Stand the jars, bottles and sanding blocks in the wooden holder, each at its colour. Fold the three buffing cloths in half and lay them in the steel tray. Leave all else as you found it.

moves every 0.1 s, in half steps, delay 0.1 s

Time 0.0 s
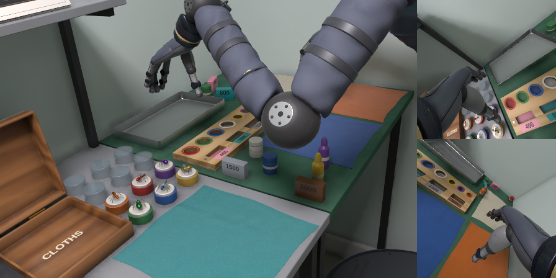C527 R574595541500600500418500558096t515488623i521606624m504606625r487607622l472604602e657589504 L476582483500600500582500443096t515512623i521394624m504394625r487393622l472396602e528572406

hold
B500500505
B500500517
B500500534
R498500498 L499500496 B500500549
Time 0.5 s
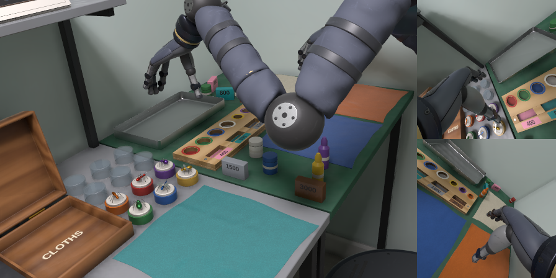C527 R570595539500600500416500554096t515488623i521606624m504606625r487607622l472604602e655589505 L475581476500600500585500447096t515512623i521394624m504394625r487393622l472396602e531572402

B500500561
L501500496 B500500567
B500500569
B500500565
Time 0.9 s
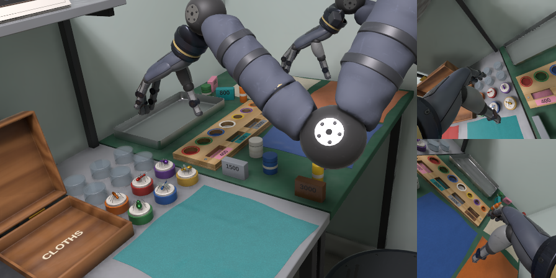C527 R556595526500600500407500536096t515488623i521606624m504606625r487607622l472604602e646589510 L475582446500600500593500464096t515512623i521394624m504394625r487393622l472396602e545572385

B500500558
B500500546
L500500502 B500500531
B500500514
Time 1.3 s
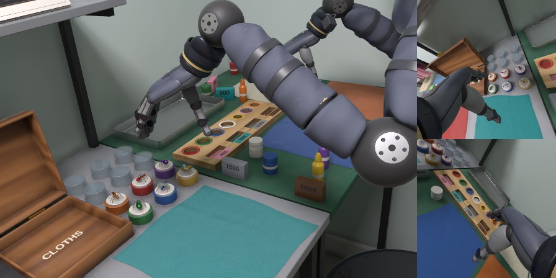C527 R548595516500600500403500523096t515488623i521606624m504606625r487607622l472604602e639589513 L479582425500600500597500478096t515512623i521394624m504394625r487393622l472396602e557572374

R502500502 L499500506
hold
hold
hold
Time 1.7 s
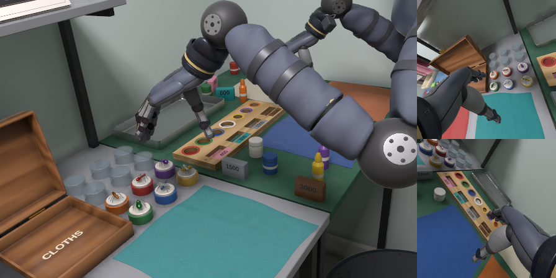C527 R548595516500600500402500522096t515488623i521606624m504606625r487607622l472604602e639589513 L479582425500600500598500478096t515512623i521394624m504394625r487393622l472396602e557572374

hold
R500496500 L500496500
R500486500e500486500 L500484500e500486500
R500468500e500468500 L500468500e500468500
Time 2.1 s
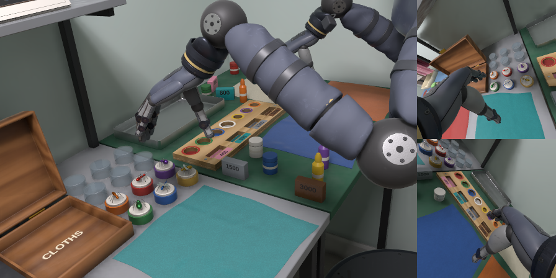C527 R548594516500600500402500522096t515488623i521606624m504606625r487607622l472604602e639588513 L479580425500600500598500478096t515512623i521394624m504394625r487393622l472396602e557571374

R500456500e500458500 L500456500e500458500
R500454500e498458500 L502454500e498456500
R500458500e500458500 L500458500e500458500
R500470500e506462501 L500470500e504466501
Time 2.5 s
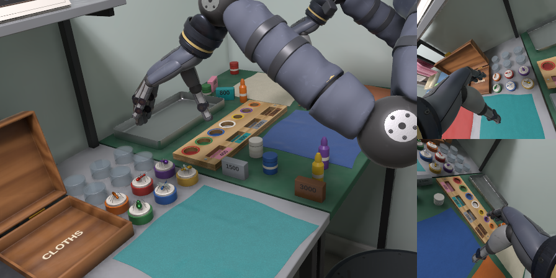C527 R548584516500600500402500522096t515488623i521606624m504606625r487607622l472604602e638579513 L479571425500600500598500478096t515512623i521394624m504394625r487393622l472396602e557561374

Le504482501
hold
hold
hold
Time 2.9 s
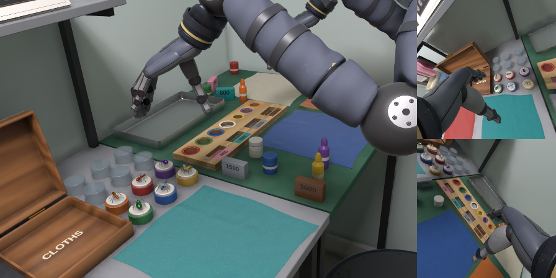C527 R548583516500600500402500522096t515488623i521606624m504606625r487607622l472604602e639577513 L479569425500600500598500478096t515512623i521394624m504394625r487393622l472396602e557559374

R500498500
hold
R498498502
R489500506501504504500
R480500513505508509500e496504511
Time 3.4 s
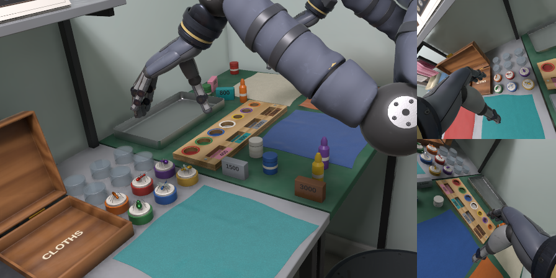C527 R547583516499600500403499523096t515488623i521606624m504606625r487607622l472604602e639577513 L479569425500600500598500478096t515512623i521394624m504394625r487393622l472396602e557559374

R471498517506510513500e492504521
R460494521507512517500e489504527
R449492526508514524500e486504532
R440488530509514530500e483504538
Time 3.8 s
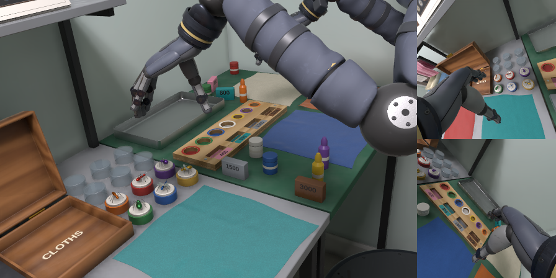C527 R538582521486599506406485531096t515488623i521606624m504606625r487607622l472604602e636578519 L479569425500600500598500478096t515512623i521394624m504394625r487393622l472396602e557559374

R432484531508514534500e480504543
R427478532510512538500e479502549
R422472531511508542500e477500553
R418464526510502548500e474498558
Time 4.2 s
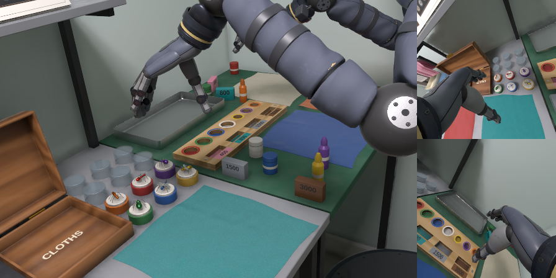C527 R521577528461591515417458537096t515488623i521606624m504606625r487607622l472604602e631578529 L479569424500600500598500478096t515512623i521394624m504394625r487393622l472396602e557559374

R419460521510496550500e473496562
R421458513510488550500e470492566
R422458503508480550500e470486570
R430462494508472546500e467482571
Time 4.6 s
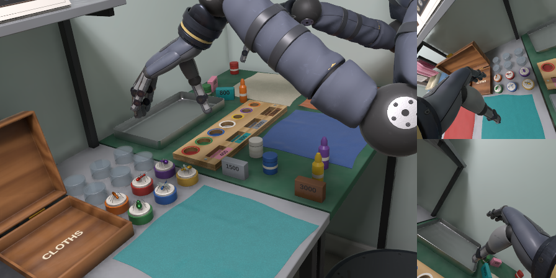C527 R502567531429569516436428527096t515488623i521606624m504606625r487607622l472604602e625577543 L479569425500600500598500478096t515512623i521394624m504394625r487393622l472396602e557559374

R438472485509462540500e467478571
R447486481509454530500e467474571
R457504480511448520500e468468570
R468520484513446508500e468466566
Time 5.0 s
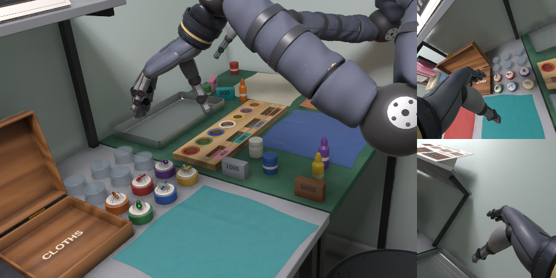C527 R490563526414550495450414503096t515488623i521606624m504606625r487607622l472604602e617571558 L479569425500600500598500478096t515512623i521394624m504394625r487393622l472396602e557559374

R477536494517448497500e469464560
R483546507522450488500e469466551
R488554520526454478500e468468543
R492550533528460476500e467470537
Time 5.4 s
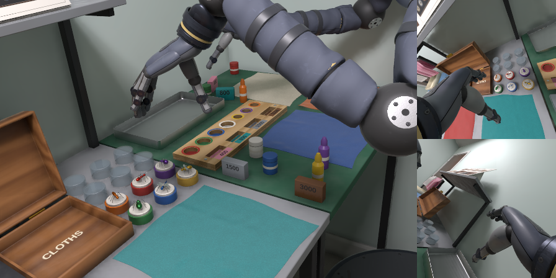C527 R486573526424559473448420470096t515488623i521606624m504606625r487607622l472604602e610564569 L479569425500600500598500478096t515512623i521394624m504394625r487393622l472396602e557559374

R498554544533466473500e469472529
R501548551535470474500e468476521
R504544558535472474500e467478517
R508538562533474473500e466482510 L500500500
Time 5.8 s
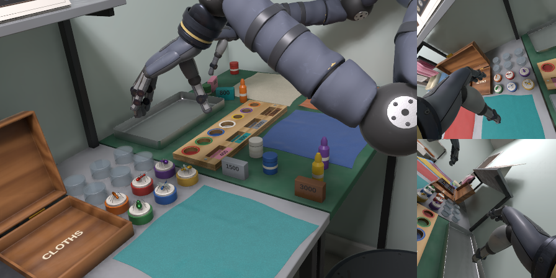C527 R487585537444579475445442440096t515488623i521606624m504606625r487607622l472604602e603559574 L479569425500600500598500478096t515512623i521394624m504394625r487393622l472396602e557559374

R513532563531476475500e468484507
R518526562527478474500e469486505
R522522561525480474500e471486505
R524516559523482474500e471486503
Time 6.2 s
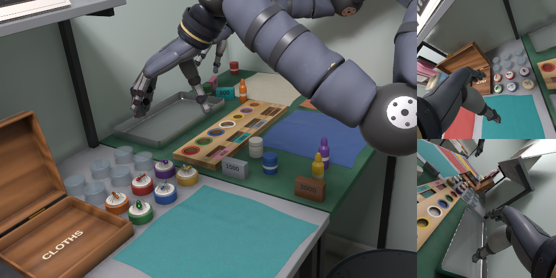C527 R491592551464592486448467421096t515488623i521606624m504606625r487607622l472604602e597556575 L479569425500600500598500478096t515512623i521394624m504394625r487393622l472396602e557560374

R527512555519486473500e473486501
R530510550517486474500e476488500
R531506546514488476500e479488503
R529502542510490477500e481488503
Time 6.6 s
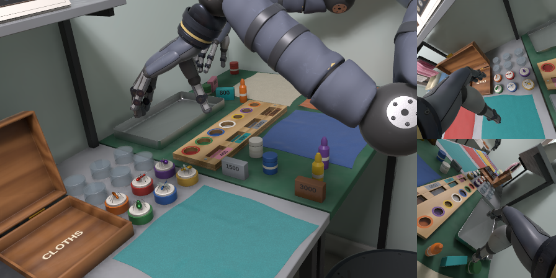C527 R498594563482598495453487413096t515488623i521606624m504606625r487607622l472604602e592553575 L479569425500600500598500478096t515512623i521394624m504394625r487393622l472396602e557559374

R528500535508492479500e482490501
R524498528507492483500e484490499
R520498524505494485500e488492500
R515498517504496489500e490494500
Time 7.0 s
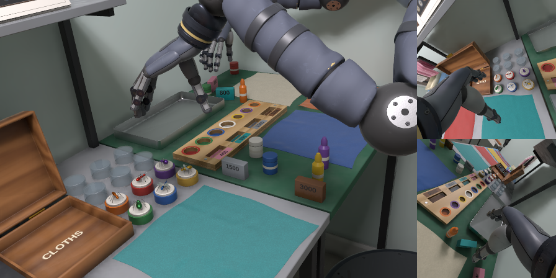C527 R504594570496600499456497410096t515488623i521606624m504606625r487607622l472604602e588551576 L479569425500600500598500478096t515512623i521394624m504394625r487393622l472396602e557559374

R512498512503498492500e494496501
R507498505501498496500e496498501
hold
hold
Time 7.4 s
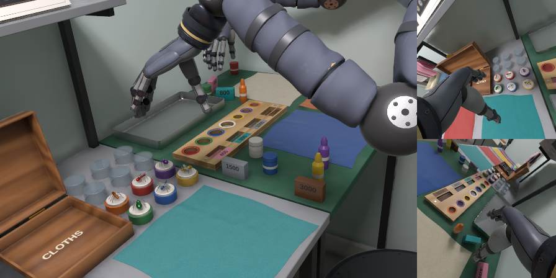C527 R505594572500600500458500409096t515488623i521606624m504606625r487607622l472604602e588551576 L479569425500600500598500478096t515512623i521394624m504394625r487393622l472396602e557559374

hold
R500500500t500508501i500492501m500492500r500492500l500494503
R500502502500498500500t500512501i500488501m500488500r500488500l500491505
R500506502500496500500t500512501i500487500m500488500r500488500
R498510500500496500500t500512500i500489500m500488500r500488500l501494503
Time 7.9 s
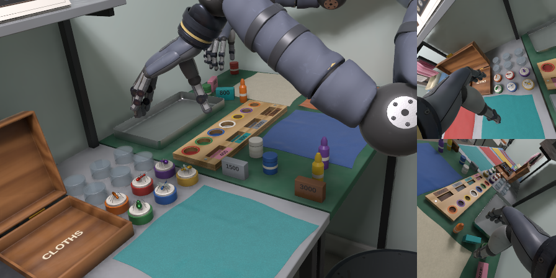C527 R505594572500600500459500409080t515499624i521593625m504595625r488595622l472596606e587550576 L479569425500600500598500478096t515512623i521394624m504394625r487393622l472396602e557559374

R498512500500494500500t500512500i500488500m500488500r500488500l501491503
R498512502500492500500t500512500i500487500m500488500r500488500l500489502
R498512502500492500500t500512500i500488500m500488500r500488500l500488501
R500514502500494500500t500510500i500495500m500493500r500495500l500491499
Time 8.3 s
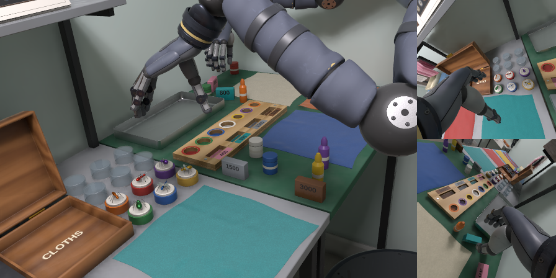C527 R505597572500600500464500407049t515514625i521577625m504580625r488580622l473582610e585550575 L479569425500600500598500478096t515512623i521394624m504394625r487393622l472396602e557559374

R500514502500494500500t500502500i500496500m500495500r500495500l500498499
R498512502500492500500t500502500m500497500r500496500l500497500
R498512500500492500500m500499500r500497500l500497500
R498514500500492500500t501510498i500494499m500497499
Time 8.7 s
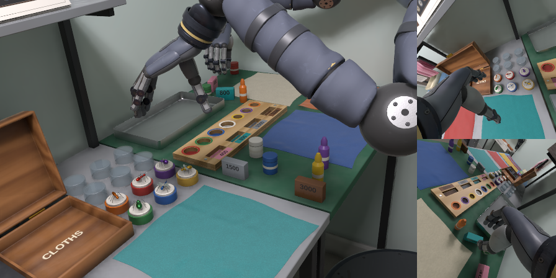C527 R505600572500600500469500405040t515519625i521573625m504574625r488574622l473577609e583549574 L479569425500600500598500478096t515512623i521394624m504394625r487393622l472396602e557559374

R498514502500492500500t500502500i500499500m500499500
R498512502502494500500i500501500
R500512502502494500500
R500514502500492500500
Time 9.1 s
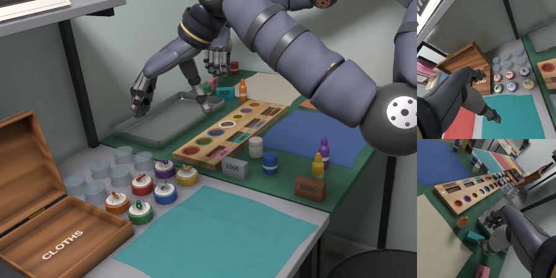C527 R504603573500600500474500403037t515521624i521573625m504573625r488574622l473576609e581548573 L479569425500600500598500478096t515512623i521394624m504394625r487393622l472396602e557559374

R498514502500492500500t500499500
R498514502500492500500
R498514502500494500500
R498514502500494500500
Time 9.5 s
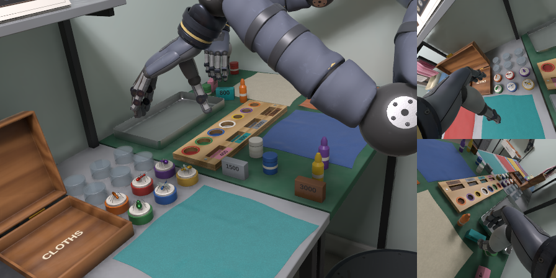C527 R504606573500600500479500402038t515520624i521573625m504573625r488574622l473576609e577547572 L479569425500600500598500478096t515512623i521394624m504394625r487393622l472396602e557559374

R500514500
R500514500500498500500
R500518500500498500500
R500518500
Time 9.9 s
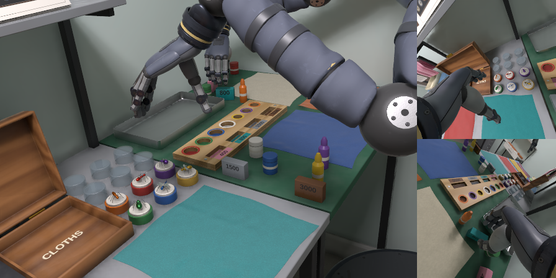C527 R503609573500600500482500402038t515520624i521573625m504573625r488574622l473576609e575547570 L479569425500600500598500478096t515512623i521394624m504394625r487393622l472396602e557559374

R500518500
R500516500
R500516500
R500518500
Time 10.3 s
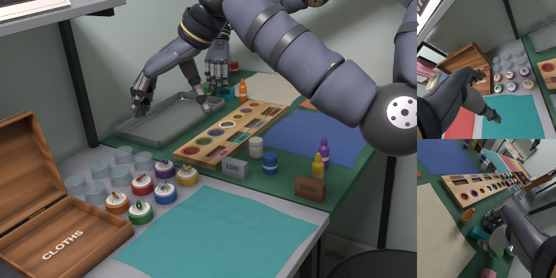C527 R504613573500600500482500402038t515520624i521573625m504573625r488574622l473576609e574546569 L479569425500600500598500478096t515512623i521394624m504394625r487393622l472396602e557559374

R500518500
R500518500
R500516500
R500512500
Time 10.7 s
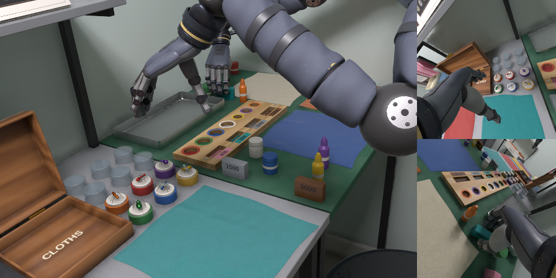C527 R503617573500600500482500402038t515520624i521573625m504573625r488574622l473576609e572546568 L479569425500600500598500478096t515512623i521394624m504394625r487393622l472396602e557559374

R500508500
R500506500
R500502500
hold
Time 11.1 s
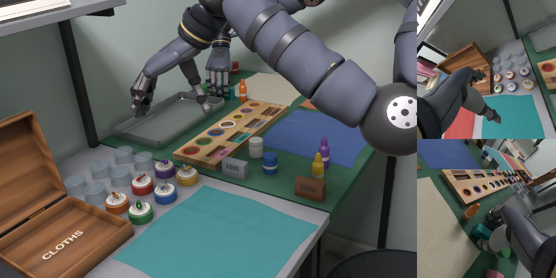C527 R503618573500600500482500402038t515520624i521573625m504573625r488574622l473576609e571546567 L479569425500600500598500478096t515512623i521394624m504394625r487393622l472396602e557559374

hold
Rt500505500i500497500m500496500r500495500l500496500
Ri500496500m500495500l500495500
Rt500505500i500496500m500495500r500495500l500495500
Rt500505500i500496500m500495500r500495500l500495500
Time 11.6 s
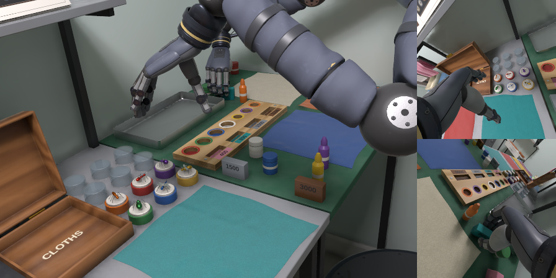C527 R503618573500600500482500402029t515525624i521569625m504569625r488569622l473571609e571546567 L479569425500600500598500478096t515512623i521394624m504394625r487393622l472396602e557559374

Rt500504500i500496500m500495500r500495500l500495500
Rt500504500i500496500m500495500r500495500l500495500
Rt500504500i500496500m500495500r500495500l500495500
Rt500504500i500496500m500495500r500495500l500495500
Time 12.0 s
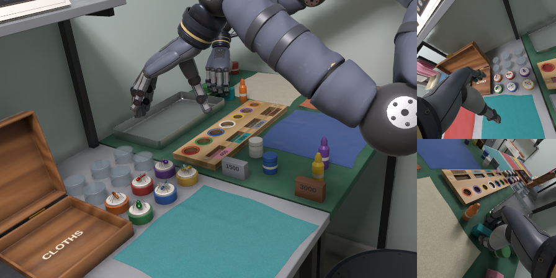C527 R504618573500600500482500402019t515529625i521564625m504563626r488563622l472565609e571546567 L479569425500600500598500478096t515512623i521394624m504394625r487393622l472396602e557559374

Rt500499500i500496500m500499500r500494500l500495500
Ri500495500r500499500l500495500
Rt500505499i500499500m500498499r500498499
Rt500513497i500499499m500496499
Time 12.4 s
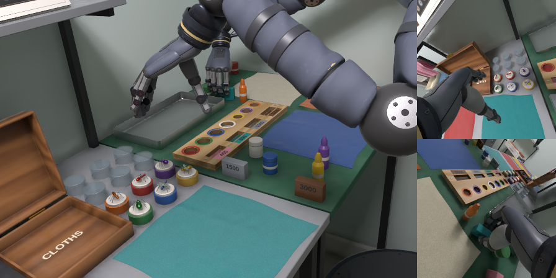C527 R503618573500600500482500402018t516528625i521561626m504561625r487560622l472558609e571546567 L479569425500600500598500478096t515512623i521394624m504394625r487393622l472396602e557559374

Rt501518495i500496498m500495498
Ri500493497
Rm500495498r500498499
Rt500514496
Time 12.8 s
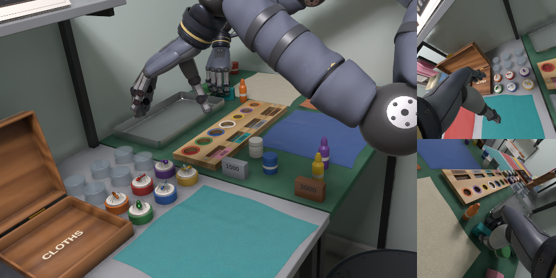C527 R504618573500600500482500402015t516532624i521562625m504561625r487559622l472558609e571546567 L479569425500600500598500478096t515512623i521394624m504394625r487393622l472396602e557559374

hold
hold
R500496500
R500490500
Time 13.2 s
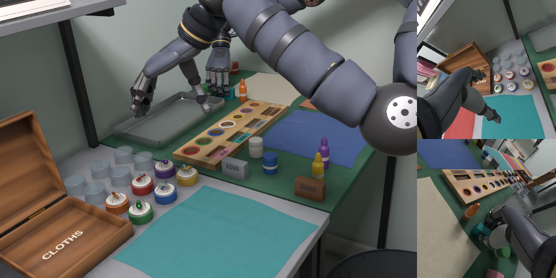C527 R503618573500600500482500402015t516532624i521562625m504561625r487559621l472558609e571546567 L479569425500600500598500478096t515512623i521394624m504394625r487393622l472396602e557559374

R500482502
R500474500500502500500
R499466496500504500500
R500460490500508500500t499514496
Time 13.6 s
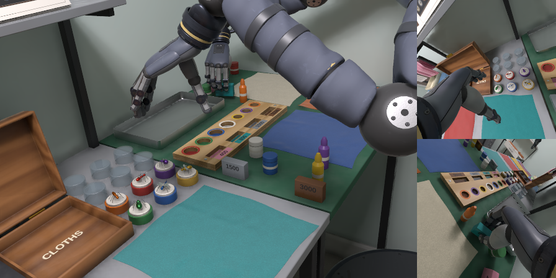C527 R503613573500600500480500402015t516532624i521562625m504561625r487559621l472558609e574547569 L479569425500600500598500478096t515512623i521394624m504394625r487393622l472396602e557559374

R497452479500514500500
R499450473500520500500
R496452467500524500500
R497460461500528500500
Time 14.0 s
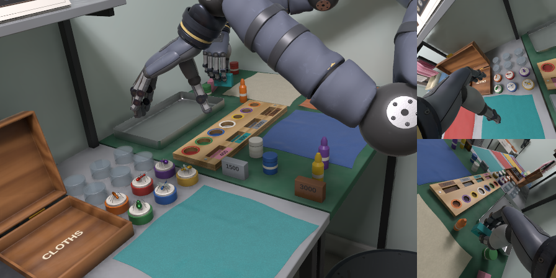C527 R503603567500600501467500406015t516531624i521562625m504561625r487559621l472558609e582551571 L479569425500600500598500478096t515512623i521394624m504394625r487393622l472396602e557559374

R499472457500532500500
R502484456498534500500
R502492456498534500500
R504498454500534500500
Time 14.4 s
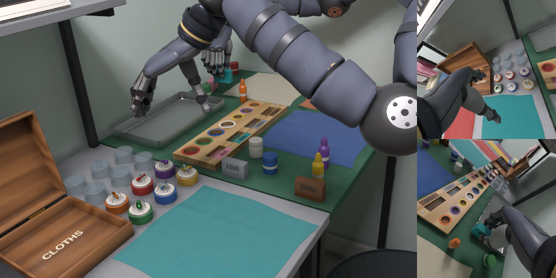C527 R503598558500600500445500416015t516531624i521562625m504561625r487559621l472558609e590557570 L479569425500600500598500478096t515512623i521394624m504394625r487393622l472396602e557559374

R504502454500534500500
R504502454500534500500
R504500454500534500500t498514496m501494498
R504500452500536500500
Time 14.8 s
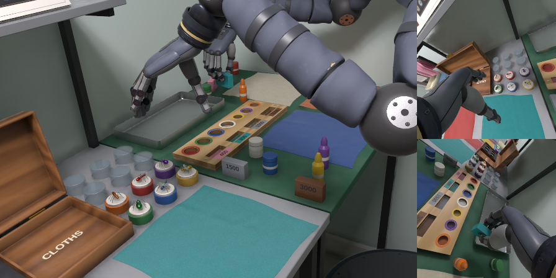C527 R503599548500600501426501433015t516531625i521562625m504561625r487559621l472558609e597563566 L479569425500600500598500478096t515512623i521394624m504394625r487393622l472396602e557559374

R504500452500536500500
R504500454500534500500
R504500454500534500500
R504502454500534500500
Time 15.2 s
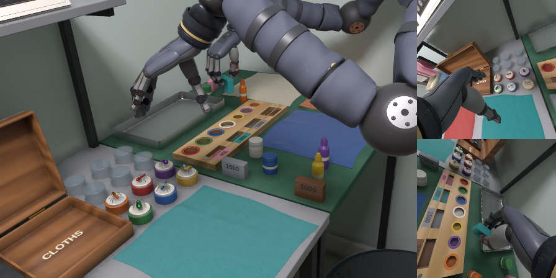C527 R504599538500600501411501455015t516531625i521562625m504560625r487559621l472558609e601568559 L479569425500600500598500478096t515512623i521394624m504394625r487393622l472396602e557559374

R504502452500534500500
R504500452500536500500
R502498454500536500500
R504500454500534500500
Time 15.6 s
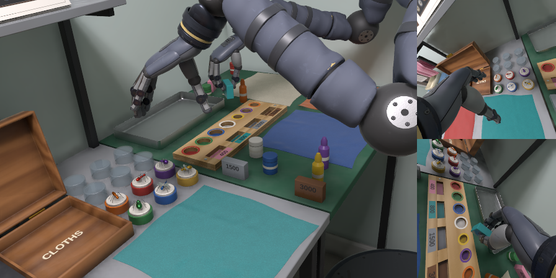C527 R505599528500600500402500480015t516531625i521562625m504560625r487559621l472558609e603573549 L479569425500600500598500478096t515512623i521394624m504394625r487393622l472396602e557559374

R504502454500534500500
R504502454500534500500e500512455
R504500454500534500500e495506469
R504500454502536500500e490504474
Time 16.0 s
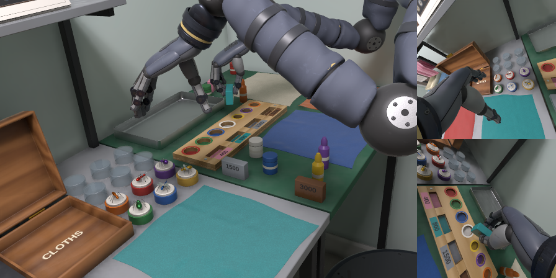C527 R506599518500600500400500505015t516531625i521562625m504560625r487559621l472558609e603576539 L479569425500600500598500478096t515512623i521394624m504394625r487393622l472396602e557559374

R504500454500536500500e486502473
R502500454500534500500e482500473
R502504454500532500500e480498472
R502508454500532500500e478498474
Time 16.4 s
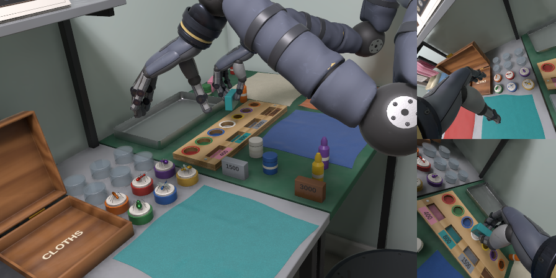C527 R506599508500600500405500531015t516531625i521562625m504560625r487559621l472558609e600576533 L479569425500600500598500478096t515512623i521394624m504394625r487393622l472396602e557559374

R502514456500528500500e477498478
R502518456500524500500e477496480
R501524462500520500500e478494486
R500528467500516500500e487496482
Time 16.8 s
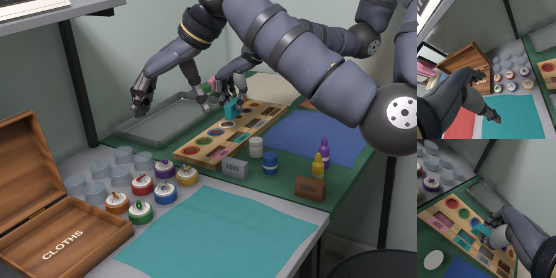C527 R507603499500600500412500548015t516531625i521562625m504560625r487559621l472558609e595575529 L479569425500600500598500478096t515512623i521394624m504394625r487393622l472396602e557559374

R499530480500510500500e495500481
R500528488500506500500
R501524494
R500520498
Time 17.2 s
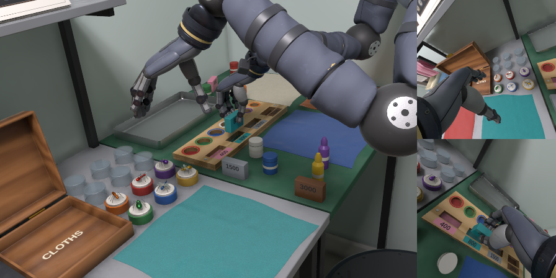C527 R506609495500600500415500553015t516531625i521562625m504560625r487559621l472558609e595575526 L479569425500600500598500478096t515512623i521394624m504394625r487393622l472396602e557559374

R502516500
R500508500
R500504500
hold
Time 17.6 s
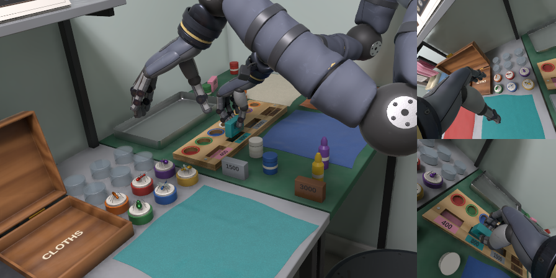C527 R506612495500600500415500553015t516531625i521562625m504560625r487559621l472558609e596576526 L479569425500600500598500478096t515512623i521394624m504394625r487393622l472396602e557559374

hold
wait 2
R500500502500500498500
R500502502
R500502500498498498500
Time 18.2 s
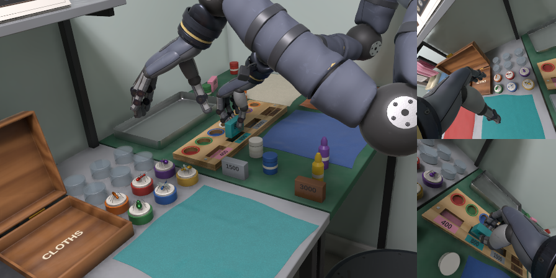C527 R506612496501600501415500553015t516531625i521562625m504560625r487559621l472558609e595576526 L479569425500600500598500478096t515512623i521394624m504394625r487393622l472396602e557559374

R500504500498498498500
R500504500
R500506500
R500508500
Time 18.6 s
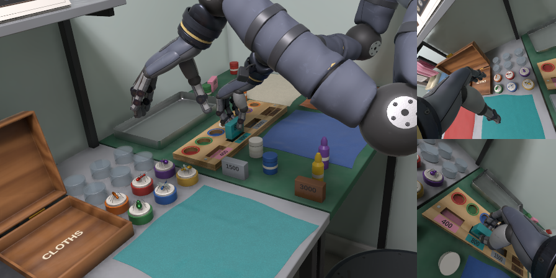C527 R506613496502600500415502552015t516531625i521562625m504560625r487559621l472558609e595576526 L479569425500600500598500478096t515512623i521394624m504394625r487393622l472396602e557559374

R500508500
R500508500
R502508500i499493498m500494497r501499500
hold
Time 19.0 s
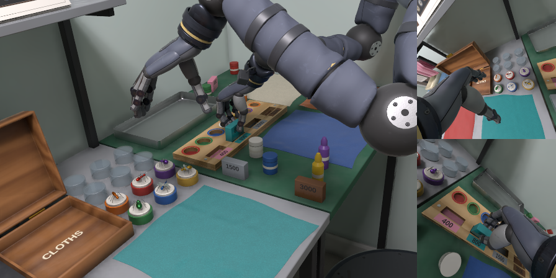C527 R507615496502600500415502552015t515531625i521562625m504560625r487560622l472558609e596576526 L479569425500600500598500478096t515512623i521394624m504394625r487393622l472396602e557559374

R500502500
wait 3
R500500500
R500504500
R502506500
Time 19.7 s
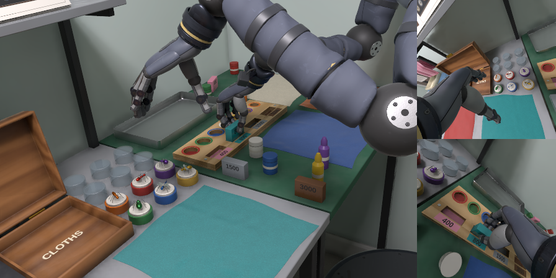C527 R506616496502600500415502552015t515531625i521562625m504560625r488560622l472558609e596576525 L479569425500600500598500478096t515512623i521394624m504394625r487393622l472396602e557559374

R502508500
R500506500
R500504500
R500502500
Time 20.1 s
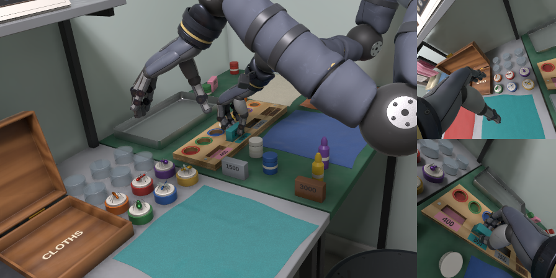C527 R507617496502600500415502552015t515531625i521562625m504560625r488560622l472558609e596576525 L479569425500600500598500478096t515512623i521394624m504394625r487393622l472396602e557559374

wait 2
Rt500508498i500497499m500497499r500499500
Rt500499500i500499500m500499500r500499500
Rt500498500i500501500m500501500r500502500l500502500
Rt500498500i500503500m500503500r500503500l500503500
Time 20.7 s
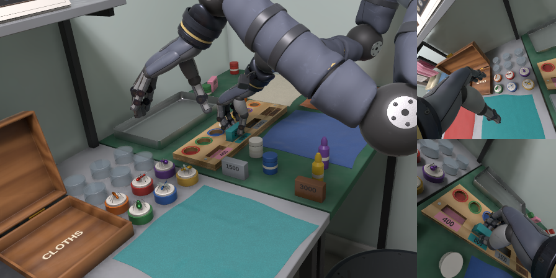C527 R507617496502600500415501552018t516529625i521562625m504561625r488560622l472558609e596576525 L479569425500600500598500478096t515512623i521394624m504394625r487393622l472396602e557559374

Rt500497500i500504500m500504500r500505500l500505500
Rt500493500i500508500m500509500r500509500l501509500
Rt500492500i500508500m500510500r500509500l500513500
Rr500508500l500510500
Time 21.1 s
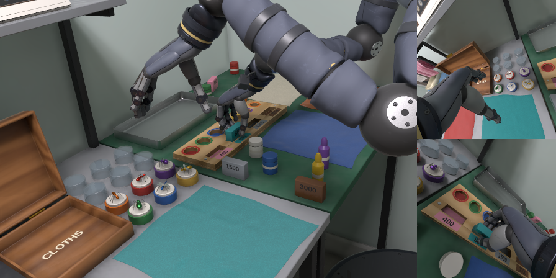C527 R507617496502600500415502552033t515523625i521570625m504570625r488569622l473569609e596576525 L479569425500600500598500478096t515512623i521394624m504394625r487393622l472396602e557559374

Rl500507500
hold
hold
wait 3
R500496500
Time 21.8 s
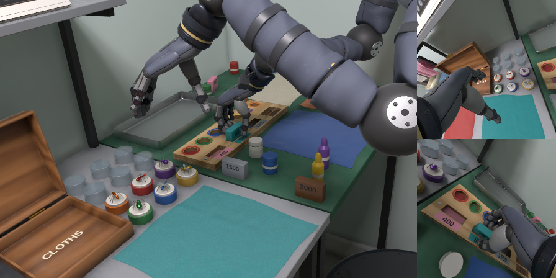C527 R507617496502600500415502552038t515520625i521573625m504573625r488574622l473575609e596576525 L479569425500600500598500478096t515512623i521394624m504394625r487393622l472396602e557559374

R500492500
R500484500
R500478500
R500470502
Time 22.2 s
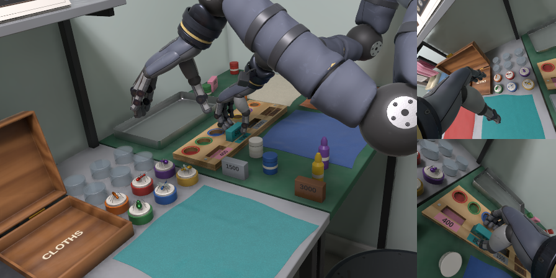C527 R507614496502600500415501552038t515520625i521573625m504573625r488574622l473575609e596576525 L479569425500600500598500478096t515512623i521394624m504394625r487393622l472396602e557559374

R499464508
R495460517e487494518
R491458529500498500500e479490537
R487456542e475486552
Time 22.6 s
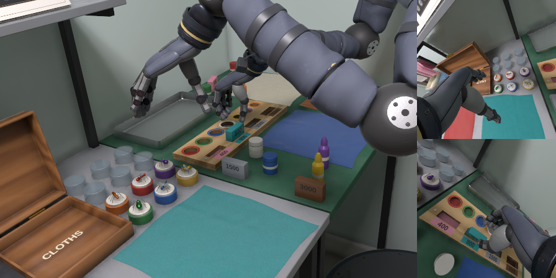C527 R505606499501600500414501552038t515520625i521573625m504573625r488574622l473575609e593574529 L479569424500600500598500478096t515512623i521394624m504394625r487393622l472396602e557559374

R487456555500496502500e480486555
R487464565500496502500e489484563
R489474575500494502500e499484563
R489486585500494500500e509486563
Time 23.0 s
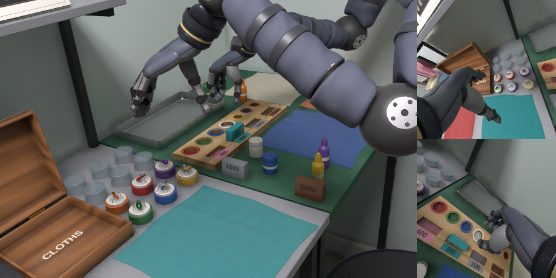C527 R503598513500600500413500549038t515520625i521573625m504573625r488574622l473575609e591571542 L479569425500600500598500478096t515512623i521394624m504394625r487393622l472396602e557559374

R493494590500494500500
R492500594500492500500
R494502596500492500500
R494502596500494500500
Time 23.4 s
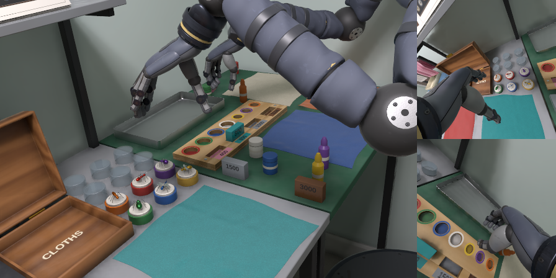C527 R501598533500600500410501544038t515520625i521573625m504573625r488574622l473575609e594568555 L479569425500600500598500478096t515512623i521394624m504394625r487393622l472396602e557559374

R494500596500494500500
R494500596502492500500e518472558
R494502596502492502500
R492502596500492502500
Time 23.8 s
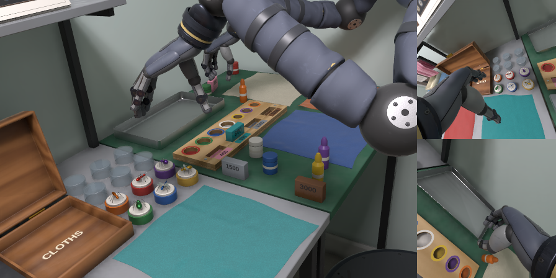C527 R499598553500600500408500539038t515520625i521573625m504573625r488574622l473575609e598563567 L479569425500600500598500478096t515512623i521394624m504394625r487393622l472396602e557559374

R494502594500492500500
R494500594500494500500
R494500594500494500500
R493502590500494500500
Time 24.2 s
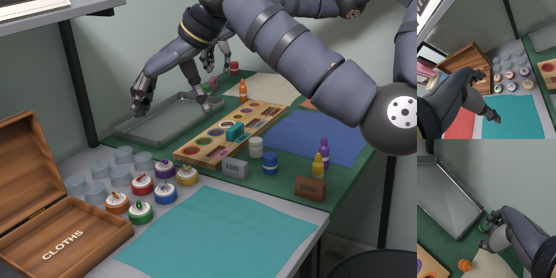C527 R498598574500600500406500534038t515520625i521573625m504573625r488574622l473575609e600557575 L479569425500600500598500478096t515512623i521394624m504394625r487393622l472396602e557559374

R492508584500494500500
R490514571500494500500
R489520561502494500500
R490526549
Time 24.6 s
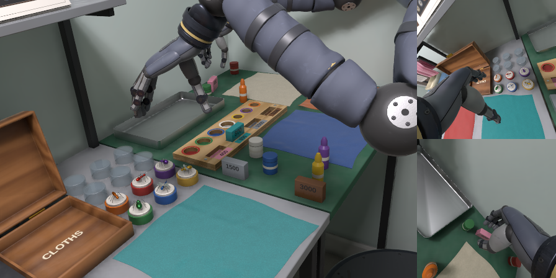C527 R495601590501600500404501529038t515520625i521573625m504573625r488574622l473575609e599552579 L479569425500600500598500478096t515512623i521394624m504394625r487393622l472396602e557559374

R489530541500496502500
R490528533
R491522527500498500500
R493516519
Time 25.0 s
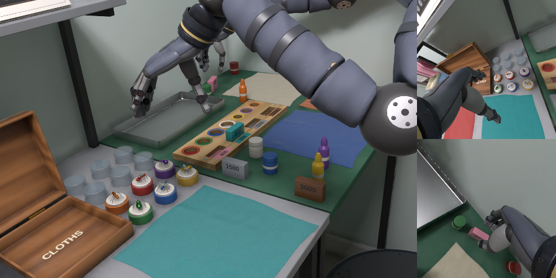C527 R493607598500600500404500527038t515520625i521573625m504573625r488574622l473575609e595551579 L479569425500600500598500478096t515512623i521394624m504394625r487393622l472396602e557559374

R496510511
R499504506
hold
R500500500
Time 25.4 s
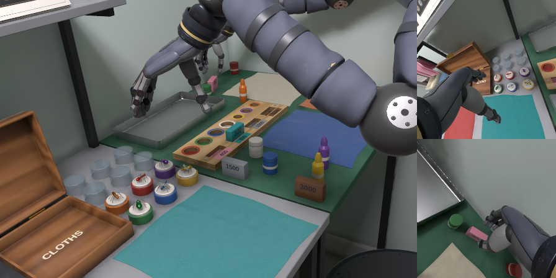C527 R493608599500600500404500527038t515520625i521573625m504573625r488574622l473575609e594551578 L479569425500600500598500478096t515512623i521394624m504394625r487393622l472396602e557559374

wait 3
R500502498
R500504498
R500508500
R500512500
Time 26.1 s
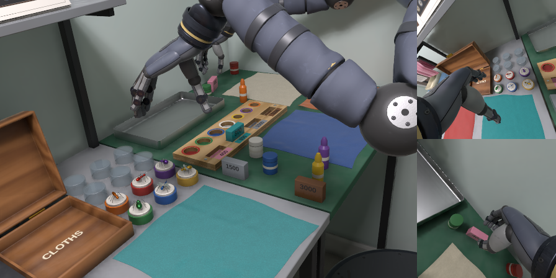C527 R493609599500600500404500527038t515520625i521573625m504573625r488574622l473575609e594552578 L479569425500600500598500478096t515512623i521394624m504394625r487393622l472396602e557559374

R500514500
R500516500
R500518500
R502520500
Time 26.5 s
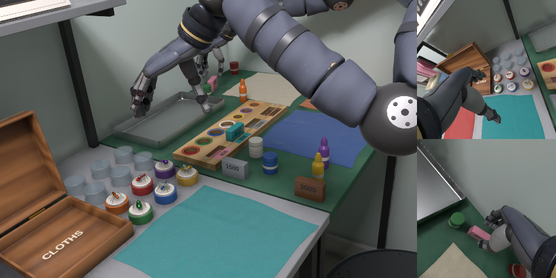C527 R493613599500600500404500527038t515520625i521573625m504573625r488574622l473575609e593552577 L479569425500600500598500478096t515512623i521394624m504394625r487393622l472396602e557559374

R500520500
R500520498
R500516500
R500512500
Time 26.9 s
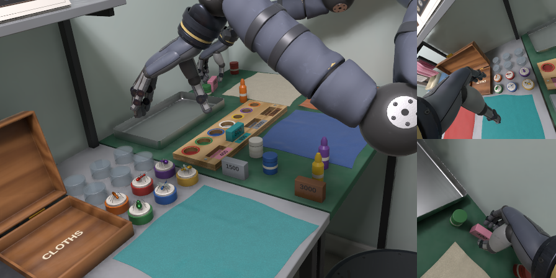C527 R493617599500600500404500527038t515520625i521573625m504573625r488574622l473575609e592553575 L479569425500600500598500478096t515512623i521394624m504394625r487393622l472396602e557559374

R500508500
R500506500
hold
hold
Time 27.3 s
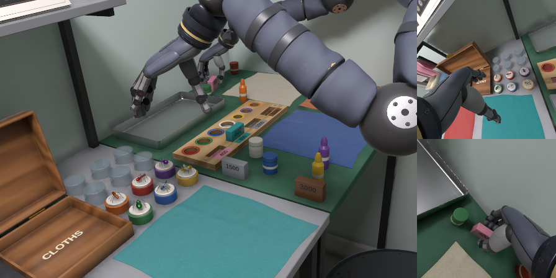C527 R493618599500600500404500527038t515520625i521573625m504573625r488574622l473575609e592553575 L479569425500600500598500478096t515512623i521394624m504394625r487393622l472396602e557559374

Rt500506500i500497501m500496500r500495500l500496500
Rt500507500m500495500r500494500l500495500
Rt500507500i500495500m500495500r500494500
Rt500506500i500493500m500495500r500494500l500495500
Rt500505500i500493500m500495500r500494500l500495500
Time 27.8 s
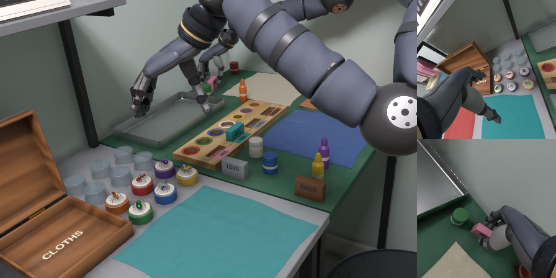C527 R492618599500600500404500527026t516527625i521568626m504568625r488567622l473571609e592553575 L479569425500600500598500478096t515512623i521394624m504394625r487393622l472396602e557559374

Rt499505500i500494500m500495500r500494500l500495500
Rt499505500i500493500m500495500r500494500l500495500
Rt500500499i500498499m500495500r500499499l500495500
Rm500497500l500495500
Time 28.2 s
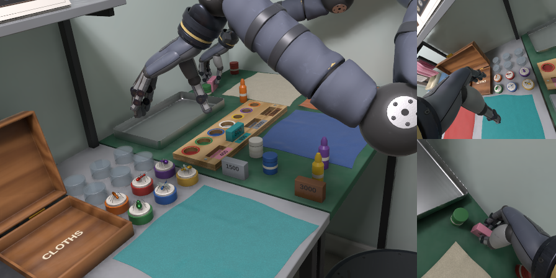C527 R492618599500600500404500527017t515530625i521562626m504562626r488561622l472564609e592553575 L479569425500600500598500478096t515512623i521394624m504394625r487393622l472396602e557559374

Rt500510497i500495498m500500499r500498499l500494500
Rt501517496i500492498m500499499r500499500
Rt501519495i500490498m500497498
Rr500498499
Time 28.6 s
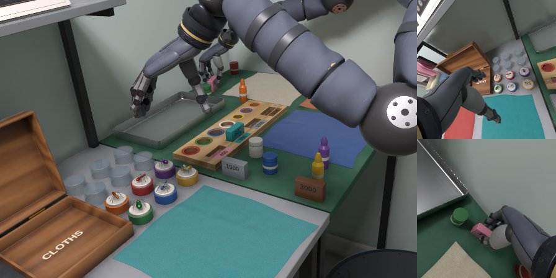C527 R493618599500600500404500527015t516532625i521562626m504562625r488561622l472557609e592553575 L479569425500600500598500478096t515512623i521394624m504394625r487393622l472396602e557559374

Rm500496498r500497499
Ri499489496
hold
hold
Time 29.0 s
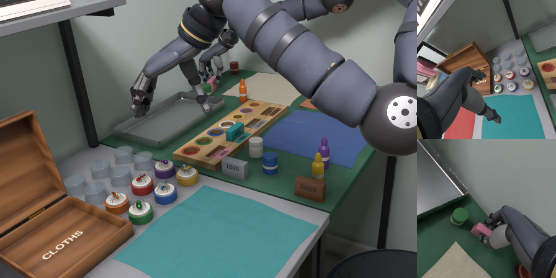C527 R493618599500600500404500527015t516532625i521562626m504562625r487561621l472557609e592553575 L479569425500600500598500478096t515512623i521394624m504394625r487393622l472396602e557559374

R500496500
R500490500
R500484500
R500476498
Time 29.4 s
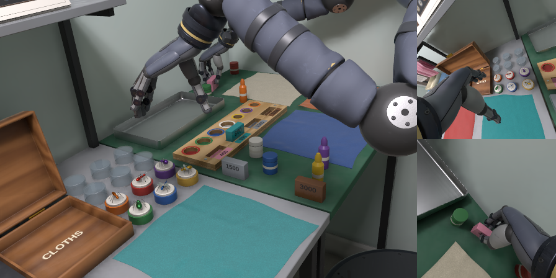C527 R492617599500600500404500527015t516532625i521562626m504562625r487560621l472557609e592553575 L479569425500600500598500478096t515512623i521394624m504394625r487393622l472396602e557559374

R501468494
R498462487
R496460477
R496458467
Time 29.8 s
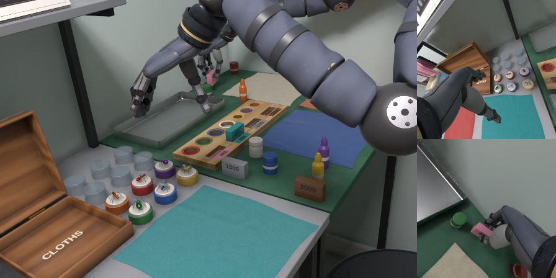C527 R492610597500600500404500527015t516532625i521562626m504562625r487560621l472557609e594552577 L479569425500600500598500478096t515512623i521394624m504394625r487393622l472396602e557559374

R494462454500502500500
R494464442
R496474428500504500500t500516495
R498482420500506500500
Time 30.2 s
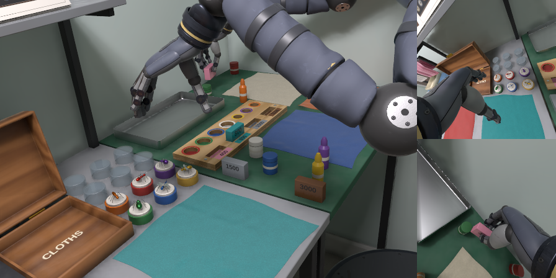C527 R491602587500600500404500528015t516532625i521562626m504562625r487560621l472557609e595554576 L479569425500600500598500478096t515512623i521394624m504394625r487393622l472396602e557559374

R499490411500506500500e496520477
R500494405500508500500e493522470
R501498401500508500500e490526462
R501498401500508500500e487526457
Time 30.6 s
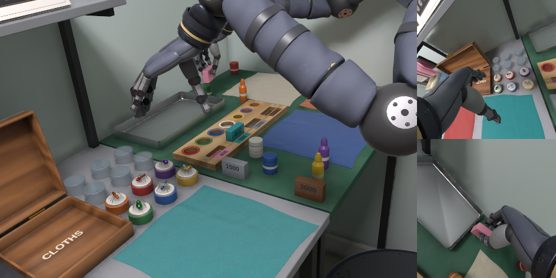C527 R491600567500600500406500534015t515532625i521562626m504562625r487560621l472557609e594559569 L479569425500600500598500478096t515512623i521394624m504394625r487393622l472396602e557559374

R501498401500508500500
R501498403500508500500
R501498403500508500500
R501498401500508498500
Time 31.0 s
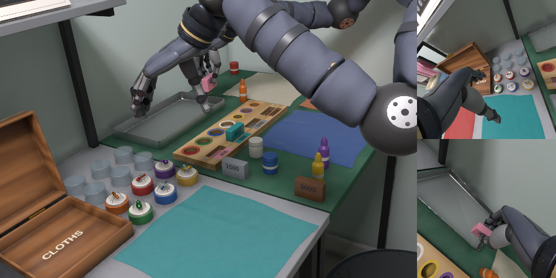C527 R491600546499600501408499540015t515532625i521562626m504562625r487560621l472557609e590565558 L479569425500600500598500478096t515512623i521394624m504394625r487393622l472396602e557559374

R501496401500508498500
R501496403500508500500
R501496403500508500500e473508445
R501498403500508500500e464496459
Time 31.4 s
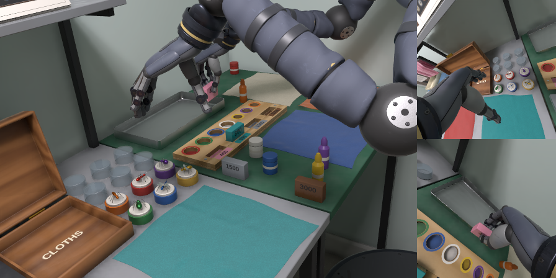C527 R492599525500600501411500545015t515532625i521562626m504562625r487560621l472557609e585568545 L479569425500600500598500478096t515512623i521394624m504394625r487393622l472396602e557559374

R501498403500508500500e465494457
R501498403500508500500e470498440
R501498403500508500500t499516495i500490497r501497499e473500430
R502500407500508500500
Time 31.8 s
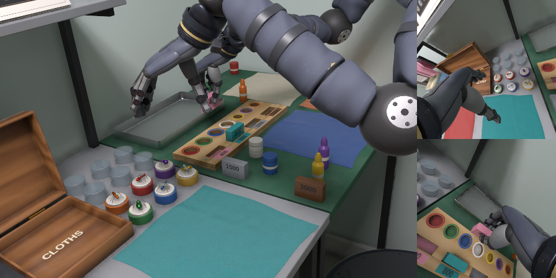C527 R492599503500600501414499551015t515532625i521562626m504562625r487560621l472557609e578567534 L479569425500600500598500478096t515512623i521394624m504394625r487393622l472396602e557559374

R504504416500506500500e480494442
R505510426500506500500e474486463
R504520440e473484479
R507526450e478486486
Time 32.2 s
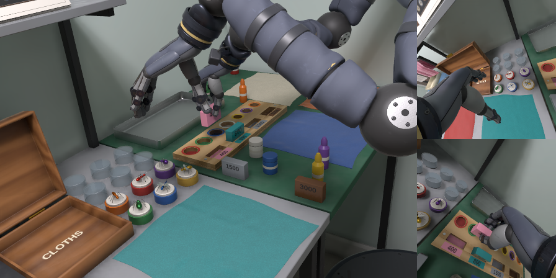C527 R492601486500600501417499555015t515532625i521562626m504562625r488560621l472557609e573565524 L479569424500600500598500478096t515512623i521394624m504394625r487393622l472396602e557559374

R506528463e483488491
R505528470e485490495
R503526480e488492498
R504526489e494494499
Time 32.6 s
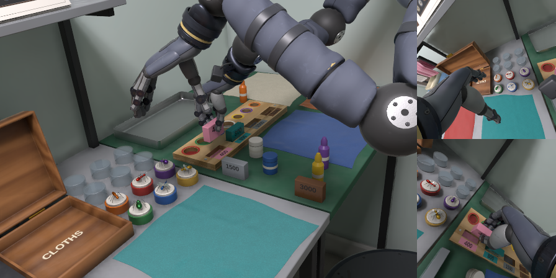C527 R494607478500600501417499555015t515532625i521562626m504562625r488560621l472557609e570563523 L479569425500600500598500478096t515512623i521394624m504394625r487393622l472396602e557559374

R501522496e495496503
R500520500e493496505
R500514502e493494507
R500508500e493494505
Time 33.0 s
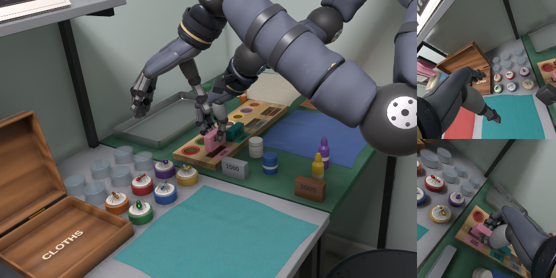C527 R494612477500600501417499555015t515532625i521562626m504562625r488560621l472557609e569561524 L479569425500600500598500478096t515512623i521394624m504394625r487393622l472396602e557559374

Re495496503
hold
hold
hold
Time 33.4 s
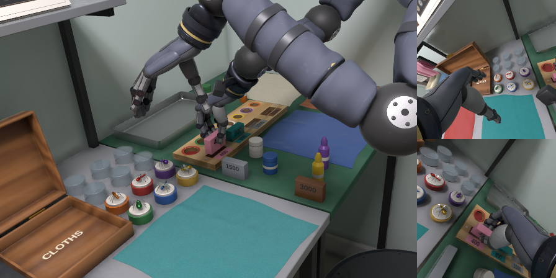C527 R494612477500600501417499555015t515532625i521562626m504562625r488560621l472557609e568561524 L479569425500600500598500478096t515512623i521394624m504394625r487393622l472396602e557559374

R500500502
Re493494507
R502502500500500502500e490492510
R502504500e490492510
R500504500500498502500e492492509
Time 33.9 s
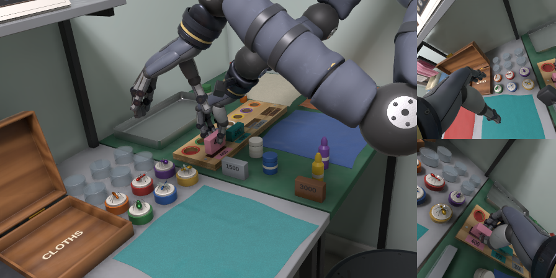C527 R494613477499600501416499555015t515532625i521562626m504562625r488560621l472557609e567560526 L479569425500600500598500478096t515512623i521394624m504394625r487393622l472396602e557559374

R500504500e490492508
R500506500e491492507
R500508500e493494503
R500508500e496496501
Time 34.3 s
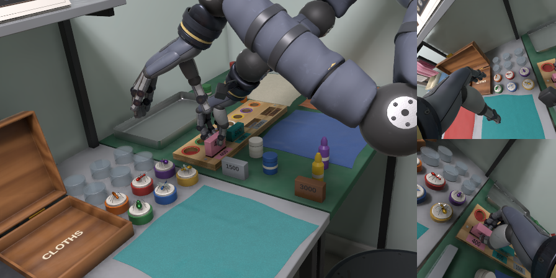C527 R494614477499600501416498554015t515532625i521562626m504562625r488560621l472557609e565558527 L479569425500600500598500478096t515512623i521394624m504394625r487393622l472396602e557559374

R500508500
R500508502
R502510500
R502508500m501497499r500496498
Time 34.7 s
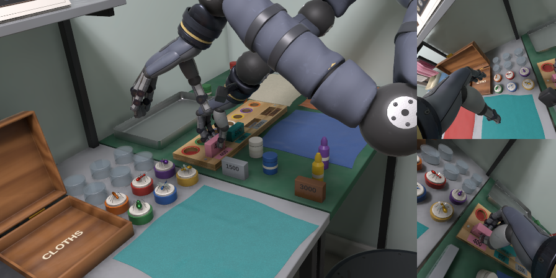C527 R494616477499600501416498554015t515532625i521562626m504562625r488560621l472557609e565558527 L479569425500600500598500478096t515512623i521394624m504394625r487393622l472396602e557559374

R500504500
R500502500
hold
hold
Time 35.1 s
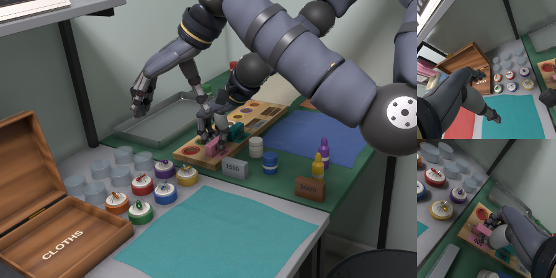C527 R494617477499600501416498554015t515532625i521562626m505562625r488560621l472557609e565558527 L479569425500600500598500478096t515512623i521394624m504394625r487393622l472396602e557559374

Rt500512497i500492498m500498499r500498499
Rt500504499i500497499m500499500r500499500
Rt500499500i500501500m500501500r500501500l500501500
Rt500498500i500502500m500502500r500502500l500503500
Rt500497500i500503500m500504500r500503500l500504500
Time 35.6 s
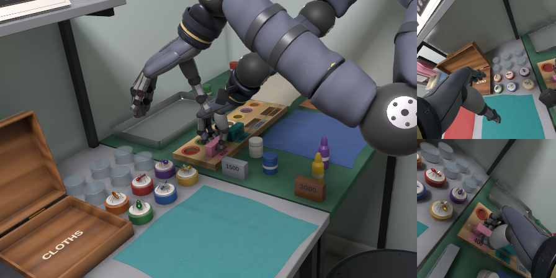C527 R494617477499600501416498554018t515530625i521563626m505563625r488561621l472558609e565558527 L479569425500600500598500478096t515512623i521394624m504394625r487393622l472396602e557559374

Rt500497500i500504500m500505500r500504500l500505500
Rt500490499i500511499m500511500r500510500l500516500
Rt500488499i500513499m500512500r500511500l500515501
Rr500511500l500512500
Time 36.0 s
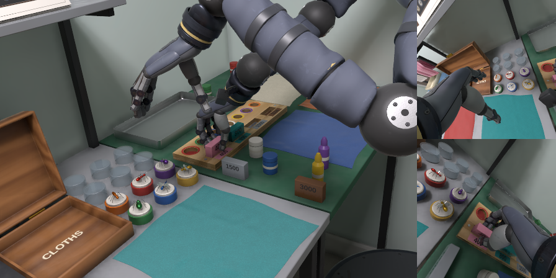C527 R494617477499600501416498554034t515523625i521571625m505572625r488569621l472570610e565558527 L479569425500600500598500478096t515512623i521394624m504394625r487393622l472396602e557559374

Rt500495500i500504500l501507499
hold
hold
Rl500501500
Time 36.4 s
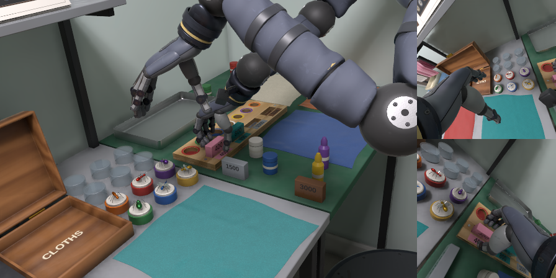C527 R494617477499600501416498554048t515515624i521578625m505578625r488578621l473580609e565558527 L479569425500600500598500478096t515512623i521394624m504394625r487393622l472396602e557559374

R500496500
R500492500
R500486500
R500480502
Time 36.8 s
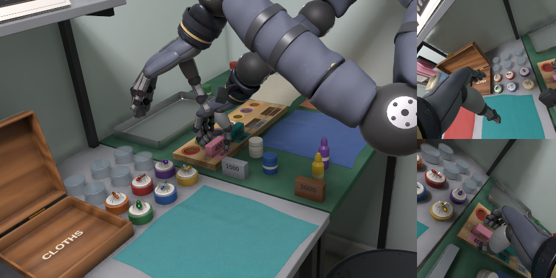C527 R494615477498600501416498554048t515515624i521578625m505578625r488578621l473580609e565558527 L479569425500600500598500478096t515512623i521394624m504394625r487393622l472396602e557559374

R499474504
R499468508
R498462514
R497458520
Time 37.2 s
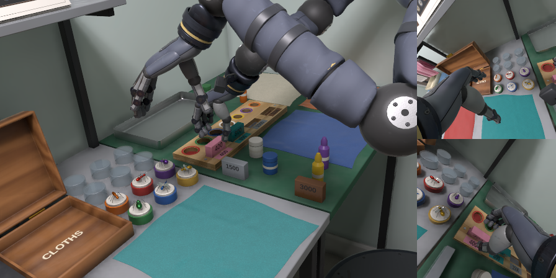C527 R493608479498600501416498554048t515515624i521578625m505578625r488578621l473580609e564557530 L479569425500600500598500478096t515512623i521394624m504394625r487393622l472396602e557559374

R497456528
R494456534
R495460530e491484531
R496466526
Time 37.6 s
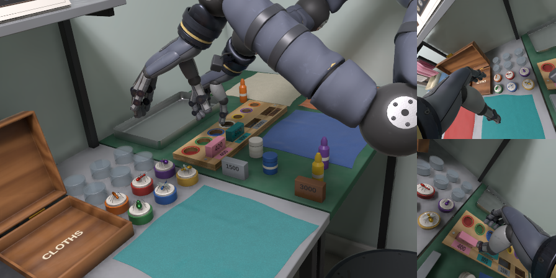C527 R492599485498600501416498554048t515515624i521578625m505578625r488578621l473580609e563555536 L479569425500600500598500478096t515512623i521394624m504394625r487393622l472396602e557559374

R497476518
R498486510
R499492504
hold
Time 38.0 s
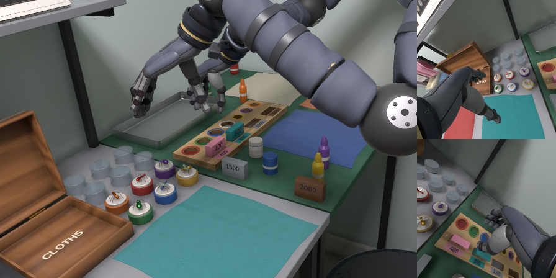C527 R492595487498600501416498554048t515515624i521578625m505578625r488578621l473580609e562553539 L479569425500600500598500478096t515512623i521394624m504394625r487393622l472396602e557559374

hold
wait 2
R497500506
R491498515498500498500e503502505
R487498526497500495500e509506506
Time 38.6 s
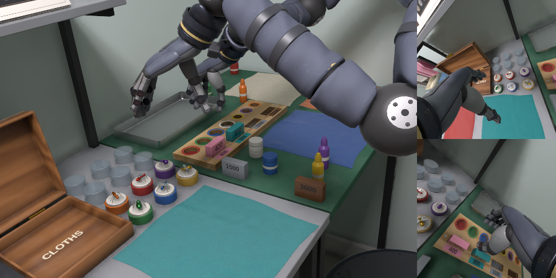C527 R491595489499600500416499554048t515515624i521578625m505578625r488578621l473580609e562553539 L479569424500600500598500478096t515512623i521394624m504394625r487393622l472396602e557559374

R481498537497498495500e512508510
R477498549497498495500e514510515
R473496562495500495500e515510517
R473496576495500495500e519512518
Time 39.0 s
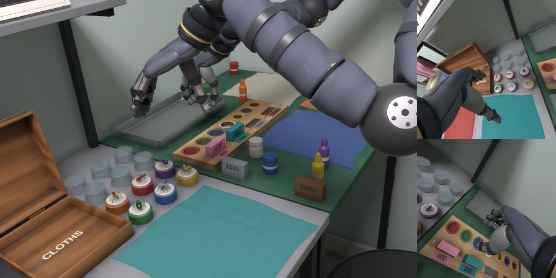C527 R486595499503600497416504554048t515515624i521578625m505578625r488578621l473580609e565555542 L479569425500600500598500478096t515512623i521394624m504394625r487393622l472396602e557559374

R472498593495498495500e523514520
R473500609495498495500e526514523
R479502624497498495500e528514525
R486504638498500498500e532514528
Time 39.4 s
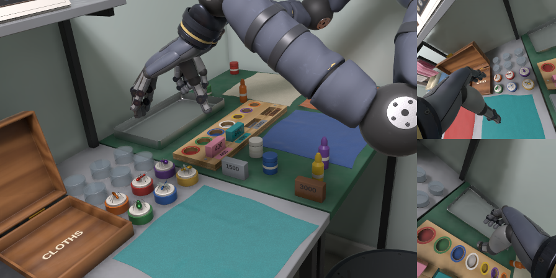C527 R481595522507600494415510552048t515515624i521578625m505578625r488578621l473580609e570558547 L479569425500600500598500478096t515512623i521394624m504394625r487393622l472396602e557559374

R496506650498500500500e536514528
R507508660500500500500e538512529
R518510665504500501500e538512529
R530510668506502501500e538512529
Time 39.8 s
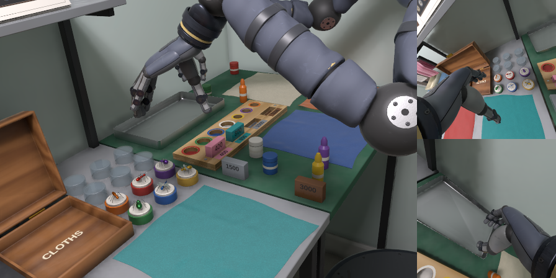C527 R482596555508599493415510552048t515515624i521578625m505578625r488578621l473580609e578561553 L479569425500600500598500478096t515512623i521394624m504394625r487393622l472396602e557559374

R542512670508502501500e538510527
R551510665510502502500e538508525
R560510659510502502500e536508525
R568508648510504502500e537506523
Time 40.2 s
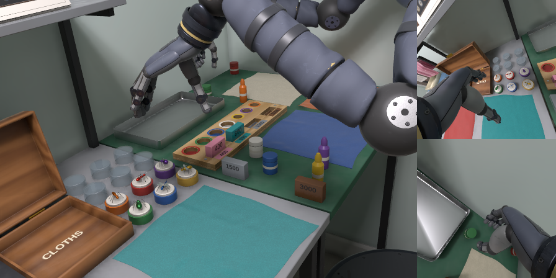C527 R492599592507600499416507554048t515515624i521578625m505578625r488578621l473580609e586562559 L479569425500600500598500478096t515512623i521394624m504394625r487393622l472396602e557559374

R570506634512504500500e533504520
R569504619512504500500e529502517
R566504601511502498500e526504515
R560502586511502498500e522502512
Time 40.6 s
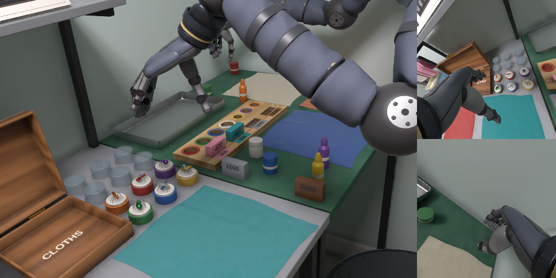C527 R507600618507600506417502556048t515515624i521578625m505578625r488578621l473580609e592563563 L479569425500600500598500478096t515512623i521394624m504394625r487393622l472396602e557559374

R550502565508502499500e519502509
R536498549506502499500e515500507
R524498528504502499500e510500504
R512500512e504500501
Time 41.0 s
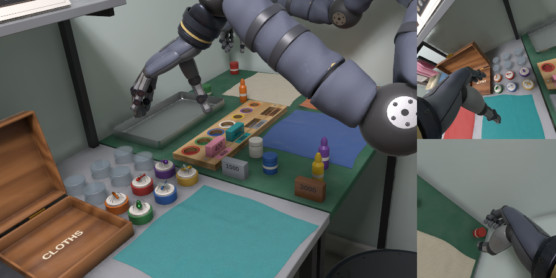C527 R515600630508599511418500557048t515515624i521578625m505578625r488578621l473580609e595563565 L479569425500600500598500478096t515512623i521394624m504394625r487393622l472396602e557559374

hold
hold
hold
hold
hold
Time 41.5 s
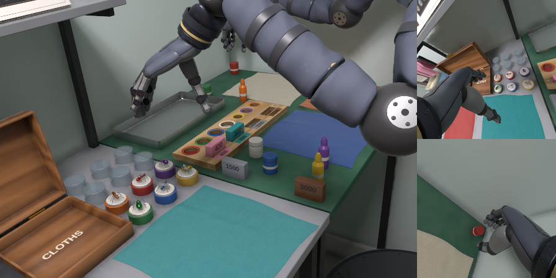C527 R516600630508599511418500557048t515515624i521578625m505578625r488578621l473580609e595563565 L479569425500600500598500478096t515512623i521394624m504394625r487393622l472396602e557559374

R498502502
R497506506
R498512512
R497518516
R495522519
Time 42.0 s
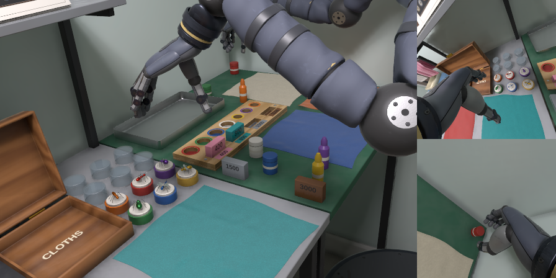C527 R515602632508599511418500557048t515515624i521578625m505578625r488578621l473580609e594562566 L479569425500600500598500478096t515512623i521394624m504394625r487393622l472396602e557559374

R494526523
R494528523
R495526519
R496524513
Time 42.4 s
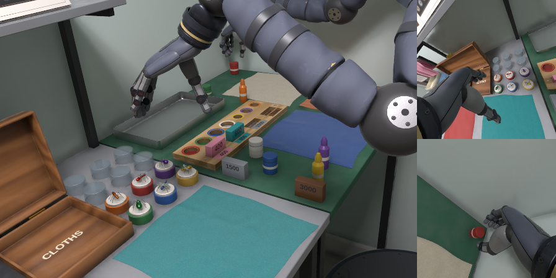C527 R514608636508599511418501557048t515515624i521578625m505578625r488578621l473580609e591559568 L479569425500600500598500478096t515512623i521394624m504394625r487393622l472396602e557559374

R498524510
R499522504
R500520502
R500522500
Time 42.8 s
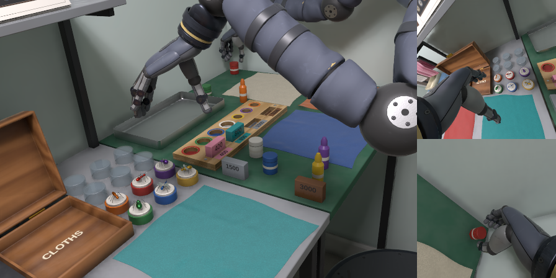C527 R514613638508599511418500557048t515515624i521578625m505578625r488578621l473580609e590558568 L479569425500600500598500478096t515512623i521394624m504394625r487393622l472396602e557559374

R500522500
R500520498
R500514498
R500510500
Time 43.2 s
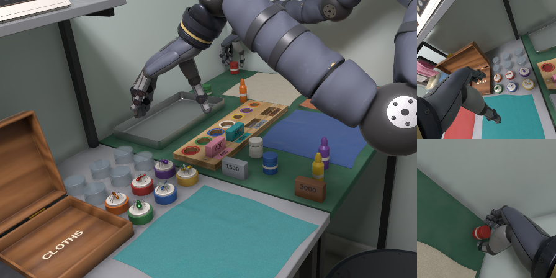C527 R514617638508599511418500557048t515515624i521578625m505578625r488578621l473580609e589558568 L479569425500600500598500478096t515512623i521394624m504394625r487393622l472396602e557559374

hold
R500502500
Rt500504500i500496500m499496500r500496500l500496500
Rt500505500m499495500l500495500
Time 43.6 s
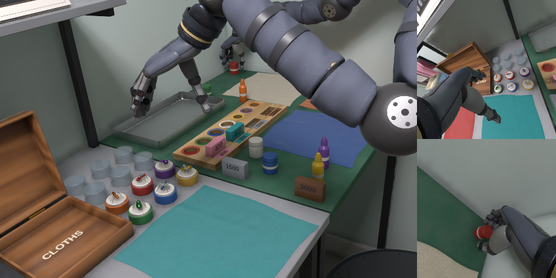C527 R513618638508599511418500557047t515516624i521578625m504578625r488578621l473580609e589558568 L479569425500600500598500478096t515512623i521394624m504394625r487393622l472396602e557559374

Rt500505500i500495500m500495500r500496500l500495500
Rt500504500i500496500m500495500r500496500l500495500
Rt500504500i500496500m500495500r500496500l500495500
Rt500504500i500496500m500495500r500496500l500495500
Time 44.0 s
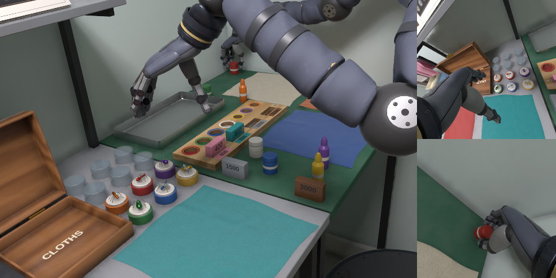C527 R513618638508599511418500557035t515521624i521571625m504571625r488572621l473573609e589558568 L479569425500600500598500478096t515512623i521394624m504394625r487393622l472396602e557559374

Rt500504500i500496500m500495500r500496500l500495500
Rt500504500i500495500m500495500r500496500l500495500
Rt500503499i500499499m500499499r500495500
Rt500509498i500498499m500499499
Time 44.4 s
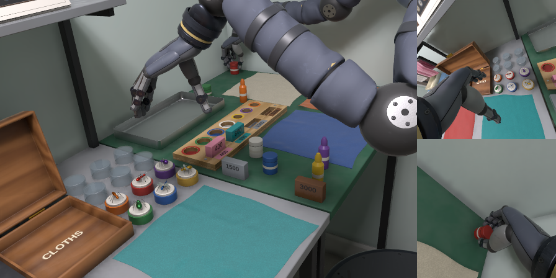C527 R513618638508599511418500557029t515523625i521568626m504567626r488567621l472567609e589558568 L479569425500600500598500478096t515512623i521394624m504394625r487393622l472396602e557559374

Rt501515496i499495498m500498498
Ri499493499m500496499
Rm501494498r500499500l500499500
Ri500492498
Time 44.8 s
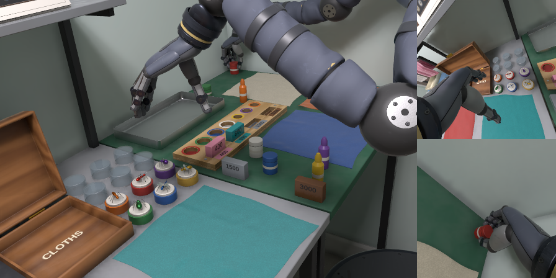C527 R513618638508599511418500557028t515526624i521569625m503568625r488564621l472566609e589558568 L479569425500600500598500478096t515512623i521394624m504394625r487393622l472396602e557559374

hold
hold
R500496500
R500490500
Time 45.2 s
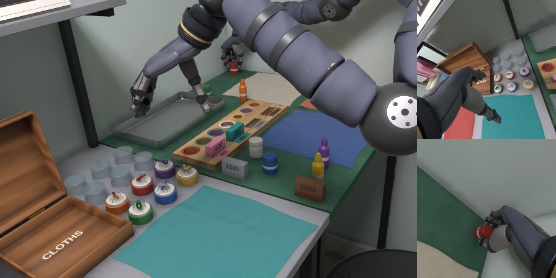C527 R513618638508599511418500557027t515526624i521569625m504568625r488563621l472565609e589558568 L479569425500600500598500478096t515512623i521394624m504394625r487393622l472396602e557559374

R500482500
R500474498
R499468494
R494464485
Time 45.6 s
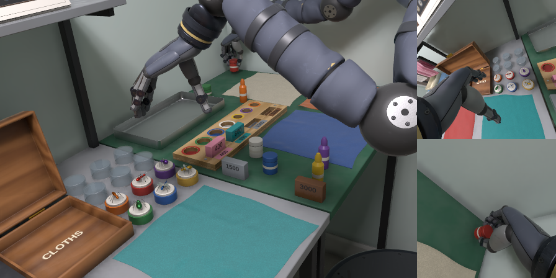C527 R513614638508599511418500557027t515526624i521568625m504568625r488563621l472565609e590559568 L479569425500600500598500478096t515512623i521394624m504394625r487393622l472396602e557559374

R489460472500498500500
R484458461
R482458450500496500500
R480462442500496500500
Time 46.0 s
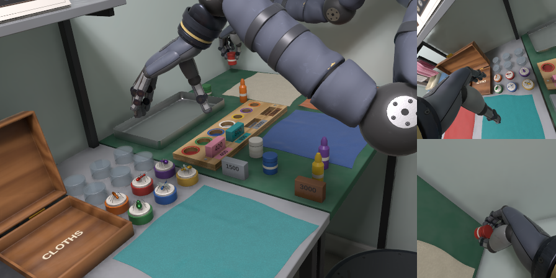C527 R511605631508599511418500557027t515526624i521568625m504568625r488563621l472565609e591561565 L479569425500600500598500478096t515512623i521394624m504394625r487393622l472396602e557559374

R479468433500496500500
R476474425500496500500
R476484415500494500500
R478492405498492500500
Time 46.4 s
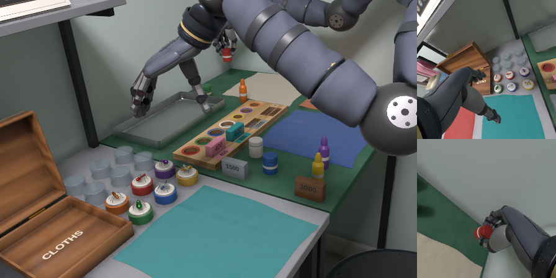C527 R506599616507599512416499554027t515526624i521568625m504568625r488563621l472565609e591566558 L479569425500600500598500478096t515512623i521394624m504394625r487393622l472396602e557559374

R479496399498492500500
R477496399500494500500
R475496398500494500500e501516462
R477498399500494500500e506510479
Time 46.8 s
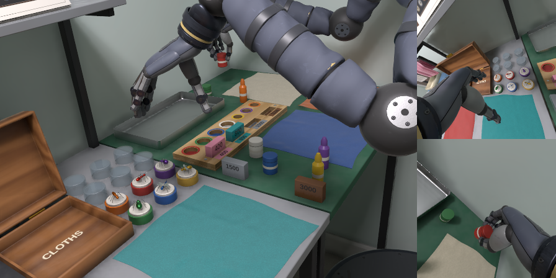C527 R501598594506599512413499549027t515526624i521568625m504568625r488563621l472565609e591570548 L479569425500600500598500478096t515512623i521394624m504394625r487393622l472396602e557559374

R477498399500494500500e507506493
R479498399498492500500e500504488
R479498399498492500500e495502491
R477498397498494500500e492498497
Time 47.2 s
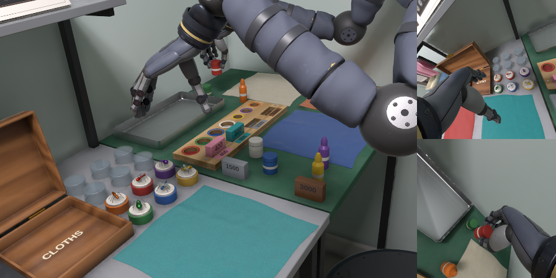C527 R496598572506599512411500545027t515526624i521568625m504568625r488563621l472565609e592571546 L479569425500600500598500478096t515512623i521394624m504394625r487393622l472396602e557559374

R477498397500494500500e486494498
R477498399500492500500e480492499
R477496399498492502500e474490500
R477498399498494502500e469484505
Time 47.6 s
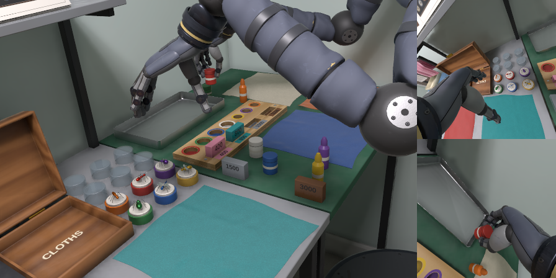C527 R491597550505599513408499540027t515526624i521568625m504568625r488563621l472565609e588569545 L479569425500600500598500478096t515512623i521394624m504394625r487393622l472396602e557559374

R477498397500494500500e460478507
R477498399500494500500e452474506
R477496399498494500500e453478490
R479496399498492500500e458486462
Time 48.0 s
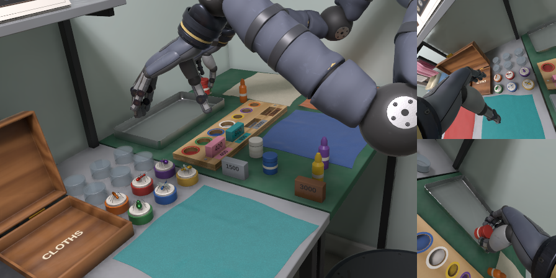C527 R486597528504599513407499536027t515526624i521568625m504568625r488563621l472565609e578564545 L479569425500600500598500478096t515512623i521394624m504394625r487393622l472396602e557560374

R479498397498492500500e463492443
R479498397500494500500e466492437
R478500403500494502500
R481504407500494502500
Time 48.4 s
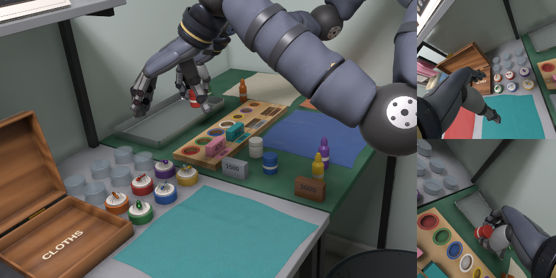C527 R482596506503599513405499531027t515526624i521568625m504568625r488563621l472565609e571562532 L479569425500600500598500478096t515512623i521394624m504394625r487393622l472396602e557560374

R488510419500494500500e470480460
R490514427498494500500e467474480
R494522438e469474489
R497526447500498500500e472476487
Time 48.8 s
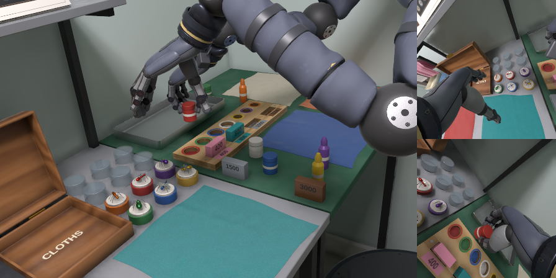C527 R479599489503599513404499527027t515526624i521568625m504568625r488563621l472565609e564558526 L479569425500600500598500478096t515512623i521394624m504394625r487393622l472396602e557559374

R499528459500498500500e477478490
R499528469e483482493
R499528484e488486498
R499530494e489488502
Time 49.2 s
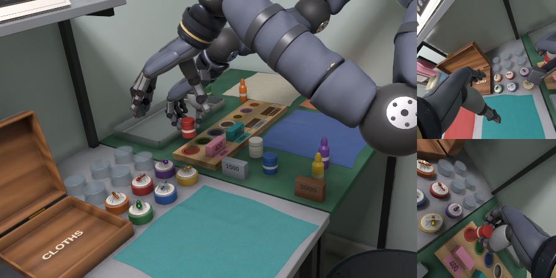C527 R479606480503599513404499526027t515526624i521568625m504568625r488563621l472565609e560554524 L479569424500600500598500478096t515512623i521394624m504394625r487393622l472396602e557559374

R500526500e493492503
R502524500e497496504
R500516500e495494503
R500510500e495494503
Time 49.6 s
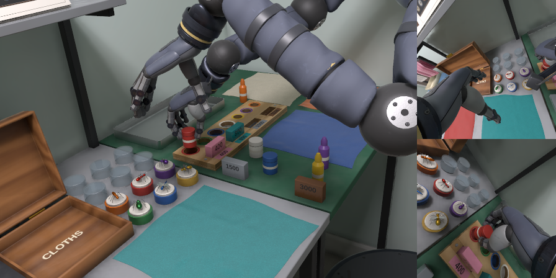C527 R479611480503599513404499526027t515526624i521568625m504568625r488563621l472565609e559552524 L479569425500600500598500478096t515512623i521394624m504394625r487393622l472396602e557559374

hold
hold
hold
hold
R500500500500500502500e495494507
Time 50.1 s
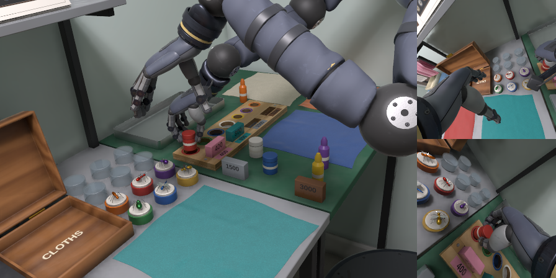C527 R479612480503599513404499526027t515526624i521568625m504568625r488563621l472565609e558552524 L479569425500600500598500478096t515512623i521394624m504394625r487393622l472396602e557559374

R500502500e492490509
R500502500e493490507
R502504500e495492505
R502504500500500502500e493492505
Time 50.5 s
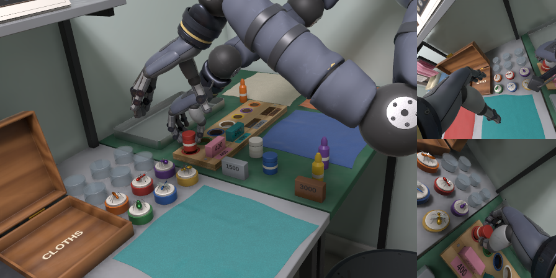C527 R478613480502599512404498526027t515526624i521568625m504568625r488563621l472565609e557550526 L479569425500600500598500478096t515512623i521394624m504394625r487393622l472396602e557559374

R500506500e495494503
R500508500e494494499
R500510500e494492499
R500508500e494492499
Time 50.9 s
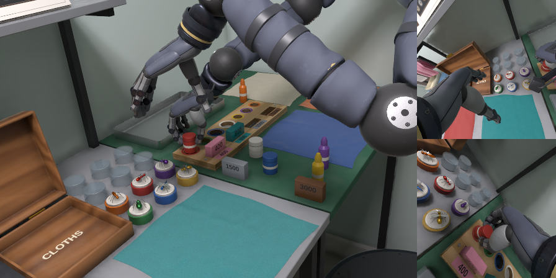C527 R479614480501599513404498526027t515526624i521568625m504568625r488563621l472565609e556548526 L479569425500600500598500478096t515512623i521394624m504394625r487393622l472396602e557559374

R500508500e494494499
R500508498e494494499
R500506500
R500504500
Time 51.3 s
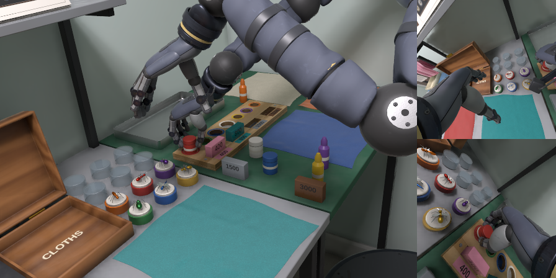C527 R479616480501599513404498526027t515526624i521568625m504568625r488563621l472565609e555547526 L479569425500600500598500478096t515512623i521394624m504394625r487393622l472396602e557559374

hold
hold
hold
Rt501506499i500496499m500497499
Rt501500500i500499500m500499500
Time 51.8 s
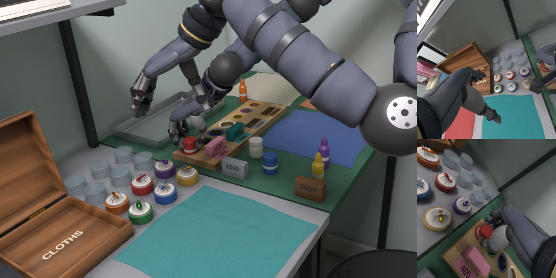C527 R479617480501599512404498526028t515525624i521569625m504568625r488563621l472565609e555547526 L479569425500600500598500478096t515512623i521394624m504394625r487393622l472396602e557559374

Rt500499500i500502500m500502500r500502500l500502500
Rt500498500i500503500m500503500r500503500l500503500
Rt500497500i500504500m500504500r500505500l500505500
Rt500493500i500507500m500508500r500510500l500511500
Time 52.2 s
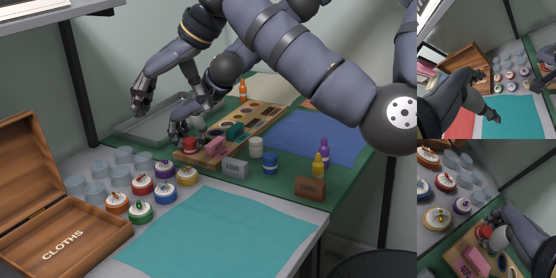C527 R479617480501599512404498526034t516523624i521572625m504571625r488566621l472568609e555547526 L479569425500600500598500478096t515512623i521394624m504394625r487393622l472396602e557559374

Ri500505500r500511500l500512500
Ri500503500r500509500
Rt499498500
hold
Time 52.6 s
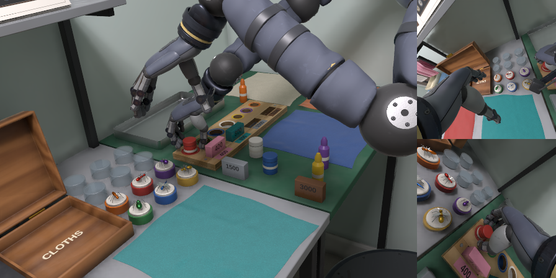C527 R479617480501599512404498526046t515517624i522577625m504578625r488578621l472580609e555547526 L479569425500600500598500478096t515512623i521394624m504394625r487393622l472396602e557559374

Ri499501500
Rt500499500
Ri500501500
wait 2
R502496500
R502492500
R500482500
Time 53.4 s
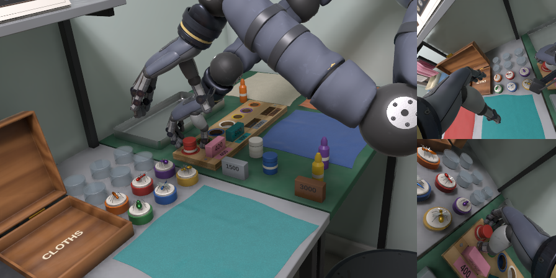C527 R479616480501599512404498526047t515516624i521578625m504578625r488578621l472580609e555547526 L479569425500600500598500478096t515512623i521394624m504394625r487393622l472396602e557559374

R500474502
R499468506e489482516
R500466510m500501500l500501500e488478524
R498462522
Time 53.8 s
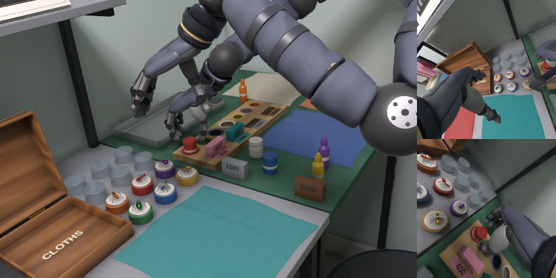C527 R478609481501599512404497526047t515516624i521578625m504578625r488578621l472580609e553544530 L479569425500600500598500478096t515512623i521394624m504394625r487393622l472396602e557559374

R500460535
R499460553498502500500
R499464565498504500500
R503474578498504500500
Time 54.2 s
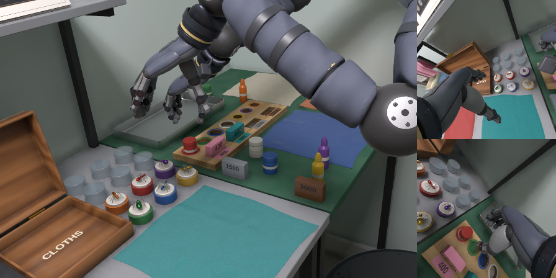C527 R478601491501599512404498528048t515516624i521578625m504579625r488578621l472581609e553542541 L479569425500600500598500478096t515512623i521394624m504394625r487393622l472396602e557559374

R506482584496504499500
R508490595496504499500e527490578
R511496601496506499500e531488578
R514500606496506501500e537488577
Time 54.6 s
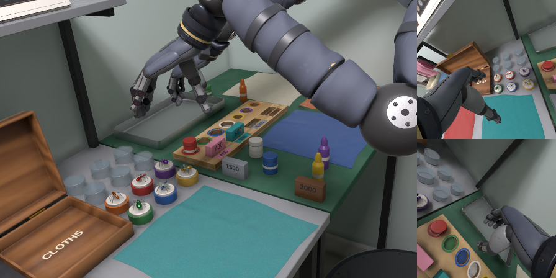C527 R480598511501600509405499531048t515516624i521578625m504579625r488578621l472581609e559540557 L479569425500600500598500478096t515512623i521394624m504394625r487393622l472396602e557559374

R514500606496506501500
R514500606496506499500
R512500606496506499500
R512500606496506501500e545484558
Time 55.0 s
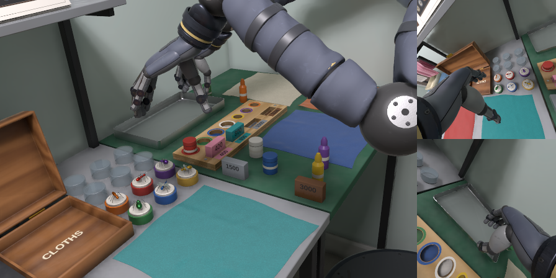C527 R483599534501600506406499535048t515516624i521578625m504579625r488578621l472581609e569538572 L479569425500600500598500478096t515512623i521394624m504394625r487393622l472396602e557559374

R512500606496506501500e543478556
R512500606496506501500
R513502604496506501500
R512506595
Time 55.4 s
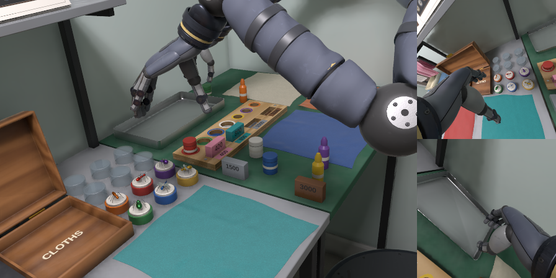C527 R485599556500600502408500539048t515516624i521578625m504579625r488578621l472581609e578534583 L479569425500600500598500478096t515512623i521394624m504394625r487393622l472396602e557559374

R509512587498504500500
R507520574498504500500
R505526564498504502500e516494513
R503526553
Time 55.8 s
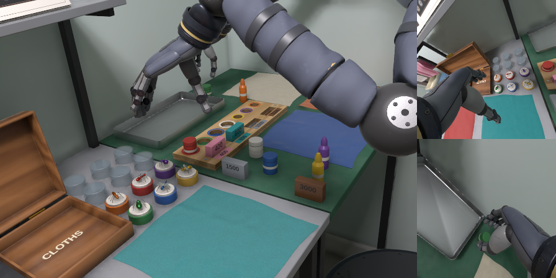C527 R487603573500600501409500542048t515516624i521578625m504579625r488578621l472581609e583532587 L479569425500600500598500478096t515512623i521394624m504394625r487393622l472396602e557560374

R503522543
R503518531
R501510518500502500500
R501504508
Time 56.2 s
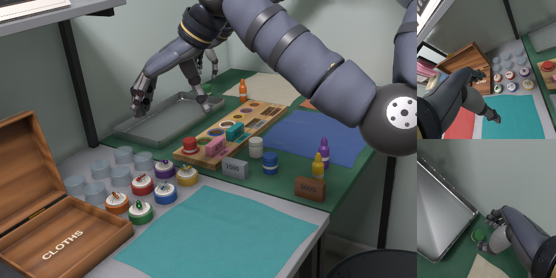C527 R487607580500600500409500542048t515516624i521578625m504579625r488578621l472581609e584532587 L479569425500600500598500478096t515512623i521394624m504394625r487393622l472396602e557560374

hold
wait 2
R500502500
R500506500
R500510498
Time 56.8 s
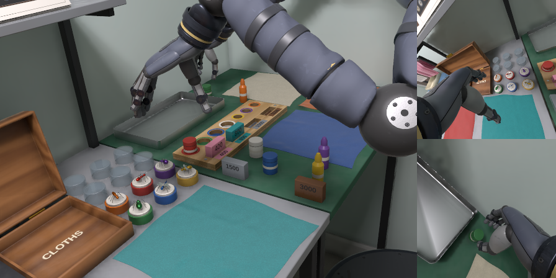C527 R487607581500600500410500543048t515516624i521578625m504579625r488578621l472581609e584533587 L479569425500600500598500478096t515512623i521394624m504394625r487393622l472396602e557560374

R500514498
R500518500
R502520500
R502520500
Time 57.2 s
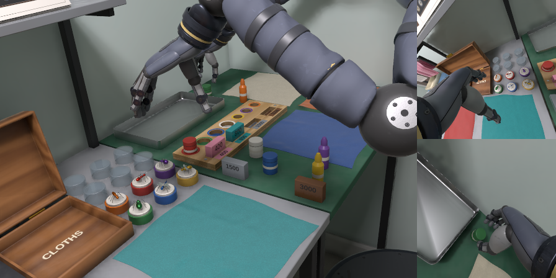C527 R487611580500600500410500543048t515516624i521578625m504579625r488578621l472581609e584534586 L479569425500600500598500478096t515512623i521394624m504394625r487393622l472396602e557560374

R500520500
R500520500
R500520500
R500518500
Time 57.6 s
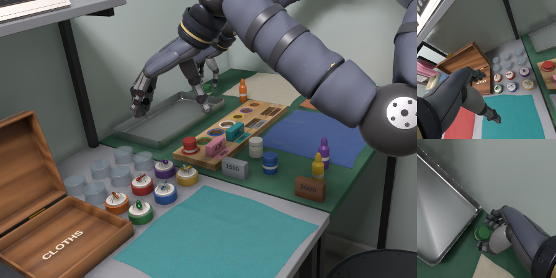C527 R487615581500600500410500543048t515516624i521578625m504579625r488578621l472581609e583536584 L479569425500600500598500478096t515512623i521394624m504394625r487393622l472396602e557560374

R500516500
R500512502
R500506502
hold
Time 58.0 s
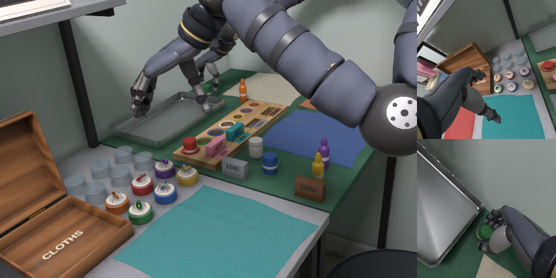C527 R487618581500600500410500543048t515516624i521578625m504579625r488578621l472581609e583538583 L479569425500600500598500478096t515512623i521394624m504394625r487393622l472396602e557560374

hold
Rt500505500i500495500m500495500r500496500l500495500
hold
Ri500496500m500495500r500496500l500495500
Rt500504500i500496500m500495500r500496500l500495500
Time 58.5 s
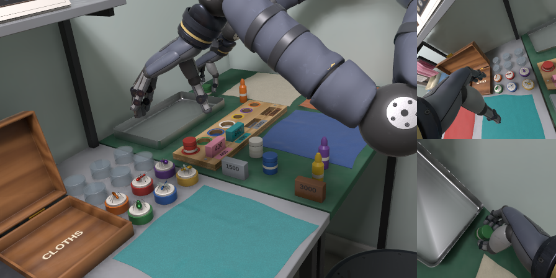C527 R487618581500600500410500543039t515520624i521573625m504574625r488574621l472576609e583538583 L479569425500600500598500478096t515512623i521394624m504394625r487393622l472396602e557560374

Ri500496500m500495500r500496500l500495500
Rt500503500i500496500m500495500r500496500l500495500
Rt500504500i500496500m500495500r500496500l500495500
Ri500496500m500495500r500496500l500495500
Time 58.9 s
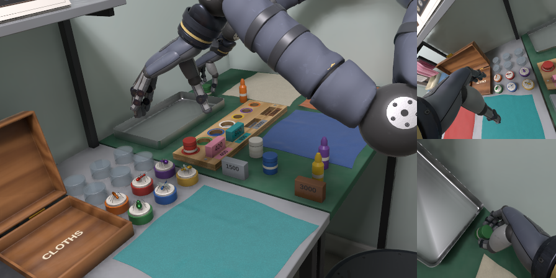C527 R487618581500600500410500543030t515523624i521569625m504568626r488569621l472569609e583538583 L479569425500600500598500478096t515512623i521394624m504394625r487393622l472396602e557560374

Rt500501500i499500500m500499500r500495500l501496500
Rt500506499i500498499m500499499r500495500
Rt501512498i500496499m500498499
Rt501515496i500493498m500496498
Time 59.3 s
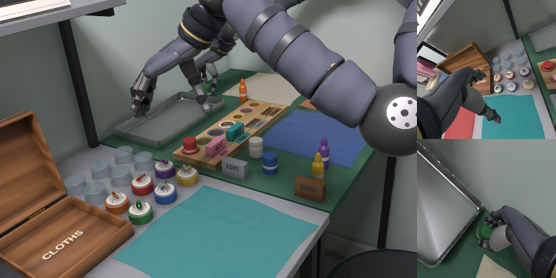C527 R487618581500600500410500543029t515524624i521568625m504567626r488563621l473565609e583538583 L479569425500600500598500478096t515512623i521394624m504394625r487393622l472396602e557560374

Rt501513497
Rt501513497i499491498m500494498r500498500l500498500
hold
hold
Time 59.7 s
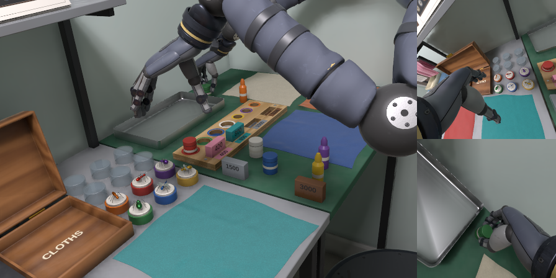C527 R487618581500600500410500543027t515525624i521568625m504567625r488562621l473564609e583538583 L479569425500600500598500478096t515512623i521394624m504394625r487393622l472396602e557560374

R500496498
R500490498
R500482500
R500474500
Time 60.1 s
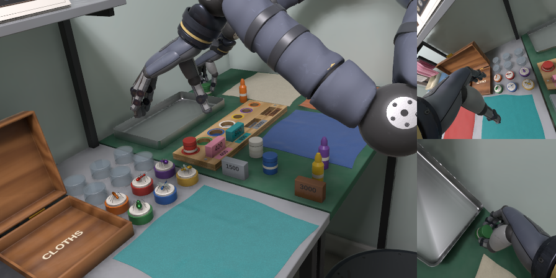C527 R487616580500600500410500543027t515525624i521568625m504567625r488561621l473563609e583537584 L479569425500600500598500478096t515512623i521394624m504394625r487393622l472396602e557560374

R499468494
R495462483
R491460470e493484505
R489458458e487482502
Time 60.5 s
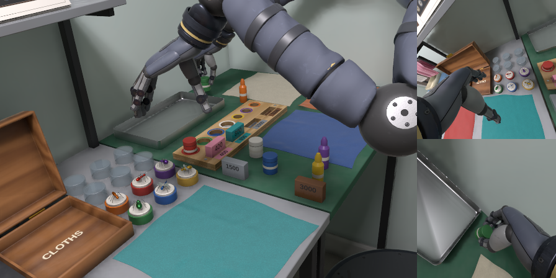C527 R486609577500600500410500543027t515525624i521568625m504567625r488561621l473563609e583534586 L479569425500600500598500478096t515512623i521394624m504394625r487393622l472396602e557560374

R487460445
R487464435t500514497
R491472425
R495480414
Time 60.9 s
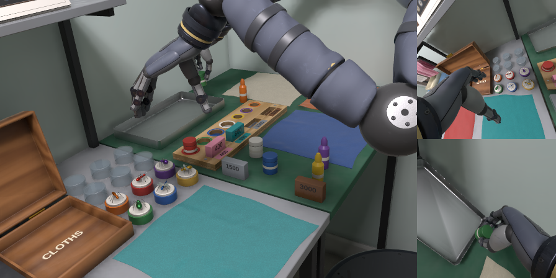C527 R484601564500600500410500543027t515525624i521568625m504567625r488561621l473563609e579533584 L479569425500600500598500478096t515512623i521394624m504394625r487393622l472396602e557559374

R500490405498500502500
R504496397
R504498393e470516464
R504496393e464514459
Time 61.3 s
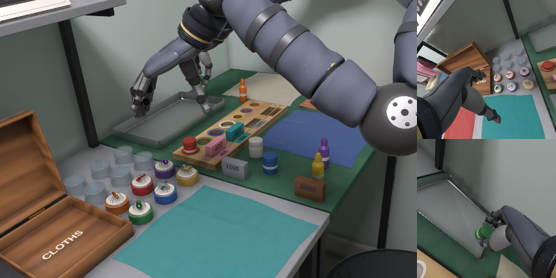C527 R484600542499600499410500543027t515525624i521568625m504567625r488561621l473563609e574537577 L479569425500600500598500478096t515512623i521394624m504394625r487393622l472396602e557559374

R504496395e465518453
R504498393e466520448
R506498395500498502500e467520444
R506500397e467518442
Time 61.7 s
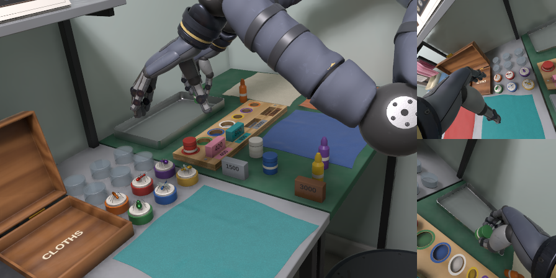C527 R485599519499600499409499542027t515525624i521568625m504567625r488561621l473563609e566541566 L479569425500600500598500478096t515512623i521394624m504394625r487393622l472396602e557559374

R505504403e470516440
R503506413e474516441
R503512425e481516446
R505518438e486514451
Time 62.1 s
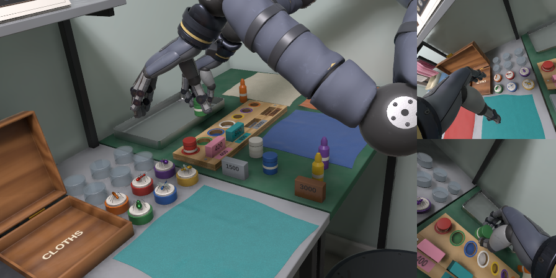C527 R486601500498600499409499542027t515525624i521568625m504567625r488561621l473563609e561545553 L479569425500600500598500478096t515512623i521394624m504394625r487393622l472396602e557559374

R504522454e491512460
R504526466e495512469
R501530480500500502500
R499530492
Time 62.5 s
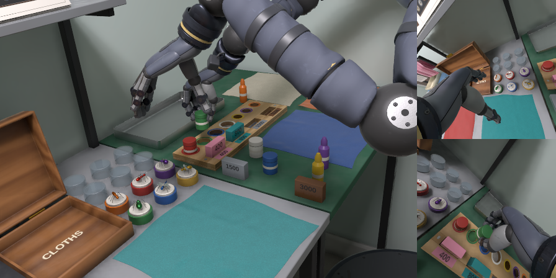C527 R486606492498600499409498542027t515525624i521568625m504567625r488561621l473563609e560548546 L479569425500600500598500478096t515512623i521394624m504394625r487393622l472396602e557559374

R500526498
R500522500
R500518500
R500510500
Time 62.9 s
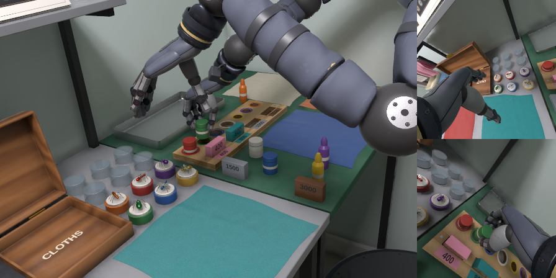C527 R486611492497600499409498542027t515525624i521568625m504567625r488561621l473563609e561550544 L479569425500600500598500478096t515512623i521394624m504394625r487393622l472396602e557559374

R500504502
hold
R502500500
hold
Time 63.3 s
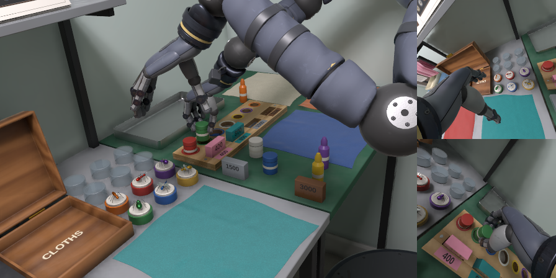C527 R486612492497600499409498542027t515525624i521568625m504567625r488561621l473563609e561550544 L479569425500600500598500478096t515512623i521394624m504394625r487393622l472396602e557559374

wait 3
R500500500
R500502500500500498500
hold
R500502498
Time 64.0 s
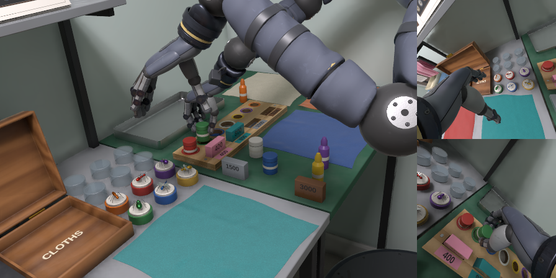C527 R486612492498600499409499542027t515525624i521568625m504567625r488561621l473563609e561550544 L479569425500600500598500478096t515512623i521394624m504394625r487393622l472396602e557559374

R500504498
R502506498
R502508500
R500508500
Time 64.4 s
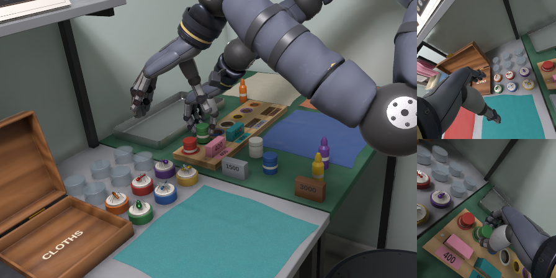C527 R487614492498600499409499542027t515525624i521568625m504567625r488561621l473563609e561550544 L479569425500600500598500478096t515512623i521394624m504394625r487393622l472396602e557559374

R500508500
R500510500
R500510500
R500506500
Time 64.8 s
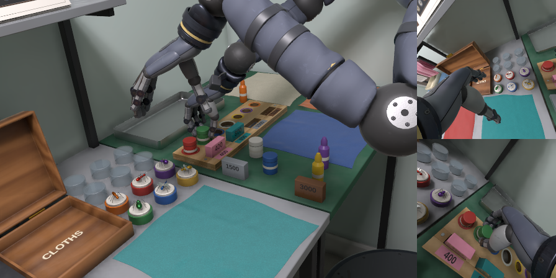C527 R486616492498600499409499542027t515525624i521568625m504567625r488561621l473563609e561551543 L479569425500600500598500478096t515512623i521394624m504394625r487393622l472396602e557559374

R500504500
hold
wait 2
Rt500507498i500496499m500497499
Rt499500500i500499500m500499500
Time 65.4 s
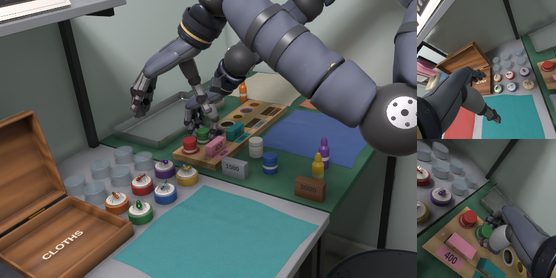C527 R486616492498600499409499542028t515525624i521568625m504567625r488561621l473563609e561551542 L479569425500600500598500478096t515512623i521394624m504394625r487393622l472396602e557559374

Rt500499500i500502500m500502500r500502500l500502500
Rt500498500i500503500m500503500r500503500l500503500
Rt500497500i500504500m500504500r500505500l500505500
Rt500493500i500507500m500508500r500510500l500511500
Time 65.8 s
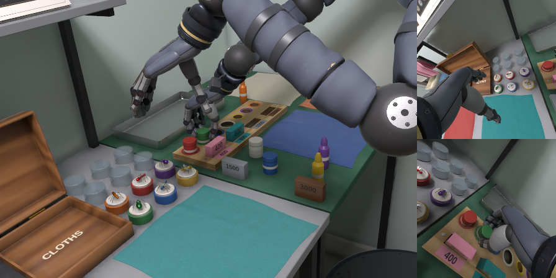C527 R486616492498600499409499542034t514522624i521571625m503570626r488564621l473566609e561551543 L479569425500600500598500478096t515512623i521394624m504394625r487393622l472396602e557559374

Rt501494500m500507500r500511500l500513500
Rr500510500l500510500
hold
Rm501501500
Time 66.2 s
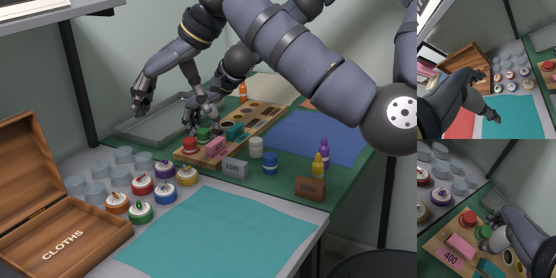C527 R486616492498600499409499542046t515516624i521577625m503577626r488577621l473579609e561551543 L479569425500600500598500478096t515512623i521394624m504394625r487393622l472396602e557559374

R502498500
R502494500
R500488500
R500482500
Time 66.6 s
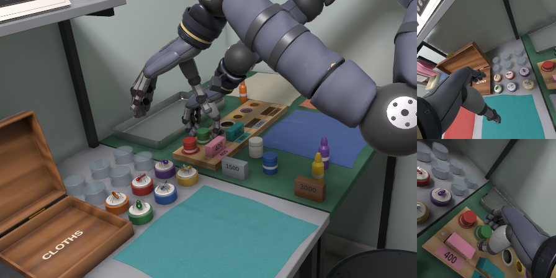C527 R487615492498600499409499542047t515516624i521577625m504578626r488577621l473580609e561551543 L479569425500600500598500478096t515512623i521394624m504394625r487393622l472396602e557559374

R502474502500500498500e492486509
R501468504e491484515
R502462511t500502500i500499500m500499500r500497500l500497500e495486519
R505456519t500507499i500497500m500498499e499486528
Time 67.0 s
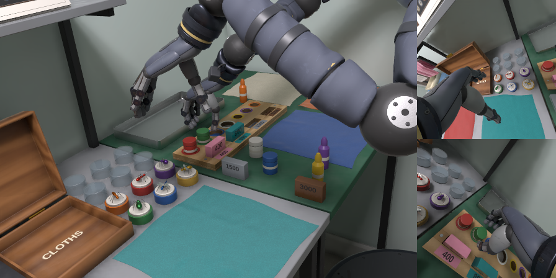C527 R487608493499600500409499542046t515516624i521577625m504577626r488577621l473579609e560548546 L479569424500600500598500478096t515512623i521394624m504394625r487393622l472396602e557559374

R506452523t500502500i500499500m500499500
R507450530t500506500i500497500m500498500l500499500
R509450530t500499500i500499500m500498500
R507458528t500504500i500497500
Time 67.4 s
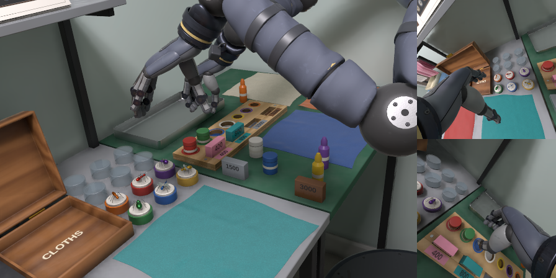C527 R488598499499600500409499542038t515522624i521574625m504575625r488574621l472577609e561545553 L479569425500600500598500478096t515512623i521394624m504394625r487393622l472396602e557559374

R504468521t500498500i501500500
R504478515
R503488507i500501500
hold
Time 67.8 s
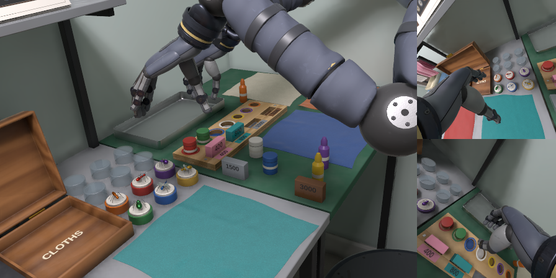C527 R489593502499600499409499542039t515520624i521574625m504574625r488574621l472577609e561543557 L479569425500600500598500478096t515512623i521394624m504394625r487393622l472396602e557559374

R500498500
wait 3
R501498496498500500500
R501496492496498499500
R502492488494494499500e511516496
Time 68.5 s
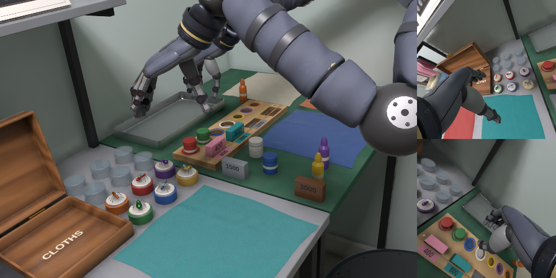C527 R489592502499600499409500542039t515520624i521574625m504574625r488574621l472577609e561543557 L479569425500600500598500478096t515512623i521394624m504394625r487393622l472396602e557559374

R502490488492492501500e519528493
R504488489490490500500e526534492
R503484492490490500500e528538489
R502482498489490502500e535542488
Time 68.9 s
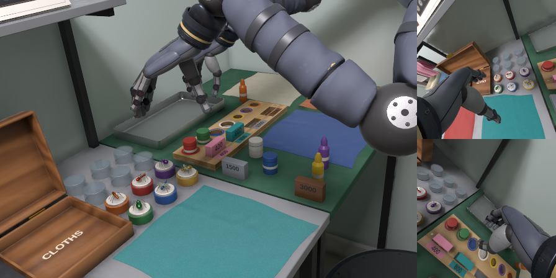C527 R490590499500600492407503536039t515520624i521574625m504574625r488574621l472577609e566550555 L479569425500600500598500478096t515512623i521394624m504394625r487393622l472396602e557559374

R500482510489492502500e541546487
R502482525489494502500e547548486
R503486541491494505500e553548485
R506492560493496505500e560548484
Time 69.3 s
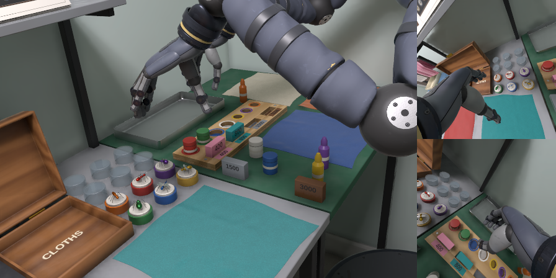C527 R490586502499599484405504530039t515520624i521574625m504574625r488574621l472577609e576560552 L479569425500600500598500478096t515512623i521394624m504394625r487393622l472396602e557559374

R511500575497500506500e562546482
R517506588499504504500e564542483
R525514600504506503500e566538481
R534520609508508501500e568534481
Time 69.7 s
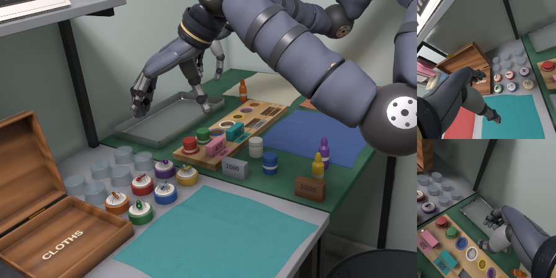C527 R493586519496598482405501531039t515520624i521574625m504574625r488574621l472577609e590569549 L479569425500600500598500478096t515512623i521394624m504394625r487393622l472396602e557559374

R543524613510508500500e568530483
R552528612511508498500e564524485
R557530605513510496500e560520484
R559526595513510496500e553516485
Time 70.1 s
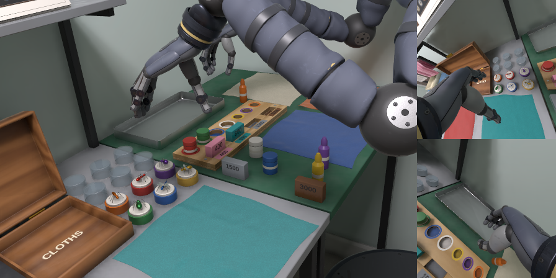C527 R503592543495599489407500536039t515520624i521574625m504574625r488574621l472577609e604574545 L479569425500600500598500478096t515512623i521394624m504394625r487393622l472396602e557559374

R555524583513508494500e547512488
R549520569511506494500e536508492
R541514554509504495500e528504493
R528510535507504497500e519502495
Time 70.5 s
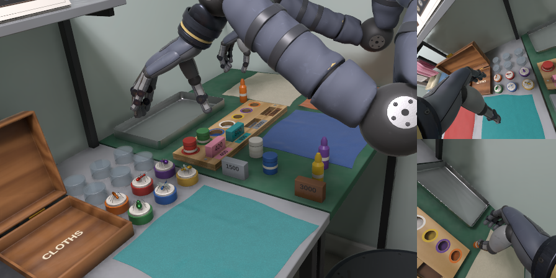C527 R514597561499600498409500541039t515520624i521574625m504574625r488574621l472577609e612576543 L479569425500600500598500478096t515512623i521394624m504394625r487393622l472396602e557559374

R515506517e509502497
hold
R500500500500500498500
hold
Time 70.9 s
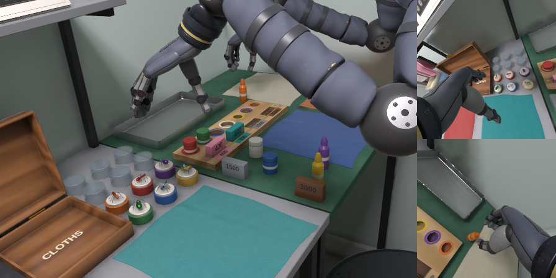C527 R517598564500600500409500542039t515520624i521574625m504574625r488574621l472577609e614577543 L479569425500600500598500478096t515512623i521394624m504394625r487393622l472396602e557560374

hold
R500500500
R500504500
R500508500
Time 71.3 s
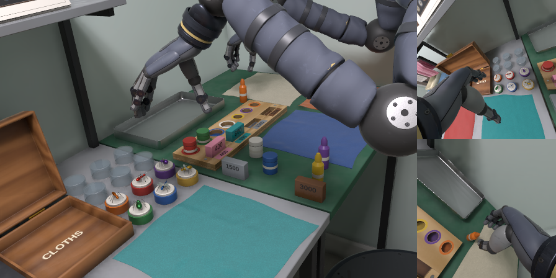C527 R517598564500600500409500542039t515520624i521574625m504574625r488574621l472577609e613577543 L479569425500600500598500478096t515512623i521394624m504394625r487393622l472396602e557560374

R500514500
R500518500
R500520498
R502520498
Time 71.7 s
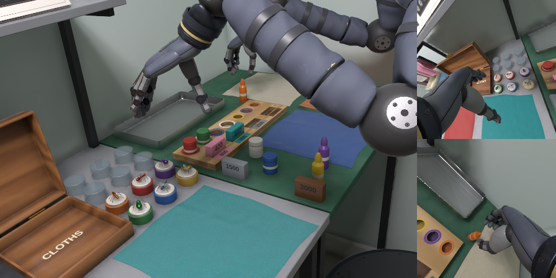C527 R517601564500600500409500542039t515520624i521574625m504574625r488574621l472577609e614577542 L479569425500600500598500478096t515512623i521394624m504394625r487393622l472396602e557560374

R500520500
R500522500
R500522500
R500520500
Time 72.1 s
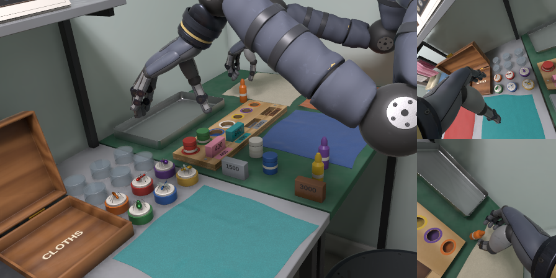C527 R517606564500600500409500542039t515520624i521574625m504574625r488574621l472577609e616577541 L479569425500600500598500478096t515512623i521394624m504394625r487393622l472396602e557560374

R500520500
R500522500
R500522500
R500522498
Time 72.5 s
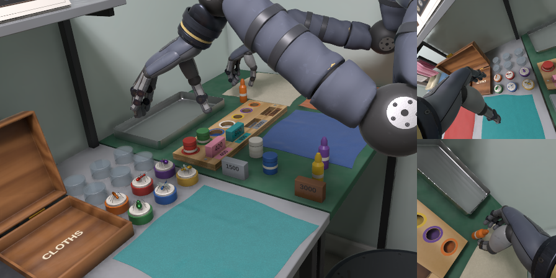C527 R517611564500600500409500542039t515520624i521574625m504574625r488574621l472577609e616577541 L479569425500600500598500478096t515512623i521394624m504394625r487393622l472396602e557560374

R502520498
R500516500
R500514502
R500510500
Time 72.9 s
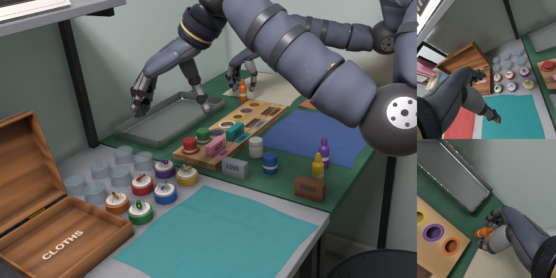C527 R517615564500600500409500542039t515520624i521574625m504574625r488574621l472577609e617578540 L479569425500600500598500478096t515512623i521394624m504394625r487393622l472396602e557560374

R500506500e506496513
hold
hold
hold
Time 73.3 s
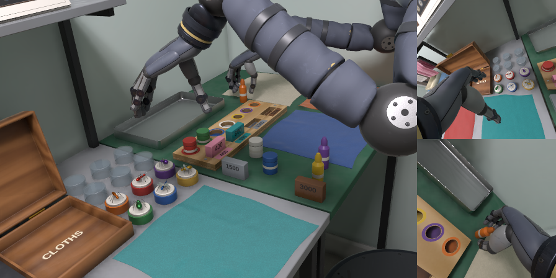C527 R517615564500600500409500542039t515520624i521574625m504574625r488574621l472577609e618577542 L479569425500600500598500478096t515512623i521394624m504394625r487393622l472396602e557559374

R500500500t500504500i500495500m500495500r500496500l500496500
hold
Rt500504500i500495500m500495500r500496500l500496500
Rt500504500i500495500m500495500r500496500l500495500
Ri500495500m500495500r500496500l500495500
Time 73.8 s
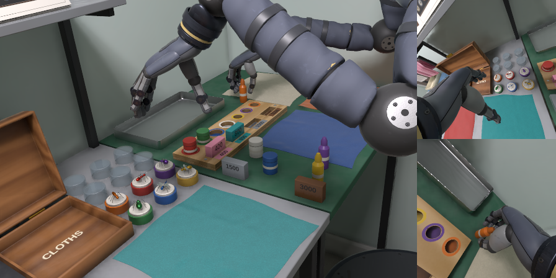C527 R517615564500600500409500542030t515524624i521568625m504569625r488570621l472572609e618577542 L479569425500600500598500478096t515512623i521394624m504394625r487393622l472396602e557559374

Rt500504500i500495500m500495500r500496500l500495500
Rt500504500i500495500m500495500r500496500l500495500
Rt500504500i500495500m500495500r500496500l500495500
Rt500499500i500497500m500495500r500496500l500494500
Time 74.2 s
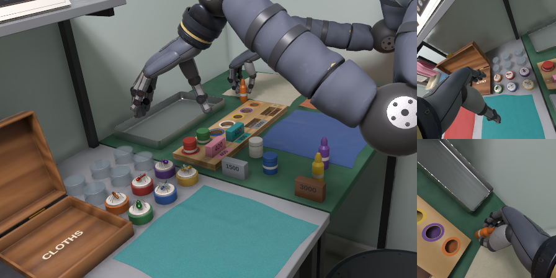C527 R517615564500600500409500542020t515528624i521562626m504562625r488565621l472565609e618577542 L479569425500600500598500478096t515512623i521394624m504394625r487393622l472396602e557559374

Rt500503499m500500499r500493500l500494500
Rt500509498i500497499m500500499
Rt501515496i500494498m500499499
Rt501515496i499493497m500496499
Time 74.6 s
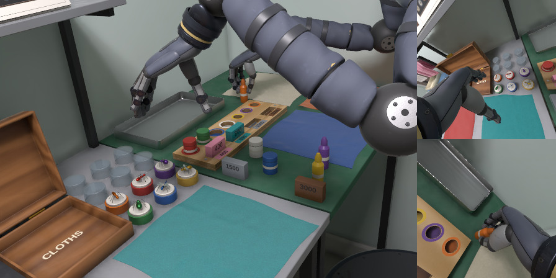C527 R517615564500600500409500542018t515529624i521561626m504562625r488558621l472559609e618577542 L479569425500600500598500478096t515512623i521394624m504394625r487393622l472396602e557559374

Ri499491497m500495498r500498500l500499500
Rm500494498
hold
hold
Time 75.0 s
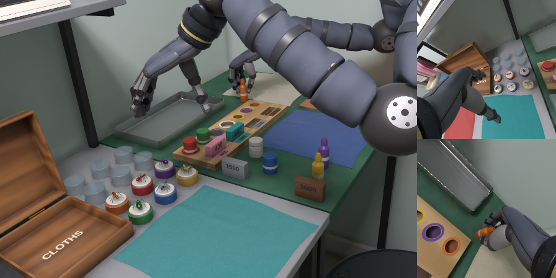C527 R517615564500600500409500542017t515530624i521561625m504562625r488555621l472558609e618577542 L479569425500600500598500478096t515512623i521394624m504394625r487393622l472396602e557559374

R500496500
R500490500
R500482500
R500476500
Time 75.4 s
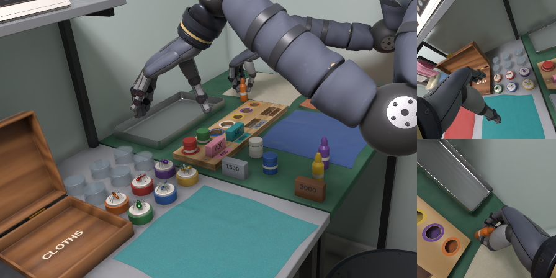C527 R517614564500600500409500542017t515530624i521561625m504562625r488555621l472558609e618577542 L479569425500600500598500478096t515512623i521394624m504394625r487393622l472396602e557559374

R500470498
R503468496
R506472489
R508480479
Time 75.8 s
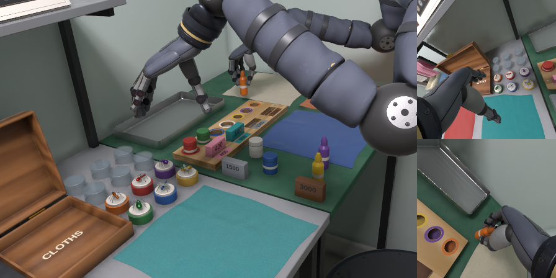C527 R518607563500600500409500543017t515530624i521561625m504562625r488555621l472558609e617577542 L479569425500600500598500478096t515512623i521394624m504394625r487393622l472396602e557559374

R512490468498500502500
R515494462
R517496458e523502494
R517498458e525498508
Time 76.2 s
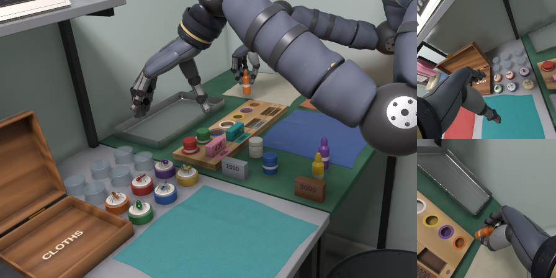C527 R520605555499600499409500543017t515530624i521561625m504562625r488555621l472558609e621578539 L479569425500600500598500478096t515512623i521394624m504394625r487393622l472396602e557559374

R517500460500500502500e522498502
R514502464e518502489
R511504469e514502492
R508510477e512498502
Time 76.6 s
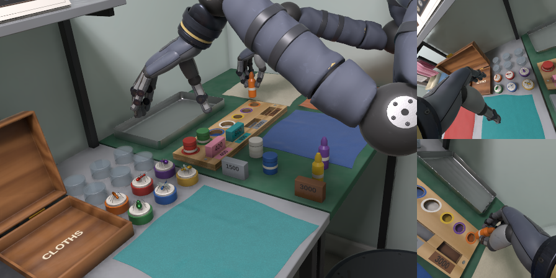C527 R524606548498600499410499543017t515530624i521561625m504562625r488555621l472558609e625578539 L479569425500600500598500478096t515512623i521394624m504394625r487393622l472396602e557559374

R504514489
R503516496
R500512500
R500506500
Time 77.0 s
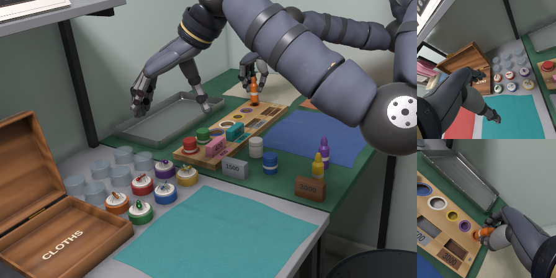C527 R524609546498600499410499543017t515530624i521561625m504562625r488555621l472558609e626577539 L479569425500600500598500478096t515512623i521394624m504394625r487393622l472396602e557559374

R500502500
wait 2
R500500500
hold
R500502498
R500504498
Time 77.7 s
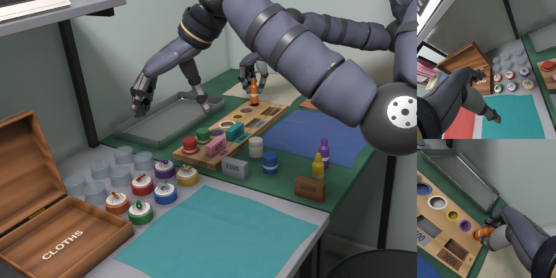C527 R524609546498600499410499543017t515530624i521561625m504562625r488555621l472558609e626577539 L479569425500600500598500478096t515512623i521394624m504394625r487393622l472396602e557559374

R500504500
R500506500
R500508500
R500508500
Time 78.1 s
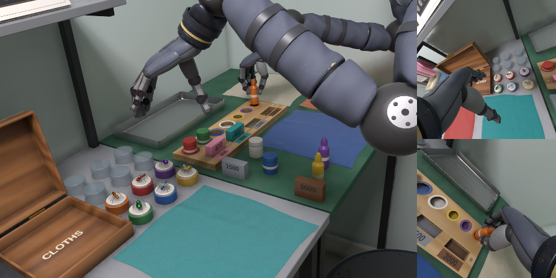C527 R524611546498600499410499543017t515530624i521561625m504562625r488555621l472558609e626577538 L479569425500600500598500478096t515512623i521394624m504394625r487393622l472396602e557559374

R500508500
R500508500
R500510500
R500510500
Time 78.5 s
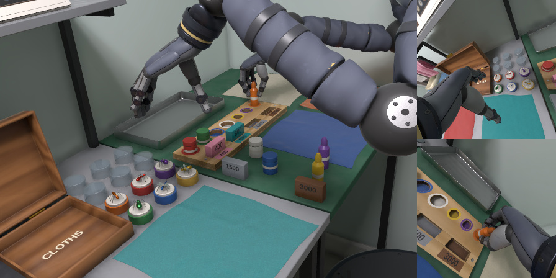C527 R524612546498600499410499543017t515530624i521561625m504562625r488555621l472558609e627577538 L479569425500600500598500478096t515512623i521394624m504394625r487393622l472396602e557559374

R500508498
hold
R500502500
hold
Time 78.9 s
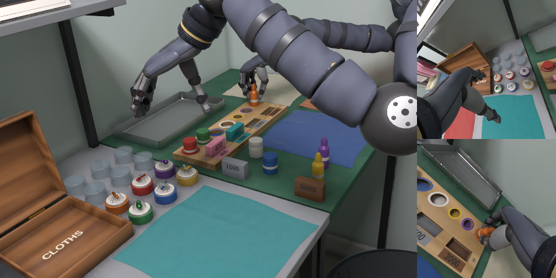C527 R524614546498600499410499543017t515530624i521561625m504562625r488555621l472558609e627577538 L479569425500600500598500478096t515512623i521394624m504394625r487393622l472396602e557559374

hold
Rt501510497i500493498m500496498
Rt500503499i500498499m500499499
Rt500499500i500501500m500501500r500501500l500501500
Rt500498500i500502500m500502500r500503500l500503500
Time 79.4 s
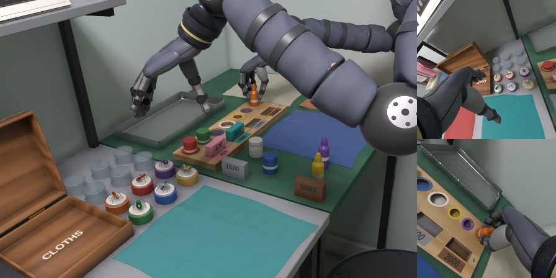C527 R524614546498600499410499543019t515528624i521562625m504562625r488556621l472558609e627577538 L479569425500600500598500478096t515512623i521394624m504394625r487393622l472396602e557559374

Rt500497500i500503500m500503500r500504500l500504500
Rt500496500i500504500m500504500r500505500l500505500
Rt500490500i500512500m500512500r500514500l500516500
Rt500493500m500510500
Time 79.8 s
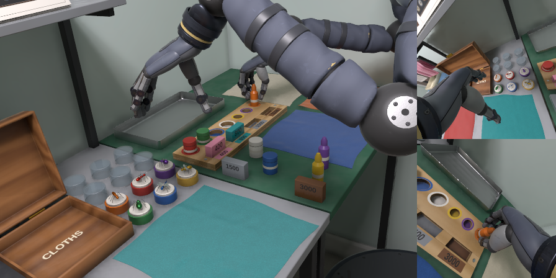C527 R524614546498600499410499543031t515523624i521568626m504569625r488564621l472566610e627577538 L479569425500600500598500478096t515512623i521394624m504394625r487393622l472396602e557559374

Rr500510500l501510500
Rr500506500l501505500
hold
hold
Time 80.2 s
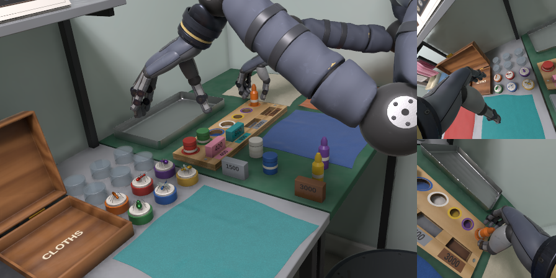C527 R524614546498600499410499543042t515519624i521575625m504575625r488575621l473578610e627577538 L479569425500600500598500478096t515512623i521394624m504394625r487393622l472396602e557559374

Rr500501500
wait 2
R500496500 L502502502500504500500t500492501i500508501m500508500r500509500l500506503
R500490500 L503504505500508500500t500489501i500512501m500512500r500512500l500509505
R500482500 L507508507500514500500t500488501i500513500m500512500r500512500
R502474500 L510512510500522500500t500488500i500511500m500512500r500512500l501506503
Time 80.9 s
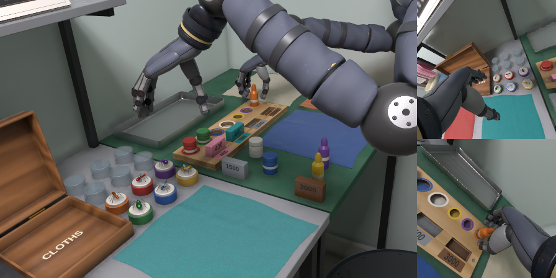C527 R524613546498600499410499543042t515519624i521575625m504575625r488576621l473578610e627577538 L480570425500600500597500474083t515503624i521405625m504403625r488403622l472403606e558559373

R502468500 L514516515500528500500t500488500i500512500m500512500r500512500l501509503
R500462500 L515518517500530500500t500488500i500512500m500512500r500512500l500511502
R500460500 L517520517500532500500t500488500i500512500m500512500r500512500l500512501
R500462502 L517520517500534500500t500490500i500505500m500507500r500505500l500508499
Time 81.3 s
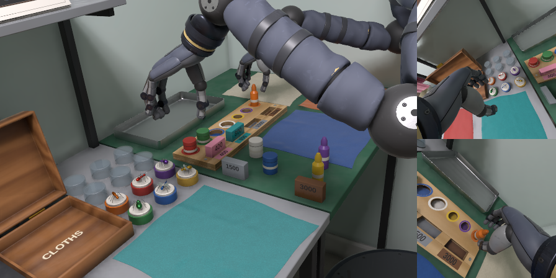C527 R524605546498600499410499543042t515519624i521575625m504575625r488576621l473578610e625577539 L483573428500600500589500455053t515488625i521420625m504419625r488419622l473416610e560559371

R503462509 L515520517502534500500t500498500i500504500m500505500r500505500l500502499
R507464519 L515518517502534500500t500498500m500503500r500503500l500504500
R515466531500502498500 L515518519500534500500m500501500r500503500
R519468542500504498500 L517518519500534500500t500490498i500506499m500503499l500503500
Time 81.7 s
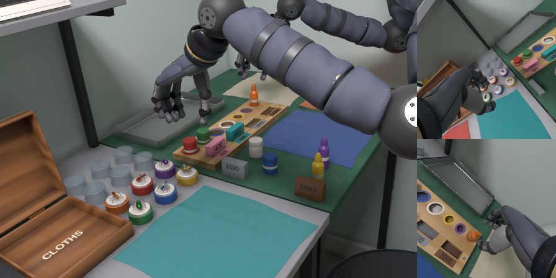C527 R525597548498600499410499543042t515519624i521575625m504575625r488576621l473578610e624577542 L486578432500600500575500433041t515482625i521426625m504426625r488425622l473423609e561558368

R522470550500506498500 L517518519500532500500t500497500i500502500m500501500
R525472557 L515520517500532500500t500501500i500499500
R526472559500504498500 L515520517500534500500
R526474559500506498500 L515518517500534500500
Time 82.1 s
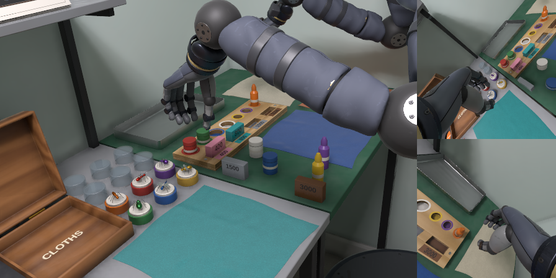C527 R530591560499600500411500546042t515519624i521575625m504575625r488576621l473578610e626575548 L490582436500600500556500417036t515479624i521428625m504427625r488426622l473424609e560557368

R526478559500506500500 L515518517500534500500
R528484560502506500500 L515520517500532500500
R530488562502506500500 L517520519500532500500
R530494562500506500500 L517520519500534500500
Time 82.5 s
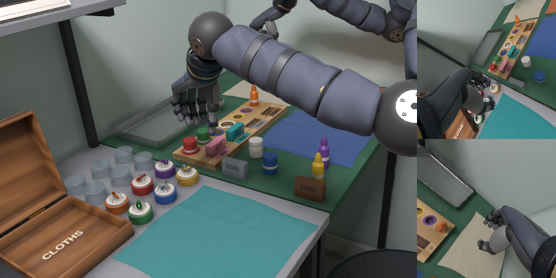C527 R536587573500600500413500550042t515519624i521575625m504575625r488576621l473578610e630572554 L493586440500600500533500406038t515480624i521427625m504427625r488426622l473424609e558556369

R530498562500506498500 L517518517500534498500
R532500562500506498500 L515518517500534498500
R532500562500506500500 L515520519502534500500
R541500570502506500500 L521516520500532500500
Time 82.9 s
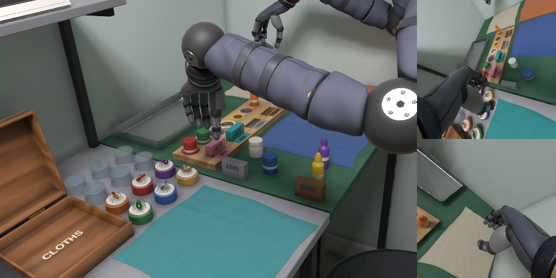C527 R540586585500600499415500553042t515519624i521575625m504575625r488576621l473578610e635570557 L495591443501600500508500400038t515480624i521427625m504427625r488426622l473424609e555557371

R509500493500498502500 L511484504498492502500 B500500500
B500500500
R508504489498498500500
R508504491
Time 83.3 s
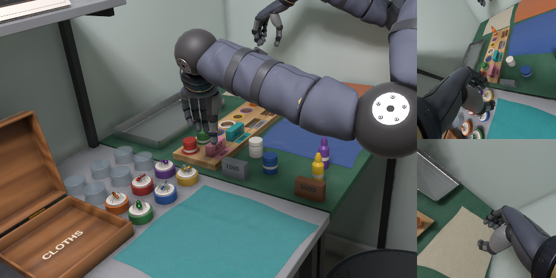C527 R540586586500600500416500554042t515519624i521575625m504575625r488576621l473578610e634570557 L495591442501600500509500400038t515480624i521427625m504427625r488426622l473424609e555556371

hold
R506504511500500500500
R506496521502502502500e490508488
R511486544504504503500e469520470
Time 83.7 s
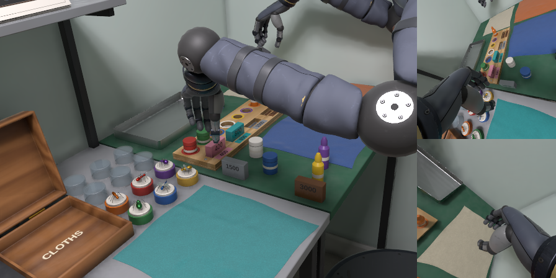C527 R541586584500600500415500553042t515519624i521575625m504575625r488576621l473578610e633571556 L496591443500600500509500400038t515480624i521427625m504427625r488426622l473424609e555556371

R512484561504506503500e447528454
R513488555502506498500e434526446 L497500495
R514496537499504496500e436520446
R514502523e454512462
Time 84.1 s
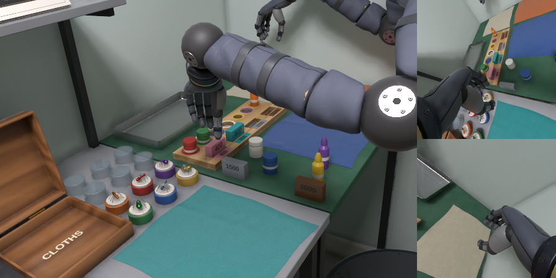C527 R544583596499600501418499557042t515519624i521575625m504575625r488576621l473578610e621576546 L496590443500600499509499400038t515480624i521427625m504427625r488426622l473424609e555556371

R510504514498502500500e479506482
R507502507500502500500 L503498505
hold
hold
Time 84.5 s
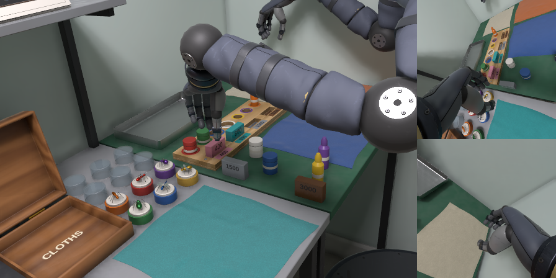C527 R546584599500600500418500557042t515519624i521575625m504575625r488576621l473578610e618577543 L496590443500600499509499400038t515480624i521427625m504427625r488426622l473424609e555556371

hold
R500500500
hold
R504500503
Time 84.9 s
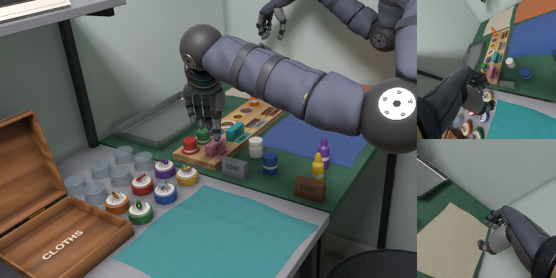C527 R545584598500600500418500557042t515519624i521575625m504575625r488576621l473578610e618577543 L496590443500600500509500400038t515480624i521427625m504427625r488426622l473424609e555556371

R502500500
L500500500
hold
hold
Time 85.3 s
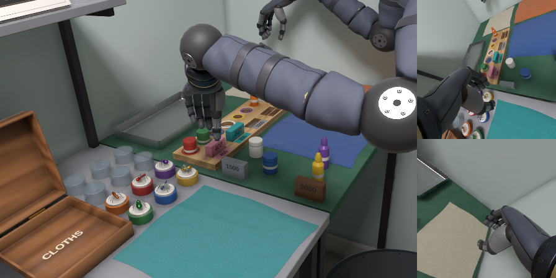C527 R546584598500600500418500557042t515519624i521575625m504575625r488576621l473578610e618577543 L496590443500600500509500400038t515480624i521427625m504427625r488426622l473424609e555556371

L502504502500504500500
L503508505500508500500
L507514509500514500500
L510518512500522500500
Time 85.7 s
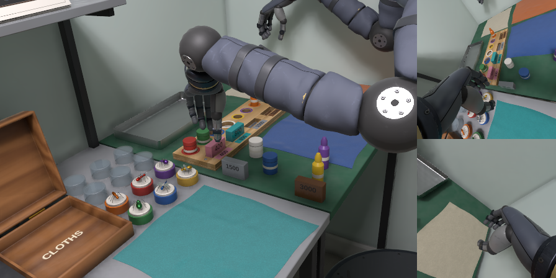C527 R546584598500600500418500557042t515519624i521575625m504575625r488576621l473578610e618577543 L497592444500600500503500400038t515480624i521427625m504427625r488426622l473424609e555557372

L514524515500530500500
L515528517500534500500
L515528519502534500500
L515528519500534500500
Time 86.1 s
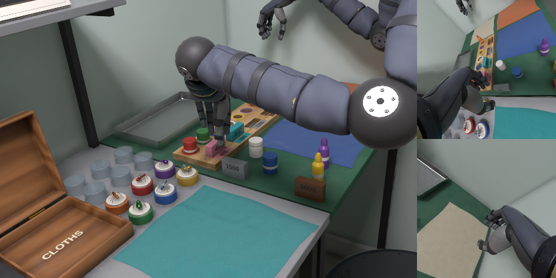C527 R546584598500600500418500557042t515519624i521575625m504575625r488576621l473578610e618577543 L500597448500600500479500402038t515480624i521427625m504427625r488426622l473424609e552557376

L517530519500534500500
L515528519500534500500
L515528519500534500500
L513528517500532500500
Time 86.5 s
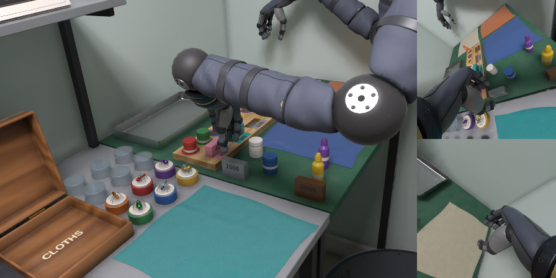C527 R546584598500600500418500557042t515519624i521575625m504575625r488576621l473578610e618577543 L503604452500600500455500411038t515480624i521427625m504427625r488426622l473424609e549558382

L512528512500524500500
L508526510500518500500
L505524505500510500500
L502522502500504500500
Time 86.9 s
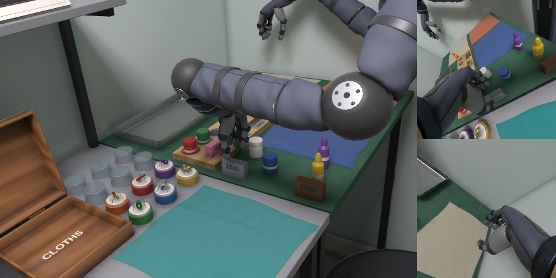C527 R546584598500600500418500557042t515519624i521575625m504575625r488576621l473578610e618577543 L505609454500600500443500418038t515480624i521427625m504427625r488426622l473424609e547559386

L500524500
L500522500
L500522500
L500522500
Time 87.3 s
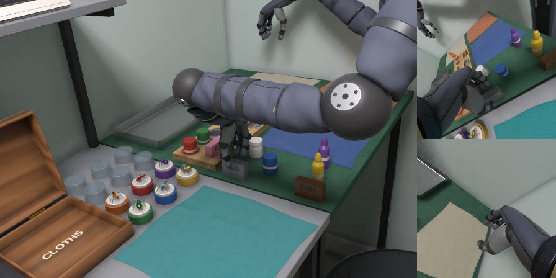C527 R546584598500600500418500557042t515519624i521575625m504575625r488576621l473578610e618577543 L505614454500600500442500418038t515480624i521427625m504427625r488426622l473424609e548560387

L500520500
L500516500
L500512500
L500508500
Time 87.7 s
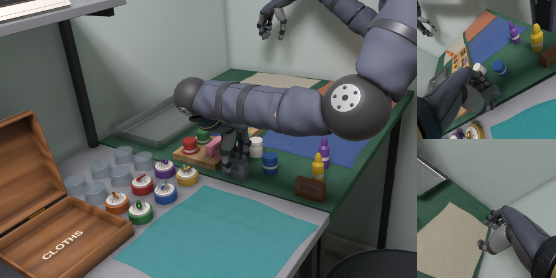C527 R546584598500600500418500557042t515519624i521575625m504575625r488576621l473578610e618577543 L505618454500600500442500418038t515480624i521427625m504427625r488426622l473424609e548560388

hold
hold
Lt500496500i500504500m500504500r500504500l500504500
Lm500505500r500505500l500505500
Lt500496500i500504500m500505500r500505500l500505500
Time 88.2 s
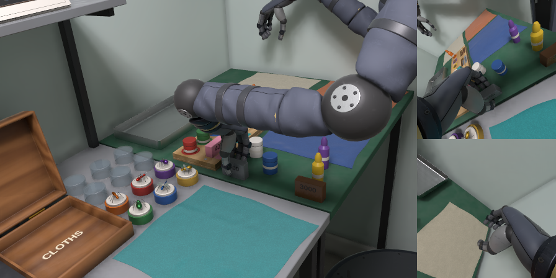C527 R546584598500600500418500557042t515519624i521575625m504575625r488576621l473578610e618577543 L505619454500600500442500418034t515478624i521429625m504429625r488428622l473427609e548560388

Lt500496500i500504500m500505500r500505500l500505500
Li500504500m500505500r500505500l500505500
Lt500496500i500504500m500505500r500505500l500505500
Lt500496500i500504500m500505500r500505500l500505500
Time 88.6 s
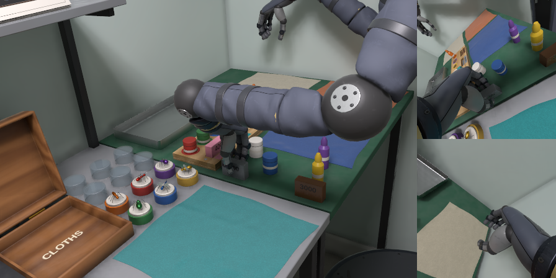C527 R546584598500600500418500557042t515519624i521575625m504575625r488576621l473578610e618577543 L505619454500600500442500418024t515474624i521434625m504435625r488435622l472433609e548560388

Lt500496500i500504500m500505500r500505500l500505500
Lt500496500i500504500m500505500r500505500l500505500
Lt500501500i500505500m500500499r500505500l500505500
Lt500499500i500501500m500502499r500504500l500504500
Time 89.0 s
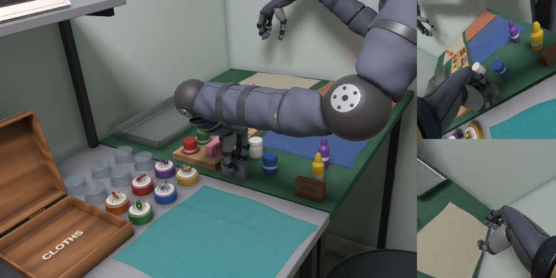C527 R546584598500600500418500557042t515519624i521575625m504575625r488576621l473578610e618577543 L505619454500600500442500418017t515471625i521438625m504440626r488441622l472440609e548560388

Lt500492498i500502499m500503499r500501499
Lt501485496i500504498m500504499r500502499
Lt501483495i500506498m500504498
Lt500485496m500505498r500501500
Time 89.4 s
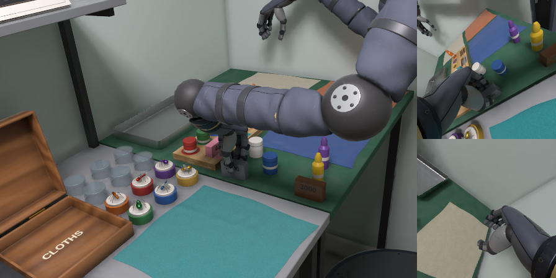C527 R546584598500600500418500557042t515519624i521575625m504575625r488576621l473578610e618577543 L505619454500600500442500418015t516470624i521438625m504440625r487442622l472443609e548560388

Li499508498r500502499
hold
hold
L500496500
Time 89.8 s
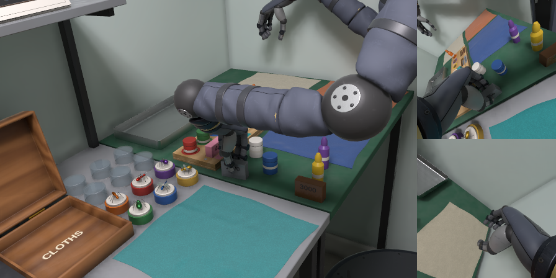C527 R546584598500600500418500557042t515519624i521575625m504575625r488576621l473578610e618577543 L505619454500600500442500418015t516469624i520439625m504441625r487443621l472443609e548560388

L500490500
L500482500
L502476500
L503468507500496500500
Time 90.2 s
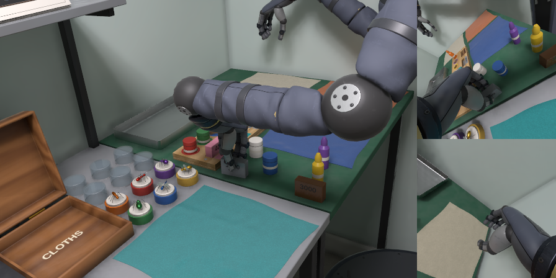C527 R546584598500600500418500557042t515519624i521575625m504575625r488576621l473578610e618577543 L505616454500600500442500418015t516469624i520439626m504441625r487443621l472443609e548560387

L504462513500492500500
L508460522500486500500
L511460530500478498500
L514464539500472498500t498486496r501501500
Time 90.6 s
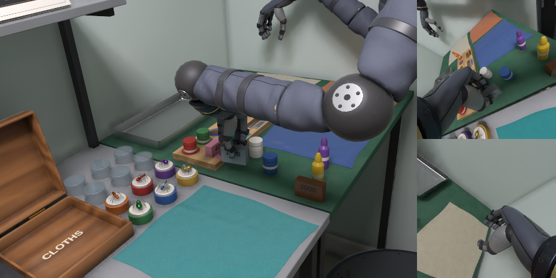C527 R546584598500600500418500557042t515519624i521575625m504575625r488576621l473578610e618577543 L507608458500600500449500414015t516469624i520439626m504441625r487443621l472443609e549560386

L515470545500468500500
L514480547500466500500
L514488547502466500500
L514494547502466500500
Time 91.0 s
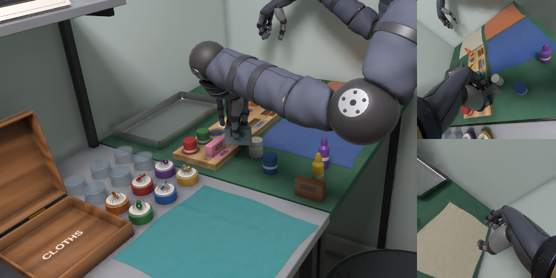C527 R546584598500600500418500557042t515519624i521575625m504575625r488576621l473578610e618577543 L509602467500600500471500404015t515470624i520439625m504441625r488442622l472443609e552563388

L512496549500466500500
L512498549500466500500
L512500549500466500500
L514500547500466500500
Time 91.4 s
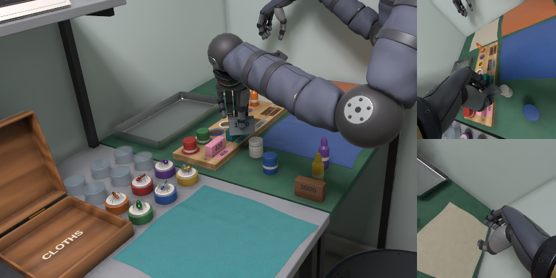C527 R546584598500600500418500557042t515519624i521575625m504575625r488576621l473578610e618577543 L512602478501600500497500400015t515470624i520439625m504441625r488442622l472443609e556567393

L514498547500466500500
L512498547500466500500
L512498549500466500500
L512498549500466500500
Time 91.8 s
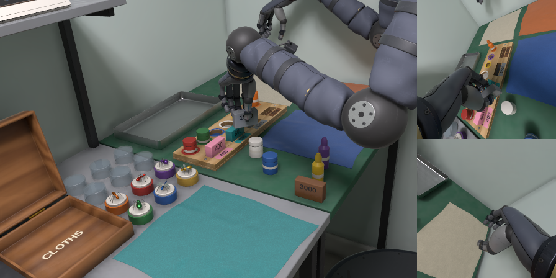C527 R546584598500600500418500557042t515519624i521575625m504575625r488576621l473578610e618577543 L515602488501600500522500402015t515470624i520439625m504441625r488442622l472443609e560571401

L514498549500466500500e521514542
L514498547500466500500e510508536
L512498547502466500500e502502533
L510500548502466500500e500500536
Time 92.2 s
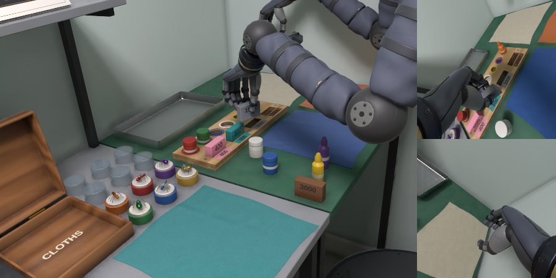C527 R546584599500600500418500557042t515519624i521575625m504575625r488576621l473578610e618577543 L517601499501600501546500411015t515470624i520439625m504441625r488442622l472443609e563573409

L510502550500468500500e510504548
L510506550500472500500e519506556
L508512548500474500500
L505518539500480500500
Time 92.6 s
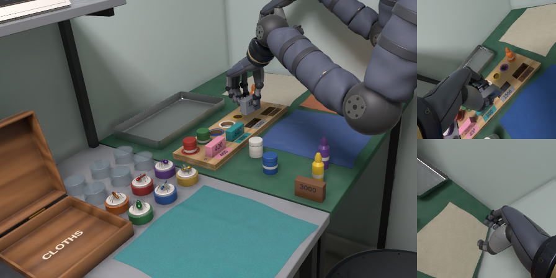C527 R546584599500600500418500557042t515519624i521575625m504575625r488576621l473578610e618577543 L519602509501600501565500424015t515470624i520439625m504441625r488442622l472443609e566574420

L503522529500488500500
L501526516500494500500
L499528506500496500500
L500526500
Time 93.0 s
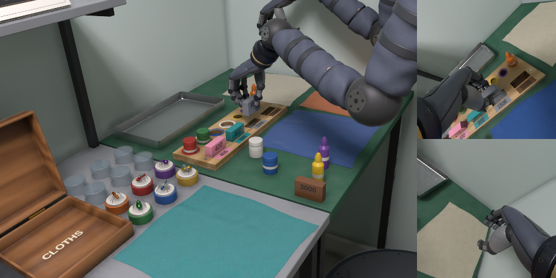C527 R546584599500600500418500557042t515519624i521575625m504575625r488576621l473578610e618577543 L520608515501600501571500430015t515470624i520439625m504441625r488442622l472443609e569574425

L500524498
L500516500
L500510500
hold
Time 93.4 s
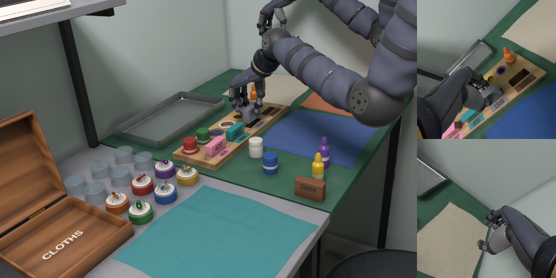C527 R546584598500600500418500557042t515519624i521575625m504575625r488576621l473578610e618577543 L520612515501600501572500430015t515470624i520439625m504441625r488442622l472443609e569574425

hold
hold
hold
L500500500e493498495
L500502500500498502500e489498492
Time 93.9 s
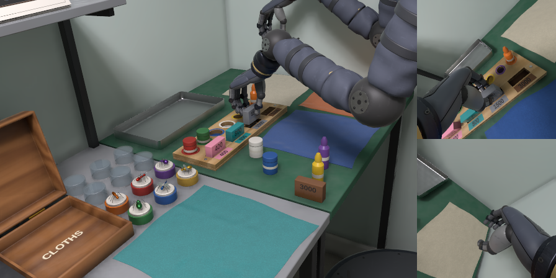C527 R546584598500600500418500557042t515519624i521575625m504575625r488576621l473578610e618577543 L520612515501600501572500430015t515470624i520439625m504441625r488442622l472443609e569574424

L502502500500494502500e489498492
L502502498500494502500m501506497r500502499e493498495
L502504498500494502500e498500498
L500506500e504500501
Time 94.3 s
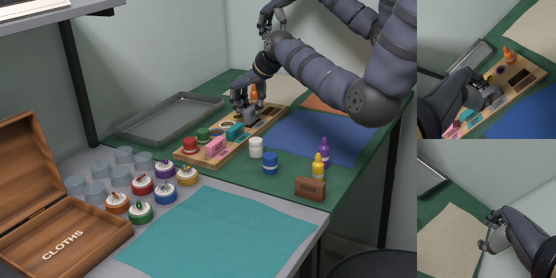C527 R546584599500600500418500557042t515519624i521575625m504575625r488576621l473578610e618577543 L520613515500600501574501433015t515470624i520439625m504441625r488442622l472443609e567574423

L502506500500498500500e504500501
L500508500
L500510498
L500510498
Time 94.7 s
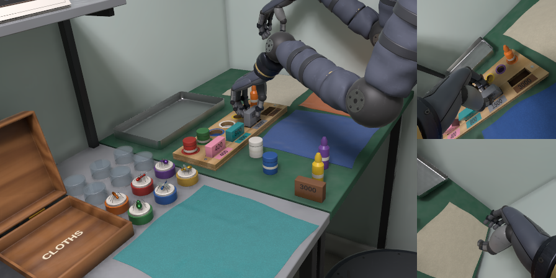C527 R546584599500600500418500557042t515519624i521575625m504575625r488576621l473578610e619577543 L520615515499600501575501434015t515470624i520439625m504441625r488442622l472443609e568574423

L500510500
L500510500
L500506500
L500504500
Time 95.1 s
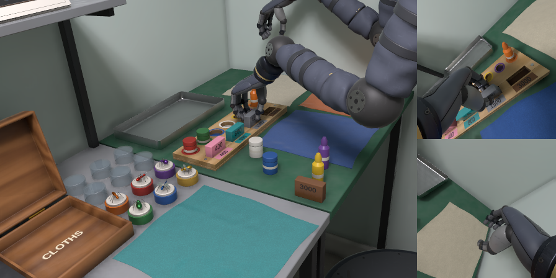C527 R546584598500600500418500557042t515519624i521575625m504575625r488576621l473578610e619577543 L520617515499600501575501434015t515470624i520439625m504441625r488442622l472443609e568574423

hold
hold
hold
Lr500501500
Lt499489497i500505498m500504498
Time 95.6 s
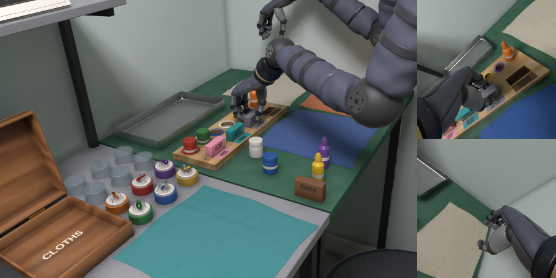C527 R546584598500600500418500557042t515519624i521575625m504575625r488576621l473578610e619577543 L520617515499600501575501434015t515470624i520439625m504441625r488442622l472443609e568574423

Lt500496499i500502499m500501499r500501500
Lt500501500i500499500m500499500r500499500l500499500
Lt500502500i500498500m500498500r500498500l500497500
Lt500503500i500497500m500497500r500496500l500496500
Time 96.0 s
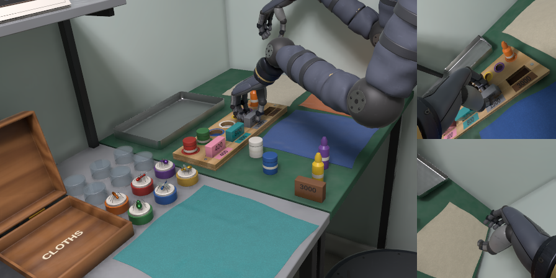C527 R546584598500600500418500557042t515519624i521575625m504575625r488576621l473578610e619577543 L520617515499600501575501434019t515472625i520437625m504439625r487441622l472442609e568574423

Lt500504500i500496500m500496500r500496500l500495500
Lt500509500i500490500m500489500r501492499l498485500
Lt500506500r500491499l499486500
Lr500490500l501490500
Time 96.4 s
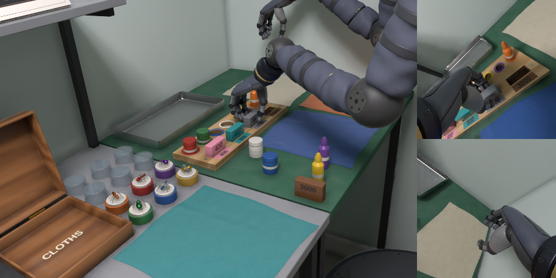C527 R546584598500600500418500557042t515519624i521575625m504575625r488576621l473578610e619577543 L520617515499600501575501434035t515479625i520428625m504429625r488433621l471428609e568574423

hold
Lm500499500
hold
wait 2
L500496498
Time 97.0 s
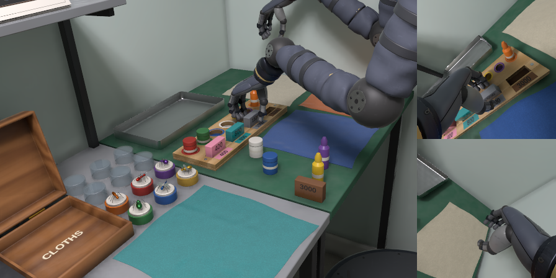C527 R546584598500600500418500557042t515519624i521575625m504575625r488576621l473578610e619577543 L520617515499600501575501434038t515480625i520427625m504427625r488426622l472424609e568574423

L500492498
L500484500
L500476500
L500468498
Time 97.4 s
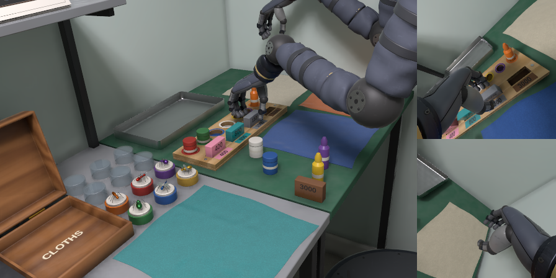C527 R546584598500600500418500557042t515519624i521575625m504575625r488576621l473578610e619577543 L520614515499600501575501434038t515480625i520427625m504427625r488426622l472424609e568574423

L502464490
L505460481500502500500
L509460469
L512462455500504500500
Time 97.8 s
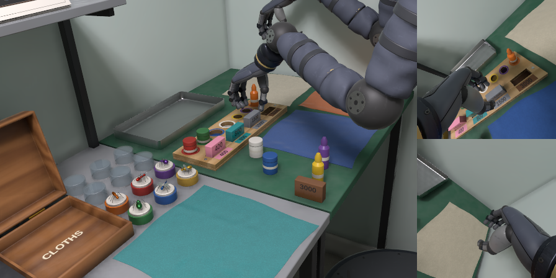C527 R546584599500600500418500557042t515519624i521575625m504575625r488576621l473578610e619577543 L521605511499600501575501433038t515480625i520427625m504427625r488426622l472424609e568574420

L514466442500506500500
L518474430500510498500
L521484423498510498500
L524492417498510500500
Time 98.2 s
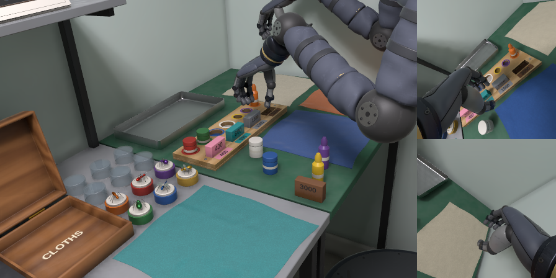C527 R546584598500600500418500557042t515519624i521575625m504575625r488576621l473578610e619577543 L525600497500600501570501429038t515480625i520427625m504427625r488426622l472424609e569575406

L525496415500512500500
L525500415500512500500
L525500413498512500500e513476403
L525498413498512498500
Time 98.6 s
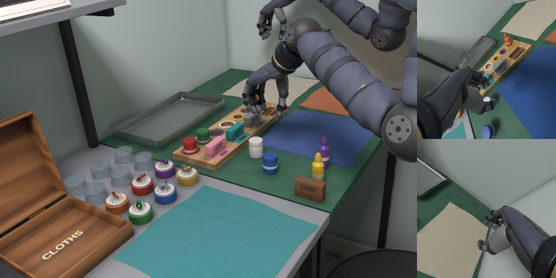C527 R546584598500600500418500557042t515519624i521575625m504575625r488576621l473578610e619577543 L530599478499600501564501423038t515480625i520427625m504427625r488426622l472424609e573572386

L525498413500512498500
L527500415500512500500
L526500417498512500500
L529500424498510500500
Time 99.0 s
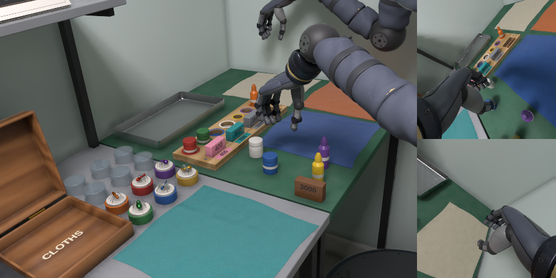C527 R546584598500600500418500557042t515519624i521575625m504575625r488576621l473578610e619577543 L536599460500600501557501418038t515480625i520427625m504427625r488426622l472424609e577562365

L530502430500508500500
L535504437500506500500
L536504445498506498500
L534504455498506498500
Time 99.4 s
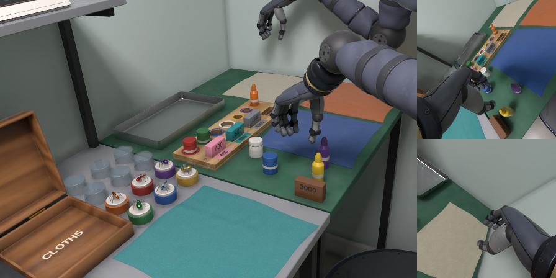C527 R546584598500600500418500557042t515519624i521575625m504575625r488576621l473578610e619577543 L544599446500600500552500415038t515480625i520427625m504427625r488426622l472424609e583549349

L528506464500504500500
L521504475
L513502484500502500500
L506502491
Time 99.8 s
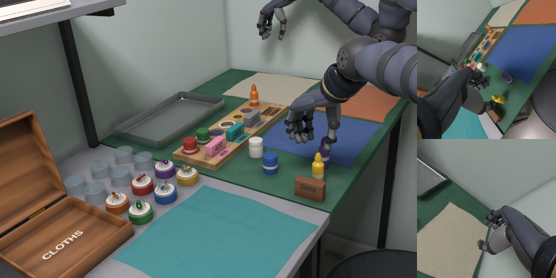C527 R546584598500600500418500557042t515519624i521575625m504575625r488576621l473578610e619577543 L548600440500600501550501414038t515480625i520427625m504427625r488426622l472424609e585541343

hold
hold
hold
L500502500
L500504500
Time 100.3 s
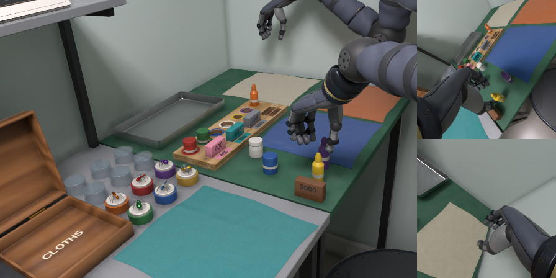C527 R546584598500600500418500557042t515519624i521575625m504575625r488576621l473578610e619577543 L548600439500600500550500413038t515480625i520427625m504427625r488426622l472424609e585541343

L500508500
L500512500
L500516500
L502520500
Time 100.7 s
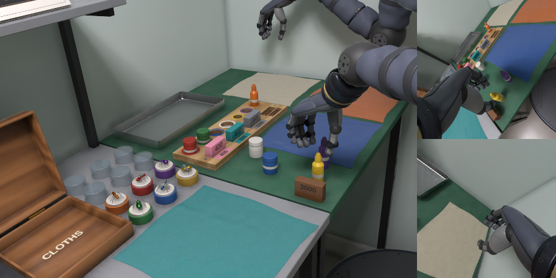C527 R546584598500600500418500557042t515519624i521575625m504575625r488576621l473578610e619577543 L548603439500600500550500413038t515480625i520427625m504427625r488426622l472424609e586542343

L500520500
L500520498
L500520498
L500522500
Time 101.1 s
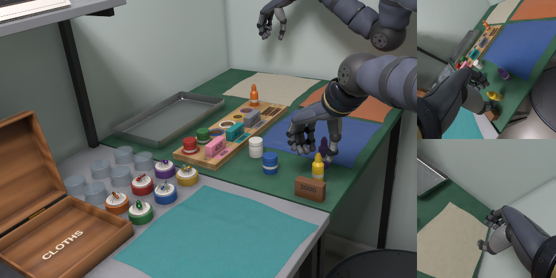C527 R546584598500600500418500557042t515519624i521575625m504575625r488576621l473578610e619577543 L548607439500600500550500413038t515480625i520427625m504427625r488426622l472424609e587543344

L500520500
L500520500
L500520500
L500520500
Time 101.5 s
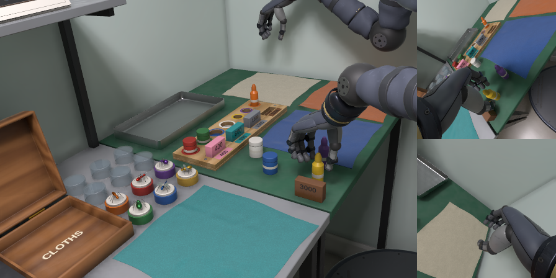C527 R546584598500600500418500557042t515519624i521575625m504575625r488576621l473578610e619577543 L548612439500600500550500413038t515480625i520427625m504427625r488426622l472424609e588545345

L500518498
L500514498
L500510500
hold
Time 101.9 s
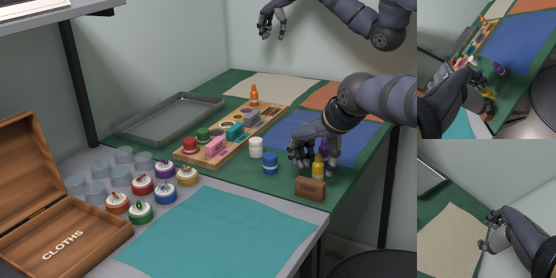C527 R546584598500600500418500557042t515519624i521575625m504575625r488576621l473578610e619577543 L548615439500600500550500413038t515480625i520427625m504427625r488426622l472424609e589546346

L500502500
Lt500495500i501504500m500504500r500504500l500504500
Lt500494500i501505500m500505500r500505500
Lt500494500i500505500m500505500r500505500l500504500
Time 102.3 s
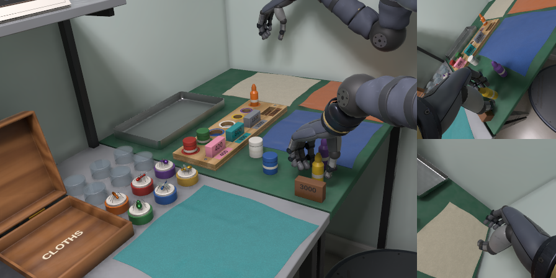C527 R546584598500600500418500557042t515519624i521575625m504575625r488576621l473578610e619577543 L548615439500600500550500413031t515476625i521430625m504430625r488429622l472427609e589546346

Lt500495500i500505500m500505500r500505500l500505500
Lt500495500i500505500m500505500r500505500l500505500
Lt500495500i500505500m500505500r500505500l500505500
Lt500495500i500505500m500505500r500505500l500505500
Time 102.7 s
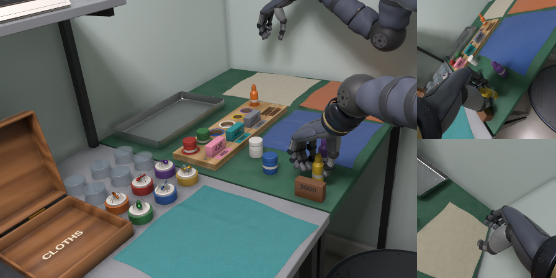C527 R546584598500600500418500557042t515519624i521575625m504575625r488576621l473578610e619577543 L548615439500600500550500413020t515470625i521436626m504436625r488436622l472433609e589546346

Lt500499500i500501500m499500500r500506500l500506500
Lt500494498i500503499m500501499
Lt501488496i499505498m500502499
Lt501485495i499507497m500504498
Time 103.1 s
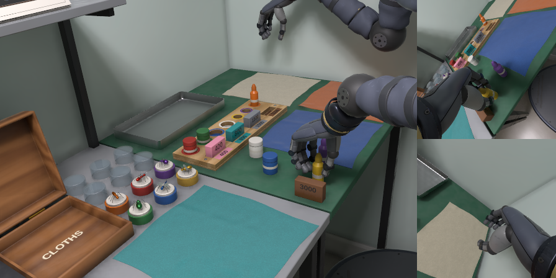C527 R546584598500600500418500557042t515519624i521575625m504575625r488576621l473578610e619577543 L548615439500600500550500413017t515469624i521436625m504436625r488441622l472439609e589546346

hold
Li500509497m501505498l500501500
hold
Li500509498
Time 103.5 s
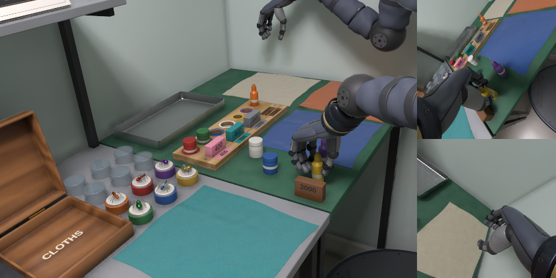C527 R546584598500600500418500557042t515519624i521575625m504575625r488576621l473578610e619577543 L548615439500600500550500413016t516467624i521436625m504436625r488442622l472440609e589546346

hold
L500496500
L500490500
L500484500
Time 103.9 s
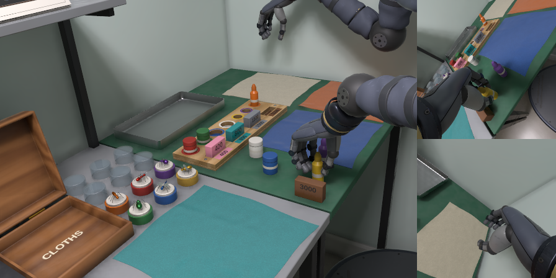C527 R546584598500600500418500557042t515519624i521575625m504575625r488576621l473578610e619577543 L548615439500600500550500413016t516468624i522436625m504436625r488442622l472440609e589546346

L500478500
L498472502
L497466504
L492466509
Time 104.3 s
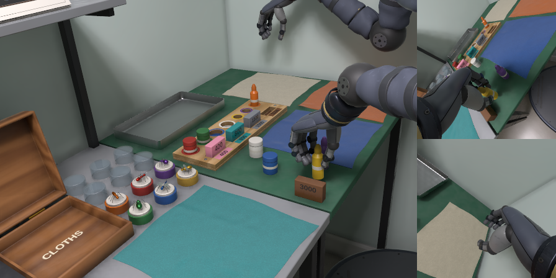C527 R546584598500600500418500557042t515519624i521575625m504575625r488576621l473578610e619577543 L548609439500600500550500413016t516468624i522436625m504436625r488442622l472440609e587544345

L489468516500498500500
L481470527
L475474538500498500500
L471478552498496500500
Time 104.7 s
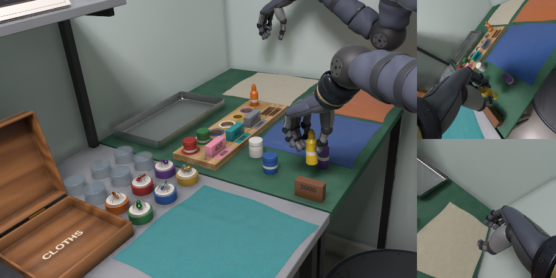C527 R546584598500600500418500557042t515519624i521575625m504575625r488576621l473578610e619577543 L544602445500600500551500414016t516468624i522436625m504436625r488442622l472440609e584548349

L467482561498494500500
L465486571500494502500
L466492581500494502500
L465494587500492500500
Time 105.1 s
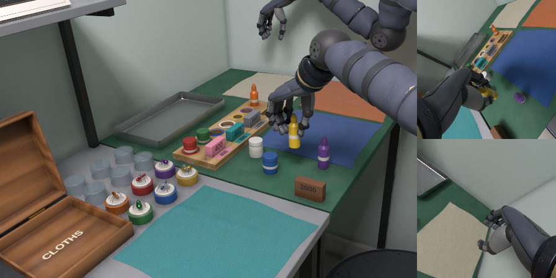C527 R546584598500600500418500557042t515519624i521575625m504575625r488576621l473578610e619577543 L537600460499600499555500416016t516468624i522436625m504436625r488442622l472440609e577562365

L464496589500492500500
L464496589500492502500
L464496589500492502500m500506498
L466496590500492500500
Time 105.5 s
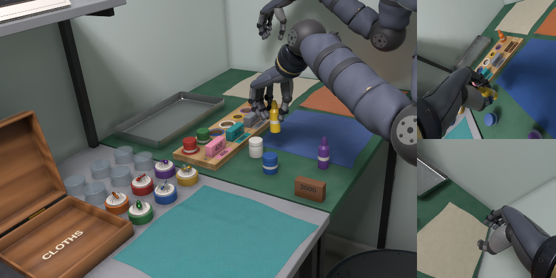C527 R546584598500600500418500557042t515519624i521575625m504575625r488576621l473578610e619577543 L529599479499600499560499420016t516468624i522436625m504436625r488442622l472440609e570571387

L466496590500492500500
L466496590500492502500
L464494589500492502500
L466496590500492502500
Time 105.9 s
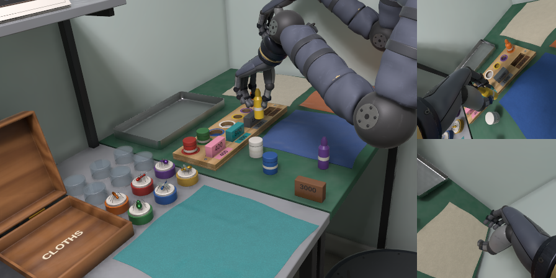C527 R546584598500600500418500557042t515519624i521575625m504575625r488576621l473578610e619577543 L522598499499600498565499424016t516468624i522436625m504436625r488442622l472440609e564573409

L467496588500492502500
L467498584502494500500t500488496
L472502578502494500500e466474567
L476510567500494502500e453466549
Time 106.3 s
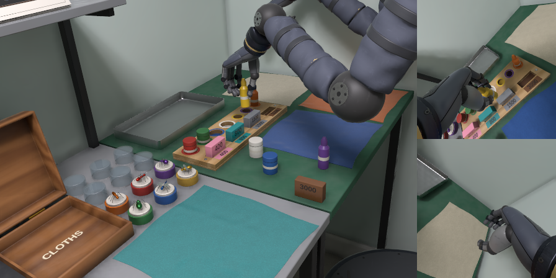C527 R546584599500600500418500557042t515519624i521575625m504575625r488576621l473578610e619577543 L515598517499600498568499427016t515468624i521437625m504437625r488442622l472440609e558569427

L480514555500494502500e453464535
L487520540e464470522
L493524527502498500500e474478512
L496528513e477484502
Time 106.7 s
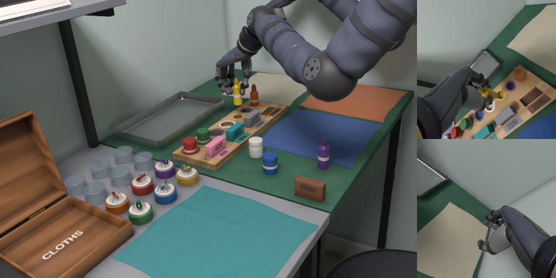C527 R546584599500600500418500557042t515519624i521575625m504575625r488576621l473578610e619577543 L511602527499600498570499429016t515468624i521437625m504437625r488442622l472440609e549562432

L499528504e480488497
L498526500e485492493
L500520500e490494496
L500516498e490494496
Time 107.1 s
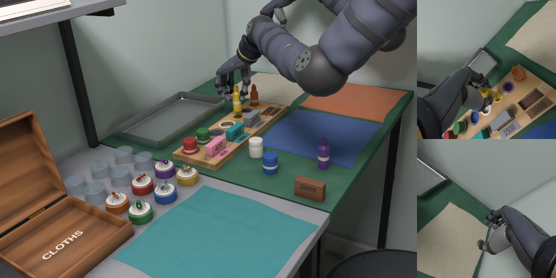C527 R546584598500600500418500557042t515519624i521575625m504575625r488576621l473578610e619577543 L511608527499600498571499429016t515468624i521437625m504437625r488442622l472440609e546560432

L500510498e490494496
Le494496499
L500500500
hold
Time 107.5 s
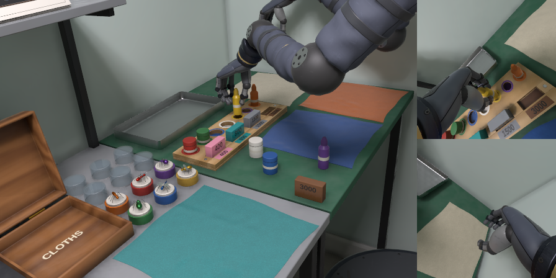C527 R546584599500600500418500557042t515519624i521575625m504575625r488576621l473578610e619577543 L511609527499600498571500429016t515468624i521437625m504437625r488442622l472440609e545559431

hold
hold
hold
L502498500
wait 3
Le494496497
L500502498502500500500
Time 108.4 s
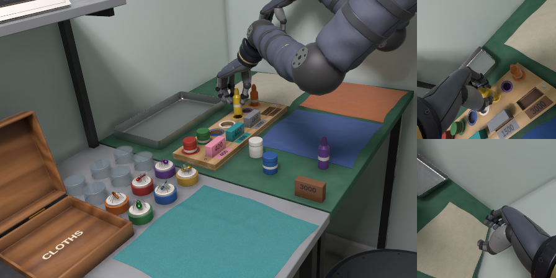C527 R546584598500600500418500557042t515519624i521575625m504575625r488576621l473578610e619577543 L512609527499600498571500429016t515468624i521437625m504437625r488442622l472440609e544559431

L498502498504500499500e488494490
L499504496504500499500e486492489
L499504496504500499500e492496490
L500504498
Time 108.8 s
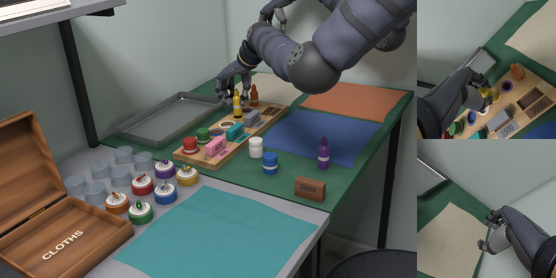C527 R546584598500600500418500557042t515519624i521575625m504575625r488576621l473578610e618577543 L511610527499600501571501429016t515468624i521437625m504437625r488442622l472440609e542558429

L500506500
L500508500
L500510500
L500510500t501488497i499509497
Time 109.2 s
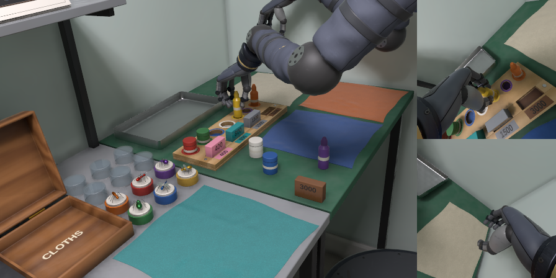C527 R546584599500600500418500557042t515519624i521575625m504575625r488576621l473578610e618577543 L511612527500600501571501429016t515468624i521437625m504437625r488442622l472440609e543558429

L500510500
L500508498
L500508498
hold
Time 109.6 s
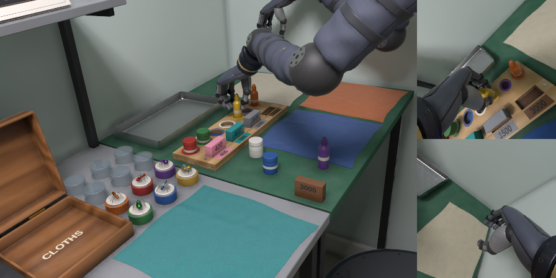C527 R546584599500600500418500557042t515519624i521575625m504575625r488576621l473578610e618577543 L511614527500600501571501429017t515469624i521437625m504437625r488442622l472440609e543559429

L500502500
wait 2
Lt500494498i500504499m500502499
Lt500500499i500501500m500501500
Lt500501500i500498500m500498500r500498500l500498500
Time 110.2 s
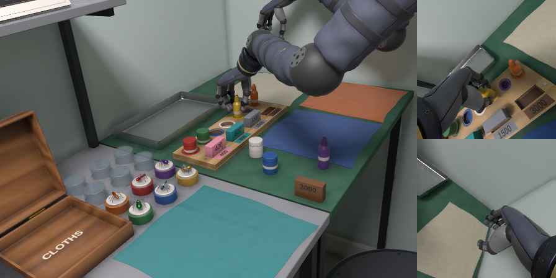C527 R546584599500600500418500557042t515519624i521575625m504575625r488576621l473578610e618577543 L511614527500600501571501429017t515469624i521437625m504437625r488442622l472440609e544559429

Lt500502500i500497500m500497500r500497500l500497500
Lt500503500i500496500m500496500r500495500l500495500
Lt500508500i500492500m500493500r500488500l500489500
Lt500508500m500493500r500488500l500487500
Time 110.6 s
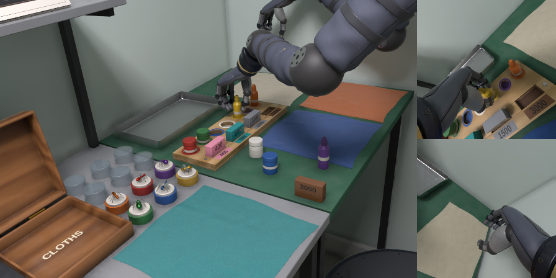C527 R546584598500600500418500557042t515519624i521575625m504575625r488576621l473578610e618577543 L511614527500600501571501429025t515473624i521433625m504433625r488437622l472435609e544559429

Lt500506500i500495500r500491500
Lm500497500
hold
hold
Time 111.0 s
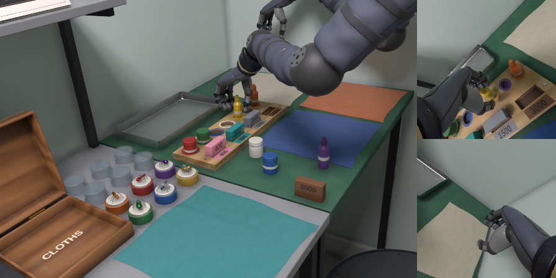C527 R546584598500600500418500557042t515519624i521575625m504575625r488576621l473578610e618577543 L511614527500600501571501429039t515480624i521427625m504426625r488426622l472424609e544559429

hold
L502496500
L502492500
L500484500
L500476500
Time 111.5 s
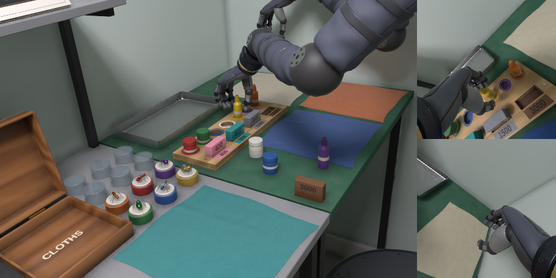C527 R546584599500600500418500557042t515519624i521575625m504575625r488576621l473578610e618577543 L511612527500600501571501429039t515480624i521427625m504426625r488426622l472424609e543559429

L500468500
L500464500
L498464500
L500464498
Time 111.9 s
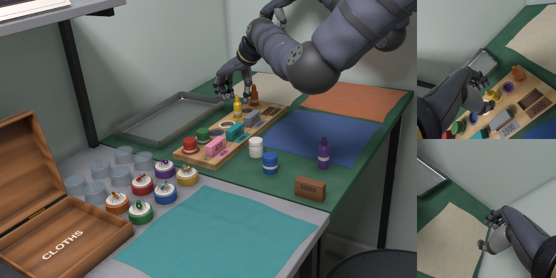C527 R546584598500600500418500557042t515519624i521575625m504575625r488576621l473578610e618577543 L511605527500600502571501429039t515480624i521427625m504426625r488426622l472424609e541557429

L501466494
L502468486500502500500
L505474472500508500500e485494467
L507480457500512500500e484494451
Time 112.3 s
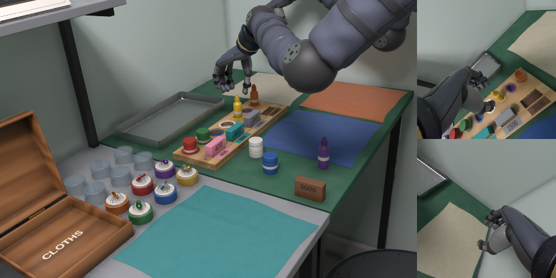C527 R546584599500600500418500557042t515519624i521575625m504575625r488576621l473578610e618577543 L512598524499600502569502427039t515480624i521427625m504426625r488426622l472424609e539556425

L512488443500514500500e487496435
L514494431500518500500
L517496426500524500500
L519498426500528498500
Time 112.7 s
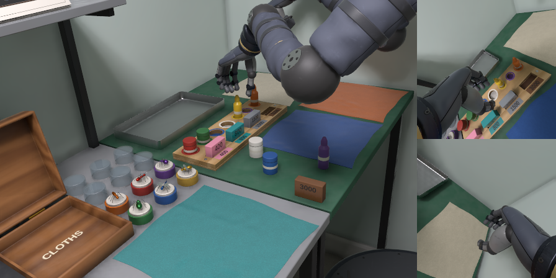C527 R546584598500600500418500557042t515519624i521575625m504575625r488576621l473578610e619577543 L515596510499600502558502419039t515480624i521427625m504426625r488426622l472424609e537555409

L519500424498530498500
L521502423498532500500
L522502421500534500500
L522504421500534498500
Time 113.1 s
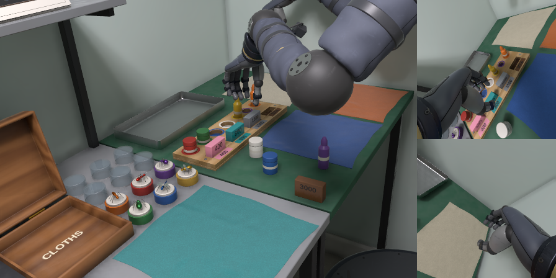C527 R546584599500600500418500557042t515519624i521575625m504575625r488576621l473578610e619577543 L519596493499600502537502407039t515480624i521427625m504426625r488426622l472424609e537551390

L520504420498534500500
L520504422498534500500
L521502423500536498500
L521502423500536498500
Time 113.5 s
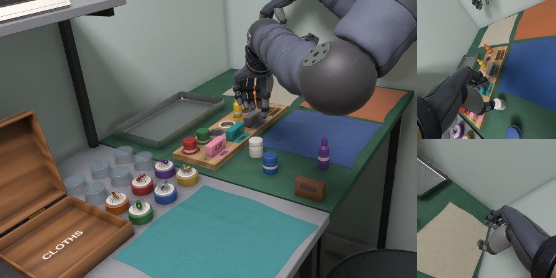C527 R546584598500600500418500557042t515519624i521575625m504575625r488576621l473578610e619577543 L524597476500600501512501401039t515480624i521427625m504426625r488426622l472424609e538542373

L520504420498534500500
L522504421498534500500
L521502423500534500500
L521502423500536500500
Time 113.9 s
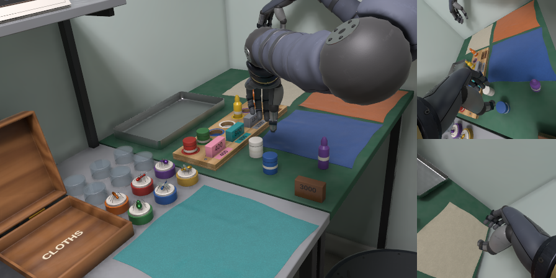C527 R546584598500600500418500557042t515519624i521575625m504575625r488576621l473578610e619577543 L528598461500600501490501401039t515480624i521427625m504426625r488426622l472424609e541535363

L522504421498536500500
L521506423498534500500
L522510429500532500500
L525516435500530500500
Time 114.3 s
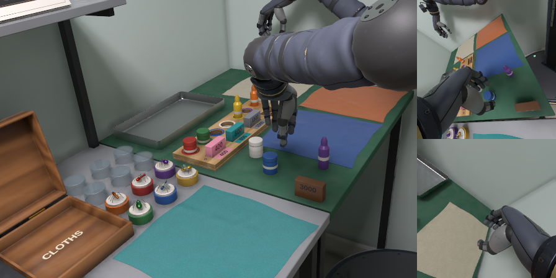C527 R546584598500600500418500557042t515519624i521575625m504575625r488576621l473578610e619577543 L534599443500600501462501407039t515480624i521427625m504426625r488426622l472424609e548527351

L528522444500526500500e518482479
L529528450498524500500
L525528460498520500500
L524526468498516500500
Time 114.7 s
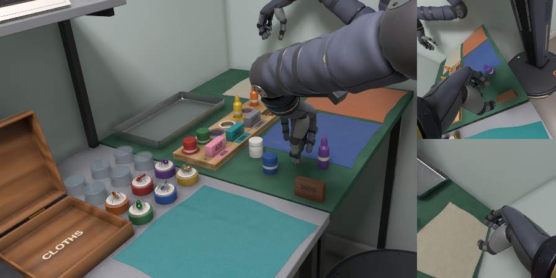C527 R546584598500600500418500557042t515519624i521575625m504575625r488576621l473578610e619577543 L539604432500600500446500416039t515480624i521427625m504426625r488426622l472424609e552524347

L518520479500510500500
L510512488500506500500
L505506495
hold
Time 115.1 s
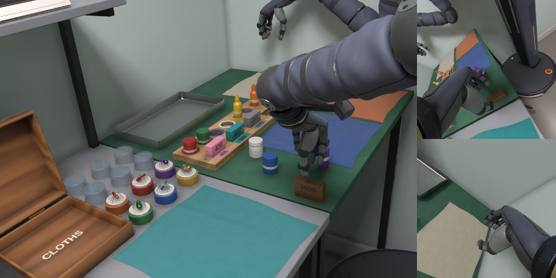C527 R546584598500600500418500557042t515519624i521575625m504575625r488576621l473578610e618577543 L542607429500600500442500419039t515480624i521427625m504426625r488426622l472424609e554524346

L500500500
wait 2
L500502500
L500504500
L500508500
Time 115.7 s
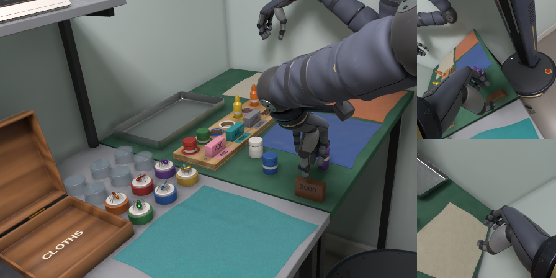C527 R546584598500600500418500557042t515519624i521575625m504575625r488576621l473578610e618577543 L542608429500600500442500419039t515480624i521427625m504426625r488426622l472424609e554525346

L500514500
L500518498
L500520500
L500520500
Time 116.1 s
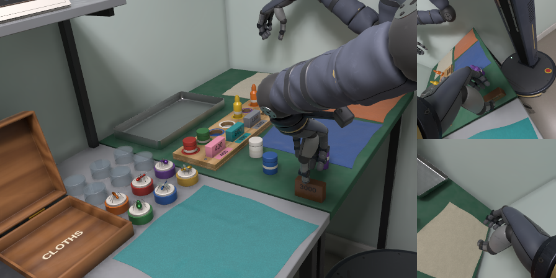C527 R546584598500600500418500557042t515519624i521575625m504575625r488576621l473578610e618577543 L542611428500600500442500419039t515480624i521427625m504426625r488426622l472424609e553526347

L500522500
L500520498500498500500
L500520498
L500518500
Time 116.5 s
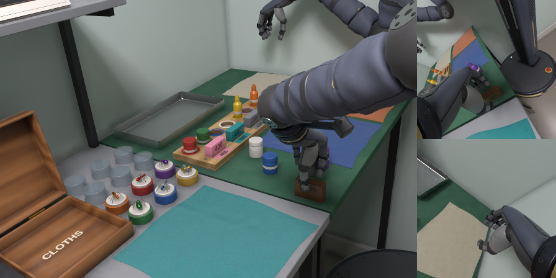C527 R546584598500600500418500557042t515519624i521575625m504575625r488576621l473578610e618577543 L542616428500600500443500418039t515480624i521427625m504426625r488426622l472424609e553528348

L500516500
L500510500
L500506500
hold
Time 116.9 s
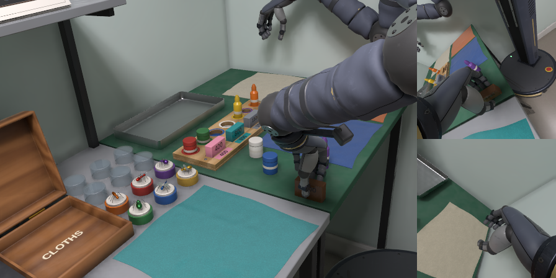C527 R546584598500600500418500557042t515519624i521575625m504575625r488576621l473578610e618577543 L542618428500600500443500418039t515480624i521427625m504426625r488426622l472424609e553530349

hold
Lt500496500i500504500m500504500r500504500l500504500
Lt500495500m500505500r500505500
L500500500t500495500i500505500m500505500r500505500l501505500
Lt500496500i500505500m500505500r500505500l501505500
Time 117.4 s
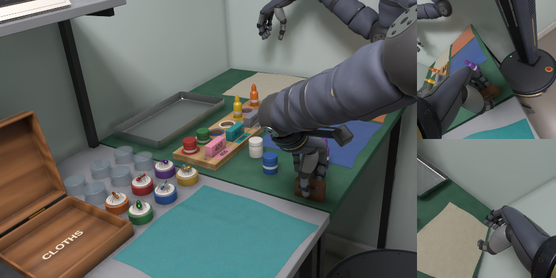C527 R546584598500600500418500557042t515519624i521575625m504575625r488576621l473578610e618577543 L542619428500600500443500418031t515476624i521430625m504430625r488430622l472427609e553530349

Lt500497500i500505500m500505500r500505500l500505500
Lt500497500i500505500m500505500r500505500l500505500
Lt500496500i500505500m500505500r500505500l500505500
Lt500496500i500505500m500505500r500505500l500506500
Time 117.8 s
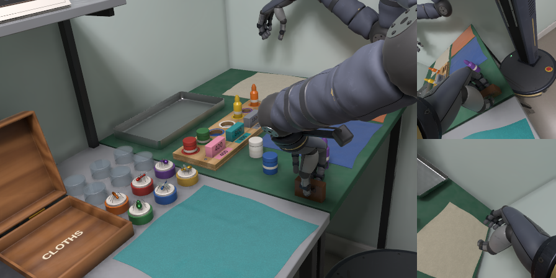C527 R546584598500600500418500557042t515519624i521575625m504575625r488576621l473578610e618577543 L542619428500600500443500418021t515472624i521436625m504436625r488436622l472434609e553530349

Lt500496500i500505500m500505500r500505500l500506500
Lt500499500i500501500m500501500r500506500l500505500
Lt500494498i499502499r500501499
Lt501488497i499505498m500501499r500502499
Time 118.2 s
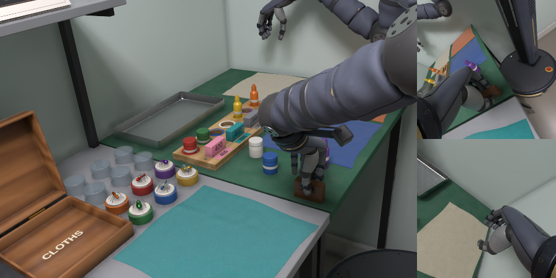C527 R546584598500600500418500557042t515519624i521575625m504575625r488576621l473578610e619577543 L542618428500600500443500418018t515472625i521439626m504439626r487441622l472441610e553530349

Lt501484495i499507497m500503498r500502499
Lt501486496r500502499
Lt500486496i500509497m500504498l500502500
hold
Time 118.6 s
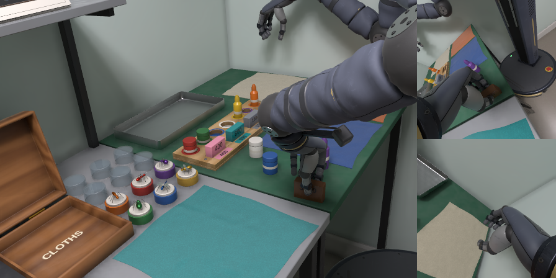C527 R546584598500600500418500557042t515519624i521575625m504575625r488576621l473578610e618577543 L542619428500600500443500418015t516469624i520439625m504439625r487441622l472442609e553530349

hold
L500496500m501504499
L500490500
L500482500
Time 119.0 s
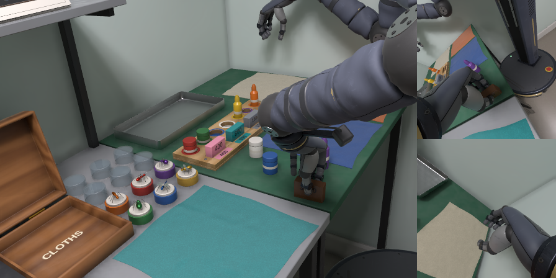C527 R546584598500600500418500557042t515519624i521575625m504575625r488576621l473578610e618577543 L542618428500600500443500418015t516469624i521439625m504440625r487441621l472443609e553529349

L500476502
L497470508500498500500
L493466515500494500500
L487466526500490500500
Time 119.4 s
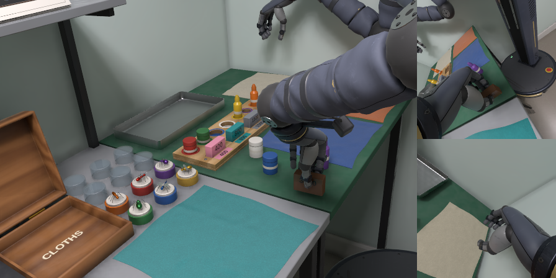C527 R546584598500600500418500557042t515519624i521575625m504575625r488576621l473578610e618577543 L542613429500600500444500417015t516469624i521439625m504440625r487441621l472443609e553527348

L481466537500486500500
L475468549500484500500
L474470554500482500500
L476472559500478500500e471506525
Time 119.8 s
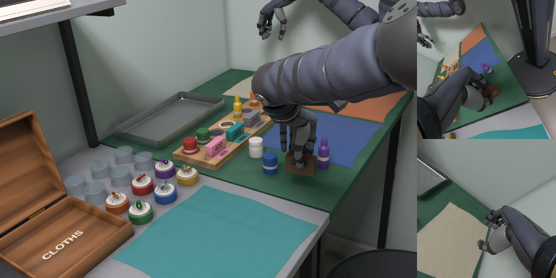C527 R546584598500600500418500557042t515519624i521575625m504575625r488576621l473578610e619577543 L537606438500600500453500412015t516469624i521439625m504440625r487441621l472443609e549528351

L481478562500476500500
L488484567500472500500
L496490572500470500500
L501494579500468500500t499486496
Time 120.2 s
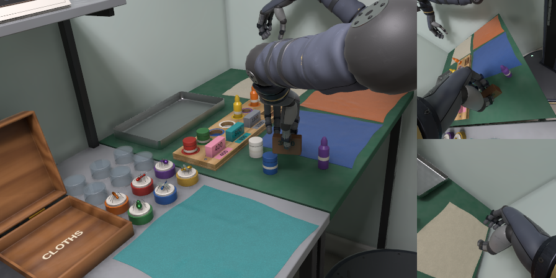C527 R546584598500600500418500557042t515519624i521575625m504575625r488576621l473578610e618577543 L534601452500600499470500404015t516469624i521439625m504440625r487441621l472443609e544532358

L504498580500466498500
L504500580502464500500
L504500580502464500500
L506500580500464500500
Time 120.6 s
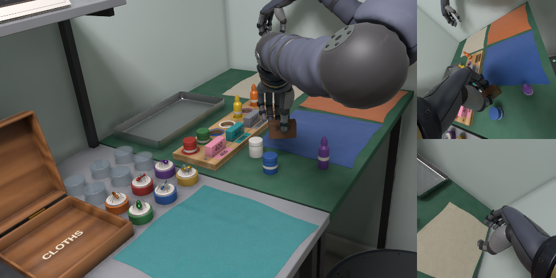C527 R546584598500600500418500557042t515519624i521575625m504575625r488576621l473578610e618577543 L534601469500600500495500400015t515469624i521439625m504440625r487441621l472443609e541541369

L504498582500464500500
L504498582500464500500
L504500580500464500500
L506500580500464500500
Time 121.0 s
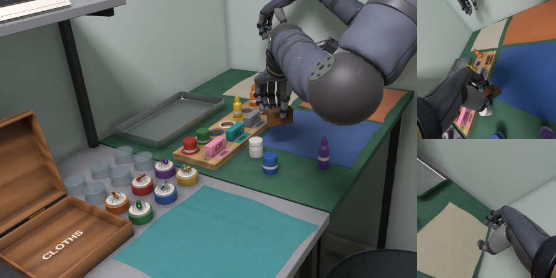C527 R546584598500600500418500557042t515519624i521575625m504575625r488576621l473578610e618577543 L535601487501600500522500402015t515469624i521439625m504440625r487441621l472443609e542554385

L504498580500466500500
L504498580500466500500e513536590
L504500582500466500500e517530592
L504500580500466500500e522526593
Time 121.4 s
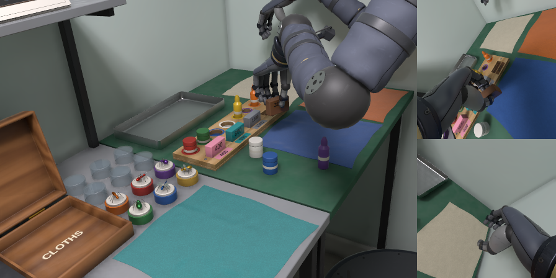C527 R546584598500600500418500557042t515519624i521575625m504575625r488576621l473578610e618577543 L536601504502600500546499411015t515469624i521439625m504440625r487441621l472443609e545562405

L503500578500466502500e527520592
L499502575502470502500e523514587
L496504570502474500500
L489508563500480500500e510494573
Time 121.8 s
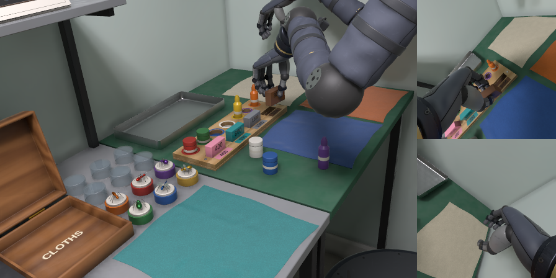C527 R546584598500600500418500557042t515519624i521575625m504575625r488576621l473578610e618577543 L536601521502600501566500425015t515469624i521439625m504440625r487441621l472443609e550565424

L486512556500484500500e489478561
L488516545500488500500e480472547
L491520531500492500500e480476533
L495524517502496500500e482480519
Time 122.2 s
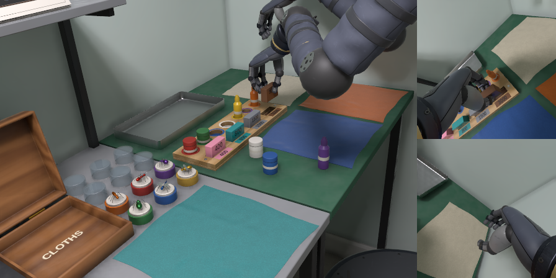C527 R546584599500600500418500557042t515519624i521575625m504575625r488576621l473578610e618577543 L534605532502600500574499433015t515469624i521439625m504440625r487441621l472443609e547560435

L497528508502498500500e483484507
L500526502e487488504
L500524498t498486496e491492503
L500516498e491492503
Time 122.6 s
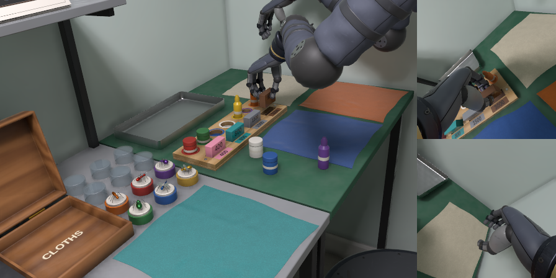C527 R546584598500600500418500557042t515519624i521575625m504575625r488576621l473578610e619577543 L533610534502600501575499434015t515469624i521439625m504440625r487441621l472443609e544557436

L500510500e491492503
L500504500e493494503
hold
hold
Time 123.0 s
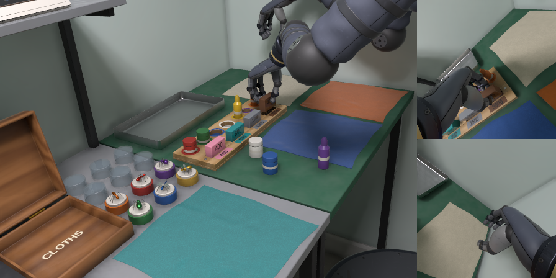C527 R546584599500600500418500557042t515519624i521575625m504575625r488576621l473578610e619577543 L533612534502600501575499434015t514470624i521440625m504440625r487441621l472443609e543556436

L500500498498498500500
L500500498498498502500
L500500500498496502500
L502502500498496502500
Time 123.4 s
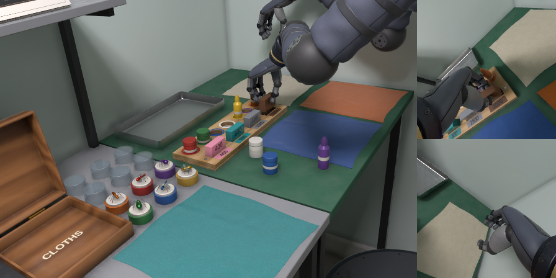C527 R546584598500600500418500557042t515519624i521575625m504575625r488576621l473578610e619577543 L533612534501600500576499435015t514470624i521440625m504440625r487440621l472443609e543556437

L502504500496496501500
L500504500
L498506500498498500500
L500508498
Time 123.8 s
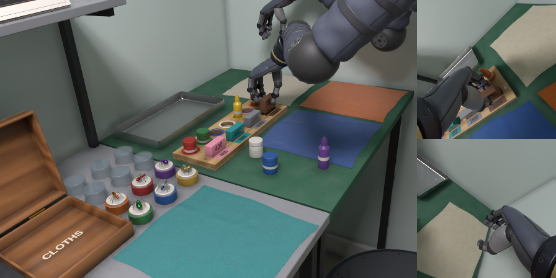C527 R546584599500600500418500557042t515519624i521575625m504575625r488576621l473578610e619577543 L533613534501600498577498436015t514470624i521440625m504440625r487440621l472443609e544556438

L500508498
L500508500
L500508500
L500508500
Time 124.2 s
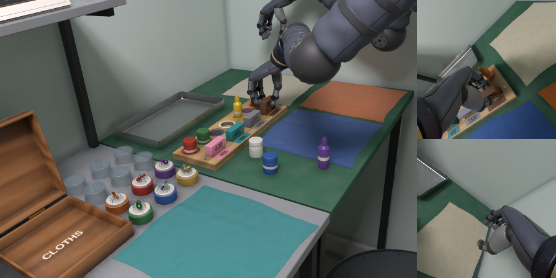C527 R546584598500600500418500557042t515519624i521575625m504575625r488576621l473578610e619577543 L533615534501600498577498437015t514470624i521440625m504440625r487440621l472443609e545557438

L500508500t500485496i500508498m499503499r501502499
L500508500
L500506500
L500504500
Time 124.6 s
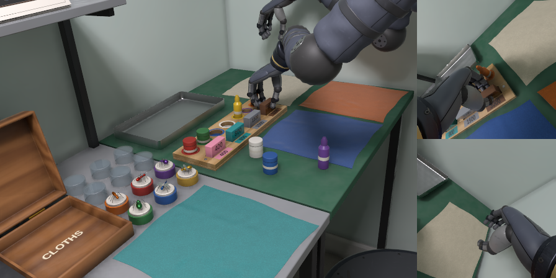C527 R546584599500600500418500557042t515519624i521575625m504575625r488576621l473578610e619577543 L533617534501600498577498437015t515469624i521439626m503440625r488440621l472443609e546557438

hold
hold
L500502500t500489497i500506498m500502499r500501500
Lt500496499i500502500m500501500
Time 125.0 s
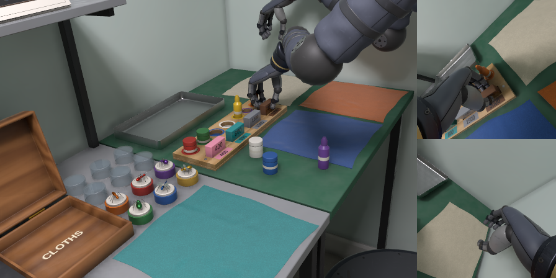C527 R546584598500600500418500557042t515519624i521575625m504575625r488576621l473578610e619577543 L533617534501600498577498437015t515469624i521439626m503440625r488440621l472443609e546557438

Lt500501500i500499500m500499500r500499500l500499500
Lt500502500i500498500m500498500r500498500l500497500
Lt500503500i500497500m500496500r500496500l500496500
Lt500504500i500496500m500495500r500495500l500495500
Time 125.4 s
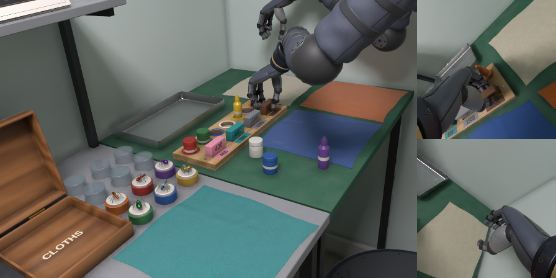C527 R546584598500600500418500557042t515519624i521575625m504575625r488576621l473578610e619577543 L533617534501600498577498437019t515472625i521437626m503438625r488439622l472442609e546557438

Lt500506500i500493500m500492500r500492500l500490500
Lt500503500m501494500r500493500
Ll501492500
Ll500495500
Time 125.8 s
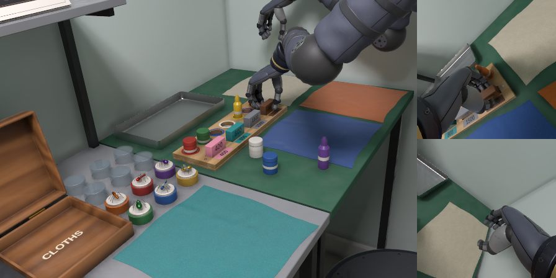C527 R546584598500600500418500557042t515519624i521575625m504575625r488576621l473578610e619577543 L533617534501600498577498437032t514477625i521431626m504430625r488430622l472431610e546557438

hold
hold
L500496500
L500492498
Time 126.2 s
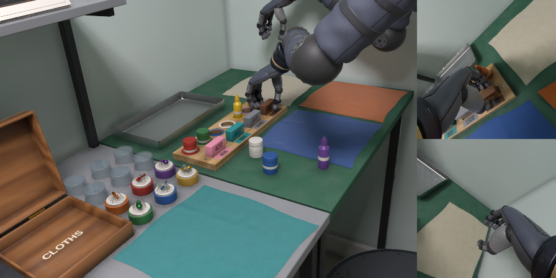C527 R546584599500600500418500557042t515519624i521575625m504575625r488576621l473578610e619577543 L533617534501600498577498437032t514477625i521430626m504429625r488429622l472428610e546557438

L500482498
L500476498
L502470500
L501466496
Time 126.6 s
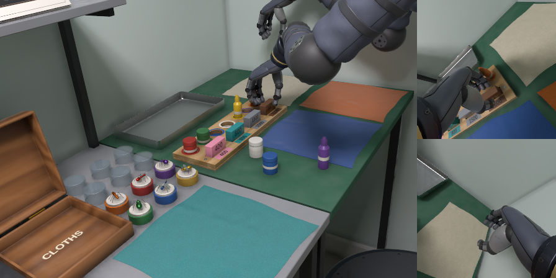C527 R546584598500600500418500557042t515519624i521575625m504575625r488576621l473578610e619577543 L533612533501600498577498437032t514477625i521430626m504429625r488429622l472428610e544557438

L504464487
L508466475500502502500
L514468464500504500500e479496466
L518472452500506500500e478496454
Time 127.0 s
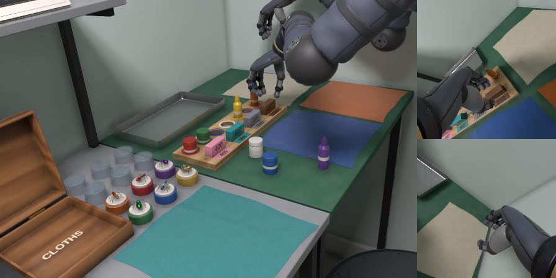C527 R546584599500600500418500557042t515519624i521575625m504575625r488576621l473578610e618577543 L535605529500600498577499436032t514477625i521430626m504429625r488429622l472428610e541556433

L520478441500510500500
L520482432500510500500
L520488422500512500500
L521492416500516500500
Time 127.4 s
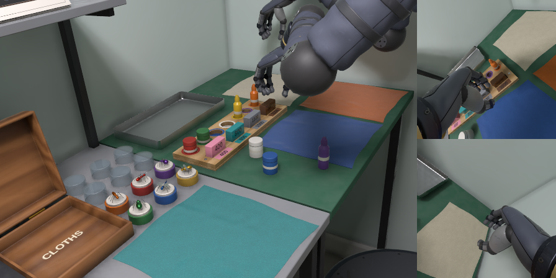C527 R546584599500600500418500557042t515519624i521575625m504575625r488576621l473578610e618577543 L539601514500600499572499430032t514477625i521430626m504429625r488429622l472428610e538556418

L521496412500516498500e487490409
L522498410500516498500e492484407
L520498410500516500500e496480404
L520498410500518500500
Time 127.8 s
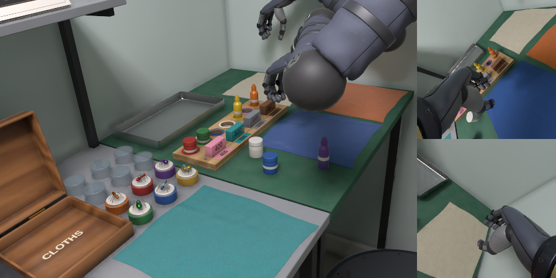C527 R545584599500600500418500557042t515519624i521575625m504575625r488576621l473578610e618577543 L544600495500600499562500422032t514477625i521430626m504429625r488429622l472428610e537553398

L520496410500518500500
L522496410500516498500
L521498414500514498500
L522500419500514500500e519460414
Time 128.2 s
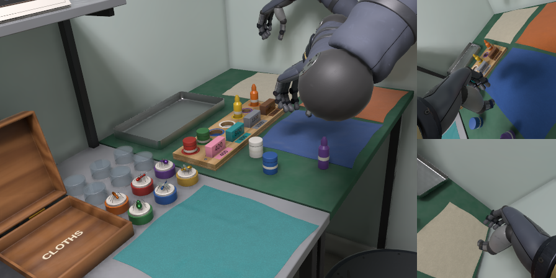C527 R546584598500600500418500557042t515519624i521575625m504575625r488576621l473578610e618577543 L548599476500600500552500415032t514477625i521430626m504429625r488429622l472428610e540547377

L525502427500514500500
L525504435500512500500
L524504445500510500500
L522504455500506498500
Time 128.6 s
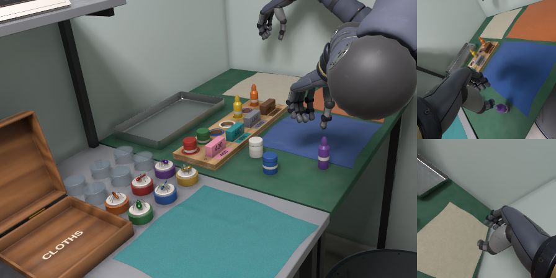C527 R546584598500600500418500557042t515519624i521575625m504575625r488576621l473578610e618577543 L554600462499600500544501410032t514477625i521430626m504429625r488429622l472428610e546539362

L516504468500504498500
L509502481
L504502490498502500500
hold
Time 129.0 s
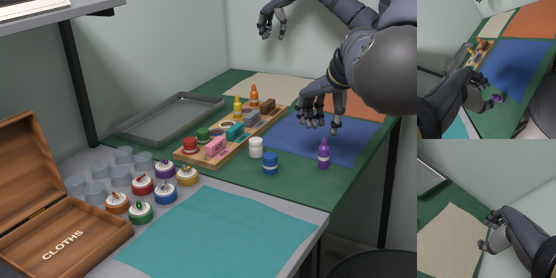C527 R546584598500600500418500557042t515519624i521575625m504575625r488576621l473578610e618577543 L556600457500600500542500409032t514477625i521430626m504429625r488429622l472428610e549537357

hold
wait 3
Lt500504501i500494501m500498500r500501500
Lt500514502i501483502m500489502r500513493l501506498
Lt500525501i501476501m501477502r501526477l505524488
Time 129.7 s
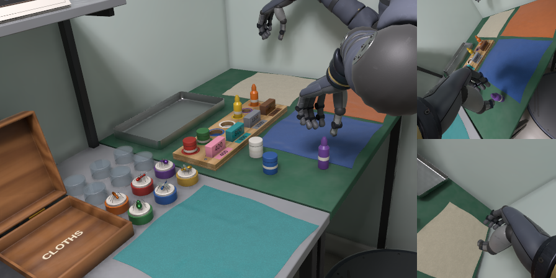C527 R546584598500600500418500557042t515519624i521575625m504575625r488576621l473578610e618577543 L556600457500600500542500409038t514479625i522426627m504428626r488430621l472428609e548537357

Lt501529497i502473497m502473500r502528457l507533469
Lt501521497i501482497m502477498r502515455l505522460
Lr500503472l502508468
Li500497499r500499490l500500483
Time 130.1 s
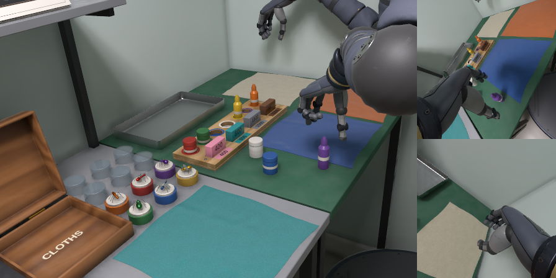C527 R546584598500600500418500557042t515519624i521575625m504575625r488576621l473578610e618577543 L556600457500600500542500409096t515510624i523396625m506397626r490461572l479461572e548537357

Lr500499497
Ll500499497
Ll500500498
hold
hold
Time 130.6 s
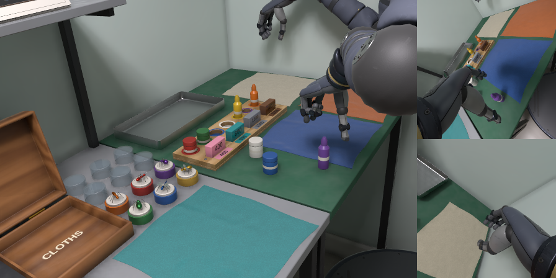C527 R546584598500600500418500557042t515519624i521575625m504575625r488576621l473578610e618577543 L556600457500600500542500409096t515512623i523394624m506394626r490459566l478461560e548537357

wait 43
Lt500491501i500509501m500504499
L500504500t500484501i500516501m500511499
L500508500t500485501i500514501m500512500
L500510500t499487500i500512500m500513500
L498512500t499486500i500512500m500513501
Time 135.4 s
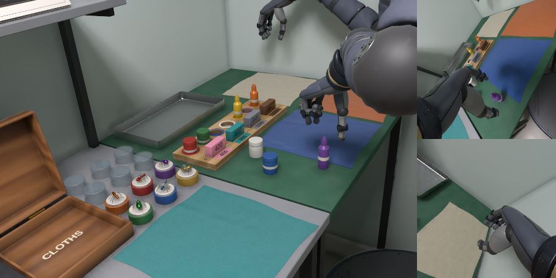C527 R546584598500600500418500557042t515519624i521575625m504575625r488576621l473578610e618577543 L556601457500600500542500409073t515496624i523410626m506406625r490459566l478461560e549537357

L498514500t500486500i500511500m500512500
L500516500t500490500i500510500m500512500
L500516500t500497500i500505500m500507500
L500514500t500498500i500504500m500505500
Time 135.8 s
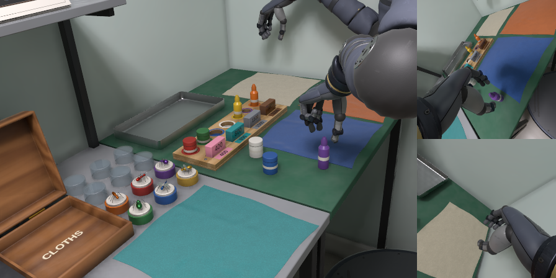C527 R546584598500600500418500557042t515519624i521575625m504575625r488576621l473578610e618577543 L556605457500600500542500409043t515481624i523425626m506422625r490459566l478461560e549538357

L500514500t501500500m500501500
L498516500t501494499i500504499m500503499r500500499l501500499
L498516498t500499500i500501500m500501500r500501500l501500500
L500514498t500494499i500502499m500504499r500500499l500500499
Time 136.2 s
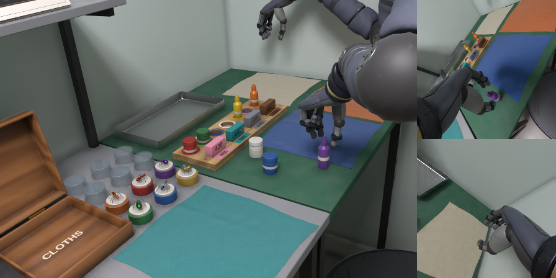C527 R546584598500600500418500557042t515519624i521575625m504575625r488576621l473578610e618577543 L555608457500600500542500409036t516478624i523428625m506426625r490460565l479461559e550540358

L500514500t499502500i500498500m500501500r500500501l500500501
L498516500
L498516500m500499501e499502504
L500514500e497502504
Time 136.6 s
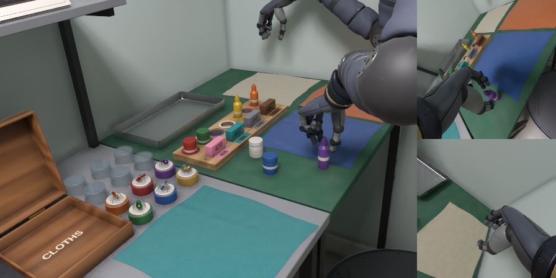C527 R546584598500600500418500557042t515519624i521575625m504575625r488576621l473578610e618577543 L555611457500600500542500409037t515479624i523427625m506427625r490460566l479461560e550540358

L500514500l500500499e499504504
L500512500
L498510500
L498508500
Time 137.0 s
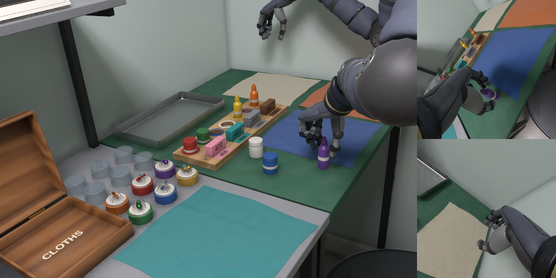C527 R546584598500600500418500557042t515519624i521575625m504575625r488576621l473578610e618577543 L555614457500600500542500409038t515480624i523427625m506426625r490460566l478461559e550541359

L500506500
hold
hold
Lt500496500i500503500m500504500
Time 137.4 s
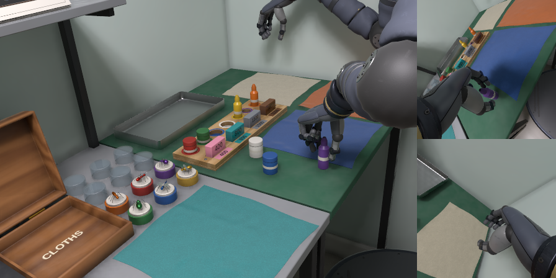C527 R546584598500600500418500557042t515519624i521575625m504575625r488576621l473578610e618577543 L555615457500600500542500409038t515480624i523427625m506426625r490460566l478461559e551542359

Li500504500m500505500
Lt500496500m500505500
Lt500497500i500504500m500505499
Lt500497501m500505500
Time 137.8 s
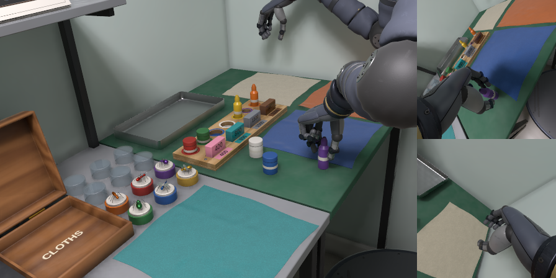C527 R546584598500600500418500557042t515519624i521575625m504575625r488576621l473578610e618577543 L555615457500600500542500409029t515475624i523431625m506433625r490460566l478461559e551542359

Lt500497500i500504500m500505500
Lt500496500i500504500m500504500
Lt500495500i500504500m500505500
Li500504500m500505500
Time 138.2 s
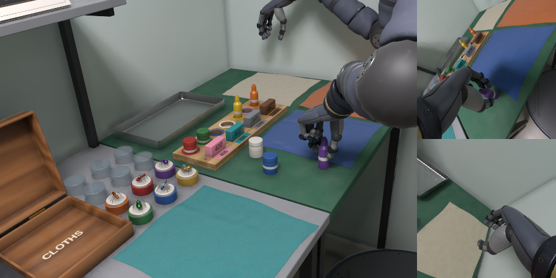C527 R546584598500600500418500557042t515519624i521575625m504575625r488576621l473578610e618577543 L555615457500600500542500409020t515472625i523436625m506438626r490460566l478461559e551542359

Lt500501500i500504500m501500500
Li500504500m500499499
Lt500493499i500500499m500504499r500500499
Lt501486497i500501499m500507498r500500497l501499498
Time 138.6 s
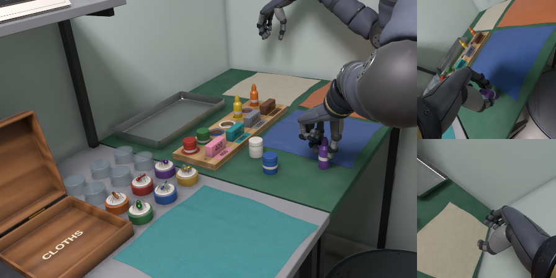C527 R546584598500600500418500557042t515519624i521575625m504575625r488576621l473578610e618577543 L555615457500600500542500409019t515473625i524439625m506438625r490460566l478461559e551541359

Lt501488497m500505498
Lt501489497i499504499m500506497r500500497l501499497
Lt500489497i499505499m499507497r500500497
Lr500500497l500500498
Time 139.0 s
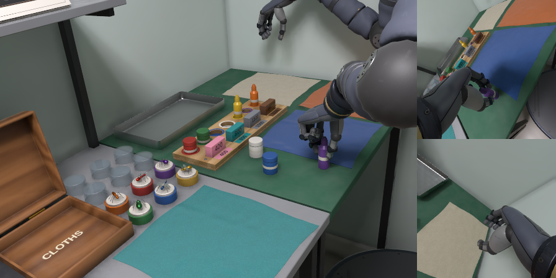C527 R546584598500600500418500557042t515519624i521575625m504575625r488576621l473578610e618577543 L555615456500600500542500409017t516470625i524438625m507438626r490460562l479460556e551541359

Lt500489497r500500497l500500498
Lr500500497l500500498
hold
L500496500r500499497l500499498
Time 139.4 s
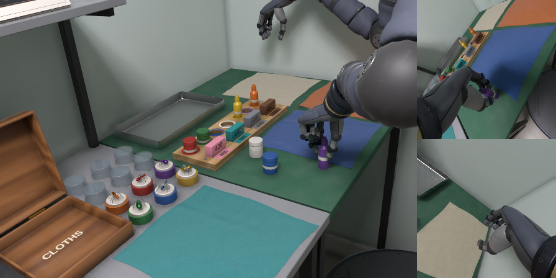C527 R546584598500600500418500557042t515519624i521575625m504575625r488576621l473578610e618577543 L555615456500600500542500409017t515470625i524438625m506439625r490460559l478460554e551542359

L500490500
L500482500
L500476500r500499499l500499499
L498470502
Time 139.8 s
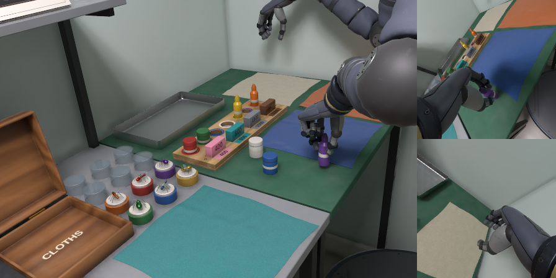C527 R546584598500600500418500557042t515519624i521575625m504575625r488576621l473578610e618577543 L555612456500600500542500409017t515470625i524438625m506439625r490459557l478459552e550540358

L497466504
L494466511r499499499
L490468521
L484470536500498500500
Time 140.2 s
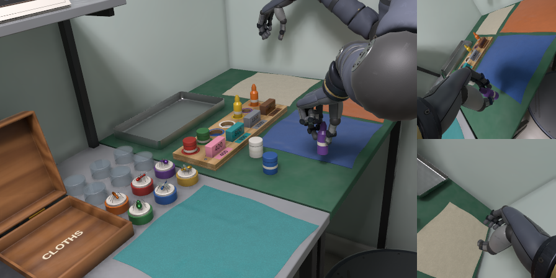C527 R546584598500600500418500557042t515519624i521575625m504575625r488576621l473578610e618577543 L554605459500600500542500409017t515470625i524438625m506439625r490458556l478458551e548539359

L477472549
L471478562e458512558
L469484572500498500500e455514571
L468488582e458518580
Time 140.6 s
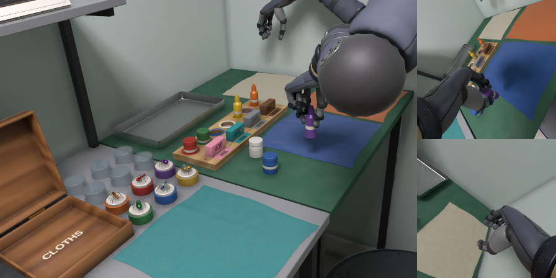C527 R546584598500600500418500557042t515519624i521575625m504575625r488576621l473578610e618577543 L548600471500600500544500410017t515470625i524438625m506439625r489458556l478458551e539542371

L467490588500496500500e461518587
L466492592
L466494594502498500500
L466494594502496500500t500488497i499506498m500508497r500499500
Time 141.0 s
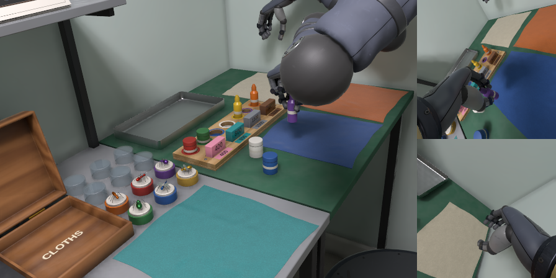C527 R546584598500600500418500557042t515519624i521575625m504575625r488576621l473578610e619577543 L541598491501600500545500411017t515470625i524438625m506439625r489458556l478458551e532545390

L466492592t500486496i499507498m500509496
L466492592t500485496e483496588
L464494591500496500500e485492589
L464494591e491492588
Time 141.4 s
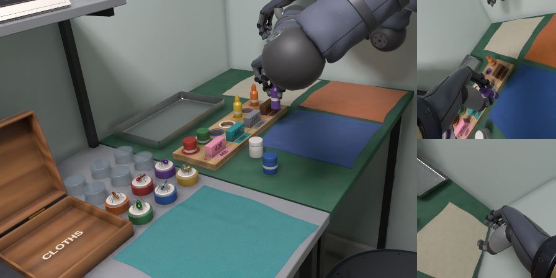C527 R546584598500600500418500557042t515519624i521575625m504575625r488576621l473578610e619577543 L533597511501600500548500412016t515470625i524438625m506439625r490457556l478458551e528545410

L465496587502496500500e498492583
L464498579
L462504568
L460510556502498502500
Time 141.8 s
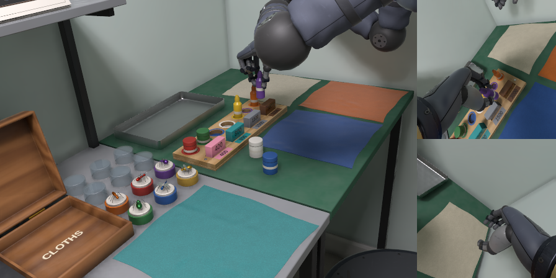C527 R546584599500600500418500557042t515519624i521575625m504575625r488576621l473578610e618577543 L525597529501600500549500413016t515470625i524438625m506439625r490457556l478458551e528543426

L462514544
L470520531
L478524521
L488528510
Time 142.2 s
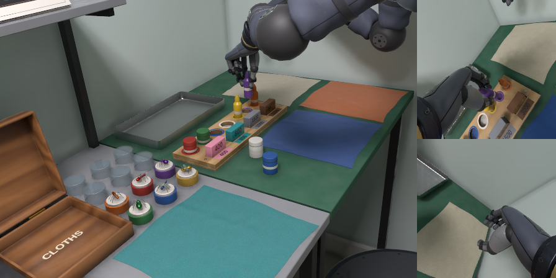C527 R546584599500600500418500557042t515519624i521575625m504575625r488576621l473578610e618577543 L518601536500600501550500413016t515470625i524438625m506439625r490457556l478458551e530543434

L495528503
L498526500
L498522500
L500518498
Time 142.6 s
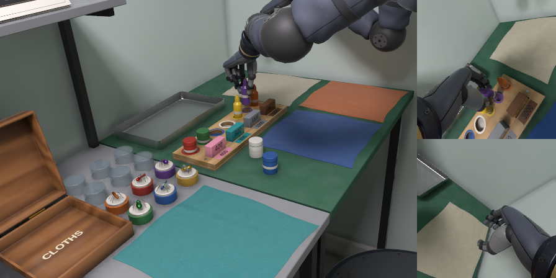C527 R546584598500600500418500557042t515519624i521575625m504575625r488576621l473578610e618577543 L517607537500600501550501413016t515470625i524438625m506439625r490457556l478458551e532545435

L502510500
L500504500
hold
hold
hold
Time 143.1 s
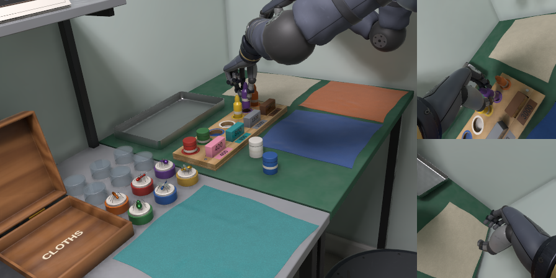C527 R546584599500600500418500557042t515519624i521575625m504575625r488576621l473578610e618577543 L517608537500600501550501413016t515470625i524438625m506439625r490457556l478458551e533545436

L500500498
L500502498
L500502500500500498500
L500504500
L500504500
L500506498
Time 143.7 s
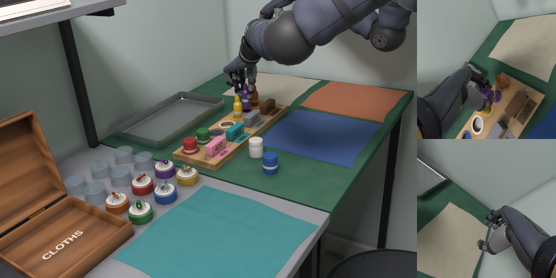C527 R546584599500600500418500557042t515519624i521575625m504575625r488576621l473578610e618577543 L517609537501600501550500413016t515470625i524438625m506439625r490457556l478458551e533546436

L500508500
L500508500
L500508500
L500510500
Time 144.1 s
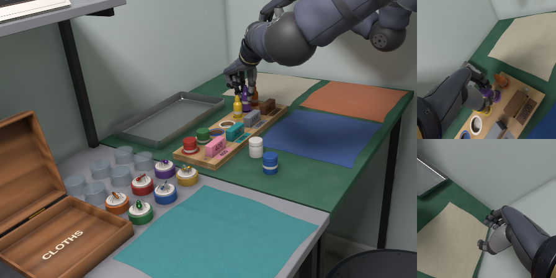C527 R546584598500600500418500557042t515519624i521575625m504575625r488576621l473578610e618577543 L517611537501600501550501413016t515470625i524438625m506439625r490457556l478458551e534546436

L500510500
L502508500
L500508500
L500506500
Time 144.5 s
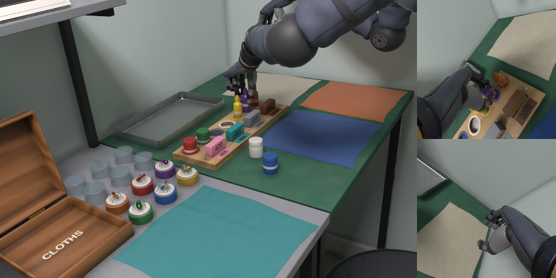C527 R546584599500600500418500557042t515519624i521575625m504575625r488576621l473578610e618577543 L517613537501600501550500413016t515470625i524438625m506439625r490457556l478458551e534547436

L500504498t502485496
hold
hold
Lt501488497i499506498m500508497
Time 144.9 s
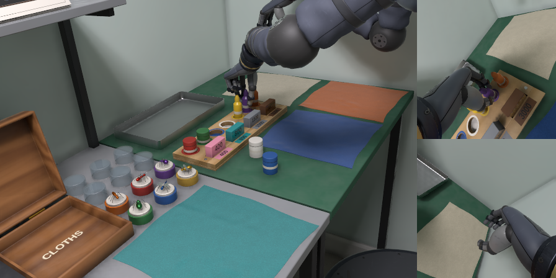C527 R546584598500600500418500557042t515519624i521575625m504575625r488576621l473578610e618577543 L517614536501600501550500413016t516470625i524438625m506439625r490457556l478458551e535547436

Lt500490497i499505498m500507497
Lt500492498i499503499m500505498
Lt500497500i500501500m500502500
Lt501500500i500499500m500499500
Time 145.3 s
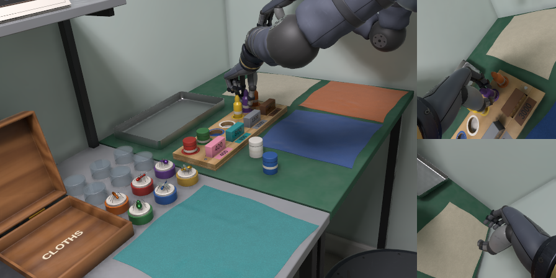C527 R546584599500600500418500557042t515519624i521575625m504575625r488576621l473578610e618577543 L517614536501600501550500413017t516471625i523438625m507439625r490457556l478458551e535547436

L500500500t500501500i500498500m500498500
Lt500503499i500497500m500497499
Lt500504500i500496500m500496500
Lt500507500i500492500m500490500r500502503l501502503
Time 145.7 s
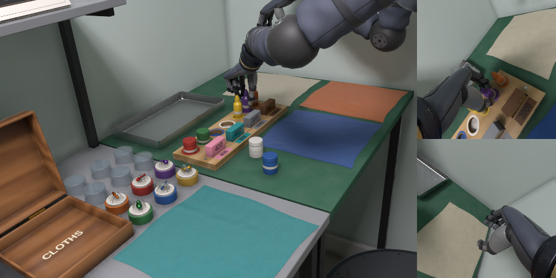C527 R546584598500600500418500557042t515519624i521575625m504575625r488576621l473578610e618577543 L517614536501600501550500413023t516473625i524435625m507436625r490457556l478458551e535547436

Lt499506500i500493500r500501503l500501503
Lt499503500r500502506l500501504
Lr500500504
Lr500500504
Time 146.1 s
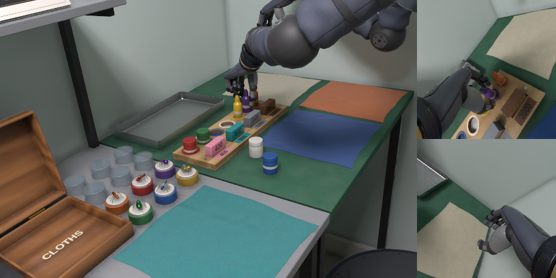C527 R546584598500600500418500557042t515519624i521575625m504575625r488576621l473578610e618577543 L517614537501600501550500413037t515479625i524428625m507427625r490459561l478460555e535547436

Lr500500502l501500502
Lr500500502
Lr500500502
Ll500500501
Lr500501501
L500496500
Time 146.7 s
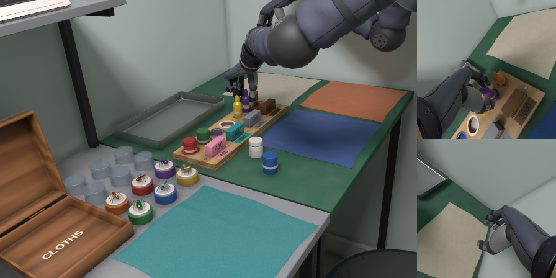C527 R546584598500600500418500557042t515519624i521575625m504575625r488576621l473578610e618577543 L517614537501600501550501413037t515479625i524428625m507427625r490459565l478460558e535547436

L500490500l501501501e494492501
L500484500e490488498
L500478500
L500472498l500500501
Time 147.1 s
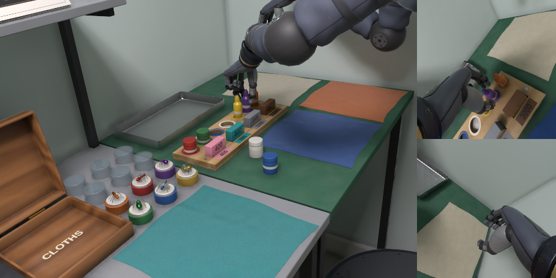C527 R546584599500600500418500557042t515519624i521575625m504575625r488576621l473578610e619577543 L517611537501600501550501413037t515479625i524428625m507427625r490460566l479461559e533546436

L500466498
L500464500
L500464500
L501466496
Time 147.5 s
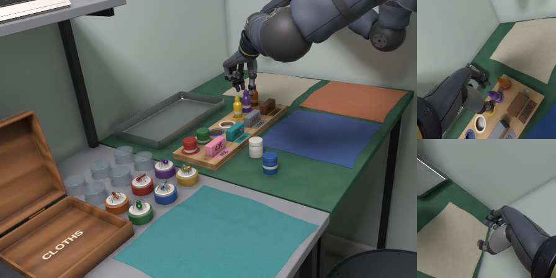C527 R546584598500600500418500557042t515519624i521575625m504575625r488576621l473578610e619577543 L518603537501600501550501413037t515479625i524428625m507427625r490460566l478461560e531543435

L500468488500498500500t500503499i500496500m500497500
L502474474t500506499i500494500m500494500
L507480461500498500500t500505500
L508488444500496500500e486498449
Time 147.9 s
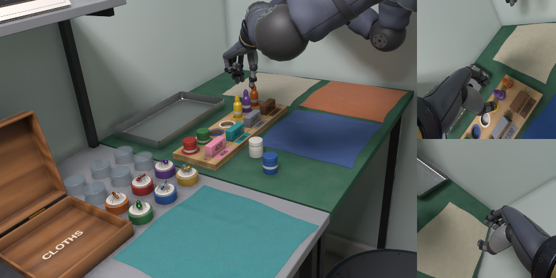C527 R546584599500600500418500557042t515519624i521575625m504575625r488576621l473578610e619577543 L518597531501600501551501414047t515484624i524422625m507422625r490460566l478461560e528542429

L507494434500494500500i500499500
L505500426498494500500
L505504424498494500500
L503508423498494500500
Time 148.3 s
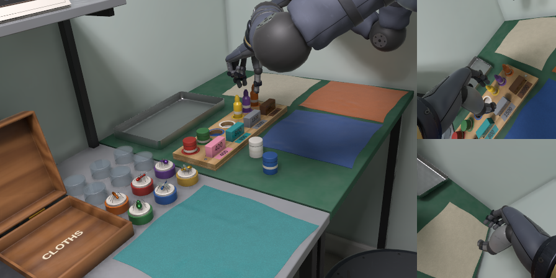C527 R546584598500600500418500557042t515519624i521575625m504575625r488576621l473578610e619577543 L519597516500600501555501416049t515485625i524422625m507421625r490460566l478461560e527543414

L501510423500494500500
L499510421500492500500e505498426
L498510420498492500500
L499510421498494500500
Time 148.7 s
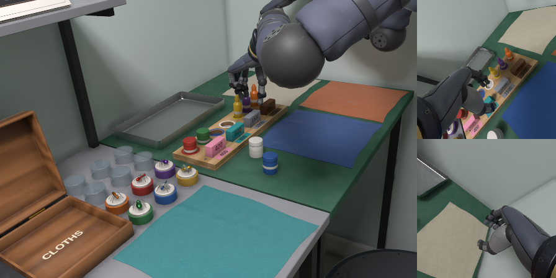C527 R546584598500600500418500557042t515519624i521575625m504575625r488576621l473578610e619577543 L519599499500600501559501419049t515485625i524421625m507421625r490460566l478461560e529543398

L501512421498494500500
L500516427500494500500
L497522435500494500500
L499526447
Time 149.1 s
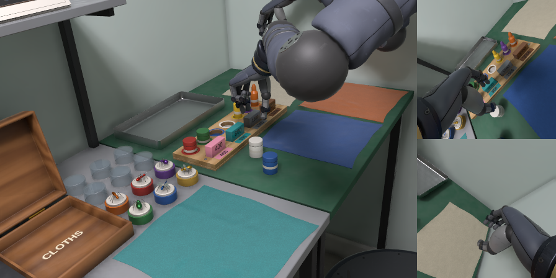C527 R546584598500600500418500557042t515519624i521575625m504575625r488576621l473578610e618577543 L519602483500600501563501422049t515485625i524421625m507421625r490460566l478461560e533543383

L499524459498496500500
L500520474
L498512486
L499506494
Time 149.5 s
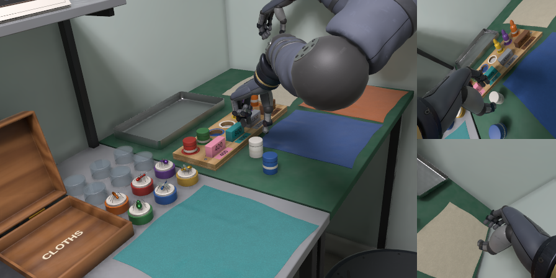C527 R546584598500600500418500557042t515519624i521575625m504575625r488576621l473578610e618577543 L519606477500600500564500423049t515485625i524421625m507421625r490460566l478461560e536544378

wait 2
L500500500
hold
L500502500
L500506500
L500510498e498498500
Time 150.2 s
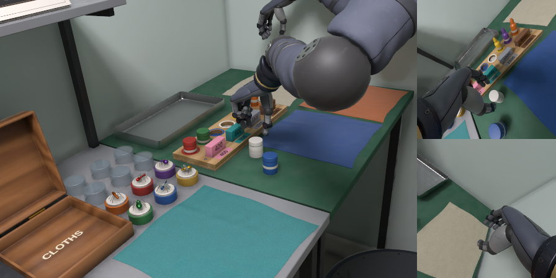C527 R546584598500600500418500557042t515519624i521575625m504575625r488576621l473578610e618577543 L519607477500600500564500423049t515485625i524421625m507421625r490460566l478461560e536544378

L500512498
L500516500
L502520500
L500522500
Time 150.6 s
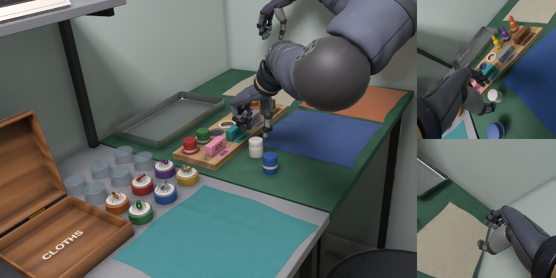C527 R546584598500600500418500557042t515519624i521575625m504575625r488576621l473578610e618577543 L519610477500600500564500423049t515485625i524421625m507421625r490460566l478461560e537545379

L500520500
L500520500
L500522498
L500518498
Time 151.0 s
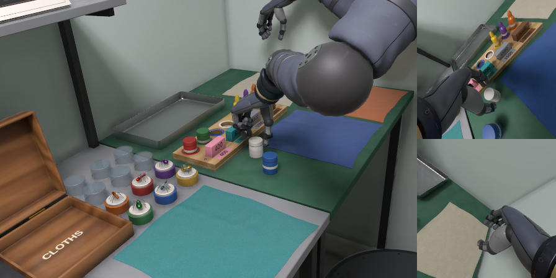C527 R546584598500600500418500557042t515519624i521575625m504575625r488576621l473578610e618577543 L519615476500600500564500423049t515485625i524421625m507421625r490460566l478461560e538546379

L500514500
L500510500
L500508500
hold
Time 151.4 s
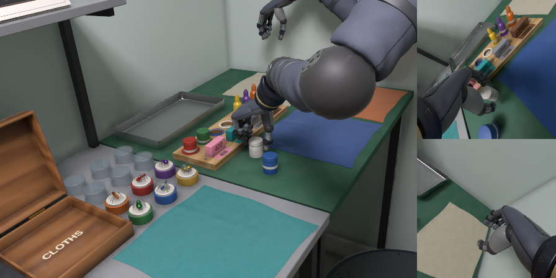C527 R546584598500600500418500557042t515519624i521575625m504575625r488576621l473578610e618577543 L519618476500600500564500423049t515485625i524421625m507421625r490460566l478461560e539548380

hold
Lt500495500i500504500m500504500
Lt500494500i500505500m500505500
Li500505500m500505500
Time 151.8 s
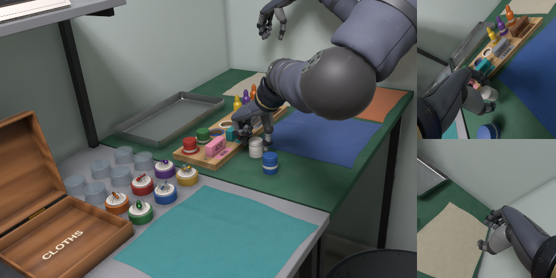C527 R546584598500600500418500557042t515519624i521575625m504575625r488576621l473578610e618577543 L519618476500600500564500423042t515481625i524425625m507424625r490460566l478461560e539548380

Lt500495500i500505500m500505500
Lt500495500i500505500m500505500
Lt500495500i500505500m500505500
Lt500495500i500505500m500505500
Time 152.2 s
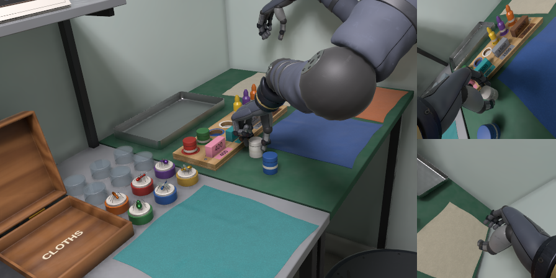C527 R546584598500600500418500557042t515519624i521575625m504575625r488576621l473578610e618577543 L519618476500600500564500423031t515476625i524431625m507430625r490460566l478461560e539548380

Lt500499500i500505500m500501500
Lt500495499i500501500m500502499
Lt501489497i499502499m499504498r500500498l501500498
Lt501484495i499505498m499507497r500500497
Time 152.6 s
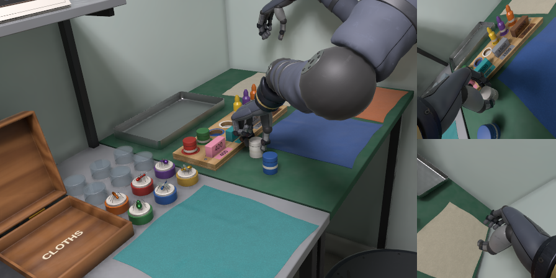C527 R546584598500600500418500557042t515519624i521575625m504575625r488576621l473578610e618577543 L519618476500600500564500423029t515475625i524432626m506431625r490460565l479461559e539548380

Lt501485496i499507498r500500497l501500497
Li499508498m500508498r500500497
Lr500500497l501500498
Lr500500497l500500498
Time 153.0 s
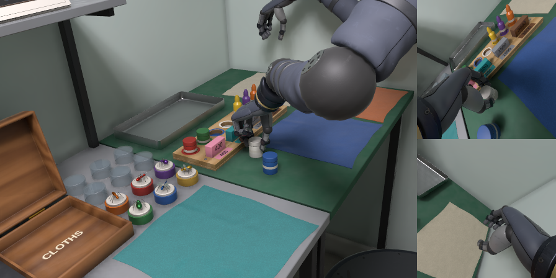C527 R546584598500600500418500557042t515519624i521575625m504575625r488576621l473578610e618577543 L519618476500600500564500423027t515474624i524432625m506431625r490460562l479461556e539548380

hold
Lr500499497l500500498
L500498500
L500496500r500499498l500499498
L500490500
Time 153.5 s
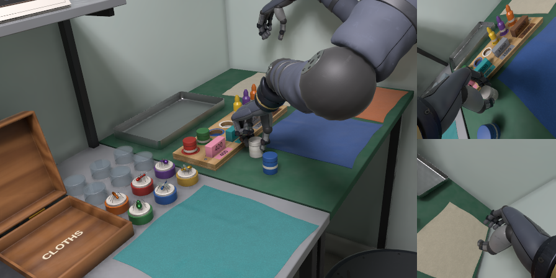C527 R546584598500600500418500557042t515519624i521575625m504575625r488576621l473578610e618577543 L519618476500600500564500423027t515474624i524432625m506431625r490459558l479460553e539547380

L500482500
L500474500r500499499l500499499
L500468500
L500464502e489482496
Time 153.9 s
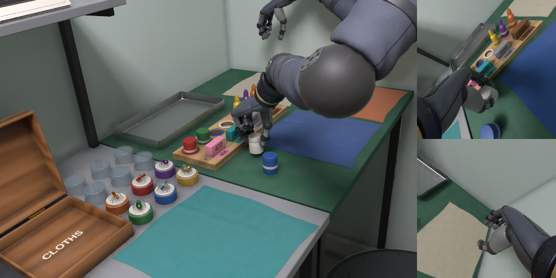C527 R546584598500600500418500557042t515519624i521575625m504575625r488576621l473578610e618577543 L519614476500600500564500423027t515474624i524432625m506431625r490458557l478459552e538546379

L499462506r499499499l500499499e486482500
L496464510e485486504
L490466521500498500500e483490515
L486468534
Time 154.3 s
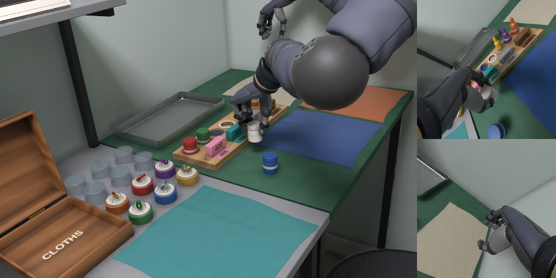C527 R546584598500600500418500557042t515519624i521575625m504575625r488576621l473578610e618577543 L518606478500600500564500423027t515474624i524432625m506431625r490458556l478458551e535543380

L481476550
L475486561500498500500
L472490570502496502500t499486497r500499500
L469496574
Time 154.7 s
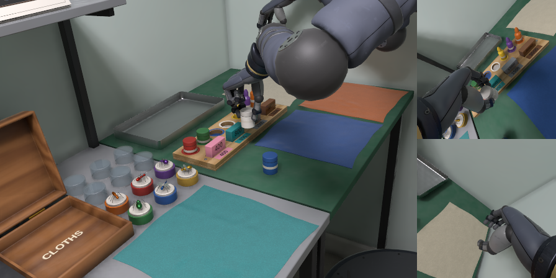C527 R546584598500600500418500557042t515519624i521575625m504575625r488576621l473578610e619577543 L514601489500600500566500425027t515474624i524432625m506431625r489457556l478458551e530543392

L469498576502498502500
L469498574e485498577
L472502570500496500500e489496573
L475508563e497500566
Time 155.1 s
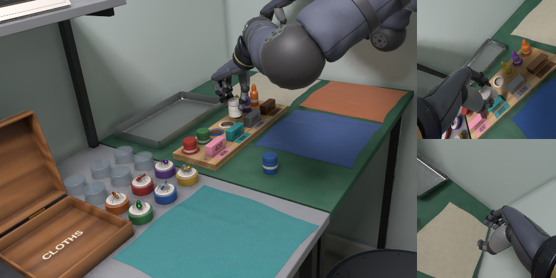C527 R546584598500600500418500557042t515519624i521575625m504575625r488576621l473578610e619577543 L507601505499600501567501426027t514474624i523433625m506431625r490457556l478458551e527544408

L481514550502498502500e503506551
L488520534e506508538
L495528517
L497530506t502486496m500508497
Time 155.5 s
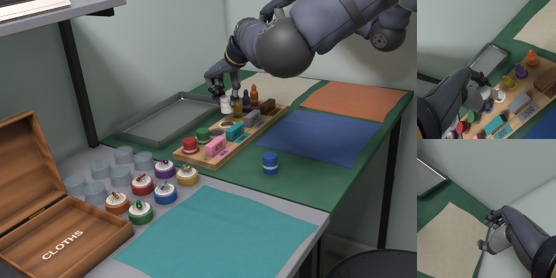C527 R546584599500600500418500557042t515519624i521575625m504575625r488576621l473578610e618577543 L503605515498600501568502427027t514474624i523433625m506431625r490457556l478458551e528545417

L500528502
L500522500
L502518500
L500510500
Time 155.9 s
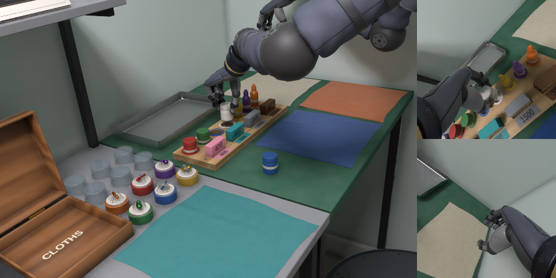C527 R546584598500600500418500557042t515519624i521575625m504575625r488576621l473578610e618577543 L503611515498600501568502427027t515474624i523433625m506432625r490457556l478458551e530547418

L500504500
hold
hold
hold
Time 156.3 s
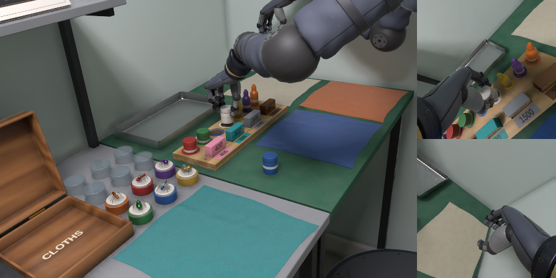C527 R546584599500600500418500557042t515519624i521575625m504575625r488576621l473578610e618577543 L503612515498600501568502427027t515474624i523433625m506432625r490457556l478458551e530548418

hold
L500500498
L500502498
hold
L498504500
L498506500
L500508500
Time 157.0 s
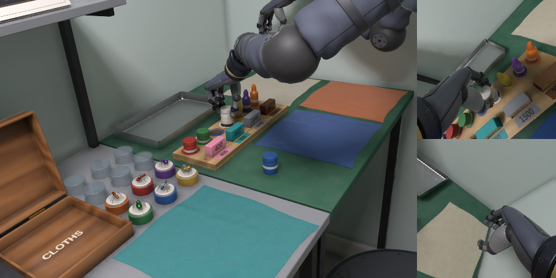C527 R546584598500600500418500557042t515519624i521575625m504575625r488576621l473578610e618577543 L503613515498600501568502427027t515474624i523433625m506432625r490457556l478458551e531548418

L502508500
L500508498
L500508498
L500510500
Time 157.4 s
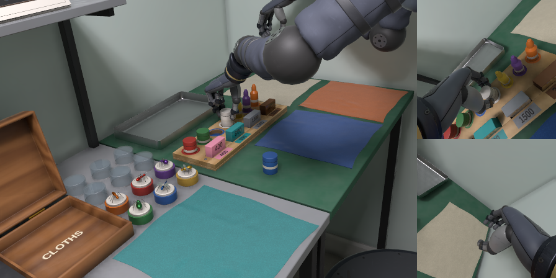C527 R546584599500600500418500557042t515519624i521575625m504575625r488576621l473578610e618577543 L503614515498600501568502427027t515474624i523433625m506432625r490457556l478458551e531549418

L502510500
L500508500
L500504500
L500502500
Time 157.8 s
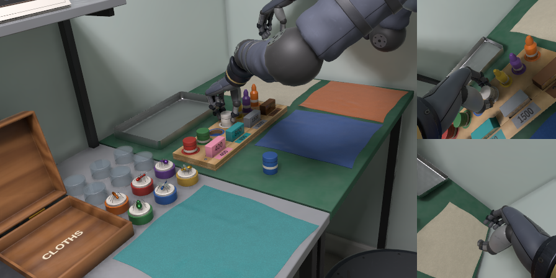C527 R546584599500600500418500557042t515519624i521575625m504575625r488576621l473578610e618577543 L503616515498600501568502427027t515474624i523433625m506432625r490457556l478458551e532549419

hold
hold
hold
Lt500493499i500504499m500504499
Lt500499500i500501500m500501500
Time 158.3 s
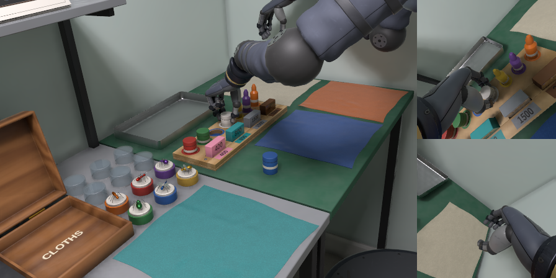C527 R546584598500600500418500557042t515519624i521575625m504575625r488576621l473578610e618577543 L503617515498600501568502427028t515475624i524433625m506432625r490457556l478458551e532549419

Lt500501500i500498500m500498500
Lt500502500i500497500m500497500
Lt500503500i500496500m500496500
Lt500507500i500493500m500493500r500501502l500501501
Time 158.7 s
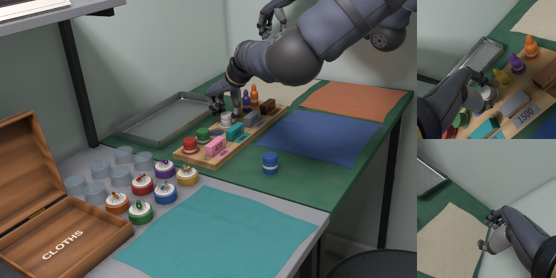C527 R546584598500600500418500557042t515519624i521575625m504575625r488576621l473578610e618577543 L503617515498600501568502427034t515477624i524429625m506428625r490457556l478458551e532549419

Lr500500504l501502504
Li500496500r500501504l501501503
Ll501501505
Li500499500r500503504l500500503
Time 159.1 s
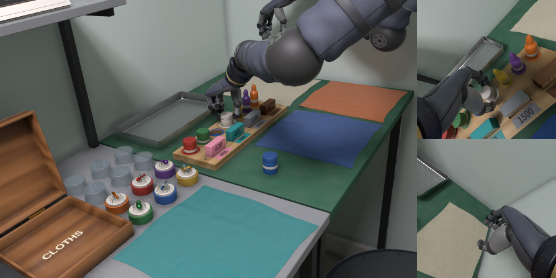C527 R546584598500600500418500557042t515519624i521575625m504575625r488576621l473578610e618577543 L503617515498600501568502427045t515483624i524423625m506423625r490458560l478460555e532549419

Lr500502504l500500503
Lr500501504
hold
Lr500500502l501501501
hold
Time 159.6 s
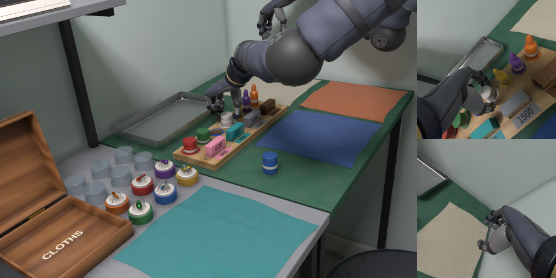C527 R546584598500600500418500557042t515519624i521575625m504575625r488576621l473578610e618577543 L503617515498600501568502427046t515483624i524423625m506423625r490460566l478460559e532549419

L500498500
L500494500l500501501
L500486500
L500480498
L500472498
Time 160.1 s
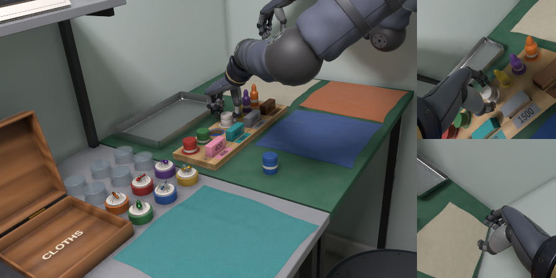C527 R546584599500600500418500557042t515519624i521575625m504575625r488576621l473578610e618577543 L503615515498600501568502427046t515483624i524423625m506423625r490460566l478461560e531549418

L502468498e487484494
L503466492t500502500i500498500m500499500
L507466483
L511470469i500499500m500499500
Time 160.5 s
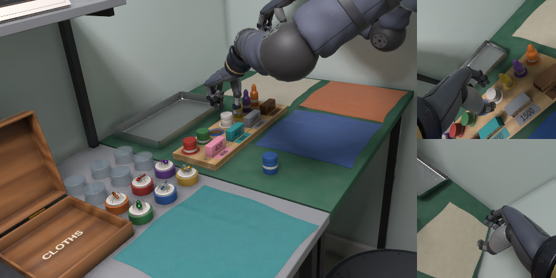C527 R546584599500600500418500557042t515519624i521575625m504575625r488576621l473578610e618577543 L503608514498600501568502427047t515484624i524422625m506422625r490460566l478461560e529546415

L518474456
L522482441498502498500
L526490429
L527496424500502498500e505492422
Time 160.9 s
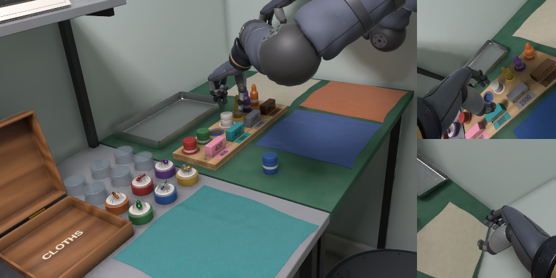C527 R546584599500600500418500557042t515519624i521575625m504575625r488576621l473578610e618577543 L507603503499600501567501426049t515485624i524421625m506421625r490460566l478461560e529545402

L530500418500502500500e510490419
L531502416
L531504414498502498500
L531504416498504498500
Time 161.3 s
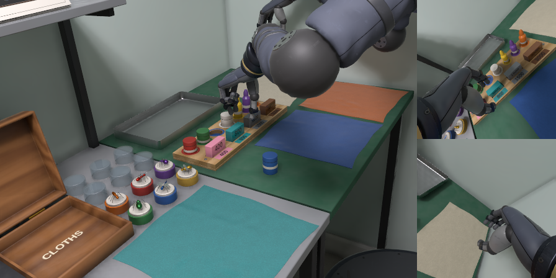C527 R546584598500600500418500557042t515519624i521575625m504575625r488576621l473578610e618577543 L514603486499600501567502425049t515485624i524421625m506421625r490460566l478461560e533543384

L531504416
L530506420500502498500
L529508424
L526510433e528476442
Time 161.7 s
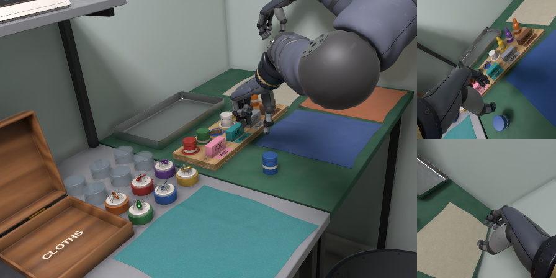C527 R546584598500600500418500557042t515519624i521575625m504575625r488576621l473578610e618577543 L520604468500600501565501424049t515485624i524421625m506421625r490460566l478461560e540540368

L521512447498502500500e524480455
L517512462e519488471
L510510477
L506506489
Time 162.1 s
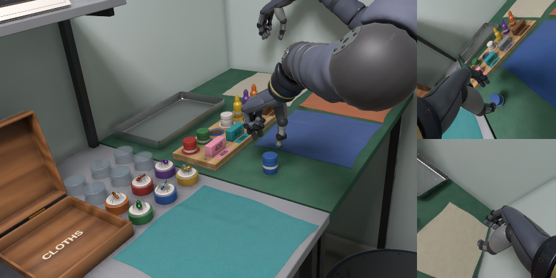C527 R546584598500600500418500557042t515519624i521575625m504575625r488576621l473578610e618577543 L525606457500600500564500424049t515485624i524421625m506421625r490460566l478461560e544536360

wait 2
L500500500
hold
L500502500
L500504500
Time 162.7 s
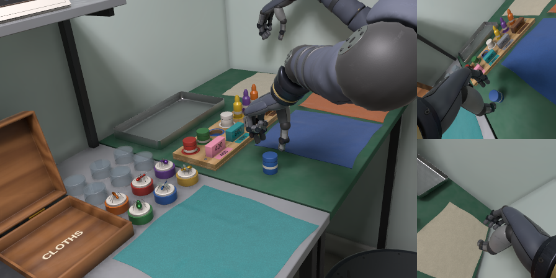C527 R546584598500600500418500557042t515519624i521575625m504575625r488576621l473578610e618577543 L525607457500600500564500424049t515485624i524421625m506421625r490460566l478461560e545536360

L500506500
L500510500
L500516500
L500520500
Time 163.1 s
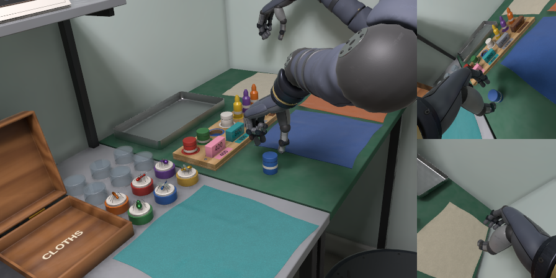C527 R546584598500600500418500557042t515519624i521575625m504575625r488576621l473578610e618577543 L525609457500600500564500424049t515485624i524421625m506421625r490460566l478461560e545538360

L500520500
L500520500
L500522498
L500522500
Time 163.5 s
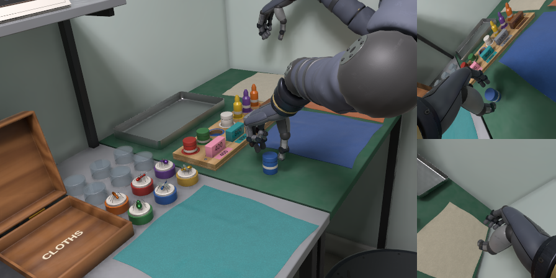C527 R546584598500600500418500557042t515519624i521575625m504575625r488576621l473578610e618577543 L525614456500600500564500423049t515485624i524421625m506421625r490460566l478461560e546540361

L500520500
L500516500
L498512498
L498508500
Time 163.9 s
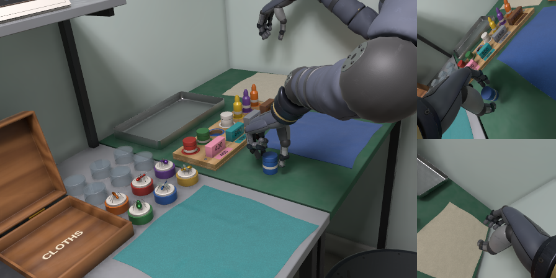C527 R546584598500600500418500557042t515519624i521575625m504575625r488576621l473578610e618577543 L525617456500600500564500423049t515485624i524421625m506421625r490460566l478461560e547541362

L500504500
hold
hold
Lt500495500i500504500m500505500
Lt500494500i500505500
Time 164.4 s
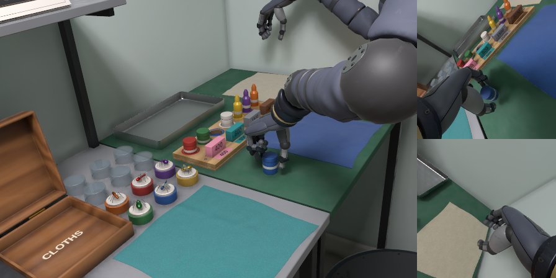C527 R546584598500600500418500557042t515519624i521575625m504575625r488576621l473578610e618577543 L525618456500600500564500423047t515484624i524422625m506423626r490460566l478461560e547541362

Li500505500m500505500
Lt500495500i500505500m500505500
Lt500496500i500505500m500505500
Lt500496500i500505500m500505500
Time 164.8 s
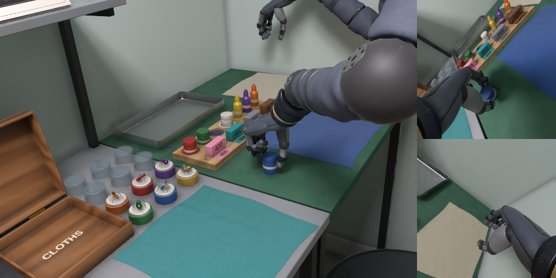C527 R546584598500600500418500557042t515519624i521575625m504575625r488576621l473578610e618577543 L525618456500600500564500423033t515478625i524429625m506430626r490460566l478461560e547541362

Lt500495500i500505500m500506500
Lt501500500i500505500m500501500
Li500502500
Lt501493498m500504498r500500499l501499499
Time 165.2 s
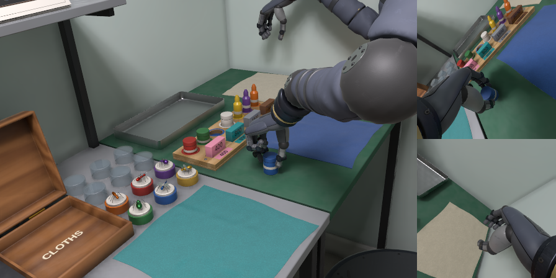C527 R546584598500600500418500557042t515519624i521575625m504575625r488576621l473578610e618577543 L525618456500600500564500423030t515478625i524433626m506432626r490460566l478461560e547541362

Lt501486497i499503499m500507498r500500497l501499498
Lm500506498l501500497
Lt500489498i499505499r500500497l501500497
Lr500500497
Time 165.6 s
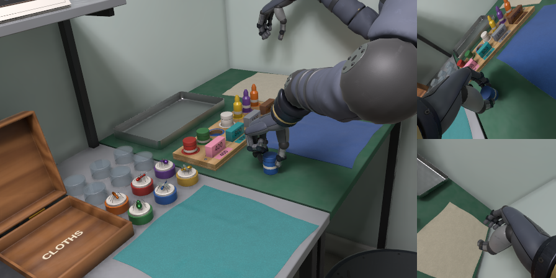C527 R546584598500600500418500557042t515519624i521575625m504575625r488576621l473578610e618577543 L525618456500600500564500424028t515475624i524433625m506432626r490460563l479461557e547541362

Lr500500497l500500498
Lt500488498m500506498r500500497l500500498
Ll500500498
Lt501488497i499505498m500507498r500499497l500499498
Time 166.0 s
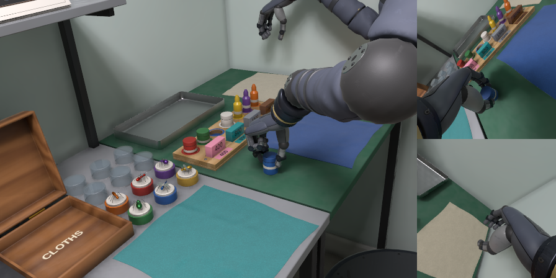C527 R546584598500600500418500557042t515519624i521575625m504575625r488576621l473578610e618577543 L525618456500600500564500424028t515475625i524433626m507432625r490460560l479461554e547541362

L500496500t501487497l500499498
L500490500r500499498
L500482500r500499499l500499499
L500476500i499506499r500499499l500499499
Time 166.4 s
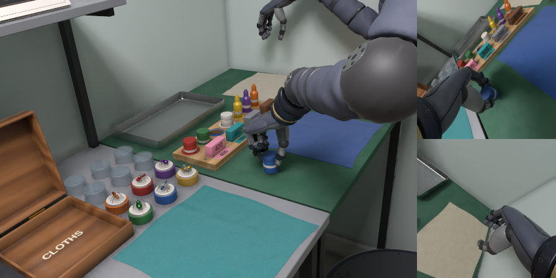C527 R546584598500600500418500557042t515519624i521575625m504575625r488576621l473578610e618577543 L525616456500600500564500423027t515475624i524433625m507432626r490459557l478459552e547541362

L500468502t501487497m499508497r500499499l500499499
L497464504t501486497r500499499
L492462509r499499499e484482501
L489462516r499498499
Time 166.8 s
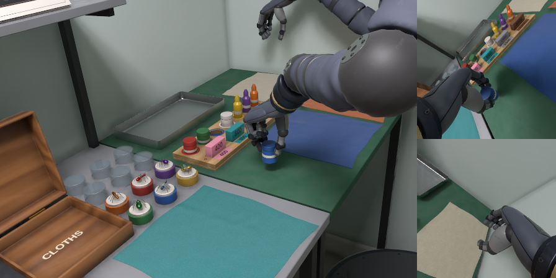C527 R546584598500600500418500557042t515519624i521575625m504575625r488576621l473578610e618577543 L524609457500600500564500424027t515475624i523433625m506433625r490458556l478458551e545538361

L481466529t501485496
L473470540
L465476553500498500500
L461484562
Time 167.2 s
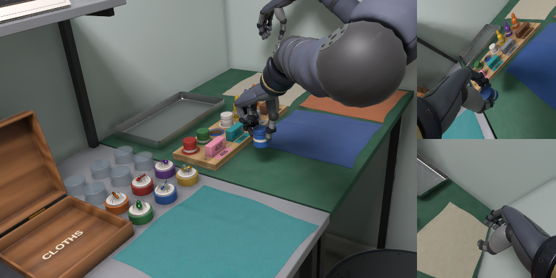C527 R546584598500600500418500557042t515519624i521575625m504575625r488576621l473578610e618577543 L519602465500600500565500424027t515475624i523433625m506432625r490457556l478458551e539537367

L458492568500498500500
L455496571e463508571
L455498573502496500500e465504573
L455498573e471506574
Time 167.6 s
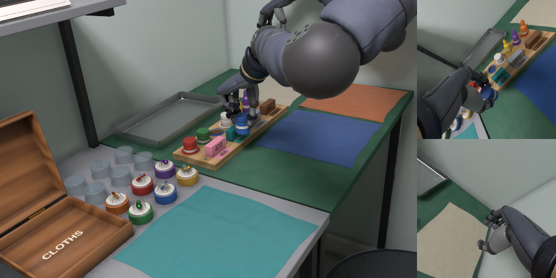C527 R546584598500600500418500557042t515519624i521575625m504575625r488576621l473578610e618577543 L509601481500600500566500425027t515475624i523433625m506432625r490457556l478458551e531539382

L455498573500498500500e475506575
L455498573500498500500e479504577
L458502568e483502572
L463506561500498502500e489502565
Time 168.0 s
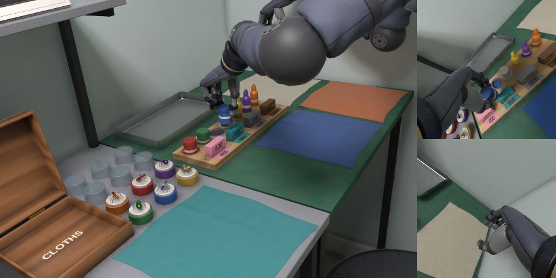C527 R546584599500600500418500557042t515519624i521575625m504575625r488576621l473578610e618577543 L500601496501600500567499426027t515475624i523433625m506432625r490457556l478458551e526540399

L472514546e495504552
L480522533502498500500t500486496i499507498
L489526518
L497528508
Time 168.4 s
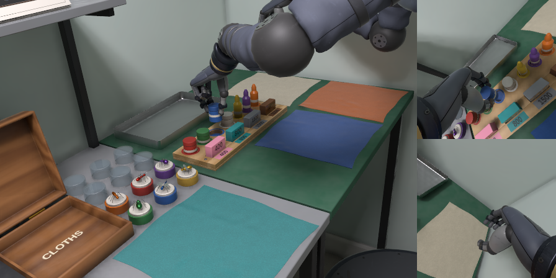C527 R546584599500600500418500557042t515519624i521575625m504575625r488576621l473578610e618577543 L495606504501600500568500427027t514475624i523433625m506433625r490457556l478458551e526541408

L500528500
L500524500
L500518500
L500510500
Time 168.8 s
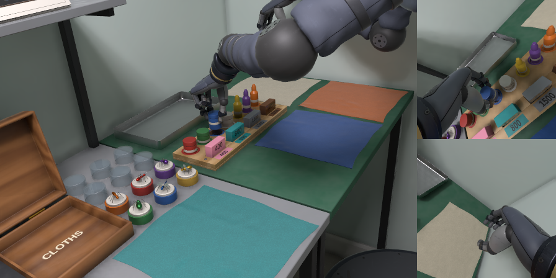C527 R546584598500600500418500557042t515519624i521575625m504575625r488576621l473578610e618577543 L495611504500600501568500427027t514475624i523434625m506433625r490457556l478458551e527544409

L500504498
hold
hold
L500500500
hold
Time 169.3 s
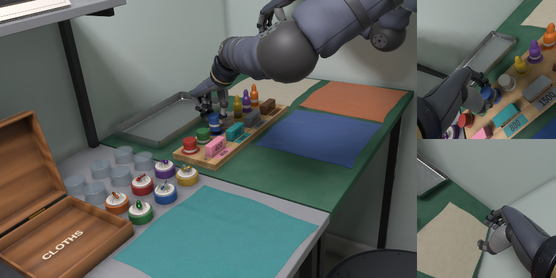C527 R546584598500600500418500557042t515519624i521575625m504575625r488576621l473578610e618577543 L495612504500600501568500427027t514475624i523434625m506433625r490457556l478458551e528544409

hold
L500500500500500502500
hold
L502502498502500502500
L500504498
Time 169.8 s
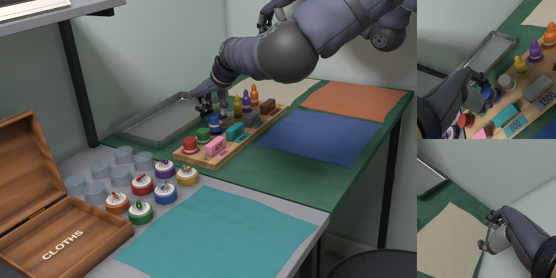C527 R546584599500600500418500557042t515519624i521575625m504575625r488576621l473578610e618577543 L495612504499600501568501427027t514475624i523434625m506433625r490457556l478458551e528545409

L500506498
L500508500
L500508500
L500508500
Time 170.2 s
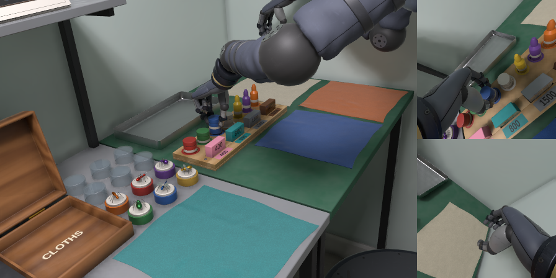C527 R546584598500600500418500557042t515519624i521575625m504575625r488576621l473578610e618577543 L495614504499600501568502427027t514475624i523434625m506433625r490457556l478458551e528545409

L500510500
L500510500
L500508500
L500506500
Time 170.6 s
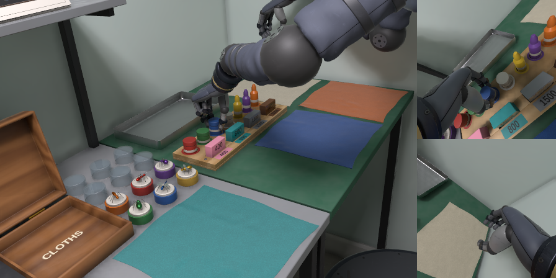C527 R546584598500600500418500557042t515519624i521575625m504575625r488576621l473578610e618577543 L495616504499600501568502427027t514475624i523434625m506433625r490457556l478458551e529546410

L500506500
hold
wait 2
Lt501493499i500503499m500504499
Lt499500500i500501500m500501500
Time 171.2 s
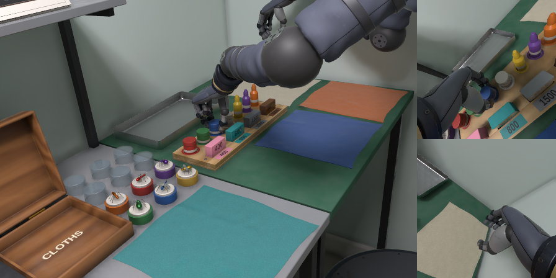C527 R546584598500600500418500557042t515519624i521575625m504575625r488576621l473578610e618577543 L495617504499600501568502427027t514475624i524433625m506432625r490457556l478458551e529547410

Lt500501500i500498500m500498500
Lt500502500i500497500m500497500
Lt500503500i500496500m500496500
Lt500507500i500493500m500493500r500501502l500501501
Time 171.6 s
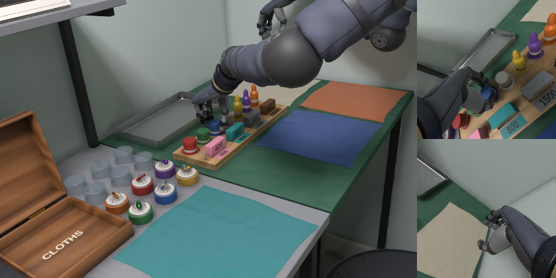C527 R546584598500600500418500557042t515519624i521575625m504575625r488576621l473578610e618577543 L495616504499600501568502427033t514478624i524430625m506429626r490457556l478458551e529547410

Lt501505500i500493500r501504504l501503503
Lr500501505l500501504
Lr500501503l501501503
Lr500499504l500499504
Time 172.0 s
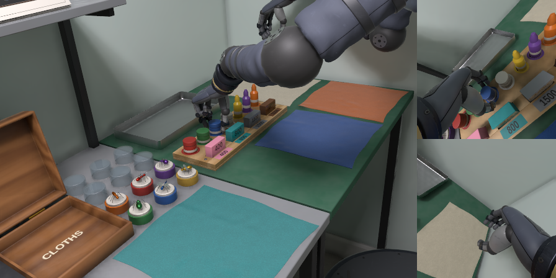C527 R546584598500600500418500557042t515519624i521575625m504575625r488576621l473578610e618577543 L495616504499600501568502427044t515483624i524423625m506423626r490459561l478460555e529547410

hold
Lr500499503l500500503
Lr500500502
hold
Lr500501501
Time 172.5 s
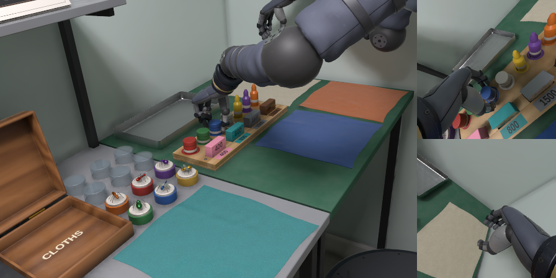C527 R546584598500600500418500557042t515519624i521575625m504575625r488576621l473578610e618577543 L495616504499600501568502427045t515483624i524423625m506423626r490459565l478460559e529547410

L502498500r500501501l501500501
L502494500
L500488498
L498480498
L500472500l500501500
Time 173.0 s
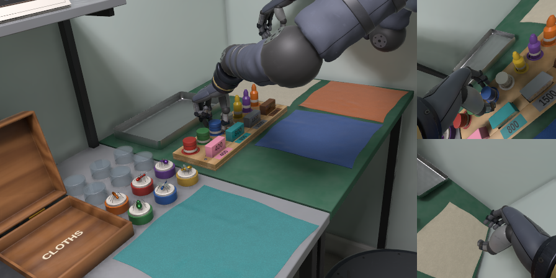C527 R546584599500600500418500557042t515519624i521575625m504575625r488576621l473578610e618577543 L495615504499600501568502427045t515483624i524423625m506423626r490460566l479460560e529546409

L500468500e489482494
L500466502e489482494
L499466504500498500500e490486498
L502468511500494500500e493490505
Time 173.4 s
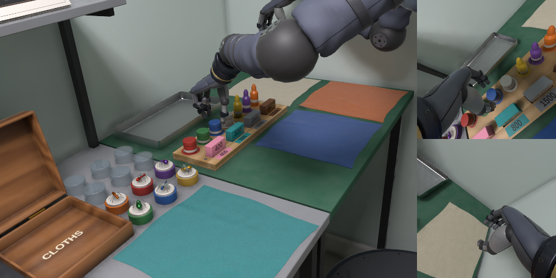C527 R546584598500600500418500557042t515519624i521575625m504575625r488576621l473578610e619577543 L495608504499600501568502427045t515483624i524423625m506423626r490460566l479461560e527543408

L501472518500490498500
L500476526500486498500
L498478534500482498500
L499480538500480498500
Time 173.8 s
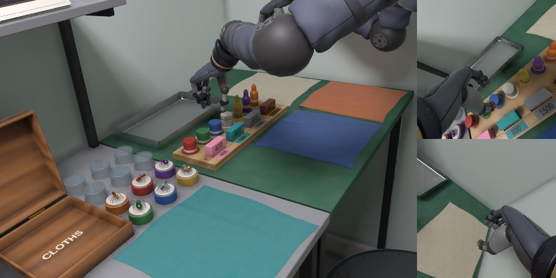C527 R546584598500600500418500557042t515519624i521575625m504575625r488576621l473578610e619577543 L495602509500600502574501433045t515483624i524423625m506423626r490460566l479461560e526542413

L501482541500480498500
L499482540502478498500
L499482540502478498500
L500484536500480498500
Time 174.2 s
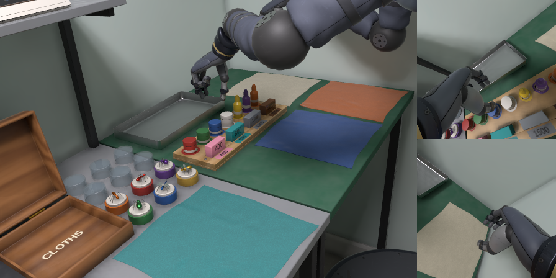C527 R546584599500600500418500557042t515519624i521575625m504575625r488576621l473578610e619577543 L494598517501600503584501446045t515483624i524423625m506423626r490460566l479461560e527542424

L500484533500484500500
L500488526500486500500
L499492516500490500500
L499496508
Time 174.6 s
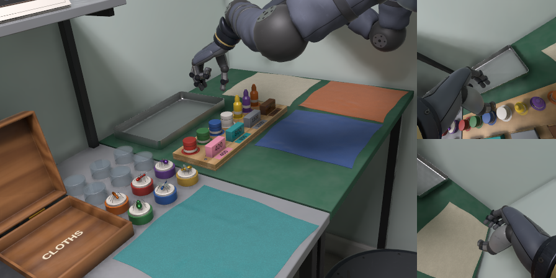C527 R546584599500600500418500557042t515519624i521575625m504575625r488576621l473578610e619577543 L494595524502600503590500456045t515483624i524423625m506423626r490460566l479461560e529542432

hold
hold
hold
Rt500499500i500501500
Rt500492502i500509502m500505501r500494498l500498499
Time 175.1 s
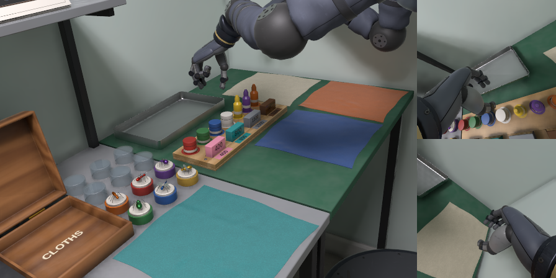C527 R546584598500600500418500557042t515518624i521576625m504575625r488576621l473578610e619577543 L494595525501600503590500457045t515483624i524423625m506423626r490460566l479461560e529542432

Rt500482502i501520502m501515502r501478488l502484496
Rt500476500i502522500m502524501r502468468l505468483
Rt500478497i502518497m502524499r502473454l506465462
Ri502510497m502516498r502489462l504480458
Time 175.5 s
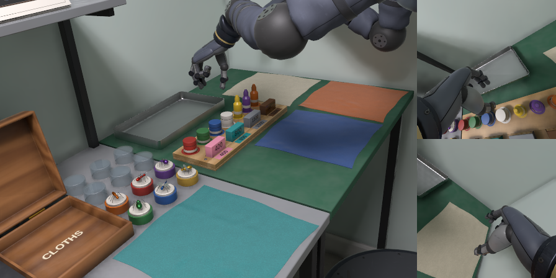C527 R546584598500600500418500557091t515494625i523600626m505599627r490542587l478544589e619577543 L494595525501600503590500457045t515483624i524423625m506423626r490460566l479461560e529542432

Ri501506498l501495472
Rl500501489
Rr500500498l500501497
R498500498t500508501i500492500m500491500r500500498l500500498
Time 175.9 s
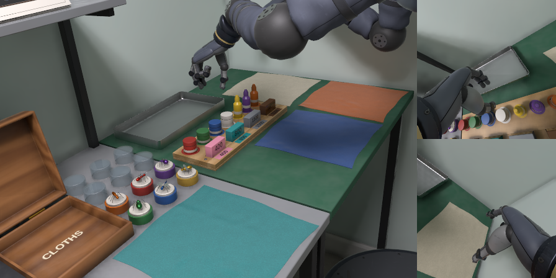C527 R546584598500600500418500557096t515488623i524604625m507606625r490540567l479539561e619577543 L494595525501600503590500457045t515483624i524423625m506423626r490460566l479461560e529542432

R493502495500498500500t500512501i500488500m500488500l500500499
R486504489500496500500t500514501i500489500m500488500
R476506486500494500500t500513500i500489500m500488500
R469508480502492500500t500513500i500488500m500488500
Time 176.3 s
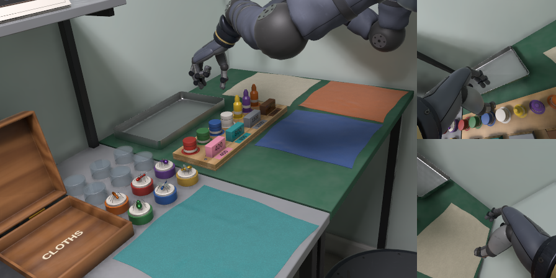C527 R543584597500600500417500555072t515503624i524589626m507591625r490540566l479539560e617577543 L494595525501600503590500457045t515483624i524423625m506423626r490460566l479461560e529542432

R462510475502490498500t500512500i500489500m500488500e500496514
R458510472502490498500t500501500i500499500m500496500e503494521
R460512473500490500500t500505500i500498500m500498500r500500499l500500499e492496511
R458512472500490500500t500501500i500496500m500497500r499500500
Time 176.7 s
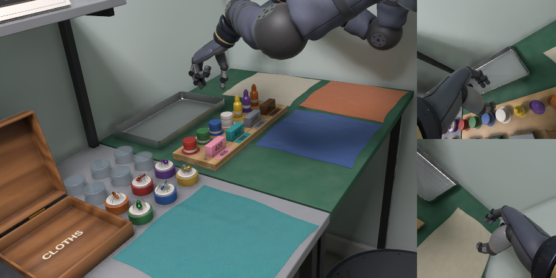C527 R534587591501600501413500549055t515512624i524581626m507582625r490540566l479539560e616576545 L494595525501600503590500457045t515483624i524423625m506423626r490460566l479461560e529542432

R458510472502490500500t500504500m500495500
R458510472502490500500t500499500i500499500m500498500r500500501
R458510472502490500500t501506500i500498500m500498500r500500499
R458512472500490500500t500503500m500498500r501500500l501500501
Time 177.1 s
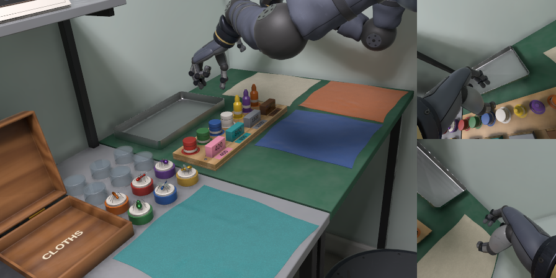C527 R525589585501600503409500542047t515515624i524577626m507578625r490540566l478539559e611576545 L494595525501600503590500457045t515483624i524423625m506423626r490460566l479461560e529542432

R460512473500490500500t500504500i500497500m500497500l501500500
R458510472502490500500t499500500i500499500m500499500r500500501
R458510472502490498500e477496502
R458510472502490500500t500499500i500501500e483492517
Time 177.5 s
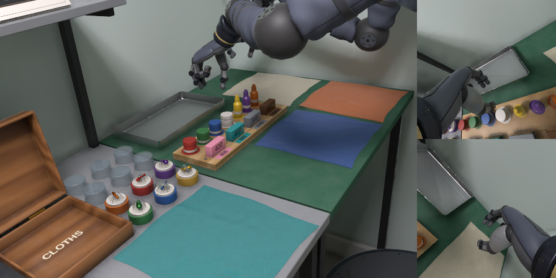C527 R516592579502600504406500535042t515518624i524575626m506576625r490540566l479539559e606575544 L494595525501600503590500457045t515483624i524423625m506423626r490460566l479461560e529542432

R460512473502490500500e486492520
R462512475500492500500
R465510478500492500500
R473506481502494500500
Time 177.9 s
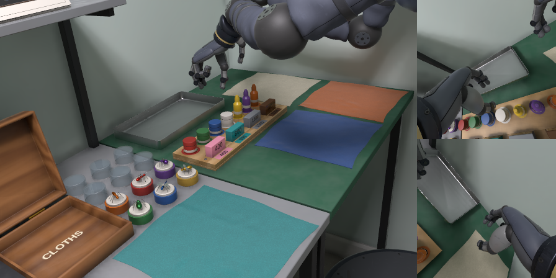C527 R507594574502600504404500529043t515517624i524576626m506576625r490540566l479539559e602574546 L494595525501600503590500457045t515483624i524423625m506423626r490460566l479461560e529542432

R482504487502496500500
R491502494
R496500497
hold
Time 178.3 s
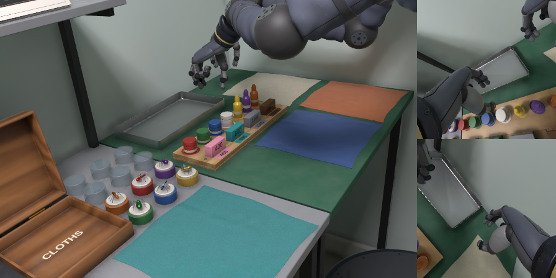C527 R505595572502600505404500527043t515517624i524576626m506576625r490540566l479539559e600574546 L494595525501600503590500457045t515483624i524423625m506423626r490460566l479461560e529542432

hold
hold
B500500496
B500500484
B500500466
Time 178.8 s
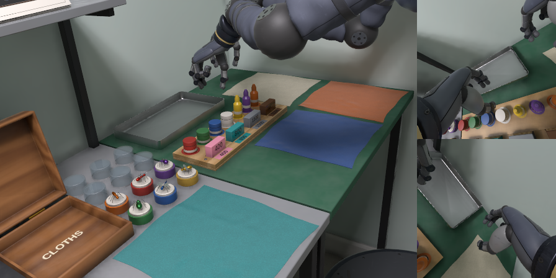C527 R506595574502600505404500529043t515517624i524576626m506576625r490540566l479539559e601574546 L495595527501600503589500455045t515483624i524423625m506423626r490460566l479461560e528542434

R503500505 L503498505 B500500450
L505498507500500500500 B500500439
B500500434
R502500500 B500500433
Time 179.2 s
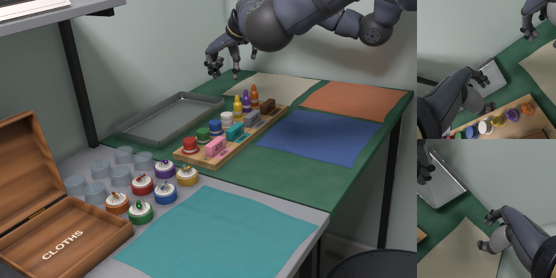C527 R528595593502600505411500545043t515517624i524576626m506576625r490540566l479539559e616574549 L508595549502600503580500441045t515483624i524423625m506423626r490460566l479461560e525542451

L500500498 B500500436
B500500445
B500500458
L498500498 B500500475
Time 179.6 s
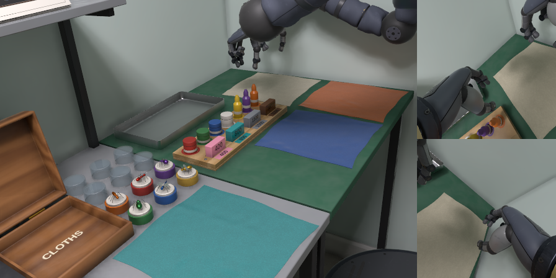C527 R551595607503600504419500559043t515517624i524576626m506576625r490540566l479539559e631574549 L524595567502600502570500428045t515483624i524423625m506423626r490460566l479461560e524542468

R496498497
R495498495500498500500 L495500495
hold
hold
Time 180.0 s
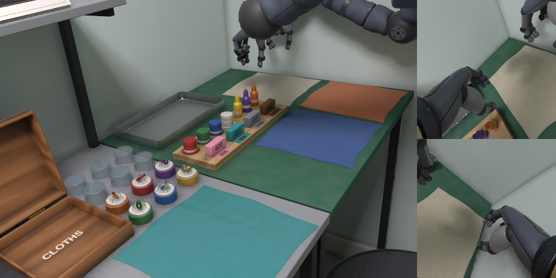C527 R552595608503600504420500560043t515517624i524576626m506576625r490540566l479539559e632574549 L525595568502600502568500427045t515483624i524423625m506423626r490460566l479461560e524542469

hold
R502504500 L502504500t500499500i500501500m500501500
R502510500 L502510500
R502520500 L502520500
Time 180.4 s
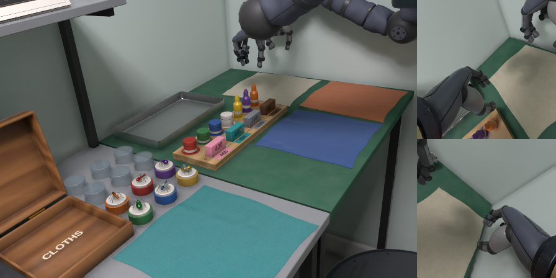C527 R552596608503600504420500559043t515517624i524576626m506576625r490540566l479539559e632574549 L525596568503600502568500427044t515483624i524424625m506424626r490460566l479461560e524542469

R504528501 L502528502
R506536501500502502500 L503536505500502502500
R506540501 L505540505e507502507
R506542501 L506542503e503494509
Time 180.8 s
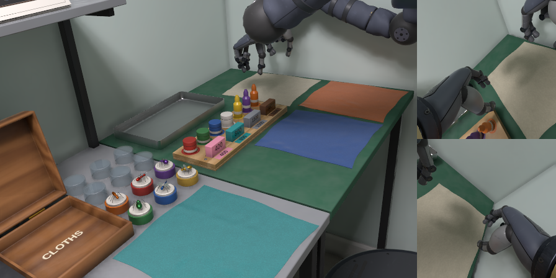C527 R553603608502600504420499560043t515517624i524576626m506576625r490540566l479539559e634575547 L526603568502600502568500426043t515482624i524424625m506424626r490460566l479461560e527544470

R506542503500502500500 L504540503e508500510
R506542503 L504540503502502500500e513508506
R508540501 L504542503
R508538501502502502500 L504538503
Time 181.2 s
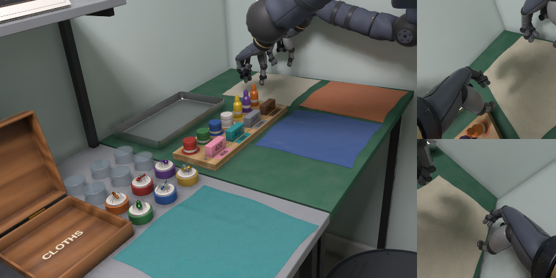C527 R555612609503600504421500561043t515517624i524576626m506576625r490540566l479539559e636575545 L527612569502600503567501426043t515482624i524424625m506424626r490460566l479461560e529545472

R504534501 L504534503500500502500
R504528501 L502528502
R502522500 L502522500
R502516500 L502516500
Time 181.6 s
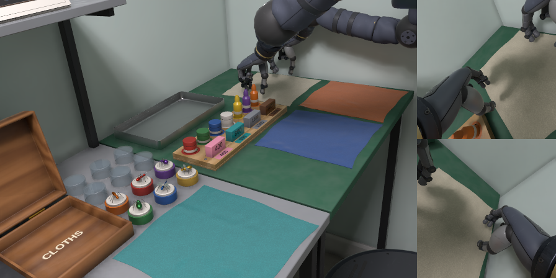C527 R556619609502600504421499562043t515517624i524576626m506576625r490540566l479539559e637576544 L528618570501600502567501426043t515482624i524424625m506424626r490460566l479461560e533547473

R500512500e507498509 L500512500
R500510500e506498511 L500510500
R500510500 L500510500
R500510500 L500510500
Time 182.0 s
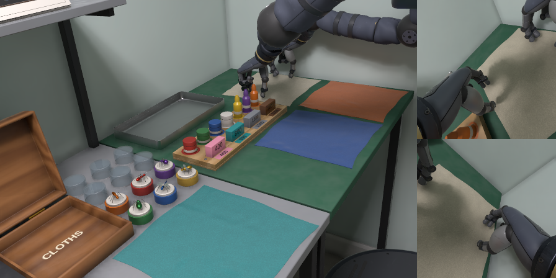C527 R556621609502600504421499562043t515517624i524576626m506576625r490540566l479539559e638576545 L528621570501600503567501426043t515482624i524424625m506424626r490460566l479461560e534548474

R500508500 L500510500
R500506500
L500504500
hold
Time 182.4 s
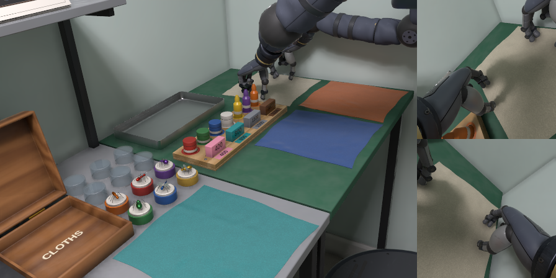C527 R556623609502600504421499562043t515517624i524576626m506576625r490540566l479539559e638576545 L527623570501600503567501426043t515482624i524424625m506424626r490460566l479461560e535548474

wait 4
R498500500
hold
hold
hold
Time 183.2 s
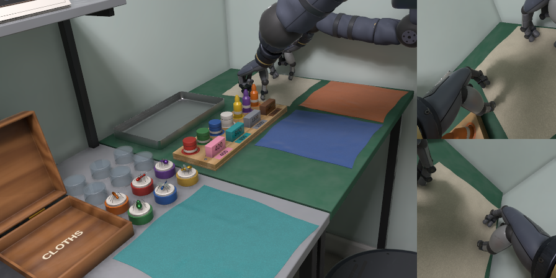C527 R555623609501600504421498562043t515517624i524576626m506576625r490540566l479539559e637576545 L527623570501600503567501426043t515482624i524424625m506424626r490460566l479461560e535548474

R500500498
R500502498 L500502500
R500504500 L498504500
R500504500 L500506498
R500504500
R500506500 Lm501500500
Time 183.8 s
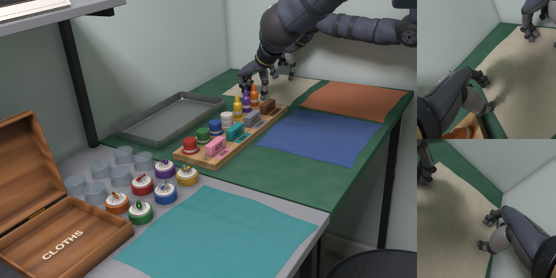C527 R555623609501600504421498562044t515517624i524576626m506576625r490540566l479539559e637576545 L527623570501600503567502426043t515482624i524424625m506424626r490460566l479461560e535548474

Rt500501500 L498508500
hold
Rt501501500
hold
Ri500499500
Rt501506499i500497499m500497499r500500499 Lt500494499i500503500m500503499
Rt501511499i500494499m500495499r500500497l500500498 Lt501487498i499506499m500506498r500500497l501500498
Rt501514498i499494499m500494499 Lt501483497i499507499m499508498
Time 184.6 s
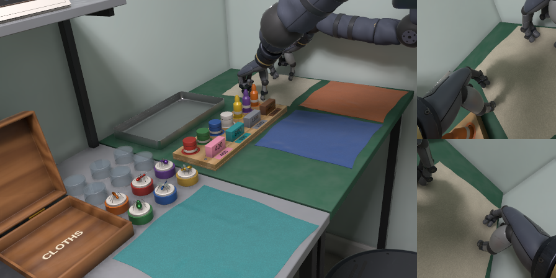C527 R555623609502600504421499562041t515518624i524574625m506574625r490540566l479539559e637576545 L528623570501600503567501426041t515482624i524426625m507426625r490460566l479461559e536548474

Rr500500497l501500497 Li500505499r500500497l501499497
Rt501512498i500495500m500495499r500500497 Lt501488498i500505500m500505500r500500497
Rt500494501i501503501m500503501r500500502l500500502 Lt500496500i500503500l501500497
Rt500490502r500501503l500500502 Lt500501501m500501501r500500497l500500498
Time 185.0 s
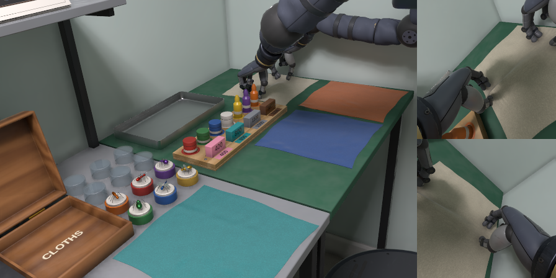C527 R555623609502600504421499562023t515530623i523568625m506568624r490540562l479539556e637576545 L527623570501600503567501426017t516466622i523433624m506434623r490460561l479460556e536548474

Rt500488502i501506501r500501503 L500504498t500504502m500501501l500500498
Ri501503501m500499501r500500502l500500502 Lm500500501
Rt500492501i500499500m500498500 Lt499506502i500499501m500498501r500500502l500500502
Lt499509502i501496501m500496501l500500504
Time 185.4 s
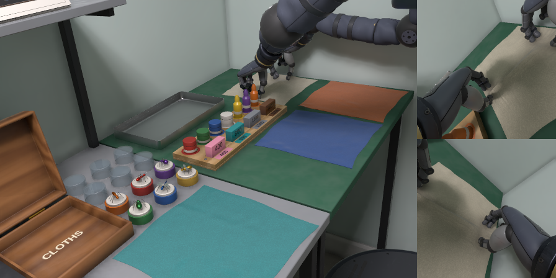C527 R555623609501600505421498562033t515524624i524572626m506571626r490540566l479539559e637576545 L527623570501600503567502426017t516467623i523434624m506434624r490460559l479461554e535548474

Rt500493501 Lt499510502m500495501r499499505
Lt499511501i501496500m500495501
Lt499512501i500498500m500495501r500499503l500500502
Lt499512501r500500502
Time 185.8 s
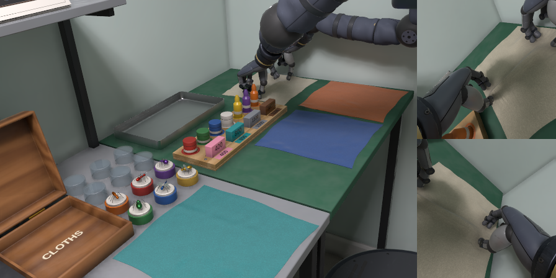C527 R555623609501600505421498562033t515523624i524571625m506570625r490540566l479539560e637576545 L527623570501600503567502426026t515471623i524430625m506431625r490459564l479461558e535548474

Lt500511501
Rt500501500i500499500m500499500 Lt500502501m500499500r500501501
Rt501507499i499496499m500496499r500500498l500500498 Lt501494500i500503500m500503500r500500499l501500499
Rt500503500i500499500m500499500r500500499l500500499 Lt501486498i499506499m500506499r500500497l501500497
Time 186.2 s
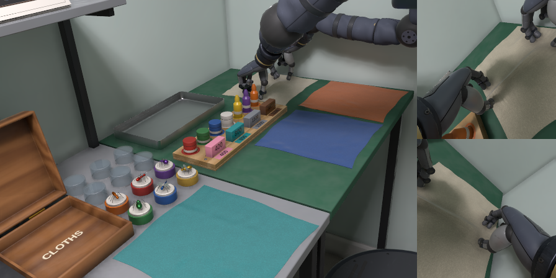C527 R555623609501600504421498562031t515524624i524570625m506570625r490540566l479539560e637576545 L527623570501600503567501426030t515475624i524429625m506430625r490460566l478461559e535548474

Rt501508498i500496499m500497499r500500498l500501498 Lt502482495i499508498m500508497
Rt501511498i500495499m500496499r500500497l501500497 Lt502486497m500506499r500500497l501500497
Rt500499501i500501501m500501501r500500501l500500501 Lt500497500i500502500m500502500r500500497
Rt500496501i500503501 Lt499505502i500500501m500499501l500500498
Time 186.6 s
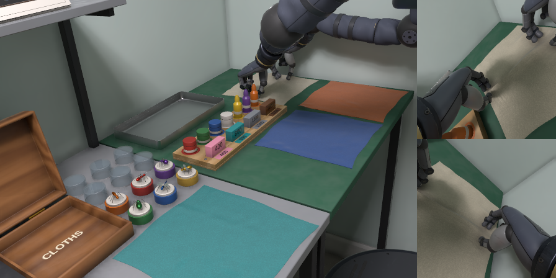C527 R556623609502600504421499562022t515529623i523565624m506565624r491540563l479539557e637576545 L527623570501600503567501426007t516459621i523436624m506438623r490460562l479461556e536549474

Rt500500501i500501500m500500501 Lt499506502m500498501
Rt500505499i500497499m500496499r500500499l500500499 Lt499508502i500498501m500497501r500500502l500500501
Rt501510498i500495499m500494498r500500497l501500497 Lt500508502m500498502r500500504
Rt501514496i499493499m500493498 Lt500508502i501498501m500498502r500500504l500500502
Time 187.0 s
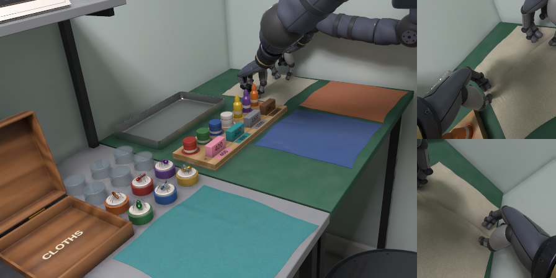C527 R555623609502600504421499562022t515528624i524566625m506565625r490540565l478539558e637576545 L527623570501600503567502426013t515465623i523436624m506436624r490460562l479461555e536549474

Rt501513496r500500497l501501497 Lt500505502i501500501m500500501r500500503l500500504
Rt501512496i499494498m499495498r500500497 Lt500499500
Rt501506499i500496499m499497499l500501498 Lt500494498i500503499m500502499r500499498l501500500
Rt500501501i500498500m500499500r499500497l500500498 Lt500493498r500500497l501500497
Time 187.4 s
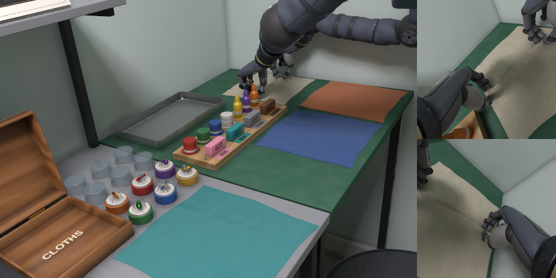C527 R555623609501600504421498562000t516544620i523559623m506558622r491540561l479540555e637576545 L527623570501600503567502426015t515466623i524436625m506437625r490460565l479461559e535548474

Rt500497502m500500501l500500498 Lt500496499i500502499r500500497
Rt499496502i500500501r500501497l500501498 Lt500500501r500500497l500500498
Rt499496502m500500501 Lt500500501r500500497l500500498
Rt499496501i501501501m500501501r500500501l500500501 Lt501494498i499504499m500503499l500499498
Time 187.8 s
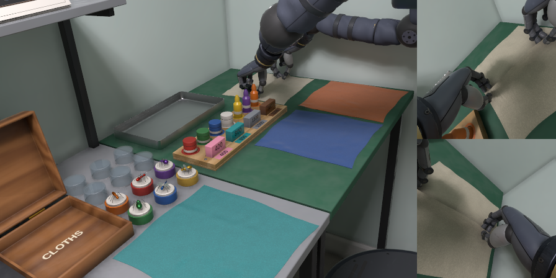C527 R555623609501600505421498562003t516541622i523558624m506558623r490541558l479541552e637576544 L527623570501600503567502426009t515461622i524437625m506439624r490460561l479461556e535548474

Rt499498502i501500501m501499502r500499509l500498508 Lt501489496i499508498m500506498r500499498l500499498
Rt500500502i501499501m500498501 Lt502480491i498513496m500510496r500499498l500499498
Ri500498501m500496500 Lt502482491i498512496m500509496r500499498l500499498
Rt500503501i500497501m500495500 Lt502484492i498511497r499499498
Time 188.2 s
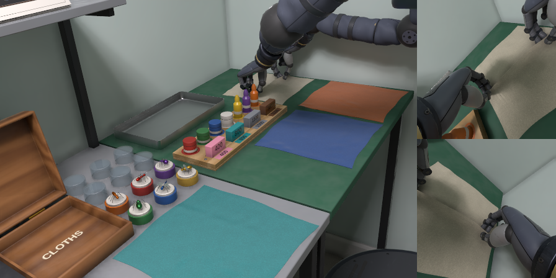C527 R555623609501600505421498562003t515540624i524558625m506557625r490540566l478539559e637576545 L527623570501600503567502426000t516454620i523441624m506444622r490459559l478459553e536549474

Rt500504500i500495500m500496500 Lt502484492m499508497l500499499
Rt500506500i500494500m500495500 Lt502483492i498512496r500499499l500499499
Rt500507499i500493499m500494499 Lt502482491i498513495m499508497r500499499
Rt500502499i500492498m500493499 Lt502481491r500499499
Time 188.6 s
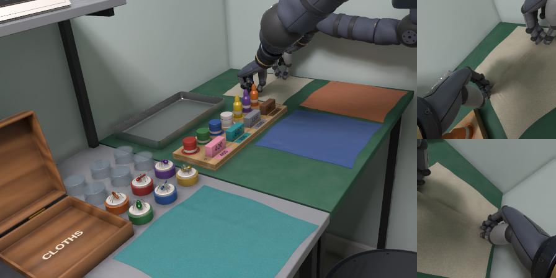C527 R555623609501600505421498562000t516540626i524554627m506554627r490540566l478539560e637576545 L527623570501600503567502426000t516453620i523441624m506447622r490458557l478458551e536549474

Rt500509497i499493498m499494497 Lm500507497
Rt501522492i496489496m499489494r500500498l501500498 Li498514495m500507497
Rt503534485i494485493m498485491r500500497 Lt502481490
Rt504536483i495483492m498483490r500500497l501500497 Lm500508496
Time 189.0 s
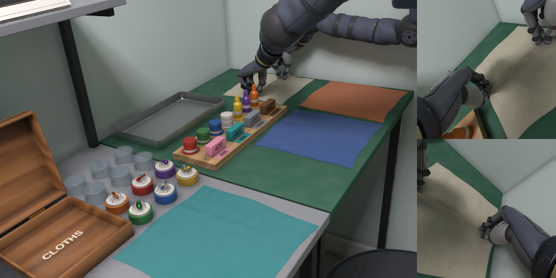C527 R555623609501600505421498562000t515540626i524552626m507554627r490540565l479539559e637576545 L527623570501600503567502426000t516453621i523441625m506448622r490457556l478458551e535549474

Rt504536483i497482492r500500497
Rr500500497l501500497 Lt502480490
Rr500500497
Rr500500497l500500498 Li498515495
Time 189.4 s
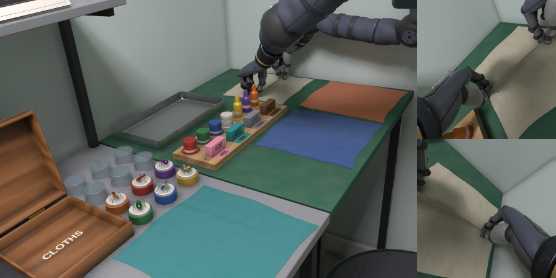C527 R555623609501600505421498561000t515541626i520553626m507554627r490540561l479539555e637576545 L527623570501600503567502426000t517453621i523441625m507448622r490457556l478458551e535549474

Rr500500497l500500498
Rt503535483
R500506502498500498500t502524489i500487494m498490493r500500501l500500501 L500504502t500488494i498510496m499502499r500501502l501501501
R498506502t500504497i502500499m499502497r499500504 L500504502498502498500t499504500i499501499m499493502r500503504l501502505
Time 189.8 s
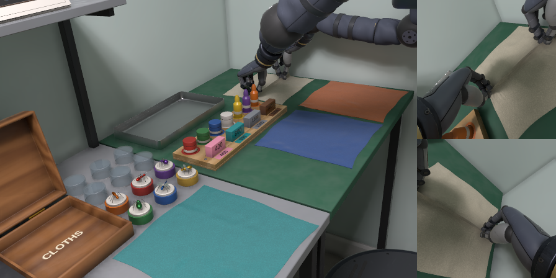C527 R555623609501600505421498561000t516541626i520553626m507554627r491539558l479539553e637576545 L527623570501600503567502426000t517454621i524442625m507449622r490457556l478458551e535548474

R495504503498500498500t499490499i504511500m500510499r500500504l500500504 L497502504t498516503i499494500m500487503r500502506
R495502503496500497500t499487499i503514501m501513501r500502505l500500504 L495500503496500497500t498519503i500493500m500486503
R495500503t499486499i503513499r500501504 L495498503t498516503i500492501l500500502
R495498503498500498500t500493500i502511499m500503500r500500502l500500502 L495498503496500497500t499510501r500500502
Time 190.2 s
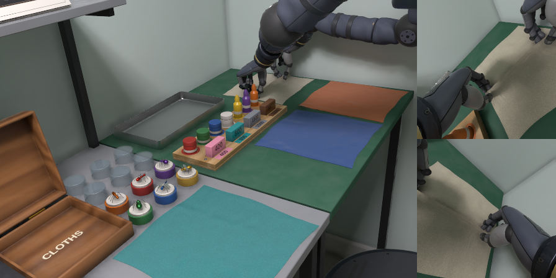C527 R555623610503600503421501561016t515531624i523560625m506564625r491540564l479539558e636575546 L527623570502600501567499426017t515468624i524437625m506436624r490460562l479460556e536548475

R493498503498500498500t500499500i501508499r500500501 L495498503i500499501m501497502r500500502l500500502
R493496505498500498500i500502501l500500501 L493498503498500498500t500502500m501498501r500500502
R495498503499500496500i500499501 L495496503498500498500t500498500i500501500r500500502
R495498503497500495500i499497501 L495496505496500497500i500502500m500499500l500501502
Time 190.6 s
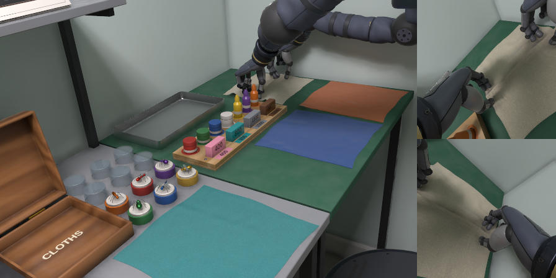C527 R554622610505600501421503561024t515528624i524569625m506565625r490540566l478539559e634575547 L526623571504600499567497426026t515475624i524434626m507434626r490460565l478460558e536547476

Lt501493499i500504499m499503499r500499500l500501500
R498498502i500498500 Lt500498500i500500499m500502500r500500501l500501501
Ri500499500 L498500500i500499500m500501500
Ri500499500
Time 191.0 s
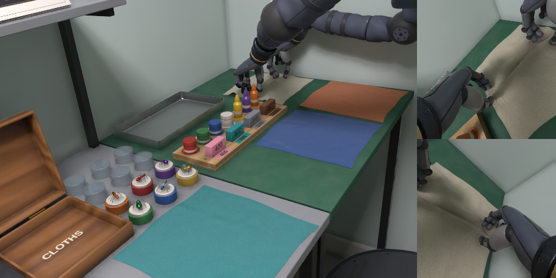C527 R553622611507600500421505561022t515528624i524565625m506565625r490540566l478539559e633574548 L525622571505600498567495426019t515470624i524437625m506435625r490460566l478461559e536546477

hold
Rt500501500
hold
R500502500
L500502500
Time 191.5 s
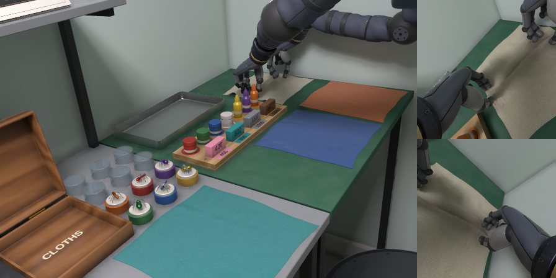C527 R553622611507600500421505561021t515529624i524565625m506565625r490540566l478539559e633574548 L525622571505600498567495426021t515471624i524435625m506435625r490460566l478461560e536546477

R500504500 L500504500
R500504500 L500504500
R500506500502500502500 L500504500502500500500
R500506500 L500506500
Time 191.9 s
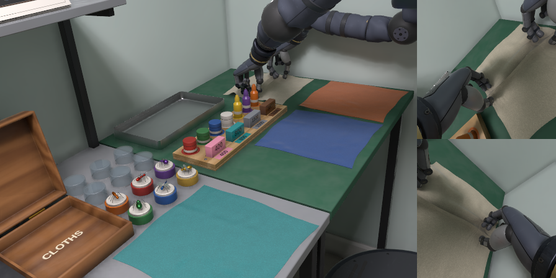C527 R553623611506600501421504561020t515529624i524564625m506565625r490540566l478539559e633574548 L525623571505600499567496426020t515471624i524436625m506436625r490460566l478461560e537546477

hold
R500506500 Li500499500
Ri500501500 L500506500500500500500
Lm500499501
hold
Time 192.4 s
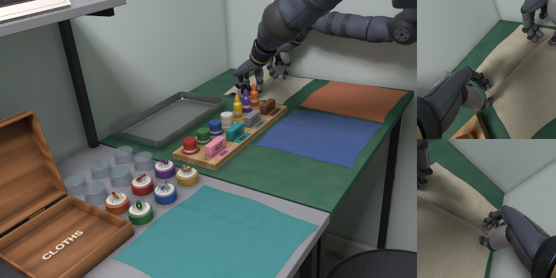C527 R553623611505600501421503561020t515529624i523564625m506565625r490540566l478539559e633574548 L525623572504600499567497425020t515471624i523436625m506436625r490460566l478461560e537546477

Ri500502501 Lm500498501
Rt500502500i500499501m500498500 Lm500499501
Rt500504499i500499500m500498499 L502506498t501493499i500502500m500502500r500500499l501500499
R502506498t500502500i500498500m500497500 L503506496t501487497i499505499m500505499r500500497l501500497
R505506497t500502500m500499500 L505506497t502481494i499509498m500509497
R507506495t501507498i500495499m500497499r500500498l501500498 L505506495t501484494i499509497m500509496r500500497l501500497
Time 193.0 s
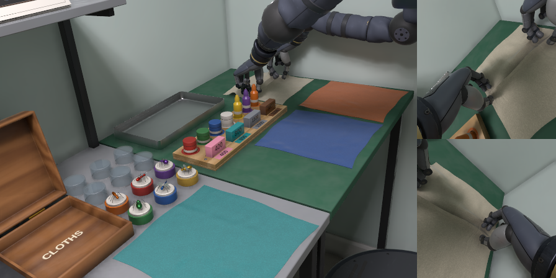C527 R553623611505600501421503561016t515532624i523563625m506562625r490540566l478539559e633574548 L525623571504600500567497425008t516462623i523439625m506438624r490460564l479461558e537547477

R507506495t500503501i500495500m500496501r499500500l501500500 L505504495m500507497r500500497l501499497
R507506495i500499500l500500501 L505502495m500504499r500500497
R507506495t499500502m500496501r500500501l500500501 L505502497i499506498r500500497l500500498
R507506495t500504500m500494499 L505502497t501494498r500500497l500500498
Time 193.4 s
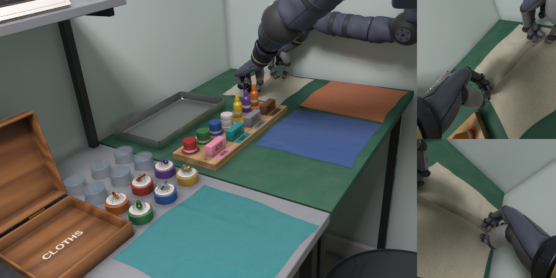C527 R554623610505600502421503562012t515535625i524564626m506558626r490540566l479539559e634575547 L526623571504600499567497426000t516454620i523442624m506444622r490460561l479460555e536547476

R507506495t500506499m500494499 Li499507498m499503499l500500498
R507508495t500506499m500495499 L503504496t501493498m499504499r500499498l500499498
Rt500505500m500495500 L503504496
Rm500495500 Li499508498m500504499l500499499
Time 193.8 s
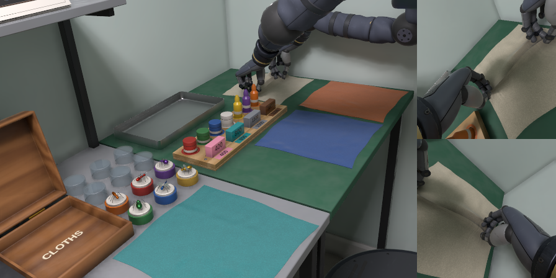C527 R554622610505600502421503562004t515540624i524566626m506552625r490540566l479539559e635575547 L527623570504600500567497425000t516454620i523442624m506445623r490460558l479460552e536547476

Rt500505500m500495500 Lt501492497r499499499l500499499
Rt500506499m500495499
Li499508497m500505498r500499499
Rt500507497i499492498m499494497r500500499l500500499 Lr500498499l500499500
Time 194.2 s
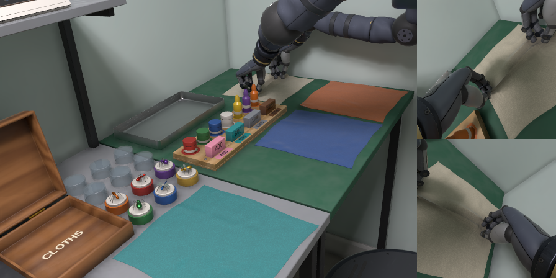C527 R554622610505600502421503562000t516544625i524566626m507549627r490540566l479539559e635575547 L527623570504600500567497425000t516454621i523442625m506446623r490459557l478459551e536547476

Rt500514494i499489497m498491495r500500497l500500498
Rt501519491i498487496m498488493l501500497 Lt501491496
Rr500500497
Rm500493496r500500497l501501497
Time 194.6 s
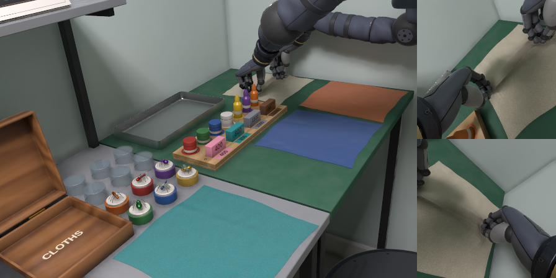C527 R555623610505600501421503561000t517551622i523559625m505543623r490540563l479539557e635575547 L527623570504600500567497425000t516454621i524443624m506446623r490457556l478458551e536547476

Rr500500497
Rr500500497l500500498
R502504500t501510495m501499499r500500497l500500498
R502504500500500500500t501508496i499493498m501500500r500500498 L500504498500500500500t501493497m500504498
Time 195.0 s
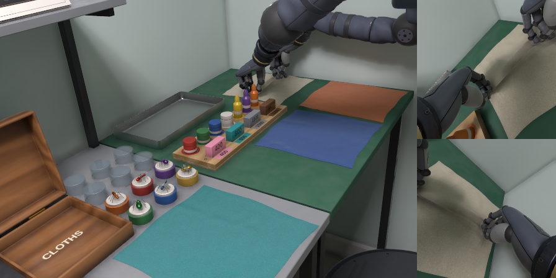C527 R555623609505600501421503561000t516553621i523560625m505539621r490540560l479540554e635575547 L527623570504600500567497425000t516454621i524443624m506446623r490457556l478458551e536547476

R502502498502500502500t500498500i500496499m500507502r500500502l500500501 L502502498502500502500t499500500i499503499m499500500r500500503l500501501
R504500499504500503500t497486502i500499500m501515503r499501505l500499504 L502502498503500505500t499511503i500497501m500493502r500503505l501502504
R502500498503500505500t497481503i500503501m502518504r500500506 L503502496503500505500t499515504i500495501m500491502r500502506l501502505
R502500498503500505500i500501501m501515504r500500504 L503502496504498503500t499517503i500492501m501490502
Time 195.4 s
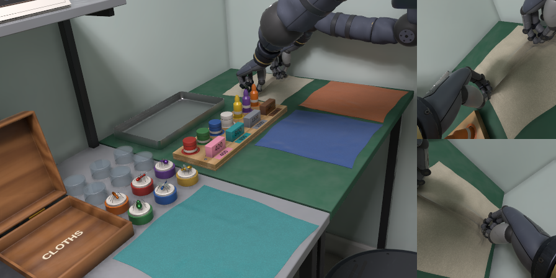C527 R555623609503600503421501561000t518547622i523560625m506547622r490540562l479539556e637575545 L527623570502600501567500425003t516460622i523442625m506442624r490459560l478460554e535548474

R500500498505500505500t498484502i500506501m500514502r500500502l500500502 L500500498506498503500t500509501r500500502
R500500500505500505500t499489501i500506501r500500502 L500500498505500505500t500508500i500494500m500493500r500500502l500500502
R502500500503500505500t499489500i500507500m500507500l500500502 L502500498505500505500t500506500i500497500r500500502e495498495
R502500498503500505500t499489500m500505500 L502500500504500503500t499508501i500497500m500495500r500500502l500500502e494498497
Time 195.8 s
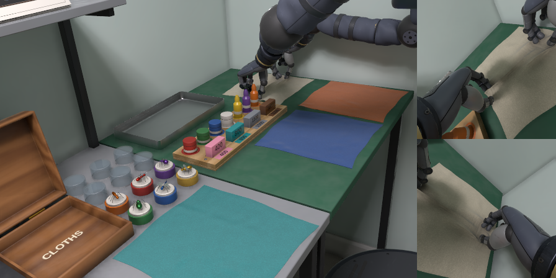C527 R555623609499600506421496561021t515529624i523566626m506565625r490540566l478539558e638576544 L527623570499600505567504426023t515472624i523433625m506433625r490459564l478460557e535549473

Rt500491500m500504500 L500500500504500503500t500508501m500498500r500500502e497502495
R502500498502500502500t500492500i500503500m500504500 L500500498t500509501i500496500m500498500l500500501
Rt500493500m500503500 Lt500509500r500501501
L502502498
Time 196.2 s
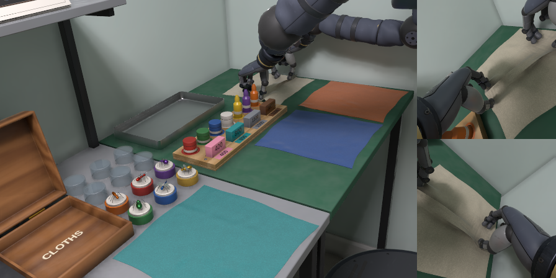C527 R555623609497600508421493561035t515520624i523570626m506570625r490540566l478539559e640576543 L527622570497600507567507426033t515477624i523430625m506429625r490459566l478460559e534549472

Rt500497501 Ll501501501
Rt501496501i500503500m500502500 Lt500507500i500498500m500498500
Lt500506501
Rt501494500i500504499m500504500 Lt500508501i500497500m500496500
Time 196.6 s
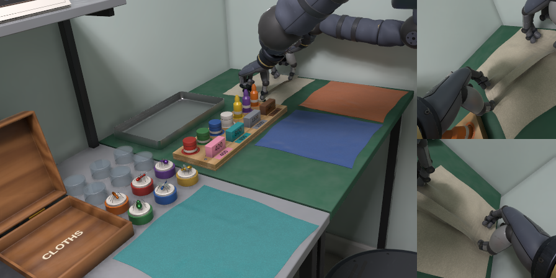C527 R555622609497600508421493561039t515518624i523572626m506572625r490540566l478539559e640576543 L528623570497600507567507426039t515481624i523427625m506428625r490460566l479461560e534549472

hold
Rt501493500i500504500m500504500 L502502498t501509500i500496500m500496500
Lt501509500m500496500
R502500498 L500502498
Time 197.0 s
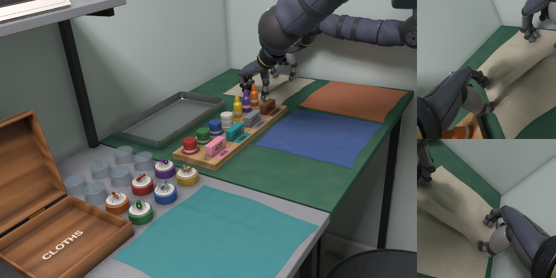C527 R555622609497600508421493561046t515515624i524577625m507577625r490540566l478539559e640576543 L528622570497600507567507426045t515485624i523424626m506425625r490460566l479461560e534549472

Rt500495501 Lm500496501
hold
Rt500497501
R500502500t499498500 Lt500505501
Lm500497501
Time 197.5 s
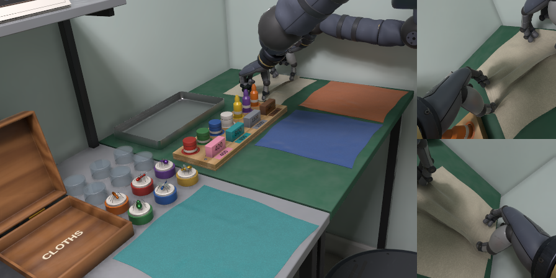C527 R556622609497600507421493561049t516514625i524578625m507578625r490540566l478539559e640576543 L528622570497600507567507426048t515485625i523423625m507422625r490460566l479461560e534549472

Rt499499500 Lt500504501
R500500500 L500502498
R500498500t499499500 L500498498
R500494500t499500500 L498494500t501504500m499498500
R500488500 L498488500
R500484500t500502500i500499500m500499500 L500486502500502500500t500497500i500502500m500501500
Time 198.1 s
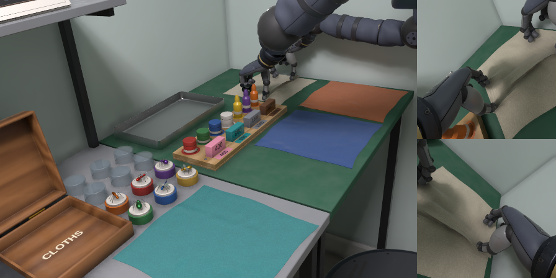C527 R556622609497600507421493561049t515514625i524578625m507578625r490540566l478539559e640576543 L528622569497600507567507426051t515488625i523423625m506421626r490460566l479461560e533549471

R502488498498500500500t501510499i500495500m500495499r500500498l501501499 L502488502498502500500t500484498i500507499m500508498r500499498l500500498
R504492499496500497500t500502500i500499500m500499500r499500500l501500500 L499492504496502499500t501473495i499512498m500513497r500500497l500500497
R507496497495500495500t501511498i500494499m500495499r500500499l500500499 L501496506494504497500t502472492i499514497m500515496r500500497l501500497
R507500495493500495500t500499500i500501500m500501501r500500501l500500501 L501500508492506497500t499509501i501495501m500496501r500500502l500500502
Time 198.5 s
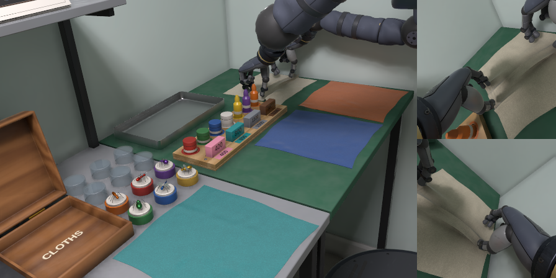C527 R556619609499600506421495561041t515519624i524575625m507575625r490540566l479539559e640576544 L528619570498600505566505425021t516468622i523432624m506431623r490460564l479461557e533548473

R507502495492500497500 L499502508492506497500i501490502r500500502l500500502
R505500497494500497500
Lr500500501l500500501
hold
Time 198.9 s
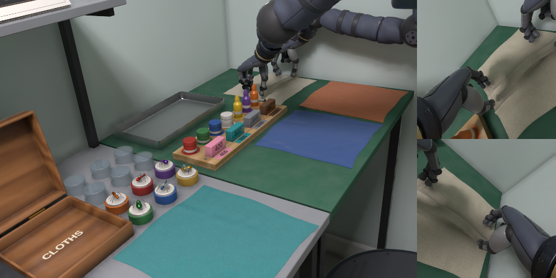C527 R558619608501600501421500561041t515519624i524575625m507575626r490540566l479539560e640576545 L528620571500600501563501423040t515481624i524425625m506425625r490460566l479461559e534547475

hold
R500502500 L500502500
R500504500 L500504500
R500508500 L500508502
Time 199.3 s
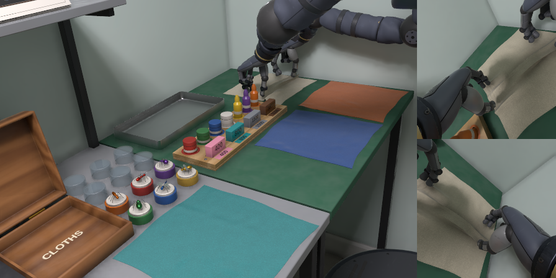C527 R558620608501600501421500561042t515519624i524575625m507575626r490540566l479539560e640576545 L528620571500600501563501423042t515482624i524425625m506425625r490460566l479461560e534547475

R500510498 L500510502498500500500
R500512498 L500510502
R500512500 L500510502
R502510500 L500508502500502500500
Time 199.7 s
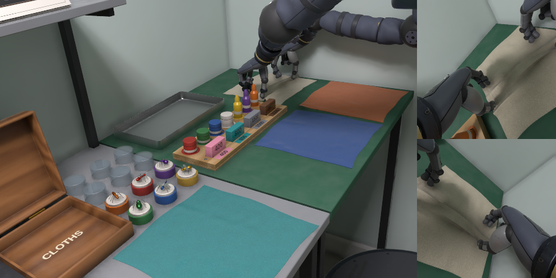C527 R558622607501600501421500561042t515519624i524575625m507575626r490540566l479539560e640576544 L528622571500600500563500423042t515482624i524425625m506425625r490460566l479461560e536547476

R500506500 L500506500
R500504500 L500504500
hold
Lm501500501
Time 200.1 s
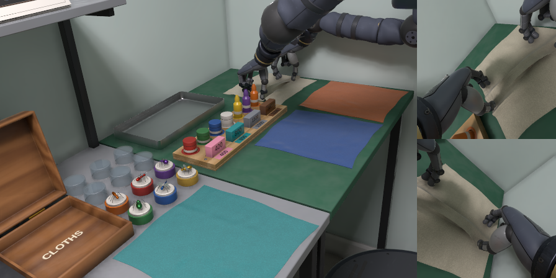C527 R558623607501600501421500561042t515519624i524575625m506575626r490540566l479539560e640576544 L528623572500600500563500422042t515482624i524425625m506425625r490460566l479461560e536547476

Rt500501500i500498500m500498499 Lt500498500i500501500m501501501
Rt500505500m500497499r500500499 Lt501494500i500502500m500501500r500500499l500500499
Rt500510499i500496500m500495499r500500497l500500498 Lt501490499i500504499m500503499r500500497l500500498
Rt501514498i500494499m500494499l501500497 Lt501487498i499506499m500505499l501500497
Rt501514497i500494499m500494499r500500497 Lt501488498i499506499m500505499r500500497l501499497
Rt501508498i500495499r500500497l501501497 Lm500504499r500500497
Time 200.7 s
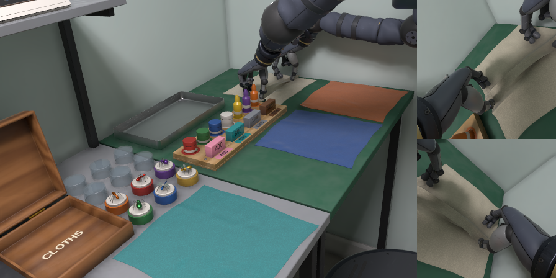C527 R558623607501600501421500561027t515528623i524570625m506569624r490540564l479539557e640576544 L528623571500600500563500422028t516472623i523430625m506429624r490460564l479461557e536547476

Rt500501500r500500497 Lt500498500m500503500r500500497l501499498
Ri500498500l500500499 Li500502500r500500497l500500498
Rt499496502i500500501m500501501r500500501l501500501 Lt499502501r500500497l500500498
Rt499495502i500502501m500502502r500500505l500499505 Lt500498500i500503500m500502500r500499498l500500498
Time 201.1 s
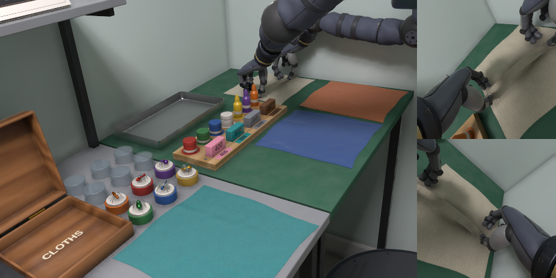C527 R558623608501600501421500561021t516532623i524569625m506567624r490540561l479540555e640576544 L528623572500600500563500422021t516468623i523432625m506431624r490460560l479460554e536547476

Rt500501500i500499500m500499500r500500504l500499503 Lt500498500r500499498l500499498
Rt500507498i499496499m500495499r500501499l500500499 Lt500494498i500505499m500504499
Rr500500497 Lt500493498i500506499m500505499r499499499l500499499
Rt501510498i499493499m500495499r500500497 Lt501489496i500508498m500507498
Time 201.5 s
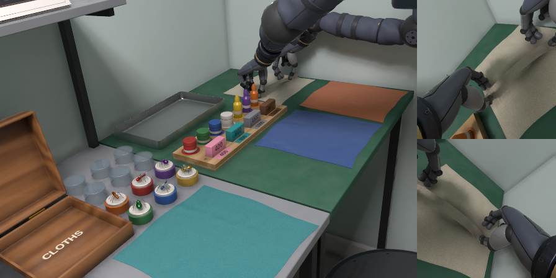C527 R558623607501600501421500561017t516534622i523568625m506564624r490540563l479539557e640576544 L528623572500600500563500422014t516464622i523435624m506434624r490459558l479459552e536547476

Rt501512497i499492498m499494498r500500497l500500498 Lt501491497i499507498r500499499l500499499
Rt501509497l500501498 Lt500495499i499505500r500499499
Rt500502500m500498500r500500497l500501498 Lt499501502i500501501m500500501r500499499
Rt499496502i501500501m500501501r499501497l500501498 Lt499504502i500500501r500499499
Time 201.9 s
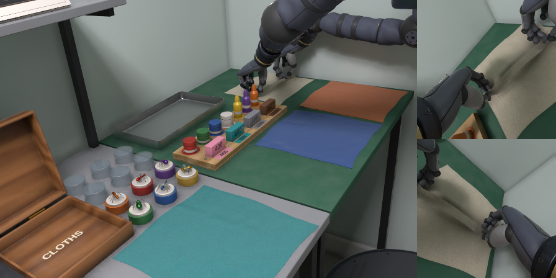C527 R558623607501600501421500561000t517545619i522560623m506558622r491540560l479540554e640576544 L528623572500600500563500422001t516456620i522441624m506440622r490458557l478458551e536547476

Rt499493503i501502502m500502502l500501498 Lt499505502
Rt499494502 L500500500t500505502i501499501m500500501
Rr500501500 Lt500504502m500499501r500500502l501501502
R500500500t500497501r500501502l501499502 Lt500503501m500499501r500501503l501501503
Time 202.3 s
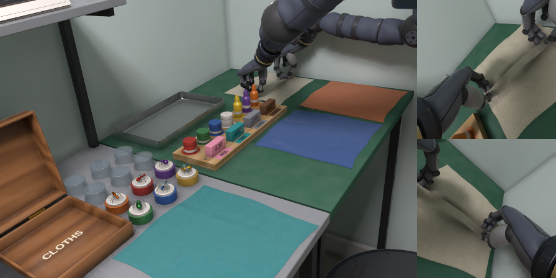C527 R558623607501600501421500561007t515539622i523560624m506560624r490541557l478541552e640576544 L528623571500600500563500422006t516462623i523441624m506439624r490457556l478458551e536547476

Rr500500503 Lr500501504l501501503
Rt500498501r500499503l500499503 Lt500502501r500501503l500501503
Rt500498501m501501501r500499503l500499503 Lr500501503
Rt500498501r500500503 Lt500502501i500498501l500501502
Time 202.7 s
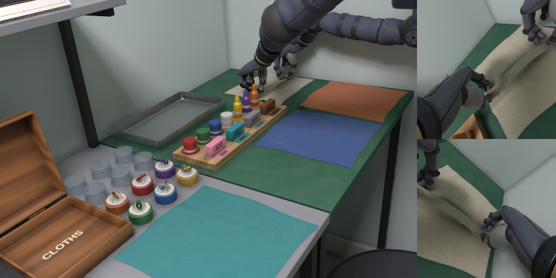C527 R558623607501600501421500561009t515537623i523561625m506560624r490541561l478540555e640576544 L528623571500600500563500422008t515463623i523441625m506439624r490459561l479460555e536547476

Lr500500502
Rl501500501 Ll500500502
Rt500497501r500500501 Lt500503501r500500502
Rt500496501m500501500r500500502l500500502 Lt500504501i501497501m500499501l500500502
Rt500495501i501501501m500502500r500500502 Lt500505501m500498501r500500502
Rt500494500l500500502 Lt500506500i501496500
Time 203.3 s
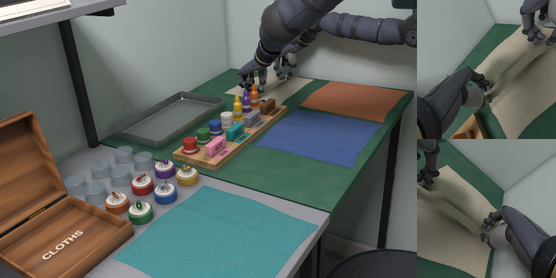C527 R558623607501600501421500561011t515536624i523561625m507561625r490541564l479539558e640576544 L528623572500600500563500422009t515464624i523441625m506439625r490459564l478460558e536547476

Rr500499501 Li500496500r500501501l501500501
Rt499496501i500501500m500499500r500499501 Li500498500m500500501
Rt499497501i500499500m499500500 Li500498501m500499501
Rt500503499i500497499m499498499l500500499 Lt500495499i500501500m500502499
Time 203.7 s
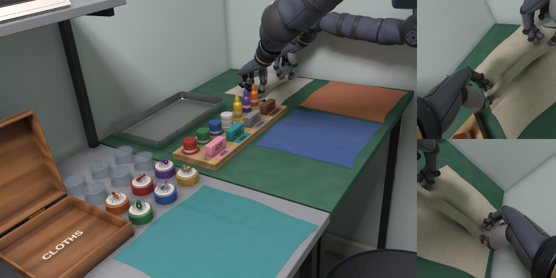C527 R558623607501600501421500561015t515532624i524561625m506562625r490540566l479539560e640576544 L528623572500600500563500422016t515469624i524438625m506438625r490460566l479461560e536547476

Rt501509498i499495499m500496499r500500497l500500497 Lt501488497i499505499m500504498r500500498l500500497
Rt501512497i499494498m500494498l501500497 Lt501483495i499507498m500507497r500500497
Rt502518494i498491497m500491497r500500497 Lt502478491i498512495m499510495
Rt503522490i498487495m499489495r500500497l501501498 Lt502481491i498512495m499510495r500500497l501500498
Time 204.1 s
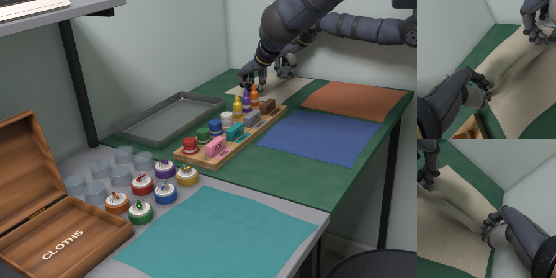C527 R558623607501600501421500561000t516544621i523555624m506556623r490540563l479539557e640576544 L528623572500600500563500422000t516457621i523442624m506444623r491460563l479461557e536547476

Rt502518491i498489496m499491496l501500498 Lt502481491r500500497l501499498
Ri498489496m500493497r500500497l500500498 Lm500509496l500500498
Rt503515493i498488496m500493497r500500497l500500498 Li499512496r500500497l500500498
Rt503516492i498488495m500493497l500500498 Lt503481491i498513496m500510496l500500498
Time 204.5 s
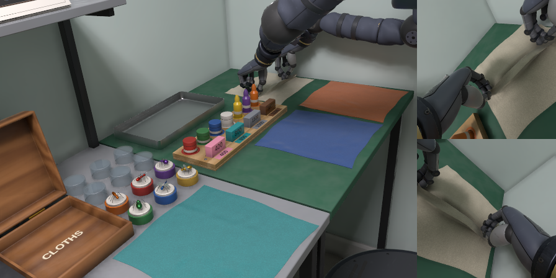C527 R558623607501600501421500561000t516548620i523554624m506552622r490540560l479540554e640576544 L528623572500600500563500422000t516456621i523442624m506444623r491460560l479460554e536547476

Rt503517492i498487495m499492497r500501498l500501498 Lr499499497l500499498
Rr500501498l500501498 Lt502479490i498514495m499511495l500499498
Rt503518491m500492496
Ri497487494r499501499l500501499 Li498514494m499511495r500499499l500499499
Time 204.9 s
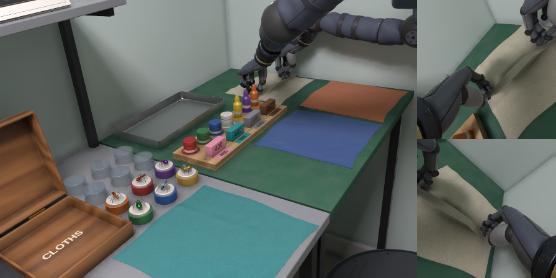C527 R558623607501600501421500561000t516549620i524553625m505549622r490541557l478541552e640576544 L528623572500600500563500422000t516456621i524443625m506445623r490459557l479459552e536547476

Ri496486494m500493496 Lt502478489r500498499
Rt499492505i500499501m501503504r500499509l501498508
Rt499493505i500497501m501501504 Li497515494
Rt499497503i501496500m501500502r500500507 Lr500499500
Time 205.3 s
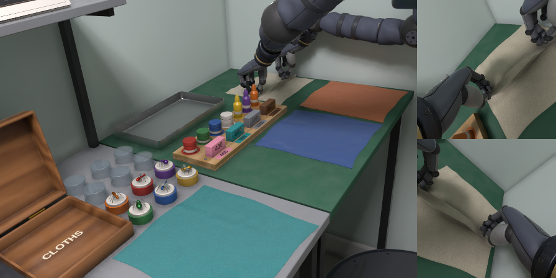C527 R558623607501600501421500561000t516545623i524553626m506550625r490540564l479539558e640576544 L528623572500600500563500422000t516457621i523443625m507446624r490458556l478458551e536547476

Rt499502501i500494499m500496501l500500502
Rm500497500 Li498515494
Rt499506497i498493497m499496497
Rt501519492i495487495m499491494r500500497l500500498 Lm499511494
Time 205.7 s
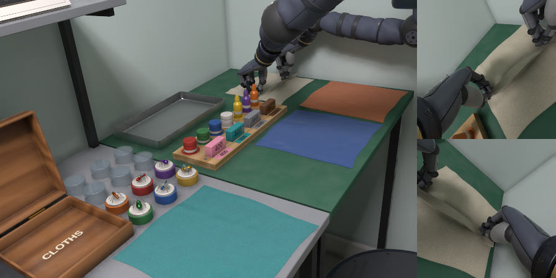C527 R558623608501600501421500561000t517545625i525552626m506548625r490540566l479539560e640576544 L528623572500600500563500422000t516457622i523443625m507446624r490457556l478458551e536547476

Rt502529485i493482492m498486491 Lt502477489
Rt502529485r500500497l501500497
Rr500500497 Lt502477489
Rl501501497
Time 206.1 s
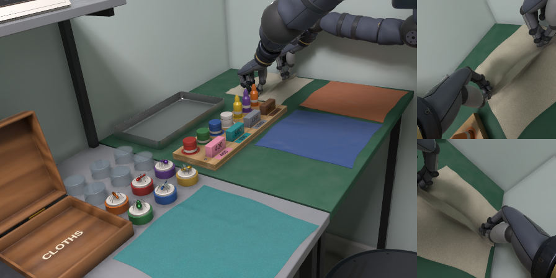C527 R558623607501600501421500561000t516546624i526548625m506546624r490540562l479539556e640576544 L528623571500600500563500422000t517456622i523442625m507446624r490457556l478458551e536547476

Rm498487492r500500497
R500502500l500500498 Li497516494m498512494
R500498500r500501497l500500498 L498498500
R500494500l500500498 L498494500
R500488502r500501498l500501498 L500488500t502476488
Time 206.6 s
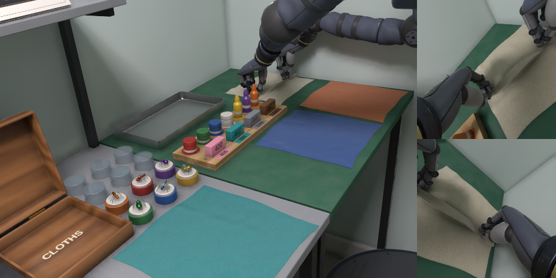C527 R558623607501600501421500561000t516546624i526548625m506546624r490541558l479540553e640576544 L528623571500600500563500422000t516457622i523443626m508446624r490457556l478458551e536547476

R500484500t503530485r500501498 L502482500
R500482500l500501499 L500482500
R500482500r499501499l500501499 L500482500
R500482500r499501499 L500484500
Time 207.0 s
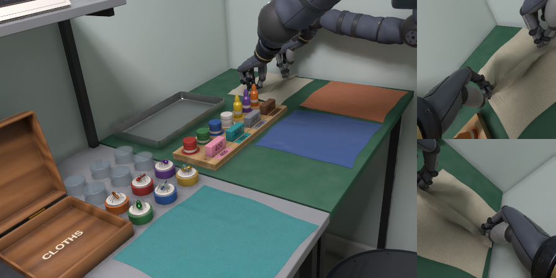C527 R558619607501600501421500561000t516546624i526548625m506546624r490542556l478541551e640576545 L528619571500600500563500422000t516457622i523443625m508446624r490457556l478458551e534546475

R500484500t499497500i498502500m500504501r500501500 L500484500
R500482500r500499504l501499503 L500484500
R500482500r500498506l501498506 L500482500
R500484500t500511495i497492497m500496497r500500501l500500502 L500482500
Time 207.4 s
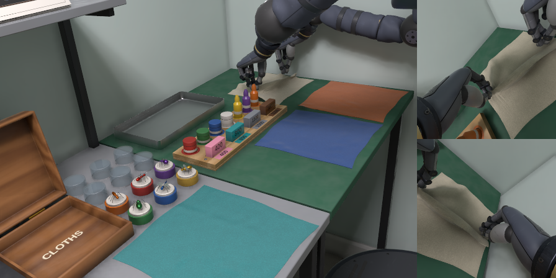C527 R558616607501600501421500561000t516545624i525552626m506549625r490541558l479541553e640576545 L528616572500600500563500422000t516457622i523443625m508446624r490457556l478458551e532545475

R498484500t500509496i498493497m500497498r500501497l500501498 L500484500
R498484498t500501499i499497499m500501500r500501497l500501498 L500484500
R500484498m499501501l500500499 L500484500
R500488500m499501501r500500501 L500488500
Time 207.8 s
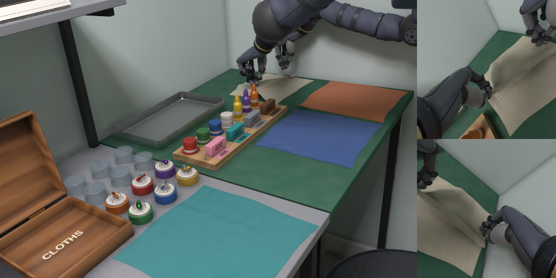C527 R558612607501600501421500561000t517546623i525553626m506548624r490542558l478541553e640575546 L528612572500600500563500422000t516457622i523443625m508446624r490457556l478458551e531544474

R500492500r500500502l501500501 L500492498498500500500
Rt500501499
Rl501499501
Rr500500501l500499501
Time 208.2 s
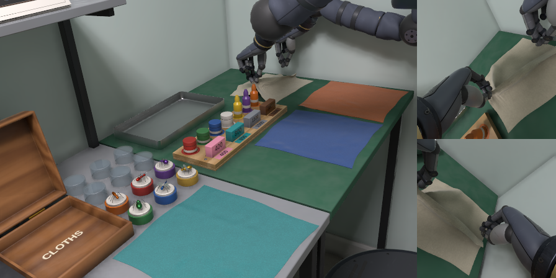C527 R558611607501600501421500561000t516545623i525552626m505548624r490542560l479541554e640575546 L528611571500600499563499422000t516457622i523443625m508446624r490457556l478458551e531544474

L500500500
Rt500499500i500499500m500503501
R500502498498500498500t499489501i502508501m500512502r500500502l501500502
R502502498495500495500t499475502i501521501m500525502r500500503l500500502
R502504498493500493500t499471501i500525500m500526501r500501503
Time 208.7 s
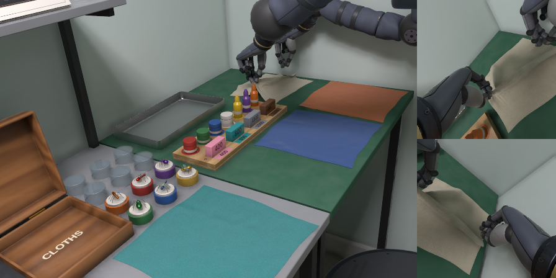C527 R558611607503600499421503561013t515534624i526561627m505561626r490542562l479540556e639575547 L528611571500600499563499422000t516457622i523443625m508446624r490457556l478458551e531544474

R501506496493500491500i499515499m501518499r500500502l500500502
R501506496493500491500i498509498r500500502
R503506496493500491500t500497500i499504499l500500502
R503506496493500491500r500499501
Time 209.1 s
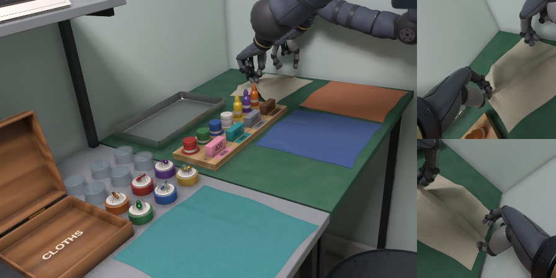C527 R559613606510599494422511561050t515514624i524579625m506579625r490542565l478540558e637574549 L528611571500600499563499422000t516457622i523443625m508446624r490457556l478458551e531544474

R503506496493500491500t500501500i499500500
R503506496492500490500r500499501l501499501
R501506496492500490500
R501506496493500491500
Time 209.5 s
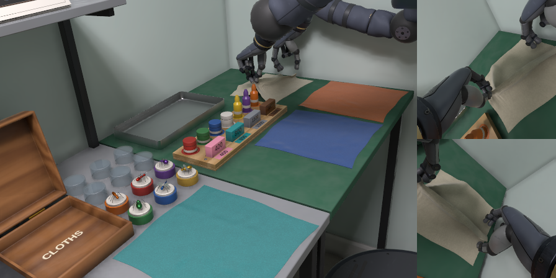C527 R559614605517598489423520560050t515514624i523579625m506579625r490541566l479539560e634573551 L528611571500600499563499422000t516457622i523443625m508446624r490457556l478458551e531544474

R503508496493500491500
R503506496493500491500
R502508498493500491500
R500510498495500493500
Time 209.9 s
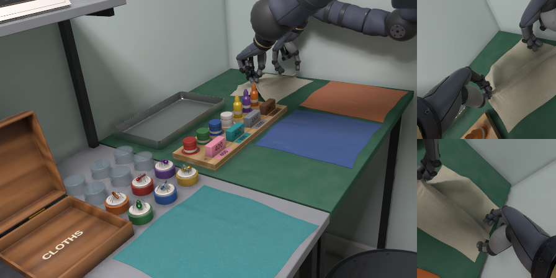C527 R560616604524596484424528559050t515514624i523579625m506579625r490541566l479539560e631572552 L528611571500600499563499422000t516457622i523443625m508446624r490457556l478458551e531544474

R500510498497500495500
R500512498
R500514498
R500516498
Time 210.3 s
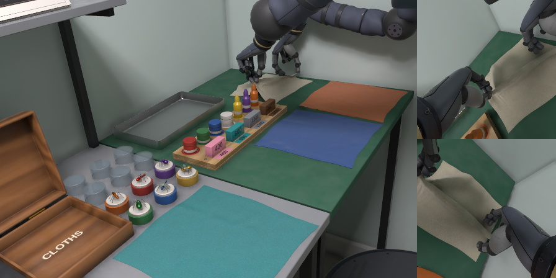C527 R560618604526595483425531559050t515514624i523579625m506579625r490541566l479539560e631572553 L528611571500600499563499422000t516457622i523443625m508446624r490457556l478458551e531544474

R500514500
R500512500
R500508500
hold
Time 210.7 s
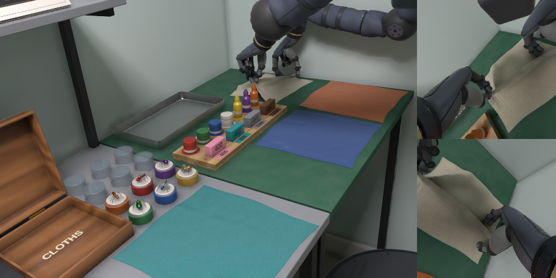C527 R560621604525595483425531559049t515514624i523578625m506579625r490541566l479539560e631572552 L528611571500600499563499422000t516457622i523443625m508446624r490457556l478458551e531544474

hold
R498502500
R495502503i501500500
R491502507i501501500
R486500508
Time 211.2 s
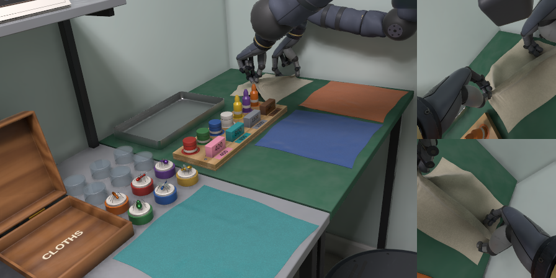C527 R560621605525595483425531559048t515514624i524577625m506579625r490541566l479539560e630572553 L528611571500600499563499422000t516457622i523443625m508446624r490457556l478458551e531544474

R484500511m501500500
R482500513i500504500
R480500513
R480500513i500504501
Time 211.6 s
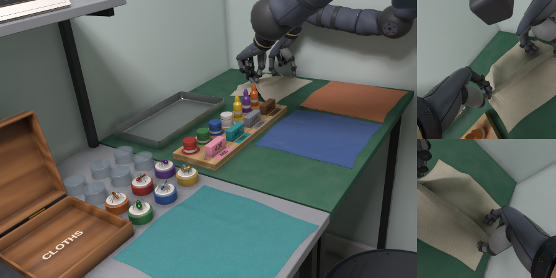C527 R556621607526595483425531558048t515515624i524577625m507579625r490541566l479539560e626570555 L528611571500600499563499422000t516457622i523443625m508446624r490457556l478458551e531544474

R481500515i500504501
R481500515
R482502513
R480502513i501504500
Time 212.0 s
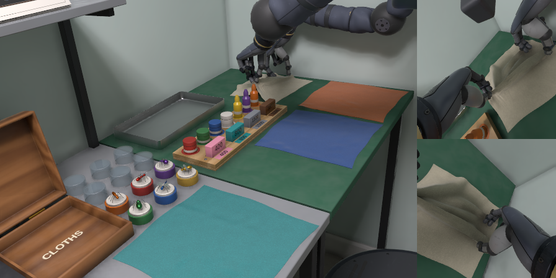C527 R552621610526595483425531559049t515515624i523578626m507578625r490541566l479539560e621568557 L528611571500600499563499422000t516457622i523443625m508446624r490457556l478458551e531544474

R482502513i501505500m499501500
R486502512
R490500508i500506500
R493500505
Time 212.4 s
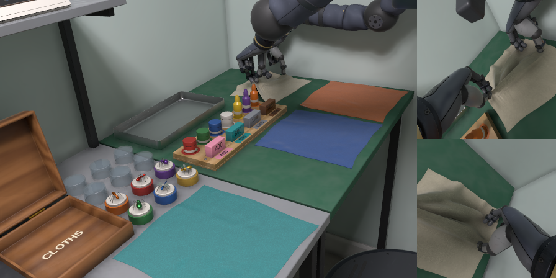C527 R549621612525595483425531558049t515515624i524578625m506579625r490541566l479539560e618566559 L528611571500600499563499422000t516457622i523443626m508446624r490457556l478458551e531544474

hold
hold
hold
R500502500502500502500i500504501
R502504500505500505500
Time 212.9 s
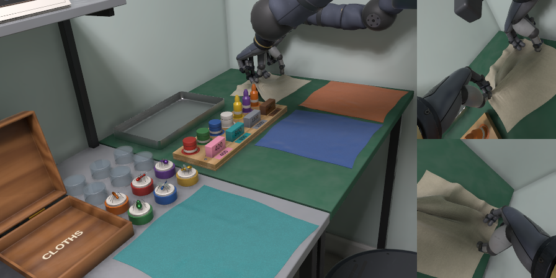C527 R548621613525595483425531559050t515515624i524579625m506579625r490541566l479539560e618566559 L528611571500600499563499422000t516457622i523443626m508446624r490457556l478458551e531544474

R502504498507500509500
R504506499508500512500
R504508499510500512500
R505508497510502512500
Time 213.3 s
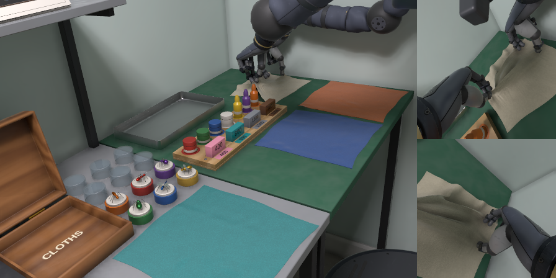C527 R548621612518598488423522560050t515515624i524579626m506579625r490541566l479539560e622569556 L528611571500600499563499422000t516456622i523443626m508446624r490457556l478458551e531544474

R505508497510502514500
R504508499510500514500
R504508499510500512500
R502508498510500512500
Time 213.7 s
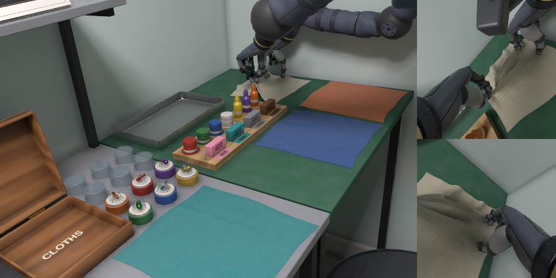C527 R548622612508600496421509561050t515515624i524579626m506579625r490541566l479539560e628572552 L528611571500600499563499422000t516456622i523443626m508446624r490457556l478458551e531544474

R502506498508500510500i501504499
R502506500507500507500
hold
Ri500502500
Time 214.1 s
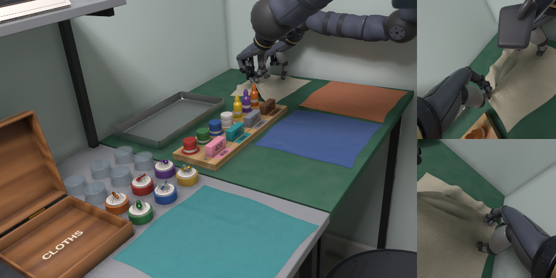C527 R549623612501600501421500561050t515515624i525580625m506579625r490541566l479539560e631573549 L528611571500600499563499422000t516456622i523443626m508446624r490457556l478458551e531544474

Rm501500500
Rt500504500i499499500m500499500
Rt501511499i499494500m500495499r500500498l500500498
Rt501519497i499490499m500492498r500500497
Rt501518497i499490499m500491498l501500497
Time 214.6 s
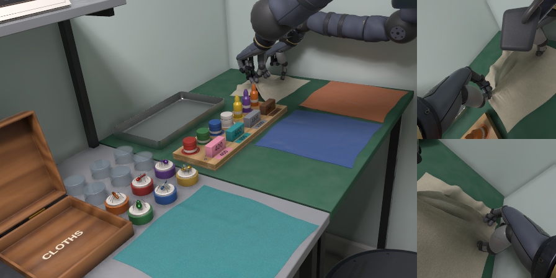C527 R549623612501600502421500561041t516521624i524578625m506576624r490541565l479539559e631573549 L528611571500600499563499422000t516456622i523443626m508446624r490457556l478458551e531544474

Ri499492499m500493499r500500497
R500500498t500502500i500496500m500496500r500500497l501501497
Rt500498501m500499501r500500498l500500499
Rt499492502i500502501m500503502r500500501l500500501
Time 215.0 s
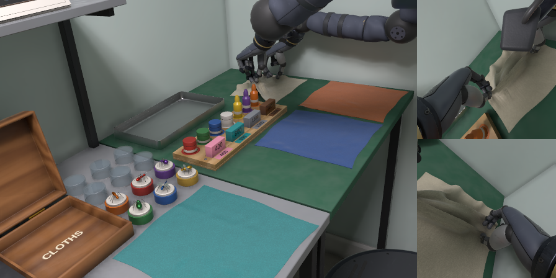C527 R549623612501600502421500561019t516534621i523569624m506568623r490540561l479540555e631573549 L528611571500600499563499422000t516457622i523443626m508446624r490457556l478458551e531544474

Rt499488503i500504501m500505502l500500503
Rt499488502i500504501m500505501r500500502l500500504
Ri501505501m500504501r500500502l500500502
Rt500494501l500500502
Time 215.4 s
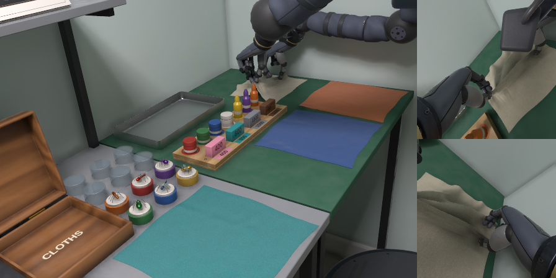C527 R549623612501600502421500561034t515523624i523572625m506573625r491540563l479539559e631573549 L528611571500600499563499422000t516457622i523443626m508446624r490457556l478458551e531544474

Rt500496500m500501500r500500502l500500501
Rt500497500i501503500
Rt500499500i500501500m500499500r500500502
Rt500504500i500499500r499500501
Rt501510499i499496500m500496499r499500498l500500498
Rt501515497i499493499m500494498r500500497l501500497
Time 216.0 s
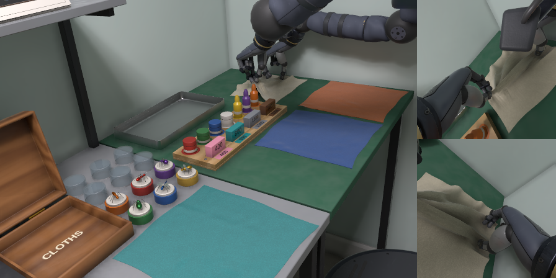C527 R549623612501600502421500561037t515521624i524573625m506573625r490540566l479539560e631573549 L528611571500600499563499422000t516457622i523443626m508446624r490457556l478458551e531544474

Rt502520495i499490498m500491497r500500497
Rt501513496r500500497l501501497
Rt500508498i500494499m500495499r500500497
Rt500500501m500498501r500500497l500500498
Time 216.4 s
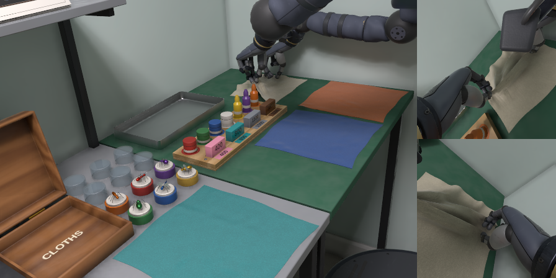C527 R549623612501600501421500561008t517541620i523563624m506564622r490540562l479540556e631574549 L528611571500600499563499422000t516457622i523443626m508446624r490457556l478458551e531544474

Rr500500497l500500498
Rt500497502i500500501l500500498
Ri500500501m500499501r500501498l500501498
Rt499498501r500501498l500501498
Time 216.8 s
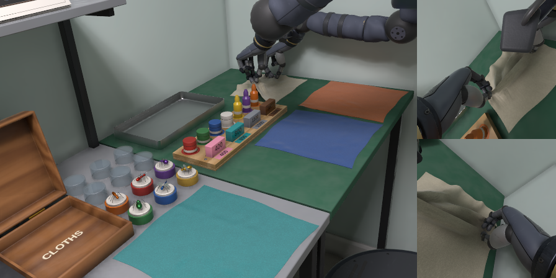C527 R549623612501600501421500561008t516539622i523561624m506562624r490540558l479540553e631574549 L528611571500600499563499422000t516457622i523443626m508446624r490457556l478458551e531544474

Rt499497501r500501499
Rt499497501r500502500l500500501
Rt500497502i501501501m500501501r500501502
Rt500497501r500500503l501499503
Rr500499503l501499503
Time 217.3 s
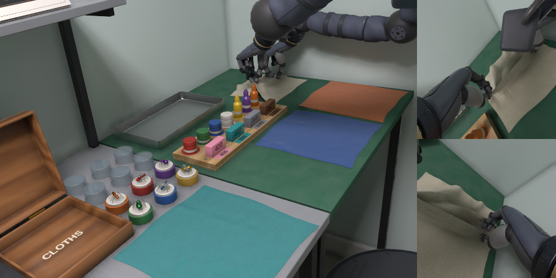C527 R549623612501600502421500561011t515535624i523561625m506562625r490542559l478540554e631573549 L528611571500600499563499422000t516457622i523443626m508446624r490457556l478458551e531544474

Rm500499500r500499503
Rr500499503l500500502
Rl500500502
Rm500501500r500500502
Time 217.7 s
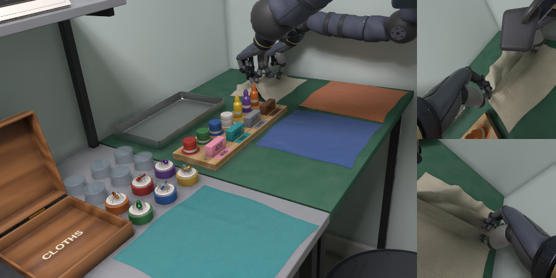C527 R549623612501600502421500561013t515534624i524560625m506562625r491540564l479540557e631573549 L528611571500600499563499422000t516457622i523443626m508446624r490457556l478458551e531544474

Rt500499501i500501501m500500501r500500503l500499503
Rt500501500i500500501m500499500
Rt500506498i500498499m500496498r499500499l500500499
Rt500507498i500497499m500495498r500500497l501500497
Rt500505499m500497499r500500497
Rt501510497i499494498m500495498r500500497l501501498
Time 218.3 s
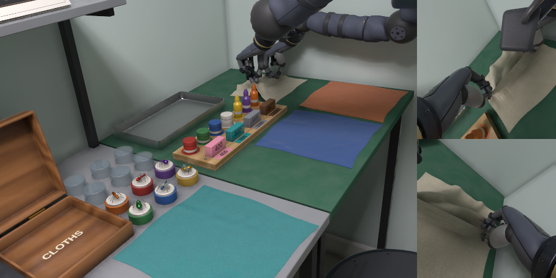C527 R548623612501600502421500561004t515540622i523559625m506557624r490540563l479539557e631573549 L528611571500600499563499422000t516457622i523443626m508446624r490457556l478458551e531544474

Rt502519492i498490496m499491496r500500497l500500498
Rt503521490i498489496m499490496l500500498
Ri498491497r500500497l500500498
Rt503515493i498490496m500493497l500501498
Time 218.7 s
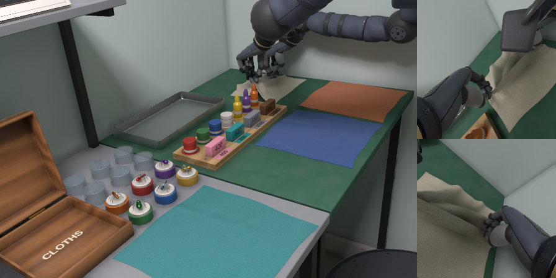C527 R549623612502600501421500561000t516549619i523555624m505552622r490540559l479539554e631574549 L528611571500600499563499422000t516457622i523443626m508446624r490457556l478458551e531544474

Ri498489496m500493497r500501498l500501498
Rt503516492m500492496
Rt503516492i499488495r499501498l500501499
Rt503517492i498487495m500492496l500501499
Rr500501499l500501499
Rt499489504i500503501m501505503r500501502l500500501
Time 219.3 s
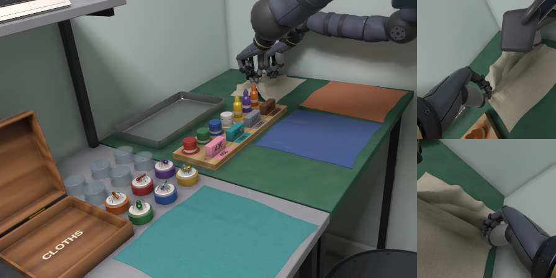C527 R549623612501600501421500561000t516549620i523554624m506551622r490542556l478541551e631573549 L528611571500600499563499422000t516457622i523443626m508446624r490457556l478458551e531544474

R502498500t499494504i501498501m500500503r500499510l501498508
R502496500t499492504i501501501m500504503
R502490498498500500500t499483502i501512501m500512501r500499506
R502486498t500479500i500517500m500520500
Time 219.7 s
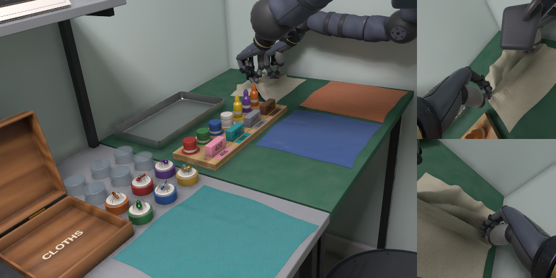C527 R549622612501600501421501561005t515538625i524558626m506557626r490540566l479539559e632574549 L528611571500600499563499422000t516457622i523443626m508446624r490457556l478458551e531544474

R504484499t500473500i499519500m500520500
R504484499498500502500t500479500i500518500m500519500
R504486499i500513500m500513500
R502488498
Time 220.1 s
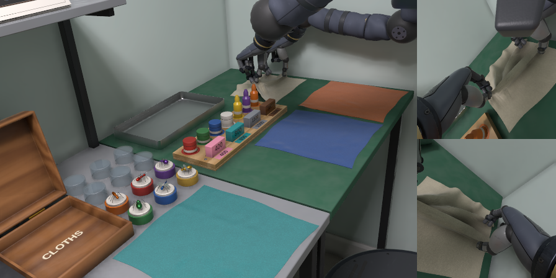C527 R550619612501600500421501561056t515511625i524582626m506582626r490540566l479539559e633573550 L528611571500600499563499422000t516457622i523443626m508446624r490457556l478458551e531544474

hold
hold
hold
R500502500t500503500m500498500
R500504500t500506500i500496500m500495500
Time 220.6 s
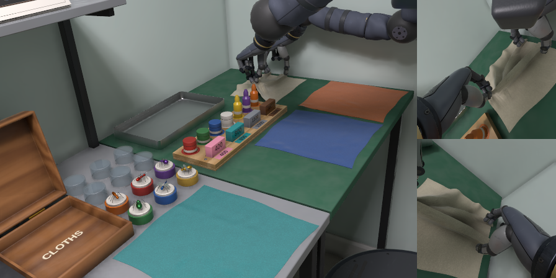C527 R550618612501600500421501561060t515509625i524584626m506584626r490540566l479539559e633573550 L528611571500600499563499422000t516457622i523443626m508446624r490457556l478458551e531544474

R500506500m500495500
R498508500t500504500i500496500m500496500
R498510500i500499500
R498508500t500509499i500495499m500495499r500500498l500500499
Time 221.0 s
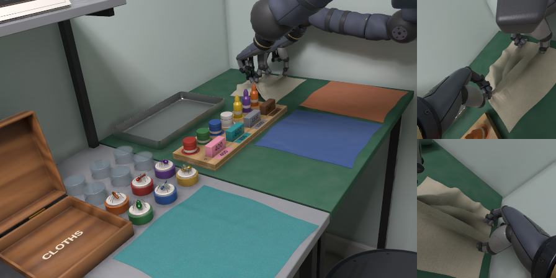C527 R550620612501600500421501561049t515515625i524580626m506579626r490540566l479539559e632573550 L528611571500600499563499422000t516457622i523443626m508446624r490457556l478458551e531544474

R498508502t500502499i500498499m500498499r500500499l500499500
R498510502t500498500m500501500r500500501l500500501
R498508502i500501500r500500501
R498508502
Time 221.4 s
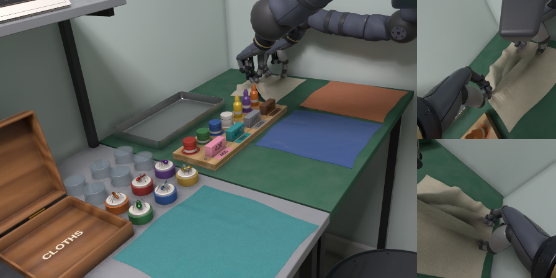C527 R549622612501600500421501561045t515517624i524577625m506577625r490540566l479539560e632573550 L528611571500600499563499422000t516457622i523443626m508446624r490457556l478458551e531544474

R498510502
R495508503
R498508502
R500508502
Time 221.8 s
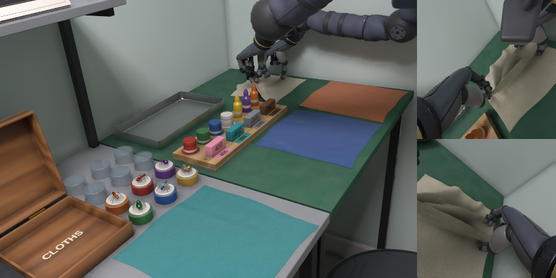C527 R548622612500600500421500561047t515516624i524577625m506577625r490540566l479539560e631573550 L528611571500600499563499422000t516457622i523443626m508446624r490457556l478458551e531544474

R500506502
hold
Rt500502500
Rt500507499i500498500m500498500r500500499l500500499
Rt501512499i500495500m500495500r500500497l500500497
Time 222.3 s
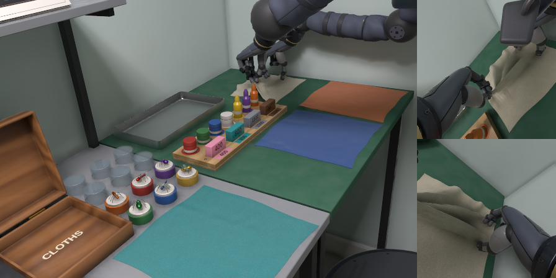C527 R548623613501600500421501561047t515515624i524577625m506577625r490540566l479539560e631573550 L528611571500600499563499422000t516457622i523443626m508446624r490457556l478458551e531544474

Rt501514498i499494500m500494499l501500497
Ri499494500m500494499r500500497
R502504498t500504499i500494499r500500497l501501498
Rt499499500m500498500l500500498
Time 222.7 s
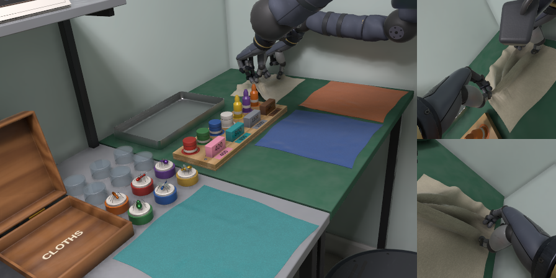C527 R548623613500600500421500561028t516529623i523574625m506571624r490540562l479539557e631573550 L528611571500600499563499422000t516457622i523443626m508446624r490457556l478458551e531544474

Rt499498501i500497500
Rt499495501i500499500m500501501r500500502l501500501
Rt500497501i500501500r500500505l500499504
Rt500503500i500498500m500498500r500501503l500500502
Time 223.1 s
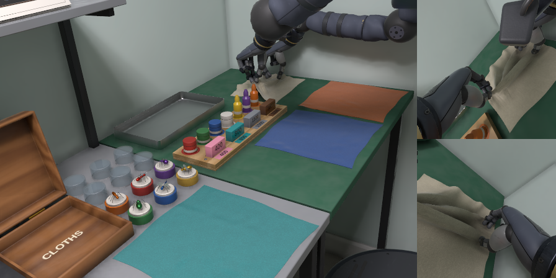C527 R548623613500600500421500561030t515526624i524572625m506570625r490540563l479539557e631573550 L528611571500600499563499422000t516457622i523443626m508446624r490457556l478458551e531544474

Rt501509498i499495499m500496499r500501498l500501499
Rt501515496i499492499m500493498r500500497l501500497
Rt502519494i499488498m500491497r500500497l500500498
Rt501513496r500500497l500500498
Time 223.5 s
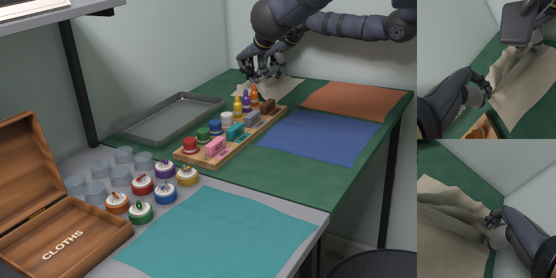C527 R548623613500600500421500561008t516541620i523566624m506563623r490540562l479539555e631573550 L528611571500600499563499422000t516457622i523443626m508446624r490457556l478458551e531544474

Rt500505499m500496500l500501498
Rt499496502i500499500m500500501r500500497l501501498
Rt499493504i500501501m500501502l500501498
Rt499493504r500501498l500501498
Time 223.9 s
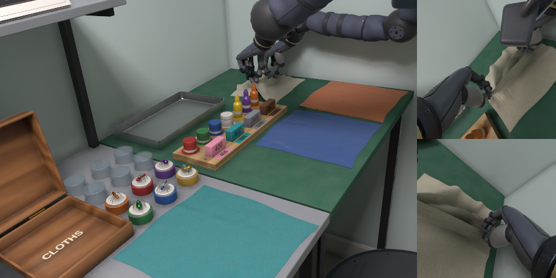C527 R548623613501600500421501561004t516542620i523562624m506560623r490541558l479541553e631573550 L528611571500600499563499422000t516457622i523443626m508446624r490457556l478458551e531544474

Rt499494503
Ri501501501m500500501r499501500l500500501
Rt500495501m500501501r499500502l500499502
R502500500r500500503l500499503
R502498498r500500504l501499503
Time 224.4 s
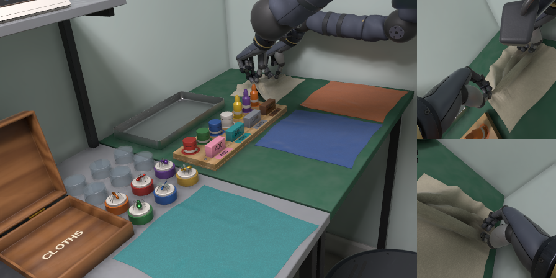C527 R548623613501600500421501561009t516537623i523562625m506561625r490541559l478540554e631573550 L528611571500600499563499422000t516457622i523443626m508446624r490457556l478458551e531544474

R503492496t499497501r500500503l501499503
R505486497
R507482497t500497501i500502500m500502500r500500502
R507484495t500492501i500506501m500507501r500500502l500500502
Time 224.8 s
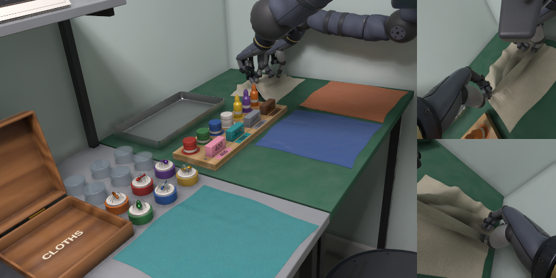C527 R549621612501600500421501561014t515534624i524563625m506562625r490541563l479539557e632573550 L528611571500600499563499422000t516457622i523443626m508446624r490457556l478458551e531544474

R505486497t500487501i500510501m500510501r500499503
R502490498t500488500i500509500m500509500r500500502l500500502
R500494498r500500502
R500498498r500500501
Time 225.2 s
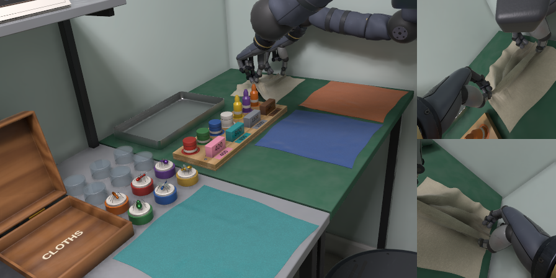C527 R550619611501600500421501561037t515521624i524573625m506573625r490541566l478539559e633574550 L528611571500600499563499422000t516457622i523443626m508446624r490457556l478458551e531544474

hold
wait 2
R502498498t500494500i500506500m500506500
R505498497502500502500t500486500i500514500m500514500
R509500495505502507500t500484500i500516500m500516500
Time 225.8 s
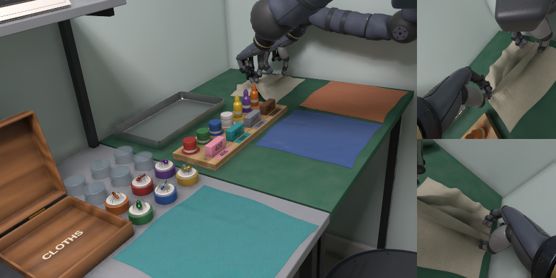C527 R550618611501600500421501561046t515516624i524578625m506577625r490541566l478539559e634574549 L528611571500600499563499422000t516457622i523443626m508446624r490457556l478458551e531544474

R512500492507500509500
R514500490507500509500
R514498492508500510500
R514500492508500510500
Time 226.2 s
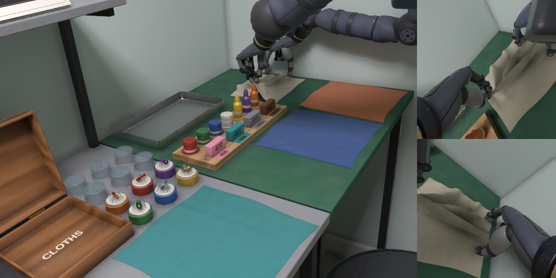C527 R553618610494600504422493562073t515503624i524591625m506591625r490541566l478539559e639576545 L528611571500600499563499422000t516457622i523443626m508446624r490457556l478458551e531544474

R513498494507500509500
R512498492507500509500
R512500492507500507500
R511502494507500507500
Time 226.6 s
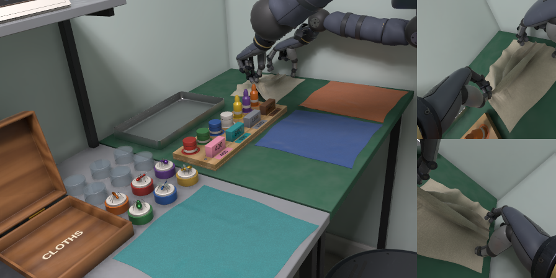C527 R555618608487599510422484561074t515503624i524591625m506591625r490541566l478539559e645577541 L528611571500600499563499422000t516457622i523443626m508446624r490457556l478458551e531544474

R509502495505500507500
R505506497
R502510498
R500512500
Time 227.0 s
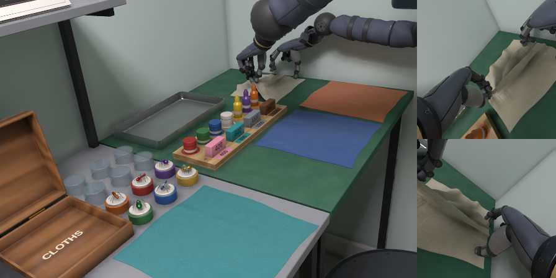C527 R556619608484598513423479560074t515503624i524591625m506591625r490541566l478539559e647577539 L528611571500600499563499422000t516457622i523443626m508446624r490457556l478458551e531544474

R500512500
R500508498
R500504498
R505504495
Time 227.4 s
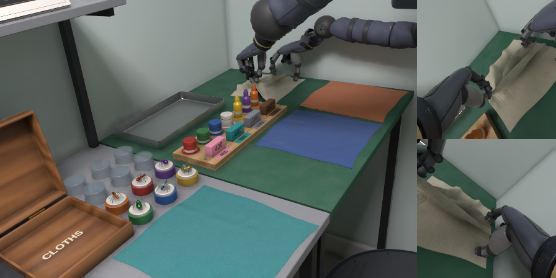C527 R557621608484598513423479560073t515503624i524591625m506591625r490541566l478539559e647577539 L528611571500600499563499422000t516457622i523443626m508446624r490457556l478458551e531544474

R509504493
R516504491t501498500
R520504487t501496500
R521502483t500494500
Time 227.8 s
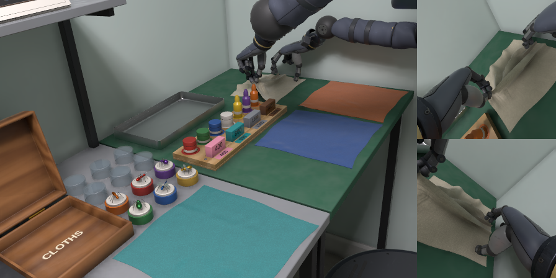C527 R558621606484598513423479560070t515507625i524591625m506591625r490541566l478539559e649577538 L528611571500600499563499422000t516457622i523443626m508446624r490457556l478458551e531544474

R521504485t500493500
R521504485
R521504485t500493499
R523504486
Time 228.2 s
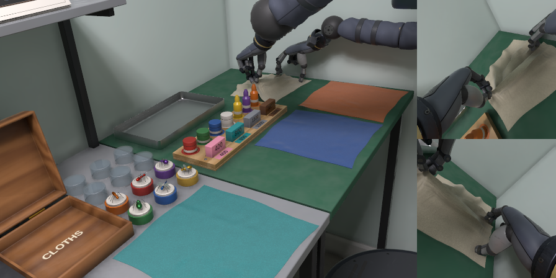C527 R562621603484598513423479560071t515505625i524591625m506591625r490541566l478539559e654577535 L528611571500600499563499422000t516457622i523443626m508446624r490457556l478458551e531544474

R523504486t500493499
R521504485
R521504485
R520504487
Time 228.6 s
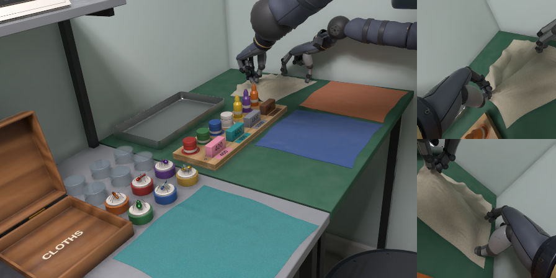C527 R566621601484598513423479560074t515502624i524591625m506591625r490541566l478539559e658577532 L528611571500600499563499422000t516457622i523443626m508446624r490457556l478458551e531544474

R518504487
R516504491t499495499
R511502494
R507498497t499494499e502500490
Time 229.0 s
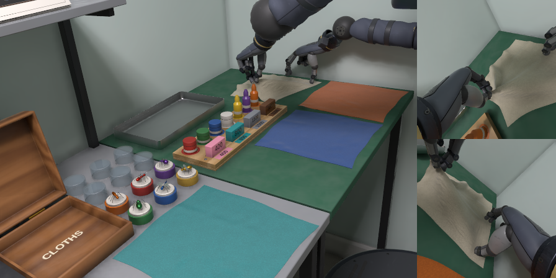C527 R569621599484598513423479560074t516502624i524591625m506591625r490541566l478539559e660577531 L528611571500600499563499422000t516457622i523443626m508446624r490457556l478458551e531544474

R502492498
R500486498t499498500
R498484500t500503501
R491488507498500498500t500505501
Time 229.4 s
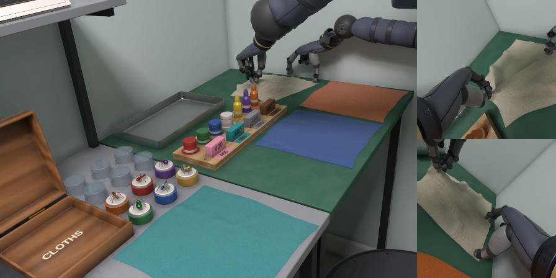C527 R570619598484598513423480560079t515497624i524591625m506591625r490541566l478539559e660577530 L528611571500600499563499422000t516457622i523443626m508446624r490457556l478458551e531544474

R482494513495500495500
R475500518493500491500
R470500521492500488500
R468502521492500488500
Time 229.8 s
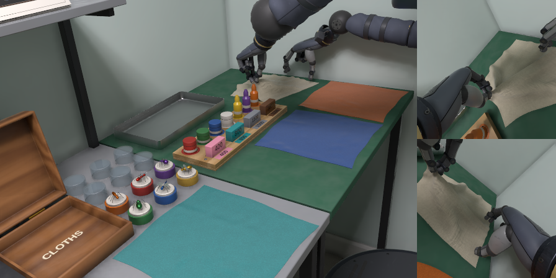C527 R566618601489599509422486561075t515502625i524591625m506591625r490541566l478539559e653577536 L528611571500600499563499422000t516457622i523443626m508446624r490457556l478458551e531544474

R468504521492500488500
R468504521492500488500
R468502521492500490500
R475502516493500493500
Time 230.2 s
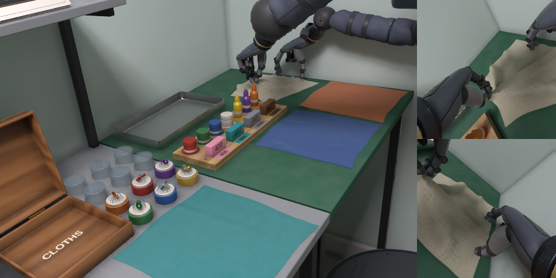C527 R559619605497600502421496562075t515502625i524591625m506591625r490541566l478539559e643576543 L528611571500600499563499422000t516457622i523443626m508446624r490457556l478458551e531544474

R482500511495500493500
R491500507
hold
hold
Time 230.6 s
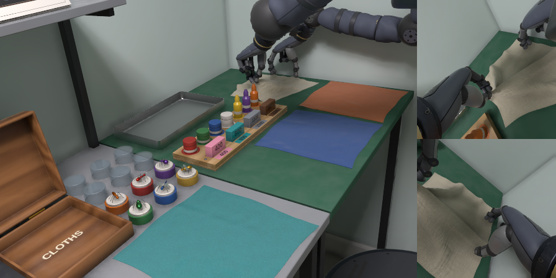C527 R556619607501600499421501562074t515502625i524591625m506591625r490541566l478539559e639575546 L528611571500600499563499422000t516457622i523443626m508446624r490457556l478458551e531544474

hold
R500502498t500503500i500496500m500496500
R500504498t500504500
R502506498t500501500i500499500m500499500
R502508498t500507500i500496500m500497500r500500499l500500499
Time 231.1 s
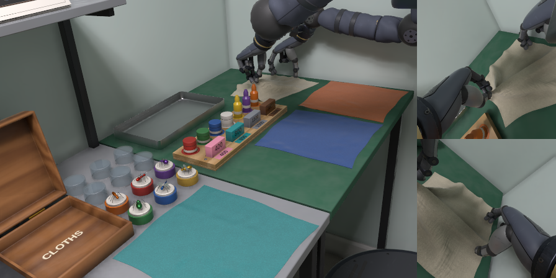C527 R556620607501600500421501562068t515504625i524588625m506588625r490541566l478539559e639575546 L528611571500600499563499422000t516457622i523443626m508446624r490457556l478458551e531544474

R502510498t500502500i500499500m500499500r500499500l501500500
R503510496t500505500i500497500m500497500r500500499
R502510498t500498500i500501500m500501500r500500501l500500501
R502508498502500502500t500498500
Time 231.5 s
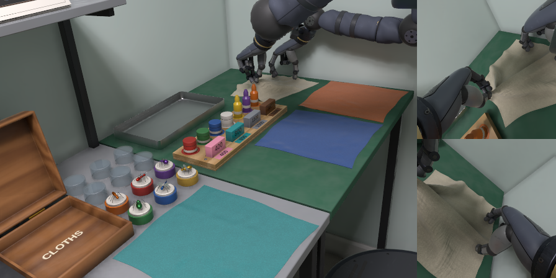C527 R557622607501600499421501562062t515509625i524586625m506586625r490540565l479539559e640576545 L528611571500600499563499422000t516457622i523443626m508446624r490457556l478458551e531544474

R500506500
R500506500500500500500i500501500
R500504500
hold
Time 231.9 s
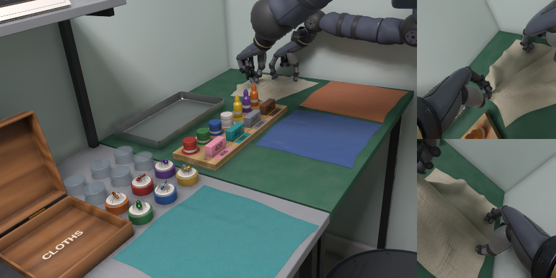C527 R557623607500600500421500562066t515506625i524587625m506587625r490540566l478539560e640576545 L528611571500600499563499422000t516457622i523443626m508446624r490457556l478458551e531544474

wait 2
Rt500506500i500497500m500497500r500500499l501500499
Rt501512500i500494500m500494500r500500497l501500497
Rt501516499i499492500m500492499
Rt501514499i499492500m500491499r500500497l501500497
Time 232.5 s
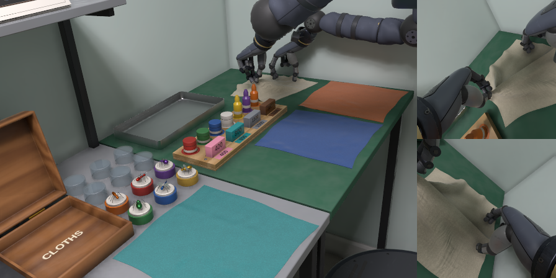C527 R557623607500600500421500562053t515514625i524582625m506583625r490540564l479539557e640576545 L528611571500600499563499422000t516457622i523443626m508446624r490457556l478458551e531544474

Rt500509499i500494500m500493500r500500497
Ri500495499m500496500l500500498
Rt500498500i500497500m500499501r499500500l501500500
Rt500493500i500501500m500503500r500500502l500500502
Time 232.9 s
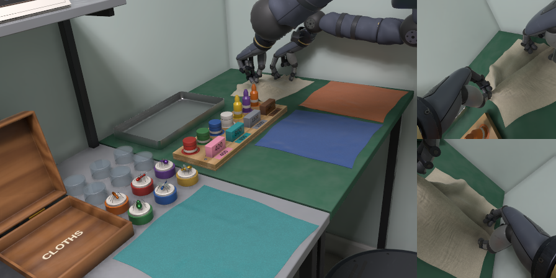C527 R557623607500600500421500562040t516522624i523577625m506577625r490540561l479540555e640576545 L528611571500600499563499422000t516457622i523443626m508446624r490457556l478458551e531544474

Rt500490501i500504501m500505501
Rt499492501i500505500m500506501r500500502
Rt500495500i501505500m500505501r500500502l500500502
Rt500496500r500500502
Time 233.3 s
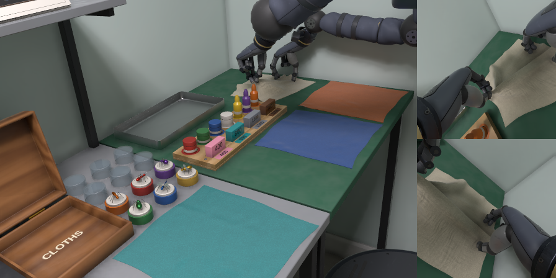C527 R557623607500600500421500562052t515514625i523581625m506580625r490540564l479539558e640576545 L528611571500600499563499422000t516457622i523443626m508446624r490457556l478458551e531544474

Ri501503500m500505501l500500502
Rt500499500i501500500m500503501
Ri500499500
Rt500504500m500499500
Rt500509500i499496500m500497500r500501498l500500498
Rt501514499i499493500m500494499r500500497
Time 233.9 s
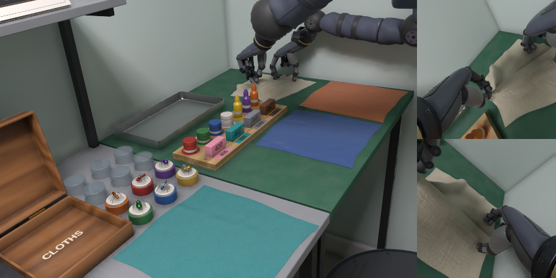C527 R557623607500600500421500562052t515514625i524582625m506579625r490540565l479539559e640576545 L528611571500600499563499422000t516457622i523443626m508446624r490457556l478458551e531544474

R500504500t501519497i499490499m500491498r500500497l501500497
Rt501517497i499491499m500491498r500500497
Rt500508498i500492499r500500497l501501498
Rt500501500m500497501l500500498
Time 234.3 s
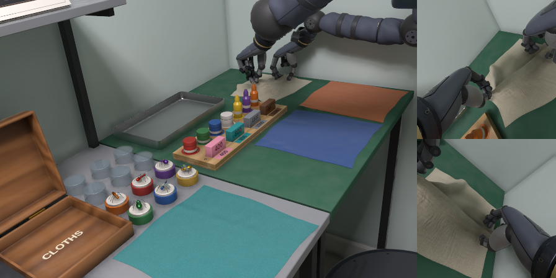C527 R557623607500600500421500562024t516532622i523574625m506569623r490540561l479540556e640576545 L528611571500600499563499422000t516457622i523443626m508446624r490457556l478458551e531544474

Rt499496501i500497500m500500501r499500500l501500500
Rt499490502i500500501m500504501r500500502l500500502
Rt499488502i500503501m500506502l500500503
Rm500505501r500500502l500500503
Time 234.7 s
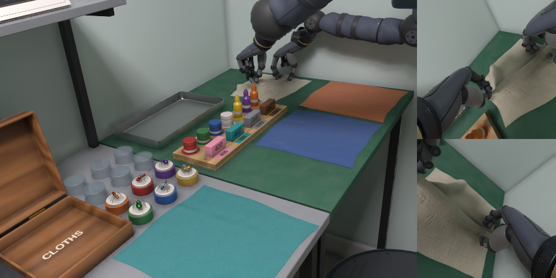C527 R557623607500600500421500562034t515524624i523573625m506572625r490540562l479540557e640576545 L528611571500600499563499422000t516457622i523443626m508446624r490457556l478458551e531544474

Rt500495501i500503500r500500502
Rt500496500i500503500m500503500r500500502
Ri500503500r500500502l500499501
Ri501503501m500502501
Rt500502500i501500500m500500501
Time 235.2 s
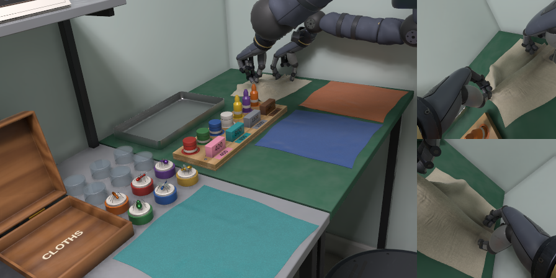C527 R557623607500600500421500562039t515520624i523574625m506574625r490540565l479539559e640576545 L528611571500600499563499422000t516457622i523443626m508446624r490457556l478458551e531544474

Rt501508500i500497500m500497500r500500499l500500499
Rt501514498i499495499m500495499r500500497l501500497
Ri499495499m500495499
Rt500510498i500494499m500495499r500500497l501501497
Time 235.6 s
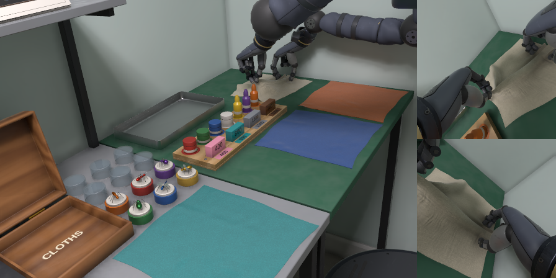C527 R557623607500600500421500562028t516529623i523572625m506571624r490540563l479539558e640576545 L528611571500600499563499422000t516457622i523443626m508446624r490457556l478458551e531544474

Rt500502500i500495500r500500497
Rt500502500i500494500m500497500r500500497l500500498
Rt500500501r500500497l500500498
Rt500499501i500496500l500500498
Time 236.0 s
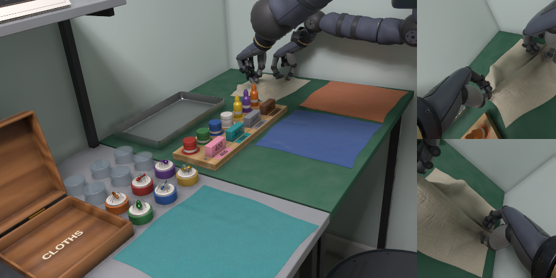C527 R557623607500600500421500562019t516534622i524569625m506567624r491540560l479540555e640576545 L528611571500600499563499422000t516457622i523443626m508446624r490457556l478458551e531544474

Rt500498501r499501499l500501498
Rt500498501m500500501r499502500l500501500
Rt500498501r500501502l500500501
Rl500500502
Rt500499500r500500503l501499503
Rt500498500l500500502
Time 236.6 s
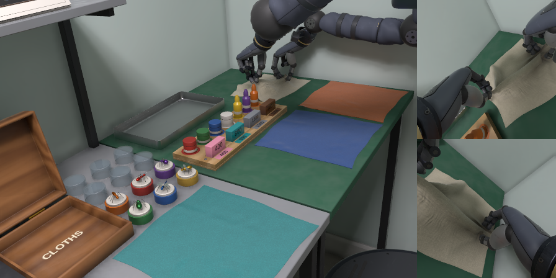C527 R557623607500600500421500562021t516531624i524568625m506566625r490541560l478540555e640576545 L528611571500600499563499422000t516457622i523443626m508446624r490457556l478458551e531544474

Rt500497500i500499500m500501500r500500502l500500502
Rt500495500i500499500r500499503l500499503
Ri500500499m500502500r500499503
Rt500499501i500498500m500499501r500500502l500500502
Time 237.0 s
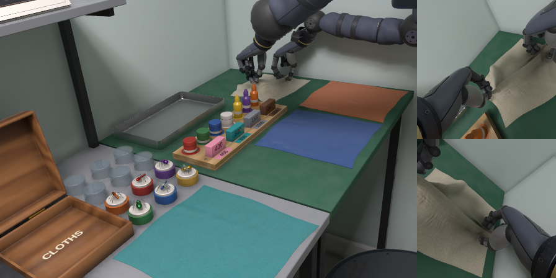C527 R557623607500600500421500562025t515528624i524568626m506567625r490540564l478539558e640576545 L528611571500600499563499422000t516457622i523443626m508446624r490457556l478458551e531544474

Ri500499500m499500500r500500502
Rt500506499i499496499m500498499r499500500l501500500
Rt501512497i499492499m500494498r500500497l501500497
Rt501515495i499491498m500492498
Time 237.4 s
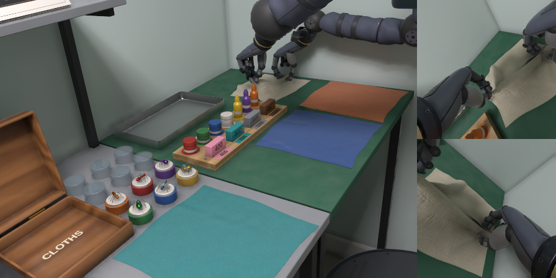C527 R557623607500600500421500562018t515531624i523565625m506565624r490540565l479539558e640576545 L528611571500600499563499422000t516457622i523443626m508446624r490457556l478458551e531544474

Rt501514495i499493498r500500497
R500502500t501512496i499492498m500494498r500500497l501500498
Rt501507498i500494499l501501498
Rt501512495i499491497m500493497r500500497l500501498
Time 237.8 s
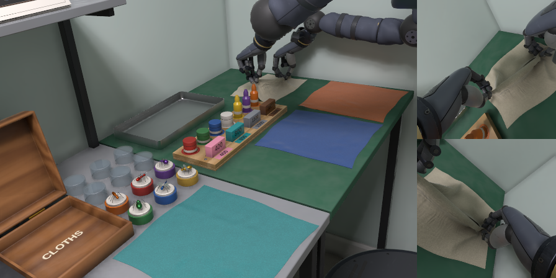C527 R557623607500600500421500562001t517543620i523560624m506558623r490540561l479540555e640576545 L528611571500600499563499422000t516457622i523443626m508446624r490457556l478458551e531544474

Rt501511496i499491497l500500498
Rt501515493i498489496m499491496r500501497l500500498
Rt502517493i498487496l500501498
Rt502517492m499490496
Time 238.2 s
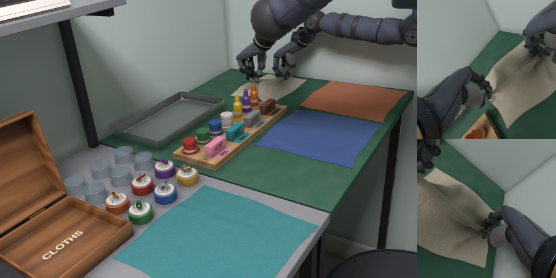C527 R557623607500600500421500562000t516545620i523560624m506557623r490541558l479540552e640576545 L528611571500600499563499422000t516457622i523443626m508446624r490457556l478458551e531544474

Rr499501499l500501499
Rt502518492i498485495m500489496l500501499
Rr500501499
Rt502519491m499489495r500501499
Rt502520490i498484494r500502499
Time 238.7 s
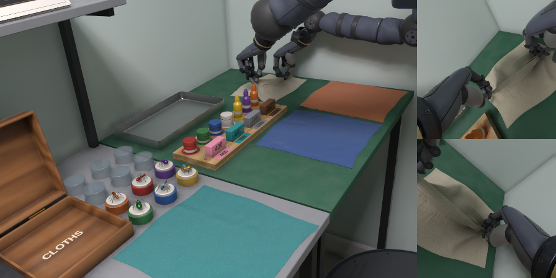C527 R557623607500600500421500562000t517544621i523559625m507556624r490542556l478542551e640576545 L528611571500600499563499422000t516456622i523443626m508446624r490457556l478458551e531544474

Rm499489494
hold
Rt502521490
Rm498489495
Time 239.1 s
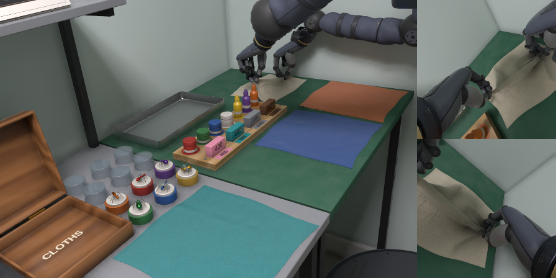C527 R557623607500600500421500562000t517544621i524559625m508555624r490543556l478542551e640576545 L528611571500600499563499422000t516457622i523443626m508446624r490457556l478458551e531544474

hold
R500500498m498488494
R500496500i497484494 L500500500502500500500
R500492500502500500500 L498500500
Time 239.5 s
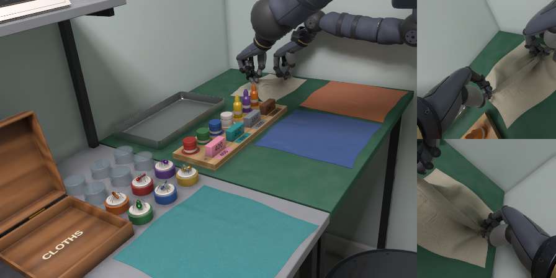C527 R557623607500600500421500562000t517545621i523558625m506555624r490543556l478542551e640576545 L528611571500600500563500422000t516456622i523443626m508446624r490457556l478458551e531544474

R498484502 L498500498
R498480500t502522489 L500500498502500502500
R498478502502500500500m500488494 L500500498
R498480502i498484493 L499500496
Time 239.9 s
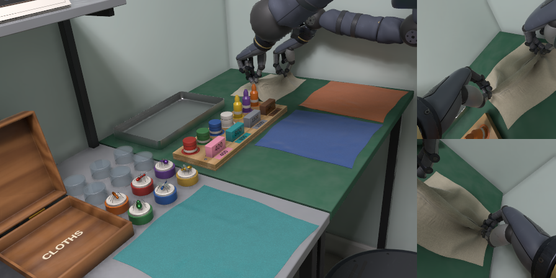C527 R557619607500600501421499562000t517545621i523558625m506555624r490543556l478542551e640576545 L527611571499600501563501422000t516457622i523443626m508446624r490457556l478458551e530544473

R498480500502500502500 L498500498502500500500
R498480500 L498500498
R498480500502500500500i496484494
R498480502502500500500 L498500498502500502500
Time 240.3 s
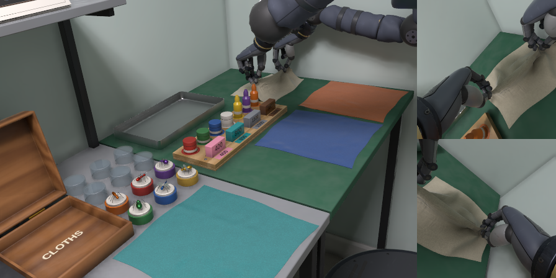C527 R556615607499600503421498562000t518544622i525557625m508555624r490543556l478542551e640575545 L527611571499600502563502422000t516457622i523443626m508446624r490457556l478458551e530545473

R498480500 L498498498e492496497
R498478500502500502500t501523489 L499494496502500502500
R496476501m497488493 L496488497
R494474501502500502500 L494482497504498503500
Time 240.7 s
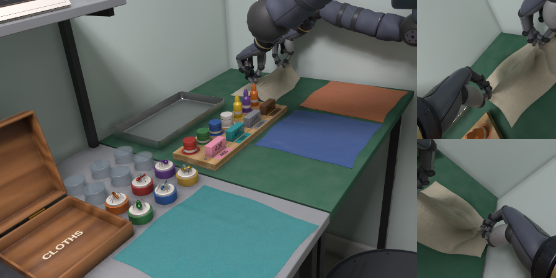C527 R555610607498600504421496562000t517544622i524557626m506554624r490543556l478542551e640575546 L526610570497600503563504422000t516457622i523443626m508446624r490457556l478458551e528544472

R492472501504500503500i497483493m499487493 L492476499
R490472500504500503500 L490472498504498503500
R490470500503500505500i496484493 L488470498
R490470500503500505500t501523488 L490470498504500503500
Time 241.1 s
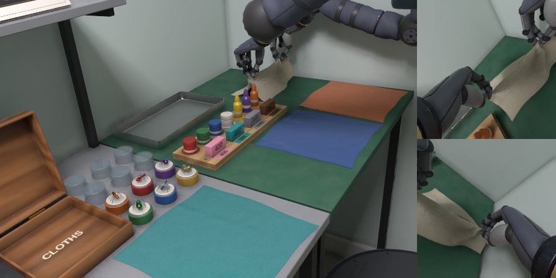C527 R553604608495600506421493561000t518545622i526556625m508554625r490543556l478542551e639575547 L524604570495600505564507423000t516457622i523443626m508446624r490457556l478458551e526543470

R490470500 L492472499504500503500
R490472498502500502500 L490472498504498503500
R490472498503500505500 L490470498504498503500
R490470500503500505500 L490470498504498503500e485484495
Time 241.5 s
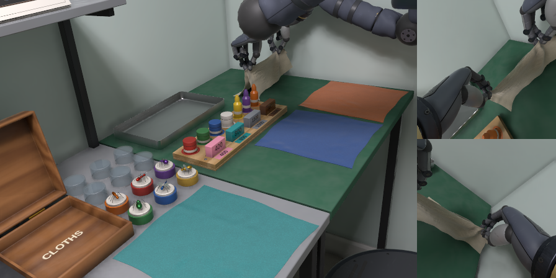C527 R551598608493599508422489561000t518545622i525557626m508554624r490543556l478542551e637575547 L522598570493599508564511424000t516457622i523443626m508446624r490457556l478458551e523541468

R490470500503500505500 L490470498504498503500
R490470500 L490470498504500503500
R492472501502500502500 L490474498503500505500
R492476501504500503500 L492476499
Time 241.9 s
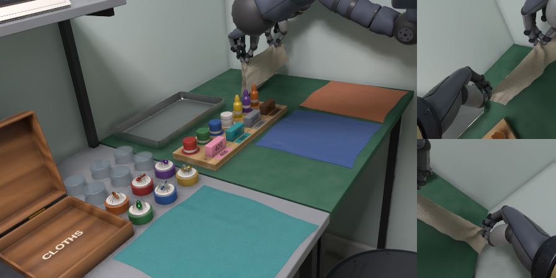C527 R549591608490599510422486561000t518545622i525557626m508554624r490543556l478542551e636574548 L520591570491599511564514425000t516457622i523443626m508446624r490457556l478458551e520539467

R494482499 L494482497502498502500
R496488499502500502500 L498488498
R498492500 L498494500
hold
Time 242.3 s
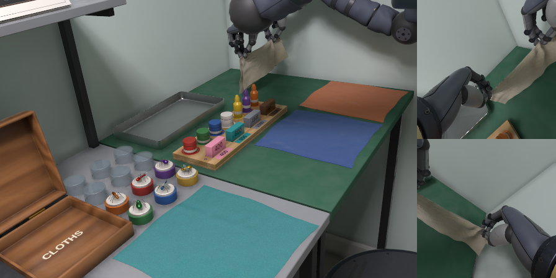C527 R548588608489599511422484561000t518545622i525557626m508554624r490543556l478542551e635574549 L519588569490599512565516425000t516457622i523443626m508446624r490457556l478458551e519538467

hold
hold
hold
hold
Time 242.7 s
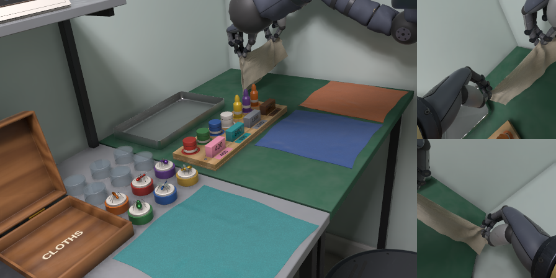C527 R548588608489599511422484561000t518545622i525557626m508554624r490543556l478542551e635574549 L519588570490599511565515425000t516457622i523443626m508446624r490457556l478458551e519538467

hold
hold
hold
hold
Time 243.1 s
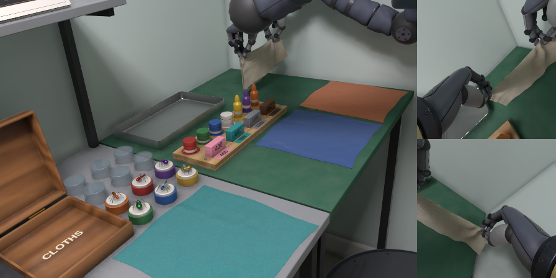C527 R548588608489599511422484561000t518545622i525557626m508554624r490543556l478542551e635574549 L519588570490599511565515425000t516457622i523443626m508446624r490457556l478458551e519538467

hold
hold
hold
hold
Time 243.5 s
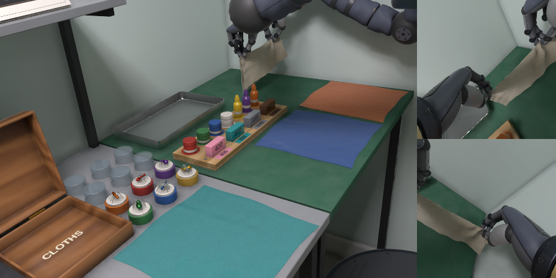C527 R548588608489599511422484561000t518545622i525557626m508554624r490543556l478542551e635574549 L519588570490599511565515425000t516457622i523443626m508446624r490457556l478458551e520538467

hold
hold
hold
hold
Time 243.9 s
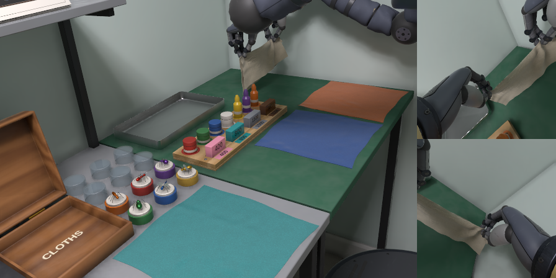C527 R548588608489599511422484561000t518545622i525557626m508554624r490543556l478542551e635574549 L519588570490599511565515425000t516457622i523443626m508446624r490457556l478458551e520538467

R496498499 L496498497
R492498497 L492496497502500500500
R485494493502500502500 L485494493
R479492492 L479492490502500502500
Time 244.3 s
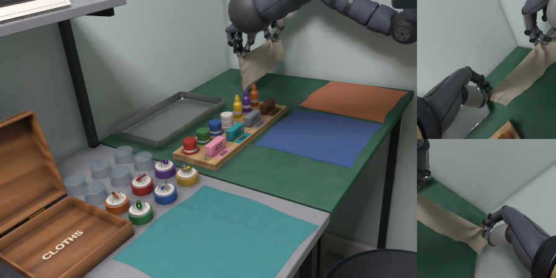C527 R546588607488599512422484561000t518545622i525557626m508554624r490543556l478542551e634574548 L518588569489599512565516426000t516457622i523443626m508446624r490457556l478458551e519538466

R469488491501498504500 L471488489504500503500
R463486490501498504500e481494507 L464486488504500503500
R456484486503498505500e483492517 L458484485504500503500
R454484484503500505500e480492513 L454482482505500505500
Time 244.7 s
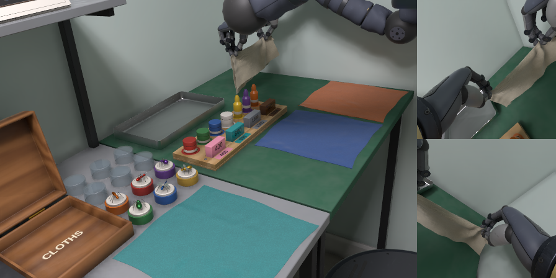C527 R538585605485598513422480559000t518545622i525557626m508554624r490543556l478542551e629573550 L510585566487598514564519426000t516457622i523443626m508446624r490457556l478458551e515536461

R450484483503500507500e474492510 L452484482
R449484479e477488516 L449486479504500503500
R447488477501498504500e474488512 L448488475504500503500
R444490474503498505500e472488509 L446490472504500503500
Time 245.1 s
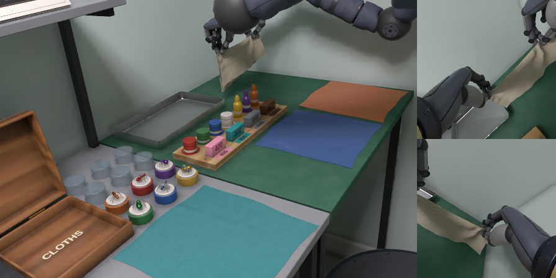C527 R527582601482597514422477559000t518545622i525557626m508554624r490543556l478542551e624571553 L499582562485597517564523427000t516456622i523443626m508446624r490457556l478458551e511534455

R441492467503500505500e468488509 L441492467504500503500
R437492465501500504500e467486513 L437494463504500503500
R435496462501500504500e466480519 L436496460504500503500
R434498460e466476522 L434498460504500503500
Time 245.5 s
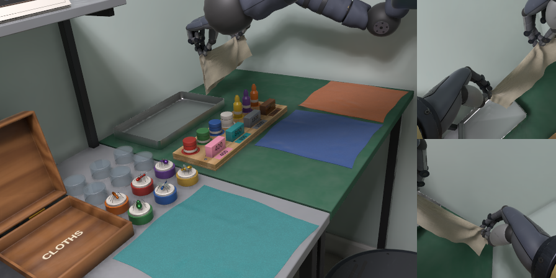C527 R513581594479596516423474558000t518545622i525557626m508554624r490543556l478542551e617567555 L486581554483596520563526427000t516456622i523443626m508446624r490457556l478458551e507532446

R434498460502500502500e462474522 L432498460504500503500
R434498460503500505500e458472519 L432498460
R434498458e457468515 L434498460502500502500
R434498458502498502500e452466510 L434498458503500505500
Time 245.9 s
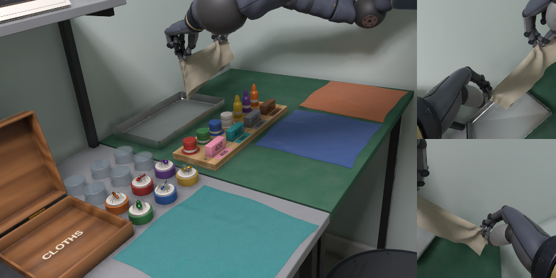C527 R499580585477596518424471558000t518545622i525557626m508554624r490543556l478542551e607561559 L471580546481596522563529428000t516456622i523443626m508446624r490457556l478458551e504530438

R436498460501498504500e448472493 L434498458
R436498460501500504500e445480476 L434500460504500503500
R437498463 L437500463
R441500463502500502500 L441502463502500502500
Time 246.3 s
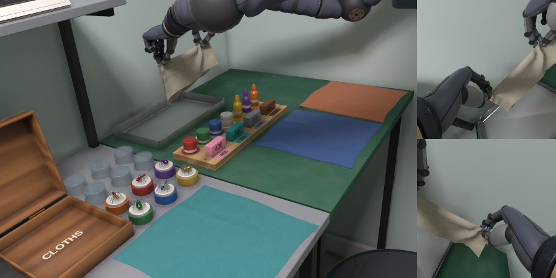C527 R485580576475595519424469557000t518545622i525557626m508554624r490543556l478542551e595556556 L457580537479595524562531428000t516456622i523443626m508446624r490457556l478458551e502527431

R445502466504500503500 L445500466e493482485
R451504467 L449504467502500502500e494484487
R454504470502500502500e459470481 L452502471
R456504472e461466489 L456506472
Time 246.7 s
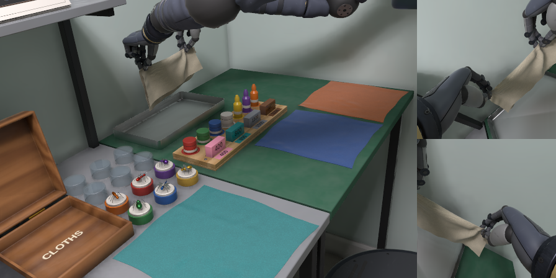C527 R473581569474594520425467557000t518545622i525557626m508554624r490543556l478542551e585550550 L446581530478594525561533428000t516456622i523443626m508446624r490457556l478458551e501524429

R459504477e465464492 L460504475502498500500
R465504478500500502500e467466490 L465504478
R473504481e473470489 L473504481
R478502486e478476488 L478504486500500502500
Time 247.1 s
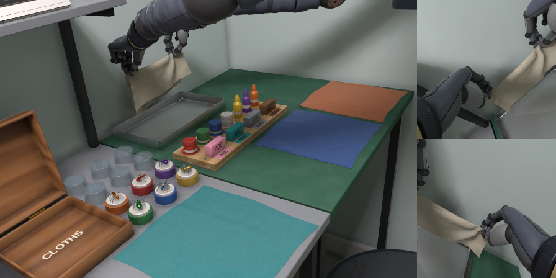C527 R466582565473594520425466557000t518545622i525557626m508554624r490543556l478542551e578543547 L438582525478594526562534429000t516456622i523443626m508446624r490457556l478458551e500522428

R485502491e485480493 L485502491
R491502494e490484498 L491500494
hold
hold
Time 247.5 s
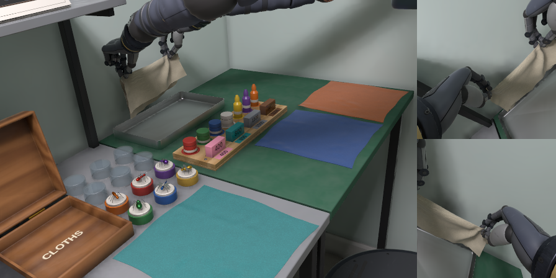C527 R463582563473594520425466557000t518545622i525557626m508554624r490543556l478542551e575539546 L436582524477594526562534429000t516456622i523443626m508446624r490457556l478458551e500521428

hold
L500500500
hold
hold
hold
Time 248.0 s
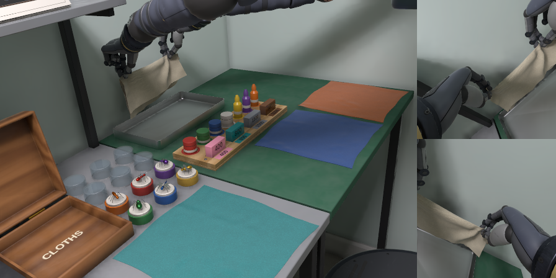C527 R463582563473594520425466557000t518545622i525557626m508554624r490543556l478542551e575539546 L435582524477594526562534429000t516456622i523443626m508446624r490457556l478458551e500521428

hold
hold
hold
hold
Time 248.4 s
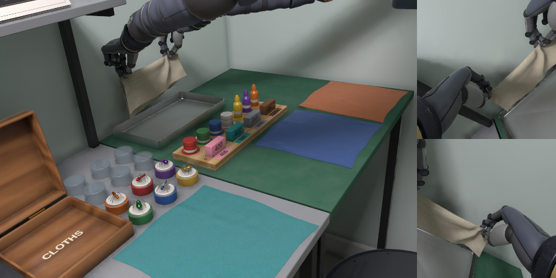C527 R463582563473594520425466557000t518545622i525557626m508554624r490543556l478542551e575539546 L435582524477594526562534429000t516456622i523443626m508446624r490457556l478458551e500521428

hold
R500502500502500502500 L500502500
R500506502504500503500 L500506502
R498512502503500505500e499496504 L498512502502500500500
R496516501503500507500e499496504 L495516503
R495522505505500507500e498498498 L493522503504500503500
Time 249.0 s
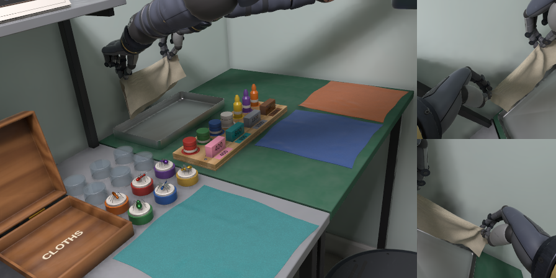C527 R463584563471593522426463556000t518545622i525557626m508554624r490543556l478542551e575539547 L435584524477594526562535429000t516456622i523443626m508446624r490457556l478458551e500523430

R495524505507500507500e497500491 L497526504
R495526503507500507500e498498489 L500526500
R498526500507500509500e498502489 L503524496
R502528500505500507500e497502491 L509528493
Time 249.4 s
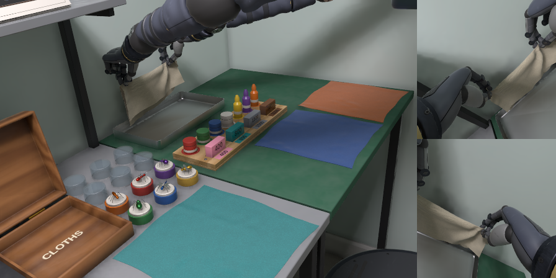C527 R461590564466590526428457554000t518545622i525557626m508554624r490543556l478542551e575539544 L434589525476593527561536430000t516456622i523443626m508446624r490457556l478458551e502526431

R504530499505500505500e497500491 L514530490
R504530499505500505500e494498489 L516530489
R502530498503500507500e495500483 L517530487498500500500
R504530499503500507500e494502477 L517530487
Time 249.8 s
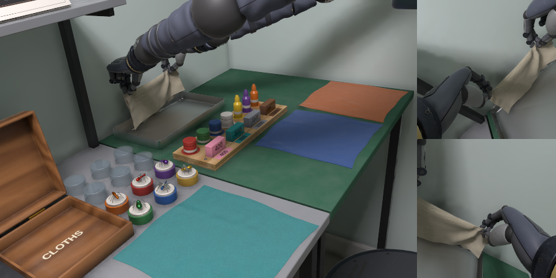C527 R462596564461587530430451552000t518545622i525557626m508554624r490543556l478542551e574539542 L438596523476593527561536430000t516456622i523443626m508446624r490457556l478458551e504532429

R507530497503500505500e495504473 L517530487498500498500
R509530493e498508477 L518528487496500497500
R514528492 L518526487494500497500
R518526489 L520526487495500495500
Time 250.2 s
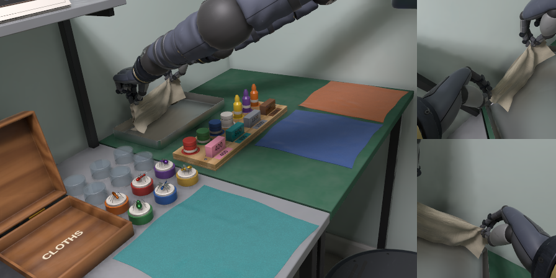C527 R463603563459586531431449552000t518545622i525557626m508554624r490543556l478542551e574541538 L441602520478594525562534429000t516456622i523443626m508446624r490457556l478458551e505535427

R520526487498500498500 L520526487493500495500
R523526486497500495500 L520526487493500495500
R525526486497500495500 L521524485493500493500
R523524484497500495500 L519524485493500493500
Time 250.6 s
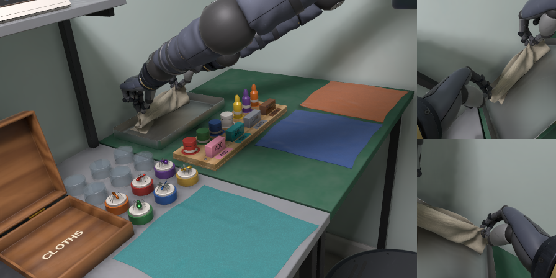C527 R468608560461587530430451552000t518545622i525557626m508554624r490543556l478542551e577545540 L446608517482596521563528428000t516456622i523443626m508446624r490457556l478458551e506536426

R523524486497500495500e512508514 L519524485493500495500
R523526484497500495500e510506514 L521526485493500495500
R525524486497500495500e512512512 L521526485493500493500
R525526484495500495500e515514507 L518524487493500493500
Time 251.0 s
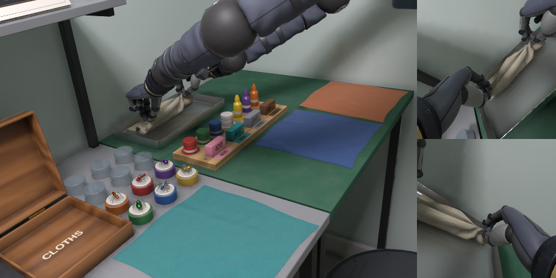C527 R473614556463589528429454553000t518545622i525557626m508554624r490543556l478542551e580548543 L450614514486598516564521426000t516456622i523443626m508446624r490457556l478458551e506537425

R523524486497500495500e513512504 L518522487493502495500
R521522485497500495500 L518522487493500495500
R518518487497500495500 L516520489495500495500
R514512492 L512514492496500497500
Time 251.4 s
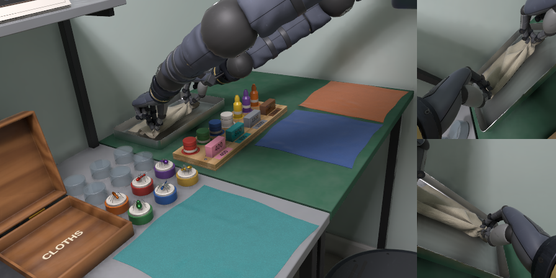C527 R477619553466591525427458555000t518545622i525557626m508554624r490543556l478542551e583550544 L454619511491599511565514425000t516456622i523443626m508446624r490457556l478458551e507537424

R507510495 L507508495496500497500
R504506499
hold
hold
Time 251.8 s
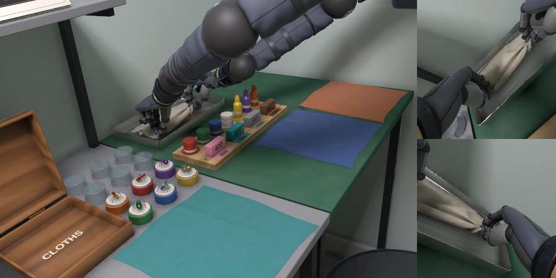C527 R479620552467591525427459555000t518545622i525557626m508554624r490543556l478542551e584551544 L456620510492599509565512425000t516456622i523443626m508446624r490457556l478458551e507537424

hold
R500498500t501519490i496486494m498490494r500499501 L498498502t502479490i498514494m498510495
R500496500t499503498i497498498m498501498r500498503l500500502 Lt500494497i500504497m498500498r500500503l501501503
R500496502t498484502i499511500m499514501r500498508l501497505 L498498502t499511502i500494500m499490501r500503505l501503505
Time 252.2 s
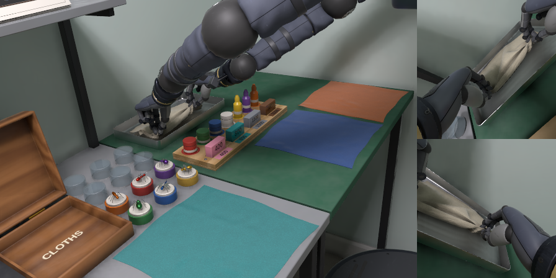C527 R479620552467591525427459555000t517545622i525557625m507555624r490542557l478542552e584551545 L455620510492599509565512425000t517456622i524443625m507445624r490457557l478459552e506537424

Rt498476503i499515500m499518501r500499505l501496506 Lt498517502i500490500m500487501r500502505l500501504
Rt498477502i500514500m500516501l501498506 Lt498519503i500490501m500489502l500501502
Rt499489501i500507500m500507501r500500502 Lt499510501m500495501r500500502l500500502
Ri500502500 Lt500503500i500499500m500499500r500500502
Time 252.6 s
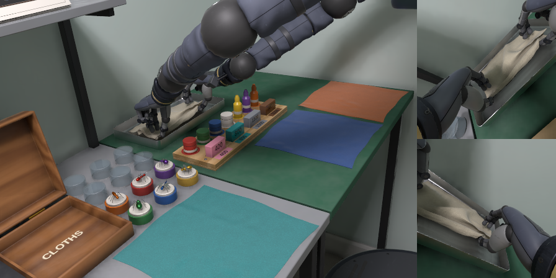C527 R479619552467591525427459555036t515522624i524572625m506573625r490541563l479539559e584551545 L455620510492599509565512425027t514474624i523433626m506433626r490459562l478461556e506537425

Rm500499500r500500502 Lr500500502l500500502
Rr500500502 Lr500500502
L500498500r500500502l500500502
R500496500r500499501 L500494500r500500502
R500490500498500498500 L500488500l501500501
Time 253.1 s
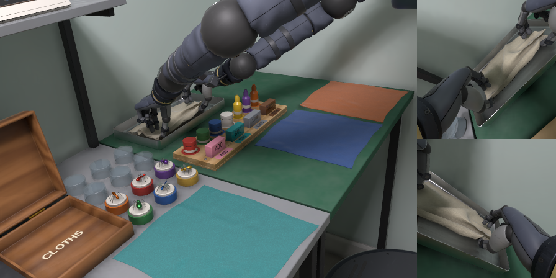C527 R479619552467591525427459555036t515521625i524573625m506572625r490541566l479539559e584551545 L455619510492599509565512425026t515474624i523433625m506433625r490459565l478461559e506536424

R502480500 L500480500
R502474500498500498500 L500474500
R504470501496500497500 L500468500
R506466501497500495500t500495500i500504500m500505500 L502464500
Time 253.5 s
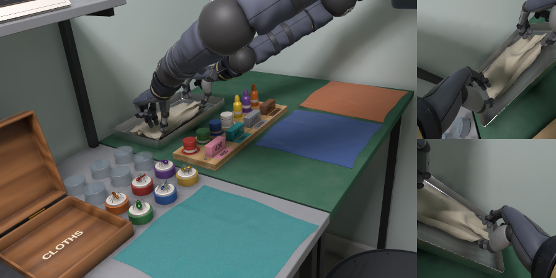C527 R480614552469592523426462556036t515521625i524573625m506572625r490540566l479539559e585550549 L455614510492599509565512425026t515474624i523433625m506433625r490459566l479461560e505534422

R509460506495498493500t500493500i500507500m500507500 L502458500
R513454508493498491500e509480544 L502456500498500498500e486468487
R516448511490498486500i500503500 L502450498496500497500
R518448511489498484500 L502446500496500497500
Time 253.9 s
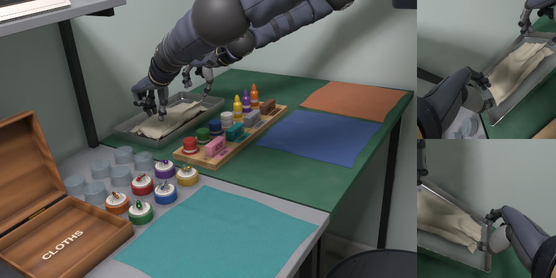C527 R482605553476595518423470556050t515515625i524579625m506579625r490540566l479539559e587546558 L455604510493599508565511425026t515474624i523433625m506433625r490459566l479461560e503528419

R518448511488496486500 L502448498496500497500
R517452509490496488500 L502452498496500497500
R513464508493498491500 L502466498496500497500
R507478505495500493500 L500478500
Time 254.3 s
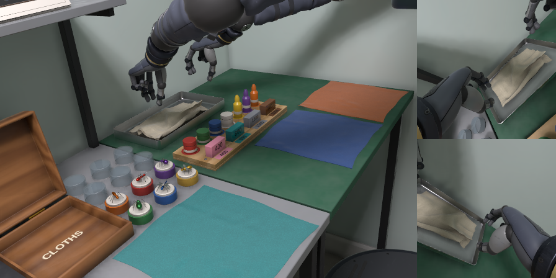C527 R486595555484598511420481556050t515514625i524579625m506579625r490540566l479539559e589542565 L456595510495600505566508425026t515474624i523433625m506433625r490459566l479461560e501523417

R504490503499500496500 L500490500
hold
hold
Rt500502500i500499500m500499500
R498504500500500502500t500506500i500495500m500495500
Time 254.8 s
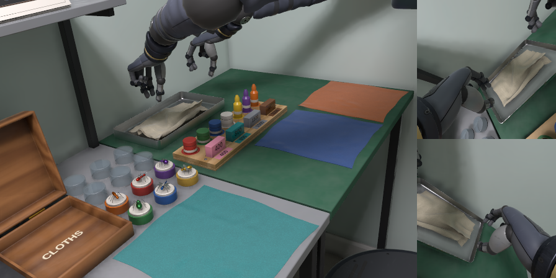C527 R487594556486598510419482557050t515514625i524579625m506579625r490540566l479539559e589541566 L456593510495600505566507425026t515474624i523433625m506433625r490459566l479461560e501523417

R494510501501500504500
R489518504505500507500t500505500i500495500m500495500
R485524506507500507500t500505500i500495500m500495500
R483528505507500509500t500505500i500495500m500495500
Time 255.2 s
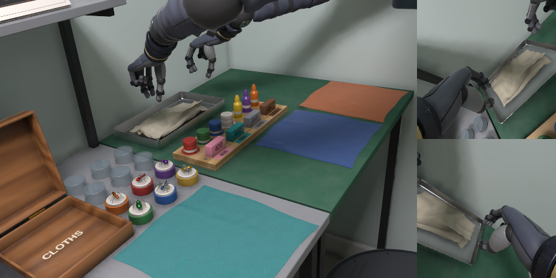C527 R485596556482598513420478556038t515521625i524574625m506573625r490540566l479539559e589543564 L456593510495600505566507425026t515474624i523433625m506433625r490459566l479461560e501523417

R483530505508500512500t500505500i500495500m500495500
R483530505508500512500t500505500i500495500m500495500
R483530505508500512500t500505500i500495500m500495500
R483530507508500512500t500505500i500495500m500495500e490508478
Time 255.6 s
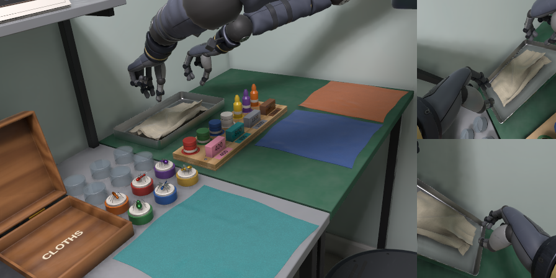C527 R481603558475595518422469555025t515527625i524567625m506567625r490540566l479539559e587546559 L456593510495600505566507425026t515474624i523433625m506433625r490459566l479461560e501523417

R483532505508498512500t500505500i500495500m500495500e488506476
R481530505508500512500t500505500i500495500m500495500
R481530505508500512500t500505500i500495500m500495500
R485530506506500511500t500505500i500495500m500495500
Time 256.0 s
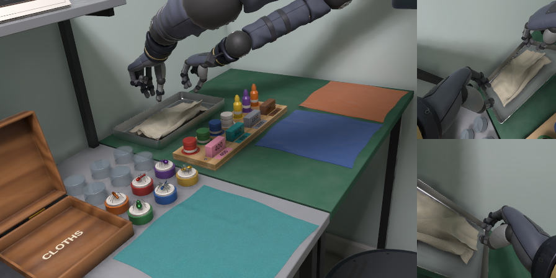C527 R476609559467592523425460552013t515533625i524561625m506560625r490540566l479539559e584547552 L456593510495600505566507425026t515474624i523433625m506433625r490459566l479461560e501523417

R489528504507500509500t500506500i500495500m500495500
R493526503505500507500t500506500i500494500m500495500
R496524499t500506500i500494500m500495500
R500522498t500505498i499498499m500498499
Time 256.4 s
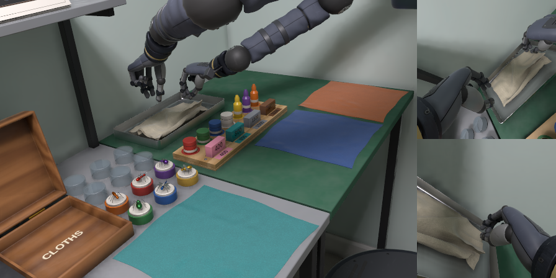C527 R474615560462588527427453551000t515540625i524554626m506554625r490540566l479539559e582548545 L456593510495600505566507425026t515474624i523433625m506433625r490459566l479461560e501523417

R504522499t501514495i498494497m500494497r500500498l500500499
R507520497t502524489i497489495m499489494r500500497l500500497
R507518497t502516494i498492497m499493496r500500497l501500497
R507512493t502513495m499494497r500500497l501501497
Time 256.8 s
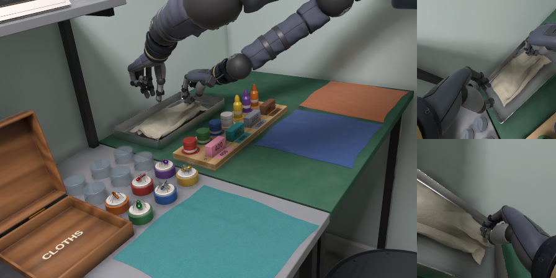C527 R475620560462588527427453551000t515545623i523552625m506551624r490540563l479539557e581549541 L456593510495600505565507425026t515474624i523433625m506433625r490459566l479461560e501523417

R512506492t503523489i497488495m499489494r500500497l501501497
R514502492t504528486i497486494m499487493r500500497
R516502491t504527486r500500497l500500498
R516500491r500501497l500500498
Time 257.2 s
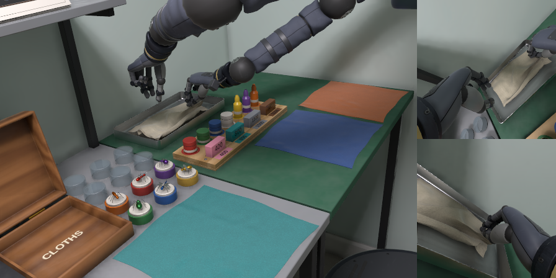C527 R477621558462588527427453551000t516548623i525551625m506550624r490540560l479540554e584551543 L456593510495600505565507425026t515474624i523433625m506433625r490459566l479461560e501523417

R516498491
R514500490l500501498
R512500490r499501499l500501499
R509500493
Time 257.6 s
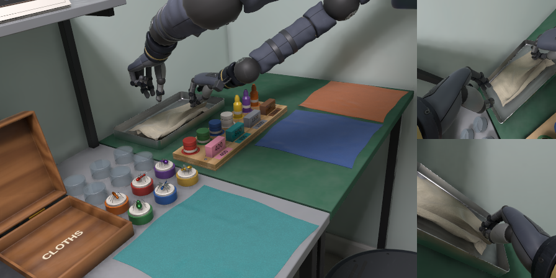C527 R480621556462588527427453551000t516548623i526551625m507550624r490541557l479540552e587553546 L456593510495600505565507425026t515474624i523433625m506433625r490459566l479461560e501523417

R507500497r500501499l500501499
Rr500501499
Rr500501499
Rr500501499
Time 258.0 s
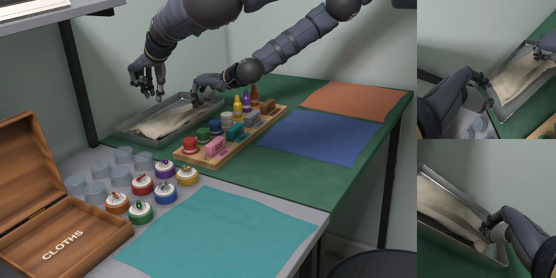C527 R481621555462588527427453551000t516548623i526551625m507550624r490543556l478542551e588554547 L456593510495600505565507425026t515474624i523433625m506433625r490459566l479461560e501523417

hold
R500498498
R500496500
R500492500
R500484502498500498500
R498478502497500495500
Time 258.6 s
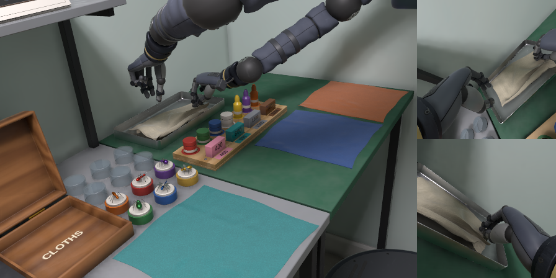C527 R481620555462589526427454551000t516548623i526551625m507550624r490543556l478542551e588553548 L456593510495600505565507425026t515474624i523433625m506433625r490459566l479461560e501523417

R497476504497500495500t501514492i496494497m499496496r500499502l500499501e498486522
R500476502495500493500t499492500i498511501m500510500r500499504l501499503
R502476502492500488500t499479502i500517501m500517502r500498508l501498507
R502474502490500486500t499479502i500515500m500513501r500499505l500499505
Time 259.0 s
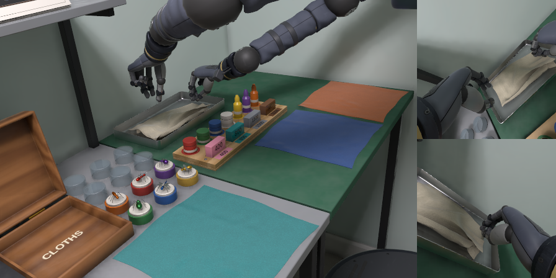C527 R481615555468592523425460553005t516540623i524560626m506559624r490541560l479540554e588551553 L456593510495600505565507425026t515474624i523433625m506433625r490459566l479461560e501523417

R502474502489500484500t499483501i499510500m500511501
R502474502489500484500r500500502l500500502
R502478502490500486500
R502486500493500491500r500500502
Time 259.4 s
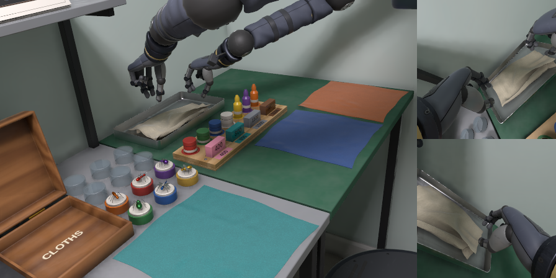C527 R482610555478596515421473555032t515524624i523570626m506570625r490540564l478539558e587547557 L456593510495600505565507425026t515474624i523433625m506433625r490459566l479461560e501523417

R502492500497500495500r500500502l500500501
hold
R500500500
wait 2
R501498496
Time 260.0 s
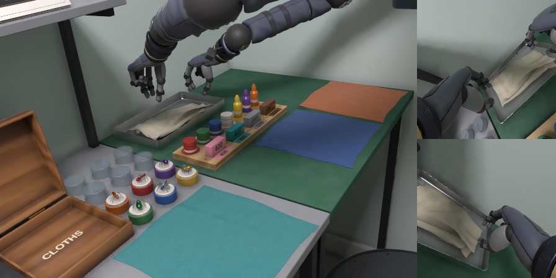C527 R482609555480597514421476556032t515523624i523570626m506570625r490540566l478539559e587546557 L456593510495600505566507425026t515474624i523433625m506433625r490459566l479461560e501523417

R503494492498498498500
R507488485497496493500e507512495
R509482483495496491500e514522490
R513478482494496489500e517524487
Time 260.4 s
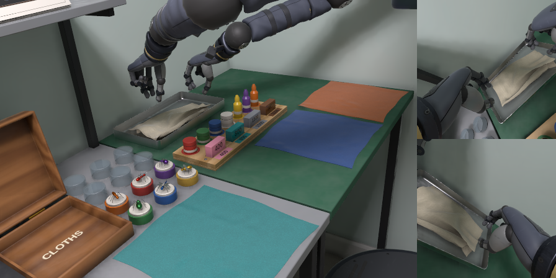C527 R483607553483598512419479554032t515523624i523570626m506570625r490540566l478539559e588549556 L456593510495600505565507425026t515474624i523433625m506433625r490459566l479461560e501523417

R518470487492494488500e520526489
R523464496492492488500e524530488
R529464509492492488500e525530486
R531464522492492488500e525528486
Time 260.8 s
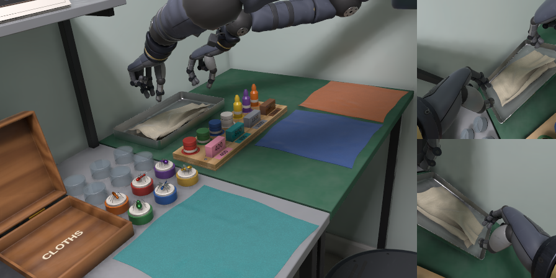C527 R488600551491599506415489551032t515523624i523570626m506570625r490540566l478539559e593555554 L456593510495600505566507425026t515474624i523433625m506433625r490459566l479461560e501523417

R535468530494492489500e525528486
R537474533495492491500e522524488
R533480532497492493500e520520489
R528484527497494493500e514514492
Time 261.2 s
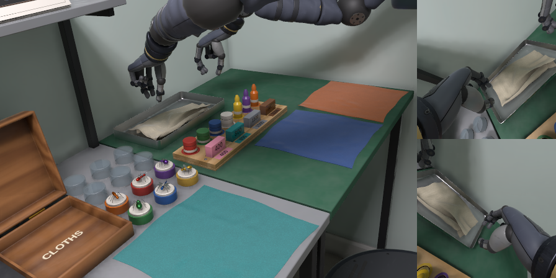C527 R495594557498600501412498547032t515523624i523570626m506570625r490540566l478539559e598560551 L456593510495600505565507425026t515474624i523433625m506433625r490459566l479461560e501523417

R519490518e509510493
R508496510
hold
R500500500 L500500500
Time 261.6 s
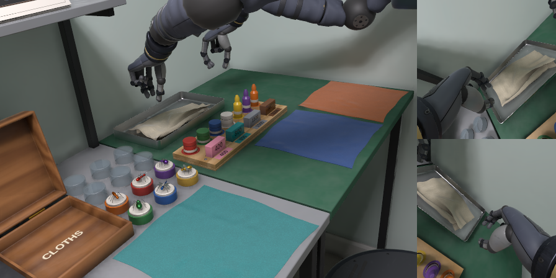C527 R499592561500600500411500545032t515523624i523570626m506570625r490540566l478539559e599561551 L456593510495600505565507425026t515474624i523433625m506433625r490459566l479461560e501523417

hold
Rt500499500i500501500m500501500 Lt500501500i500499500m500499500
Rt500491500i500509500m500510500 L504500503500500498500t500509500i500490500m500490500
Rt500487500i500513500m500514500 L508500503500498498500t500516500i500484500m500484500
Rm500511500 L515498507498494500500
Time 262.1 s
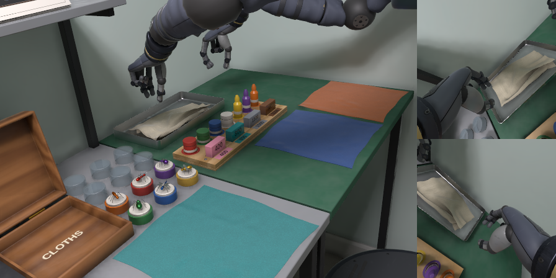C527 R499592561500600500411500545048t515516624i523578626m507579625r490540566l478539559e599561551 L457593510496600505566507425044t515482624i524423626m506423625r490459566l479461560e501523417

L522498512498492500500i500493500m500493500
L529496517498490498500
L535496518497486495500
L539496519497484495500
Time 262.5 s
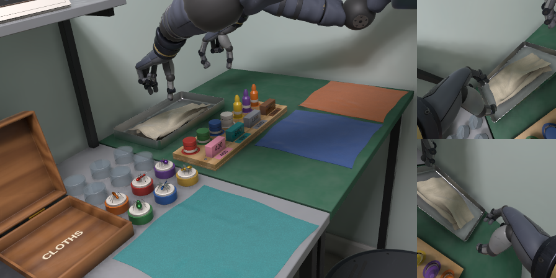C527 R499592561500600500411500545059t515510624i523583626m507584625r490540566l478539559e599561551 L463593513497600503572504431059t515490624i524417626m506416625r490459566l479461560e501524419

L541496519496486497500e499502520
L537498519496488497500
L532498516496488497500
L524498512496490497500
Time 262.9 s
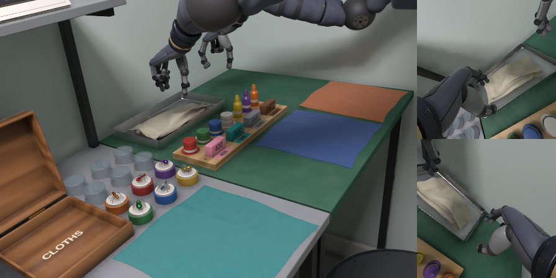C527 R499592561500600500411500545059t515510624i523583626m507584625r490540566l478539559e599561551 L471592517499600501579501438059t515490624i524417626m506416625r490459566l479461560e501525423

L515498509498494498500
L509498506
hold
hold
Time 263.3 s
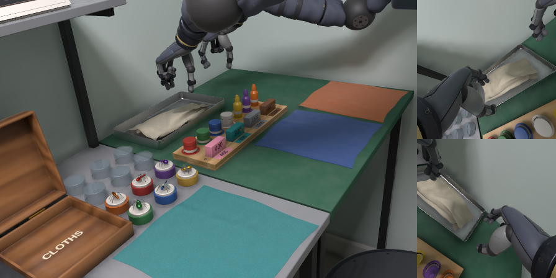C527 R499592561500600500411500545059t515510624i523583626m507584625r490540566l478539559e599561551 L473592518500600500580500440059t515490624i524417626m506416625r490459566l479461560e501526425

hold
B497500500
B489500499
B479500498
B468500496
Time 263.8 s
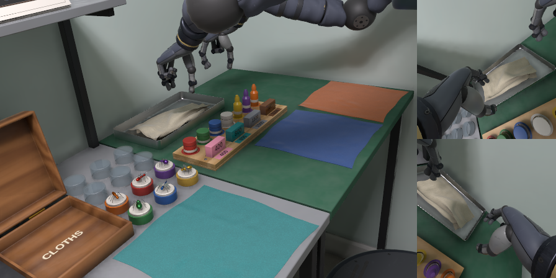C527 R501593560501600500411501545059t515510624i523583626m507584625r490540566l478539559e603561548 L475593517500600500580499440059t515490624i524417626m506416625r490459566l479461560e505526422

B458500495
B450500494
B443500494
B438500493
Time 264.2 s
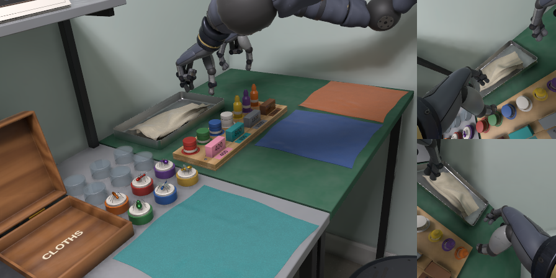C527 R518592550500600500411500546059t515510624i523583626m507584625r490540566l478539559e622561537 L492592508500600500579500439059t515490624i524417626m506416625r490459566l479461560e521526412

B434501493
B433501493
B433500494
B434500495
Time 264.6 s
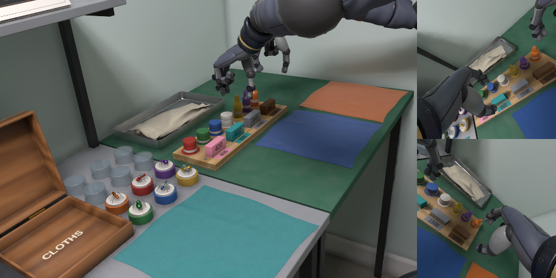C527 R544592536500600500412500548059t515510624i523583626m507584625r490540566l478539559e647561521 L516592495500600500578500437059t515490624i524417626m506416625r490459566l479461560e544526398

L498502500 B437500493
B443501493
B451500495
B459500497
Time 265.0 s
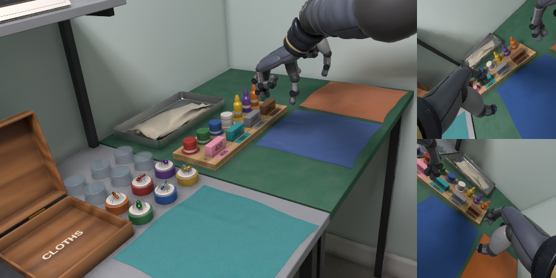C527 R567592523500600500413500550059t515510624i523583626m507584625r490540566l478539559e669561506 L539592482500600500577500436059t515490624i524417626m506416625r490459566l479461560e564526386

B468500497
B478500497
B489500499
hold
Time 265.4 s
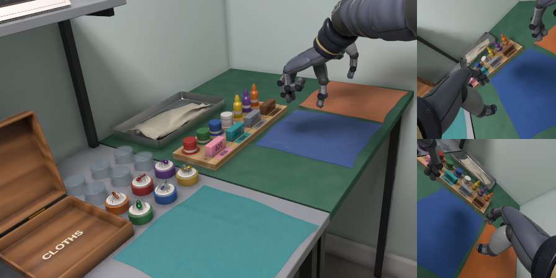C527 R578592516500600500414500550059t515510624i523583626m507584625r490540566l478539559e677561500 L549592475500600500576500435059t515490624i524417626m506416625r490459566l479461560e572526381

hold
hold
hold
hold
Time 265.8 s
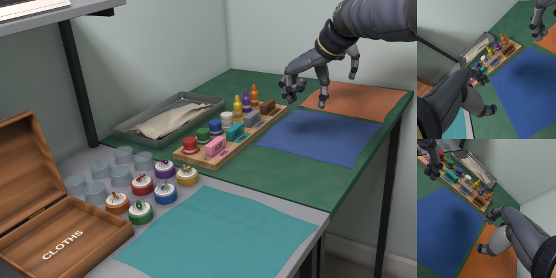C527 R577592517500600500414500550059t515510624i523583626m507584625r490540566l478539559e677561500 L549592476500600500576500435059t515490624i524417626m506416625r490459566l479461560e572526381

hold
hold
hold
R500508500t500498500i500502500m500502500 L500508500t500502500i500498500m500498500
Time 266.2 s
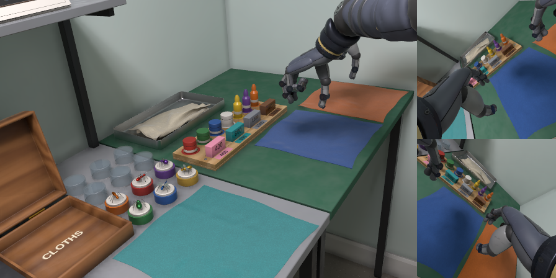C527 R577592517500600500414500550059t515510624i523583626m507584625r490540566l478539559e677561500 L549592476500600500576500435059t515490624i524417626m506416625r490459566l479461560e572526381

R500518500e505498509 L500518500
R502536502e507496515 L500536500
R501548504e508500510 L498550502500498500500
R501558504 L496558501
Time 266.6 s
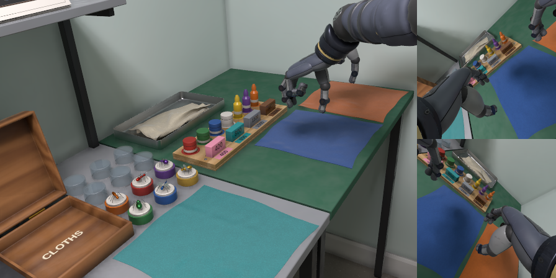C527 R578598517500600500414500550062t515509624i523585626m507586625r490540566l478539559e679561502 L549598476500600500576500435062t515492624i524415626m506415625r490459566l479461560e573529382

R499562504500502500500 L496560501
R498562502 L498560500500498500500
R500560502 L498560500
R501556504 L498558502
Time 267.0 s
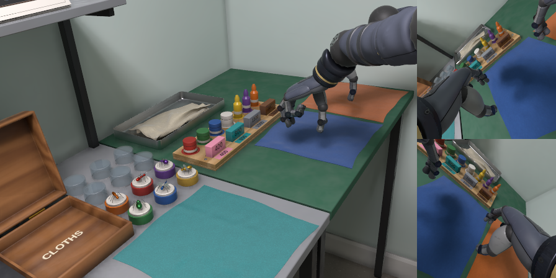C527 R577611517501600500414501551062t515508624i523585626m507586625r490540566l478539559e679563500 L548611476501600500577499436062t515492624i524415626m506415625r490459566l479461560e576536385

R501552504 L498552502
R500540502 L500540502e510514514
R500526500 L500526500500498500500
R500514500 L498514500
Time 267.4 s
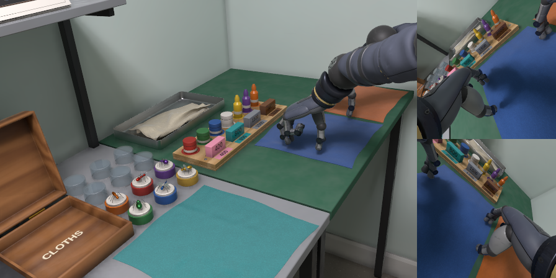C527 R577621518500600500414501551062t515508624i523585626m507586625r490540566l478539559e678563498 L548621477501600500577499437062t515492624i524415626m506415625r490459566l479461560e579539388

R500510500 L500510500
R500508500 L500506500
R500506500 L500506500
hold
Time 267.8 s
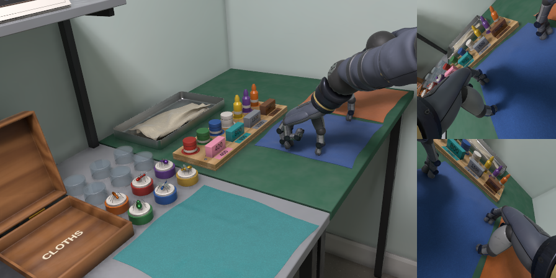C527 R577623518500600500414500551062t515508624i523585626m507585625r490540566l478539559e678563497 L547623476500600500578499437062t515492624i524415626m506415625r490459566l479461560e579540389

R500506500 L502506500
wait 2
Rt501501500 Lt500498501
Rt501506500i500499500m500498500r500500499 Lt501494500i500502500m500502500r500500499l500500499
Rt501511500i500496500m500496500r500500497l501500498 Lt501489500i500504500m500504500r500500497l500500497
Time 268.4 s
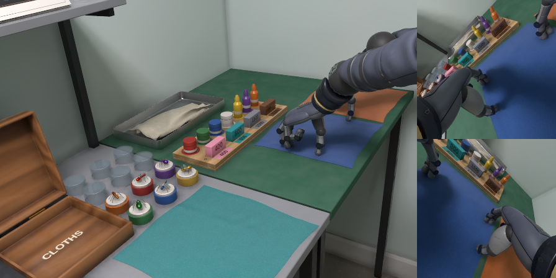C527 R577623518500600500414500551061t515509624i523585626m506585625r490540566l478539559e677563497 L548623476500600500578500437061t515490625i523415626m506415625r490459566l479461560e579540389

Rm500495500 Lt501487499i500506500m500506500
Rt500510500i500495500m500494500r500500497l501500497 Lt501487499i500507500m500508500r500500497l501500497
Rt501510499i500494499m500494499r500500497 Lt500491499i500507500r500500497
Rl500500498 Lt500497499m500506499l500500498
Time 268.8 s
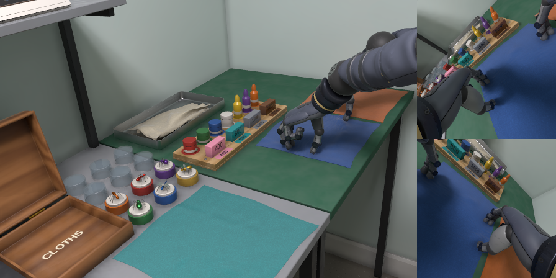C527 R577623518500600500414500551049t515516624i523581625m506580625r491540562l479539556e677563497 L547623477500600500578500437041t516476624i524420626m506420625r490460562l479461556e579540389

Ri500496500m500496500r499500497l500500498 Lt499502500i500503499m500503499r499500500l500499500
Rt500504499l500500498 Lt499508501i500501500m500499501r500500502l500500502
Rt500502500r500501498l500501498 Lt499510501i500499500m500497501r500500504l500501504
Ri500498500r500501500l500501500 Lt500508501m500497501r500499503
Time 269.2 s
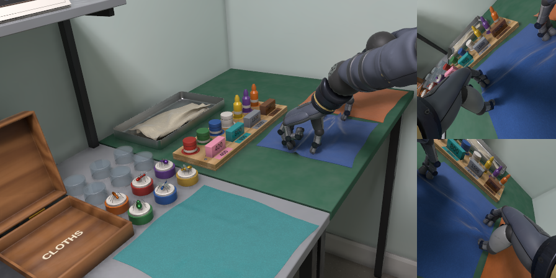C527 R577623518500600500414500551041t515521623i523578625m506576625r490540559l479540553e677563497 L547623477500600500578500437046t515482624i524420625m506423625r490460563l479461557e579540389

Rr500501502l500500501 Lt500506500m500496501r500500502l500500502
Rr500500503l500499502 Lt500505500r500500502
Rt500499500r500500503l501499503 Lm500496501
Rl501500502 Lt501500500m500498501
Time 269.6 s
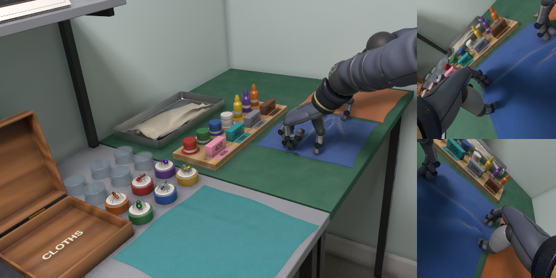C527 R577623518500600500414500551041t516521624i523578625m506576625r490541562l479539556e677563497 L548623477500600500578500437053t515488624i524419625m506422625r490460566l479461559e579540389

Rt500497500i500499500r500500502l501500502 Lt501493500i500502500m500501500r500500499
Rt500495501i501500500m500501501r500500502l500500502 Lt501488499i500505499m500504499r500500497l500500498
Rt500494501i500501500m500502501r500499503 Lt501486498i500507499m500506499l501500497
Rr500500502l500500502 Lt500490499i500506500r500500497
Rt499495500i500501500m500503500r500500502 Lt500496500m500503500r500500497l501499497
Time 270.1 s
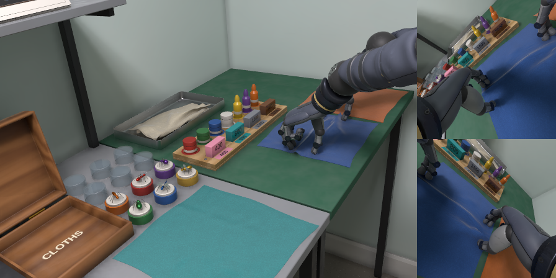C527 R577623518500600500414500551043t515519624i523578625m506576625r490540565l479539558e677563497 L548623477500600500578500437037t516476623i524422625m506426624r490460564l479461557e579540389

Rt499494500r500500501 Lr500500497
Rt499494500i501501500m500504500 Lt499510501i500499500m500494501r500500502l500501502
Rt499494500 Lt499510501i500498500m500493501r500501503
Lr500501503
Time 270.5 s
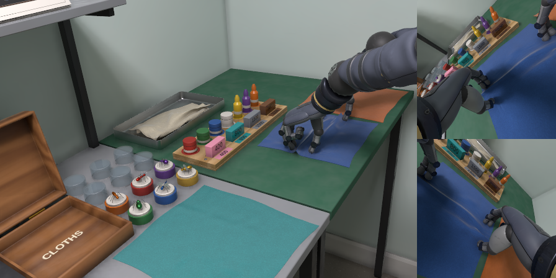C527 R577623518500600500414500551048t515516624i524578625m506579625r490540566l479539559e677563497 L547623477500600500578500437040t515479624i524422625m506425625r490460563l479461557e579540389

Rt500496501i500501500m500502501 Lt500505500r500500502l500500502
Ri500501500 Lt501504500m500497501
Rt500501500i500499500m500499500 Lt501502500i500501500m500499501
Rt501508499i500496500m500497500r500500499l500500499 Lr500500501
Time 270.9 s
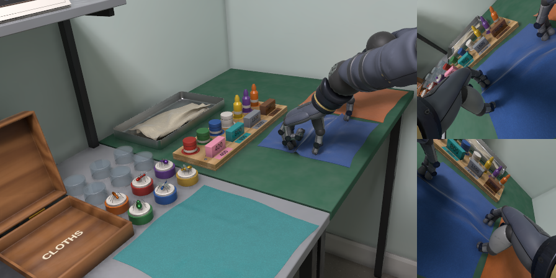C527 R577623518500600500414500551050t515514625i524579625m506579625r490540566l479539559e677563497 L548623477500600500578500437047t515485624i524422625m506423625r490460565l479461559e579540389

Rt501516498i499492500m500493499r500500497l500500497 Lt500496500m500500501
Rt502522496i499490499m500490498 Lt500491500i500503500m500502500r500499498l500499499
Ri499490498m500490498r500500497l501501497 Lt501486498i500506499m500505499r500500497l501500497
Rt500506499i500491499r500500497 Lt501482496i499510499m500509498l501500497
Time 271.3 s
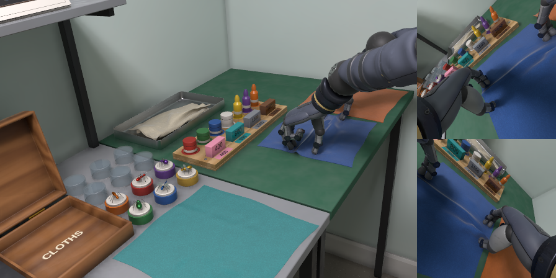C527 R577623518500600500414500551025t516532622i523572625m506571624r490540564l479539557e677563497 L548623477500600500578500437041t515480624i524423625m506424625r490460565l479461558e579540389

Rt499499501i500495499m500498500l500500498 Lt501485497i499510499m500509498r500500497l501500497
Rt499495502i500498500m500501501r499500500l501500500 Lt500493499
Rt499490502i500502500m500504501r500500502l501499502 Lt499514503i501499501m500495502r500500502l499500503
Rt499488502i500504501m500505502r500500504l500499504 Li501497501l499499504
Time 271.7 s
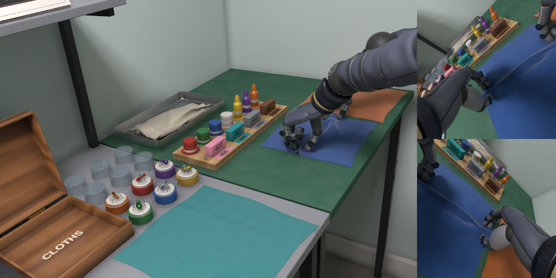C527 R577623518500600500414500551022t515532623i524569625m506568624r490540562l479540555e677563497 L547623477500600500578500437018t516464621i523430625m506433623r491460561l479461555e579540389

Rt500490502i500504501l500499504 Li501496501l500500503
R502504500t500491501i500504501m500503501r500500502l500500502 Lr499500502
Rt500493501i500504501l500500501 Li500497500
R498502502500500500500t500493501 L498502502500500500500m500498501l500500501
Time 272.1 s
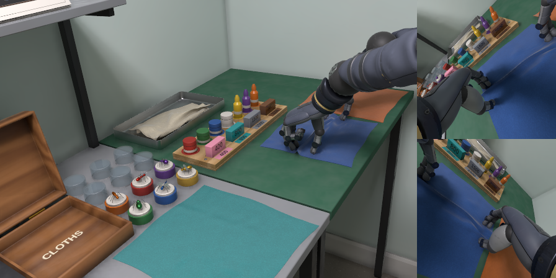C527 R577623518500600500414500551035t515522624i523572625m506572625r490540566l479539559e677563497 L548623476500600500578500437036t515479624i524428625m506428625r490460565l479461559e579540389

Rm500502501 Li500496500
Ri501503500m500501500 Li500497501m500497501
L500502500t500501500
Rt500497500
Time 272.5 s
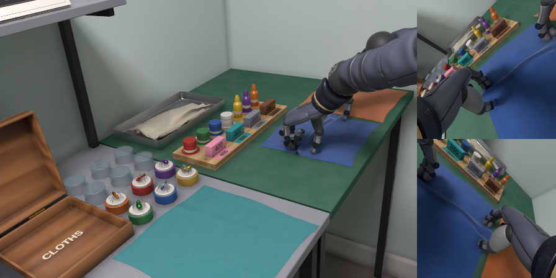C527 R577623518500600500414500551040t515519625i524575626m506574625r490540566l479539559e677563497 L548623477500600500578500437039t515480624i524426626m506427625r490460566l478461560e579540389

Ri500499500
Rt500499500i500498500m500499500 Lt500499500i501500500
R504504499t500504500i499497500 L500504498i500501499m500499500
R506506499t501509498i499495499m500496499r500500498l500501498 L503506496i500503499m500501500
R506506499498502498500t501516497i499492498m500493498r500500497l501500497 L503506496t500496500i500504500m500502500l500500499
Rt501520496i499490498m500491498l501500497 L503506496498500498500t501488498i499507499m500506499r500499498l501500498
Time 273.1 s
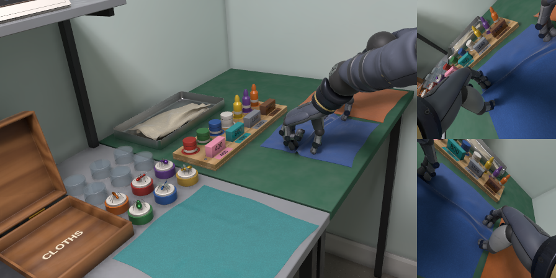C527 R577623518500600500414500551033t515524624i524573625m506571625r490540565l479539558e678563497 L548623476500600500578500437037t515479624i524428625m506426625r490460566l478461560e579540389

R502506500t502519494i499488497m499491497r500500497l501500498 L505506495t502479495i499510498m500512497r500500497l501500497
R504506499t501512496i499489498m500493498r500500497l500500498 Lt503473491i499514496m500516495r500500497
Rt500504499m500496500r500500497l500500498 L505504495t502481493i499511497m499513496r500500497l501500497
Rt499497502i500496500m500499501r500500497l500501498 L505502497t498514505i501494502m500495503r500500499l501500500
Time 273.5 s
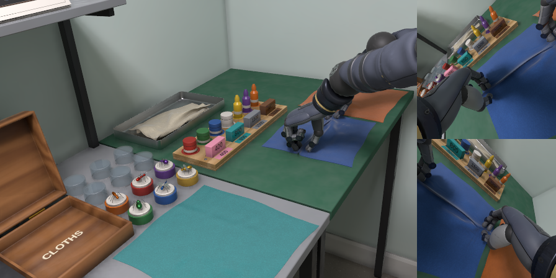C527 R578623518500600500414500552002t517545618i523563623m506561622r490540561l479539555e678564497 L548623476501600500578499437001t517455618i523440623m506439621r490460563l479461557e579541388

R504502499l500501498 L503502496t498516506i501493503m500493504r500500504l500500503
Rt499495503i500498501m500500501r500501498l500501498 L503502496t499508504i500497502m500498502r500499503l500500502
R502504498r499501498l500501498 L502504498t500494499i500501501m500503500r500499498l500499498
Rt500496502m500500501 L502504498t500494499r500500497
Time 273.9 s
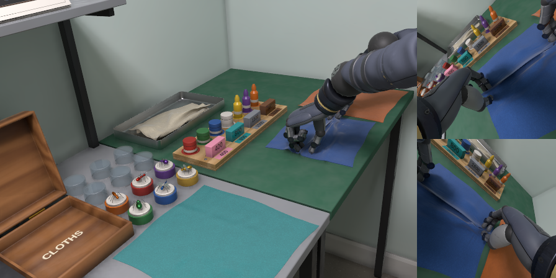C527 R578623517500600500414500552006t516540621i523562624m506560623r491541558l479541552e678564497 L549623475501600500578500437014t515466623i523437625m506436624r490460565l479461558e579541387

Rt500497501r499502499 Lt500497500m500502500r500500497
Rt500497501i500499500m500501501r500501501l500500501 Lt499509502i501498501m500497502r500501503l500502503
Rt499497501i501500500r500500502l500499502 Lr500501503l500501504
Rt500497501r500499503l501499503 Lt500507501i501497501r500500502l500501503
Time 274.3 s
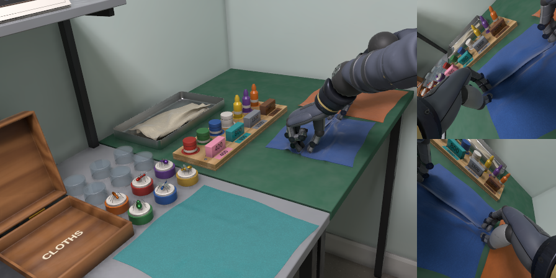C527 R578623517500600500414500552010t516536623i523562625m506561624r490542558l478541552e679564497 L549623475500600500578500437014t515466624i523437625m506438625r490460563l479461557e579541387

Rr500499504l501499503 Lr500499502
Rt500497501i500500501l501499503 Lm501498500
R502506498m500501501r500500503 Lm501497500
Rr500500502l500500502 Lt500503500i501495500m500495500
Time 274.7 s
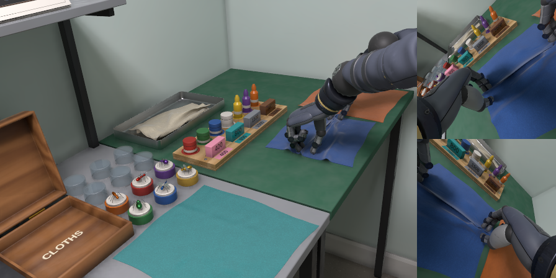C527 R578623517500600500415500552012t516535624i523562625m506561625r490541562l479539556e679564497 L549623475500600500578500437018t515470624i524437625m506437625r490460566l478461559e579541387

Rt500497500i500501500m500502500 L500506502t500505500i501493500m500494500
R500506500i500501500r500500502l500500502 L497506504
R498506502t500489500i500509500m500510500r500500502 L495506505t500508501i501490501m500493501
Rt500495501i500503500m500503501r500500502l500500502 L493506505t500509501i500490501m500493501
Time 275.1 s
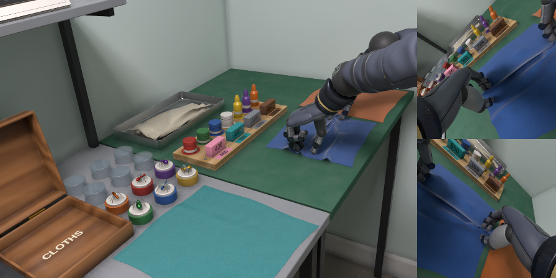C527 R578623517500600500414500552016t515532624i523562625m506563625r490541564l478539558e679564497 L549623475501600500578499437024t515472624i524434625m506432624r490460566l478461559e579541388

R497506504t500487501i501513501m500510501 L493506505t501511500i500487500m500490501
Rt499492501i501508501m500505501 L493506505i500490500m500493501
R497506504t499482500i501517500m500515500 L493506505500500502500t501512500i500488500m500490501
Rt499490500i501510500m501508500 L493506505t500511500i500490500m500489501
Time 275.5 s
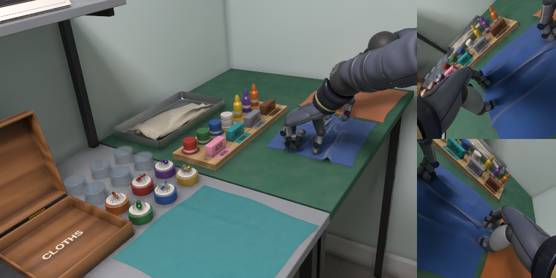C527 R578623517500600500414501552032t515524624i524570625m506570625r490541566l478539560e678564497 L548623476500600500578500437041t515481624i524424625m506427624r490460566l478461559e580541389

R497506504t500484499i500517499m501515500 L493506505t500511500i500491500m500488501
R495506503t500490500i500512500m500510501 L493506505t500511499i500496500m500488500
R495506503t500483499i500519499m500518500 L493506503t500510500i500499501m500488501
Rt500485499i500517499m500519500 L491504505
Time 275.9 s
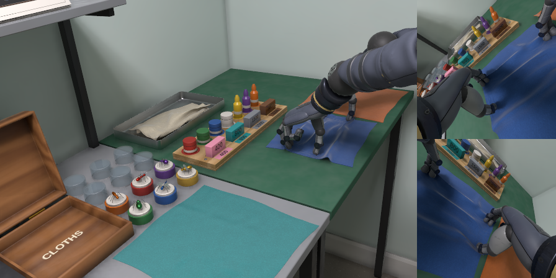C527 R578623518500600500414501552060t515508624i524585625m506580624r490541566l478539560e678563497 L547623477500600500578500437061t515492624i524415625m506417624r490460566l478461559e580541390

R495506503i500510499m500517500 Lt500496501i500502501m500499501
Ri500504500m500509500 Lt501480499i499507499m500509499r500500498l501499498
Rt501509501i500493501m500495501r500500499l501500499 Lt501469497i499512499m500515498r500500497
Rt501525501i499484501m499486500r500500497l501500497 Lt502469494i499514498m499517497r500500497l501499497
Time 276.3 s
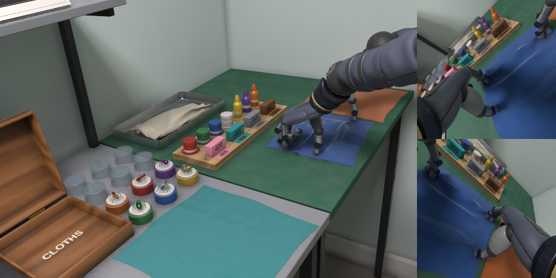C527 R577623518500600500414500552084t515496623i524596624m507594624r490541566l478539560e677563497 L546623477499600500578501437052t515487624i523420625m506419625r490460565l479461558e580541390

Rt502536498i499480500m499481499 Lt501479496i500511499m500511498r500500497
Rt502532496i499485499m499483498r500500497l501500497 Lt499515503i501496501m500494502r500500502l500500502
Rt502526496i500487499m500488499r500500497 L500504500t498526504i501487501m500485503r500500502l500501503
Rt500510498i500488499m500491500l501500498 Lt499522503i501485501m500485503r500500502
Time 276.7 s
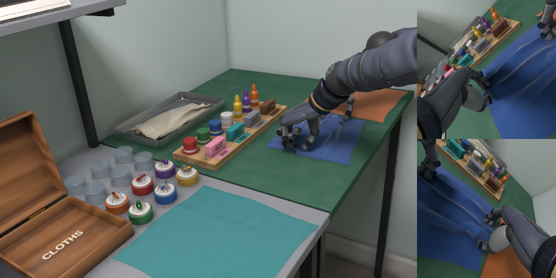C527 R577623518500600500414501552031t517530622i523578625m506575623r490541562l479539556e677563497 L546623477499600500578500437030t516473623i523429625m506426624r490460564l479461558e580541390

Rt499499501i500491500r500500497l500500498 Lt500514501i501485501m500492501r500500502
Rt499496502i500493500m500496501l500500498 Lt500509500i501489500m500494501
Rt499495502r500501497l500500498 Lt500509500
Rt499496502l500501498 Lt500507500
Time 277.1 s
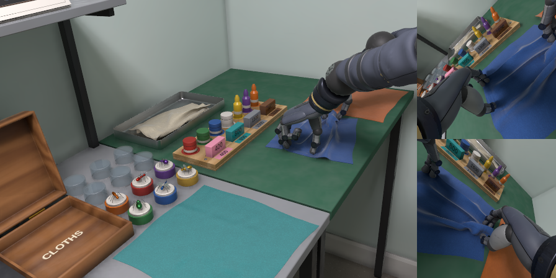C527 R577623518500600500414500552022t516532623i523571625m506567624r490540559l479539554e677563497 L546623477499600500578501437056t515488624i524414626m506419625r490460566l479461559e580541390

Rt500497501l500501499 Li500499500m501495501
Rr500501501l500501501 Li500501500m501494501
Rt500498500i500495500r500500503l500500502 Lt500503500
Rr500500503l500499503 Li500502500
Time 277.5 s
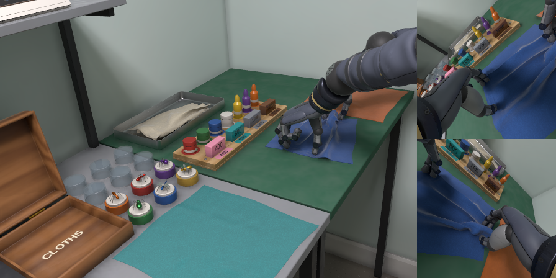C527 R577623518500600500414500552024t515529624i523571626m506566624r490542559l478541553e677563497 L546623477499600500578500437060t515491624i524414625m507418625r490460566l479461559e580540390

Rt500498501i500496500m501500501r500499503 Lt500502500i500503500
Rt500498500r500499503l501500502 Lt500501500
Rt500499500l501500502 Li499503500m500495501
Ri500496499m500499500r500500502 Li499503500
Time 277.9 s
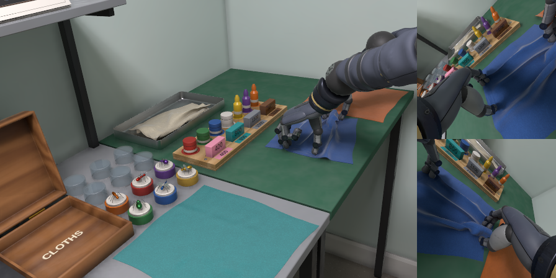C527 R577623518500600500415500552026t515527624i524570626m507566625r490541563l479540557e677563497 L546623477499600500578500437058t515491624i523417625m506418625r490460566l479461559e580540390

Rl500500502 Lt500500501
R502506498 L500504500t500501500i500501500m500493501
R502500498500500500500m500501500r500500501 L500502500t500501500
R502494498502500502500r500500502l500499501 L498496500i500499500m500494501
R502482498505498507500i500499500 L498488500m500494501
R502476500507500509500t500495500i500504500m500505500l500500501 L500484500t500499500
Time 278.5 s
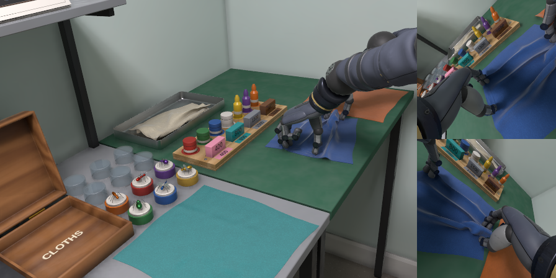C527 R577622518499600501414498552025t515527624i524567625m507567625r491541565l479539559e680564497 L546622477500600500578500437061t515491624i523417625m506413626r490460566l479461559e579540390

R504480499506500511500 L502482500m500503500
R507486495507500515500 L502484500t500493500i500507500m500506499
R509492493511500518500 L502490500t500488500i500512500m500512499
R512498492513500520500 L502496498t500489500m500512500
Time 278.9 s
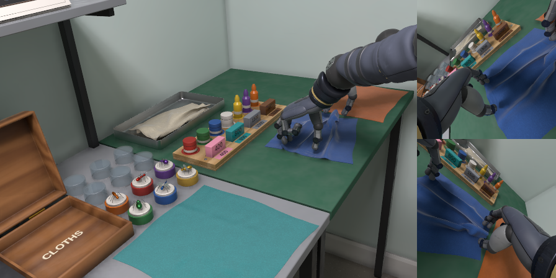C527 R578618518489599507415487551034t515522624i524571625m507571625r490541566l479539559e686568496 L546619477500600500578500437053t515487624i523421625m506416625r490460566l479461559e578539388

R514500492514500523500 L503500496t500497500i500505500m500510500
R514502492514500523500 L505500497t500498500
R514502492513500520500 L505500497t500497499i500502499m500502499r500500499
R511504494511500518500 L505500497t500499500i501500500m500501500r499500500
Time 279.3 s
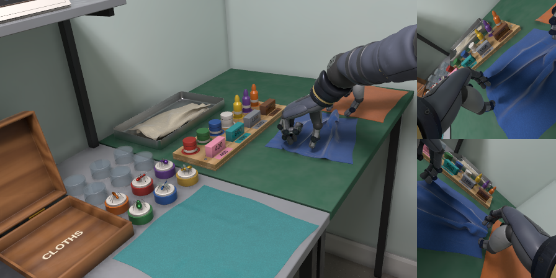C527 R580618516473595516419468549034t515522624i524571625m507572625r490541566l479539559e695573492 L547619477500600500578500437036t515480624i523429625m506428625r490460566l479461559e578539388

R507506495508500514500 Lt500497500i500502500m500502500
R503510496 Lt500500501i500499500m500501500
R500514498 Li500499500
R500514500 Lt500501500r501500500
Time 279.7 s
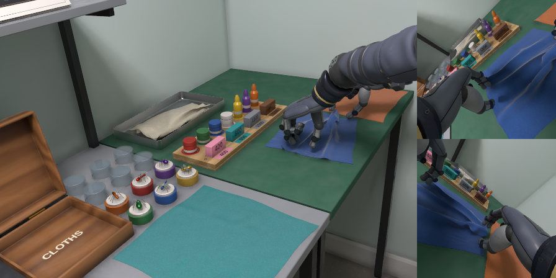C527 R581619516465592521422460547034t515522624i524571625m507572625r490541566l479539559e697574489 L547619476500600500578500437033t515477625i524430625m506429625r490460566l479461559e578539387

R500512500
R502508500
R504508499t500500501
R507506497
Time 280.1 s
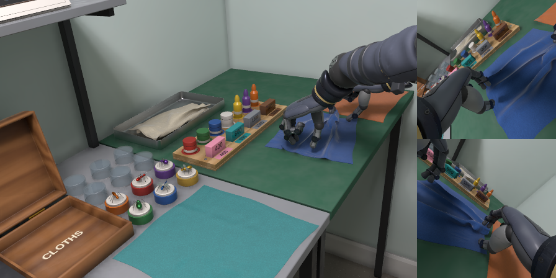C527 R581621515465592520422460547033t515524624i524571625m507572625r490541566l479539559e697575488 L548619476500600500578500437034t515478625i524429625m506429625r491460566l479461559e578539387

R512506492
R516506489t501496501 L500500500
R521504485t501493501
R521502483500500500500t501492501e523506496
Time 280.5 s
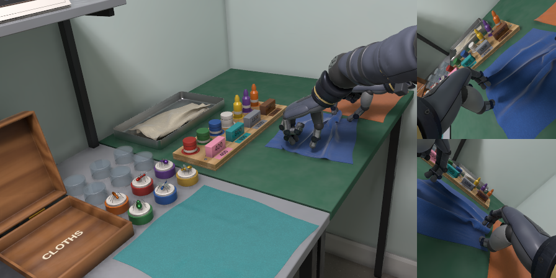C527 R584621514465591521422460547029t515528624i524571625m507572625r490541566l479539559e700576487 L547619476500600500578500437034t515478625i524429625m506429625r491460566l479461559e578539387

R521504483t500491501e521504497
R521504485t500491501
R521504485t500491501
R521506485t500491501
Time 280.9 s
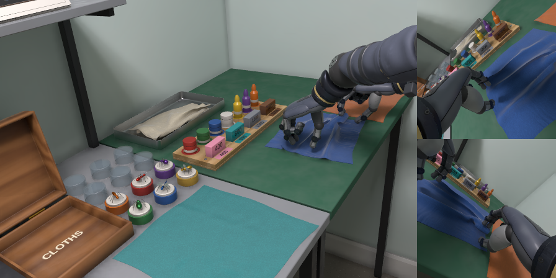C527 R588621511465591521422459547031t515525624i524571625m507572625r490541566l479539559e704577486 L547619476500600500578500437034t515478625i524429625m506429625r491460566l479461559e578539387

R521506483t500490501
R521506483
R521506483t500489501
R521506485
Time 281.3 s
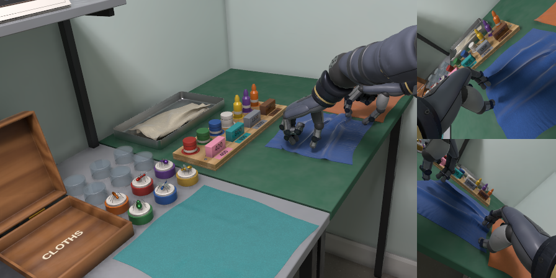C527 R591621508465591521422459547032t515525624i524571625m507572625r490541566l479539559e708578484 L547619476500600500578500437034t515478625i524429625m506429625r491460566l479461559e578539387

R521506485t500489501
R520506487
R516506489t500489501
R511506494
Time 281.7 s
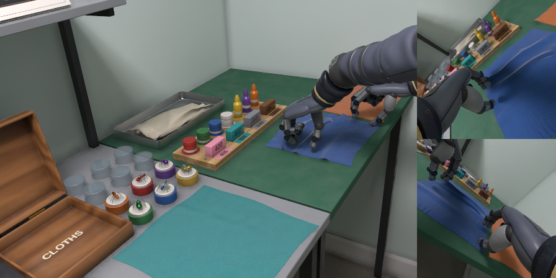C527 R595621505465591521422459547033t515523624i524571625m507572625r490541566l479539559e712578482 L547619476500600500578500437034t515478625i524429625m506429625r491460566l479461559e578539387

R507500497
R504494499t499489501
R502490498t499491501
R498488502498500498500
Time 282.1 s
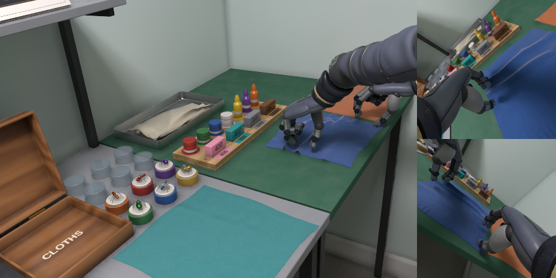C527 R596620504465591521422460547040t515516625i524571625m507572625r490541566l479539559e712578482 L547619476500600500578500437034t515478625i524429625m506429625r491460566l479461559e578539387

R488488508497500493500t500499500
R479492517494500489500t500507499
R470498521491500484500t500509499
R465500524489500482500
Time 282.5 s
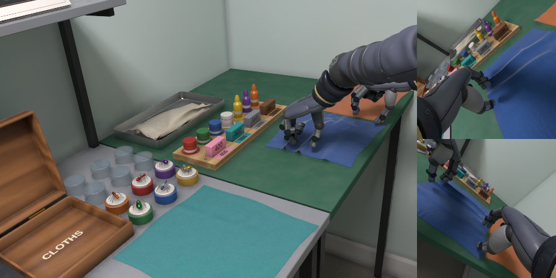C527 R593618507471594518420466549039t515517625i524571625m507572625r490541566l479539559e706577487 L548619476500600500578500437034t515478625i524429625m506429625r491460566l479461559e578539387

R465500526489500482500
R467500527489500482500
R467500527489500482500
R465502524489500480500
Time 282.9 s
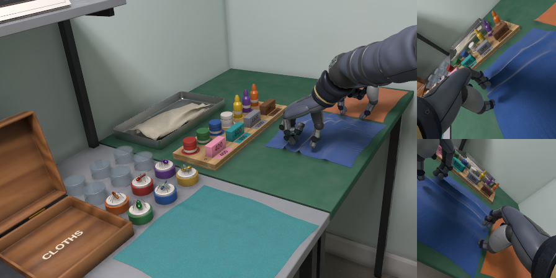C527 R586618512484598510416482551035t515522624i524571625m507572625r490541566l479539559e693572493 L547619476500600500578500437034t515478625i524429625m506429625r491460566l479461559e578539387

R465502524489500480500
R467500525489500484500e441466524
R474500520492500488500
R485500514495500491500
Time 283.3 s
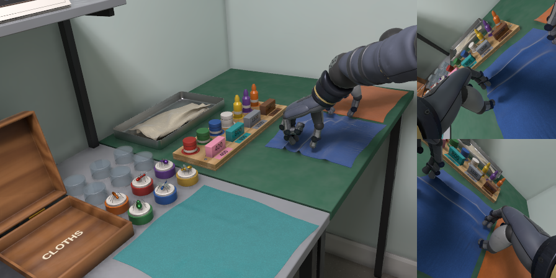C527 R579619517497600501414497552035t515522624i524571625m507572625r490541566l479539559e681565497 L547619476500600500578500437034t515478625i524429625m506429625r491460566l479461559e578539387

R493500505497500495500
hold
hold
R502502500t500502500i500499500m500498500 L500504500
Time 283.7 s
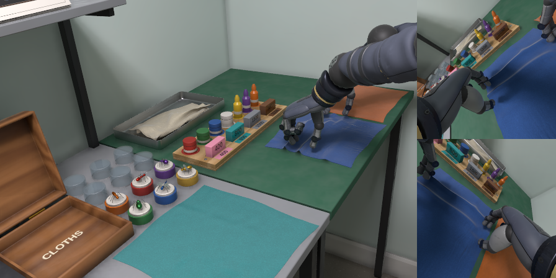C527 R578619518501600499414501552035t515522624i524571625m507572625r490541566l479539559e679564498 L547619476500600500578500437034t515478625i524429625m506429625r491460566l479461559e578539387

R502506500t501504500 L502508502
R502512498t500502500 L503512505
R500514498t500505499i500497500m500497499 L501514504
R500514498t500499500i500499500m499500500 L500512502
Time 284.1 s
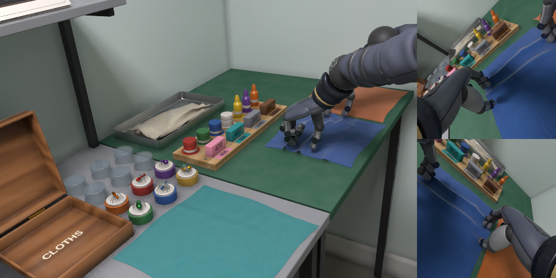C527 R578621518500600499414501552030t515525624i524570625m507570625r490541566l479539559e679564497 L548621477500600500578500437034t515478625i524429625m506429625r491460566l479461559e579540388

R500510500m500501500 L502510502
R502508500i500501500 L500510502
R500506500t500499500i500501500 L500508502
R500506500 L500506500
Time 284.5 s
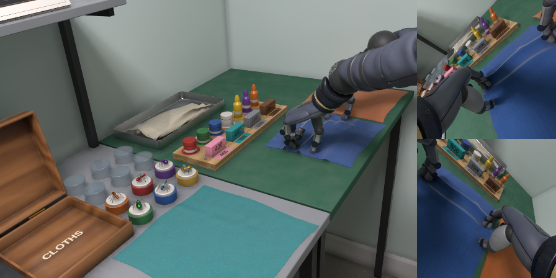C527 R578623518500600500414501552031t515524624i524569625m507570625r490541566l479539559e678564497 L548623477500600500578500437035t515479625i524429625m506429625r491460566l479461559e580541390

R500506500 Lt500499500m500499501
hold
Lt501498500
Rt501507499i500498500m500498500r500500499l500500499 Lt501493499i500502500m500502500r499500499
Rt501514497i499494499m500494498r500500497l500500497 Lt501487497i499505499m500505498r500500497l500500498
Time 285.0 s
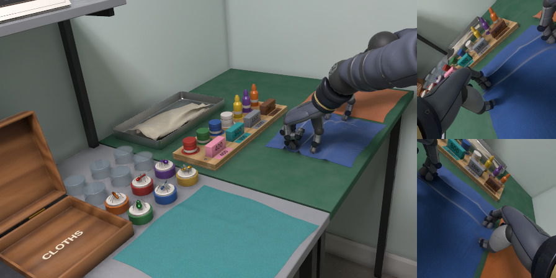C527 R578623518500600500414500552030t515524624i524569625m507570625r490541566l479539559e678564497 L548623477500600500578500437034t515478625i524429625m506430625r490460566l479461559e580541390

Rt502518495i499492498m499492497l501500497 Lt502484497i499507499m500507498r500500497l501500497
Rt501512497i499492498m499494498r500500497 Lt501490498r500500497
Rt500502500i500495499m500498500r499500497l501501498 L503506496t499509502i500499501m500497502r500500502l500500502
Rt499487504i501505502m501505503r499500503l500500503 Lt499510503i501499501m500496502r500500502l500500502
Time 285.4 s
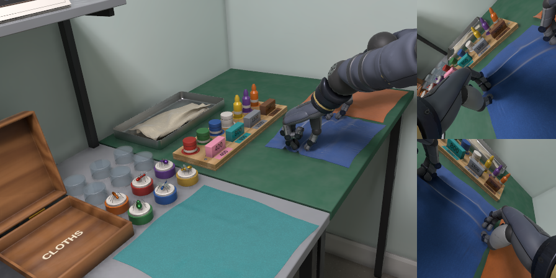C527 R578623518500600500414500552007t516541620i523563624m506562623r490541562l479540556e678564497 L547623478499600500578501437018t516466623i523432625m506435624r490460563l479461557e580541390

Ri501504502m501504503r500499503l500500502 Lt499508502r500500502
Ri501504502r500499503 Lr500500501l500500501
Rm500502501r500500502l500500501 Li500501500
Rt499500500i501502500m500501500 Lt500499500i500502500
Rt499500501i501501501m500500501 Lt500495499i500504499m500502499
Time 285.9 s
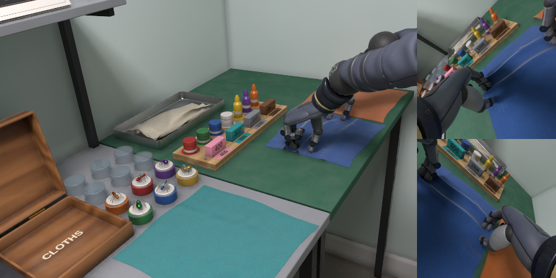C527 R578623518500600500414500552021t515529624i523564625m507565625r490540566l479539559e679564497 L548623478499600500578501437026t515473624i524431626m506433625r490460566l479461559e580541390

Ri500501500 Lt501490498i499506499m500504499r500500497l501500498
Rt500505499i500498500m500498500r500500499
Rt500509498i500495499m500496499r500500497l500500497 Lt500495499r500500497l501500497
Rt501511497i499494499m500495498l501500497 Lt500493498i499507498m500504499r500500497l501500497
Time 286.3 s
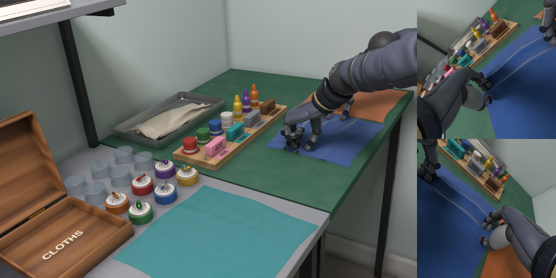C527 R578623518500600500414500552016t515532624i524563625m507563625r490540565l479539558e678564497 L548623478499600501578501437014t516463622i523433625m506436624r490460563l479461557e580541390

Rt501509498r500500497 Lt500495498i500507498r500500497
R502506498t500504499r500500497l501501498 Lt499509502i501502500m500498501r500500502l499499503
Rt499492502i501502500m500503501r500500502l500500502
Rm500503502r500500502l500499504
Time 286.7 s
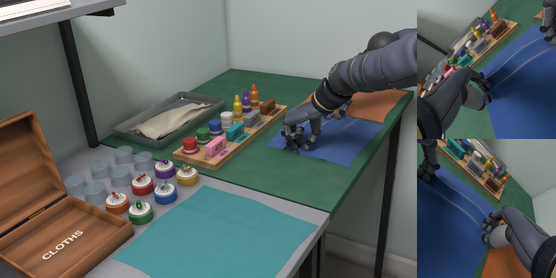C527 R578623518500600500414500552008t516538622i523562625m506560624r490540562l479540556e678564497 L547623478499600500578501437016t515467623i524436625m506437624r491460563l479461558e580541390

Ri501502501r500500502 L502506498m500499501r500500502
Rm500501501r500500502 Li500501501
Lt500502501r500500502l501501501
R502504498m500502500 Lt500498500i500501500m500501500
R502502498 Lt501490498i499505498m500504499r499499499l500500499
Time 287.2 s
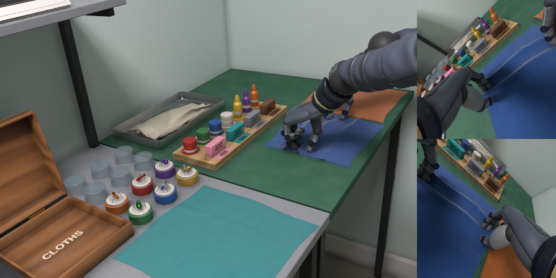C527 R578623518500600500414500552016t515531624i524563626m506562625r490540566l479539560e679564497 L548623478499600500578501437020t515471624i524436626m506436625r491460566l479461559e580541390

R500496498m500501500 Lt502483495i499508497m500508497r500500497l500500497
R500488498 Lt502480493i498511496m500510496r500500497
R502484498t500491500i500509499m500508500 Lt502480491i498513496m499510496r500500497l501499497
R502486498t500485500i500514499m500514500 Lt502483492i499511496m499508496r500500497
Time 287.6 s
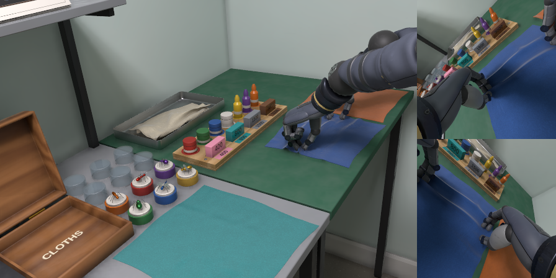C527 R578621517500600500414501552019t515531624i524564626m507564625r490540566l479539560e679564497 L548623478500600500578501437000t516456620i523441624m506444623r490460563l479461557e580541390

R502492498 Lt502483492i499512496m499508496r500500497l501499498
R502498498 Lt502482491m500509496r500500497l500500498
Li498512496l500500498
R502500500 Lt502481491i498513496m500510496r500499497l500500498
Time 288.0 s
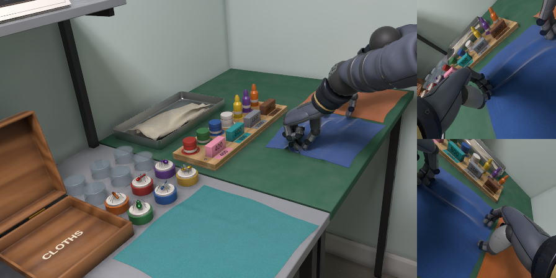C527 R579620517500600500414501552046t515517624i524577625m507577625r490540566l479539560e680565497 L548623478500600500578501437000t516455621i524442624m506444623r490460559l479460554e580541390

Ll500499498
Li497513495m499510495
R500500498 Lt502479490i497514495m498511495r499499499l500499499
Ll500499499
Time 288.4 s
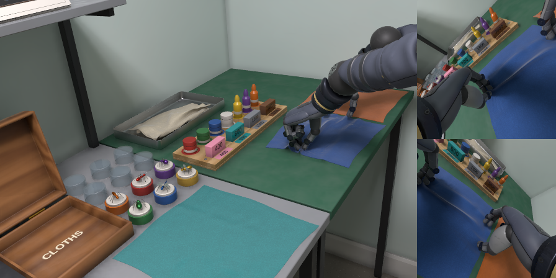C527 R579620517500600500414501552047t515516624i524578625m507577625r490540566l479539560e680565497 L548623478500600500578501437000t516456621i523442625m506445623r490459557l479459552e580541390

Lr499498499
Lm500511494
Lt502478489
Rt500494500i500506500m500506500 L502504498t502481491i497513495m501509495r500500501l500500501
L502502498t500493497i498506497m501502498r500500503l500500502e496492501
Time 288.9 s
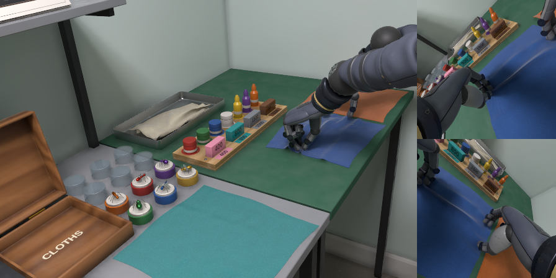C527 R579620517500600500414501552050t515515624i524579625m507579625r490540566l479539560e680565497 L548623478499600500578501437000t517456621i524442625m506446623r490457556l478458551e580541389

R500500500502500502500m500505500 L502498498t499507502i500498500m501495501r500502508l501503505
L501490496t498513503i500495501m500492502r500501506l501503507
R502500500500500500500 L503482496t498514503i501495501m500493502r500501503
L505478497t499508501m500496501r500500502l500500503
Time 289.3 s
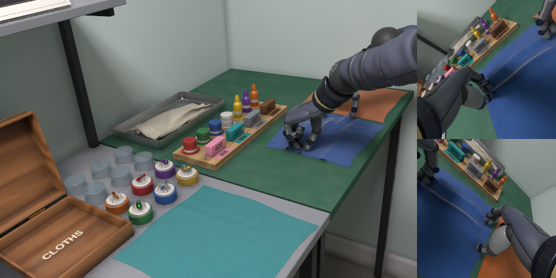C527 R579620517500600500414500552058t515510624i524583625m507584625r490540566l479539560e681565497 L548621477500600500578500437014t515467624i524438626m506438625r490459563l479461558e579540389

R500500500 L507484495t500508500i500494500m500493500r500500502
L507492495502500500500t500511500i500489500m500489500r500500502
L507496497
Lr500501501
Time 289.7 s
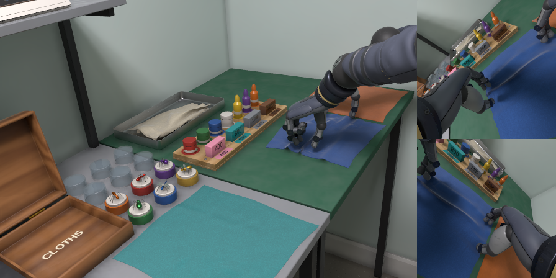C527 R579620517500600500414500552058t515510624i524583625m507584625r490540566l479539560e681565497 L549619476499600501578501437035t514478624i524428626m506428625r490459565l478461559e578539386

hold
hold
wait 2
R500502500 L500504500
R500504500 L502508500
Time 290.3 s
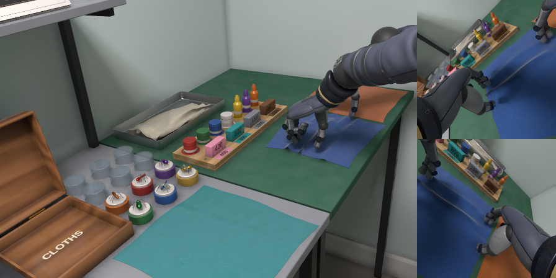C527 R579620517500600500414500552058t515510624i524583625m507584625r490540566l479539560e681565497 L549619476500600501578501437039t514480624i524426626m506426626r490460566l478461559e578539386

R502508498 L504512503
R502510498 L504514503
R502510498 L502514502
R500508500 L500512500
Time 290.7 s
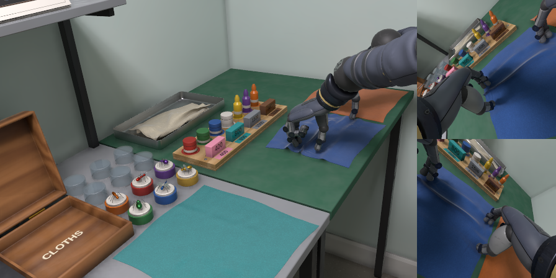C527 R580622517500600500414500552058t515510624i524583625m507584625r490540566l479539560e681565496 L550622477500600501578501437039t514480624i524426626m506426626r490460566l478461559e579541388

R500508500 L500510500
R500508500 L500508500
R502506500 L500508498
R502508500 Lt501499500
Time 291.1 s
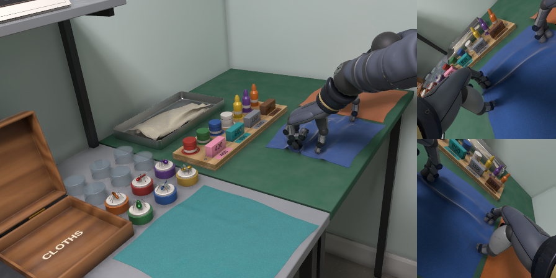C527 R580623516499600500414499552059t515510624i524583625m506584625r490540566l479539560e680565496 L550623477499600501578501437039t514481624i524426626m506427625r490460566l478461559e580541388

L500510500m500499500
hold
Rt500502500i500499500
Rm500498500
Rt500503500i500497500m500496500 Lt502499500
Rt501508500i499496500m500497500l500500499 L500510498500500502500
Rt501516499i499493500m500493499r500500497l500500498
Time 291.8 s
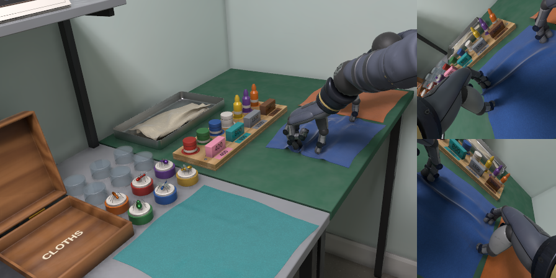C527 R580623516499600500414499552056t515511624i524581625m506584625r490540566l479539560e680565496 L550623477499600501578501437039t514481624i524426626m506426625r490460566l478461559e580541388

Rt502522498i499491500m500490499l501500497
Rt502519498r500500497 L500510500
R497508504t501514498i500494499m500495499r500500497l501501497
Rt500504499i500495499m500496500r500500497
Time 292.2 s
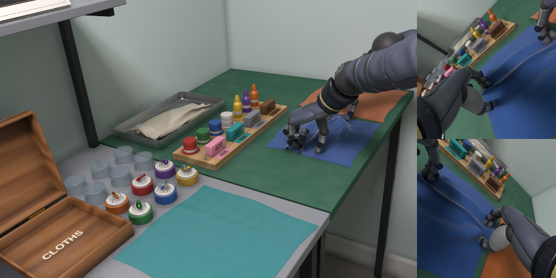C527 R579623516499600500414499552028t516530622i523573625m506574624r490540562l479539556e680565496 L550623477499600501578501437039t514481624i524426626m506426625r490460566l478461559e580541388

Rt499499501m500498501r500500497l500500498
Rt499496501i500497500r500501497l500500498 Lt502498501
Ri500498500r500501499
Rt499492502i500502501m500502501r500500502l500500502 Lm499499501
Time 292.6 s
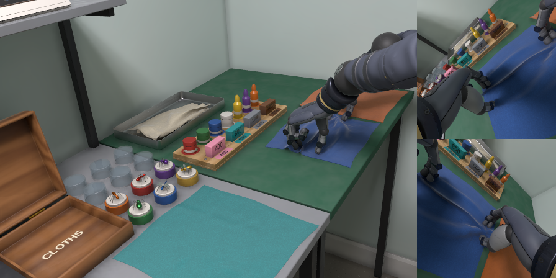C527 R579623516499600500414499552027t516529623i523570625m506572625r490540559l479540553e680565496 L550623477499600501578501437039t514481625i524427626m506426625r490460566l478461559e580541388

Rt500489502i500505501m500504501r500499504l500500502 Lt503498500
Rt500488502i500506501m500505501r500499504l500499505 Lm500501500
Rt500488501i501506500
Rt500488500m500504500r500500502l500500503
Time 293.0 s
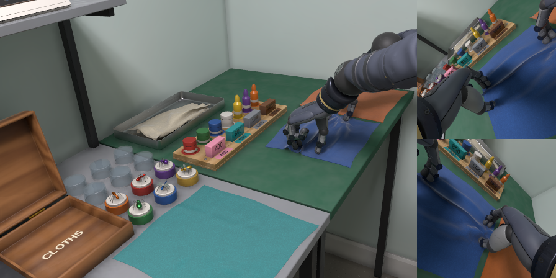C527 R579623516499600500414499552037t515523624i523576625m506575625r491539563l479539558e680565496 L550623477499600501578501437039t515481625i524426626m506426626r490460566l478461559e580541388

Rt500488500
Rt500489500i499500500m500503500r500501501
Rt500497500m500501500r499501502 Lt501495499i500502499m500502499
Rt500507500i500497500m500498500r499501501 Lt501491499i499504500m500504499r500499498l501500498
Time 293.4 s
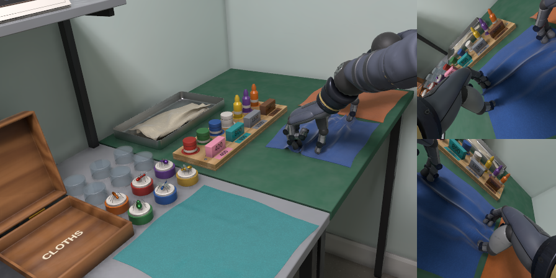C527 R579623516499600500414499552046t515516624i523577625m506577625r490540565l478539559e680565496 L550623477499600501578501437039t515480625i524427625m506426625r490460566l478461559e580541388

Rt501515498i500494499m500494499r500501498l501500498 Lt501490498i499505499m500505499r500500497
Rt501523496i499490499m500490498r500500497 Lt501489498r500500497l501500497
Rr500500497l501500497 Lt501491499r500500497
Rt500508499m500496500r500500497 Lt501494499r500500497l500500498
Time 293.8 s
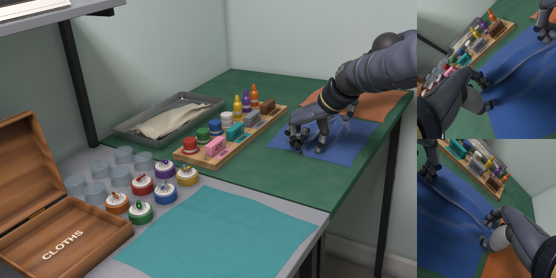C527 R580623516499600500414499552019t516536621i523571625m506568623r490540563l479539557e680565496 L551623477499600500578501437032t514478624i523432624m506431624r490460562l479461556e580541388

Rt500498502i500496500r500500497l501500498 Lt502495500i500499501m500499501r500500497l500500498
Rt500495502i500497500m500500501r500500499l500500499 Lt502491499i500501500m500501500r500499498l500499498
Rt500492502i500499500m500503501r500500502l500500501 Lt502488498i500502500m500502499r500499498l500499498
Rt499488502i500502500m500505501r500501503 Lt502489498m500502499r500499498l500499498
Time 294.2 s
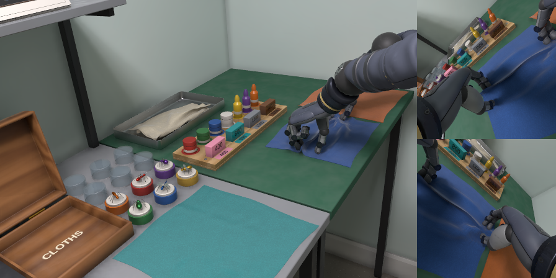C527 R579623516499600500414499552022t516532623i523571625m506568624r490540561l479539556e680565496 L550623477499600500578501437031t514478624i523432625m506432624r490459559l479460554e580541388

Rt499488502i500503500m500506501r500500504l500500502 Lt502491499r500499498
Rt499489502r500500502l500500502 Lt501493499m500499500r500499499
Rt499489502i501503501r500500502 Lt501495500i500499501m500499501r500499500l500500501
Rt499489501i501501501l500500502 Lt501496500r500500502
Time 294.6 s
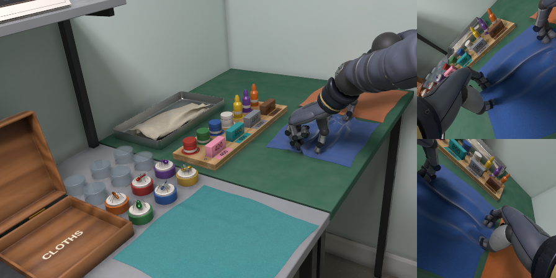C527 R579623516499600500414499552033t515526624i523574625m506573625r490540565l479539558e680565496 L550623477499600500578501437030t514478624i523433625m506432624r490458558l478459553e580541388

Rt499489500 Lm500499501r500500503l501501502
Ri500497499m500498500 Lt502491499i500502500m500502500l501501502
Li500502499r499500500l501500500
Rt501503500i499496499m500499500 Lt502486498i500504499m500504499r500500499
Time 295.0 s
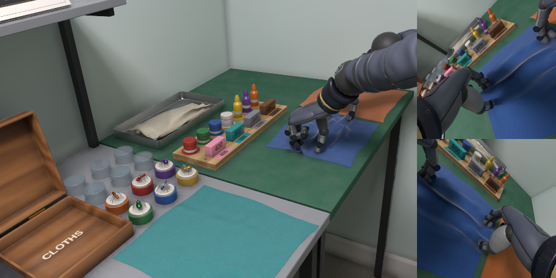C527 R579623516499600500414499552039t514519624i524572625m506572625r490540566l478539560e680565496 L550623477499600501578501437029t514478625i523434625m506433625r490458560l479460555e580541388

Rt502516498i499493499m500494498r500500498l500500498 Lt502481496i500506498m500506498r500499498l500499498
Rt503528493i499488497m499489496r500500497l501500497 Lr500499497
Rt503532491i499487497m499487496 Lt502488497l500499498
Rt502519494i499491498r500500497l501501497 Lt501498500i500500501m500500501r500499498
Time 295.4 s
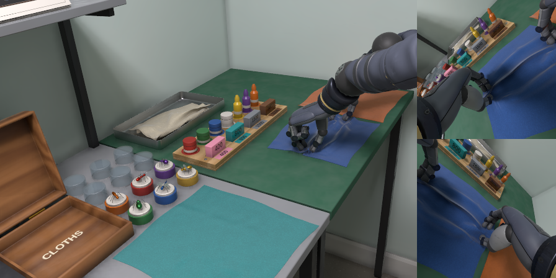C527 R580624517500600500414500552004t517543619i523561623m506562622r490540563l479539557e680565496 L550623477499600501578501437007t516461621i523440623m506439623r490458558l478459552e580542388

Rt500501501i500496500m500497501r500500497 Lt500504502i500498502m500498502
Rt499494504i500499501m500500502r500500497l500500498 Lt500505502r499500500
Rt499492504r500500497l500500498 Lm500499501r500501502l500501502
Rt499493503i500500501m501501501r500500499 Lm500499501
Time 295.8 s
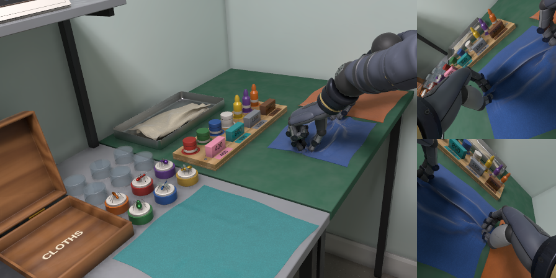C527 R580623517499600500414499552003t516541621i523559624m506560623r490540560l479540554e680565496 L550623477499600501578502437009t516464623i523441624m506439624r490458557l478459552e580542388

Rt499491502i501504501m501504501r500500502l500500502 Lt499505501i501496501m500498501r500500503l501501504
Rt499488502i501508501m501507502r500500506l500500503 Lt499507501i501495501m500496501r500500504l500501503
Rt499488502i501509502m500507502l500499503 Lt499508502i501494501r500502506
Rt499488502i501509502m500506502r499501503l500500502 Lt499508502i501494501m500496501l500500502
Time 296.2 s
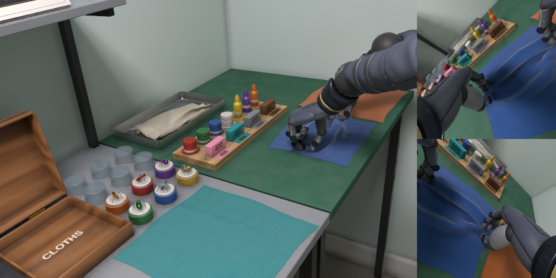C527 R580623516499600500414499552016t515533623i523564624m506564624r491540564l479540556e680565496 L550623477499600501578502437013t515466623i523439624m506437624r490459563l478460556e580542388

Rt499489502i501507502m500506502r499500502l500500502 Lt499508502i501494501m500496501r500501503
Rt500490502i501507501 Lt499509502m500497501l501500502
Rt500491502m500505501r500500501l500500502 Lt499510502i500496501m501497501r500500501l500500502
Rt500497501i500501501m500500501 Lt500502501i500499501m500499501l501501502
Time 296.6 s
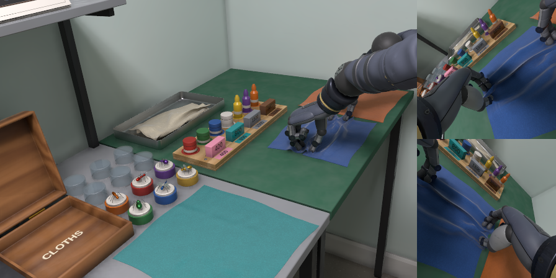C527 R579623517499600500414499552027t515527624i524569625m506568625r490540566l478540559e680565496 L550623477498600501578502437018t515467623i524434625m506435625r490460566l478460558e580542388

Rt500502500i500498500m500498500 Lt500495499i499503499m500503499r500500499l501500500
Rt501508499i499495499m500496499r500500498l501500499 Lt501489497i499506498m500506498r500500497l501500497
Rt501513497i499492498m500493498r500500497l501500497 Lt501487496i499507498m500507498
Rt501511497i499494498m500495498r500500497 Lt501490497m500504499r500500497
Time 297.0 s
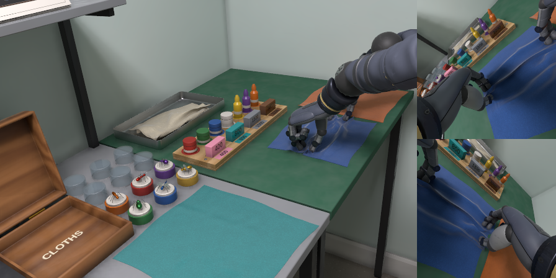C527 R580623516500600500414500552020t515529624i523564625m506564624r490540565l479540558e680565496 L550623477499600501578502437005t516459621i523439624m506440623r490460564l479460557e580542388

Rt501507499i500498500m500498500r500500497l501500498 Lt500497499i500502500m500501500r500500497l500500498
Rt501503500i500501501m500501501r500500497l501500498 Lt500502501i500500501m500499500l500500498
Rt500501500i500502501r500500497l500500498 Lt500504502i500499501m500499501r500500497l500500498
Ri500501500r500501498l500501498 Lt499505502m500498501l500499498
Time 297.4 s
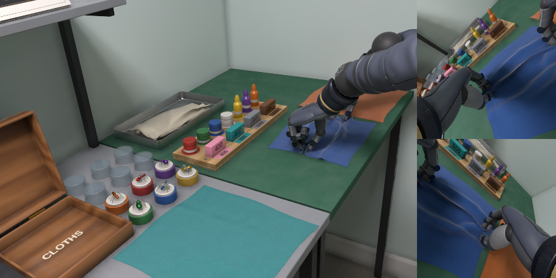C527 R580623516500600500414500552016t515531624i523563625m506563625r490540561l479540555e680565496 L550623477498600501578502437004t516459622i523440624m506440623r490460560l479460554e580542388

Rr500501500l500501500 Lt499504502m500499501r500499499l500499499
Rr500501501l500500501 Lt499504501i501498501l500500501
Rt500501500r500500502 Lm500499501r500499501
R500506502t500500501i501501501r500500502l500500502 L500506500t499506501r500500502l500501503
Rt500501500r500499504l500499504 L500506500t499501502i500502501m500503501r500501506l500501505
Rt501509498i500497499m500496499r500500502l501499502
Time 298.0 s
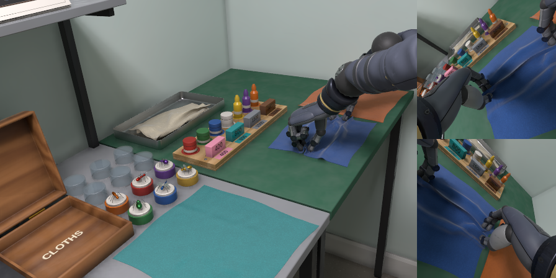C527 R580623516500600500414500552018t515531624i524564625m506563625r490541563l478540556e680565496 L550623477498600501578502437007t515462623i523440624m506440624r490459561l478460556e580542388

Rt502516495i499494498m500492497r500501498l501500498 L500506498t500499501i500503501m500504501
Rr500500497 Lt500497500i500504500m500505500
Rt501509497m500497499r500500497 Lt500496500i500506500m500505500
Rt500501500i500499500m500499500r500500497l500500498 Li500506500m500503500
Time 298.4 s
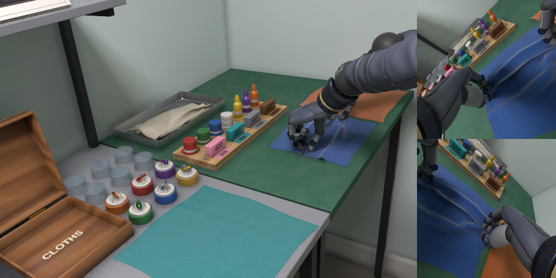C527 R580623516500600500414500552002t516542621i523559623m507558623r490541562l479540555e680565496 L550623477498600501578502437002t515461624i523444626m506444626r490460566l478461559e580541388

Rt500498501i500501501m500500501l500500498 Lt500494500i500507500m500500499
Rt499497501m500501501r500500497l500501498 Lt500493499i500508498
Rt499496502i500502501r499501498 Lt500495499i499505498m500502499
Rt499496502r499501500 Lt501486494i497509496m499509497r500499499l501500499
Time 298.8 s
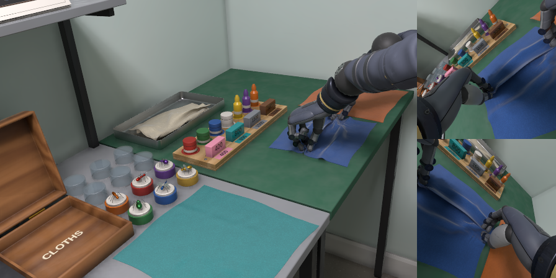C527 R580623516499600500414499552004t516540622i523559624m507558624r490541558l479541553e680565496 L550623477498600501578502437000t515460626i525448626m507443626r490460566l478461559e580541388

Rm500501501r500500502l500500502 Lt503475488i495514494m499514494r500500497l501500497
Rt500496501i501502501r500500503l500499503 Lt504466483i495518492m498517492
Rl501499502 Lr500500497l501500497
Rt499495501m500502501r500500502l501499502 Li496518492r500500497
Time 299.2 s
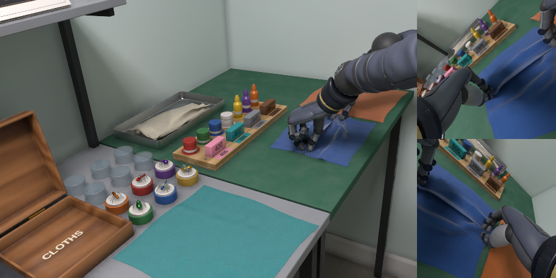C527 R580623516499600500414499552005t516539623i523559624m507558624r490541561l478540555e680565496 L550623477498600501578502437000t515461625i522448626m509446625r491460563l479461556e580541388

Rt499500501i500498501m500497501r500499505l501499504 Ll500499498
Rl500499504 Lr500500497l500500498
Ri500497501m500496501 Ll500500498
Rt499503501i501496500m500495500 Lr499499497l500499498
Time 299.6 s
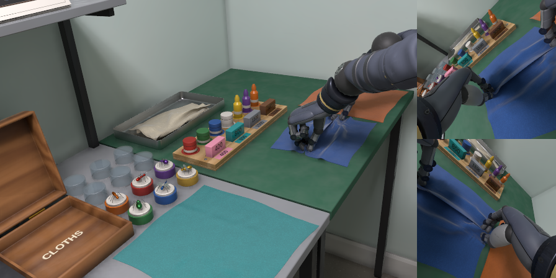C527 R579623517499600500414499552004t516538624i523557625m507557625r490540565l479539559e680565496 L550623477498600501578502437000t515460625i525449626m509446625r491460559l479460554e580541388

Ri500495500m500499500
Rt500505500i500494500 Ll500499499
Rt500507499i500494499 Lr500499499l500499499
Rt500507499i500498499
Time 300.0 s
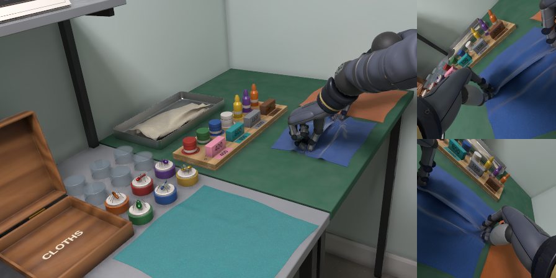C527 R579623517499600500414499552001t515539625i524553626m507557626r490540566l478539560e680565496 L550623477498600501578502437000t515460625i525449626m509446625r490459557l479459552e580541388

Rt501513495i498492497m499493497r500500499l500500499 Lr500498499
Rt502524489i496486494m499488494r500500497l501500497
Rt504532483i494481492m498484491
Rr500500497l501501497
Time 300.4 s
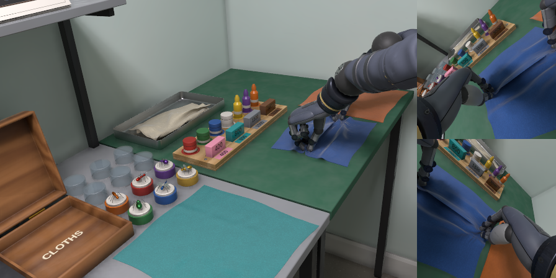C527 R580623516499600500414499552000t515541625i525552626m506554625r490540564l479539558e680565496 L550623477498600501578502437000t515460625i525449626m509446625r490457556l478458551e580541388

Ri494484493m500487493r500500497l501501497
Ri493486493
Ri496484492r500500497l500500498
Rt506530485i499482492l500500498
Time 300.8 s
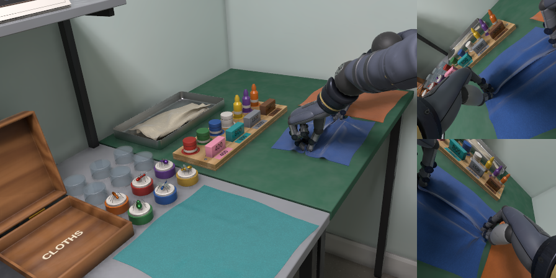C527 R579623516499600500414499552000t513543624i520553626m506552623r490540561l479540554e680565496 L550623477498600501578502437000t515460625i525449626m509446625r490457556l478458551e580541388

Rr500501497l500500498
Rl500501498
Ri493485493
Ri492486494r500501499l500501499
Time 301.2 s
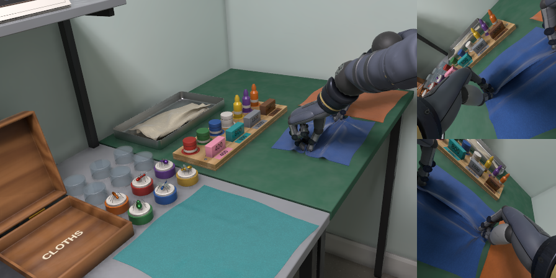C527 R580623517499600500414499552000t515543624i527550625m507552624r490541557l479540552e680565496 L550623477498600501578502437000t515460625i525449626m509446625r490457556l478458551e580541388

Ri494485493l500501499
Ri498482492r499501499
Rr499501499
Rr500501499
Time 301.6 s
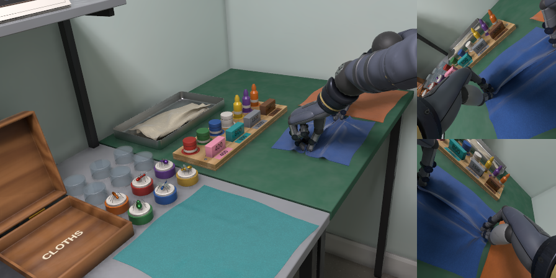C527 R580623517499600500414499552000t515542624i524551626m507552624r490542556l478541551e680565496 L550623477498600501578502437000t515460625i525449626m509446625r490457556l478458551e580541388

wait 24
R500506500 L500506498
R500502500 L500502498
R500496500 L500494498
R500490500 L500488498
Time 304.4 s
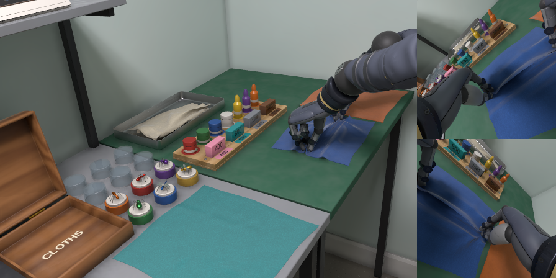C527 R580622517500600500414500552000t515542624i525551626m507552624r490543556l478541551e681565496 L550622477499600501578501437000t515460625i525449626m509446625r490457556l478458551e580541388

R500484500 L500484498t504465483
R498482502t504531484 L500482500
R498482502 L498482500
R498482502 L500484500
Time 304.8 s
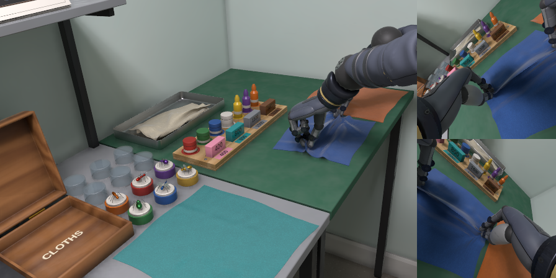C527 R579619517500600500414500552000t515542624i525551626m507551624r490543556l478541551e681565497 L550619477499600501578501437000t515460625i525449626m509446626r490457556l478458551e579540386

R500482500 L500484500
R500482500 L500482500
R500484500 L500482500
R500484500 L500484500e492486499
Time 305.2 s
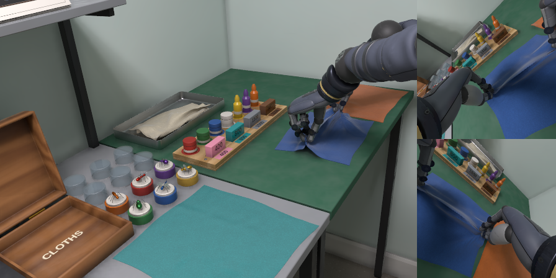C527 R579615517500600500414500552000t515542624i525551626m507551624r490543556l478541551e681565498 L550615477499600501578502437000t515460625i525449626m509446626r490457556l478458551e578538385

R500484500 L500484500
R500484502 L500484500
R500488502 L500488500
R500492500 L500492500
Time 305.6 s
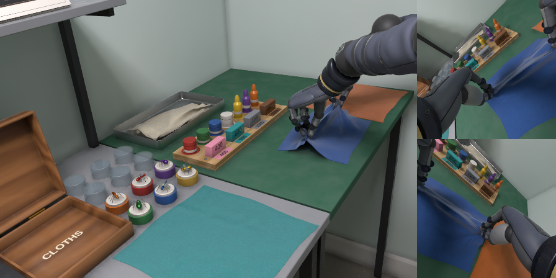C527 R579612517500600500414500552000t515542624i525551626m507551624r490543556l478541551e681565498 L550612477499600501578501437000t515460625i525449626m509446626r490457556l478458551e576536385

R500496500
L500498500
R500500500
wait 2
R500496500 L500496500
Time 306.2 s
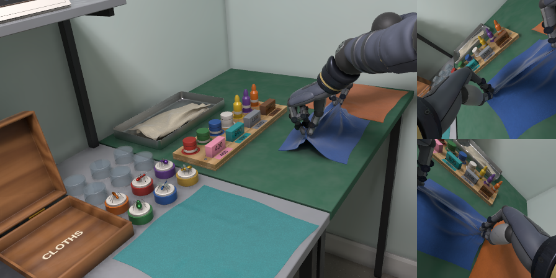C527 R579611517500600500414500552000t515542624i525551626m507551624r490543556l478541551e681564498 L550611477499600501578501437000t515460625i525449626m509446626r490457556l478458551e576536385

R500492500 L500492500
R500486500502500502500 L500486500
R500480500 L500480498502502500500
R500474498502502502500 L498474498502502502500
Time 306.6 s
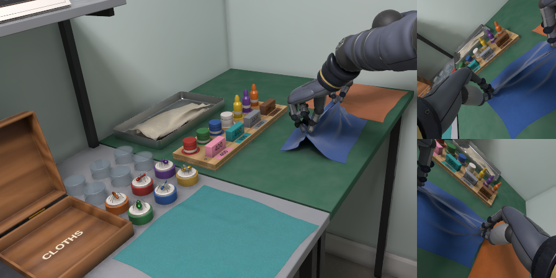C527 R579609517499600501414499552000t515542624i525551626m507551624r490543556l478541551e681565499 L550609477499600501577502437000t515460625i525449626m509446626r490457556l478458551e576535384

R498470498502502502500 L498470498502500502500
R498470498502500502500 L498468500502500502500
R498470500502500502500 L498468500
R500468500502500502500e502494513 L498470500502502502500
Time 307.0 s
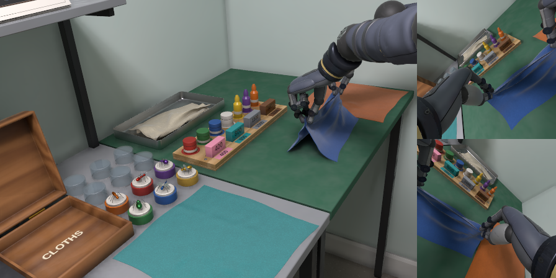C527 R578602517497600502415496552000t515542624i525551626m507551624r490543556l478541551e681564499 L549602476497600502577504436000t515460625i525449626m509446626r490457556l478458551e574532382

R500468500502502502500e502490523 L498470498
R496468497502502502500e500486526 L496468497502500502500
R495468495502500502500e497488518 L494466497502500502500
R491466492501500504500e493492507 L491466494502502502500
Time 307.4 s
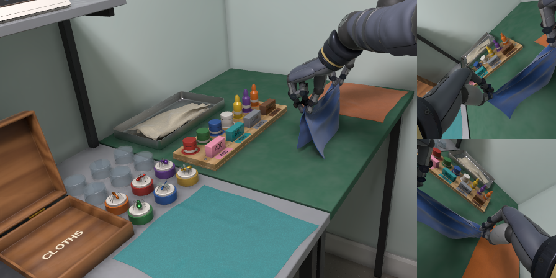C527 R578595516495600503415494553000t515542624i525551626m507551624r490543556l478541551e681562504 L549595476495600504577506436000t515460625i525449626m509446626r490457556l478458551e573529379

R488464488501502504500 L487464492504502503500
R484462485503502505500 L482462487504502503500
R480460484503502505500 L478460484504502503500
R481458482504502503500 L476460486503502505500e492474478
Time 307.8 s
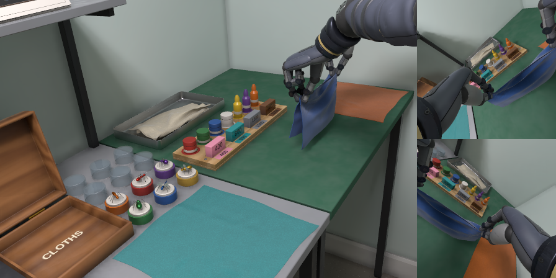C527 R574587514492600505416490554000t515542624i525551626m507551624r490543556l478541551e678560503 L545587474493600506575509435000t515460625i525449626m509446626r490457556l478458551e571526375

R479458482504502503500 L476460486503502505500
R479460482503502505500 L476460486
R479460482501502504500 L476460486504502503500
R481460482501502504500 L476460484503502505500
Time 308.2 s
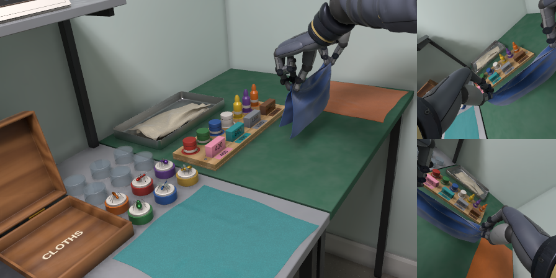C527 R570578510489599507417487555000t515542624i525551626m507551624r490543556l478541551e672558501 L539578471490599509574513434000t515460625i525449626m509446626r490457556l478458551e570521370

R480460484503502505500 L476460484503502505500
R482464485503502505500 L478464486
R486472487 L484470489502502502500
R489480492502502502500 L487478494502502502500
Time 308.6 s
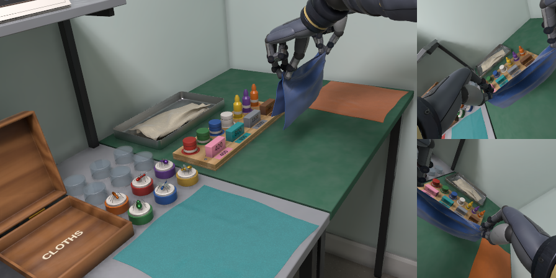C527 R566571506486599509418484556000t515542624i525551626m507551623r490543556l478541551e668555499 L535571468488599511573516434000t515460625i525449626m509446626r490457556l478458551e570517366

R493486495 L492486497
L496494497
hold
hold
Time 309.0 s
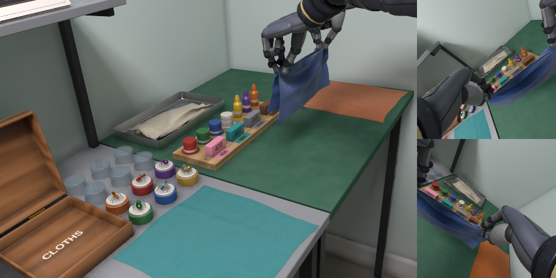C527 R565569506486598510419483556000t515543624i525551626m507552624r490543556l478541551e667554499 L534569467488599511573517433000t515460625i525449626m509446626r490457556l478458551e570517365

hold
hold
hold
hold
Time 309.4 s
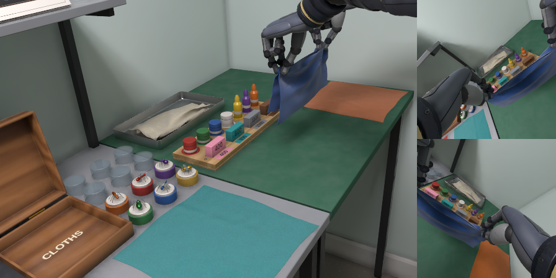C527 R565569506486599510419483556000t515543624i525551626m507552624r490543556l478541551e667554499 L534569467488599511573517433000t515460625i525449626m509446626r490457556l478458551e570517365

hold
hold
hold
R500498500
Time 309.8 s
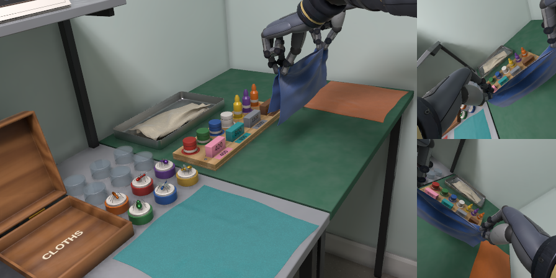C527 R565569506486599510419483556000t515543624i525551626m507552624r490543556l478541551e667554499 L534569467488599511573517433000t515460625i525449626m509446626r490457556l478458551e570517366

hold
hold
hold
hold
hold
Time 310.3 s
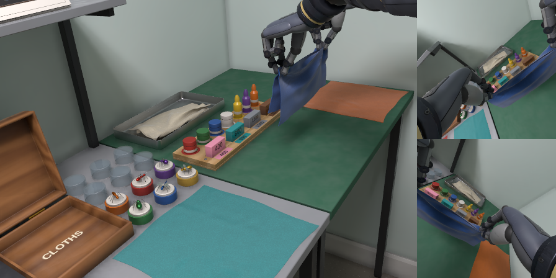C527 R565569506486599510419483556000t515543624i525551626m507552624r490543556l478541551e666554499 L534569467488599511573517433000t515460625i525449626m509446626r490457556l478458551e570517366

hold
hold
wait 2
B502500500
B509500501
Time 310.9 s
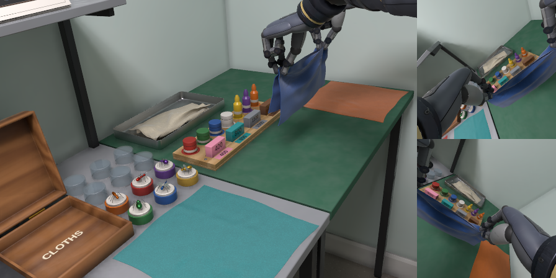C527 R565569506486598510419483556000t515543624i525551626m507552624r490543556l478541551e666554499 L534569467488599511573517433000t515460625i525449626m509446626r490457556l478458551e569517366

B518500502
L495504503500500500500 B528500503
B538500504
B546500505
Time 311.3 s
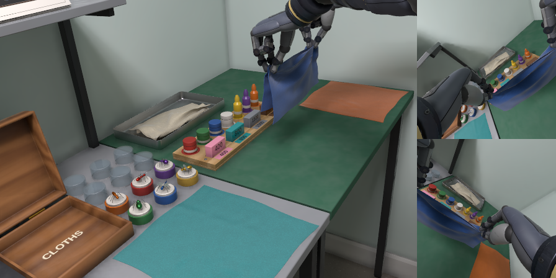C527 R555568512485598510419482555000t515543624i525551626m507552623r490543556l478541551e657554505 L525569473487599511573517434000t515460625i525449626m509446626r490457556l478458551e561517372

B552500506
B558500506
B563500506
B565501507
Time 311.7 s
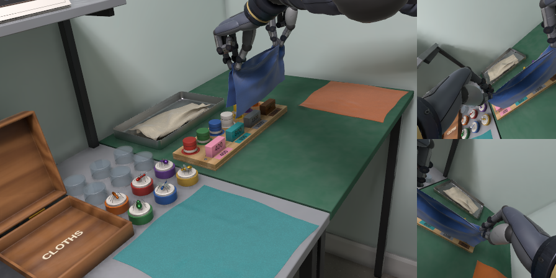C527 R534569524485598510418483554000t515543624i525551626m507552624r490543556l478541551e636554520 L504569485487599511574517435000t515460625i525449626m509446626r490457556l478458551e542517384

B566501507
L500500500 B567500505
B566500504
B562500506
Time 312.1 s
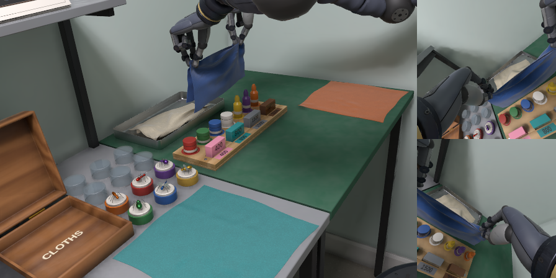C527 R509569539485599509417483553000t515543624i525551626m507552624r490543556l478541551e611554536 L479569499487599511575517436000t515460625i525449626m509446626r490457556l478458551e519517399

B557501506
B552500505
B545500504
B536500503
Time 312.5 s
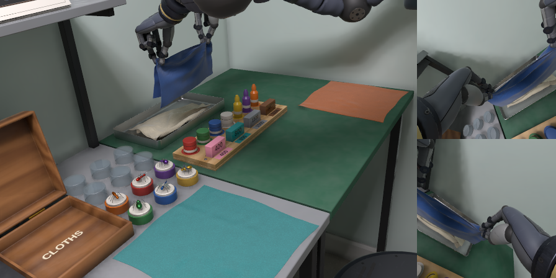C527 R488569550486599509416483552000t515543624i525551626m507552624r490543556l478541551e591554548 L459569509487599511576517437000t515460625i525449626m509446626r490457556l478458551e501517410

B527500503
B518500502
B509500501
hold
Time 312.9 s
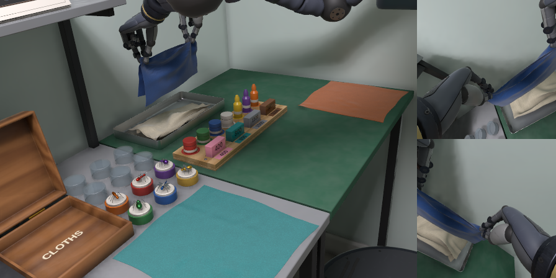C527 R480569553485599509416483551000t515543624i525551626m507552624r490543556l478541551e583554552 L452569513487599510577517438000t515460625i525449626m509446626r490457556l478458551e495517413

hold
hold
hold
hold
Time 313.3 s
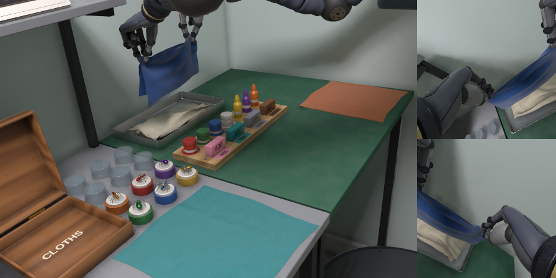C527 R481569553485598509416483551000t515543624i525551626m507552624r490543556l478541551e583554552 L453569513487599511577517438000t515460625i525449626m509446626r490457556l478458551e495517413

hold
hold
hold
hold
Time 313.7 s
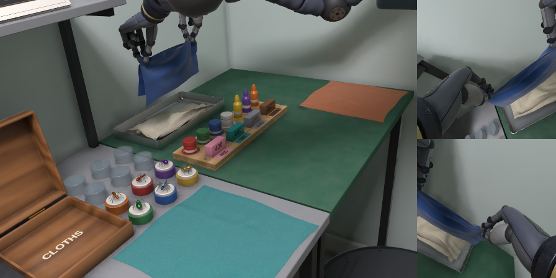C527 R481569553485598509416483551000t515543624i525551626m507552624r490543556l478541551e583554552 L453569513487599511577517438000t515460625i525449626m509446626r490457556l478458551e495517414

hold
hold
hold
hold
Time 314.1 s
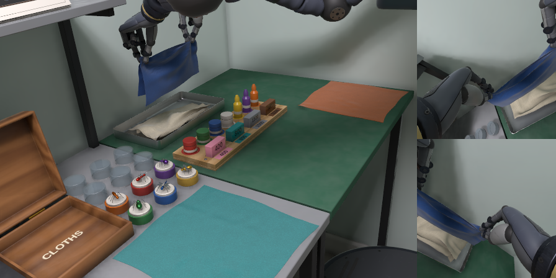C527 R481569553485599509416483551000t515543624i525551626m507552624r490543556l478541551e583554552 L452569513487599511577517438000t515460625i525449626m509446626r490457556l478458551e495517414

hold
hold
hold
hold
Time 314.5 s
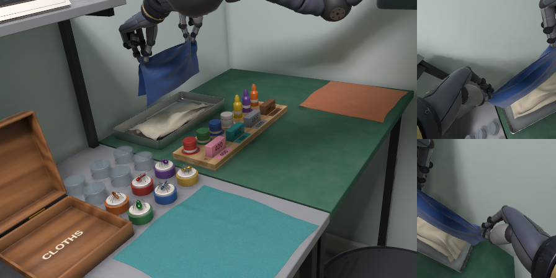C527 R481569553485599509416483551000t515543624i525551626m507552624r490543556l478541551e583554552 L452569513487599511577517438000t515460625i525449626m509446626r490457556l478458551e495517414

hold
R498502502 L498502502
R493506505 L493506505
R488512508e496490511 L488512510
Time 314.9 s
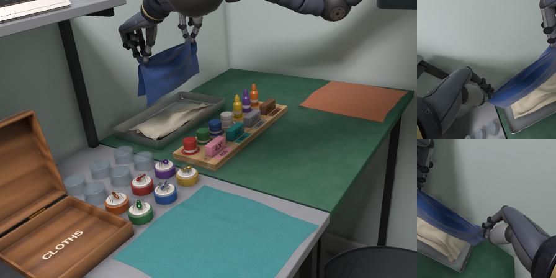C527 R480570554485599509416483551000t515543624i525551626m507552624r490543556l478541551e583554552 L452570513487599511577517438000t515460625i525449626m509446626r490457556l478458551e495517414

R484518511e496484522 L483518513
R479522519502500502500e493486515 L479522517
R474526520 L475524518
R473524518 L472526520
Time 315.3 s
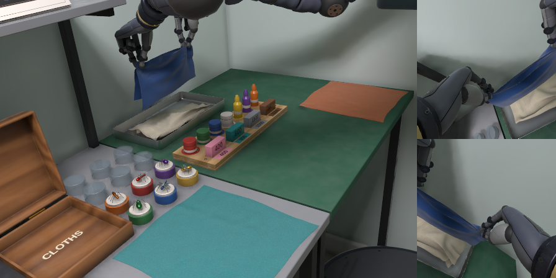C527 R476574557485598509416482551000t515543624i525551626m507552624r490543556l478541551e581551555 L447574517487599510577517438000t515460625i525449626m509446626r490457556l478458551e494519419

R475524516502500502500 L473526518
R475526518e489484506 L475526518
R475526518e488478512 L474526520
R474526520502500502500e486478508 L474526520
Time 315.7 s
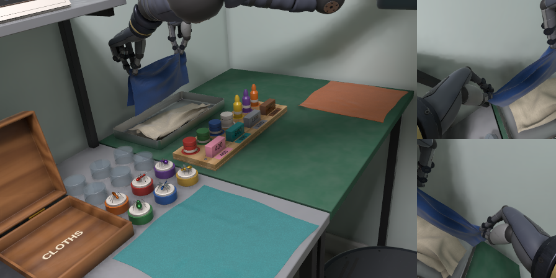C527 R470580561484598510416481551000t515543624i525551626m507552624r490543556l478541551e578548555 L441580521487599511577517438000t515460625i525449626m509446626r490457556l478458551e494522426

R477526516e487480504 L477526518502500502500
R480524513500500502500e487480506 L479524515
R484522509500500502500e489482506 L484524509
R491524507e493486505 L489522506
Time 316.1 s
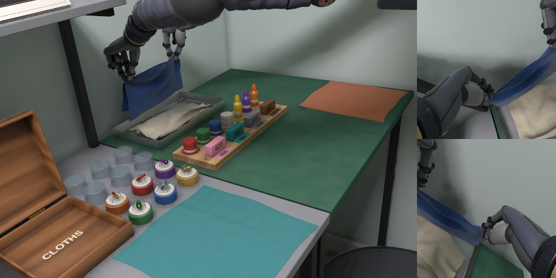C527 R465585564483598511416480551000t515543624i525551626m507552624r490543556l478541551e575543556 L437585524486598511576518438000t515460625i525449626m509446626r490457556l478458551e495524432

R495522503e495490503 L495522505
R497522504e498494500 L497522504
R500520502e498496500 L498522502
R500522500500500502500e500498500 L500522500
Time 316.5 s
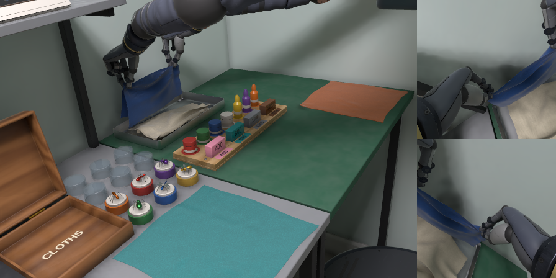C527 R465590565482598511416480551000t515543624i525551626m507552624r490543556l478541551e574542557 L436590525486598511576518438000t515460625i525449626m509446626r490457556l478458551e496526435

R500524498 L503522496
R502524498502500502500e502502500 L507524493
R505524497e502502502 L512524492
R506524499502500502500e503502505 L514524492
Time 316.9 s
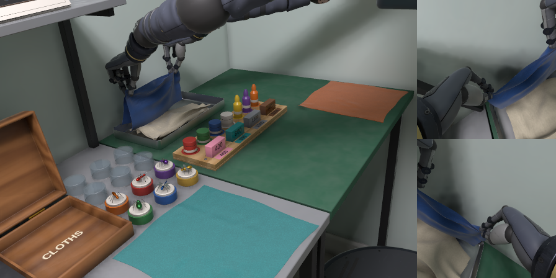C527 R465596564481598511417478550000t515543624i525551626m507552624r490543556l478541551e574542557 L437596524486598511576518438000t515460625i525449626m509446626r490457556l478458551e497529434

R505524497e504504501 L512522492
R505522497502500502500e502506498 L512522492
R505518497 L509518493
R502512498 L507514495
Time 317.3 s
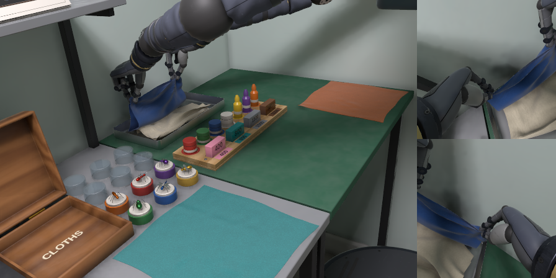C527 R466600564479597512417476550000t515543624i525551626m507552623r490543556l478541551e575543556 L439600522486598511576518438000t515460625i525449626m509446626r490457556l478458551e498531433

R502508500 L505510497
hold
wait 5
R502502498 L502502498
R507506495 L505504497
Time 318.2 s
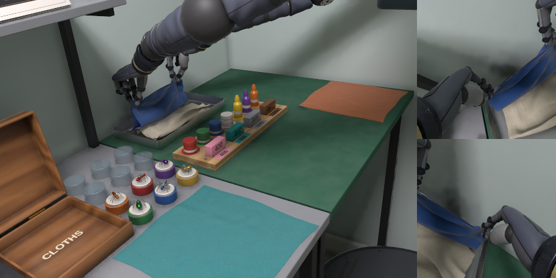C527 R466601564479597512417476550000t515543624i525551626m507552623r490543556l478541551e575544556 L440601522486598511576518438000t515460625i525449626m509446626r490457556l478458551e498532432

R512510492 L509510493
R516512491 L512514492498500498500
R518518489 L514518490
R521520485 L516522489
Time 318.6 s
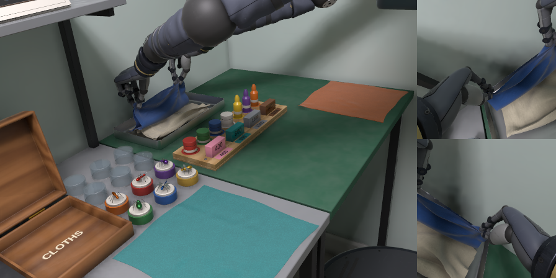C527 R469604562479597512417476550000t515543624i525551626m507552623r490543556l478541551e578546557 L442604520487599511577517438000t515460625i525449626m509446626r490457556l478458551e499533431

R523522484498500498500 L518524489
R523520484 L516522489
R523522484 L517522487498500498500
R523522484 L517522487
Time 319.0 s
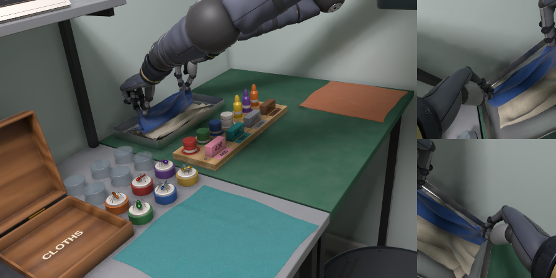C527 R473609558480597511417477550000t515543624i525551626m507552624r490543556l478541551e582550557 L445609518487599510577516438000t515460625i525449626m509446626r490457556l478458551e500536429

R523522484500500498500 L518522489
R523522484498500498500 L518522489
R523522484 L516522489
R521520485 L516524489498500498500e503504492
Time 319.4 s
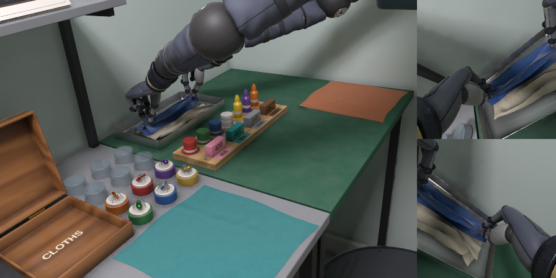C527 R478613555481598511416478550000t515543624i525551626m507552624r490543556l478541551e585554557 L449614515488599510577515438000t515460625i525449626m509446626r490457556l478458551e502539426

R518518487500500498500 L516518491
R516516489 L514516492
R512512492 L509512493
R509508495 L505506495
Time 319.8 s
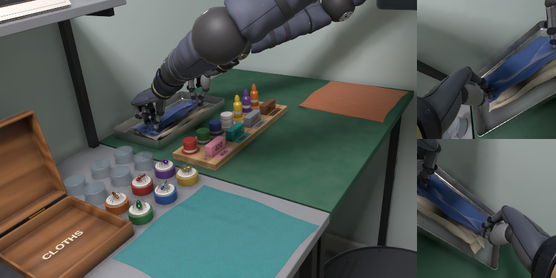C527 R482617552482598511416479550000t515543624i525551626m507552624r490543556l478541551e588556557 L452618513489599509577514438000t515460625i525449626m509446626r490457556l478458551e503540425

R505502497
L500502498
hold
L500500500
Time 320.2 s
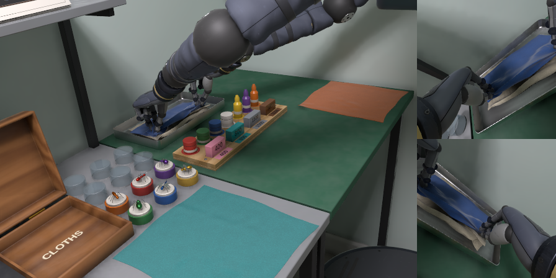C527 R483618552482598511416479550000t515543624i525551626m507552624r490543556l478541551e588557557 L453618513489599509577514438000t515460625i525449626m509446626r490457556l478458551e503541425

hold
R500500500 L500500500
R500500500496500497500 L500502500
R500502500495500495500t504530485i494484493 L500504500
R498500500497500495500t503520491i496491496m498495497r500499502l500499501 Lt503476489i496509496m496510494r500501502l500500501
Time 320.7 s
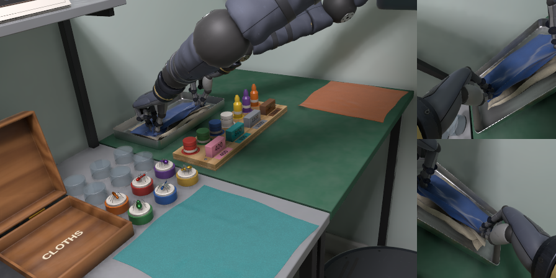C527 R483618552484598509416482551000t515542624i526550626m507552624r490543556l478541551e588556557 L452619513489599509577514438000t515460625i525449626m509446626r490457556l478458551e503541425

R500500500t501500497i499507500m499507500r500498506l501499503 Lt501497497i498495500m498498498r500501504l501502505
Rt500486500i499515500m499515502l501498507 Lt500512499i500486500m498488500r500500506
Rt500482501i499515500m500515502l500499505 Lt501515500i500484500m499487501r500501504l500502506
Ri499512499r500500502 Lt500517501i499487499m499490501r500500502
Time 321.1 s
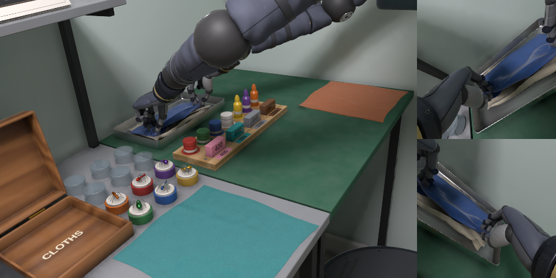C527 R483618552485598509416483551017t515532624i524563626m506565625r490541562l479539557e587556557 L452619513489599509577514438017t515469624i524437626m506436625r490459562l479461557e503541425

Rt500494500i499504499m500503500r500500502l500500502 Lt500507500i499495499m500497500r500500502l500500502
Rt500499500i500501500r500500502 Lt500501500r500500502l501500501
Rr500500502 Lt500498500i500501500r500500502
R502500498500500498500r500500502l501500501 L505500497
R505500497499500496500i500499500 L509500493r500501501
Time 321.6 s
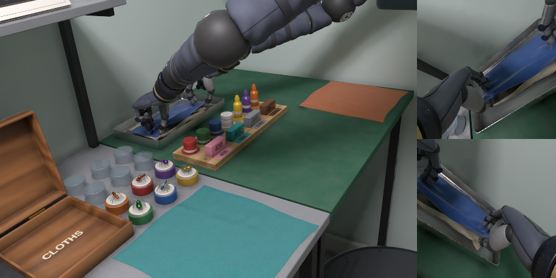C527 R483618552485598509416483551027t515526624i524568625m506568625r490541564l478539559e587556557 L453619513489599509577514438027t515474624i523432625m506432625r490459564l479461559e503541425

R505500495497500495500r500500501 L512500490r500501501
R507500497 L514500490r500501501
hold
R502500498
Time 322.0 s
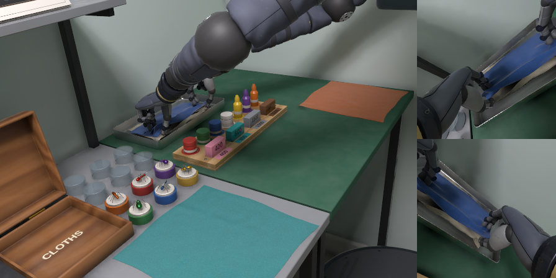C527 R484618551488599507415486551027t515526624i524567625m506568625r490541566l479539559e588556557 L455619511489599509577514438026t515474624i523433625m506432625r490460566l479461559e504541422

hold
hold
R498498502497500493500t500497500i500504500m500503500e491488505 L500498500497500495500t500503500i500496500m500497500
R498496502494500489500e483482505 L498494500492500490500
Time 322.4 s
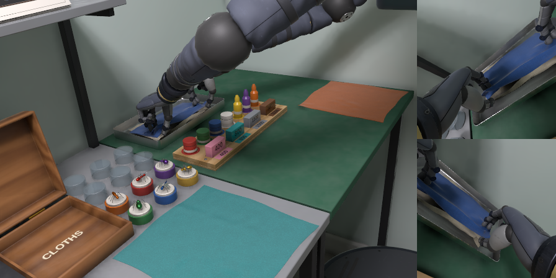C527 R484618551489599506415487551028t515525624i524568625m506568625r490541566l479539559e587555557 L455619511490599508577513438028t515474624i523432625m506432625r490460566l479461559e503541422

R497494504491500484500 L496492501486500485500t500503500
R497494504487500480500 L496492501485500481500m500499500
R495492505486500477500 L496492501483500479500
R497492504486500477500 L496492499483500481500
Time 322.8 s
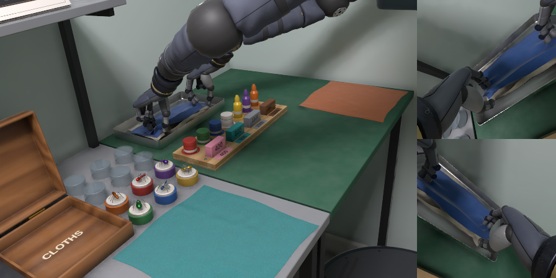C527 R484617551503600498415504552033t515523624i524571625m506571625r490541566l479539559e581551556 L455617511503600498578496437033t515477624i523429625m506429625r490460566l479461559e500535428

R498492502488500478500 L496490499483500481500
R500494500489500480500e469468489 L500492500485500481500
R505496497492500488500 L505494497492500488500
R511498494497500495500e500492512 L512498492497500495500
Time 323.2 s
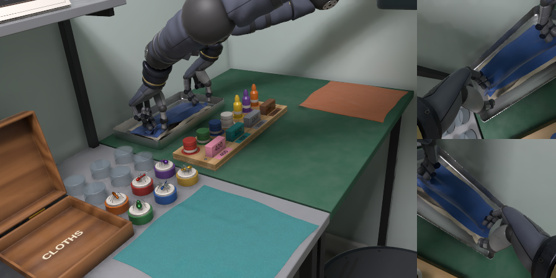C527 R485616551517598490416520551033t515523624i524571625m506571625r490541566l479539559e576545554 L455616510515598488576481438033t515477624i523429625m506429625r490460566l479461559e498532434

R518500491498500498500 L516500489
R516498489 L516500489498500500500e496492487
R516500491 L516500489
R514500492 L514500490
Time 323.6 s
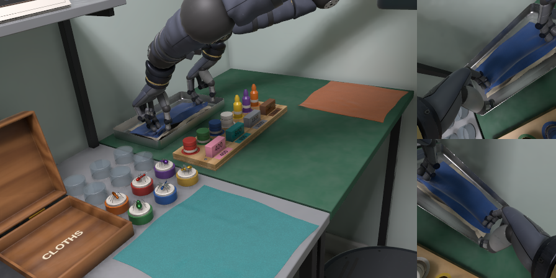C527 R488615549518598489416521551033t515523624i524571625m506571625r490541566l479539559e578546557 L458616508516598487576479438033t515477624i523429625m506429625r490460566l479461559e498531431

R512500492 L514502488
R512498490 L514498490
R512492492502500502500 L512492492502500502500
R509484495503500505500 L511484494505500505500
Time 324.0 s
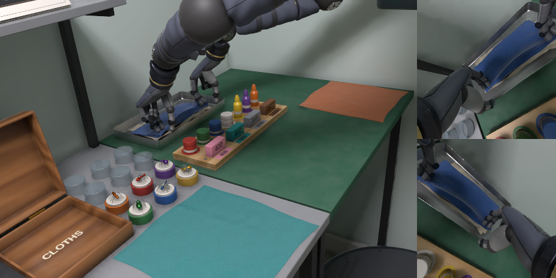C527 R490615547517598490416520551033t515523624i524571625m506571625r490541566l479539559e581548559 L461615506515598487576480438033t515477624i523429625m506429625r490460566l479461559e498531427

R505476497505500509500 L507474497507500507500
R502468498506500511500 L502468498508500510500
R500464498508500512500 L500464500508500510500
R500464502506500511500 L500464500508500510500
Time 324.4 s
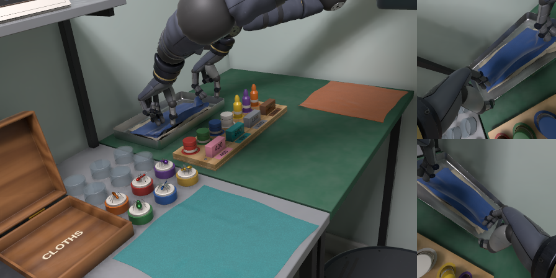C527 R491608547509599494415511551033t515523624i524571625m506571625r490541566l479539559e584549563 L462609505509599493577489438033t515477624i523429625m506429625r490460566l479461559e497529421

R498464502506500511500 L497462504508500510500
R495464503507500509500 L497462506508500510500
R495462503507500509500 L497460506507500509500
R495464503507500509500 L497462504507500509500
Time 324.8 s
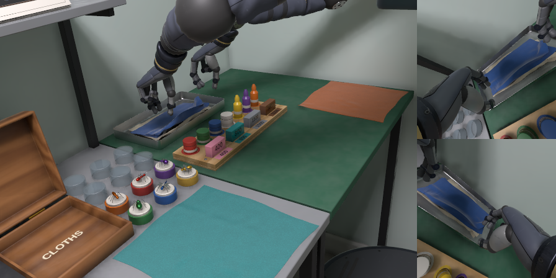C527 R490601547502600499414502552033t515523624i524571625m506571625r490541566l479539559e585548566 L461601506501600499578498437033t515477624i523429625m506429625r490460566l479461559e497527416

R495470503505500509500 L497470504507500507500
R498480502503500507500e502492511 L498480502505500505500
R500490502 L500490502
R500496500
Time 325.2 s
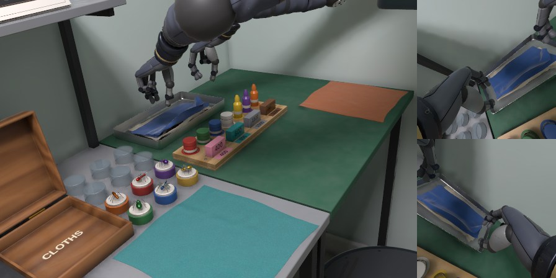C527 R489596548497600502415496552033t515523624i524571625m506571625r490541566l479539559e586547568 L460596507497600502578504437033t515477624i523429625m506429625r490460566l479461559e497526414

hold
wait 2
R500498498500498500500
R500494498498498502500e505508497
R500488498496496501500e509516493
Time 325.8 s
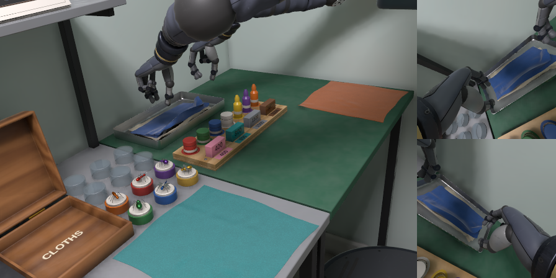C527 R489595548497600501414497551033t515523624i524571625m506571625r490541566l479539559e586547568 L460596507498600502578503437033t515477624i523429625m506429625r490460566l479461559e497526414

R502484498494494501500e514522490
R504482501491494503500e518526489
R507480509491494503500e523530486 Le498492502
R511478520493494505500e527532484
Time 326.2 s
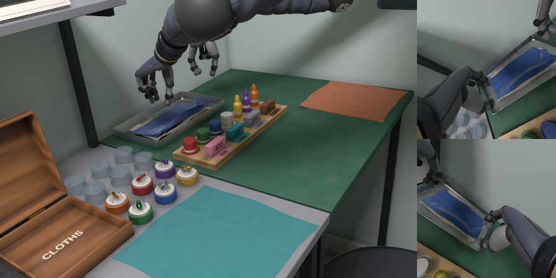C527 R490591548495600495412498547033t515523624i524571625m506571625r490541566l479539559e590553565 L460596507498600502578503437033t515477624i523429625m506429625r490460566l479461559e497526414

R515476531493496505500e532536481 L500498500
R520478546493498505500e534538479
R528482560495498505500e538538478
R540488574499500506500e543538477
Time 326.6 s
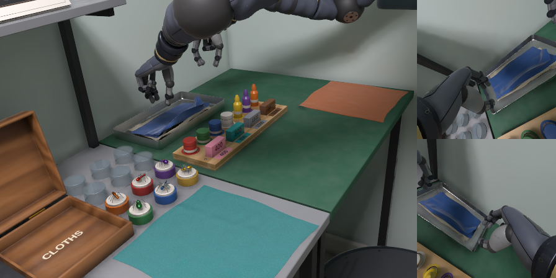C527 R494587557492599490411497545033t515523624i524571625m506571625r490541566l479539559e597560561 L460596507498600502578503437033t515477624i523429625m506429625r490460566l479461559e497525415

R550496584501504504500e545538475
R563504592502506502500e545536473
R572510598504506501500e545534473
R582516599507508497500e545530473
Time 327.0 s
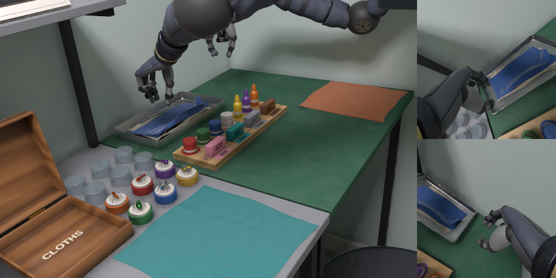C527 R505587574489599491412495548033t515523624i524571625m506571625r490541566l479539559e605567557 L460596507498600502578503437033t515477624i523429625m506429625r490460566l479461559e497525415

R591520597509510495500e545526473
R596522592509510495500e545522475
R598524582509510493500e540520479
R591522571508508491500e536516480
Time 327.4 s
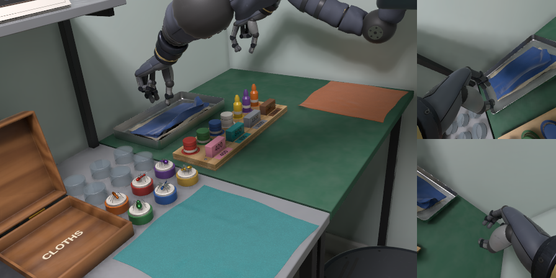C527 R527592597492600498416494554033t515523624i524571625m506571625r490541566l479539559e617574550 L460596507498600502578503437033t515477624i523429625m506429625r490460566l479461559e497525415

R584520557508508491500e529512483
R569516544507506493500e525508486
R553512532505504493500e518506489
R533508520503504494500e511504494
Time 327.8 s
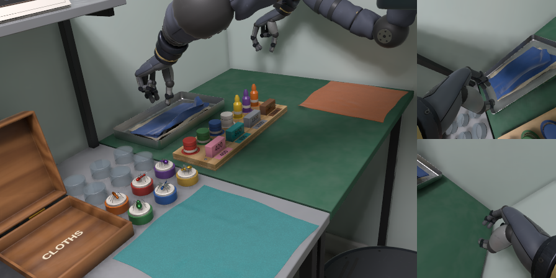C527 R543595607497600503418496557033t515523624i524571625m506571625r490541566l479539559e623576547 L460596507497600502578503437033t515477624i523429625m506429625r490460566l479461559e497525415

R515504509e505502497
hold
hold
hold
hold
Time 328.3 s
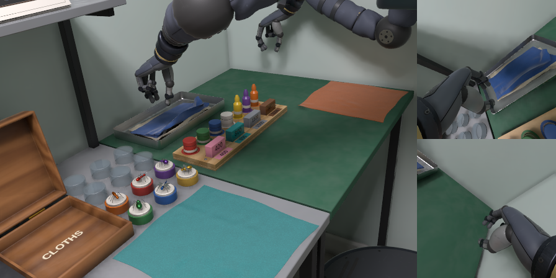C527 R545596608498600503419497558033t515523624i524571625m506571625r490541566l479539559e623576547 L460596507498600502578503437033t515477624i523429625m506429625r490460566l479461559e497525415

Rt500497500i500503500m500503500 L505500505t500503500i500497500m500497500
L512498514
L522496526500502500500
L532496538
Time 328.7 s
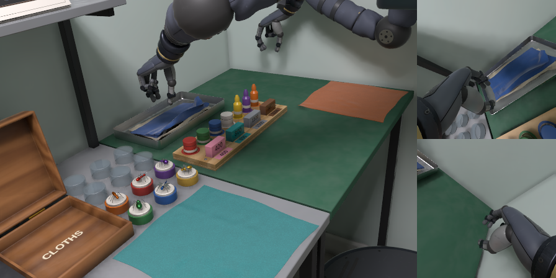C527 R544596608498600503419497558038t515521624i524574625m506574625r490541566l479539559e623576547 L463596510498600502577503437038t515480624i523426625m506426625r490460566l479461559e497526416

L542494550498502500500
L550494561
L555492568498502498500e498508559
L559492569498504498500e500506561
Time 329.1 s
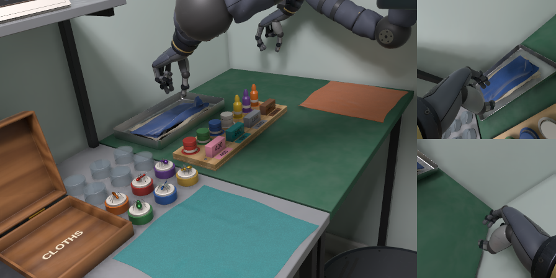C527 R544596608498600503419497558039t515520624i524574625m506574625r490541566l479539559e623576547 L473594522498600501576502436039t515480624i523426625m506426625r490460566l479461559e497529427

L557492571e503508563
L559494569498504498500
L559494567
L558496565500504500500
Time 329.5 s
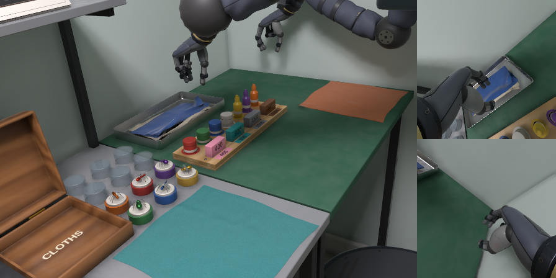C527 R544596608498600503419497558039t515520624i524574625m506574625r490541566l479539559e623576547 L486593537500600500575500434039t515480624i523426625m506426625r490460566l479461559e498531441

L557500561500504500500
L557502559500504500500e518506562
L555504556500504500500e520504560
L556506554500504500500e525508557
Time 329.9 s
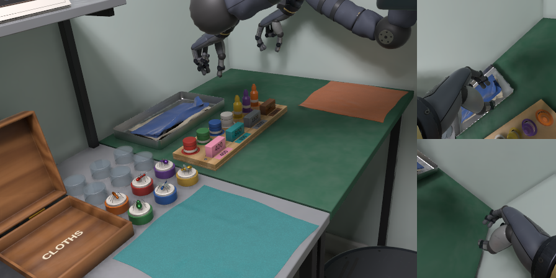C527 R544596608498600503419497558039t515520624i524574625m506574625r490541566l479539559e623576547 L498593550500600500573500431039t515480624i523426625m506426625r490460566l479461559e502533454

L556508552500504500500e527510555
L556506552500504500500
L552506552
L550506549500504500500
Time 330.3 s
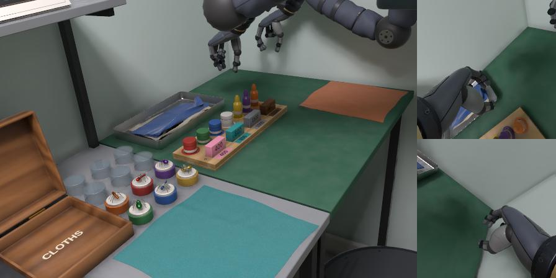C527 R545596608498600503419497558039t515520624i524574625m506574625r490541566l479539559e623576547 L509595562500600500571500430039t515480624i523426625m506426625r490460566l479461559e509535466

L544506540
L533504532
L523502520502502500500
L514500513
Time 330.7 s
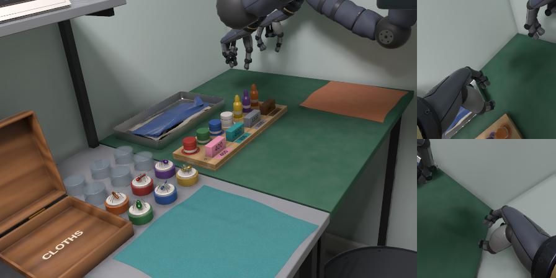C527 R545596609498600503419497558039t515520624i524574625m506574625r490541566l479539559e623576547 L517596569500600500570500428039t515480624i523426625m506426625r490460566l479461559e514536473

L507500505
hold
hold
B497500500
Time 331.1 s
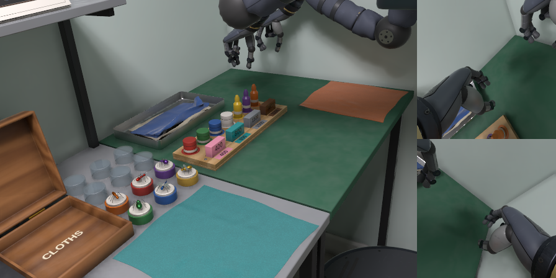C527 R544596608498600503419497558039t515520624i524574625m506574625r490541566l479539559e623576547 L518596570500600500569500428039t515480624i523426625m506426625r490460566l479461559e515536474

B489500499
B478500499
L505496497 B466500498
B456500497
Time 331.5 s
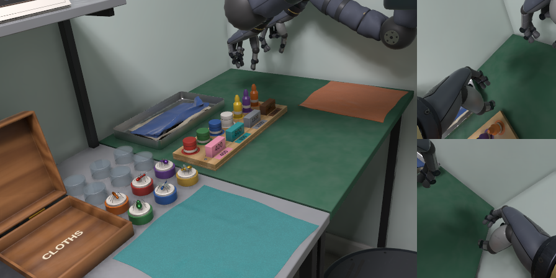C527 R551597604499600503419497558039t515520624i524574625m506574625r490541566l479539559e630576542 L525596566500600500569500428039t515480624i523426625m506426625r490460566l479461559e522536469

B448500496
B441500496
B436500496
B434500496
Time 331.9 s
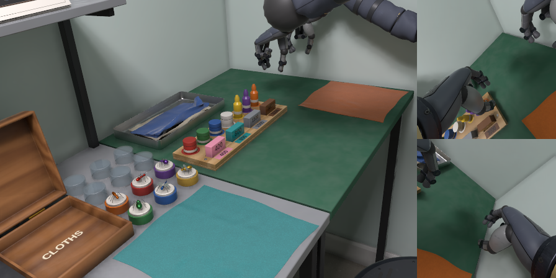C527 R574596591499600503419497559039t515520624i524574625m506574625r490541566l479539559e652576528 L546596553500600500568500427039t515480624i523426625m506426625r490460566l479461559e542536456

B434500496
B436500496
B440500496
B447500496
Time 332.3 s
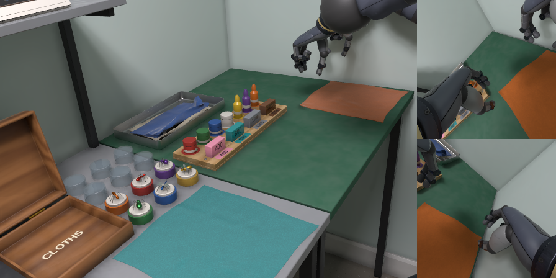C527 R598596576498600503420497560039t515520624i524574625m506574625r490541566l479539559e675576512 L571596538500600501568501426039t515480624i523426625m506426625r490460566l479461559e565536442

B456500497
R498502502 B465500498
B476500499
B488500499
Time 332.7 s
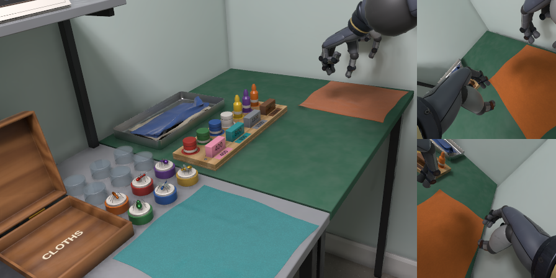C527 R613596567498600504421496561039t515520624i524574625m506574625r490541566l479539559e689576503 L585595529499600501567501426039t515480624i523426625m506426625r490460566l479461559e578536433

hold
hold
hold
hold
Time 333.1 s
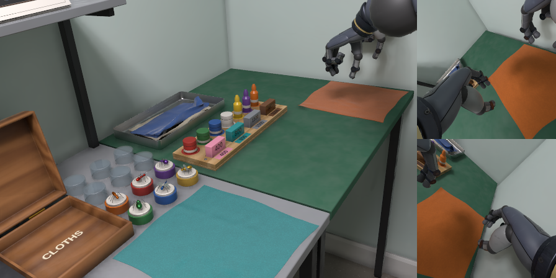C527 R613596567499600503421497561039t515520624i524574625m506574625r490541566l479539559e690576503 L585596529500600500567500426039t515480624i523426625m506426625r490460566l479461559e579536433

hold
hold
hold
Rt500501500i500499500 Lt500499500m500501500
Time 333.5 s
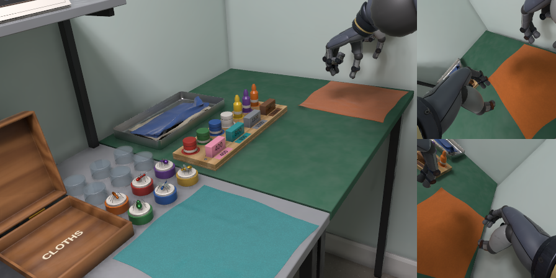C527 R613596567498600503421497561039t515520624i524574625m506574625r490541566l479539559e690576503 L585596529500600500567501426039t515480624i523426625m506426625r490460566l479461559e579536433

R500508500i500498500m500499500e507500505 L500508500t500497500
R502516500e516498511 L502516500t501492499i500502500m500503499r500500499l500499499
R504530503498500500500m500499500e524498514 L502532500t500499500i500500501m500501500r500500501l500499500
R503544505e529496519 L502544502t500502500i500501500r500500501l500500501
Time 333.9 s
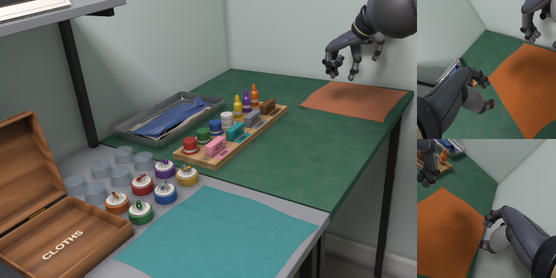C527 R613599567499600503421497561037t515521624i524572625m506573625r490541566l479539559e693576505 L585600529500600500567500426032t515475624i523427625m506428625r490460565l479461559e580538433

R503554507498500500500e531496522 L499554504
R503556507498500498500e518498511 L501556506500498500500
R503558507 L501558504
R503556505498500500500 L502556502
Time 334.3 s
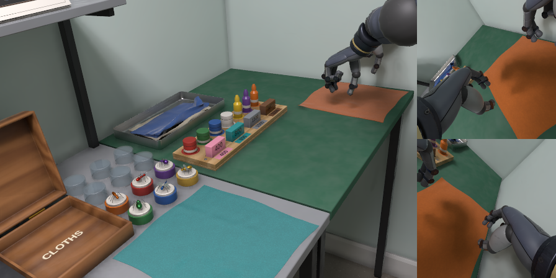C527 R614612569500600502421499561036t515521624i524572625m506573625r490541566l479539559e697575507 L585612530500600500568500426036t515478624i523427625m506428625r490460566l479461560e585542435

R503552505 L500550502
R501542504 L502542502
R502530502500500500500 L500530502
R502518502 L500520500
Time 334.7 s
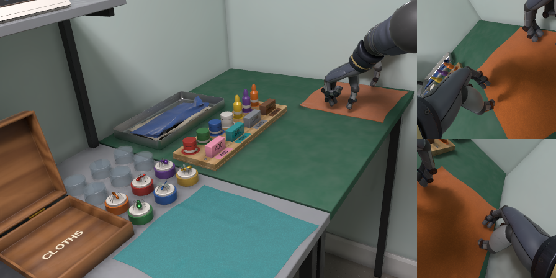C527 R614621569500600500421500561036t515521624i524572625m506573625r490541566l479539559e697575506 L585621531500600500568500426036t515478624i523427625m506428625r490460566l479461560e590546436

R500510500 L500510500
R500506500 L500508500
R500506500 L500506500
R500506500 L500506498
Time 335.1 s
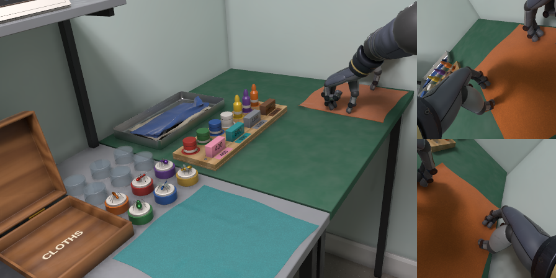C527 R614623569500600501421500561036t515521624i524572625m506573625r490541566l479539559e697575506 L585623531500600500568500426036t515479624i523427625m506428625r490460566l479461560e591547437

R500504500 L500506498
R500506500 L500506498500498500500
hold
Rt501501500i500501500
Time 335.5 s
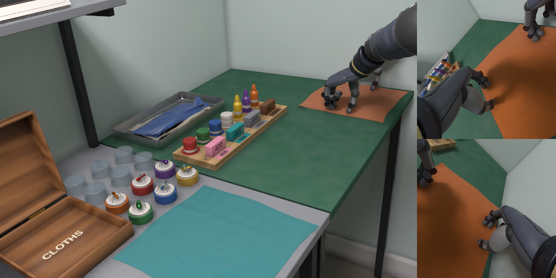C527 R614623569500600501421500561036t515521624i524572625m506573625r490541566l479539559e696575506 L585623531499600501568501427035t515478624i523427625m506428625r490460566l479461560e591547437

Lt501501501
Rt501503500i500498500m500499500 Lt501498500m500501500
Rt501510498i499495499m500496499r500500498l500500499 Lt501490498i500505499m500505498r500500498l500500498
Rt501516496i499492498m500493498r500500497l500500497 Lt502483496i499508499m499509498r500500497l501500497
Rt501517496i499492498m500493498 Lt502482496i499508499m499508498r500500497
Rt501508498i500495499m500496499r500500497l501500497 Lt501489498m500505499r500500497l501499497
Rt499488503i501505501m500505502r500500502l500500502 Lt499513503i501496501m501494502r500500502l500500502
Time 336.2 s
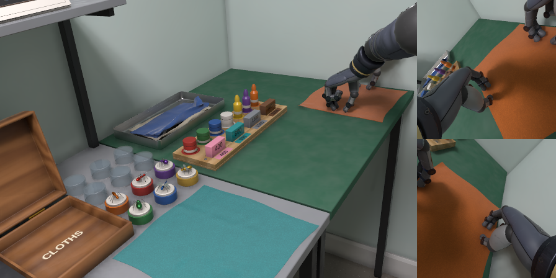C527 R614623570500600501421499561015t516536621i523566624m506565623r490540563l479539556e696575506 L585623531500600501568501427012t516462621i523433624m506436623r490460563l479461557e591547437

Rt499488504i501504502m500504502r500500502 Lt498515504i501497502m501495503r500500502l500500502
Ri501505502 Li501496502m500496502
Rt500495502r500500502l500500502 Li501497501r500500501l500500501
Rt500499500i500501500 Lt500502500i501499500m500500501l500500501
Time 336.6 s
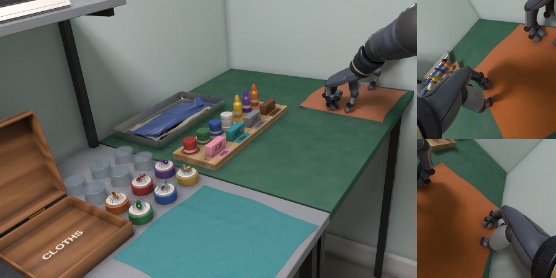C527 R614623569500600501421499561026t515528624i524568625m506569625r490540564l479539559e697575506 L585623530499600501568501427026t515473624i523432626m506432625r490460565l479461558e591547437

Rt500504500i500498500m500498500r500500501l501500500
Rt501509498i499495499m500496499r500500497l500500497
Rt501515496i499492498m500493498 Lt501493499i499504499m500503499
Rt502518495i499491498m500493498r500500497l501500497 Lt501486497i499508498m500506498r500500497l500500498
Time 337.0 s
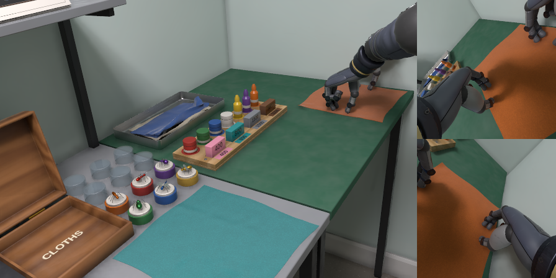C527 R614623569500600501421499561020t515532624i523566625m506566624r491540564l479539558e696575506 L585623531499600501568501427026t515474624i524432625m506433625r490460566l479461559e591547437

Rt501509498r499500497l501501498 Lt502480494i498510497m499509496
Rt499487503i501502501m500503502r499500502l500500502 Lm499508497r500500497l501500497
Rr500501504l499500503 Lt500495499i500504500r500500497
Ri501504502 Lt498516506i502493503m501494504r500500502l500500502
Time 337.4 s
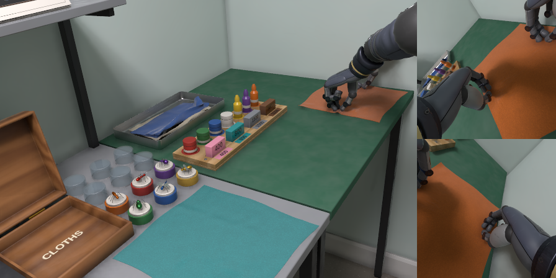C527 R614623570500600501421499561012t516536623i523563624m506563624r490540563l479539557e697575506 L585624531499600501568501427000t517455619i522441623m506442622r491460562l479461557e591547437

Ri501504502m500502501r500500502l500500502 L500502500t498517506i502491503m501493504r499499504
Rt500496501 Li502490502
Rt500498501m500501500 Lt500508501i501492502m500496501r500500502l500500501
R500502502500500500500t500500501 L500502502t500509501i501493501m500496501
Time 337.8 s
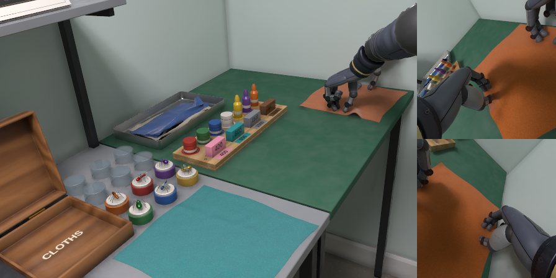C527 R614623570500600501421499561022t515528624i524564626m506565625r490540566l478539560e697575506 L585623530499600501568501427014t515466624i524436625m506437625r490460566l479461559e591547437

Ri501504500 Lt500509501m500496501
Lt500506501m500496501
Ri500503500 Li500496501
Ri499499500
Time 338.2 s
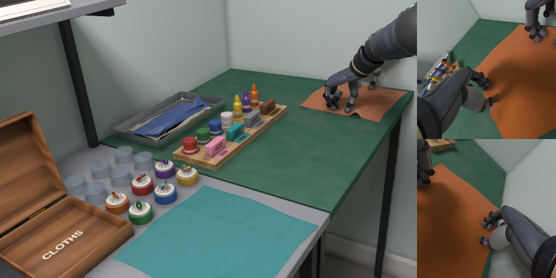C527 R614623570499600501421499561024t515528625i524568626m506566625r490540566l478539560e697575506 L585623531500600501568501427025t515473624i524432626m506434625r490460566l479461559e591547437

Li500498501
R500502500502500502500t500500499i500498499 L498504500504500503500
R500502500505500507500 L500504498507500507500i500499500
R500504498508500512500i500499500 L501504496508500510500t501501500
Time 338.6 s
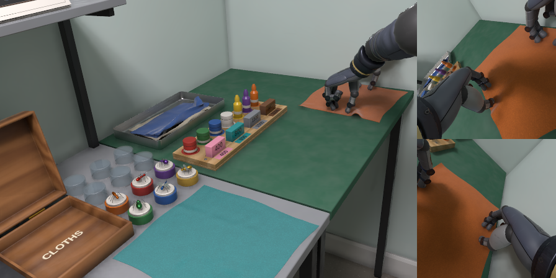C527 R614623570497600503421496561023t515527624i524566625m506566625r490540566l478539560e698576505 L585623531497600503568504427028t515475625i524431626m506432626r490460566l479461559e591547436

R502504498510500514500 L501504496512500512500i500503499m500501499
R502504498510500512500 L500504498512500512500t501500500m500502499
R498506500508500512500 L500506500510500510500
R493506503505500507500 L495506503507500505500m500501500
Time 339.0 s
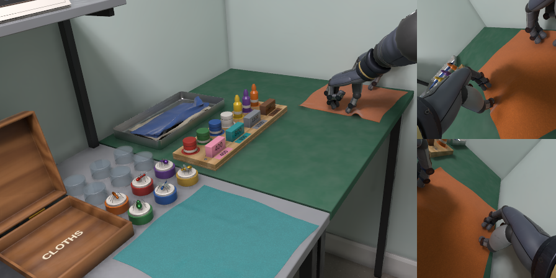C527 R614622569488599509422485560024t515526624i524565626m506566625r490540566l478539560e701577502 L586622530489599511567515428026t515475624i524433625m506434625r490460566l479461559e591550433

R491508507504500503500t500503500 L491508507504500503500t501499501
R486508510502500502500 L486508510t501498500
R486510510t500505500 L484510511t501496500
R486510512t501507500 L482510511t502493499
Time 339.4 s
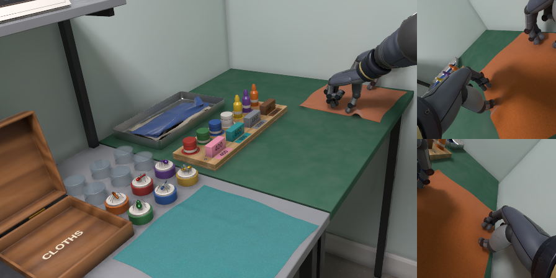C527 R613622570487599511422483560027t514524625i524565626m506566625r490540566l478539560e700577503 L585622532489599512567517428031t514480625i524434625m506434625r490460566l479461559e591549434

R484510511t501508499 L480512511t502490499
R484510511t501509499 L480510513t502489499
R484510509 L482510511t501490499
R486510510t501507499 L484510509t501490498
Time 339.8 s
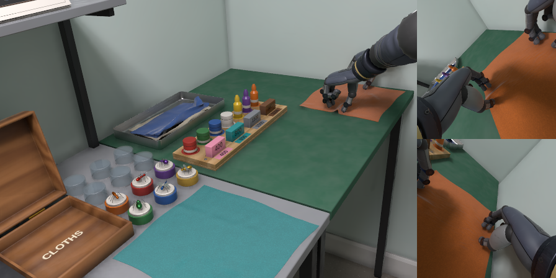C527 R610622572487599511422483560023t515528625i524565625m506566625r490540566l478539560e698576504 L582622533489599512567516428025t516474625i524434625m506434625r490460566l479461559e592549435

L486510508t501492498
Rt501506498
R495508503 Lt500496499
Lt500498500
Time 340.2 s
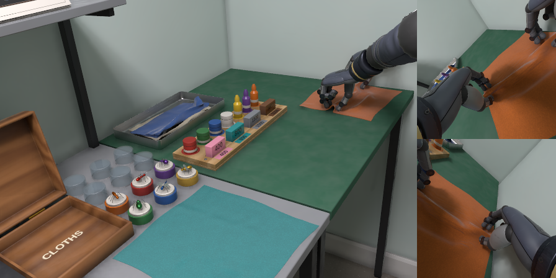C527 R610622573487599511422483560020t515531624i524565625m506566625r490540566l478539560e697576505 L581622534489599512567517428020t516468624i524434625m506434625r490460566l479461559e592549436

Rt501503499 Lt500499500
Rt501501500
Lt499500500
R498506502498500498500t501500500 Lt499501500
R498506502495500495500t501499500 L496506501496500497500
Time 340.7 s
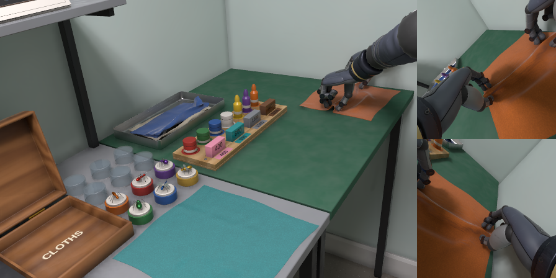C527 R609622573487599510422484560019t515532623i524565625m506566625r490540566l478539560e697576505 L581622534488599513567517428020t516469624i524434625m506434625r490460566l479461559e592549436

R498506502493500491500 L496508501491500492500t499502500
R498506502492500488500t500498501 L496508501490500490500t499503501
R498506502490500486500t500497501 L496506501490500490500t499504501
R498506500490500488500t500496502 L496506501489500492500t499505501
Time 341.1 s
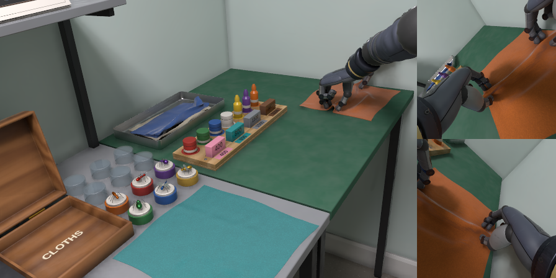C527 R609623573495600505421493561018t515533623i524565625m506566625r490540566l478539560e694575508 L581623534495600506568508427019t516468623i524434625m506434625r490460566l479461559e593547438

R500506500493500491500t500495502 L498506500491500492500
Rt500494502 Lt498506501
R502504498498500498500t500493501 Lt498507502
Rt500495501i500498500m500498500 Lt498504502i499503500m500502500
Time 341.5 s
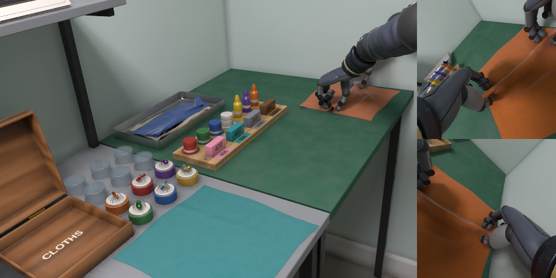C527 R609623573499600502421498561018t515532624i524565626m506566625r490540566l478539560e692574509 L581623534498600502568503427020t516469624i524433625m506434625r490460566l479461559e594546440

Rt500496501 Lt499498500i499504499r500500499
R502506498 Lt500489497i499508498m500507498r500500497l500500498
Rt500496501 Lt501486495i499508498m500508497l501500497
Lt501490497i500504499m500505498r500500497
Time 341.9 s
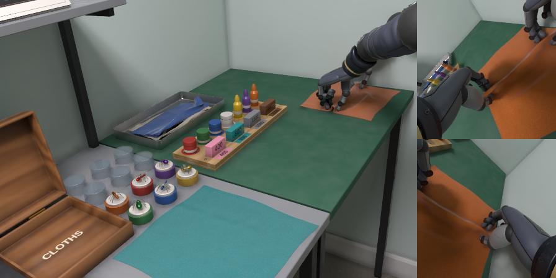C527 R609623573499600502421498561017t515532624i524564626m506564625r490540566l478539560e692574509 L581623534498600502568503427005t516461622i523441624m506440623r490460564l479461557e594546439

Rt499495501 Lt500499500i500501500m500501500r500500497l501499497
Rt500498501i500498500m500498500 Lr500500497
Rt500502499i500497499m500498499l501500499 Lr500500497l500500498
Rt500507498i499495499m500496499r500500498l501500498 L502502500r500500497l500500498
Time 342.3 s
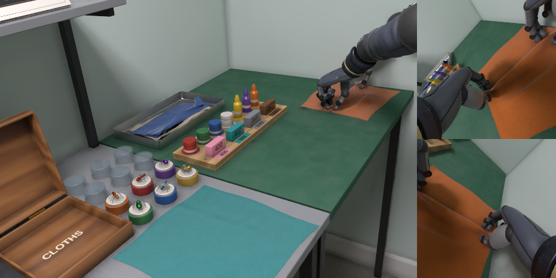C527 R609623573499600501421498561015t515532624i524562625m506562625r490540566l478539560e692574509 L581623534498600502568503427004t516460622i523441624m506441623r491460560l479460554e594546439

Rt501509497i499495498m500496498r500500497l501500497 Lt500502501i500500501m500500501
Rm500497499r500500497 Lt499503501i500499501r499499499l500499499
Rt501510497i499494498m500496498r500500497l500500497 Lt500498500i500502500m500502500r499498500l500499501
Rt502516494i499490497m499492497r500500497 Lt501486495i499507497m499507497
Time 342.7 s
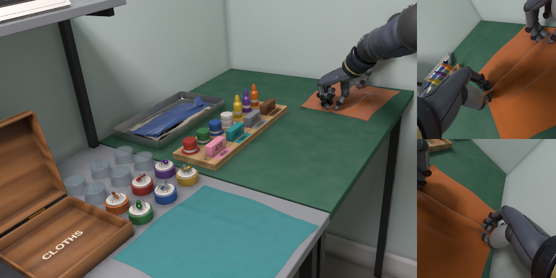C527 R609623573499600501421498561001t516542621i523559624m506558623r490540562l479539556e692574509 L581623534498600502568503427005t516461623i523442625m506441624r490459559l479459553e593546439

Rt502519491i498488496m499491496r500500497l500501498 Lt503476489i498512495m499512494l500499500
Rt502518491i498488495m499491496r500500497l501501498 Li498512495m499512494r500499498l500500498
Ri498487495l501501498 Ll500500498
Rt502517492r500501497l500501498 Lt502480490r500499498
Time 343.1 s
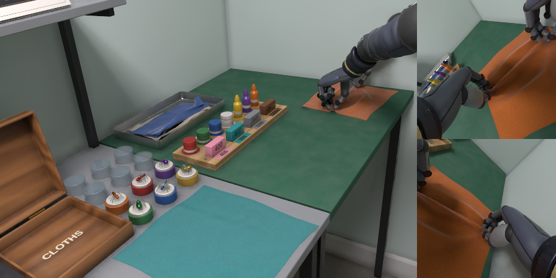C527 R609623573499600501421498561000t517546620i523558624m505554622r490540559l479540553e692574509 L581623534498600502568503427000t516457621i523443624m505444623r490458557l478459552e594546439

Rt502518492m500492497l500501498 Li498512496m500510496l500499499
Ri497486495 Lt502480490r500499499
Rt501518491r500501499l500501499 Lt502479490i499513495m500511495
Rt501519491i497485495m501492496
Ri498484494r499501499 Li498514495
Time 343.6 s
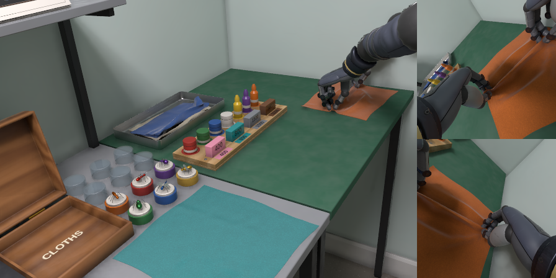C527 R609623573499600502421498561000t517546621i523558625m505553622r490542557l478542551e692574509 L581623534498600502568503427000t517457622i524443624m506444623r490457556l478458551e594546440

R502504500r499501499 Lm499511495
Rt501520490i497484494m499491496 L500502500t502478489
R500500498m499490495 L500500498m499511495
R498496498t501521489r500501500 L500496498t502477489
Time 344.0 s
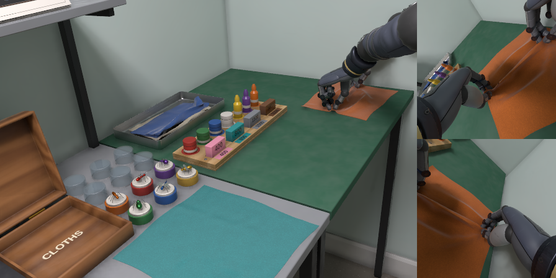C527 R610623573499600502421498561000t518545621i525557625m506553623r490542556l478542551e692574509 L581623534498600502568503427000t517457622i524444625m506445624r490457556l478458551e593546439

R500494498500500500500i496484494 L498492498i497514494m500511494e490492500
R500490498 L498488500
R500488500502500502500t501522489 L500486500i497515494
R498484500i497483493m498490495 L500486498502500502500
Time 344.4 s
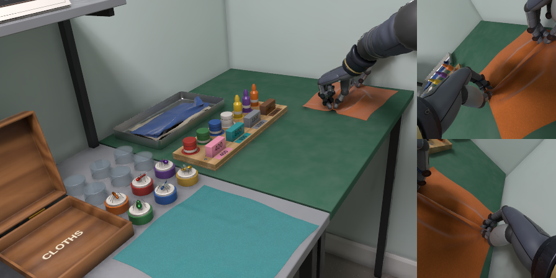C527 R610622572499600501421498561000t518545622i523557626m507552623r490543556l478542551e693574509 L581621534498600502568503427000t517457622i523443625m507446623r490457556l478458551e591545439

R498484498 L498486498t501477488
R496482497502500502500 L496484497
R496480497 L496480497502500500500m498511495
R497480495502500502500 L495478495
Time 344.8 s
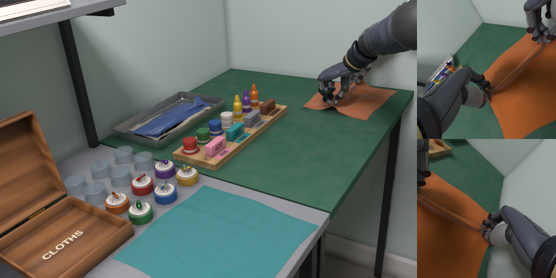C527 R609618572497600503421496561000t518545622i525556626m505551623r490543556l478542551e693574508 L580618533497600503568504427000t517457622i523443625m507446623r490457556l478458551e589544437

R495478495 L495478495502500502500
R495478495502500502500t501523488 L497478495502500502500t502476488
R495478495 L497480495502500502500m500510494
R497480495502500502500 L494480497502500502500
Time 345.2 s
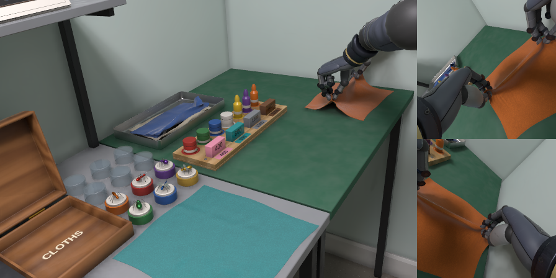C527 R608613571495600504421494561000t518545622i525556626m505551623r490543556l478542551e693575508 L579613532496600504568506427000t517457622i523443625m505447624r490457556l478458551e586543435

R495482495 L496482497
R497488495500500502500 L496488497502500500500
R498494498m500491495 L498492498
R500498500
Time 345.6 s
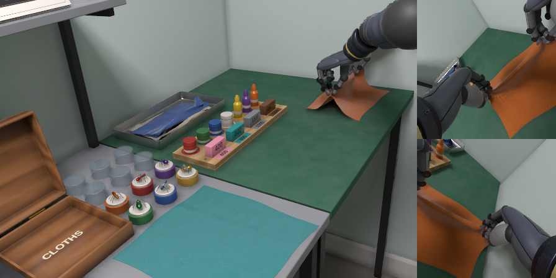C527 R607610570494600504421493561000t518545622i525556626m505551623r490543556l478542551e693575508 L578610532495600506568508427000t517457622i523443625m506447624r490457556l478458551e584543434

hold
hold
hold
R498496498 L498498498
R496492497 L498494498
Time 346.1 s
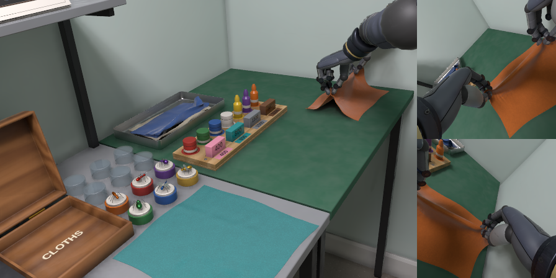C527 R607610571494600504421493561000t518545622i525556626m505551623r490543556l478542551e693575508 L579610532495600506568508427000t517457622i523443625m506447624r490457556l478458551e584543433

R495486495502500500500 L495486495502500502500
R493480493502500502500 L493480493
R492476490502498502500 L490474490502498502500e481486491
R490470490502498502500 L488470490
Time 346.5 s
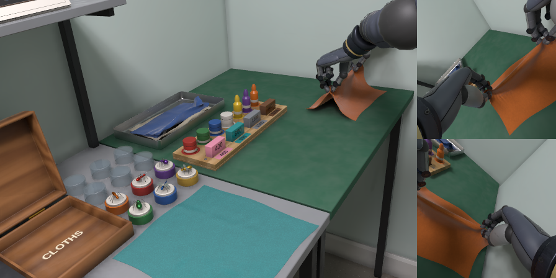C527 R606607569493600505421491561000t518545622i525556626m505551623r490543556l478542551e692575507 L577607531494600507568509427000t517457622i523443625m506447624r490457556l478458551e581541432

R488466490502500502500e501498508 L488468490502500500500
R488466490502500502500e507494519 L488468488502500502500
R488466490502498502500e503494517 L488466490502498502500
R488466488502498502500e495496505 L488466490502498502500
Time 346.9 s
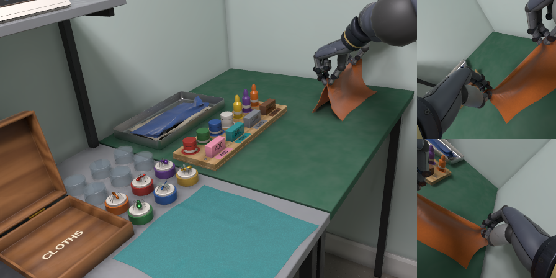C527 R603600567492599506421489560000t518545622i525556626m505551623r490543556l478542551e693574510 L575600528492599508568511428000t517457622i523443625m506447624r490457556l478458551e577538429

R485468483502500502500e490500498 L486466485502500502500
R481468480502500502500 L481468480502500502500
R478470476502498502500 L476470474502498500500
R473470471502498502500e489496504 L473472469502498500500
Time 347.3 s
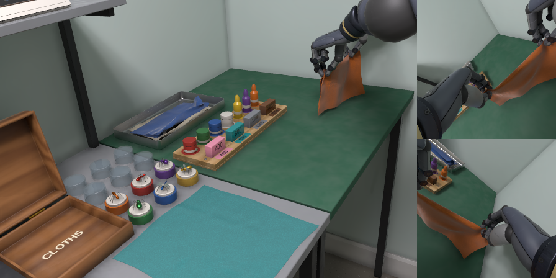C527 R600593564490599508420487559000t518545622i525556626m505551623r490543556l478542551e690574510 L571592525490599509569513429000t517457622i523443625m506447623r490457556l478458551e572536424

R468474462e490494510 L468474462
R465476457502500502500e485496506 L465476457502500502500
R461476455e484494509 L461476455
R460476452502498502500e480492509 L461476455
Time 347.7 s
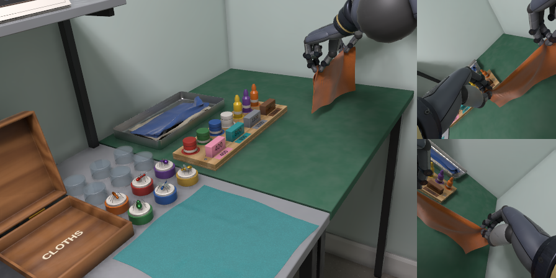C527 R592587555488599509420485559000t518545622i525556626m505551623r490543556l478542551e687572511 L564587517489599511569515429000t517457622i523443625m506447623r490457556l478458551e566533414

R461476455e477492506 L461478455500498500500
R461476453e476490512 L461478453
R461476453500498502500e475488514 L461476453
R461478455e475484516 L461476455502500500500
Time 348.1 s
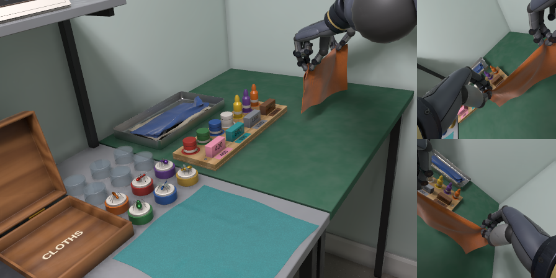C527 R584582545487599510420484558000t518545622i525556626m505551623r490543556l478542551e682570514 L555582507489599511570516430000t517457622i523443625m506447623r490457556l478458551e561530403

R461478453502498502500e471484515 L461478455
R461478453e469482517 L460478452500498502500
R461478453e465480514 L461478453500498502500
R461478455500500502500e464476518 L461478455
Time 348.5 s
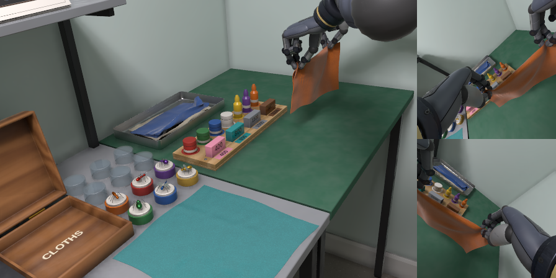C527 R575577535486598510420482557000t518545622i525556626m505551623r490543556l478542551e675566517 L547577497488599511570517431000t517457622i523443625m506447623r490457556l478458551e558526392

R461480455502500502500e466472522 L461482455
R463484455502498502500e465474514 L463484455502500500500
R463486455e464474510 L463486455
R463488453500500502500e461478501 L463488455500498500500
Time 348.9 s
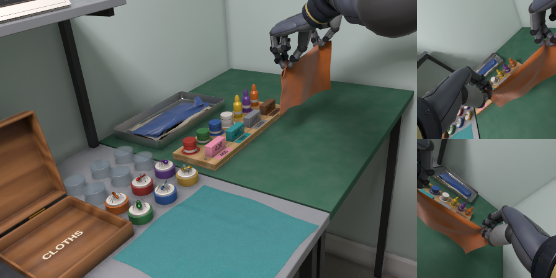C527 R567573525484598511419481556000t518545622i525556626m505551623r490543556l478542551e667561520 L539573487487598513570518431000t517457622i523443625m506447623r490457556l478458551e557522382

R463488455502500502500e462486487 L461488455
R463490455e462492475 L461490455
R463488455502500502500e462492473 L463490455502500502500
R465490457 L467490458
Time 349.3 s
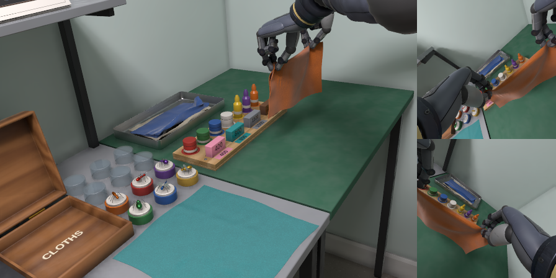C527 R559571516483598512420479556000t518545622i525556626m505551623r490543556l478542551e659558516 L530571477487598512571518432000t517457622i523443625m506447623r490457556l478458551e558519372

R472492465500500502500 L472492465
R478492472 L476492472500498500500
R485496481 L483494481
R490498488 L490496488
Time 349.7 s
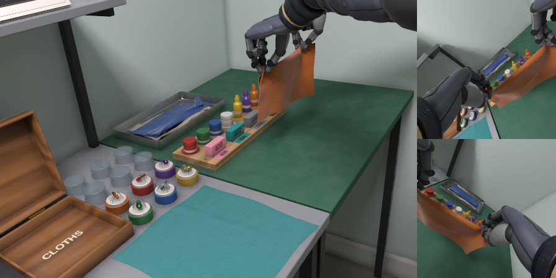C527 R553569508482598512420478556000t518545622i525556626m505551623r490543556l478542551e653556512 L524569470486598513571519432000t517457622i523443625m506447623r490457556l478458551e558517367

R495498495502500502500
hold
R502500500500500500500 L500500500
R502500500
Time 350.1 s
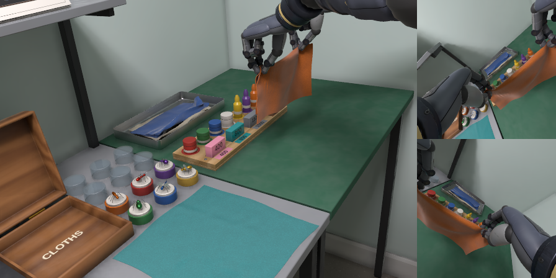C527 R552569507481597513420477556000t518545622i525556626m505551623r490543556l478542551e653556511 L524569469486598513571519432000t517457622i523443625m506447623r490457556l478458551e559517366

hold
hold
hold
hold
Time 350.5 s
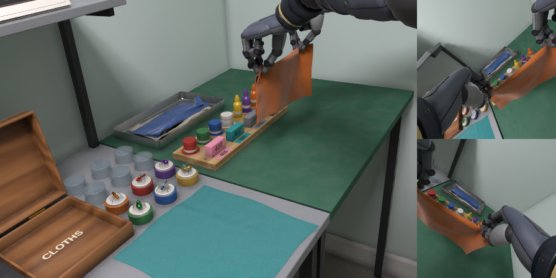C527 R552569507482598513420478556000t518545622i525556626m505551623r490543556l478542551e653556511 L523569469486598513571519432000t517457622i523443625m506447623r490457556l478458551e559517366

hold
hold
hold
hold
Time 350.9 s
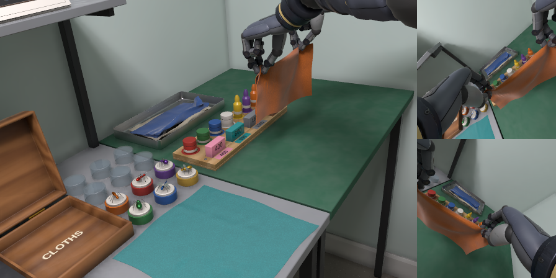C527 R552569507482598513420478556000t518545622i525556626m505551623r490543556l478542551e653556511 L524569469486598513571519432000t517457622i523443625m506447623r490457556l478458551e559517366

R500496500 L500496502
R500490502 L500490502
R500482502 L500482502
R499478504502500502500 L500478502
R497474504 L497476504e496484501
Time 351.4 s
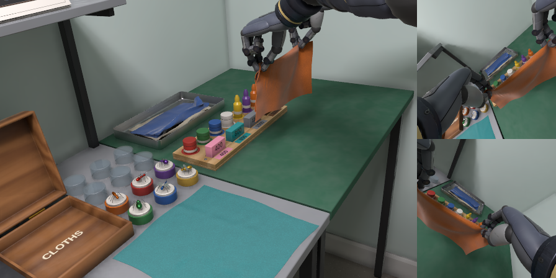C527 R552566508481597513420478556000t518545622i525556626m505551623r490543556l478542551e652555512 L523566469486598513571519432000t517457622i523443625m506447623r490457556l478458551e558516366

R499476504 L497476504
R500482502 L497480504
R500488502 L500486502
hold
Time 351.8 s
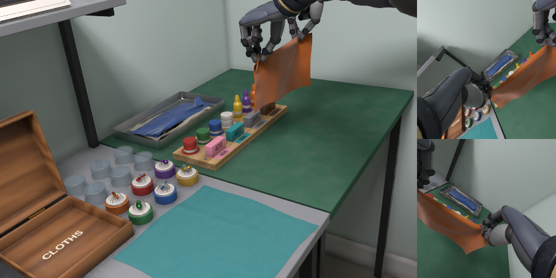C527 R551562508481597513420477556000t518545622i525556626m505551623r490543556l478542551e651554512 L523562470486598513571519432000t517457622i523443625m506447623r490457556l478458551e557513367

hold
hold
hold
hold
B503500500
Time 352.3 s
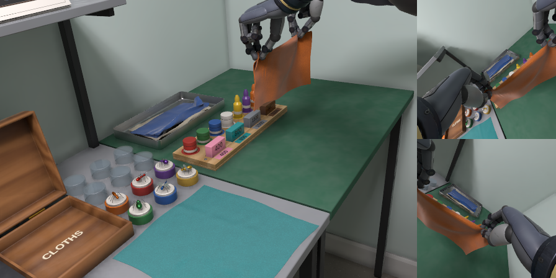C527 R551562509481597513420477556000t518545622i525556626m505551623r490543556l478542551e650554512 L523561470486598513571519432000t517457622i523443625m506447623r490457556l478458551e557513367

B511500501
B523500501
R495504505500500500500 B534500502
B544500503
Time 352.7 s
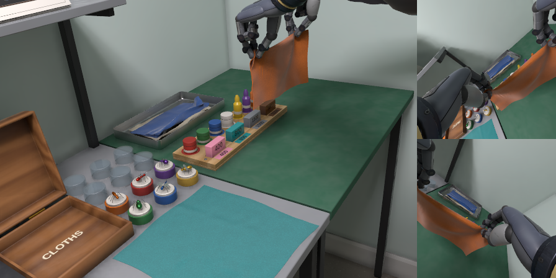C527 R547561511480597514420476555000t518545622i525556626m505551623r490543556l478542551e643554517 L518561473486598513571519432000t517457622i523443625m506447623r490457556l478458551e551513371

R493504505 B552500503
B558500504
B562500504
B565500504
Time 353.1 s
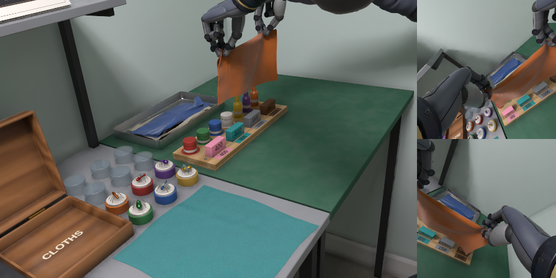C527 R526561524480597513420476555000t518545622i525556626m505551623r490543556l478542551e622554531 L498561485486598513572519433000t517457622i523443625m506447623r490457556l478458551e531513384

B565500504
B563500504
B559500504
B553500503
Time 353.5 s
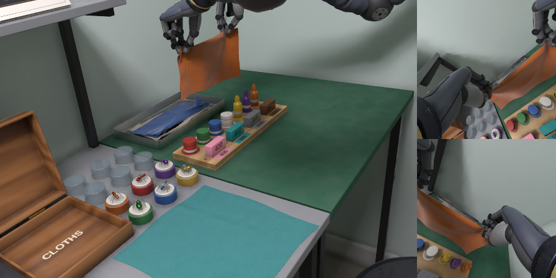C527 R502562539480597513419477554000t518545622i525556626m505551623r490543556l478542551e599554546 L475562500486598513573519434000t517457622i523443625m506447623r490457556l478458551e509513398

B545500503
L504496499 B536500502
B526500502
B514500501
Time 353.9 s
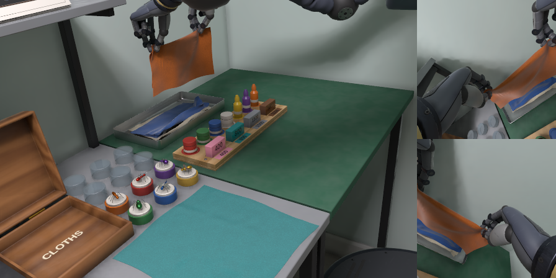C527 R486562548480597513419477553000t518545622i525556626m505551623r490543556l478542551e585554555 L459562509486598512573519434000t517457622i523443625m506447623r490457556l478458551e496513407

hold
hold
hold
hold
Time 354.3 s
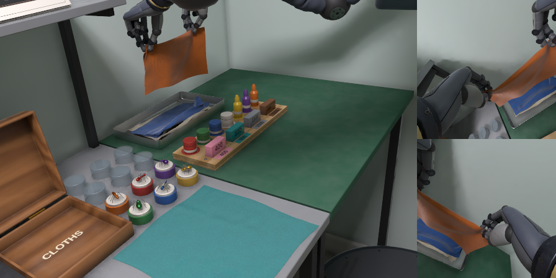C527 R485561548480597513419476553000t518545622i525556626m505551623r490543556l478542551e584554555 L458561509486598513573519435000t517457622i523443625m506447623r490457556l478458551e496513407

hold
hold
hold
hold
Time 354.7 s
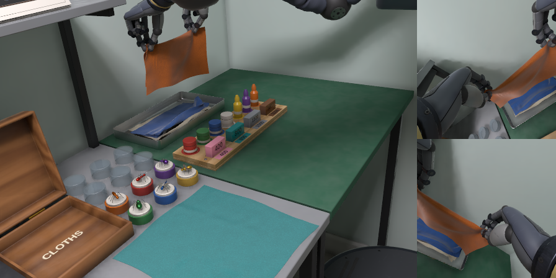C527 R485562549480597513419476553000t518545622i525556626m505551623r490543556l478542551e584554555 L458562510486598512573519434000t517457622i523443625m506447623r490457556l478458551e495513407

hold
hold
hold
hold
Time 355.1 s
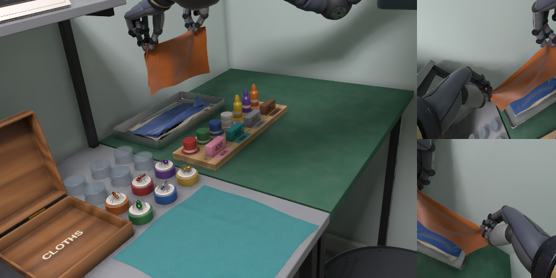C527 R485562549480597513419476553000t518545622i525556626m505551623r490543556l478542551e584554555 L458561510486598513573519434000t517457622i523443625m506447623r490457556l478458551e495513407

hold
hold
hold
hold
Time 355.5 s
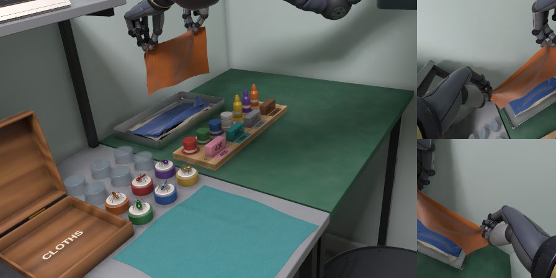C527 R485561549480597513419476553000t518545622i525556626m505551623r490543556l478542551e584554555 L458561510486598513573519434000t517457622i523443625m506447623r490457556l478458551e495513407

hold
hold
hold
hold
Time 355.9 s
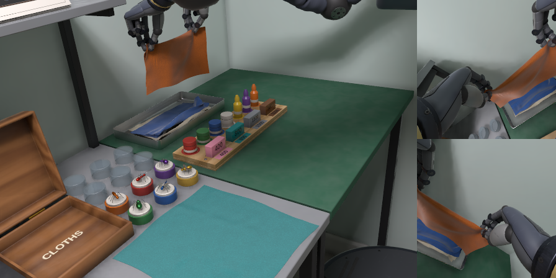C527 R485562549480597513419476553000t518545622i525556626m505551623r490543556l478542551e584554555 L458561510486598513573519434000t517457622i523443625m506447623r490457556l478458551e495513407

hold
R498502502 L498502502
R493504505 L493506505
R488508510500498500500 L488512510
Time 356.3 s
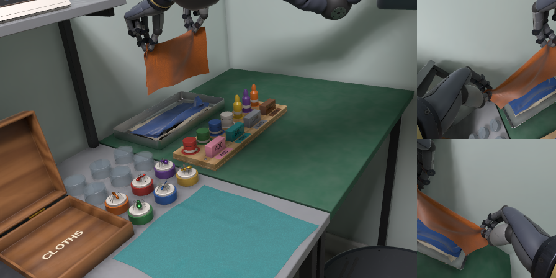C527 R485562549480597513419476553000t518545622i525556626m505551623r490543556l478542551e584554555 L457562510486598513573519434000t517457622i523443625m506447623r490457556l478458551e495513408

R481514515500496502500 L481516515
R476520520502496502500 L475522518500498500500
R472522524502494502500 L472526522502498502500
R470524523502494502500 L469528525502498502500
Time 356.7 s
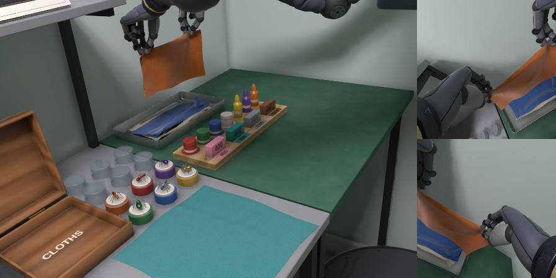C527 R480565552479597513418475551000t518545622i525556626m505551623r490543556l478542551e583553556 L453566513486598512574519435000t517457622i523443625m506447623r490457556l478458551e495516413

R467524525502494502500 L467528525
R467524525502494502500 L465528524500498500500
R467524525502494502500 L465528524502498500500
R470524521500496502500 L470528523502498502500
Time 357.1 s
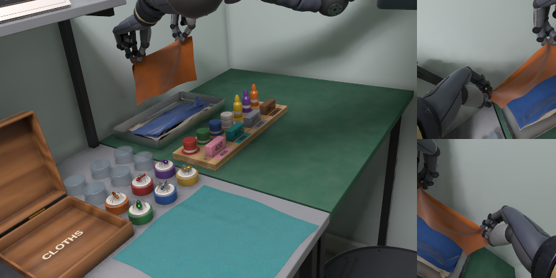C527 R473570558477597513416474547000t518545622i525556626m505551623r490543556l478542551e581550556 L446572518485598513574519436000t517457622i523443625m506447623r490457556l478458551e494519421

R472522520500496502500 L472528522
R477520516502496502500 L477526518500498500500
R481520515502496502500 L481524515
R486518512502496502500 L486522510502498502500e501506518
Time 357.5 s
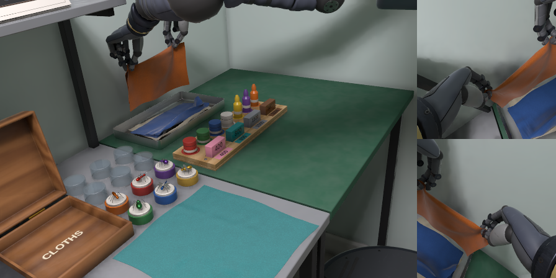C527 R467575562476596513414473544000t518545622i525556626m505551623r490543556l478542551e579548556 L440578523485598513575520437000t517457622i523443625m506447623r490457556l478458551e494522428

R490516510 L488520508502498502500
R491516507500498502500 L489518506
R491516507500498502500 L493518507
R491516507e497492506 L493518507500498500500
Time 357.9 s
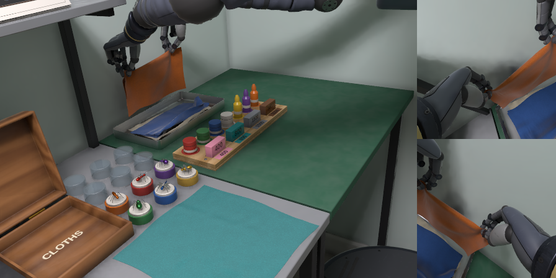C527 R464579564475596512414472542000t518545622i525556626m505551623r490543556l478542551e578548555 L437583525484598513575521438000t517457622i523443625m506447623r490457556l478458551e495523431

R491514507502498502500e496488510 L491518507
R495512507e496490510 L493516505
R495510505500498500500e497490508 L495512503
R497506504 L498508502
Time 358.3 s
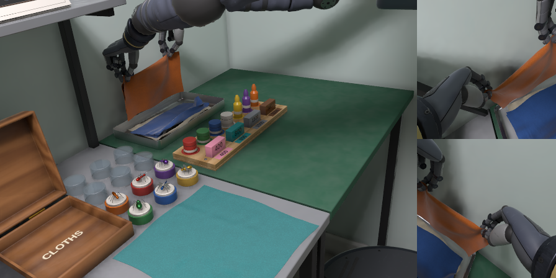C527 R463582565474596513414471541000t518545622i525556626m505551623r490543556l478542551e577545557 L435586526484598513576521438000t517457622i523443625m506447623r490457556l478458551e495525434

R498504502 L498504502
R500504500
hold
L502500500
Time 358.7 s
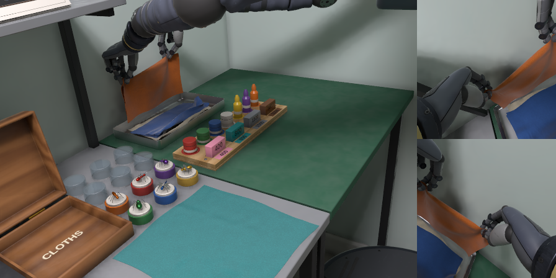C527 R462583566474596512413471541000t518545622i525556626m505551623r490543556l478542551e577545557 L435587526484598513576521438000t517457622i523443625m506447623r490457556l478458551e495525434

hold
hold
hold
hold
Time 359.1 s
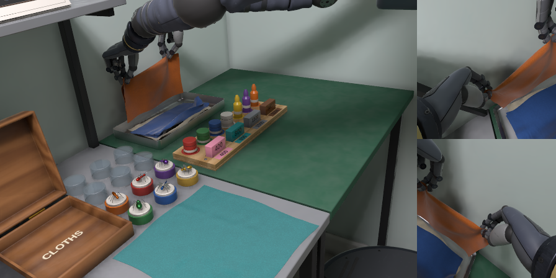C527 R462583566474596512413471541000t518545622i525556626m505551623r490543556l478542551e577545557 L435587526484598513576521438000t517457622i523443625m506447623r490457556l478458551e495525434

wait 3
R500502500 L500502500
R500506498 L500506500
R499510496 L500510498
R499516496 L499514496
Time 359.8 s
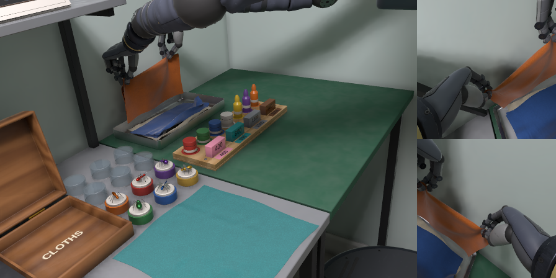C527 R462584565474596512413471541000t518545622i525556626m505551623r490543556l478542551e577545557 L435588526484598513576521438000t517457622i523443625m506447623r490457556l478458551e496526435

R499518496 L497516493
R499518496e498496500 L499516494
R499518494e497494504 L501516494
R503518496e499498504 L503516494
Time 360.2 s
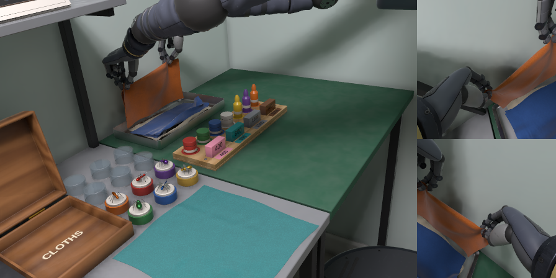C527 R462588564474596512413471541000t518545622i525556626m505551623r490543556l478542551e576545556 L435591525484598513576521438000t517457622i523443625m506447623r490457556l478458551e496527434

R505518493 L505514495
R508516491 L505512493
R510516490 L507510493
R510514492 L507510493
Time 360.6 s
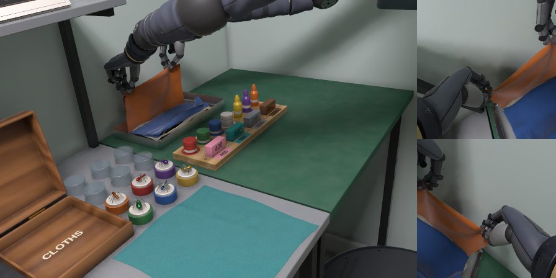C527 R463592563474596512413471541000t518545622i525556626m505551623r490543556l478542551e577547556 L435595524484598513576521438000t517457622i523443625m506447623r490457556l478458551e497529433

R507510495 L507508495
R507508497 L505506497
hold
hold
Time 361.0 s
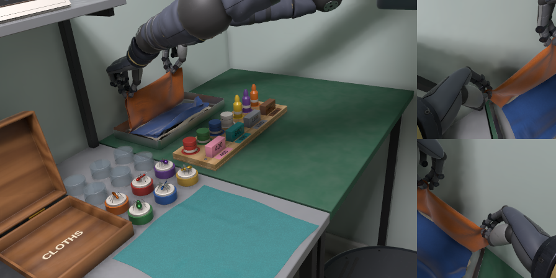C527 R464594562474596512413471541000t518545622i525556626m505551623r490543556l478542551e579548556 L437596523484598513576521438000t517457622i523443625m506447623r490457556l478458551e497530432

hold
hold
hold
hold
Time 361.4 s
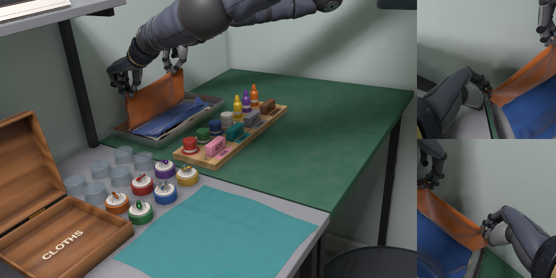C527 R464594562474596512413471541000t518545622i525556626m505551623r490543556l478542551e579548556 L437596523484598513576521438000t517457622i523443625m506447623r490457556l478458551e497530432

hold
hold
hold
R500500500
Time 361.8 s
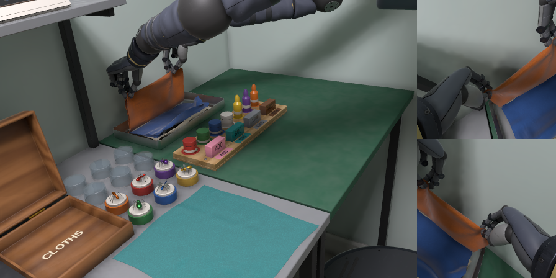C527 R464594562474596512413471541000t518545622i525556626m505551623r490543556l478542551e579548556 L437596523484598513576521438000t517457622i523443625m506447623r490457556l478458551e497530432

hold
hold
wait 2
R500502500 L502502500
R498508502 L500504500
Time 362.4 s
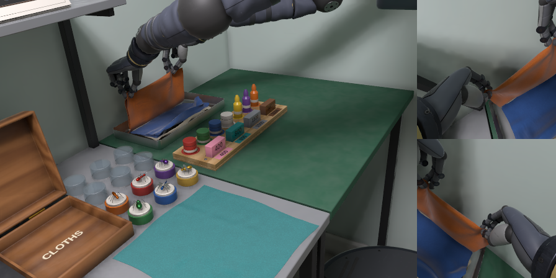C527 R464594562474596512413471541000t518545622i525556626m505551623r490543556l478542551e578548555 L437596523484598513576521438000t517457622i523443625m506447623r490457556l478458551e497530432

R498514502 L500508500
R495520503500502500500e492492499 L500512500
R496522501e490490498 L502514500
R498522500500502500500e492492497 L502514498
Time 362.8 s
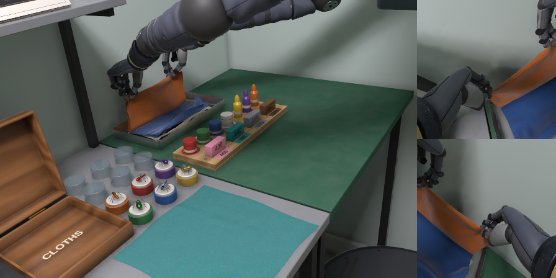C527 R463598562474596513414471541000t518545622i525556626m505551623r490543556l478542551e577547555 L437599523484598513576521438000t517457622i523443625m506447623r490457556l478458551e498531433

R505520497e496498499 L507516495
R509516495500502498500e502500500 L511516494
R511514494498502498500e504502503 L514514492
R512516492e505504505 L514512490
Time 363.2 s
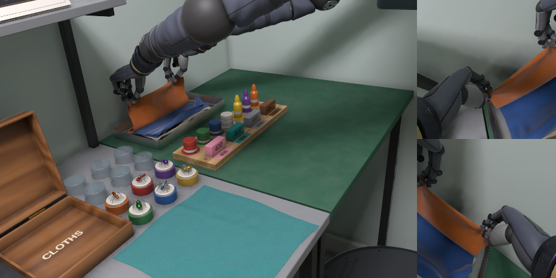C527 R465602561475596513414472543000t518545622i525556626m505551623r490543556l478542551e577547555 L439602522484598513576521438000t517457622i523443625m506447623r490457556l478458551e499533432

R514516492498502500500e508508503 L512514488
R514516490498502498500e508510499 L514514490
R516514489500502498500e510512500 L514514490500498500500
R518514487500502498500 L516516489
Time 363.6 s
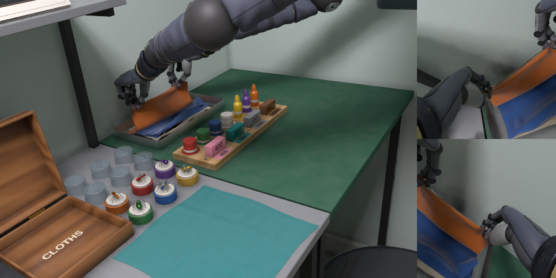C527 R468606559476596512414473544000t518545622i525556626m505551623r490543556l478542551e579549555 L441605519484598513576521439000t517457622i523443625m506447623r490457556l478458551e500535429

R518514489498502498500 L516516489
R516514489498502498500 L516514491
R516516489 L516514491
R516514489500502498500 L514514490500498500500
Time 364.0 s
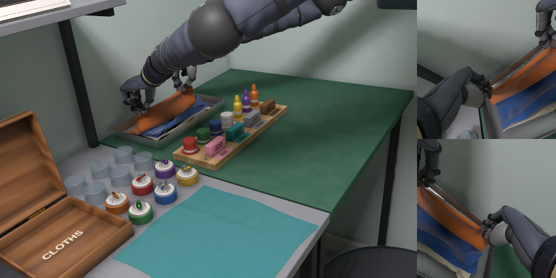C527 R472609557477597512415475545000t518545622i525556626m505551623r490543556l478542551e581551555 L445608517484598513576521439000t517457622i523443625m506447623r490457556l478458551e501537427

R516512489 L514516488
R514512488498502498500 L514514490
R512510492 L510510492
R507506495 L507506495
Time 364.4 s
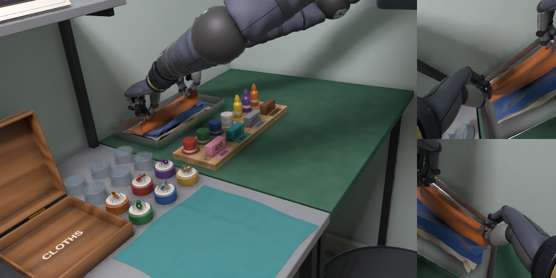C527 R475611554479597512415476547000t518545622i525556626m505551623r490543556l478542551e583553554 L448611515484598513577521440000t517457622i523443625m506447623r490457556l478458551e502540424

L504502499
hold
hold
R502500498 L502500498
R505502497502502502500 L505502497502500502500
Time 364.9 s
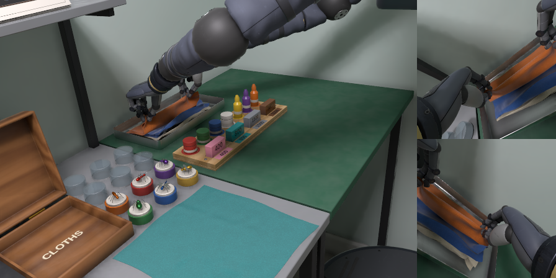C527 R475612554479597512415476547000t518545622i525556626m505551623r490543556l478542551e584554554 L448612515484598513577521440000t517457622i523443625m506447623r490457556l478458551e503540424

R509504495 L509504495503500505500
R514504492501500504500 L512506492503500505500e507508485
R516504491503500507500 L514508488505500505500e507510483
R516506489503500507500 L516508489505500507500
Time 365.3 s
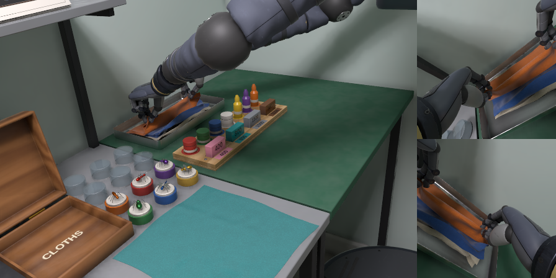C527 R477613553476596513416473547000t518545622i525556626m505551623r490543556l478542551e587557555 L450613513481597515576524440000t517456622i523443625m506447623r490457556l478458551e504542421

R514506488503502505500 L516510489505500507500
R514506490503502505500 L514508490505500507500
R514506490503500505500 L514508490505500507500
R514506492503500505500 L514506492505500505500
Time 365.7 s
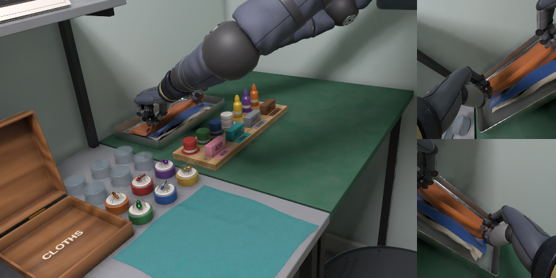C527 R480614550473595515418469547000t518545622i525556626m505551623r490543556l478542551e590559554 L453614511476595519575530441000t517456622i523443625m506447623r490457556l478458551e508546417

R511504494501502504500 L509506493503500505500
R507502495502502502500t501522489 L505502495t502477489m500510495
R502500498t500513494i497490496m500497498r500499502l500499501 L504502499t501486493i498509496m500504497r500501502l501501501
Rt498495500i499502499m501508501r500497504l501497503 L502500498502500500500t499503500i500498499m500494500r500504504l501503503
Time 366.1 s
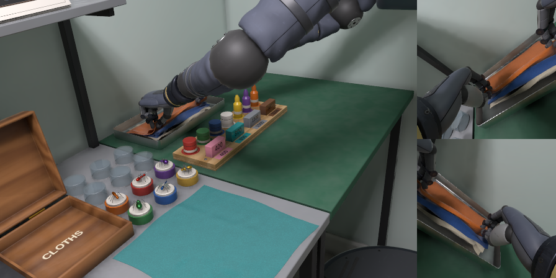C527 R482615550471594517419466547000t518545622i525556626m505551623r490543556l478542551e592561554 L455615510473594521574534442000t517456622i523443625m506447624r490457556l478458551e509547415

Rt497483502i499510499m501516502r500498507l501498505 Lt498516502i500491500m500487502r500502508l500502505
Rt497480503i499511500m501517503r500499505l500499504 L500500500t497518503i501489501m500486502r500501507l500501504
Rm500510502 Lt498514502
Rt500494501i500503501m500503501r500500502l500500502 Lt499505500i500497500m500497500r500500502l501500502
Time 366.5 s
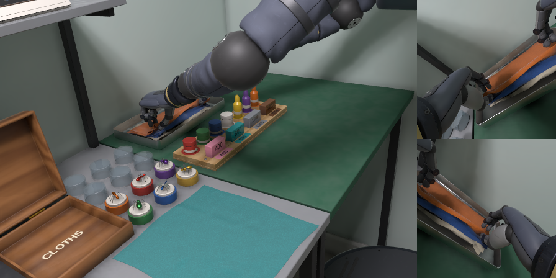C527 R482615549471594517419466547023t515529624i523566625m506567625r490540563l478540556e592561554 L455615510473594521574534442023t515471624i524434625m506433625r490460564l478460556e510548415

Rt500499500r500500502 Lt500501500
Rm500499500r500500502l501500502 Lr500500501l500500502
Rr500500502 Lm500501500l500500502
R502498498l500500501 L502500498
Rl500499501
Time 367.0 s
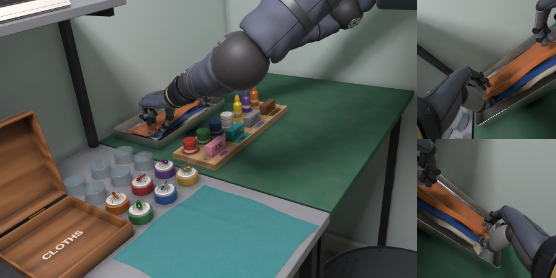C527 R482614549471594517419466547027t515526624i523568626m506567626r490540566l479540559e592561554 L455615510473594521574534442027t515474624i524432625m506433625r490460566l478461559e510548415

R502500498 L503500496
hold
R502500498 L502500498
L504498499
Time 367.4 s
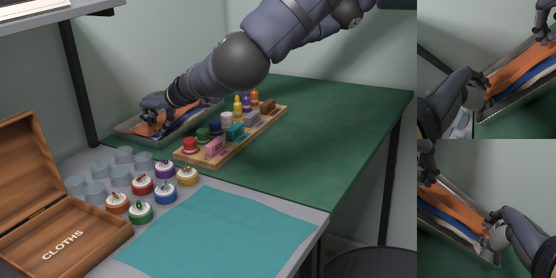C527 R482614549471594517419466547027t515526624i523568626m506567626r490540566l478539559e592561554 L455616510473594521574534442026t515474624i524432625m506433625r490460566l479461559e510548414

hold
R502500498
hold
hold
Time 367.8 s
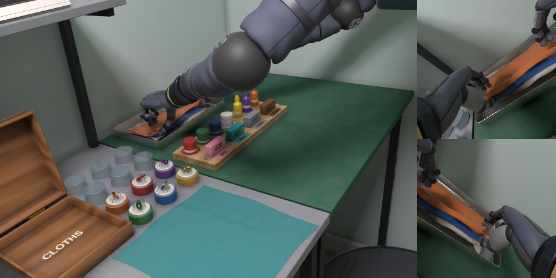C527 R483615549471594517419466547027t515526624i523568626m506567626r490540566l478539559e592561554 L456615509473594521574534442026t515474624i524432625m506433625r490460566l479461559e510548414

L502500500
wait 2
R502498500 L500498498
R502496498 L503498496
R505494497e503496509 L507494495
R507492495 L509492495
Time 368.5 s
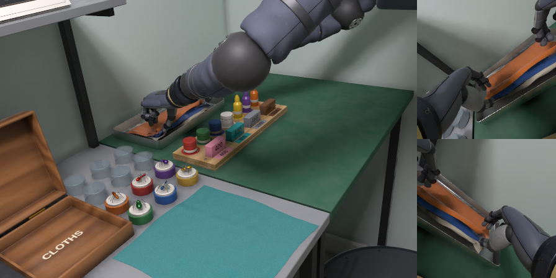C527 R483614548471594517419466547027t515526624i523568626m506567626r490540566l478539559e593561555 L457615509473594521574534442026t515474624i524432625m506433625r490460566l479461559e510548413

R509488493 L509488493498500498500
R511486494498500498500 L512486492496500497500
R511480494497500495500 L510480490496500497500
R511478494495500493500 L512478492497500495500
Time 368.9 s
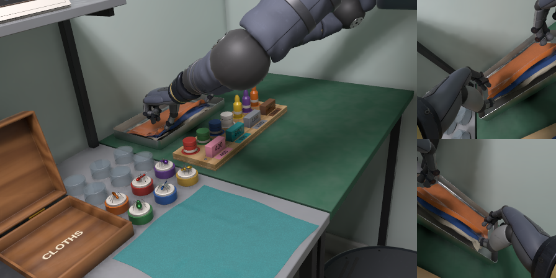C527 R485611547472595516418468548027t515526624i523568626m506567626r490540566l478539559e594561556 L459612507475595520574532441026t515474624i524432625m506433625r490460566l479461559e509545410

R509476495495500493500 L507474493495500493500
R506474499495500491500 L505472497493500491500
R502470502495500491500 L498468498493500491500
R497466504493500491500 L495466503492500490500
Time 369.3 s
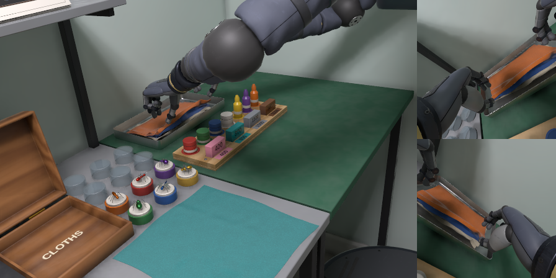C527 R487605546478597513416475549027t515526624i523568626m506567626r490540566l478539559e594560559 L460606506480597516576525440026t515474624i524432625m506433625r490460566l479461559e506540409

R497466506494500489500 L493466505492500490500e476464510
R497466506494500489500 L493464505492500490500
R495466505494502489500 L491464503492500490500
R497466506494502489500 L491464503492500488500
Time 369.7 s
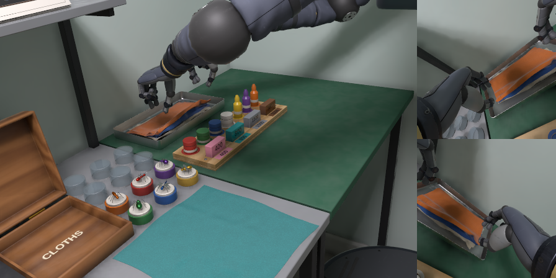C527 R486598547486599508415484550027t515526624i523568626m506567626r490540566l478539559e590556560 L459598507487599510578516439026t515474624i524432625m506433625r490460566l479461559e501533411

R497466506494500489500 L491466503493500491500
R497472506493500491500e482478511 L493468505493500491500
R497478506495502493500 L495476503495500493500
R499486504 L497486504497500495500
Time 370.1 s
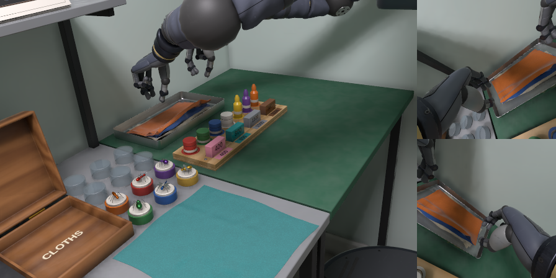C527 R486592548493600504415492551027t515526624i523568626m506567626r490540566l478539559e587552562 L457592507494600505578508439026t515474624i524432625m506433625r490460566l479461559e499529413

R500494500498500498500 L498494500
hold
hold
hold
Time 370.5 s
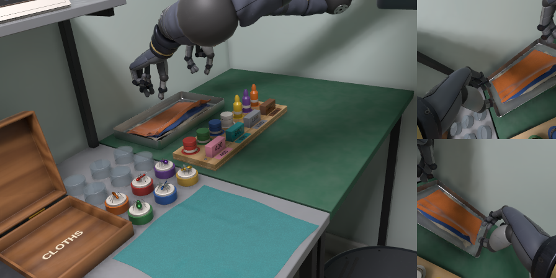C527 R486591548494600503415493551027t515526624i523568626m506567626r490540566l478539559e586551562 L457591507495600504579507439026t515474624i524432625m506433625r490460566l479461559e498528413

R500496500t500496500i500503499m500504499 L500496500t500504500i500496500m500495500
R502490500t500488500i500512499m500512499 L500490500t500513500i500488500m500487500
R502480502t500480500i500520500m500520500 L500482500t500520500i500480500m500480500
R502474502502500500500t500476500i500523500m500524500 L500474498500500502500t500525500i500477500m500476500
R502468502502500502500t500475499i500522500m500525500 L498468498t500525499i500476499m500475500
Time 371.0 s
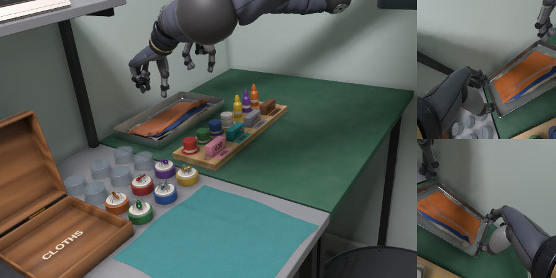C527 R486588549494600504415493551067t515506625i524588626m506588625r490540566l478539559e586551563 L457588507494600504579507439068t515494625i524412626m506412626r490460566l479461559e498527412

R504466503t500482499i500515500m500518500 L498464498502500502500t500518498i500484499m500482500
R503464505t500490499m500510500 L499464496i500492499
R504462503502500500500i500504499 L497462495i500497499
R502462502502500502500 L498462498502500500500
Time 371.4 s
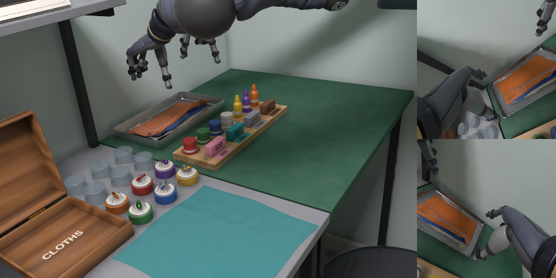C527 R487580549493600504415491551096t515488623i524603625m506606626r490540566l478539559e586549565 L456580506493600505579509439096t515512623i524395624m506394626r490460566l479461559e498524410

R502464502 L498464498i500499500e495480491
R502466502 L499468496500500502500e495480493
R504472503502500500500 L498472498500500502500
R502480502 L500480500
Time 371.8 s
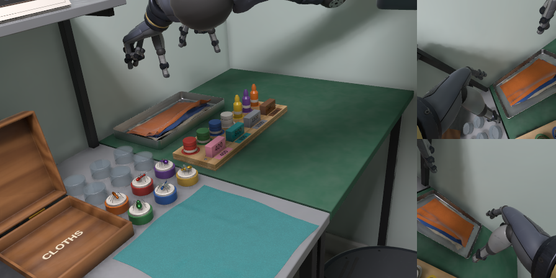C527 R487573550492600505415490551096t515488623i524606624m506606626r490540566l478539559e585547566 L456573506492600506578510439096t515512623i524394624m506394626r490460566l479461559e497520409

R500488500 L500486500
R500494500
hold
hold
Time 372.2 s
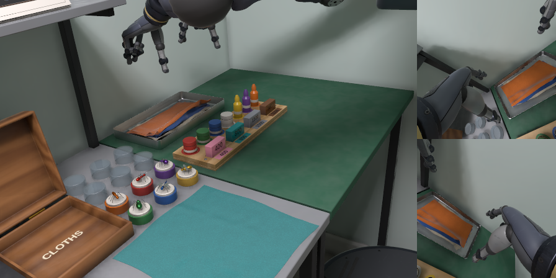C527 R487571550492599506415490551096t515488623i524606624m506606626r490540566l478539559e584547566 L456571506492600506578510439096t515512623i524394624m506394626r490460566l479461559e497520409

L500500500
B499500500
B493500500
B481500500
R505496497500500502500 B467500500
R509492493 B455500500
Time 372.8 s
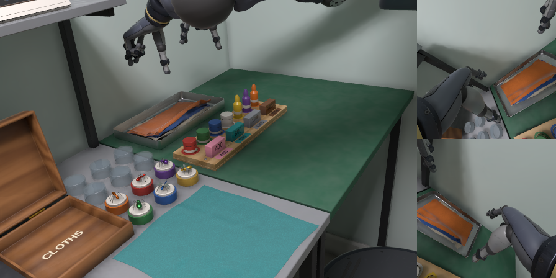C527 R490572548492600505415491551096t515488623i524606624m506606626r490540566l478539559e591547562 L459572503493600505578509439096t515512623i524394624m506394626r490460566l479461559e503520404

B446500500
B440500501
B438500501
B438500500
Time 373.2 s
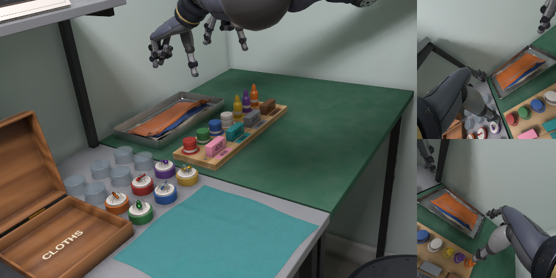C527 R512571533491599505415489551096t515488623i524606624m506606626r490540566l478539559e611547548 L480571489492599506578510439096t515512623i524394624m506394626r490460566l479461559e524520390

B442500500
B450500500
B460500501
B472500500
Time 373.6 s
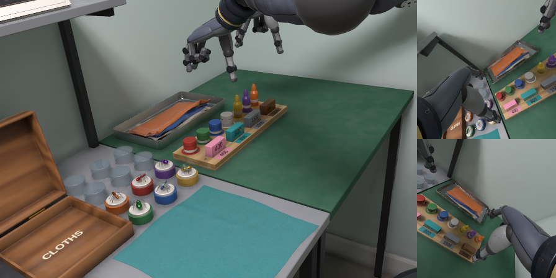C527 R532571520491599506415489551096t515488623i524606624m506606626r490540566l478539559e630547536 L500571475492599506578510439096t515512623i524394624m506394626r490460566l479461559e542520378

B485500500
hold
hold
hold
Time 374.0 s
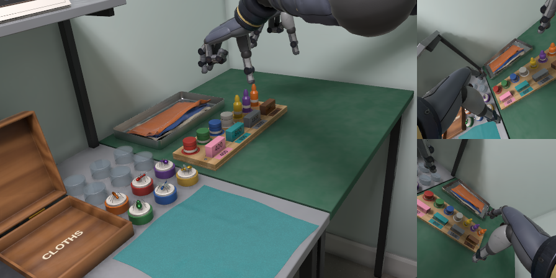C527 R536571517491599505415489551096t515488623i524606624m506606626r490540566l478539559e633547534 L505571473492599506579510439096t515512623i524394624m506394626r490460566l479461559e545520376

hold
hold
hold
hold
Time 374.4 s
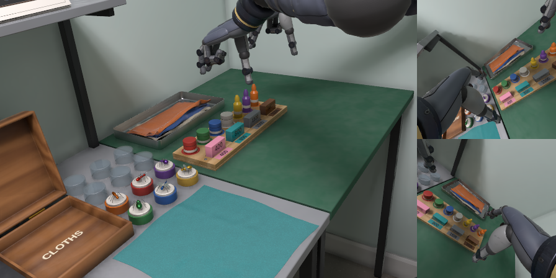C527 R536571517491599505415489551096t515488623i524606624m506606626r490540566l478539559e633547534 L504571473492599506579510439096t515512623i524394624m506394626r490460566l479461559e545520376

hold
hold
hold
hold
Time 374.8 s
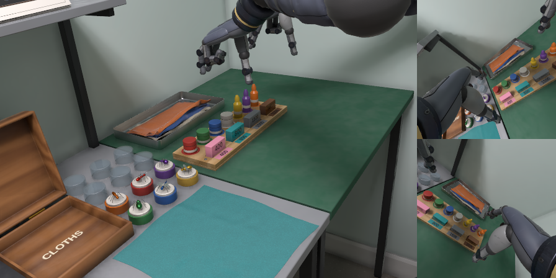C527 R535571517491599505415490551096t515488623i524606624m506606626r490540566l478539559e633547534 L504571473492600506579510439096t515512623i524394624m506394626r490460566l479461559e545520376

hold
hold
hold
hold
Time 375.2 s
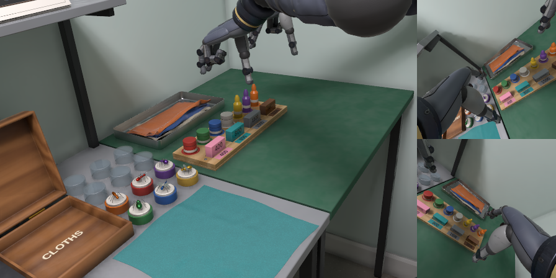C527 R535571517491599505415490551096t515488623i524606624m506606626r490540566l478539559e633547534 L504571473492600506579510439096t515512623i524394624m506394626r490460566l479461559e545520376

hold
hold
hold
hold
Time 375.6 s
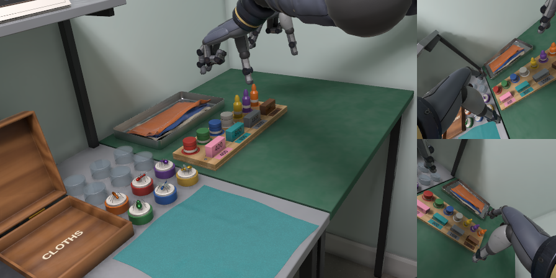C527 R535571517491599505415490551096t515488623i524606624m506606626r490540566l478539559e633547534 L504571473492600506579510439096t515512623i524394624m506394626r490460566l479461559e545520376

hold
hold
hold
hold
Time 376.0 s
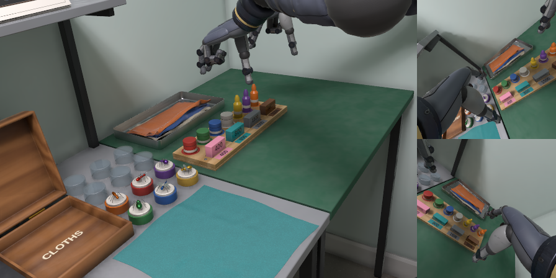C527 R535571517491599505415490551096t515488623i524606624m506606626r490540566l478539559e633547534 L504571473492600506579510439096t515512623i524394624m506394626r490460566l479461559e545520376

done
